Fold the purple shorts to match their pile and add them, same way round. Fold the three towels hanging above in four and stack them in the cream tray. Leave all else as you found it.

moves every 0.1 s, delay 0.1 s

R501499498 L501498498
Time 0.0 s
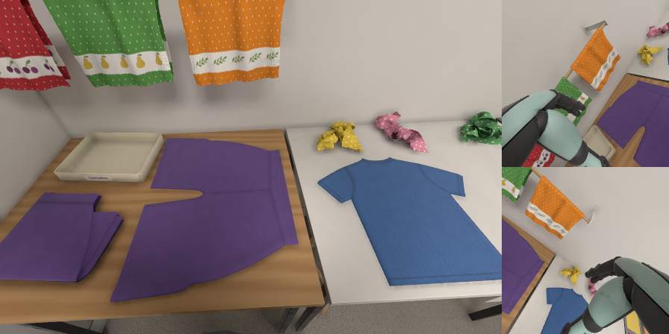C546 R531493296500600500521500598080t513490603i518589604m503590605e588482246 L436498315500600500479500402081t513510603i518411604m503411605e390498249 E512540

E510497
E535489
E565479
E585472
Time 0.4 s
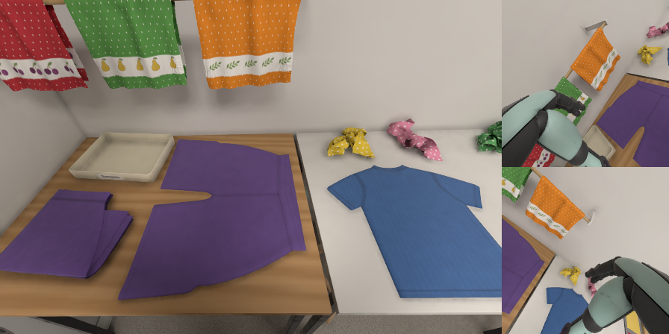C545 R536494292500600500529500596080t513490603i518589604m503590605e589483238 L443499319500600500471500404081t513510603i518411604m503411605e392499258 E516538

E585472
E564479
hold
hold
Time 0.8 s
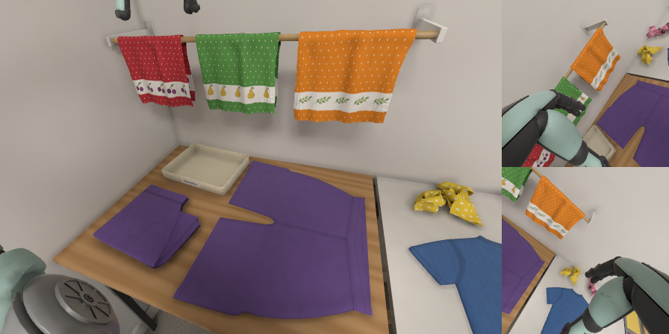C538 R555497276500600500559500581080t513490603i518589604m503590605e587486208 L476501332500600500442500419081t513510603i518411604m503411605e408501290 E535532

hold
hold
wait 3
E494511
E479536
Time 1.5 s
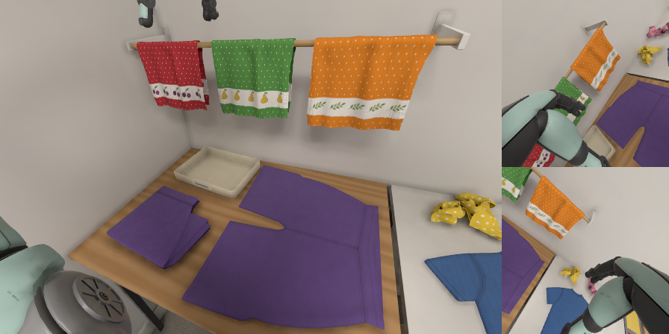C537 R556497274500600500561500579080t513490603i518589604m503590605e586486205 L479501332500600500439500421081t513510603i518411604m503411605e409502293 E537531

E460568
E444595
E438606
E444597
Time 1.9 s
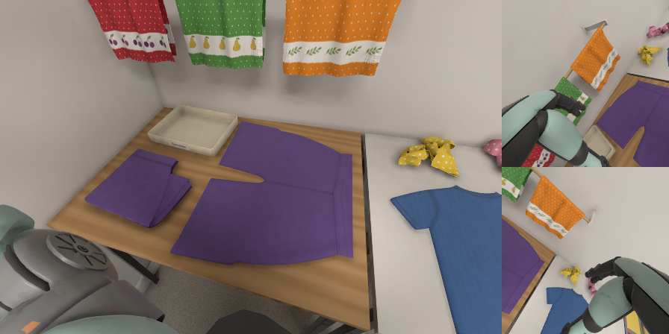C551 R550492284500600500550500587080t513490603i518589604m503590605e589481220 L465496331500600500451500413081t513510603i518411604m503411605e402497282 E529545

E460569
hold
hold
hold
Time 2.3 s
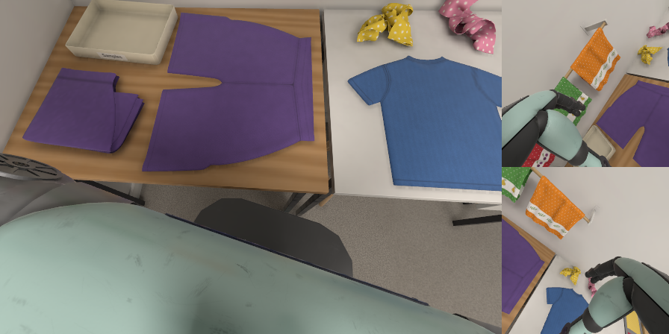C571 R538486298500600500531500595080t513490603i518589604m503590605e589475243 L446491328500600500469500405081t513510603i518411604m503411605e393491267 E518565

hold
hold
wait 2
B500505502
B500516507
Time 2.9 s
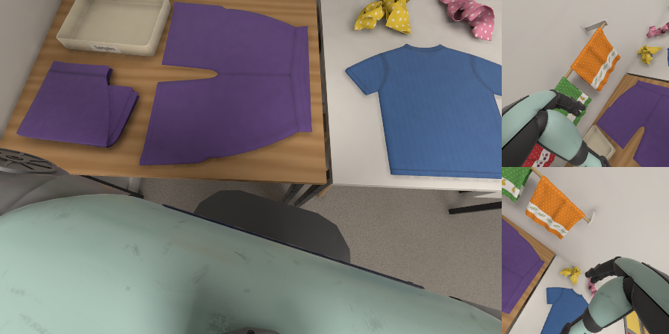C572 R538486299500600500530500595080t513490603i518589604m503590605e589475244 L445490327500600500470500405081t513510603i518411604m503411605e393490267 E517566

B500531513
B499544518
B498552521
B499554523
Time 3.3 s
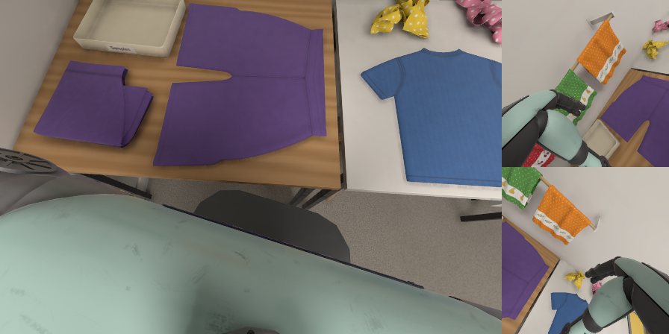C572 R537486299499600500530500595080t513490603i518589604m503590605e585475246 L444490328499600500470500405081t513510603i518411604m503411605e389491268 E517566

B499551521
L507497496 B499542517
B499529512
R512499495 B500513506
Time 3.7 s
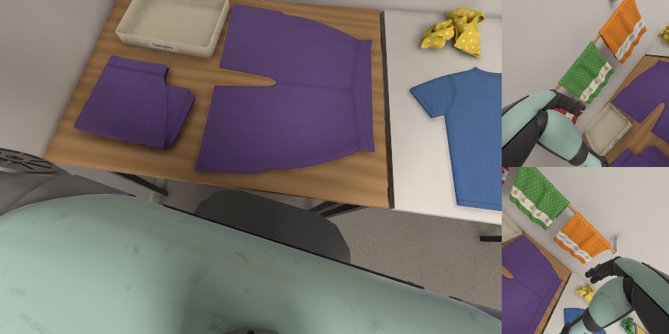C573 R538486299501600499530500595080t513490603i518589604m503590605e592475243 L446491327501600500470500405081t513510603i518411604m503411605e395490265 E517566

hold
hold
hold
hold
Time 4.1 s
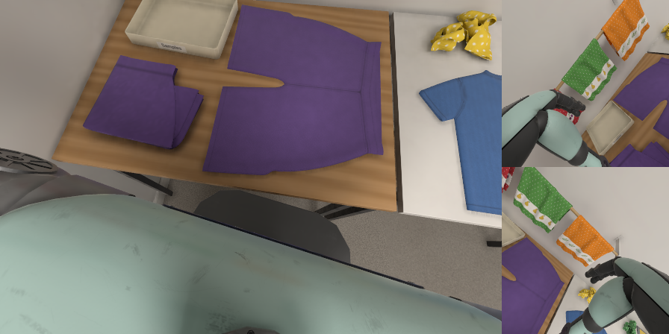C572 R539486299500600500530500595080t513490603i518589604m503590605e590475244 L446490327500600500470500405081t513510603i518411604m503411605e393490267 E517566

hold
hold
hold
hold
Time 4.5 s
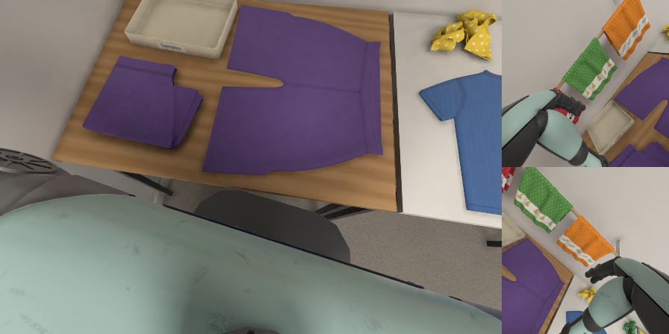C572 R537486299500600500530500595080t513490603i518589604m503590605e590475244 L445491328500600500470500405081t513510603i518411604m503411605e394491267 E517566

hold
hold
R499501499 L499501499
R499506500e500505499 L499506500e499509505
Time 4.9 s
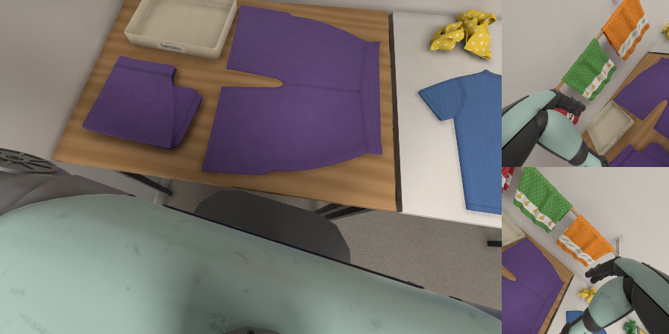C572 R538486299500600500530500595080t513490603i518589604m503590605e589475244 L445490328500600500470500405081t513510603i518411604m503411605e393491267 E517566

R500512501e500511499 L500512501e500518510
R501517501499500500500e500517501 L501517501499500500500e499526515
R502520500e501519502 L502521502e497531520
R502525500e504522502 L504529507498500501500e497532521
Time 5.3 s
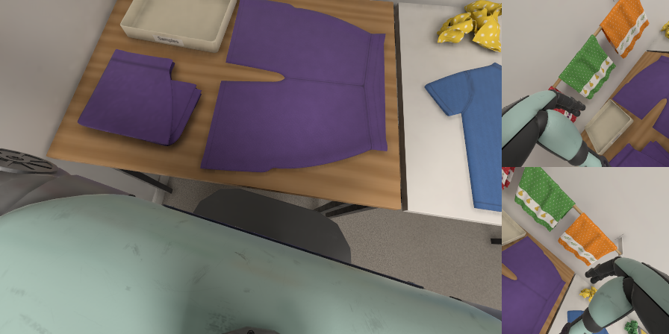C573 R537486298500600499530501595080t513490603i518589604m503590605e589474242 L444491326500600499470499405081t513510603i518411604m503411605e392492269 E517566

R501524499e504522503 L504532510497500501500e501527517
R501520498e502521504 L504529511497500501500e503524513
R501518498e501521504 L505527511498500501500e505522513
R500518498e501521505 L505529511497500501500e505523514
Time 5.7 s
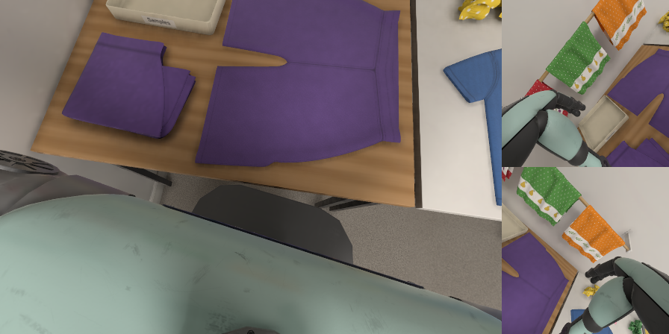C576 R535486293500600499530501595080t513490603i518589604m503590605e589473238 L444494325499600495470495405081t513510603i518411604m503411605e390494271 E517566

R501517499e501521505 L505529511497500501500e505523513
R501518499e501521505 L505530513497500501500e505523514
R501520498e502523507 L506532514497500501500e505524515
R501520498e503525512 L506533514496500501500e505525516
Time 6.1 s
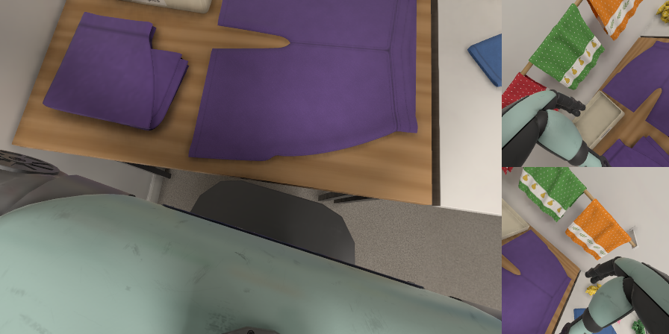C578 R533484287500600499530501595080t513490603i518589604m503590605e587471235 L444497325497600491471490405081t513510603i518411604m503411605e390493271 E517566

R501518499e502526515 L505531513496500501500e506524515
R500517499499500500500e502527518 L505531513497500501500e506525515
R500519498e502529521 L505535514497500501500e505526517
R500519498500500500500e502529521 L505535514496500501500e505527517
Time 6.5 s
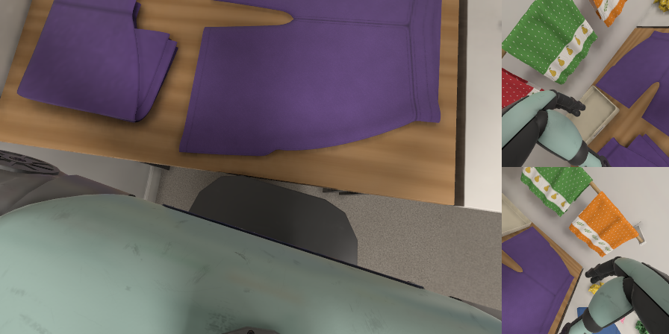C581 R531481281500600498529501596080t513490603i518589604m503590605e587470235 L443500325496599485471484406081t513510603i518411604m503411605e390492270 E517566

R501518498e501529522 L505534514496500501500e506526517
R501519498e500530524 L505536514496500502500e506526518
R502522503499500501500e501530523 L505535514496500502500e506527518
R503526510497500501500e502530521 L505534513496500501500e506527517
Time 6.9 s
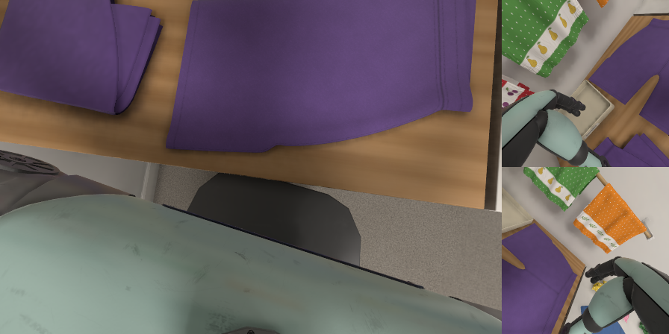C583 R529477274500600499529501596080t513490603i518589604m503590605e585470238 L443504325494597479472478407081t513510603i518411604m503411605e390492270 E517566

R504525513497500501500e502529517 L504530511497500501500e507526516
R504519510498500501500e501523511 L503521508498500501500e507522513
R503509504e501513506 L502509503e504511508
hold
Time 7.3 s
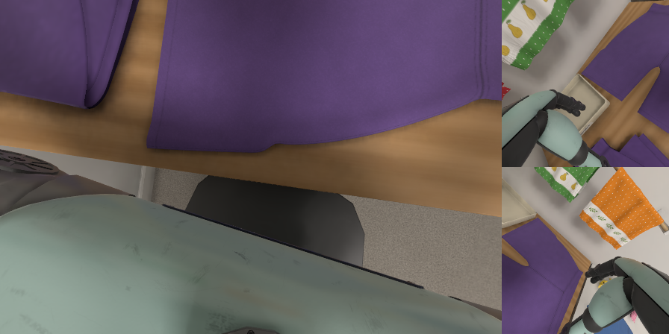C597 R528475272498600494528506596080t513490603i518589604m503590605e584468237 L442504322492596473473472408081t513510603i518411604m503411605e390490268 E517566

R500498496500500500500 L500498496500500500500
hold
hold
R502501502 L501501501
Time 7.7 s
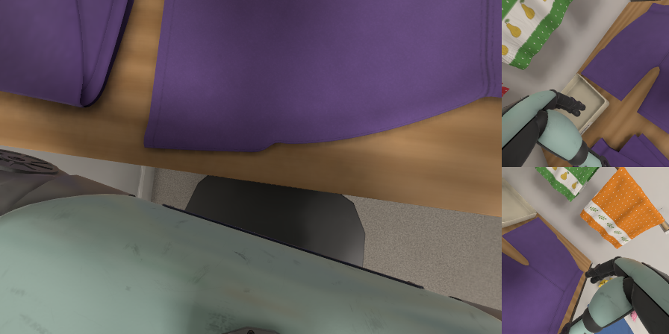C583 R528475272498600495528506596080t513490603i518589604m503590605e584469238 L442504322492596474473473408081t513510603i518411604m503411605e390490269 E517566

E499490
E494467
E488434
E483402
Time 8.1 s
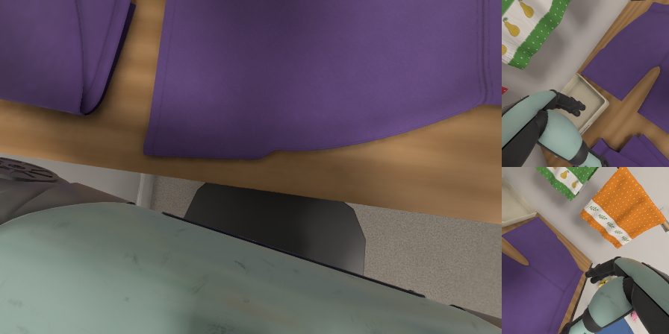C582 R528475272498600494527506596080t513490603i518589604m503590605e584469237 L441505321493596473474472408081t513510603i518411604m503411605e390490267 E517563

E479380
E478374
E479383
E484407
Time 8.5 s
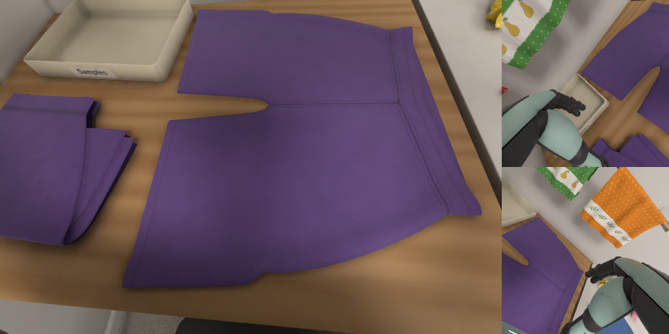C560 R524481265499600494520506598080t513490603i518589604m503590605e583475235 L434510308495596473481472406081t513510603i518411604m503411605e387496250 E512536

E490442
hold
hold
hold
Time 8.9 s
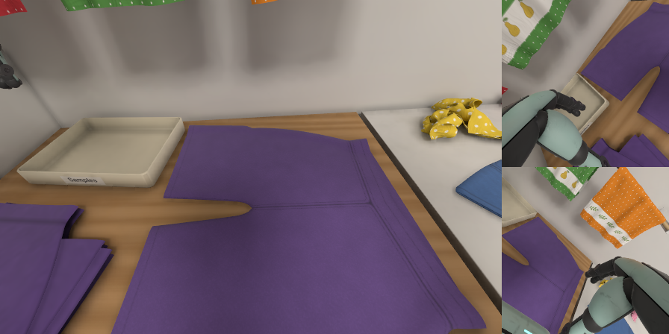C542 R522487262499600494515506599080t513490603i518589604m503590605e582481235 L430516300496596473486472405081t513510603i518411604m503411605e385502240 E509518

hold
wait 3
L498499499500499500500
L493501501501497499500
L485503503502494498500e493506497
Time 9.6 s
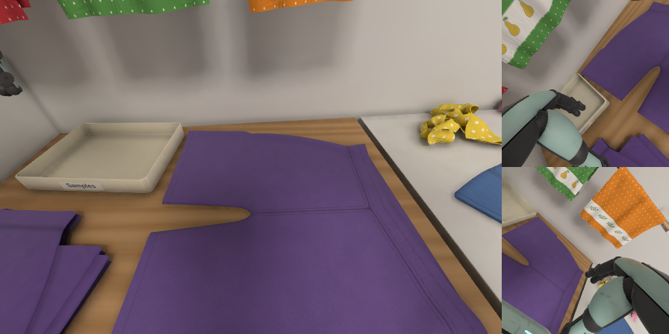C542 R522487262499600494515506599080t513490603i518589604m503590605e582481235 L429517300496596473487472405081t513510603i518411604m503411605e385502239 E509517

L476506506503491498500e489510495
L470511508504488497500e485516496
L468518511503487496500e483522497
L470524514503487495500e483526501
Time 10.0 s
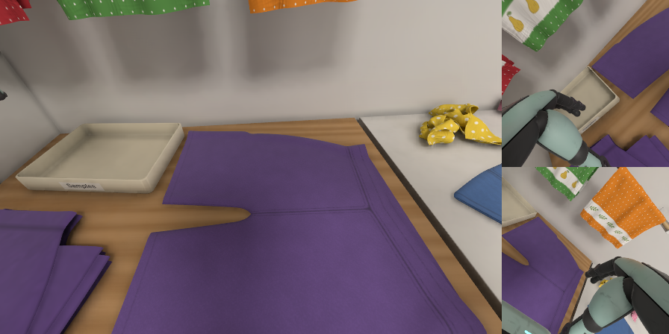C542 R522487262499600494515506599080t513490603i518589604m503590605e582481235 L419520303504597477499477403081t513510603i518411604m503410605e379508238 E509517

L475530518503488495500e484530506
L484536522502490495500e487532513
L497540525501493496500e492532520
L512540527502496498500e497531527
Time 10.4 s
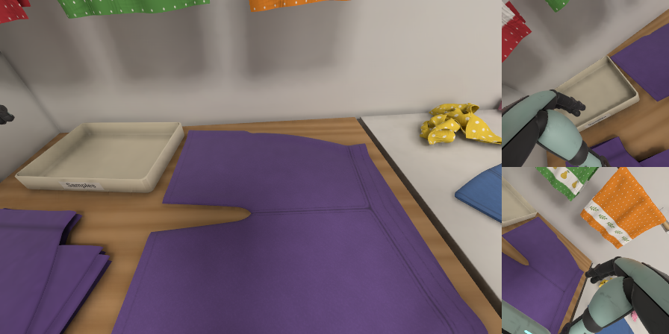C542 R522487262499600494515506599080t513490603i518589604m503590605e582481235 L409534312516597481514479403081t513510603i518411604m503410605e373521240 E509517

L526537528502499500500e503528534
L540530528503502502500e511521540
L549524525505505504500e517515541
L553517521506507505500e520509539
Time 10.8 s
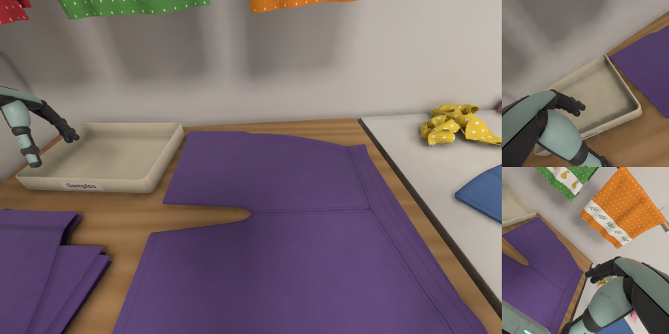C542 R522487262499600494515506599080t513490603i518589604m503590605e582481235 L419551325518597484516481403081t513510603i518411604m503410605e374532254 E509517

L553510516507508506500e522501535
L549505510508508507500e523495530
L543503507508507506500e521496525
L535500505507506505500e518494519
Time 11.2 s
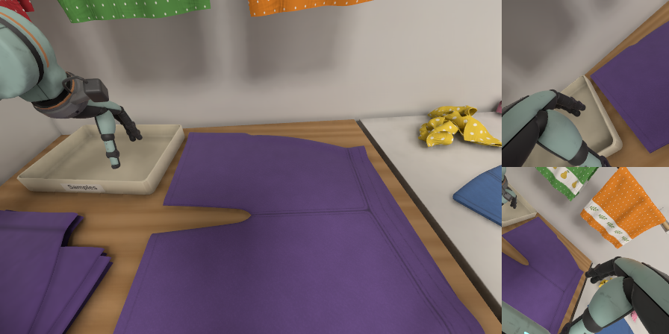C542 R522488262499600494515506599080t513490603i518589604m503590605e582481235 L443557334505600493505493400081t513510603i518411604m503410605e385533271 E509517

L525498502505504504500e514493513
L514497499503502502500e510494508
L506498498502501501500e504500504
hold
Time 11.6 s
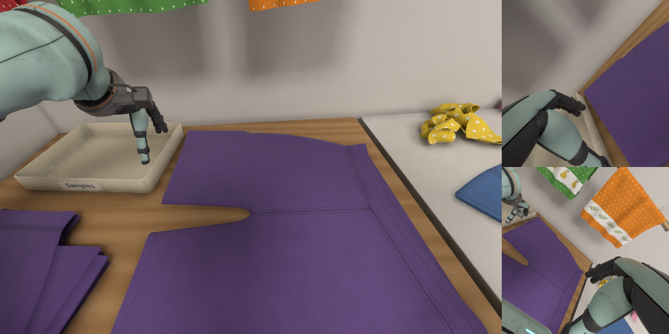C542 R522487262499600494515506599080t513490603i518589604m503590605e581481234 L452557335500600499500499400081t513510603i518411604m503410605e389530274 E509517

hold
hold
hold
hold
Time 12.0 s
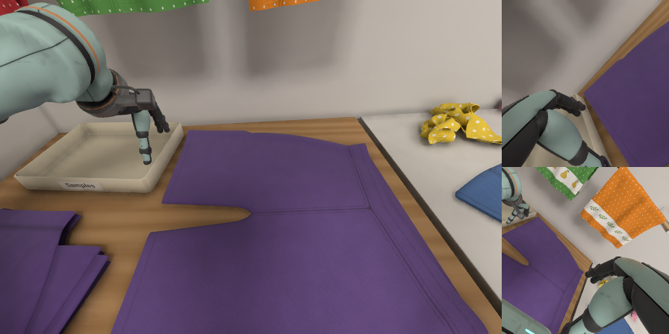C542 R522487262499600494515506599080t513490603i518589604m503590605e582481234 L452557335500600500500500400081t513510603i518411604m503410605e389530274 E509517

L501497498
L501496498
hold
L500498498
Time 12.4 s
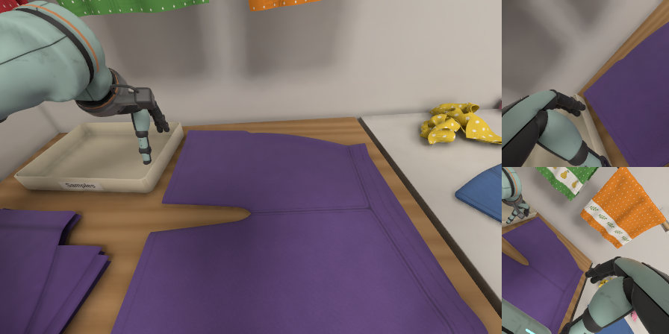C542 R522487262499600494515506599080t513490603i518589604m503590605e582481235 L452557335500600500500500400081t513510603i518411604m503410605e389529274 E509517

hold
hold
hold
R501499499
R500500501500500501500
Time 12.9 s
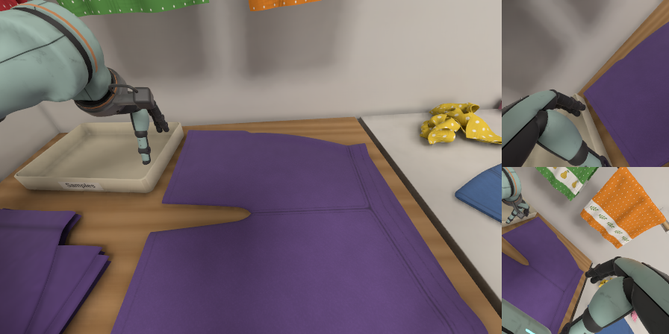C542 R522487262499600494515506599080t513490603i518589604m503590605e582481235 L452557334500600500500500400081t513510603i518411604m503410605e389529274 E509517

R500501502499500502500e503504505
R500503504499500504500e505504505
R498505505499500506500e506506507
R496506505498500508500e506508508
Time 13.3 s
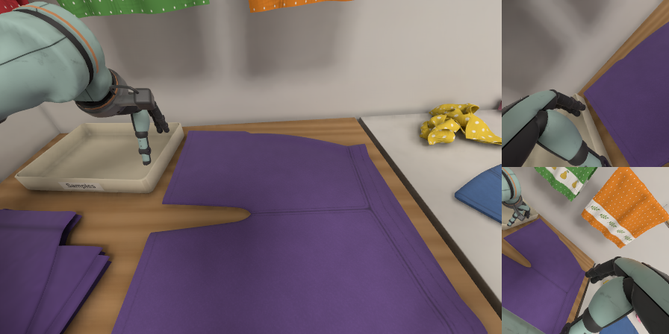C542 R521489264494600493514508599080t513490603i518589604m503590605e583482236 L452557335500600500500500400081t513510603i518411604m503410605e389530274 E509517

R494507506497500511500e508509508
R490508507495501514500e509510509
R486508505493501517500e510511509
R482508502491502522500e512513509
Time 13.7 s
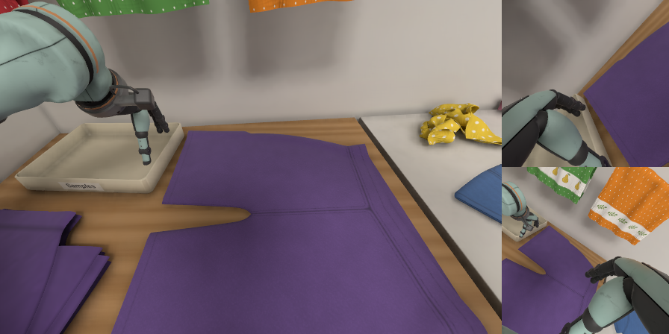C542 R515493267473595486512518598080t513490603i518589604m503590605e587486239 L452557335500600500500500400081t513510603i518411604m503410605e389530274 E509517

R478506499488503526500e513515509
R475502495483505530500e514516509
R473496492477507534500e515517508
R473488489470509538500e516518508
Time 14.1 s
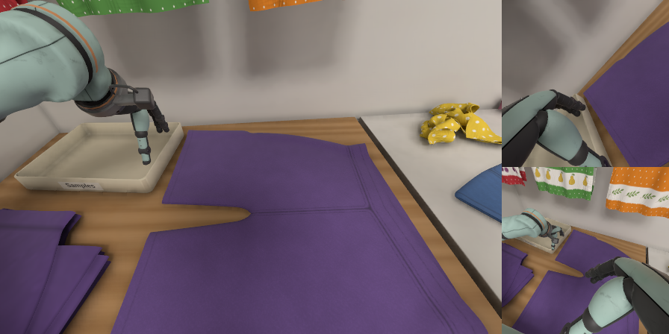C542 R505494266439574471507542591080t513490603i518589604m503590605e591490241 L452557334500600500500500400081t513510603i518411604m503410605e389530274 E509517

R476479489463512540500e517519507
R481470492455514541500e517519505
R488463498447515541500e517521505
R497458509440515540500e517522505
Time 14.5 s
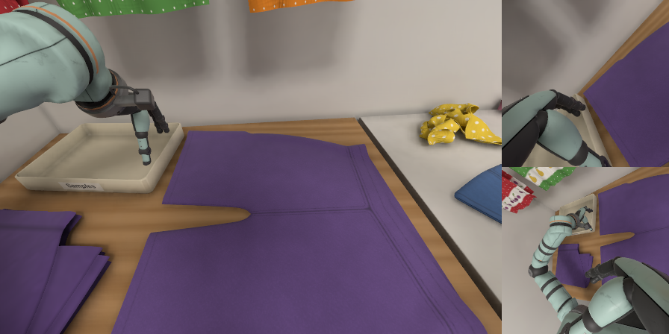C542 R493482262407502463482584551080t513490603i518589604m503590605e598497244 L452557334500600500500500400081t513510603i518411604m503410605e389530274 E509517

R508457522434515540500e516522504
R518462534429514540500e517523502
R527473546425512539500e516522501
R535486557423510539500e515520499
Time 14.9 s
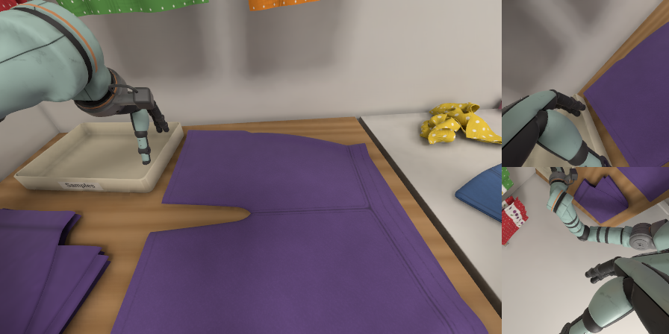C542 R499462276427436522432568473080t513490603i518589604m503590605e605505244 L452557334500600500500500400081t513510603i518411604m503410605e389529274 E509517

R541503562424510540500
R544522563427512539500
R544539558430513538500
R542554549434515536500
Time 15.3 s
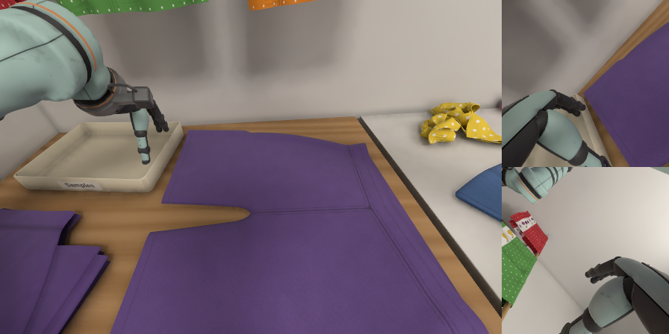C542 R518469306469474592413470462080t513490603i518589604m503590605e611513242 L452556334500600500500500400081t513510603i518411604m503410605e389529273 E509517

R540565538439518532500
R538572525443520528500
R535574511448522523500e507511497
R531572499453522518500e505512500
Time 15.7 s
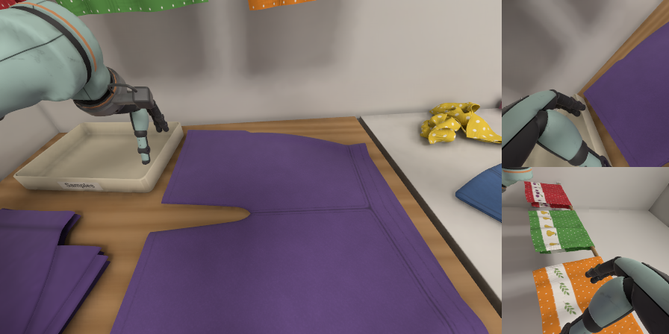C542 R536501320489551585440428535080t513490603i518589604m503590605e615518239 L452556334500600500500500400081t513510603i518411604m503410605e389529273 E509517

R528567490458522514500e504509499
R525560483462521510500e503505498
R522552478467519506500e503506499
R520543475472517503500e502505499
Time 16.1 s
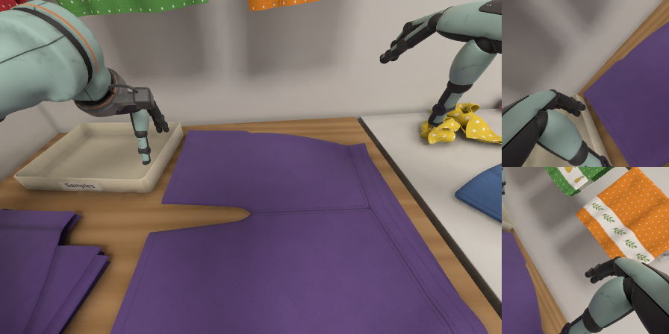C542 R549532314495590543474457587080t513490603i518589604m503590605e618523238 L452557334500600500500500400081t513510603i518411604m503410605e389530274 E509517

R517535475476514501500e501504500
R514527478480512500500e501504501
R512521481484510499500e500502501
R509515484488507499500e500504502
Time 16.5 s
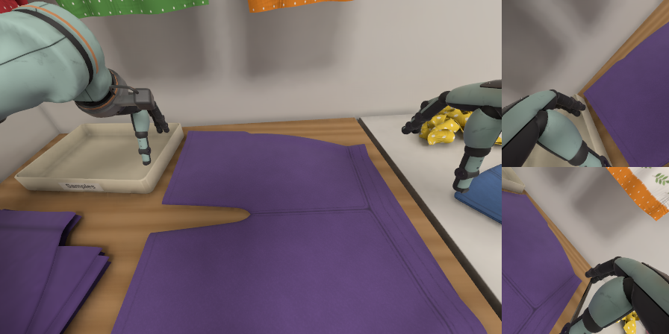C542 R556548303498599511494489599080t513490603i518589604m503590605e619525236 L452557334500600500500500400081t513510603i518411604m503410605e389530274 E509517

R506509489492505499500
R504504493495503499500
L500498499
hold
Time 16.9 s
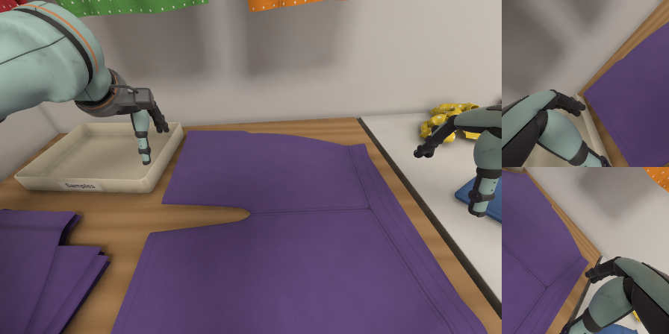C542 R558552299500600500501500600080t513490603i518589604m503590605e620525235 L452557334500600500500500400081t513510603i518411604m503410605e389529274 E509517

hold
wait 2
R499498499
R499497498
hold
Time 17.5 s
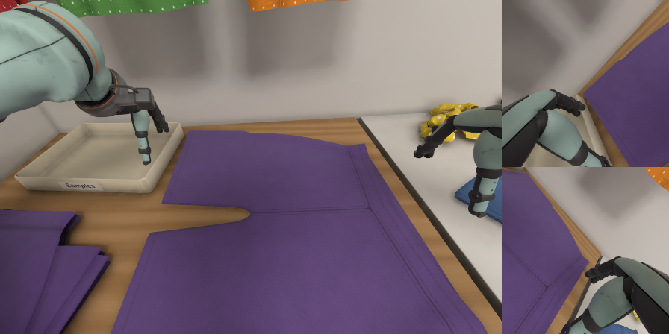C542 R558552299500600500501500600080t513490603i518589604m503590605e620525236 L452557334500600500500500400081t513510603i518411604m503410605e389529274 E509517

hold
hold
R500501506t500502501i500499501m500499500 L500500505t500498500i500501500m500501500
R500503514t500509503i500494502m500497501 L501501512t500491503i500506502m500503501
R501505518t500501500i500498500m500499500 L501503516t500496501i500503501m500501500
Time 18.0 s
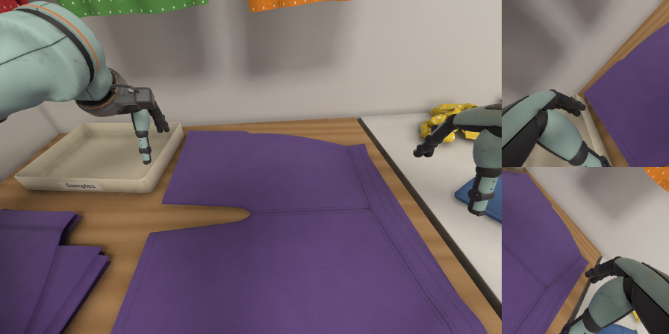C542 R558552300500600500501500600080t513490603i518589604m503590605e619525237 L452557336500600500500500400081t513510603i518411604m503411605e389530274 E509517

R501505519t500510502i500493501m500495500 L501503518500501500500t500497501i500504501m500502500
R501506521t500501500i500501500m500499500 L501503519i500502500m500504500
R501507523t500503500i500500499m500496500 L501505520t500497500i500501500m500504500
R501508524i500503498m500496499 L501507522i500499499m500504500
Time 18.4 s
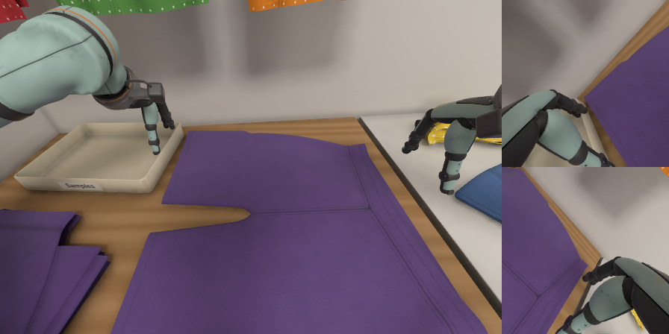C542 R559555309500600500501500600073t513497605i518580607m503586606e617528242 L453559344500600499499499400076t513505605i518419607m504414605e393532278 E509517

R501510525t500501500i500501499m500496500 L501508523t500497500i500498499m500504500
R501511527t500501499i500502498m500496500 L501508523i500497499m500504500
R501511527t500501499i500503498m500496500 L500509524t500498500i500494499m500501500
R501512527t500502499i500508498 L501510524t500487501i500502500m500503500
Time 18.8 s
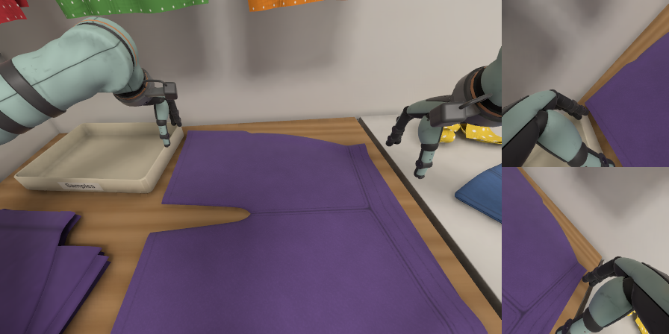C542 R559560321500600499501501600069t513498605i517579607m504581605e614532249 L453563354500600499499499400069t513501605i517421607m504419606e398536283 E509517

R501512527t500505501i500503499m500498500 L501510523t500497500i500497499m500504500
R501513527t500501500i500505498m500498500 L501511523t500500499i500500499
R500513527t500501500i500496499 L501511523i500499499
R500512526i500497499 L500511521i500501499
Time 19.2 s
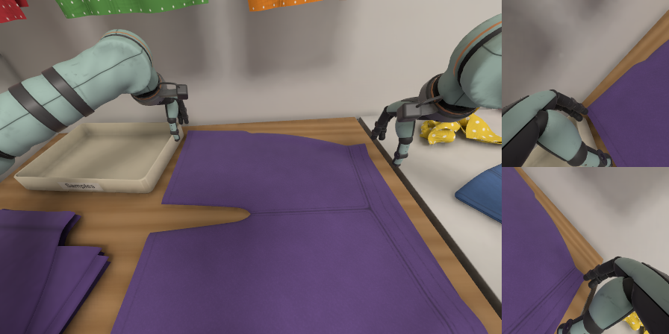C542 R560566334500600499501501600066t513502605i517583606m504578605e609537255 L454568365500600499499499400063t513496605i517419606m504423606e405540287 E509517

R500512524i500496500 L500511520i500502500
R500512522t500503500m500498500 L501511519i500503500
R500512521t500510500i500494501m500496500 L501512517i500503500
R501511519t500502500i500498500m500499500 L500512515
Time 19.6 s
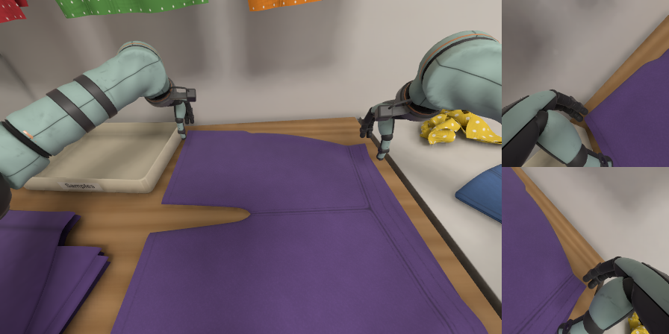C542 R560573346500600499501501600062t513503605i517579605m504576605e602543263 L454575376500600499499499400063t513498604i517422606m504423606e414544292 E509517

R500511517t500497500m500501500 L500511513
R500510514 L501509511
R500508511 L501507509
R500503506 L500503504
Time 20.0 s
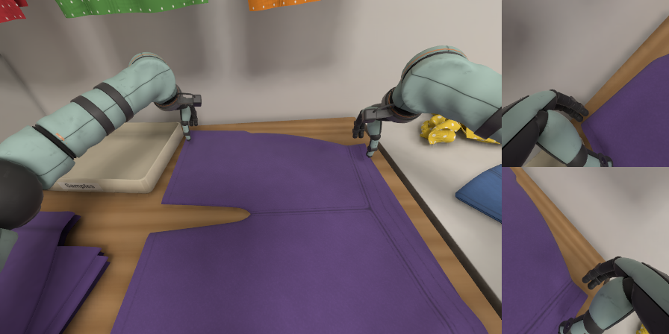C542 R561578353500600499501501600060t513503605i517577605m504576605e598545266 L454580382500600499499499400062t513498604i517423606m504423606e419546293 E509517

hold
hold
L500498498
hold
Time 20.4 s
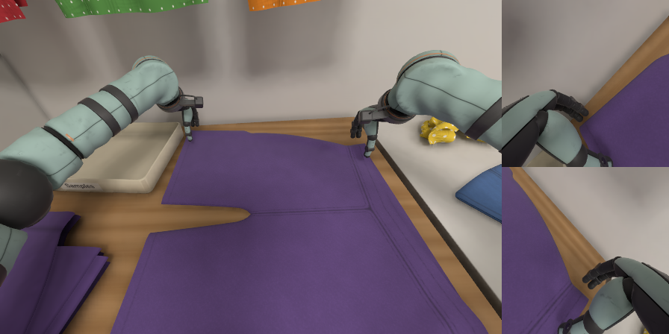C542 R561580355500600500501500600062t513502605i517577605m504576605e597546267 L454581384500600500499500400062t513498604i517423606m504423606e420546294 E509517

R500499499
R500501499 L500500498
R499503498 L500502498
R499506497 L500504498
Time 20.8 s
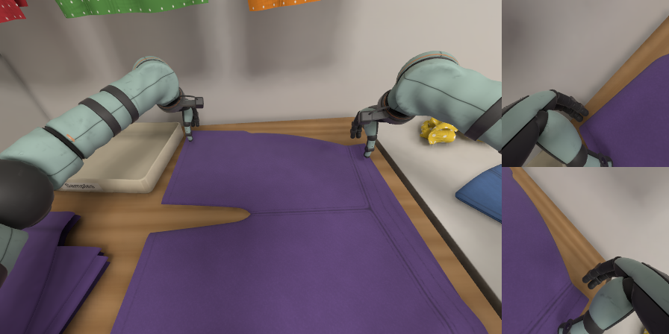C542 R561580355500600500501500600062t513502605i517577605m504576605e597546267 L455582384500600500499500400062t513498604i517423606m504423606e420547294 E509517

R499507497 L500505498
R499508497500500499500 L500505498
R499508497 L499505498
R499506497 L499504498
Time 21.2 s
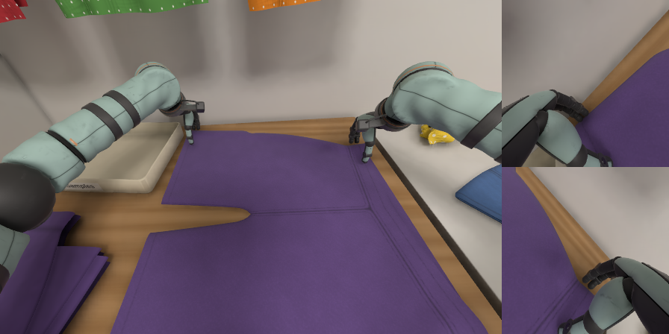C542 R560584355501600500501500600062t513502605i517577605m504576605e597548266 L454584384500600500499500400062t513498604i517423606m504423606e420548294 E509517

R499504497 L500503498500499500500
R500502498
hold
hold
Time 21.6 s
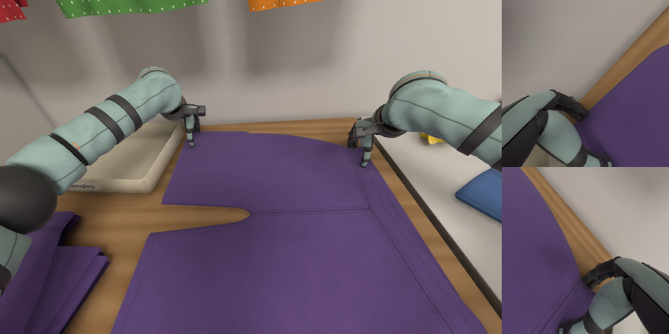C542 R560586354501600500501500600062t513502605i517577605m504576605e597550266 L454586384500600500500500400062t513498604i517423606m504423605e420549294 E509517

hold
hold
R500500497 L500500497t500498500i500499500
R500500496t500512500i500491500m500495500 L500500496t500486500i500507500m500504499
R500500496t501526498i500483500m500491500 L500500495t501474498i500515500m500509499
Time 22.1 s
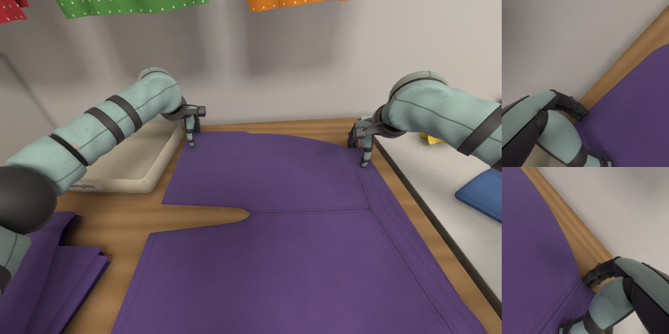C542 R560586354501600500501500600061t513503605i517577605m504576605e597550266 L454586384500600500500500400061t513497604i517423606m504423605e420549294 E509517

R500500496t502535493i500477497m500487498 L500500495t503464493i500523498m500514499
R500501497t503533491i500478496m500485498 L499500496t503467491i500522496m500514498
R500500497t502521492i500484496m500487498 L500500497t502480492m500512498
R500498496t500504499i500496499m500494500 L500499496t500498499i500504498m500505499
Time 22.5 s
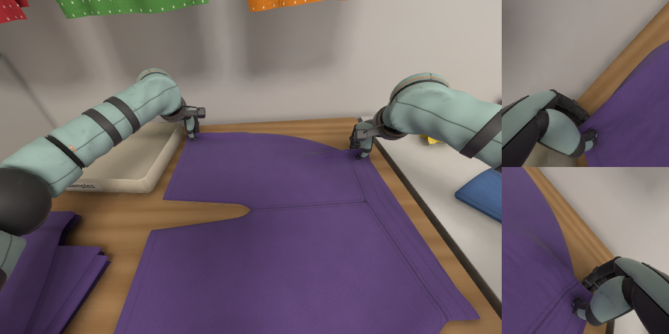C542 R560587353501600500501500600009t515536599i517553603m504561603e598550266 L454587382500600500500500400009t515463599i518445604m504438603e418549293 E509517

R500498495t498489504i500504501m500501501 L500498495t498512504i500497501m500500502
R500498496t498479505i500511502m500507502 L499498495t498521506i500492502m500495503
R501499496t498482504i500508502m500503501 L499498495i500493502m500497502
R500499496t499485503i500507502m500502501 L500499495t499511502i500494501
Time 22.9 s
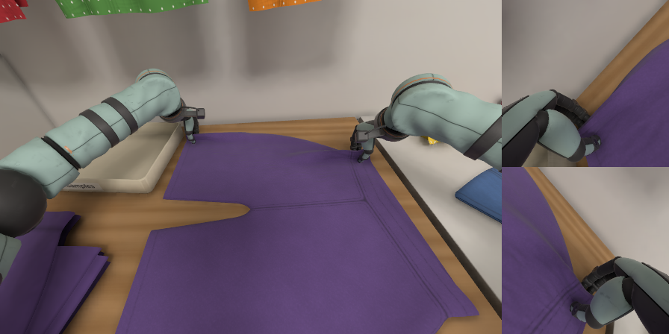C542 R560586351501600500501500600023t513525603i518559605m504561605e599550265 L454586381500600500500500400024t513476604i518440605m504439605e417549293 E509517

R500500496t499492501i500501501m500497500 L500500496t499503500i500501500m500503500
R500500496t500504500i500498500m500499500 L500500496t499501500
R500500496t501513497i500492498m500497499 L500500496t500494499i500504499m500502499
R500500496t502523493i500486496m500495498 L500500496t501483496i500510498m500504499
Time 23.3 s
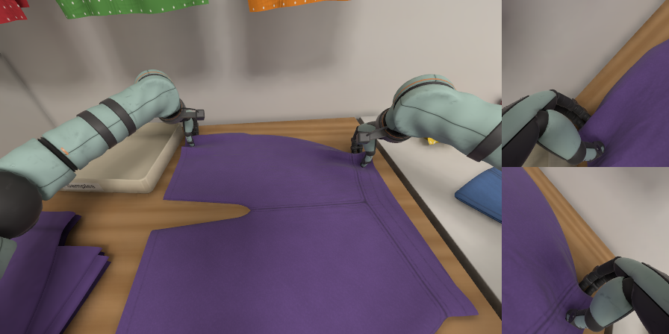C542 R560586350501600500501500600028t513520604i518561606m504561605e600549264 L454587380500600500500500400028t513480604i518439605m504440605e416549293 E509517

R500500496t503531488i499480494m500491497 L500499496t502473490i499516495m500507497
R500499496t503524489i499484494m500491497 L500499496t503471488i499518494m500509497
R500498496t502517492i499487495m500493498 L500498495i500514495m500508498
R500498496t503518491i500485494m500493498 L500498495t502485493m500506499
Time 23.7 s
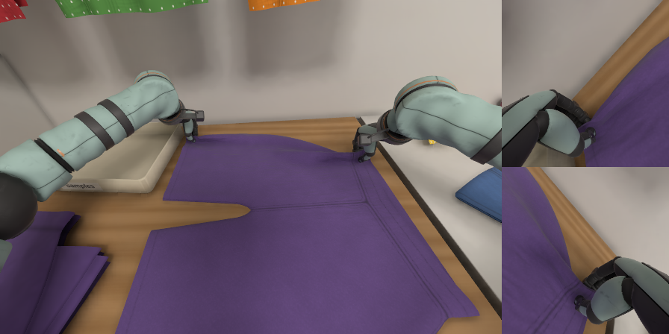C542 R560587349501600500501500600003t513537600i517552603m504554603e601549263 L454587378500600500500500400001t514461599i517449603m504447603e414549292 E509517

R500499496i500484494m500493498 L500499496t502484492i500515495m500507499
R500499496t503519490i500483494m500492498 L500499496t502483491i499516494m500508498
R500499496 L500499495t502482490i498517493
Rt503520489i499482493m501491497 Lt502481490i498518493m500508497
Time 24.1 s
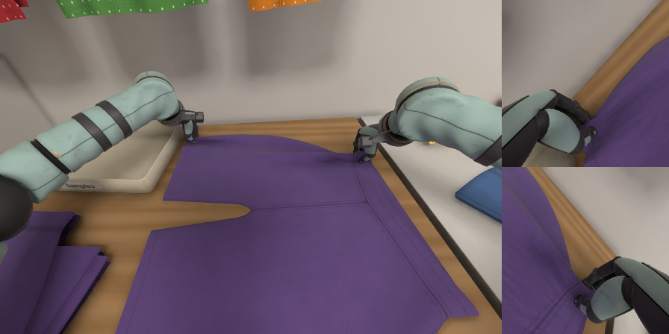C542 R560587348501600500501500600003t514538601i518552604m503554604e602549263 L454587377500600500500500400000t515461600i519449604m503449604e413549291 E509517

R500499498t503521489i499481493m501491497 Lm501508497
Li500519492
Rt503522488i500481492m500491496 Lt502480489m501509497
Ri500480491m500490496 Li501520492
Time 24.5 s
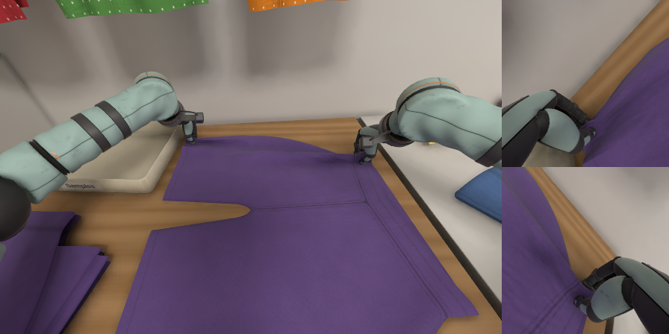C542 R560586347501600500501500600002t514537601i517552605m504553604e603549263 L454587377500600500500500400000t514461601i515449604m504450604e412550291 E509517

hold
Lt503479488
Lt503478488i503519491m500508496
Lm500509496
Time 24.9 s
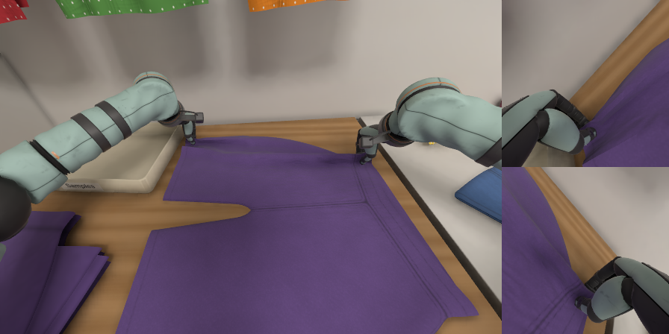C542 R560586347501600500501500600002t512537601i513552604m503552604e603549263 L454587377500600500500500400000t514461601i514450605m504451604e412550291 E509517

Li501520491
Lt499477487
hold
Li499521490
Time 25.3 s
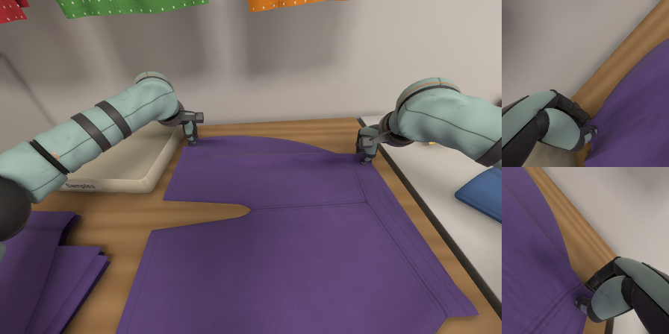C542 R560586347501600500501500600002t512537601i513552604m503552604e603549263 L454587377500600500500500400000t517460601i516449605m503454603e412550291 E509517

Lt500478487
Li500522490
hold
R500498498 L501496497e502497501
R500494497 L501490495e500494500
R500491495501500500500 L500483493501500500500
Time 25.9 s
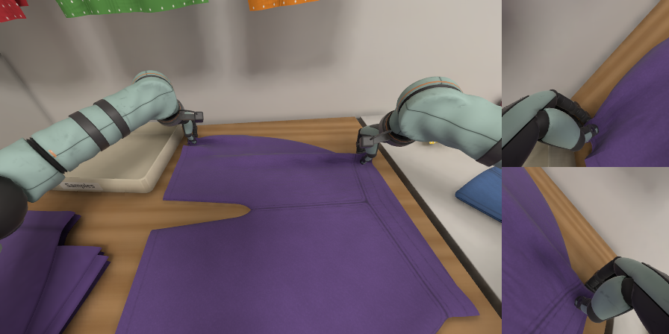C542 R560586347501600500501500600002t512537601i513552604m503552604e603549262 L454585376500600500500500400000t519460601i518449605m503455603e412548291 E509517

R500488494 L500480489
R500487493502500500500 L500479487502500500500
R499488492 L501479486
R500489492502500500500 L501479484501500500500m501506498
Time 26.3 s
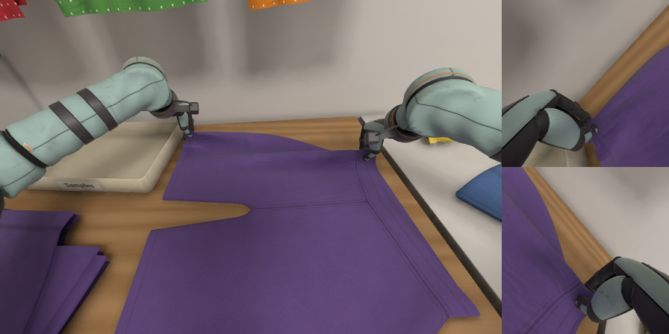C542 R560582345501600502500498600002t512537601i513552604m503552604e604547261 L454577372500600502500502400000t519460601i518449605m503455603e408545289 E509517

R501488491 L500478483502500500500
R500487490502500500500 L500478481502500499500
R500487489503500500500 L500478479502500499500t499477487m500506497
R500488489 L500477479502500500500
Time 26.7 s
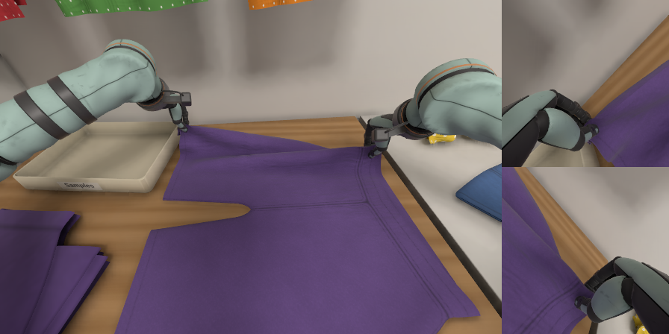C542 R560577341501600505500495600002t512537601i513552604m503552604e607545258 L454568364501600505500505400000t519460601i518449605m504455603e403541286 E509517

R501488488502500501500 L501477478502500500500i498523490
R501487488503500501500 L500478476502500500500t499477486
R501487487503500500500 L500478475503500500500i498524489
R500488487503500500500 L500478475503500500500m501506497
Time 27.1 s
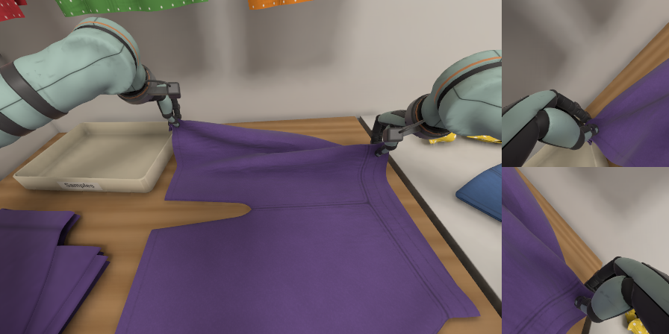C542 R560572336500600509500491600002t512537601i513552604m503552604e610543255 L454559355500600510500510400000t519459602i518449606m503456603e397536282 E509517

R500488487503500500500 L501479474502500500500
R500489487503500500500 L501480474502500500500
R501489486503500500500 L500481474503500500500
R501490486503500500500t504523488 L500482474503500500500
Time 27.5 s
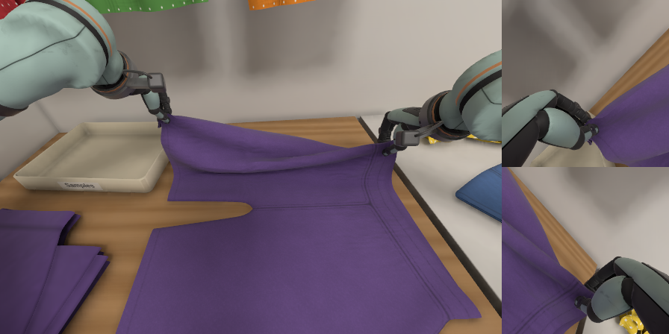C542 R560567331500599514500486599002t512537601i513552604m503552604e613540251 L454551344501599515500515401000t519460602i518449606m504456603e392531277 E509517

R500490487503500500500 L501482474502500500500
R500491487503500500500 L501484475502500500500
R500491487503500500500t504523487m501490496 L500485476503500500500
R500492488503500500500i503479491 L500487476503500500500
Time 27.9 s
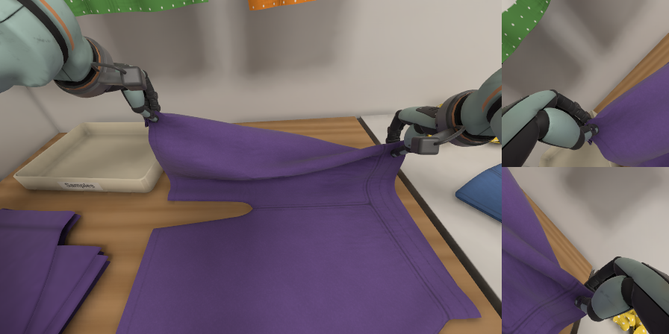C542 R560564326501598519500481598002t512538602i513552605m503552605e616538247 L455544333501598519500519402000t519460602i518449606m504456603e389527273 E509517

R500493489502500500500 L500488477502500500500
R501494489502500500500m500489495 L500490479502500500500
R500495490502500500500t502524486 L501491480502500500500
R500495490502500500500 L500492481502500501500
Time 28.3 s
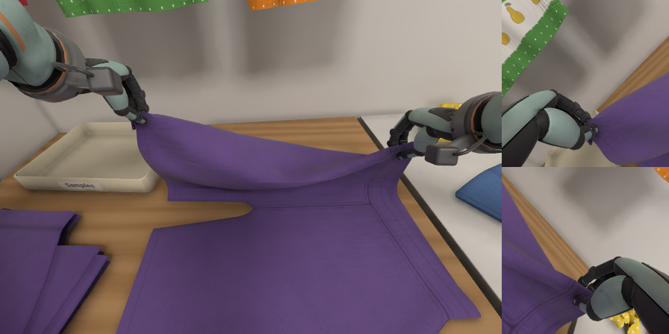C542 R560561321501597523500477597002t515537602i523550605m504553605e618537244 L454540324501597523500523403000t519460602i518449606m504456603e386524268 E509517

R500495491502500500500 L500493483
R500497493502500500500 L500495487501500500500
L500497493
Ri494482492
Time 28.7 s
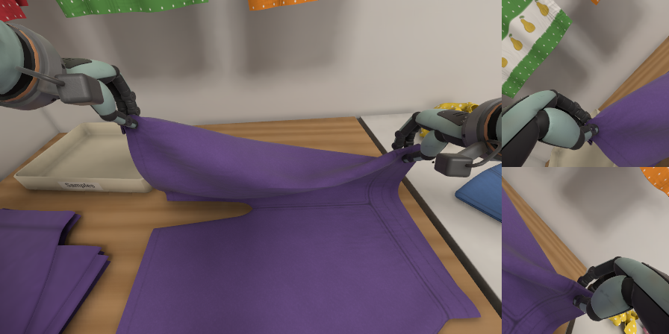C542 R560560319501597526500474597002t514537602i523550605m503553605e620536241 L454538318500597526500526403000t519460602i518449606m504456603e384522266 E509517

R500498499
hold
Rt503525486i495481491m501488495
hold
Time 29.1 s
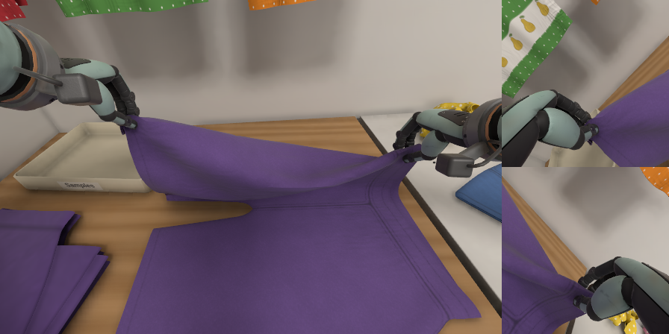C542 R560560319501597526500474597002t514537602i521550605m503553605e620536241 L454538318500597526500526403000t519460602i518449606m504456603e384522266 E509517

Ri497480491
Rt507525486
hold
hold
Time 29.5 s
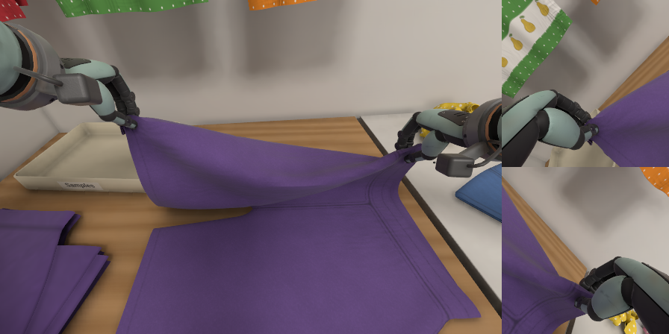C542 R560560319501597526500474597001t511537602i520549605m505552606e620536241 L454538318500597525500525403000t519460602i518449606m504456603e384522266 E509517

Rt505526485m499488494
hold
hold
hold
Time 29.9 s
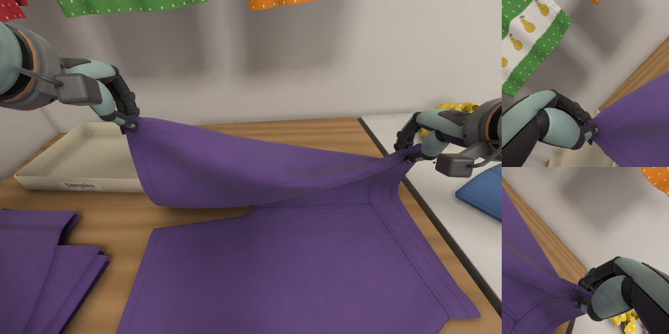C542 R560560319501597526500474597001t511537602i521548605m504552606e620536241 L454538318500597525500525403000t519460602i518449606m504456603e384522266 E509517

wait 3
R500499499e499499501
Re499497500 L501499499
R500499499
Re498498500 Le500495498
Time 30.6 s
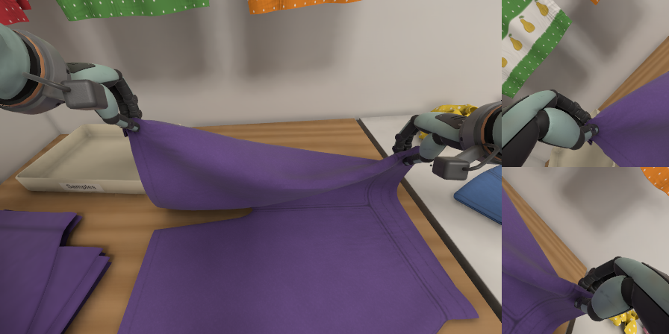C542 R560562319501597526500474597001t511537602i521548605m504552606e620536241 L455539319500597526500526403000t519460602i518449606m504456603e384523266 E509517

Re498495499 Le499492497
Re498493498 L499498499e499491497
R500500498e498494498 Le499491497
Re497493498 L500500499e500489497
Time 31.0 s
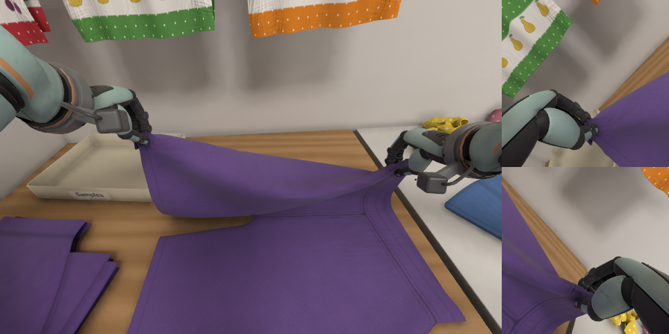C540 R561568323501597526501474597001t511537602i521548605m504552606e620540244 L455545322500597526499526403000t519460602i518449606m504456603e384526268 E509517

R500500500e497491498 Le500488497
Re496490497 L500500499e500487497
Re496490497 Le500487497
Re495489497 Le501485497
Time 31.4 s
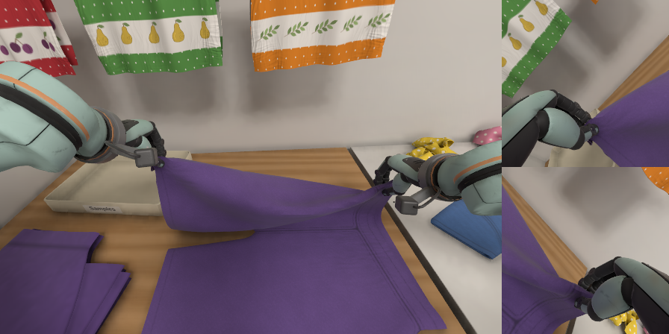C537 R562579329501597526501474597001t511537602i521548605m504552606e620547248 L456557329500597526499526403000t519460602i518449606m504456603e385531273 E509517

Re495491497 Le501486497
Re495490497 Le501486498
Re495491497 Le502488498
Re494491497 Le502489498
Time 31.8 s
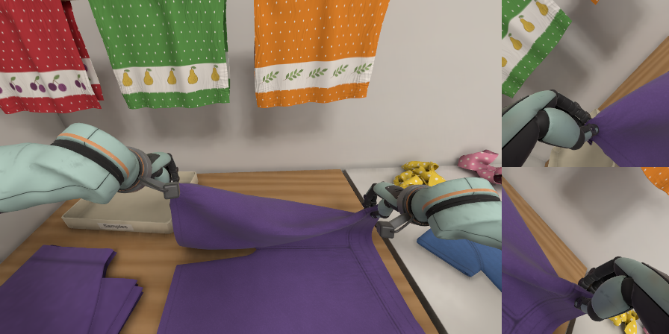C534 R563592336501597526501474597001t511537602i521548605m504552606e619554253 L458569336500597526499526403000t519460602i518449606m504456603e386536278 E509517

Re494489497 Le502487498
Re494490497 L500498498e502488498
Re494491497 Le502490499
Re493491497 Le503489498
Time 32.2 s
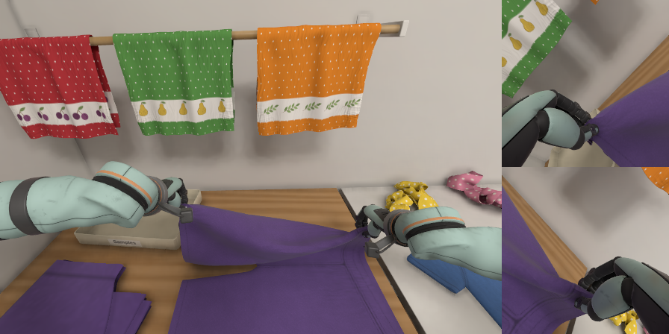C530 R565604343501597526501474597001t511537602i521548605m504552606e618561258 L459581344500597526499526403000t519460602i518449606m504456603e388543284 E509517

Re493491497 Le503489498
R500498498e493490497 Le503489498
Re493491497 Le503490498
Re492490497 Le503490498
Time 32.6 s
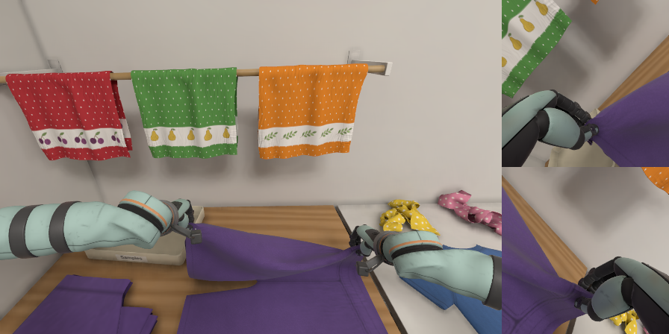C527 R566617351501597526501474597001t511537602i521548605m504552606e616568263 L460595351500597525499525403000t519460602i518449606m504456603e390549290 E509517

R501498499e492490497 L500498499e504489498
Re492491498 Le503490498
Re494493499 L500498499e503493499
R500498499e495495500 Le502495499
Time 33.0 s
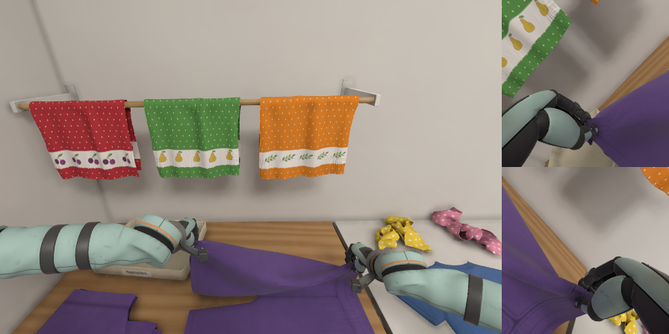C525 R567627356501597526501474597001t511537602i521548605m504552606e615574267 L461604356500597525499525403000t519460602i518449606m504456603e392555295 E509517

Re496496500 L500497499e502496499
Le501497499
L500497498
hold
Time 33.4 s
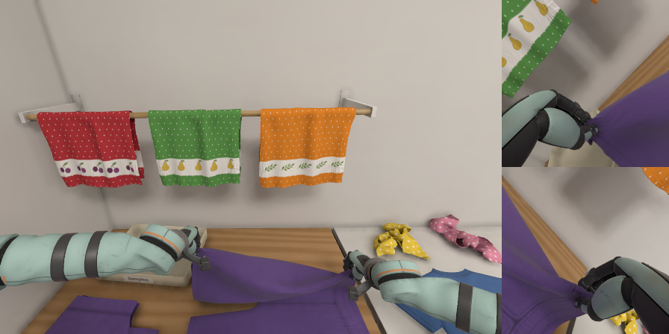C524 R567631358501597526501474597001t511537602i521548605m504552606e613577268 L462608358500597525499525403000t519460602i518449606m504456603e393557296 E509517

hold
hold
hold
hold
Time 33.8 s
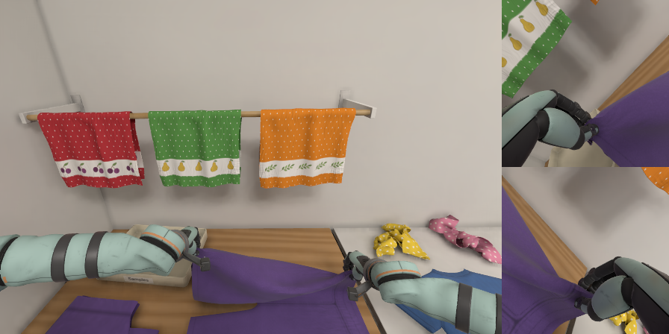C524 R567631358501597526501474597001t511537602i521548605m504552606e613576268 L462608358500597525499525403000t519460602i518449606m504456603e393557296 E509517

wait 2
E500512
E500538
E500570
E500594
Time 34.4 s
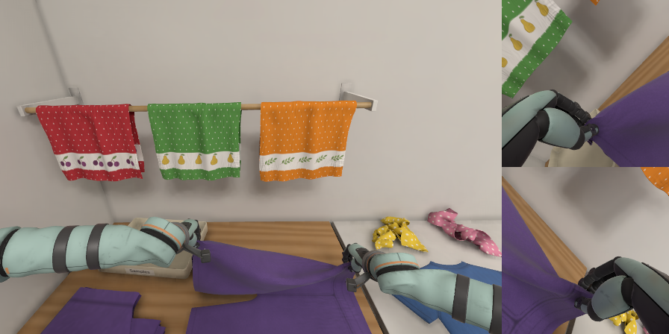C527 R567630358501597526501474597001t511537602i521548605m504552606e613575268 L462607358500597525499525403000t519460602i518449606m504456603e393556296 E509520

E500600
E500585
E500554
hold
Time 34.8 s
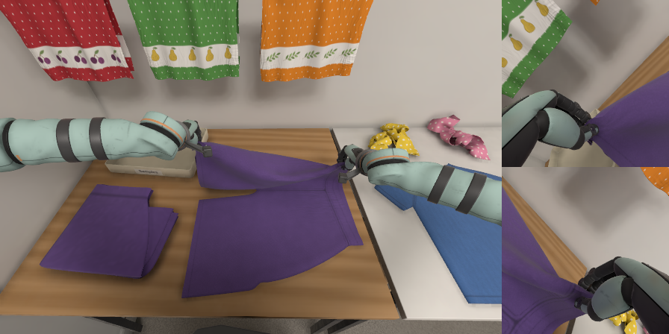C550 R568621361501597526502474597001t511537602i521548605m504552606e614567271 L462598362500597525498525403000t519460602i518449606m504456603e393547300 E509543

hold
hold
hold
hold
hold
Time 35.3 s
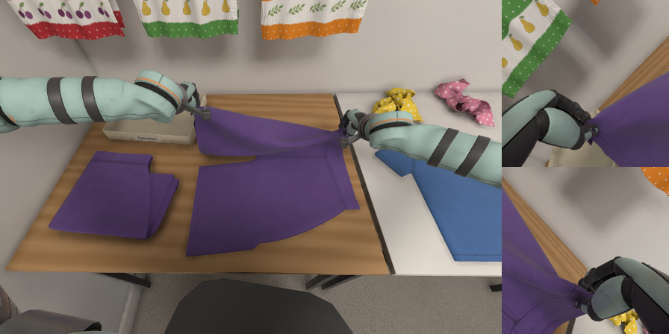C556 R568619362501597526502474597001t511537602i521548605m504552606e614565273 L462597363500597525498525403000t519460602i518449606m504456603e393546301 E509549

R500498495501500500500 L500500493501500500500
R500499492502500500500 L500502486502500500500
R500500491503500500500 L500504482503500500500
R500500490503500500500 L500505481503500500500
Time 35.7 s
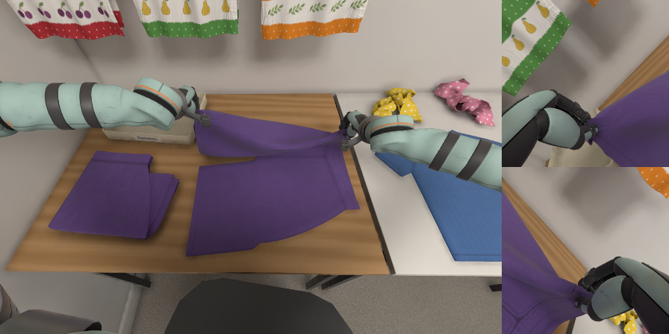C556 R568620361501596528502472596001t511537602i521548605m504552606e615565271 L462598359500596527498527404000t519460602i518449606m504456603e392546300 E509549

R501501490503500500500 L500507480503500500500
R501502489504500500500 L500508479504500500500
R500502488504500500500 L500509477504500500500
R500503488504500501500 L500510476503500500500e498509497
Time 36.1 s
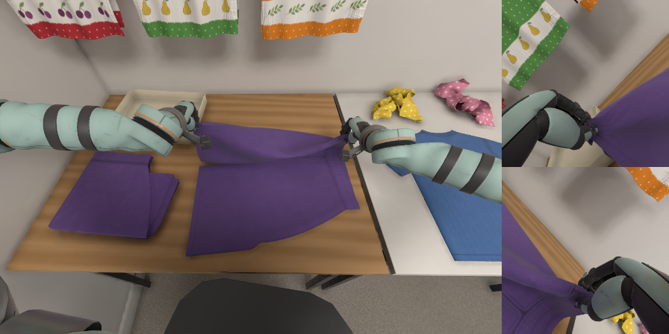C556 R568621356501595533502467595001t511537602i521548605m504552606e617568268 L462602351501594533498533406000t519460602i518449606m504456603e390550299 E509549

R500504487504500501500 L501511476503500500500e499510498
R500504487504500500500 L501512475504500500500e499514498
R500505487504500500500 L501514474504500500500e500518498
R500505487504500500500 L500516475504500500500
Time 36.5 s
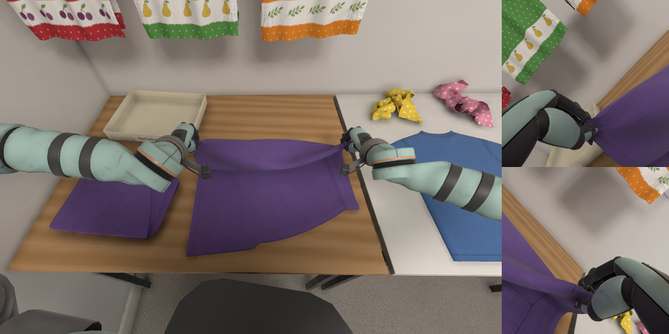C555 R568624352500592538502462592001t511537602i521548605m504552606e618572263 L462608341501592538498538408000t519460602i518449606m504456603e389555298 E509549

R500506486504500500500 L500517475504500500500
R500507486504500500500 L501518474504500500500
R500508486504500500500 L501519475504500500500
R500508486504500500500 L500519476503500500500e503524494
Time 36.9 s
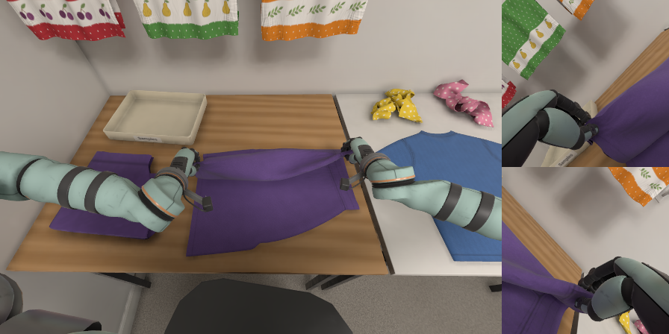C555 R568628346501590544502456590001t511537602i521548605m504552606e620578256 L463617329501590544498544410000t519460602i518449606m504456603e390569294 E509549

R500508487504500500500e501508491 L500519476503500500500e503523493
R500508488503500500500 L500518476503500500500e503525490
R500508489503500500500 L500517478503500500500e504524489
R501508489503500500500 L501517479503500500500e504522490
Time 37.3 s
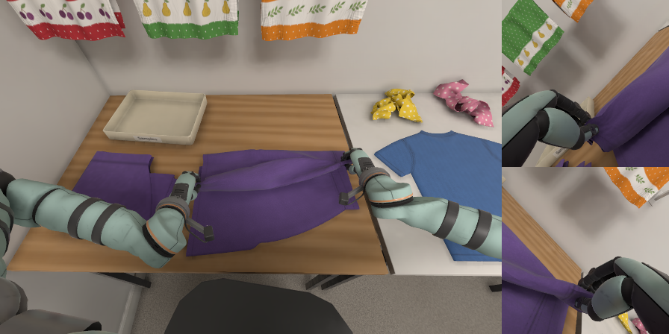C555 R568632341501587549502451587001t511537602i521548605m504552606e621582252 L463626319501587548498548413000t519460602i518449606m504456603e390580290 E509549

R501507489503500500500 L501515479503500500500e504520490
R500506490503500500500 L500514480503500500500e502521486
R499506491503500500500 L500513482503500500500e500521483
R500506491 L500512484502500500500
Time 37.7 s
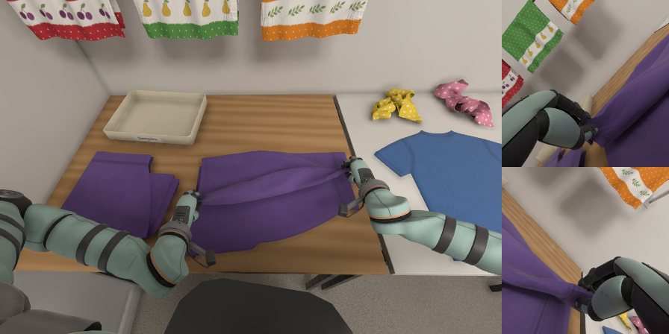C555 R568635337501585553502447585001t511537602i521548605m504552606e620585248 L463633311501585553498553415000t519460602i518449606m504456603e391589284 E509549

R500505492502500499500 L500511485502500500500
R500505494502500499500 L500509487
R500502496 L500504492501500500500
hold
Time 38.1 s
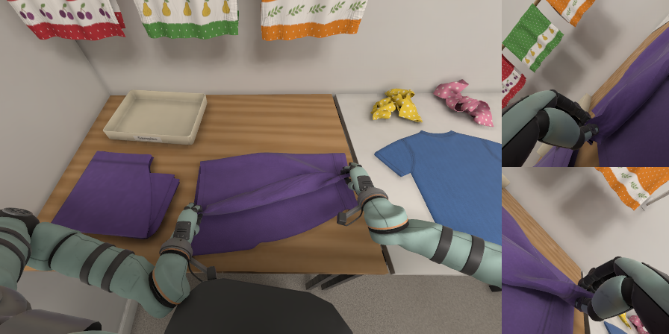C555 R568638335501584554502446584001t511537602i521548605m504552606e620587246 L463637306501584554498554416000t519460602i518449606m504456603e392593281 E509549

hold
L500499500
hold
R500499499499500500500 L500499499499500500500
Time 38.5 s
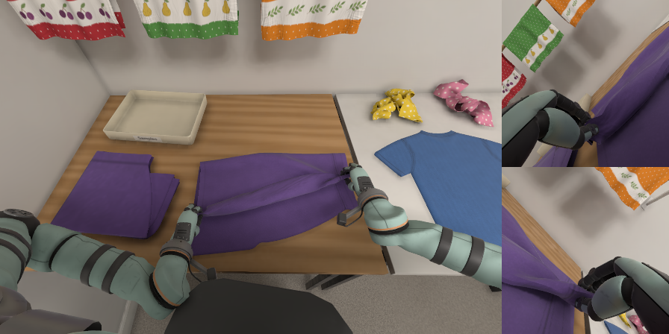C555 R568638334501584554502446584001t511537602i521548605m504552606e620587246 L463637306501584554498554416000t519460602i518449606m504456603e392594280 E509549

R500500499496500500500 L500500498495500500500
R500500499493500500500 L499501497492500500500
R500501499490500500500 L499502496491500500500
R500501499489500501500 L500502496489500500500
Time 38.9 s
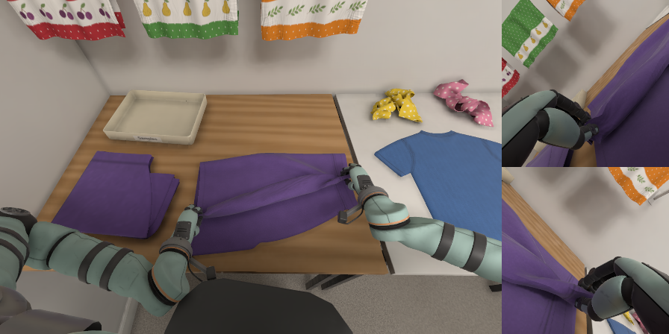C555 R568639334501588547502453588001t511537602i521548605m504552606e621586247 L463638305501588547498547412000t519460602i518449606m504456603e391593280 E509549

R499501499488500501500 L500502496488500500500e499491507
R500502498487500500500 L500502496488500500500
R500502498487500500500 L500503496487500500500
R500501499487500500500 L499503496487500500500
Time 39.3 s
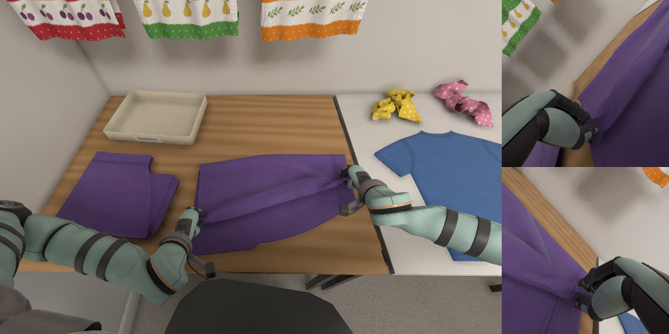C555 R568641333500595530502470595001t511537602i521548605m504552605e621581252 L463640303501595530498530405000t519460602i518449606m504456603e391590283 E509549

R500502499488500500500 L499503496488500500500
R500502499490500500500e498488514 L500502496489500500500
R500501498491500500500 L500501497491500500500
R500500498493500500500t506525487i496483492m500488495 L500501498493500500500t498478487i498523490m500505497
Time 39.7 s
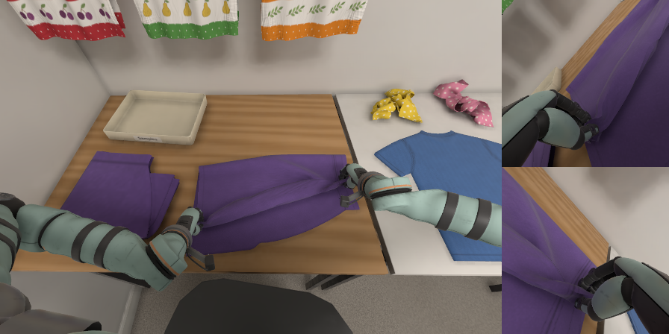C555 R568642333500599514502486599001t511536602i521548604m504552605e621576258 L463642301501599513498513401000t519459602i518449606m504456603e390586284 E509549

R500499498496500500500t504514494i496489496m500491497 L500500498t496489495i499516494m500502499
Rt503498500i498500500m499497499 L500499497499500500500t494506501i499504498m500495501
R500499498499500500500t504491502i501503501m499499500 L500499497499500500500t494513503i499500500m500493502
R500499497t504489502i501506501m499502500 L500499498t493514502i499500499m500493501e501497504
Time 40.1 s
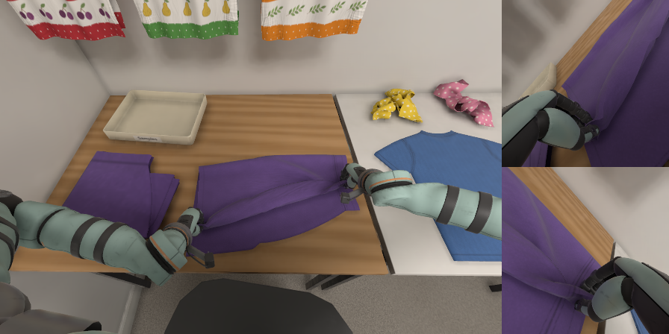C555 R568643332500600508502492600006t511532604i517549605m503552605e620574260 L463642300501600508498508400002t516465603i518449606m504452604e390585285 E509549

R500499497499500500500t503489501i501507500m500504500 L500499498499500500500t495515501i499496499m499491501
Rt502492500i500505500 L500499498t498508501i500497500m500495501
R500498498499500500500t500495500i500504500m500506499 L499499497499500500500t500506500i500494500m500495500
Rt499498500m500504500 Lm500497500
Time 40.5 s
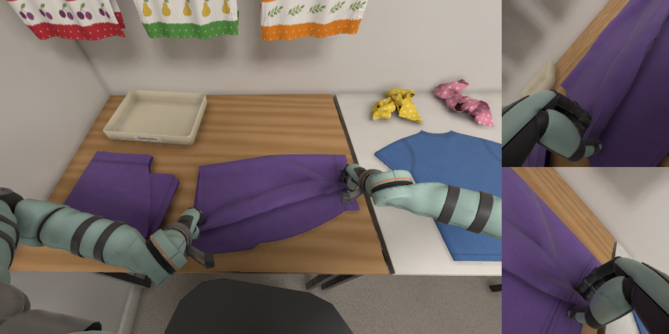C555 R568643331500600507502493600021t514522605i518556605m503555605e620573260 L463643300501600506498506400020t512478605i517446605m504445605e390585286 E509549

R499499498499500500500t499497500i500505500m500505500 L500499498499500500500t501504500i500494500m500495500
R499499497t499497500 L500499498i500497500m500497500
R500499497499500500500t500495500i500506500m500505500 L500498498499500500500t500505500i500495500m500494500
Rt500497500i500503500m500503500 L500498497m500496500
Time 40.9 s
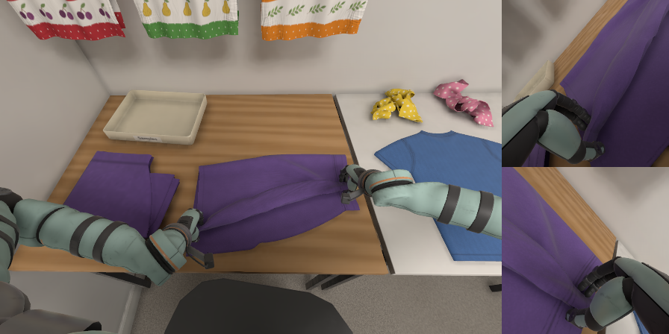C555 R568643331500600505502495600029t513518605i518560605m503561605e621573260 L463643299501600505498505400029t513481605i518440605m504440605e390585286 E509549

R500498498499500500500t500494500i500505500m500505500 L500499498499500500500t500506500i500494500m500494500
R500498498498500500500t500496500i500503500m500503500 L500499498t500503500i500497500m500497500
R500499498t500494500i500506500m500506500 L500499498499500500500t500506500i500494500m500494500
R500499498t500497500i500503500m500503500 L500499497t500503500i500497500m500497500
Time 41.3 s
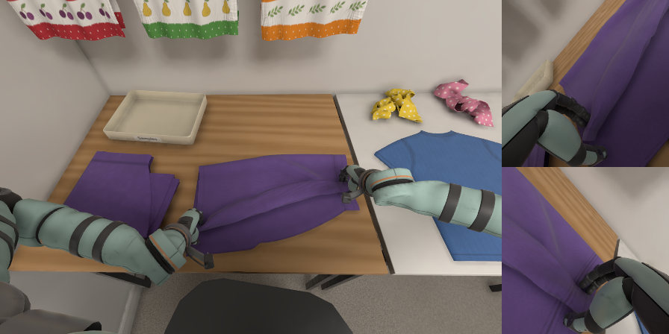C555 R568643330500600503502497600041t513512605i518566605m503566605e621572260 L463643298501600503498503400041t512487605i518434605m503434605e390585286 E509549

R500499497499500500500t500494500i500506500m500506500 L500499498499500500500t500507500i500493500m500494500
Rt500497500i500503500m500503500 L500499498t500503500i500497500m500497500
R500498498499500500500t500493500i500507500m500507500 L500499498499500500500t500507500i500493500m500494500
R499498498t500496500i500503500m500503500 L500499497t501503500i500497500m500497500
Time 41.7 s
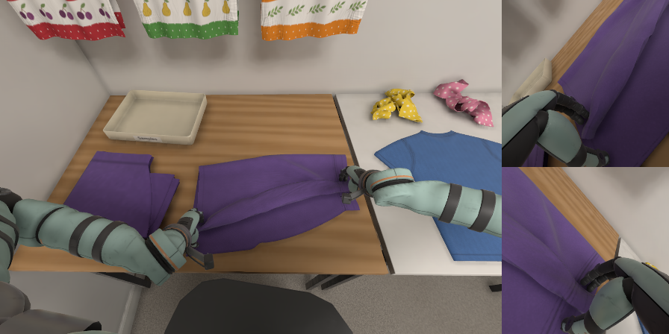C555 R568643329500600502502498600050t512508605i518571606m503571605e621572260 L463643298501600502498502400051t512492605i518429605m503429605e390585286 E509549

R499499498499500500500t500493500i500507500m500507500 L499498498499500500500t501507500i500493500m500493500
R500499498 L499499498
L500499499
Lt500502500i500499500
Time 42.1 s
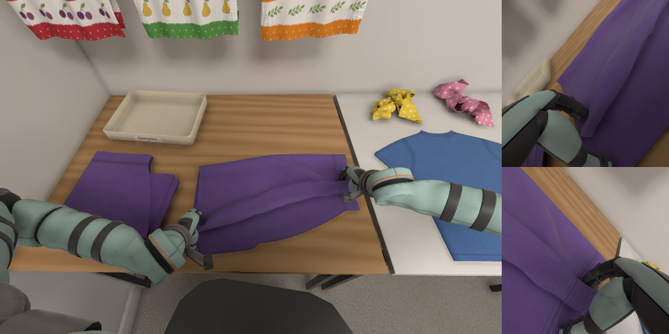C555 R568643329500600500502500600064t512501605i518578606m503578605e621572260 L463643297501600500498500400064t513499605i518422605m503422605e389584286 E509549

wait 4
L499499499
hold
hold
hold
B492499500
B477497500
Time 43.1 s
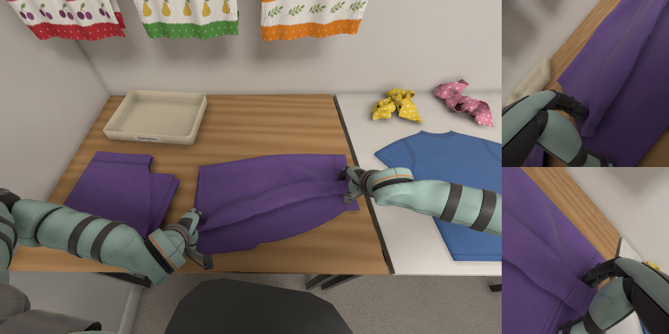C556 R568643329500600500502500600066t512500605i518579606m503579605e621572260 L462643297501600500498500400066t513500605i518421605m503421605e389584286 E509549

L500498496 B463495500
B455494500
B454494500
R500499499 B462495501
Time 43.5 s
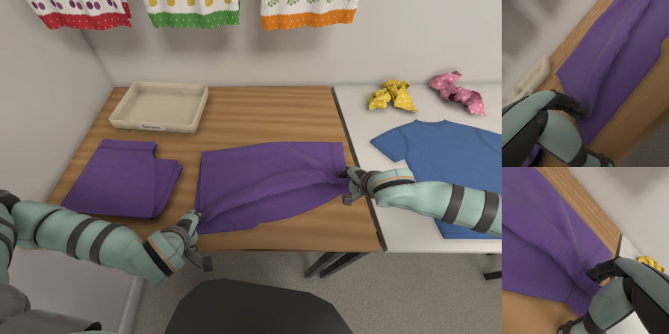C555 R568642329500600501502499600066t512500605i518579606m503579605e621572261 L462643297501600501498501400066t513500605i518421605m503421605e389585287 E509549

B477497501
hold
hold
hold
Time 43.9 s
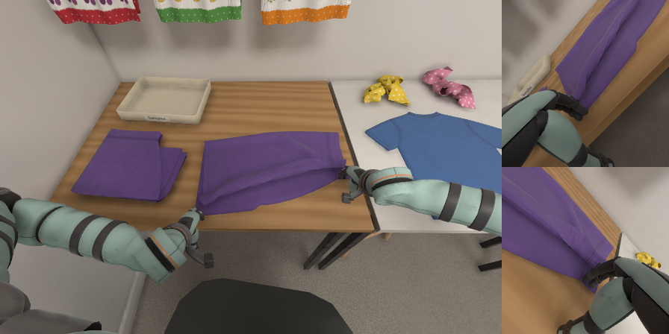C555 R568643330500600501502499600066t512500605i518579606m503579605e621572262 L463643299501600501498501400066t513500605i518421605m503421605e390584288 E509549

hold
hold
hold
hold
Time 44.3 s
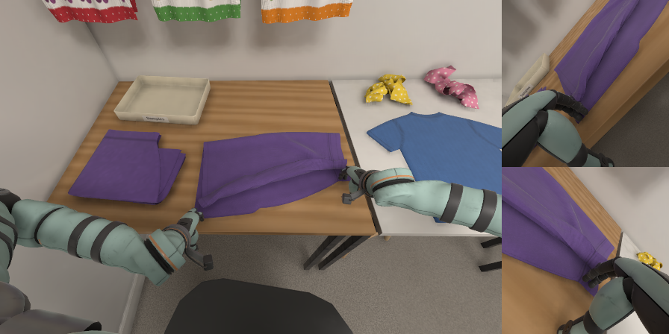C555 R568643328500600501502499600066t512500605i518579606m503579605e621572260 L462643297501600501498501400066t513500605i518421605m503421605e389584286 E509549

hold
hold
hold
R499490499 L501493503
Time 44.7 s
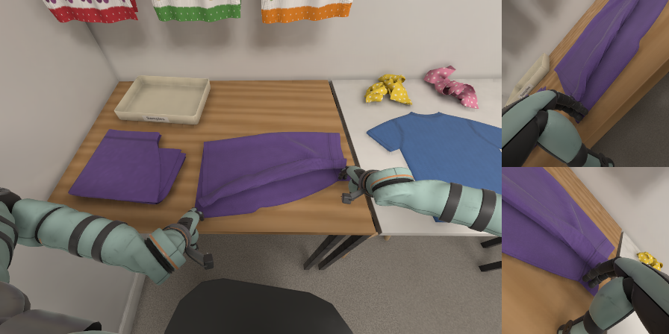C556 R568643329499600500502500600066t512500605i518579606m503579605e621572260 L462643297501600500498500400066t513500605i518421605m503421605e389584285 E509549

R499483499 L502488508
R498481501 L503487512
R497481503 L503486514
R495484503 L504487515
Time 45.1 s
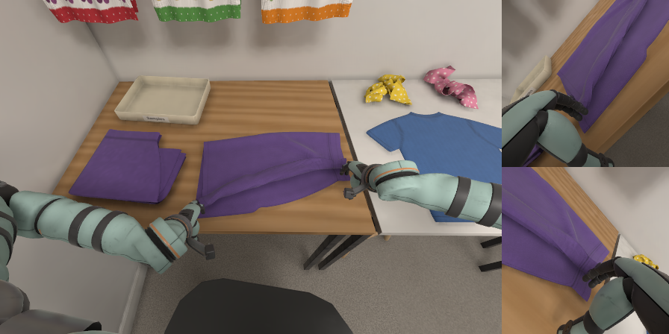C555 R567637329499600501502499600066t512500605i518579606m503579605e621569261 L464639302501600500498500400066t513500605i518421605m503421605e390582288 E509549

R494488504499500500500 L506488515
R491490507498500500500 L507489515499500500500
R489491509498500500500 L508490516498500500500e508489514
R486491511497500500500 L510490517497500500500
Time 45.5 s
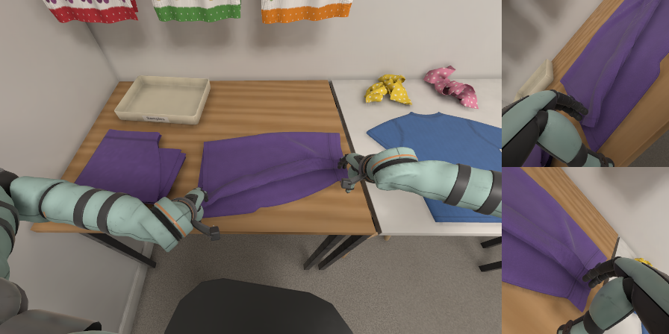C555 R564632332499600498502502600066t512500605i518579606m503579605e620567264 L466634309500600499498499400066t513500605i518421605m503421605e392579292 E509549

R483492512495500500500 L511490517496500500500
R481493514495500500500 L512491517495500500500
R481493516495500500500 L513492517494500500500
R482494516494500500500 L513493517494500500500
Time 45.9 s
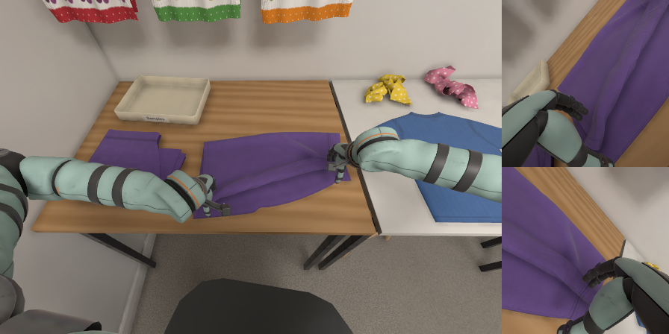C555 R556629338499600491502509600066t512500605i518579606m503579605e614566272 L472631316500600492498492400066t513500605i518421605m503421605e396575298 E509549

R482495516495500500500 L513493517495500500500
R484496517496500500500 L512495517495500500500
R487498517497500500500 L511497517496500500500
R489503518497500500500 L511501519497500500500
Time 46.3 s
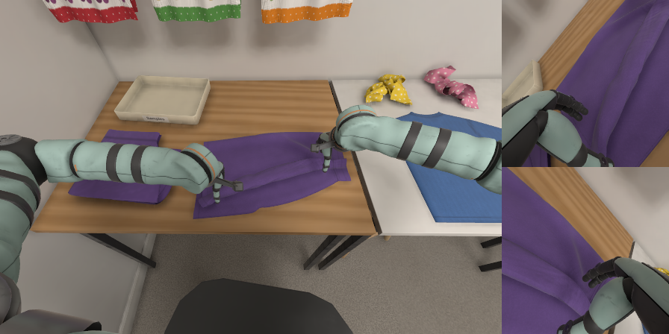C555 R549628346499599483502517599066t512500605i518579606m503579605e605565281 L477629324500599483498483401066t513500605i518421605m503421605e402572303 E509549

R490507519498500500500 L510505521498500500500
R492510516499500500500 L508509518498500500500
R495512511499500500500 L506511514
R498514505 L503513507
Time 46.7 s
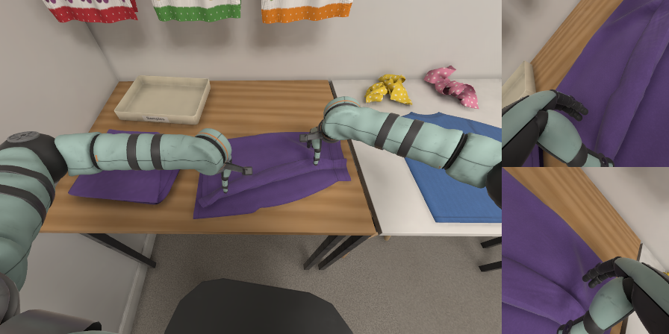C556 R545632353499598479502521598066t512500605i518579606m503579605e597568286 L481633332499598479498479402066t513500605i518421605m503421605e407573306 E509549

R500514500 L501514500
R500514497 L500514497
R500514495 L500514495
R500508493e500502499 L500508493
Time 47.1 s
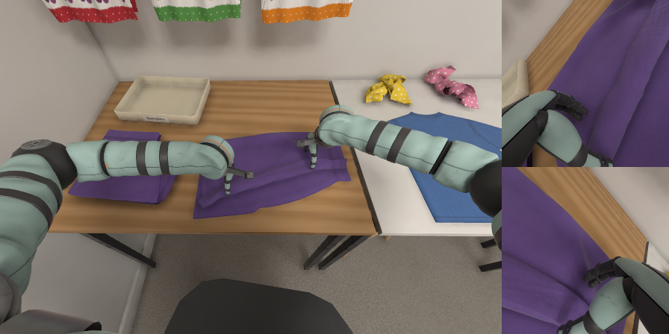C555 R545639354499598479502521598066t512500605i518579606m503579605e594572287 L482639333499598479498479402066t513500605i518421605m503421605e409577305 E509549

R501501491500500500500 L500502492499500500500
R501498489499500500500 L500499490
R500499487 L500498489499500500500
R501498486499500500500 L499498488
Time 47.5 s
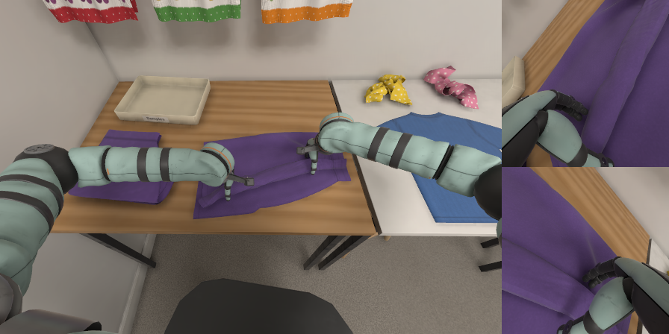C555 R545641350499598478502522598066t512500605i518579606m503579605e595572286 L482641330499598478498478402066t513500605i518421605m503421605e409579304 E509549

R501498486 L499498487499500500500
R500498485499500500500 L499499486
R501498484 L500499485499500500500
R501499482499500500500 L500498484
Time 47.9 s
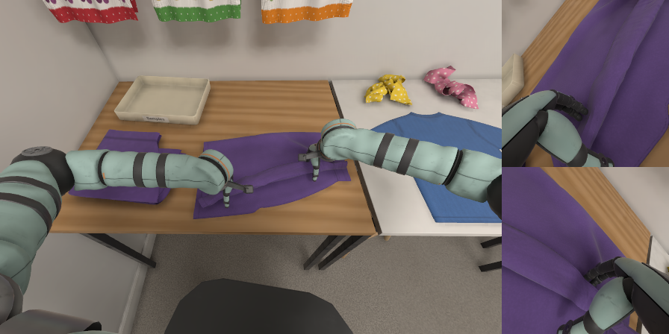C555 R545641344500597477502523597066t512500605i518579606m503579605e599572284 L481641324499597477498477403066t513500605i518421605m503421605e408580303 E509549

R501499481 L499498484499500500500
R501498481499500500500 L499499483
R500498481 L499499483
R501499480 L500499482e500500500
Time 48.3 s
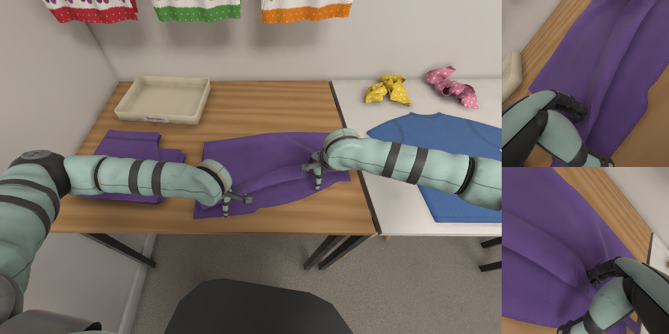C555 R546641335499597476502524597066t512500605i518579606m503579605e604572280 L481641317499597476498476403066t513500605i518421605m503421605e407581302 E509549

R501500480 L499499481
R501499480 L499498481
R501499480 L499499482
R501499481 L499499483
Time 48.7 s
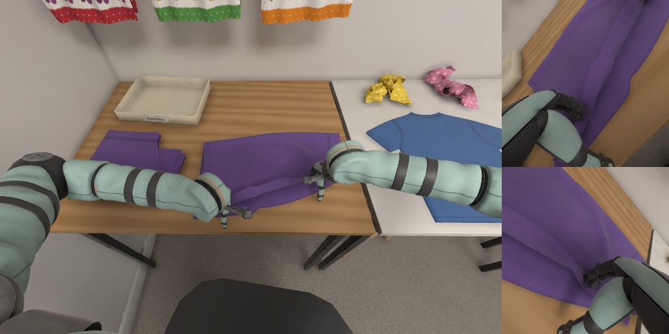C555 R546641328500597476502524597066t512500605i518579606m503579605e607572277 L481641310499597476498476403066t513500605i518421605m503421605e406582302 E509549

R500499483 L499498484m500501500
R501497484 L499497486
R501496485 L500496487
R500494487 L500494488
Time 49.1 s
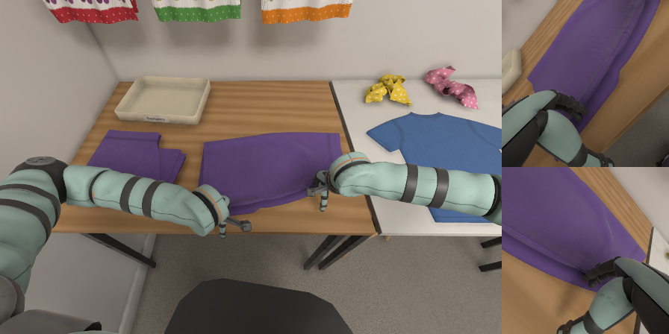C555 R546641320499597476502524597066t512500605i518579606m503579605e610572274 L480641303499597476498476403066t513500605i518421605m504422605e406583301 E509549

R501492488 L499493489
R500492489 L499492490
R500493491 L500493492
R500495494 L500495495
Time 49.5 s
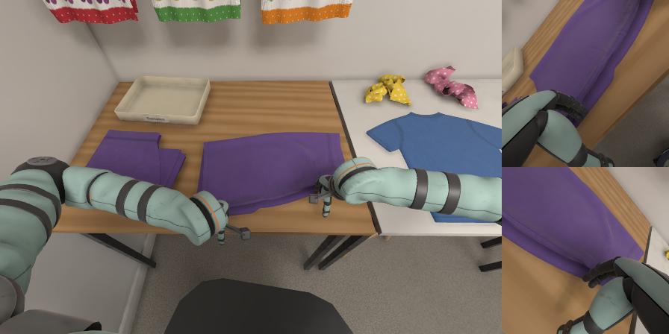C555 R546638316499597476502524597066t512500605i518579606m503579605e612571273 L480638299499597476498476403066t513500605i518421605m504422605e406583301 E509549

hold
hold
hold
R501495500501500500500t500499500 L499494504501502500500m500499500
R502491500502500500500 L498488508502504500500t500501500i500499500m500498500
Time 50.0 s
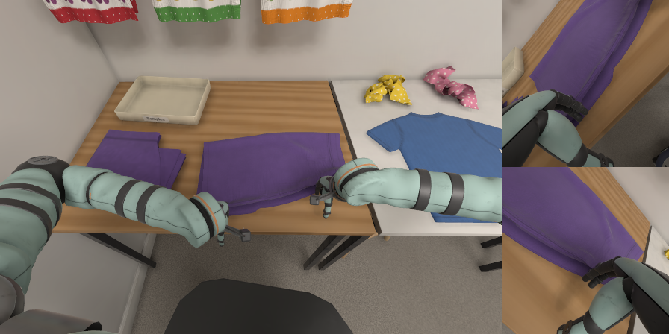C555 R547637315499597476502524597066t512500605i518579606m503579605e612570272 L480637298499597476498476403066t513500605i518421605m504422605e407583301 E509549

R502489500503500500500 L498485510503505500500
R503489501503500500500t500499500i500501500m500501500 L497485512503506500500t500502500i500498500
R504488501503500500500 L497485514503507499500i500499500m500499500
R504487501504500500500 L498485516504507499500i500499500m500499500
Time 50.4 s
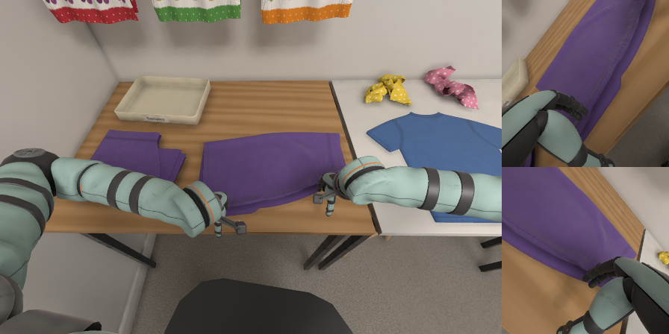C555 R548634316499598480502520598067t512499605i518579606m503579605e614568271 L479632303498598480491480403069t513501605i518420605m503420605e404578302 E509549

R505486502504500500500m500501500 L498485517504509500500
R506486503504500500500t500499500i500501500m500501500 L498485517504510500500t500501500i500499500m500499500
R506485503504500499500 L498486518504510499500m500499500
R507485503503500499500t500499500i500501500m500501500 L498486519503511498500t500501500i500499500m500498500
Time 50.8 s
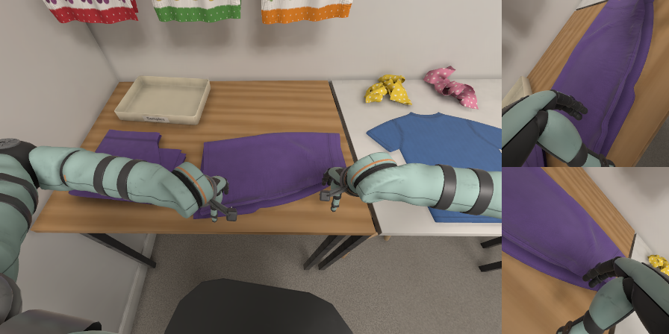C555 R550628317499599486503514599069t512498605i518580606m503580605e617565269 L478626311496599486478485404071t513503605i518419605m503419605e400572302 E509549

R508485504503500500500m500501500 L498486519503512499500m500499500
R509485504504500500500t500499500i500501500m500502500 L499486520504513499500t500501500i500499500m500499500
R509486504504500500500e506489495 L499487520503513498500
R509486505503500500500 L498488519503513498500t500501500i500499500m500499500
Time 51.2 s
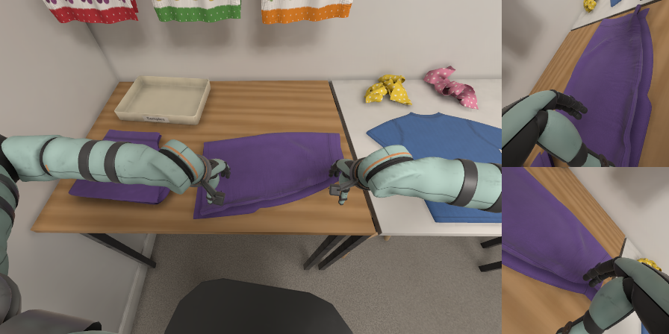C555 R554622319500600491503509600072t512497605i518582606m503581605e619561267 L478620321496600491460490409073t513504605i518418605m503418605e395566301 E509549

R510487505503500500500t501499500 L498489519503514498500
R510487505503500500500i499501500m500501500 L499491519503514498500m500499500
R510488505503500500500 L499492517503513498500
R510489505t500499500i500501500 L499493516502512499500
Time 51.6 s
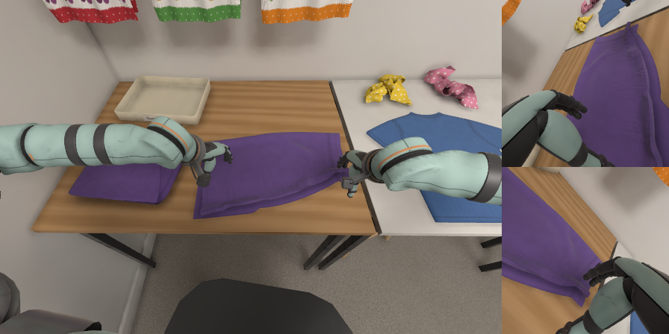C555 R559616322500600496502504600074t513496605i518583605m503583605e622556264 L477616331498600497439496421075t513505605i518417605m503417605e391561298 E509549

R510490504502500500500 L499494515502512499500
R509490504502500500500 L500494514502511498500
R508491504502500500500 L500495512502510498500
R507493503 L500497510501509499500
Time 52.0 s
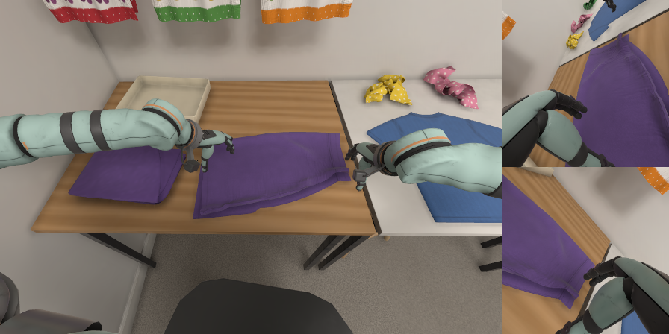C555 R562613324500600499502501600076t513495604i518584605m503583605e624554261 L477614337499600499428499431076t513505605i518417605m503417605e391559298 E509549

R504495501 L500498505
R501497500
hold
hold
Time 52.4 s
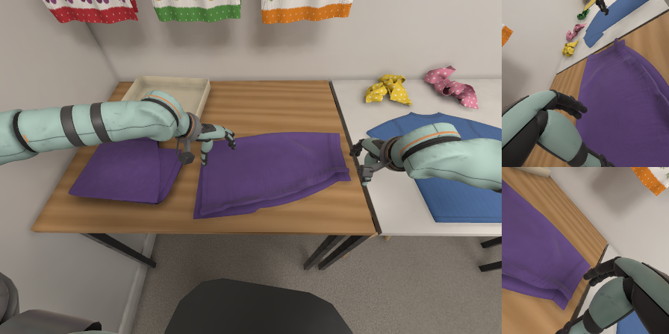C555 R564611326500600500502500600076t513495604i518584605m503583605e625552260 L477613340500600500422500437076t513505605i518417605m503417605e391559299 E509549

hold
L499499499500501500500
B502503497
B509512489
L499499500 B519524479
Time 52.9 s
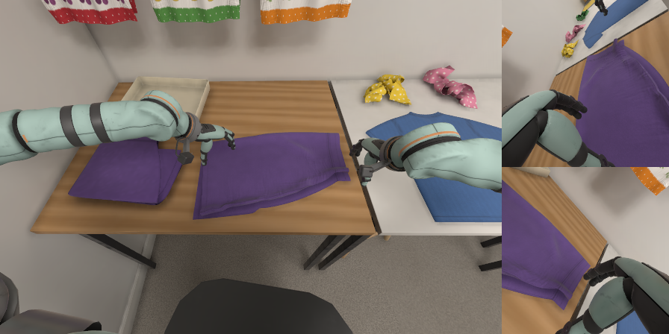C555 R564611326500600500502500600076t513495604i518584605m503583605e624552261 L477613340500600500422500438076t513505605i518417605m503417605e390559298 E509549

R496500503500500499500 B527534471
B532540465
B534542463
B531539466
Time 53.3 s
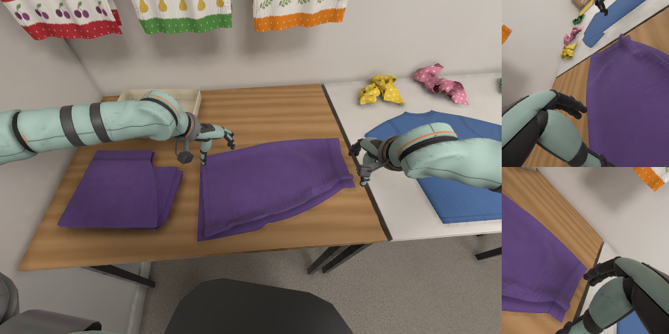C556 R564611326501600500502500600076t513495604i518584605m503583605e625553260 L477614340500600499422500438076t513505605i518417605m503417605e392559298 E509549

B524531473
B515519483
B506507493
hold
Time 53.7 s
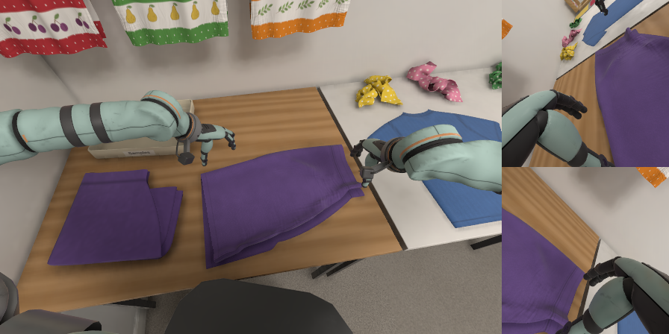C556 R565611324501600500502500600076t513495604i518584605m503583605e627552258 L478614339500600499422500438076t513505605i518417605m503417605e393558296 E509549

hold
hold
hold
hold
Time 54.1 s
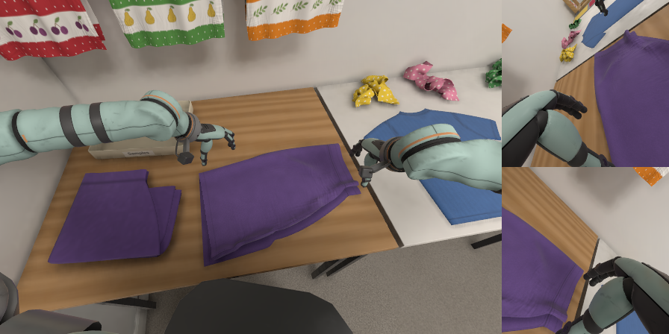C555 R564611326500600500502500600076t513495604i518584605m503583605e624552261 L477613340500600500422500438076t513505605i518417605m503417605e390559299 E509549

hold
hold
hold
hold
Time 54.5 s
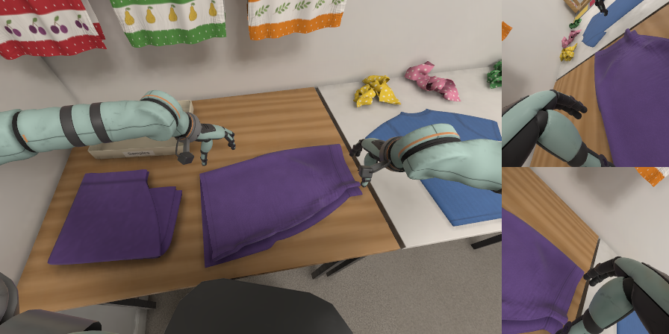C555 R564611325500600500502500600076t513495604i518584605m503583605e625552260 L477613340500600500422500438076t513505605i518417605m503417605e391559298 E509549

R503501502499499500500
R505504505497498500500
R507507505496497500500
R508509505496497500500
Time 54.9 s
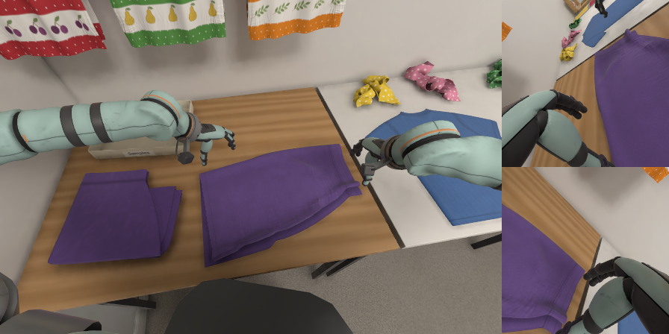C555 R566613327500600497500503600076t513495604i518584605m503583605e625552260 L477613340500600500422500438076t513505605i518417605m503417605e391559298 E509549

R508511506496498500500
R508514506495498500500
R508516505495498500500
R507517504496498500500
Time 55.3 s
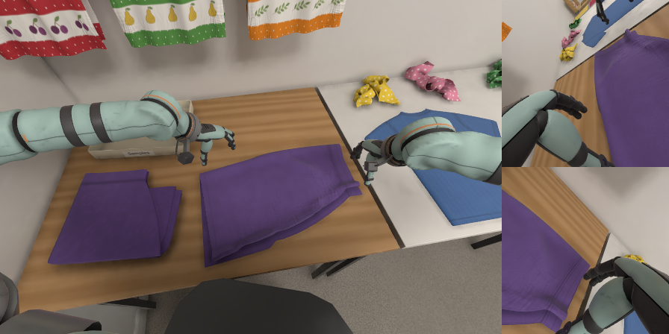C555 R570619330500599490496510599076t513495604i518584605m503583605e624554261 L477613340500600500422500438076t513505605i518417605m503417605e391559299 E509549

R506518503496498500500
R506519503496499499500
R504520502496499499500
R503521501497500500500
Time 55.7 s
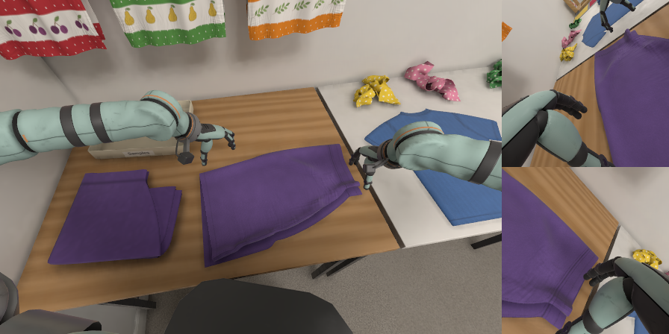C555 R572628331501599483494517598076t513495604i518584605m503583605e622558263 L477613340500600500422500438076t513505605i518417605m503417605e391559298 E509549

R502521500498500500500
R502519499
R501517496499500500500
R501514493
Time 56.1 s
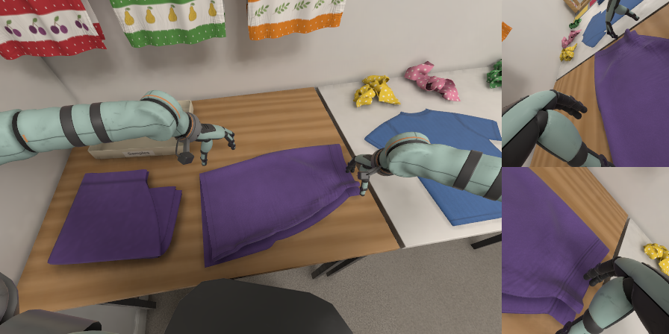C555 R574638331501598479494521598076t513495604i518584605m503583605e620564264 L477613340500600500422500438076t513505605i518417605m503417605e391559298 E509549

R502508490
R501502487
R502500485
R502500484
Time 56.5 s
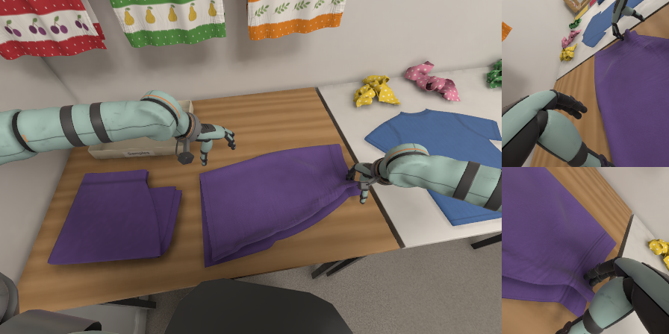C555 R574641327501598479494521598076t513495604i518584605m503583605e621565262 L477613340500600500422500438076t513505605i518417605m503417605e391559298 E509549

R502499483
R503499481
R503499479
R503499478
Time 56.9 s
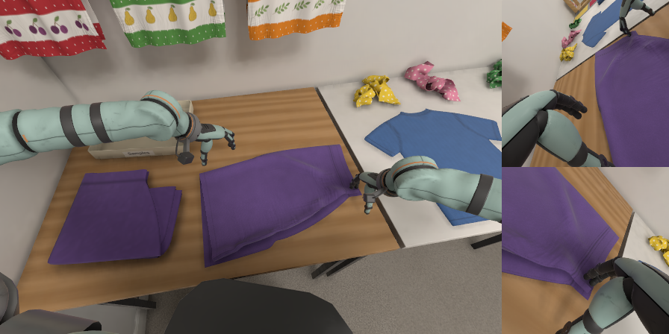C555 R575641319501598479494521598076t513495604i518584605m503583605e624564257 L477613340500600500422500438076t513505605i518417605m503417605e391559298 E509549

R502496479
R500491481
R497485485
R495481490
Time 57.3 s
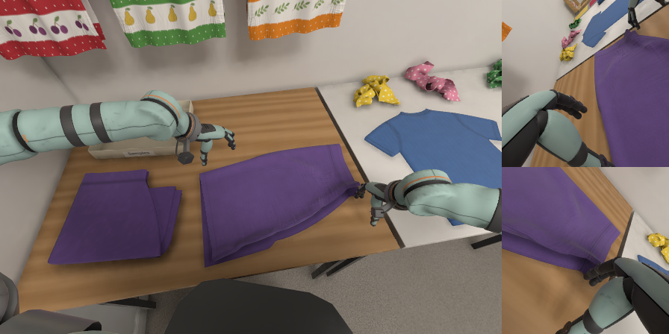C555 R576639311501598480494521598076t513495604i518584605m503583605e628562251 L477613340500600500422500438076t513505605i518417605m503417605e391559299 E509549

R493481494500500500500
R492482497501501500500
R492482499502501500500e499490505
R492483499502501500500e499491505
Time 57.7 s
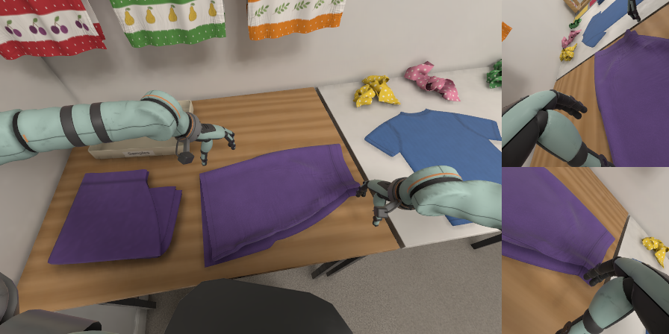C555 R573631309501598481495519598076t513495604i518584605m503583605e629558250 L477613340500600500422500438076t513505605i518417605m503417605e391559299 E509549

R492484499502501500500
R492484499503501500500
R492484500504501500500
R492486501504501500500
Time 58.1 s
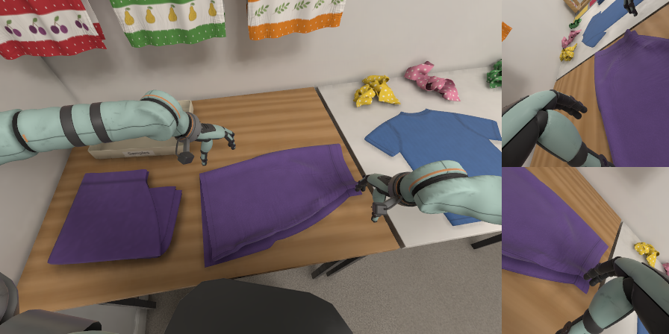C555 R569624309501599485496515599076t513495604i518584605m503583605e629555251 L477613340500600500422500438076t513505605i518417605m503417605e391559299 E509549

R492487502504502501500
R492487503504502501500
R492488503504502500500
R492489503505502500500
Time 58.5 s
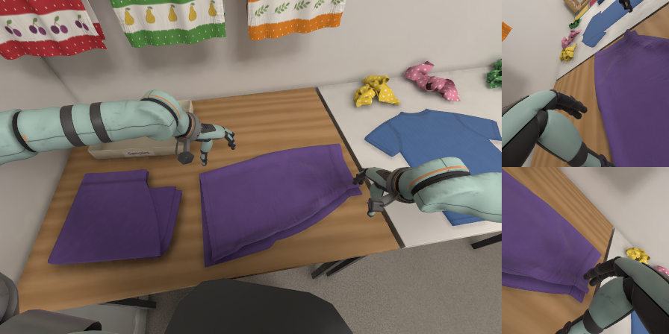C555 R565619311500600492499508600076t513495604i518584605m503583605e628554253 L477613340500600500422500438076t513505605i518417605m503417605e391559299 E509549

R492491504505502500500
R492492504504501500500
R493492504504501500500
R495493504503502500500
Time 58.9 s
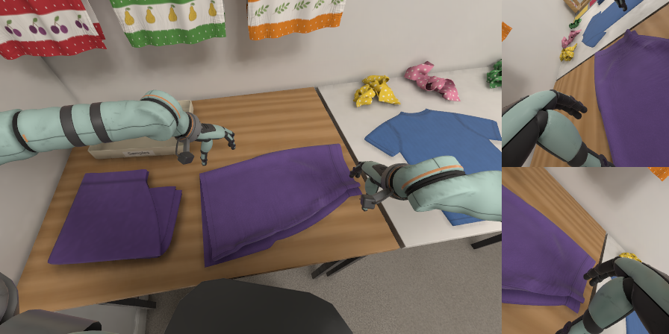C555 R563616313500600498501502600076t513495604i518584605m503583605e627555255 L477613340500600500422500438076t513505605i518417605m503417605e391559299 E509549

R497496502502501500500
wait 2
R500498499
hold
R498498501501499500500
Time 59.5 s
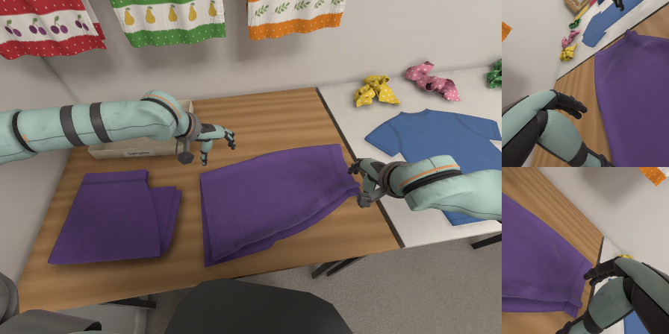C555 R561615314500600500503500600076t513495604i518584605m503583605e626555256 L477613340500600500422500438076t513505605i518417605m503417605e391559299 E509549

R492496504503495500500
R485494509506490500500e496499508
R476491513510485500500e495498512
R467487516514479500500e492499515
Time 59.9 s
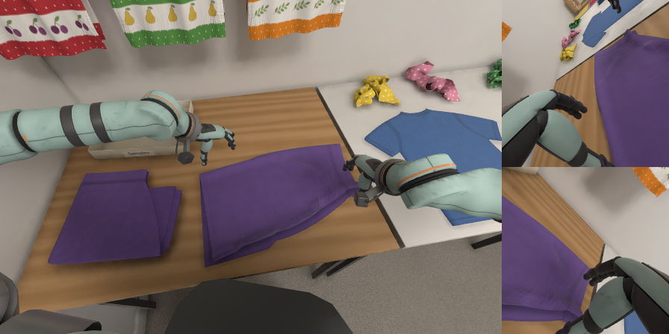C555 R558614317500600505495495600076t513495604i518584605m503583605e625556258 L477613340500600500422500438076t513505605i518417605m503417605e391559299 E509549

R459483517518473498500e490499518
R451479515522467496500e487498521
R443477510525461495500e484497523
R436475503529456493500e482494525
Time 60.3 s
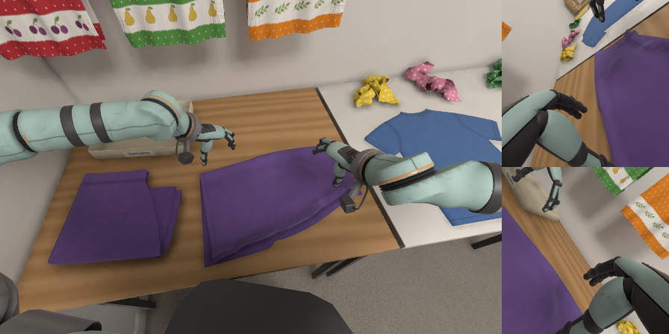C555 R540607325496595530456471585076t513495605i518584605m503583605e621555267 L477613340500600500422500438076t513505605i518417605m503417605e391559298 E509549

R432476492533451490500e478491527
R431479478537446486500e474489528
R434486464540442484500e473486527
R442496451542439482500e469484526
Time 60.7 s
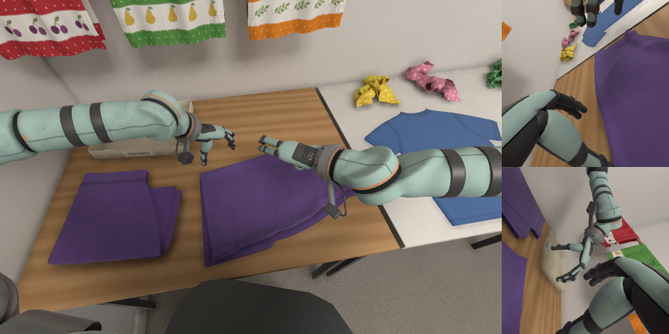C555 R510596324475574563410458514076t513495605i518584605m503583605e611551279 L477613340500600500422500438076t513505605i518417605m503417605e391559298 E509549

R455508442544436480500e466481525
R471521438544433478500e465480523
R491532441544432476500
R510539449542432476500
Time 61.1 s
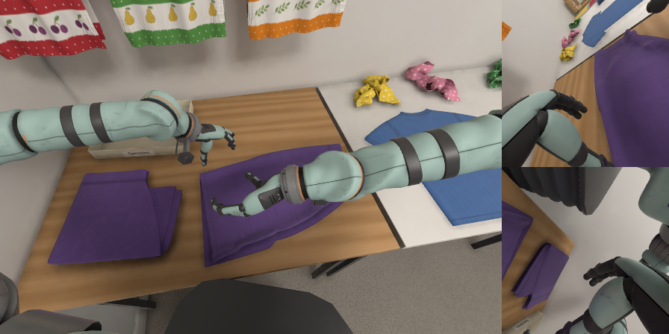C556 R488601297426544551453520414076t513495605i518584605m503583605e592539292 L477613340500600500422500438076t513505605i518417605m503417605e391558298 E509549

R527542463538433474500e462479513
R540540480535436472500e462479510
R548534498532440471500e463479507
R550525513529445469500e462479504
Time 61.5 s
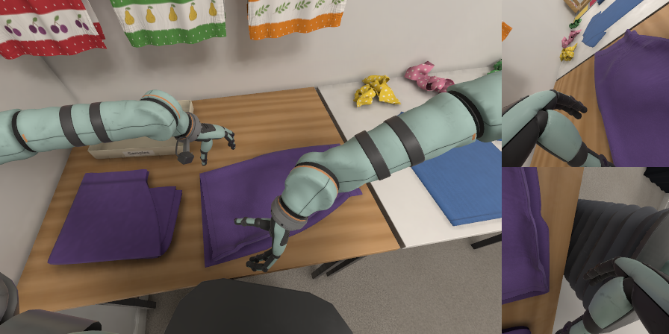C556 R498617282418558504542563435076t513495605i518584605m503583605e581532296 L477613340500600500422500438076t513505605i518417605m503417605e391558298 E509549

R547514524526451469500e463480502
R542504531523457471500e467483500 Le501503501
R535497534520464473500e472488500
R527490533518471475500e473488498
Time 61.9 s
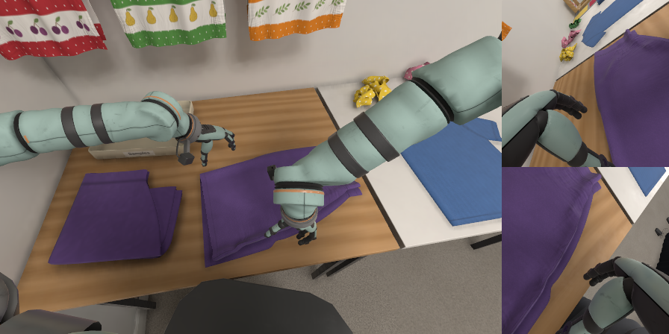C555 R520626291459590484589543512076t513495605i518584605m503583605e567524297 L477614340500600500422500438076t513505605i518417605m503417605e391559299 E509549

R521488528515477479500e478491498
R515488522512483484500e484494498
R510489516509489488500e487495498
R505494508505494493500e491498499
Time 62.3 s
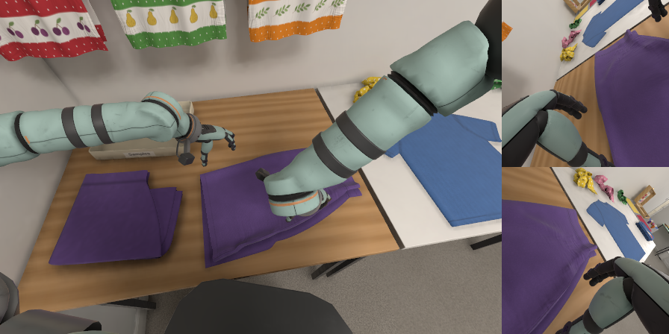C555 R531623305493600496586508550076t513495605i518584605m503583605e558520296 L477614340500600500422500438076t513505605i518417605m503417605e391559298 E509549

R503496503502497497500e496499499
Re499501500
hold
hold
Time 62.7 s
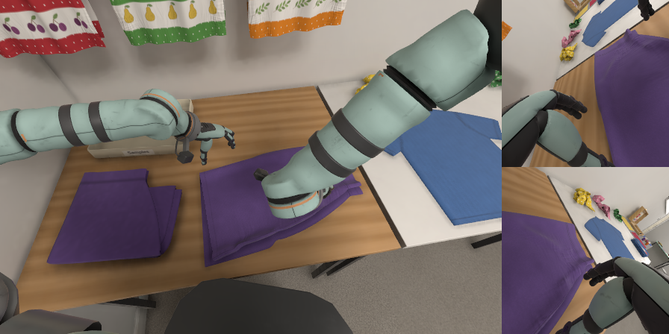C556 R532620307500600500583500556076t513495605i518584605m503583605e556518295 L477613340500600500422500438076t513505605i518417605m503417605e391559298 E509549

hold
hold
hold
R501499499
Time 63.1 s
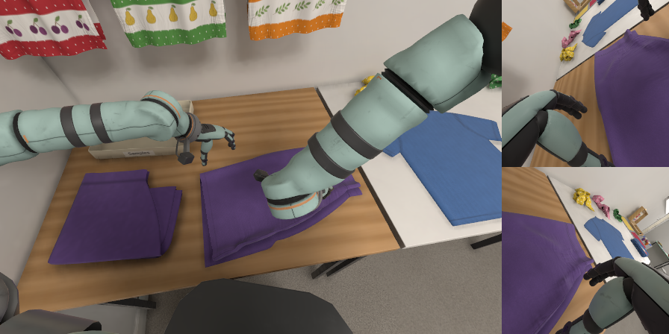C555 R532621307500600500583500556076t513495605i518584605m503583605e556518295 L477613340500600500422500438076t513505605i518417605m503417605e391559298 E509549

hold
R501499498
hold
hold
R497500499500503500500 L507500503500503500500
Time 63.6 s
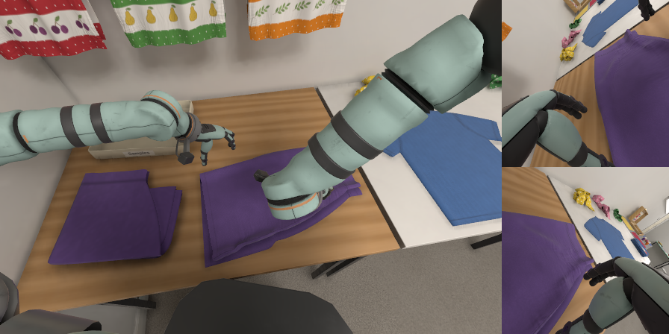C555 R532621307500600500583500556076t513495605i518584605m503583605e556518295 L477613340500600500422500438076t513505605i518417605m503417605e391559298 E509549

R493501498500506500500 L513502506500506500500
R491502498500508500500 L516504509500508500500
R490503497500508500500 L518506510501509500500
R489505496500508500500 L519508510501510500500
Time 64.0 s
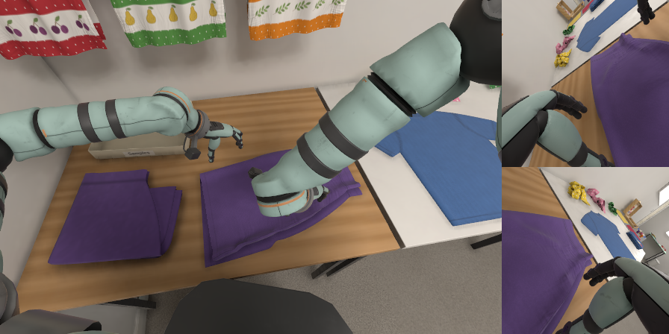C555 R529622307500600500588500547076t513495605i518584605m503583605e553520296 L483615343500600499416500445076t513505605i518417605m503417605e395561301 E509549

R489506497500509500500 L520510510500510500500
R488508497500510501500 L522512510500510500500
R489510497500510501500 L522513510501511500500
R489511497501509500500 L522515509501511500500
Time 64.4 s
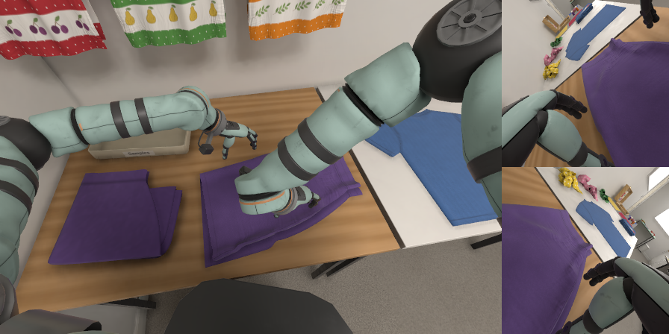C555 R523626306500600500594500534076t513495605i518584605m503583605e549526297 L492621348500600499409500460076t513505605i518417605m503417605e405565307 E509549

R489511497501508500500 L522516508501510500500
R490512497500507500500 L520517507501509500500
R492512497500506500500 L519517506500508500500
R493513498500506501500 L517518505500507500500
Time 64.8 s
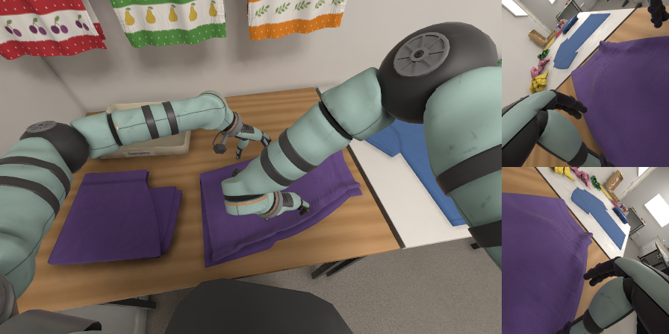C555 R519632305501600500597500523076t513495605i518584605m503583605e544533298 L501629352500600500403500474076t513505605i518417605m503417605e416572310 E509549

R494513498500505501500 L515518504501507500500
R496512498500504500500 L513517503501506500500
R497510498501503500500 L510514502501504500500
R498506498 L506507501500502500500
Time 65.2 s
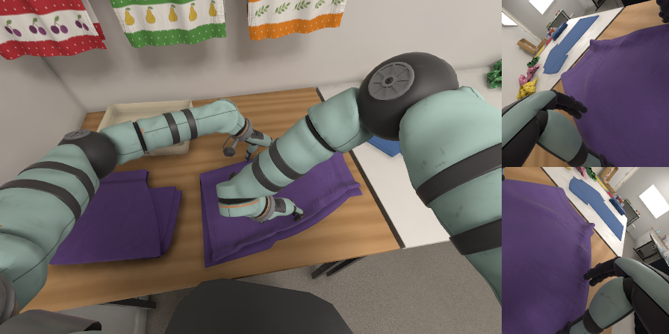C555 R516638304500600499599500515076t513495605i518584605m503583605e541540298 L507638354500600500401500484076t513505605i518417605m503417605e425578311 E509549

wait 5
L501498499
hold
hold
R501501500 L501500498
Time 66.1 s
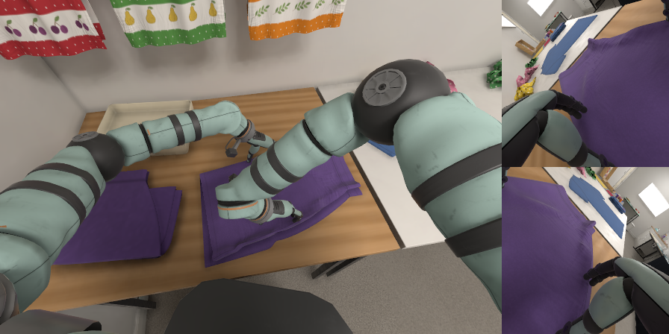C555 R515639304500600500599500515076t513495605i518584605m503583605e540541298 L508639355500600500401500485076t513505605i518417605m503417605e428579311 E509549

R501503500 L501502498
R500504500 L501504498
R500505500 L501505499
R501506500 L501506499
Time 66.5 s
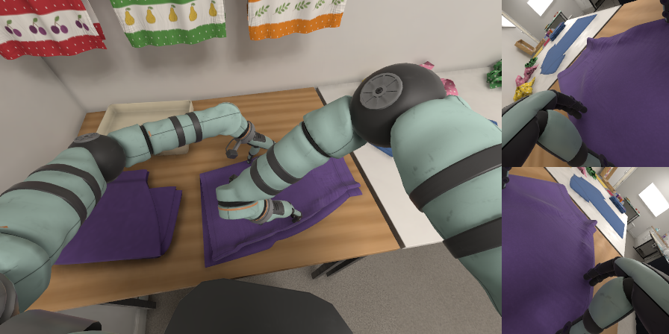C555 R515641305500600500599500515076t513495605i518584605m503583605e540543298 L508640355500600500401500485076t513505605i518417605m503417605e428580310 E509549

R501506500 L500506498
R500506500 L500506498
R500506500 L501505498
R501505500 L501504498
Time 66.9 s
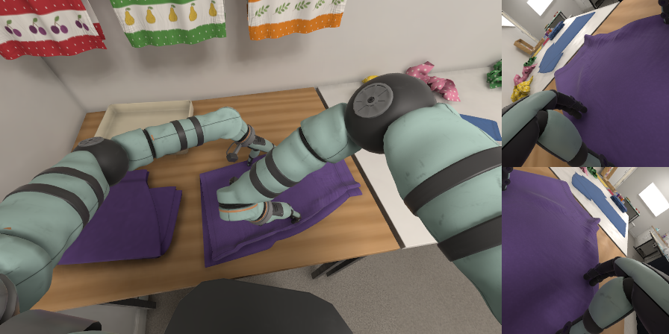C555 R515644305500600500599500515076t513495605i518584605m503583605e539545298 L508644355500600500401500485076t513505605i518417605m503417605e429582310 E509549

R501504500 L501503498
L501502498
hold
hold
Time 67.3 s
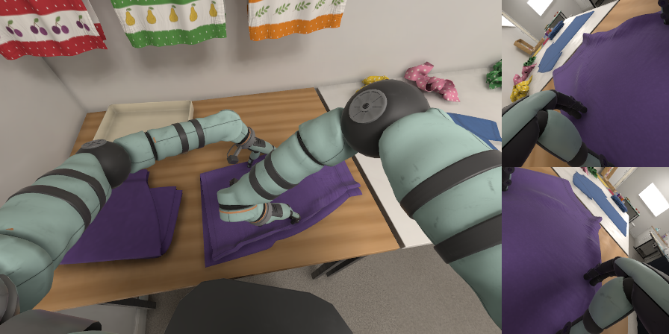C555 R515645306500600500599499515076t512495604i518584605m503583605e539547298 L508645355500600500401500485076t512505605i518417605m503416605e430583310 E509549

Rt500505501i500497501m500498501 Lt501496501i500503501m500502500
Rt501517502i499490502m500494501 Lt501484502i500511502m500506501
Rt501529501i499482502m500490500 Lt501473501i500518501m501509500
R501502500t502532499i499480501m501488500 Lt501471499i500519500m501510500
Rt502530496i500480499m501489499 Lt502471496i499519499m500510499
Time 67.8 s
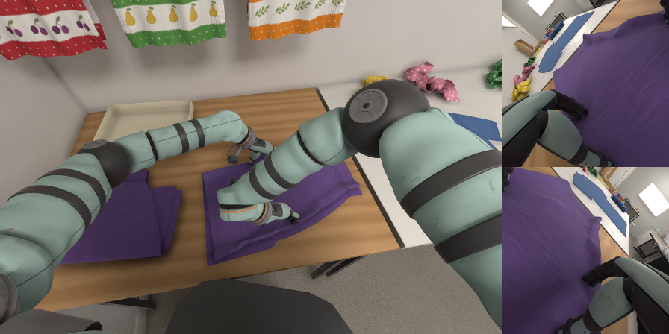C555 R515645306500600500599500515062t512504606i517578607m503579605e539547299 L508645355500600500401500485060t512495606i518424607m503421605e430583310 E509549

Rt502523494i500484497m500492499 Lt502480495i499514498m500508499
Rt502522491i500478494m500484498 Lt502482493i500520495m500518498
Rt501511495m500483498 Lt500495497i500513497m500514499
Rt500502499i500489497m500489499 Lt499501500i500507498m500509500
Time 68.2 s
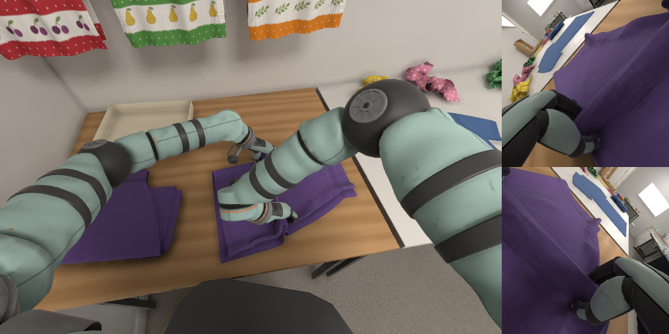C555 R515645306501600500599499515011t514535600i517557604m504562604e539547298 L508645355500600500401500485013t514467601i517444604m504439604e430583310 E509549

Rt499493503i500499500m500500501 Lt499508502i500499500m500499501
Rt499480505i500511502m500511502 Lt499518503i500489501m500489501
Rt499473504i500518502m500517502 Lt499524502i501483501m500484501
Rt499474501i500519501m500517501 Lt499523502i501483501m500485501
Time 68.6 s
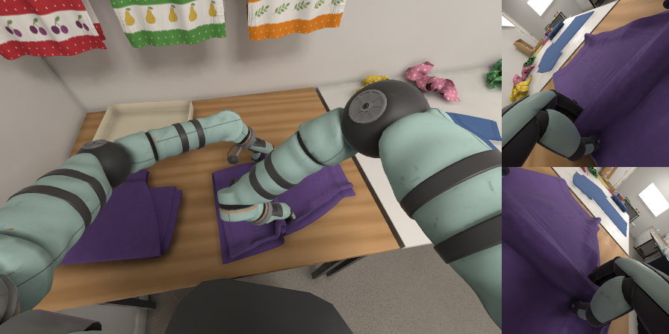C555 R515646306500600500599500515016t514529603i517556604m504558604e539547298 L508645355500600500401500485020t514474603i517442604m504440604e430583310 E509549

Rt499477500i500517500m500513501 Lt499519500i500486500m500488501
Rt500483499i501512499m500509500 Lt500513499i500490499m500492500
Rt500488499i501509499m500506500 Lt500509499i500493499
Rt500500499i501500500m500499501 Lt500499500i500501500m500501500
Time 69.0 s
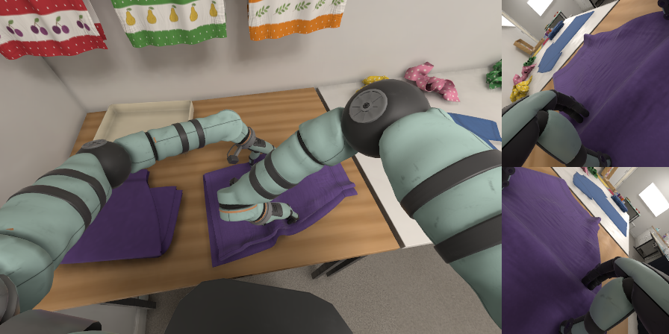C555 R515645306500600500599500515059t513503604i517575605m504575605e539547299 L508645355500600500401500485060t513497604i518425605m504425605e430583310 E509549

Rt500514500i500491500m500496500 Lt500491501i500507501
Rt501529499i499481500m500491500 Lt501477499i500516500m500507500
Rt503538494i499475498m500487499 Lt502466495i500523498m500511499
Rt503534492i499477496m500486498 Lt503465492i499524496m500513499
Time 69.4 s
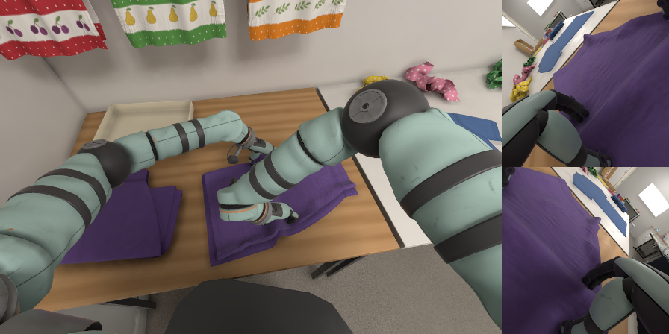C555 R515645306501600500599499515049t512509604i518570605m504573604e539547298 L508645355500600500401500485052t513493605i518428605m504427605e430583310 E509549

Rt502521493i500482495m500487498 Li499520495m500513498
Rt500504499i500491498m500491500 Lt500492498i500511498m500509500
Rt499498501i500494499m500496501 L499500499t499499500i500507499m500505500
Rt499490503i500502501m500502501 Lt499508502i500499500m500498501
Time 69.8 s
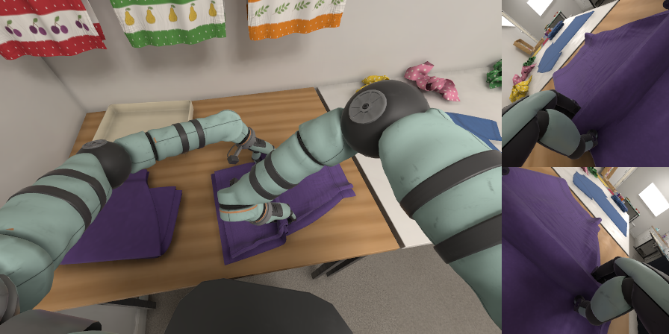C555 R515646306500600500599499515008t514535600i517554603m504557603e539547298 L508645355500600500401500485009t515466601i517446604m504443603e430583310 E509549

Rt499482504i500510502m500508502 Lt498517503i500491501m500492501
Rt499480504i500512502m500509502 Lt499519503i501488501m500491501
Rt499482502i501513501m500509501 Lt499518503i501488502m500491502
Rt499485501i501512501m500508501 Lt499514501i501490501m500494501
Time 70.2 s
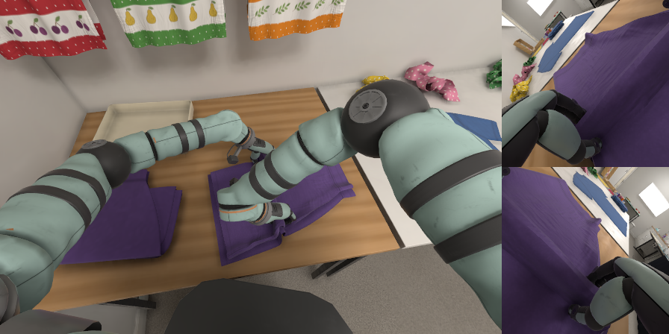C555 R515645306500600500599500515025t513522604i517558605m504561604e539547298 L508645355500600500401500485027t513479603i517440604m504438604e430583310 E509549

Rt499488500i501510500m500506501 Lt499511500i500493501m500496501
Li500494501
Rt500503500i500501500m500501500 Lt500497500i500499500m500499500
Rt501517499i499491500m500497500 Lt501484499i500508499m500504500
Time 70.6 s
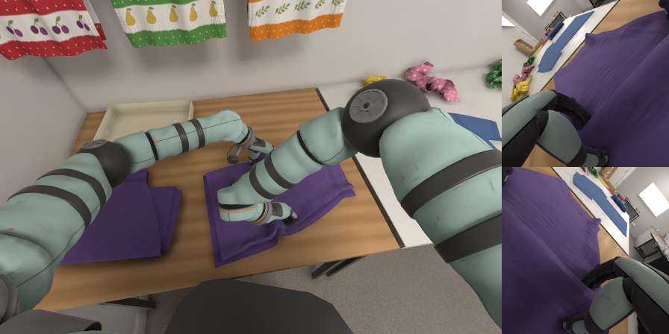C555 R515645306500600500599500515046t512509604i518568605m504567605e539547299 L508645355500600500401500485047t512492604i518432606m504432605e430583310 E509549

Rt502529494i499483498m500492499 Lt502472495i499516497m500508498
Rt504536489i499477495m500489498 Lt503464489i499522495m500512497
Rt503529489i500480494m500489498 Lt503471488i499520494m500511497
Rt501513495i500488496m500492499 Lt501486495i500512497m500508499
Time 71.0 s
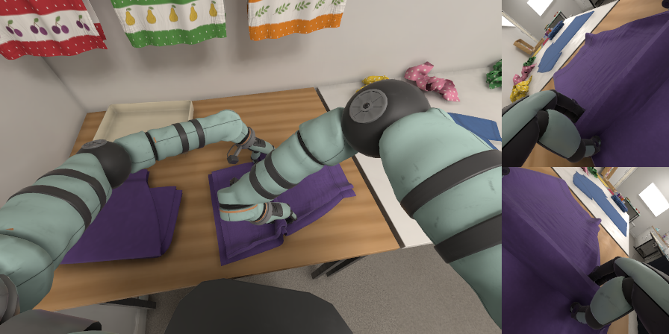C555 R515646306500600500599500515012t514533600i517555604m504560603e539547298 L508646355500600500401500485013t514468601i517445603m504440603e430583310 E509549

Rt500503500i500493499m500497501 Lt500496500i500507499m500503501
Rt500501501i500495500 Lt500499501i500505500m500501501
Rt499497502i500497500m500499501 Lt500502502i500502500m500500501
Rt499491503i500502501m500501501 Lt499509503i501498501m500499501
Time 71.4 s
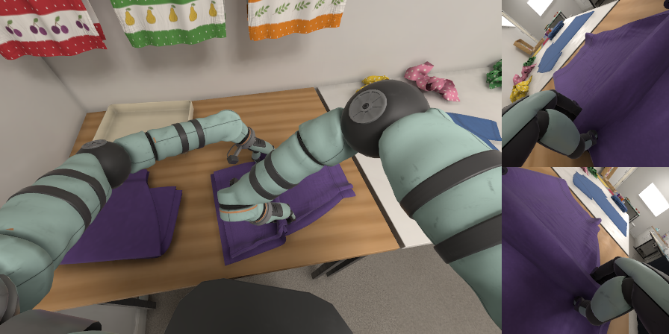C555 R515646306501600500599499515007t514535601i518554604m504557604e539547298 L508645355500600500401500485008t514466601i517447604m504444604e430583310 E509549

Rt499487503i500505501m500502501 Lt499513503i501495501m500498501
Rt499487502i500506501 Lt499512502i501494501m500497501
Rt499489502i500506501m500502501 Lt499511501i500494501
Rt499490501i500506501m500502501 Lt499509501i500495501
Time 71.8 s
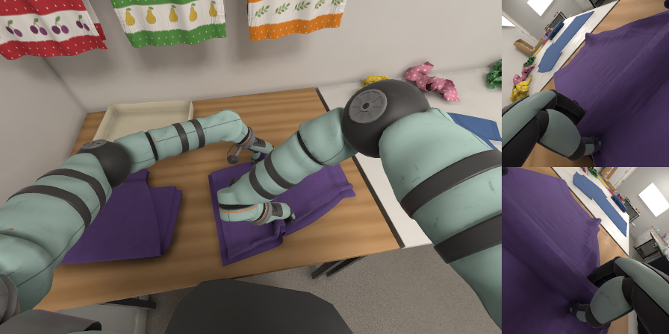C555 R515645306500600500599500515020t513524604i518555605m504558604e539547298 L508645355500600500401500485021t513476604i518444605m504442605e430583310 E509549

Rt500492501 Lt499507501i500496501m500498501
Rt500498501i500501501m500499501 Lt500501501i500500501m500501501
Rt501509499i500497500m500499500 Lt500493499i500503500m500501500
Rt502521494i500489497m500495498 Lt502482495i500510497m500505498
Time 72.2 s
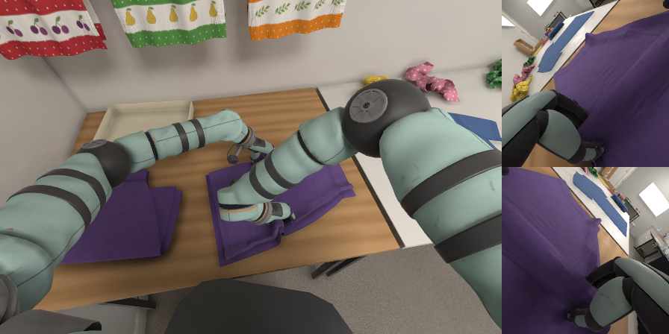C555 R515645306500600500599500515025t513520604i517557605m504558605e539547299 L508645355500600500401500485027t513481605i518442605m504442605e430583310 E509549

Rt503530488i499483494m500491497 Lt503473490i499516494m500509497
Rt503525489i499484494m500491497 Lt502476490i499515494
Rt503520490i500485494m500493498 Lt502479490i499515494m500507498
Rt503520491m500493498 Lt503479490i500515494
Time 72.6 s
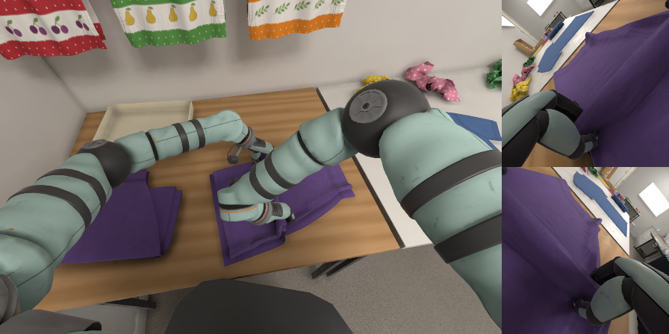C555 R515646306500600500599500515005t513534601i517551603m503553603e539547298 L508645355500600500401500485006t513467601i517449603m504447604e430583310 E509549

Rt503521490i499484494m500492498 Lt503479490i500516494m500508498
Rt503522489i498483494 Lt503478489i500517493m500509497
Rt503523488i499482493m501491497 Lt503477489i500518493
Rm501491497 Lt503477488m501509496
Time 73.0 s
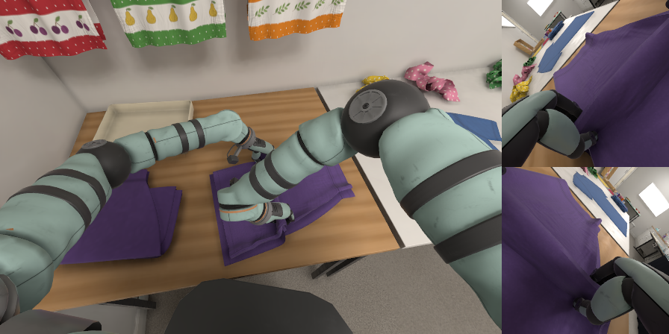C555 R515646306500600500599500515004t513534602i517551604m503552604e539547298 L508645355500600500401500485005t513466602i516449604m503448604e430583310 E509549

Rt503524487i498482492m501490496 Lt503476487i499519492m501510496
hold
Lt501475487i495518492
hold
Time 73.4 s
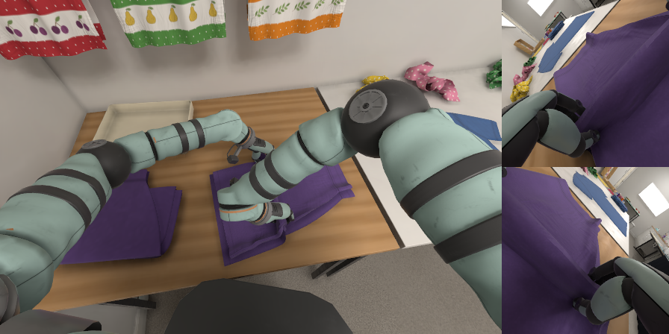C555 R515646306500600500599500515004t513534602i520550604m504552604e539547298 L508645355500600500401500485005t516467602i522451604m504449604e430583310 E509549

Lt501474487
Li495518492m500510497
Lt501474486m500510496
R500496499 L500496499i496519491
R501489499 L500490499t502473486i497520491m500511496
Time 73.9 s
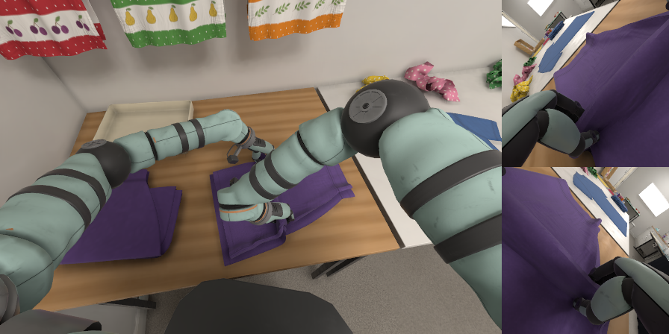C555 R515645306500600500599500515004t513534602i519550604m504552604e539547298 L508645355500600500401500485005t515467603i519450605m504449604e430583310 E509549

R501484499 L500485499m500510496
R500481498 L500481499
R501478499t504524487 L500478498i498522490m501510495
R502477499500499500500 L500476498t502473485
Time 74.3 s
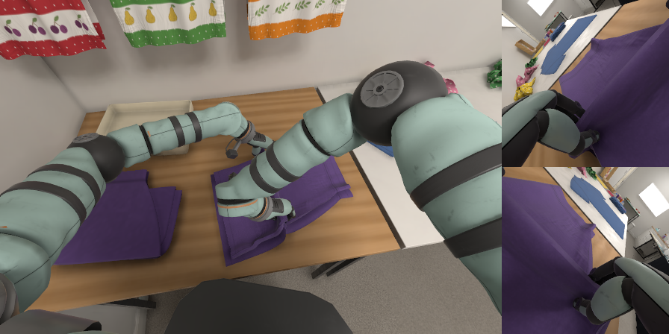C556 R515638305500600500599500515004t513535602i519550604m504552604e540542298 L508638354500600500401500485003t515466603i519450605m503451604e428580310 E509549

R501477499i498482492 L499475499500499500500
R501476499m500489496 L500475499e495484505
R502474499500499500500 L500474499500499500500m500509496
R502473500500498500500t503525487 L500473499500498500500t503472485
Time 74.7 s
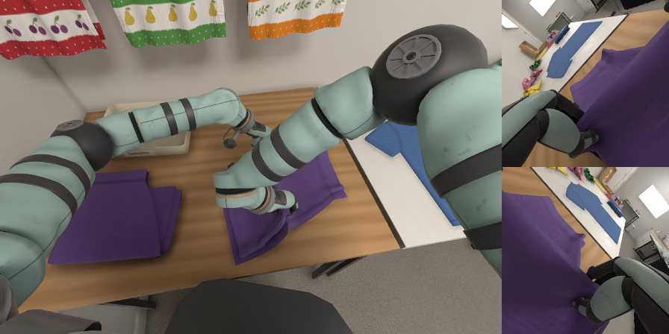C556 R516628306500600500599500516003t514534602i524548604m505552605e542533297 L508628354500600500401500484003t514466603i516450605m504452604e425573312 E509549

R502473500 L499473499
R502472500500498500500 L499472499500498501500
R502472500500497500500t502526486m499489495 L499472499500497501500i500523489m500510495
R504473500500497500500 L498472500500497500500
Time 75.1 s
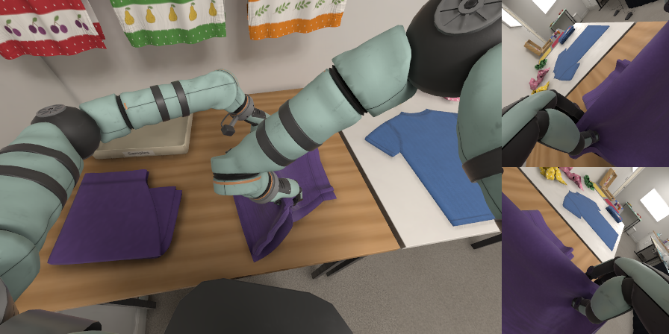C556 R516616306500600500598500519003t514534602i524548604m505552605e545523296 L507616354500600500402500481003t514466603i516450605m504451604e422566314 E509549

R505473502500496500500 L498472500500496500500
R505473503500495500500e510482494 L498472500500495500500
R506473503500495499500t503526486e511483494 L497473501500495500500
R507473503500494499500e511481492 L496474501500494500500
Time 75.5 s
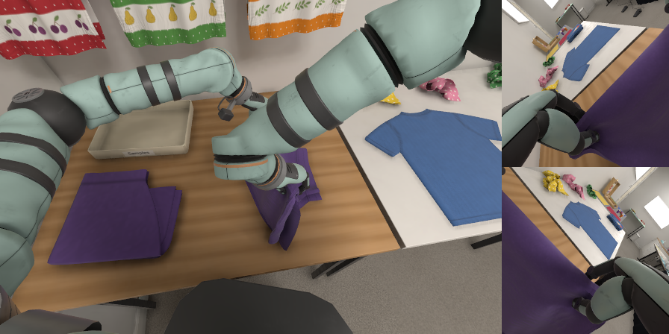C556 R518605307500600500597500526003t514534602i524548604m503552605e548513293 L506605355500600500403500474003t514466603i518450605m504451604e420559315 E509549

R506474504500494500500e511480491 L496473500500494500500
R506475504500494500500 L496474500500494500500
R506475504500494500500 L497475500500494500500
R506476503500494500500 L496477500500494500500
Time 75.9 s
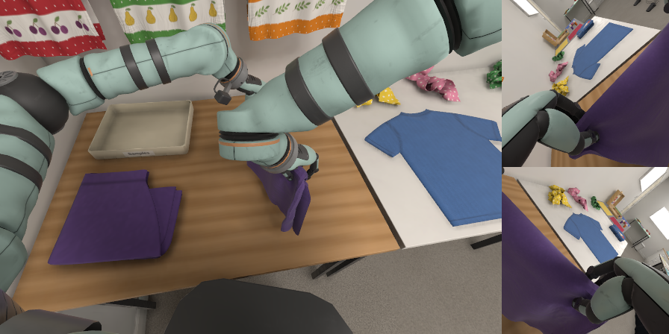C555 R521594310500600500594500534003t514534602i524548604m503552605e553505289 L504594356500600500406500465003t514466603i518450605m504451605e417552315 E509549

R506477504500494500500 L496477500500494500500
R506478504500494500500 L497477500500494501500
R506480504500494500500 L497479500500494501500
R506481504500494499500 L497480499500494500500
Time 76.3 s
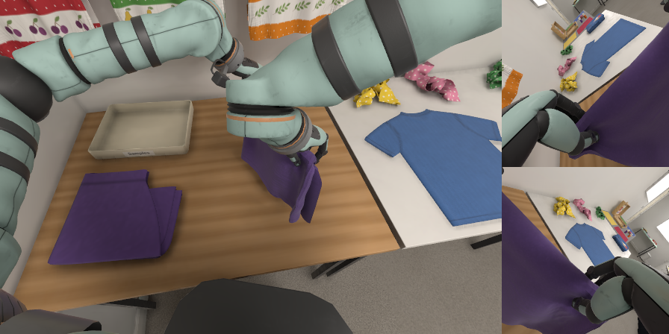C555 R523585312500600500590500543003t514534602i524548604m503552605e558498284 L502584357500600500410500457003t514466603i518450605m504451605e416546314 E509549

R505481504501494499500 L496481499500494500500
R504483504501494500500 L496482499500494500500
R504484504500494500500 L497484499500495500500
R505485504500495500500 L497486499501495500500
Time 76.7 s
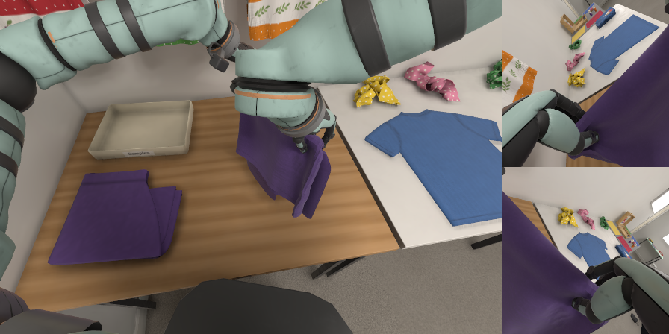C555 R525577315500600500586500551003t514534602i524548604m503552605e561493280 L500577357500600500414500449003t513466603i518450605m504451605e414541313 E509549

R504487503500496500500 L498487499501495500500
R504489502500496500500 L498488499500496500500
R502492501 L499492499
R501496500 L500496499
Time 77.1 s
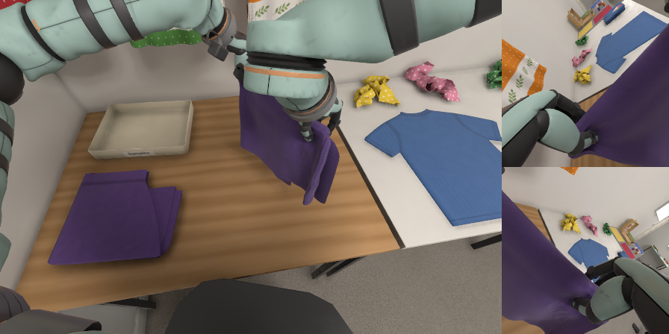C555 R526573316500600500583500556003t514534602i524548604m503551605e564490277 L499572357500600500418500443003t513466603i518450605m504451605e413537313 E509549

hold
hold
hold
Rm501489495
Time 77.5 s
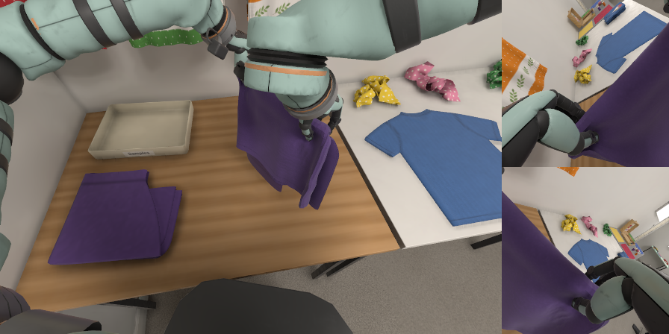C555 R526572317501600500583500556003t514534602i524548604m503551605e565490277 L499572357500600500418500443003t513466603i518450605m504451605e413537313 E509549

hold
hold
hold
Ri492484493
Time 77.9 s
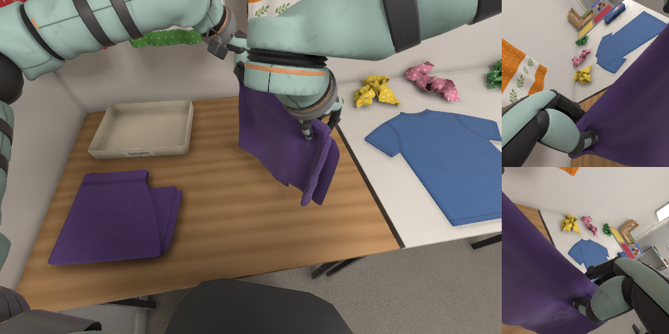C555 R526572317501600500583500556003t514534602i524548604m504552605e565490277 L499572357500600500417500444003t513466603i518450605m504451605e413537313 E509549

hold
Ri494483492 Le503513503
Rt504526486i497481491 Le505528505
Ri500480491m500489495 Le508536505
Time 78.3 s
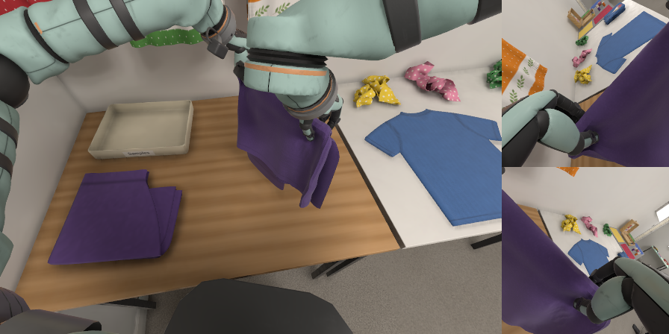C556 R526572317501600500583500556003t511535602i515550605m504551605e565490277 L499572357500600500417500444003t513466603i518450605m504451605e414542314 E509549

Le512539504
Le515540503
Le519539502
Le523537501
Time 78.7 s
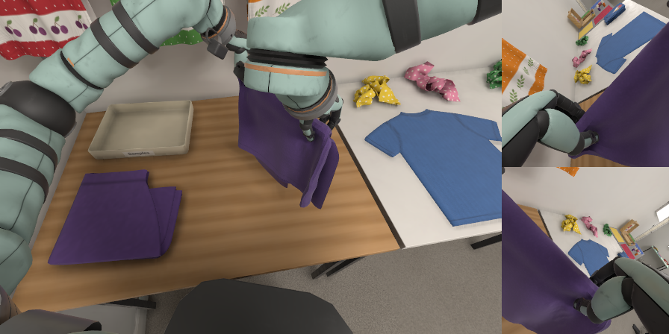C555 R526572317501600500583500556003t511535602i515550605m503551605e565490277 L499572357500600500417500444003t513466603i518450605m504451605e418555315 E509549

Le526534499
Le519522499
hold
hold
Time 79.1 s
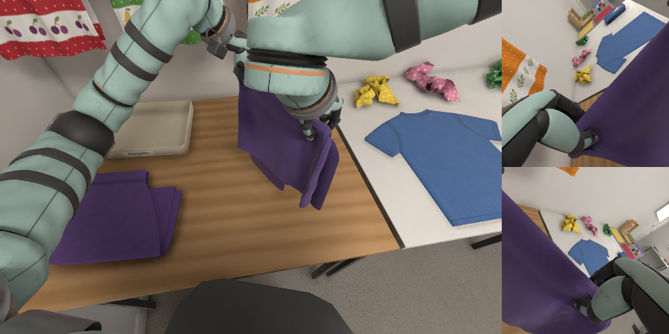C555 R526572317500600500583500556003t511535602i515550605m503551605e565490277 L499572357500600500417500444003t513466603i518450605m504451605e427569314 E509549

hold
hold
B500500504
B500499513
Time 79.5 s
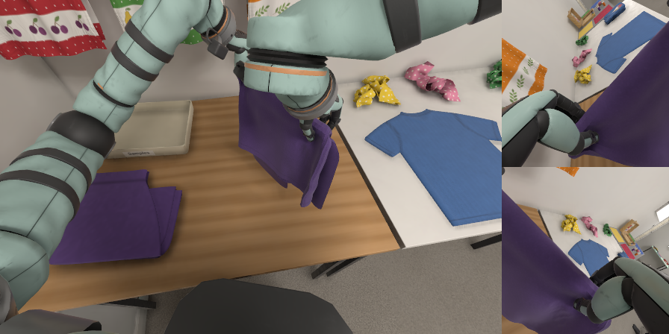C555 R526572317501600500583500556003t511535602i515550605m503551605e565490277 L499572357500600500417500444003t513466603i518450605m504451605e427569314 E509549

B501497525
B501496537
L500498499 B501495547
B501494556
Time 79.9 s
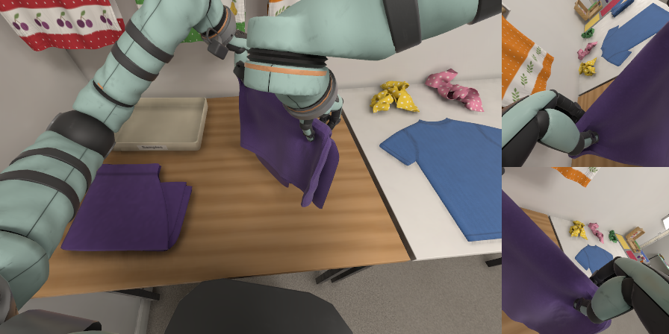C555 R526572317500600500583500556003t511535602i515550605m503551605e565490276 L499572357500600500417500444003t513466603i518450605m504451605e428569315 E509549

B501494564
B501493570
B502493573
B502492575
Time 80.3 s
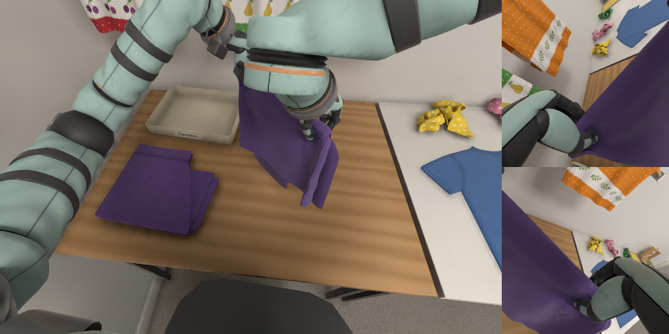C555 R526572317501600500583500556003t512535602i515550605m503550605e566490275 L499572357500600500417500444003t513466603i518450605m504451605e429569316 E509549

B502492576
B502493574
B502493569
B501493564
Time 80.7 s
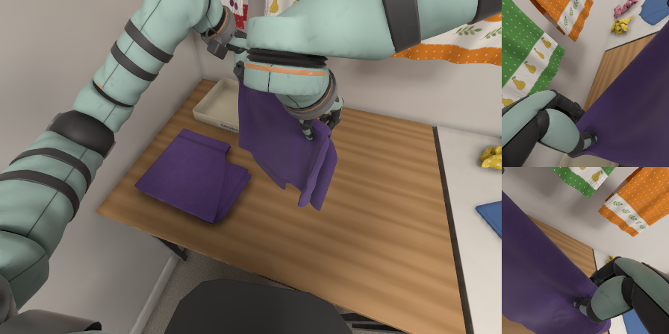C555 R526572317500600500583500556002t513535602i515550605m503550604e566490275 L498572357500600500417500444003t512466603i518450605m504451605e429569316 E509549

B501494557
B501496548
B501497537
B500497526
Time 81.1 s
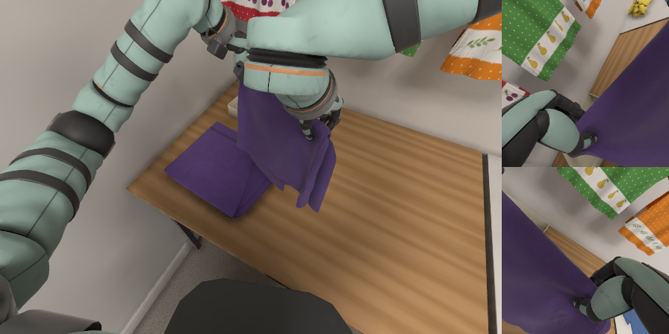C555 R526572317501600500583500556002t513535602i515550605m503550604e565490276 L498572357500600500417500444003t512466603i518450605m504451605e428569315 E509549

B500498514
hold
hold
hold
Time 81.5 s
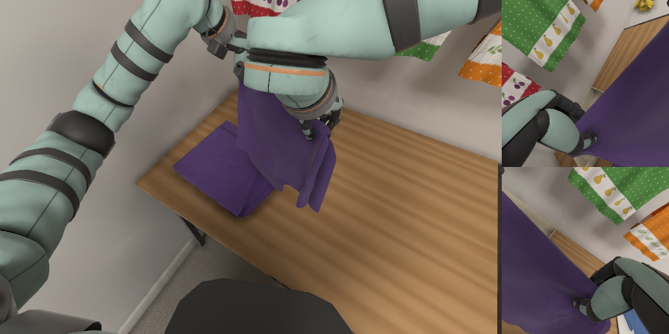C555 R526572317501600500583500556002t513535602i515550605m503550604e565490277 L499572357500600500417500444003t511466603i518450605m504451605e427569314 E509549

hold
hold
E503500
E519500
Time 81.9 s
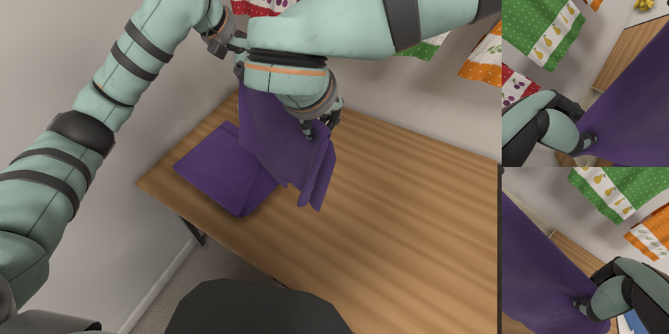C555 R526572317501600500583500556002t513535602i515550605m503550604e565490277 L499572357500600500417500444003t511466603i518450605m504451605e427569314 E509549

E539500
E548500
E538500
hold
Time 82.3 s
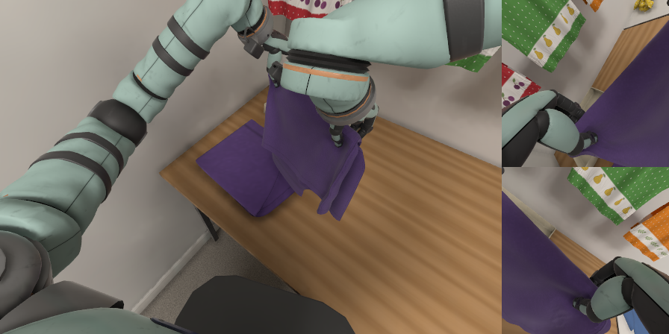C555 R540572311500600500591500542002t513535602i515550605m503550604e572490265 L520572355500600500409500458003t511466603i518450605m504451605e442569325 E518549

hold
hold
hold
hold
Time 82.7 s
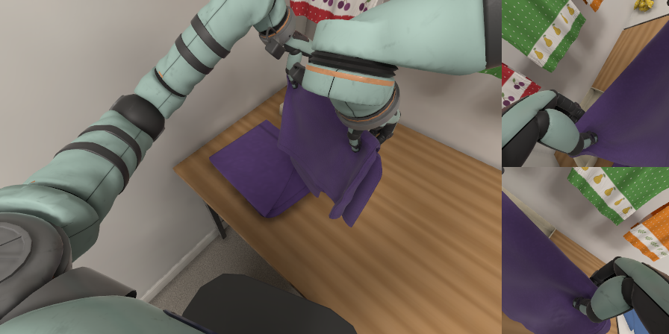C555 R543572310500600500592500539002t513535602i515550605m503550604e573490263 L524572355500600500408500461003t511466603i518450605m504451605e445569327 E520549

hold
hold
hold
hold
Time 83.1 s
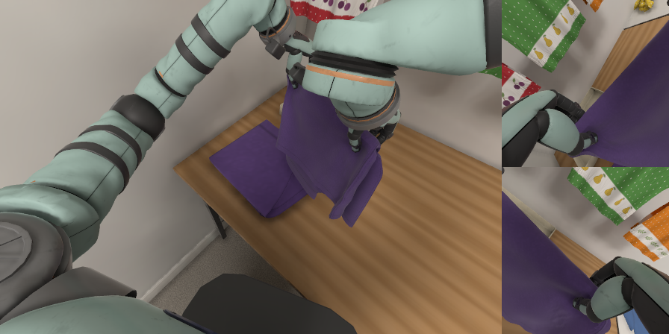C555 R543572310500600500592500539002t513535602i515550605m503550604e573490263 L524572355500600500408500461003t511466603i518450605m504451605e445569327 E520549

hold
hold
hold
hold
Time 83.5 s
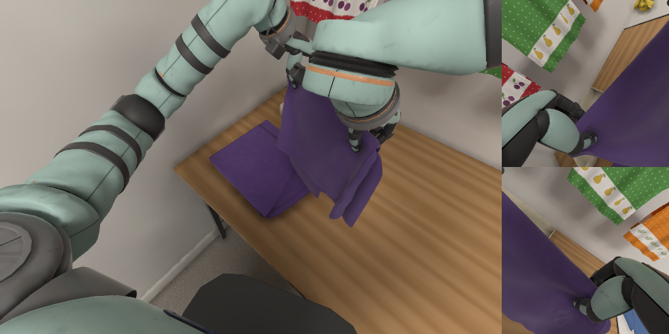C555 R543572310500600500592500539002t513535602i515550605m503550604e573490263 L524572355500600500408500461003t511466603i518450605m504451605e445569327 E520549

hold
hold
hold
hold
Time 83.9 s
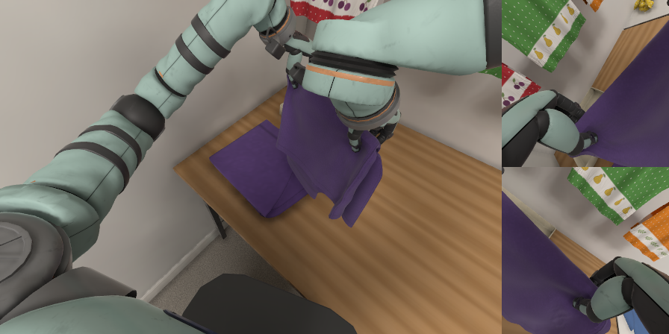C555 R543572310500600500592500539002t513535602i515550605m503550604e573490263 L524572355500600500408500461003t511466603i518450605m504451605e445569327 E520549

hold
hold
hold
hold
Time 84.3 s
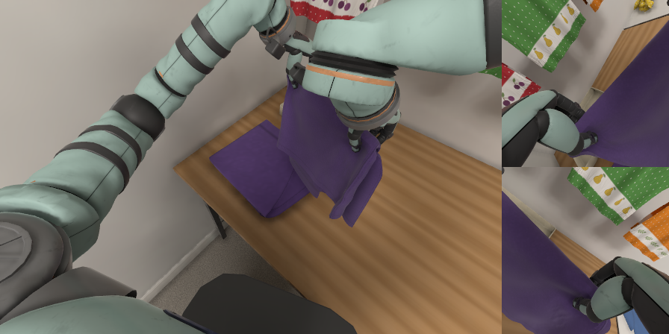C555 R543572309500600500592500539002t513535602i515550605m503550604e573490263 L524572355500600500408500461003t511466603i518450605m504451605e445569327 E520549

hold
hold
hold
hold
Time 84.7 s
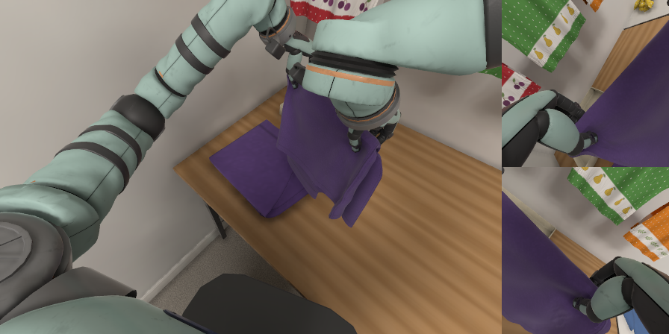C555 R543572310500600500592500539002t513535602i515550605m503550604e573490263 L524572355500600500408500461003t511466603i518450605m504451605e445569327 E520549

hold
hold
hold
hold
hold
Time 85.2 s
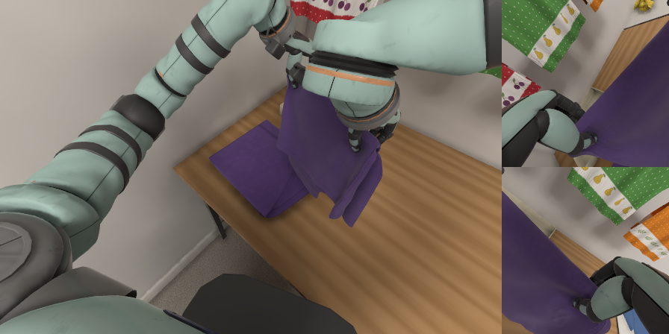C555 R543572310500600500592500539002t513535602i515550605m503550604e573490263 L524572355500600500408500461003t511466603i518450605m504451605e445569327 E520549

hold
hold
hold
R501498504500499500500 L499498503500499500500
R501498510500498500500 L498499509500498500500
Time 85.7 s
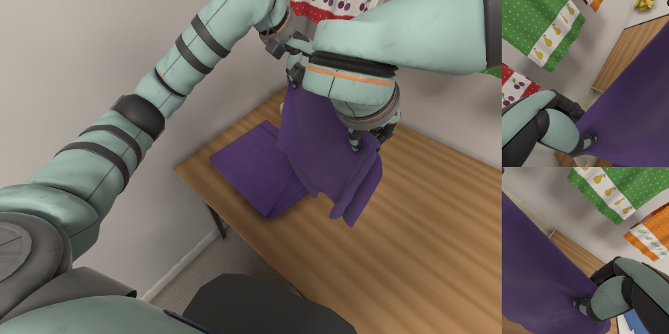C555 R543572311500600500592500539002t513535602i515550605m503550604e572490263 L523572356500600500408500461003t511466603i518450605m504451605e445569327 E520549

R501499514501497500500 L497499513501497500500
R502499517501497500500 L497498515501496500500
R502499518500496500500 L497498516500496500500
R503499520500496500500 L496498517500496500500
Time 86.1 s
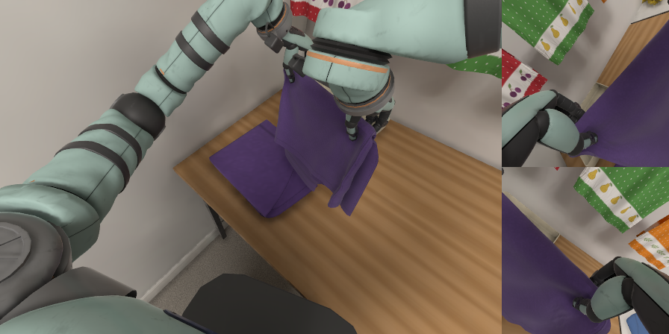C555 R544573317500600500590500543002t513535602i515550605m503549604e572492265 L522573361500600500410500456003t511466603i518450605m504450605e445568327 E520549

R504499522500496500500 L496498519501496500500
R503499523501496501500 L497498520501496500500
R504499524501495501500 L497499521501496500500
R505499526500495500500 L497500522501495500500
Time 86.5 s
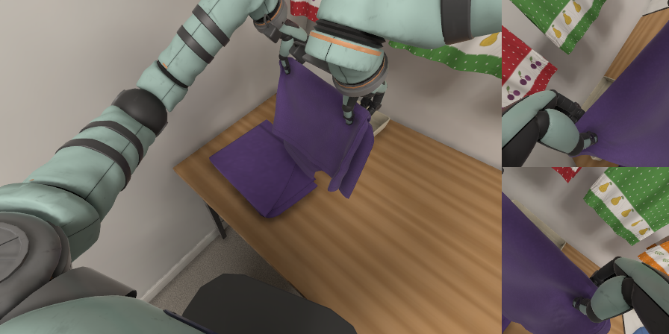C555 R545573328500600500588500548002t513535602i515550605m503549604e572495268 L521573371500600500413500451003t511466603i518451605m504450605e447567327 E520549

R505500527500495500500 L498499522500495500500
R505500527501495500500 L499499522500495500500
R506501526501495500500 L499500522501495500500
R506501526501495500500m500490496 L499500521501496500500
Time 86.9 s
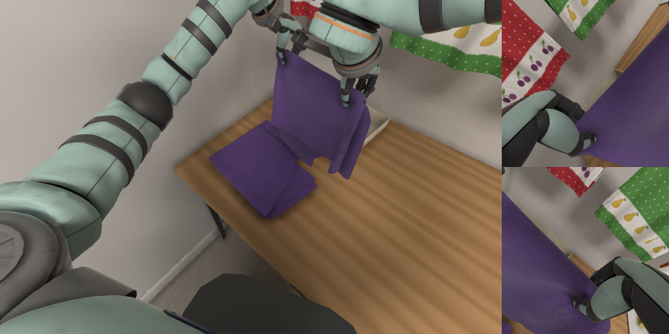C555 R547574342500600499583501555002t514535602i515550605m503549604e570501273 L520574383500600499417500444004t511466603i518451605m504450605e451563328 E520549

R506501525501496500500 L500500520501496500500
R507501524501496500500t503526486 L500501520501495500500
R507502522501496500500i502479490 L500501519501496500500
R506502521501496500500t503527485 L501501517501496500500
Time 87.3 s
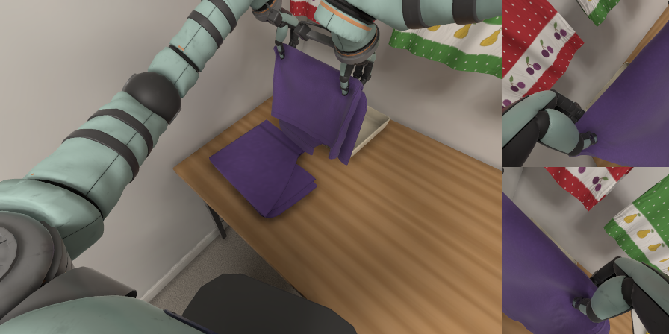C555 R550575352500600499580501560002t514535603i515550605m502548605e569505276 L520575391500600499420500440004t511466603i518451605m504450605e455560328 E520549

R506502519501496500500 L501501515501496500500
R506502517501497500500 L501501513501497500500
R505501514501497500500 L502501511501498501500
R504500511 L501500508501498500500
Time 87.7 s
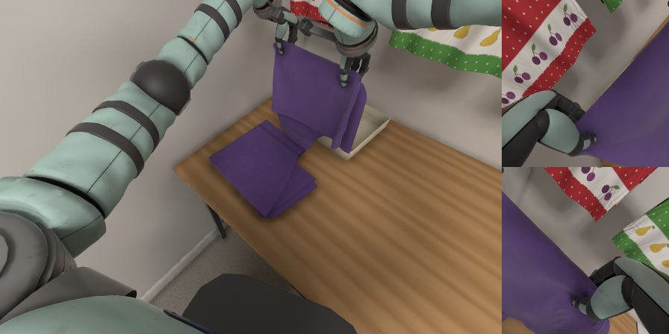C555 R552577360500600500577500564001t515535603i516550605m502549605e567512280 L521577399500600500423500436004t510466603i518451605m504450605e461555328 E520549

R502500506 L501499503501498500500
R501499501500499500500
hold
L499497497
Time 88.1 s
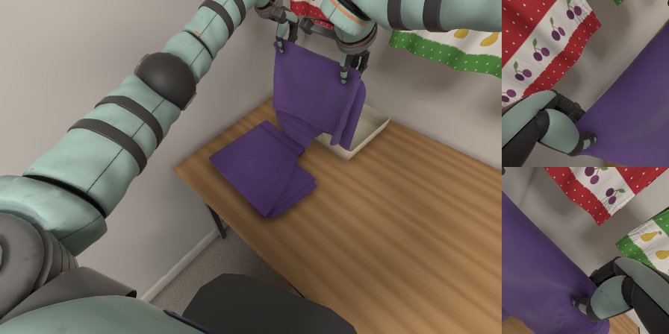C555 R553577363500600499576501565001t515535603i516550605m502549605e566515281 L521577401500600500424500435004t510466603i518451605m504450605e464552327 E520549

R500498498501500500500
R500498498
L499498496
hold
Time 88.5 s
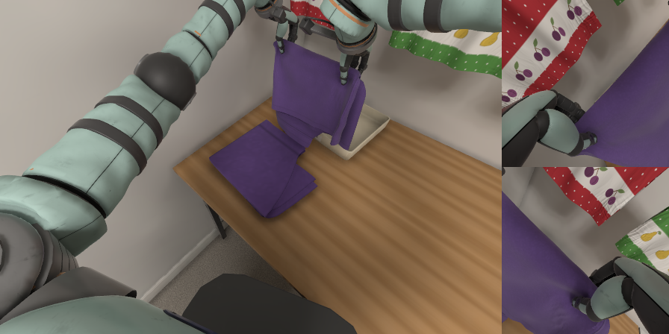C555 R553577363500600500576500565001t515535603i516550605m502549605e566514281 L521577401500600500424500435004t510466603i518451605m504450605e464552327 E520549

L499498496
L499497496
hold
hold
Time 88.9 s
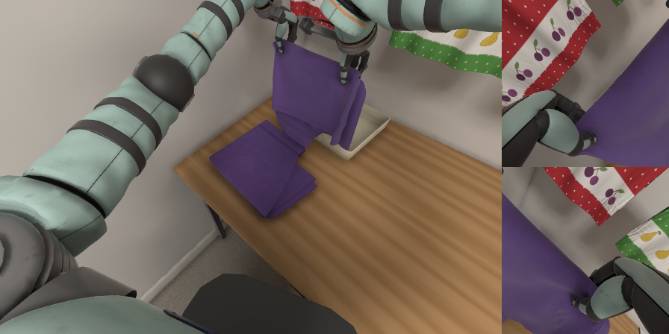C555 R553577363500600500576500565001t515535603i516550605m502549605e567514281 L521577400500600500424500435004t510466603i518451605m504450605e463552327 E520549

hold
hold
hold
hold
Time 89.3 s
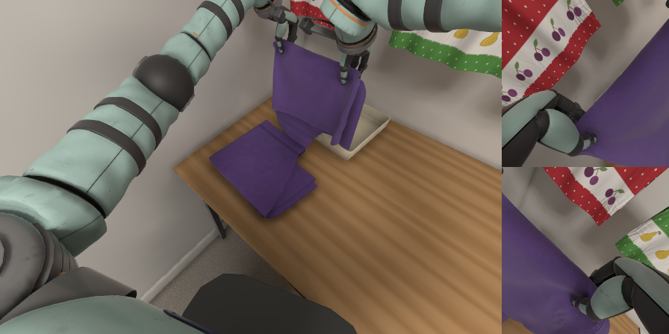C555 R553577363500600500576500565001t515535603i516550605m502549605e566514281 L521577400500600500424500435004t510466603i518451605m504450605e463552327 E520549

hold
hold
hold
hold
hold
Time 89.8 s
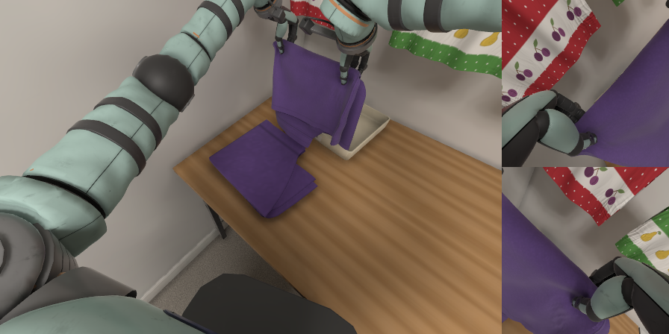C555 R553577363500600500576500565001t515535603i516550605m502549605e566514281 L521577400500600500424500435004t510466603i518451605m504450605e463552327 E520549

hold
R501498498 L500498498
R503499500502500498500 L502499499502500498500
R505500502504500496500 L504499501504500496500
R506500503505500494500 L505500503505500494500
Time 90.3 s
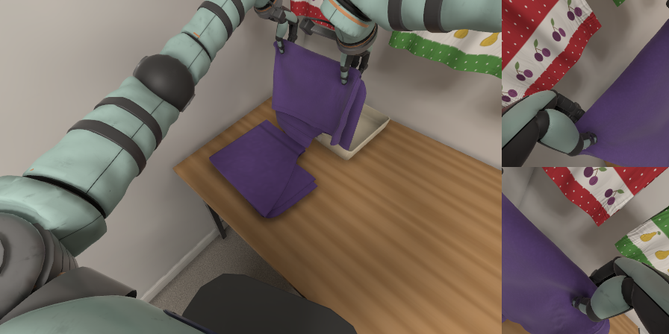C555 R553577364501600501576498565001t515535603i516550605m502549605e566514281 L521577401501600501424502435004t510466603i518451605m504450605e463553328 E520549

R507500504506500493500 L507500503506500493500
R507501504506500494500m502490495 L506501503506500494500
R505501502505500495500 L504501502505500495500
R500504498 L500505497
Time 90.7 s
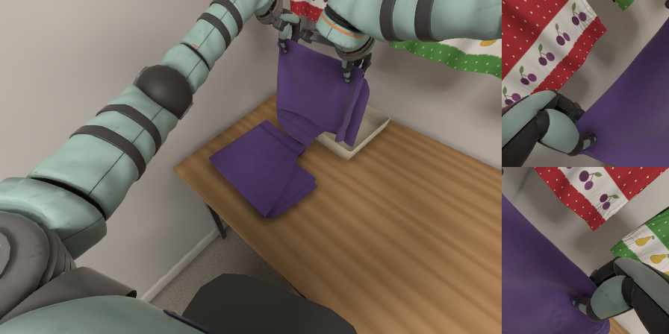C555 R557578367510599509575486564001t515535603i516550605m503549605e565515281 L524578404510599509425514436003t510466603i518451605m504450605e461557327 E520549

R496508493501500499500 L495507493501500499500
R493509491 L492508491
R491506490 L491506490
R490505489 L490505489
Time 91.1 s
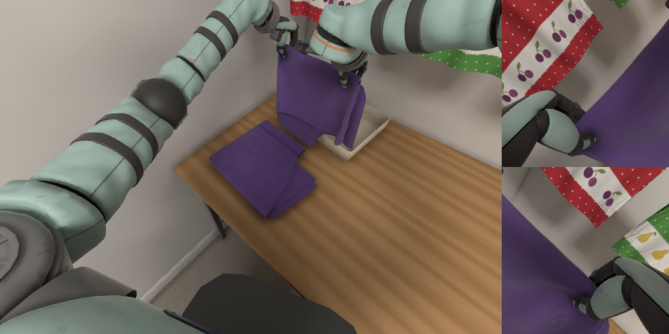C555 R555582365513598511575483564001t515535603i517550605m504549605e564515282 L523582402513599512425517436003t510466603i518451605m504450605e457563327 E520549

R490504489 L489504488
R490504489 L489504488
R490505488 L490504489
R491505489 L490504489
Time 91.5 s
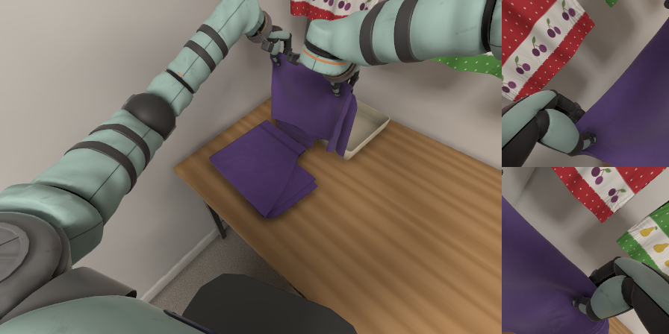C555 R550585361513598512575483564001t515535603i517550605m504549605e562514282 L518585398513598512425517436003t510466603i518451605m504450605e448571326 E520549

R491505490 L491505489
R491506490 L491506490
R492506490 L491507491
R492507490 L491508491
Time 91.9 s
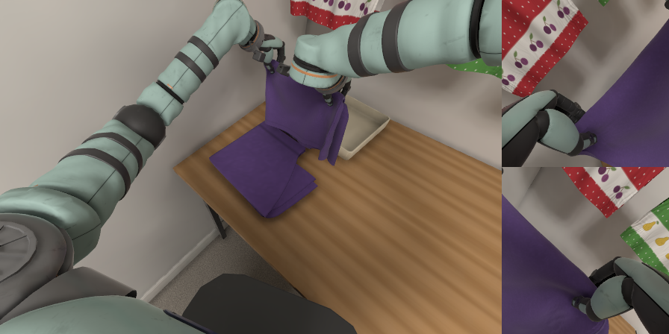C555 R546589357513598512575483564001t515535603i517550605m504549605e560514282 L513589394513598512425517436003t510466603i518451605m504450605e442575325 E520549

R492508491 L492508490
R492508491 L492508490
R492508491 L492508491
R492508491 L492508491
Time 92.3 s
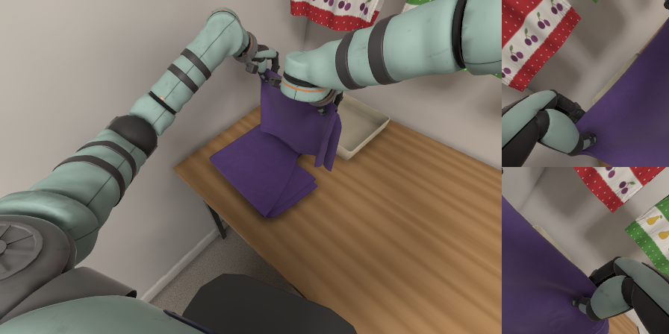C555 R542593354513598511575483564001t515535603i517550605m504549605e559515282 L510592391513598512425517436003t510466603i518451605m504450605e438579323 E520549

R492508490 L492507491
R492508490 L492508491
R492508491 L492508491
R492508491 L492507491
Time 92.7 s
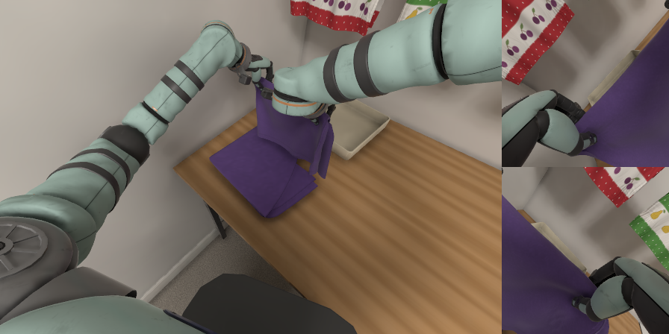C555 R538597351513598512575483564001t515535603i517550605m504549605e557516283 L506597387513599511425517436003t510466603i518451605m504450605e433582320 E520549

R492508491 L492508491
R493508491 L492509491
R493509491 L492508492
R492509491 L492508492
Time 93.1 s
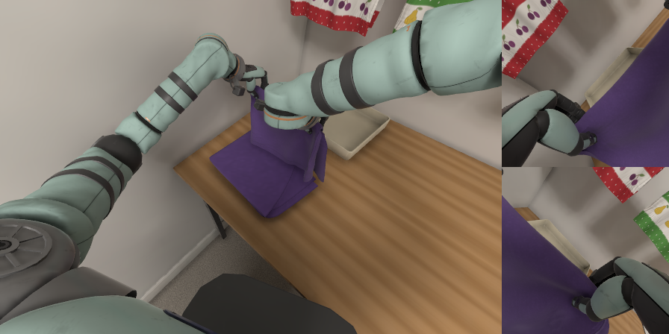C555 R535601347513598512575483564001t515535603i517550605m504549605e554518284 L502601384513598512425517436003t510466603i518451605m504450605e428586318 E520549

R493509491 L492509491
R493509491 L493509491
R493508492 L493508492
R496504495 L496504495
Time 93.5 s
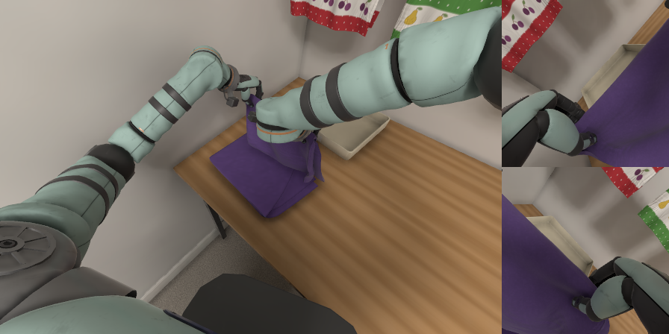C555 R531606344513599511575483564001t515535603i517550605m504549605e551521285 L499606381513598512425517436003t510466603i518451605m504450605e424589314 E520549

Le503504498
hold
hold
hold
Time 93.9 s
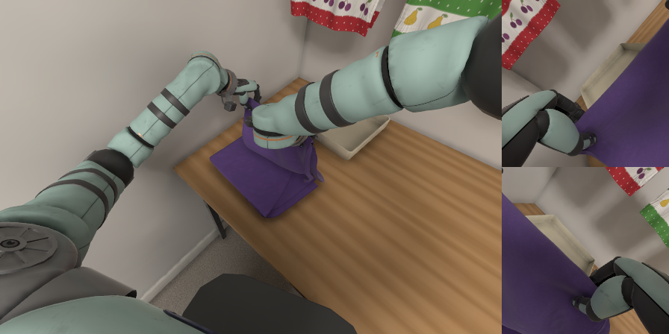C555 R530608343513599511575483564001t515535603i517550605m504549605e551522285 L498608380513598511425517436003t510466603i518451605m504450605e424591313 E520549

L500498498
R500497498
R498493496 L497494496
R494489493 L494488493
R492488491 L493487491
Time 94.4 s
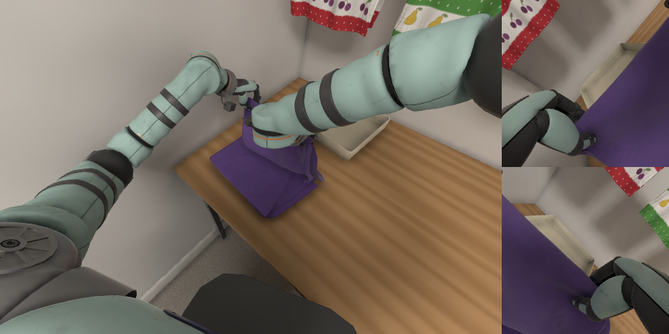C555 R529607343513599511575483564001t515535603i517550605m504549605e550521284 L497607380513599511425517436003t510466603i518451605m504450605e423591313 E520549

R492490490 L492490490
R492494490e498500500 L492493491
R492498490e500505502 L491496491
R492501491e500508503 L491501491
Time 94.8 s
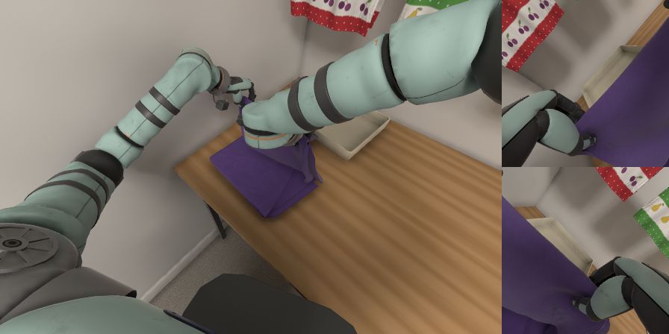C555 R526604339513598512575483564001t515535603i517550605m504549605e549518284 L493603376513598512425517436003t510466603i518451605m504450605e418589312 E520549

R491503491e498509503 L491504491
R491505490 L491505490
R491507490 L491506490
R492507491e497512504 L491506491
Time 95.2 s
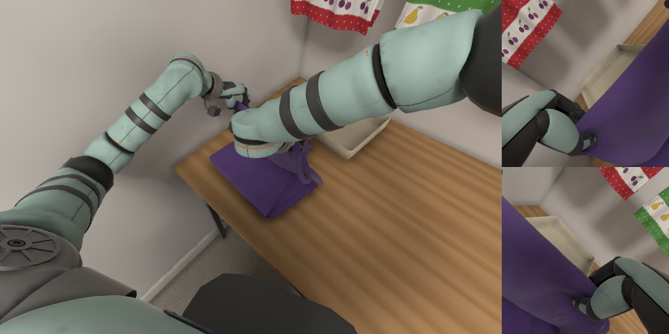C555 R521605336513599511575483564001t515535603i517550605m504549605e548520284 L489605372513599511425517436003t510466603i518451605m504450605e413591308 E520549

R492507491e498513504 L492507492
R493507492e500515504 L493507492
R493509492e500516504 L493508492
R494509492e498513503 L493508492
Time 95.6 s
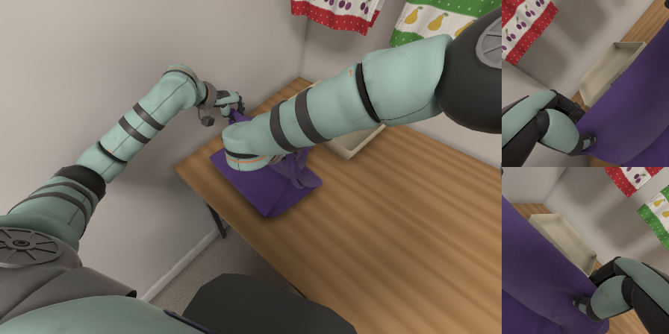C555 R517610333513598511575483564001t515535603i517550605m504549605e547525286 L485610370513598511425517436004t510466603i518451605m504450605e410593304 E520549

R493509492 L493509492
R494509493e496512502 L493509494
R494509494500500500500e496514502 L494509494
R497506495 L497506495
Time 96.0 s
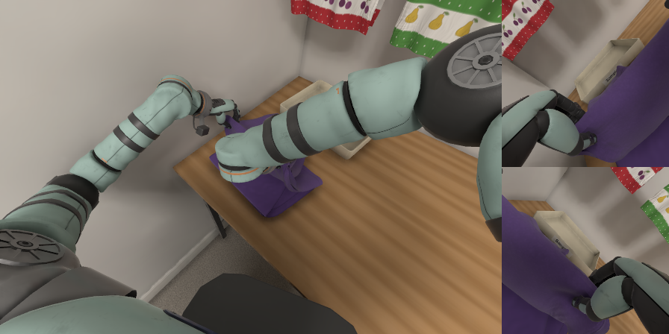C555 R514614330513598511575483564001t515535603i517550605m504549605e546530286 L482614367513598511425517436004t510466603i518451605m504450605e406595300 E520549

hold
R501499498 L501499498
hold
hold
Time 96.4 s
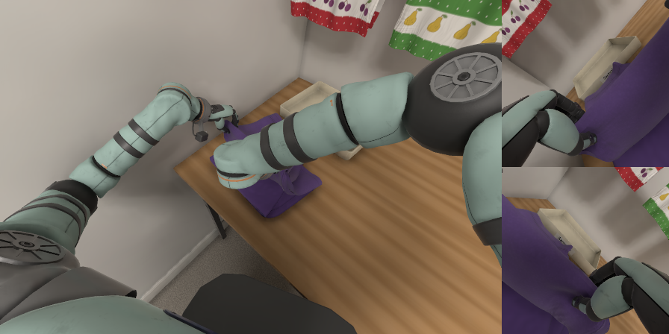C555 R513617329513599511575483564001t515535603i517550605m504549605e545533287 L481617366513599511425517436003t510466603i518451605m504450605e406596299 E520549

hold
L500497499
L501497500
hold
hold
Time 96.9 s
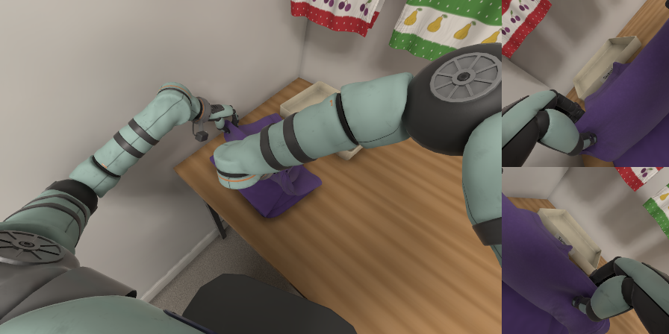C555 R513617329513599511575483564001t515535603i517550605m504549605e545533287 L481617366513599511425517436003t510466603i518451605m504450605e406596299 E520549

hold
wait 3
R499500497 L499501498
R497503496 L497503496501500499500
R496505496500500501500 L496504495
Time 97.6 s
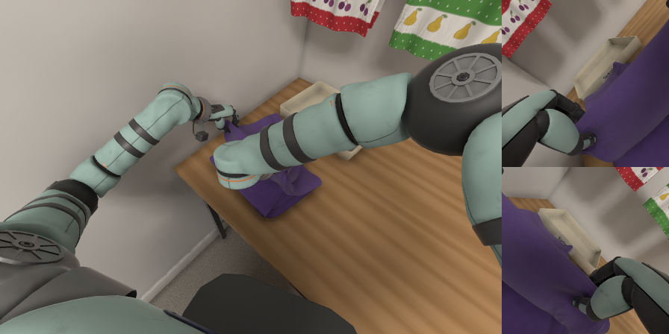C555 R513617329513599511575483564001t515535603i517550605m504549605e545533287 L481617366513599511425517436003t510466603i518451605m504450605e406596299 E520549

R496506496 L495505495501500499500
R496506495500500502500 L495506495501500499500
R496507494500500503500e503511502 L495507495501500498500
R495508494e503515502 L495508495502500498500
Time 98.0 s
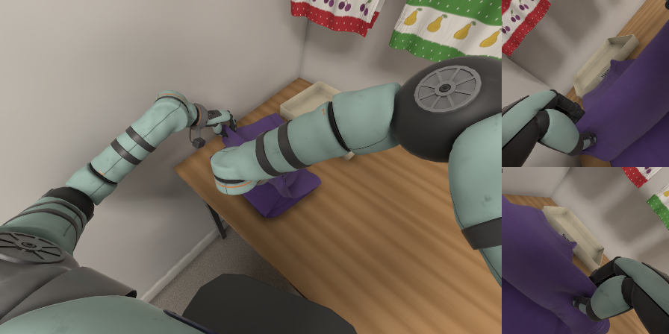C555 R511620328511599511575484564001t515535603i517550605m504549605e544536287 L479620365515598513425519436003t510466603i518451605m504450605e404598295 E520549

R495509494500500502500e502516502 L494509494502500498500
R495508494500500502500e501514501 L493508494
R494508494500500502500e501515501 L494508494502500499500
R494508494500500502500 L494509494502500498500
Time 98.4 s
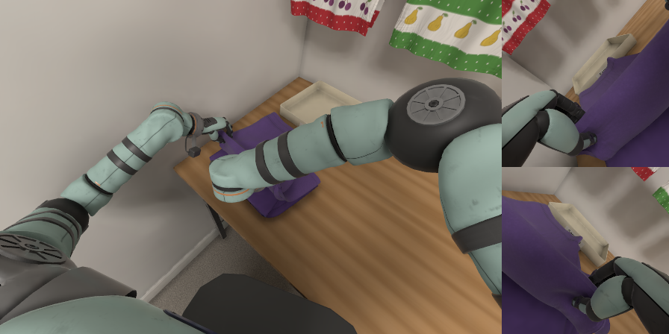C555 R508625325508599511576487564001t515535603i517550605m504549605e545543288 L476625363518597515426523437003t510466603i518451605m504450605e401601289 E520549

R495509494500500503500 L494509494502499498500
R496508494e503513500 L495507494502499498500
R496507494500499502500e503515500 L495507494502500498500
R496506495500499502500e503513500 L495506495
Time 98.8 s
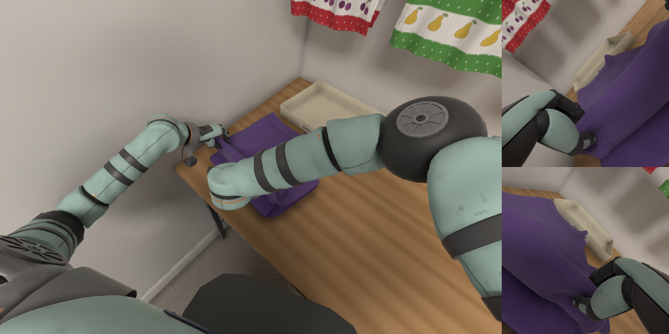C555 R506629324505599510576489564001t515535603i517550605m504549605e545547288 L474629361520596518427527437003t510466603i518450605m504450605e400603285 E520549

R497505496500500502500e503512500 L496505495501500499500
R497504496500500503500e503511500 L497505496502500498500
R497503496e503509499 L497503497
R499501497500500501500 L498501497
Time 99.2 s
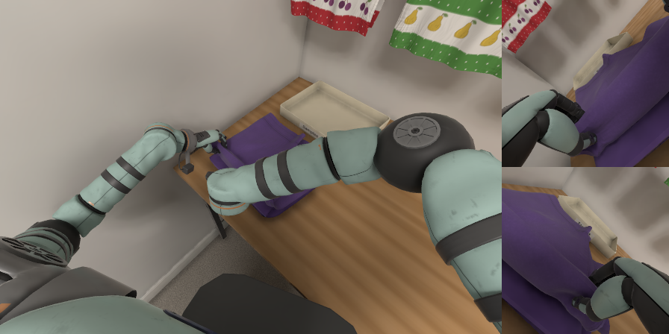C555 R504632322502599510576492564001t515535603i517550605m504549605e547552288 L472632360523595520428530438003t510466603i518450605m504450605e399605281 E520549

hold
R501499499
hold
Rt502524487i500480491m500491495 Li498522489
R500498498t501518492i500485494m500493497 L500498498t505479490i499518492m500510496
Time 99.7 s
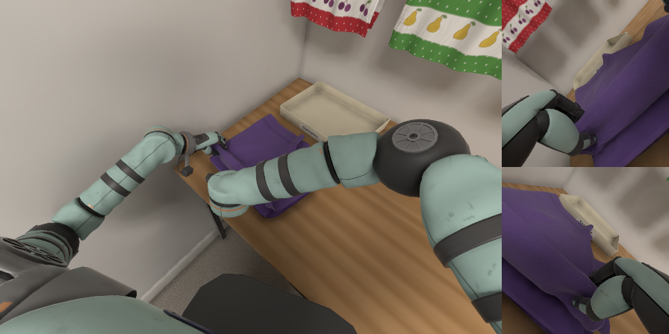C555 R503633322501600510576493564001t515535603i517550605m504549605e547553288 L471633359523595520428531438003t510466603i518450605m504450605e399605280 E520549

R499498497500500501500t500516494i500486495m500494498e503505500 Lt503494498i499507497m500503498
Rt500511496i500490496m500496498 L499498498t502505501i497499499m500500499
R499498498499500501500t499501500i501496499m499500500 L499498497t501505501i494497500
R499497498t498491501i501503500m499504500 L499497497t502508501i497495500m500496500
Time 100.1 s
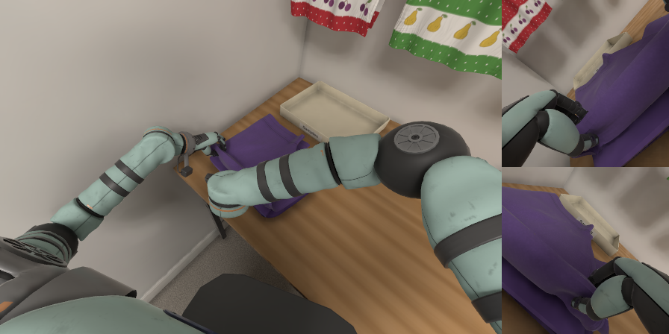C555 R503633322500600510576494564003t515534604i517550605m504549605e548554288 L471633359523595520428531438008t512470604i519450605m504449605e399605280 E520549

R499497497t498493501i501501500m500502500 Li498496500m500497500
Rt498489500i500507500m500507500 L499497498t501508500i499494500m500494500
R500498497500500501500t498495500i500503500m500502500 L499497497t500503500i500498500m500498500
R499498497t499492500i500506500m500506500 Lt500504500i501495500m500495500
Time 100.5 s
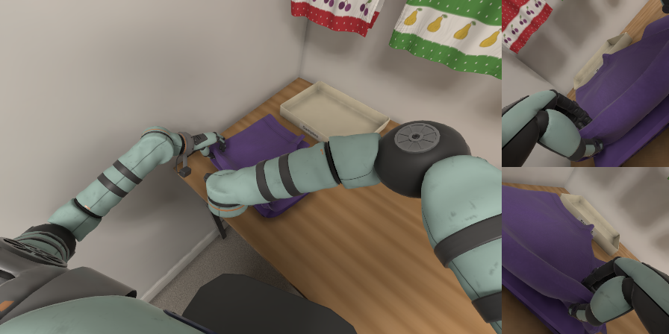C555 R502633321499600509576495564020t513523605i518555605m503555605e548554288 L470632358523595520428531438022t513479605i517444605m504444605e398604279 E520549

R499498498499500501500t500498500i500502500m500502500 L499498498t500502500i501497500m500497500
R500498498t500494500i500506500m500507500 L499498498t500505500i501494500m500494500
R500498498t500499500i500502500m500502500 L499497498t500502500i500498500m500498500
R499497498t500495500i500506500m500506500 L499497498t500506500i500494500m500494500
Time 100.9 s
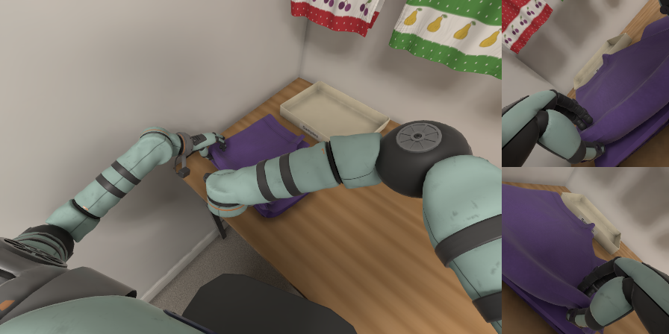C555 R502633320498600508576496564029t512518605i518560605m503560605e548554288 L470632358523595520428531438030t513482605i518439605m503439605e397604279 E520549

R499497497t500499500i500502500m500501500 L499497497t500502500i500498500m500498500
R499498497499499501500t500494500i500506500m500506500 Lt500507500i500494500m500494500
R499498498t501499500i500501500m500501500 L500498498t500502500i500498500m500498500
R500498498t501494500i500506500m500506500 L499498498t500507500i500494500m500493500
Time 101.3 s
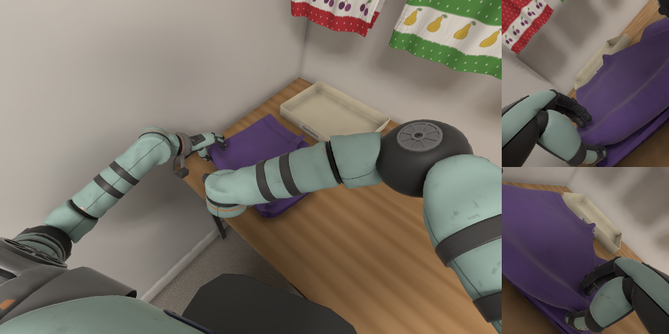C555 R501632320498600507576497565037t512514605i518564605m503564605e548554288 L469632357523595520428531438039t513487605i518435605m503435605e397604278 E520549

R499498498t500498500i500501500m500501500 L499497498t500502500i500498500m500498500
R499497498500500501500t500493500i500506500m500507500 L499497497t500507500i500494500m500494500
R499496498t500493500i500507500m500507500 L499496497i500495500m500495500
R500488496i500506500 L499491496
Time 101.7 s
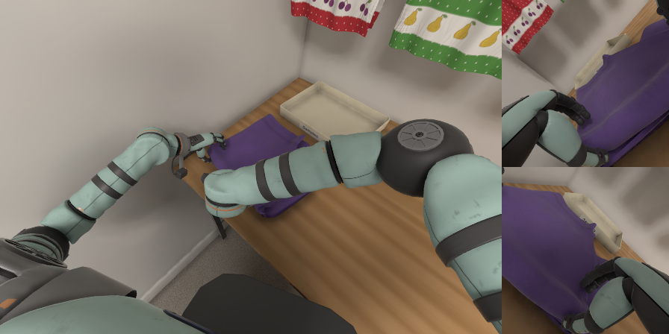C555 R501632319497600507576498565047t513510605i518569606m503569606e548554288 L468632357523595520428531438050t513492605i518430605m503429605e396603278 E520549

R500479495 L498486495
R501476495e499476501 L497482495e495495501
R503476494e499471500 L498480496
R507476493e504474500 L500480497
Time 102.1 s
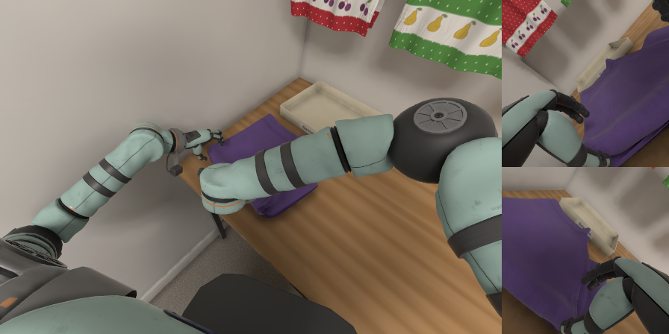C555 R501623318497600507576498565056t513505605i518573606m503574605e548547289 L467626355523595520428531438055t513495605i518427605m503426605e394601277 E520549

R510477492499500500500e508476499 L502479498
R514477490498499499500e513479499 L504479498499499501500
R518477487e517479498 L506479497498499502500
R522479485499499499500e521482498 L509480496498498502500
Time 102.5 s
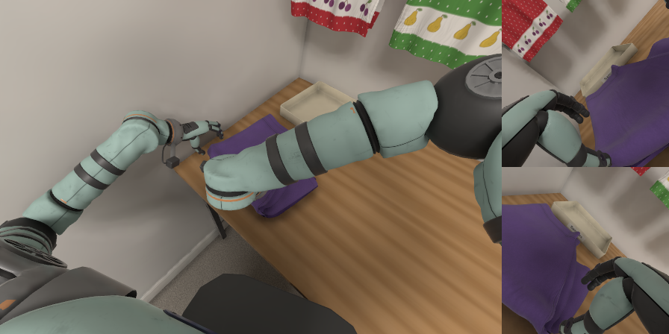C555 R506614314497600505575499566056t513505605i518573606m503574605e552535288 L468617355522596519428529437055t513495605i518427605m503426605e392598280 E520549

R525480484498498499500e523481496 L510481495498498502500
R528484482498498499500e528483495 L512484496498498503500
R530486482498498499500 L513484496498498503500
R531491482498497498500 L514488496497497503500
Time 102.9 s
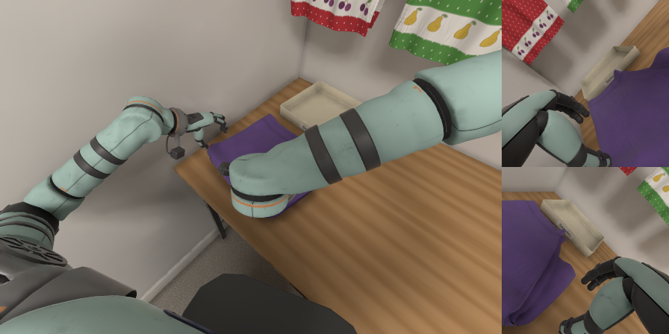C555 R518605306498600503573500569056t513505605i518573606m503574605e566525286 L473609353517597516429524434055t513495605i518427605m503426605e393594288 E520549

R531493483498497498500 L515489497497497503500
R529495485498498499500 L514492498497498503500
R525497488498499499500 L512494499498499502500
R515498492 L508495499499499501500
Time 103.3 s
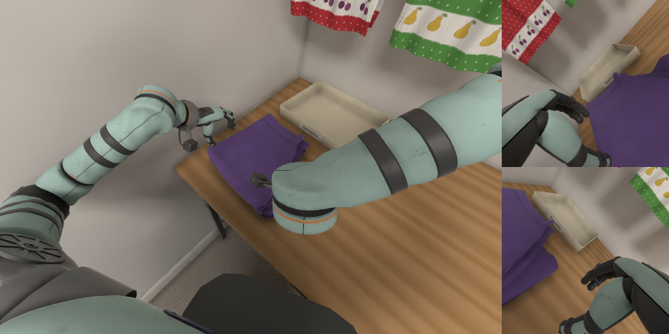C555 R529603300499600501570500571056t513505605i518573606m503574605e575522283 L478606352513598513431518430055t513495605i518427605m503426605e396592294 E520549

hold
hold
R500499499
Le503504499
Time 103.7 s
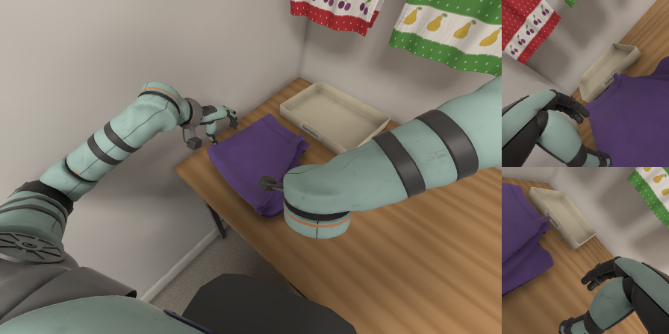C555 R532603299500600500570500571056t513505605i518573606m503574605e578521281 L479606352512598513431517430055t513495605i518427605m503426605e398591296 E520549

Le511516496
Le521527493
Le527531491
Le530530491
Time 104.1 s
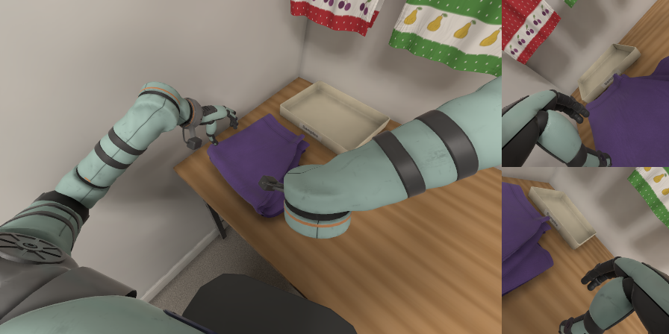C555 R532603299500600500570500571056t513505605i518573606m503574605e578521281 L479606352512598512431517430055t513495605i518427605m503426605e402598294 E520549

Le531527491
Le522517495
hold
hold
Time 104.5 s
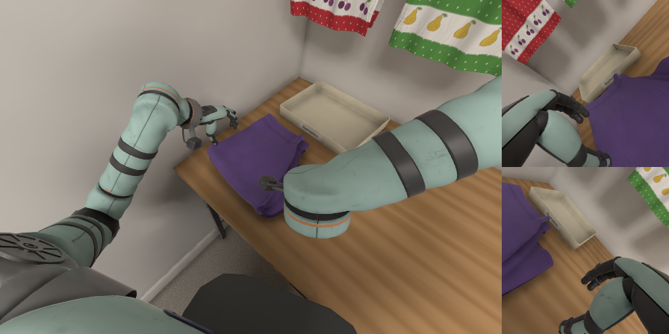C555 R532603299500600500570500571056t513505605i518573606m503574605e578521281 L479606352512598512431518430055t513495605i518427605m503426605e414609290 E520549

hold
R504494504501499499500 L506494500500499500500
R509488509 L513488502m500501500
R511486511501499499500t500504500i500498500m500498500 L516485504500499500500
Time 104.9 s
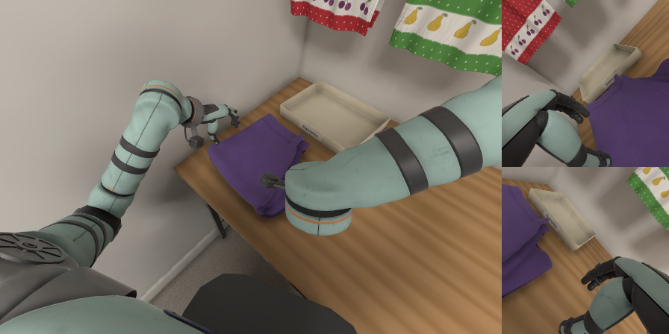C555 R533602301501600501570499572056t513505605i518573606m503574605e578520281 L481604353512598512432517429055t513495605i518427605m503426605e415608291 E520549

R511485512502499499500t500501500i500499500m500499500 L517485504501498500500i500501500
R511484513502499498500t500504500i500497500m500498500e510493493 L518483504501498500500t500499500
R511482513502499498500t500500499i500499500m500499500 L518482504501498499500
R511481514503499498500t500499500i500501500m500500499 L518481505501498499500
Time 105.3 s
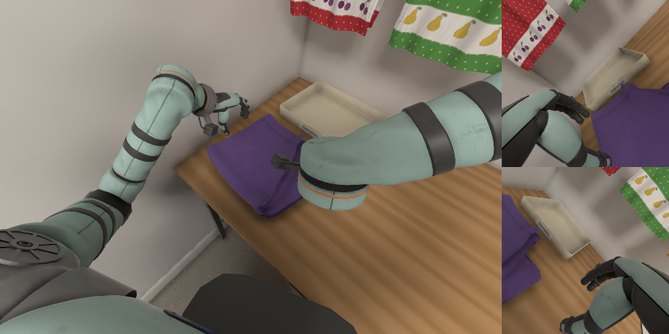C555 R538596307503600503569496573051t513508605i518571606m503572605e583516277 L488598355512598513433518428055t513495605i518428605m503427605e420605299 E520549

R511480515503499498500i500501500m500500499 L518480505501498499500t500499500m500501500e519491517
R511479516502499498500t500499500 L517479506501498499500t500497500i500503500e519490517
R511478517503499498500m500500501 L517478507501498499500t500499500i500501500e518487518
R511477517503499497500m500500501 L516476508501498499500e517486518
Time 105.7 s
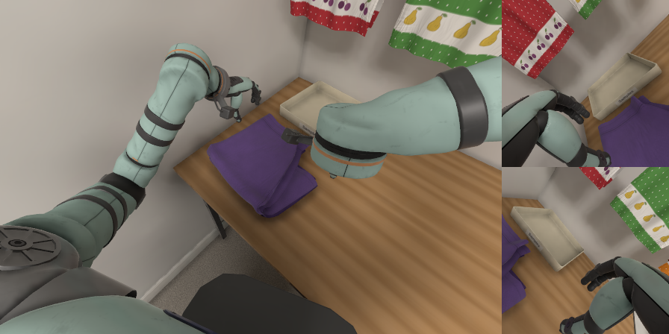C555 R542587314506600506567491573053t513506605i518572606m503572605e586511273 L496590358513598515436519426052t513493605i518429605m503428605e427601306 E520549

R510476517503499497500 L514475510501498499500e517485517
R509475517503498498500t500501500i500499500m500499500 L512474510502498499500m500501500
R509474518504498498500i500501500 L511473510502498499500m500501500
R508473518504499497500t500505500i500498500m500498500 L511472511503498499500t500499500
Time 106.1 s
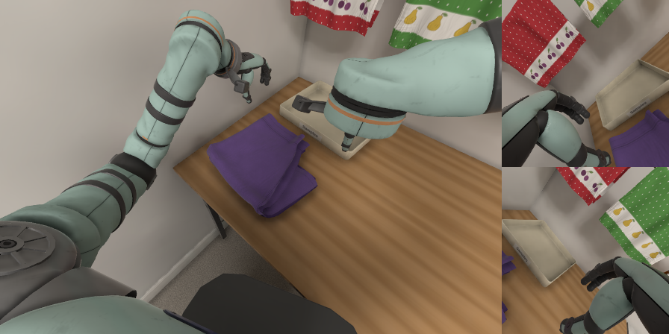C555 R547576323509599511565486575052t513507604i518572606m503572605e588506269 L502579363514598517439521424052t513493605i518429605m503428605e434594314 E520549

R506472519504498497500t500501500i500501500m500499500 L510471512503498498500t500501500i500501500
R505471520504498497500i500499500 L509471512503498497500t500496500i500504500m500501500
R504470520504498497500t500499500i500499500 L508470512504498497500t500499500i500501500
R503470520504498497500 L508469512504498498500t500496500i500503500m500502500
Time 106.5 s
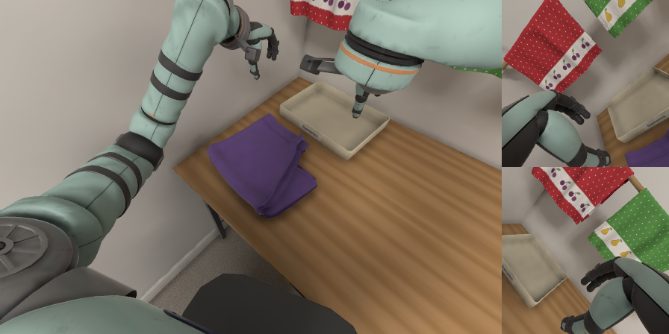C555 R550564332514598516563479575050t513509604i518572606m503571606e587501266 L506567369516597521442526423049t513492605i518431605m503429605e440585320 E520549

R502470520504498497500m500499500 L507468512504498498500t499500500i500499500m500501500e515482509
R502470520504498497500i500499500 L506468511504498497500t500501500
R502470520505498497500i500500499 L506469511504498497500t500501500
R501470519505498497500i500499500 L506469511504499497500
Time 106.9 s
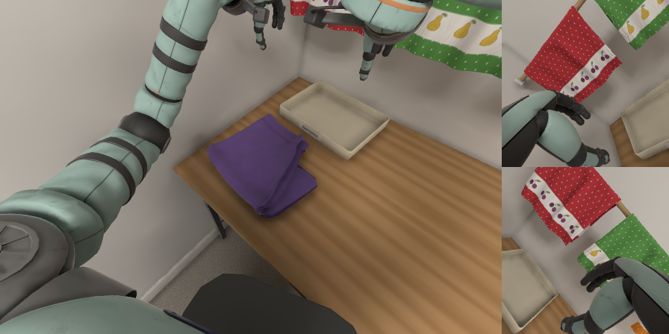C555 R551551342517596522559472576049t513508604i518570606m503570606e584498265 L509553375519595526445532423048t513491605i518431605m503430605e445577324 E520549

R500469518504498497500t500501500 L505468511504499498500
R500470518504498497500 L504468510504499498500
R501471517505498497500 L503469510504499497500
R501471516505498497500 L503470510504498497500
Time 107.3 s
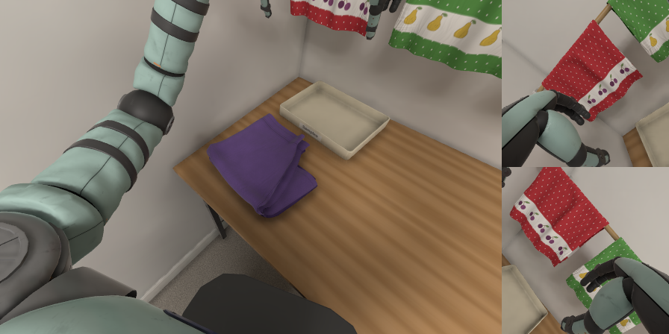C555 R551539351521594528556465576048t513509604i518570605m503570606e580496265 L512540381522592531447538424048t513491605i518430605m503430605e450567327 E520549

R500472516505498498500 L502470510504498498500i500501500
R500473515504497498500 L501471510504499498500t500499500m500501500
R500473514504497497500t500501500m500499500 L501472509503499498500
R499473513505498497500i500499500 L501472509503499498500
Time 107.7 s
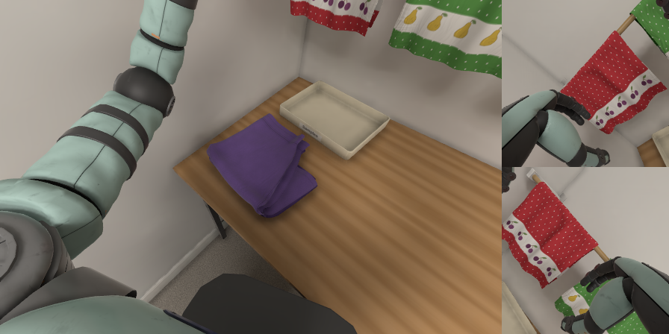C555 R552527359523591534551459575048t513509604i518570606m503570606e576494266 L513528387524590536450544425048t513491605i518431605m503431605e453558329 E520549

R499474513504498498500 L500473509504500498500
R499476512504498498500 L499475509504500498500
R500477511504498498500 L499476508503499498500
R499478510504498498500 L499476507503499498500
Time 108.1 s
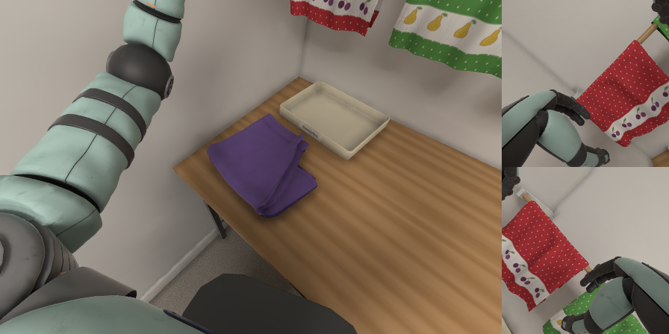C555 R551516365526588540548453574046t513510604i518569606m503569606e571494267 L513516392526588541452548427047t513490605i518431605m503431605e455549329 E520549

R499479509504499498500 L499477507503500498500
R499480508503499498500 L499478506503500498500
R499481508503498499500 L498480505503499499500
R499483507503498499500 L498482505503499499500
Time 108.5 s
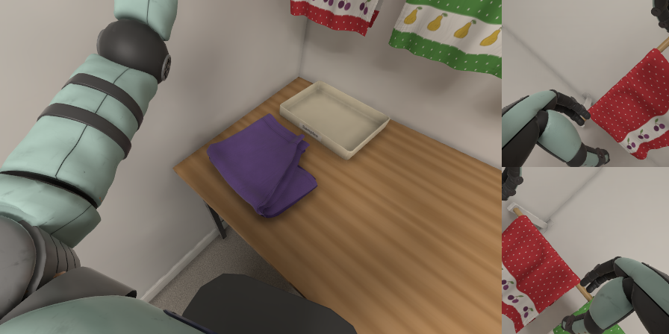C555 R551507370527586544545449573046t513510604i518569606m503569606e566495269 L512507395528585544454552428047t513490605i518431605m503431605e456541329 E520549

R499485506503499499500 L499484504
R499491503 L500489502
hold
hold
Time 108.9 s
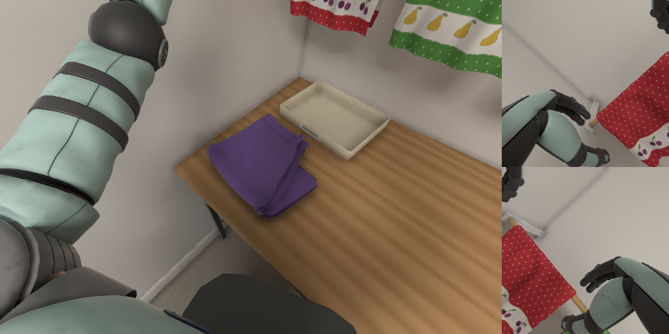C555 R550502373527584547543446572046t513510604i518569606m503569606e563496270 L512502398529584546455554429047t513490605i518431605m503431605e458535328 E520549

hold
hold
R501498497
L500499497
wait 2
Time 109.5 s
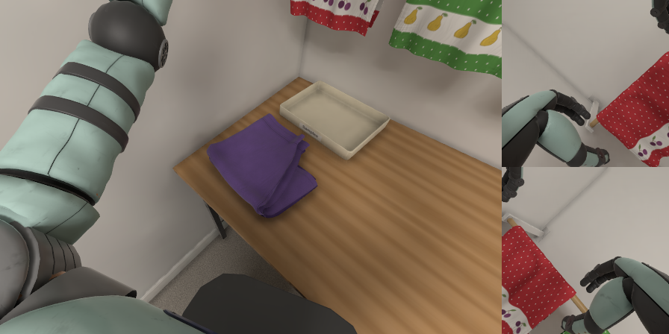C555 R550502373527584547543446572046t513510604i518569606m503569606e563495270 L511502398529584546455554429047t513490605i518431605m503431605e457535328 E520549

hold
B501504496
B506515485
B512529470
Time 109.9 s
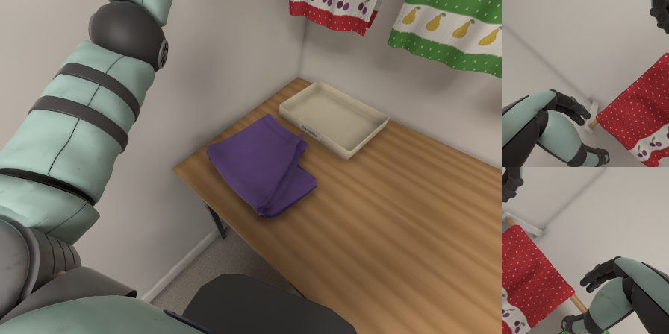C555 R550502373527584547543446572046t513510604i518569606m503569606e562496271 L511502398529584546455554429047t513490605i518431605m503431605e457536328 E520549

L494501504500500499500 B516541459
B519547453
L494501503 B519546453
B516539460
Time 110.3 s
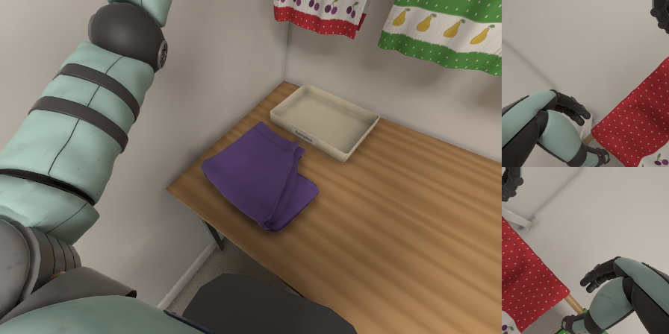C555 R550502374527584547543446572046t513510604i518569606m503569606e564496271 L511502398529584546455555429047t513490605i518431605m503431605e458536326 E520549

B511527472
R510496490501500500500 B505512487
hold
R505496491 L504495492
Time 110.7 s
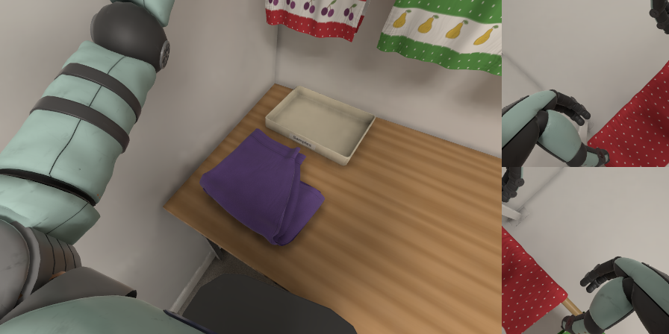C555 R551503372528584547543446572046t513510604i518569606m503569606e566495268 L513503397529584546455554429047t513490605i518431605m503431605e459535326 E520549

hold
hold
hold
hold
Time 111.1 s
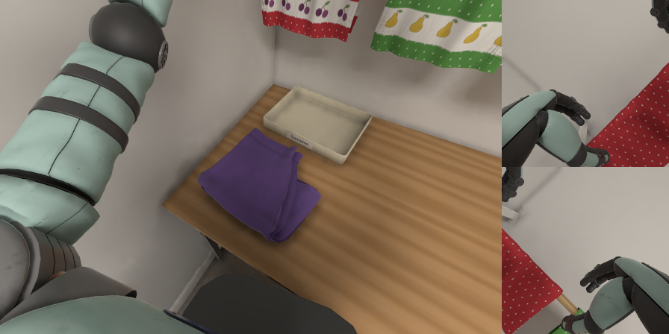C555 R550502373528584547543445572046t513510604i518569606m503569606e563495271 L511502398529584546455555429047t513490605i518431605m503431605e457536329 E520549

hold
hold
hold
E499499
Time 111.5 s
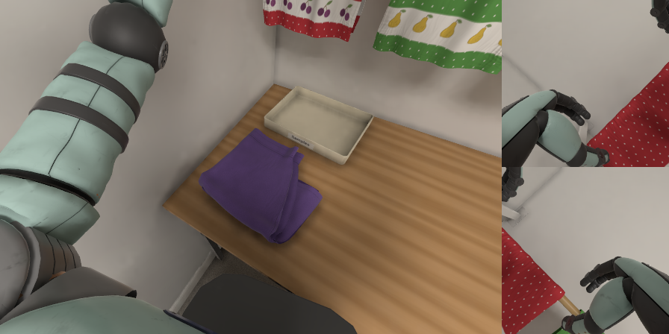C555 R550502373528584547543445572046t513510604i518569606m503569606e563495270 L512502397529584546455555429047t513490605i518431605m503431605e457536328 E520549

E494484
E485456
E474422
E465395
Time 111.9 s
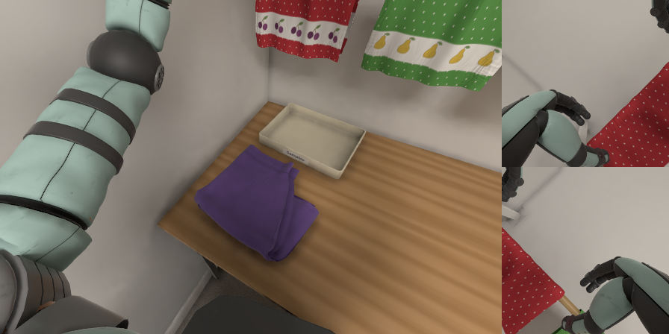C549 R545504373526584548540445574046t513510604i518569606m503569606e561497271 L505504397528584547458555428047t513490605i518431605m503431605e454538325 E518543

E460381
E462386
E469407
E480441
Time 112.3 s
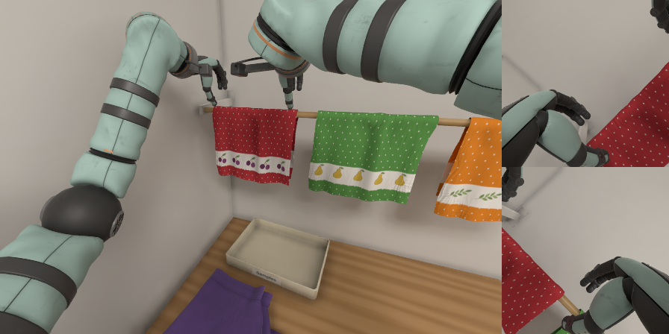C521 R520515375518584552527445579046t513510604i518569606m503569606e553508278 L477515392519584551470555422047t513490605i518431605m503431605e438548313 E509514

hold
hold
hold
hold
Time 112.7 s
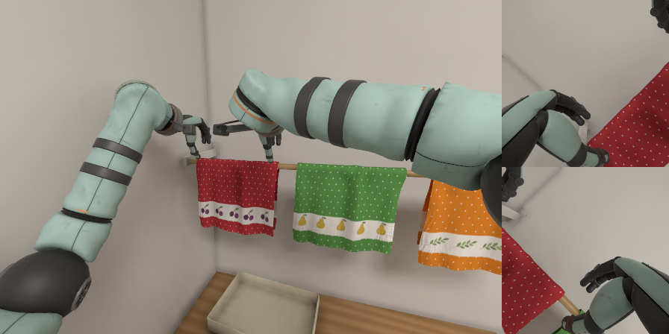C513 R512518376515584552523445581046t513510604i518569606m503569606e551511280 L469518390517584552475555420047t513490605i518431605m503431605e434552310 E506506

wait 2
R500499500501499500500 L499499501501499500500
R498499503502499499500 L497499503502499499500
R497499505503499499500 L497499505503499499500
R497500505504498499500 L496499506504499499500
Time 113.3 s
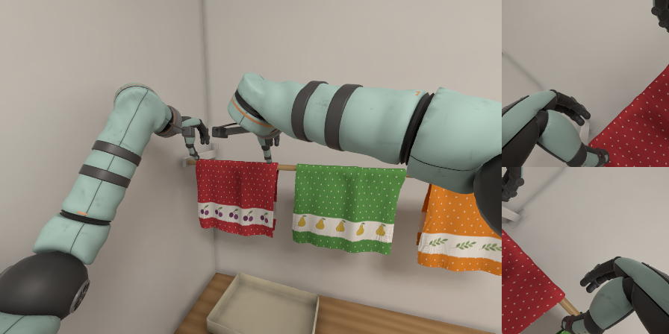C513 R512518378515583554522444580046t513510604i518569606m503569606e550512281 L467518392517583554476556421047t513490605i518431605m503431605e433552310 E506506

R498500506504498500500 L496499506504499499500
R498499506504498500500 L497499506503498499500
R498499507503498499500 L498500507503498499500
R499500508503498499500 L499500508504499500500
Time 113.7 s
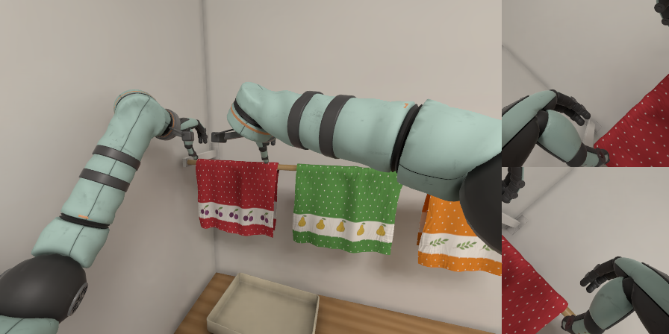C513 R510518381514579559519439577046t513510604i518569606m503569606e549514282 L466518396517580558479561423047t513490605i518431605m503431605e433553310 E506506

R500502508503498500500 L499500509503499500500
R501501509503499500500 L500501509502499499500
R501501509502499500500 L501501509
R501502509501499500500 L502502509502499500500
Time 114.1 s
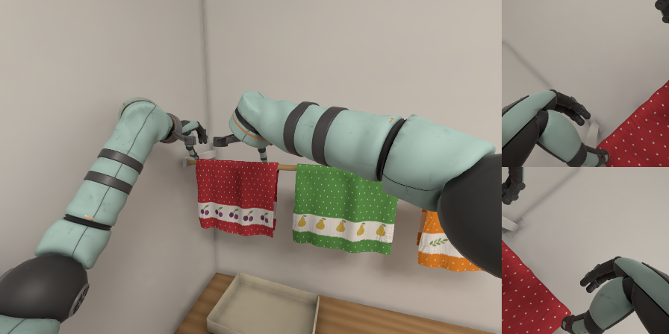C513 R509519386514577562517436575046t513510604i518569606m503569606e547517284 L465519401517577561480564425047t513490605i518431605m503431605e433553310 E506506

R502505509 L503505509
R503509509 L503509509500500500500
R504512510 L504512509
R503513509 L505513509
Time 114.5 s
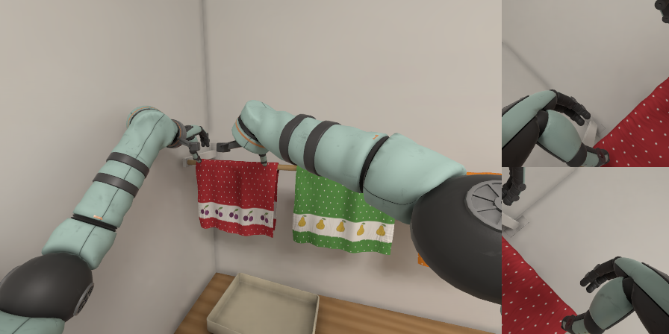C513 R510523391513577563516436575046t513510604i518569606m503569606e544522286 L466523406516577562480564426047t513490605i518431605m503431605e435553310 E506506

R504513508 L504512508
R504511507 L503510507
R503509506 L503509506
R503508505 L503508505
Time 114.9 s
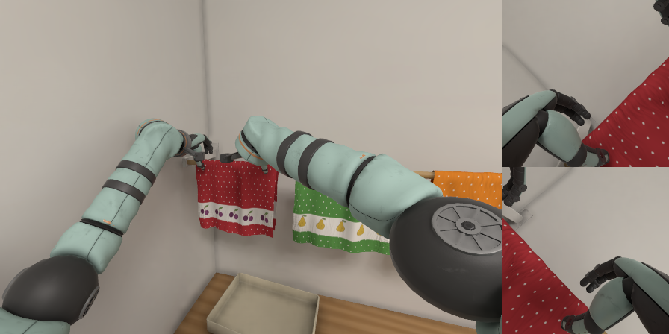C513 R511529396513577563516436575046t513510604i518569606m503569606e541527289 L467529410516577562480564426047t513490605i518431605m503431605e436554310 E506506

R503508504 L503507505
R503507503 L503505504
R503503500 L502502501
hold
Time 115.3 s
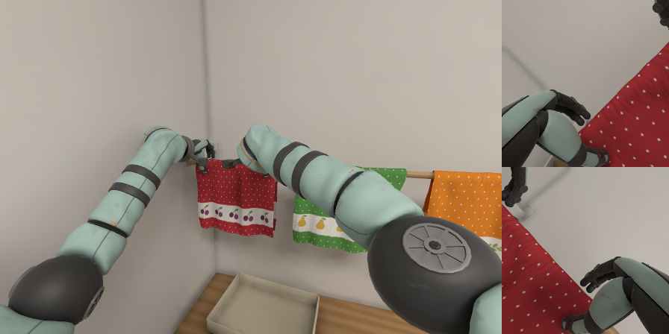C513 R511532399513577563516436575046t513510604i518569606m503569606e537532290 L468532413516577562480564426047t513490605i518431605m503431605e438554310 E506506

R502499496
hold
hold
hold
hold
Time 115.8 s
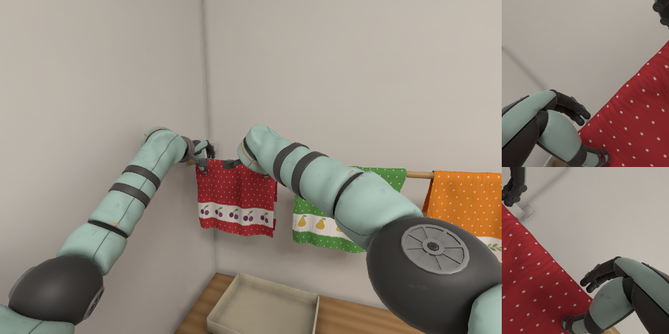C513 R512532399513577563516436575046t513510604i518569606m503569606e537532290 L468532413516577562480564426047t513490605i518431605m503431605e438554310 E506506

R502500496
hold
hold
hold
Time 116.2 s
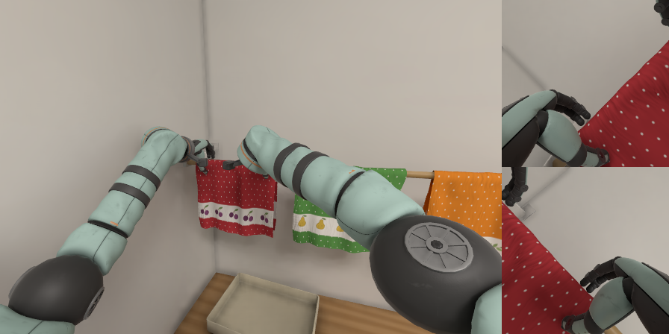C513 R511533399513577563516436575046t513510604i518569606m503569606e538532290 L468532413516577562480564426047t513490605i518431605m503431605e438554310 E506506

R502498496
Rt500505500i500495500m500495500 Lt500495500i500505500m500505500
hold
Rt500505500i500495500m500494500 Li500505500m500505500
Rt500504500i500494500m500494500 Lt500496500i500505500m500505500
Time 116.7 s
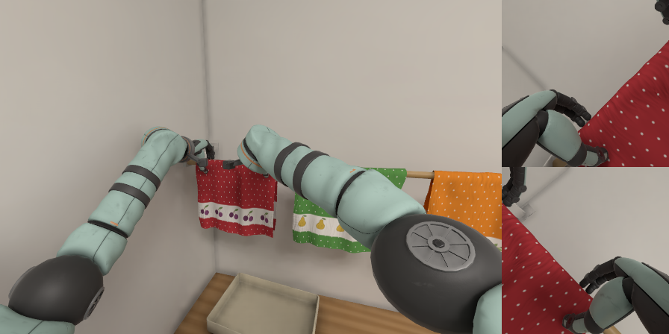C513 R512532399513577563516436575040t513513605i518565606m503566606e538531290 L468532413516577562480564426040t513487605i518435605m503435605e438554310 E506506

Rt500504500i500494500m500494500 Lt500495500i500505500m500505500
Rt500504500i500494500m500494500 Li500505500m500505500
Rt500504500i500494500m500494500 Lt500495500i500505500m500505500
Rt500504500i500494500m500494500 Lt500495500i500505500m500505500
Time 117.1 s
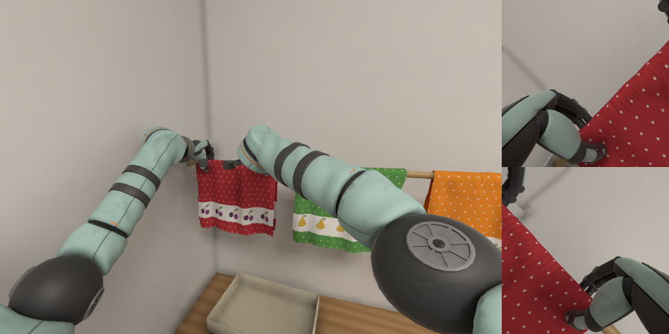C513 R512532399513577563516436575028t513517605i518559606m503558606e538531290 L468532413516577562480564426030t513483605i518440605m504440605e438554310 E506506

Rt500504500i500494500m500494500 Lt500495500i500505500m500505500
Rt500505500i500494500m500494500 Lt500494500i500505500m500505500
Rt500505500i500494500m500494500 Lt500495500i500505500m500505500
Rt500505500i500493500m500494500 Lt500494500i500505500m500505500
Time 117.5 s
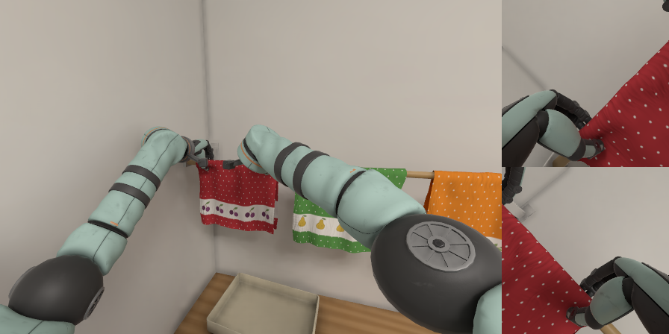C513 R512532399513577563516436575017t513522605i518552606m503551606e538531290 L468532413516577562480564426018t513477605i518446605m504446605e438554310 E506506

Rt500506499i500492499m500493499 Lt500493499i500505500m500505500
R502500497t499507499i500490498m500492498 Lt500492499i500505500m500506499
Rt499503499i500493498m500496498 Lt500497499i500506500m500507499
Rt500508498i499491497m501495497 Li500507499m500503499
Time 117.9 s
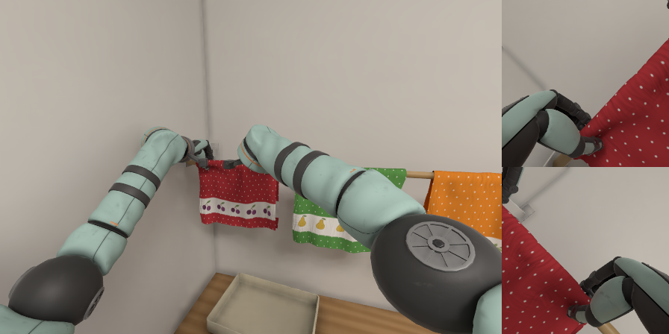C513 R512532399513577563516436575013t513523605i518550607m503548607e538532290 L468532413516577562480564426013t513475605i518451606m503450606e438554310 E506506

Rt500509498i499490497 Li500509499
L501499497t500492498i499506498m500504498
Rm500495498 Lt501489498i499507497m500505498
hold
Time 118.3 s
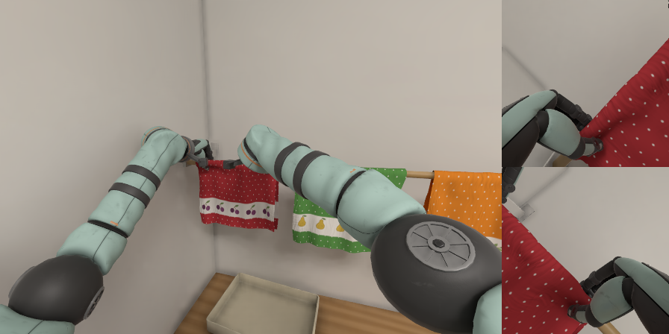C513 R512532399513577563516436575012t513524605i519549607m504548606e538531290 L468532413516577562480564426012t513476605i519452607m503450606e438554310 E506506

hold
hold
hold
hold
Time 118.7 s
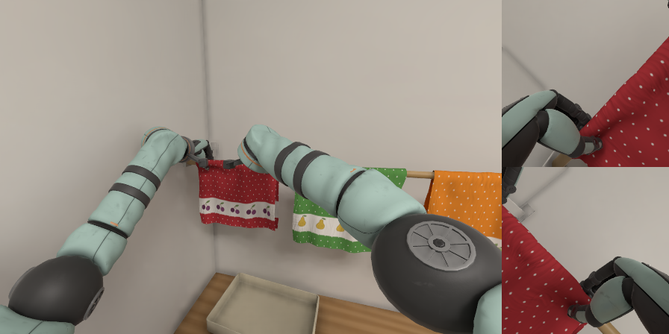C513 R512532399513577563516436575012t513524605i519549607m503548606e538531290 L468532413516577562480564426011t513475605i518452606m503451606e438554310 E506506

hold
hold
L501497496
hold
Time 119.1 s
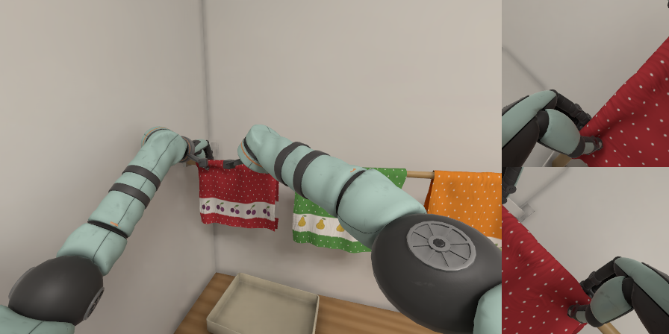C513 R512532399513577563516436575012t513524605i519549607m503548606e538531290 L468532413516577562480564426011t513475605i518452606m503451606e438554310 E506506

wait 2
R501499495 L500496495
R501498494 L500495494
R501496493 L500494493
R500495492 L500493492
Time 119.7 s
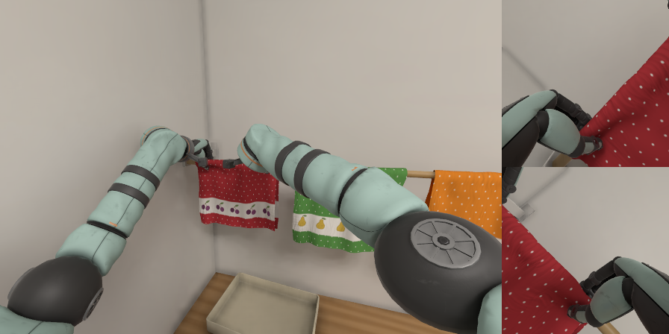C513 R512532398513577563516436575012t513524605i519548607m503547606e539531289 L468532412516577562480564426011t513475605i518452606m503450606e437554309 E506506

R500494491 L500492492
R500494490 L499491491i499508498
R500493489 L499490490
R500492488 L499490489
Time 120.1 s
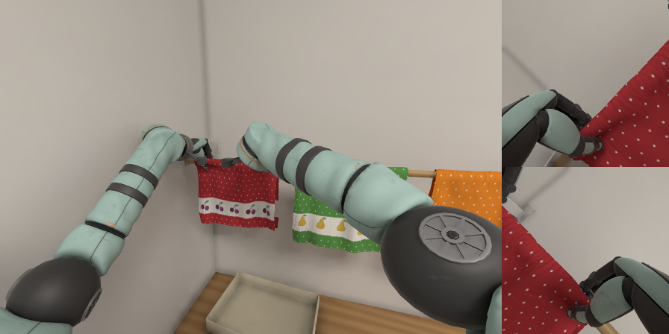C513 R511532397513577562516436575012t513523605i519548607m503547606e540529287 L467532411516577562480564425012t513476606i518452607m503451607e436555308 E506506

R500491487 L499490488t500488497m501506498
R499491487 L499489488i499509497
R499491487 L499489488
R500492487 L499490489t501487497
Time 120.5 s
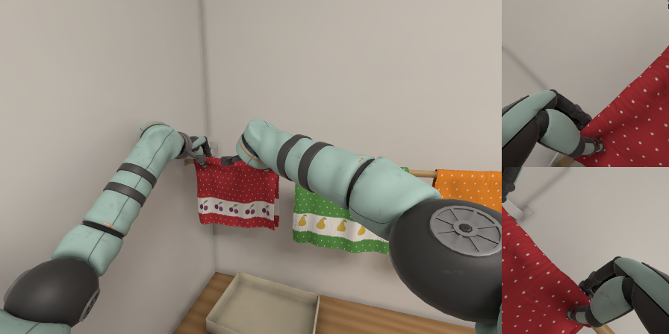C513 R511530396513577563516436575015t513521605i519549607m503549607e541527287 L467530410516577562480564426014t512477606i518451607m504450607e436555308 E506506

R500494489 L500493491
R501498495500500500500 L501498496
R502499499 L501499500
R502498499 L501498500
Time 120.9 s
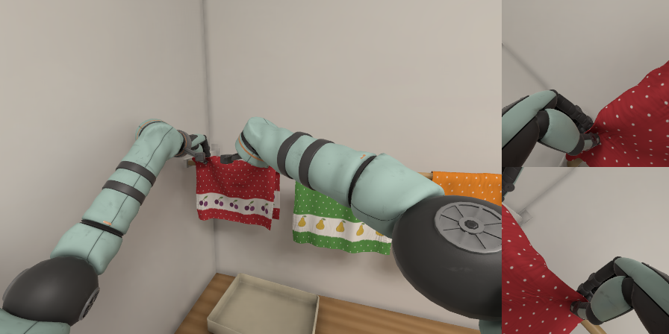C512 R511528396513576563516435575001t513529604i518542605m504544605e542527290 L467528410516577562480564426000t513469604i518457605m504455605e436555311 E506506

R502496496 L501495496
R501494493 L500493493
R500493492 L500493492
R500494493 L500494493
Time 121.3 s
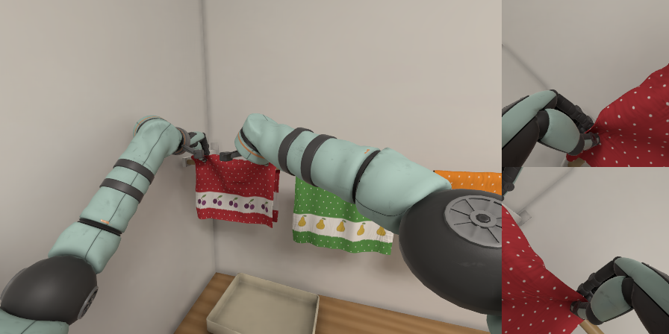C513 R511527394513577563516436575001t513529604i518542605m504544605e543525288 L467527408516577562480564426000t513469604i518457605m504455605e436554310 E506506

R501497495 L500496496
hold
hold
hold
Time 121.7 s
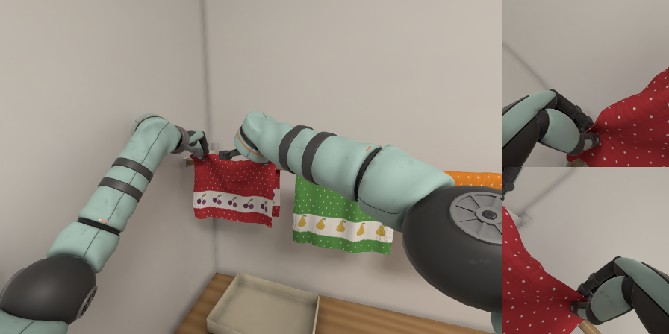C513 R511526393513577563516436575001t513529604i518542605m504544605e543524288 L466526408516577562480564426000t513469604i518457605m504455605e435554310 E506506

hold
hold
R502497497
hold
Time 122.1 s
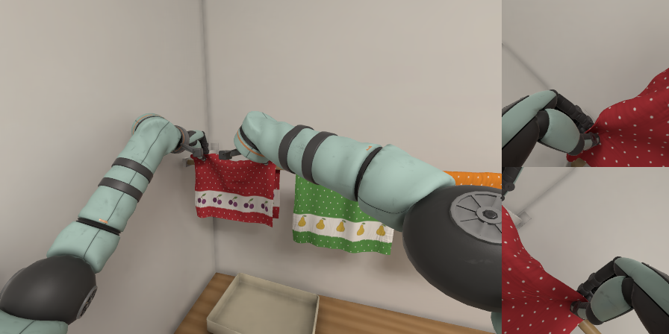C513 R511526393513577563516436575001t513529604i518542605m504544605e543524288 L466526407516577562480564426000t513469604i518457605m504455605e435554310 E506506

hold
hold
hold
R501498497
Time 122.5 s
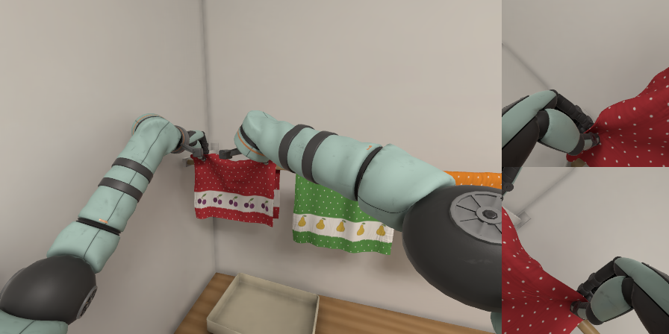C513 R511526393513577563516436575001t513529604i518542605m504544605e543524288 L466526408516577562480564426000t513469604i518457605m504455605e435554310 E506506

hold
hold
hold
hold
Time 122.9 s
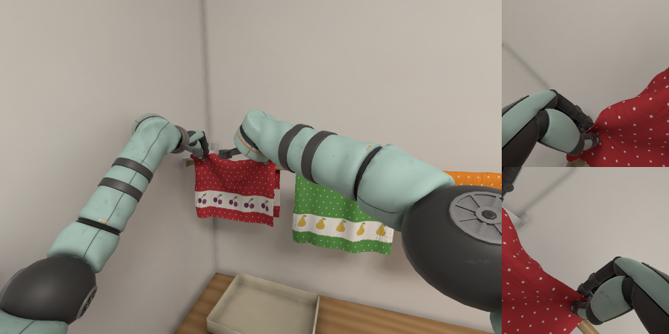C513 R510526393513577563516436575001t513529604i518542605m504544605e543524288 L466526408516577562480564426000t513469604i518457605m504455605e435554310 E506506

hold
hold
hold
hold
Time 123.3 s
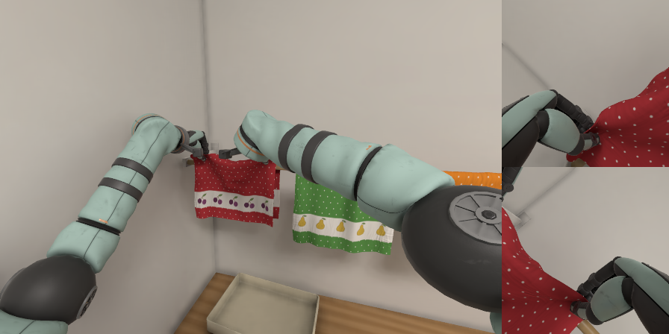C513 R510526393513577563516436575001t513529604i518542605m504544605e543524288 L466526408516577562480564426000t513469604i518457605m504455605e435554310 E506506

hold
hold
hold
L501497498
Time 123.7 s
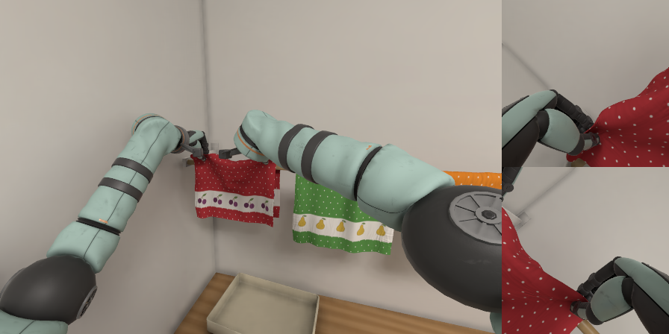C513 R510526393513577563516436575001t513529604i518542605m504544605e543524288 L466526408516577562480564426000t513469604i518457605m504455605e435554310 E506506

R502496496t501507498i499495498m500497499 L501495497t501491497i499506498m500503499
R503492495t501511497i499492497m500496499 L501492495t501487496i499509497m500504498
R503489493t501511496m500496498 L501489494499500500500t502487495m500504498
R503487493t501512496i499492497m500496498 L501487494i500510496m500504498
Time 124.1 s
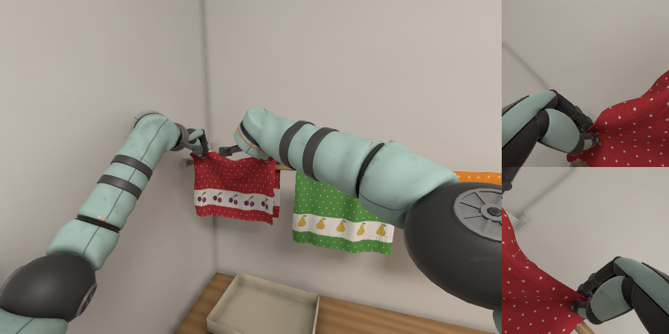C513 R511524393513577563516436575000t513530604i518541605m503543605e543523287 L466524407516577562480564426000t512469604i517457606m504456605e436553310 E506506

R503487493i499491496m500495498 L501486494499500501500t502486495
R503488493 L500487494
R503489494 L501488495499500500500
R503491494t501513496m501495498 L501491496i497509496
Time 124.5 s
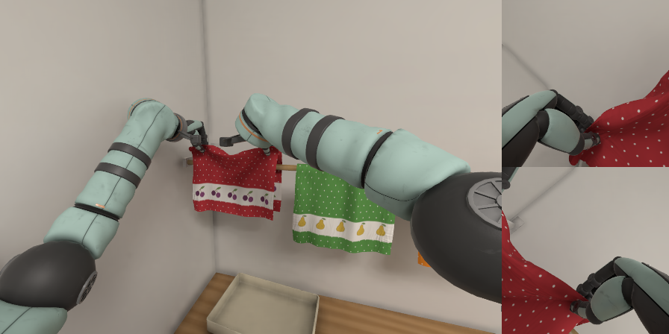C513 R512518391513577563516436575000t513530604i520540605m503543605e543521286 L466518405516578560480562424000t513469604i520458605m504457605e437547309 E506506

L501494496
R502498497
hold
hold
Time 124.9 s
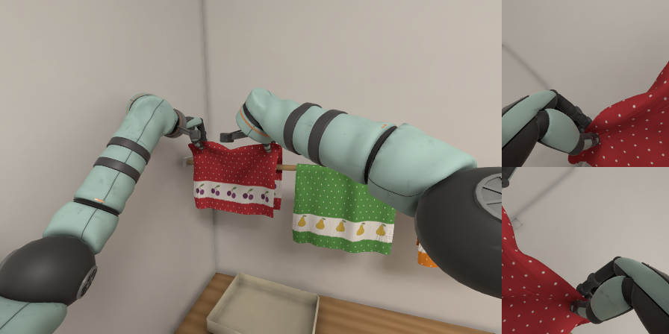C513 R512517390513577563516436575000t513530604i520540605m503543606e544520285 L466517405516578560480562424000t512469604i517457605m504457604e437546309 E506506

L501498498
hold
R502499498
hold
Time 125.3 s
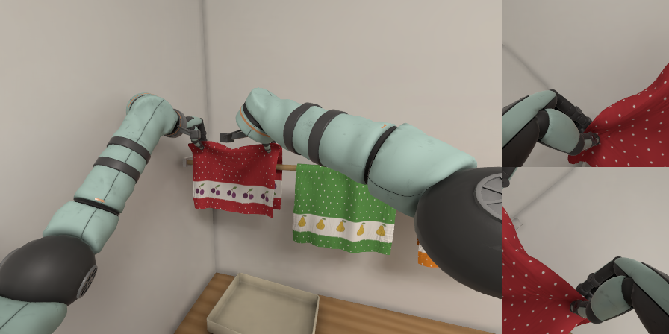C513 R512517390513577563516436575000t513530604i520540605m503543606e544520285 L466517405516578560480562424000t512469604i517457605m504457604e437546309 E506506

hold
hold
hold
B492500500
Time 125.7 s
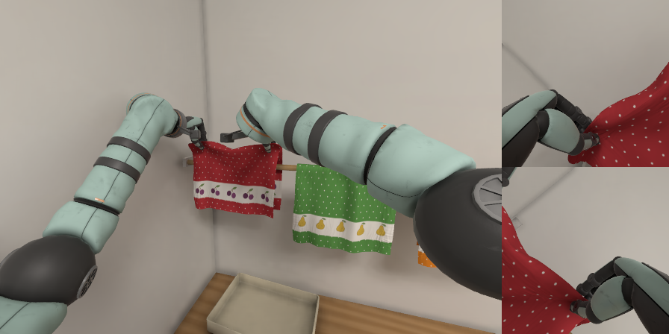C513 R512517390513577563516436575000t513530604i520540605m503543606e543520285 L466517405516578560480562424000t512469604i517457605m504457604e437546309 E506506

B478501500
L500496492500500500500 B463501500
L499492486 B452501501
B448501501
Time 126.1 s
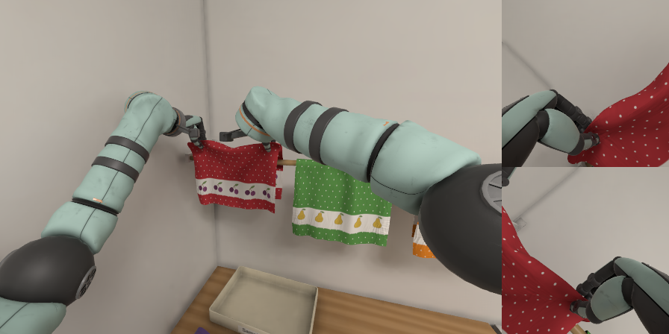C513 R512518389513577562516436575000t513530604i520540605m503543606e544519284 L466518403516579559480561423000t512469604i517457605m504457604e437546308 E506506

B451501500
B460501500
B474501501
B490501500
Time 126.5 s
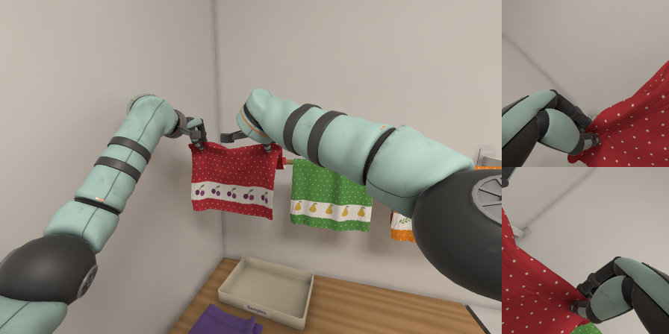C512 R512517391513576563516435574000t513530604i520540605m503543606e543522290 L466516406516578560480562424000t512469604i517457605m504457604e438546313 E506506

hold
hold
hold
R500493490
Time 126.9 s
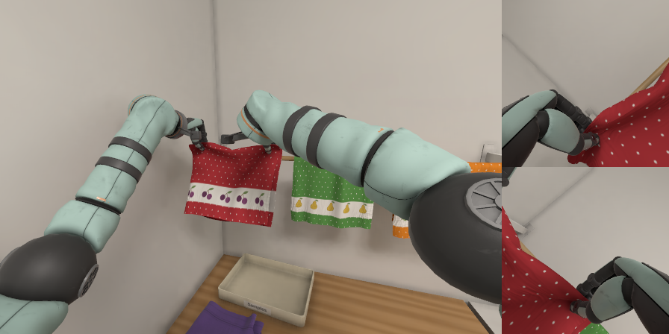C513 R512519391513577562516436575000t513530604i520540605m503543606e543521284 L466519405516579559480561423000t512469604i517457605m504457604e438545307 E506506

hold
hold
hold
hold
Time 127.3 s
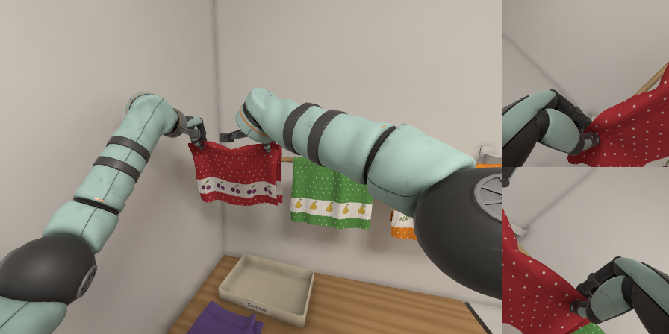C512 R512517390513576563516435575000t513530604i520540605m503543606e544520286 L466517405516579560480562424000t512469604i517457605m504457604e438546310 E506506

hold
hold
hold
hold
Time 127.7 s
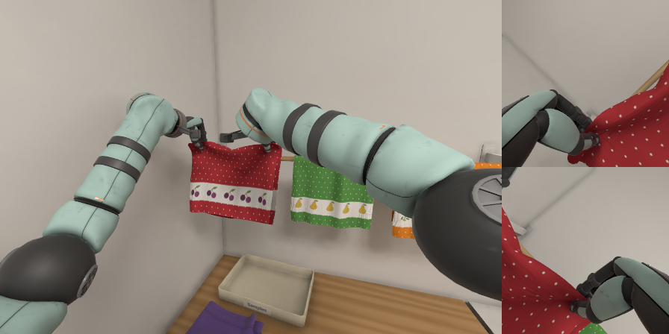C513 R512518390513577563516436575000t513530604i520540605m503543606e543520285 L466517405516579559480562424000t512469604i517457605m504457604e438546308 E506506

hold
R502499498
hold
hold
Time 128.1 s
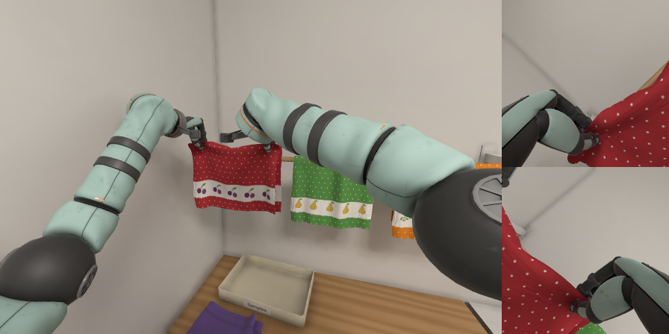C513 R512517390513577563516436575000t513530604i520540605m503543606e543520286 L466517405516579560480562424000t512469604i517457605m504457604e438546309 E506506

hold
hold
hold
hold
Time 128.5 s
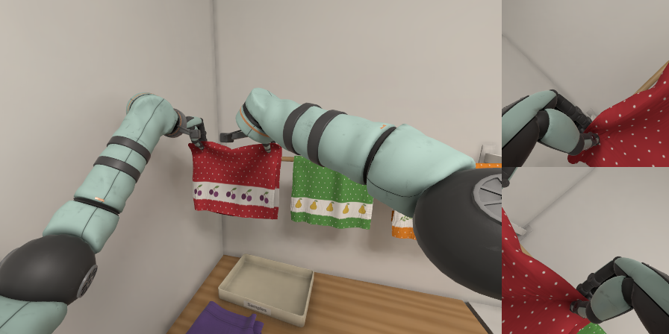C513 R512517390513577563516436575000t513530604i520540605m503543606e543520285 L466517405516579560480562424000t512469604i517457605m504457604e438546309 E506506

hold
hold
hold
hold
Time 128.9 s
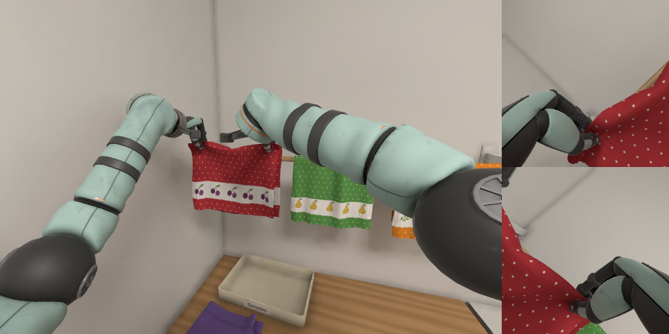C513 R512517390513577563516436575000t513530604i520540605m503543606e543520285 L466517405516579560480562424000t512469604i517457605m504457604e438546309 E506506

hold
hold
hold
hold
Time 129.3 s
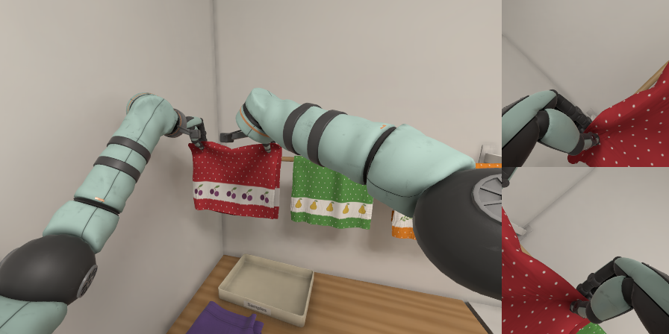C513 R512517390513577563516436575000t513530604i520540605m503543606e543520285 L466517405516579560480562424000t512469604i517457605m504457604e438546309 E506506

hold
hold
hold
hold
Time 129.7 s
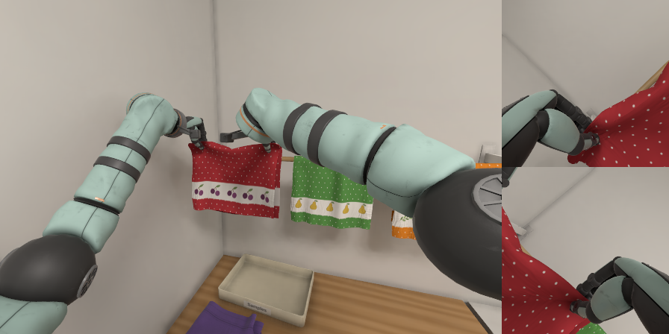C513 R512517390513577563516436575000t513530604i520540605m503543606e543520285 L466517405516579560480562424000t512469604i517457605m504457604e438546309 E506506

hold
hold
hold
hold
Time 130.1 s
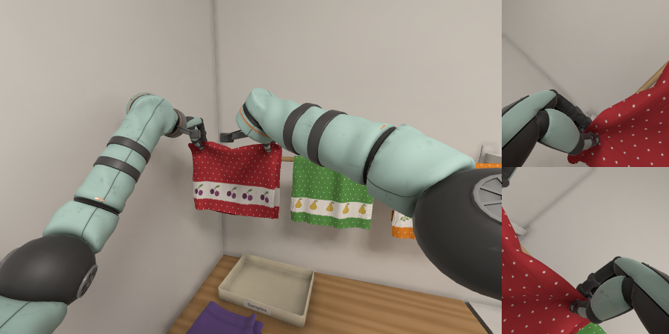C513 R512517390513577563516436575000t513530604i520540605m503543606e543520285 L466517405516579560480562424000t512469604i517457605m504457604e438546309 E506506

hold
hold
hold
hold
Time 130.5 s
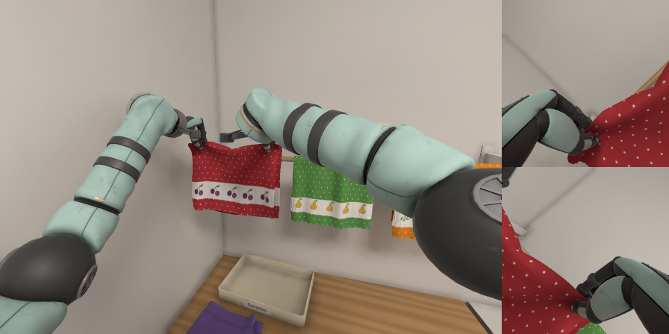C513 R512517390513577563516436575000t513530604i520540605m503543606e543520285 L466517405516579560480562424000t512469604i517457605m504457604e438546309 E506506

hold
hold
hold
hold
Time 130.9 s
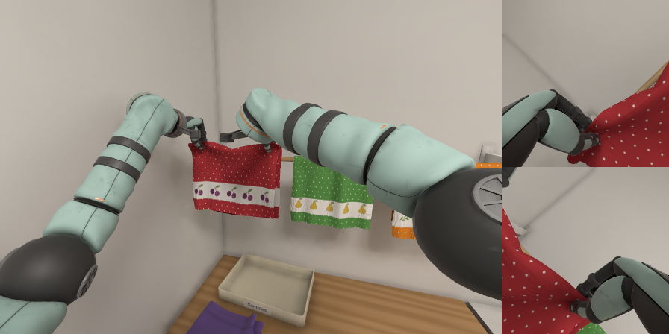C513 R512517390513577563516436575000t513530604i520540605m503543606e543520285 L466517405516579560480562424000t512469604i517457605m504457604e438546309 E506506

hold
hold
hold
hold
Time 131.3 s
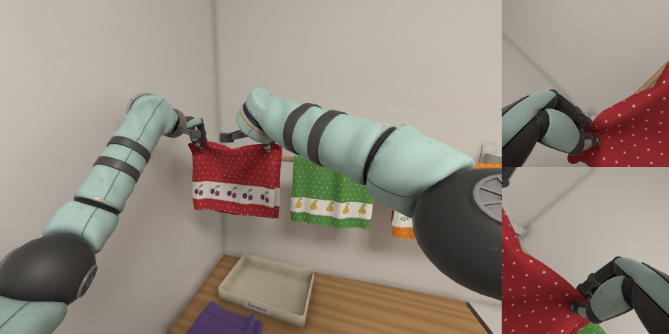C513 R512517390513577563516436575000t513530604i520540605m503543606e543520285 L466517405516579560480562424000t512469604i517457605m504457604e438546309 E506506

hold
B499495502
B499485507
B498474512
B498464516
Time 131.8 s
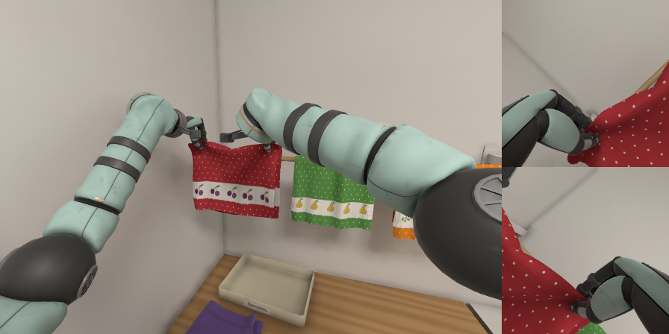C513 R512517390514577563516436575000t513530604i520540605m503543606e546520285 L466518405516579559480562424000t512469604i517457605m504457604e440546308 E506506

B497455520
B497447524
B497442526
B497438528
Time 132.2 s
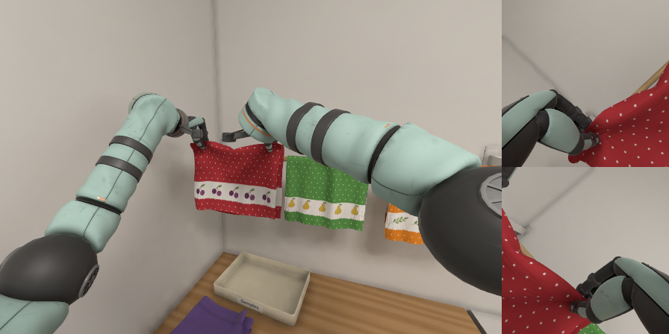C513 R513517390513577563516436575000t513530604i520540605m503543606e545520285 L467517405516579560480562424000t512469604i517457605m504457604e439545309 E506506

B496436529
B496435529
B497437528
B497441526
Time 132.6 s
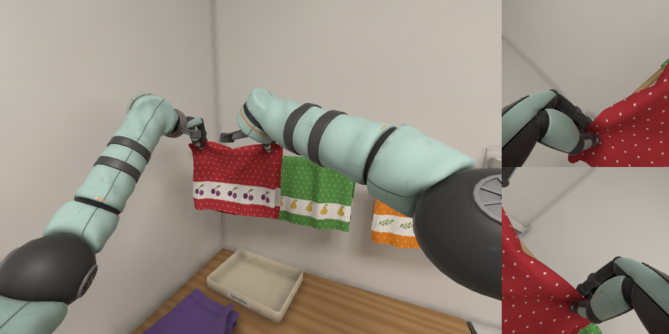C513 R512517390513577563516436575000t513530604i520540605m503543606e544520286 L466517405516579560480562424000t512469604i517457605m504457604e438546309 E506506

B497447524
B497455521
B498464516
B499474512
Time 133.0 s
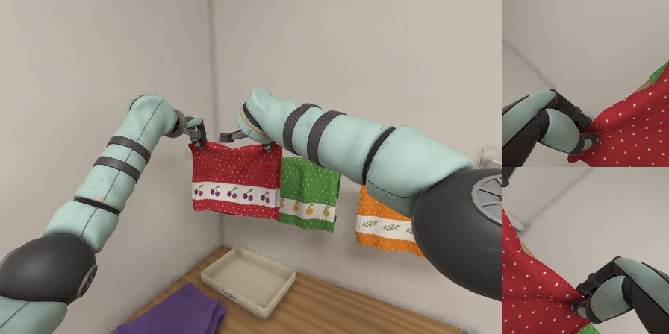C513 R512517390513577563516436575000t513530604i520540605m503543606e541520286 L466517405516579560480562424000t512469604i517457605m504457604e436546309 E506506

B499485507
hold
hold
hold
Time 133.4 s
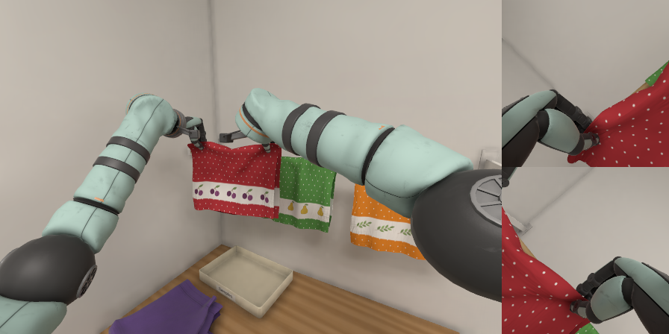C513 R511517390513577563516436575000t513530604i520540605m503543606e542520286 L466517405516579560480562424000t512469604i517457605m504457604e436546309 E506506

hold
hold
hold
hold
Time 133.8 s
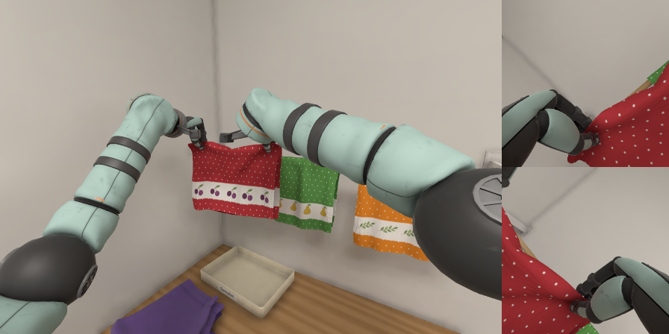C513 R512517390513577563516436575000t513530604i520540605m503543606e544520285 L466517405516579560480562424000t512469604i517457605m504457604e438546309 E506506

hold
hold
hold
E500507
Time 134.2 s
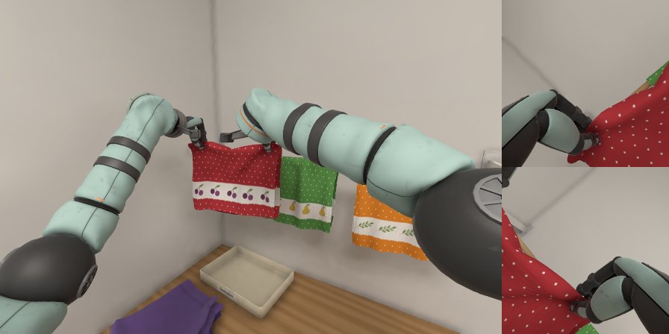C513 R512517390513577563516436575000t513530604i520540605m503543606e543520285 L466517405516579560480562424000t512469604i517457605m504457604e438546309 E506506

E498529
E496561
E494592
E492611
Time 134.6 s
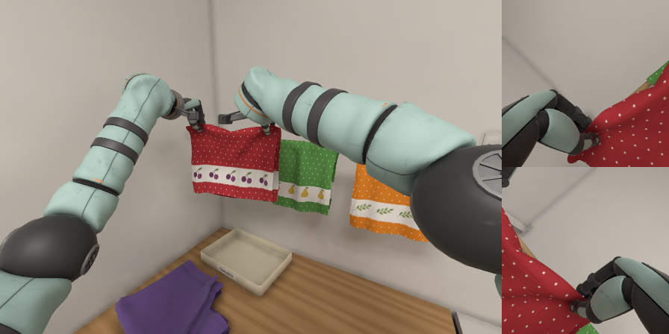C519 R511515390513577563516436575000t513530604i520540605m503543606e543518286 L465515405516579560481562424000t512469604i517457605m504457604e437543308 E505512

E492613
E493597
E496566
hold
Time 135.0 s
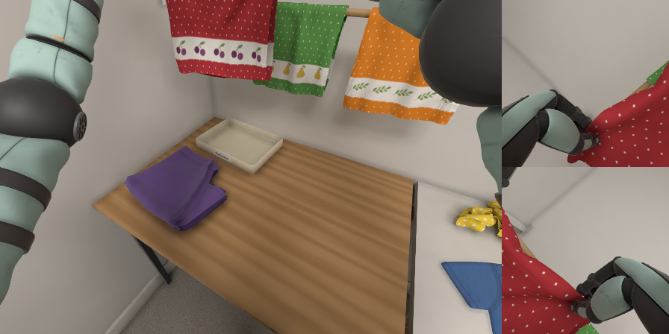C546 R506505393511577563513436575000t513530604i520540605m503543606e541507290 L460504406514579560483562423000t512469604i517457605m504457604e435533309 E503539

hold
hold
hold
hold
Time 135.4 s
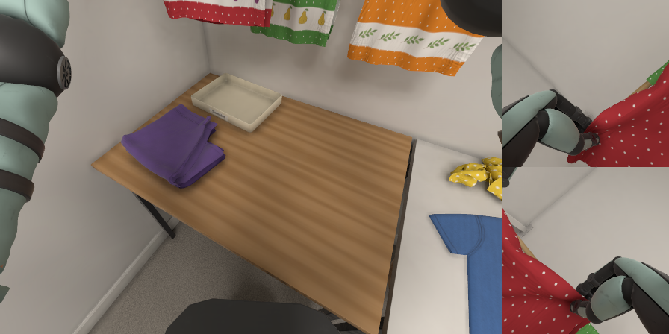C553 R505502395511577563513436575000t513530604i520540605m503543606e541505291 L459502407514579560483562423000t512469604i517457605m504457604e434530310 E503546

hold
R506504496499501500500 L506503496
R511509493 L510509495499501500500
R514511492499501501500 L512512495498501501500
R515512493498502501500 L514513494498501501500
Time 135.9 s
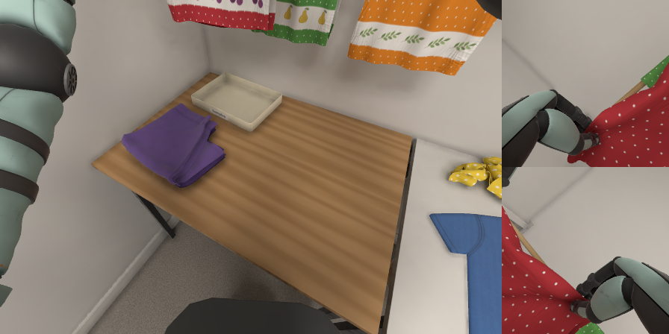C553 R508505393511577563514436576000t513530604i520540605m503543606e545504291 L461505407514579559483561423000t512469604i517457605m504457604e434533311 E503546

R514514492497502501500 L515515493498502500500
R514516492497502500500 L515516493498502500500
R516517492497502500500 L515517494498502501500
R517518492497502501500 L516518494498501501500
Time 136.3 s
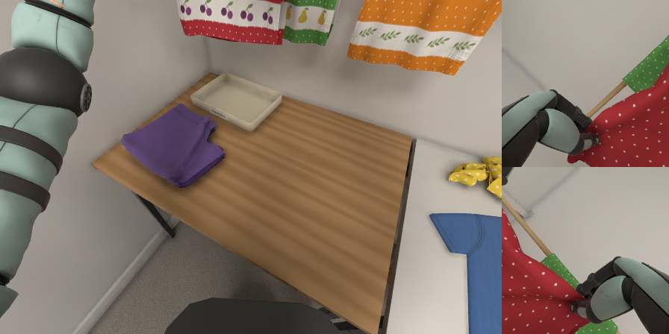C553 R514512391513579560517439578000t513530604i520540605m503543606e554501291 L467513404515581557480558421000t512469604i517457605m504457604e435540312 E503546

R518520492497502501500 L518519494497501500500
R519521492497502500500 L519521494497502500500
R519522492497502500500 L518523494497502501500
R519524492497502501500 L518523494497502501500
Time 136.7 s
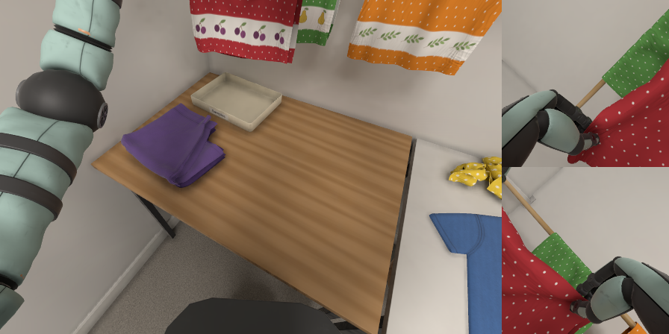C553 R521522388514582556519442579000t513530604i520540605m503543606e563501290 L475522402515583553478555420000t512469604i517457605m504457604e436547312 E503546

R518525492496502501500 L518524494497502501500
R519525493496502501500 L519525494497502501500
R519526493496502501500 L520526495497502501500
R520527493497502501500 L520527495497502501500
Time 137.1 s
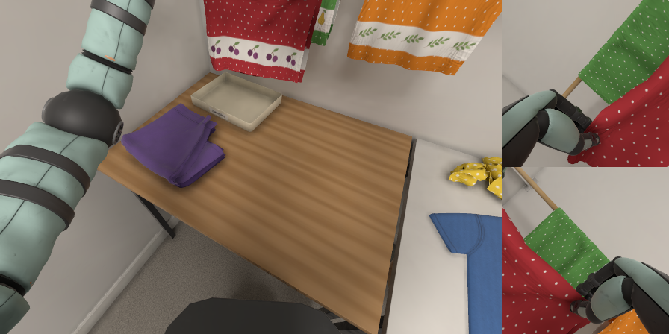C553 R530534385514585551523447582000t513530604i520540605m503543606e571502290 L483534400515586549475551418000t512469604i517457605m504457604e439554312 E503546

R520527494497502501500 L520527495497501501500
R520528494496502501500 L520528496497501501500
R519528495496502501500 L519528496497502501500
R519528495496502501500 L519528497497502501500
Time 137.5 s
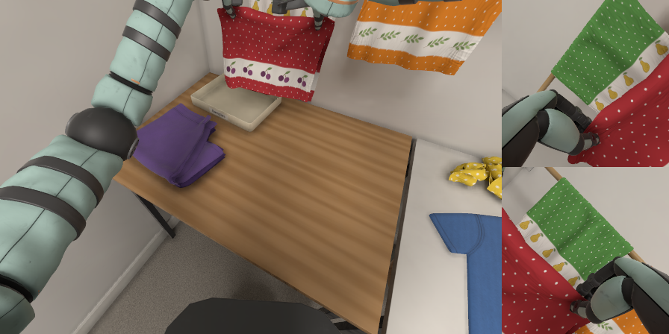C553 R538548382514587547526451584000t513530604i520540605m503543606e578505290 L492547399514588545472547416000t512469604i517457605m504457604e442561311 E503546

R518528495497502501500 L518528497497502500500
R517528496497502501500 L517528497497501500500
R516527497497501501500 L516527498497501501500
R515526497497501500500 L516527498497502501500
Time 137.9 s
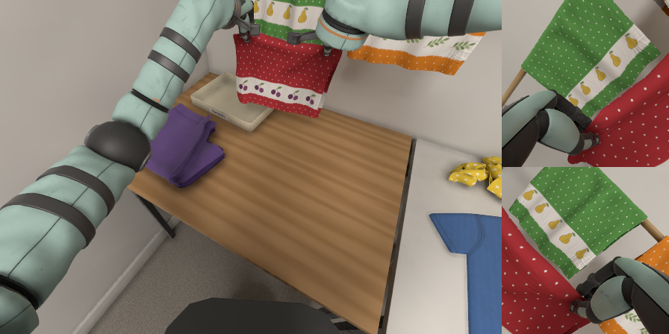C553 R546561381513590542529456585000t513530604i520540605m503543606e584510291 L500561398515590540470543415000t512469604i517457605m504457604e446566310 E503546

R514526497497502500500 L514526498498501501500
R512525497497502501500 L513525498498501501500
R510524497497502501500 L510523499498501501500
R510523498497502501500 L510523499498502500500
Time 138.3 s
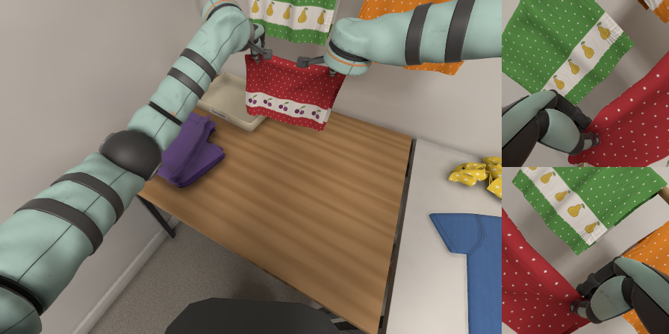C553 R552573380514592537531460586000t513530604i520540605m503543606e587515292 L506573398514592536468539414000t512469604i517457605m504457604e450570309 E503546

R508521499498501501500 L508522499498502500500
R507521498498501501500 L507520499498501501500
R506519498498501500500 L507518499
R506517499499502500500 L506517499499501500500
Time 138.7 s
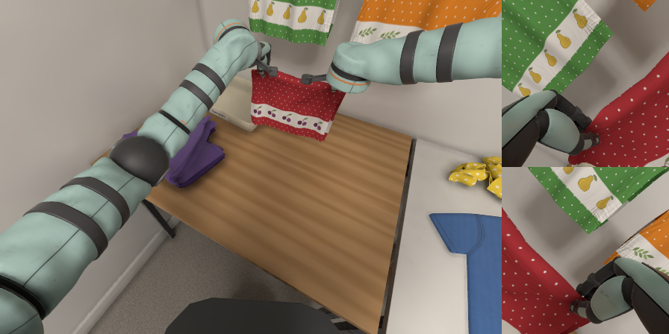C553 R556584380513593534534464587000t513530604i520540605m503543606e589520293 L510583398513593533466536413000t512469604i517457605m504457604e453572307 E503546

R505516499499502501500 L504516499499501500500
R503513499499501501500 L503513499499501500500
R501507499 L502507499
L500501498
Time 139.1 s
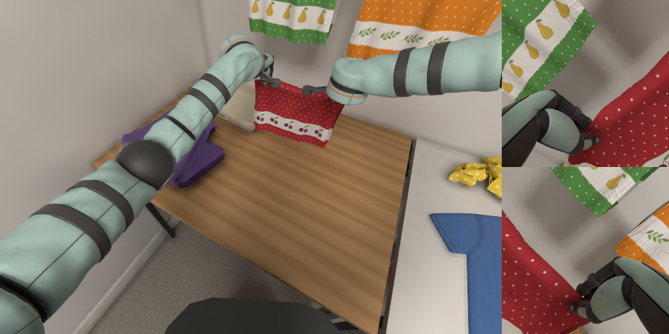C553 R558591380513594532536466587000t513530604i520540605m503543606e589524294 L513591398514594532464535413000t512469604i517457605m504457604e455574306 E503546

hold
hold
hold
hold
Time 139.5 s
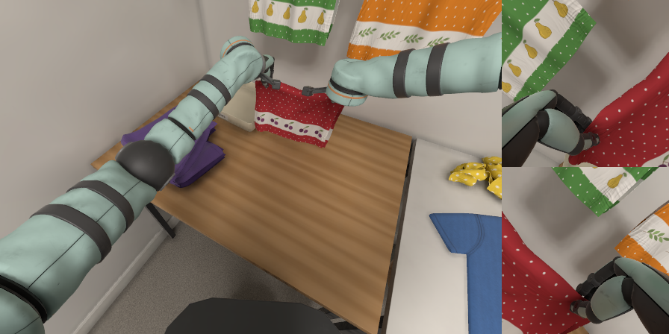C553 R558591380513594532536466587000t513530604i520540605m503543606e589525295 L513591398514594532464535413000t512469604i517457605m504457604e455574306 E503546

R499498499 L498498499
R498498500 L498499500
hold
hold
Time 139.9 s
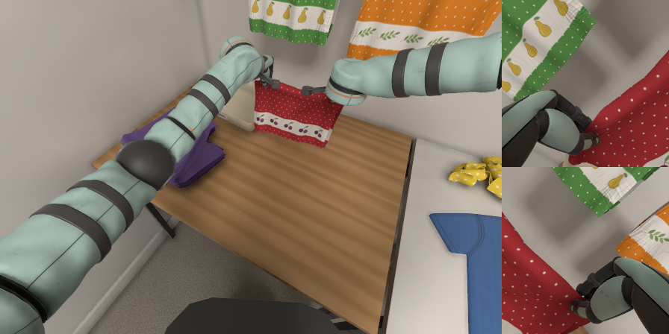C553 R558591380513594532536466587000t513530604i520540605m503543606e589525295 L512591399514594532464534413000t512469604i517457605m504457604e455574306 E503546

L499497498
hold
L499498498
hold
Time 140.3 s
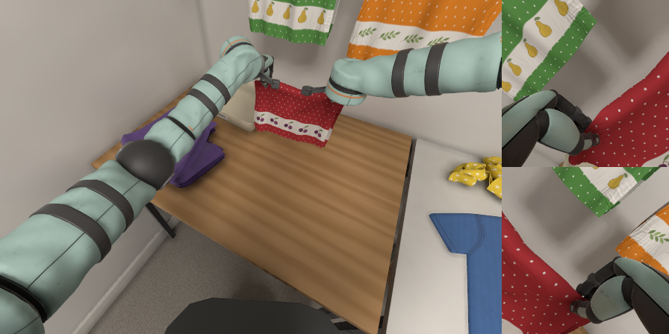C553 R558591380513594532536466587000t513530604i520540605m503543606e589525295 L512591399514594532464534413000t512469604i517457605m504457604e455574307 E503546

hold
hold
hold
R499500496499500500500 L498500495500500501500
R499503493498500500500 L498502493
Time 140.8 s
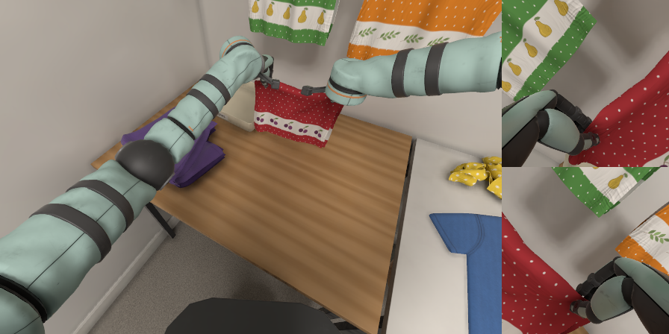C553 R558591380513594532536466587000t513530604i520540605m503543606e589525295 L512591399514594532464534413000t512469604i517457605m504457604e455574307 E503546

R498504492498500500500 L497504492
R497505492498500501500 L497505491
R496506491498500501500 L496506490e491506499
R496506490498500501500 L495505490e489505500
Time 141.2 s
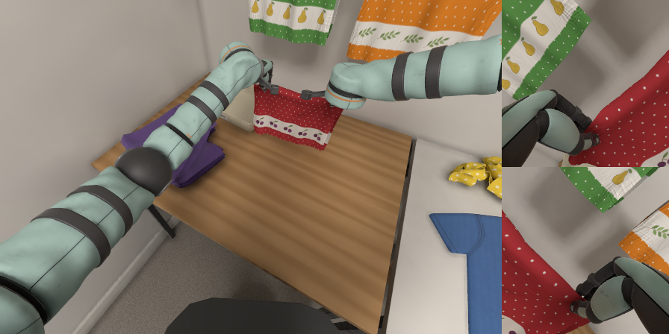C553 R557593377512595529536468588000t513530604i520540605m503543606e590525295 L512593396513594532464534413000t512469604i517457605m504457604e453578305 E503546

R495505489498500500500 L495506488e488506499
R495505488498500500500 L495506487e489509498
R494505486498500501500 L493505486e490511496
R494505484 L494505484e492514494
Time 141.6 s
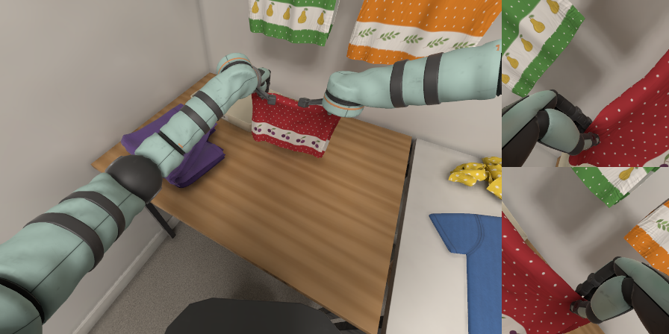C553 R555597373511596526536471589000t513530604i520540605m503543606e590525295 L510597392513594532464534413000t512469604i517457605m504457604e447582304 E503546

R494506484498500501500 L494506483e494517491
R494507484 L493507483e495517491
R493508483498500500500 L493508484
R493509483498500500500 L493509484
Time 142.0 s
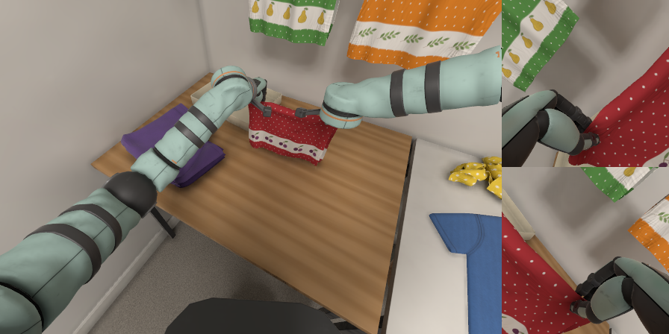C553 R553600366510597524537474589000t513530604i520540605m503543606e590525294 L507600385513594532464534413000t512469604i517457605m504457604e443589300 E503546

R493510484 L493510483
R493511483499500501500 L493511483
R493511483498500501500 L493512483
R494511483 L493512483
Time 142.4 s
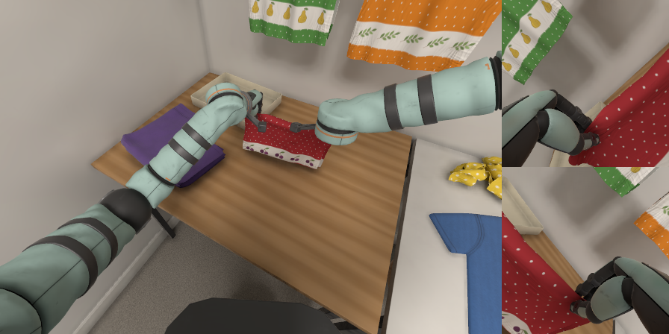C553 R550605359509597522537476590000t513530604i520540605m503543606e590526295 L504605378513594532464534413000t512469604i517457605m504457604e439596296 E503546

R493512483498500500500 L493512483
R493513483e497510504 L493513482
R493513483498500501500 L493513482
R494513483 L493513483
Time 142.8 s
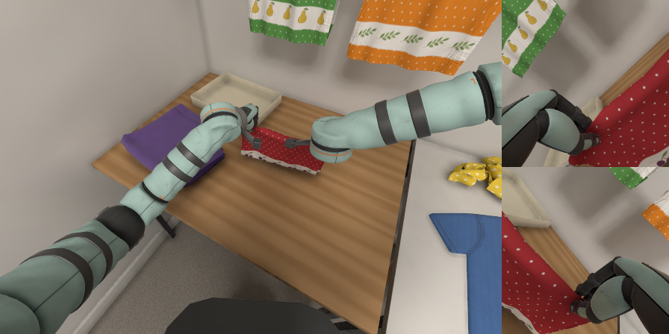C553 R547612351509598519537479590000t513530604i520540605m503542606e589530297 L501612370513594532464534413000t512469604i517457605m504457604e434604288 E503546

R494513483499500501500e490505505 L494514484
R494514483498500501500e488501505 L494514484
R493514484498500500500e485500506 L493514484
R493514484498500500500e484499506 L493514483
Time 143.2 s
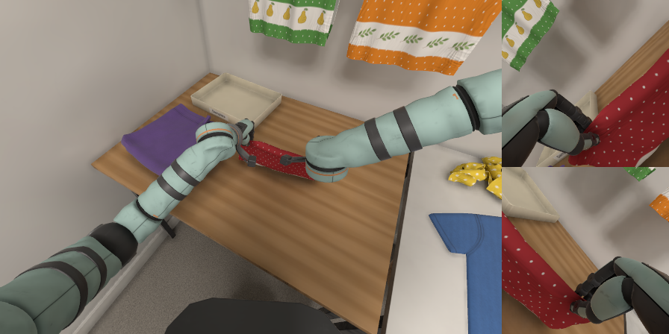C553 R544618345507598517537481591000t513530604i520540605m503542606e586531298 L498618364513594532464534413000t512469604i517457605m504457604e431608283 E503546

R494514484e483502506 L494514484
R494513485499500501500e485502505 L494514485
R494513485498500501500e483503505 L494514485
R495514485e482503505 L495513485
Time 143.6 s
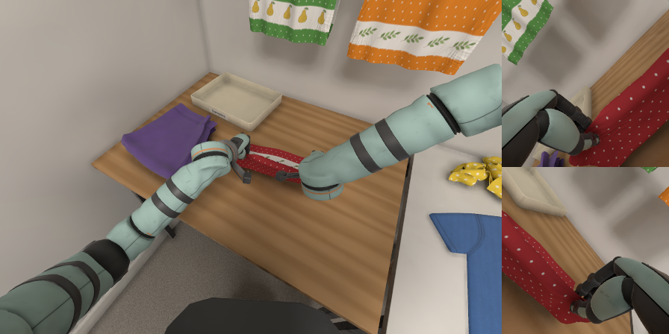C553 R541625338506599515537483591000t513530604i520540605m503542606e579531301 L495625357513594532464534413000t512469604i517457605m504457604e427613277 E503546

R495514486498500500500e482506505 L495514485
R495513486e485506504 L495513486e492505489
R495512487498500501500e487506503 L494513487
R495511488e487506503 L495512488
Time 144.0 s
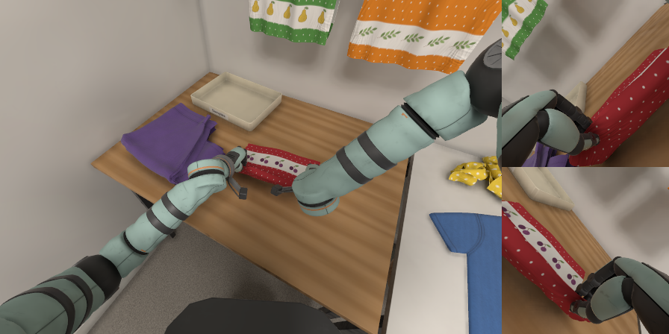C553 R539632332506599513537486592000t513530604i520540605m503542606e571532303 L493631351513594532464534413000t512469604i517457605m504457604e424616270 E503546

R496512488499500501500e487508503 L496512488
R496512489498500501500e490508502 L496512489
R496510490e491508502 L496510490
R497510489498500500500e491509502 L496510490
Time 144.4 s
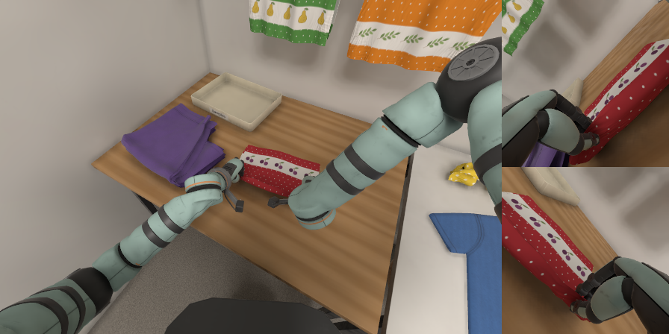C553 R536639327504599510538489592000t513530604i520540605m503542606e565536305 L491639346513594532464534413000t512469604i517457605m504457604e420619264 E503546

R497509490498500500500e495507502 L497509490
R497507492498500501500e497506501 L498507491
R497507491498500501500 L497507491
R498505492498500501500 L497505492
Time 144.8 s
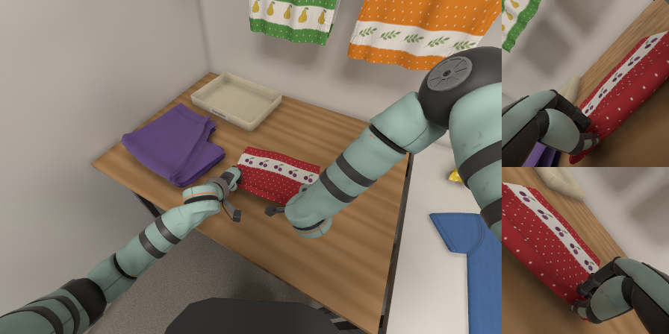C553 R535642324504600508538491592000t513530604i520540605m503542606e563538305 L489642342513594532464534413000t512469604i517457605m504457604e419619261 E503546

R498504493498500501500 L497504492
R498504494498500501500 L498504493
R499502496
hold
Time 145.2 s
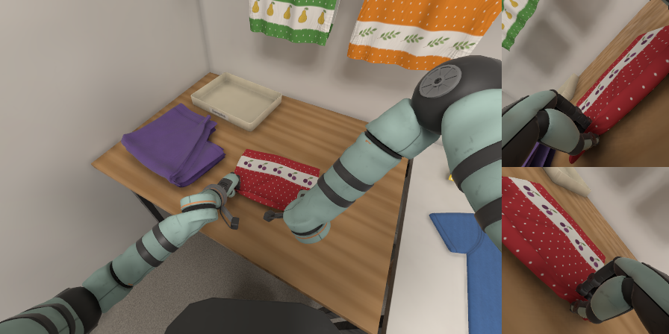C553 R534645321502600505538495592000t513530604i520540605m503542606e562540305 L488645339513594532464534413000t512469604i517457605m504457604e418620257 E503546

L500499499
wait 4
R501499499 L501498500
hold
hold
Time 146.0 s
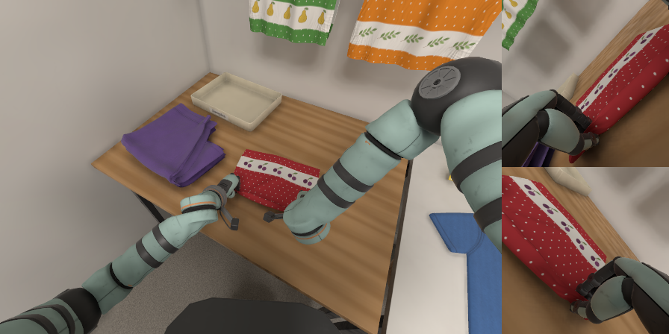C553 R534645321502600504538495592000t513530604i520540605m503542606e562541305 L488645339513594532464534413000t512469604i517457605m504457604e418620257 E503546

hold
Rt501512496i497494497m500496498 L500498499499500501500t502488496i500508497m500503499
R500498498499500500500t500508498i498498499m500500499 L500498498498500501500t501493498i500503499m500499500
R500498498498500501500t500500499i498508501m500507500 L500498497t501501500i500494500m500494501
R500498498t500500501m500506500 L500497498498500501500t500501500m500495501
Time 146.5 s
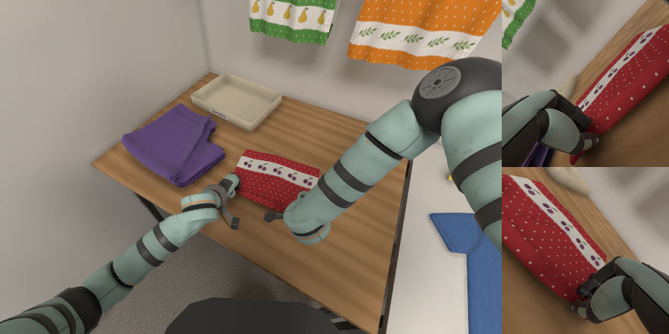C553 R534645320502600503538496592000t513530604i519542605m503544605e563540305 L488645339512595530464532413000t512469604i518457606m504456605e418620258 E503546

R499498498499500501500t500494500i499514500m501511499 L500497498t500507500i500489499m500490500
R499498498t500498501i500506500m500504500 L500497498498500500500t500503500i500496500m500497500
R500498498499500500500t500494500i500507500m500506500 L499497498498499501500t500506500i500493500m500494500
R500498498498500500500t500497500i500502500m500502500 L499497497498500501500t500503500i500497500m500498500
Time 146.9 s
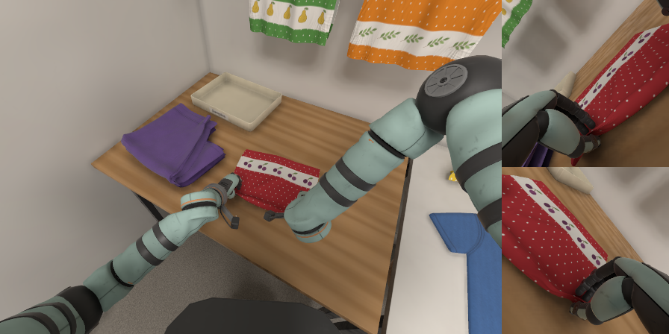C553 R534645320501600502538498592012t513527605i518552605m504552605e564540305 L488645338511595527463530412012t512473604i518449605m504448605e418620258 E503546

R500498498498500501500t500492500i500507500m500507500 L500497497t500508500i500493500m500493500
R499498498t500498500i500501500m500501500 L500497498498500501500t500502500i500498500m500498500
R500498498499500501500t500494500i500506500m500506500 L500498498t500507500i500494500m500494500
R500498498t500498500i500502500m500502500 L500498498498500501500t500502500i500498500m500498500
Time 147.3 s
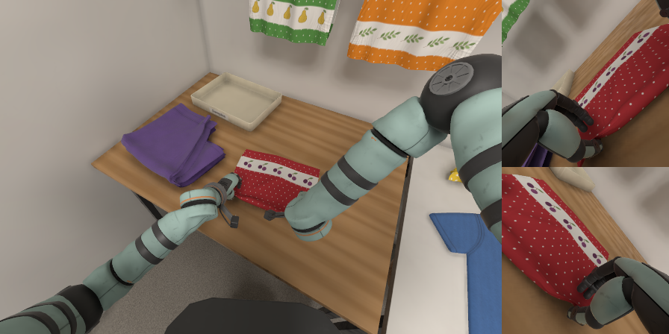C553 R533645319500600499538501593023t512522605i518557605m503557605e565540305 L488644337510596525463527411023t512478604i518443605m504443605e418620259 E503546

R500498498498500500500t500493500i500507500m500507500 L499497497498500501500t500507500i500493500m500493500
R499498498t500498500i500501500m500501500 L499497497498500501500t500502500i500498500m500498500
R499498498499500501500t500494500i500506500m500506500 Lt501507500i500493500m500493500
R500498497499500501500t500498500i500501500m500501500 L500497498498500501500t501502500i500498500m500498500
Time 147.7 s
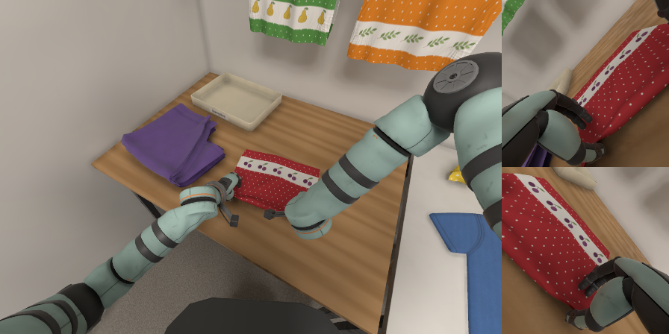C553 R533644319500600497538503592032t512517605i518562606m503562605e565539305 L487643337508597522463523410033t512483604i518438605m503438605e418620259 E503546

R500498497498500501500t500493500i500506500m500507500 L500497498t500507500i500494500m500493500
R500497498t500493500i500506500m500507500 L500496498499500500500t500506500i500494500m500494500
R500492499i500506500m500506500 L499489496499500500500i500495500
R500487499 L498482496t500503500
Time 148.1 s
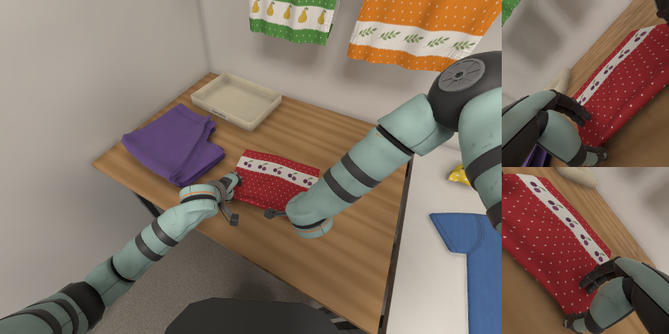C553 R533644318498600495538505592044t512511605i518567606m503568605e566539305 L487643336508598520463521410045t513489604i518432605m503432605e419620260 E503546

R500483499 L499480497
R500481499 L500480498t500501500i500499500
R501481499500501500500 L500479500499501501500t500501500e501495511
R502481500500502500500t501498500i500502500m500501500 L500479502498502501500t500502500i500498500m500499500
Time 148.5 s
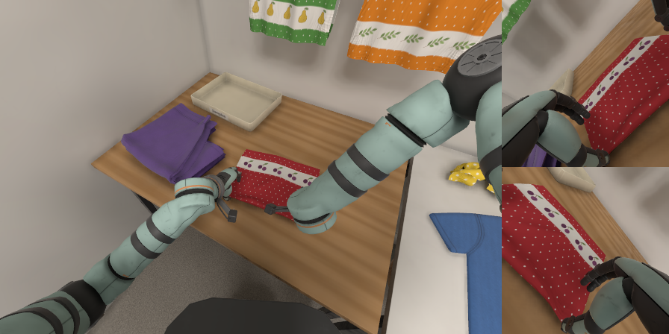C553 R533638318498600495538505592050t512508605i518570606m503571605e568533304 L486635335508598519463521410050t513492604i518430605m503429605e419619261 E503546

R502481500500502500500 L500480504498502501500
R503480500500503500500t500497500i500502500m500502500 L500479506497503501500t500502500i500498500m500498500
R504480501500505500500t500498500i500502500m500502500 L501480509496504502500t500502500i500498500m500498500
R505482502500506500500t500497500i500503500m500503500 L501483511496505502500t500502500i500498500m500497500
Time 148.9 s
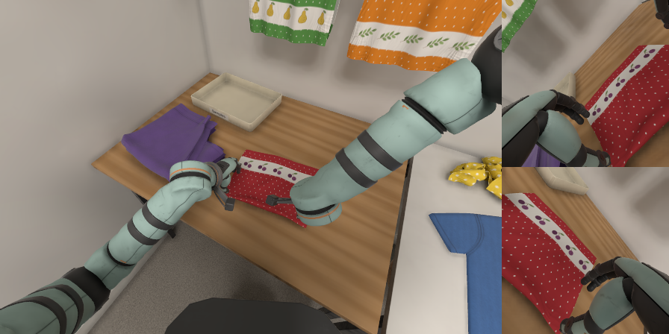C553 R534630318498600495541505591053t513506605i518572606m503572605e570526302 L486627337507599515459517410053t512493604i518428605m503428605e420617267 E503546

R506484501500506500500m500503500 L502486513495506502500t500503500i500497500m500497500
R506485501500506499500t500497500i500503500m500504500 L502487514495507503500i500498500
R506487502500506499500t500497500 L502490515495507503500t500503500i500497500m500497500
R506489502500507500500t500497500i500503500m500503500 L502493515495506503500
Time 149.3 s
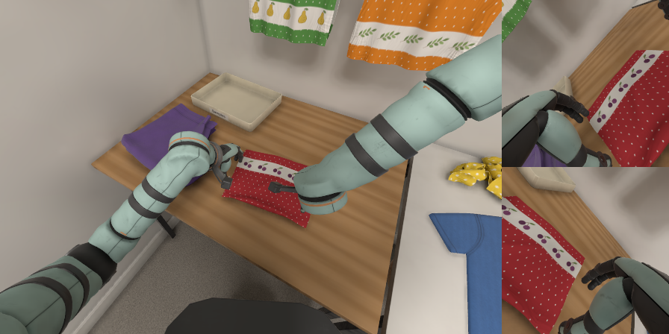C553 R536623319498600495549505587059t513504605i518575606m503575605e572520299 L487621343504600507450508414059t512496604i518425605m503425605e422611278 E503546

R505491501500506500500t500497500 L503495515496505503500t500503500i500497500m500497500
R505493501500505500500 L503496513497505502500
L502497507498503501500
R501498499500501500500
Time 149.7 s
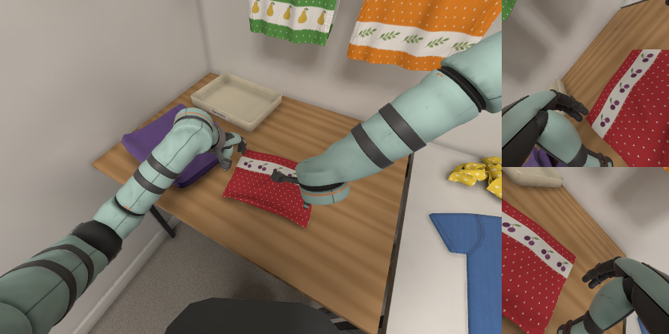C553 R539619320497600495557505582065t513500605i518578606m503578605e574518298 L488619349500600500443500418064t512499604i518422605m503422605e424605285 E503546

hold
hold
B500501499
B501506494
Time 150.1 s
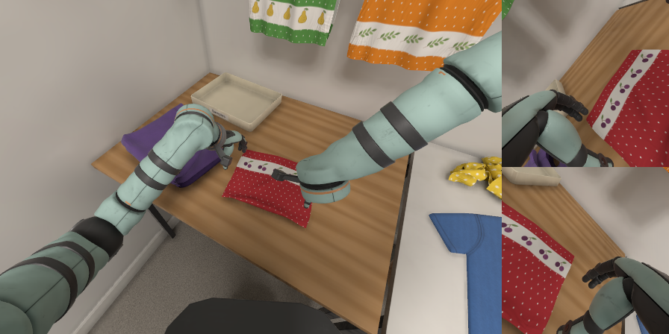C553 R539619320497600495558505581066t512500605i518578606m503578605e574518298 L488619350500600500442500418065t512499604i518421605m503422605e425605286 E503546

B504515484
B507525471
B510535460
B512544451
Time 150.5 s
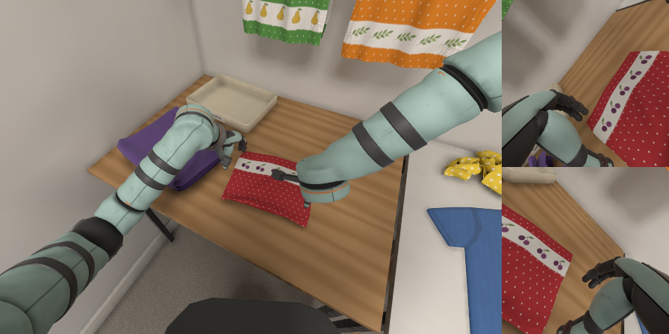C553 R538619321497600495558506581066t512500605i518578606m503578605e572518299 L487619350499600500442500418065t512499604i518421605m503422605e423605287 E503546

B514551443
B516556436
B518560432
L500499500 B519562430
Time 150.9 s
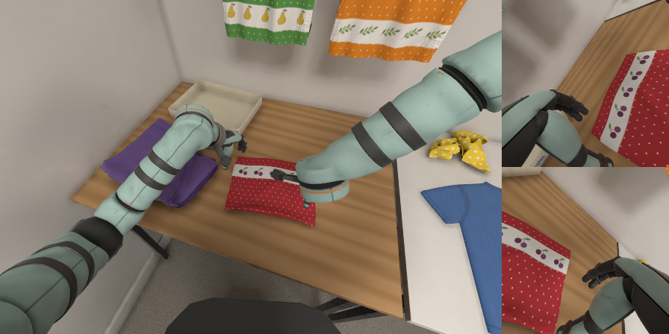C553 R539619321497600495558505581066t512500605i518578606m503578605e574518299 L488619350500600500442500418065t512499604i518421605m503422605e425605287 E503546

B519562430
B518561431
B517557435
B515551442
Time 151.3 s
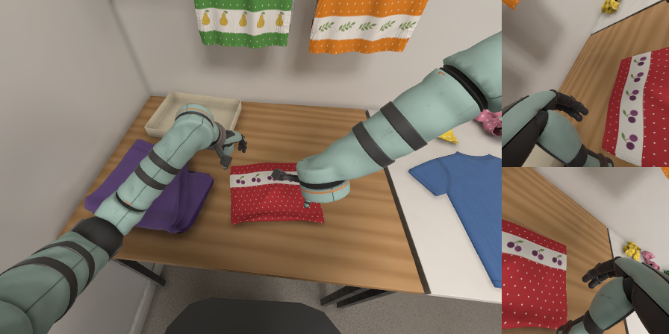C553 R539619320497600495558505581066t512500605i518578606m503578605e575518298 L488619350500600500442500418065t512499604i518421605m503422605e425605286 E503546

B513545450
B510537459
B507527469
B504517481
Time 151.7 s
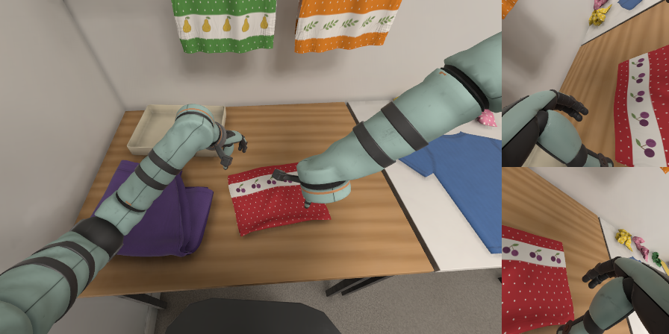C553 R539619320497600495558505581066t512500605i518578606m503578605e576518298 L489619350500600500442500418065t512499604i518421605m503422605e426605286 E503546

B502507492
hold
hold
hold
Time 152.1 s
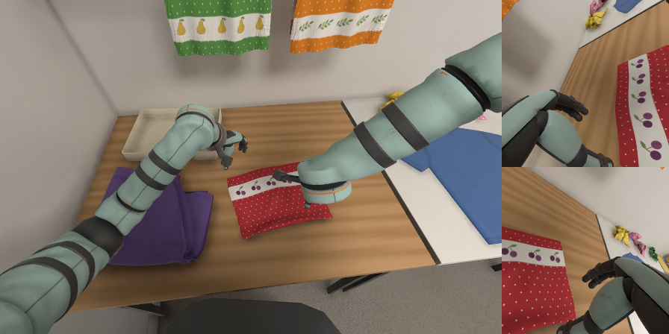C553 R539619320497600495558505581066t512500605i518578606m503578605e575518298 L489619350500600500442500418065t512499604i518421605m503422605e426605286 E503546

hold
hold
hold
hold
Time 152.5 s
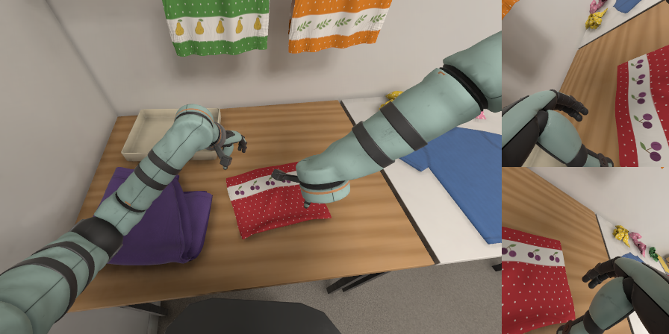C553 R539619320497600495558505581066t512500605i518578606m503578605e574518298 L488619350500600500442500418065t512499604i518421605m503422605e425605286 E503546

hold
R498500497500503500500 L504500501500503500500
R496501495501506500500t500501500 L508501504500506500500i500501500
R494503494501508499500t500503500i500498500m500499500 L510502506501508500500
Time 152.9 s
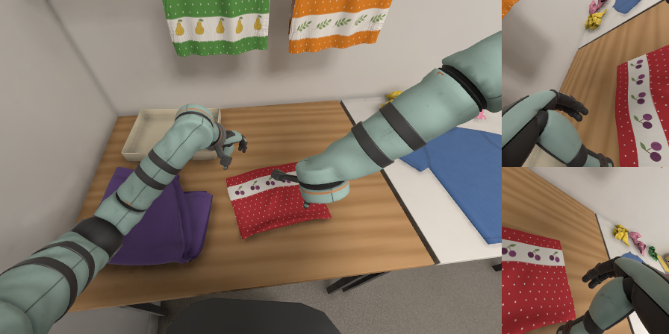C553 R538619320497600496560505579066t512500605i518578606m503578605e572518299 L489619351500600500440500420065t512499604i518421605m503422605e425604287 E503546

R492504494501509499500t500501500i500499500 L512503507501510499500t500499500
R492504494501511499500t500503500i500498500m500498500 L513505506500511499500m500501500
R492505494501512499500t500499500i500501500m500499500 L514505506500511500500m500501500
R491507494501512499500t500499500m501500500 L515506505501512500500
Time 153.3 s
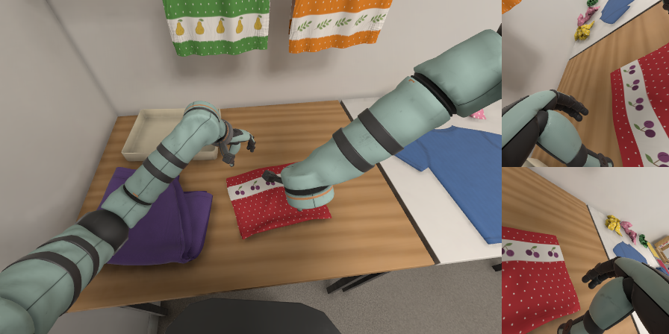C553 R535621318498600497570503571062t513502605i518577606m503577605e568521300 L494621353500600500430500429064t512499604i518422605m503422605e428602289 E503546

R491508495501512499500t500499500i500501500 L516507504501512499500t500499500
R491509496501512500500i500499500 L515509504500512499500i500501500
R491510497501512500500t500501500 L515509504501512500500
R491510498500512499500t500503500m499498500 L515510502501512500500m500501500
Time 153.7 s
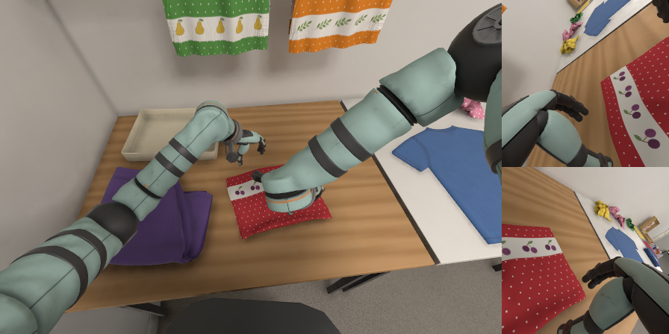C553 R531625316499600499582502557063t513501605i518577606m504577605e561527303 L501625356501600500418501443063t513498604i518422605m503422605e433600292 E503546

R492510498500511500500t500501500m499499500 L514510501500511500500m501500500
R492511499500510500500t500502500i500499500m500499500 L513511500500510500500i500501500m500501500
R493512499501510500500t500507500i500495500m500497500 L512512499500510500500t500499500
R494512500501508500500t500501500i499500500m500499500 L511511499500509500500
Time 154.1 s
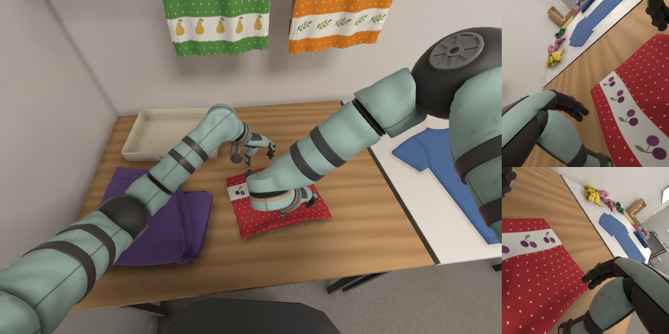C553 R527631316499600499591501541061t513503605i518576606m503576605e556534304 L507631357500600500409501458062t513498604i518423605m504423605e438598294 E503546

R495512500500507500500t500498500i500501500m500501500 L510511499500508500500m500501500
R495511500500507500500 L509511498500506500500e508493505
R496511500501506500500t500498500m500501500 L507511498500505501500t500499500i500501500e505493505
R497509500501504500500 L505509499500504501500e507496503
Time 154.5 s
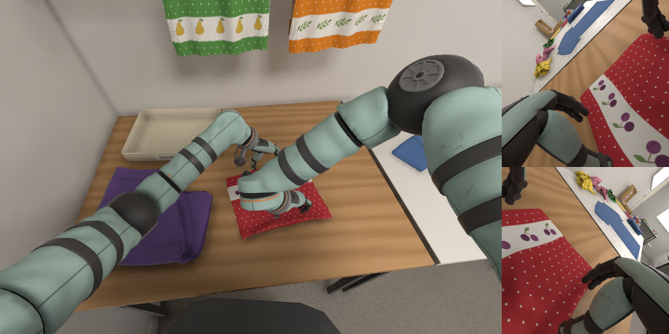C553 R525637316500600499595501530059t513504605i518576606m503576605e553540305 L512637357500600500405500470061t513497604i518424605m503424605e443597296 E503546

R497507500500503500500 L504507499500504500500e508498502
R499503500500502500500 L503503498e505498501
R500500499 Le503498500
hold
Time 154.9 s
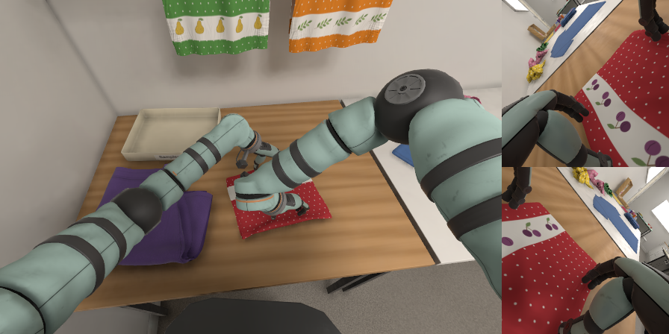C553 R524640316500600500597500525060t513503605i518576606m503576605e551544305 L513640357500600500403500475060t513497604i518425605m503424605e445595296 E503546

R500499499
R500500499 L500499499
R500504499 L500503499
R500508499 L500507499
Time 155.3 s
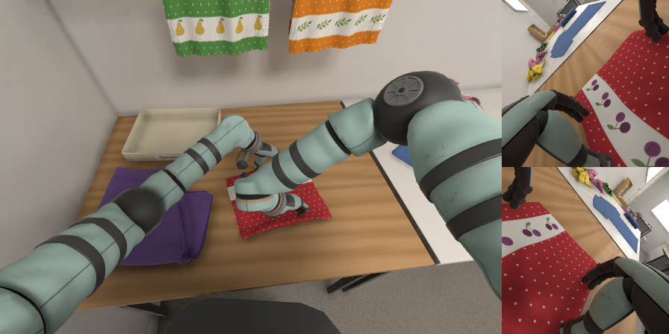C553 R524641317500600500597500525060t513503605i518576606m503576605e551544305 L514641357500600500403500475060t513497604i518425605m503424605e445595296 E503546

R500508499 L500509499
R501507500 L499508499
R501506499 L500505499
R500505499m500499500 L500504499
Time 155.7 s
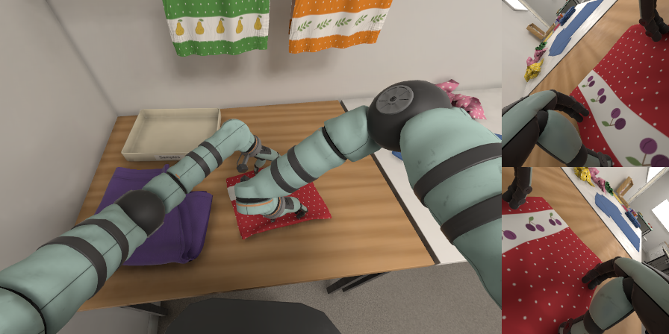C553 R524645317500600500597500525060t513503605i518576606m503576605e550548305 L513645357500600500403500475060t513497604i518425605m503424605e446596296 E503546

R500503499t500506500i500497500m500498500 L500503499
R500502499t501511500i500493500m500496500 L500502498
R500502499t501513499i500492500m500495500
Rt500508499m500495500
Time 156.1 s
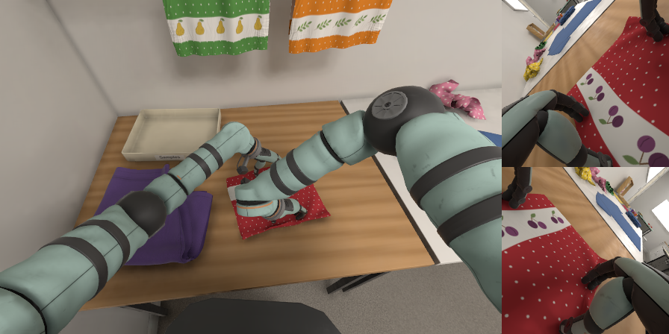C553 R524647317500600500597500525053t513507605i518573606m504574605e550549305 L514647357500600500403500475060t513497604i518425605m503424605e447597296 E503546

Ri500495499m500495500 L500501499
Rm500495500 Lt500501500
Rt500501500
Ri500498500m500497500 Lm500501501
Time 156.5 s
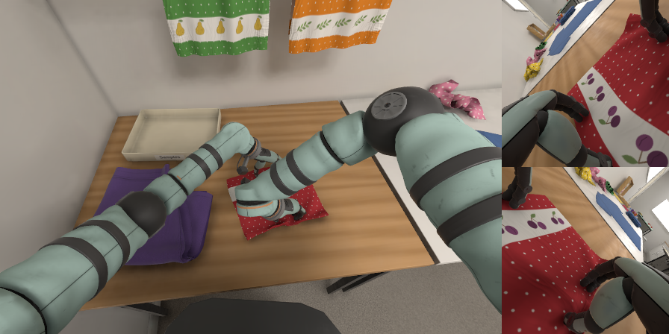C553 R524647317500600500597500525041t513514604i518567605m504568605e550550305 L514647357500600500403500475060t512497604i518425605m503424605e447597296 E503546

Rt500500501 Lt501500500
hold
Rt500503500i500497500m500497500 Lt500499500i500501500
Rt500506499i500495500m500496500 Lt500493500i500504500m500502500
Rt500505499i500497500 Lt501487500i500508500m500504500
Rt500503499 Lt501485500i500510500m500506500
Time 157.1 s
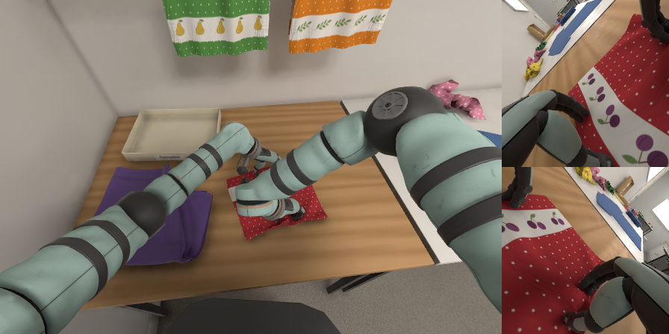C553 R524647317500600500597500525036t513515604i518564605m504565605e550549305 L514647357501600500403501475058t513496604i518426605m503424605e447597296 E503546

Rt500501500 Lt501486499i500509500m500507500
Rt500499500 Li500507500m500507500
Lt500494499i500505499m500506500
Lt500499500i500503500m500503500
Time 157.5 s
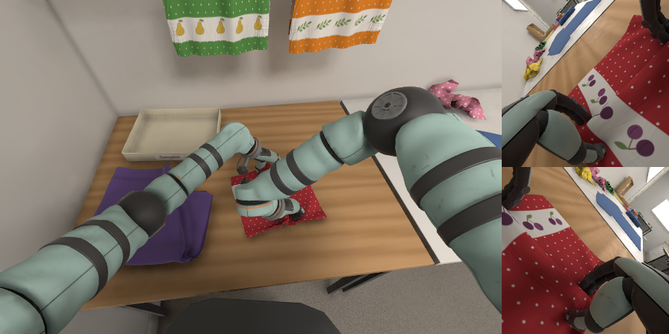C553 R524647317500600500597500525033t513518604i518563605m504563604e550550305 L514647357500600500403500475036t513482604i518435605m503431605e447596296 E503546

Rm500499501 Lt499505500i500499500m500500501
Rt500499501 L499501499t499509501i500495501m500498501
Li500495500
Lt500508500i500494500m500498500
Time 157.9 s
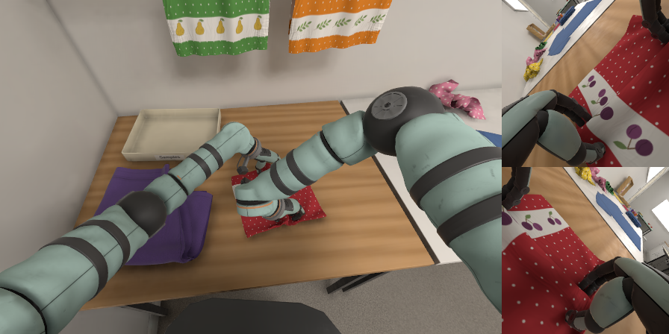C553 R524647317500600500597500525033t513517604i518563605m504563605e550549305 L514647357500600500403500475036t513484604i518436605m503434605e447596296 E503546

Rm500499500 Lt500506500m500498500
Rm500498500 Lt500505500i500496500m500498500
Lt500500501i499500500m500500501
Lt500495500i500502500
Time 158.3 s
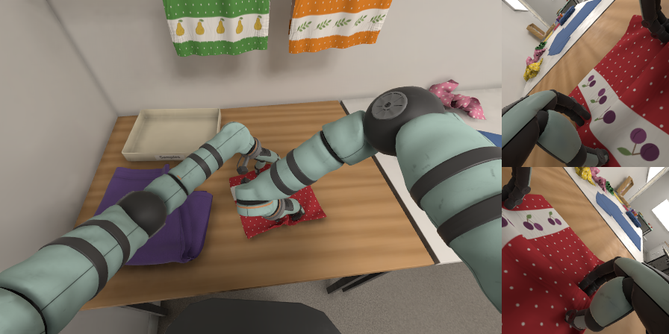C553 R524647317500600500597500525032t513517605i518563605m504562605e550549305 L514647357500600500403500475046t512490604i518432605m503432605e447596296 E503546

Lt501489499i500506500m500503500
Lt501484498i500509499m500504499
Rt500499500 Lt501486498i500509499m500505499
Lt501489498i500508499m500505500
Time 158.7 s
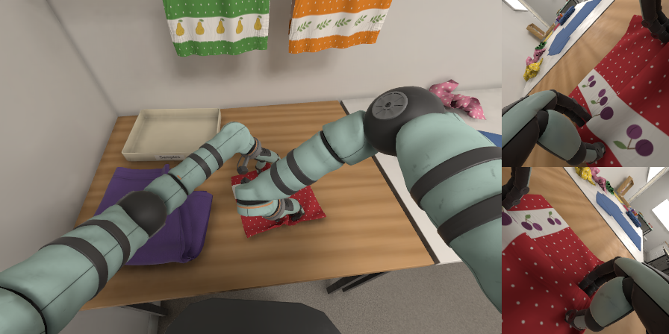C553 R524647317500600500597500525032t513517605i518563605m504561605e550549305 L514647357500600500403500475030t513479604i518438605m503435604e447596296 E503546

Rt500501500 Lt500493499i500506499m500505500
Rt500504499i500499500 Lt500494499i500506499m500505500
Rt500509499i500495500m500498500 Lt500497500
Rt501514497i500492499m500496499 Lt500500501i500503500
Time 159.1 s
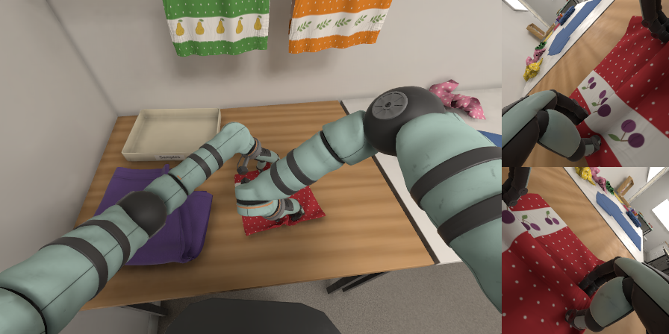C553 R524647317500600500597500525030t513519604i518562605m504561605e550549305 L514647357500600500403500475018t513472603i518443604m503441604e447596296 E503546

Rt501512497i500492499m500496499
Rt501510498i500494499m500495500 Lt500499500i500503500m500502501
Ri500495499m500496500
Rt500505499m500496500 Lt500493498i500506499m500504500
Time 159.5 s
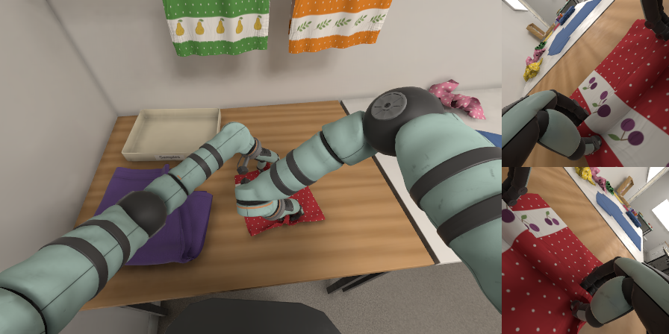C553 R524647317500600500597500525013t514530602i518554604m504557604e550550305 L514647357500600500403500475017t513473603i518444605m503443604e447596296 E503546

Rt500505499i500496499m500496500 Lt500491497i499507498m500504499
Rt500505498i500496499 Li499507498
Rt500505499m500497500 Lm500503500
Rt500505499i499496500 Li500506499m500502500
Rt500505499m500498500
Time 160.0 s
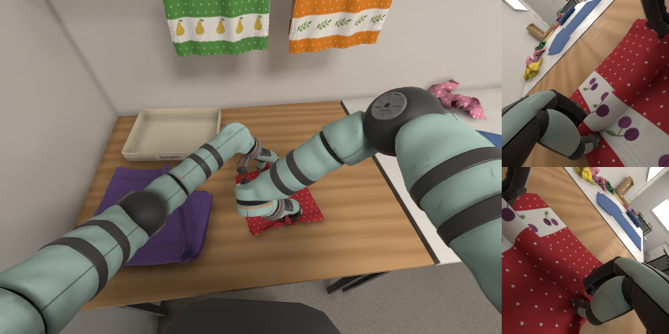C553 R524647317500600500597500525005t514533602i518551603m504552604e550550305 L514647357500600500403500475011t513470602i517447604m503446604e447596296 E503546

Rt500506498i500496499m500498500
Rt500506498i500496499m500497500 Lt500493498i500506498
Ri500496499 Lm500502499
hold
Rt500507498i500496499m500497499 Lm500502500
hold
Rt500508497i500495498m500497499 Lt501491498i499507499
Rt501516493i499489496m500494498 Lt502484494i499512496m500505498
Rt502519491i499487495m500493497 L499499499t502480492i499515495m500507498
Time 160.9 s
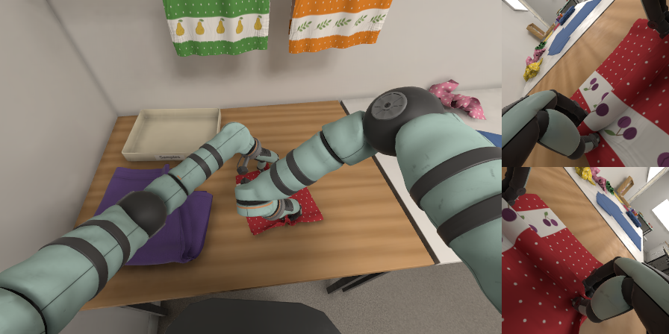C553 R524647317500600500597500525001t514535602i518548604m504550604e550550305 L514647357500600500403500475010t514469603i517447605m503447604e447597296 E503546

R500499499 Li500515494
R501498499t502519491m500493498 L500499499m501506498
R501498499i500487495 L500498499t501483492i500514495m501506498
R500498499t502520490m500493497 L500497499i499514495
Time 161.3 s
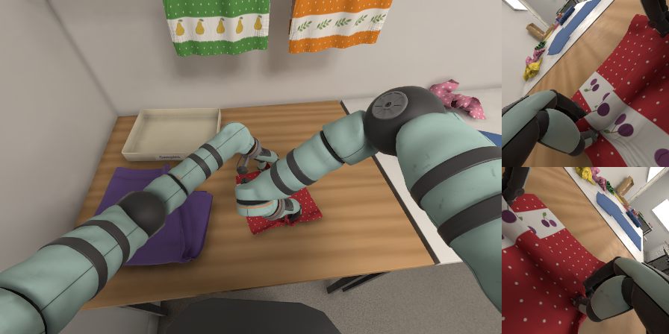C553 R524647317500600500597500525000t514536602i517548604m504548604e550549305 L513647357500600500403500475002t515464602i518451604m504450604e447597295 E503546

R500496499i500486494m500492497 L500496499m500506498
R500495499 L500495499t500482491i498515494m500506498
R500494499 L500493499m500506498
R500492498t502521490 L500492499
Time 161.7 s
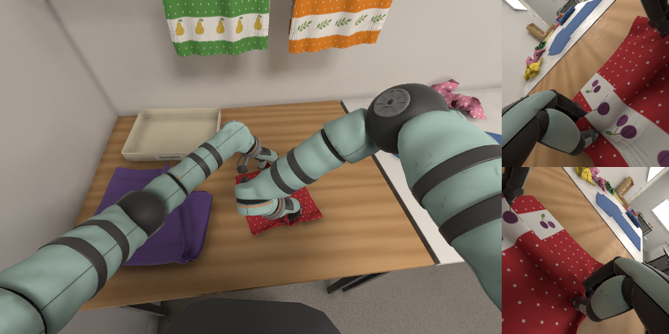C553 R524645317500600500597500525000t514535603i517548604m503547604e550548305 L513645357500600500403500475000t515465602i518451604m504452604e447596295 E503546

R500489498 L500489499t501481491i499516494m500506498
R501486499 L500485499
R501482499i500485494 L500481499i499516493
R500479499 L500478499t501479490i499517492m500506497
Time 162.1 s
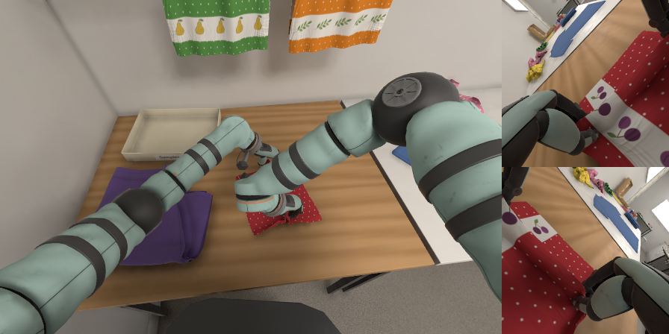C553 R524639316500600500597500525000t514536603i517548604m503547604e551543305 L514639357500600500403500475000t515465602i517452605m504453604e445595296 E503546

R500484499t502521489 L500484498
Rm501492496 Lm500506497
Rt501522489
hold
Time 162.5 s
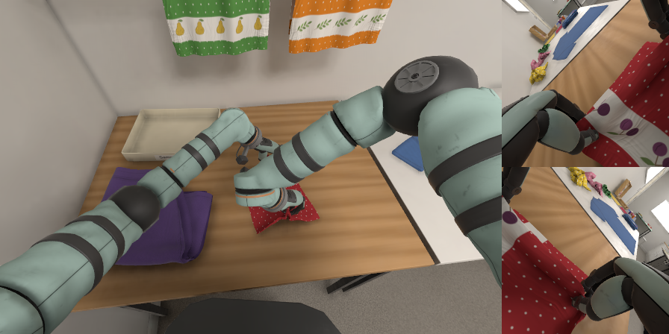C553 R524636317500600500597500525000t515535603i518547605m504547604e552540305 L514636357500600500403500475000t514465603i516451605m503453604e444594297 E503546

R500498499 L500498499
R500491499 L500491499
R500483499 L499483500
R500479498 L499478500
R500476499 L499475499
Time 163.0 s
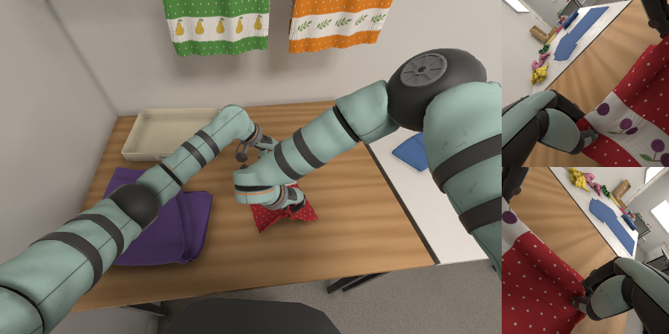C553 R524632317500600500597500525000t515535603i518548605m504547604e552537304 L513632357500600500403500475000t514465603i516451605m503453604e444593298 E503546

R500476500500499500500 L499475500500499500500
R500476500e505484497 L499476501
R501476502500498499500e506485497 L497476501500497500500
R501477504500495499500 L494477502500495499500
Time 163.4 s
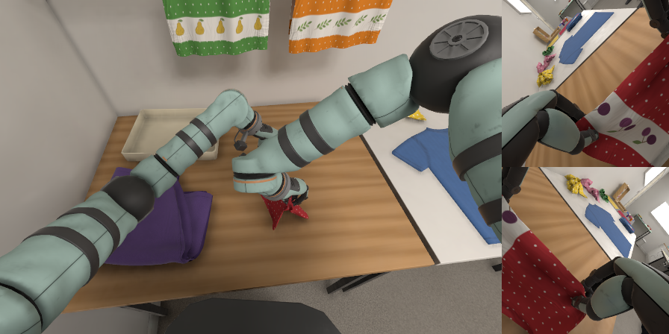C553 R524622317500600500597500526000t515535603i518548605m504547604e554529303 L513622357500600500403500474000t514465603i516451605m503453604e442590300 E503546

R501478506500492499500 L490477503501493498500
R501478508501490498500 L488477504501490498500
R501480511501489497500 L486480504501488498500
R501482513501488497500 L484481505501488498500
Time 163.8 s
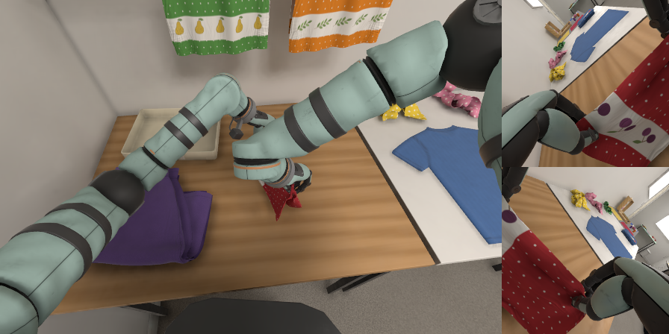C553 R524612320501600501593498537000t515535603i518548605m504547604e556521301 L509612359502600501407502464000t514465603i516451605m503453604e437588301 E503546

R501484514501488498500 L484484506501488498500
R500486515502489498500 L486487507501488498500
R500488516502489498500 L486489507502489498500
R499489516502489498500 L485489508502490498500
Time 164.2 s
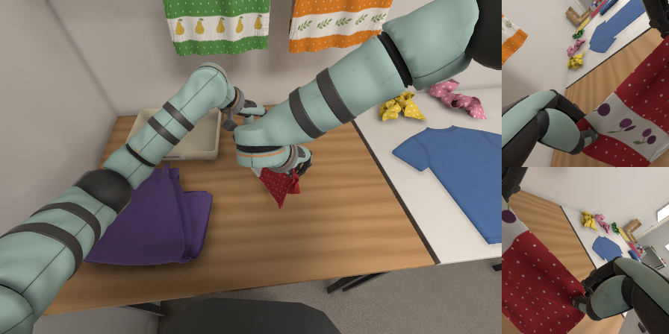C553 R524606327505600503585494552000t515535603i518548605m504547604e556515299 L503606362505600503415506447000t514465603i516451605m503453604e431587301 E503546

R498490517502489497500 L486489509502490498500
R498491519502489497500 L486490509502489498500
R497491520502490498500 L486491509502489498500
R497492520503490498500 L486492510502490498500
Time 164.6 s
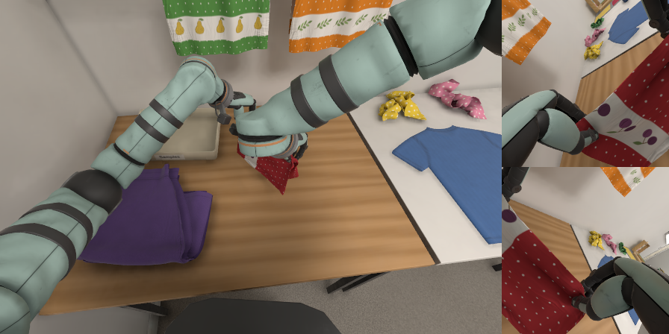C553 R524602335508599506574490566000t515535603i518548605m504547604e556512297 L496602367507599507425510434000t514465603i516451605m503453604e427587301 E503546

R497493520503490498500 L487493510503490498500
R497494520503491499500 L488494510503491498500
R497495519503491499500 L488495510502491498500
R496496519502492499500 L489495509502491499500
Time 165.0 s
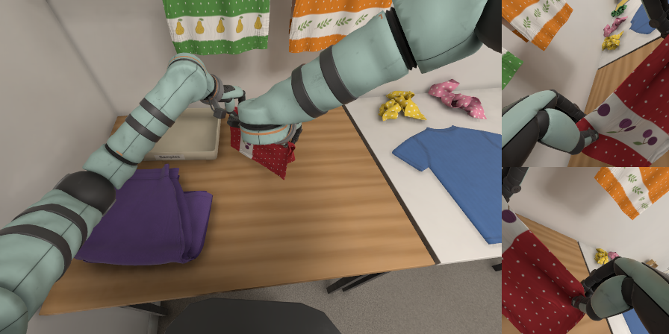C553 R522599345510599511563485576000t515535603i518548605m504547604e555512297 L490599372509599512436515424000t514465603i516451605m503453604e424587300 E503546

R496497518502493499500 L490496509503492499500
R497497517503493499500 L490497508503493499500
R497498515503493499500 L491498507502494499500
R497499513502494499500 L493498507502495499500
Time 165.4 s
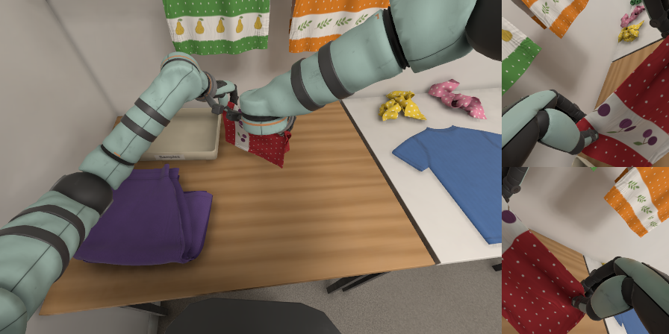C553 R520598354510598515554481582000t515535603i518548605m504547604e555513298 L485598376510598516447519418000t514465603i516451605m503453604e423587300 E503546

R499499508 L496498504
L499498500501499500500
hold
hold
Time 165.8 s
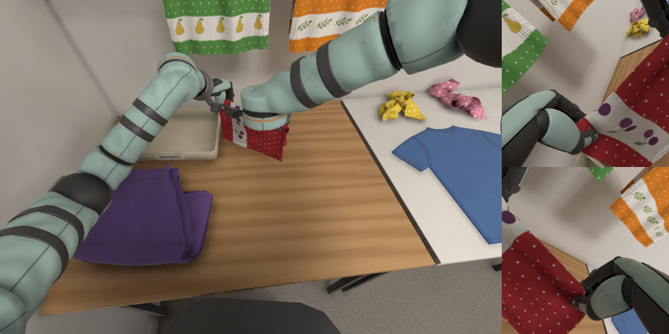C553 R520598358511598517549480585000t515535603i518548605m504547604e554514298 L483598379510598518451521416000t514465603i516451605m503453604e423587299 E503546

hold
hold
hold
hold
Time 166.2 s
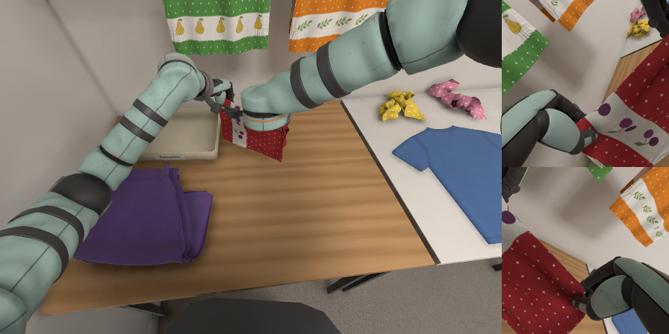C553 R520598358511598518549480585000t515535603i518548605m504547604e554514298 L483598379510598519451521416000t514465603i516451605m503453604e423587299 E503546

hold
hold
hold
L500498499
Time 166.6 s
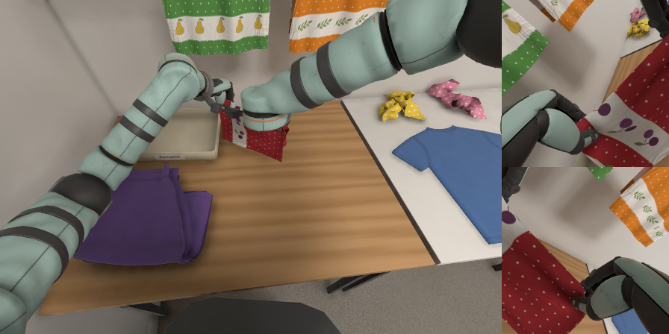C553 R520598358510598518549480585000t515535603i518548605m504547604e554514298 L483598379510598518451521416000t514465603i516451605m503453604e423587299 E503546

hold
hold
hold
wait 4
B500499503
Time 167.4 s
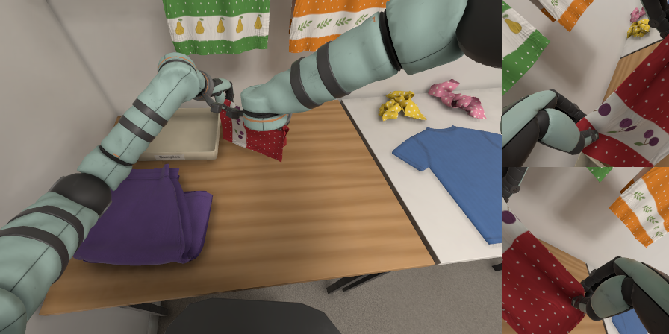C553 R520598358510598518549480585000t515535603i518548605m504547604e554514298 L483598379510598518451521416000t514465603i516451605m503453604e423587299 E503546

B501497514
B501494530
B502491545
B503489557
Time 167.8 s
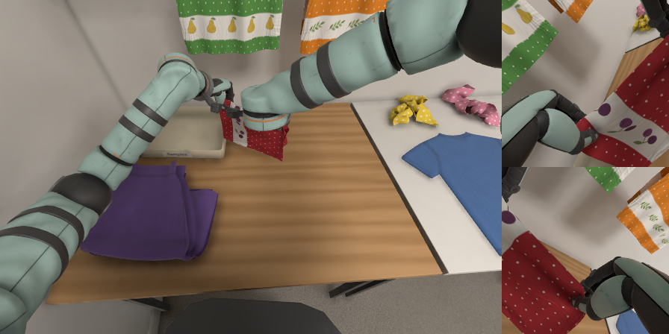C553 R520598358510598518549480585000t515535603i518548605m504547604e556514297 L483598379510598518451521416000t514465603i516451605m503453604e424587301 E503546

B503487564
B503487567
B504487565
B503488558
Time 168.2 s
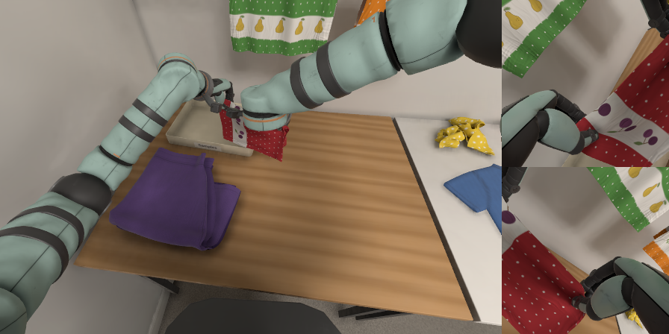C553 R520598358511598518549479585000t515535603i518548605m504547604e554514299 L483598379510598519451521416000t514465603i516451605m503453604e423587300 E503546

B502490548
B502494534
B501497517
hold
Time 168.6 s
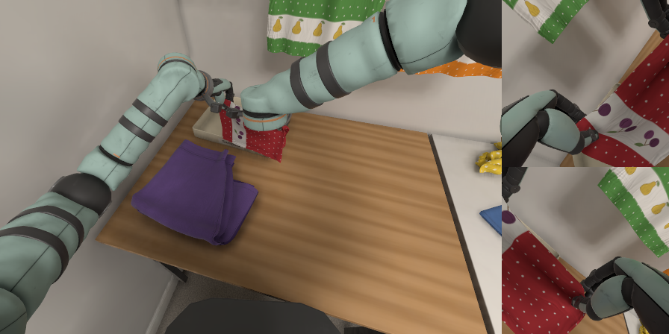C553 R519598358510598518549480585000t515535603i518548605m504547604e554514298 L483598379510598519451521416000t514465603i516451605m503453604e423587300 E503546

hold
hold
hold
hold
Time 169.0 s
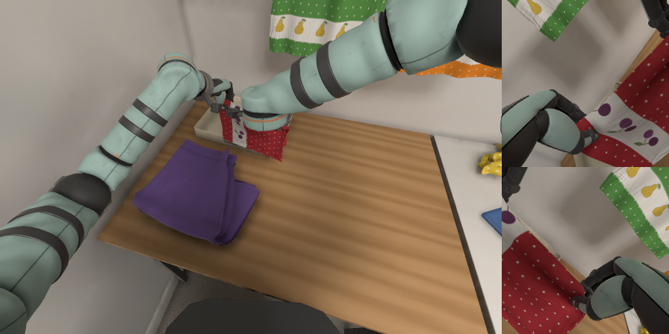C553 R520598358510598518549479585000t515535603i518548605m504547604e555514298 L483598379510598519451521416000t514465603i516451605m503453604e423587299 E503546

hold
R500500507501499499500 L499499505501499499500
R500501515502498499500 L498500513503498499500
R499502520503498499500 L497502518503497499500
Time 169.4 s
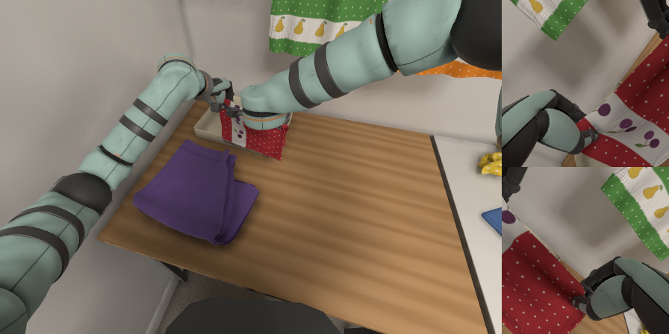C553 R519598360511598519548478585000t515535603i518548605m504547604e554515299 L483598381511597520452522415000t514465603i516451605m503453604e423587300 E503546

R499502525504497498500 L497503521504497498500
R499503528505496498500 L496503524505497498500
R499504530505496498500 L496502526505497498500
R499503531506496498500 L496502526505496498500
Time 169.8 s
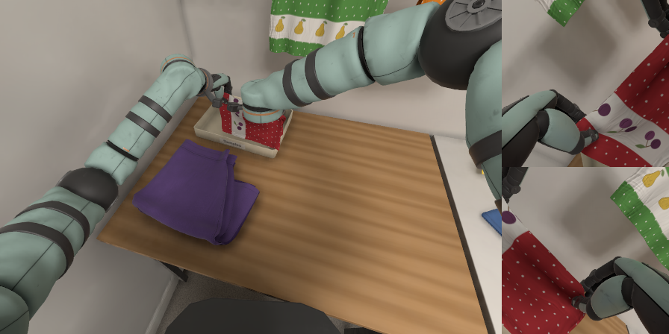C553 R519600372513596524544472586000t515535603i518548605m504547604e551521301 L482600391513596526456528415000t514465603i516451605m503453604e426586301 E503546

R499503531506496498500 L496503526505496498500
R499503529505497498500 L496503524505496498500
R499503526505497498500 L496502521505497498500
R500502522505497499500 L497502518504497498500
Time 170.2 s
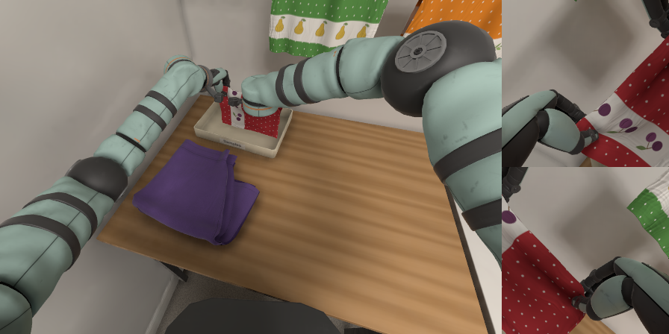C553 R518602386515594532538465586000t515535603i518548605m504547604e547531303 L480602403514594532462535415000t514465603i516451605m503453604e431582304 E503546

R500501517504498499500 L498500514503497499500
R501499509 L499499507
R501499502501499500500
L500497498501500500500
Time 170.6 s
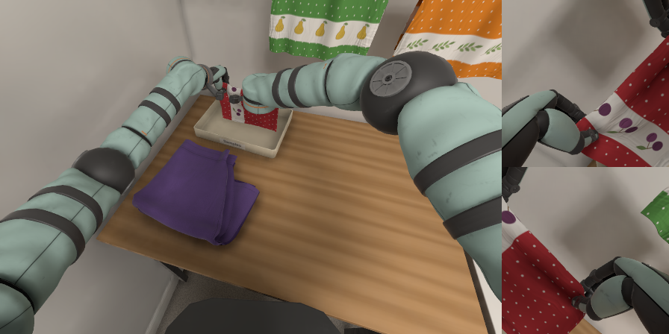C553 R518603393515592535536461585000t515535603i518548605m504547604e544538303 L479603409515592536465539415000t514465603i516451605m503453604e436578306 E503546

hold
hold
R501497498
hold
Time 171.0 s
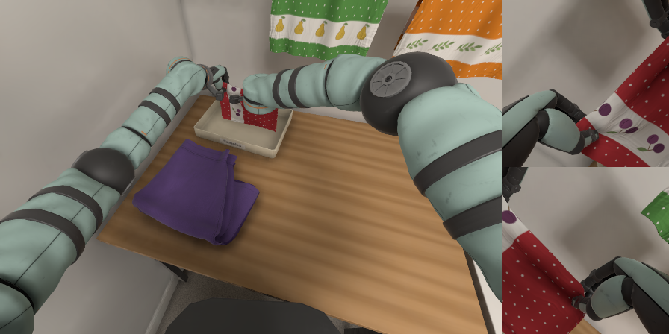C553 R518603393515592536535461585000t515535603i518548605m504547604e544538303 L479603409515592536464539415000t514465603i516451605m503453604e436578306 E503546

Re502504502 L501497498e500503503
Re503504503 Le498508504
R501498499e503503503 L500497498e497511505
Re504502503 Le497511505
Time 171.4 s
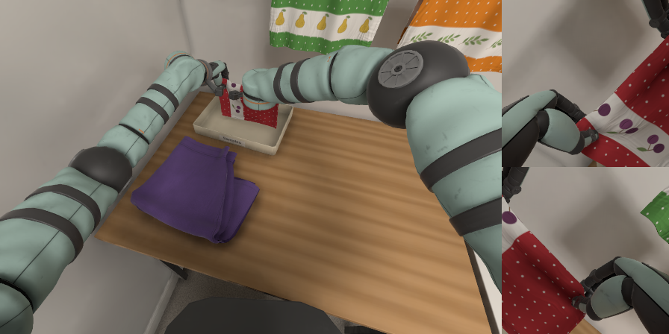C554 R518600391515592536536461585000t515535603i518548605m504547604e545535303 L479600408515592536464539415000t514465603i516451605m503453604e435577305 E503546

R501496498e504503504 L500496498e497514506
Re505503504 Le497516508
Re505504504 Le496517509
Re505505504 Le496517509
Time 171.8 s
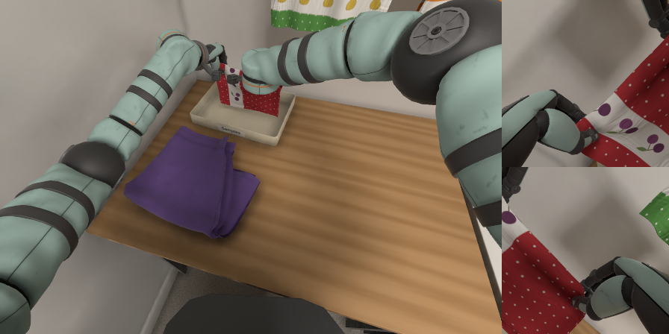C555 R517591387515592536535461585000t515535603i518548605m504547604e547527300 L479591403515592536464539415000t514465603i516451605m503453604e432576303 E503546

Re505506504 Le497517510
Re505506504 Le497517510
Re505507504 Le498517511
Re505508504 Le499517511
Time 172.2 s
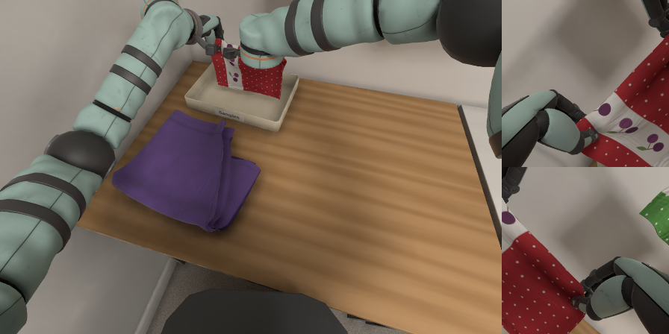C558 R517580381515592536535461585000t515535603i518548605m504547604e549517295 L478580397515592536464539415000t514465603i516451605m503453604e429573301 E503546

Re505509504 Le499517511
R501498498e504510503 Le499516512
Re504509503 L500498499e499514511
R501499499e503509503 L500499499e500511509
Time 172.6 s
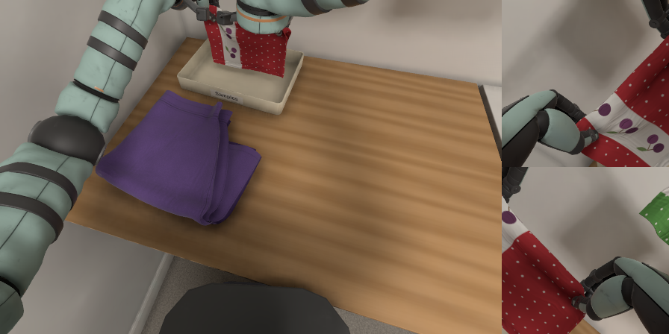C561 R516568375515592536535461585000t515535603i518548605m504547604e551507289 L478568391515592536465539415000t514465603i516451605m503453604e428569299 E503546

Re502508503 Le501508507
R501499498e501508503 Le501507505
Re501507503 L500499498
hold
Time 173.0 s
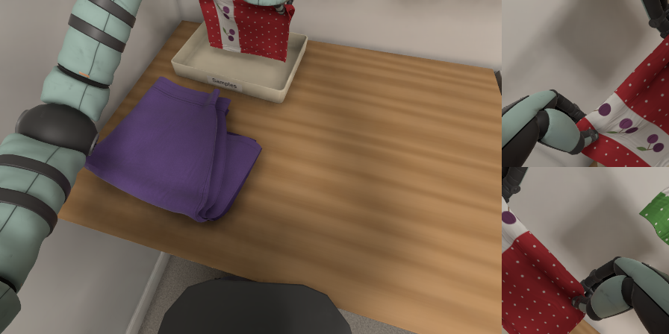C563 R516561371515592536535461585000t515535603i518548605m504547604e553502286 L477561387515592537465539415000t514465603i516451605m503453604e427567299 E503546

hold
hold
hold
hold
hold
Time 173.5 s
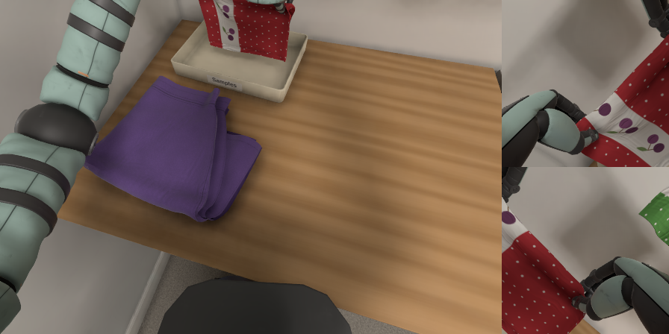C563 R516561371515592536535461585000t515535603i518548605m504547604e553503286 L477561387515592536465539415000t514465603i516451605m503453604e427567299 E503546

E500498
E501482
E504457
E506437
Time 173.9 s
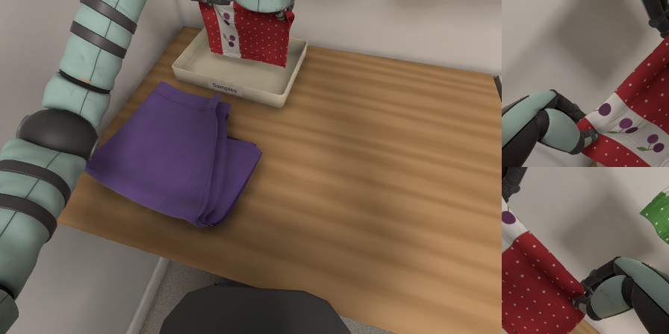C561 R516562370515592536536461585000t515535603i518548605m504547604e553503286 L478562386515592536464539415000t514465603i516451605m503453604e427568298 E503544

E506436
E504455
hold
hold
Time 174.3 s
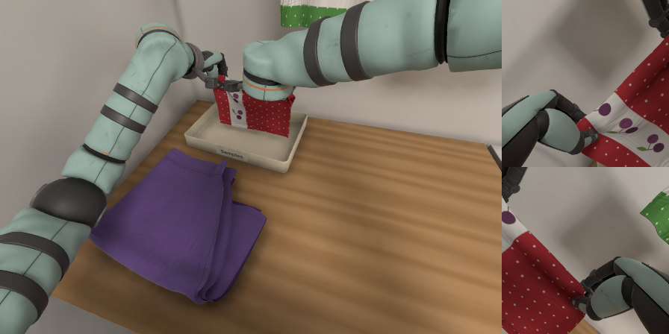C547 R519567367516592536537461584000t515535603i518548605m504547604e554508281 L481567384515592536463539416000t514465603i516451605m503453604e428572297 E504530

hold
hold
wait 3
Le494493502
L501498499e486486503
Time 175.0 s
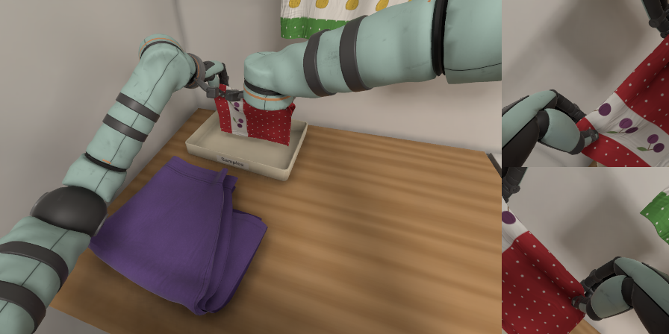C546 R520567366516592536537461584000t515535603i518548605m504547604e554508281 L481567383516592536462539416000t514465603i516451605m503453604e428573296 E505529

Le485482502
Le487482501
hold
L500499498
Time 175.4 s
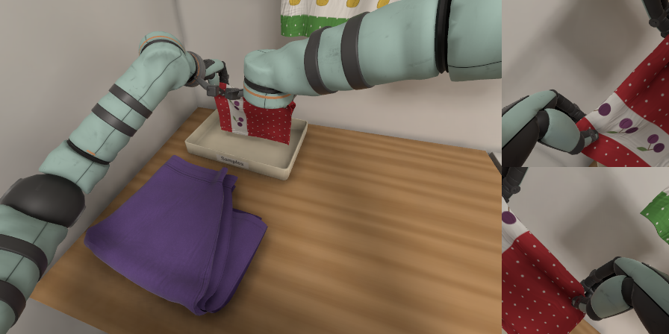C546 R520566366516592536537461584000t515535603i518548605m504547604e554508280 L481566383515592536463539416000t514465603i516451605m503453604e422565297 E505529

hold
hold
hold
L500498498
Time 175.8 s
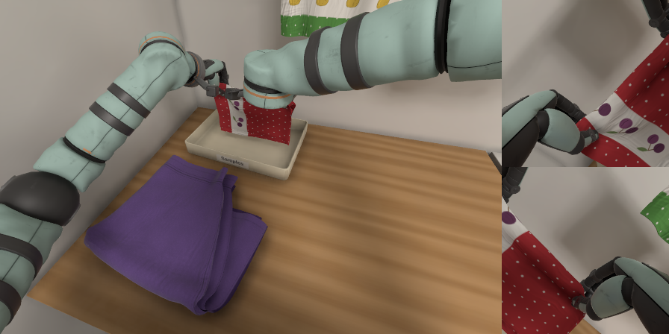C546 R519567366516592535537461584000t515535603i518548605m504547604e554508281 L481567383516592536463539416000t514465603i516451605m503453604e421565297 E505529

hold
R500499503501500499500 L499499503501500499500
R499500510503500499500 L498500510502500498500
R499502515504500499500 L498501516503500498500
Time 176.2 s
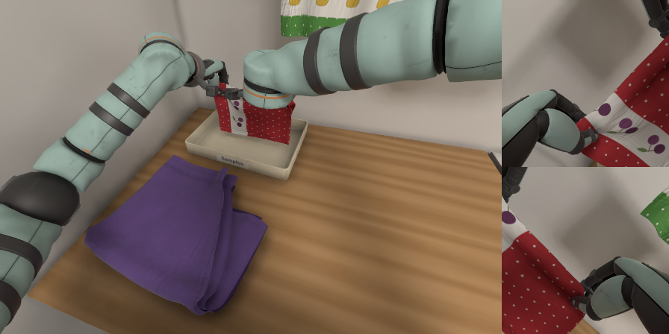C546 R519567367516592536537461584000t515535603i518548605m504547604e553509281 L481567384516592537463540416000t514465603i516451605m503453604e421565297 E505529

R499503519505500498500 L498502519504500498500
R499504521506500497500 L498504520506500498500
R500505521506500497500 L499505521507499498500
R502507522507499498500 L501506521506499498500
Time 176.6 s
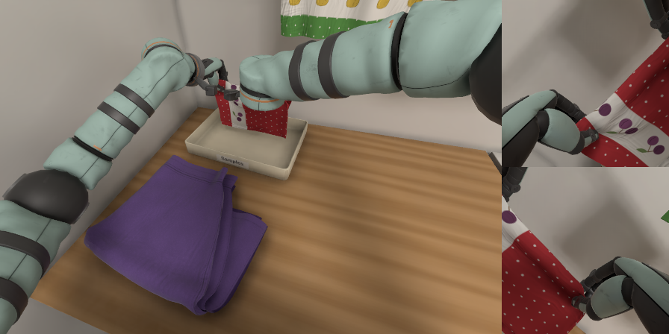C546 R518569377520588543536453581000t515535603i518548605m504547604e547517285 L480569394519588543464547419000t514465603i516451605m503453604e426565298 E505529

R504508522507499498500 L503507521506500497500
R506509521507500497500 L505509520507500497500
R507510519507500497500 L507510518507500497500
R508510516507500498500 L507511516507500497500
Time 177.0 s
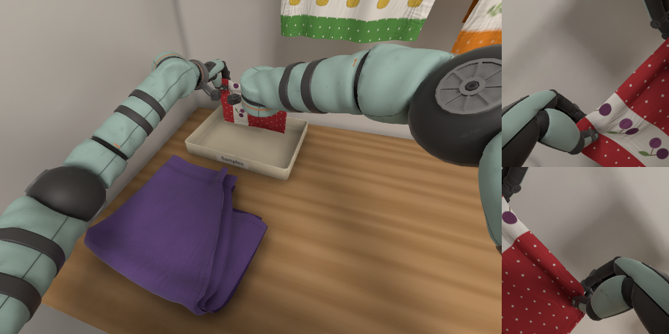C546 R520573386523584550534445577000t515535603i518548605m504547604e544526287 L481572403523584550466555423000t514464603i516451605m503453604e432564299 E505529

R508511514507500498500 L507511513506499498500
R508510512506500498500 L507510510505499498500
R507509508505500498500 L506508507505500498500
R504508500502500499500 L502507499502499500500
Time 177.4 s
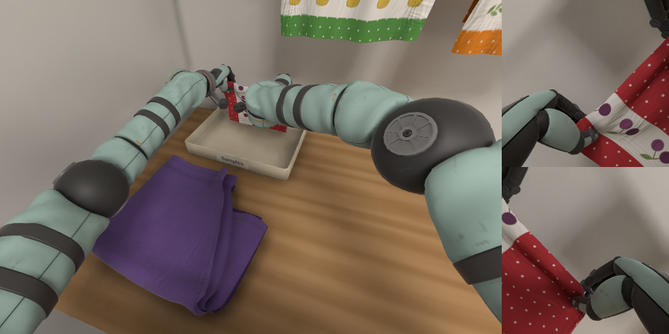C546 R523578393525578557532438572000t515535603i518548605m504547604e541537289 L485578411526578556468562428000t514464603i516451605m503453604e442562300 E505529

R500508492499500501500 L497508489499499501500
R497507487498500501500 L494508484497500502500
R496507487497500501500 L494507483496500502500e480512497
R497508488496500502500 L495507485496500502500
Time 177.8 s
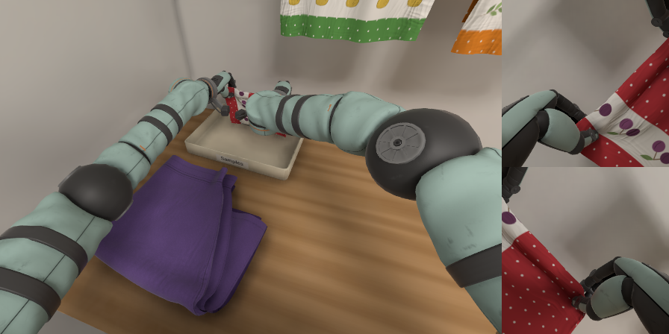C546 R522582392525578557532438572000t515535603i518548605m504547604e541538289 L484582410525579556468562428000t515464603i516451605m503453604e440565299 E505529

R497508488495500502500 L496508486496500502500
R498508489495500502500 L497508487495500502500
R498507489495500503500 L496508488494500502500
R497507489495500503500 L496507488494500503500
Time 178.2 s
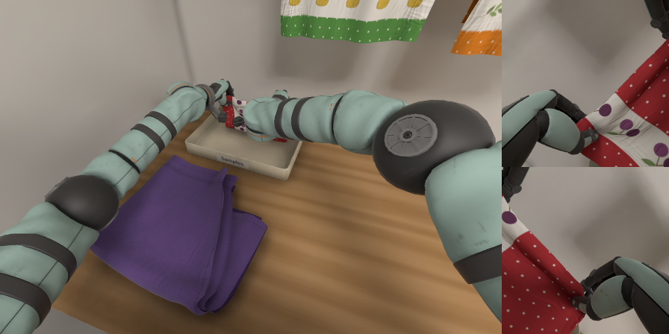C546 R521587388523583551533444576000t515535603i518548605m504547604e542536289 L482587405523583551467556424000t515464603i516451605m503453604e434569298 E505529

R497507490494500502500 L496507488495500503500
R498507490494500502500 L496508488495500502500
R498508490495500502500 L497507489495500502500
R498508490495500502500 L497507490495500503500
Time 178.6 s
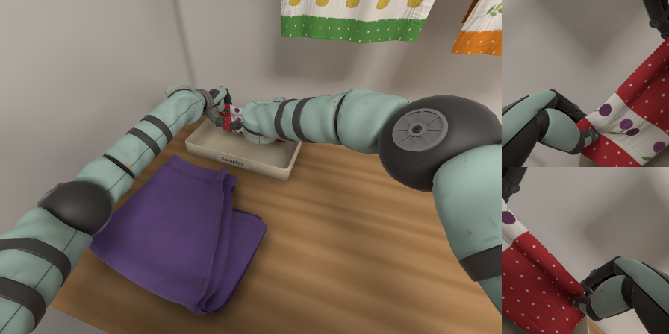C546 R519591384520587544535452580000t515535603i518548605m504547604e543535289 L480591401520587544465549420000t515465603i516451605m503453604e430571297 E505529

R498508489495500503500 L497508490495500502500
R498507490495500503500 L497508489495500502500
R498507490495500502500 L497507489494500502500
R499505493497500501500 L498504492496500502500
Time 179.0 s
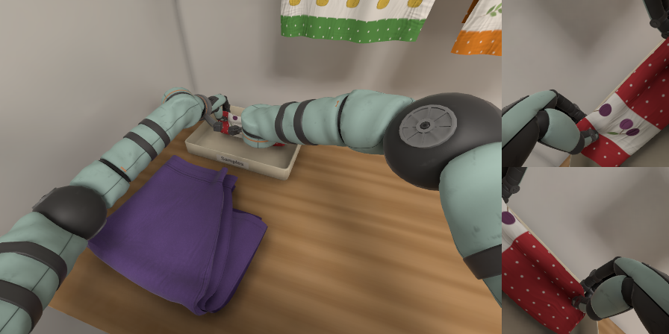C546 R517595380516591538537459583000t515535603i518548605m504547604e544535289 L479595397517591538464541417000t515465603i516451605m503453604e428573296 E505529

hold
hold
R501498498
hold
R500500497499500501500 L500500497499500500500
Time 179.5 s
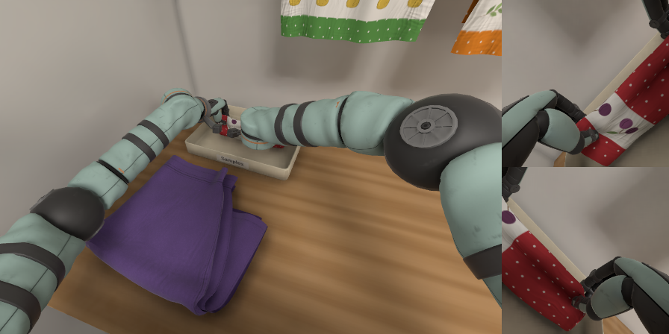C546 R516597378516592535537462584000t515535603i518548605m504547604e545535289 L478597395515593534463538415000t515465603i516451605m503454604e427573296 E505529

R500503495497500501500 L499503495498500501500
R499505493496500501500 L498505494497500502500
R498506492496500502500 L498506492496500502500
R498507491496500502500 L498507491495500502500
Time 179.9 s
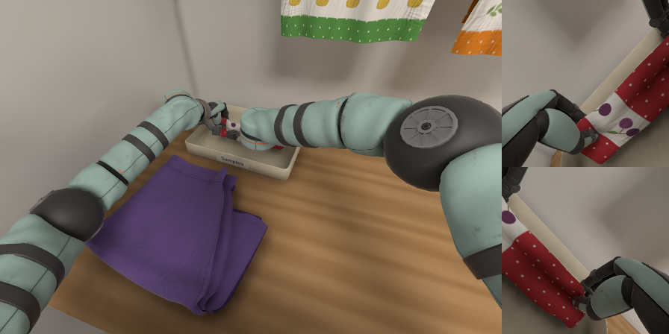C546 R516599377514594531538466586000t515535603i518548605m504547604e545535289 L477600394514594531462534414000t515465603i516451605m503454604e427574296 E505529

R498508490495500502500 L497507490495500502500
R498508490495500503500 L496507489495500502500
R497508489495500503500 L497507489495500502500
R497507489495500502500 L497506489495500502500
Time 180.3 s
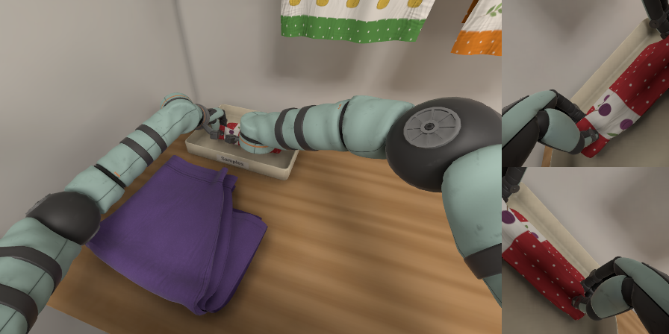C546 R514604373510597524539474588000t515535603i518548605m504547604e546536289 L476604390511597524461526412000t515465603i516451605m503454604e425575295 E505529

R498506490495500502500 L496505490495500502500
R498504491496500502500 L497504491496500502500
R499503492497500501500 L498503492497500502500
R499502494498500501500 L498502494498500501500
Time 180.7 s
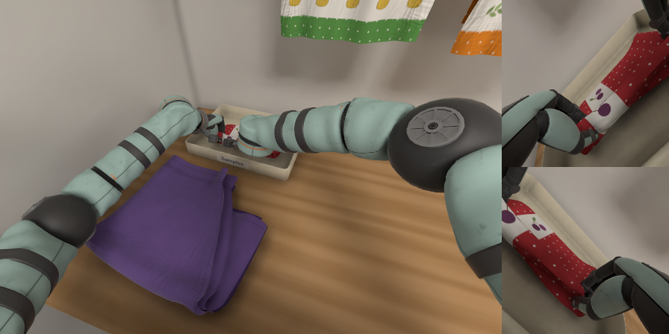C546 R512607369508598517539481590000t515535603i518547605m504548605e546536290 L474607386508598517460519410000t515465603i516452605m503454604e423576294 E505529

hold
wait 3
Li501517493
R501500498499500500500t501520491i499487494m500493497 L501499498499500500500t501482492i501515494m501505498
R501499498t499508497i499494498m499497499 L500499498498500501500t499492497i501508497m500501500
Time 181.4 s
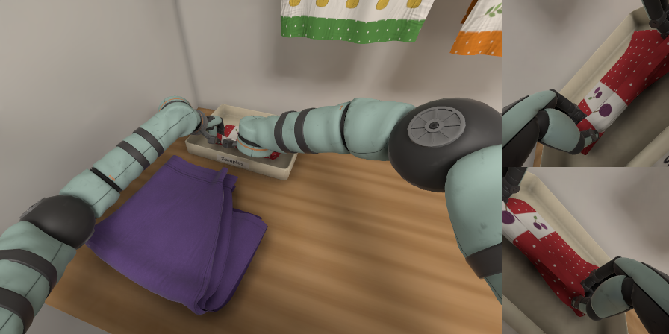C546 R512607369507598517540482590000t515535603i518547605m504548604e546536290 L473607385507598516460518410000t515465603i516451605m503454604e423576294 E505529

R501498497499500501500t498497500i499501500m499502500 L500498498t498504501i501500500m500497501
R501498497498500501500t497493501i499504501m500503501 L501497497t497507501i500497500m500495501
R501497497t497490501i499507501m500506501 L500496497499500500500t497510501i500494500m500493501
R500497497499500501500m500504501 L500496497498500501500i500496500m500496501
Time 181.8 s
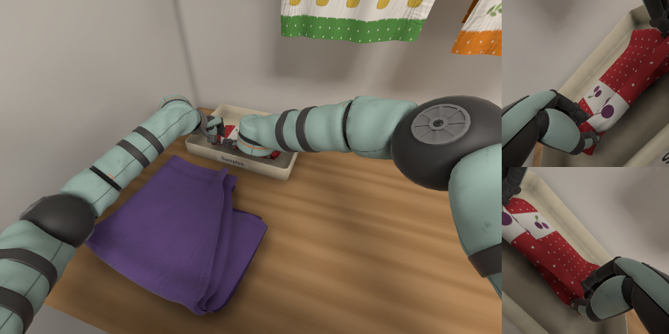C546 R512607368507599514540484590005t514531604i518549605m503550605e547536290 L473607384507599514460516410005t514469604i518451605m504451605e423575294 E505529

R500496497t500493500i500506500m500505500 L500496497t499507500i500495500m500495500
R500497497499500501500t500499500i500501500m500501500 L500496497t500502500i500498500m500498500
R500497497t500496500i500504500m500505500 L500496497499500500500t500504500i500495500m500495500
R500497498499500500500t500498500i500502500m500502500 Lt500502500i500497500m500497500
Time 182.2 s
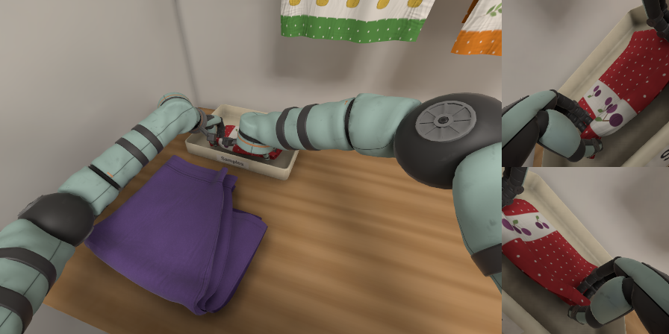C546 R511606367506599513540486591019t512523604i518555605m504555606e547535290 L473606384506599513460514409019t512477604i518445605m504445605e423575294 E505529

R500497498499500500500t500494500i500506500m500506500 L500497497499500501500t500505500i500495500m500495500
R500497497499500501500t500498500i500501500m500501500 L500496497t500502500i500498500m500498500
R501497497499500501500t500494500i500506500m500506500 L500496497499500501500t501506500i500495500m500495500
R501497497499500501500t500499500i500501500m500501500 L500497497t501503500i500498500m500498500
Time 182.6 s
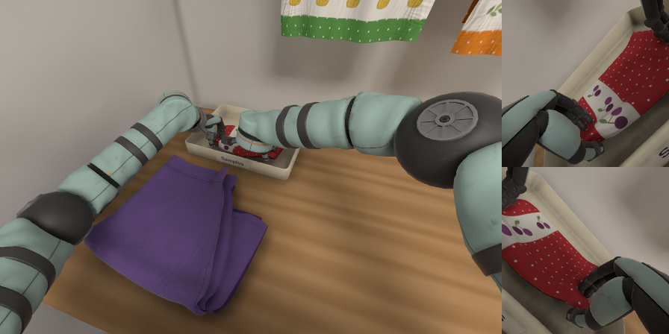C546 R511606366505599511540488591027t512519605i517559606m503559606e548534289 L473606383505599511460512409028t512481604i518440605m503440605e423574295 E505529

R500497497499500501500t500494500i500506500m500506500 L500497497498500500500t500506500i500494500m500494500
R500497497499500500500t500498500i500501500m500501500 L500497497t500502500i500498500m500498500
R501497497499500500500t501493500i500506500m500506500 L500497497499500501500t500506500i500494500m500494500
R501496497499500501500i500505500 L500496497499500501500
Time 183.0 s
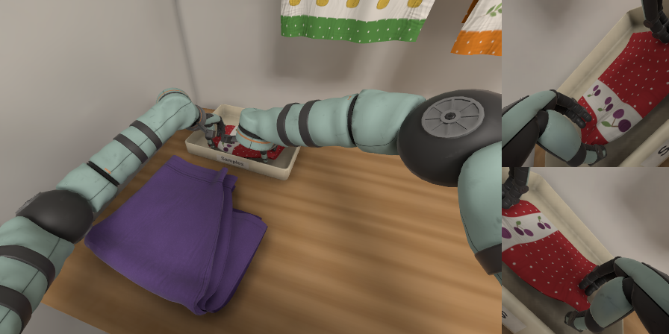C546 R511605366504599509540490591036t512515605i518564606m503564606e548534289 L472605382504600508460510409037t513485604i518436605m503436605e423573295 E505529

R501491497 L500491497
R500487497t500498500 L500487497
R500483497 L500483497
R500480497 L500480497
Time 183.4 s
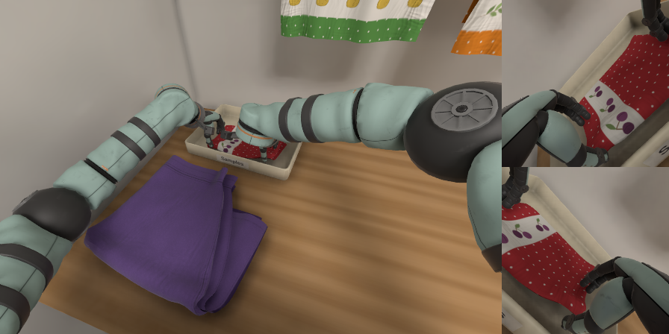C546 R511602365503600509540491591045t513510605i518568606m503568606e549532289 L472602382504600508460509409046t513490604i518432605m503432605e422572295 E505529

R501479496 L501478496
R502478496 L501478496
R502478496 L502478496
R502480496 L503479496
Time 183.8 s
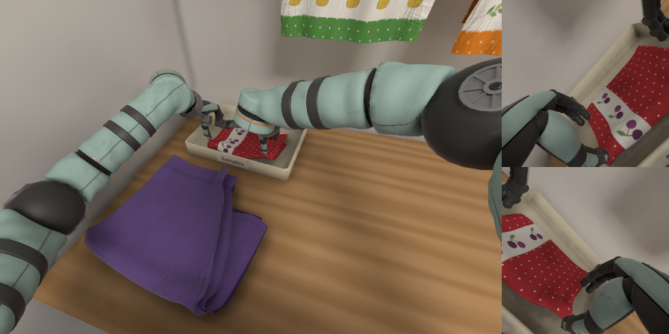C546 R511594364503600509540491591046t513510605i518568606m503568606e550526288 L472594381504600508460509409046t513490604i518431605m503431605e421569296 E505529

R503483496 L503482496
R503486496 L503485496
R502491497 L502491497
hold
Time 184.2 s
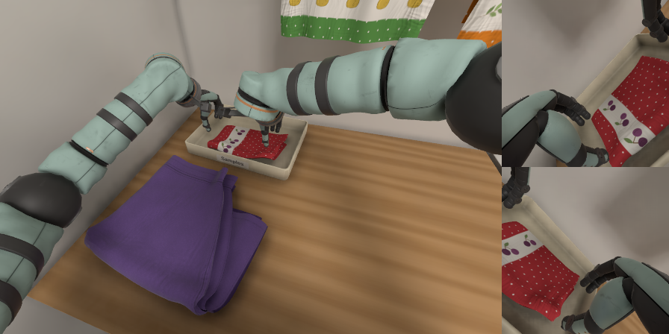C546 R511587363503600509540491591046t513510605i518568606m503568606e552521286 L473586380504600508460509409046t513490604i518431605m503431605e421565297 E505529

hold
B500499500
B498491500
B495478499
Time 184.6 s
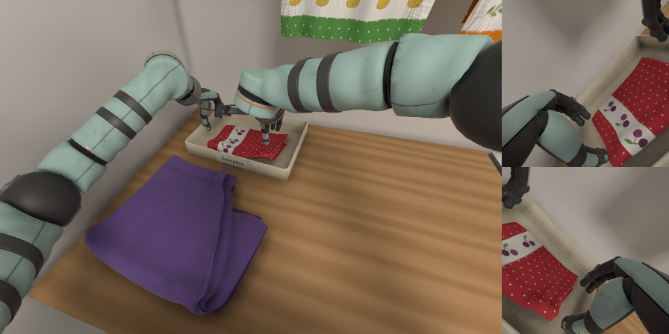C546 R512586363504600509540491591046t513510605i518568606m503568606e552521286 L473586380504600508460509409046t513490604i518431605m503431605e422565297 E505529

B491464498
B489453497
B488448497
B488449498
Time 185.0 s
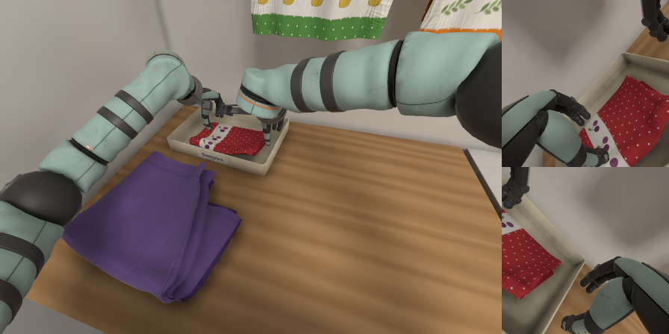C546 R512586363503600509540491591046t513510605i518568606m503568606e550520287 L474586379504600508460509409046t513490604i518431605m503431605e419565298 E505529

B489456498
B492469498
B496484499
hold
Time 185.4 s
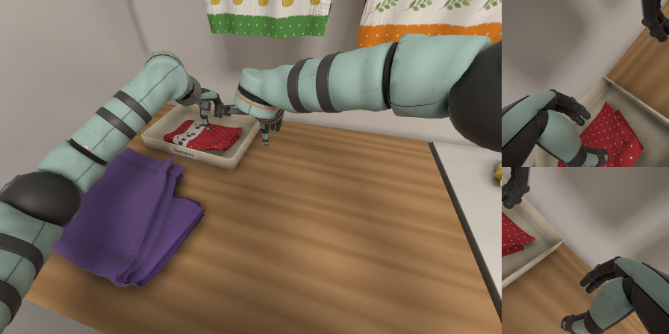C546 R511586363503600509540491591046t513510605i518568606m503568606e549521287 L472585380503600508460509409046t513490604i518431605m503431605e418565298 E504529

hold
hold
R503497498500500500500
hold
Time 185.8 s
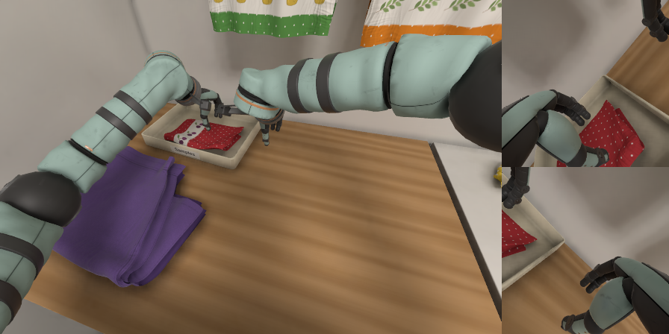C546 R512586363504600508540491591046t513510605i518568606m503568606e552521286 L473586380504600508460509409046t513490604i518431605m503431605e422565296 E505529

hold
hold
hold
hold
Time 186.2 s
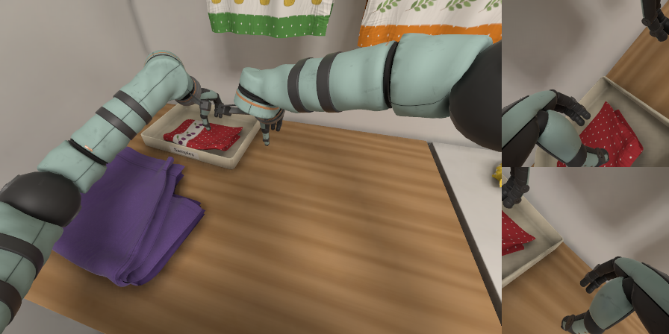C546 R512586363504600508540491591046t513510605i518568606m503568606e552521286 L473586380504600508460509409046t513490604i518431605m503431605e421565297 E505529

R501497497 L501497497
R502492493502499500500 L500492492502499500500
R503487488503498499500 L499486486503498499500
R503482484503498498500 L498481482504498498500
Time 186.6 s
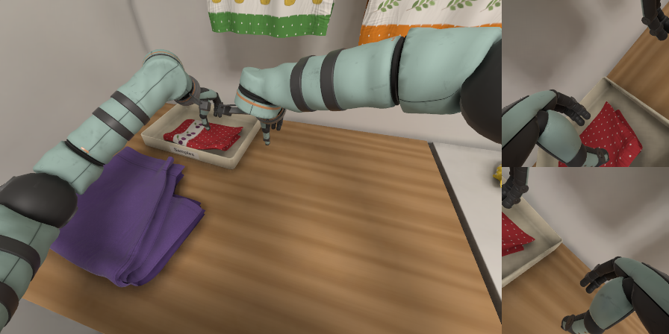C546 R512584361504599510539489591046t513510605i518568606m503568606e553519286 L473584378504599510461510409046t513490604i518431605m503431605e420565296 E505529

R503478482504498498500 L498478480504498498500
R503474482505497498500 L499475480504497498500
R504472482505497498500 L500472480505497498500
R505469483505498498500 L500468480506498498500
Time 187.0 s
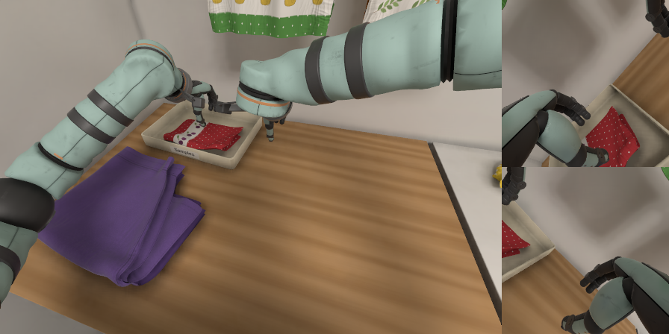C546 R513574354506598518535481592046t513510605i518568606m503568606e557509282 L472574370507598517465518408046t513490604i518431605m503431605e413565294 E505529

R506467484505498498500 L501466481506498498500
R506465484505498498500 L502465482505498498500
R506464485505498498500 L503464484505498499500
R505464487505498498500 L503464485505498499500
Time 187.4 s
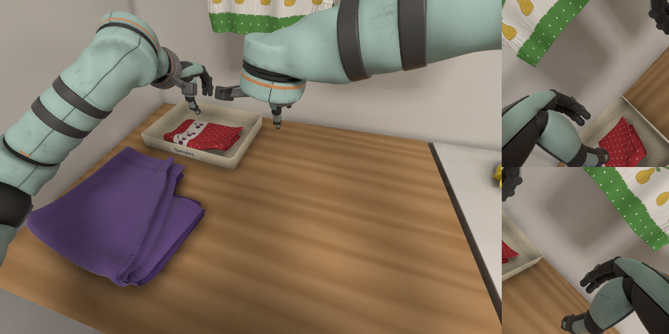C546 R515560348509596526531473591046t513510605i518568606m503568606e561499274 L472560363509596526469527409046t513490604i518431605m503431605e408560293 E505529

R505465489505499499500 L503465486505499498500
R505467491504499499500 L503467489504499499500
R505469492504499499500 L503469491504499499500
R505473494503500499500 L504472493503499499500
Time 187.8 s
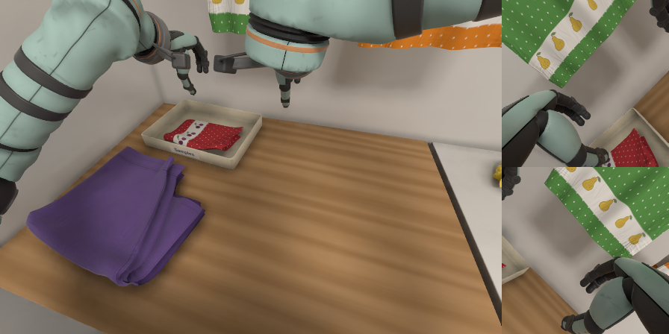C546 R517545344510594533528466590046t513510605i518568606m503568606e565491267 L473545358510594533471534411046t513490604i518431605m503431605e407553293 E505529

R504478495502500499500 L504477494503499499500
R502487497 L503487496
L501495498
hold
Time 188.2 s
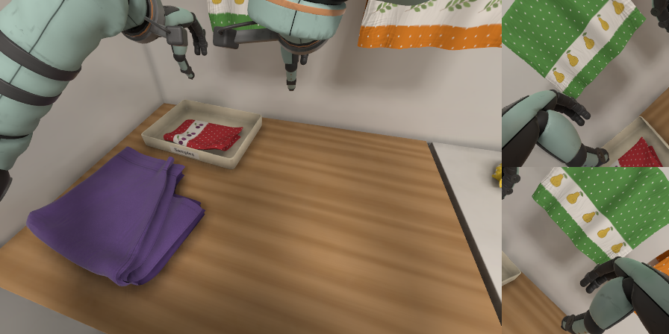C546 R518538343511593535528463589046t513510605i518568606m503568606e566488263 L474538356511593536473538412046t513490604i518431605m503431605e408549294 E505529

R501499499501500500500
hold
hold
hold
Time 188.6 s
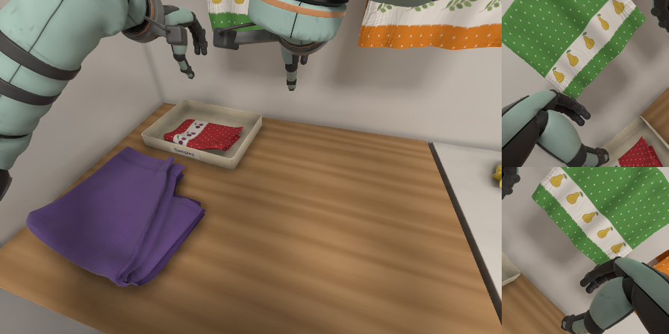C546 R518538343511593536528462588046t513510605i518568606m503568606e566487263 L474538356511593536473538412046t513490604i518431605m503431605e408549294 E505529

hold
R500496498 L500496498
R500489497e499494500 L500489497e500490497
R501480497e497486497 L501480497501500500500e500479493
R501474496501500500500e496480496 L501473496e501473491
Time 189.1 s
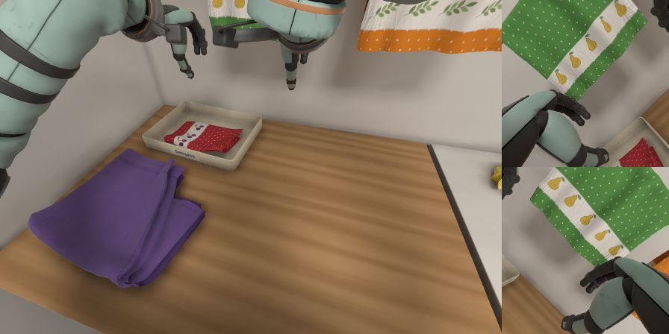C545 R518537344511593536528462588046t513510605i518568606m503568606e567489263 L474537357511593536473538412046t513490604i518431605m503431605e408549294 E505529

R501472496e496479496 L500472496e502472491
R501473498e495479496 L501472498e503472492
R500478500e495482498 L501478500e503476493
R500481501e496483499 L501481500e503480493
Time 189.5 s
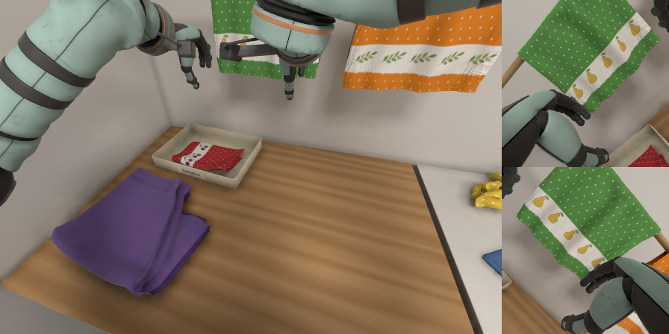C542 R519538351511592537528462588046t513510605i518568606m503568606e566491268 L475538364511592537473539412046t513490604i518431605m503431605e409549299 E505529

R501479500e496482498 L500479500e503478493
R501479499e496482498 L501479499e503478493
R501480498e496483498 L501480498e504480494
R501481499e496484499 L501480499e504480494
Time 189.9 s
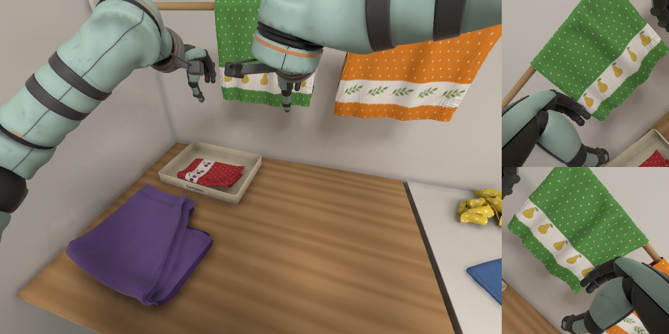C539 R520542357511592537528462588046t513510605i518568606m503568606e564495272 L476542371511592537473538412046t513490604i518431605m503431605e410550302 E505529

R501481500e496484499 L501481500e504481495
R501482501e496485499 L501482501e505481495
R501486501e496486501 L501486500e504483495
R501491500499500500500e496489502 L500491500e503488496
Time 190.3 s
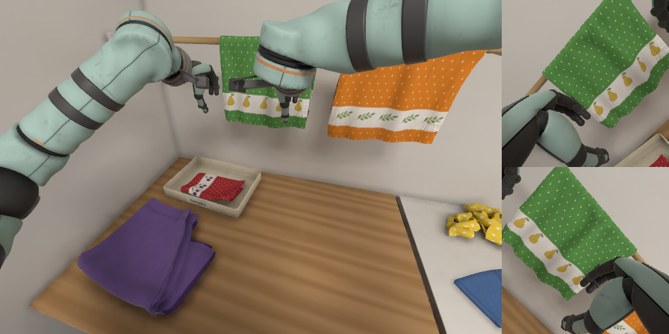C536 R520545364511592537528462588046t513510605i518568606m503568606e563497277 L476545377511592537473538412046t513490604i518431605m503431605e412552305 E505529

R501497500 L500497500499500500500
hold
R501499500
hold
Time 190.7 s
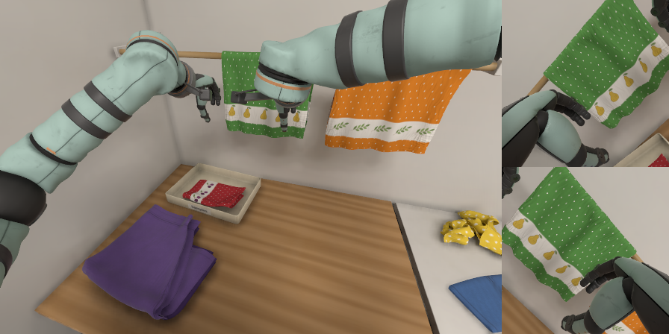C535 R520548366511593535528463589046t513510605i518568606m503568606e562498279 L476548380511593535473537411046t513490604i518431605m503431605e413553306 E505529

hold
R502491497502500500500 L502490497502500500500
R503484498504500499500 L503484498504500499500
R503481499505500499500 L504481499505500499500
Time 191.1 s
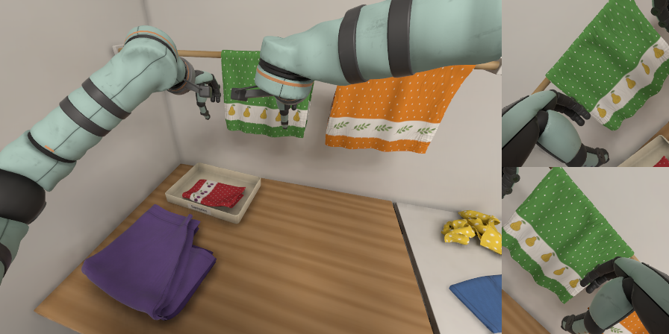C536 R521546366511592537528461588046t513510605i518568606m503568606e563498278 L477546380512592537473539412046t513490604i518431605m503431605e413552305 E505529

R504480501505500499500 L504479501505500499500
R505478503505500498500 L505478503506500499500
R505476504506500498500 L505476503506500499500
R505474504506500498500 L505474504506500498500
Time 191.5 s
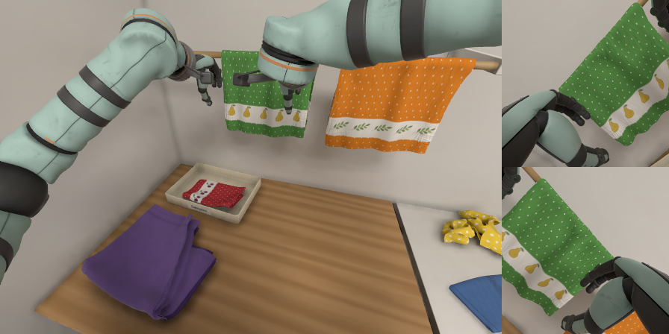C536 R522537368514589544527454585046t513510605i518568606m503568606e563495276 L478537381513589545473546416046t513490604i518431605m503431605e415550306 E505529

R506473504506500498500 L506473505506500498500
R506473506506500498500 L507472506507500498500
R506472507507500499500 L507472507507500498500
R507470508507500499500 L507470508506500498500
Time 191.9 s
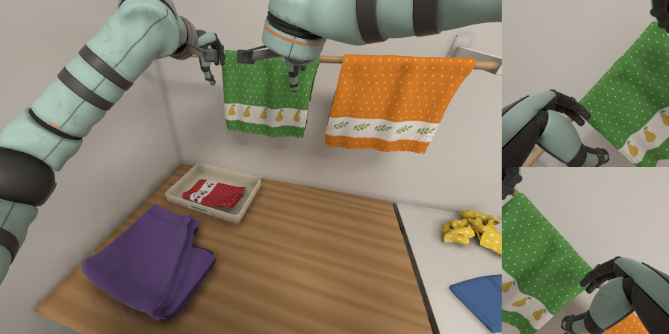C536 R525526371516584552525446580046t513510605i518568606m503568606e562494274 L481526385516584552475555420046t513490604i518431605m503431605e419545307 E505529

R507468509506500498500 L507468509507500498500
R507468511506500498500 L507468510507500499500
R507472513506500498500 L508471511506500499500
R507480515504500499500 L508480514504500499500
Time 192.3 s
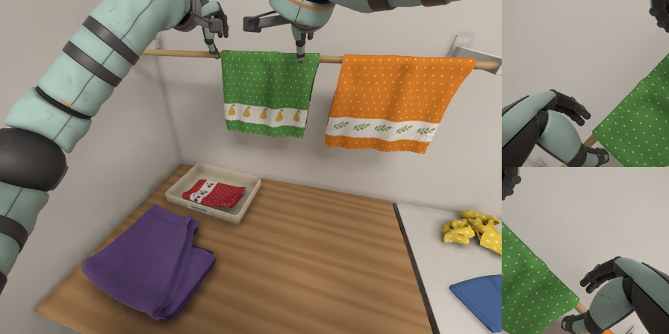C536 R528513377518579559524438575046t513510605i518568606m503568606e561493274 L484513390518578560476562425046t513490604i518431605m503431605e426539308 E505529

R507490516503500500500 L507490516503500499500
R507502519 L507502519
R507511520 L506511519
R506515516 L505515516
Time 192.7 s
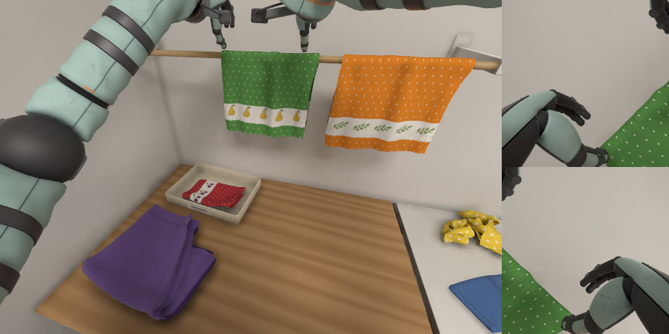C536 R530511385519577561523436573046t513510605i518568606m503568606e559497278 L487511399519576562477565427046t513490604i518431605m503431605e433535309 E505529

R504514511 L504513511
R502507504 L502507504
L501501499
hold
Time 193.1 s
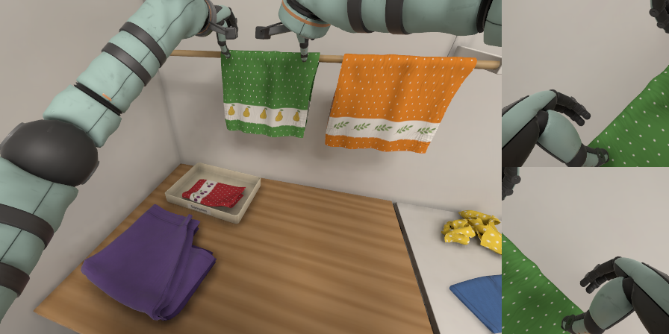C536 R532516389519576562523436573046t513510605i518568606m503568606e559501281 L488516403519576562477565427046t513490604i518431605m503431605e437537309 E505529

hold
hold
hold
R501504502 L501503502
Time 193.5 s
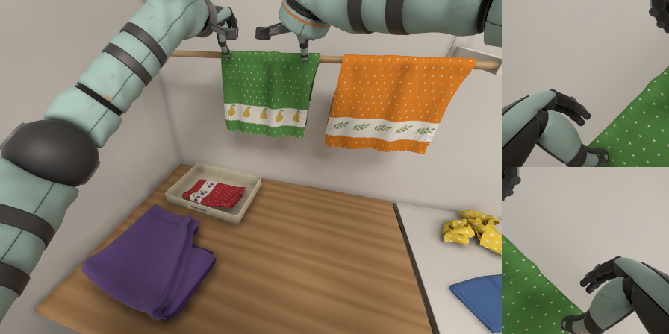C536 R532516390519576562523435573046t513510605i518568606m503568606e559501282 L488516403519576562477565428046t513490604i518431605m503431605e437537309 E505529

R502508505 L502507505
R503508507 L503509506
R504508507 L503508506
R503508505 L503507505
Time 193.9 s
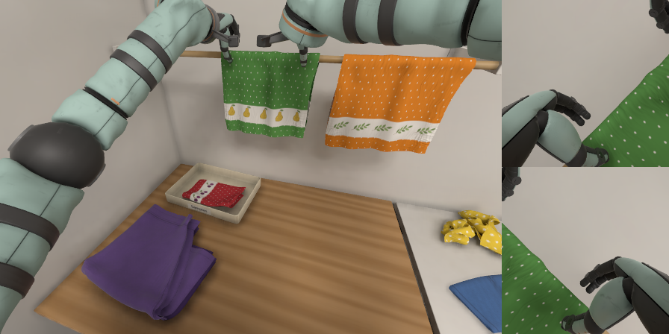C536 R533520393519576562523436573046t513510605i518568606m503568606e559503283 L489520406519576562477565427046t513490604i518431605m503431605e438538309 E505529

R502505503 L502505503
R502503502 L501503501
R501501501 L501501500
R500500499
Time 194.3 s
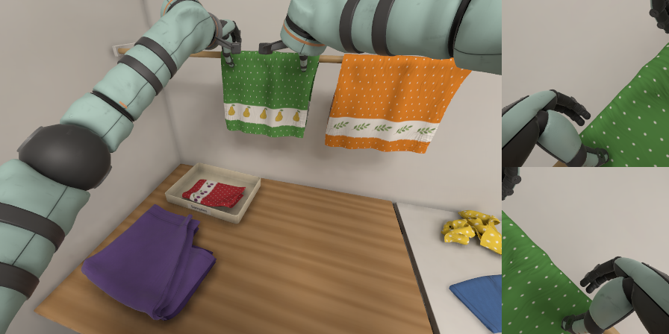C536 R534523395519576562523435573046t513510605i518568606m503568606e558506285 L490522408519576562477565428046t513490604i518431605m503431605e440539309 E505529

L500499498
hold
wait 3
L501498497
R501498497 L501498496
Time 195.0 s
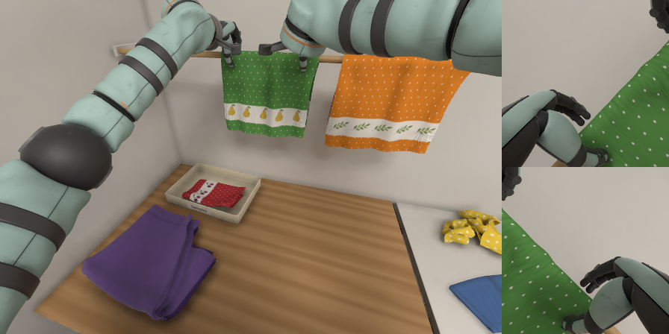C536 R534523395519576562523435573046t513510605i518568606m503568606e558506285 L490523409519576562477565428046t513490604i518431605m503431605e441539310 E505529

hold
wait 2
Rt500506500i500495500m500494500 Lt500494500i500505500m500505500
L500499498
Ri500495500m500494500 Lt500494500i500505500m500505500
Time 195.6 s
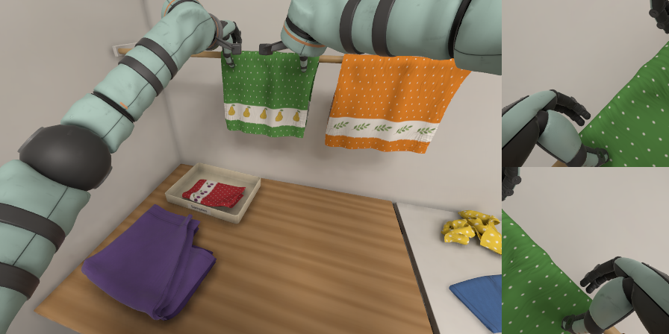C536 R534523395519576562523435573044t513511605i518568606m503567606e558506285 L490522408519576562477565428044t513489604i518432605m503432605e440539310 E505529

Rt500505500i500494500m500494500 Lt500496500i500505500m500505500
Rt500504500i500494500m500494500 Lt500496500i500505500m500505500
Rt500504500i500494500m500494500 Lt500496500i500505500m500505500
Rt500504500i500493500m500494500 Lt500496500i500504500m500505500
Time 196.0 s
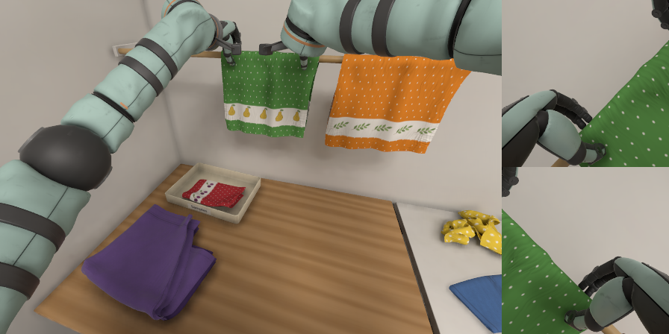C536 R534523395519576562523435573029t513517605i518560606m503559606e558506285 L490523408519576562477565428031t513483604i518439605m503439605e440539310 E505529

Rt500505500i500493500m500494500 Lt500496500i500505500m500505500
Rt500505500i500493500m500494500 Lt500496500i500504500m500505500
Rt500505500i500493500m500494500 Lt500496500i500505500m500505500
Rt500506499i500493499m500493499 Lt500495500i500505500m500505500
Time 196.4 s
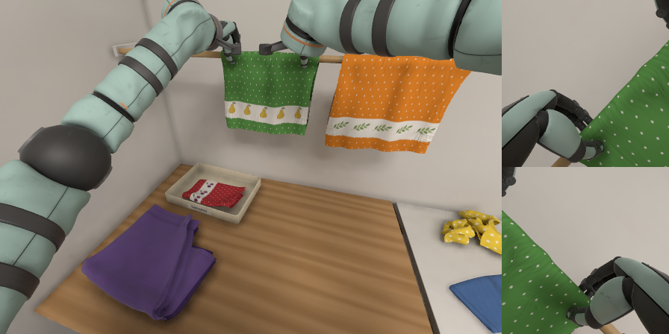C536 R534523395519576562523435573018t513521605i518552606m503552606e558506285 L490523408519576562477565428021t513479605i518445605m503445605e440539310 E505529

Rt500507499i500492499m500492498 Lt500495500i500505500m500506500
Rt500503499i500491499m500497498 Lt500494500i500505500m500506500
Rt500506499i500494498m500495498 Lt500498499i500506500m500507499
Rt500510498i499492497m500493497 Li500507499m500503498
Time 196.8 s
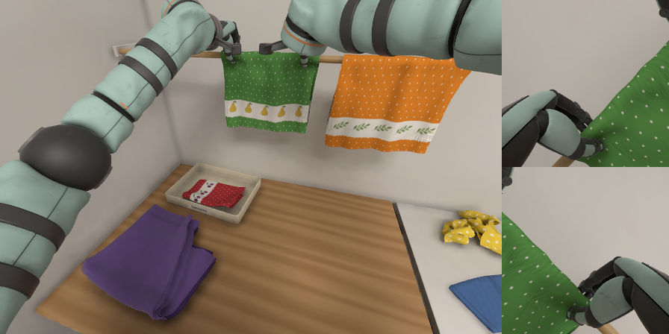C536 R534522395519576562523435573016t513521605i518550607m503551607e558506285 L490522408519576562477565428016t513477605i518448606m503448607e440539310 E505529

Ri499492497 Lt500494499i500504499m500505498
Rt500511498i499492497 Lt500489498i499506497m500506497
Ri500492497m501493498
Ri500492497
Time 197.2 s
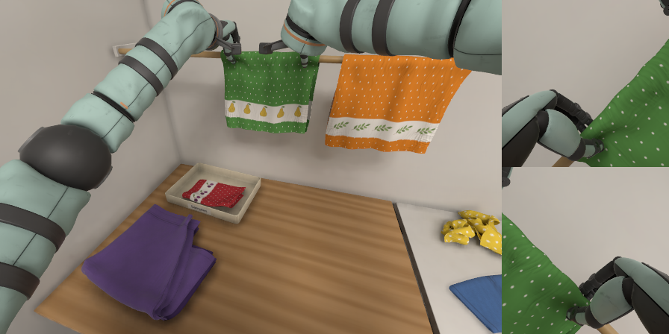C536 R534522395519576562523435573016t513521605i518549607m503550607e558506285 L490522408519576562477565428016t513477605i518449606m503449607e440539310 E505529

Ri499492497
Ri499491497
Rm500493497
hold
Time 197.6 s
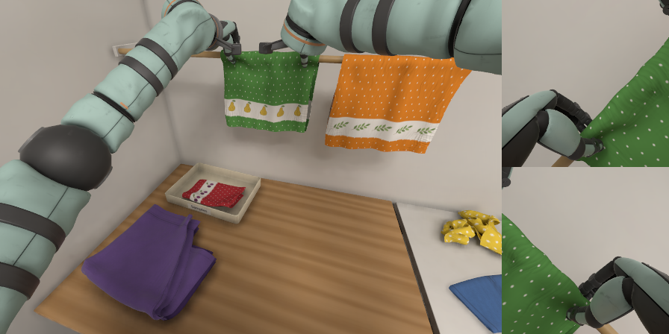C536 R534522395519576562523435573016t513521605i518549607m503550607e558506285 L490523408519576562477565428015t513477605i517449606m503449606e440539310 E505529

hold
hold
hold
hold
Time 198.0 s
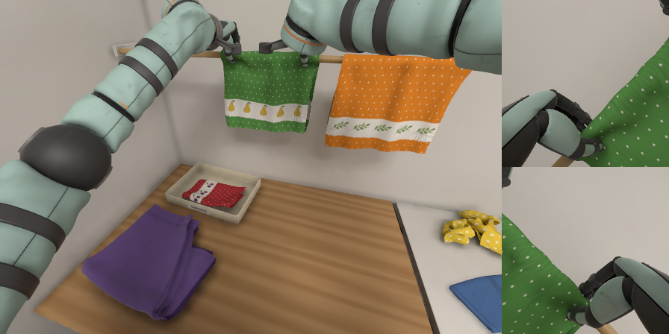C536 R534522395519576562523435573016t513521605i518548607m503550607e558506285 L490523408519576562477565428015t513477605i517449606m503449606e440539310 E505529

hold
hold
hold
R500500497 L500497497
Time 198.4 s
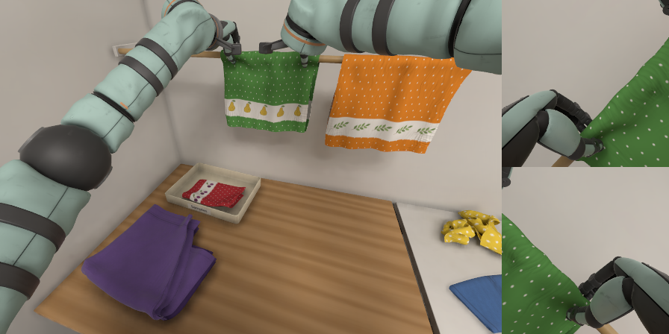C536 R534522395519576562523435573016t513521605i518548607m503550607e558506285 L490523408519576562477565428015t513477605i517449606m503449606e440539310 E505529

R500499496 L499496496
R499498495t501512498 L499495495
R499497494 L499495494
R499496493m501492497 L499494493i500506499
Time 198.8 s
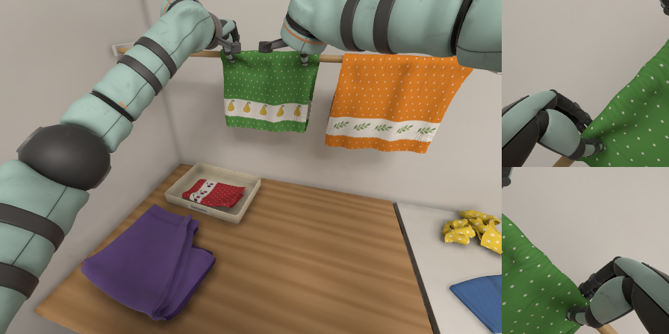C536 R533522394519576562523435573016t513521605i518548607m503550607e558505284 L490522408519576562477565427015t513477605i517450605m503449606e440539309 E505529

R499495492i499491497 L498493492
R499494492t500513497 L498493492
R498494491 L499494492
R498494491 L499495493
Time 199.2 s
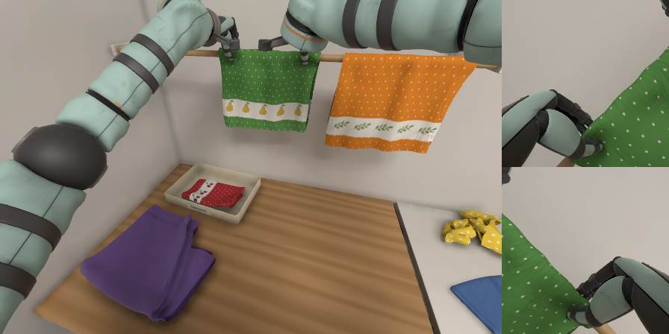C536 R533521393519576562523435573015t513521606i518548607m503550607e559504283 L489521406519576562477565428014t512477605i518451606m503450606e438539308 E505529

R499497494m500492497 L499497495
R500499498t501505499 L500498498
R501499500i500497499 L500498499
R500498499t501505499 L500497498
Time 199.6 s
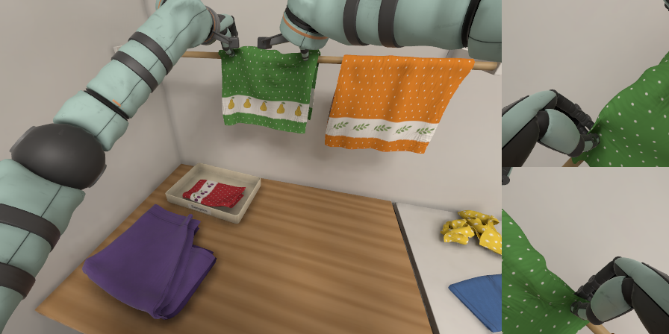C535 R533519392519576562523435573001t512529604i518541605m503543605e559504284 L489519406519576562477565428002t513469604i517455605m503455604e439538310 E505529

R500496497t501506499m500498500 L500496496
R500495495 L500495495
R500495495i499497499 L499495495
R500495495t501507499i499496499m500497499 L499495495
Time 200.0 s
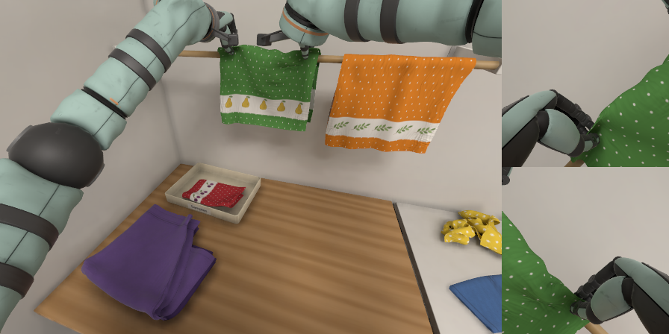C536 R532518391519576562523435573000t512529604i518541605m503542605e559502283 L489518405519576562477565427002t513469604i517455605m503455604e438538309 E505529

R499495495 L500495495
R499495495t501507498 L500495495
R499495495i500494498 L499495495
R500496496m501497499 L499496495
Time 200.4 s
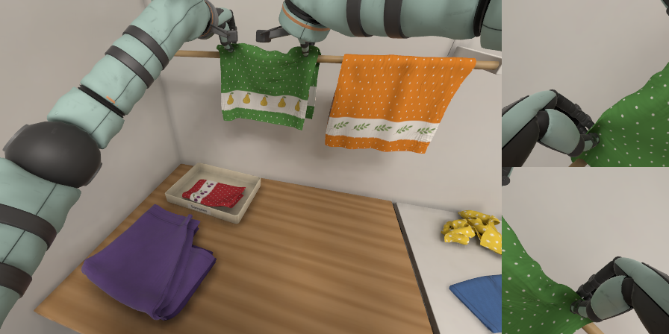C536 R532517390519576562523435573000t512530605i517542606m503542606e559501282 L489517403519576562477565428001t513469603i517455605m503455604e437538309 E505529

hold
hold
hold
hold
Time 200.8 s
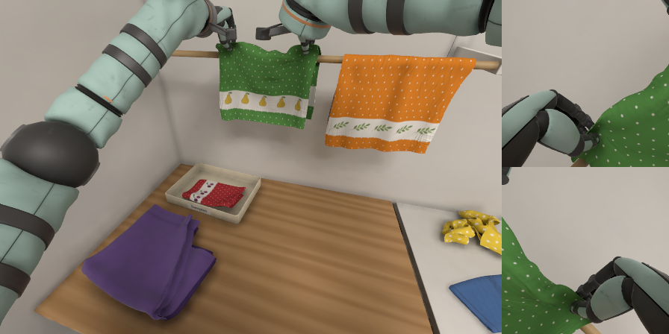C536 R532516389519576562523435573000t513529605i518541605m504542606e559501281 L488516403519576562477565428001t513469603i517455605m503455604e437538309 E505529

hold
hold
L500498498
hold
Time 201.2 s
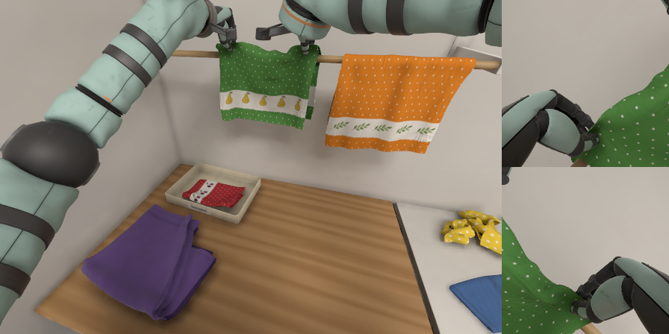C536 R532516389519576562523435573000t513529605i518541605m504542606e559501281 L488516403519576562477565428001t513469603i517455605m503455604e437538309 E505529

hold
hold
hold
hold
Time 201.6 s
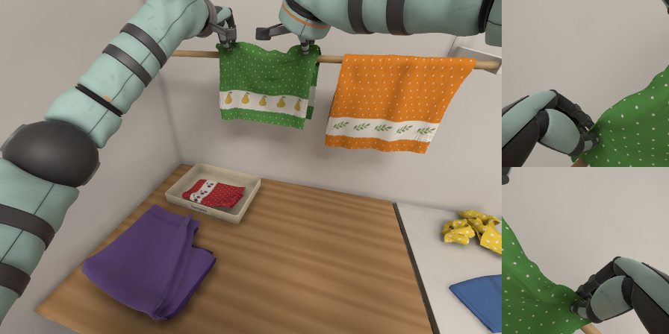C536 R532516389519576562523435573000t513529605i518541605m504542606e559501281 L488516403519576562477565428001t513469603i517455605m503455604e437538309 E505529

hold
hold
hold
hold
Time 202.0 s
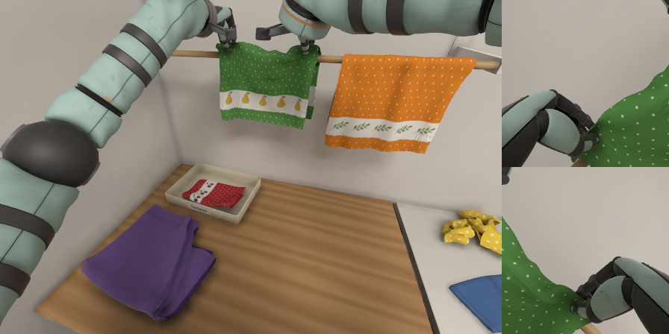C536 R532516389519576562523435573000t513529605i518541605m504542606e559501281 L488516403519576562477565428001t513469603i517455605m503455604e437538309 E505529

hold
hold
hold
hold
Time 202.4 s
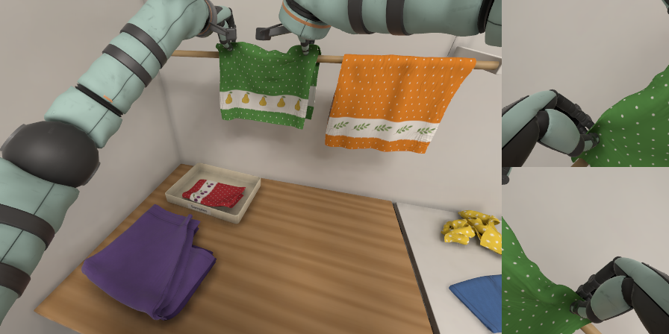C536 R532516389519576562523435573000t513529605i518541605m504542606e559501281 L488516403519576562477565428001t513469603i517455605m503455604e437538309 E505529

hold
hold
R501494497 L500494498
R501489497t501511497i499493497m500496498 L499489497t501495499i500504499m500502500
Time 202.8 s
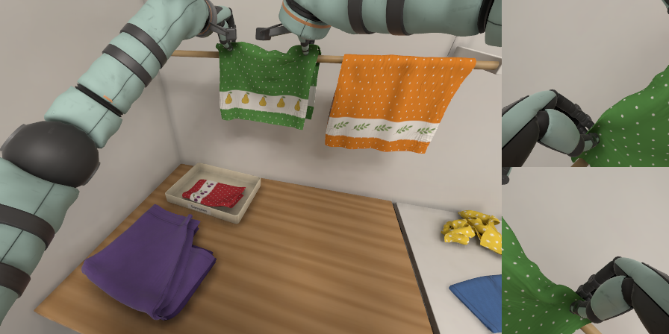C536 R532516389519576562523435573000t513529605i518541605m504542606e559501281 L488516403519576562477565428001t513469603i517455605m503455604e437538309 E505529

R501486496t501515495i498490496m500494497 L499486496t501491497i500506497m500503499
R501486495t501516495 L498486495t501490497i500506497m501504499
R502487494 L497487494t501490496i499507497
R501488493 L497488494
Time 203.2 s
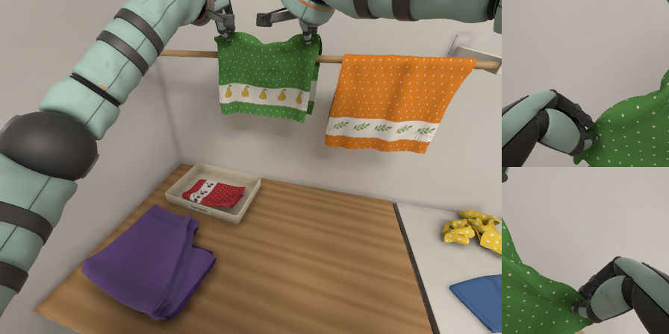C536 R532511388519576562523435573000t512530605i516542605m504541606e559500280 L488510402519576562477565428000t513467603i518455604m504456604e438534308 E505529

R500491491i501489495 L497491493
R500494490 L497494491
R499495488 L496495487
R497496484499500500500i497490496 L496496484499500500500
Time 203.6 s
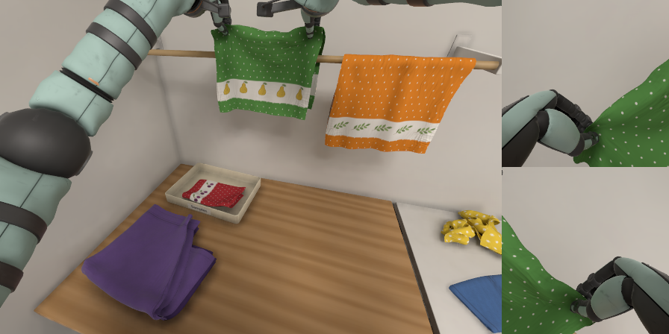C536 R532508385519576562523435573000t512530605i520541605m504541606e560497278 L486508399519576562477565428000t513467603i517456604m504456604e436533308 E505529

R496496481 L495497482e486500499
R496496480t502516495i496490496m500494497 L495497480e485501499
R496497479499500500500 L494497480499500501500
R497498480m501493497 L495498481
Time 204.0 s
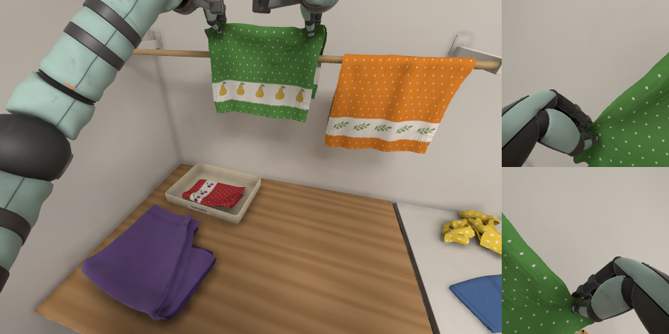C536 R530507377519577561523436573000t511530605i519540605m503541606e562493274 L484507392519577562477564427000t513467603i517456604m504456604e430535308 E505529

R497499482498500500500i498489495 L496499482
R497499483 L497499482498500500500
R497499483499500501500 L496499483
R497500483499500501500 L496499483
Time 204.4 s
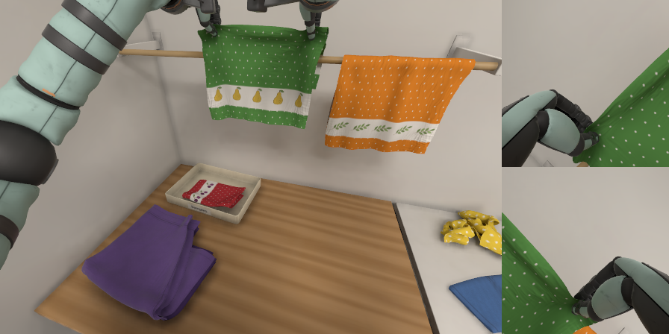C535 R529507370519578560523437574000t509530605i514541605m504541606e564489269 L481507385518578560477563426000t513467603i517456604m504456604e424536307 E505529

R497500483498500500500t505517494 L496499484498500501500
R498500484498500500500 L497500484
R498499485498500501500 L497500485498500501500
R498500486 L497501486
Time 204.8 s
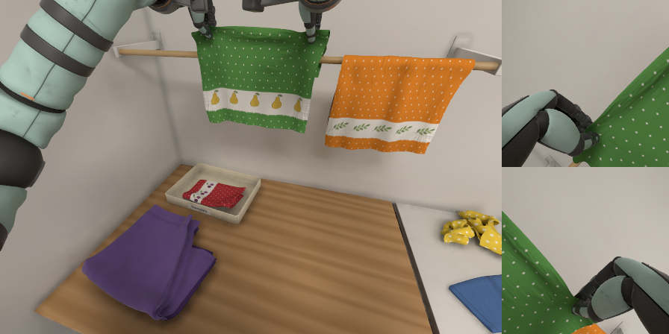C535 R527508363518580558524439576000t509530605i515541605m504541606e566486264 L479508377517579558476561424000t513467603i517456604m504456604e419537306 E505529

R498501486499500500500 L498501487
R498501487498500500500 L498500488498500500500
R499501489 L498500488
R499501490499500501500e505502501 L499500489499501501500
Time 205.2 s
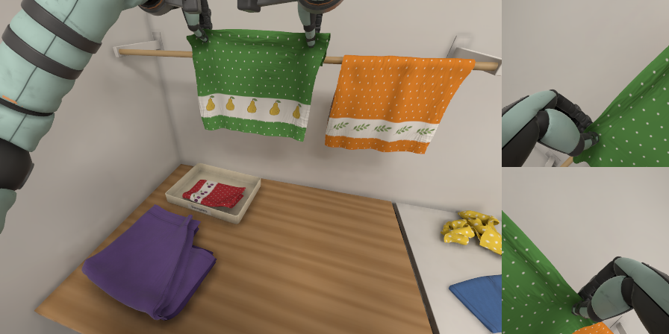C535 R526509358517581556524441577000t509530605i515541605m504541606e566485262 L478509373517580557476559423000t513467603i517456604m504456604e417537305 E505529

R499500490499500501500e506503503 L499500491499500501500
R500500492e504503503 L499500492
R500500495499500500500 L500500495499500500500
hold
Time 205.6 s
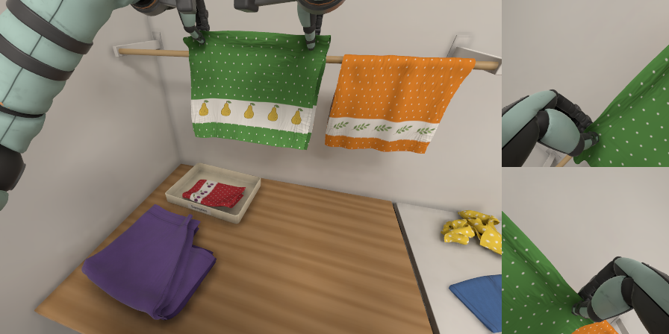C536 R525509355517581555524442578000t509530605i515541605m504541606e568485262 L478509369517581556476558423000t513467603i517456604m504456604e415537304 E505529

hold
L501498498
L501498498
hold
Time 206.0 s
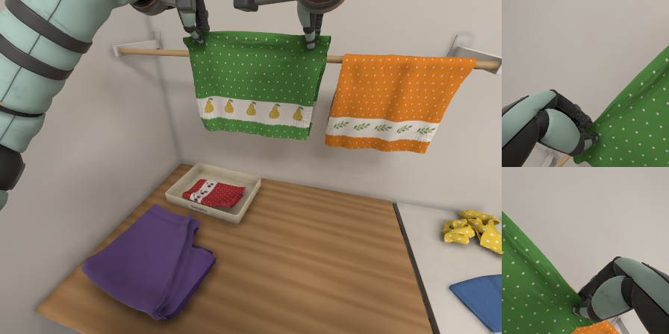C536 R525509355517582555524442578000t509530605i515541605m504541606e568485262 L478509369517582555476558422000t513467603i517456604m504456604e415537304 E505529

hold
hold
hold
hold
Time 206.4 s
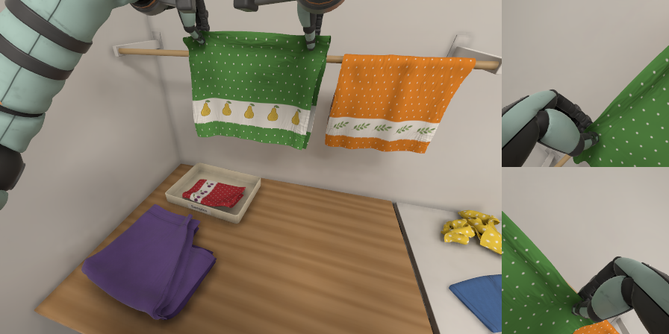C536 R525509355517582555524442578000t509530605i515541605m504541606e568485262 L478509369517582555476558422000t513467603i517456604m504456604e415537304 E505529

hold
B496493508
B488481523
B480469539
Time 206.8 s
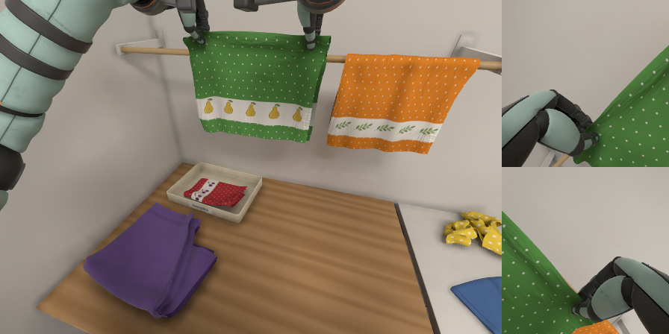C536 R525510355517582555524443578000t509530605i515541605m504541606e569485260 L478510369517582555476558422000t513467603i517456604m504456604e416537304 E505529

B475460549
B473455555
B473456554
B476462547
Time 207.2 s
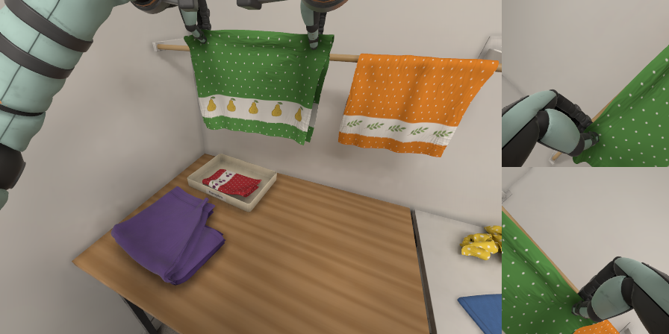C535 R526509354517582555525442578000t509530605i515541605m504541606e568485262 L478508369517581556475558423000t513467603i517456604m504456604e415537309 E505529

B483472535
B491485518
hold
hold
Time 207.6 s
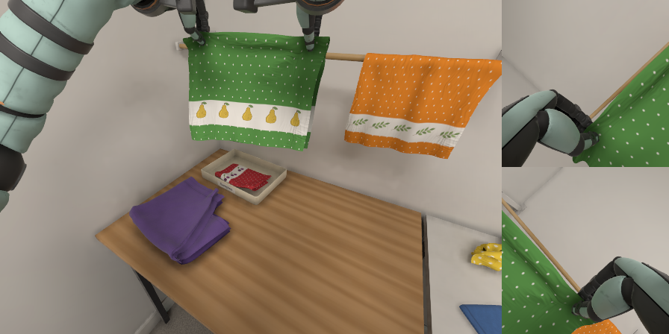C535 R525510356517582555525443578000t509530605i515541605m504541606e566486263 L477509370517582555475558422000t513467603i517456604m504456604e413537305 E505529

hold
hold
hold
hold
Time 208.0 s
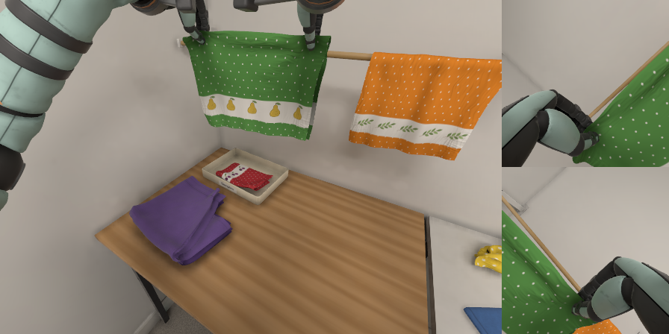C536 R525509355517582555524442578000t509530605i515541605m504541606e569485261 L478509369517582555476558422000t513467603i517456604m504456604e415537304 E505529

hold
hold
hold
hold
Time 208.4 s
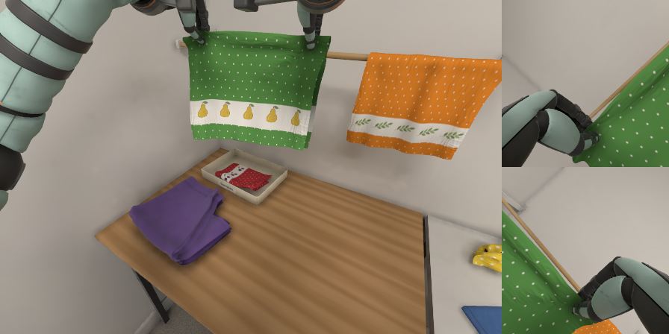C536 R525509355517582555524443578000t509530605i515541605m504541606e568485262 L478509369517582555476558422000t513467603i517456604m504456604e415537304 E505529

hold
hold
hold
hold
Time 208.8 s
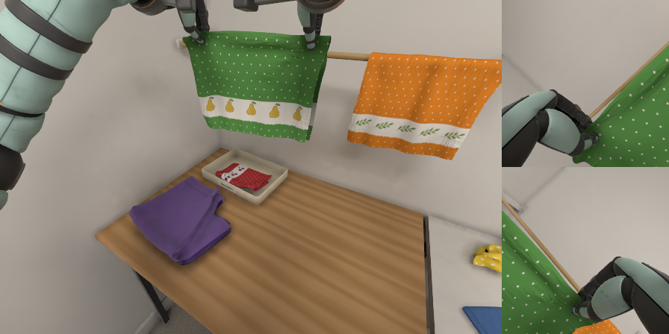C536 R525509355517582555524442578000t509530605i515541605m504541606e568485262 L478509369517581555476558422000t513467603i517456604m504456604e415537304 E505529

hold
hold
hold
hold
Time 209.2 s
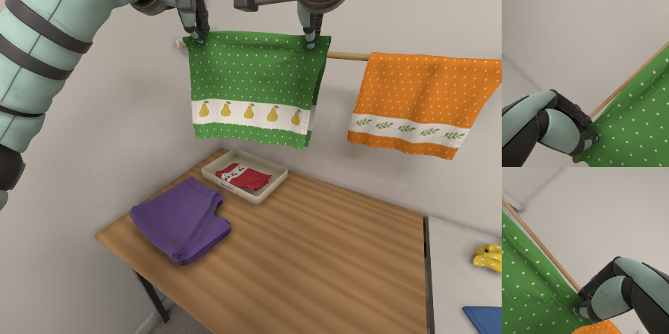C536 R525509355517582555524443578000t509530605i515541605m504541606e568485262 L478509369517582555476558422000t513467603i517456604m504456604e415537304 E505529

hold
hold
hold
hold
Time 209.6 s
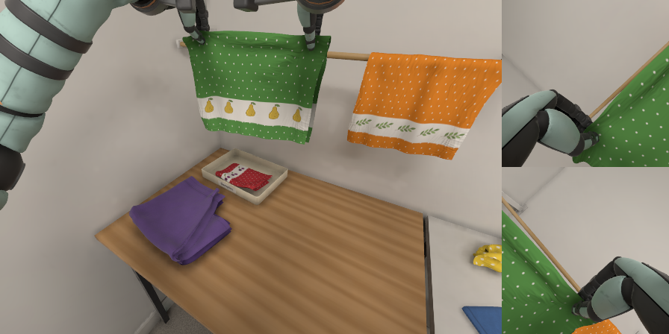C536 R525509355517582555524442578000t509530605i515541605m504541606e568485262 L478509369517581555476558422000t513467603i517456604m504456604e415537304 E505529

hold
hold
hold
hold
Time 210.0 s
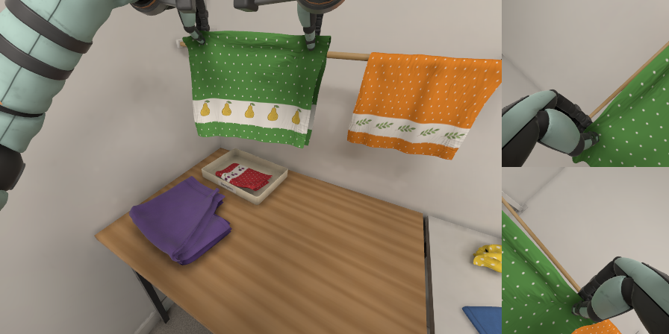C536 R525509355517582555524442578000t509530605i515541605m504541606e568485262 L478509369517582555476558422000t513467603i517456604m504456604e415537304 E505529

hold
hold
hold
hold
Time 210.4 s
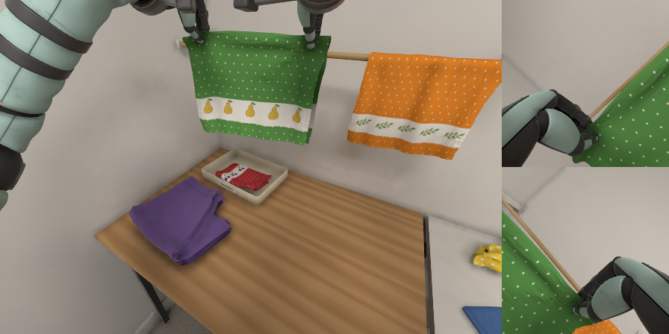C536 R525509355517582555524442578000t509530605i515541605m504541606e568485262 L478509369517582555476558422000t513467603i517456604m504456604e415537304 E505529

hold
hold
hold
hold
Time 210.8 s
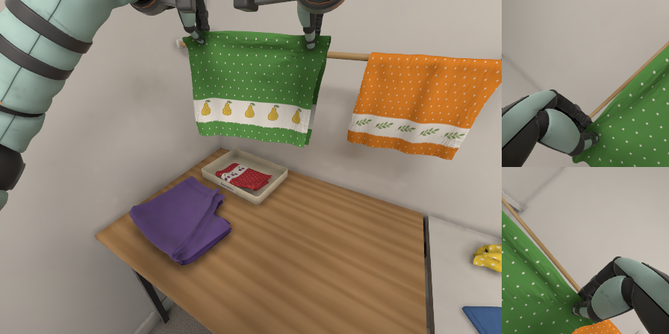C536 R525509355517582555524442578000t509530605i515541605m504541606e568485262 L478509369517582555476558422000t513467603i517456604m504456604e415537304 E505529

hold
hold
hold
hold
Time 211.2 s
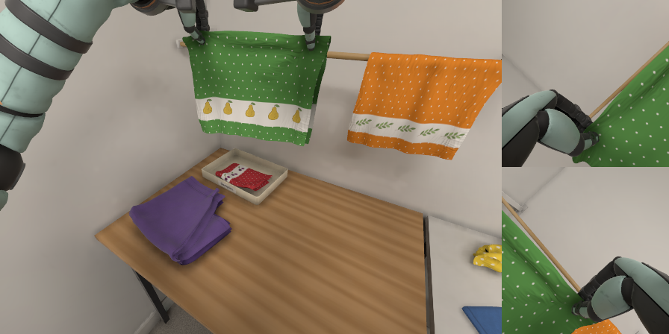C536 R525509355517582555524442578000t509530605i515541605m504541606e568485262 L478509369517582555476558422000t513467603i517456604m504456604e415537304 E505529

hold
hold
hold
R503506499 L503506499
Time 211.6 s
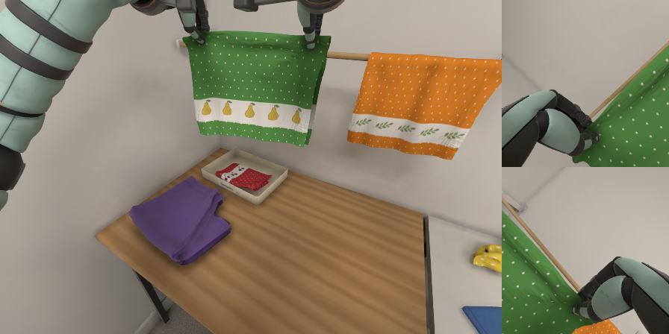C536 R525509355517582555524442578000t509530605i515541605m504541606e568485262 L478509369517582555476558422000t513467603i517456604m504456604e415537304 E505529

R506514499499501500500 L506514500499501500500
R508519500498501501500 L509519501498501501500
R509520501497501501500 L510521502498501501500
R510523501497501501500 L510523503498501501500
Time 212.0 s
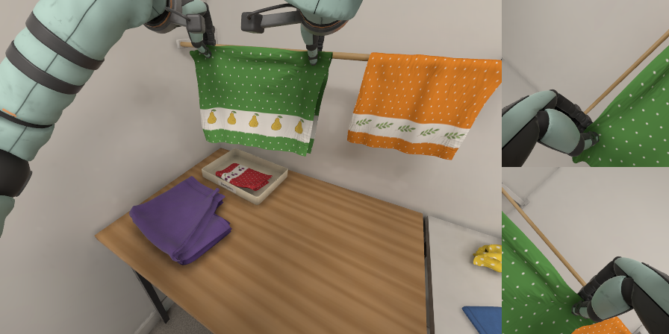C536 R527516355517583553526444579000t509530605i515541605m504541606e570486263 L480516370517583554474556421000t513467603i517456604m504456604e415540305 E505529

R511525501497501501500 L511525502498501501500
R511527501496501501500 L512527502498501500500
R512529501496501501500 L512529504497501500500
R513531502496501501500 L513531505497501501500
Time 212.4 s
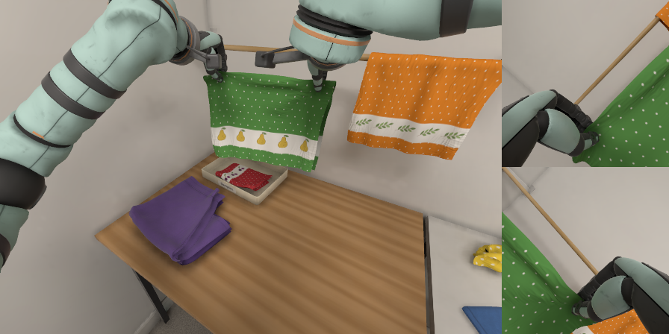C536 R532529356516586548528449581000t509530605i515541605m504541606e573489266 L485529372517584551473554420000t513467603i517456604m504456604e416546306 E505529

R514532503496501501500 L515532505497502501500
R515533503496502502500 L516532505497502501500
R515534504496502502500 L516534506497501501500
R515534504496501501500 L516534506497501501500
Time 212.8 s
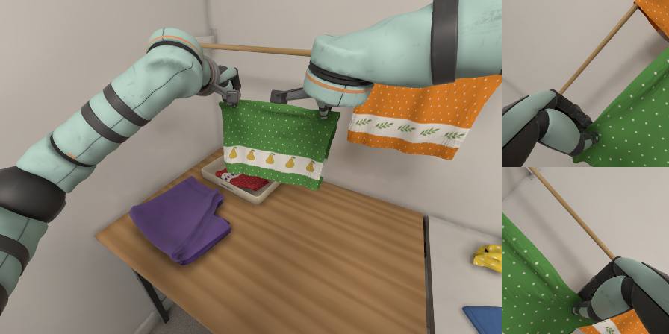C536 R538544358515589543531455584000t509530605i515541605m504541606e577493270 L492544375517587546470549418000t513467603i517455604m504456604e418553308 E505529

R515534504496501501500 L516534506497502501500
R516535504496502502500 L516535507497502501500
R516535505496502502500 L517535507497502501500
R516534504496502502500 L518534506497502501500
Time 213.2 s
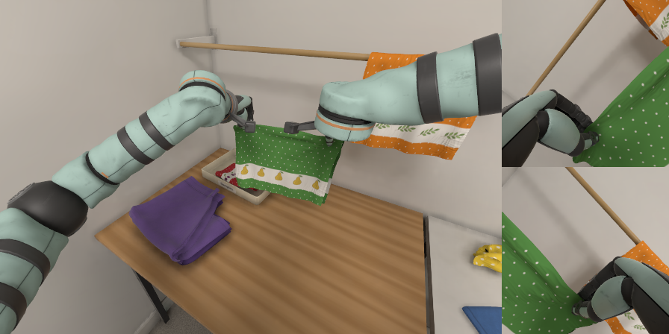C536 R545560360514592537534461586000t509530605i515541605m504541606e581500275 L499561378516590541467544417000t513467603i517455604m504456605e423561308 E505529

R517533503496502502500 L518533506497502502500
R517533504496502501500 L518532507497502502500
R516531505496502501500 L517531507497502501500
R514529506496501502500 L515529508498502500500
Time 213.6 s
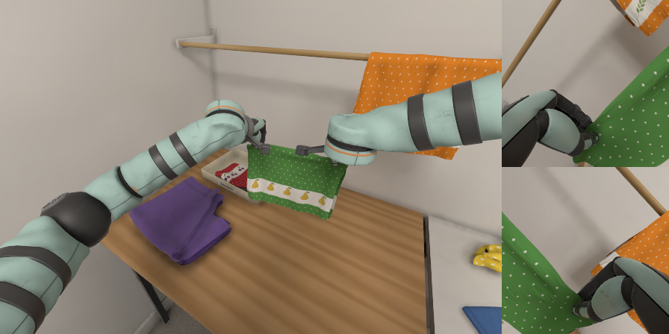C536 R552576362513594530537467587000t509530605i515541605m504541606e584507280 L507576381515592536464539415000t513467603i517455604m504456605e430567309 E505529

R513526508497501502500 L514526509498501501500
R513523510497501501500 L513523511498500501500
R512521511497500501500 L512520512499500500500
R511518513498500501500 L511518513499500500500
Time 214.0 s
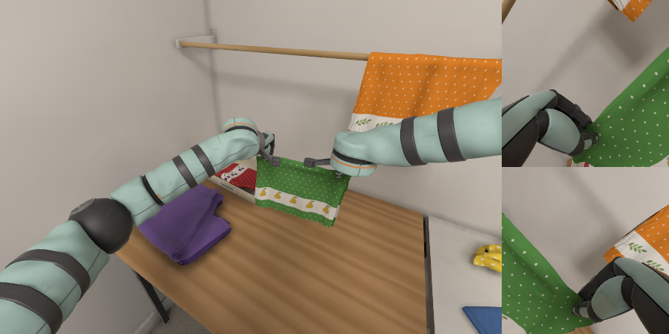C536 R558588366511596525539473588000t509530605i515541605m504541606e586515284 L513588386515593533462536415000t513467603i517455604m504456605e438571309 E505529

R511515514499500501500 L510515514
R510513514499500501500 L510512514500500500500
R509510513 L509510512499500500500
R505505507499500500500 L505505506
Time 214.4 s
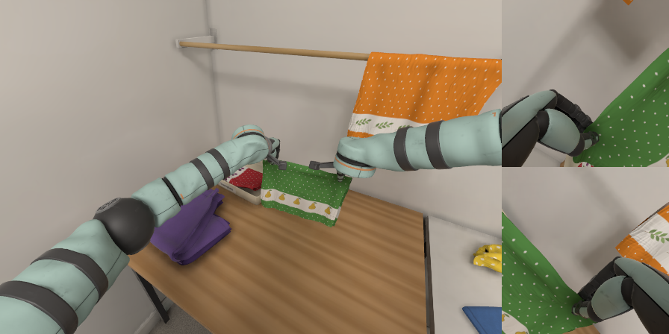C536 R563596374510597522540476588000t509530605i515541605m504541606e587523288 L519596394514594531462534414000t513467603i517455605m504456605e450570308 E505529

R501500501
R499497499501500500500 L499497498501500500500
hold
hold
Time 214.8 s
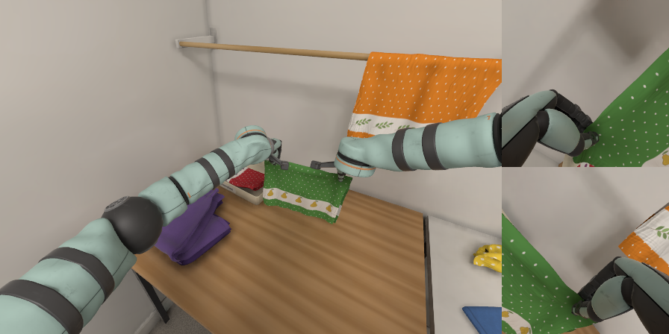C536 R564597375510597522540476589000t509530605i515541605m504541606e587524288 L519597394514594531462534414000t513467603i517455605m504456605e451570308 E505529

hold
hold
hold
R498498499 L498498499
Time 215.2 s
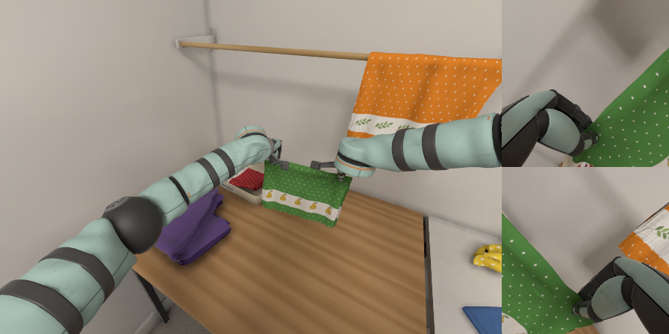C536 R564597375510597522540476589000t509530605i515541605m504541606e587524288 L519597394514594531462534414000t513467603i517455604m504456605e451570308 E505529

hold
hold
hold
hold
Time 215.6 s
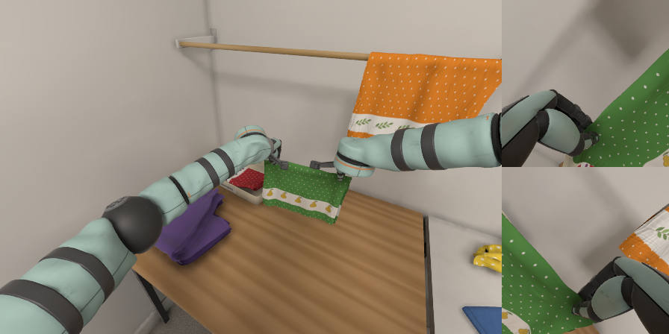C536 R563597375510597522540476589000t509530605i515541605m504541606e587524289 L519597395514594531462534414000t513467603i517455605m504456605e451570308 E505529

hold
hold
hold
hold
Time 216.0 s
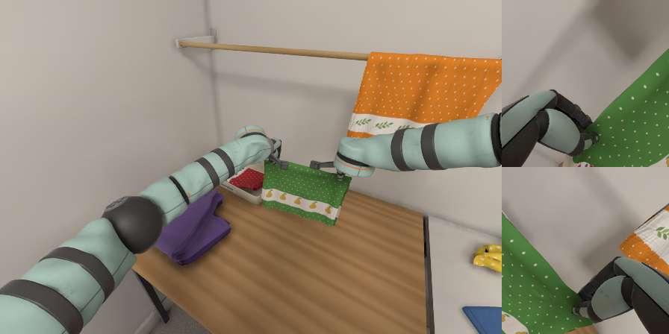C536 R563597375510597522540476589000t509530605i515541605m504541606e587524289 L519597395514594531462534414000t513467603i517455605m504456605e451570308 E505529

hold
hold
hold
hold
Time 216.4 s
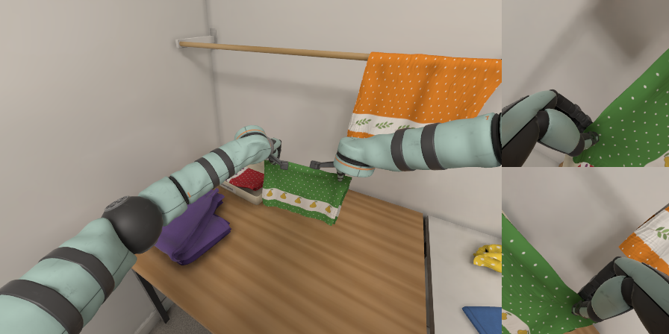C536 R563597375510597522540476589000t509530605i515541605m504541606e587524289 L519597395514594531462534414000t513467603i517455604m504456605e451570308 E505529

hold
hold
hold
hold
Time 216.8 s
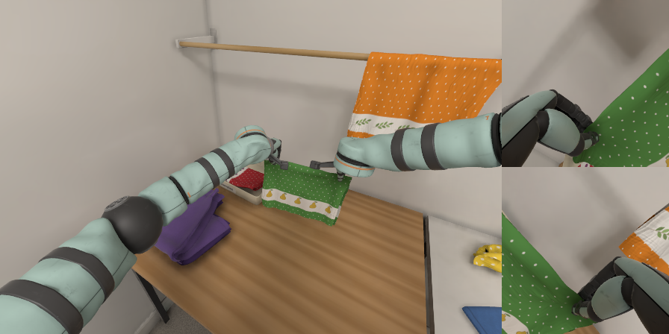C536 R563597375510597522540476589000t509530605i515541605m504541606e587524289 L519597395514594531462534414000t513467603i517455604m504456605e451570308 E505529

hold
hold
hold
R499501496499500500500 L498501495
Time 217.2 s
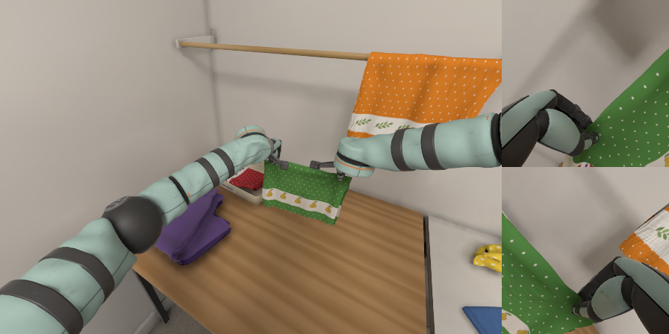C536 R563597375510597522540476589000t509530605i515541605m504541606e587524289 L519597395514594531462534414000t513467603i517455605m504456605e451570308 E505529

R498504494 L497504493
R497506493499500501500 L496505492
R496506492498500501500 L496506492
R496506491 L496506491
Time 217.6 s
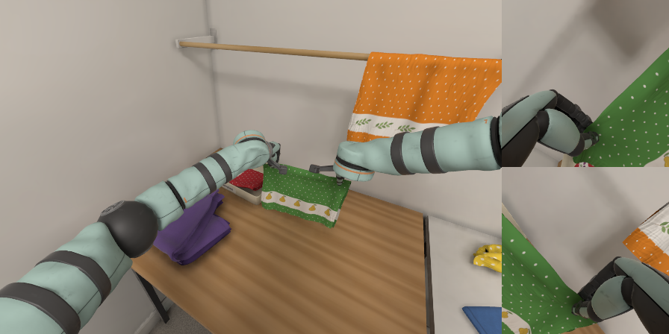C536 R563599373509597521540478589000t509530605i515541605m504541606e587524289 L518599393514594531462534414000t513467603i517455604m504456605e449572308 E505529

R496506490498500500500 L495506489e490505499
R495505489498500501500 L494505488
R494505487 L494506487
R494505486499500500500 L494505485
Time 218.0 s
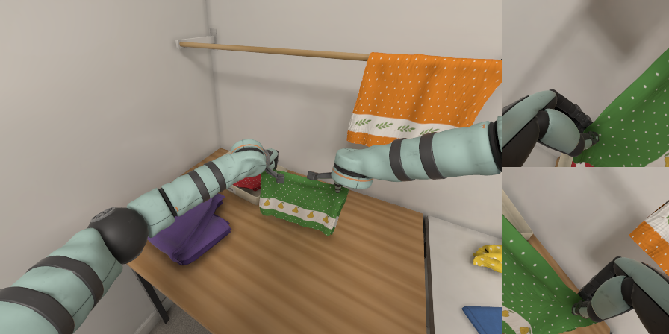C536 R561603368508598518540480590000t509530605i515541605m504541606e587525289 L516603388514594531462534414000t513467603i517455604m504456605e444575308 E505529

R493505485498500500500 L493505484
R493506484498500501500 L492506484
R493507484 L493507484
R493508484499500500500 L493508484
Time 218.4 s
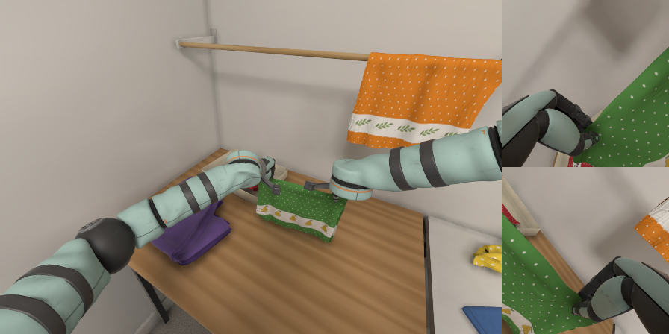C536 R558606362507598516540482590000t509530605i515541605m504541606e588524288 L513606382514594531462534414000t513467603i517455604m504456605e438580306 E505529

R493509484 L493509484
R493510483498500501500 L493510483
R492511483 L492511483
R493511483 L493512483
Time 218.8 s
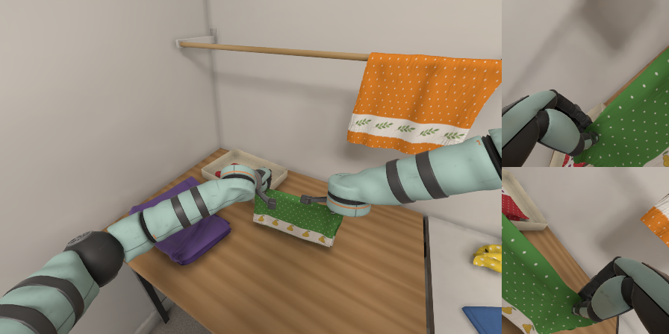C536 R555611355506599514540485590000t509529605i515541605m504541606e587525289 L510611375514594531462534414000t513467603i517455604m504456605e432586304 E505529

R493511483499500500500 L493512483
R493512483498500501500 L493512483
R493513483 L493512483
R493513483499500500500 L493513483e489508493
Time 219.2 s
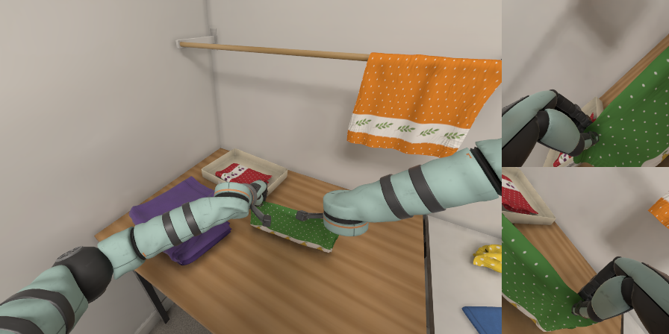C536 R552617348505599513540486590000t509529605i515541605m504541606e587527290 L507617368514594531462534414000t513467603i517455605m504456605e427591300 E505529

R493513483498500500500 L493514483
R493514484498500501500 L493514484
R493514484 L493514484
R493514484499500501500 L493514484
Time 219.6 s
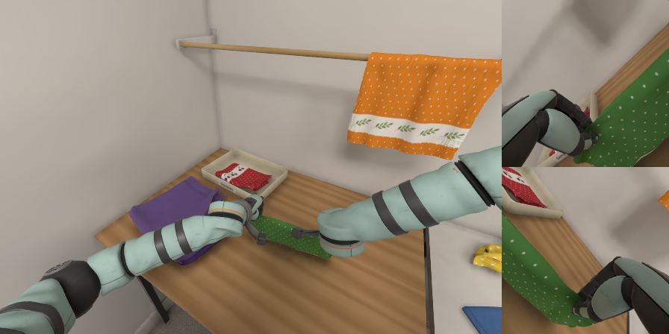C536 R549624341505599510540489591000t509529605i515541605m504541606e585530292 L504624361514594531462534414000t513467603i517455605m504456605e422596296 E505529

R494514484 L493514484
R494514485499500500500 L494514484
R493514485498500500500 L494514484
R493513485 L494514485
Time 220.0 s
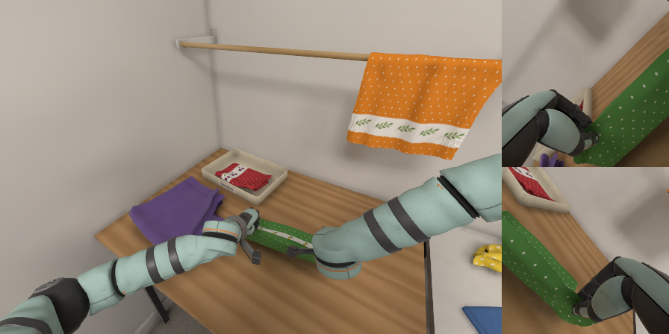C536 R546631335504600509541490591000t509529605i515541605m504541606e583534294 L501630354514594531462534414000t513467603i517455604m504456605e418601291 E505529

R494513485499500501500 L494513486
R495514486499500501500 L494513486
R495514486499500501500 L495513486
R495513487499500501500 L495513487
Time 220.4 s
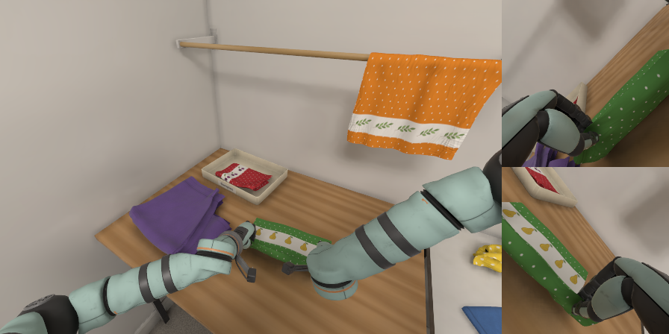C536 R543637329503600507541492591000t509529605i515541605m504541606e580538296 L498637348514594531462534414000t513467603i517455604m504456605e415605286 E505529

R495512488498500500500 L495513488e494504493
R496512489 L495512488
R496511489499500501500 L495511489
R496510489499500501500e491507503 L496511490
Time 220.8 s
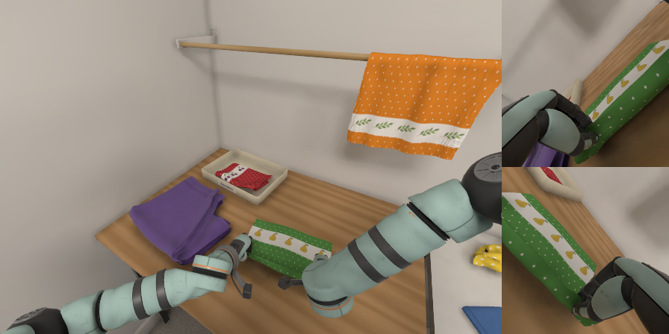C536 R541643324503600505541494591000t509529605i515541605m504541606e578543298 L496643343514594531462534414000t513467603i517455604m504456605e412608282 E505529

R496510490499500501500e489505503 L496510490
R496509491498500501500e489504503 L496508490
R497507491e493505502 L497507491
R497506492499500500500e497508501 L497507492
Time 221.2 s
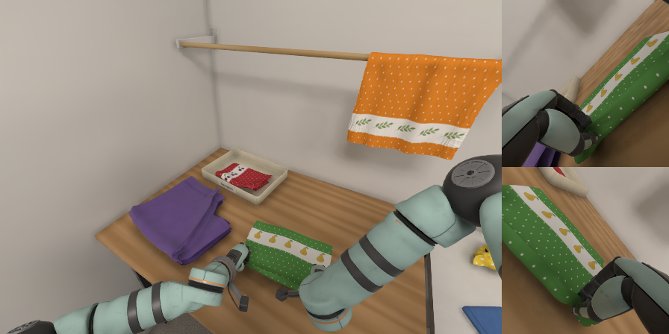C536 R539648320501600503541497591000t509529605i515541605m504541606e573545299 L494648339514594531462534414000t513467603i517455604m504456605e410610278 E505529

R497505492498500501500e499506500 L497505492
R497505492498500501500 L497505492
R498504493498500501500 L498504493
R499502496
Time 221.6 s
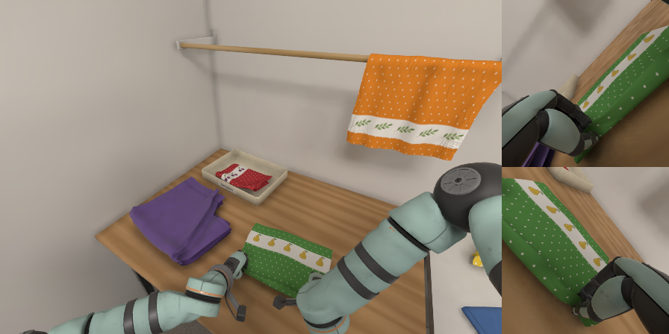C535 R537652317500600500541500591000t509529605i515541605m504541606e572549300 L493651337514594531462534414000t513467603i517455604m504456605e409612275 E505529

L500500498
L500499499
hold
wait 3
L501499500
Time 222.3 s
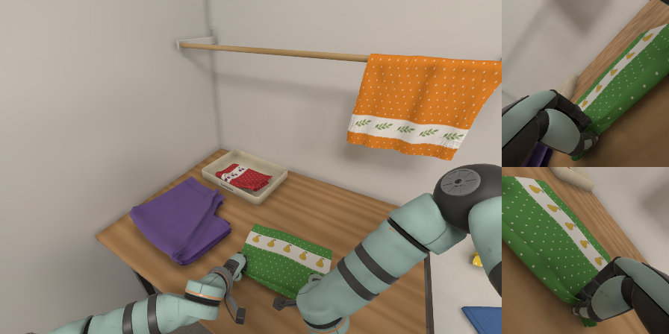C535 R537652316500600500541500591000t509529605i515541605m504541606e572549300 L493652336514594531462534414000t513467603i517456604m504456605e408613274 E505529

hold
hold
hold
Rt504516495i502489496m499494497 L500498499499500501500t501492498i500506498
R500499498499500500500t504511497i502495498m499498498 L500498498t500497499i500501499m499499499
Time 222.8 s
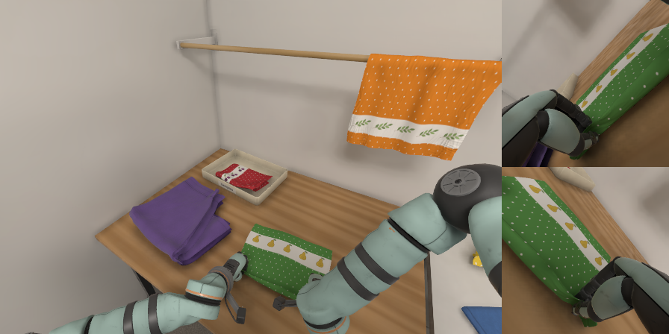C535 R537652316500600500541500591000t509529605i515541605m504541606e572549300 L493652336514594531462534414000t513467603i517455604m504456605e409613275 E505529

Rt503501499i502507500m499509499 L500498498498500501500t500503501i501495501m499494501
R499498498499500501500t502504499i501505501m500504499 L499497498t500505501
R499498497499500501500t502498499i501511499m501509499 L499497497498500500500t500509502i501491501m500491501
R500498497499500501500t501499500i500507500m501503500 L500497497498500501500t500505501i500496500m500497500
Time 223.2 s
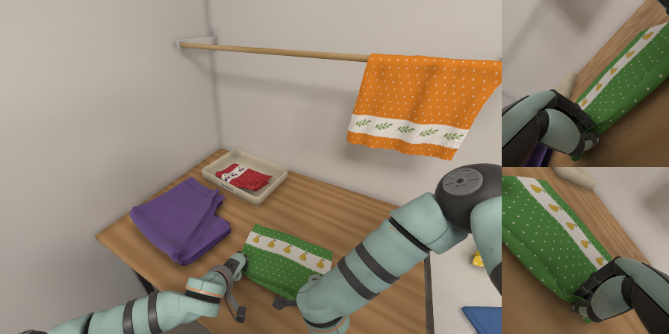C535 R537652316499600498541502591001t512531604i518545605m503546605e573549299 L492651336513595528461531413007t513470604i518451605m503451605e409612275 E505529

R500498498499500501500t501493500i500509500m500508500 L500497498498500501500t500507500i500493500m500494500
R500498498498500501500t500497500i500503500m500503500 L500497498t500501500i500499500m500499500
Rt500492500i500506500m500508500 L500497498499500501500t500506500i500494500m500494500
R500498498499500500500t500497500i500502500m500502500 L499497498498500501500t500502500i500499500m500498500
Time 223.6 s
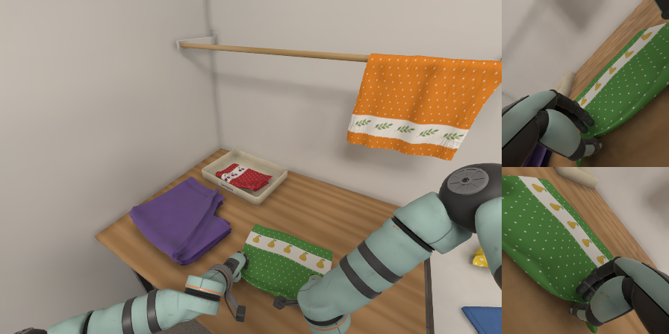C535 R537652315498600495541505591015t513526604i518554605m504554605e574549299 L492651335511596526461528412019t513477605i518445606m503445605e408611276 E505529

R499498498499500500500t500493500i500507500m500507500 L499497498498500501500t500507500i500493500m500493500
R499498498499500501500t500497500i500503500m500502500 L500497498498500501500t500501500i500499500m500499500
R500498498499500501500t500492500i500507500m500507500 L500497498498500501500t500506500i500494500m500494500
R500499498498500501500t500497500i500502500m500502500 L500498497t500501500i500499500m500499500
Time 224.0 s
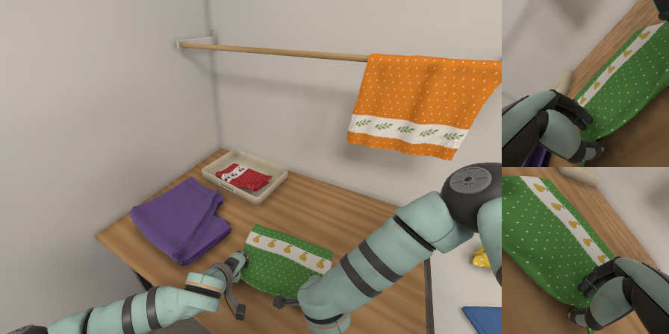C535 R536651314497600494541507591025t512521604i518559605m504558605e574548299 L492650334510597523461525412028t513481605i518440606m503441605e409611277 E505529

R500499498t500493500i500506500m500507500 L499498497498500501500t500507500i500494500m500494500
R500498498499500500500t500498500i500502500m500502500 L499497498t500501500i500499500m500499500
R499498498499500500500t500493500i500507500m500507500 L500497498498500501500t500506500i500494500m500494500
R499496498499500501500t500498500i500502500m500502500 L500496498t500501500i500499500m500499500
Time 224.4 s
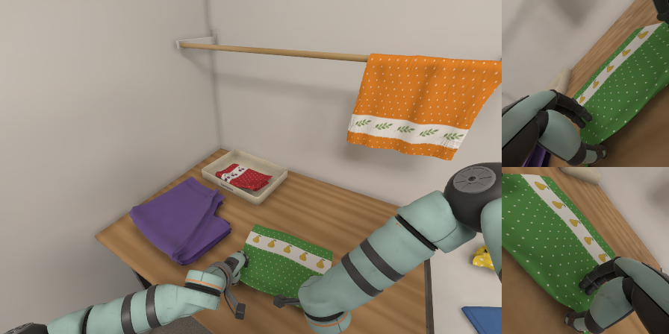C535 R536651314496600491541509591036t512515604i518564605m503564605e575548299 L492650334509598520460522411036t513485605i518436606m503436606e408610277 E505529

R500489498t500493500i500507500m500507500 L500489499498501501500t500506500i500494500m500494500
R501482499500501500500t500498500i500502500m500502500 L500481499497501501500t500501500i500499500m500499500
R501477499500502500500t500493500i500507500m500507500 L500477499496501502500t500507500i500494500m500494500e499488515
R500475499500502500500t500498500i500501500m500501500 L500475500495502502500t500502500i500498500m500498500
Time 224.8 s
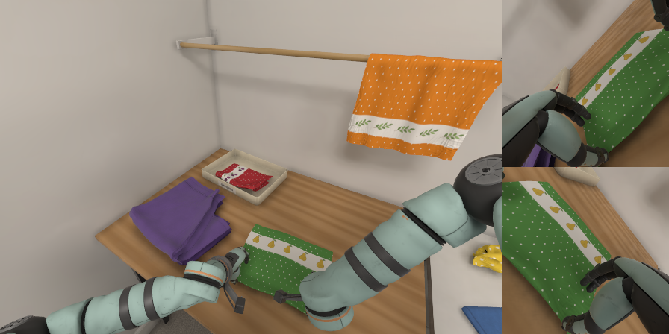C535 R536646314496599491542510590047t512510604i518569605m503569605e576545298 L491645333508598516459518411044t512489605i518432606m503432606e408608279 E505529

R501474500500503500500t500495500i500505500m500505500 L501475504495504502500t500507500i500494500m500494500
R502474501500504500500t501498500i500502500m500502500 L502475508495505503500t500502500i500498500m500498500
R504476501501506499500t501496500i500503500m500503500 L502476512495506503500t500504500i500496500m500496500
R505478502501507499500 L502478515495506503500t500503500
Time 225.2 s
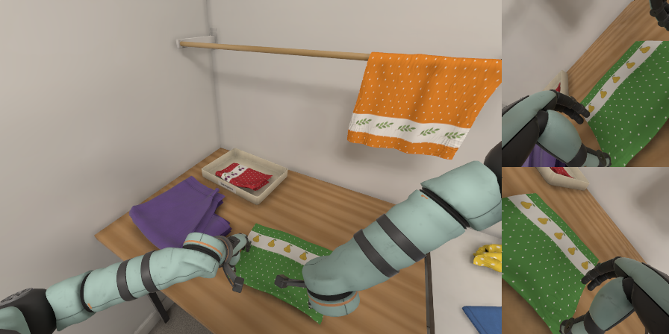C536 R537633314495600492548509587056t513505604i518574605m503574605e578533295 L492633336504600507452508413055t512494605i518427606m503427606e409598289 E505529

R506480503502507499500t500498500i500502500m500502500 L502481517496507502500
R506483503502508498500m500501500 L503484519497508502500
R506487503501507498500 L503487518497507502500
R505490503501506499500 L502490515498506501500
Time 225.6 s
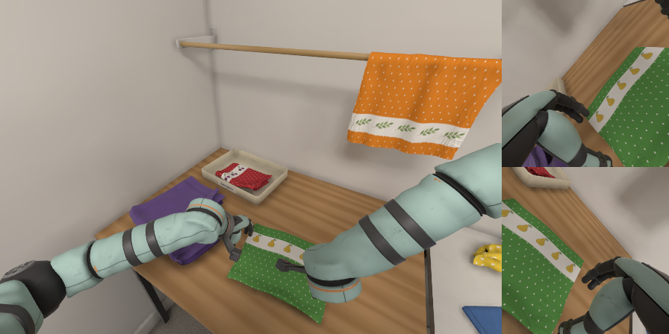C536 R539627316496600495557507582059t513503604i518576605m503575605e579529294 L493627343501600502443502418059t512497605i518425606m503425606e410592294 E505529

R503494501501504500500 L501493508499503501500
hold
L500498499500500500500
L500499499
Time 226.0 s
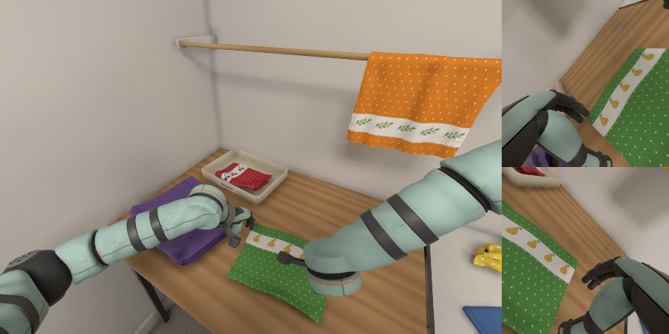C536 R540625316496600496560506580060t513503604i518576605m503575605e579527293 L493625346500600500440500420059t512497605i518425606m503425606e412589297 E505529

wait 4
R501499499
hold
hold
B500500499
B501505493
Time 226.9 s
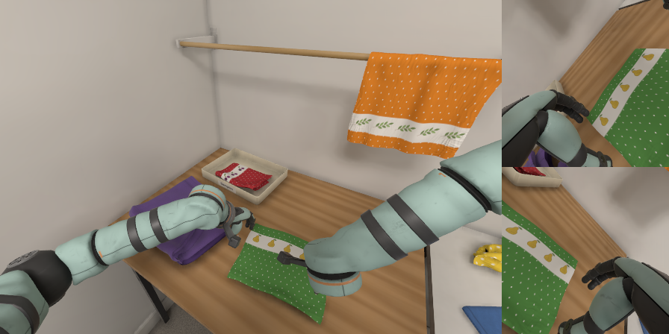C536 R541625316496600496560506580060t513503604i518576605m503575605e580527293 L493625347500600500440500420059t512497605i518425606m503425606e412589297 E505529

B504514482
B507525470
R496499501500500499500 B509534458
B512542448
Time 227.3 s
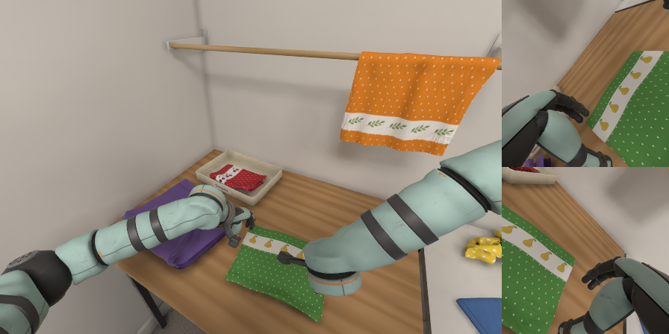C535 R540625317496600496560506580060t513503604i518576605m503575605e577527294 L492625347499600500440500420059t512497605i518425606m503425606e410589297 E505529

B515549439
B517554432
R500499500 B518557428
B518558426
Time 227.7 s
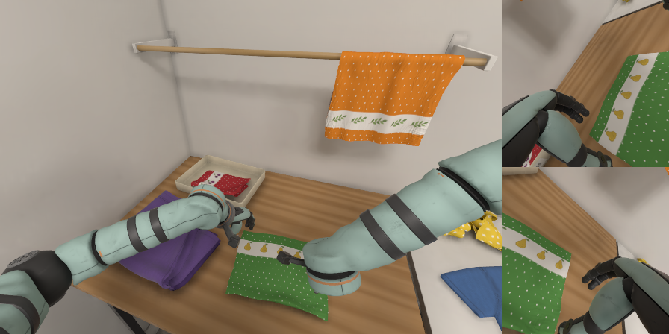C535 R541625317497600496560505580060t513503604i518576605m503575605e579527294 L493625347500600500440500420059t512497605i518425606m503425606e412589297 E505529

B518558426
B518557428
B517554433
B515548439
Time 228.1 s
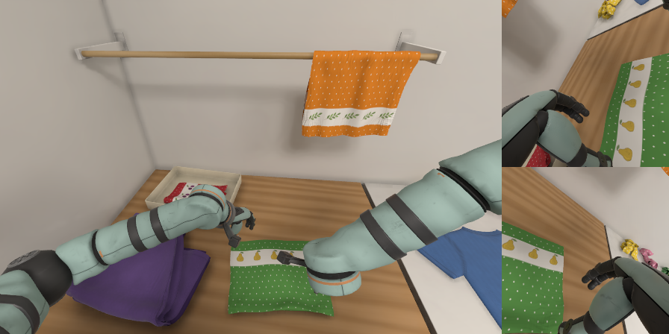C535 R541625317497600496560505580060t513503604i518576605m503575605e580527294 L493625347500600500440500420059t512497605i518425606m503425606e413589297 E505529

B512541448
B509533458
B507524470
B504514482
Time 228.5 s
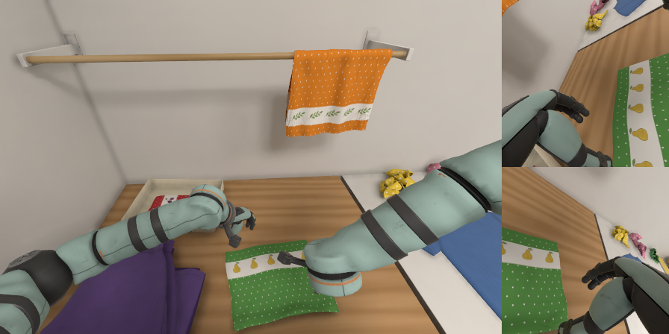C536 R541625316497600496560505580060t513503604i518576605m503575605e581527292 L494625346500600499440500420059t512497605i518425606m503425606e414589296 E505529

hold
hold
R499500496501503500500 L504499500500503500500 B500500500
R494501495501506500500 L505502503500506500500
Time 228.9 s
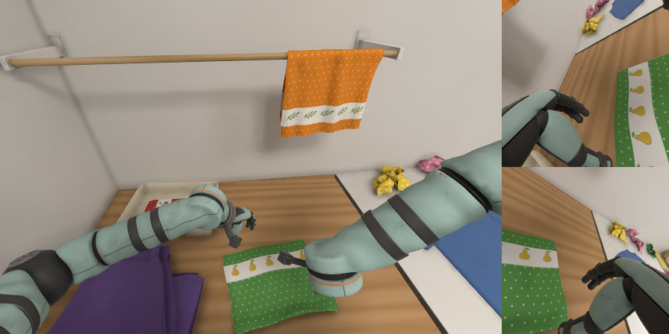C536 R541625316497600496560505580060t513503604i518576605m503575605e580527293 L494625346500600500440500420059t512497605i518425606m503425606e413589297 E505529

R490503495500507499500 L504504505501507500500
R489504494500509499500 L505504506501509500500
R490505493501510499500 L508504505500510499500
R490506493501510499500 L510505504500510499500
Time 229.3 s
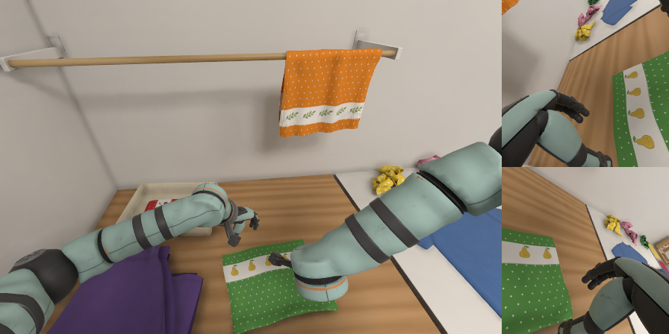C536 R537627314497600497569504572060t513503604i518576605m503575605e574530295 L496627349500600500431500427059t512497605i518425606m503425606e415589297 E505529

R489506494501511499500 L511506503501511500500
R489508494501512499500 L511507503501512500500
R488509495501512500500 L510509503501512499500
R488509496501511500500 L510510502500511500500
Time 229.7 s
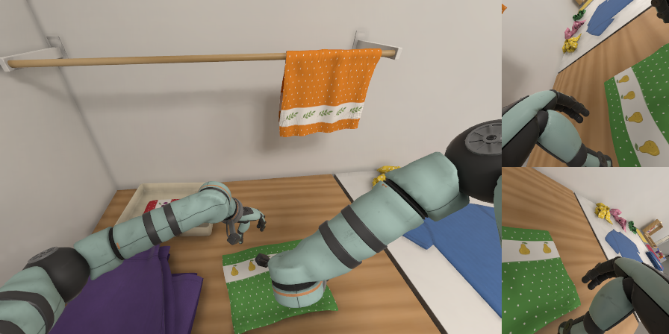C536 R532631312499600499580502560060t513503604i518576605m503575605e566535298 L500630351500600500420501440059t512497605i518425606m503425606e419590299 E505529

R489510497501511499500 L510510501500511500500
R490510498500510500500 L511510500500511500500
R491511498500509500500 L510511500500510500500
R492512498501509500500 L509511500500508500500
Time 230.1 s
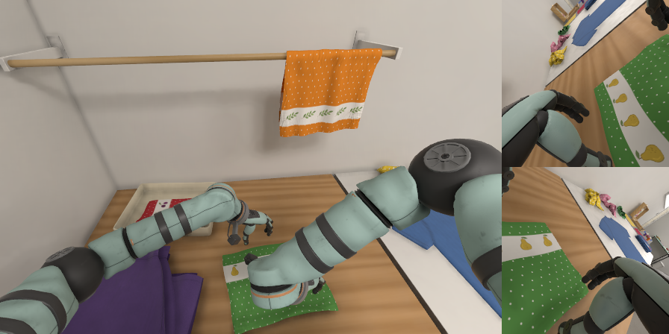C536 R527636311499600499590501544060t513503604i518576605m503575605e558543300 L505636352501600500410501457059t512497605i518425606m503425606e426591300 E505529

R493512499501508500500 L508511499501508501500
R494511500500507500500 L507510498501507501500
R494510500500506500500 L507510498500506500500
R495509500500505500500 L506510498500505500500
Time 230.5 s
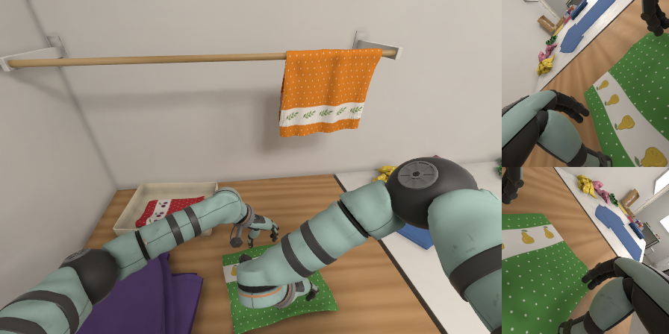C536 R524641311500600500594500534060t513503604i518576605m503575605e555548301 L508641352500600501406500466059t512497605i518425606m503425606e429593300 E505529

R496509499500504500500 L504508498500504501500
R497507499501503500500 L504506498500503500500
R498503500501502500500 L503503498500502500500
R500500500
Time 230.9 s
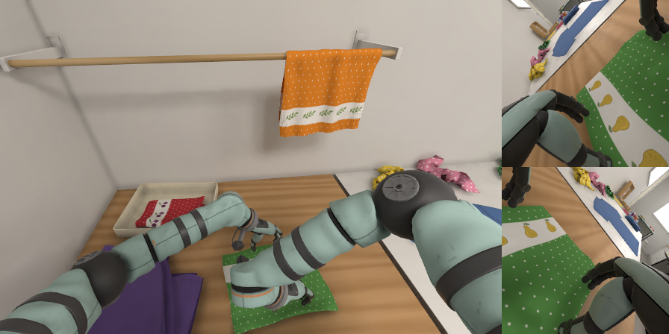C536 R522646311500600500596500527060t513503604i518576605m503575605e552553300 L510646352500600500404500473059t512497605i518425606m503425606e433594299 E505529

hold
L500498499
R500499499 L500499499t500502500i500498500m500498500
R500503499 L500503499
R501508499 L500507499
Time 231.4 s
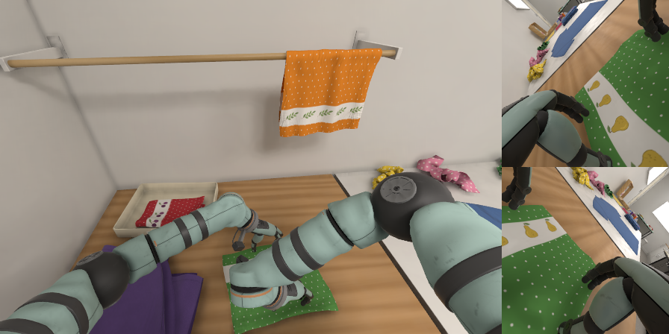C536 R522646312500600500596500526060t513503604i518576605m503575605e552553301 L511646352500600500404500474060t512497605i518425606m503425606e434594299 E505529

R501509499 L500509499
R500508499 L500508499
R500506499 L500506499
R500504499 L500504499
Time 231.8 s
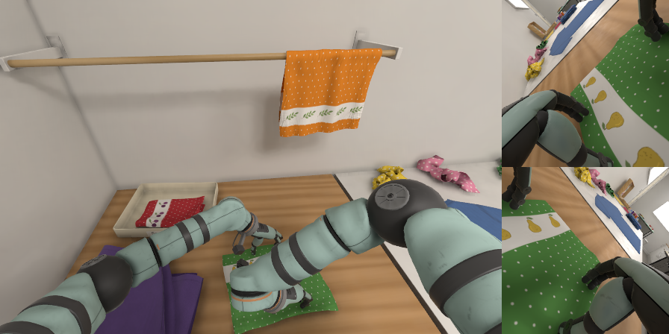C536 R522650312500600500596500527060t513503604i518576605m503575605e551556300 L511650352500600500404500474063t512499605i518423606m503423606e435596298 E505529

R500503499 L500503498
R501502499 L501502498
R501501499 Lm501501500
L500501499t501492500i499504500m501503500
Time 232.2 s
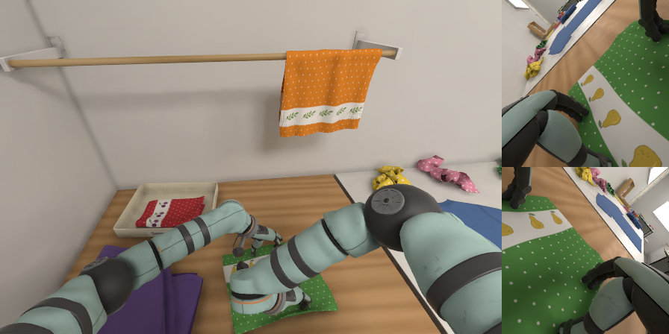C536 R522652312500600500596500526060t513503604i518576605m503575605e551558300 L511652352500600500404500473063t512499605i518423606m503423605e436597298 E505529

Lt501485500i499509500m501506500
Lt501482500i499511500m500507500
Lt501488500m500506500
Rm500501501 Lt501493499i500506499m500506500
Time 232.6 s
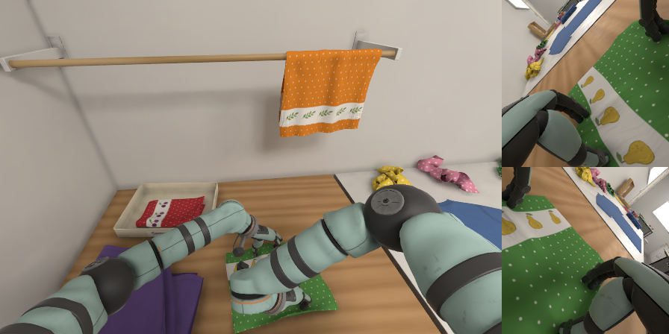C536 R522652312500600501596500526060t513503604i518576605m504575605e551558301 L511652352500600500404500473048t513489605i517430606m503428605e436597298 E505529

Li500505499m500507500
Rt500504500i500497500m500499500 Lt500498499m500505500
Rt500514500i499491500m500495500 Lt500501500i501500500m500501500
Rt501523498i499485499m500492499 Lt500504500i501497500m500498500
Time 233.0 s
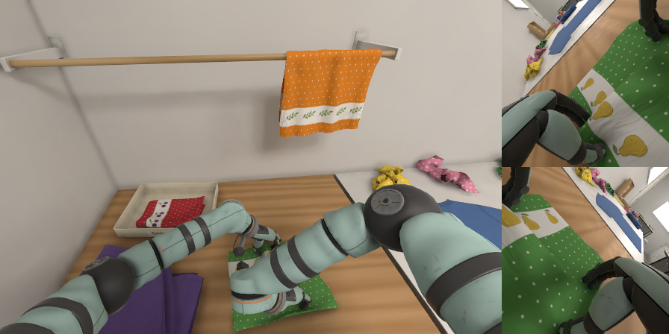C536 R522652312500600500596500526059t513503604i518575605m504575605e551558301 L511652352500600500404500474036t513484604i517436605m503435605e436597298 E505529

Rt501522497i500486499m500491499 Lt500505500m500497500
Rt501513498m500492500 Lt500506500i500496500
Rt500504499m500493500 Lt500506500m500497501
Rt500499501i500497500
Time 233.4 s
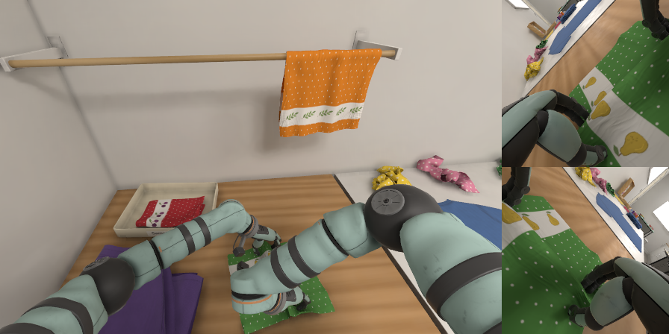C536 R522652312500600500596500526025t514525602i518561604m504565604e551558301 L511652352500600500404500474041t513487604i518433605m503433604e436597298 E505529

Rt499497501i500499500 Li500497501m500497501
Rt500497501
Rt499492501i500504501m500503501 Lm500497501
Rt499487501i500509501m500507501
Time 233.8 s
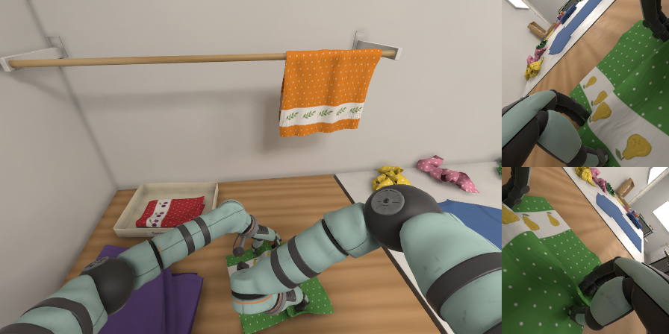C536 R522652312500600501596500526025t513523603i518560604m504561604e551558301 L511652352500600500404500473046t513491604i518432606m503432605e436597298 E505529

Rt500486501i500511501m500509501 Lt500501501i500499500m500498501
Rt500488500i500510500m500508500 Lt500500501
Rt500490500i500508500m500506500
Rt500493500i500506500m500504500 Lt500496500i500502500m500501500
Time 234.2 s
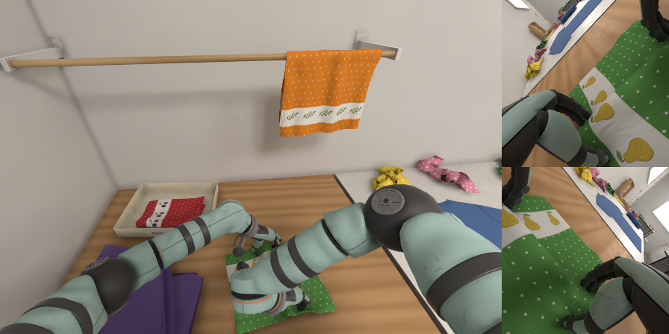C535 R522652312500600501596500526048t513509604i518569605m504570605e551558301 L511652352500600500404500473047t513491605i518431606m503432605e436597298 E505529

Rt500495500m500503501 Lt500489498i500507499m500503499
Rt500502501i500501500m500501501 Lt501481497i500512498m500506499
Rt501513500i500493500m500497500 Lt501481496i500513498m500507499
Rt501523497i500486499m500493499 Lt501490498i500508499m500506500
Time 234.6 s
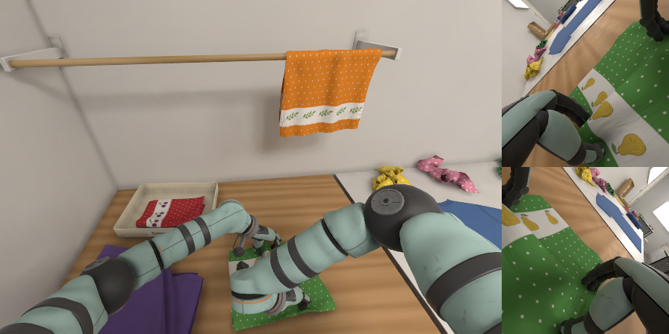C536 R522652312500600501596500526054t513506605i518572605m504572605e551558301 L511652352500600500404500474029t513479603i518439604m503436604e436597298 E505529

Rt502530494i500481498m500490499 Lt500498500i500503500m500504500
Rt502526493i500483497m500489499 Lt500502502
Rt501513496m500491499 Lt500505502i500498501m500500501
Rt500501501i500496499m500494500 Lt499509501i500494501m500496501
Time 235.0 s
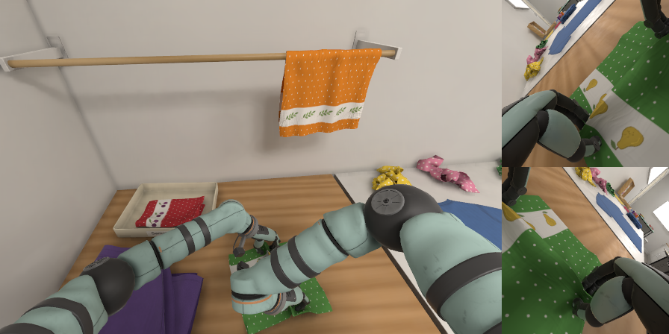C536 R522653312500600500596500526010t514535600i518554604m504561604e551558300 L511652352500600500404500474019t513474603i518444604m503441604e436597298 E505529

Rt499495503i500499501 Lt499512501i500491501m500494501
Rt499494503i500501501 Lt499512501i500491501m500494501
Rt499495502m500499501 Lt500510501i500492501m500494501
Rt499496502 Lt500507501i500494501
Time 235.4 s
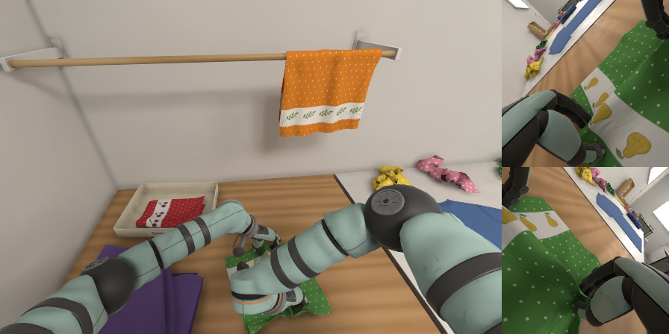C536 R522653312500600500596500526012t513530602i518553604m504557604e551558301 L511652352500600500404500473037t512486604i518436605m503436605e436597298 E505529

Rt500497502 Lt500505500i500495500m500496501
Rt500497501i500501501 Lt500499500i500499500m500500501
Rt500495501i500503501m500501501 Lt501491499i500505499m500502500
Rt499491501i500506501m500504501 Lt501480497i500512498m500505499
Rt499488501i500509501m500506501 Lt502473493i499517496m500508498
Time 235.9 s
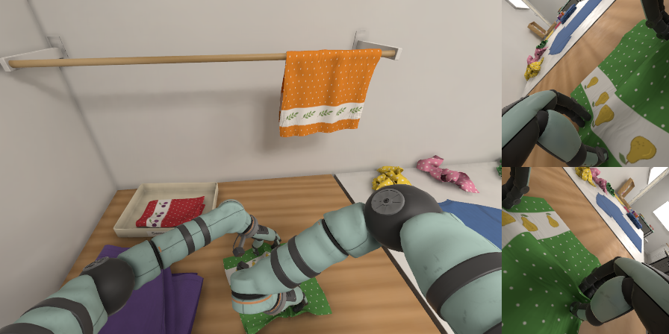C536 R522652312500600500596500526015t513528604i518554605m504556605e551558301 L511652352500600500404500473040t513487604i518435605m503434605e436597298 E505529

Rt500489500i500508500m500507500 Li499514497m500508499
Rt500490500i500507500m500506500 Lt501492498i500507499
Rt500492500i500506500m500505500 Lt500502502i500502501m500502501
Lt499505503i500500501
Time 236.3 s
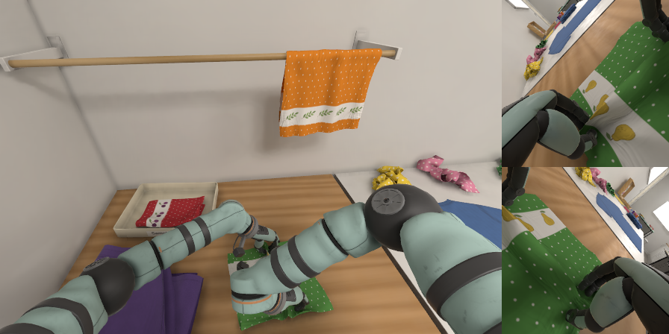C536 R522652312500600500596500526033t513516604i518562605m504563605e551558300 L511653352500600500404500474007t514465600i517449603m503444603e436597298 E505529

Rt500500501i500500501m500500501
Rt500506500i500498500m500499500 Lt499505502i500498501m500499501
Rt501517497i500491498m500496499 Lt500509501i501494501m500497501
Rt502526493i500484496m500492498 Lt500512501i501491501m500496501
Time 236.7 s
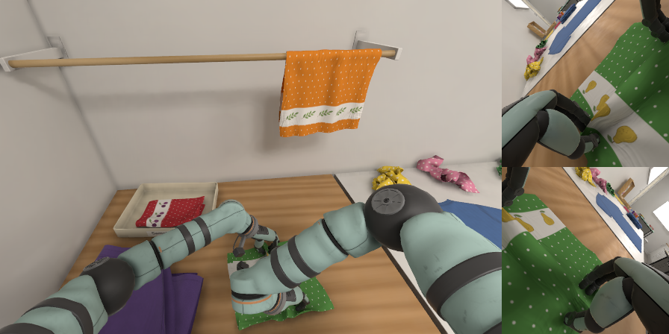C536 R522652312500600500596500527034t513516604i518563605m504564605e551558301 L511652352500600500404500474012t513470603i517448604m503444604e436597298 E505529

Rt502525492i499484496m500491498 Lt500511501m500495501
Rt501513496i500491498 Lt499509501i500493501
Rt500501500i500498500m500497500 Lt499503501i500498501m500499501
Rt500497502i500500501m500499501 Lt500494499i500502500m500501500
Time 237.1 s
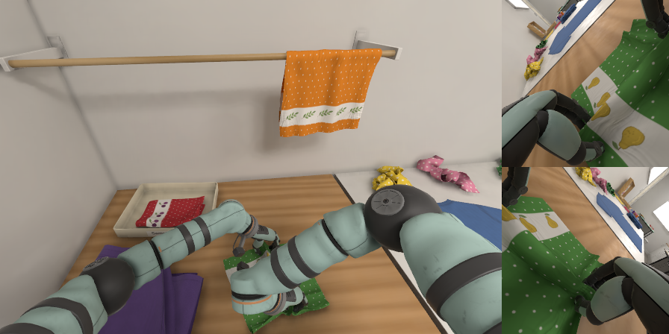C536 R522653312500600500596500526003t514537600i517550603m504555603e551558301 L511652352500600500404500474028t513481604i518441605m504441604e436597298 E505529

Rt499495502i500501501 Lt501484496i500508498m500504499
Rt499495503i500501501 Lt502476492i499513496m500507498
Rt499495502i500502501m500500501 Lt502481494
Rt500496502 Lt501488496i499508498m500505499
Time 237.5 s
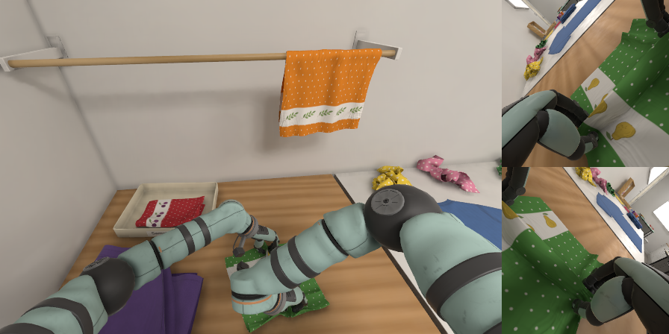C536 R522653312500600500596500527008t513532602i517551604m504554604e551558300 L511653352500600500404500474004t514464600i517450603m504446603e436597298 E505529

Rt500496501i500502501 Lt501492498i500507499m500504500
Rt500495502m500500501 Lt501491497i500509498m500504500
Rt500499501m500501501 Lt502488495i500510497m500505499
Rt500506499i500498500m500499500 Lt501490496m500505499
Rt501511497i500494498m500497499 Lt500495499i500506499m500503500
Ri500494498m500496499 Lm500503499
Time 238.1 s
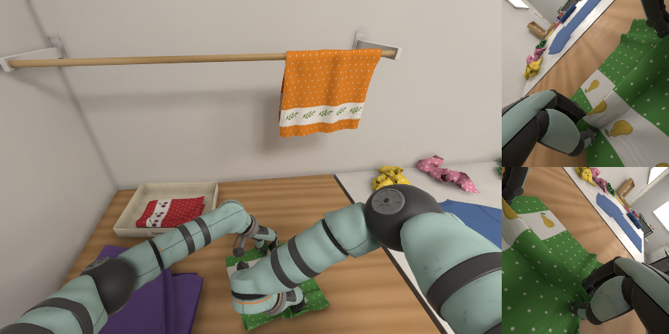C536 R522652312500600500596500527010t513530604i517552605m504554605e551558301 L511652352500600500404500474001t514463601i517450604m503448604e436597298 E505529

Rt502515493i500490496m500494498 Lt501486494i499512496m500507498
Rt502519491i499487495m500493498 Lt502483492i499514494m501508497
Rm500493498
Lt502483492i500514494
Rt503520490i500486494
Rm500493497
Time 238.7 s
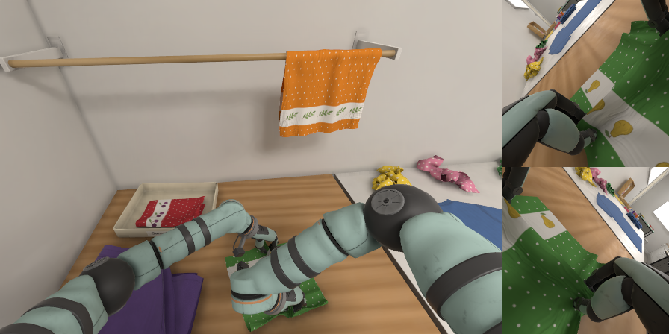C536 R522652312500600500596500527001t513535603i517548604m504550604e551558300 L511652352500600500404500474000t514463602i517451604m504450604e436597298 E505529

Li500515494m500508497
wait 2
Lt502482491
R500499499 L500499499
hold
R500498500 L500498499
hold
R501497499m500494498 L500497498
R501496499 L500496498
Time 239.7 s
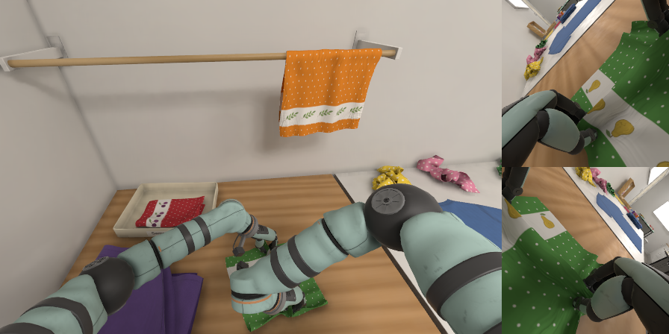C536 R522652312500600500596500527001t513535603i518549604m504549604e551558300 L511652352500600500404500474000t514463602i518451605m504450605e436597298 E505529

R500495499 L500495499
R500494499 L501493499
R500492499t503521490i499485494 L501491499
R500488499 L500488499
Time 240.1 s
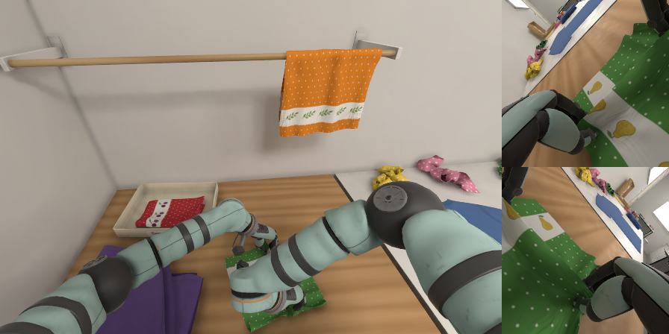C536 R522651312500600500596500527001t513535603i518549604m503549604e551557300 L511650352500600500404500474000t514463602i518451605m504450605e435596298 E505529

R501485499i498485494 L500485498
R501481499m500493497 L500481498
R500479499t502522489e506488500 L500479499
R500486499 L500485499
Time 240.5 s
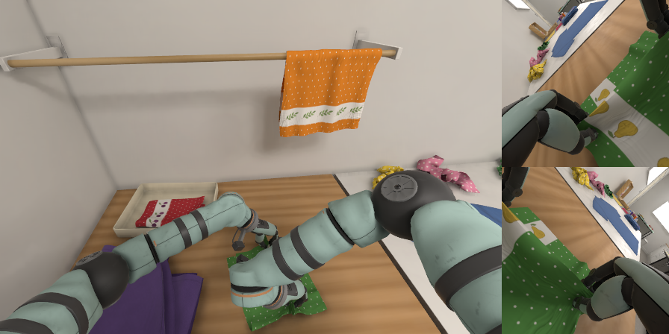C536 R522644311500600500596500527000t513535603i519548604m503549604e552551300 L511645351500600500404500473000t514463602i518451605m504450605e433594299 E505529

Rm501493497
R501499499i498485493
hold
hold
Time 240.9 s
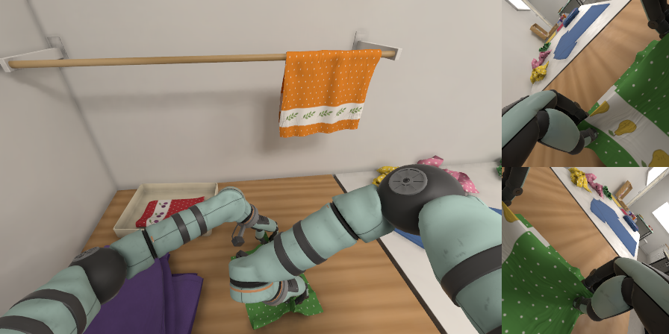C536 R522641312500600500596500527000t513535603i518548604m503549604e553550301 L511641352500600500404500474000t514463602i518451605m504450605e433593300 E505529

R500498499
hold
R500496499 L500495499
R501487499 L500486499
R501478499 L500478499
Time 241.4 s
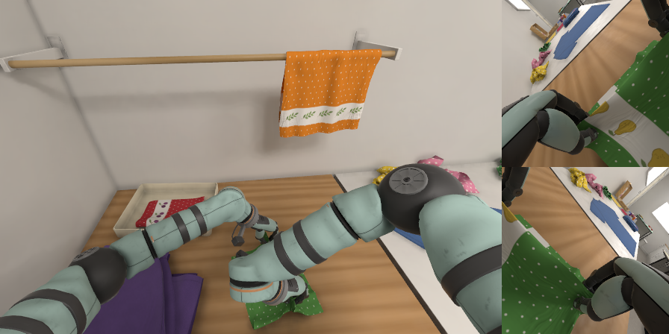C536 R522641312500600500596500527000t512536603i517548604m504549604e553549301 L511641352500600500404500474000t514463602i518451605m504450605e432592300 E505529

R500474499 L500474500
R499474499500499500500 L499474500
R500476500 L498475501500499500500
R500477502500498500500 L497476502500498500500
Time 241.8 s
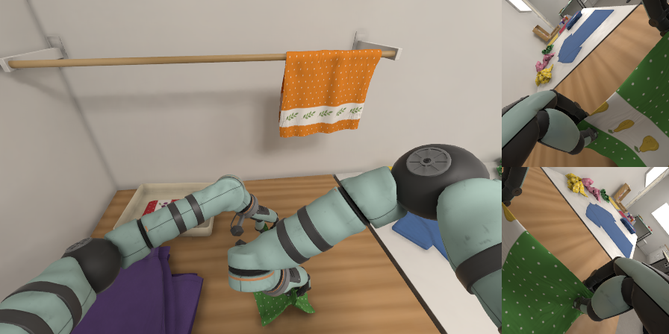C536 R522631312500600501596500527000t512536603i517548604m504549604e555541300 L510631352500600500404500473000t514463602i518451605m504450605e430588302 E505529

R499478505500496499500 L494478504500496499500m500509496
R499479509500494498500 L491478507501494498500
R499479514501492497500 L487479510501491498500
R499480517501490497500 L484480511501489497500
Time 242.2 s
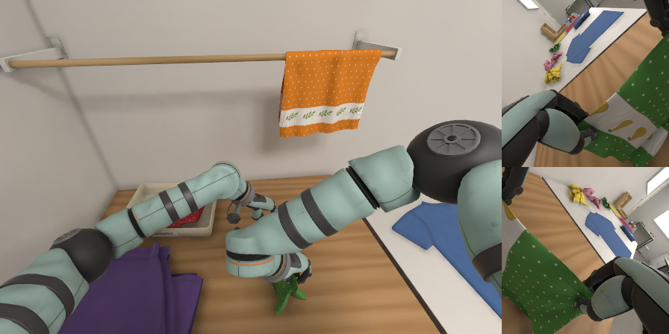C536 R521622315501600501594499533000t512536603i517548604m504549604e555533298 L508621354501600501405501468000t514463602i518451605m504450605e427583304 E505529

R499482520502488497500 L483482513502488497500i499516493
R499484523502488496500 L483484515502488497500
R499487524502489496500 L484487515502489496500
R499490523503489497500 L485490515503489496500
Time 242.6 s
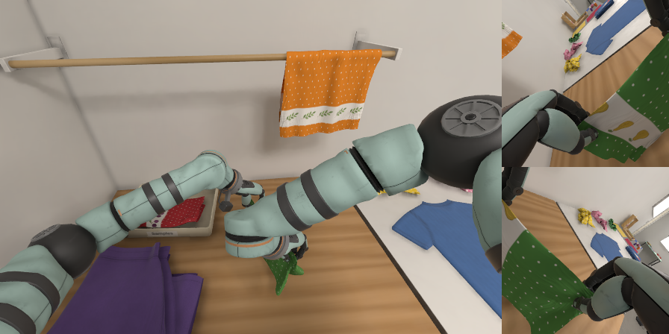C536 R521614324506600503587493548000t512536603i517548604m504549604e554526296 L501614361505600503413506452000t515463602i520451605m504450605e421580304 E505529

R499491523503489497500 L486491515503489497500
R499491525503489497500 L488491515503490497500
R499492525503490497500 L488491515503490497500
R499493526504490497500 L488492516503490497500
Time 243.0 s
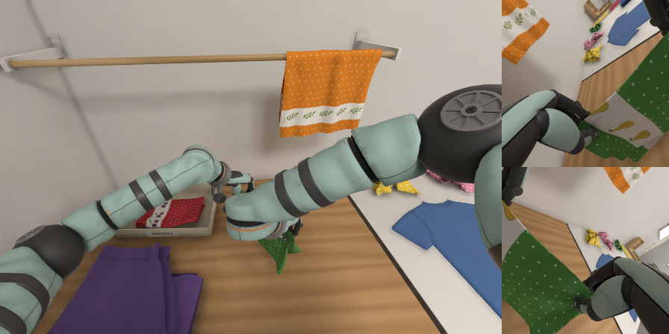C536 R520610335510599508578487562000t512536603i517548604m504549604e552524295 L494610368510599508422513438000t515463602i520451605m504450605e417580303 E505529

R499493526504490497500e500506502 L488493516504490497500
R499493527504490497500 L488493516504490497500
R499494527504490497500 L490494517504490497500
R498494527504490497500 L490493517504491497500
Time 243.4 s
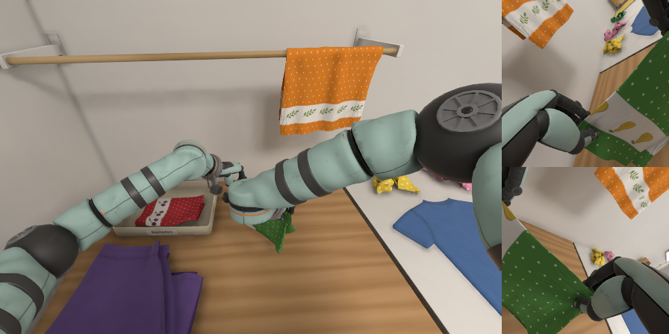C536 R520606347514598514567480572000t513536603i517548604m504549604e552524295 L489606375513598515433520428000t515463602i520451605m504450605e415579302 E505529

R499495526504491497500 L490495515504491497500
R499495526505491498500 L491495515504492498500
R499497525505492498500 L492496516504492498500
R499498525504492498500 L493497515504492498500
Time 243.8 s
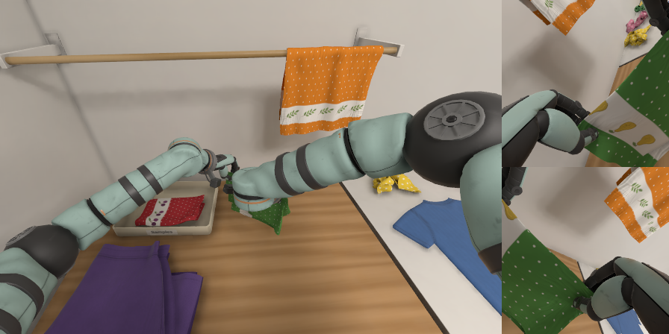C536 R519604360516596522555473579000t513536603i517548605m503549604e551527296 L484605384515596522445527421000t515463602i520451605m504450605e416579302 E505529

R499498524504492498500 L494497514504493498500
R499498522504493499500 L494497514504494498500
R499498520504494499500 L495497513504494498500e508497501
R499498518504495499500 L496498511503494499500e509497501
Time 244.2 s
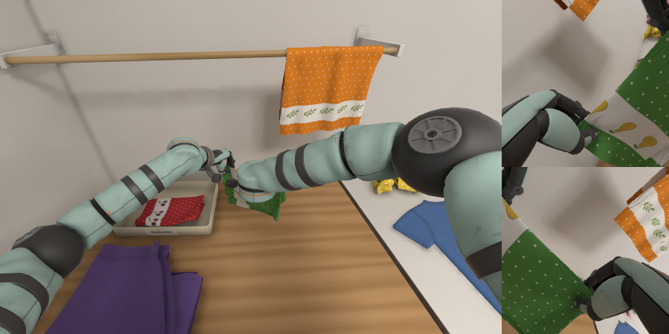C536 R518604371516595528545467583000t513536603i517548605m503549604e550531297 L481604391516594529454533417000t515463602i520451605m504450605e418580302 E505529

R499498516503495499500 L497498509503495499500
R500500513503496500500 L497499507503496499500
R500499507502498500500 L499498504
hold
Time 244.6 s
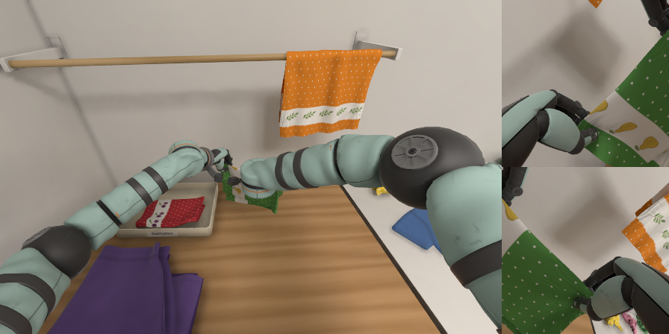C536 R517605380516593534539463584000t513536603i517548605m503549604e549536298 L479605397515593534462537416000t515463602i520451605m504450605e420581303 E505529

hold
hold
hold
hold
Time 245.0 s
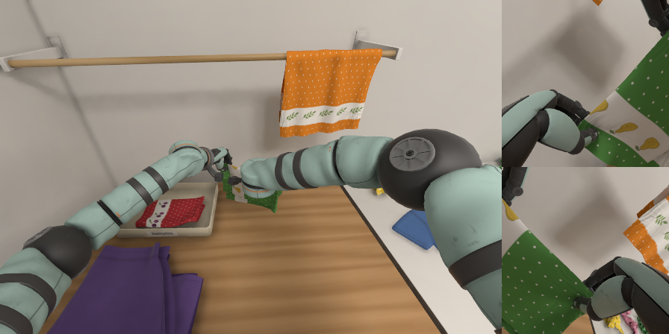C536 R517605380516593534538462584000t513536603i517548605m503549604e548537298 L479605397515593535462538416000t515463602i520451605m504450605e420581303 E505529

hold
L501497498
L501497498
R501498498
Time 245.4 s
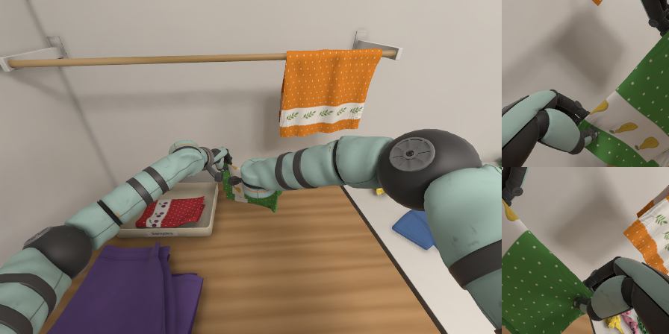C536 R517605380516593534538462584000t513536603i517548605m503549604e548537298 L479605397515593535462538416000t515463602i520451605m504450605e420581303 E505529

hold
hold
hold
hold
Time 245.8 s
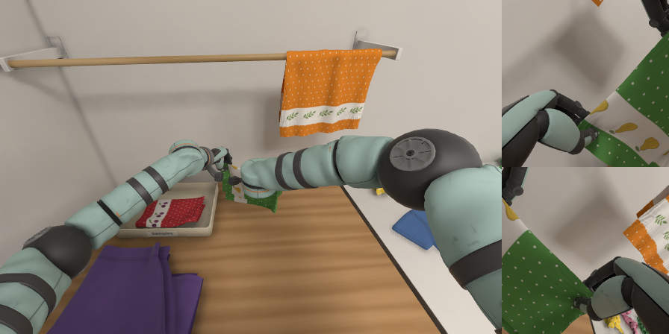C536 R517605380516593534538462584000t513536603i517548605m503549604e548537298 L479605397515593535462538416000t515463602i520451605m504450605e420581303 E505529

hold
hold
B500499505
B500498518
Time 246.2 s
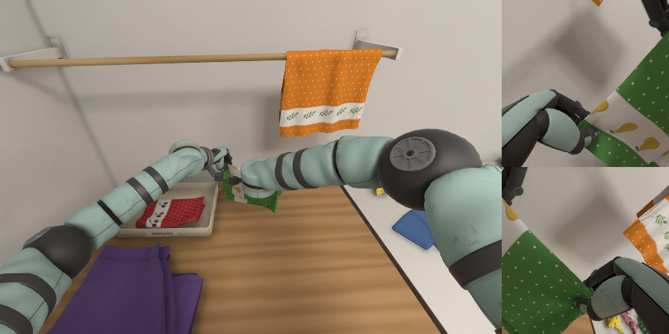C536 R517605380516593534538462584000t513536603i517548605m503549604e548537298 L479605397515593535462538416000t515463602i520451605m504450605e420581303 E505529

B501496534
B501494547
B501493558
B501492565
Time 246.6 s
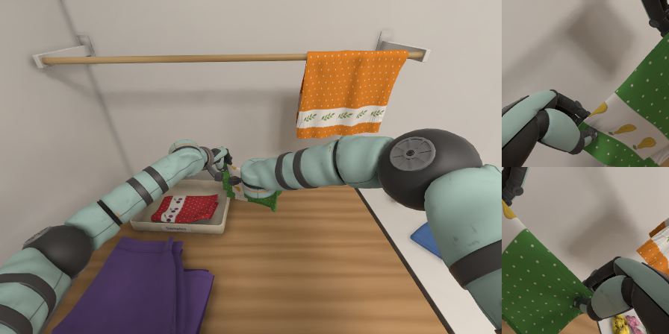C536 R517605380516593534538462584000t513536603i517548605m503549604e548537298 L479605397515593535462538416000t515463602i520451605m504450605e420581303 E505529

B501492568
B501492566
B501492560
B501494551
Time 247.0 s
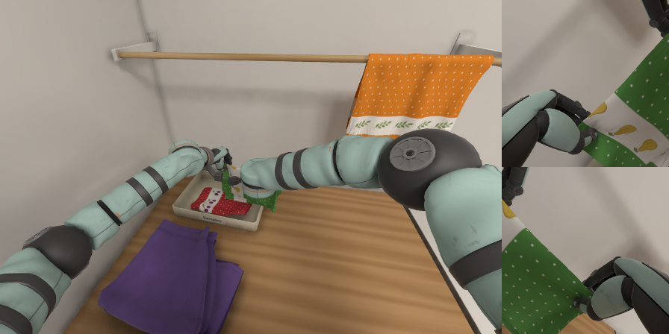C536 R517605380516593534538462584000t513536603i517548605m503549604e549537298 L479605397515593535462538416000t515463602i520451605m504450605e420581303 E505529

B501496539
B500497524
hold
hold
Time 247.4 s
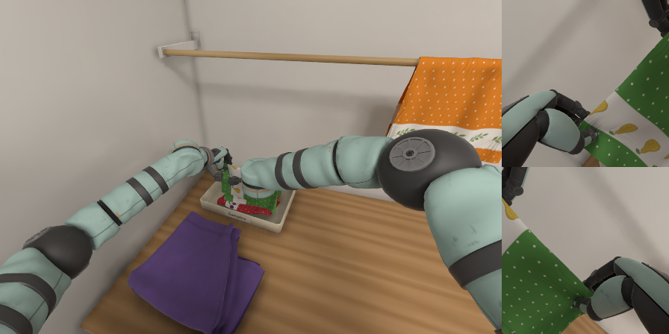C536 R517605380516593534538462584000t513536603i517548605m503549604e549537298 L479605397515593535462538416000t515463602i520451605m504450605e420581303 E505529

hold
hold
hold
hold
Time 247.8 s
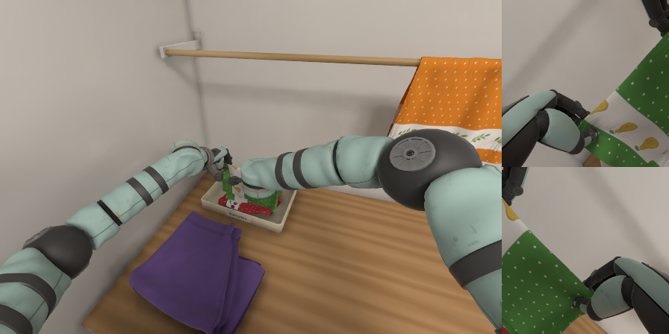C536 R517605380516593534538462584000t513536603i517548605m504549604e548537298 L479605397515593535462538416000t515463602i520451605m504450605e420581303 E505529

hold
hold
hold
hold
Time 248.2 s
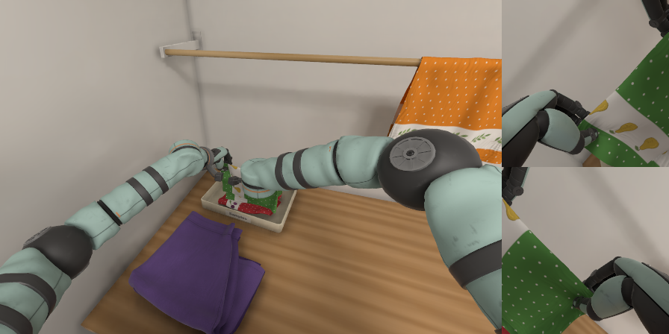C536 R517605380516593534538462584000t513536603i517548605m504549604e548537298 L479605397515593535462538416000t515463602i520451605m504450605e420581303 E505529

hold
hold
hold
hold
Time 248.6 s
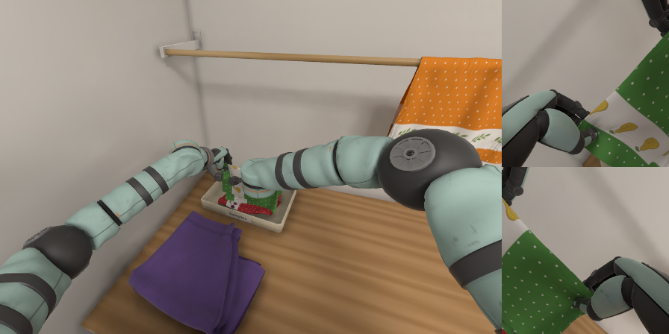C536 R517605380516593534538462584000t513536603i517548605m503549604e548537298 L479605397515593535462538416000t515463602i520451605m504450605e420581303 E505529

hold
R503499505501500500500 L502499505501500500500
R504499512 L504500512
R506500517502500499500 L506500517502500499500
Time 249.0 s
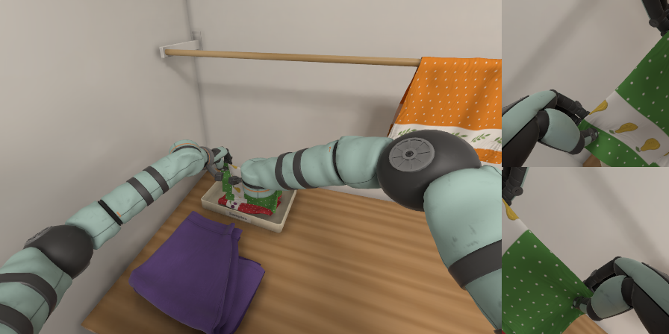C536 R518605381516593535538462584000t513536603i517548605m504549604e548538299 L479605398515592535462538416000t515463602i520451605m504450605e421580304 E505529

R507500520503500499500 L506500520503500498500
R506500521503500499500 L506500521503500499500
R506500520503500499500 L506500520503500499500
R506500517503499499500 L505499517
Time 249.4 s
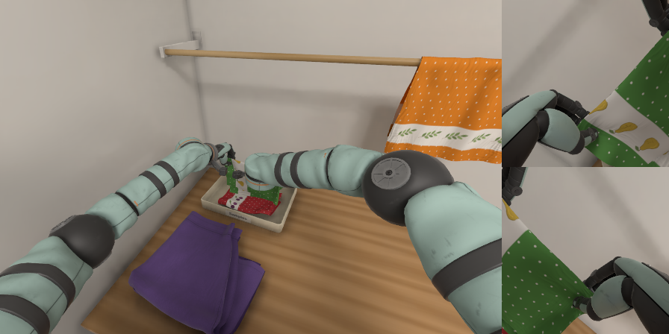C536 R520606390517591537538459583000t513536603i517548605m503549604e546545299 L482606408517591537462541417000t515463602i520451605m504450605e431577306 E505529

R505499513 L504498513502500499500
R503498506502500500500 L503498505
L501498499
R501498498
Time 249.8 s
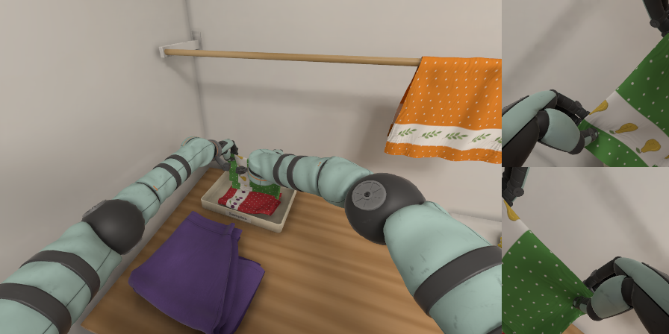C536 R522606397518590539537457582000t513536603i517548605m503549604e542553299 L483607414519590539463544418000t515463602i520451605m504450605e444571308 E505529

hold
hold
hold
hold
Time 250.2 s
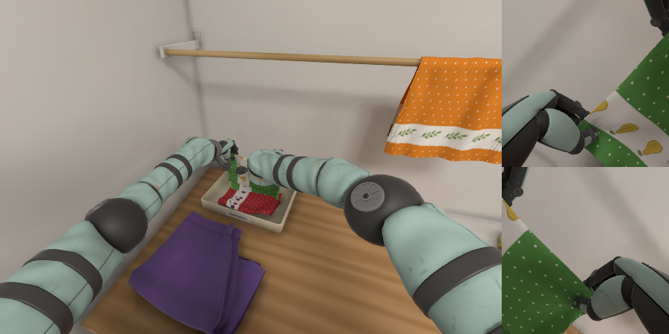C536 R522606397518590540537456582000t513536603i517548605m503549604e542553299 L484606415519590540463544418000t515463602i520451605m504450605e445571309 E505529

R501498497
R501497496
hold
hold
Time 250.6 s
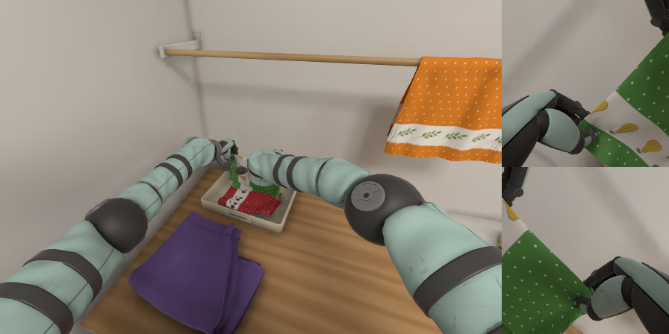C536 R522606397518590540537456582000t513536603i517548605m503549604e542552299 L484607415519590540463544418000t515463602i520451605m504450605e445571309 E505529

R502498497
hold
hold
R501497498
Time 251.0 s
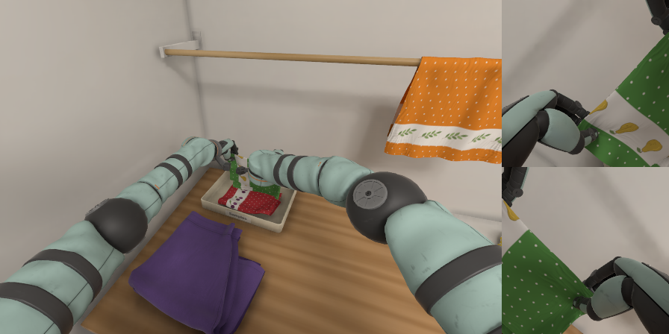C536 R522606397518590540537456582000t513536603i517548605m503549604e543552299 L484607415519590540463544418000t515463602i520451605m504450605e445571309 E505529

L500497496e498502501
R501497497 L500496496e493506502
Re504502503 Le490510503
R501497498e504502504 L500496496e488512503
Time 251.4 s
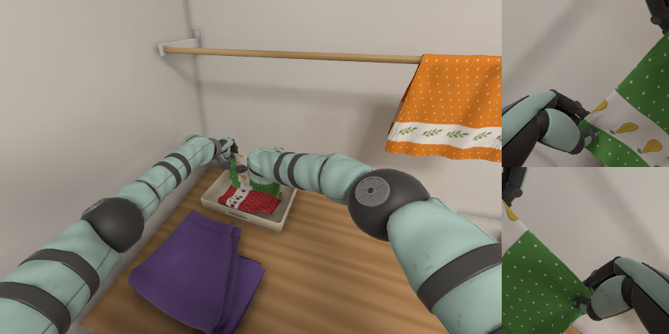C536 R522605396518590540537456582000t513536603i517548605m503549604e543550299 L484605414518590540463544418000t515463602i520451605m504450605e443571309 E505529

Re505502505 Le488514504
Re505501505 Le488515505
R501496498e506502506 Le489516507
R501496498e506503506 Le490517507
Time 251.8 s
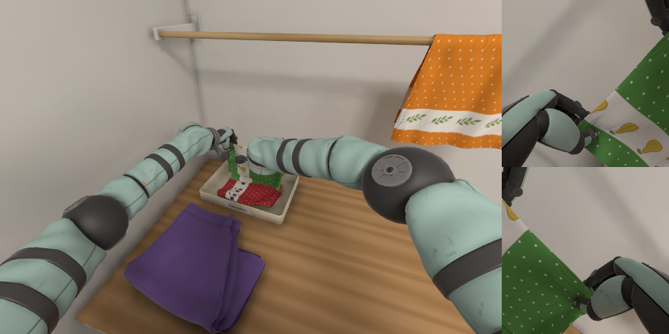C537 R521598393518590540537456582000t513536603i517548605m503549604e546543297 L483598410518590540463544418000t515463602i520451605m504450605e436570307 E505529

Re506504505 Le491517508
Re506505505 Le492516508
Re506505505 Le493516508
Re505506505 Le494516509
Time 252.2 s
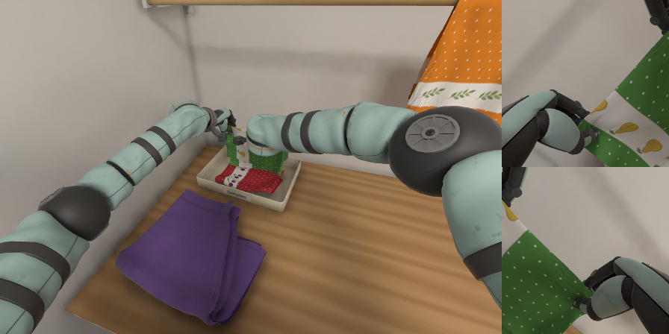C540 R521587387518590540537456582000t513536603i517548605m503549604e549532294 L483587404518590540463544418000t515463602i520451605m504450605e430568304 E505529

Re505508505 Le495517509
R501498498e505509505 Le495516509
Re505509504 Le496515510
Re504509504 L501498498e498514509
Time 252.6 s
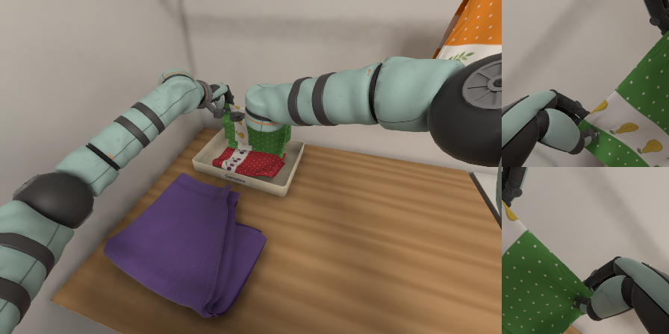C543 R520575380518590540537456582000t513536603i517548605m503549604e551522289 L482575398518590540463544418000t515463602i520451605m504450605e425563301 E505529

R501498498e503509504 Le499512507
Re501508503 L500498498e501509506
R501499498e500508503 L500499498e502507505
R501500499e500508503 Le502504503
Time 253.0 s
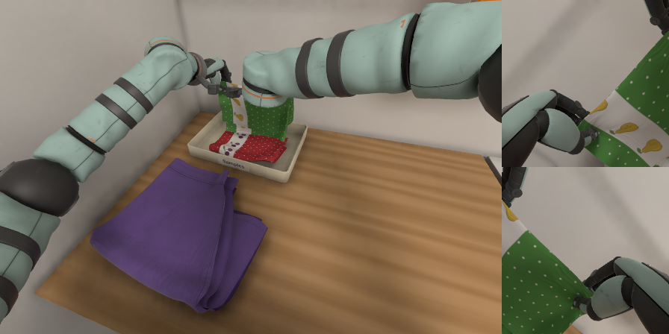C545 R520566374518590540537456582000t513536603i517548605m503549604e552514284 L481566392518590540463544418000t515463602i520451605m504450605e423559299 E505529

hold
hold
hold
hold
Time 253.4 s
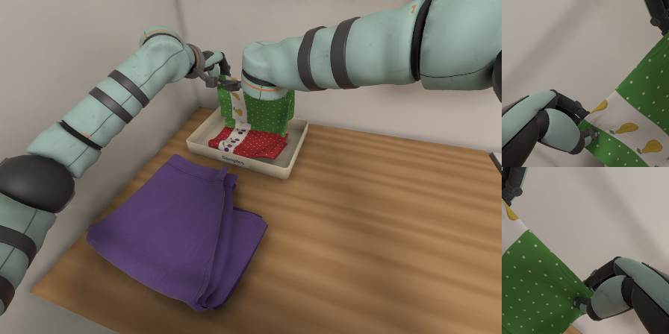C546 R519564374518590540537456582000t513536603i517548605m503549604e553513283 L481564391518590540463544418000t515463602i520451605m504450605e422558298 E505529

hold
hold
hold
hold
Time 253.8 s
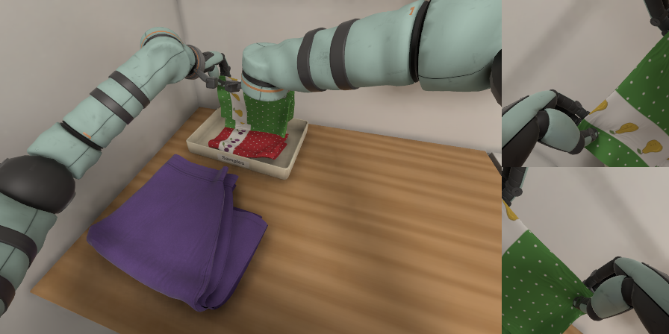C546 R519564374518590540537456582000t513536603i517548605m503549604e553513283 L481564391518590540463544418000t515463602i520451605m504450605e422558298 E505529

hold
hold
hold
hold
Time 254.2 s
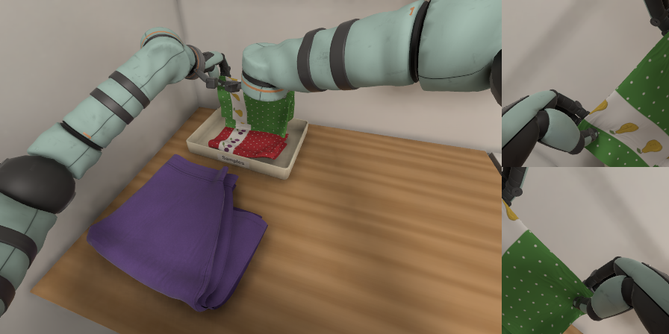C546 R519564374518590540537456582000t513536603i517548605m503549604e553513283 L481564391518590540463544418000t515463602i520451605m504450605e422558298 E505529

hold
hold
hold
R501501505502500500500 L500499504502499501500
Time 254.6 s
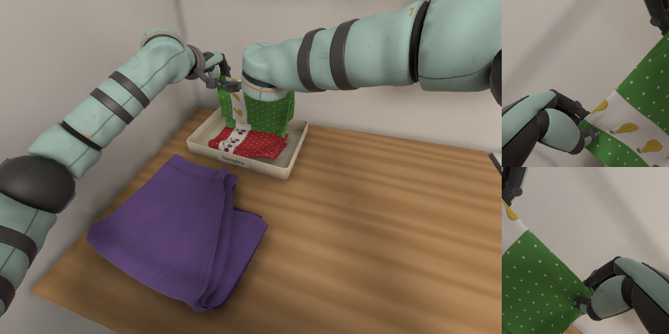C546 R519564374518590540537456582000t513536603i517549605m503549604e553513283 L481564391518590540463544418000t515463602i520451605m504450605e422558298 E505529

R501504512504500500500 L500500511504499501500
R502507516505499500500 L501502515506499501500
R502510519506498501500 L501503516507498501500
R503512520507498501500 L502504517507498501500
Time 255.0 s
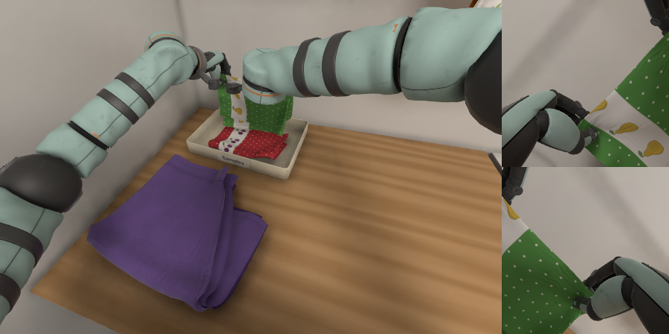C546 R520566379518588544536453580000t513536603i517549605m503549604e551517285 L481565396517588545463548420000t515463602i520451605m504450605e425558299 E505529

R504513520508499501500 L504505517507499501500
R506515520508499501500 L505508516508499501500
R507516519508498500500 L506510515508498500500
R508517516508498500500 L507511513507498500500
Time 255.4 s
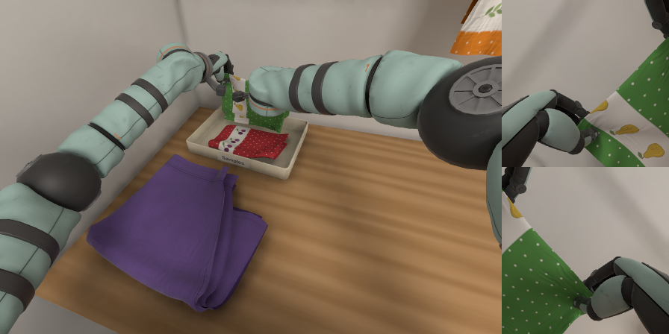C546 R521573389516583553535445575000t513536603i517549605m503549604e548528288 L482568405515583554464556425000t515463602i520451605m504450605e432559300 E505529

R507517513507499501500 L507511511506499500500
R507515510506499501500 L506510507506499500500
R506513506504499500500 L504510503504499500500
R502510498501500500500 L501510497501500500500
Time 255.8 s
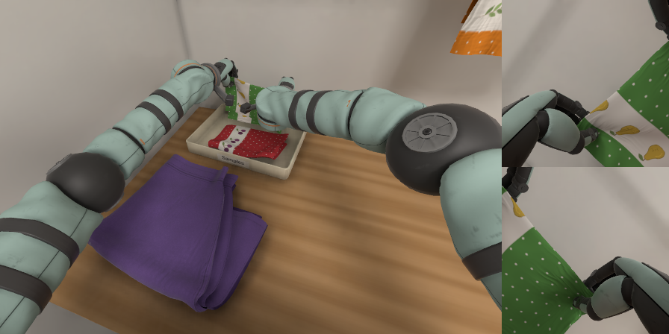C546 R524580396514577562534438570000t513536603i517549605m503549604e546539290 L485574411514577562466562430000t515463602i520451605m504450605e441560300 E505529

R498508490498501500500 L497509490498500501500
R496507487497500500500 L495509486496500501500
R496507487496500501500 L495509486496500500500
R497507487495500501500 L496508487496500500500
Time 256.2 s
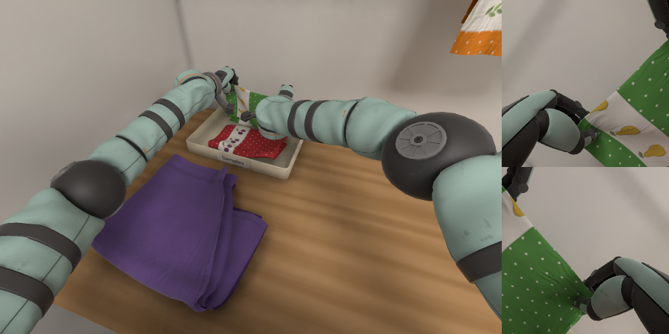C546 R523585394514578560534439571000t513536603i517549605m503549604e547540290 L484579409513579560465561428000t515463602i520451605m504450605e438563300 E505529

R497506488495500501500 L497508488495501501500
R497505489495501501500 L497508489494501502500
R497505489494501501500 L496508489494500502500
R497506488494500501500 L496507490495500501500
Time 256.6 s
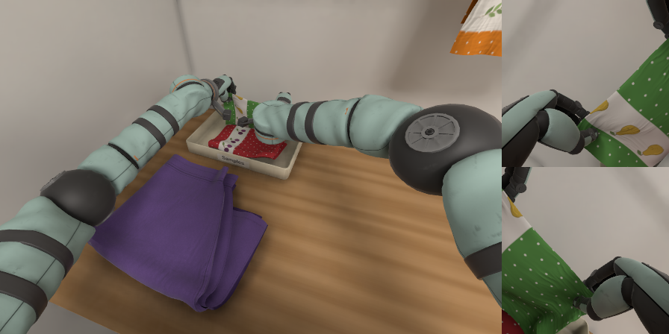C546 R521589390513583554536445575000t513536603i517549605m503549604e547538290 L483583405513583554464555424000t515463602i520451605m504450605e434566299 E505529

R497505489495500501500 L497507490495500501500
R497505489494500501500 L497508490494500501500
R497506489494500501500 L497508490494501501500
R497506489495500501500 L496507490495501501500
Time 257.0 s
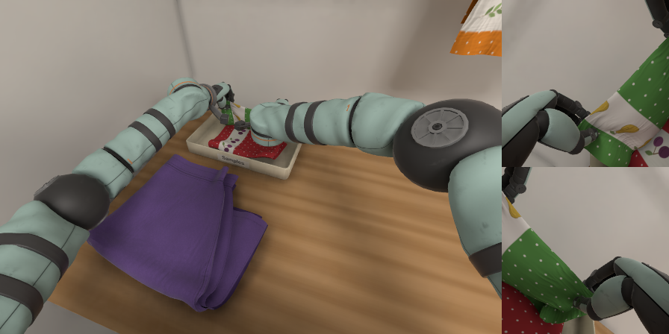C546 R519593385512588546537453580000t513536603i517549605m503549604e548536290 L481588401511588546463547420000t515463602i520451605m504450605e430568298 E505529

R497505490495501501500 L496507490495500501500
R497505490494501501500 L496508490494500501500
R497505490494500501500 L497507491494500501500
R499503493 L499504494
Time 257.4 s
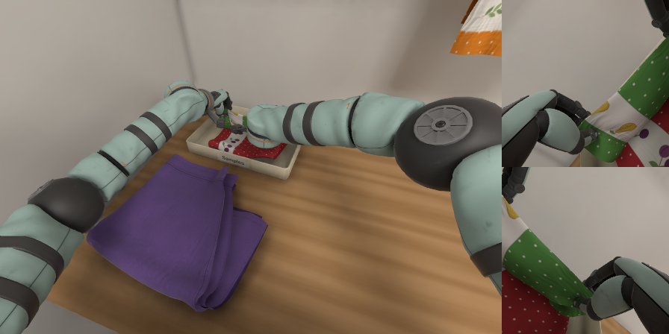C546 R518596381511591539538460583000t513536603i517549605m503549604e548536290 L479592397510591540462540417000t515463602i520451605m504450605e428569297 E505529

R501500497499500501500
hold
hold
hold
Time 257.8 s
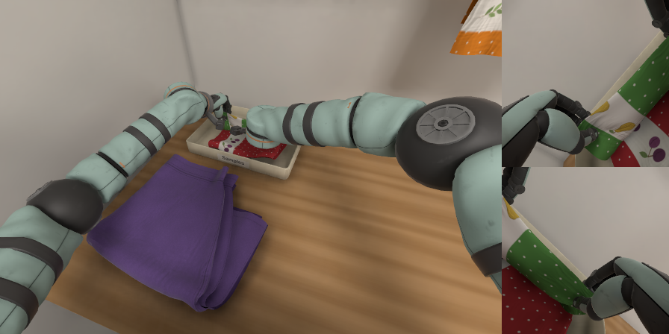C546 R517597380510593536538463585000t513536603i517549605m503549604e548536290 L478594396510592537462538416000t515463602i520451605m504450605e428570297 E505529

hold
L500497498
R501498499
hold
L500498498
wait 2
R500500496499500500500 L499501496498500500500
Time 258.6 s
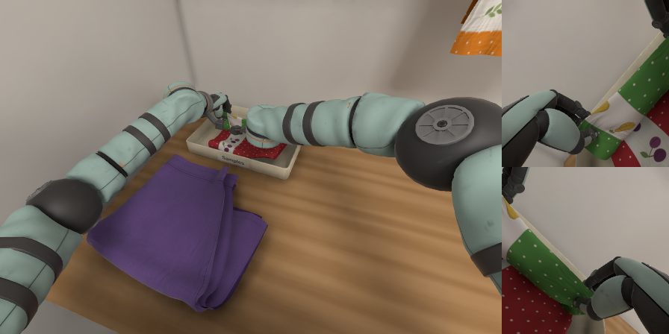C546 R517597380510593536538463585000t513536603i517549605m503549604e548536290 L478594396510592537462538416000t515463602i520451605m504450605e428570297 E505529

R499502494497500500500 L498503494497500501500
R499503493496500501500 L498505493496500501500
R499504492496500501500 L498506492495500501500
R498504491495500501500 L497506491495500501500
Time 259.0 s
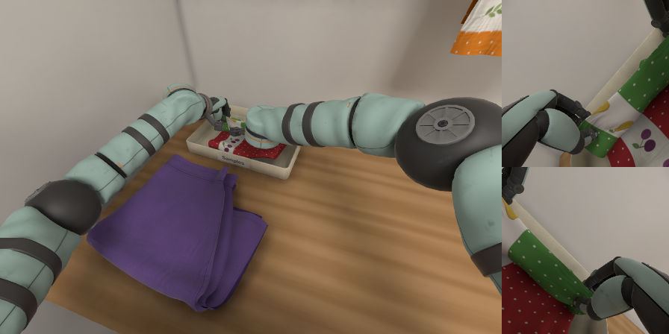C546 R516599378509594532538467586000t513536603i517549605m503549604e548536290 L477596394509594532462533414000t515463602i520451605m504450605e427570297 E505529

R497504491494500501500 L496507490495500501500
R497504490494500501500 L496508490494500501500
R497504490494500501500i500484493 L496507490494500501500
R498504490495500501500 L497506490495499501500
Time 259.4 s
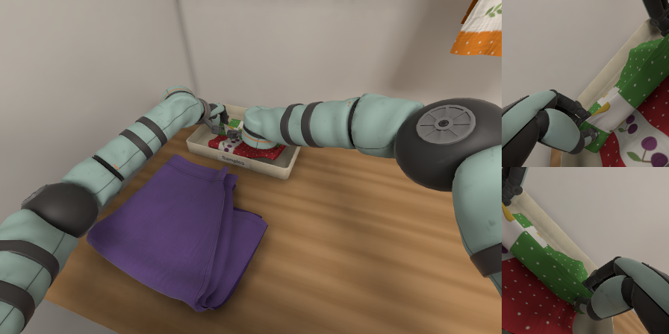C546 R514601374508597524539475589000t513536603i517549605m504549604e548536290 L476600391507597524461525411000t515463602i520451605m504450605e426571296 E505529

R498503491495500501500 L497505490495499500500
R498502492495499501500 L497504492496500500500
R498501493497499500500 L498503493497500500500
R500500495498500500500 L500501495498500500500t501481491
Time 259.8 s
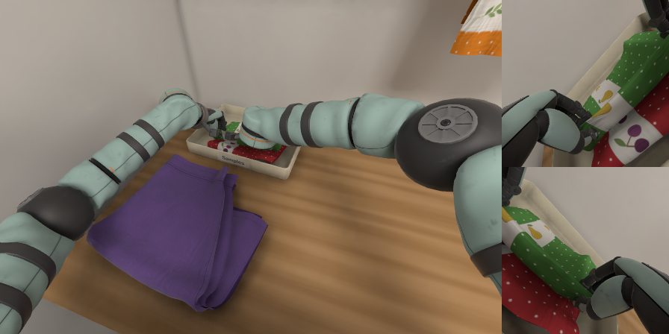C546 R513603371507598517538482591000t514536603i520548605m504549604e549536290 L474603387507598518462519410000t515463602i520451605m504451605e424572296 E505529

hold
hold
hold
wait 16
R500498498t501521490i497485494 L500497498499500501500t500483492i497514494m500508497
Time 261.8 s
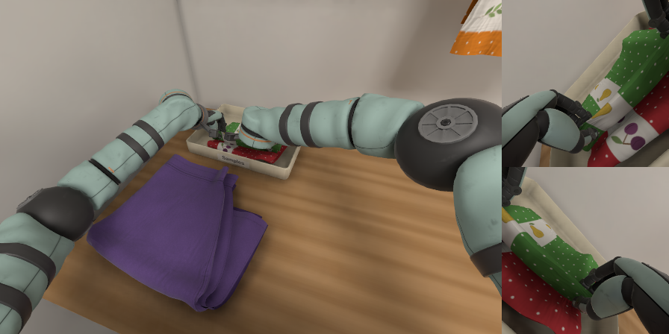C546 R513604370507599516539483591000t514536603i520548605m504549604e549536290 L474604387507598516462518409000t515463602i520451605m504450605e423572296 E505529

R500497497t500512495i497491497m500496499 L499496497t500485493i497513495m500507497
R500496496499500501500t499499499i498499499m500500501 Lt499490496i497510497m500505498
Rt499493501i500503500m500502501 L500497496499500501500t498501500i498503499m500501499
R501497497499500500500t499489501i501506500m500505500 L500497496t498510502i499496500m500497500
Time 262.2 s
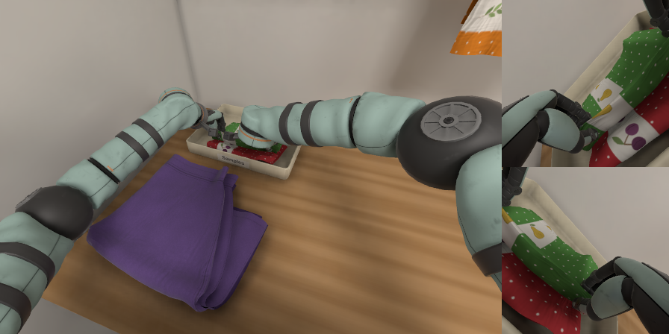C546 R512603370506599515539484591002t513534603i517548605m503549605e549536290 L474603386506599515461516409000t514464603i519451605m503451605e423572296 E505529

R501497496499500500500i501505501m500504500 L499496497499500500500i499498500m500498500
R500496496499500501500t500493501i500505501m500506500 L499496497498500500500t499514501i499493500m500494500
R500496497499500501500t500497500m500503500 L500496496t500505500i500497500m500498500
R500497497499500501500t500496500i500505500m500505500 L501497496499500501500t500507500i500494500m500494500
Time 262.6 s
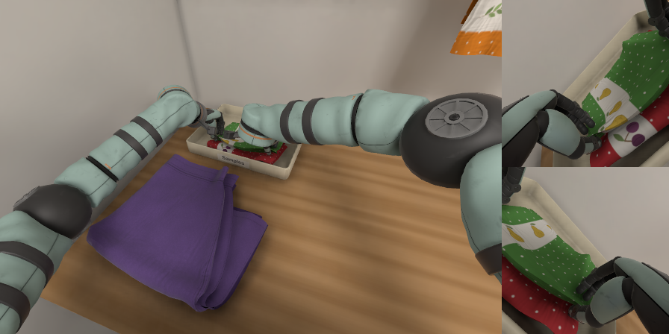C546 R512602369506599513539486591019t512523605i518555606m503555605e549535290 L473602385505599513461514409018t513476604i517446605m503446605e423571296 E505529

R500497497499500501500t500498500i500502500m500502500 L500497497t500502500i500497500m500497500
R500496497498500500500t500495500i500505500m500505500 L500496497499500501500t500506500i500494500m500494500
R500496497t500498500i500502500m500502500 L500496497t500502500i500498500m500497500
R500497496499500501500t500494500i500506500m500506500 L500496496499500500500t500506500i500494500m500494500
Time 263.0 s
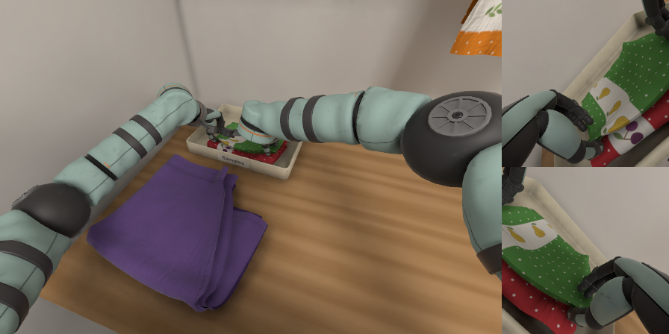C546 R512602368505599511539488591026t512520604i518559606m503559605e549534290 L473602384504599511461512409026t513480604i518441605m503441605e423570296 E505529

R500497496t500498500i500502500m500502500 L500497496499500500500t500503500i500497500m500497500
R500497497499500501500t500494500i500506500m500506500 L500497497499500501500t500506500i500494500m500494500
R500497497t500498500i500501500m500502500 L500496497499500501500t500503500i500498500m500498500
R501497497499500500500t500493500i500506500m500506500 L500496497499500500500t500506500i500494500m500494500
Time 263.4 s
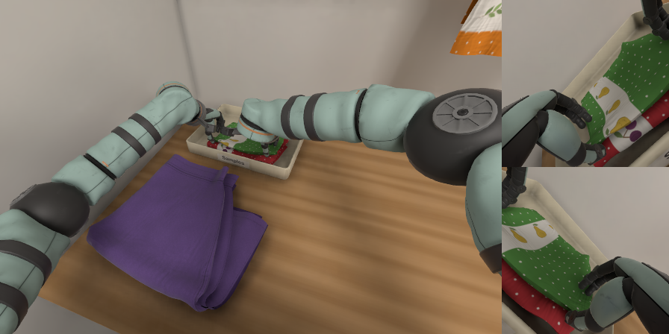C546 R511601367504599509539490591035t512516604i518564606m503564605e550534290 L472601384503599510461510408036t512485604i518436605m503436605e423570296 E505529

R501496497499500500500 L500495497499500500500i500496500
R500492497 L500492497
R500487497 L500487497m500499500
R501483497 L500483497e500490503
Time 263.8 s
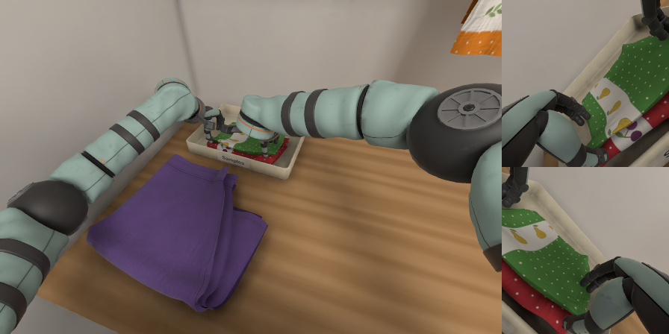C546 R511599366504600508539491592045t512510604i518568606m503568605e550532289 L472599383503600508461509408045t512489604i518432605m503431605e422569296 E505529

R501481497 L500481497
R501480498 L502479497
R502479498 L502478498
R503479498 L502479498
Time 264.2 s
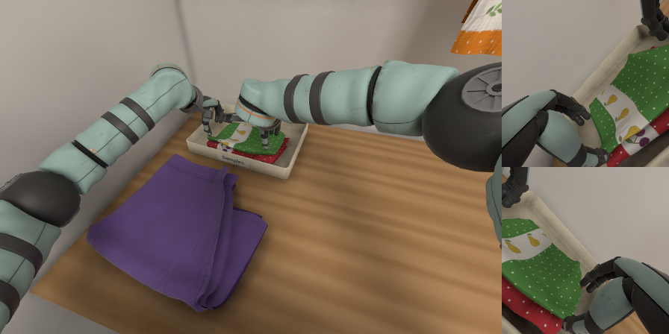C546 R511591366504600508539491592046t512510604i518568606m503569605e551528288 L472591382503600509461509408046t512490604i518432605m503431605e421565297 E505529

R503480498 L503480498
R503483497 L504483497
R503486497 L503486497
R503491498 L502491498
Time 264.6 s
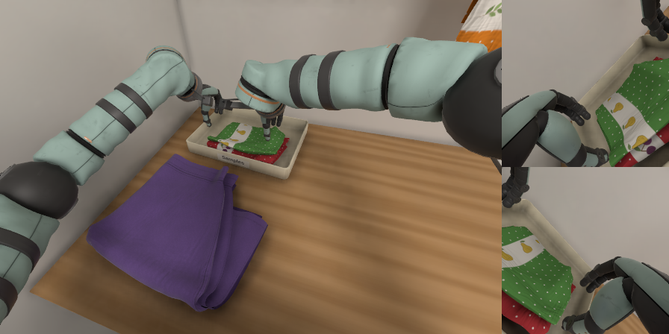C546 R512584366504600508539491592046t512510604i518568606m503569605e552523287 L473584382503600508461509408046t512490604i518432605m503431605e422561298 E505529

hold
hold
hold
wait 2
B499497499
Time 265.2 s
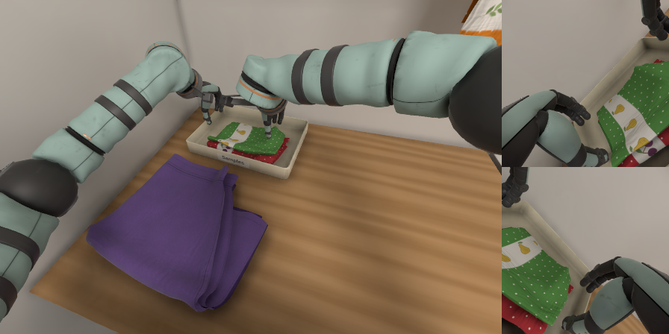C546 R513582366504600508539491592046t512510604i518568606m503569605e553522287 L474582382503600508461509408046t512490604i518432605m503431605e422560298 E505529

B496489497
B492477494
R505497497500500501500 L505496497500500501500 B488465491
B484456488
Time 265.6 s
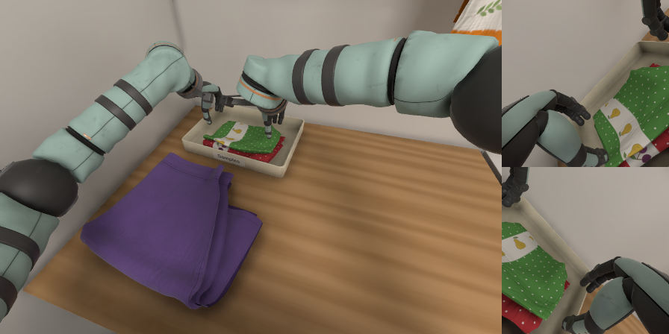C546 R514583365505600508539491592046t512510604i518568606m503569605e555521286 L475583382504600508461509408046t512490604i518432605m503431605e425560297 E505529

B481449485
L500498497 B479444484
B478442483
B479443484
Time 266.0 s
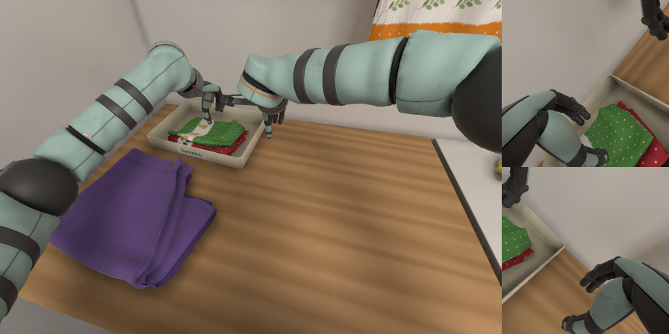C546 R513582365504600508539491592046t512510604i518568606m503569605e553522287 L474582382503600508461509408046t512490604i518432605m503431605e423560298 E505529

B481446485
B482452486
B485460488
B489470491
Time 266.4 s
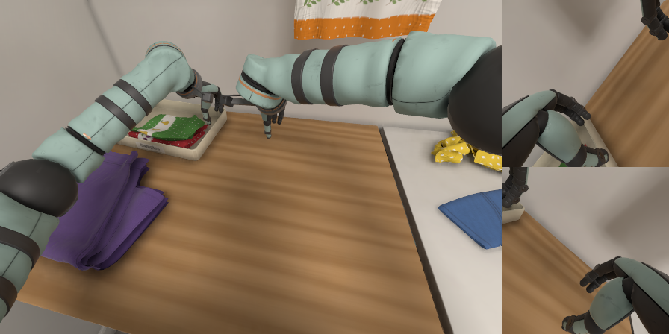C546 R512582366503600508539491592046t512510604i518568606m503569605e551522287 L473582382503600508461509408046t512490604i518432605m503431605e421560298 E505529

B494482495
hold
hold
hold
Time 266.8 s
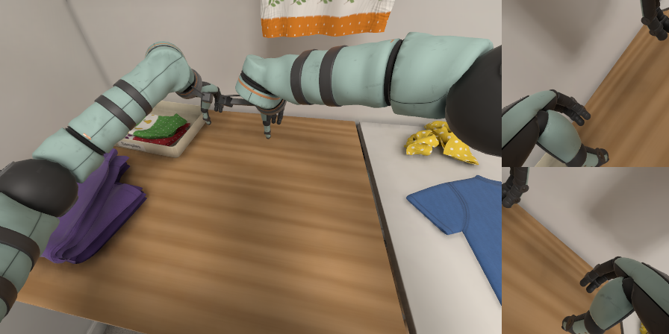C546 R512582366503600508539491592046t512510604i518568606m503569605e551522288 L473582382502600508461509408046t512490604i518432605m503431605e421560299 E504529

hold
hold
hold
hold
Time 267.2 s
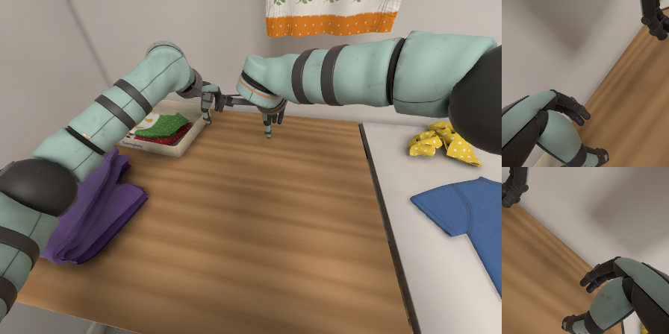C546 R513582366504600508539491592046t512510604i518568606m503569605e553522287 L474582382503600508461509408046t512490604i518432605m503431605e423560298 E505529

hold
R506494493501499500500 L503494491501499500500
R512488486502497499500 L508487483502497499500
R516483481503496499500 L512482478504497498500
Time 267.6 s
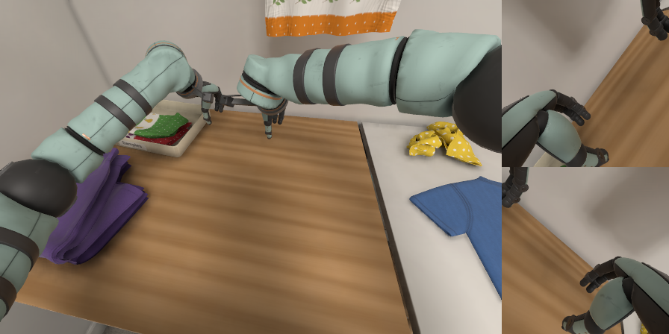C546 R514582364504600508539491592046t512510604i518568606m503569605e555520286 L474582380503600509462509408046t512490604i518432605m503431605e422560297 E505529

R518480480503497499500 L513481475506497498500
R520478480503496499500 L514479475506496498500
R522476481504496498500 L516476476506496497500
R523473482504496498500 L518473477507496497500
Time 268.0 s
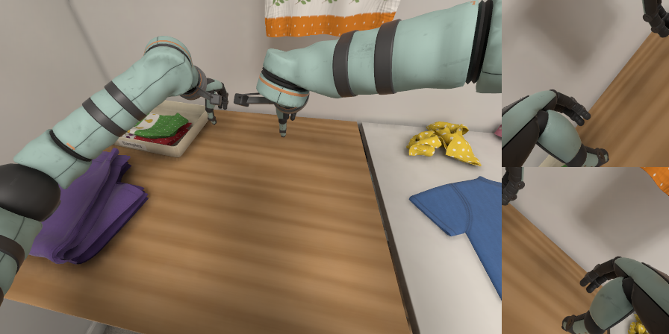C546 R521574357505599514533485593046t512510604i518568606m503569605e566511282 L479574371505598517467518407046t512490604i518432605m503431605e416560296 E505529

R524470483504496499500 L519470477508496498500
R525468484504496499500 L520468478508496498500
R524467485504496498500 L520467480507496498500
R523467487504497498500 L520467482507497498500
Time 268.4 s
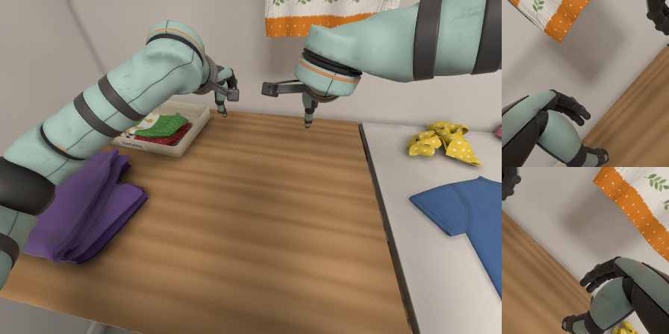C546 R531562350505598521526478594046t512510604i518568606m503569605e579502272 L487562362508595529474530408046t512490604i518432605m503431605e417557297 E505529

R522468489504497499500 L519468484508497498500
R520469491504497499500 L517470486508497498500
R518471493503498499500 L516472489507498498500
R515474495503499499500 L514475491506499499500
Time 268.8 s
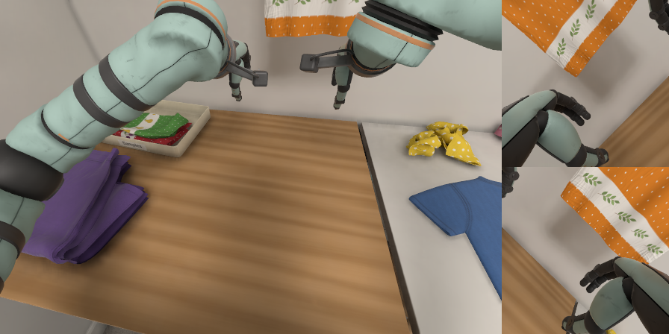C546 R541548345506596528521471593046t512510604i518568606m503569605e589497263 L495548356509591541480542411046t512490604i518432605m503431605e422551299 E505529

R512479496503499499500 L511479493505499499500
R506488497 L506487496503499499500
L501495498
R499498499
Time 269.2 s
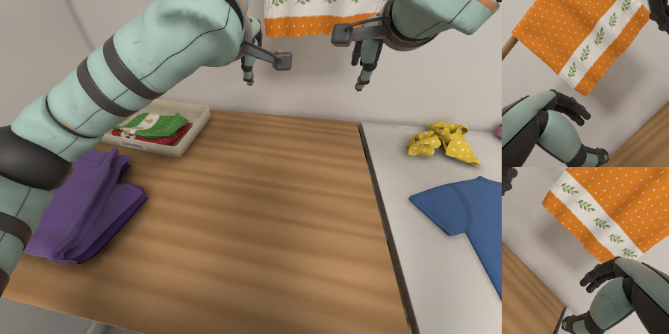C546 R546539344507595532519468593046t512510604i518568606m503569605e594495258 L500540353510588547482548414046t512490604i518432605m503431605e427547300 E505529

R499498499
R500498499
hold
R500496498 L500495498501500500500
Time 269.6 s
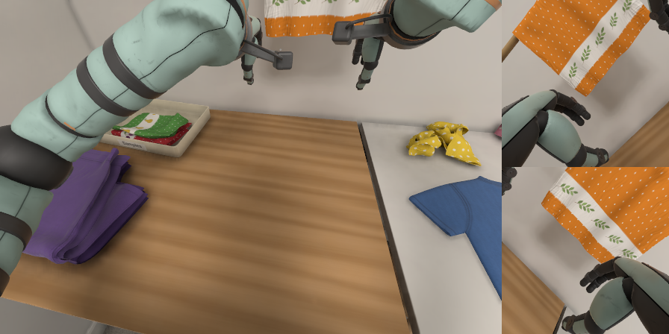C546 R546539344507595532519468593046t512510604i518568606m503569605e594495257 L500539353510588547483548414046t512490604i518432605m503431605e427547300 E505529

R499489497501500500500e500496501 L499489497e502495497
R499481497e500489500 L499481496501500500500e504490494
R499474496e498483499 L500474496e506485492
R500472496e497482499 L500472496e507483492
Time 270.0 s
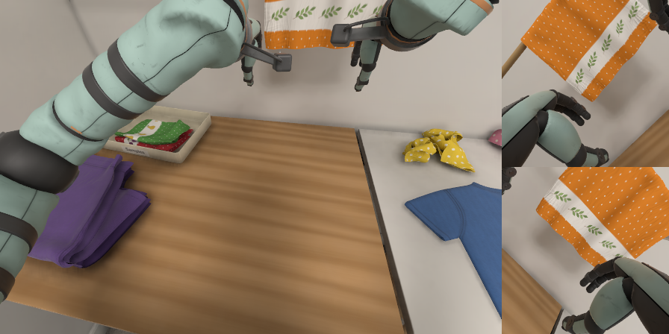C544 R546539346507594533519467592046t512510604i518568606m503569605e594498259 L501539355510587548482549415046t512490604i518432605m503431605e428549302 E505529

R500474498e497482499 L499474498e506483492
R500481500e496483500 L500481500e504485492
R499482501e496484500 L500483501e504485492
R499481500e497484500 L499481500e504485492
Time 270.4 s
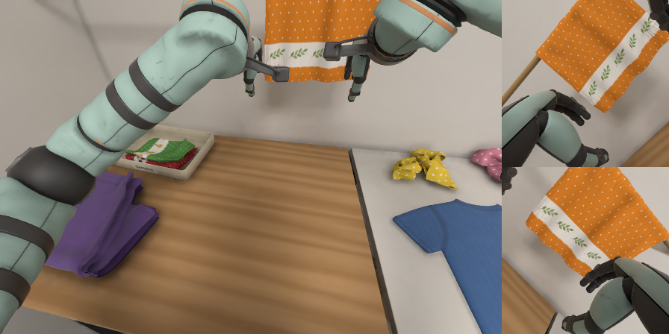C541 R547540353507594532519467592046t512510604i518568606m503569605e594501265 L501540362510587548482549415046t512490604i518432605m503431605e431553306 E505529

R500480499e497483499 L499480499e504484492
R500481499e496483499 L500481498e504484492
R499480499e496483500 L500481499e505485492
R499480500e496483500 L500480500e506485492
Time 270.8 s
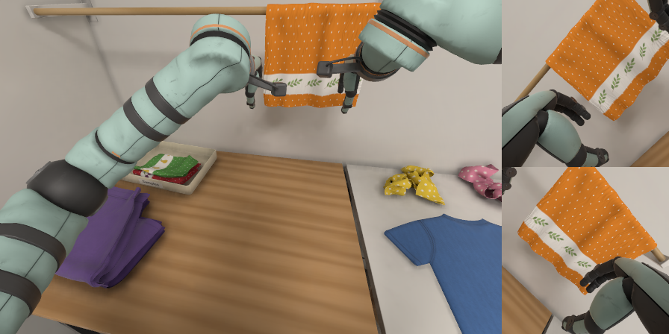C538 R547544360507594532519467592046t512510604i518568606m503569605e593504270 L502544370510587548482549415046t512490604i518432605m503431605e434557308 E505529

R500481500e496483500 L499481500e507486492
R500484500e496484501 L499484500e507488492
R500488501e497487502 L500488500500500500500e507492492
L500495500e508501495
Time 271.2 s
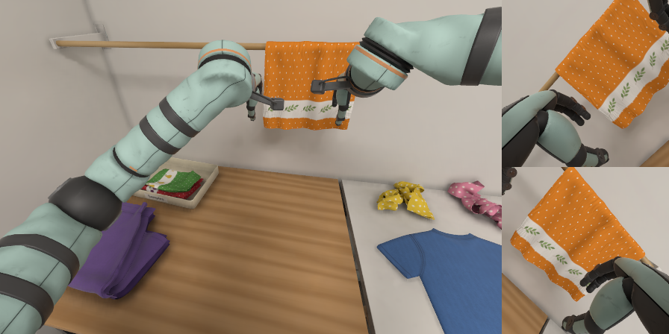C536 R548547366507594532519467592046t512510604i518568606m503569605e592508275 L502547375510587548482549415046t512490604i518432605m503431605e436562311 E505529

R499500500499500500500 L500500500499500500500e506505499
hold
R500497500
hold
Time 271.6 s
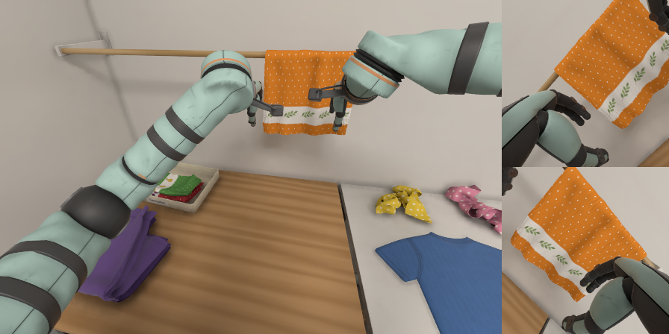C536 R548549367507595531519468593046t512510604i518568606m503569605e591508276 L503550377510588547482548414046t512490604i518432605m503431605e438565310 E505529

L499496497501500500500
R501492497502500500500 L500493497502500500500
R503487498503500500500 L502490497504500499500
R504483498503500499500 L504486498506500499500
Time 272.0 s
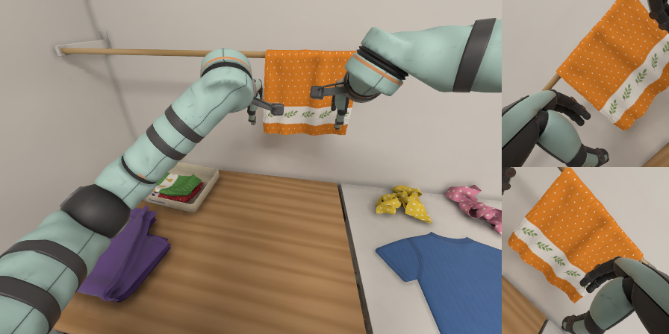C536 R549548367507594533519466592046t512510604i518568606m503569605e592508276 L503548376510587549482550415046t512490604i518432605m503431605e439564310 E505529

R505481499504500499500 L504484499507500499500
R507479501504500499500 L504482499507500499500
R507477502504500499500 L505481500508500498500
R507476503505499499500 L506480501508500498500
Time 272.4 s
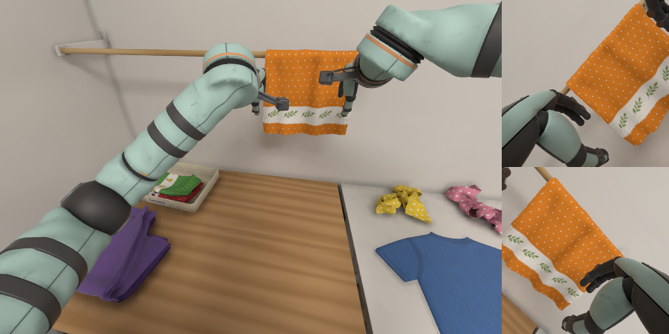C536 R552539368508592538519461590046t512510604i518568606m503569605e593506273 L505541377512581557483559421046t512490604i518432605m503431605e439563310 E505529

R507475504505499500500 L506479502508500498500
R507473505504500500500 L506478503509500498500
R506473506504501499500 L506478504509500499500
R506470509504500499500 L506476505509500499500
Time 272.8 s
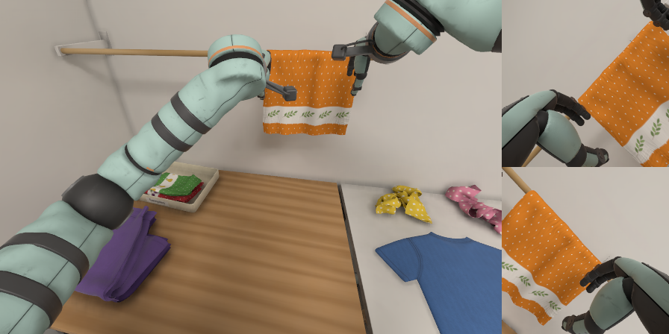C536 R555529371508590544518455588046t512510604i518568606m503569605e594505272 L508532379514573567485569429046t512490604i518432605m503431605e441560311 E505529

R507467512504500499500 L506475506508500498500
R507467514504500499500 L506473506508500498500
R507467516503500499500 L507472508509500498500e505483499
R507470518503500499500 L507473510509500498500
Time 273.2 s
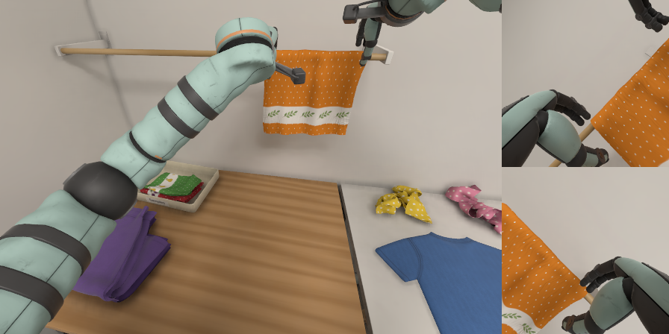C536 R558515377510587548517451585046t512510604i518568606m503569605e590503273 L511521383515564576487577438046t512490604i518432605m503431605e444554311 E505529

R506475519 L505476511507500498500
R505485519502500500500 L505484514505500499500
R504493518 L504492517
R503504516 L504499519
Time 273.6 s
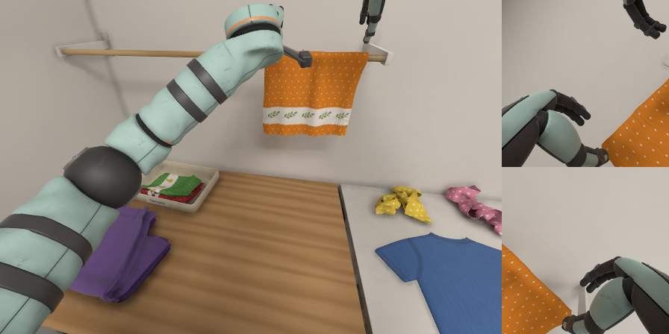C535 R561507386510586550517449584046t512510604i518569606m503569605e582504279 L515513390516556581489583445046t512490604i518432605m503431605e448547311 E505529

R503513514 L504504521
R502517512 L503509519
R501516509 L503510515
R500510504 L501506509
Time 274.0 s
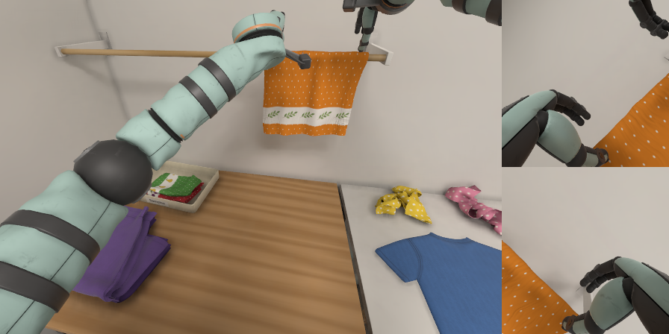C536 R563514393510586550517449584046t512510604i518569606m503569605e579510284 L517517400516556581489583445046t512490604i518432605m503431605e454544309 E505529

R499502500 L499501502
hold
R499498497
L499499498
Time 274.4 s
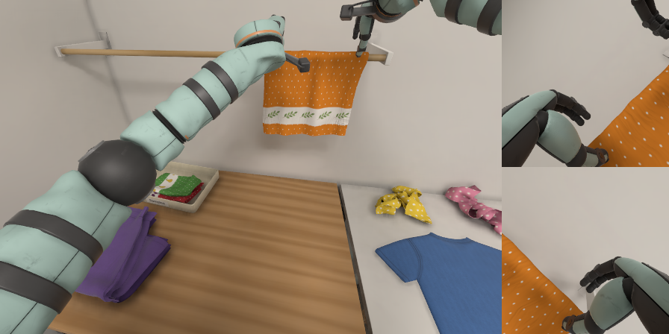C536 R563515394510586551517448584046t512510604i518569606m503569605e579510284 L517518401516556581489583445046t512490604i518432605m503431605e455544309 E505529

hold
hold
R498499498 L499499499
hold
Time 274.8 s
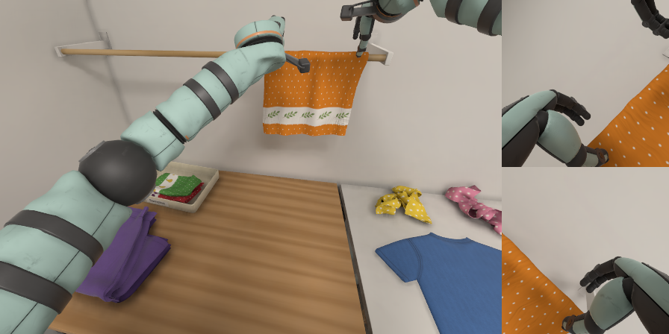C536 R563515394510586551517448584046t512510604i518569606m503569605e579510284 L517518401516556581489583445046t512490604i518432605m503431605e455544309 E505529

hold
hold
R500504501 L500502503
R501510504 L501506508
R501511506 L501507510
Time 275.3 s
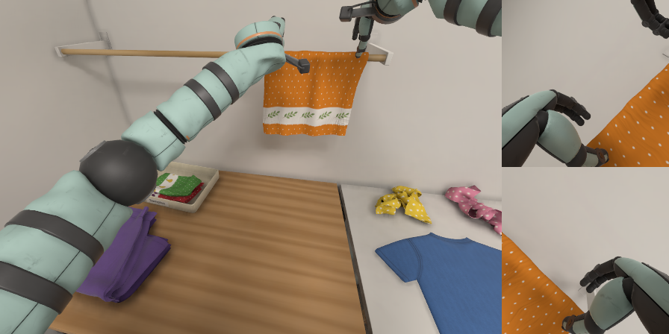C535 R563516395510586551517448584046t512510604i518569606m503569605e579511285 L517519402516556581489583445046t512490604i518432605m503431605e456544309 E505529

R501510506 L501506509
R500509504 L500504507
R500506502 L500503505
R499504501 L500502502
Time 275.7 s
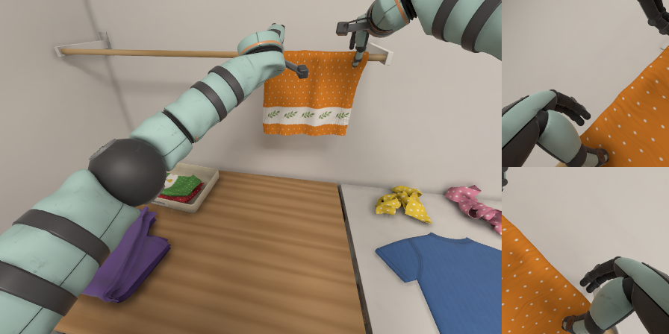C536 R564522398510586550517449584046t512510604i518569606m503569605e578514286 L518522407516556581489583445046t512490604i518432605m503431605e459543308 E505529

R499502500 L499501500501500500500
L499499499
R499499498 L499499499
hold
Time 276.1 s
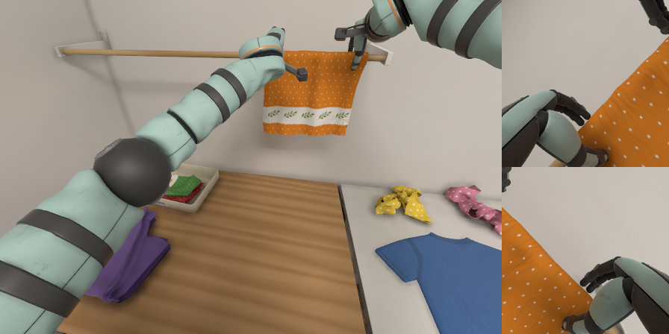C536 R564523399510586551517448584046t512510604i518569606m503569605e578515287 L518523408516555582489583446046t512490604i518432605m503431605e461543308 E505529

hold
hold
hold
L498498497
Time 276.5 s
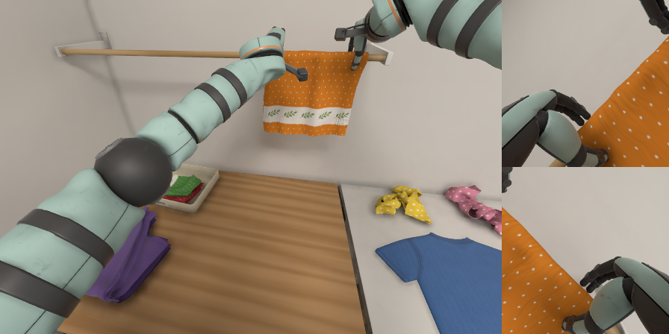C536 R564523399510586551517448584046t512510604i518569606m503569605e578515287 L518523408516555582489583446046t512490604i518432605m503431605e461543307 E505529

R499498497 L497497496
hold
hold
hold
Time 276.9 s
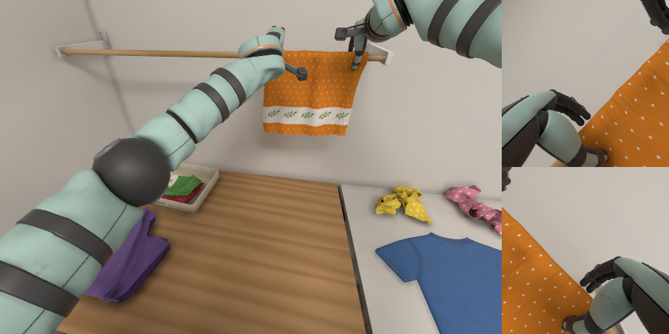C536 R564523399510586551517448584046t512510604i518569606m503569605e578515287 L518523408516555582489583446046t512490604i518432605m503431605e460543308 E505529

Rt501503500i500498500m500498500 Lt500498500i500502500m500501500
Rt501506500i500495500m500495500 Lt500494500i500505500m500505500
Li500505500
Rt500505500i500495500m500495500 Li500505500m500505500
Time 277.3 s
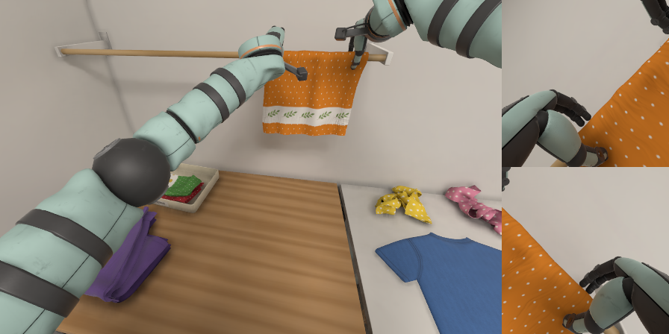C536 R564523399510586551517448584039t513513604i518566606m503566605e578515287 L518523408516555582489583446040t512487604i518435605m503434605e460543308 E505529

Rt500504500i500494500m500495500 Lt500496500i500505500m500505500
Rt500504500i500494500m500495500 Li500505500m500505500
Rt500504500i500494500m500495500 Lt500496500i500505500m500505500
Rt500504500i500494500m500495500 Lt500496500i500505500m500504500
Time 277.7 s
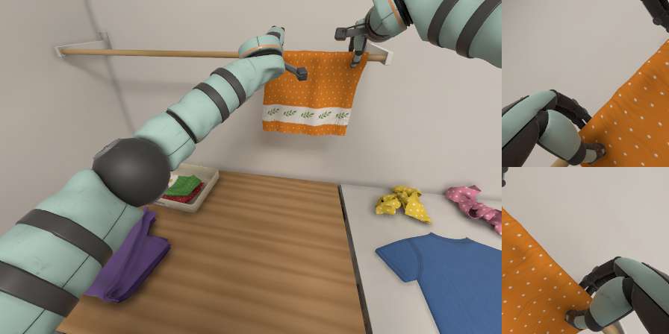C536 R564523399510586551517448584028t513518604i518559606m503560605e578515287 L518523408516555582489583446029t513482604i518441605m503440605e460543308 E505529

Rt500504500i500494500m500495500 Lt500496500i500505500m500505500
Rt500504500i500494500m500495500 Lt500496500i500505500m500504500
Rt500505500i500494500m500495500 Lt500496500i500505500m500505500
Rt500505500i500493500m500495500 Lt500496500i500505500m500505500
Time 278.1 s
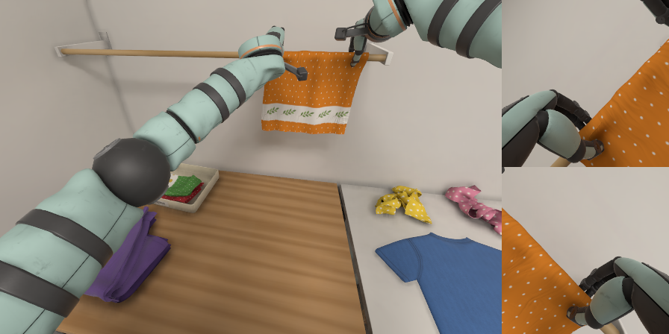C536 R564523399510586551517448584018t513522605i518552606m503553605e578515287 L518523408516555582489583446019t513478604i518447605m503446605e460543308 E505529

Rt500506500i500492499m500495500 Lt500495500i500505500m500505500
Rt500502500i500494499m500494500 Lt500494500i500506500m500505500
Ri499496498m500493499 Lt500498500i500508500m500506500
Rt500506498i499493498m500497498 Lt500498499i500503499m500507499
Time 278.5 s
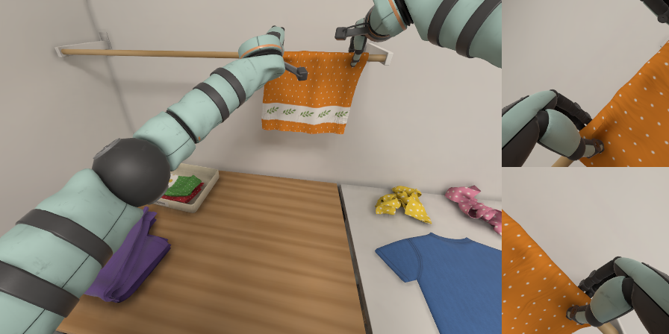C535 R564523399510586551517448584017t513521606i519551607m503551607e578515287 L518523408516555582489583446017t513478605i518449607m503449606e460543308 E505529

Rt500511497i499490497m500496497 Lm500508499
Rt500512498 Lt501491498i499509497m500504498
Lt501488498i499511497m501504497
hold
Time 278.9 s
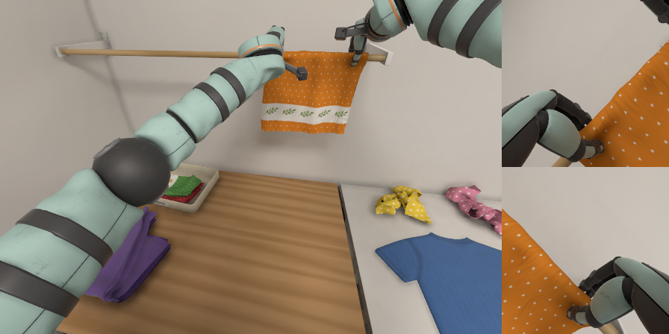C535 R564523399510586551517448584016t513522605i518550607m503551606e578515287 L518523408516555582489583446016t513479605i518449607m503450607e461543308 E505529

hold
hold
hold
hold
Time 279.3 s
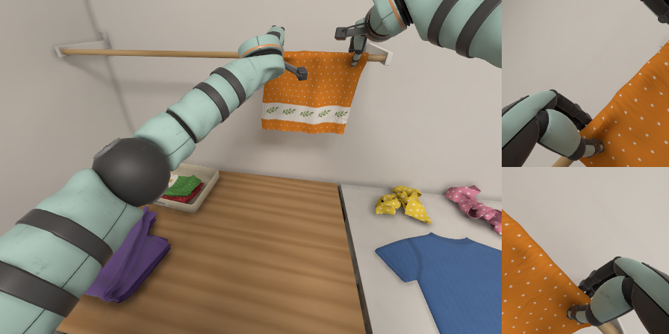C535 R564523399510586551517448584016t513522606i518551607m503552606e578515287 L518523408516555582489583446016t513478605i518450607m504449606e461543308 E505529

hold
hold
hold
hold
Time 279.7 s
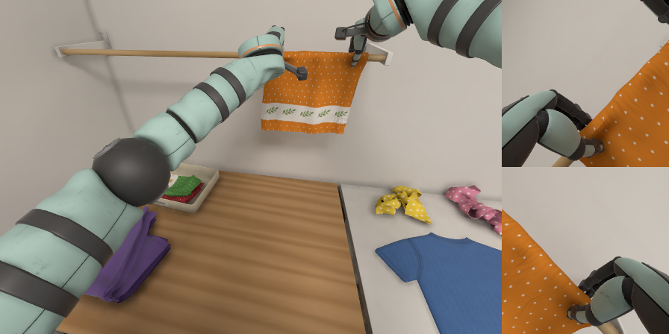C535 R564523399510586551517448584016t513522606i518551607m503552606e578515287 L518523408516555582489583446016t513478605i518450607m504449606e461543308 E505529

R498498498 L498499497
R498497497 L498498496
R498496496 L498497495
R498495495 L498497494
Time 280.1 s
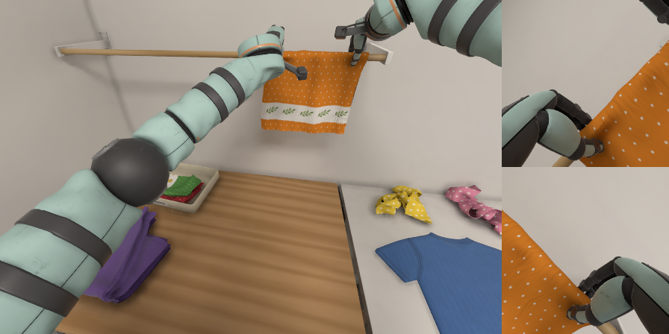C536 R564523398510586550517449584016t512522606i518551607m503552606e578514287 L518523407516556582489583446016t513478605i518449607m504449606e460543308 E505529

R498494494t501511497 L498496493
R498493493 L497495492
R498493493 L497495491
R498493493 L498494490
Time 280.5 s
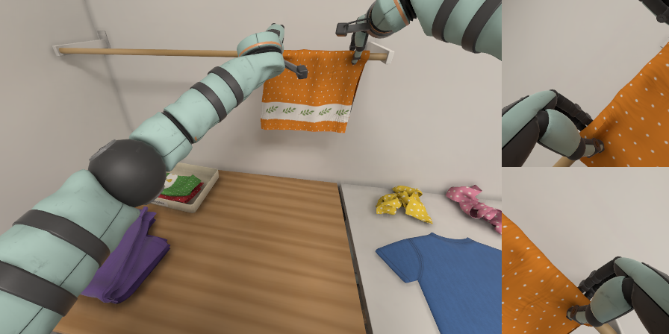C536 R563522397510586550517449584016t513522606i518550607m503551606e579513285 L517522406516556582489583446017t513478605i518449607m504449607e458544307 E505529

R498493493 L498494491
R498493493 L498495491
R498495494 L497496492
R499498497 L498499496
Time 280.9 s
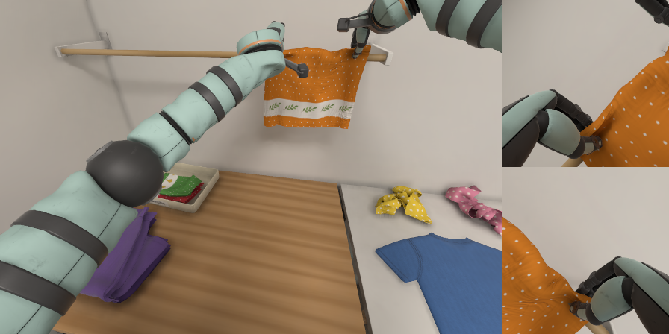C535 R563519396510586551517448584004t513530604i518544605m503548604e579512286 L517521404516555582489583446005t513471604i517455605m504453605e458544309 E505529

R499499499m500499500 L499499499t500497499
R499498499 L499498498
R499495497 L498496495
R498494495 L498496494t500496499
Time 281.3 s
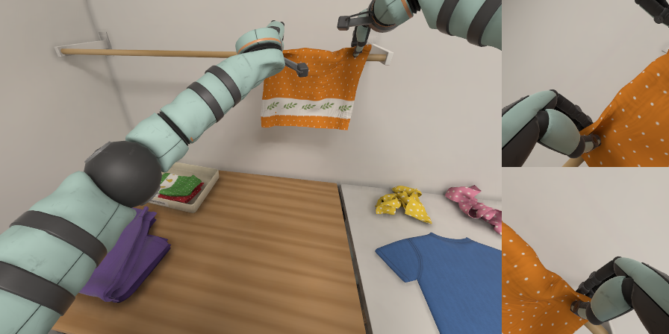C536 R563519396510586551517449584003t513530604i518544605m503547604e579512285 L517520404516555582489583446004t513471604i517456605m504453605e457545309 E505529

R498494494 L498496493
R499494495 L498496494
R499494495 L498496494
R499494496 L498496494e498497501
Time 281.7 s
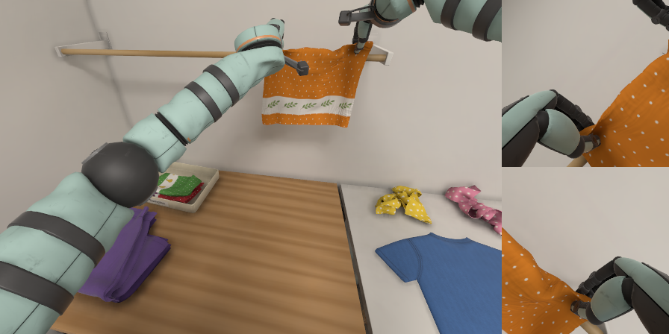C535 R563517395510586551517448584003t513530604i518544605m503547604e579511285 L517519402516555582489583446004t512471604i517457605m504453605e455545309 E505529

R499496497
hold
L499498498
hold
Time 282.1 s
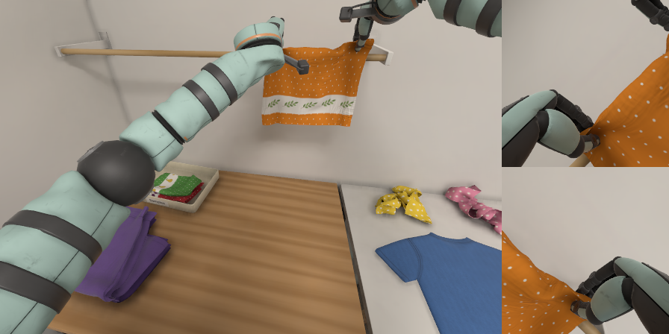C536 R563516394510586551517448584003t513530604i518544605m503547604e579510284 L517518401516555582489583446003t512471604i517457605m504453605e454545309 E505529

L499498498
hold
hold
hold
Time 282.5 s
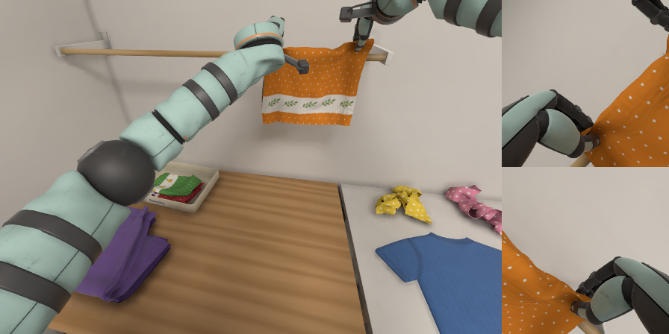C536 R563516394510586551517448584003t513530604i518544605m503547604e579510284 L517518401516555582489583446003t512471604i517457605m504453605e454545309 E505529

hold
hold
hold
hold
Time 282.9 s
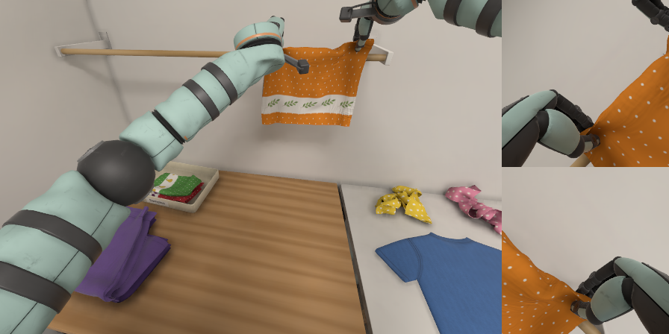C536 R563516394510586551517448584003t513530604i518544605m503547604e579510284 L517518401516555582489583446003t512471604i517457605m504453605e454545309 E505529

hold
hold
hold
hold
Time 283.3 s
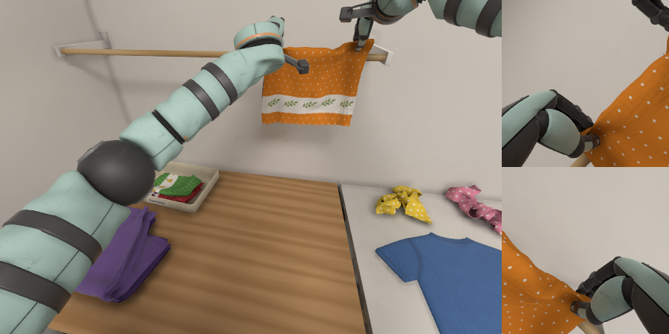C536 R563516394510586551517448584003t513530604i518544605m503547604e579510284 L517518401516555582489583446003t512471604i517457605m504453605e454545309 E505529

hold
hold
hold
hold
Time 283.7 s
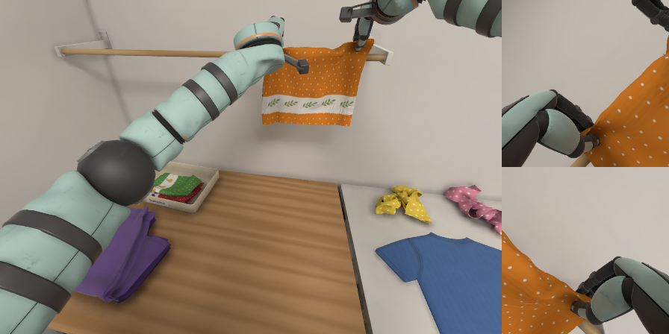C536 R563516394510586551517448584003t513530604i518544605m503547604e579510284 L517518401516555582489583446003t512471604i517457605m504453605e454545309 E505529

hold
hold
hold
hold
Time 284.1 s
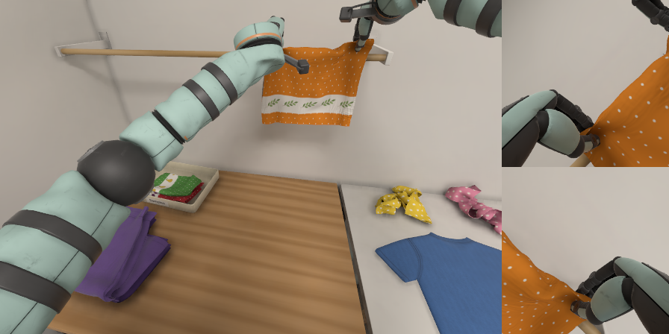C536 R563516394510586551517448584003t513530604i518544605m503547604e579510284 L517518401516555582489583446003t512471604i517457605m504453605e454545309 E505529

hold
hold
hold
hold
hold
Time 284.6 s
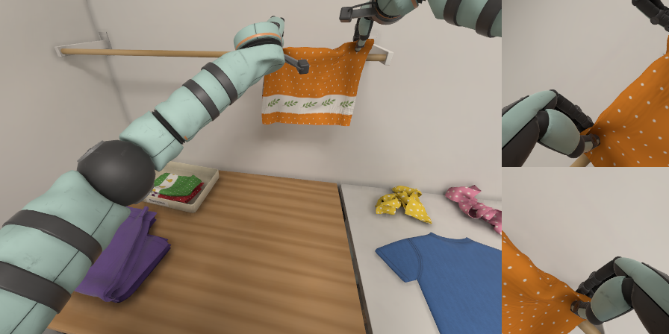C536 R563516394510586551517448584003t513530604i518544605m503547604e579510284 L517518401516555582489583446003t512471604i517457605m504453605e454545309 E505529

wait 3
R499495497t500504499i500496499 L498494498498500500500t501495499i500504499m500502500
R499491496501501500500t501509497i499493497m500498499 L498489499497501500500t502491497i500507498m500503499
R499489495t501511496i499491496m500497499 L498487498497501500500t502489496i499509497m500504499
R499489495 L498486497496501501500t502488496
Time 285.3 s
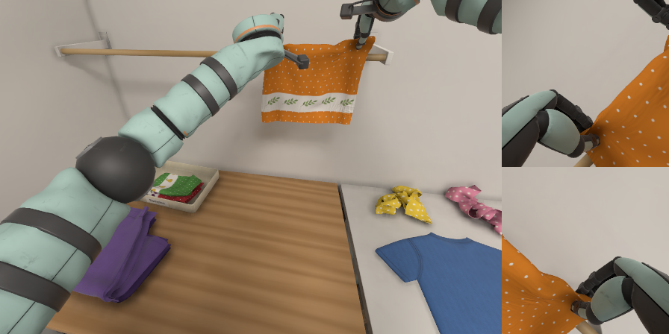C536 R563514394510585551518448584002t512530604i518544605m503546604e579510284 L516516401516557580488582444002t512470604i518458605m504454605e455542309 E505529

R499489494500501499500 L498486497496501501500i499509496
R499489493 L497487496496500501500m500503499
R499491493500501500500 L497488495496500501500t502487496
R499493492 L497489494496501500500i499509496
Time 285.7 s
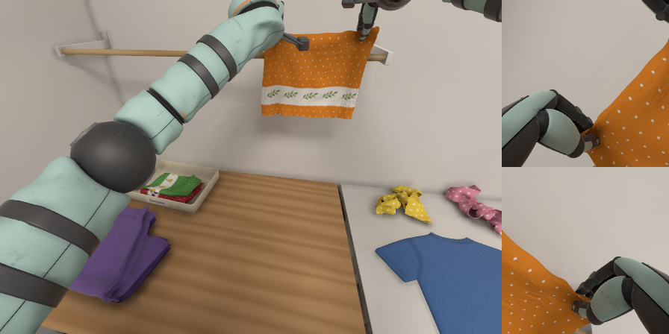C536 R563510392511585551518448583001t512531603i518544605m503545604e578508283 L516511401516563576486578439001t512470604i517458605m504455605e457537307 E505529

R498494490t502510497 L496491492496501501500m500504498
R497495487 L495494489496500501500i499510496
R496496483 L495494485497500501500
R495496480500501500500 L494495483497500501500
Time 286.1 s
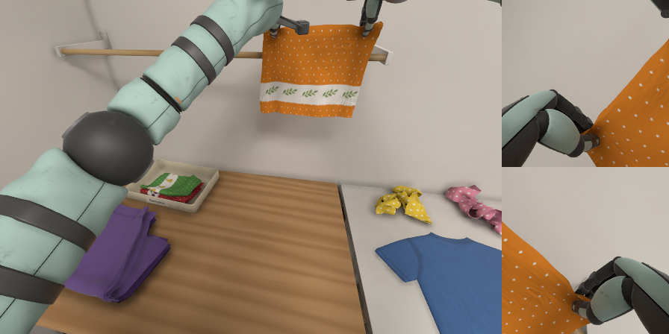C536 R562508389511585551519448583001t512531603i518544605m503545604e580506280 L515508398516567572485574434001t512470604i517457605m504456605e457534307 E505529

R495496479m501498499 L494496481496500501500
R495497478 L493497479496500501500
R494498479 L494497480496500500500e491500502
R494498480500499500500 L494498481496500500500
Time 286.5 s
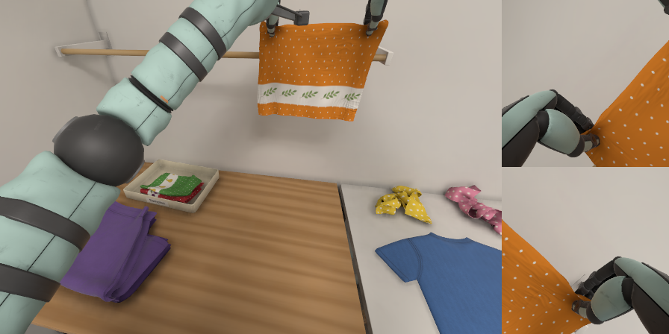C536 R561507380512585551520448583001t512532603i518544605m504545604e585502275 L512507390515571568484570431001t512470604i517458605m504456604e453535308 E505529

R495499482 L493499482495500501500
R495499482 L494499483495499501500
R495499482 L495499483496499501500
R494499483499499500500 L495499483496500501500
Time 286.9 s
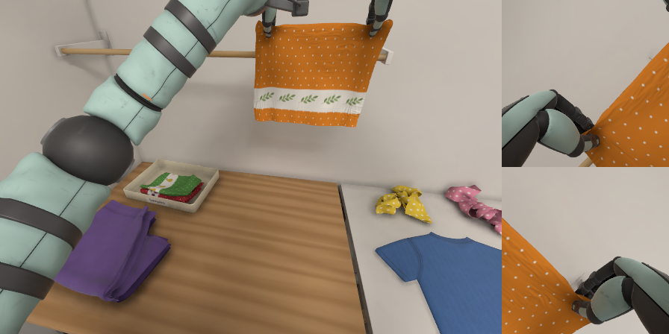C536 R558507373511585551519447583001t512532603i518544605m504545604e590499269 L510507383514576564484565426001t512470604i517458605m504456604e449536309 E505529

R494500484 L494499484496500501500
R494500484 L494500485496499501500
R495500485 L494501486496499501500
R495501487500499500500 L495501487496499501500
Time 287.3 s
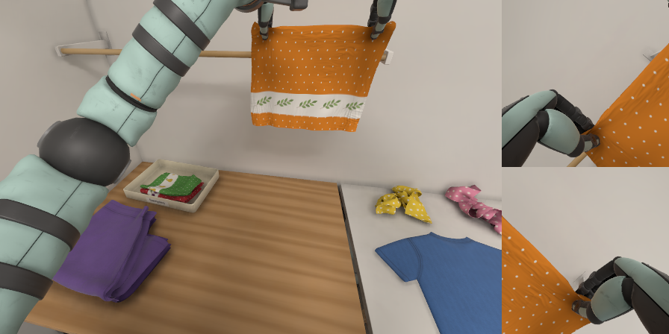C536 R556508366511585551518448583001t512532603i518544605m504545604e592498265 L508508376513580559483561422001t512470604i517458605m504456604e448537309 E505529

R495501488 L496500487496500501500
R496501488 L496500488497500501500
R496501489501500500500 L496500490497499500500
R496500491 L496500491497499500500
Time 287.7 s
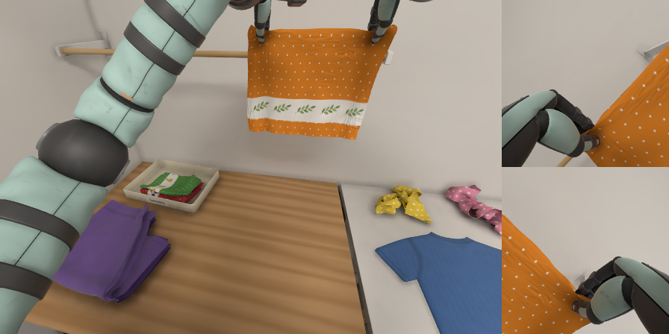C536 R554509361510585551517448583001t512532603i518544605m504545604e594497263 L506509371511583555483556419001t512470604i517458605m504456604e447537309 E505529

R497499494
L498499498499500501500
R499498499500499500500
hold
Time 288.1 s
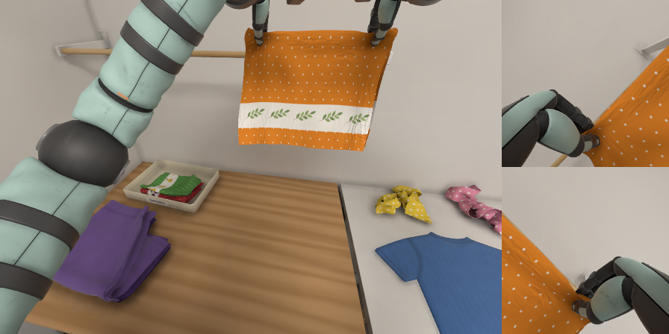C536 R554509359510585552518447583001t512532603i518544605m504545604e595497262 L505509369510584553483554417001t512470604i517458605m504456604e447537309 E505529

hold
hold
hold
hold
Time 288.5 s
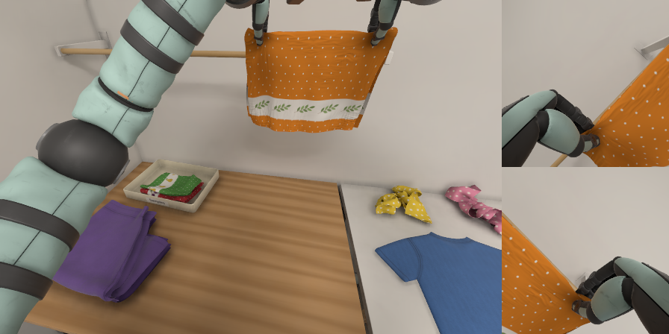C536 R554509359510585552517447583001t512532603i518544605m504545604e595497261 L505509369510585552483553417001t512470604i517458605m504456604e447537309 E505529

hold
hold
hold
hold
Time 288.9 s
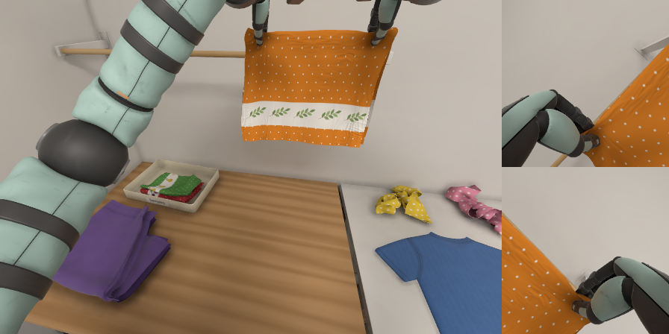C536 R554509359510585552517447583001t512532603i518544605m504545604e595497262 L505509369510585552483553417001t512470604i517458605m504456604e447537309 E505529

hold
hold
hold
hold
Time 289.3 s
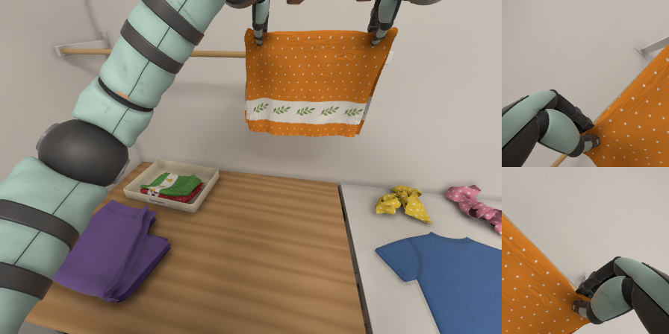C536 R553509359510585552517447583001t512532603i518544605m504545604e595497262 L505509369510585552483553417001t512470604i517458605m504456604e447537309 E505529

hold
hold
hold
hold
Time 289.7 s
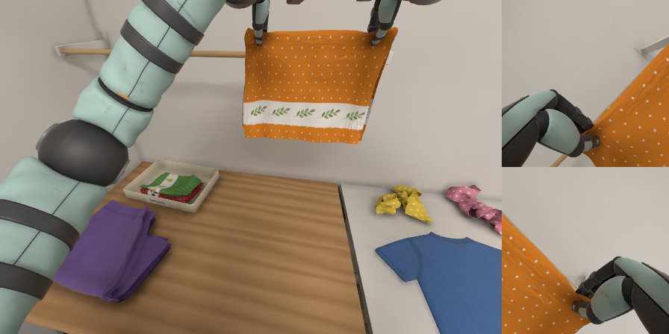C536 R554509359510585552517447583001t512532603i518544605m504545604e595497262 L505509369510585552483553417001t512470604i517458605m504456604e447537309 E505529

hold
hold
hold
hold
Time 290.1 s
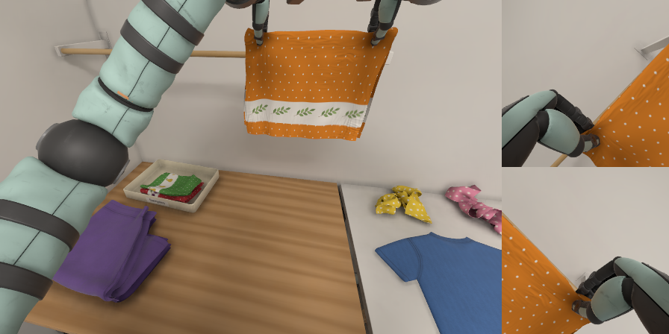C536 R554509359510585552517447583001t512532603i518544605m504545604e595497262 L505509369510585552483553417001t512470604i517458605m504456604e447537309 E505529

hold
hold
hold
hold
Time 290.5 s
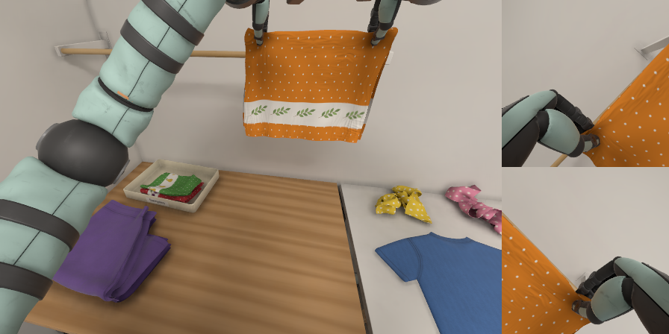C536 R554509359510585552517447583001t512532603i518544605m504545604e595497262 L505509369510585552483553417001t512470604i517458605m504456604e447537309 E505529

hold
hold
hold
hold
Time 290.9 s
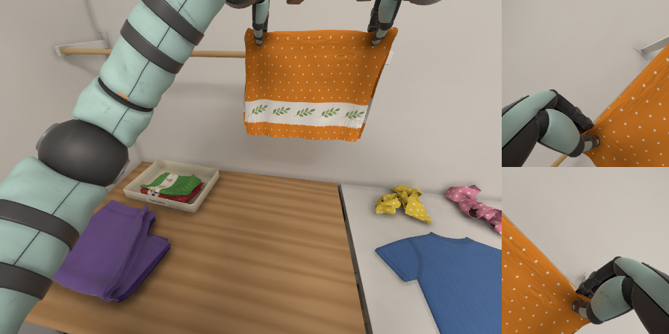C536 R554509359510585552517447583001t512532603i518544605m504545604e595497262 L505509369510585552483553417001t512470604i517458605m504456604e447537309 E505529

hold
hold
hold
hold
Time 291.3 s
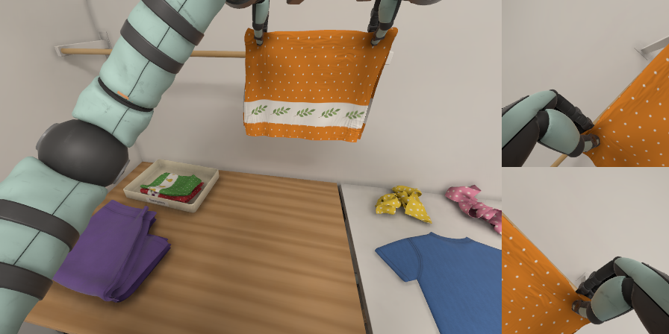C536 R554509359510585552517447583001t512532603i518544605m504545604e595497262 L505509369510585552483553417001t512470604i517458605m504456604e447537309 E505529

hold
hold
B500500503
B500498514
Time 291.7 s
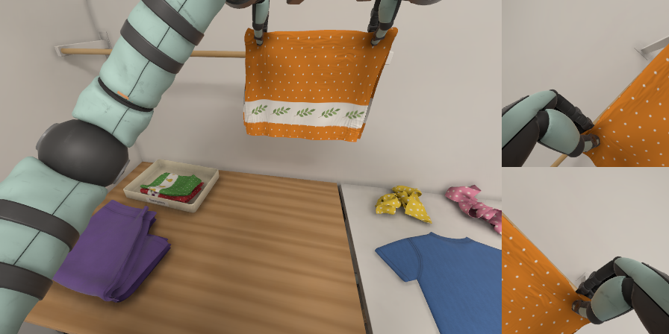C536 R554509359510585552517447583001t512532603i518544605m504545604e595497262 L505509369510585552483553417001t512470604i517458605m504456604e447537309 E505529

B499496530
B499495546
R499499498 B499494557
B499493563
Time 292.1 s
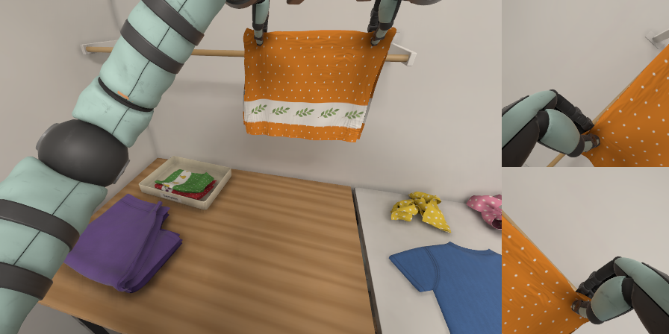C536 R553509359510585552517447583001t512532603i518544605m504545604e595497262 L505509369510585552483553417001t512470604i517458605m504456604e447537309 E505529

B499493565
B499493562
B499494554
B499496542
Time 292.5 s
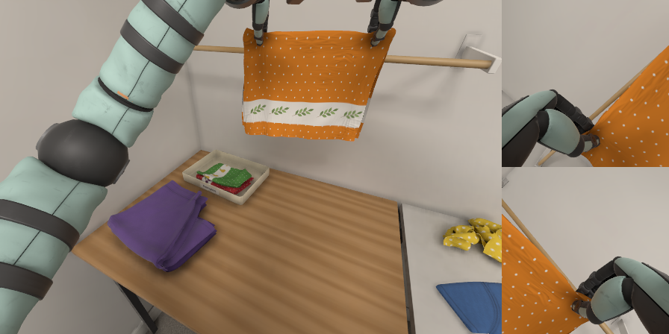C536 R554509359510585552517447583001t512532603i518544605m504545604e596497261 L505509369510585552483553417001t512470604i517458605m504456604e447537309 E505529

B499497526
B500499510
hold
hold
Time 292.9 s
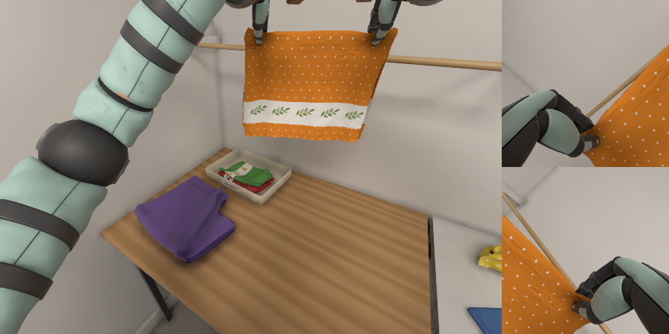C536 R554509359510585552517447583001t512532603i518544605m504545604e596497262 L505509369510585552483553417001t512470604i517458605m504456604e447537309 E505529

hold
hold
hold
hold
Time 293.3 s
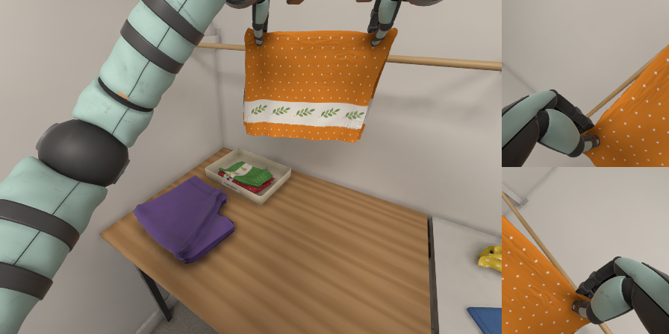C536 R554509359510585552517447583001t512532603i518544605m504545604e596497261 L505509369510585552483553417001t512470604i517458605m504456604e447537309 E505529

hold
R499507499500501500500 L499507500500501500500
R499515499499502500500 L500516501499502500500
R500520499498502500500 L500520502
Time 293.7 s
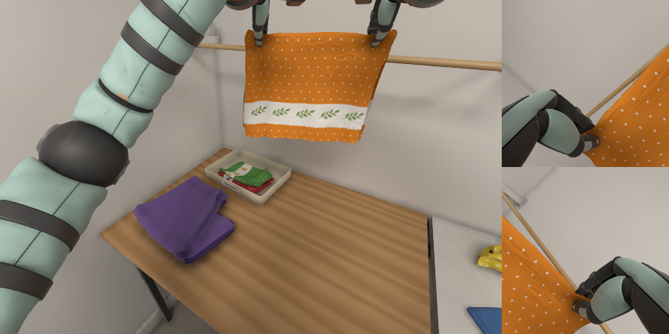C535 R554511359510585552517447583001t512532603i518544605m504545604e596497262 L505511369510585552482553417001t512470604i517458605m504456604e447538310 E505529

R500523500498502500500 L500522503499502500500
R500525500497502501500 L501525504498503500500
R501527500497502501500 L502528504498503501500
R502529500497503500500 L503530504498503501500
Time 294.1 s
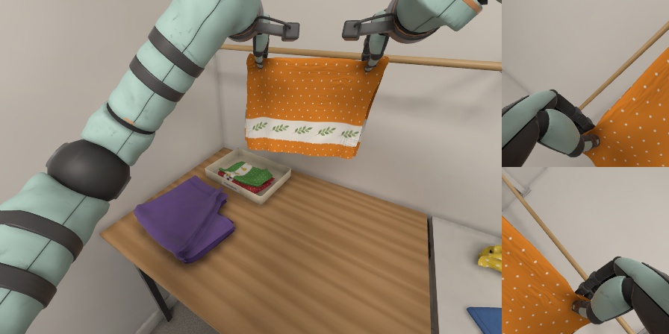C536 R554521359511587549520450584001t512532603i518544605m504545604e597499263 L506521371512586550479551417001t512470604i517458605m504456604e444546311 E505529

R502531501497503501500 L503531506498502500500
R502533502497503501500 L503533507498503500500
R502534503496503501500 L504535507497503500500
R503535504496503501500 L505535508497503501500
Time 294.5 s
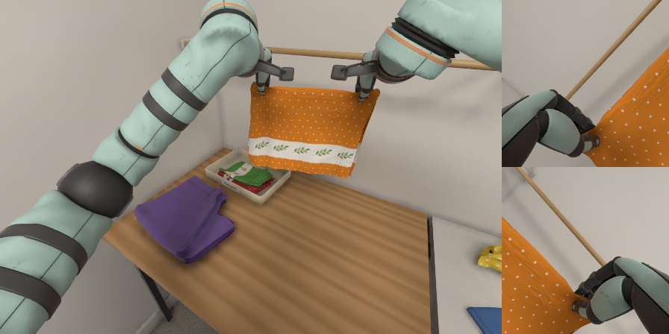C536 R555536360512589544525454585001t512532603i518544605m504545604e597503267 L508536374513587547475549416001t512470604i517458605m504456604e442555311 E505529

R504537504496503501500 L505535509498503501500
R504537504496503501500 L505537509498503501500
R504536505497502501500 L506537509497503500500
R505535506497502501500 L507536510497503500500
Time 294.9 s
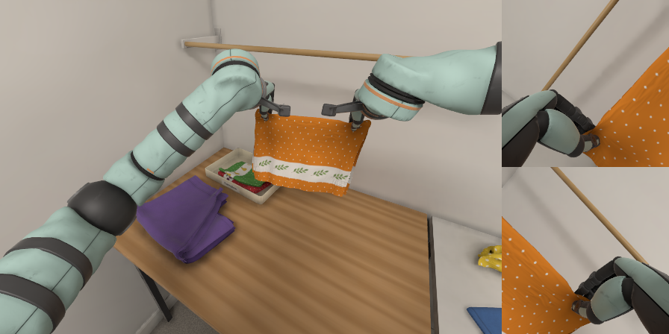C536 R557553362513592538530460587001t512532603i518544605m504545604e597508272 L510553378514589543471545416001t512470604i517458605m504456604e442564310 E505529

R506535507496503501500 L507535510497503501500
R507534508496503501500 L508534511497503501500e505507499
R508532509496502501500 L509532512497502501500
R507531509496502502500 L509531513497502501500
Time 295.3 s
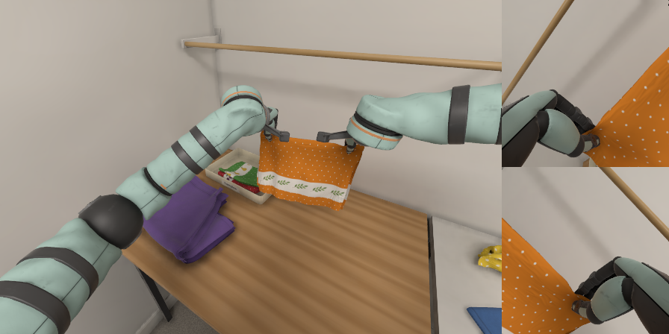C536 R560571366512594532534466588001t512532603i518544605m504545604e596517279 L515572384514592537466540415001t512470604i517458605m504456604e444570309 E505529

R508529509497502502500 L509529512498502501500
R507527509497502501500 L508527511498502500500
R506526508497502501500 L507525510498502500500
R506523508498502501500 L506523509
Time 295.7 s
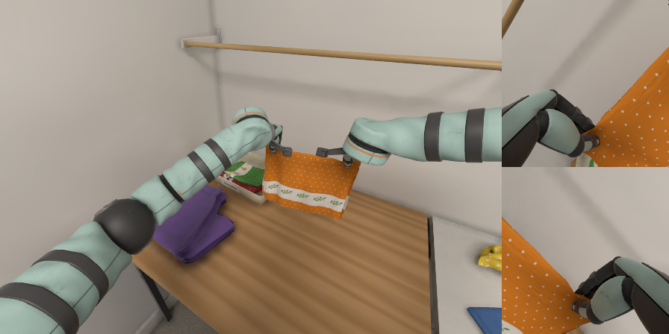C536 R563584370511596526537471588001t512532603i518544605m504545604e595522283 L518584389514593533463536414001t512470604i517458605m504456604e448571308 E505529

R505521507498501501500 L506521509500501501500
R505518506498501501500 L505518508499502501500
R504515505 L505514506
R502508502 L502508502
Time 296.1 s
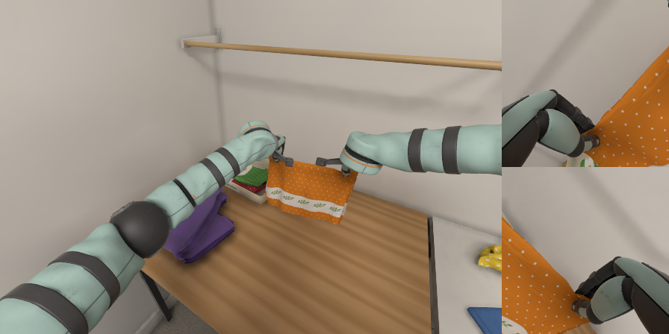C536 R566594373510597522540475588001t512532603i518544605m504545604e594529286 L522594394514594531461534415001t512470604i517458605m504456604e455571307 E505529

R500501500500500500500
L498498498
R499497498
hold
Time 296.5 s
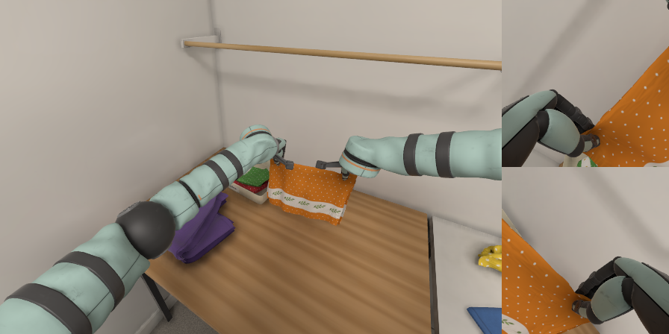C536 R567597374510597522540476588001t512532603i518544605m504545604e594530287 L522597395514594531461534415001t512470604i517458605m504456604e457571307 E505529

hold
hold
hold
hold
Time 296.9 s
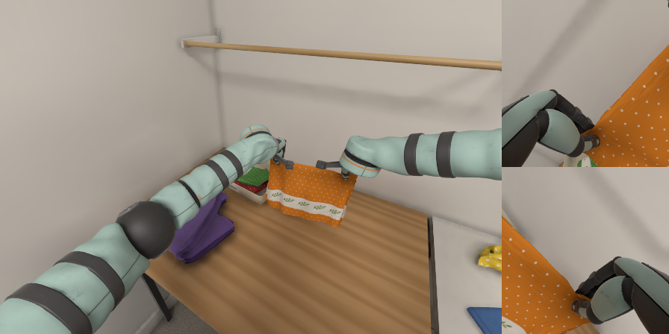C536 R567597374510597522540476588001t512532603i518544605m504545604e594530287 L522597395514594531461534415001t512470604i517458605m504456604e457571307 E505529

hold
R499498499
hold
hold
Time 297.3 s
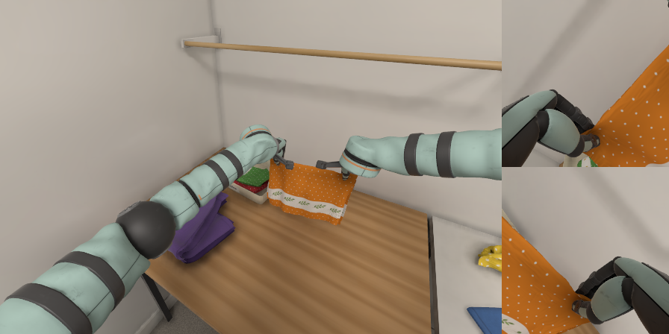C536 R567596374510597522540476588001t512532603i518544605m504545604e594530287 L522597395514594531461534415001t512470604i517458605m504456604e457571307 E505529

hold
hold
hold
hold
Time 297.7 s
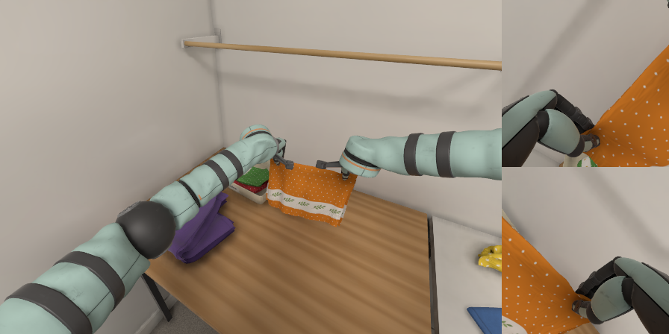C536 R567597374510597522540476588001t512532603i518544605m504545604e594530287 L522597395514594531461534415001t512470604i517458605m504456604e457571307 E505529

hold
hold
hold
hold
R498501496 L498501496
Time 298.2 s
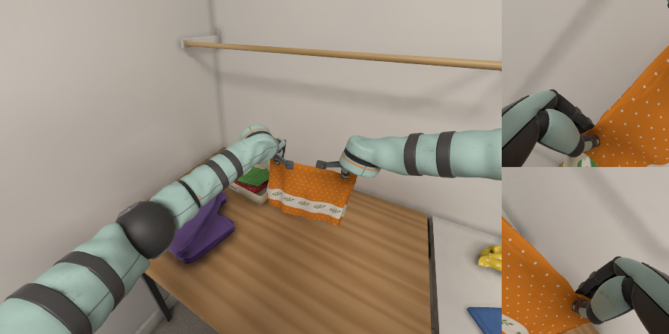C536 R567597374510597522540476588001t512532603i518544605m504545604e594530287 L522597395514594531461534415001t512470604i517458605m504456604e457571307 E505529

R497504494499500500500 L497504493
R497505493498501501500 L496505492
R496506492498500501500 L496505492
R496506491 L495506490
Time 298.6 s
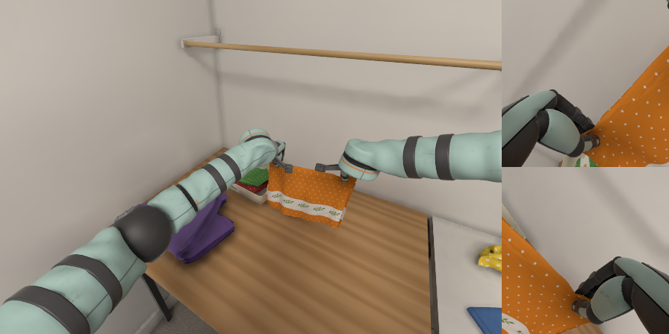C536 R566599373509597521541477589001t512532603i518544605m504545604e594531287 L522598393514594531461534415001t512470604i517458605m504456604e454574307 E505529

R496505490499500501500 L495505489
R495505489498500501500 L494506488
R494505488 L494506487
R493505486499500500500 L493505486
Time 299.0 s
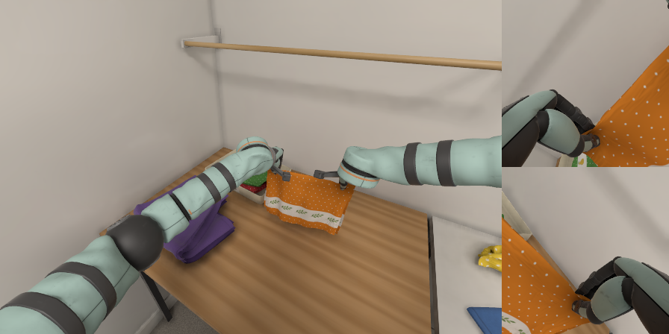C536 R565602369508598518541480589001t512532603i518544605m504545604e595531287 L520602389514594531461534415001t512470604i517458605m504456604e450579306 E505529

R493505485498500500500 L493505485
R493506484 L493506484
R492507484499500501500 L492507484e486510496
R492508484498501501500 L492508484e486510495
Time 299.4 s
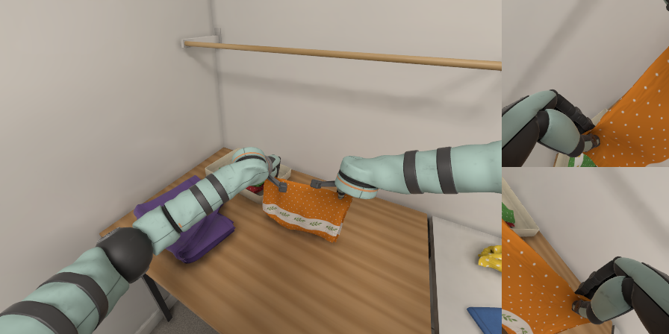C536 R562605363508598517540482590001t512532603i518544605m504545604e596531287 L517605383514594531461534415001t512470604i517458605m504456604e444585304 E505529

R493509484 L492509484e488511494
R493510483499500500500 L493510483
R492511483499500501500 L493511483
R492511483498500501500 L492511483
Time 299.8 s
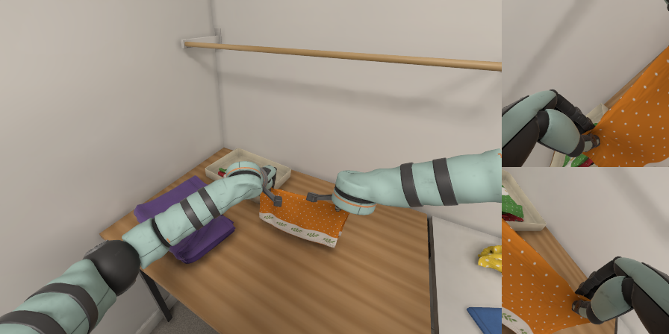C536 R559610356507599515541484590001t512532603i518544605m504545604e596532287 L514610376514594531461534415001t512470604i517458605m504456604e438591302 E505529

R492512483 L492512483
R493512483499500500500 L492513483
R493512483499500500500 L492513483
R493513484498500501500 L493513483
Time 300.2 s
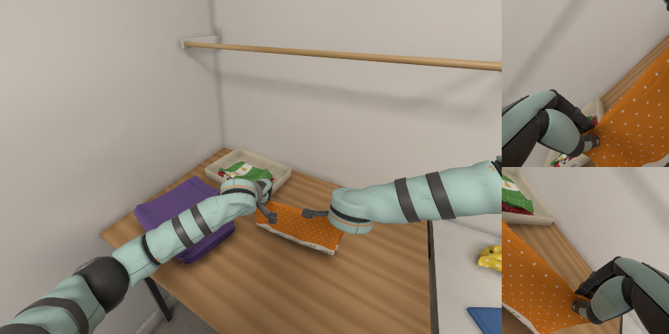C536 R555616349506599513541486590001t512532603i518544605m504545604e595534288 L511616369514594531461534415001t512470604i517458605m504456604e433597298 E505529

R492513484 L493513483
R492514483 L493514484
R493514484499500500500 L493514484
R493514484498500501500 L492514484
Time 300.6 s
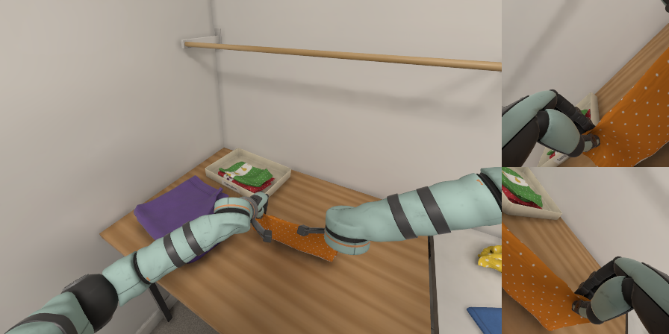C536 R552623342505599511541488590001t512532603i518544605m504545604e594537290 L508623362514594531461534415001t512470604i517458605m504456604e428603293 E505529

R494514484 L493514484
R494514485499500500500 L494514485e490507491
R493514485499500500500 L493514485
R493514485499500501500e489505506 L493514485
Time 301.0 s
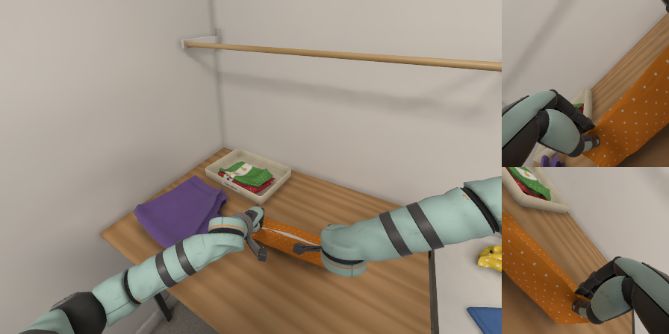C536 R549630336504599509542490590001t512532603i518544605m504545604e592541292 L505630356514594531461534415001t512470604i517458605m504456604e424607288 E505529

R494514485498500501500e484500507 L494514485
R494513486e484499507 L494513486
R494512487499500500500e483500507 L494513487
R495512488499500500500e484502506 L494513488
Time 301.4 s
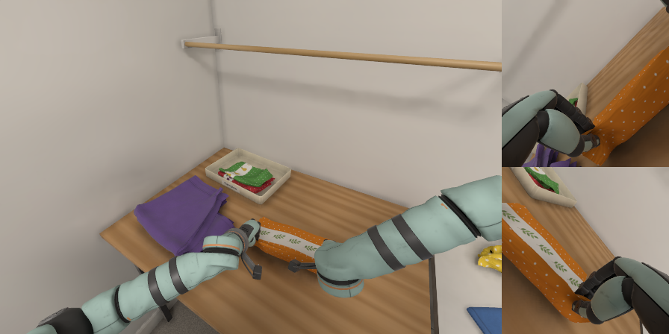C536 R546636329503600507542492591001t512532603i518544605m504545604e586541294 L502636350514594531461534415001t512470604i517458605m504456604e420611282 E505529

R495512488499500501500e483501506 L494512488
R495512488498500501500e485504505 L495512488
R495511489e485504505 L496512488
R496510490499500500500e487504504 L496510489
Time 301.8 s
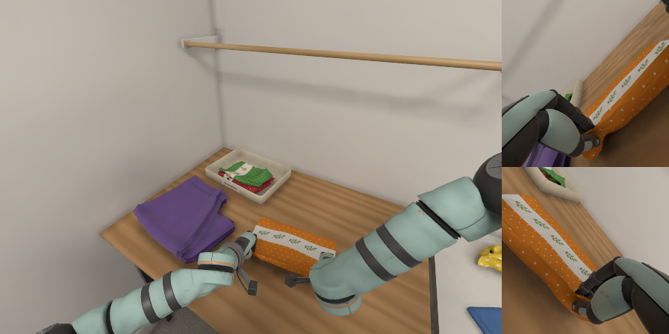C536 R544643324502600505542494591001t512532603i518544605m504545604e579542297 L499643345514594531461534415001t512470604i517458605m504456604e417614278 E505529

R496510490499500501500e490507503 L496510490
R496509491498500501500e490505503 L496509491
R497508491 L496508491
R497506492499500501500 L497506491
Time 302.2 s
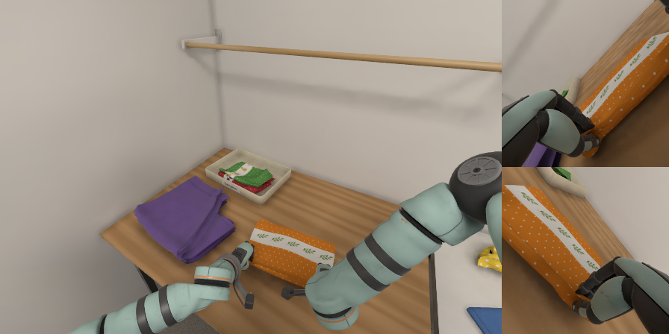C536 R542648320501600503542496591001t512532603i518544605m504545604e574544299 L497648341514594531461534415001t512470604i517458605m504456604e415616274 E505529

R497505492498500501500 L497505492
R497505492 L497505493
R498504493498500501500 L498504494
R499502496 L499502496t502486495
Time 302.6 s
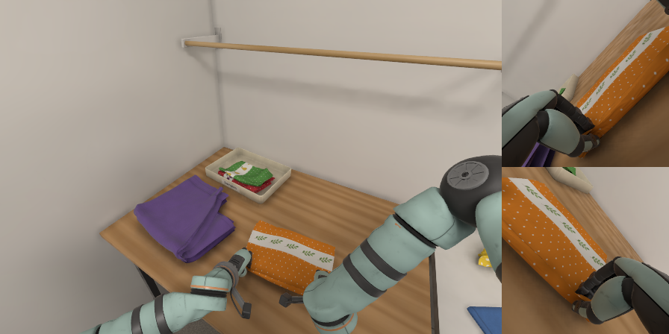C536 R541650317501600501542499591001t512531603i518544605m504545604e572546299 L496650337514594531461534415001t512471604i517458605m504456604e414618270 E505529

R500500498500500500500 Li500510496
Ri499491497
hold
hold
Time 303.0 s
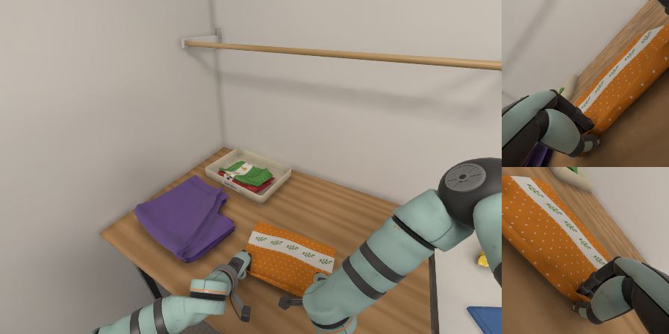C536 R540651316500600500542500591001t512531603i517544605m504545604e573547299 L496651337514594531461534415001t512471604i518458605m504456604e414618270 E505529

Rt503511496i500491496m500497499 L500499499
Lm500503499
R500499499499500500500t502508498i500496498m499499500 L499499499499500500500t501489497i499505498m500501500
R500499498t501500500i499504500m499504501 L499498498498500501500t501496499i500496500m500496501
R500499498499500501500t501497501i499508500m500506501 L500497498t500501500i500488501m500493501
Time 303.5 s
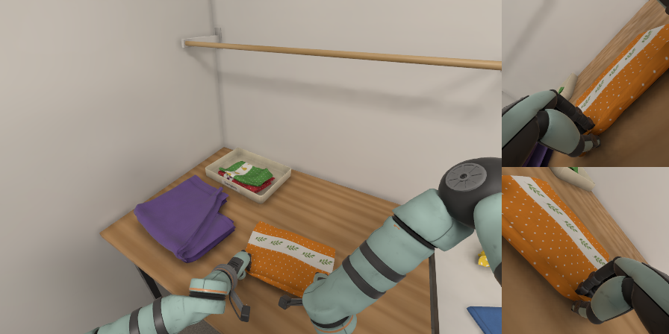C536 R540651316500600499542501591001t512531604i519544605m504545604e573547299 L495651336514594530461533414002t512471605i518458605m503456604e413618270 E505529

R500499498499500501500t501495501i499508500m500506501 L500497498498500500500t501500500i500491500
R499498498499500501500t500493501i500508500m500507501 L500497498498500501500t500505500i500490499m500492500
R499498498498500501500t500496500i500504500m500504500 L500497498498500501500t500503500i500497499m500497500
R500498498t500495500i500505500m500505500 L500497497t500507500i500495500m500494500
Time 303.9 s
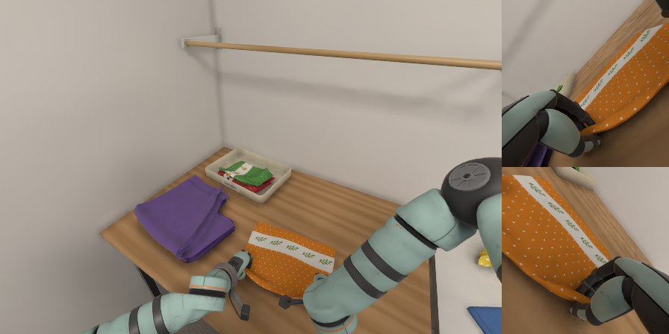C536 R540651315498600497542504591015t513525605i518553605m503554605e574547299 L495650335512596527460530413014t513473604i518447605m503447605e413618270 E505529

R500498498499500500500t500497500i500503500m500503500 L499497497499500501500t500504500i500498500m500497500
R499498498499500501500t500495500i500505500m500505500 L499498498498500501500t500506500i500494500m500494500
R499498498499500501500m500503500 L500497498498500501500t500503500i500497500m500497500
R500498498498500501500t500494500i500506500m500505500 L500497498498500501500t500506500i500494500m500494500
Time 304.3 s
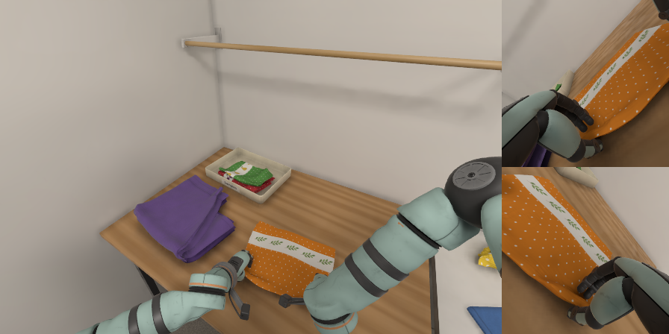C536 R540651315498600495542505591023t513521604i518558605m503558605e574546299 L495650335511596525460527413023t512478604i518443605m503442605e413617271 E505529

R500498498t500497500i500503500m500503500 L500497498498500501500t500503500i500497500m500497500
R500498498499500500500t500494500i500505500m500506500 L499497498t500507500i500494500m500494500
R499498497499500500500t500497500i500503500m500503500 L499497498499500501500t500503500i500497500m500497500
R499498497499500501500t500494500i500506500m500506500 L499498497498500501500t500507500i500494500m500494500
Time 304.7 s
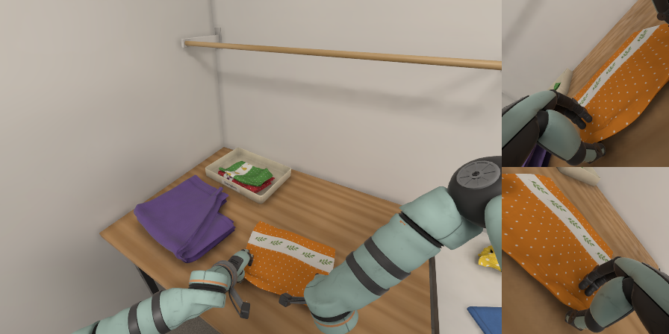C536 R539651314497600493542508591034t512516604i518563605m503563605e575546299 L494649334510597523459525412034t512484604i518437605m503437605e413617271 E505529

R500498498498500501500t500497500i500503500m500502500 L500498497498500501500t500503500i500498500m500498500
R500498498t500493500i500506500m500506500 L500497498498500501500t500507500i500494500m500494500
R500496498t500497500i500502500m500502500 L500495498498500501500t500503500i500497500m500498500
R500488499t500494500i500505500m500505500 L499487499498500501500t500505500i500495500m500495500
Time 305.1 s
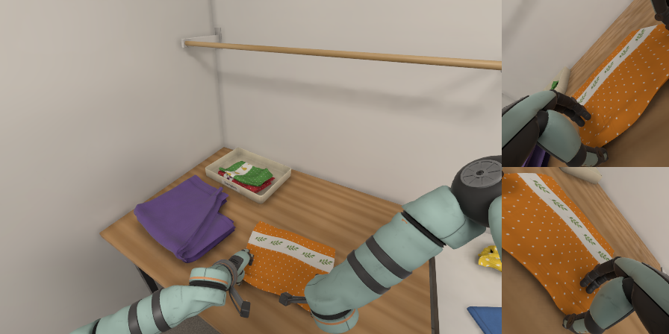C536 R539650313496600491541510590045t512511604i518568605m503568605e576545298 L494649333509598519459521411045t512490604i518432605m503432605e414617272 E505529

R500480499499501500500t500497500i500502500m500502500 L500480500497501501500t501502500i500498500m500498500e500490511
R500476499t500495500i500505500m500505500 L501477500496502502500t501505500i500495500m500495500
R500475499500502500500t501498500i500502500m500503500 L501475501495503502500t500503500i500498500m500497500
R502475500501504500500t501496500i500504500m500505500 L501475504495504502500t500505500i500495500m500495500
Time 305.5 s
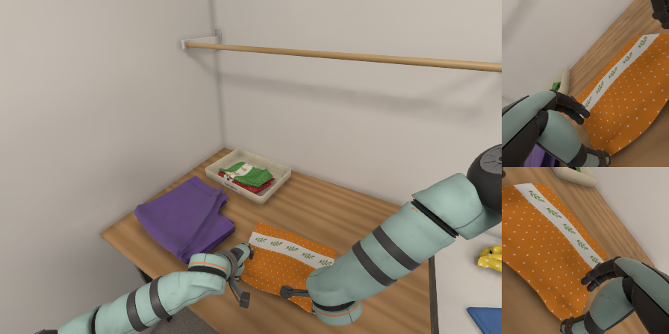C535 R539642314496599490543511590054t512506605i518573605m503572605e577540297 L494641334507599514457516411054t513494604i518427605m503428605e414614276 E505529

R503475501501505500500m500503500 L501475508495505503500t500503500i500497500m500497500
R504476502501506500500t500496500i500504500m500504500 L501477513495506503500t500504500i500496500m500496500
R505478503501507499500t500497500i500503500 L502479516495506503500t500503500
R506480503502508498500t500497500i500503500m500503500 L503481517496507503500t500503500i500497500m500497500
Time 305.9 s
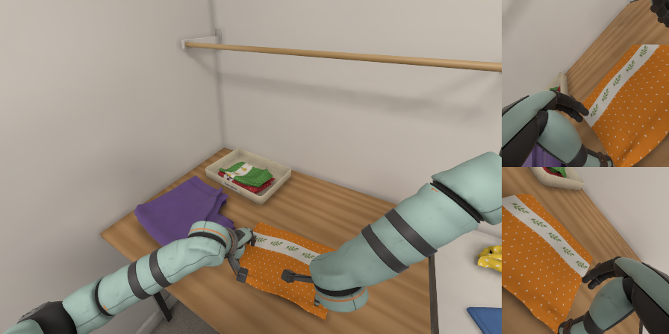C535 R541632315495600492550509586061t513502605i518576605m503577605e579531295 L495631338503600506449507414062t513498605i518423605m503423605e415607284 E505529

R506483503502508498500t500497500i500503500 L503484518497508502500t500503500
R505488503502507499500m500502500 L503487517497507501500m500498500
R504491502501505499500 L502491514498505501500
R503495501501503499500 L501495507499503501500
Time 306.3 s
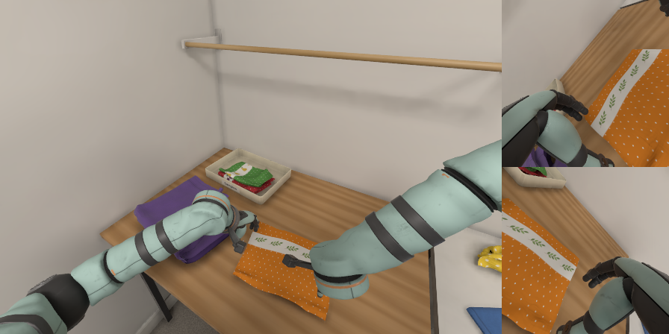C535 R543626316496600495559506580067t513499605i518580605m503579605e580526293 L496626346500600500440501420068t513501604i518421605m503421605e418599292 E505529

L501497501500501500500
R500499499500500500500 L500498499
hold
hold
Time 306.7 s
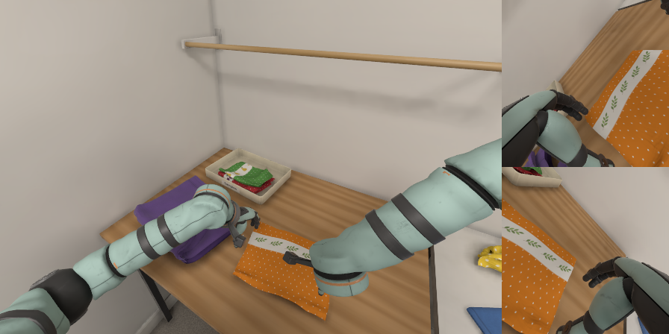C536 R544625317497600496561505579068t513499605i518580605m503580605e579525292 L496625347500600500439500421068t513501604i518421605m503420605e419598294 E505529

hold
R500499500 L501499500
hold
L500499500
hold
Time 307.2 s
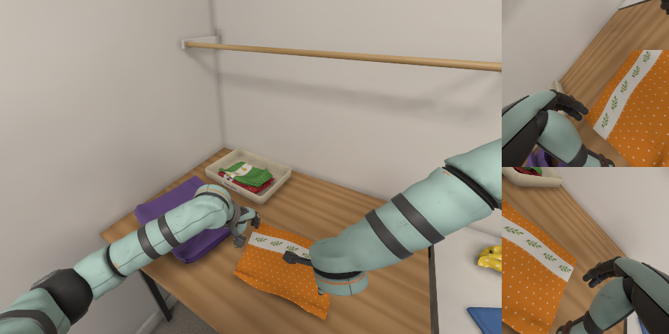C536 R544625317497600496561505579068t513499605i518580605m503580605e579525292 L496625347500600500439500421068t513501604i518421605m503420605e419598294 E505529

hold
hold
B501503496
B503511486
B506522473
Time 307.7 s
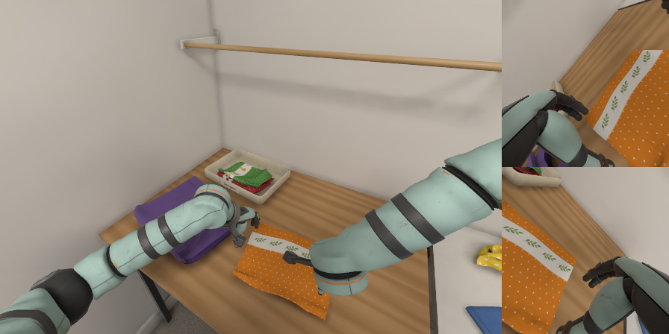C535 R543626317497600496561505579068t513499605i518580605m503580605e579525293 L496625348500600500439500421068t513501604i518421605m503420605e418598294 E505529

B510532461
R495498501 B513540451
B515548442
B517553434
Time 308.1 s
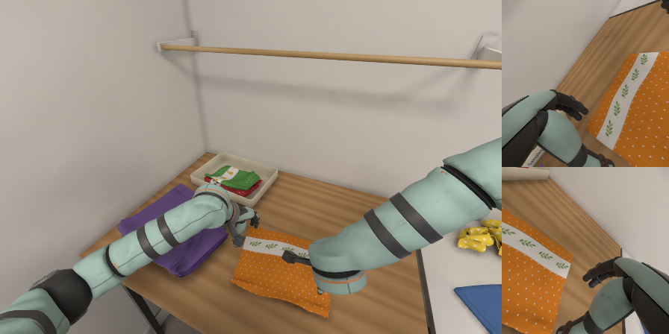C535 R543625318497600496561505579068t513499605i518580605m503580605e579526293 L496625348500600500439500421068t513501604i518421605m503420605e418598294 E505529

B519557428
B520559426
B520559425
B520558427
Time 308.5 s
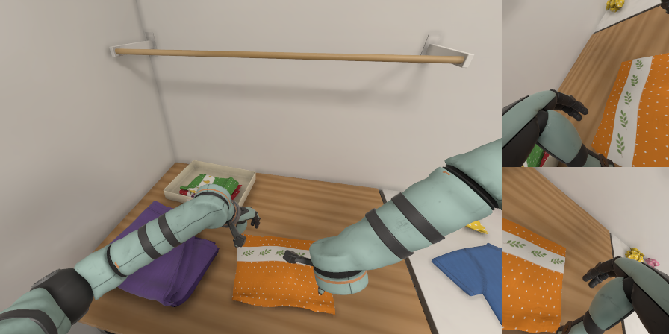C535 R544625318497600496561505579068t513499605i518580605m503580605e581526294 L496625348500600500439500421068t513501604i518421605m503420605e420598291 E505529

B518556431
B516550438
B514544445
B512536455
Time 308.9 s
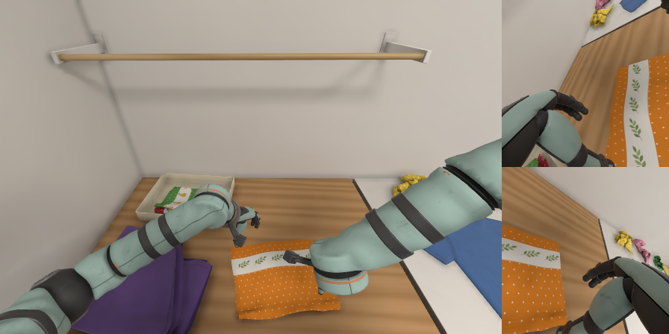C536 R544625317497600496561505579068t513499605i518580605m503580605e582525293 L497625348500600500439500421068t513501604i518421605m503420605e421598291 E505529

B509527466
L503498498 B505517478
B502508491
hold
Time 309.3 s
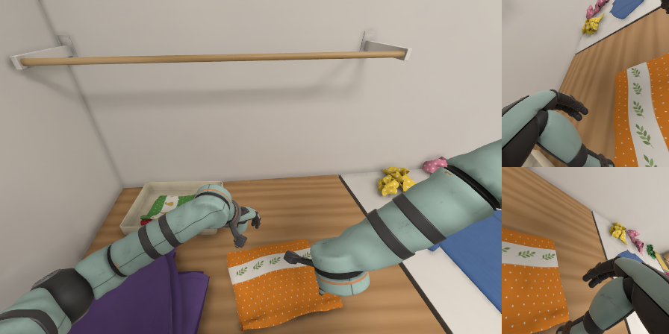C536 R544625317497600496561505579068t513499605i518580605m503580605e581525292 L497626347500600500439500421068t513501604i518421605m503420605e421598293 E505529

hold
hold
hold
hold
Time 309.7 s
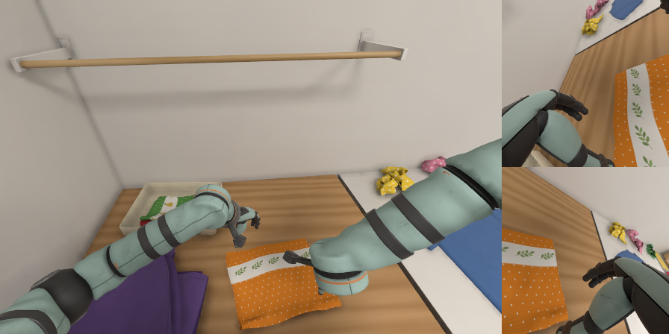C535 R543625317497600496561505579068t513499605i518580605m503580605e579525293 L496625348500600500439500421068t513501604i518421605m503420605e418598294 E505529

hold
hold
hold
R497500497500503500500t500504500i500496500m500496500 L503500501500503500500t500496500i499503500m500504500
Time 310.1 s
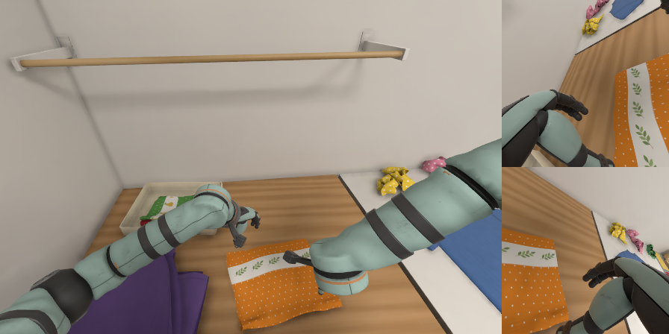C536 R544625317497600496561505579068t513499605i518580605m503580605e580525292 L496625347500600500439500421068t513501604i518421605m503420605e419598294 E505529

R494502495501506500500i500497500m500498500 L505502504500506500500m500502500
R492503494501508499500t500501500m500498500 L506503505500508500500t500498500
R490504493501509499500t500503500i500497500m500499500 L507504505500509500500t500498500i500502500m500501500
R489505493501510499500t500508500i500494500m500496500 L508504505501510500500t500492500i500506500m500503500
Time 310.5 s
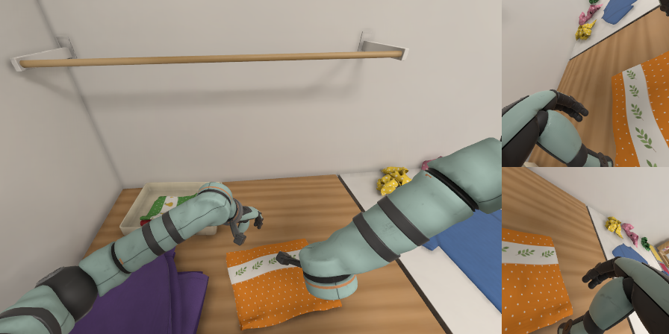C536 R541627315497600497568504573063t513502605i518577605m503577605e576527294 L499627349500600500431500427062t513498605i517424605m503423605e420597295 E505529

R489505494500511500500t500502500i500498500m500499500 L509505504501511499500t500497500i500502500m500501500
R489507494500511500500t500499500i500501500 L510507503500511499500t500501500i500499500m500501500
R488508494501512499500i500503500 L510508503500511500500
R488509496501512499500t500498500 L511508503501512500500
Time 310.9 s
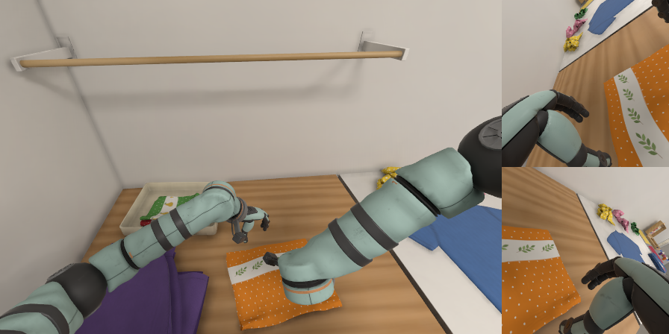C535 R536630313498600498580503561058t513505605i518574605m503576605e569532297 L503630352500600500420500440058t513495605i517426605m503424605e424597296 E505529

R488510496501511499500 L510509502501512500500
R488510497501510499500 L510510501500511499500
R489510498500510499500 L510510500500510499500
R490511498500510500500 L509510500501509500500
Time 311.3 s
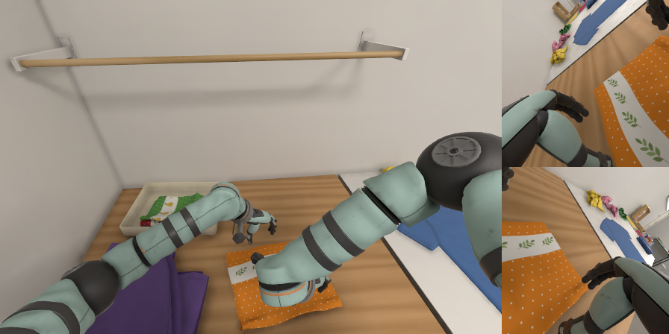C536 R530636312500600499590501544059t513504605i518576605m503576605e560540300 L508636353501600500410501456060t513497605i517425605m503424605e430597297 E505529

R491511499501509500500 L508511499501509500500
R492511499501508499500 L508511498500508500500
R493511500501507499500 L507511499500507500500
R494511500501506500500 L506510499501506500500
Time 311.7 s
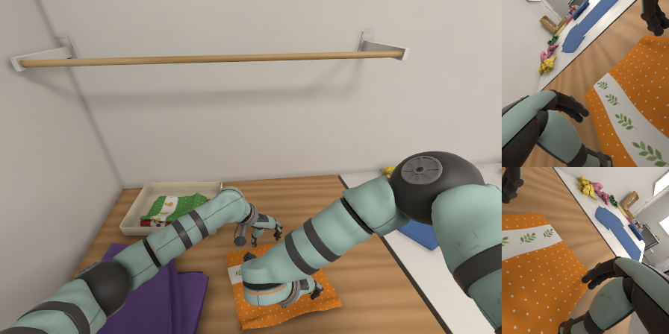C536 R526641312501600500594499533059t513504605i518576605m503576605e556545300 L511641353501600500406501467060t513497605i517425605m503424605e434598297 E505529

R495510500500505500500 L505509498501505500500
R496508500500504499500 L504508498500503500500
R497506500 L503506498500502500500
R498504499501501500500 L502503498500502500500
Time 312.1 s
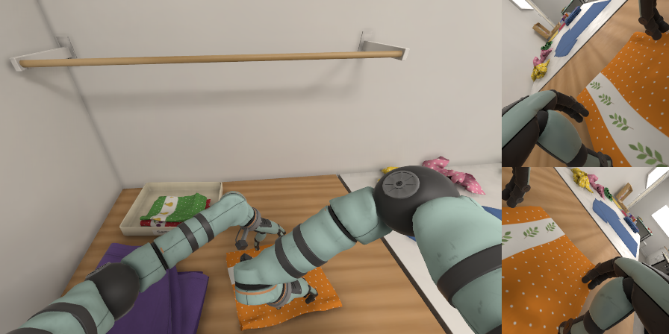C536 R524646312502600500596498526059t513504605i518576605m503576605e552550301 L513646353501600501404501473060t513497605i517425605m503424605e438599297 E505529

hold
L500498499
R501498499
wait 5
R500503499 L501503499
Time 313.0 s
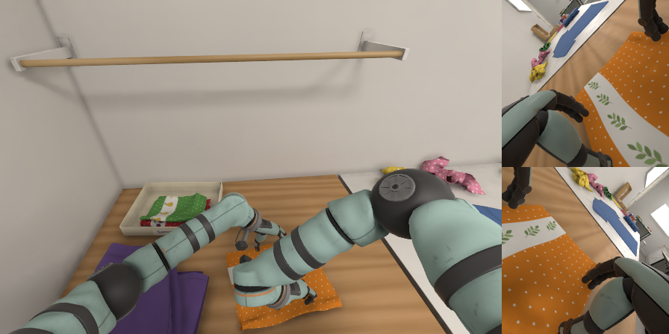C536 R524647312502600501597498526059t513504605i518576605m503576605e551552301 L513647353501600501403501475060t513497605i517425605m503424605e439599297 E505529

R500508499 L501507499
R500509500 L500508498
R500508499 L499508499
R501506499 L500506499
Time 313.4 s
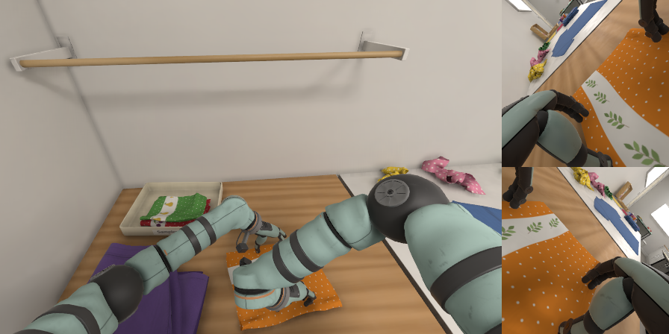C536 R524650313502600501597498526059t513504605i518576605m503576605e551554300 L513649353501600500403501475060t513497605i517425605m503424605e440600296 E505529

R501504499 L500504498
R500503499 L500503498
R500503499 L500502499
hold
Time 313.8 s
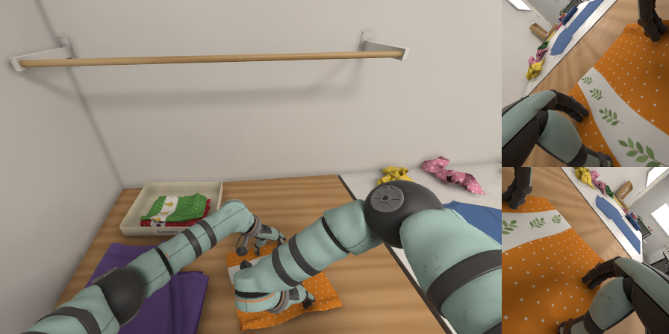C536 R524652313502600501597498526059t513504605i518576605m503576605e550557300 L513652353501600501403501475060t513497605i517425605m503424605e440601295 E505529

Rt500499500 L500500499
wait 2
Rt500501500i500498500m500499500 Lt500498500i500502500m500501500
Rt500507500i500495500m500497500 Lt500492500i500505500m500503500
Rt501513500i500491500m500495500 Lt501487500i500509500m500505500
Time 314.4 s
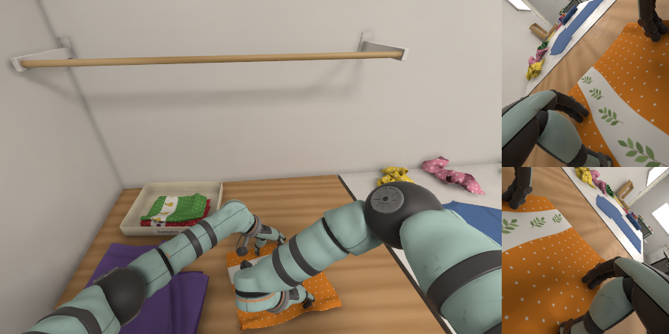C535 R524653313501600501597499526059t513504605i518575605m503576605e551557301 L513653353501600501403501475060t513497605i517425605m503425605e441601296 E505529

Rt501515499i500491500m500494500 Lt501485500i500509500m500506500
Rt501515499i500492500m500494500 Lt501486499i500509500m500507500
Ri500493499m500494499 Lm500507500
Rt500507499i500494499m500493499 Lt500493499i500506500m500506500
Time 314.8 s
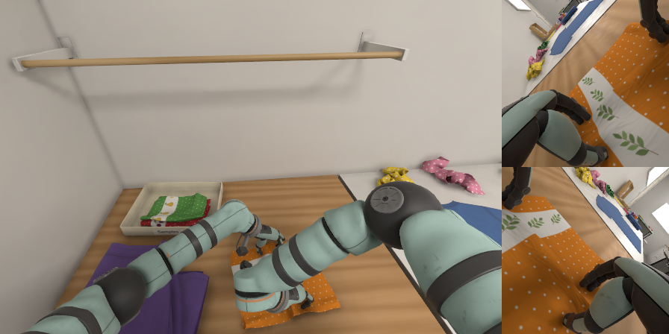C535 R524653313501600501597499526040t513515604i518565605m503570605e551557301 L513652353501600501403501475040t513486605i517435605m503430605e441601296 E505529

Rt500503500 Li500505499m500505499
Rm500497500 Lt500499500m500504500
Rt500499501i500501501 Lt500501500i500501500m500502500
Rt499496501i500504501m500501501 L500500499t499504501i500496501m500499501
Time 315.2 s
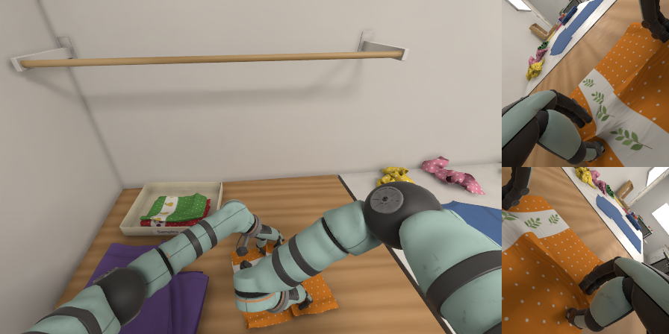C535 R524653313501600501597498526029t513520604i518560604m503564604e550557301 L513653353501600501403502475029t513480604i518440605m503437605e441601296 E505529

Rt499493501i500505501m500502501 Lt499507501i500494501m500497501
Rt499493500i500504500
Rt499492500i500503500 Lt500507500i500496500m500497500
Rt499492500m500501500 Lt500506500i500499500
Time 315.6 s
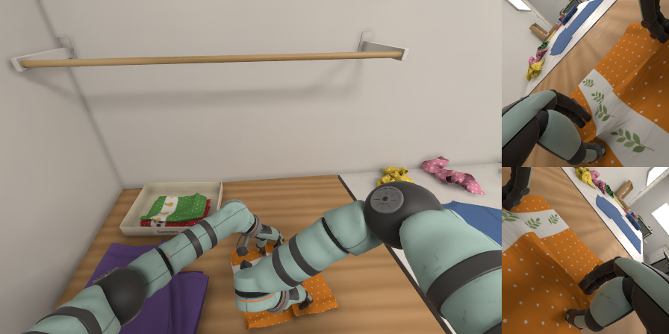C535 R524653313501600501597498526034t513518604i518564605m503565605e550557301 L513652353501600501403501475035t513483604i518435606m503436605e441601296 E505529

Lt500506500m500497500
Rt500499500i500498500m500499500 Lt500501500i500503500m500501500
Rt501506500i500497500m500498500 Lt500494500i500504500
Rt501511499i500494499m500497499 Lt501488499i500507499m500503500
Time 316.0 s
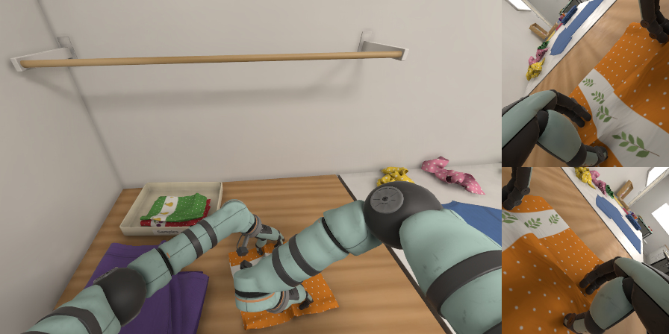C535 R524653313501600501597498526039t512513604i518565605m503565605e550557301 L513652353501600501403501475040t513487604i518435606m503434605e441601296 E505529

Rt501515498i500492499m500496499 Lt501484497i500508498m500504499
Rt501513498i500492499m500495499 Lt501486497i500508498m500505499
Rt501510498i499494499m500495500 Lt501490498i500507499m500505500
Rt500507499i499495499m500495500 Lt500494499m500504500
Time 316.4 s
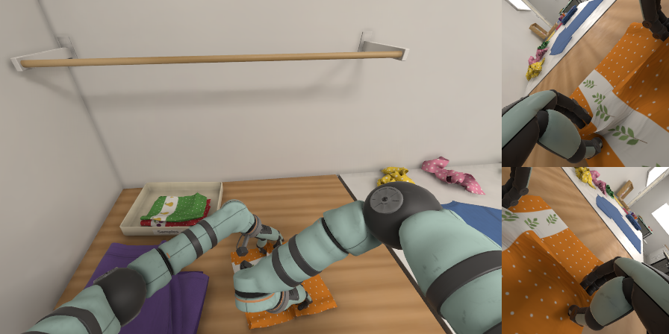C535 R524653313501600501597498526021t513525603i518557604m503561604e550557301 L513653353501600501403501475020t514474602i518443604m503439604e441601296 E505529

Rt500506499i500495499m500496500 Lt500496499i500504499m500503500
Ri500495499m500496499 Lt500496499i500505499m500503500
Rt500505499m500496500 Lm500503500
Ri500496500 Lt500497500i500504500
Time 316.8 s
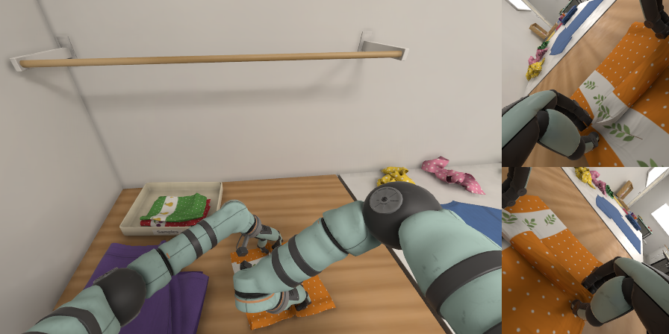C535 R524653313502600501597498526011t514531602i518553604m503556604e550557300 L513653353501600501403501475010t514468601i518447603m503444604e441601296 E505529

Rt500505499i500496500m500497500 Lt500497500m500502501
Ri500495499m500496499 Lt500496499i500504499m500502500
Rt500506498i500494498 Lt500495499i500504499m500503500
Rm500496499 Li500505499
hold
Lt500494499m500503500
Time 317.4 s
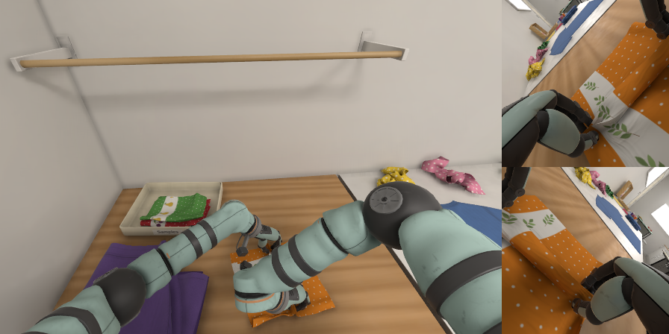C535 R524653313502600501597498526006t514533602i518551604m503552604e550557301 L513653353501600501403501475005t514467602i518450604m503448604e441601296 E505529

Lt500494498i499505498
Lt500493498i499506498m500503499
Lm500504499
hold
Rt500508497i499493498m500496499 Lt501490496i500508498
Rt501516493i499487496m501493498 Lt502482491i500513495m501507497
Rt502518492i499487495m501493497 Lt502481491i499514494m501508497
Ri500486495m500492497 Lt502481491i499514494
R500500499t501518492m500492497 L500499499
L500498499t502480491m500508497
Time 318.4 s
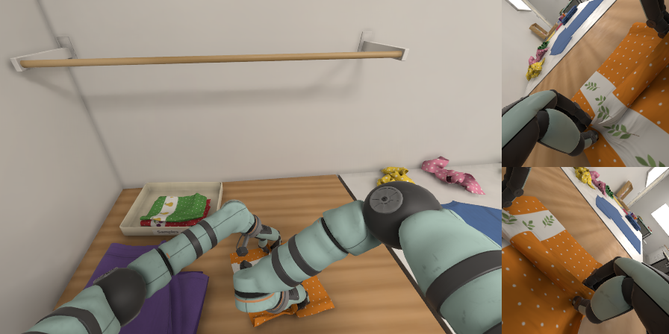C535 R524653313502600501597498526001t515537601i517549604m504550604e550557301 L513653353501600501403502475003t514465602i517451604m504449604e441601296 E505529

R500499498i499486494 Li499514494
R500498498t500517492m500493497 L500498499i498515494
R500498499i499485494 L500497499t502480490m500509496
R500497499m500492497 L500496499
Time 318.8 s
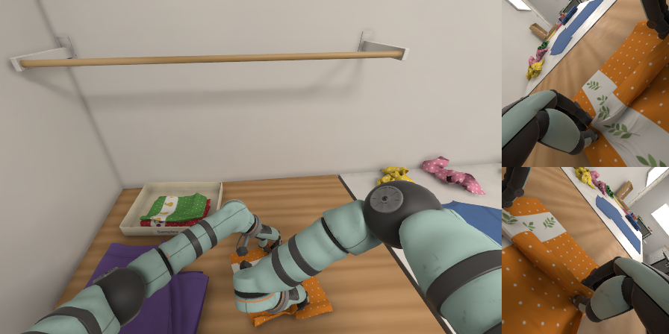C536 R524652313502600501597498526000t516537601i518550604m503550604e550556300 L513652353501600501403501475002t514465603i517451605m504449605e441601296 E505529

R501495499 L500495499i500516493m500509496
R501493499 L500493499
R500491499t499518491 L500491499
R500488499i497484493 L500487499
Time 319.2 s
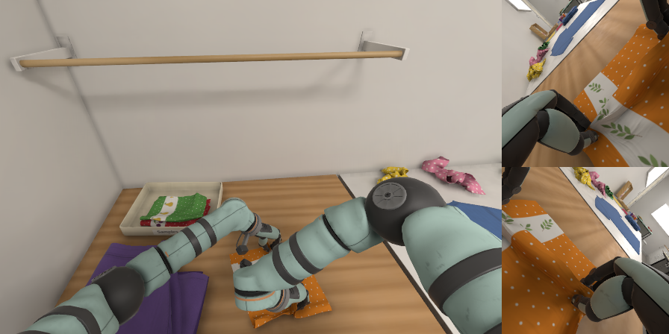C536 R524650313502600501597498526000t517536602i520549605m503548604e551555300 L513650353501600501403501475002t512465603i514451604m503450605e440600296 E505529

R500485499m501493497 L500484499
R500481499 L500480499
R500479499 L500479498
R501486499 L500486498
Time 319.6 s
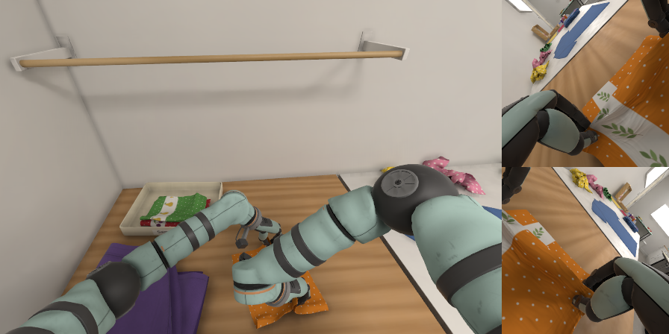C536 R524643313502600501597498526000t516537602i517550605m504548604e551550300 L513643353501600501403501475002t512465603i514451604m503450605e438598297 E505529

hold
R500499499
hold
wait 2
R500488499 L500488499
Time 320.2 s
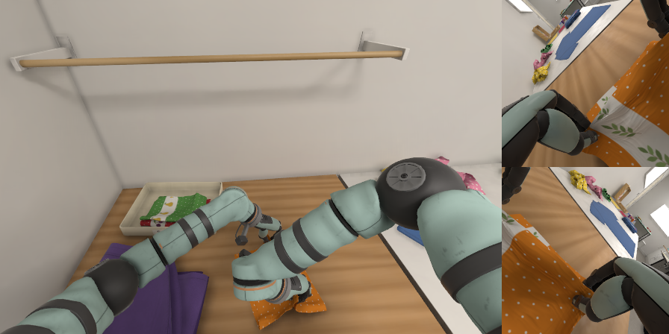C536 R524641313502600501597498526000t515537602i517550605m504548604e552547300 L513641352501600501403501475002t512465603i514451604m503450605e438597298 E505529

R500478499e506486499 L500478499
R501474499e508485499 L499473499
R501474499e506482498 L499473500500499500500
R500475500 L499475501
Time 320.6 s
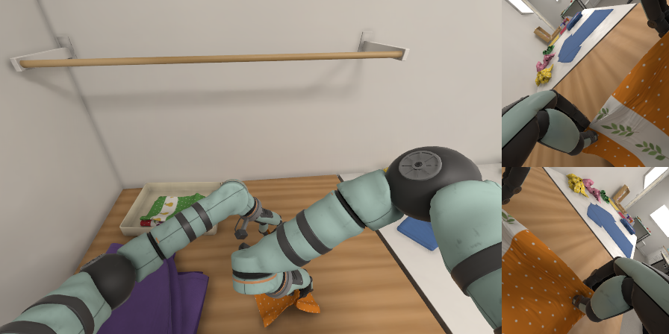C536 R524633313501600501597498526000t516537602i517550605m504548604e555540300 L513632353501600501403501474002t512465603i514451604m503450605e435593300 E505529

R499476502500498499500 L498475501500499499500
R500477504500496499500 L495477503500497499500
R500478508500495499500 L492477506500494499500
R499479513500492498500 L488478510501492498500
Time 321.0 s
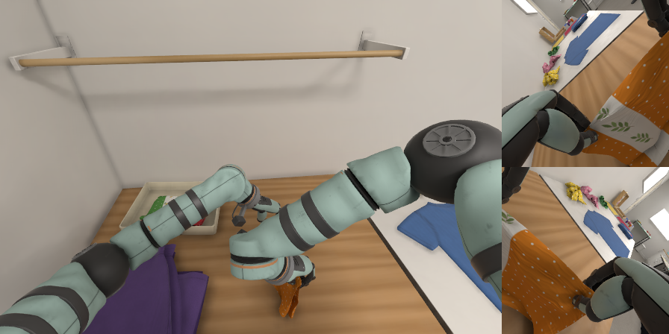C536 R524623314502600501596498529000t516537602i517550605m504548604e555533298 L512623354502600501404502472002t512465603i514451604m503450605e434590302 E505529

R499480517501490497500 L485480512501490497500
R500481521502489497500 L484481514501488497500
R500483524502488496500 L483482516502488497500t504479490
R500485524502488496500 L484485516502488496500
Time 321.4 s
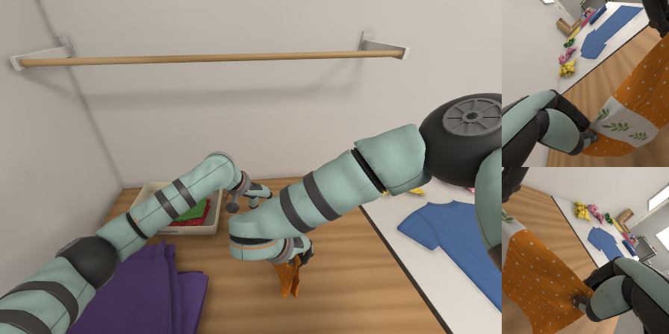C536 R523615322506600503590494542000t516537602i517550605m504548604e554526296 L506615359506600503410506458002t512465603i514451604m503450605e429587302 E505529

R500487524502488497500 L486488516502489497500
R501489525503489497500 L488489516503489497500m501509496
R501490525503490497500 L489490517503490497500
R500491526503490497500 L489490517503490497500
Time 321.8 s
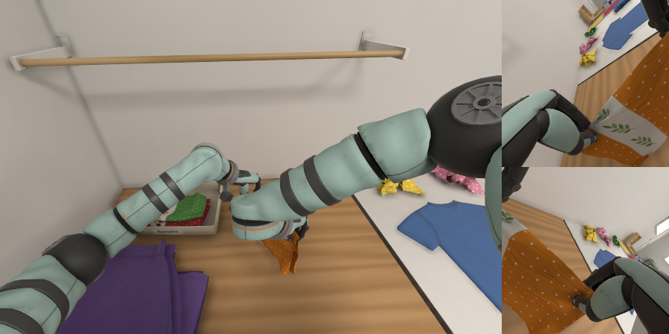C536 R524610333510599507581488557000t516537602i517550605m504548604e553522294 L500610367510599507419512443002t512465603i514452604m503450605e425585302 E505529

R500491527504490497500 L489490518504490497500
R500492528504490496500 L489491519504491496500
R500492529504491496500 L489492518504491496500
R499493529504491497500 L490492519504491497500
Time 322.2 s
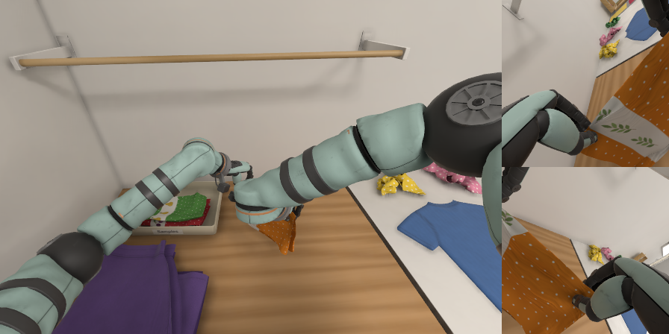C536 R524606346514598513571481568000t516537602i517550605m504548604e552522294 L495606376514598513429520432002t512465603i514452604m503450605e424584302 E505529

R499493529505491497500 L491492519504491497500
R500494529505491497500 L492493519504491497500
R500495529505492498500 L492494519505492497500
R500495529505492498500e500515506 L493494519505492497500
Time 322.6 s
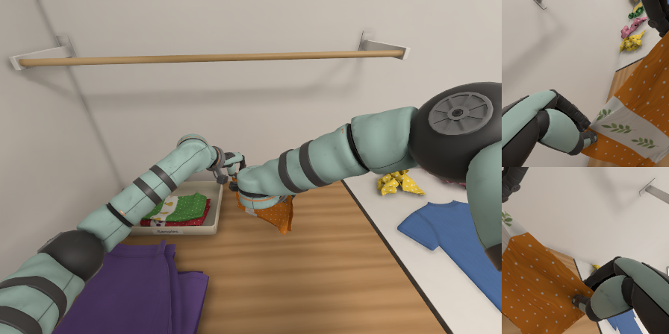C536 R523603360517596520560473575000t516537602i517550605m504548604e550524295 L491603386517596521440527425002t512465603i514452604m503450605e425584303 E505529

R500496528504492497500e500516506 L493495519504492497500
R499497526505493497500 L494496518504493498500
R499497526505493498500 L495496517505494498500
R500496525505494498500 L495495517505494498500
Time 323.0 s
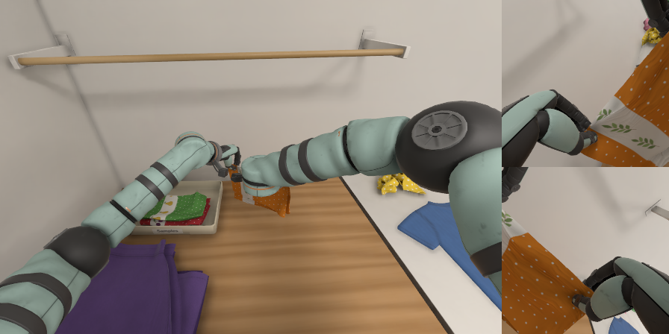C536 R522601374519594529549465580000t516537602i517550605m504548604e549530297 L487601396518594530451535420002t511465603i514452604m503450605e428582304 E505529

R500498523504494498500 L496497516504494498500
R500499522504495499500 L497497514504495498500
R500499520504495499500 L497497514504496499500
R500499518504495499500 L497498513503496499500
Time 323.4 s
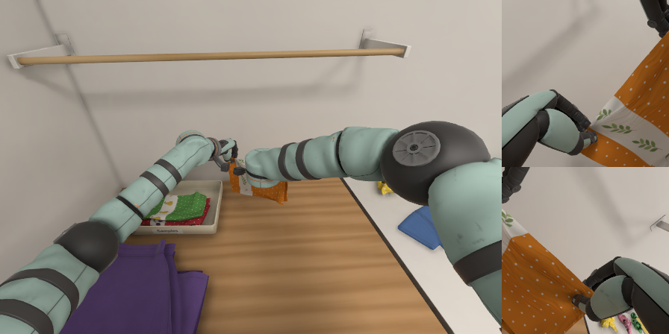C536 R522600384519592535542460582000t516537602i517550605m504547604e548535298 L485600403518592536458540419002t511465603i514452604m503450605e431581305 E505529

R501499515504497499500 L498498510503496499500
R501500508 L499498505
R501499501501499500500
hold
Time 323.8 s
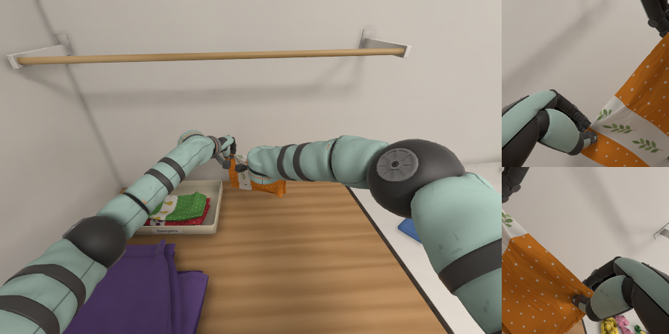C536 R522601391519590539538456582000t516537602i517550605m504547604e546540298 L484600408518590540463544418002t511465603i514452604m503450605e434579306 E505529

hold
hold
R501499499
hold
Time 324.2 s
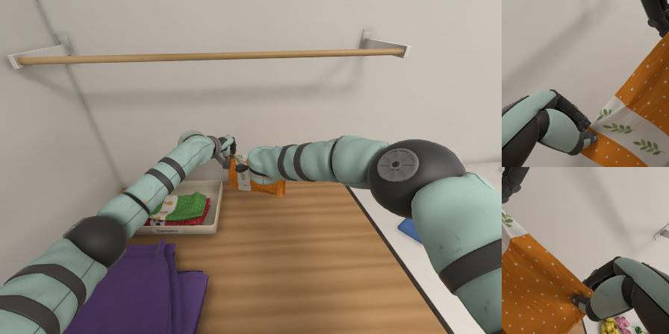C536 R522600391518590540537456582000t516537602i517550605m504547604e547540299 L484600408518590540463544418002t511465603i514452604m503450605e434579306 E505529

L501498497
hold
hold
hold
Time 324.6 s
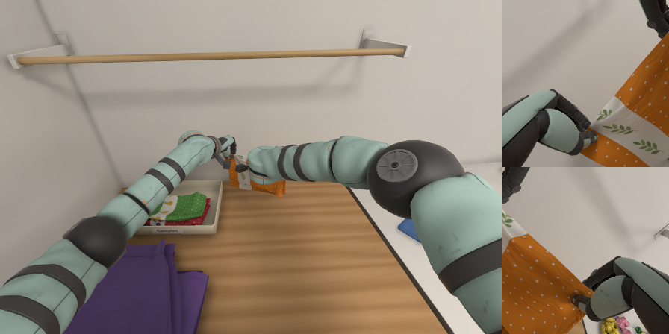C536 R522601391518590540537456582000t516537602i517550605m504547604e547541299 L484600408518590540463544418002t511465603i514452604m503450605e434579306 E505529

hold
hold
hold
hold
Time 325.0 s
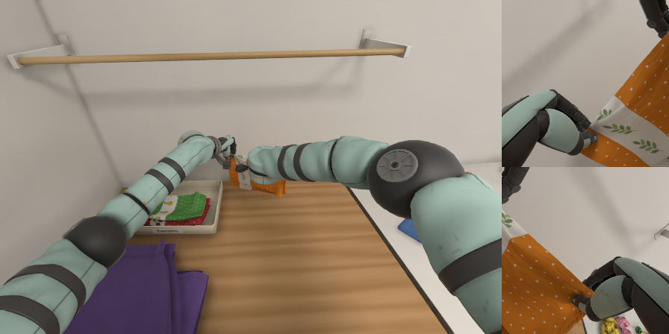C536 R522601391518590540537456582000t516537602i517550605m504547604e547541299 L484600408518590540463544418002t511465603i514452604m503450605e434579306 E505529

hold
hold
hold
hold
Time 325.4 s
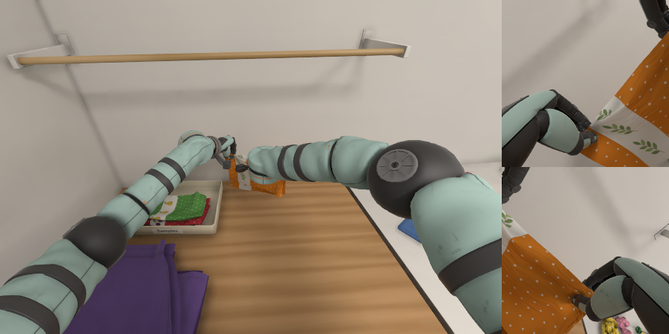C536 R522601391518590540537456582000t516537602i517550605m504547604e547541299 L484600408518590540463544418002t511465603i514452604m503450605e434579306 E505529

hold
hold
hold
hold
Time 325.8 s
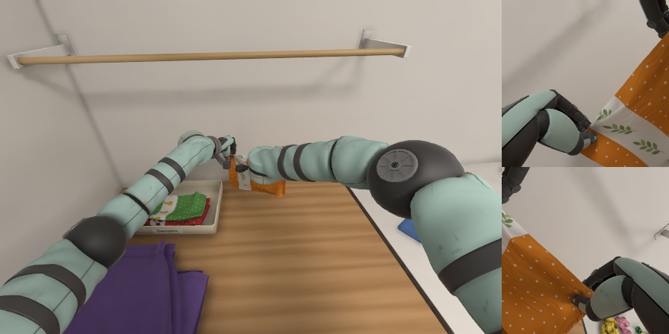C536 R522601391518590540537456582000t516537602i517550605m504547604e547541299 L484600408518590540463544418002t511465603i514452604m503450605e434579306 E505529

B500499506
B500497518
B501495534
B502493548
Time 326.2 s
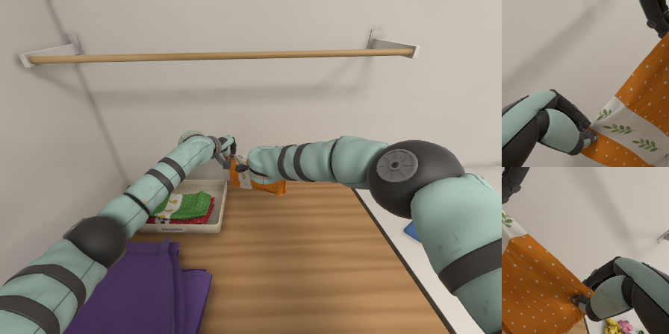C536 R522601391518590540537456582000t516537602i517550605m504547604e547541298 L484600408518590540463544418002t511465603i514452604m503450605e435579307 E505529

B502491559
B501491565
B501490567
B502490564
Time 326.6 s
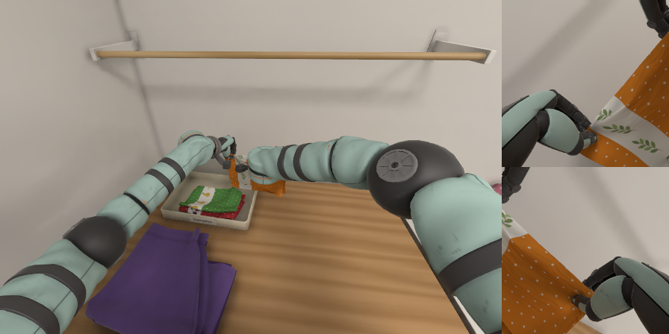C536 R522601391518590540537456582000t516537602i517550605m504547604e548541297 L484601408518590540463544418002t511465603i514452604m503450605e436579307 E505529

B502492558
B501494547
B501495533
B501497517
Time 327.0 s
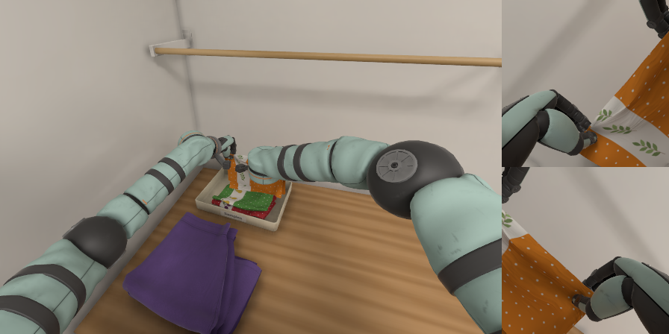C536 R522601391518590540537456582000t516537602i517550605m504547604e547541298 L484601408518590540463544418002t511466603i514452604m503450605e435579307 E505529

hold
hold
hold
hold
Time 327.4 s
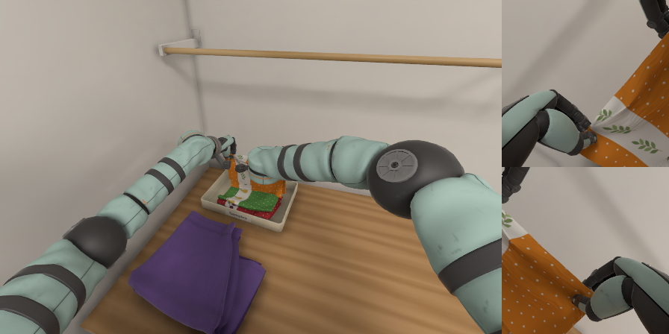C536 R522601391518590540537456582000t516537602i517550605m504547604e546541299 L484600408518590540463544418002t511466603i514452604m503450605e434579306 E505529

hold
hold
R501498498 L501497498
R501497498
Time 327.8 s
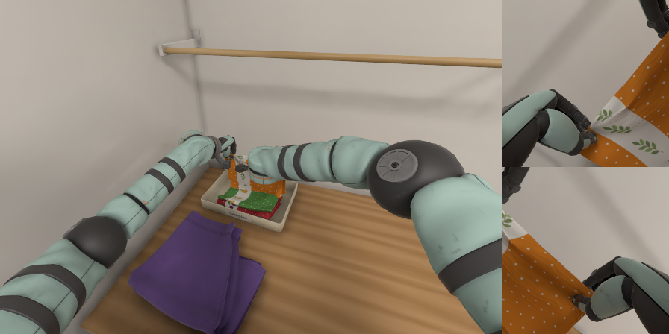C536 R522601391518590540537456582000t516537602i517550605m504547604e547541299 L484600408518590540463544418002t511466603i514452604m503450605e434579306 E505529

Re501503502 Le500504503
Re502504503 L500497497e498509504
R501498499e503504503 L500497498e497511505
Re504503503 Le497510506
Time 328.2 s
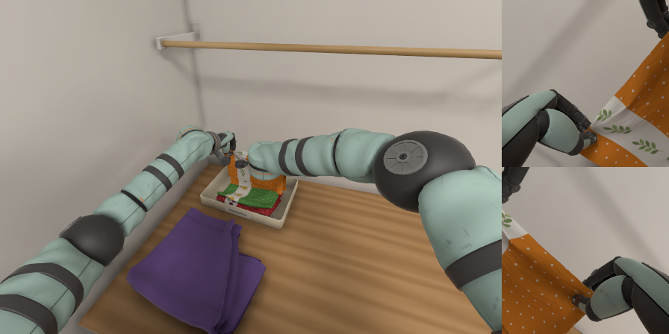C536 R522597389518590540537456582000t516537602i517550605m504547604e547537298 L484597406518590540463544418002t511466603i514452604m503450605e433578305 E505529

R501496498e505504504 Le497513507
Re505505504 Le496515508
Re505506504 Le496516509
Re504506504 Le497516510
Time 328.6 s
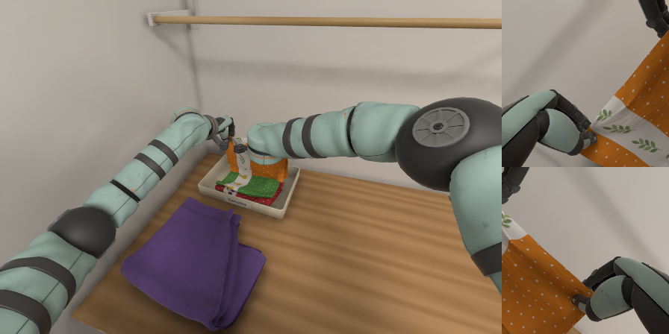C539 R521588384518590540537456582000t516537602i517550605m504547604e549528294 L484588401518590540463544418002t511466603i514452604m503450605e430575303 E505529

Re504507503 Le497516510
Re505508503 Le498516510
Re505509503 Le498515510
Re504509503 Le499515511
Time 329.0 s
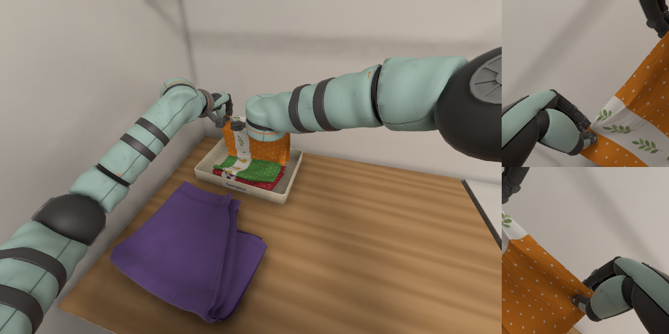C541 R521576378518590540537456582000t516537602i517550605m504547604e551518288 L483576395518590540463544418002t511466603i514452604m503450605e427571301 E505529

R501498498e504510503 Le499516511
Re504511503 Le500514511
R501499499e503510503 L500498499e500512509
Re502510503 Le501510508
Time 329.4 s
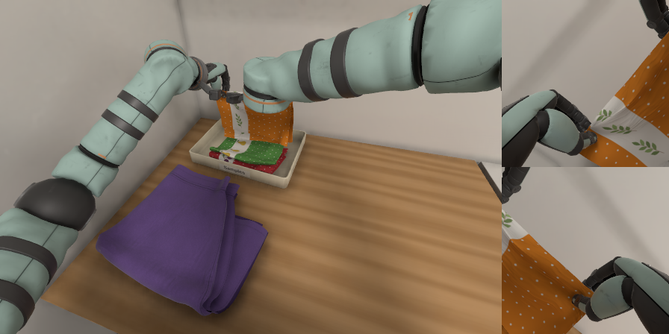C545 R520564371518590540537456582000t516537602i517550605m504547604e553509282 L482564388518590540463544418002t511466603i514452604m503450605e425566298 E505529

Re502509503 L501498498e502508506
R501499498e501508503 L501500498e502506505
Re500507503 Le502504503
hold
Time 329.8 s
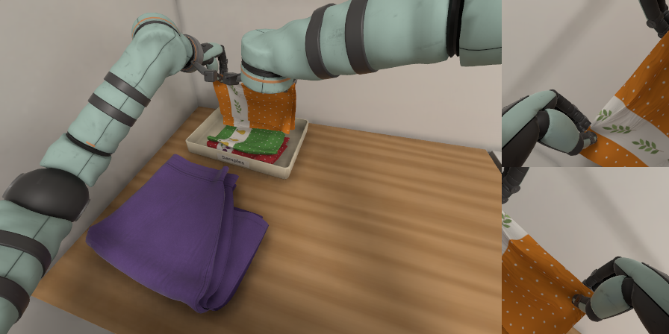C546 R520558368518590540537456582000t516537602i517550605m504547604e554505279 L482558384518590540463544418002t511466603i514452604m503450605e424564297 E505529

hold
hold
hold
hold
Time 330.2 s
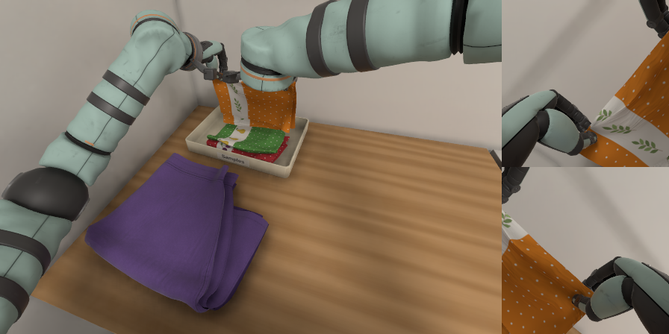C546 R520558367518590540537456582000t516537602i517550605m504547604e554505279 L482558384518590540463544418002t511466603i514452604m503450605e424564298 E505529

hold
hold
hold
hold
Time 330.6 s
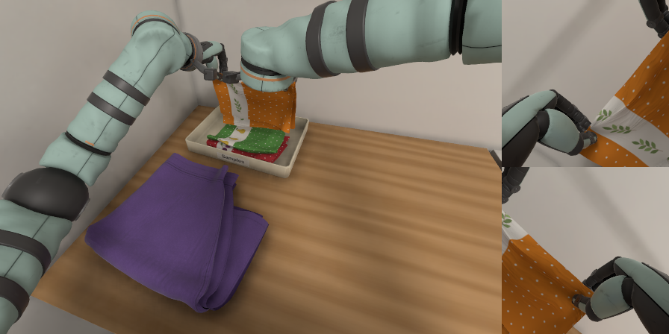C546 R520558368518590540537456582000t516537602i517550605m504547604e554505279 L482558384518590540463544418002t511466603i514452604m503450605e425564298 E505529

hold
hold
hold
R500500506501499500500 L499499505501499500500
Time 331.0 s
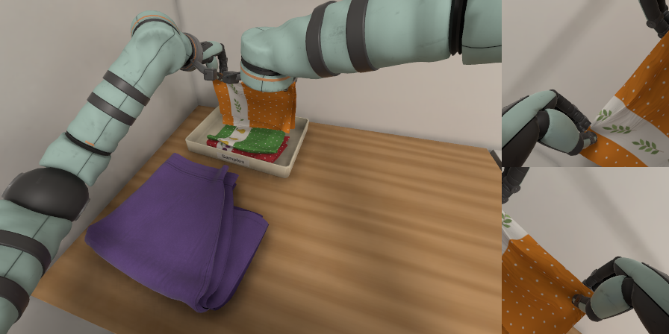C546 R520558368518590540537456582000t516537602i517550605m504547604e554505279 L482558384518590540463544418002t511466603i514452604m503450605e425564298 E505529

R499502513503499500500 L498500512502499499500
R499504518504499500500 L498502517504499499500
R499505521504499500500 L498503519505499500500
R500508522505499499500 L499504520505498500500
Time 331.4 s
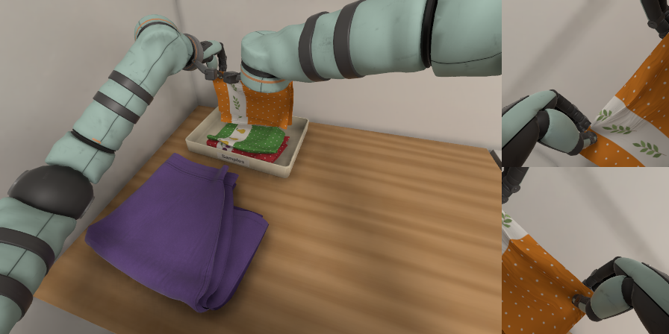C546 R519559374518588544536453581000t516537602i517550605m504547604e552509281 L481559391518588544464547420002t511466603i514452604m503450605e426563298 E505529

R502509522506498499500 L500505520505498499500
R503510522506498500500 L502508520506499499500
R504512521507498499500 L503509519507499499500
R506514519507499499500 L505510516506498499500
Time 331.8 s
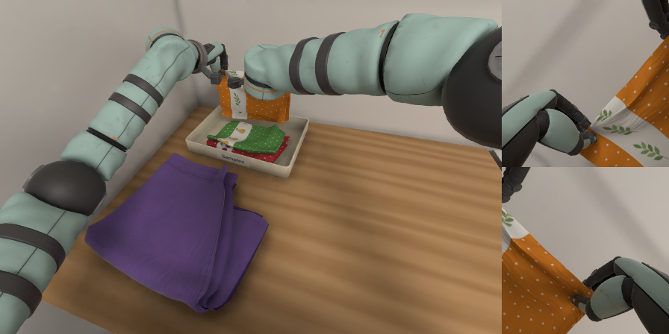C546 R520564385518584551534446578000t516537602i517550605m504547604e548519285 L481562401518584551466554423002t511465603i514452604m503450605e432562299 E505529

R507515517506499499500 L506512514506498499500
R508515514506498499500 L506513512506499499500
R507515512506499500500 L506513510505499500500
R506514509505499500500 L506511507505499500500
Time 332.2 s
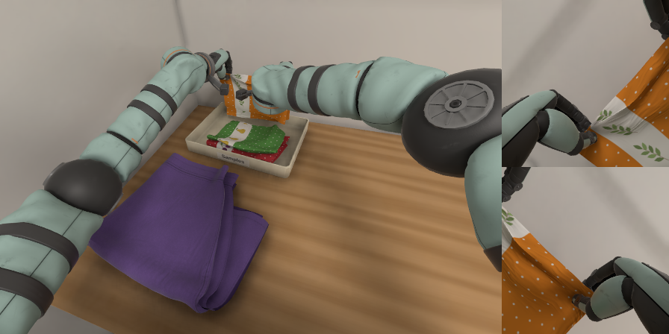C546 R522571393518579558531439573000t517537602i517550605m504547604e546529288 L484568408518579558469561427002t511465603i514452604m503450605e438562299 E505529

R506512505504499499500 L504510503504499499500
R502510497501500500500 L501510496501500500500
R498509490498500501500 L498510489498500501500
R496508487497500501500 L496508487496500501500
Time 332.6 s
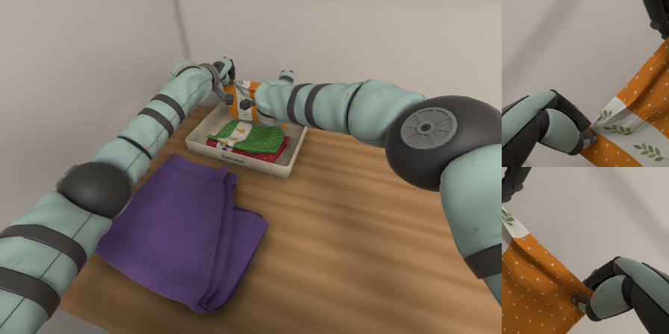C546 R523577395518578561531437571000t516537602i517550605m504547604e545535289 L485574410518577561469563429002t511465603i514452604m503450605e441564299 E505529

R496507487496501501500 L495508487496500501500
R497506488495501501500 L496507488496501501500
R497506488495500501500 L497507489495501501500
R497506489495500501500 L497507489495500501500
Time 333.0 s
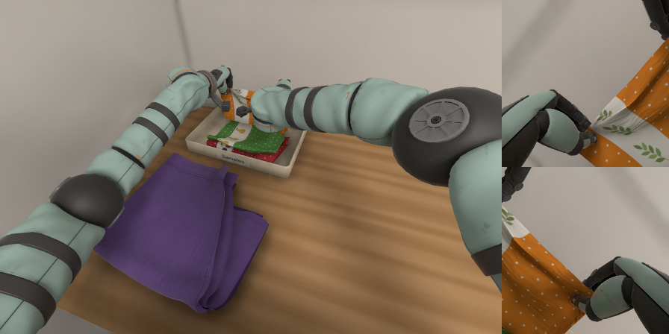C546 R521581390517581555532442575000t517537602i517550605m504547604e546533289 L483578405517581556468558425002t511465603i514452604m503450605e436569298 E505529

R497506489494501502500 L497506489495500501500
R497505489494501502500 L496507490494501502500
R497505489495500501500 L497507490494501502500
R497505489495500501500 L497506490495501501500
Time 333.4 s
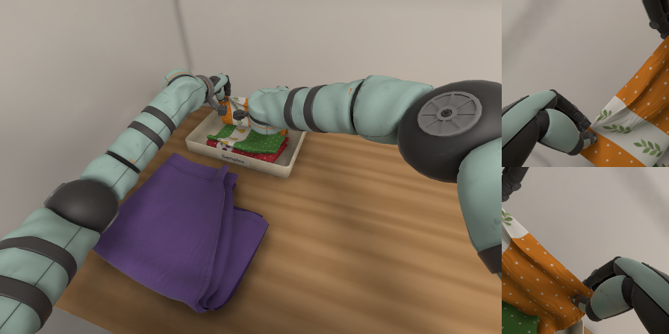C546 R520585386516586548534449579000t516537602i517550605m504547604e547532289 L481582401515586548466551421002t511466603i514452604m503450605e433571297 E505529

R497506489494501502500 L497506490495500501500
R497506489494501502500 L497507490494500501500
R497506489495500501500 L497507491494501502500
R497506490495500501500 L497507491495501502500
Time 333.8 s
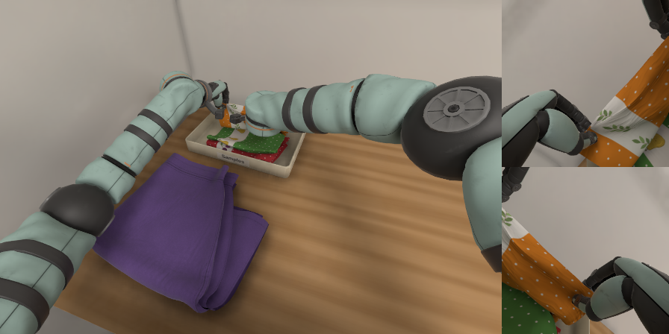C546 R518588381514590541536457583000t516537602i517550605m504547604e547531289 L479586397514590541464543417002t511466603i514452604m503451605e431572296 E505529

R498505491495501502500 L497506491495500501500t505478489
R499503493 L498503494
R500499496499500500500
R501498498i500483493
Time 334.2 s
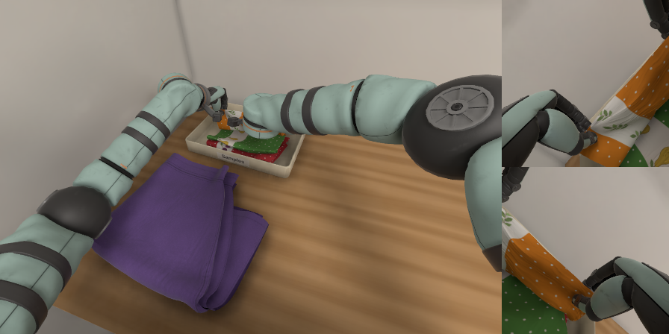C546 R516591379513593536537462585000t516537602i517550605m504547604e547531289 L478589395513592536464538415002t511466603i514452604m503451605e430573296 E505529

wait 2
Rt499518491
hold
R502498498
Rm500493497
hold
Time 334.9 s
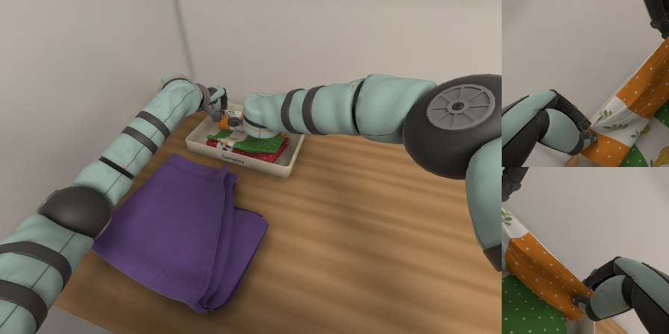C546 R517591379513593536537462585000t517537602i517550605m504547604e547531289 L478589395513593536464538415002t511466603i514452604m503451605e430573296 E505529

hold
R500500496499500501500 L500501496498500501500
R499502494497500501500i499483493 L499503494497500501500
R499504493496500501500 L498504492497500501500
R498505491496500501500 L497506491496500501500
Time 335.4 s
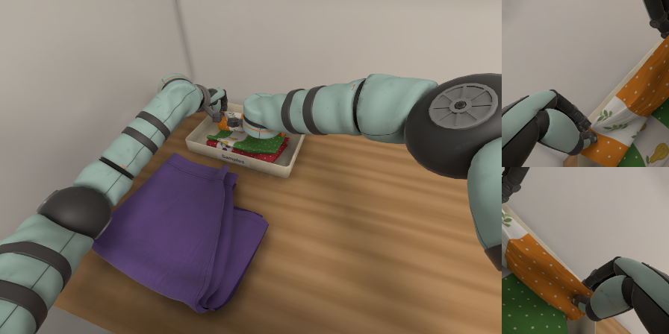C546 R516591378512593534537464586000t517537602i517550605m503547604e548530289 L478590394512593534463536414002t511466603i514452604m503451605e430574296 E505529

R497506490496500501500t500519491 L496507491496500501500
R497506489496500502500i501483493 L496506490496500501500
R497506489495500502500 L496507489495500502500
R497505489495500501500i502482493 L496507489495500502500
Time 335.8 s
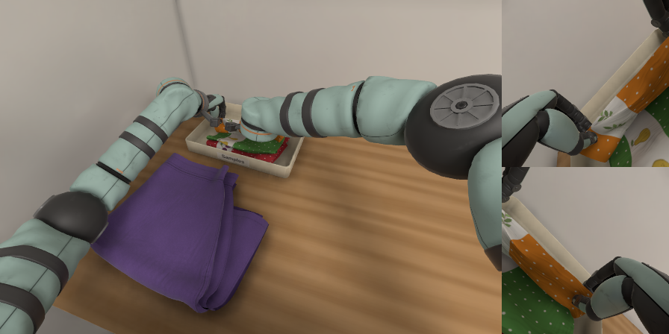C546 R514595374510596528538471588000t516537602i515550605m503547604e548530289 L476594390510595528463530412002t511466603i514452604m503451605e428576295 E505529

R497505489496500501500m501493497 L496506489496500501500
R497504489497500501500t499519490i501482492 L496505489496500500500
R497502491497500501500t497520490 L497504490496500500500
R498501492497500500500 L498502492
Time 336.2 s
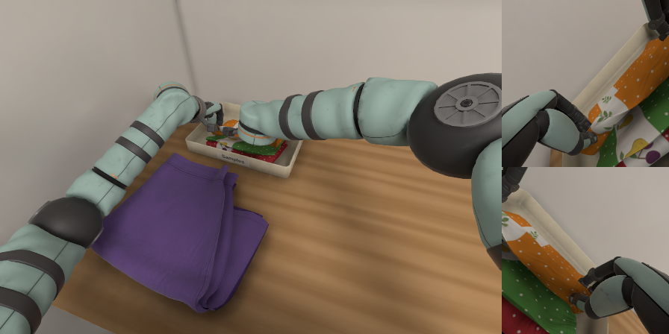C546 R513598369508597522538477589000t521536603i523548605m504546604e548530289 L474598386509597522462523410002t511466603i514453604m503451605e425578294 E505529

R499501495498500500500i492485493m500494497 L499500495499500501500
hold
Rt498521490i491486494
R501498498
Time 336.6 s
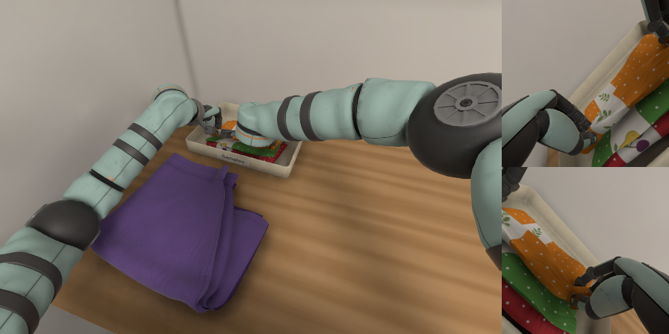C546 R512599368508598519538479590000t519536603i526547605m504544603e548530289 L473599384508598519462521410002t511466603i514453604m503451605e424578293 E505529

Ri493484493
Ri498481491
Rt500520489
Ri500480491
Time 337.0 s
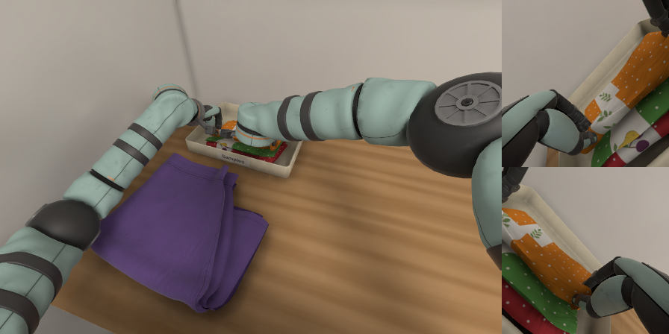C546 R512599368508598519538480590000t517538603i517550606m504542602e548530289 L473599384508598519462521410002t511466603i514453604m503451605e424578293 E505529

hold
hold
hold
hold
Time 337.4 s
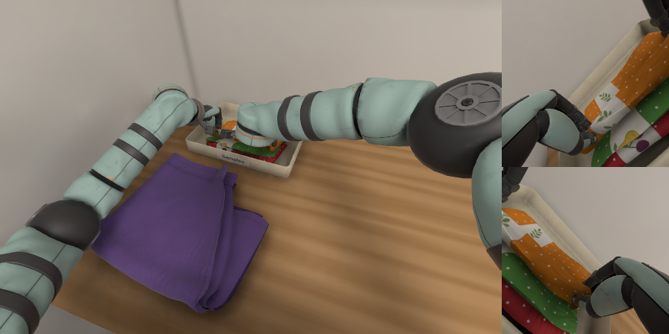C546 R512599368508598519538480590000t517538603i516550606m504541602e548530289 L473599384508598519462521410002t511466603i514453604m503451605e424578293 E505529

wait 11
R501498498t499519490 L500497498t504480491i503514495m500508497
R500497497t498512494i501485494m500501501 L500497497499500500500t504482492i503512495m500507497
R500496496499500501500t496499500i501494498m500507503 L500497496t503488495i502509497m500505498
R500497496t496492501i501499499m500509503 L500496496499500501500t501498499i500501499m501500500
R500497497499500501500t495486502i500504499m500514503 L500496496498500501500t500508501i500494501m500495501
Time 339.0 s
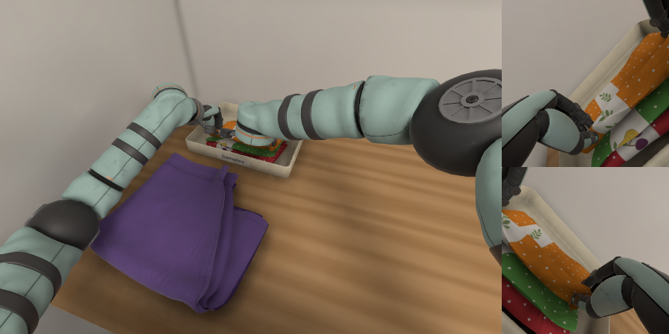C546 R512598367507598518538481590000t517537603i518550606m504543603e549529288 L473598383508598518462520410002t513467603i518453605m503451605e424578293 E505529

R500497497498500501500t495490502i500502500m500508502 L500497497t500506501i500496501m500497501
R500497496t498490501i500507500m500509501 L500497497499500500500t500511501i500491501m500493501
R500497496499500500500t500497500i500503500m500502500 L500496496t500504500i500497500m500498500
R500497497499500500500t501495500i500506500m500505500 L499496496499500501500t500507500i500494500m500494500
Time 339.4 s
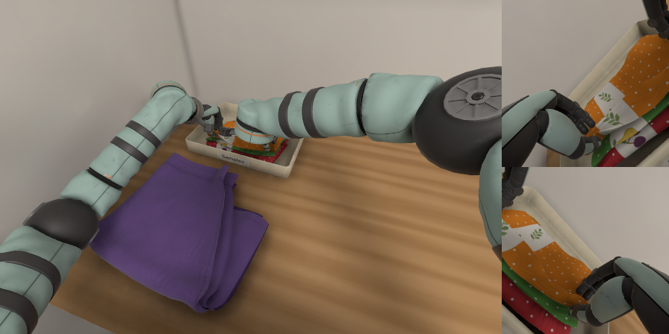C546 R511598366507598516538483591018t512524605i518554605m504555606e549529288 L473598382507598516462518409017t513475604i518446606m503446606e424578293 E505529

R500497497t501499500i500502501m500501500 L499497496t500501500i500499500m500499500
R501497496499500501500t500494500i500506500m500506500 L500497497499500501500t500506500i500494500m500494500
R501497496t500498500i500502500m500502500 L500497497t500502500i500498500m500498500
R500496497499500501500t500493500i500506500m500506500 L500496496499500500500t500507500i500493500m500493500
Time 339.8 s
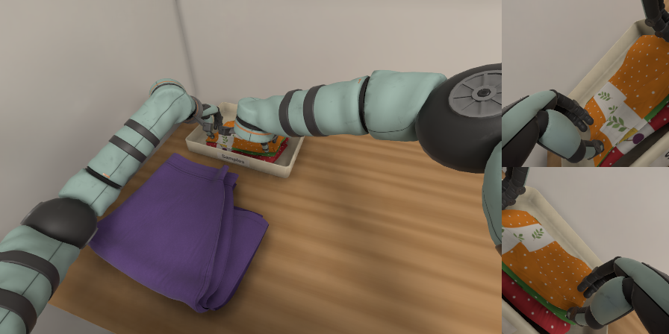C546 R511597365506599514538485591028t513519605i518560605m504560605e549528288 L472597381506599514462516409027t513480604i518441606m503441606e423577293 E505529

R500496497t500498500i500501500m500501500 L500496496498500500500t500502500i500499500m500498500
R500497496499500500500t500493500i500506500m500506500 L500496497t500506500i500494500m500494500
R500497496498500500500t500499500i500501500m500501500 L500497497499500501500t500502500i500499500m500499500
R500497497t500494500i500506500m500506500 L499497496499500501500t500507500i500494500m500494500
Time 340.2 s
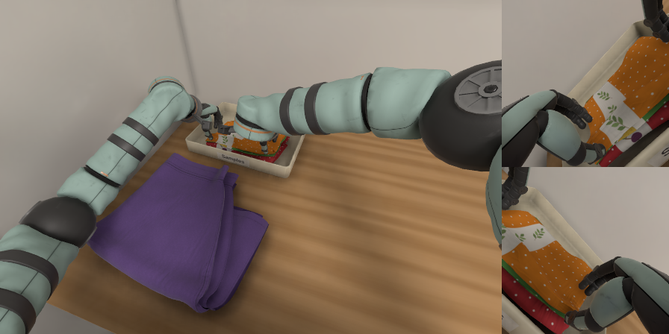C546 R510596364505599512539487591037t513515605i518564605m504564606e550527288 L472596380505599512462513409037t513485604i518436606m503436606e423576294 E505529

R500496497499500501500t500494500i500505500m500505500 L500495496t500506500i500494500m500495500
R500492497t500495500i500505500 L500491497
R500487497 L500487497
R500482497 L500483497
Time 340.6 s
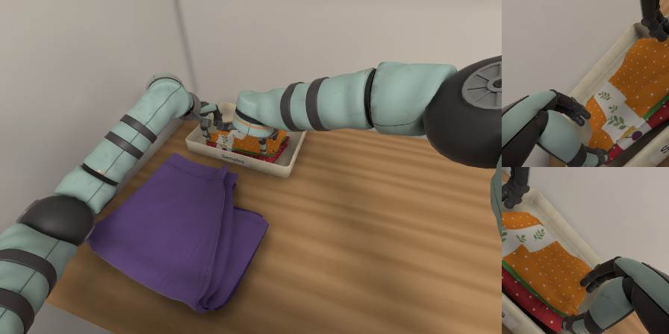C546 R510594363505599511539488591047t512510605i518569605m504569606e550526288 L471594380505599512461513409047t512490604i518431606m503431606e422576294 E505529

R501480497 L501480498
R502479498 L502478498
R502478499 L502477498
R503478499 L502478499
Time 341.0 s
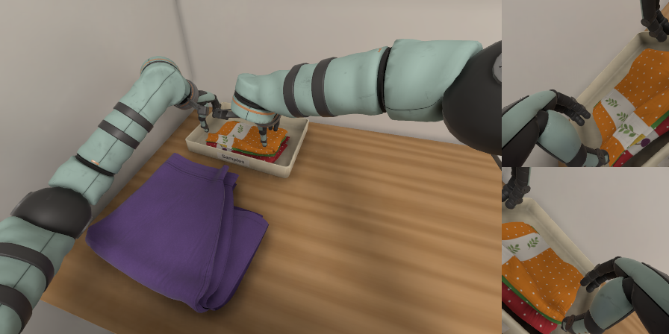C546 R510586363505599511539488591047t512509605i518569605m504569606e551522286 L472586379505599512461513409048t512491604i518430606m503431606e422572295 E505529

R504480499 L503479500
R504482500 L504482500
R504485500 L504485500
R503491499 L503491499
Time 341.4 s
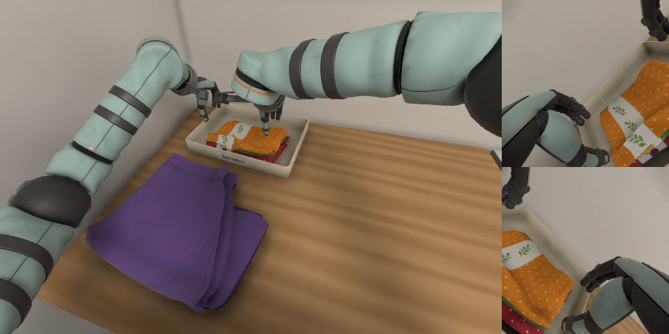C546 R511578363505599511539488591047t512509605i518569605m504569606e552517285 L473578380505599512461513409048t512491604i518430606m503431606e425567297 E505529

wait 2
L500498498
L501498499t500497500i500502500m500503500
L503500501501500500500t500496500i500501500m500502499
L504502504503500499500t501492499i500504499m500503499
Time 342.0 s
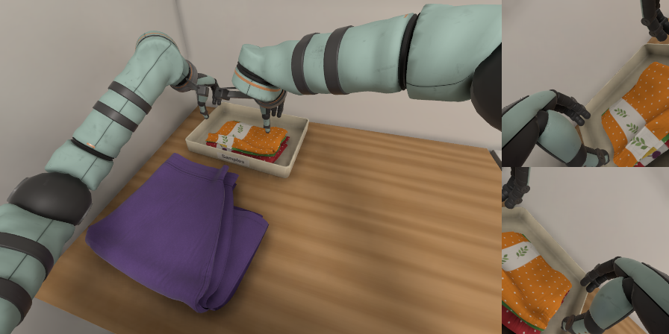C546 R512577363505599511539488591047t512509605i518569605m504569606e552516285 L473577380505599512461513409047t512490604i518430606m503431606e425566297 E505529

L505505506504500499500t500496500i500504500m500504500
L506506507504500498500t500496500i500505500m500505500
L507507508505500498500i500505500
L508508509506500498500i500502500m500501500
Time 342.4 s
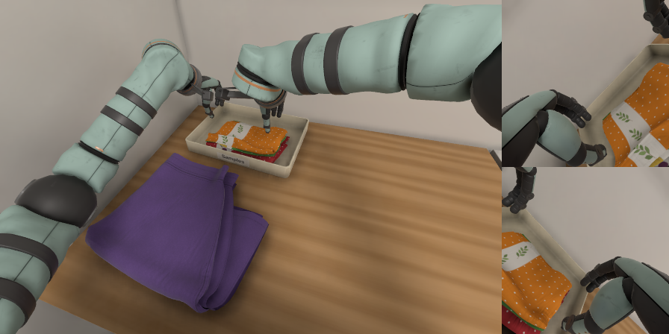C546 R512577363505599511539488591047t512509605i518569605m504569606e552516285 L475580383507598516462518409036t513484604i518435605m503436605e426568297 E505529

L508509509506500498500t500493499i500504499m500502499
L508510509506500498500t500497500i500504500m500505500
L508512509506500498500t500497500i500504500
L508513509505500497500t500498501i500504501m500504501
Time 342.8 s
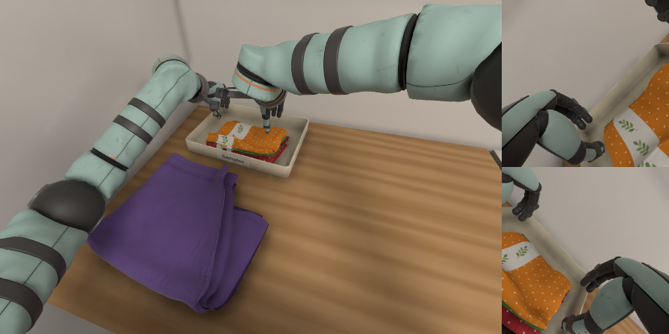C546 R512577363505599511539488591047t512509605i518569605m504569606e552516285 L479584388510596525462527411027t513480604i518440605m503440605e429571297 E505529

L508513509505500498500t500497500i500504500m500505500
L508514508506500498500t500496500i500505500m500505500
L507514507505500498500t500499500i500502500m500501500
L506514506504500498500t500496499i500504499m500501499
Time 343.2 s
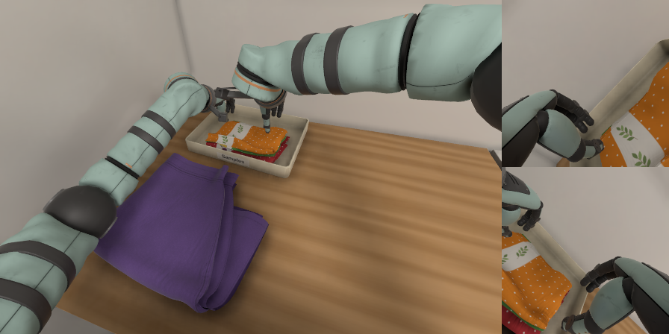C546 R512577363505599511539488591047t512509605i518569605m504569606e552516285 L482591393514594532463535414019t513477604i518445605m503446605e432574296 E505529

L505514505504500499500t500499500i500502500m500501500
L504513504503500499500t500498500i500502500
L503512502502500499500t500494499i500504499m500503500
L502511501502500499500t500499500i500499500m500501500
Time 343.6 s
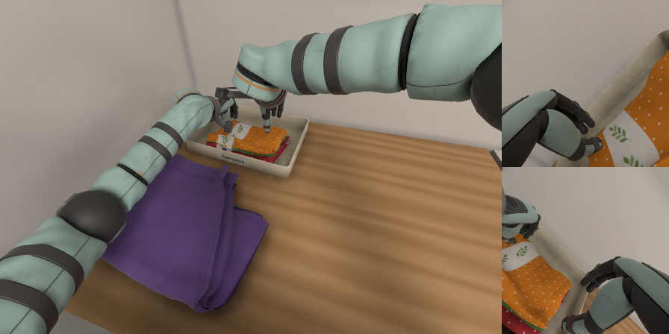C546 R512577363505599511539488591047t512509605i518569605m504569606e552516285 L484598397516592537464540416015t513475604i518448605m503447605e435576296 E505529

L501507500i500499500
L501503499m500499500
L501501498
L501500498
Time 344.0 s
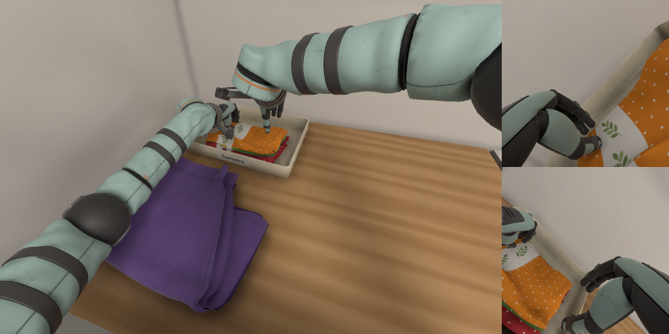C546 R512577363505599511539488591047t512509605i518569605m504569606e552516284 L485602398517591538464542416013t513473604i518448605m503448605e437577295 E505529

L501499499
L502498501
L502498502
L502498502
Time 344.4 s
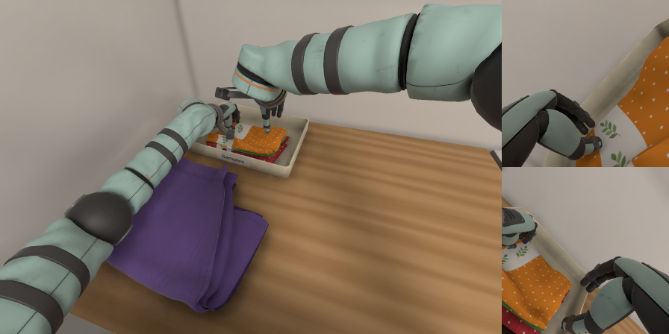C546 R512577363505599511539488591047t512509605i518569605m504569606e552516285 L485603399517591538464542416014t513474604i518448605m503447605e438576296 E505529

L502497501
L502497501
L502498501
L502498501
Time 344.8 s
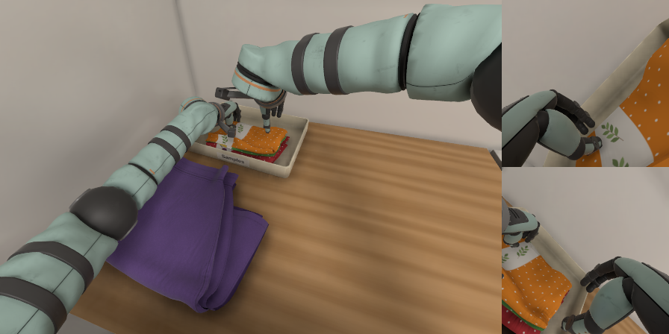C546 R512577363505599511539488591047t512509605i518569605m504569606e552516285 L486603400517591538464542416014t513474604i518448605m503447605e441574297 E505529

L502498501
L502497501
L502497501
L501498500
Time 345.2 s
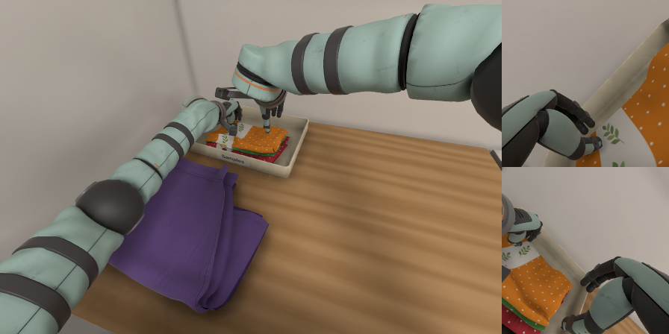C546 R512577363505599511539488591047t512509605i518569605m504569606e552516285 L487603402517591538464542416014t513474604i518448605m503447605e444571297 E505529

hold
hold
hold
hold
hold
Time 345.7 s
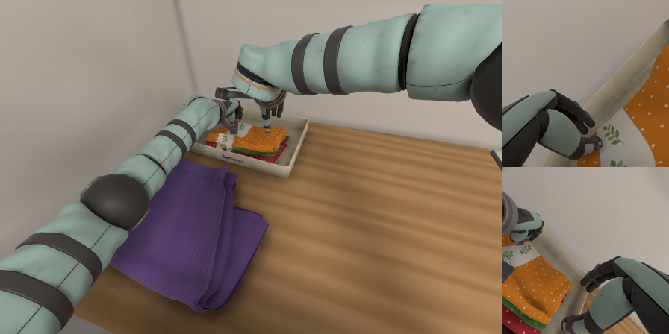C546 R512577363505599511539488591047t512509605i518569605m504569606e552516285 L487603403517591538464542416014t513474604i518448605m503447605e447569298 E505529

L500497495
hold
hold
L499489495
L499480495t500502500i500498500m500498500
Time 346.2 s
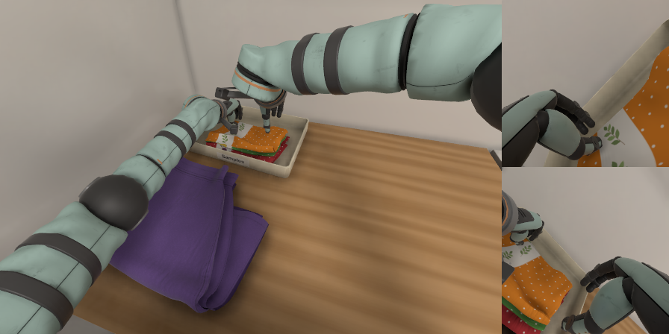C546 R512577363505599511539488591047t512509605i518569605m504569606e552516285 L487603403517591538464542416014t513474604i518448605m503447605e446569298 E505529

L497476492499500501500
L495475488497500501500t500503500i500496500m500497500
L492475484495500502500t500503500m500497500
L490476480494500503500t500503500i500497500m500497500e482496501
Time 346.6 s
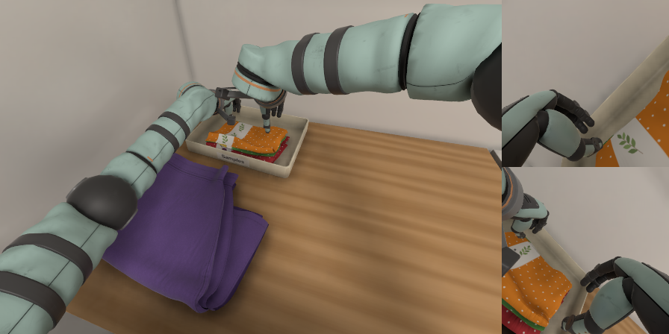C546 R512577363505599511539488591047t512509605i518569605m504569606e552516284 L486594401516592536464540415018t513476604i518446605m503445605e441569298 E505529

L490478479493500503500t500505500i500496500m500495500
L490479480493500502500t500503500m500497500
L490480480493500502500t500506500i500494500m500494500
L490482481493500503500t500503500i500497500m500497500
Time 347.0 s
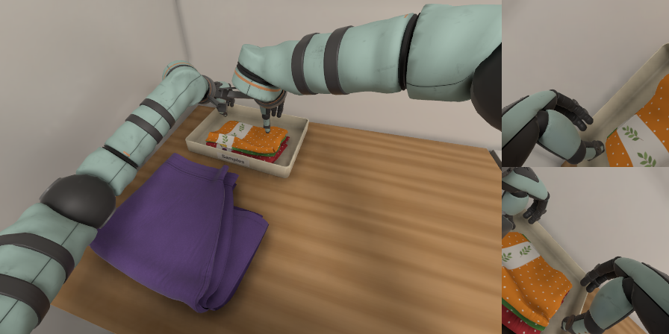C546 R512577363505599511539488591047t512509605i518569605m504569606e552516285 L481585393511595527463530412027t513480604i518441605m503441605e432568298 E505529

L491484482494500503500t500506500i500494500m500494500
L492486482494500502500t500503500i500498500m500498500
L492489484494500502500t500506500i500494500m500494500
L494491487495501502500m500496500
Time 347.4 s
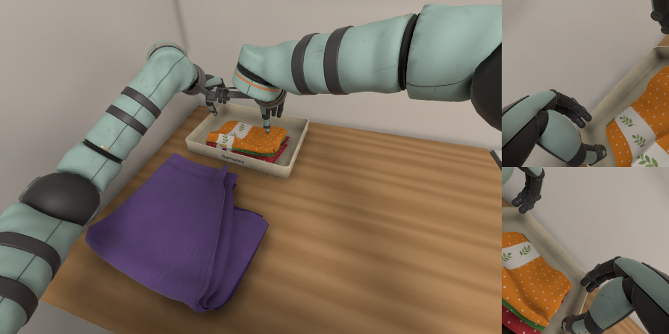C546 R512577363505599511539488591047t512509605i518569605m504569606e552516285 L476578385508598519462520410037t513485604i518436605m503435605e427567297 E505529

L497494492
L500497496499500500500
hold
hold
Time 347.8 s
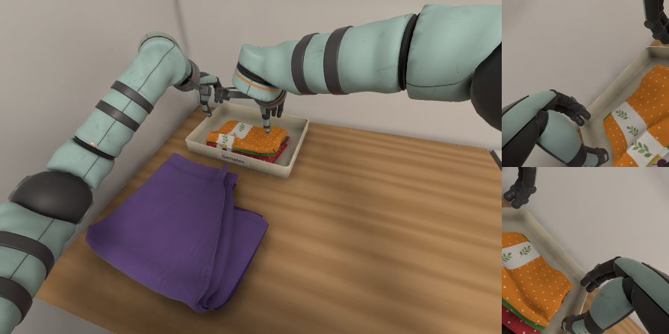C546 R512577363505599511539488591047t512509605i518569605m504569606e552516285 L474577381506599514461515409045t512489604i518431605m503432605e425566297 E505529

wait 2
L501498499
L501499501
hold
L501498499
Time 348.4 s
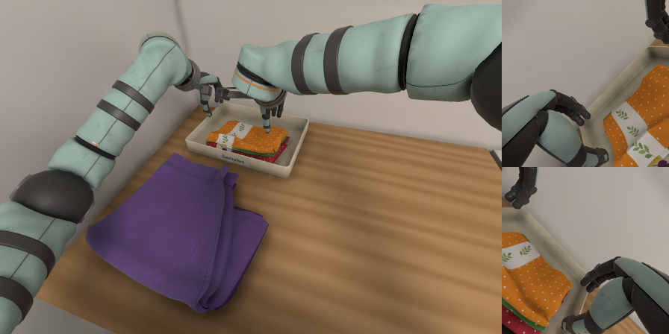C546 R512577363505599511539488591047t512509605i518569605m504569606e552516285 L475577382506599514461515409046t512490604i518431605m503431605e426565298 E505529

hold
hold
R502495499t500498500i500502500m500502500 L501496498t500504500i500497500m500497500
R503492499501500499500 L501493498t500503500i500498500m500498500
R504490499502500499500t500495500i500505500m500505500 L501490498501500500500t500506500i500495500m500494500
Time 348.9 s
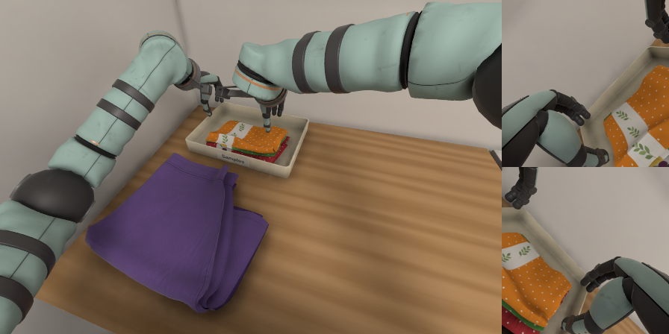C546 R512576364505599511539488591049t512509605i518570605m504570606e552516284 L475576382506599514461515409049t512491604i518430605m503430605e426565298 E505529

R504490498502500500500t500497500i500502500m500503500 L500489498502500500500t500502500i500498500m500498500
R505489498502500500500t500494500i500506500m500506500 L501488498t500506500i500494500m500494500
R505488499502499499500t500497500i500503500m500503500 L501488498501499499500t500502500i500498500m500498500
R505487499502499499500t500493500i500506500m500506500 L501487498502499499500t500507500i500494500m500493500
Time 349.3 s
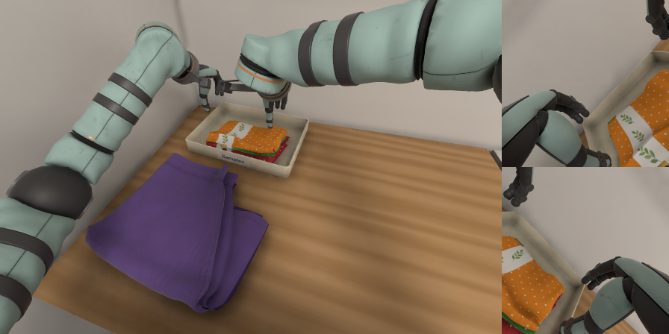C546 R514572364506599514538484591059t512504605i518575606m504575606e554514283 L475572382507599516462517409058t512496604i518425605m503425605e426564298 E505529

R505486499502500499500t500496500i500503500m500503500 L501485498t500502500i500498500m500498500
R506486499503500499500t500493500i500506500m500507500 L501485498502499499500t500506500i500494500m500494500
R506486499503499499500t500496500i500504500m500504500 L501486498502499499500t500502500i500498500m500498500
R505486499502499499500t501494499i500506499m500507499 L501487498502500500500t500507500i500493500m500493500
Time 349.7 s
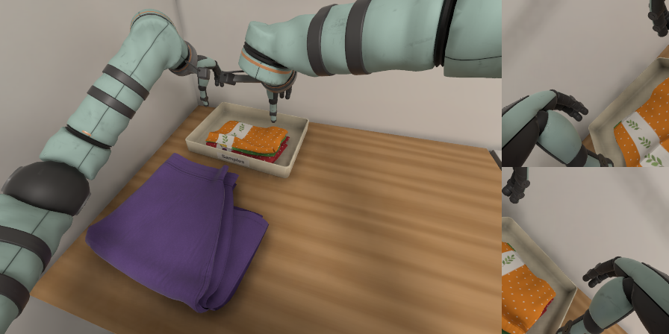C546 R516566364507598519537480591074t512496605i518582606m503582606e556510281 L475566382508598519463520409070t512502604i518420605m503419605e426561298 E505529

R505487499502500499500 L501487498502500500500t500502500i500498500m500498500
R505489499502500499500t500494499i500506499m500506500 L501488498502499499500t501506499i500495499m500493500
R504489499t500496499 L501489498t501505499i500495499m501494500
R504490499502500500500 L501490498501500500500
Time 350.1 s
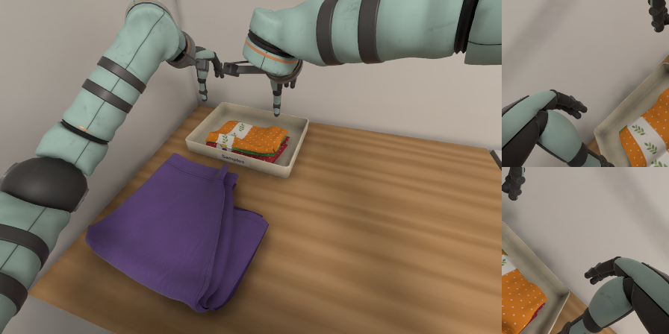C546 R518562364509597521536477590080t513491604i518588604m503588605e557508280 L475562382509597521464523409079t513507604i518415605m503414605e426560299 E505529

R504492499 L501491498501500500500m500498500
hold
hold
R500498499
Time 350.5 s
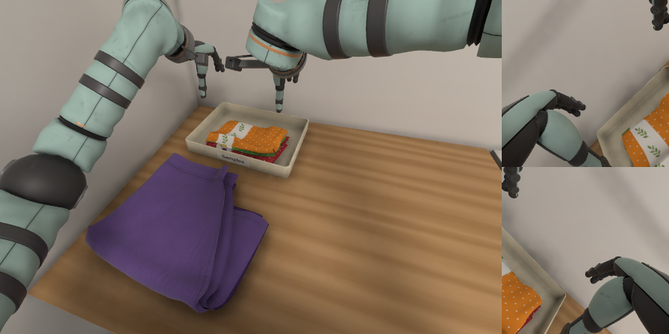C546 R519559364509597522536476590080t513489603i518589604m503590605e558506280 L476559382509597522464524410081t513510603i518411604m503411605e426559299 E505529

hold
B499500500
B491497498
B477493493
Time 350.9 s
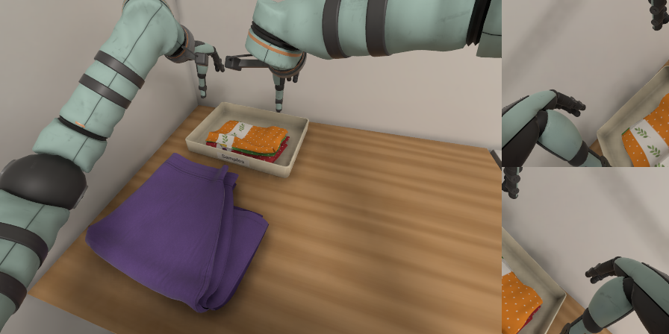C546 R518559364509597522536476590080t513489603i518589604m503590605e558506279 L476560382509597522464524410081t513510603i518411604m503411605e426558299 E505529

B463490489
B454487486
B451486485
B455487486
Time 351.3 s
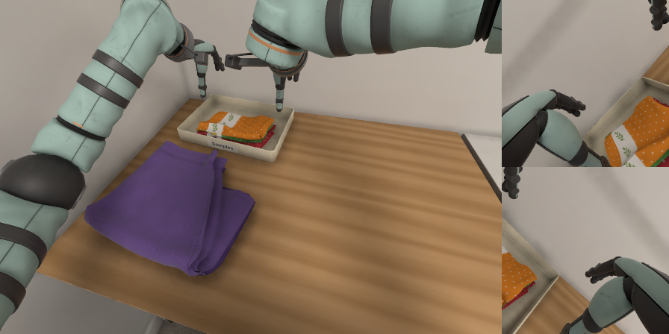C546 R519558364509597523536476590080t513489603i518589604m503590605e557505282 L476558381509597522464524410081t513510603i518411604m503411605e424559301 E505529

B465490489
B480494494
hold
hold
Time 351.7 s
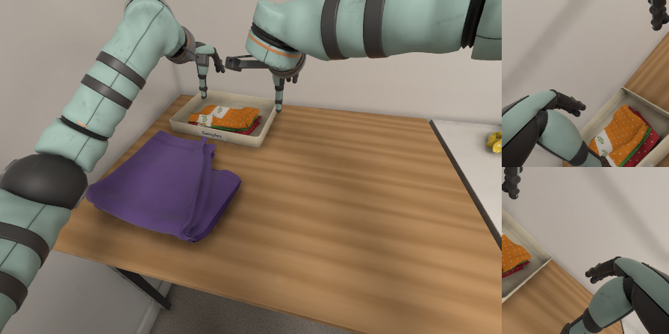C546 R518559366508597523536476590080t513489603i518589604m503590605e557508282 L476559383508597522464524410081t513510603i518411604m503411605e426559301 E505529

R499500501500500499500
hold
L501493493
hold
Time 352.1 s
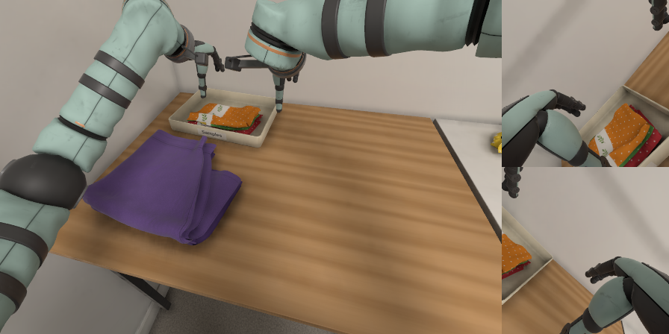C546 R519559364509597522536476590080t513489603i518589604m503590605e558506279 L476559381509597522464524410081t513510603i518411604m503411605e426558298 E505529

hold
hold
hold
hold
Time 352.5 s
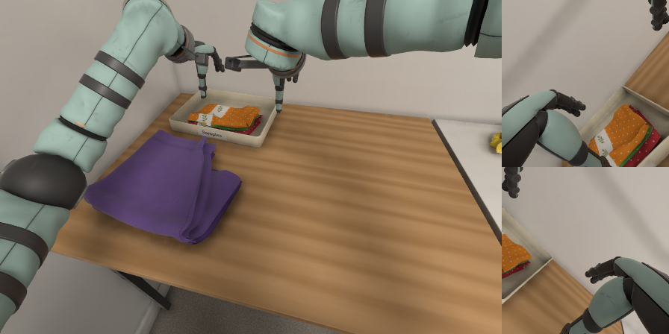C546 R519559365509597522536476590080t513489603i518589604m503590605e557506279 L476559382509597522464524410081t513510603i518411604m503411605e426559299 E505529

hold
hold
hold
hold
hold
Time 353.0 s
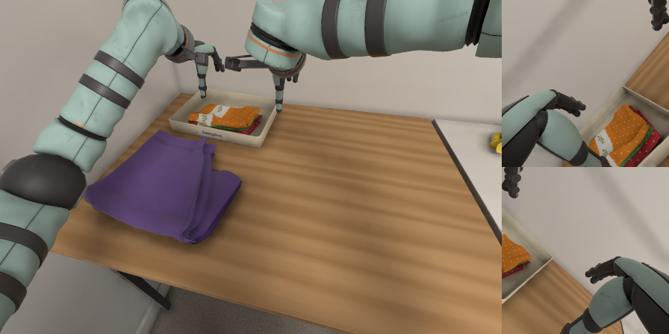C546 R519559365509597522536476590080t513489603i518589604m503590605e558506280 L476559382509597522464524410081t513510603i518411604m503411605e426559299 E505529

hold
hold
hold
hold
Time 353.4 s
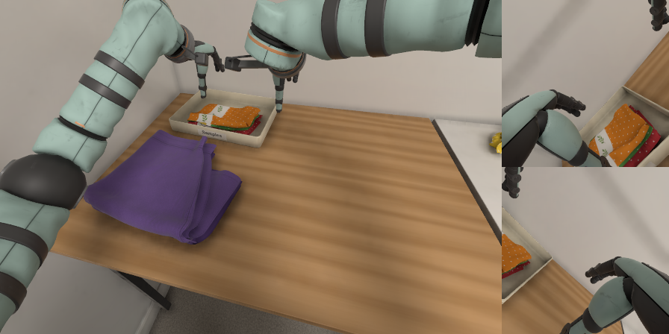C546 R519559364509597522536476590080t513489603i518589604m503590605e558506280 L476559382509597522464524410081t513510603i518411604m503411605e426559299 E505529

hold
hold
hold
hold
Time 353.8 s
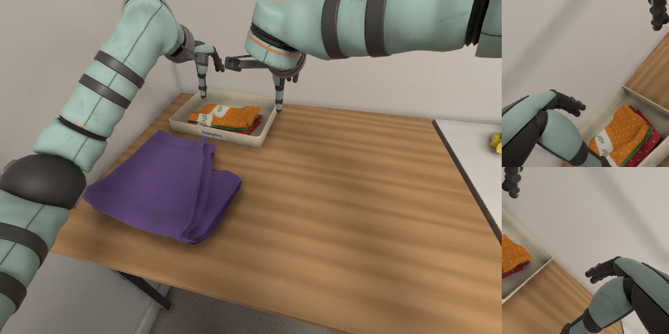C546 R519559365509597522536476590080t513489603i518589604m503590605e558506280 L476559382509597522464524410081t513510603i518411604m503411605e426559299 E505529

done
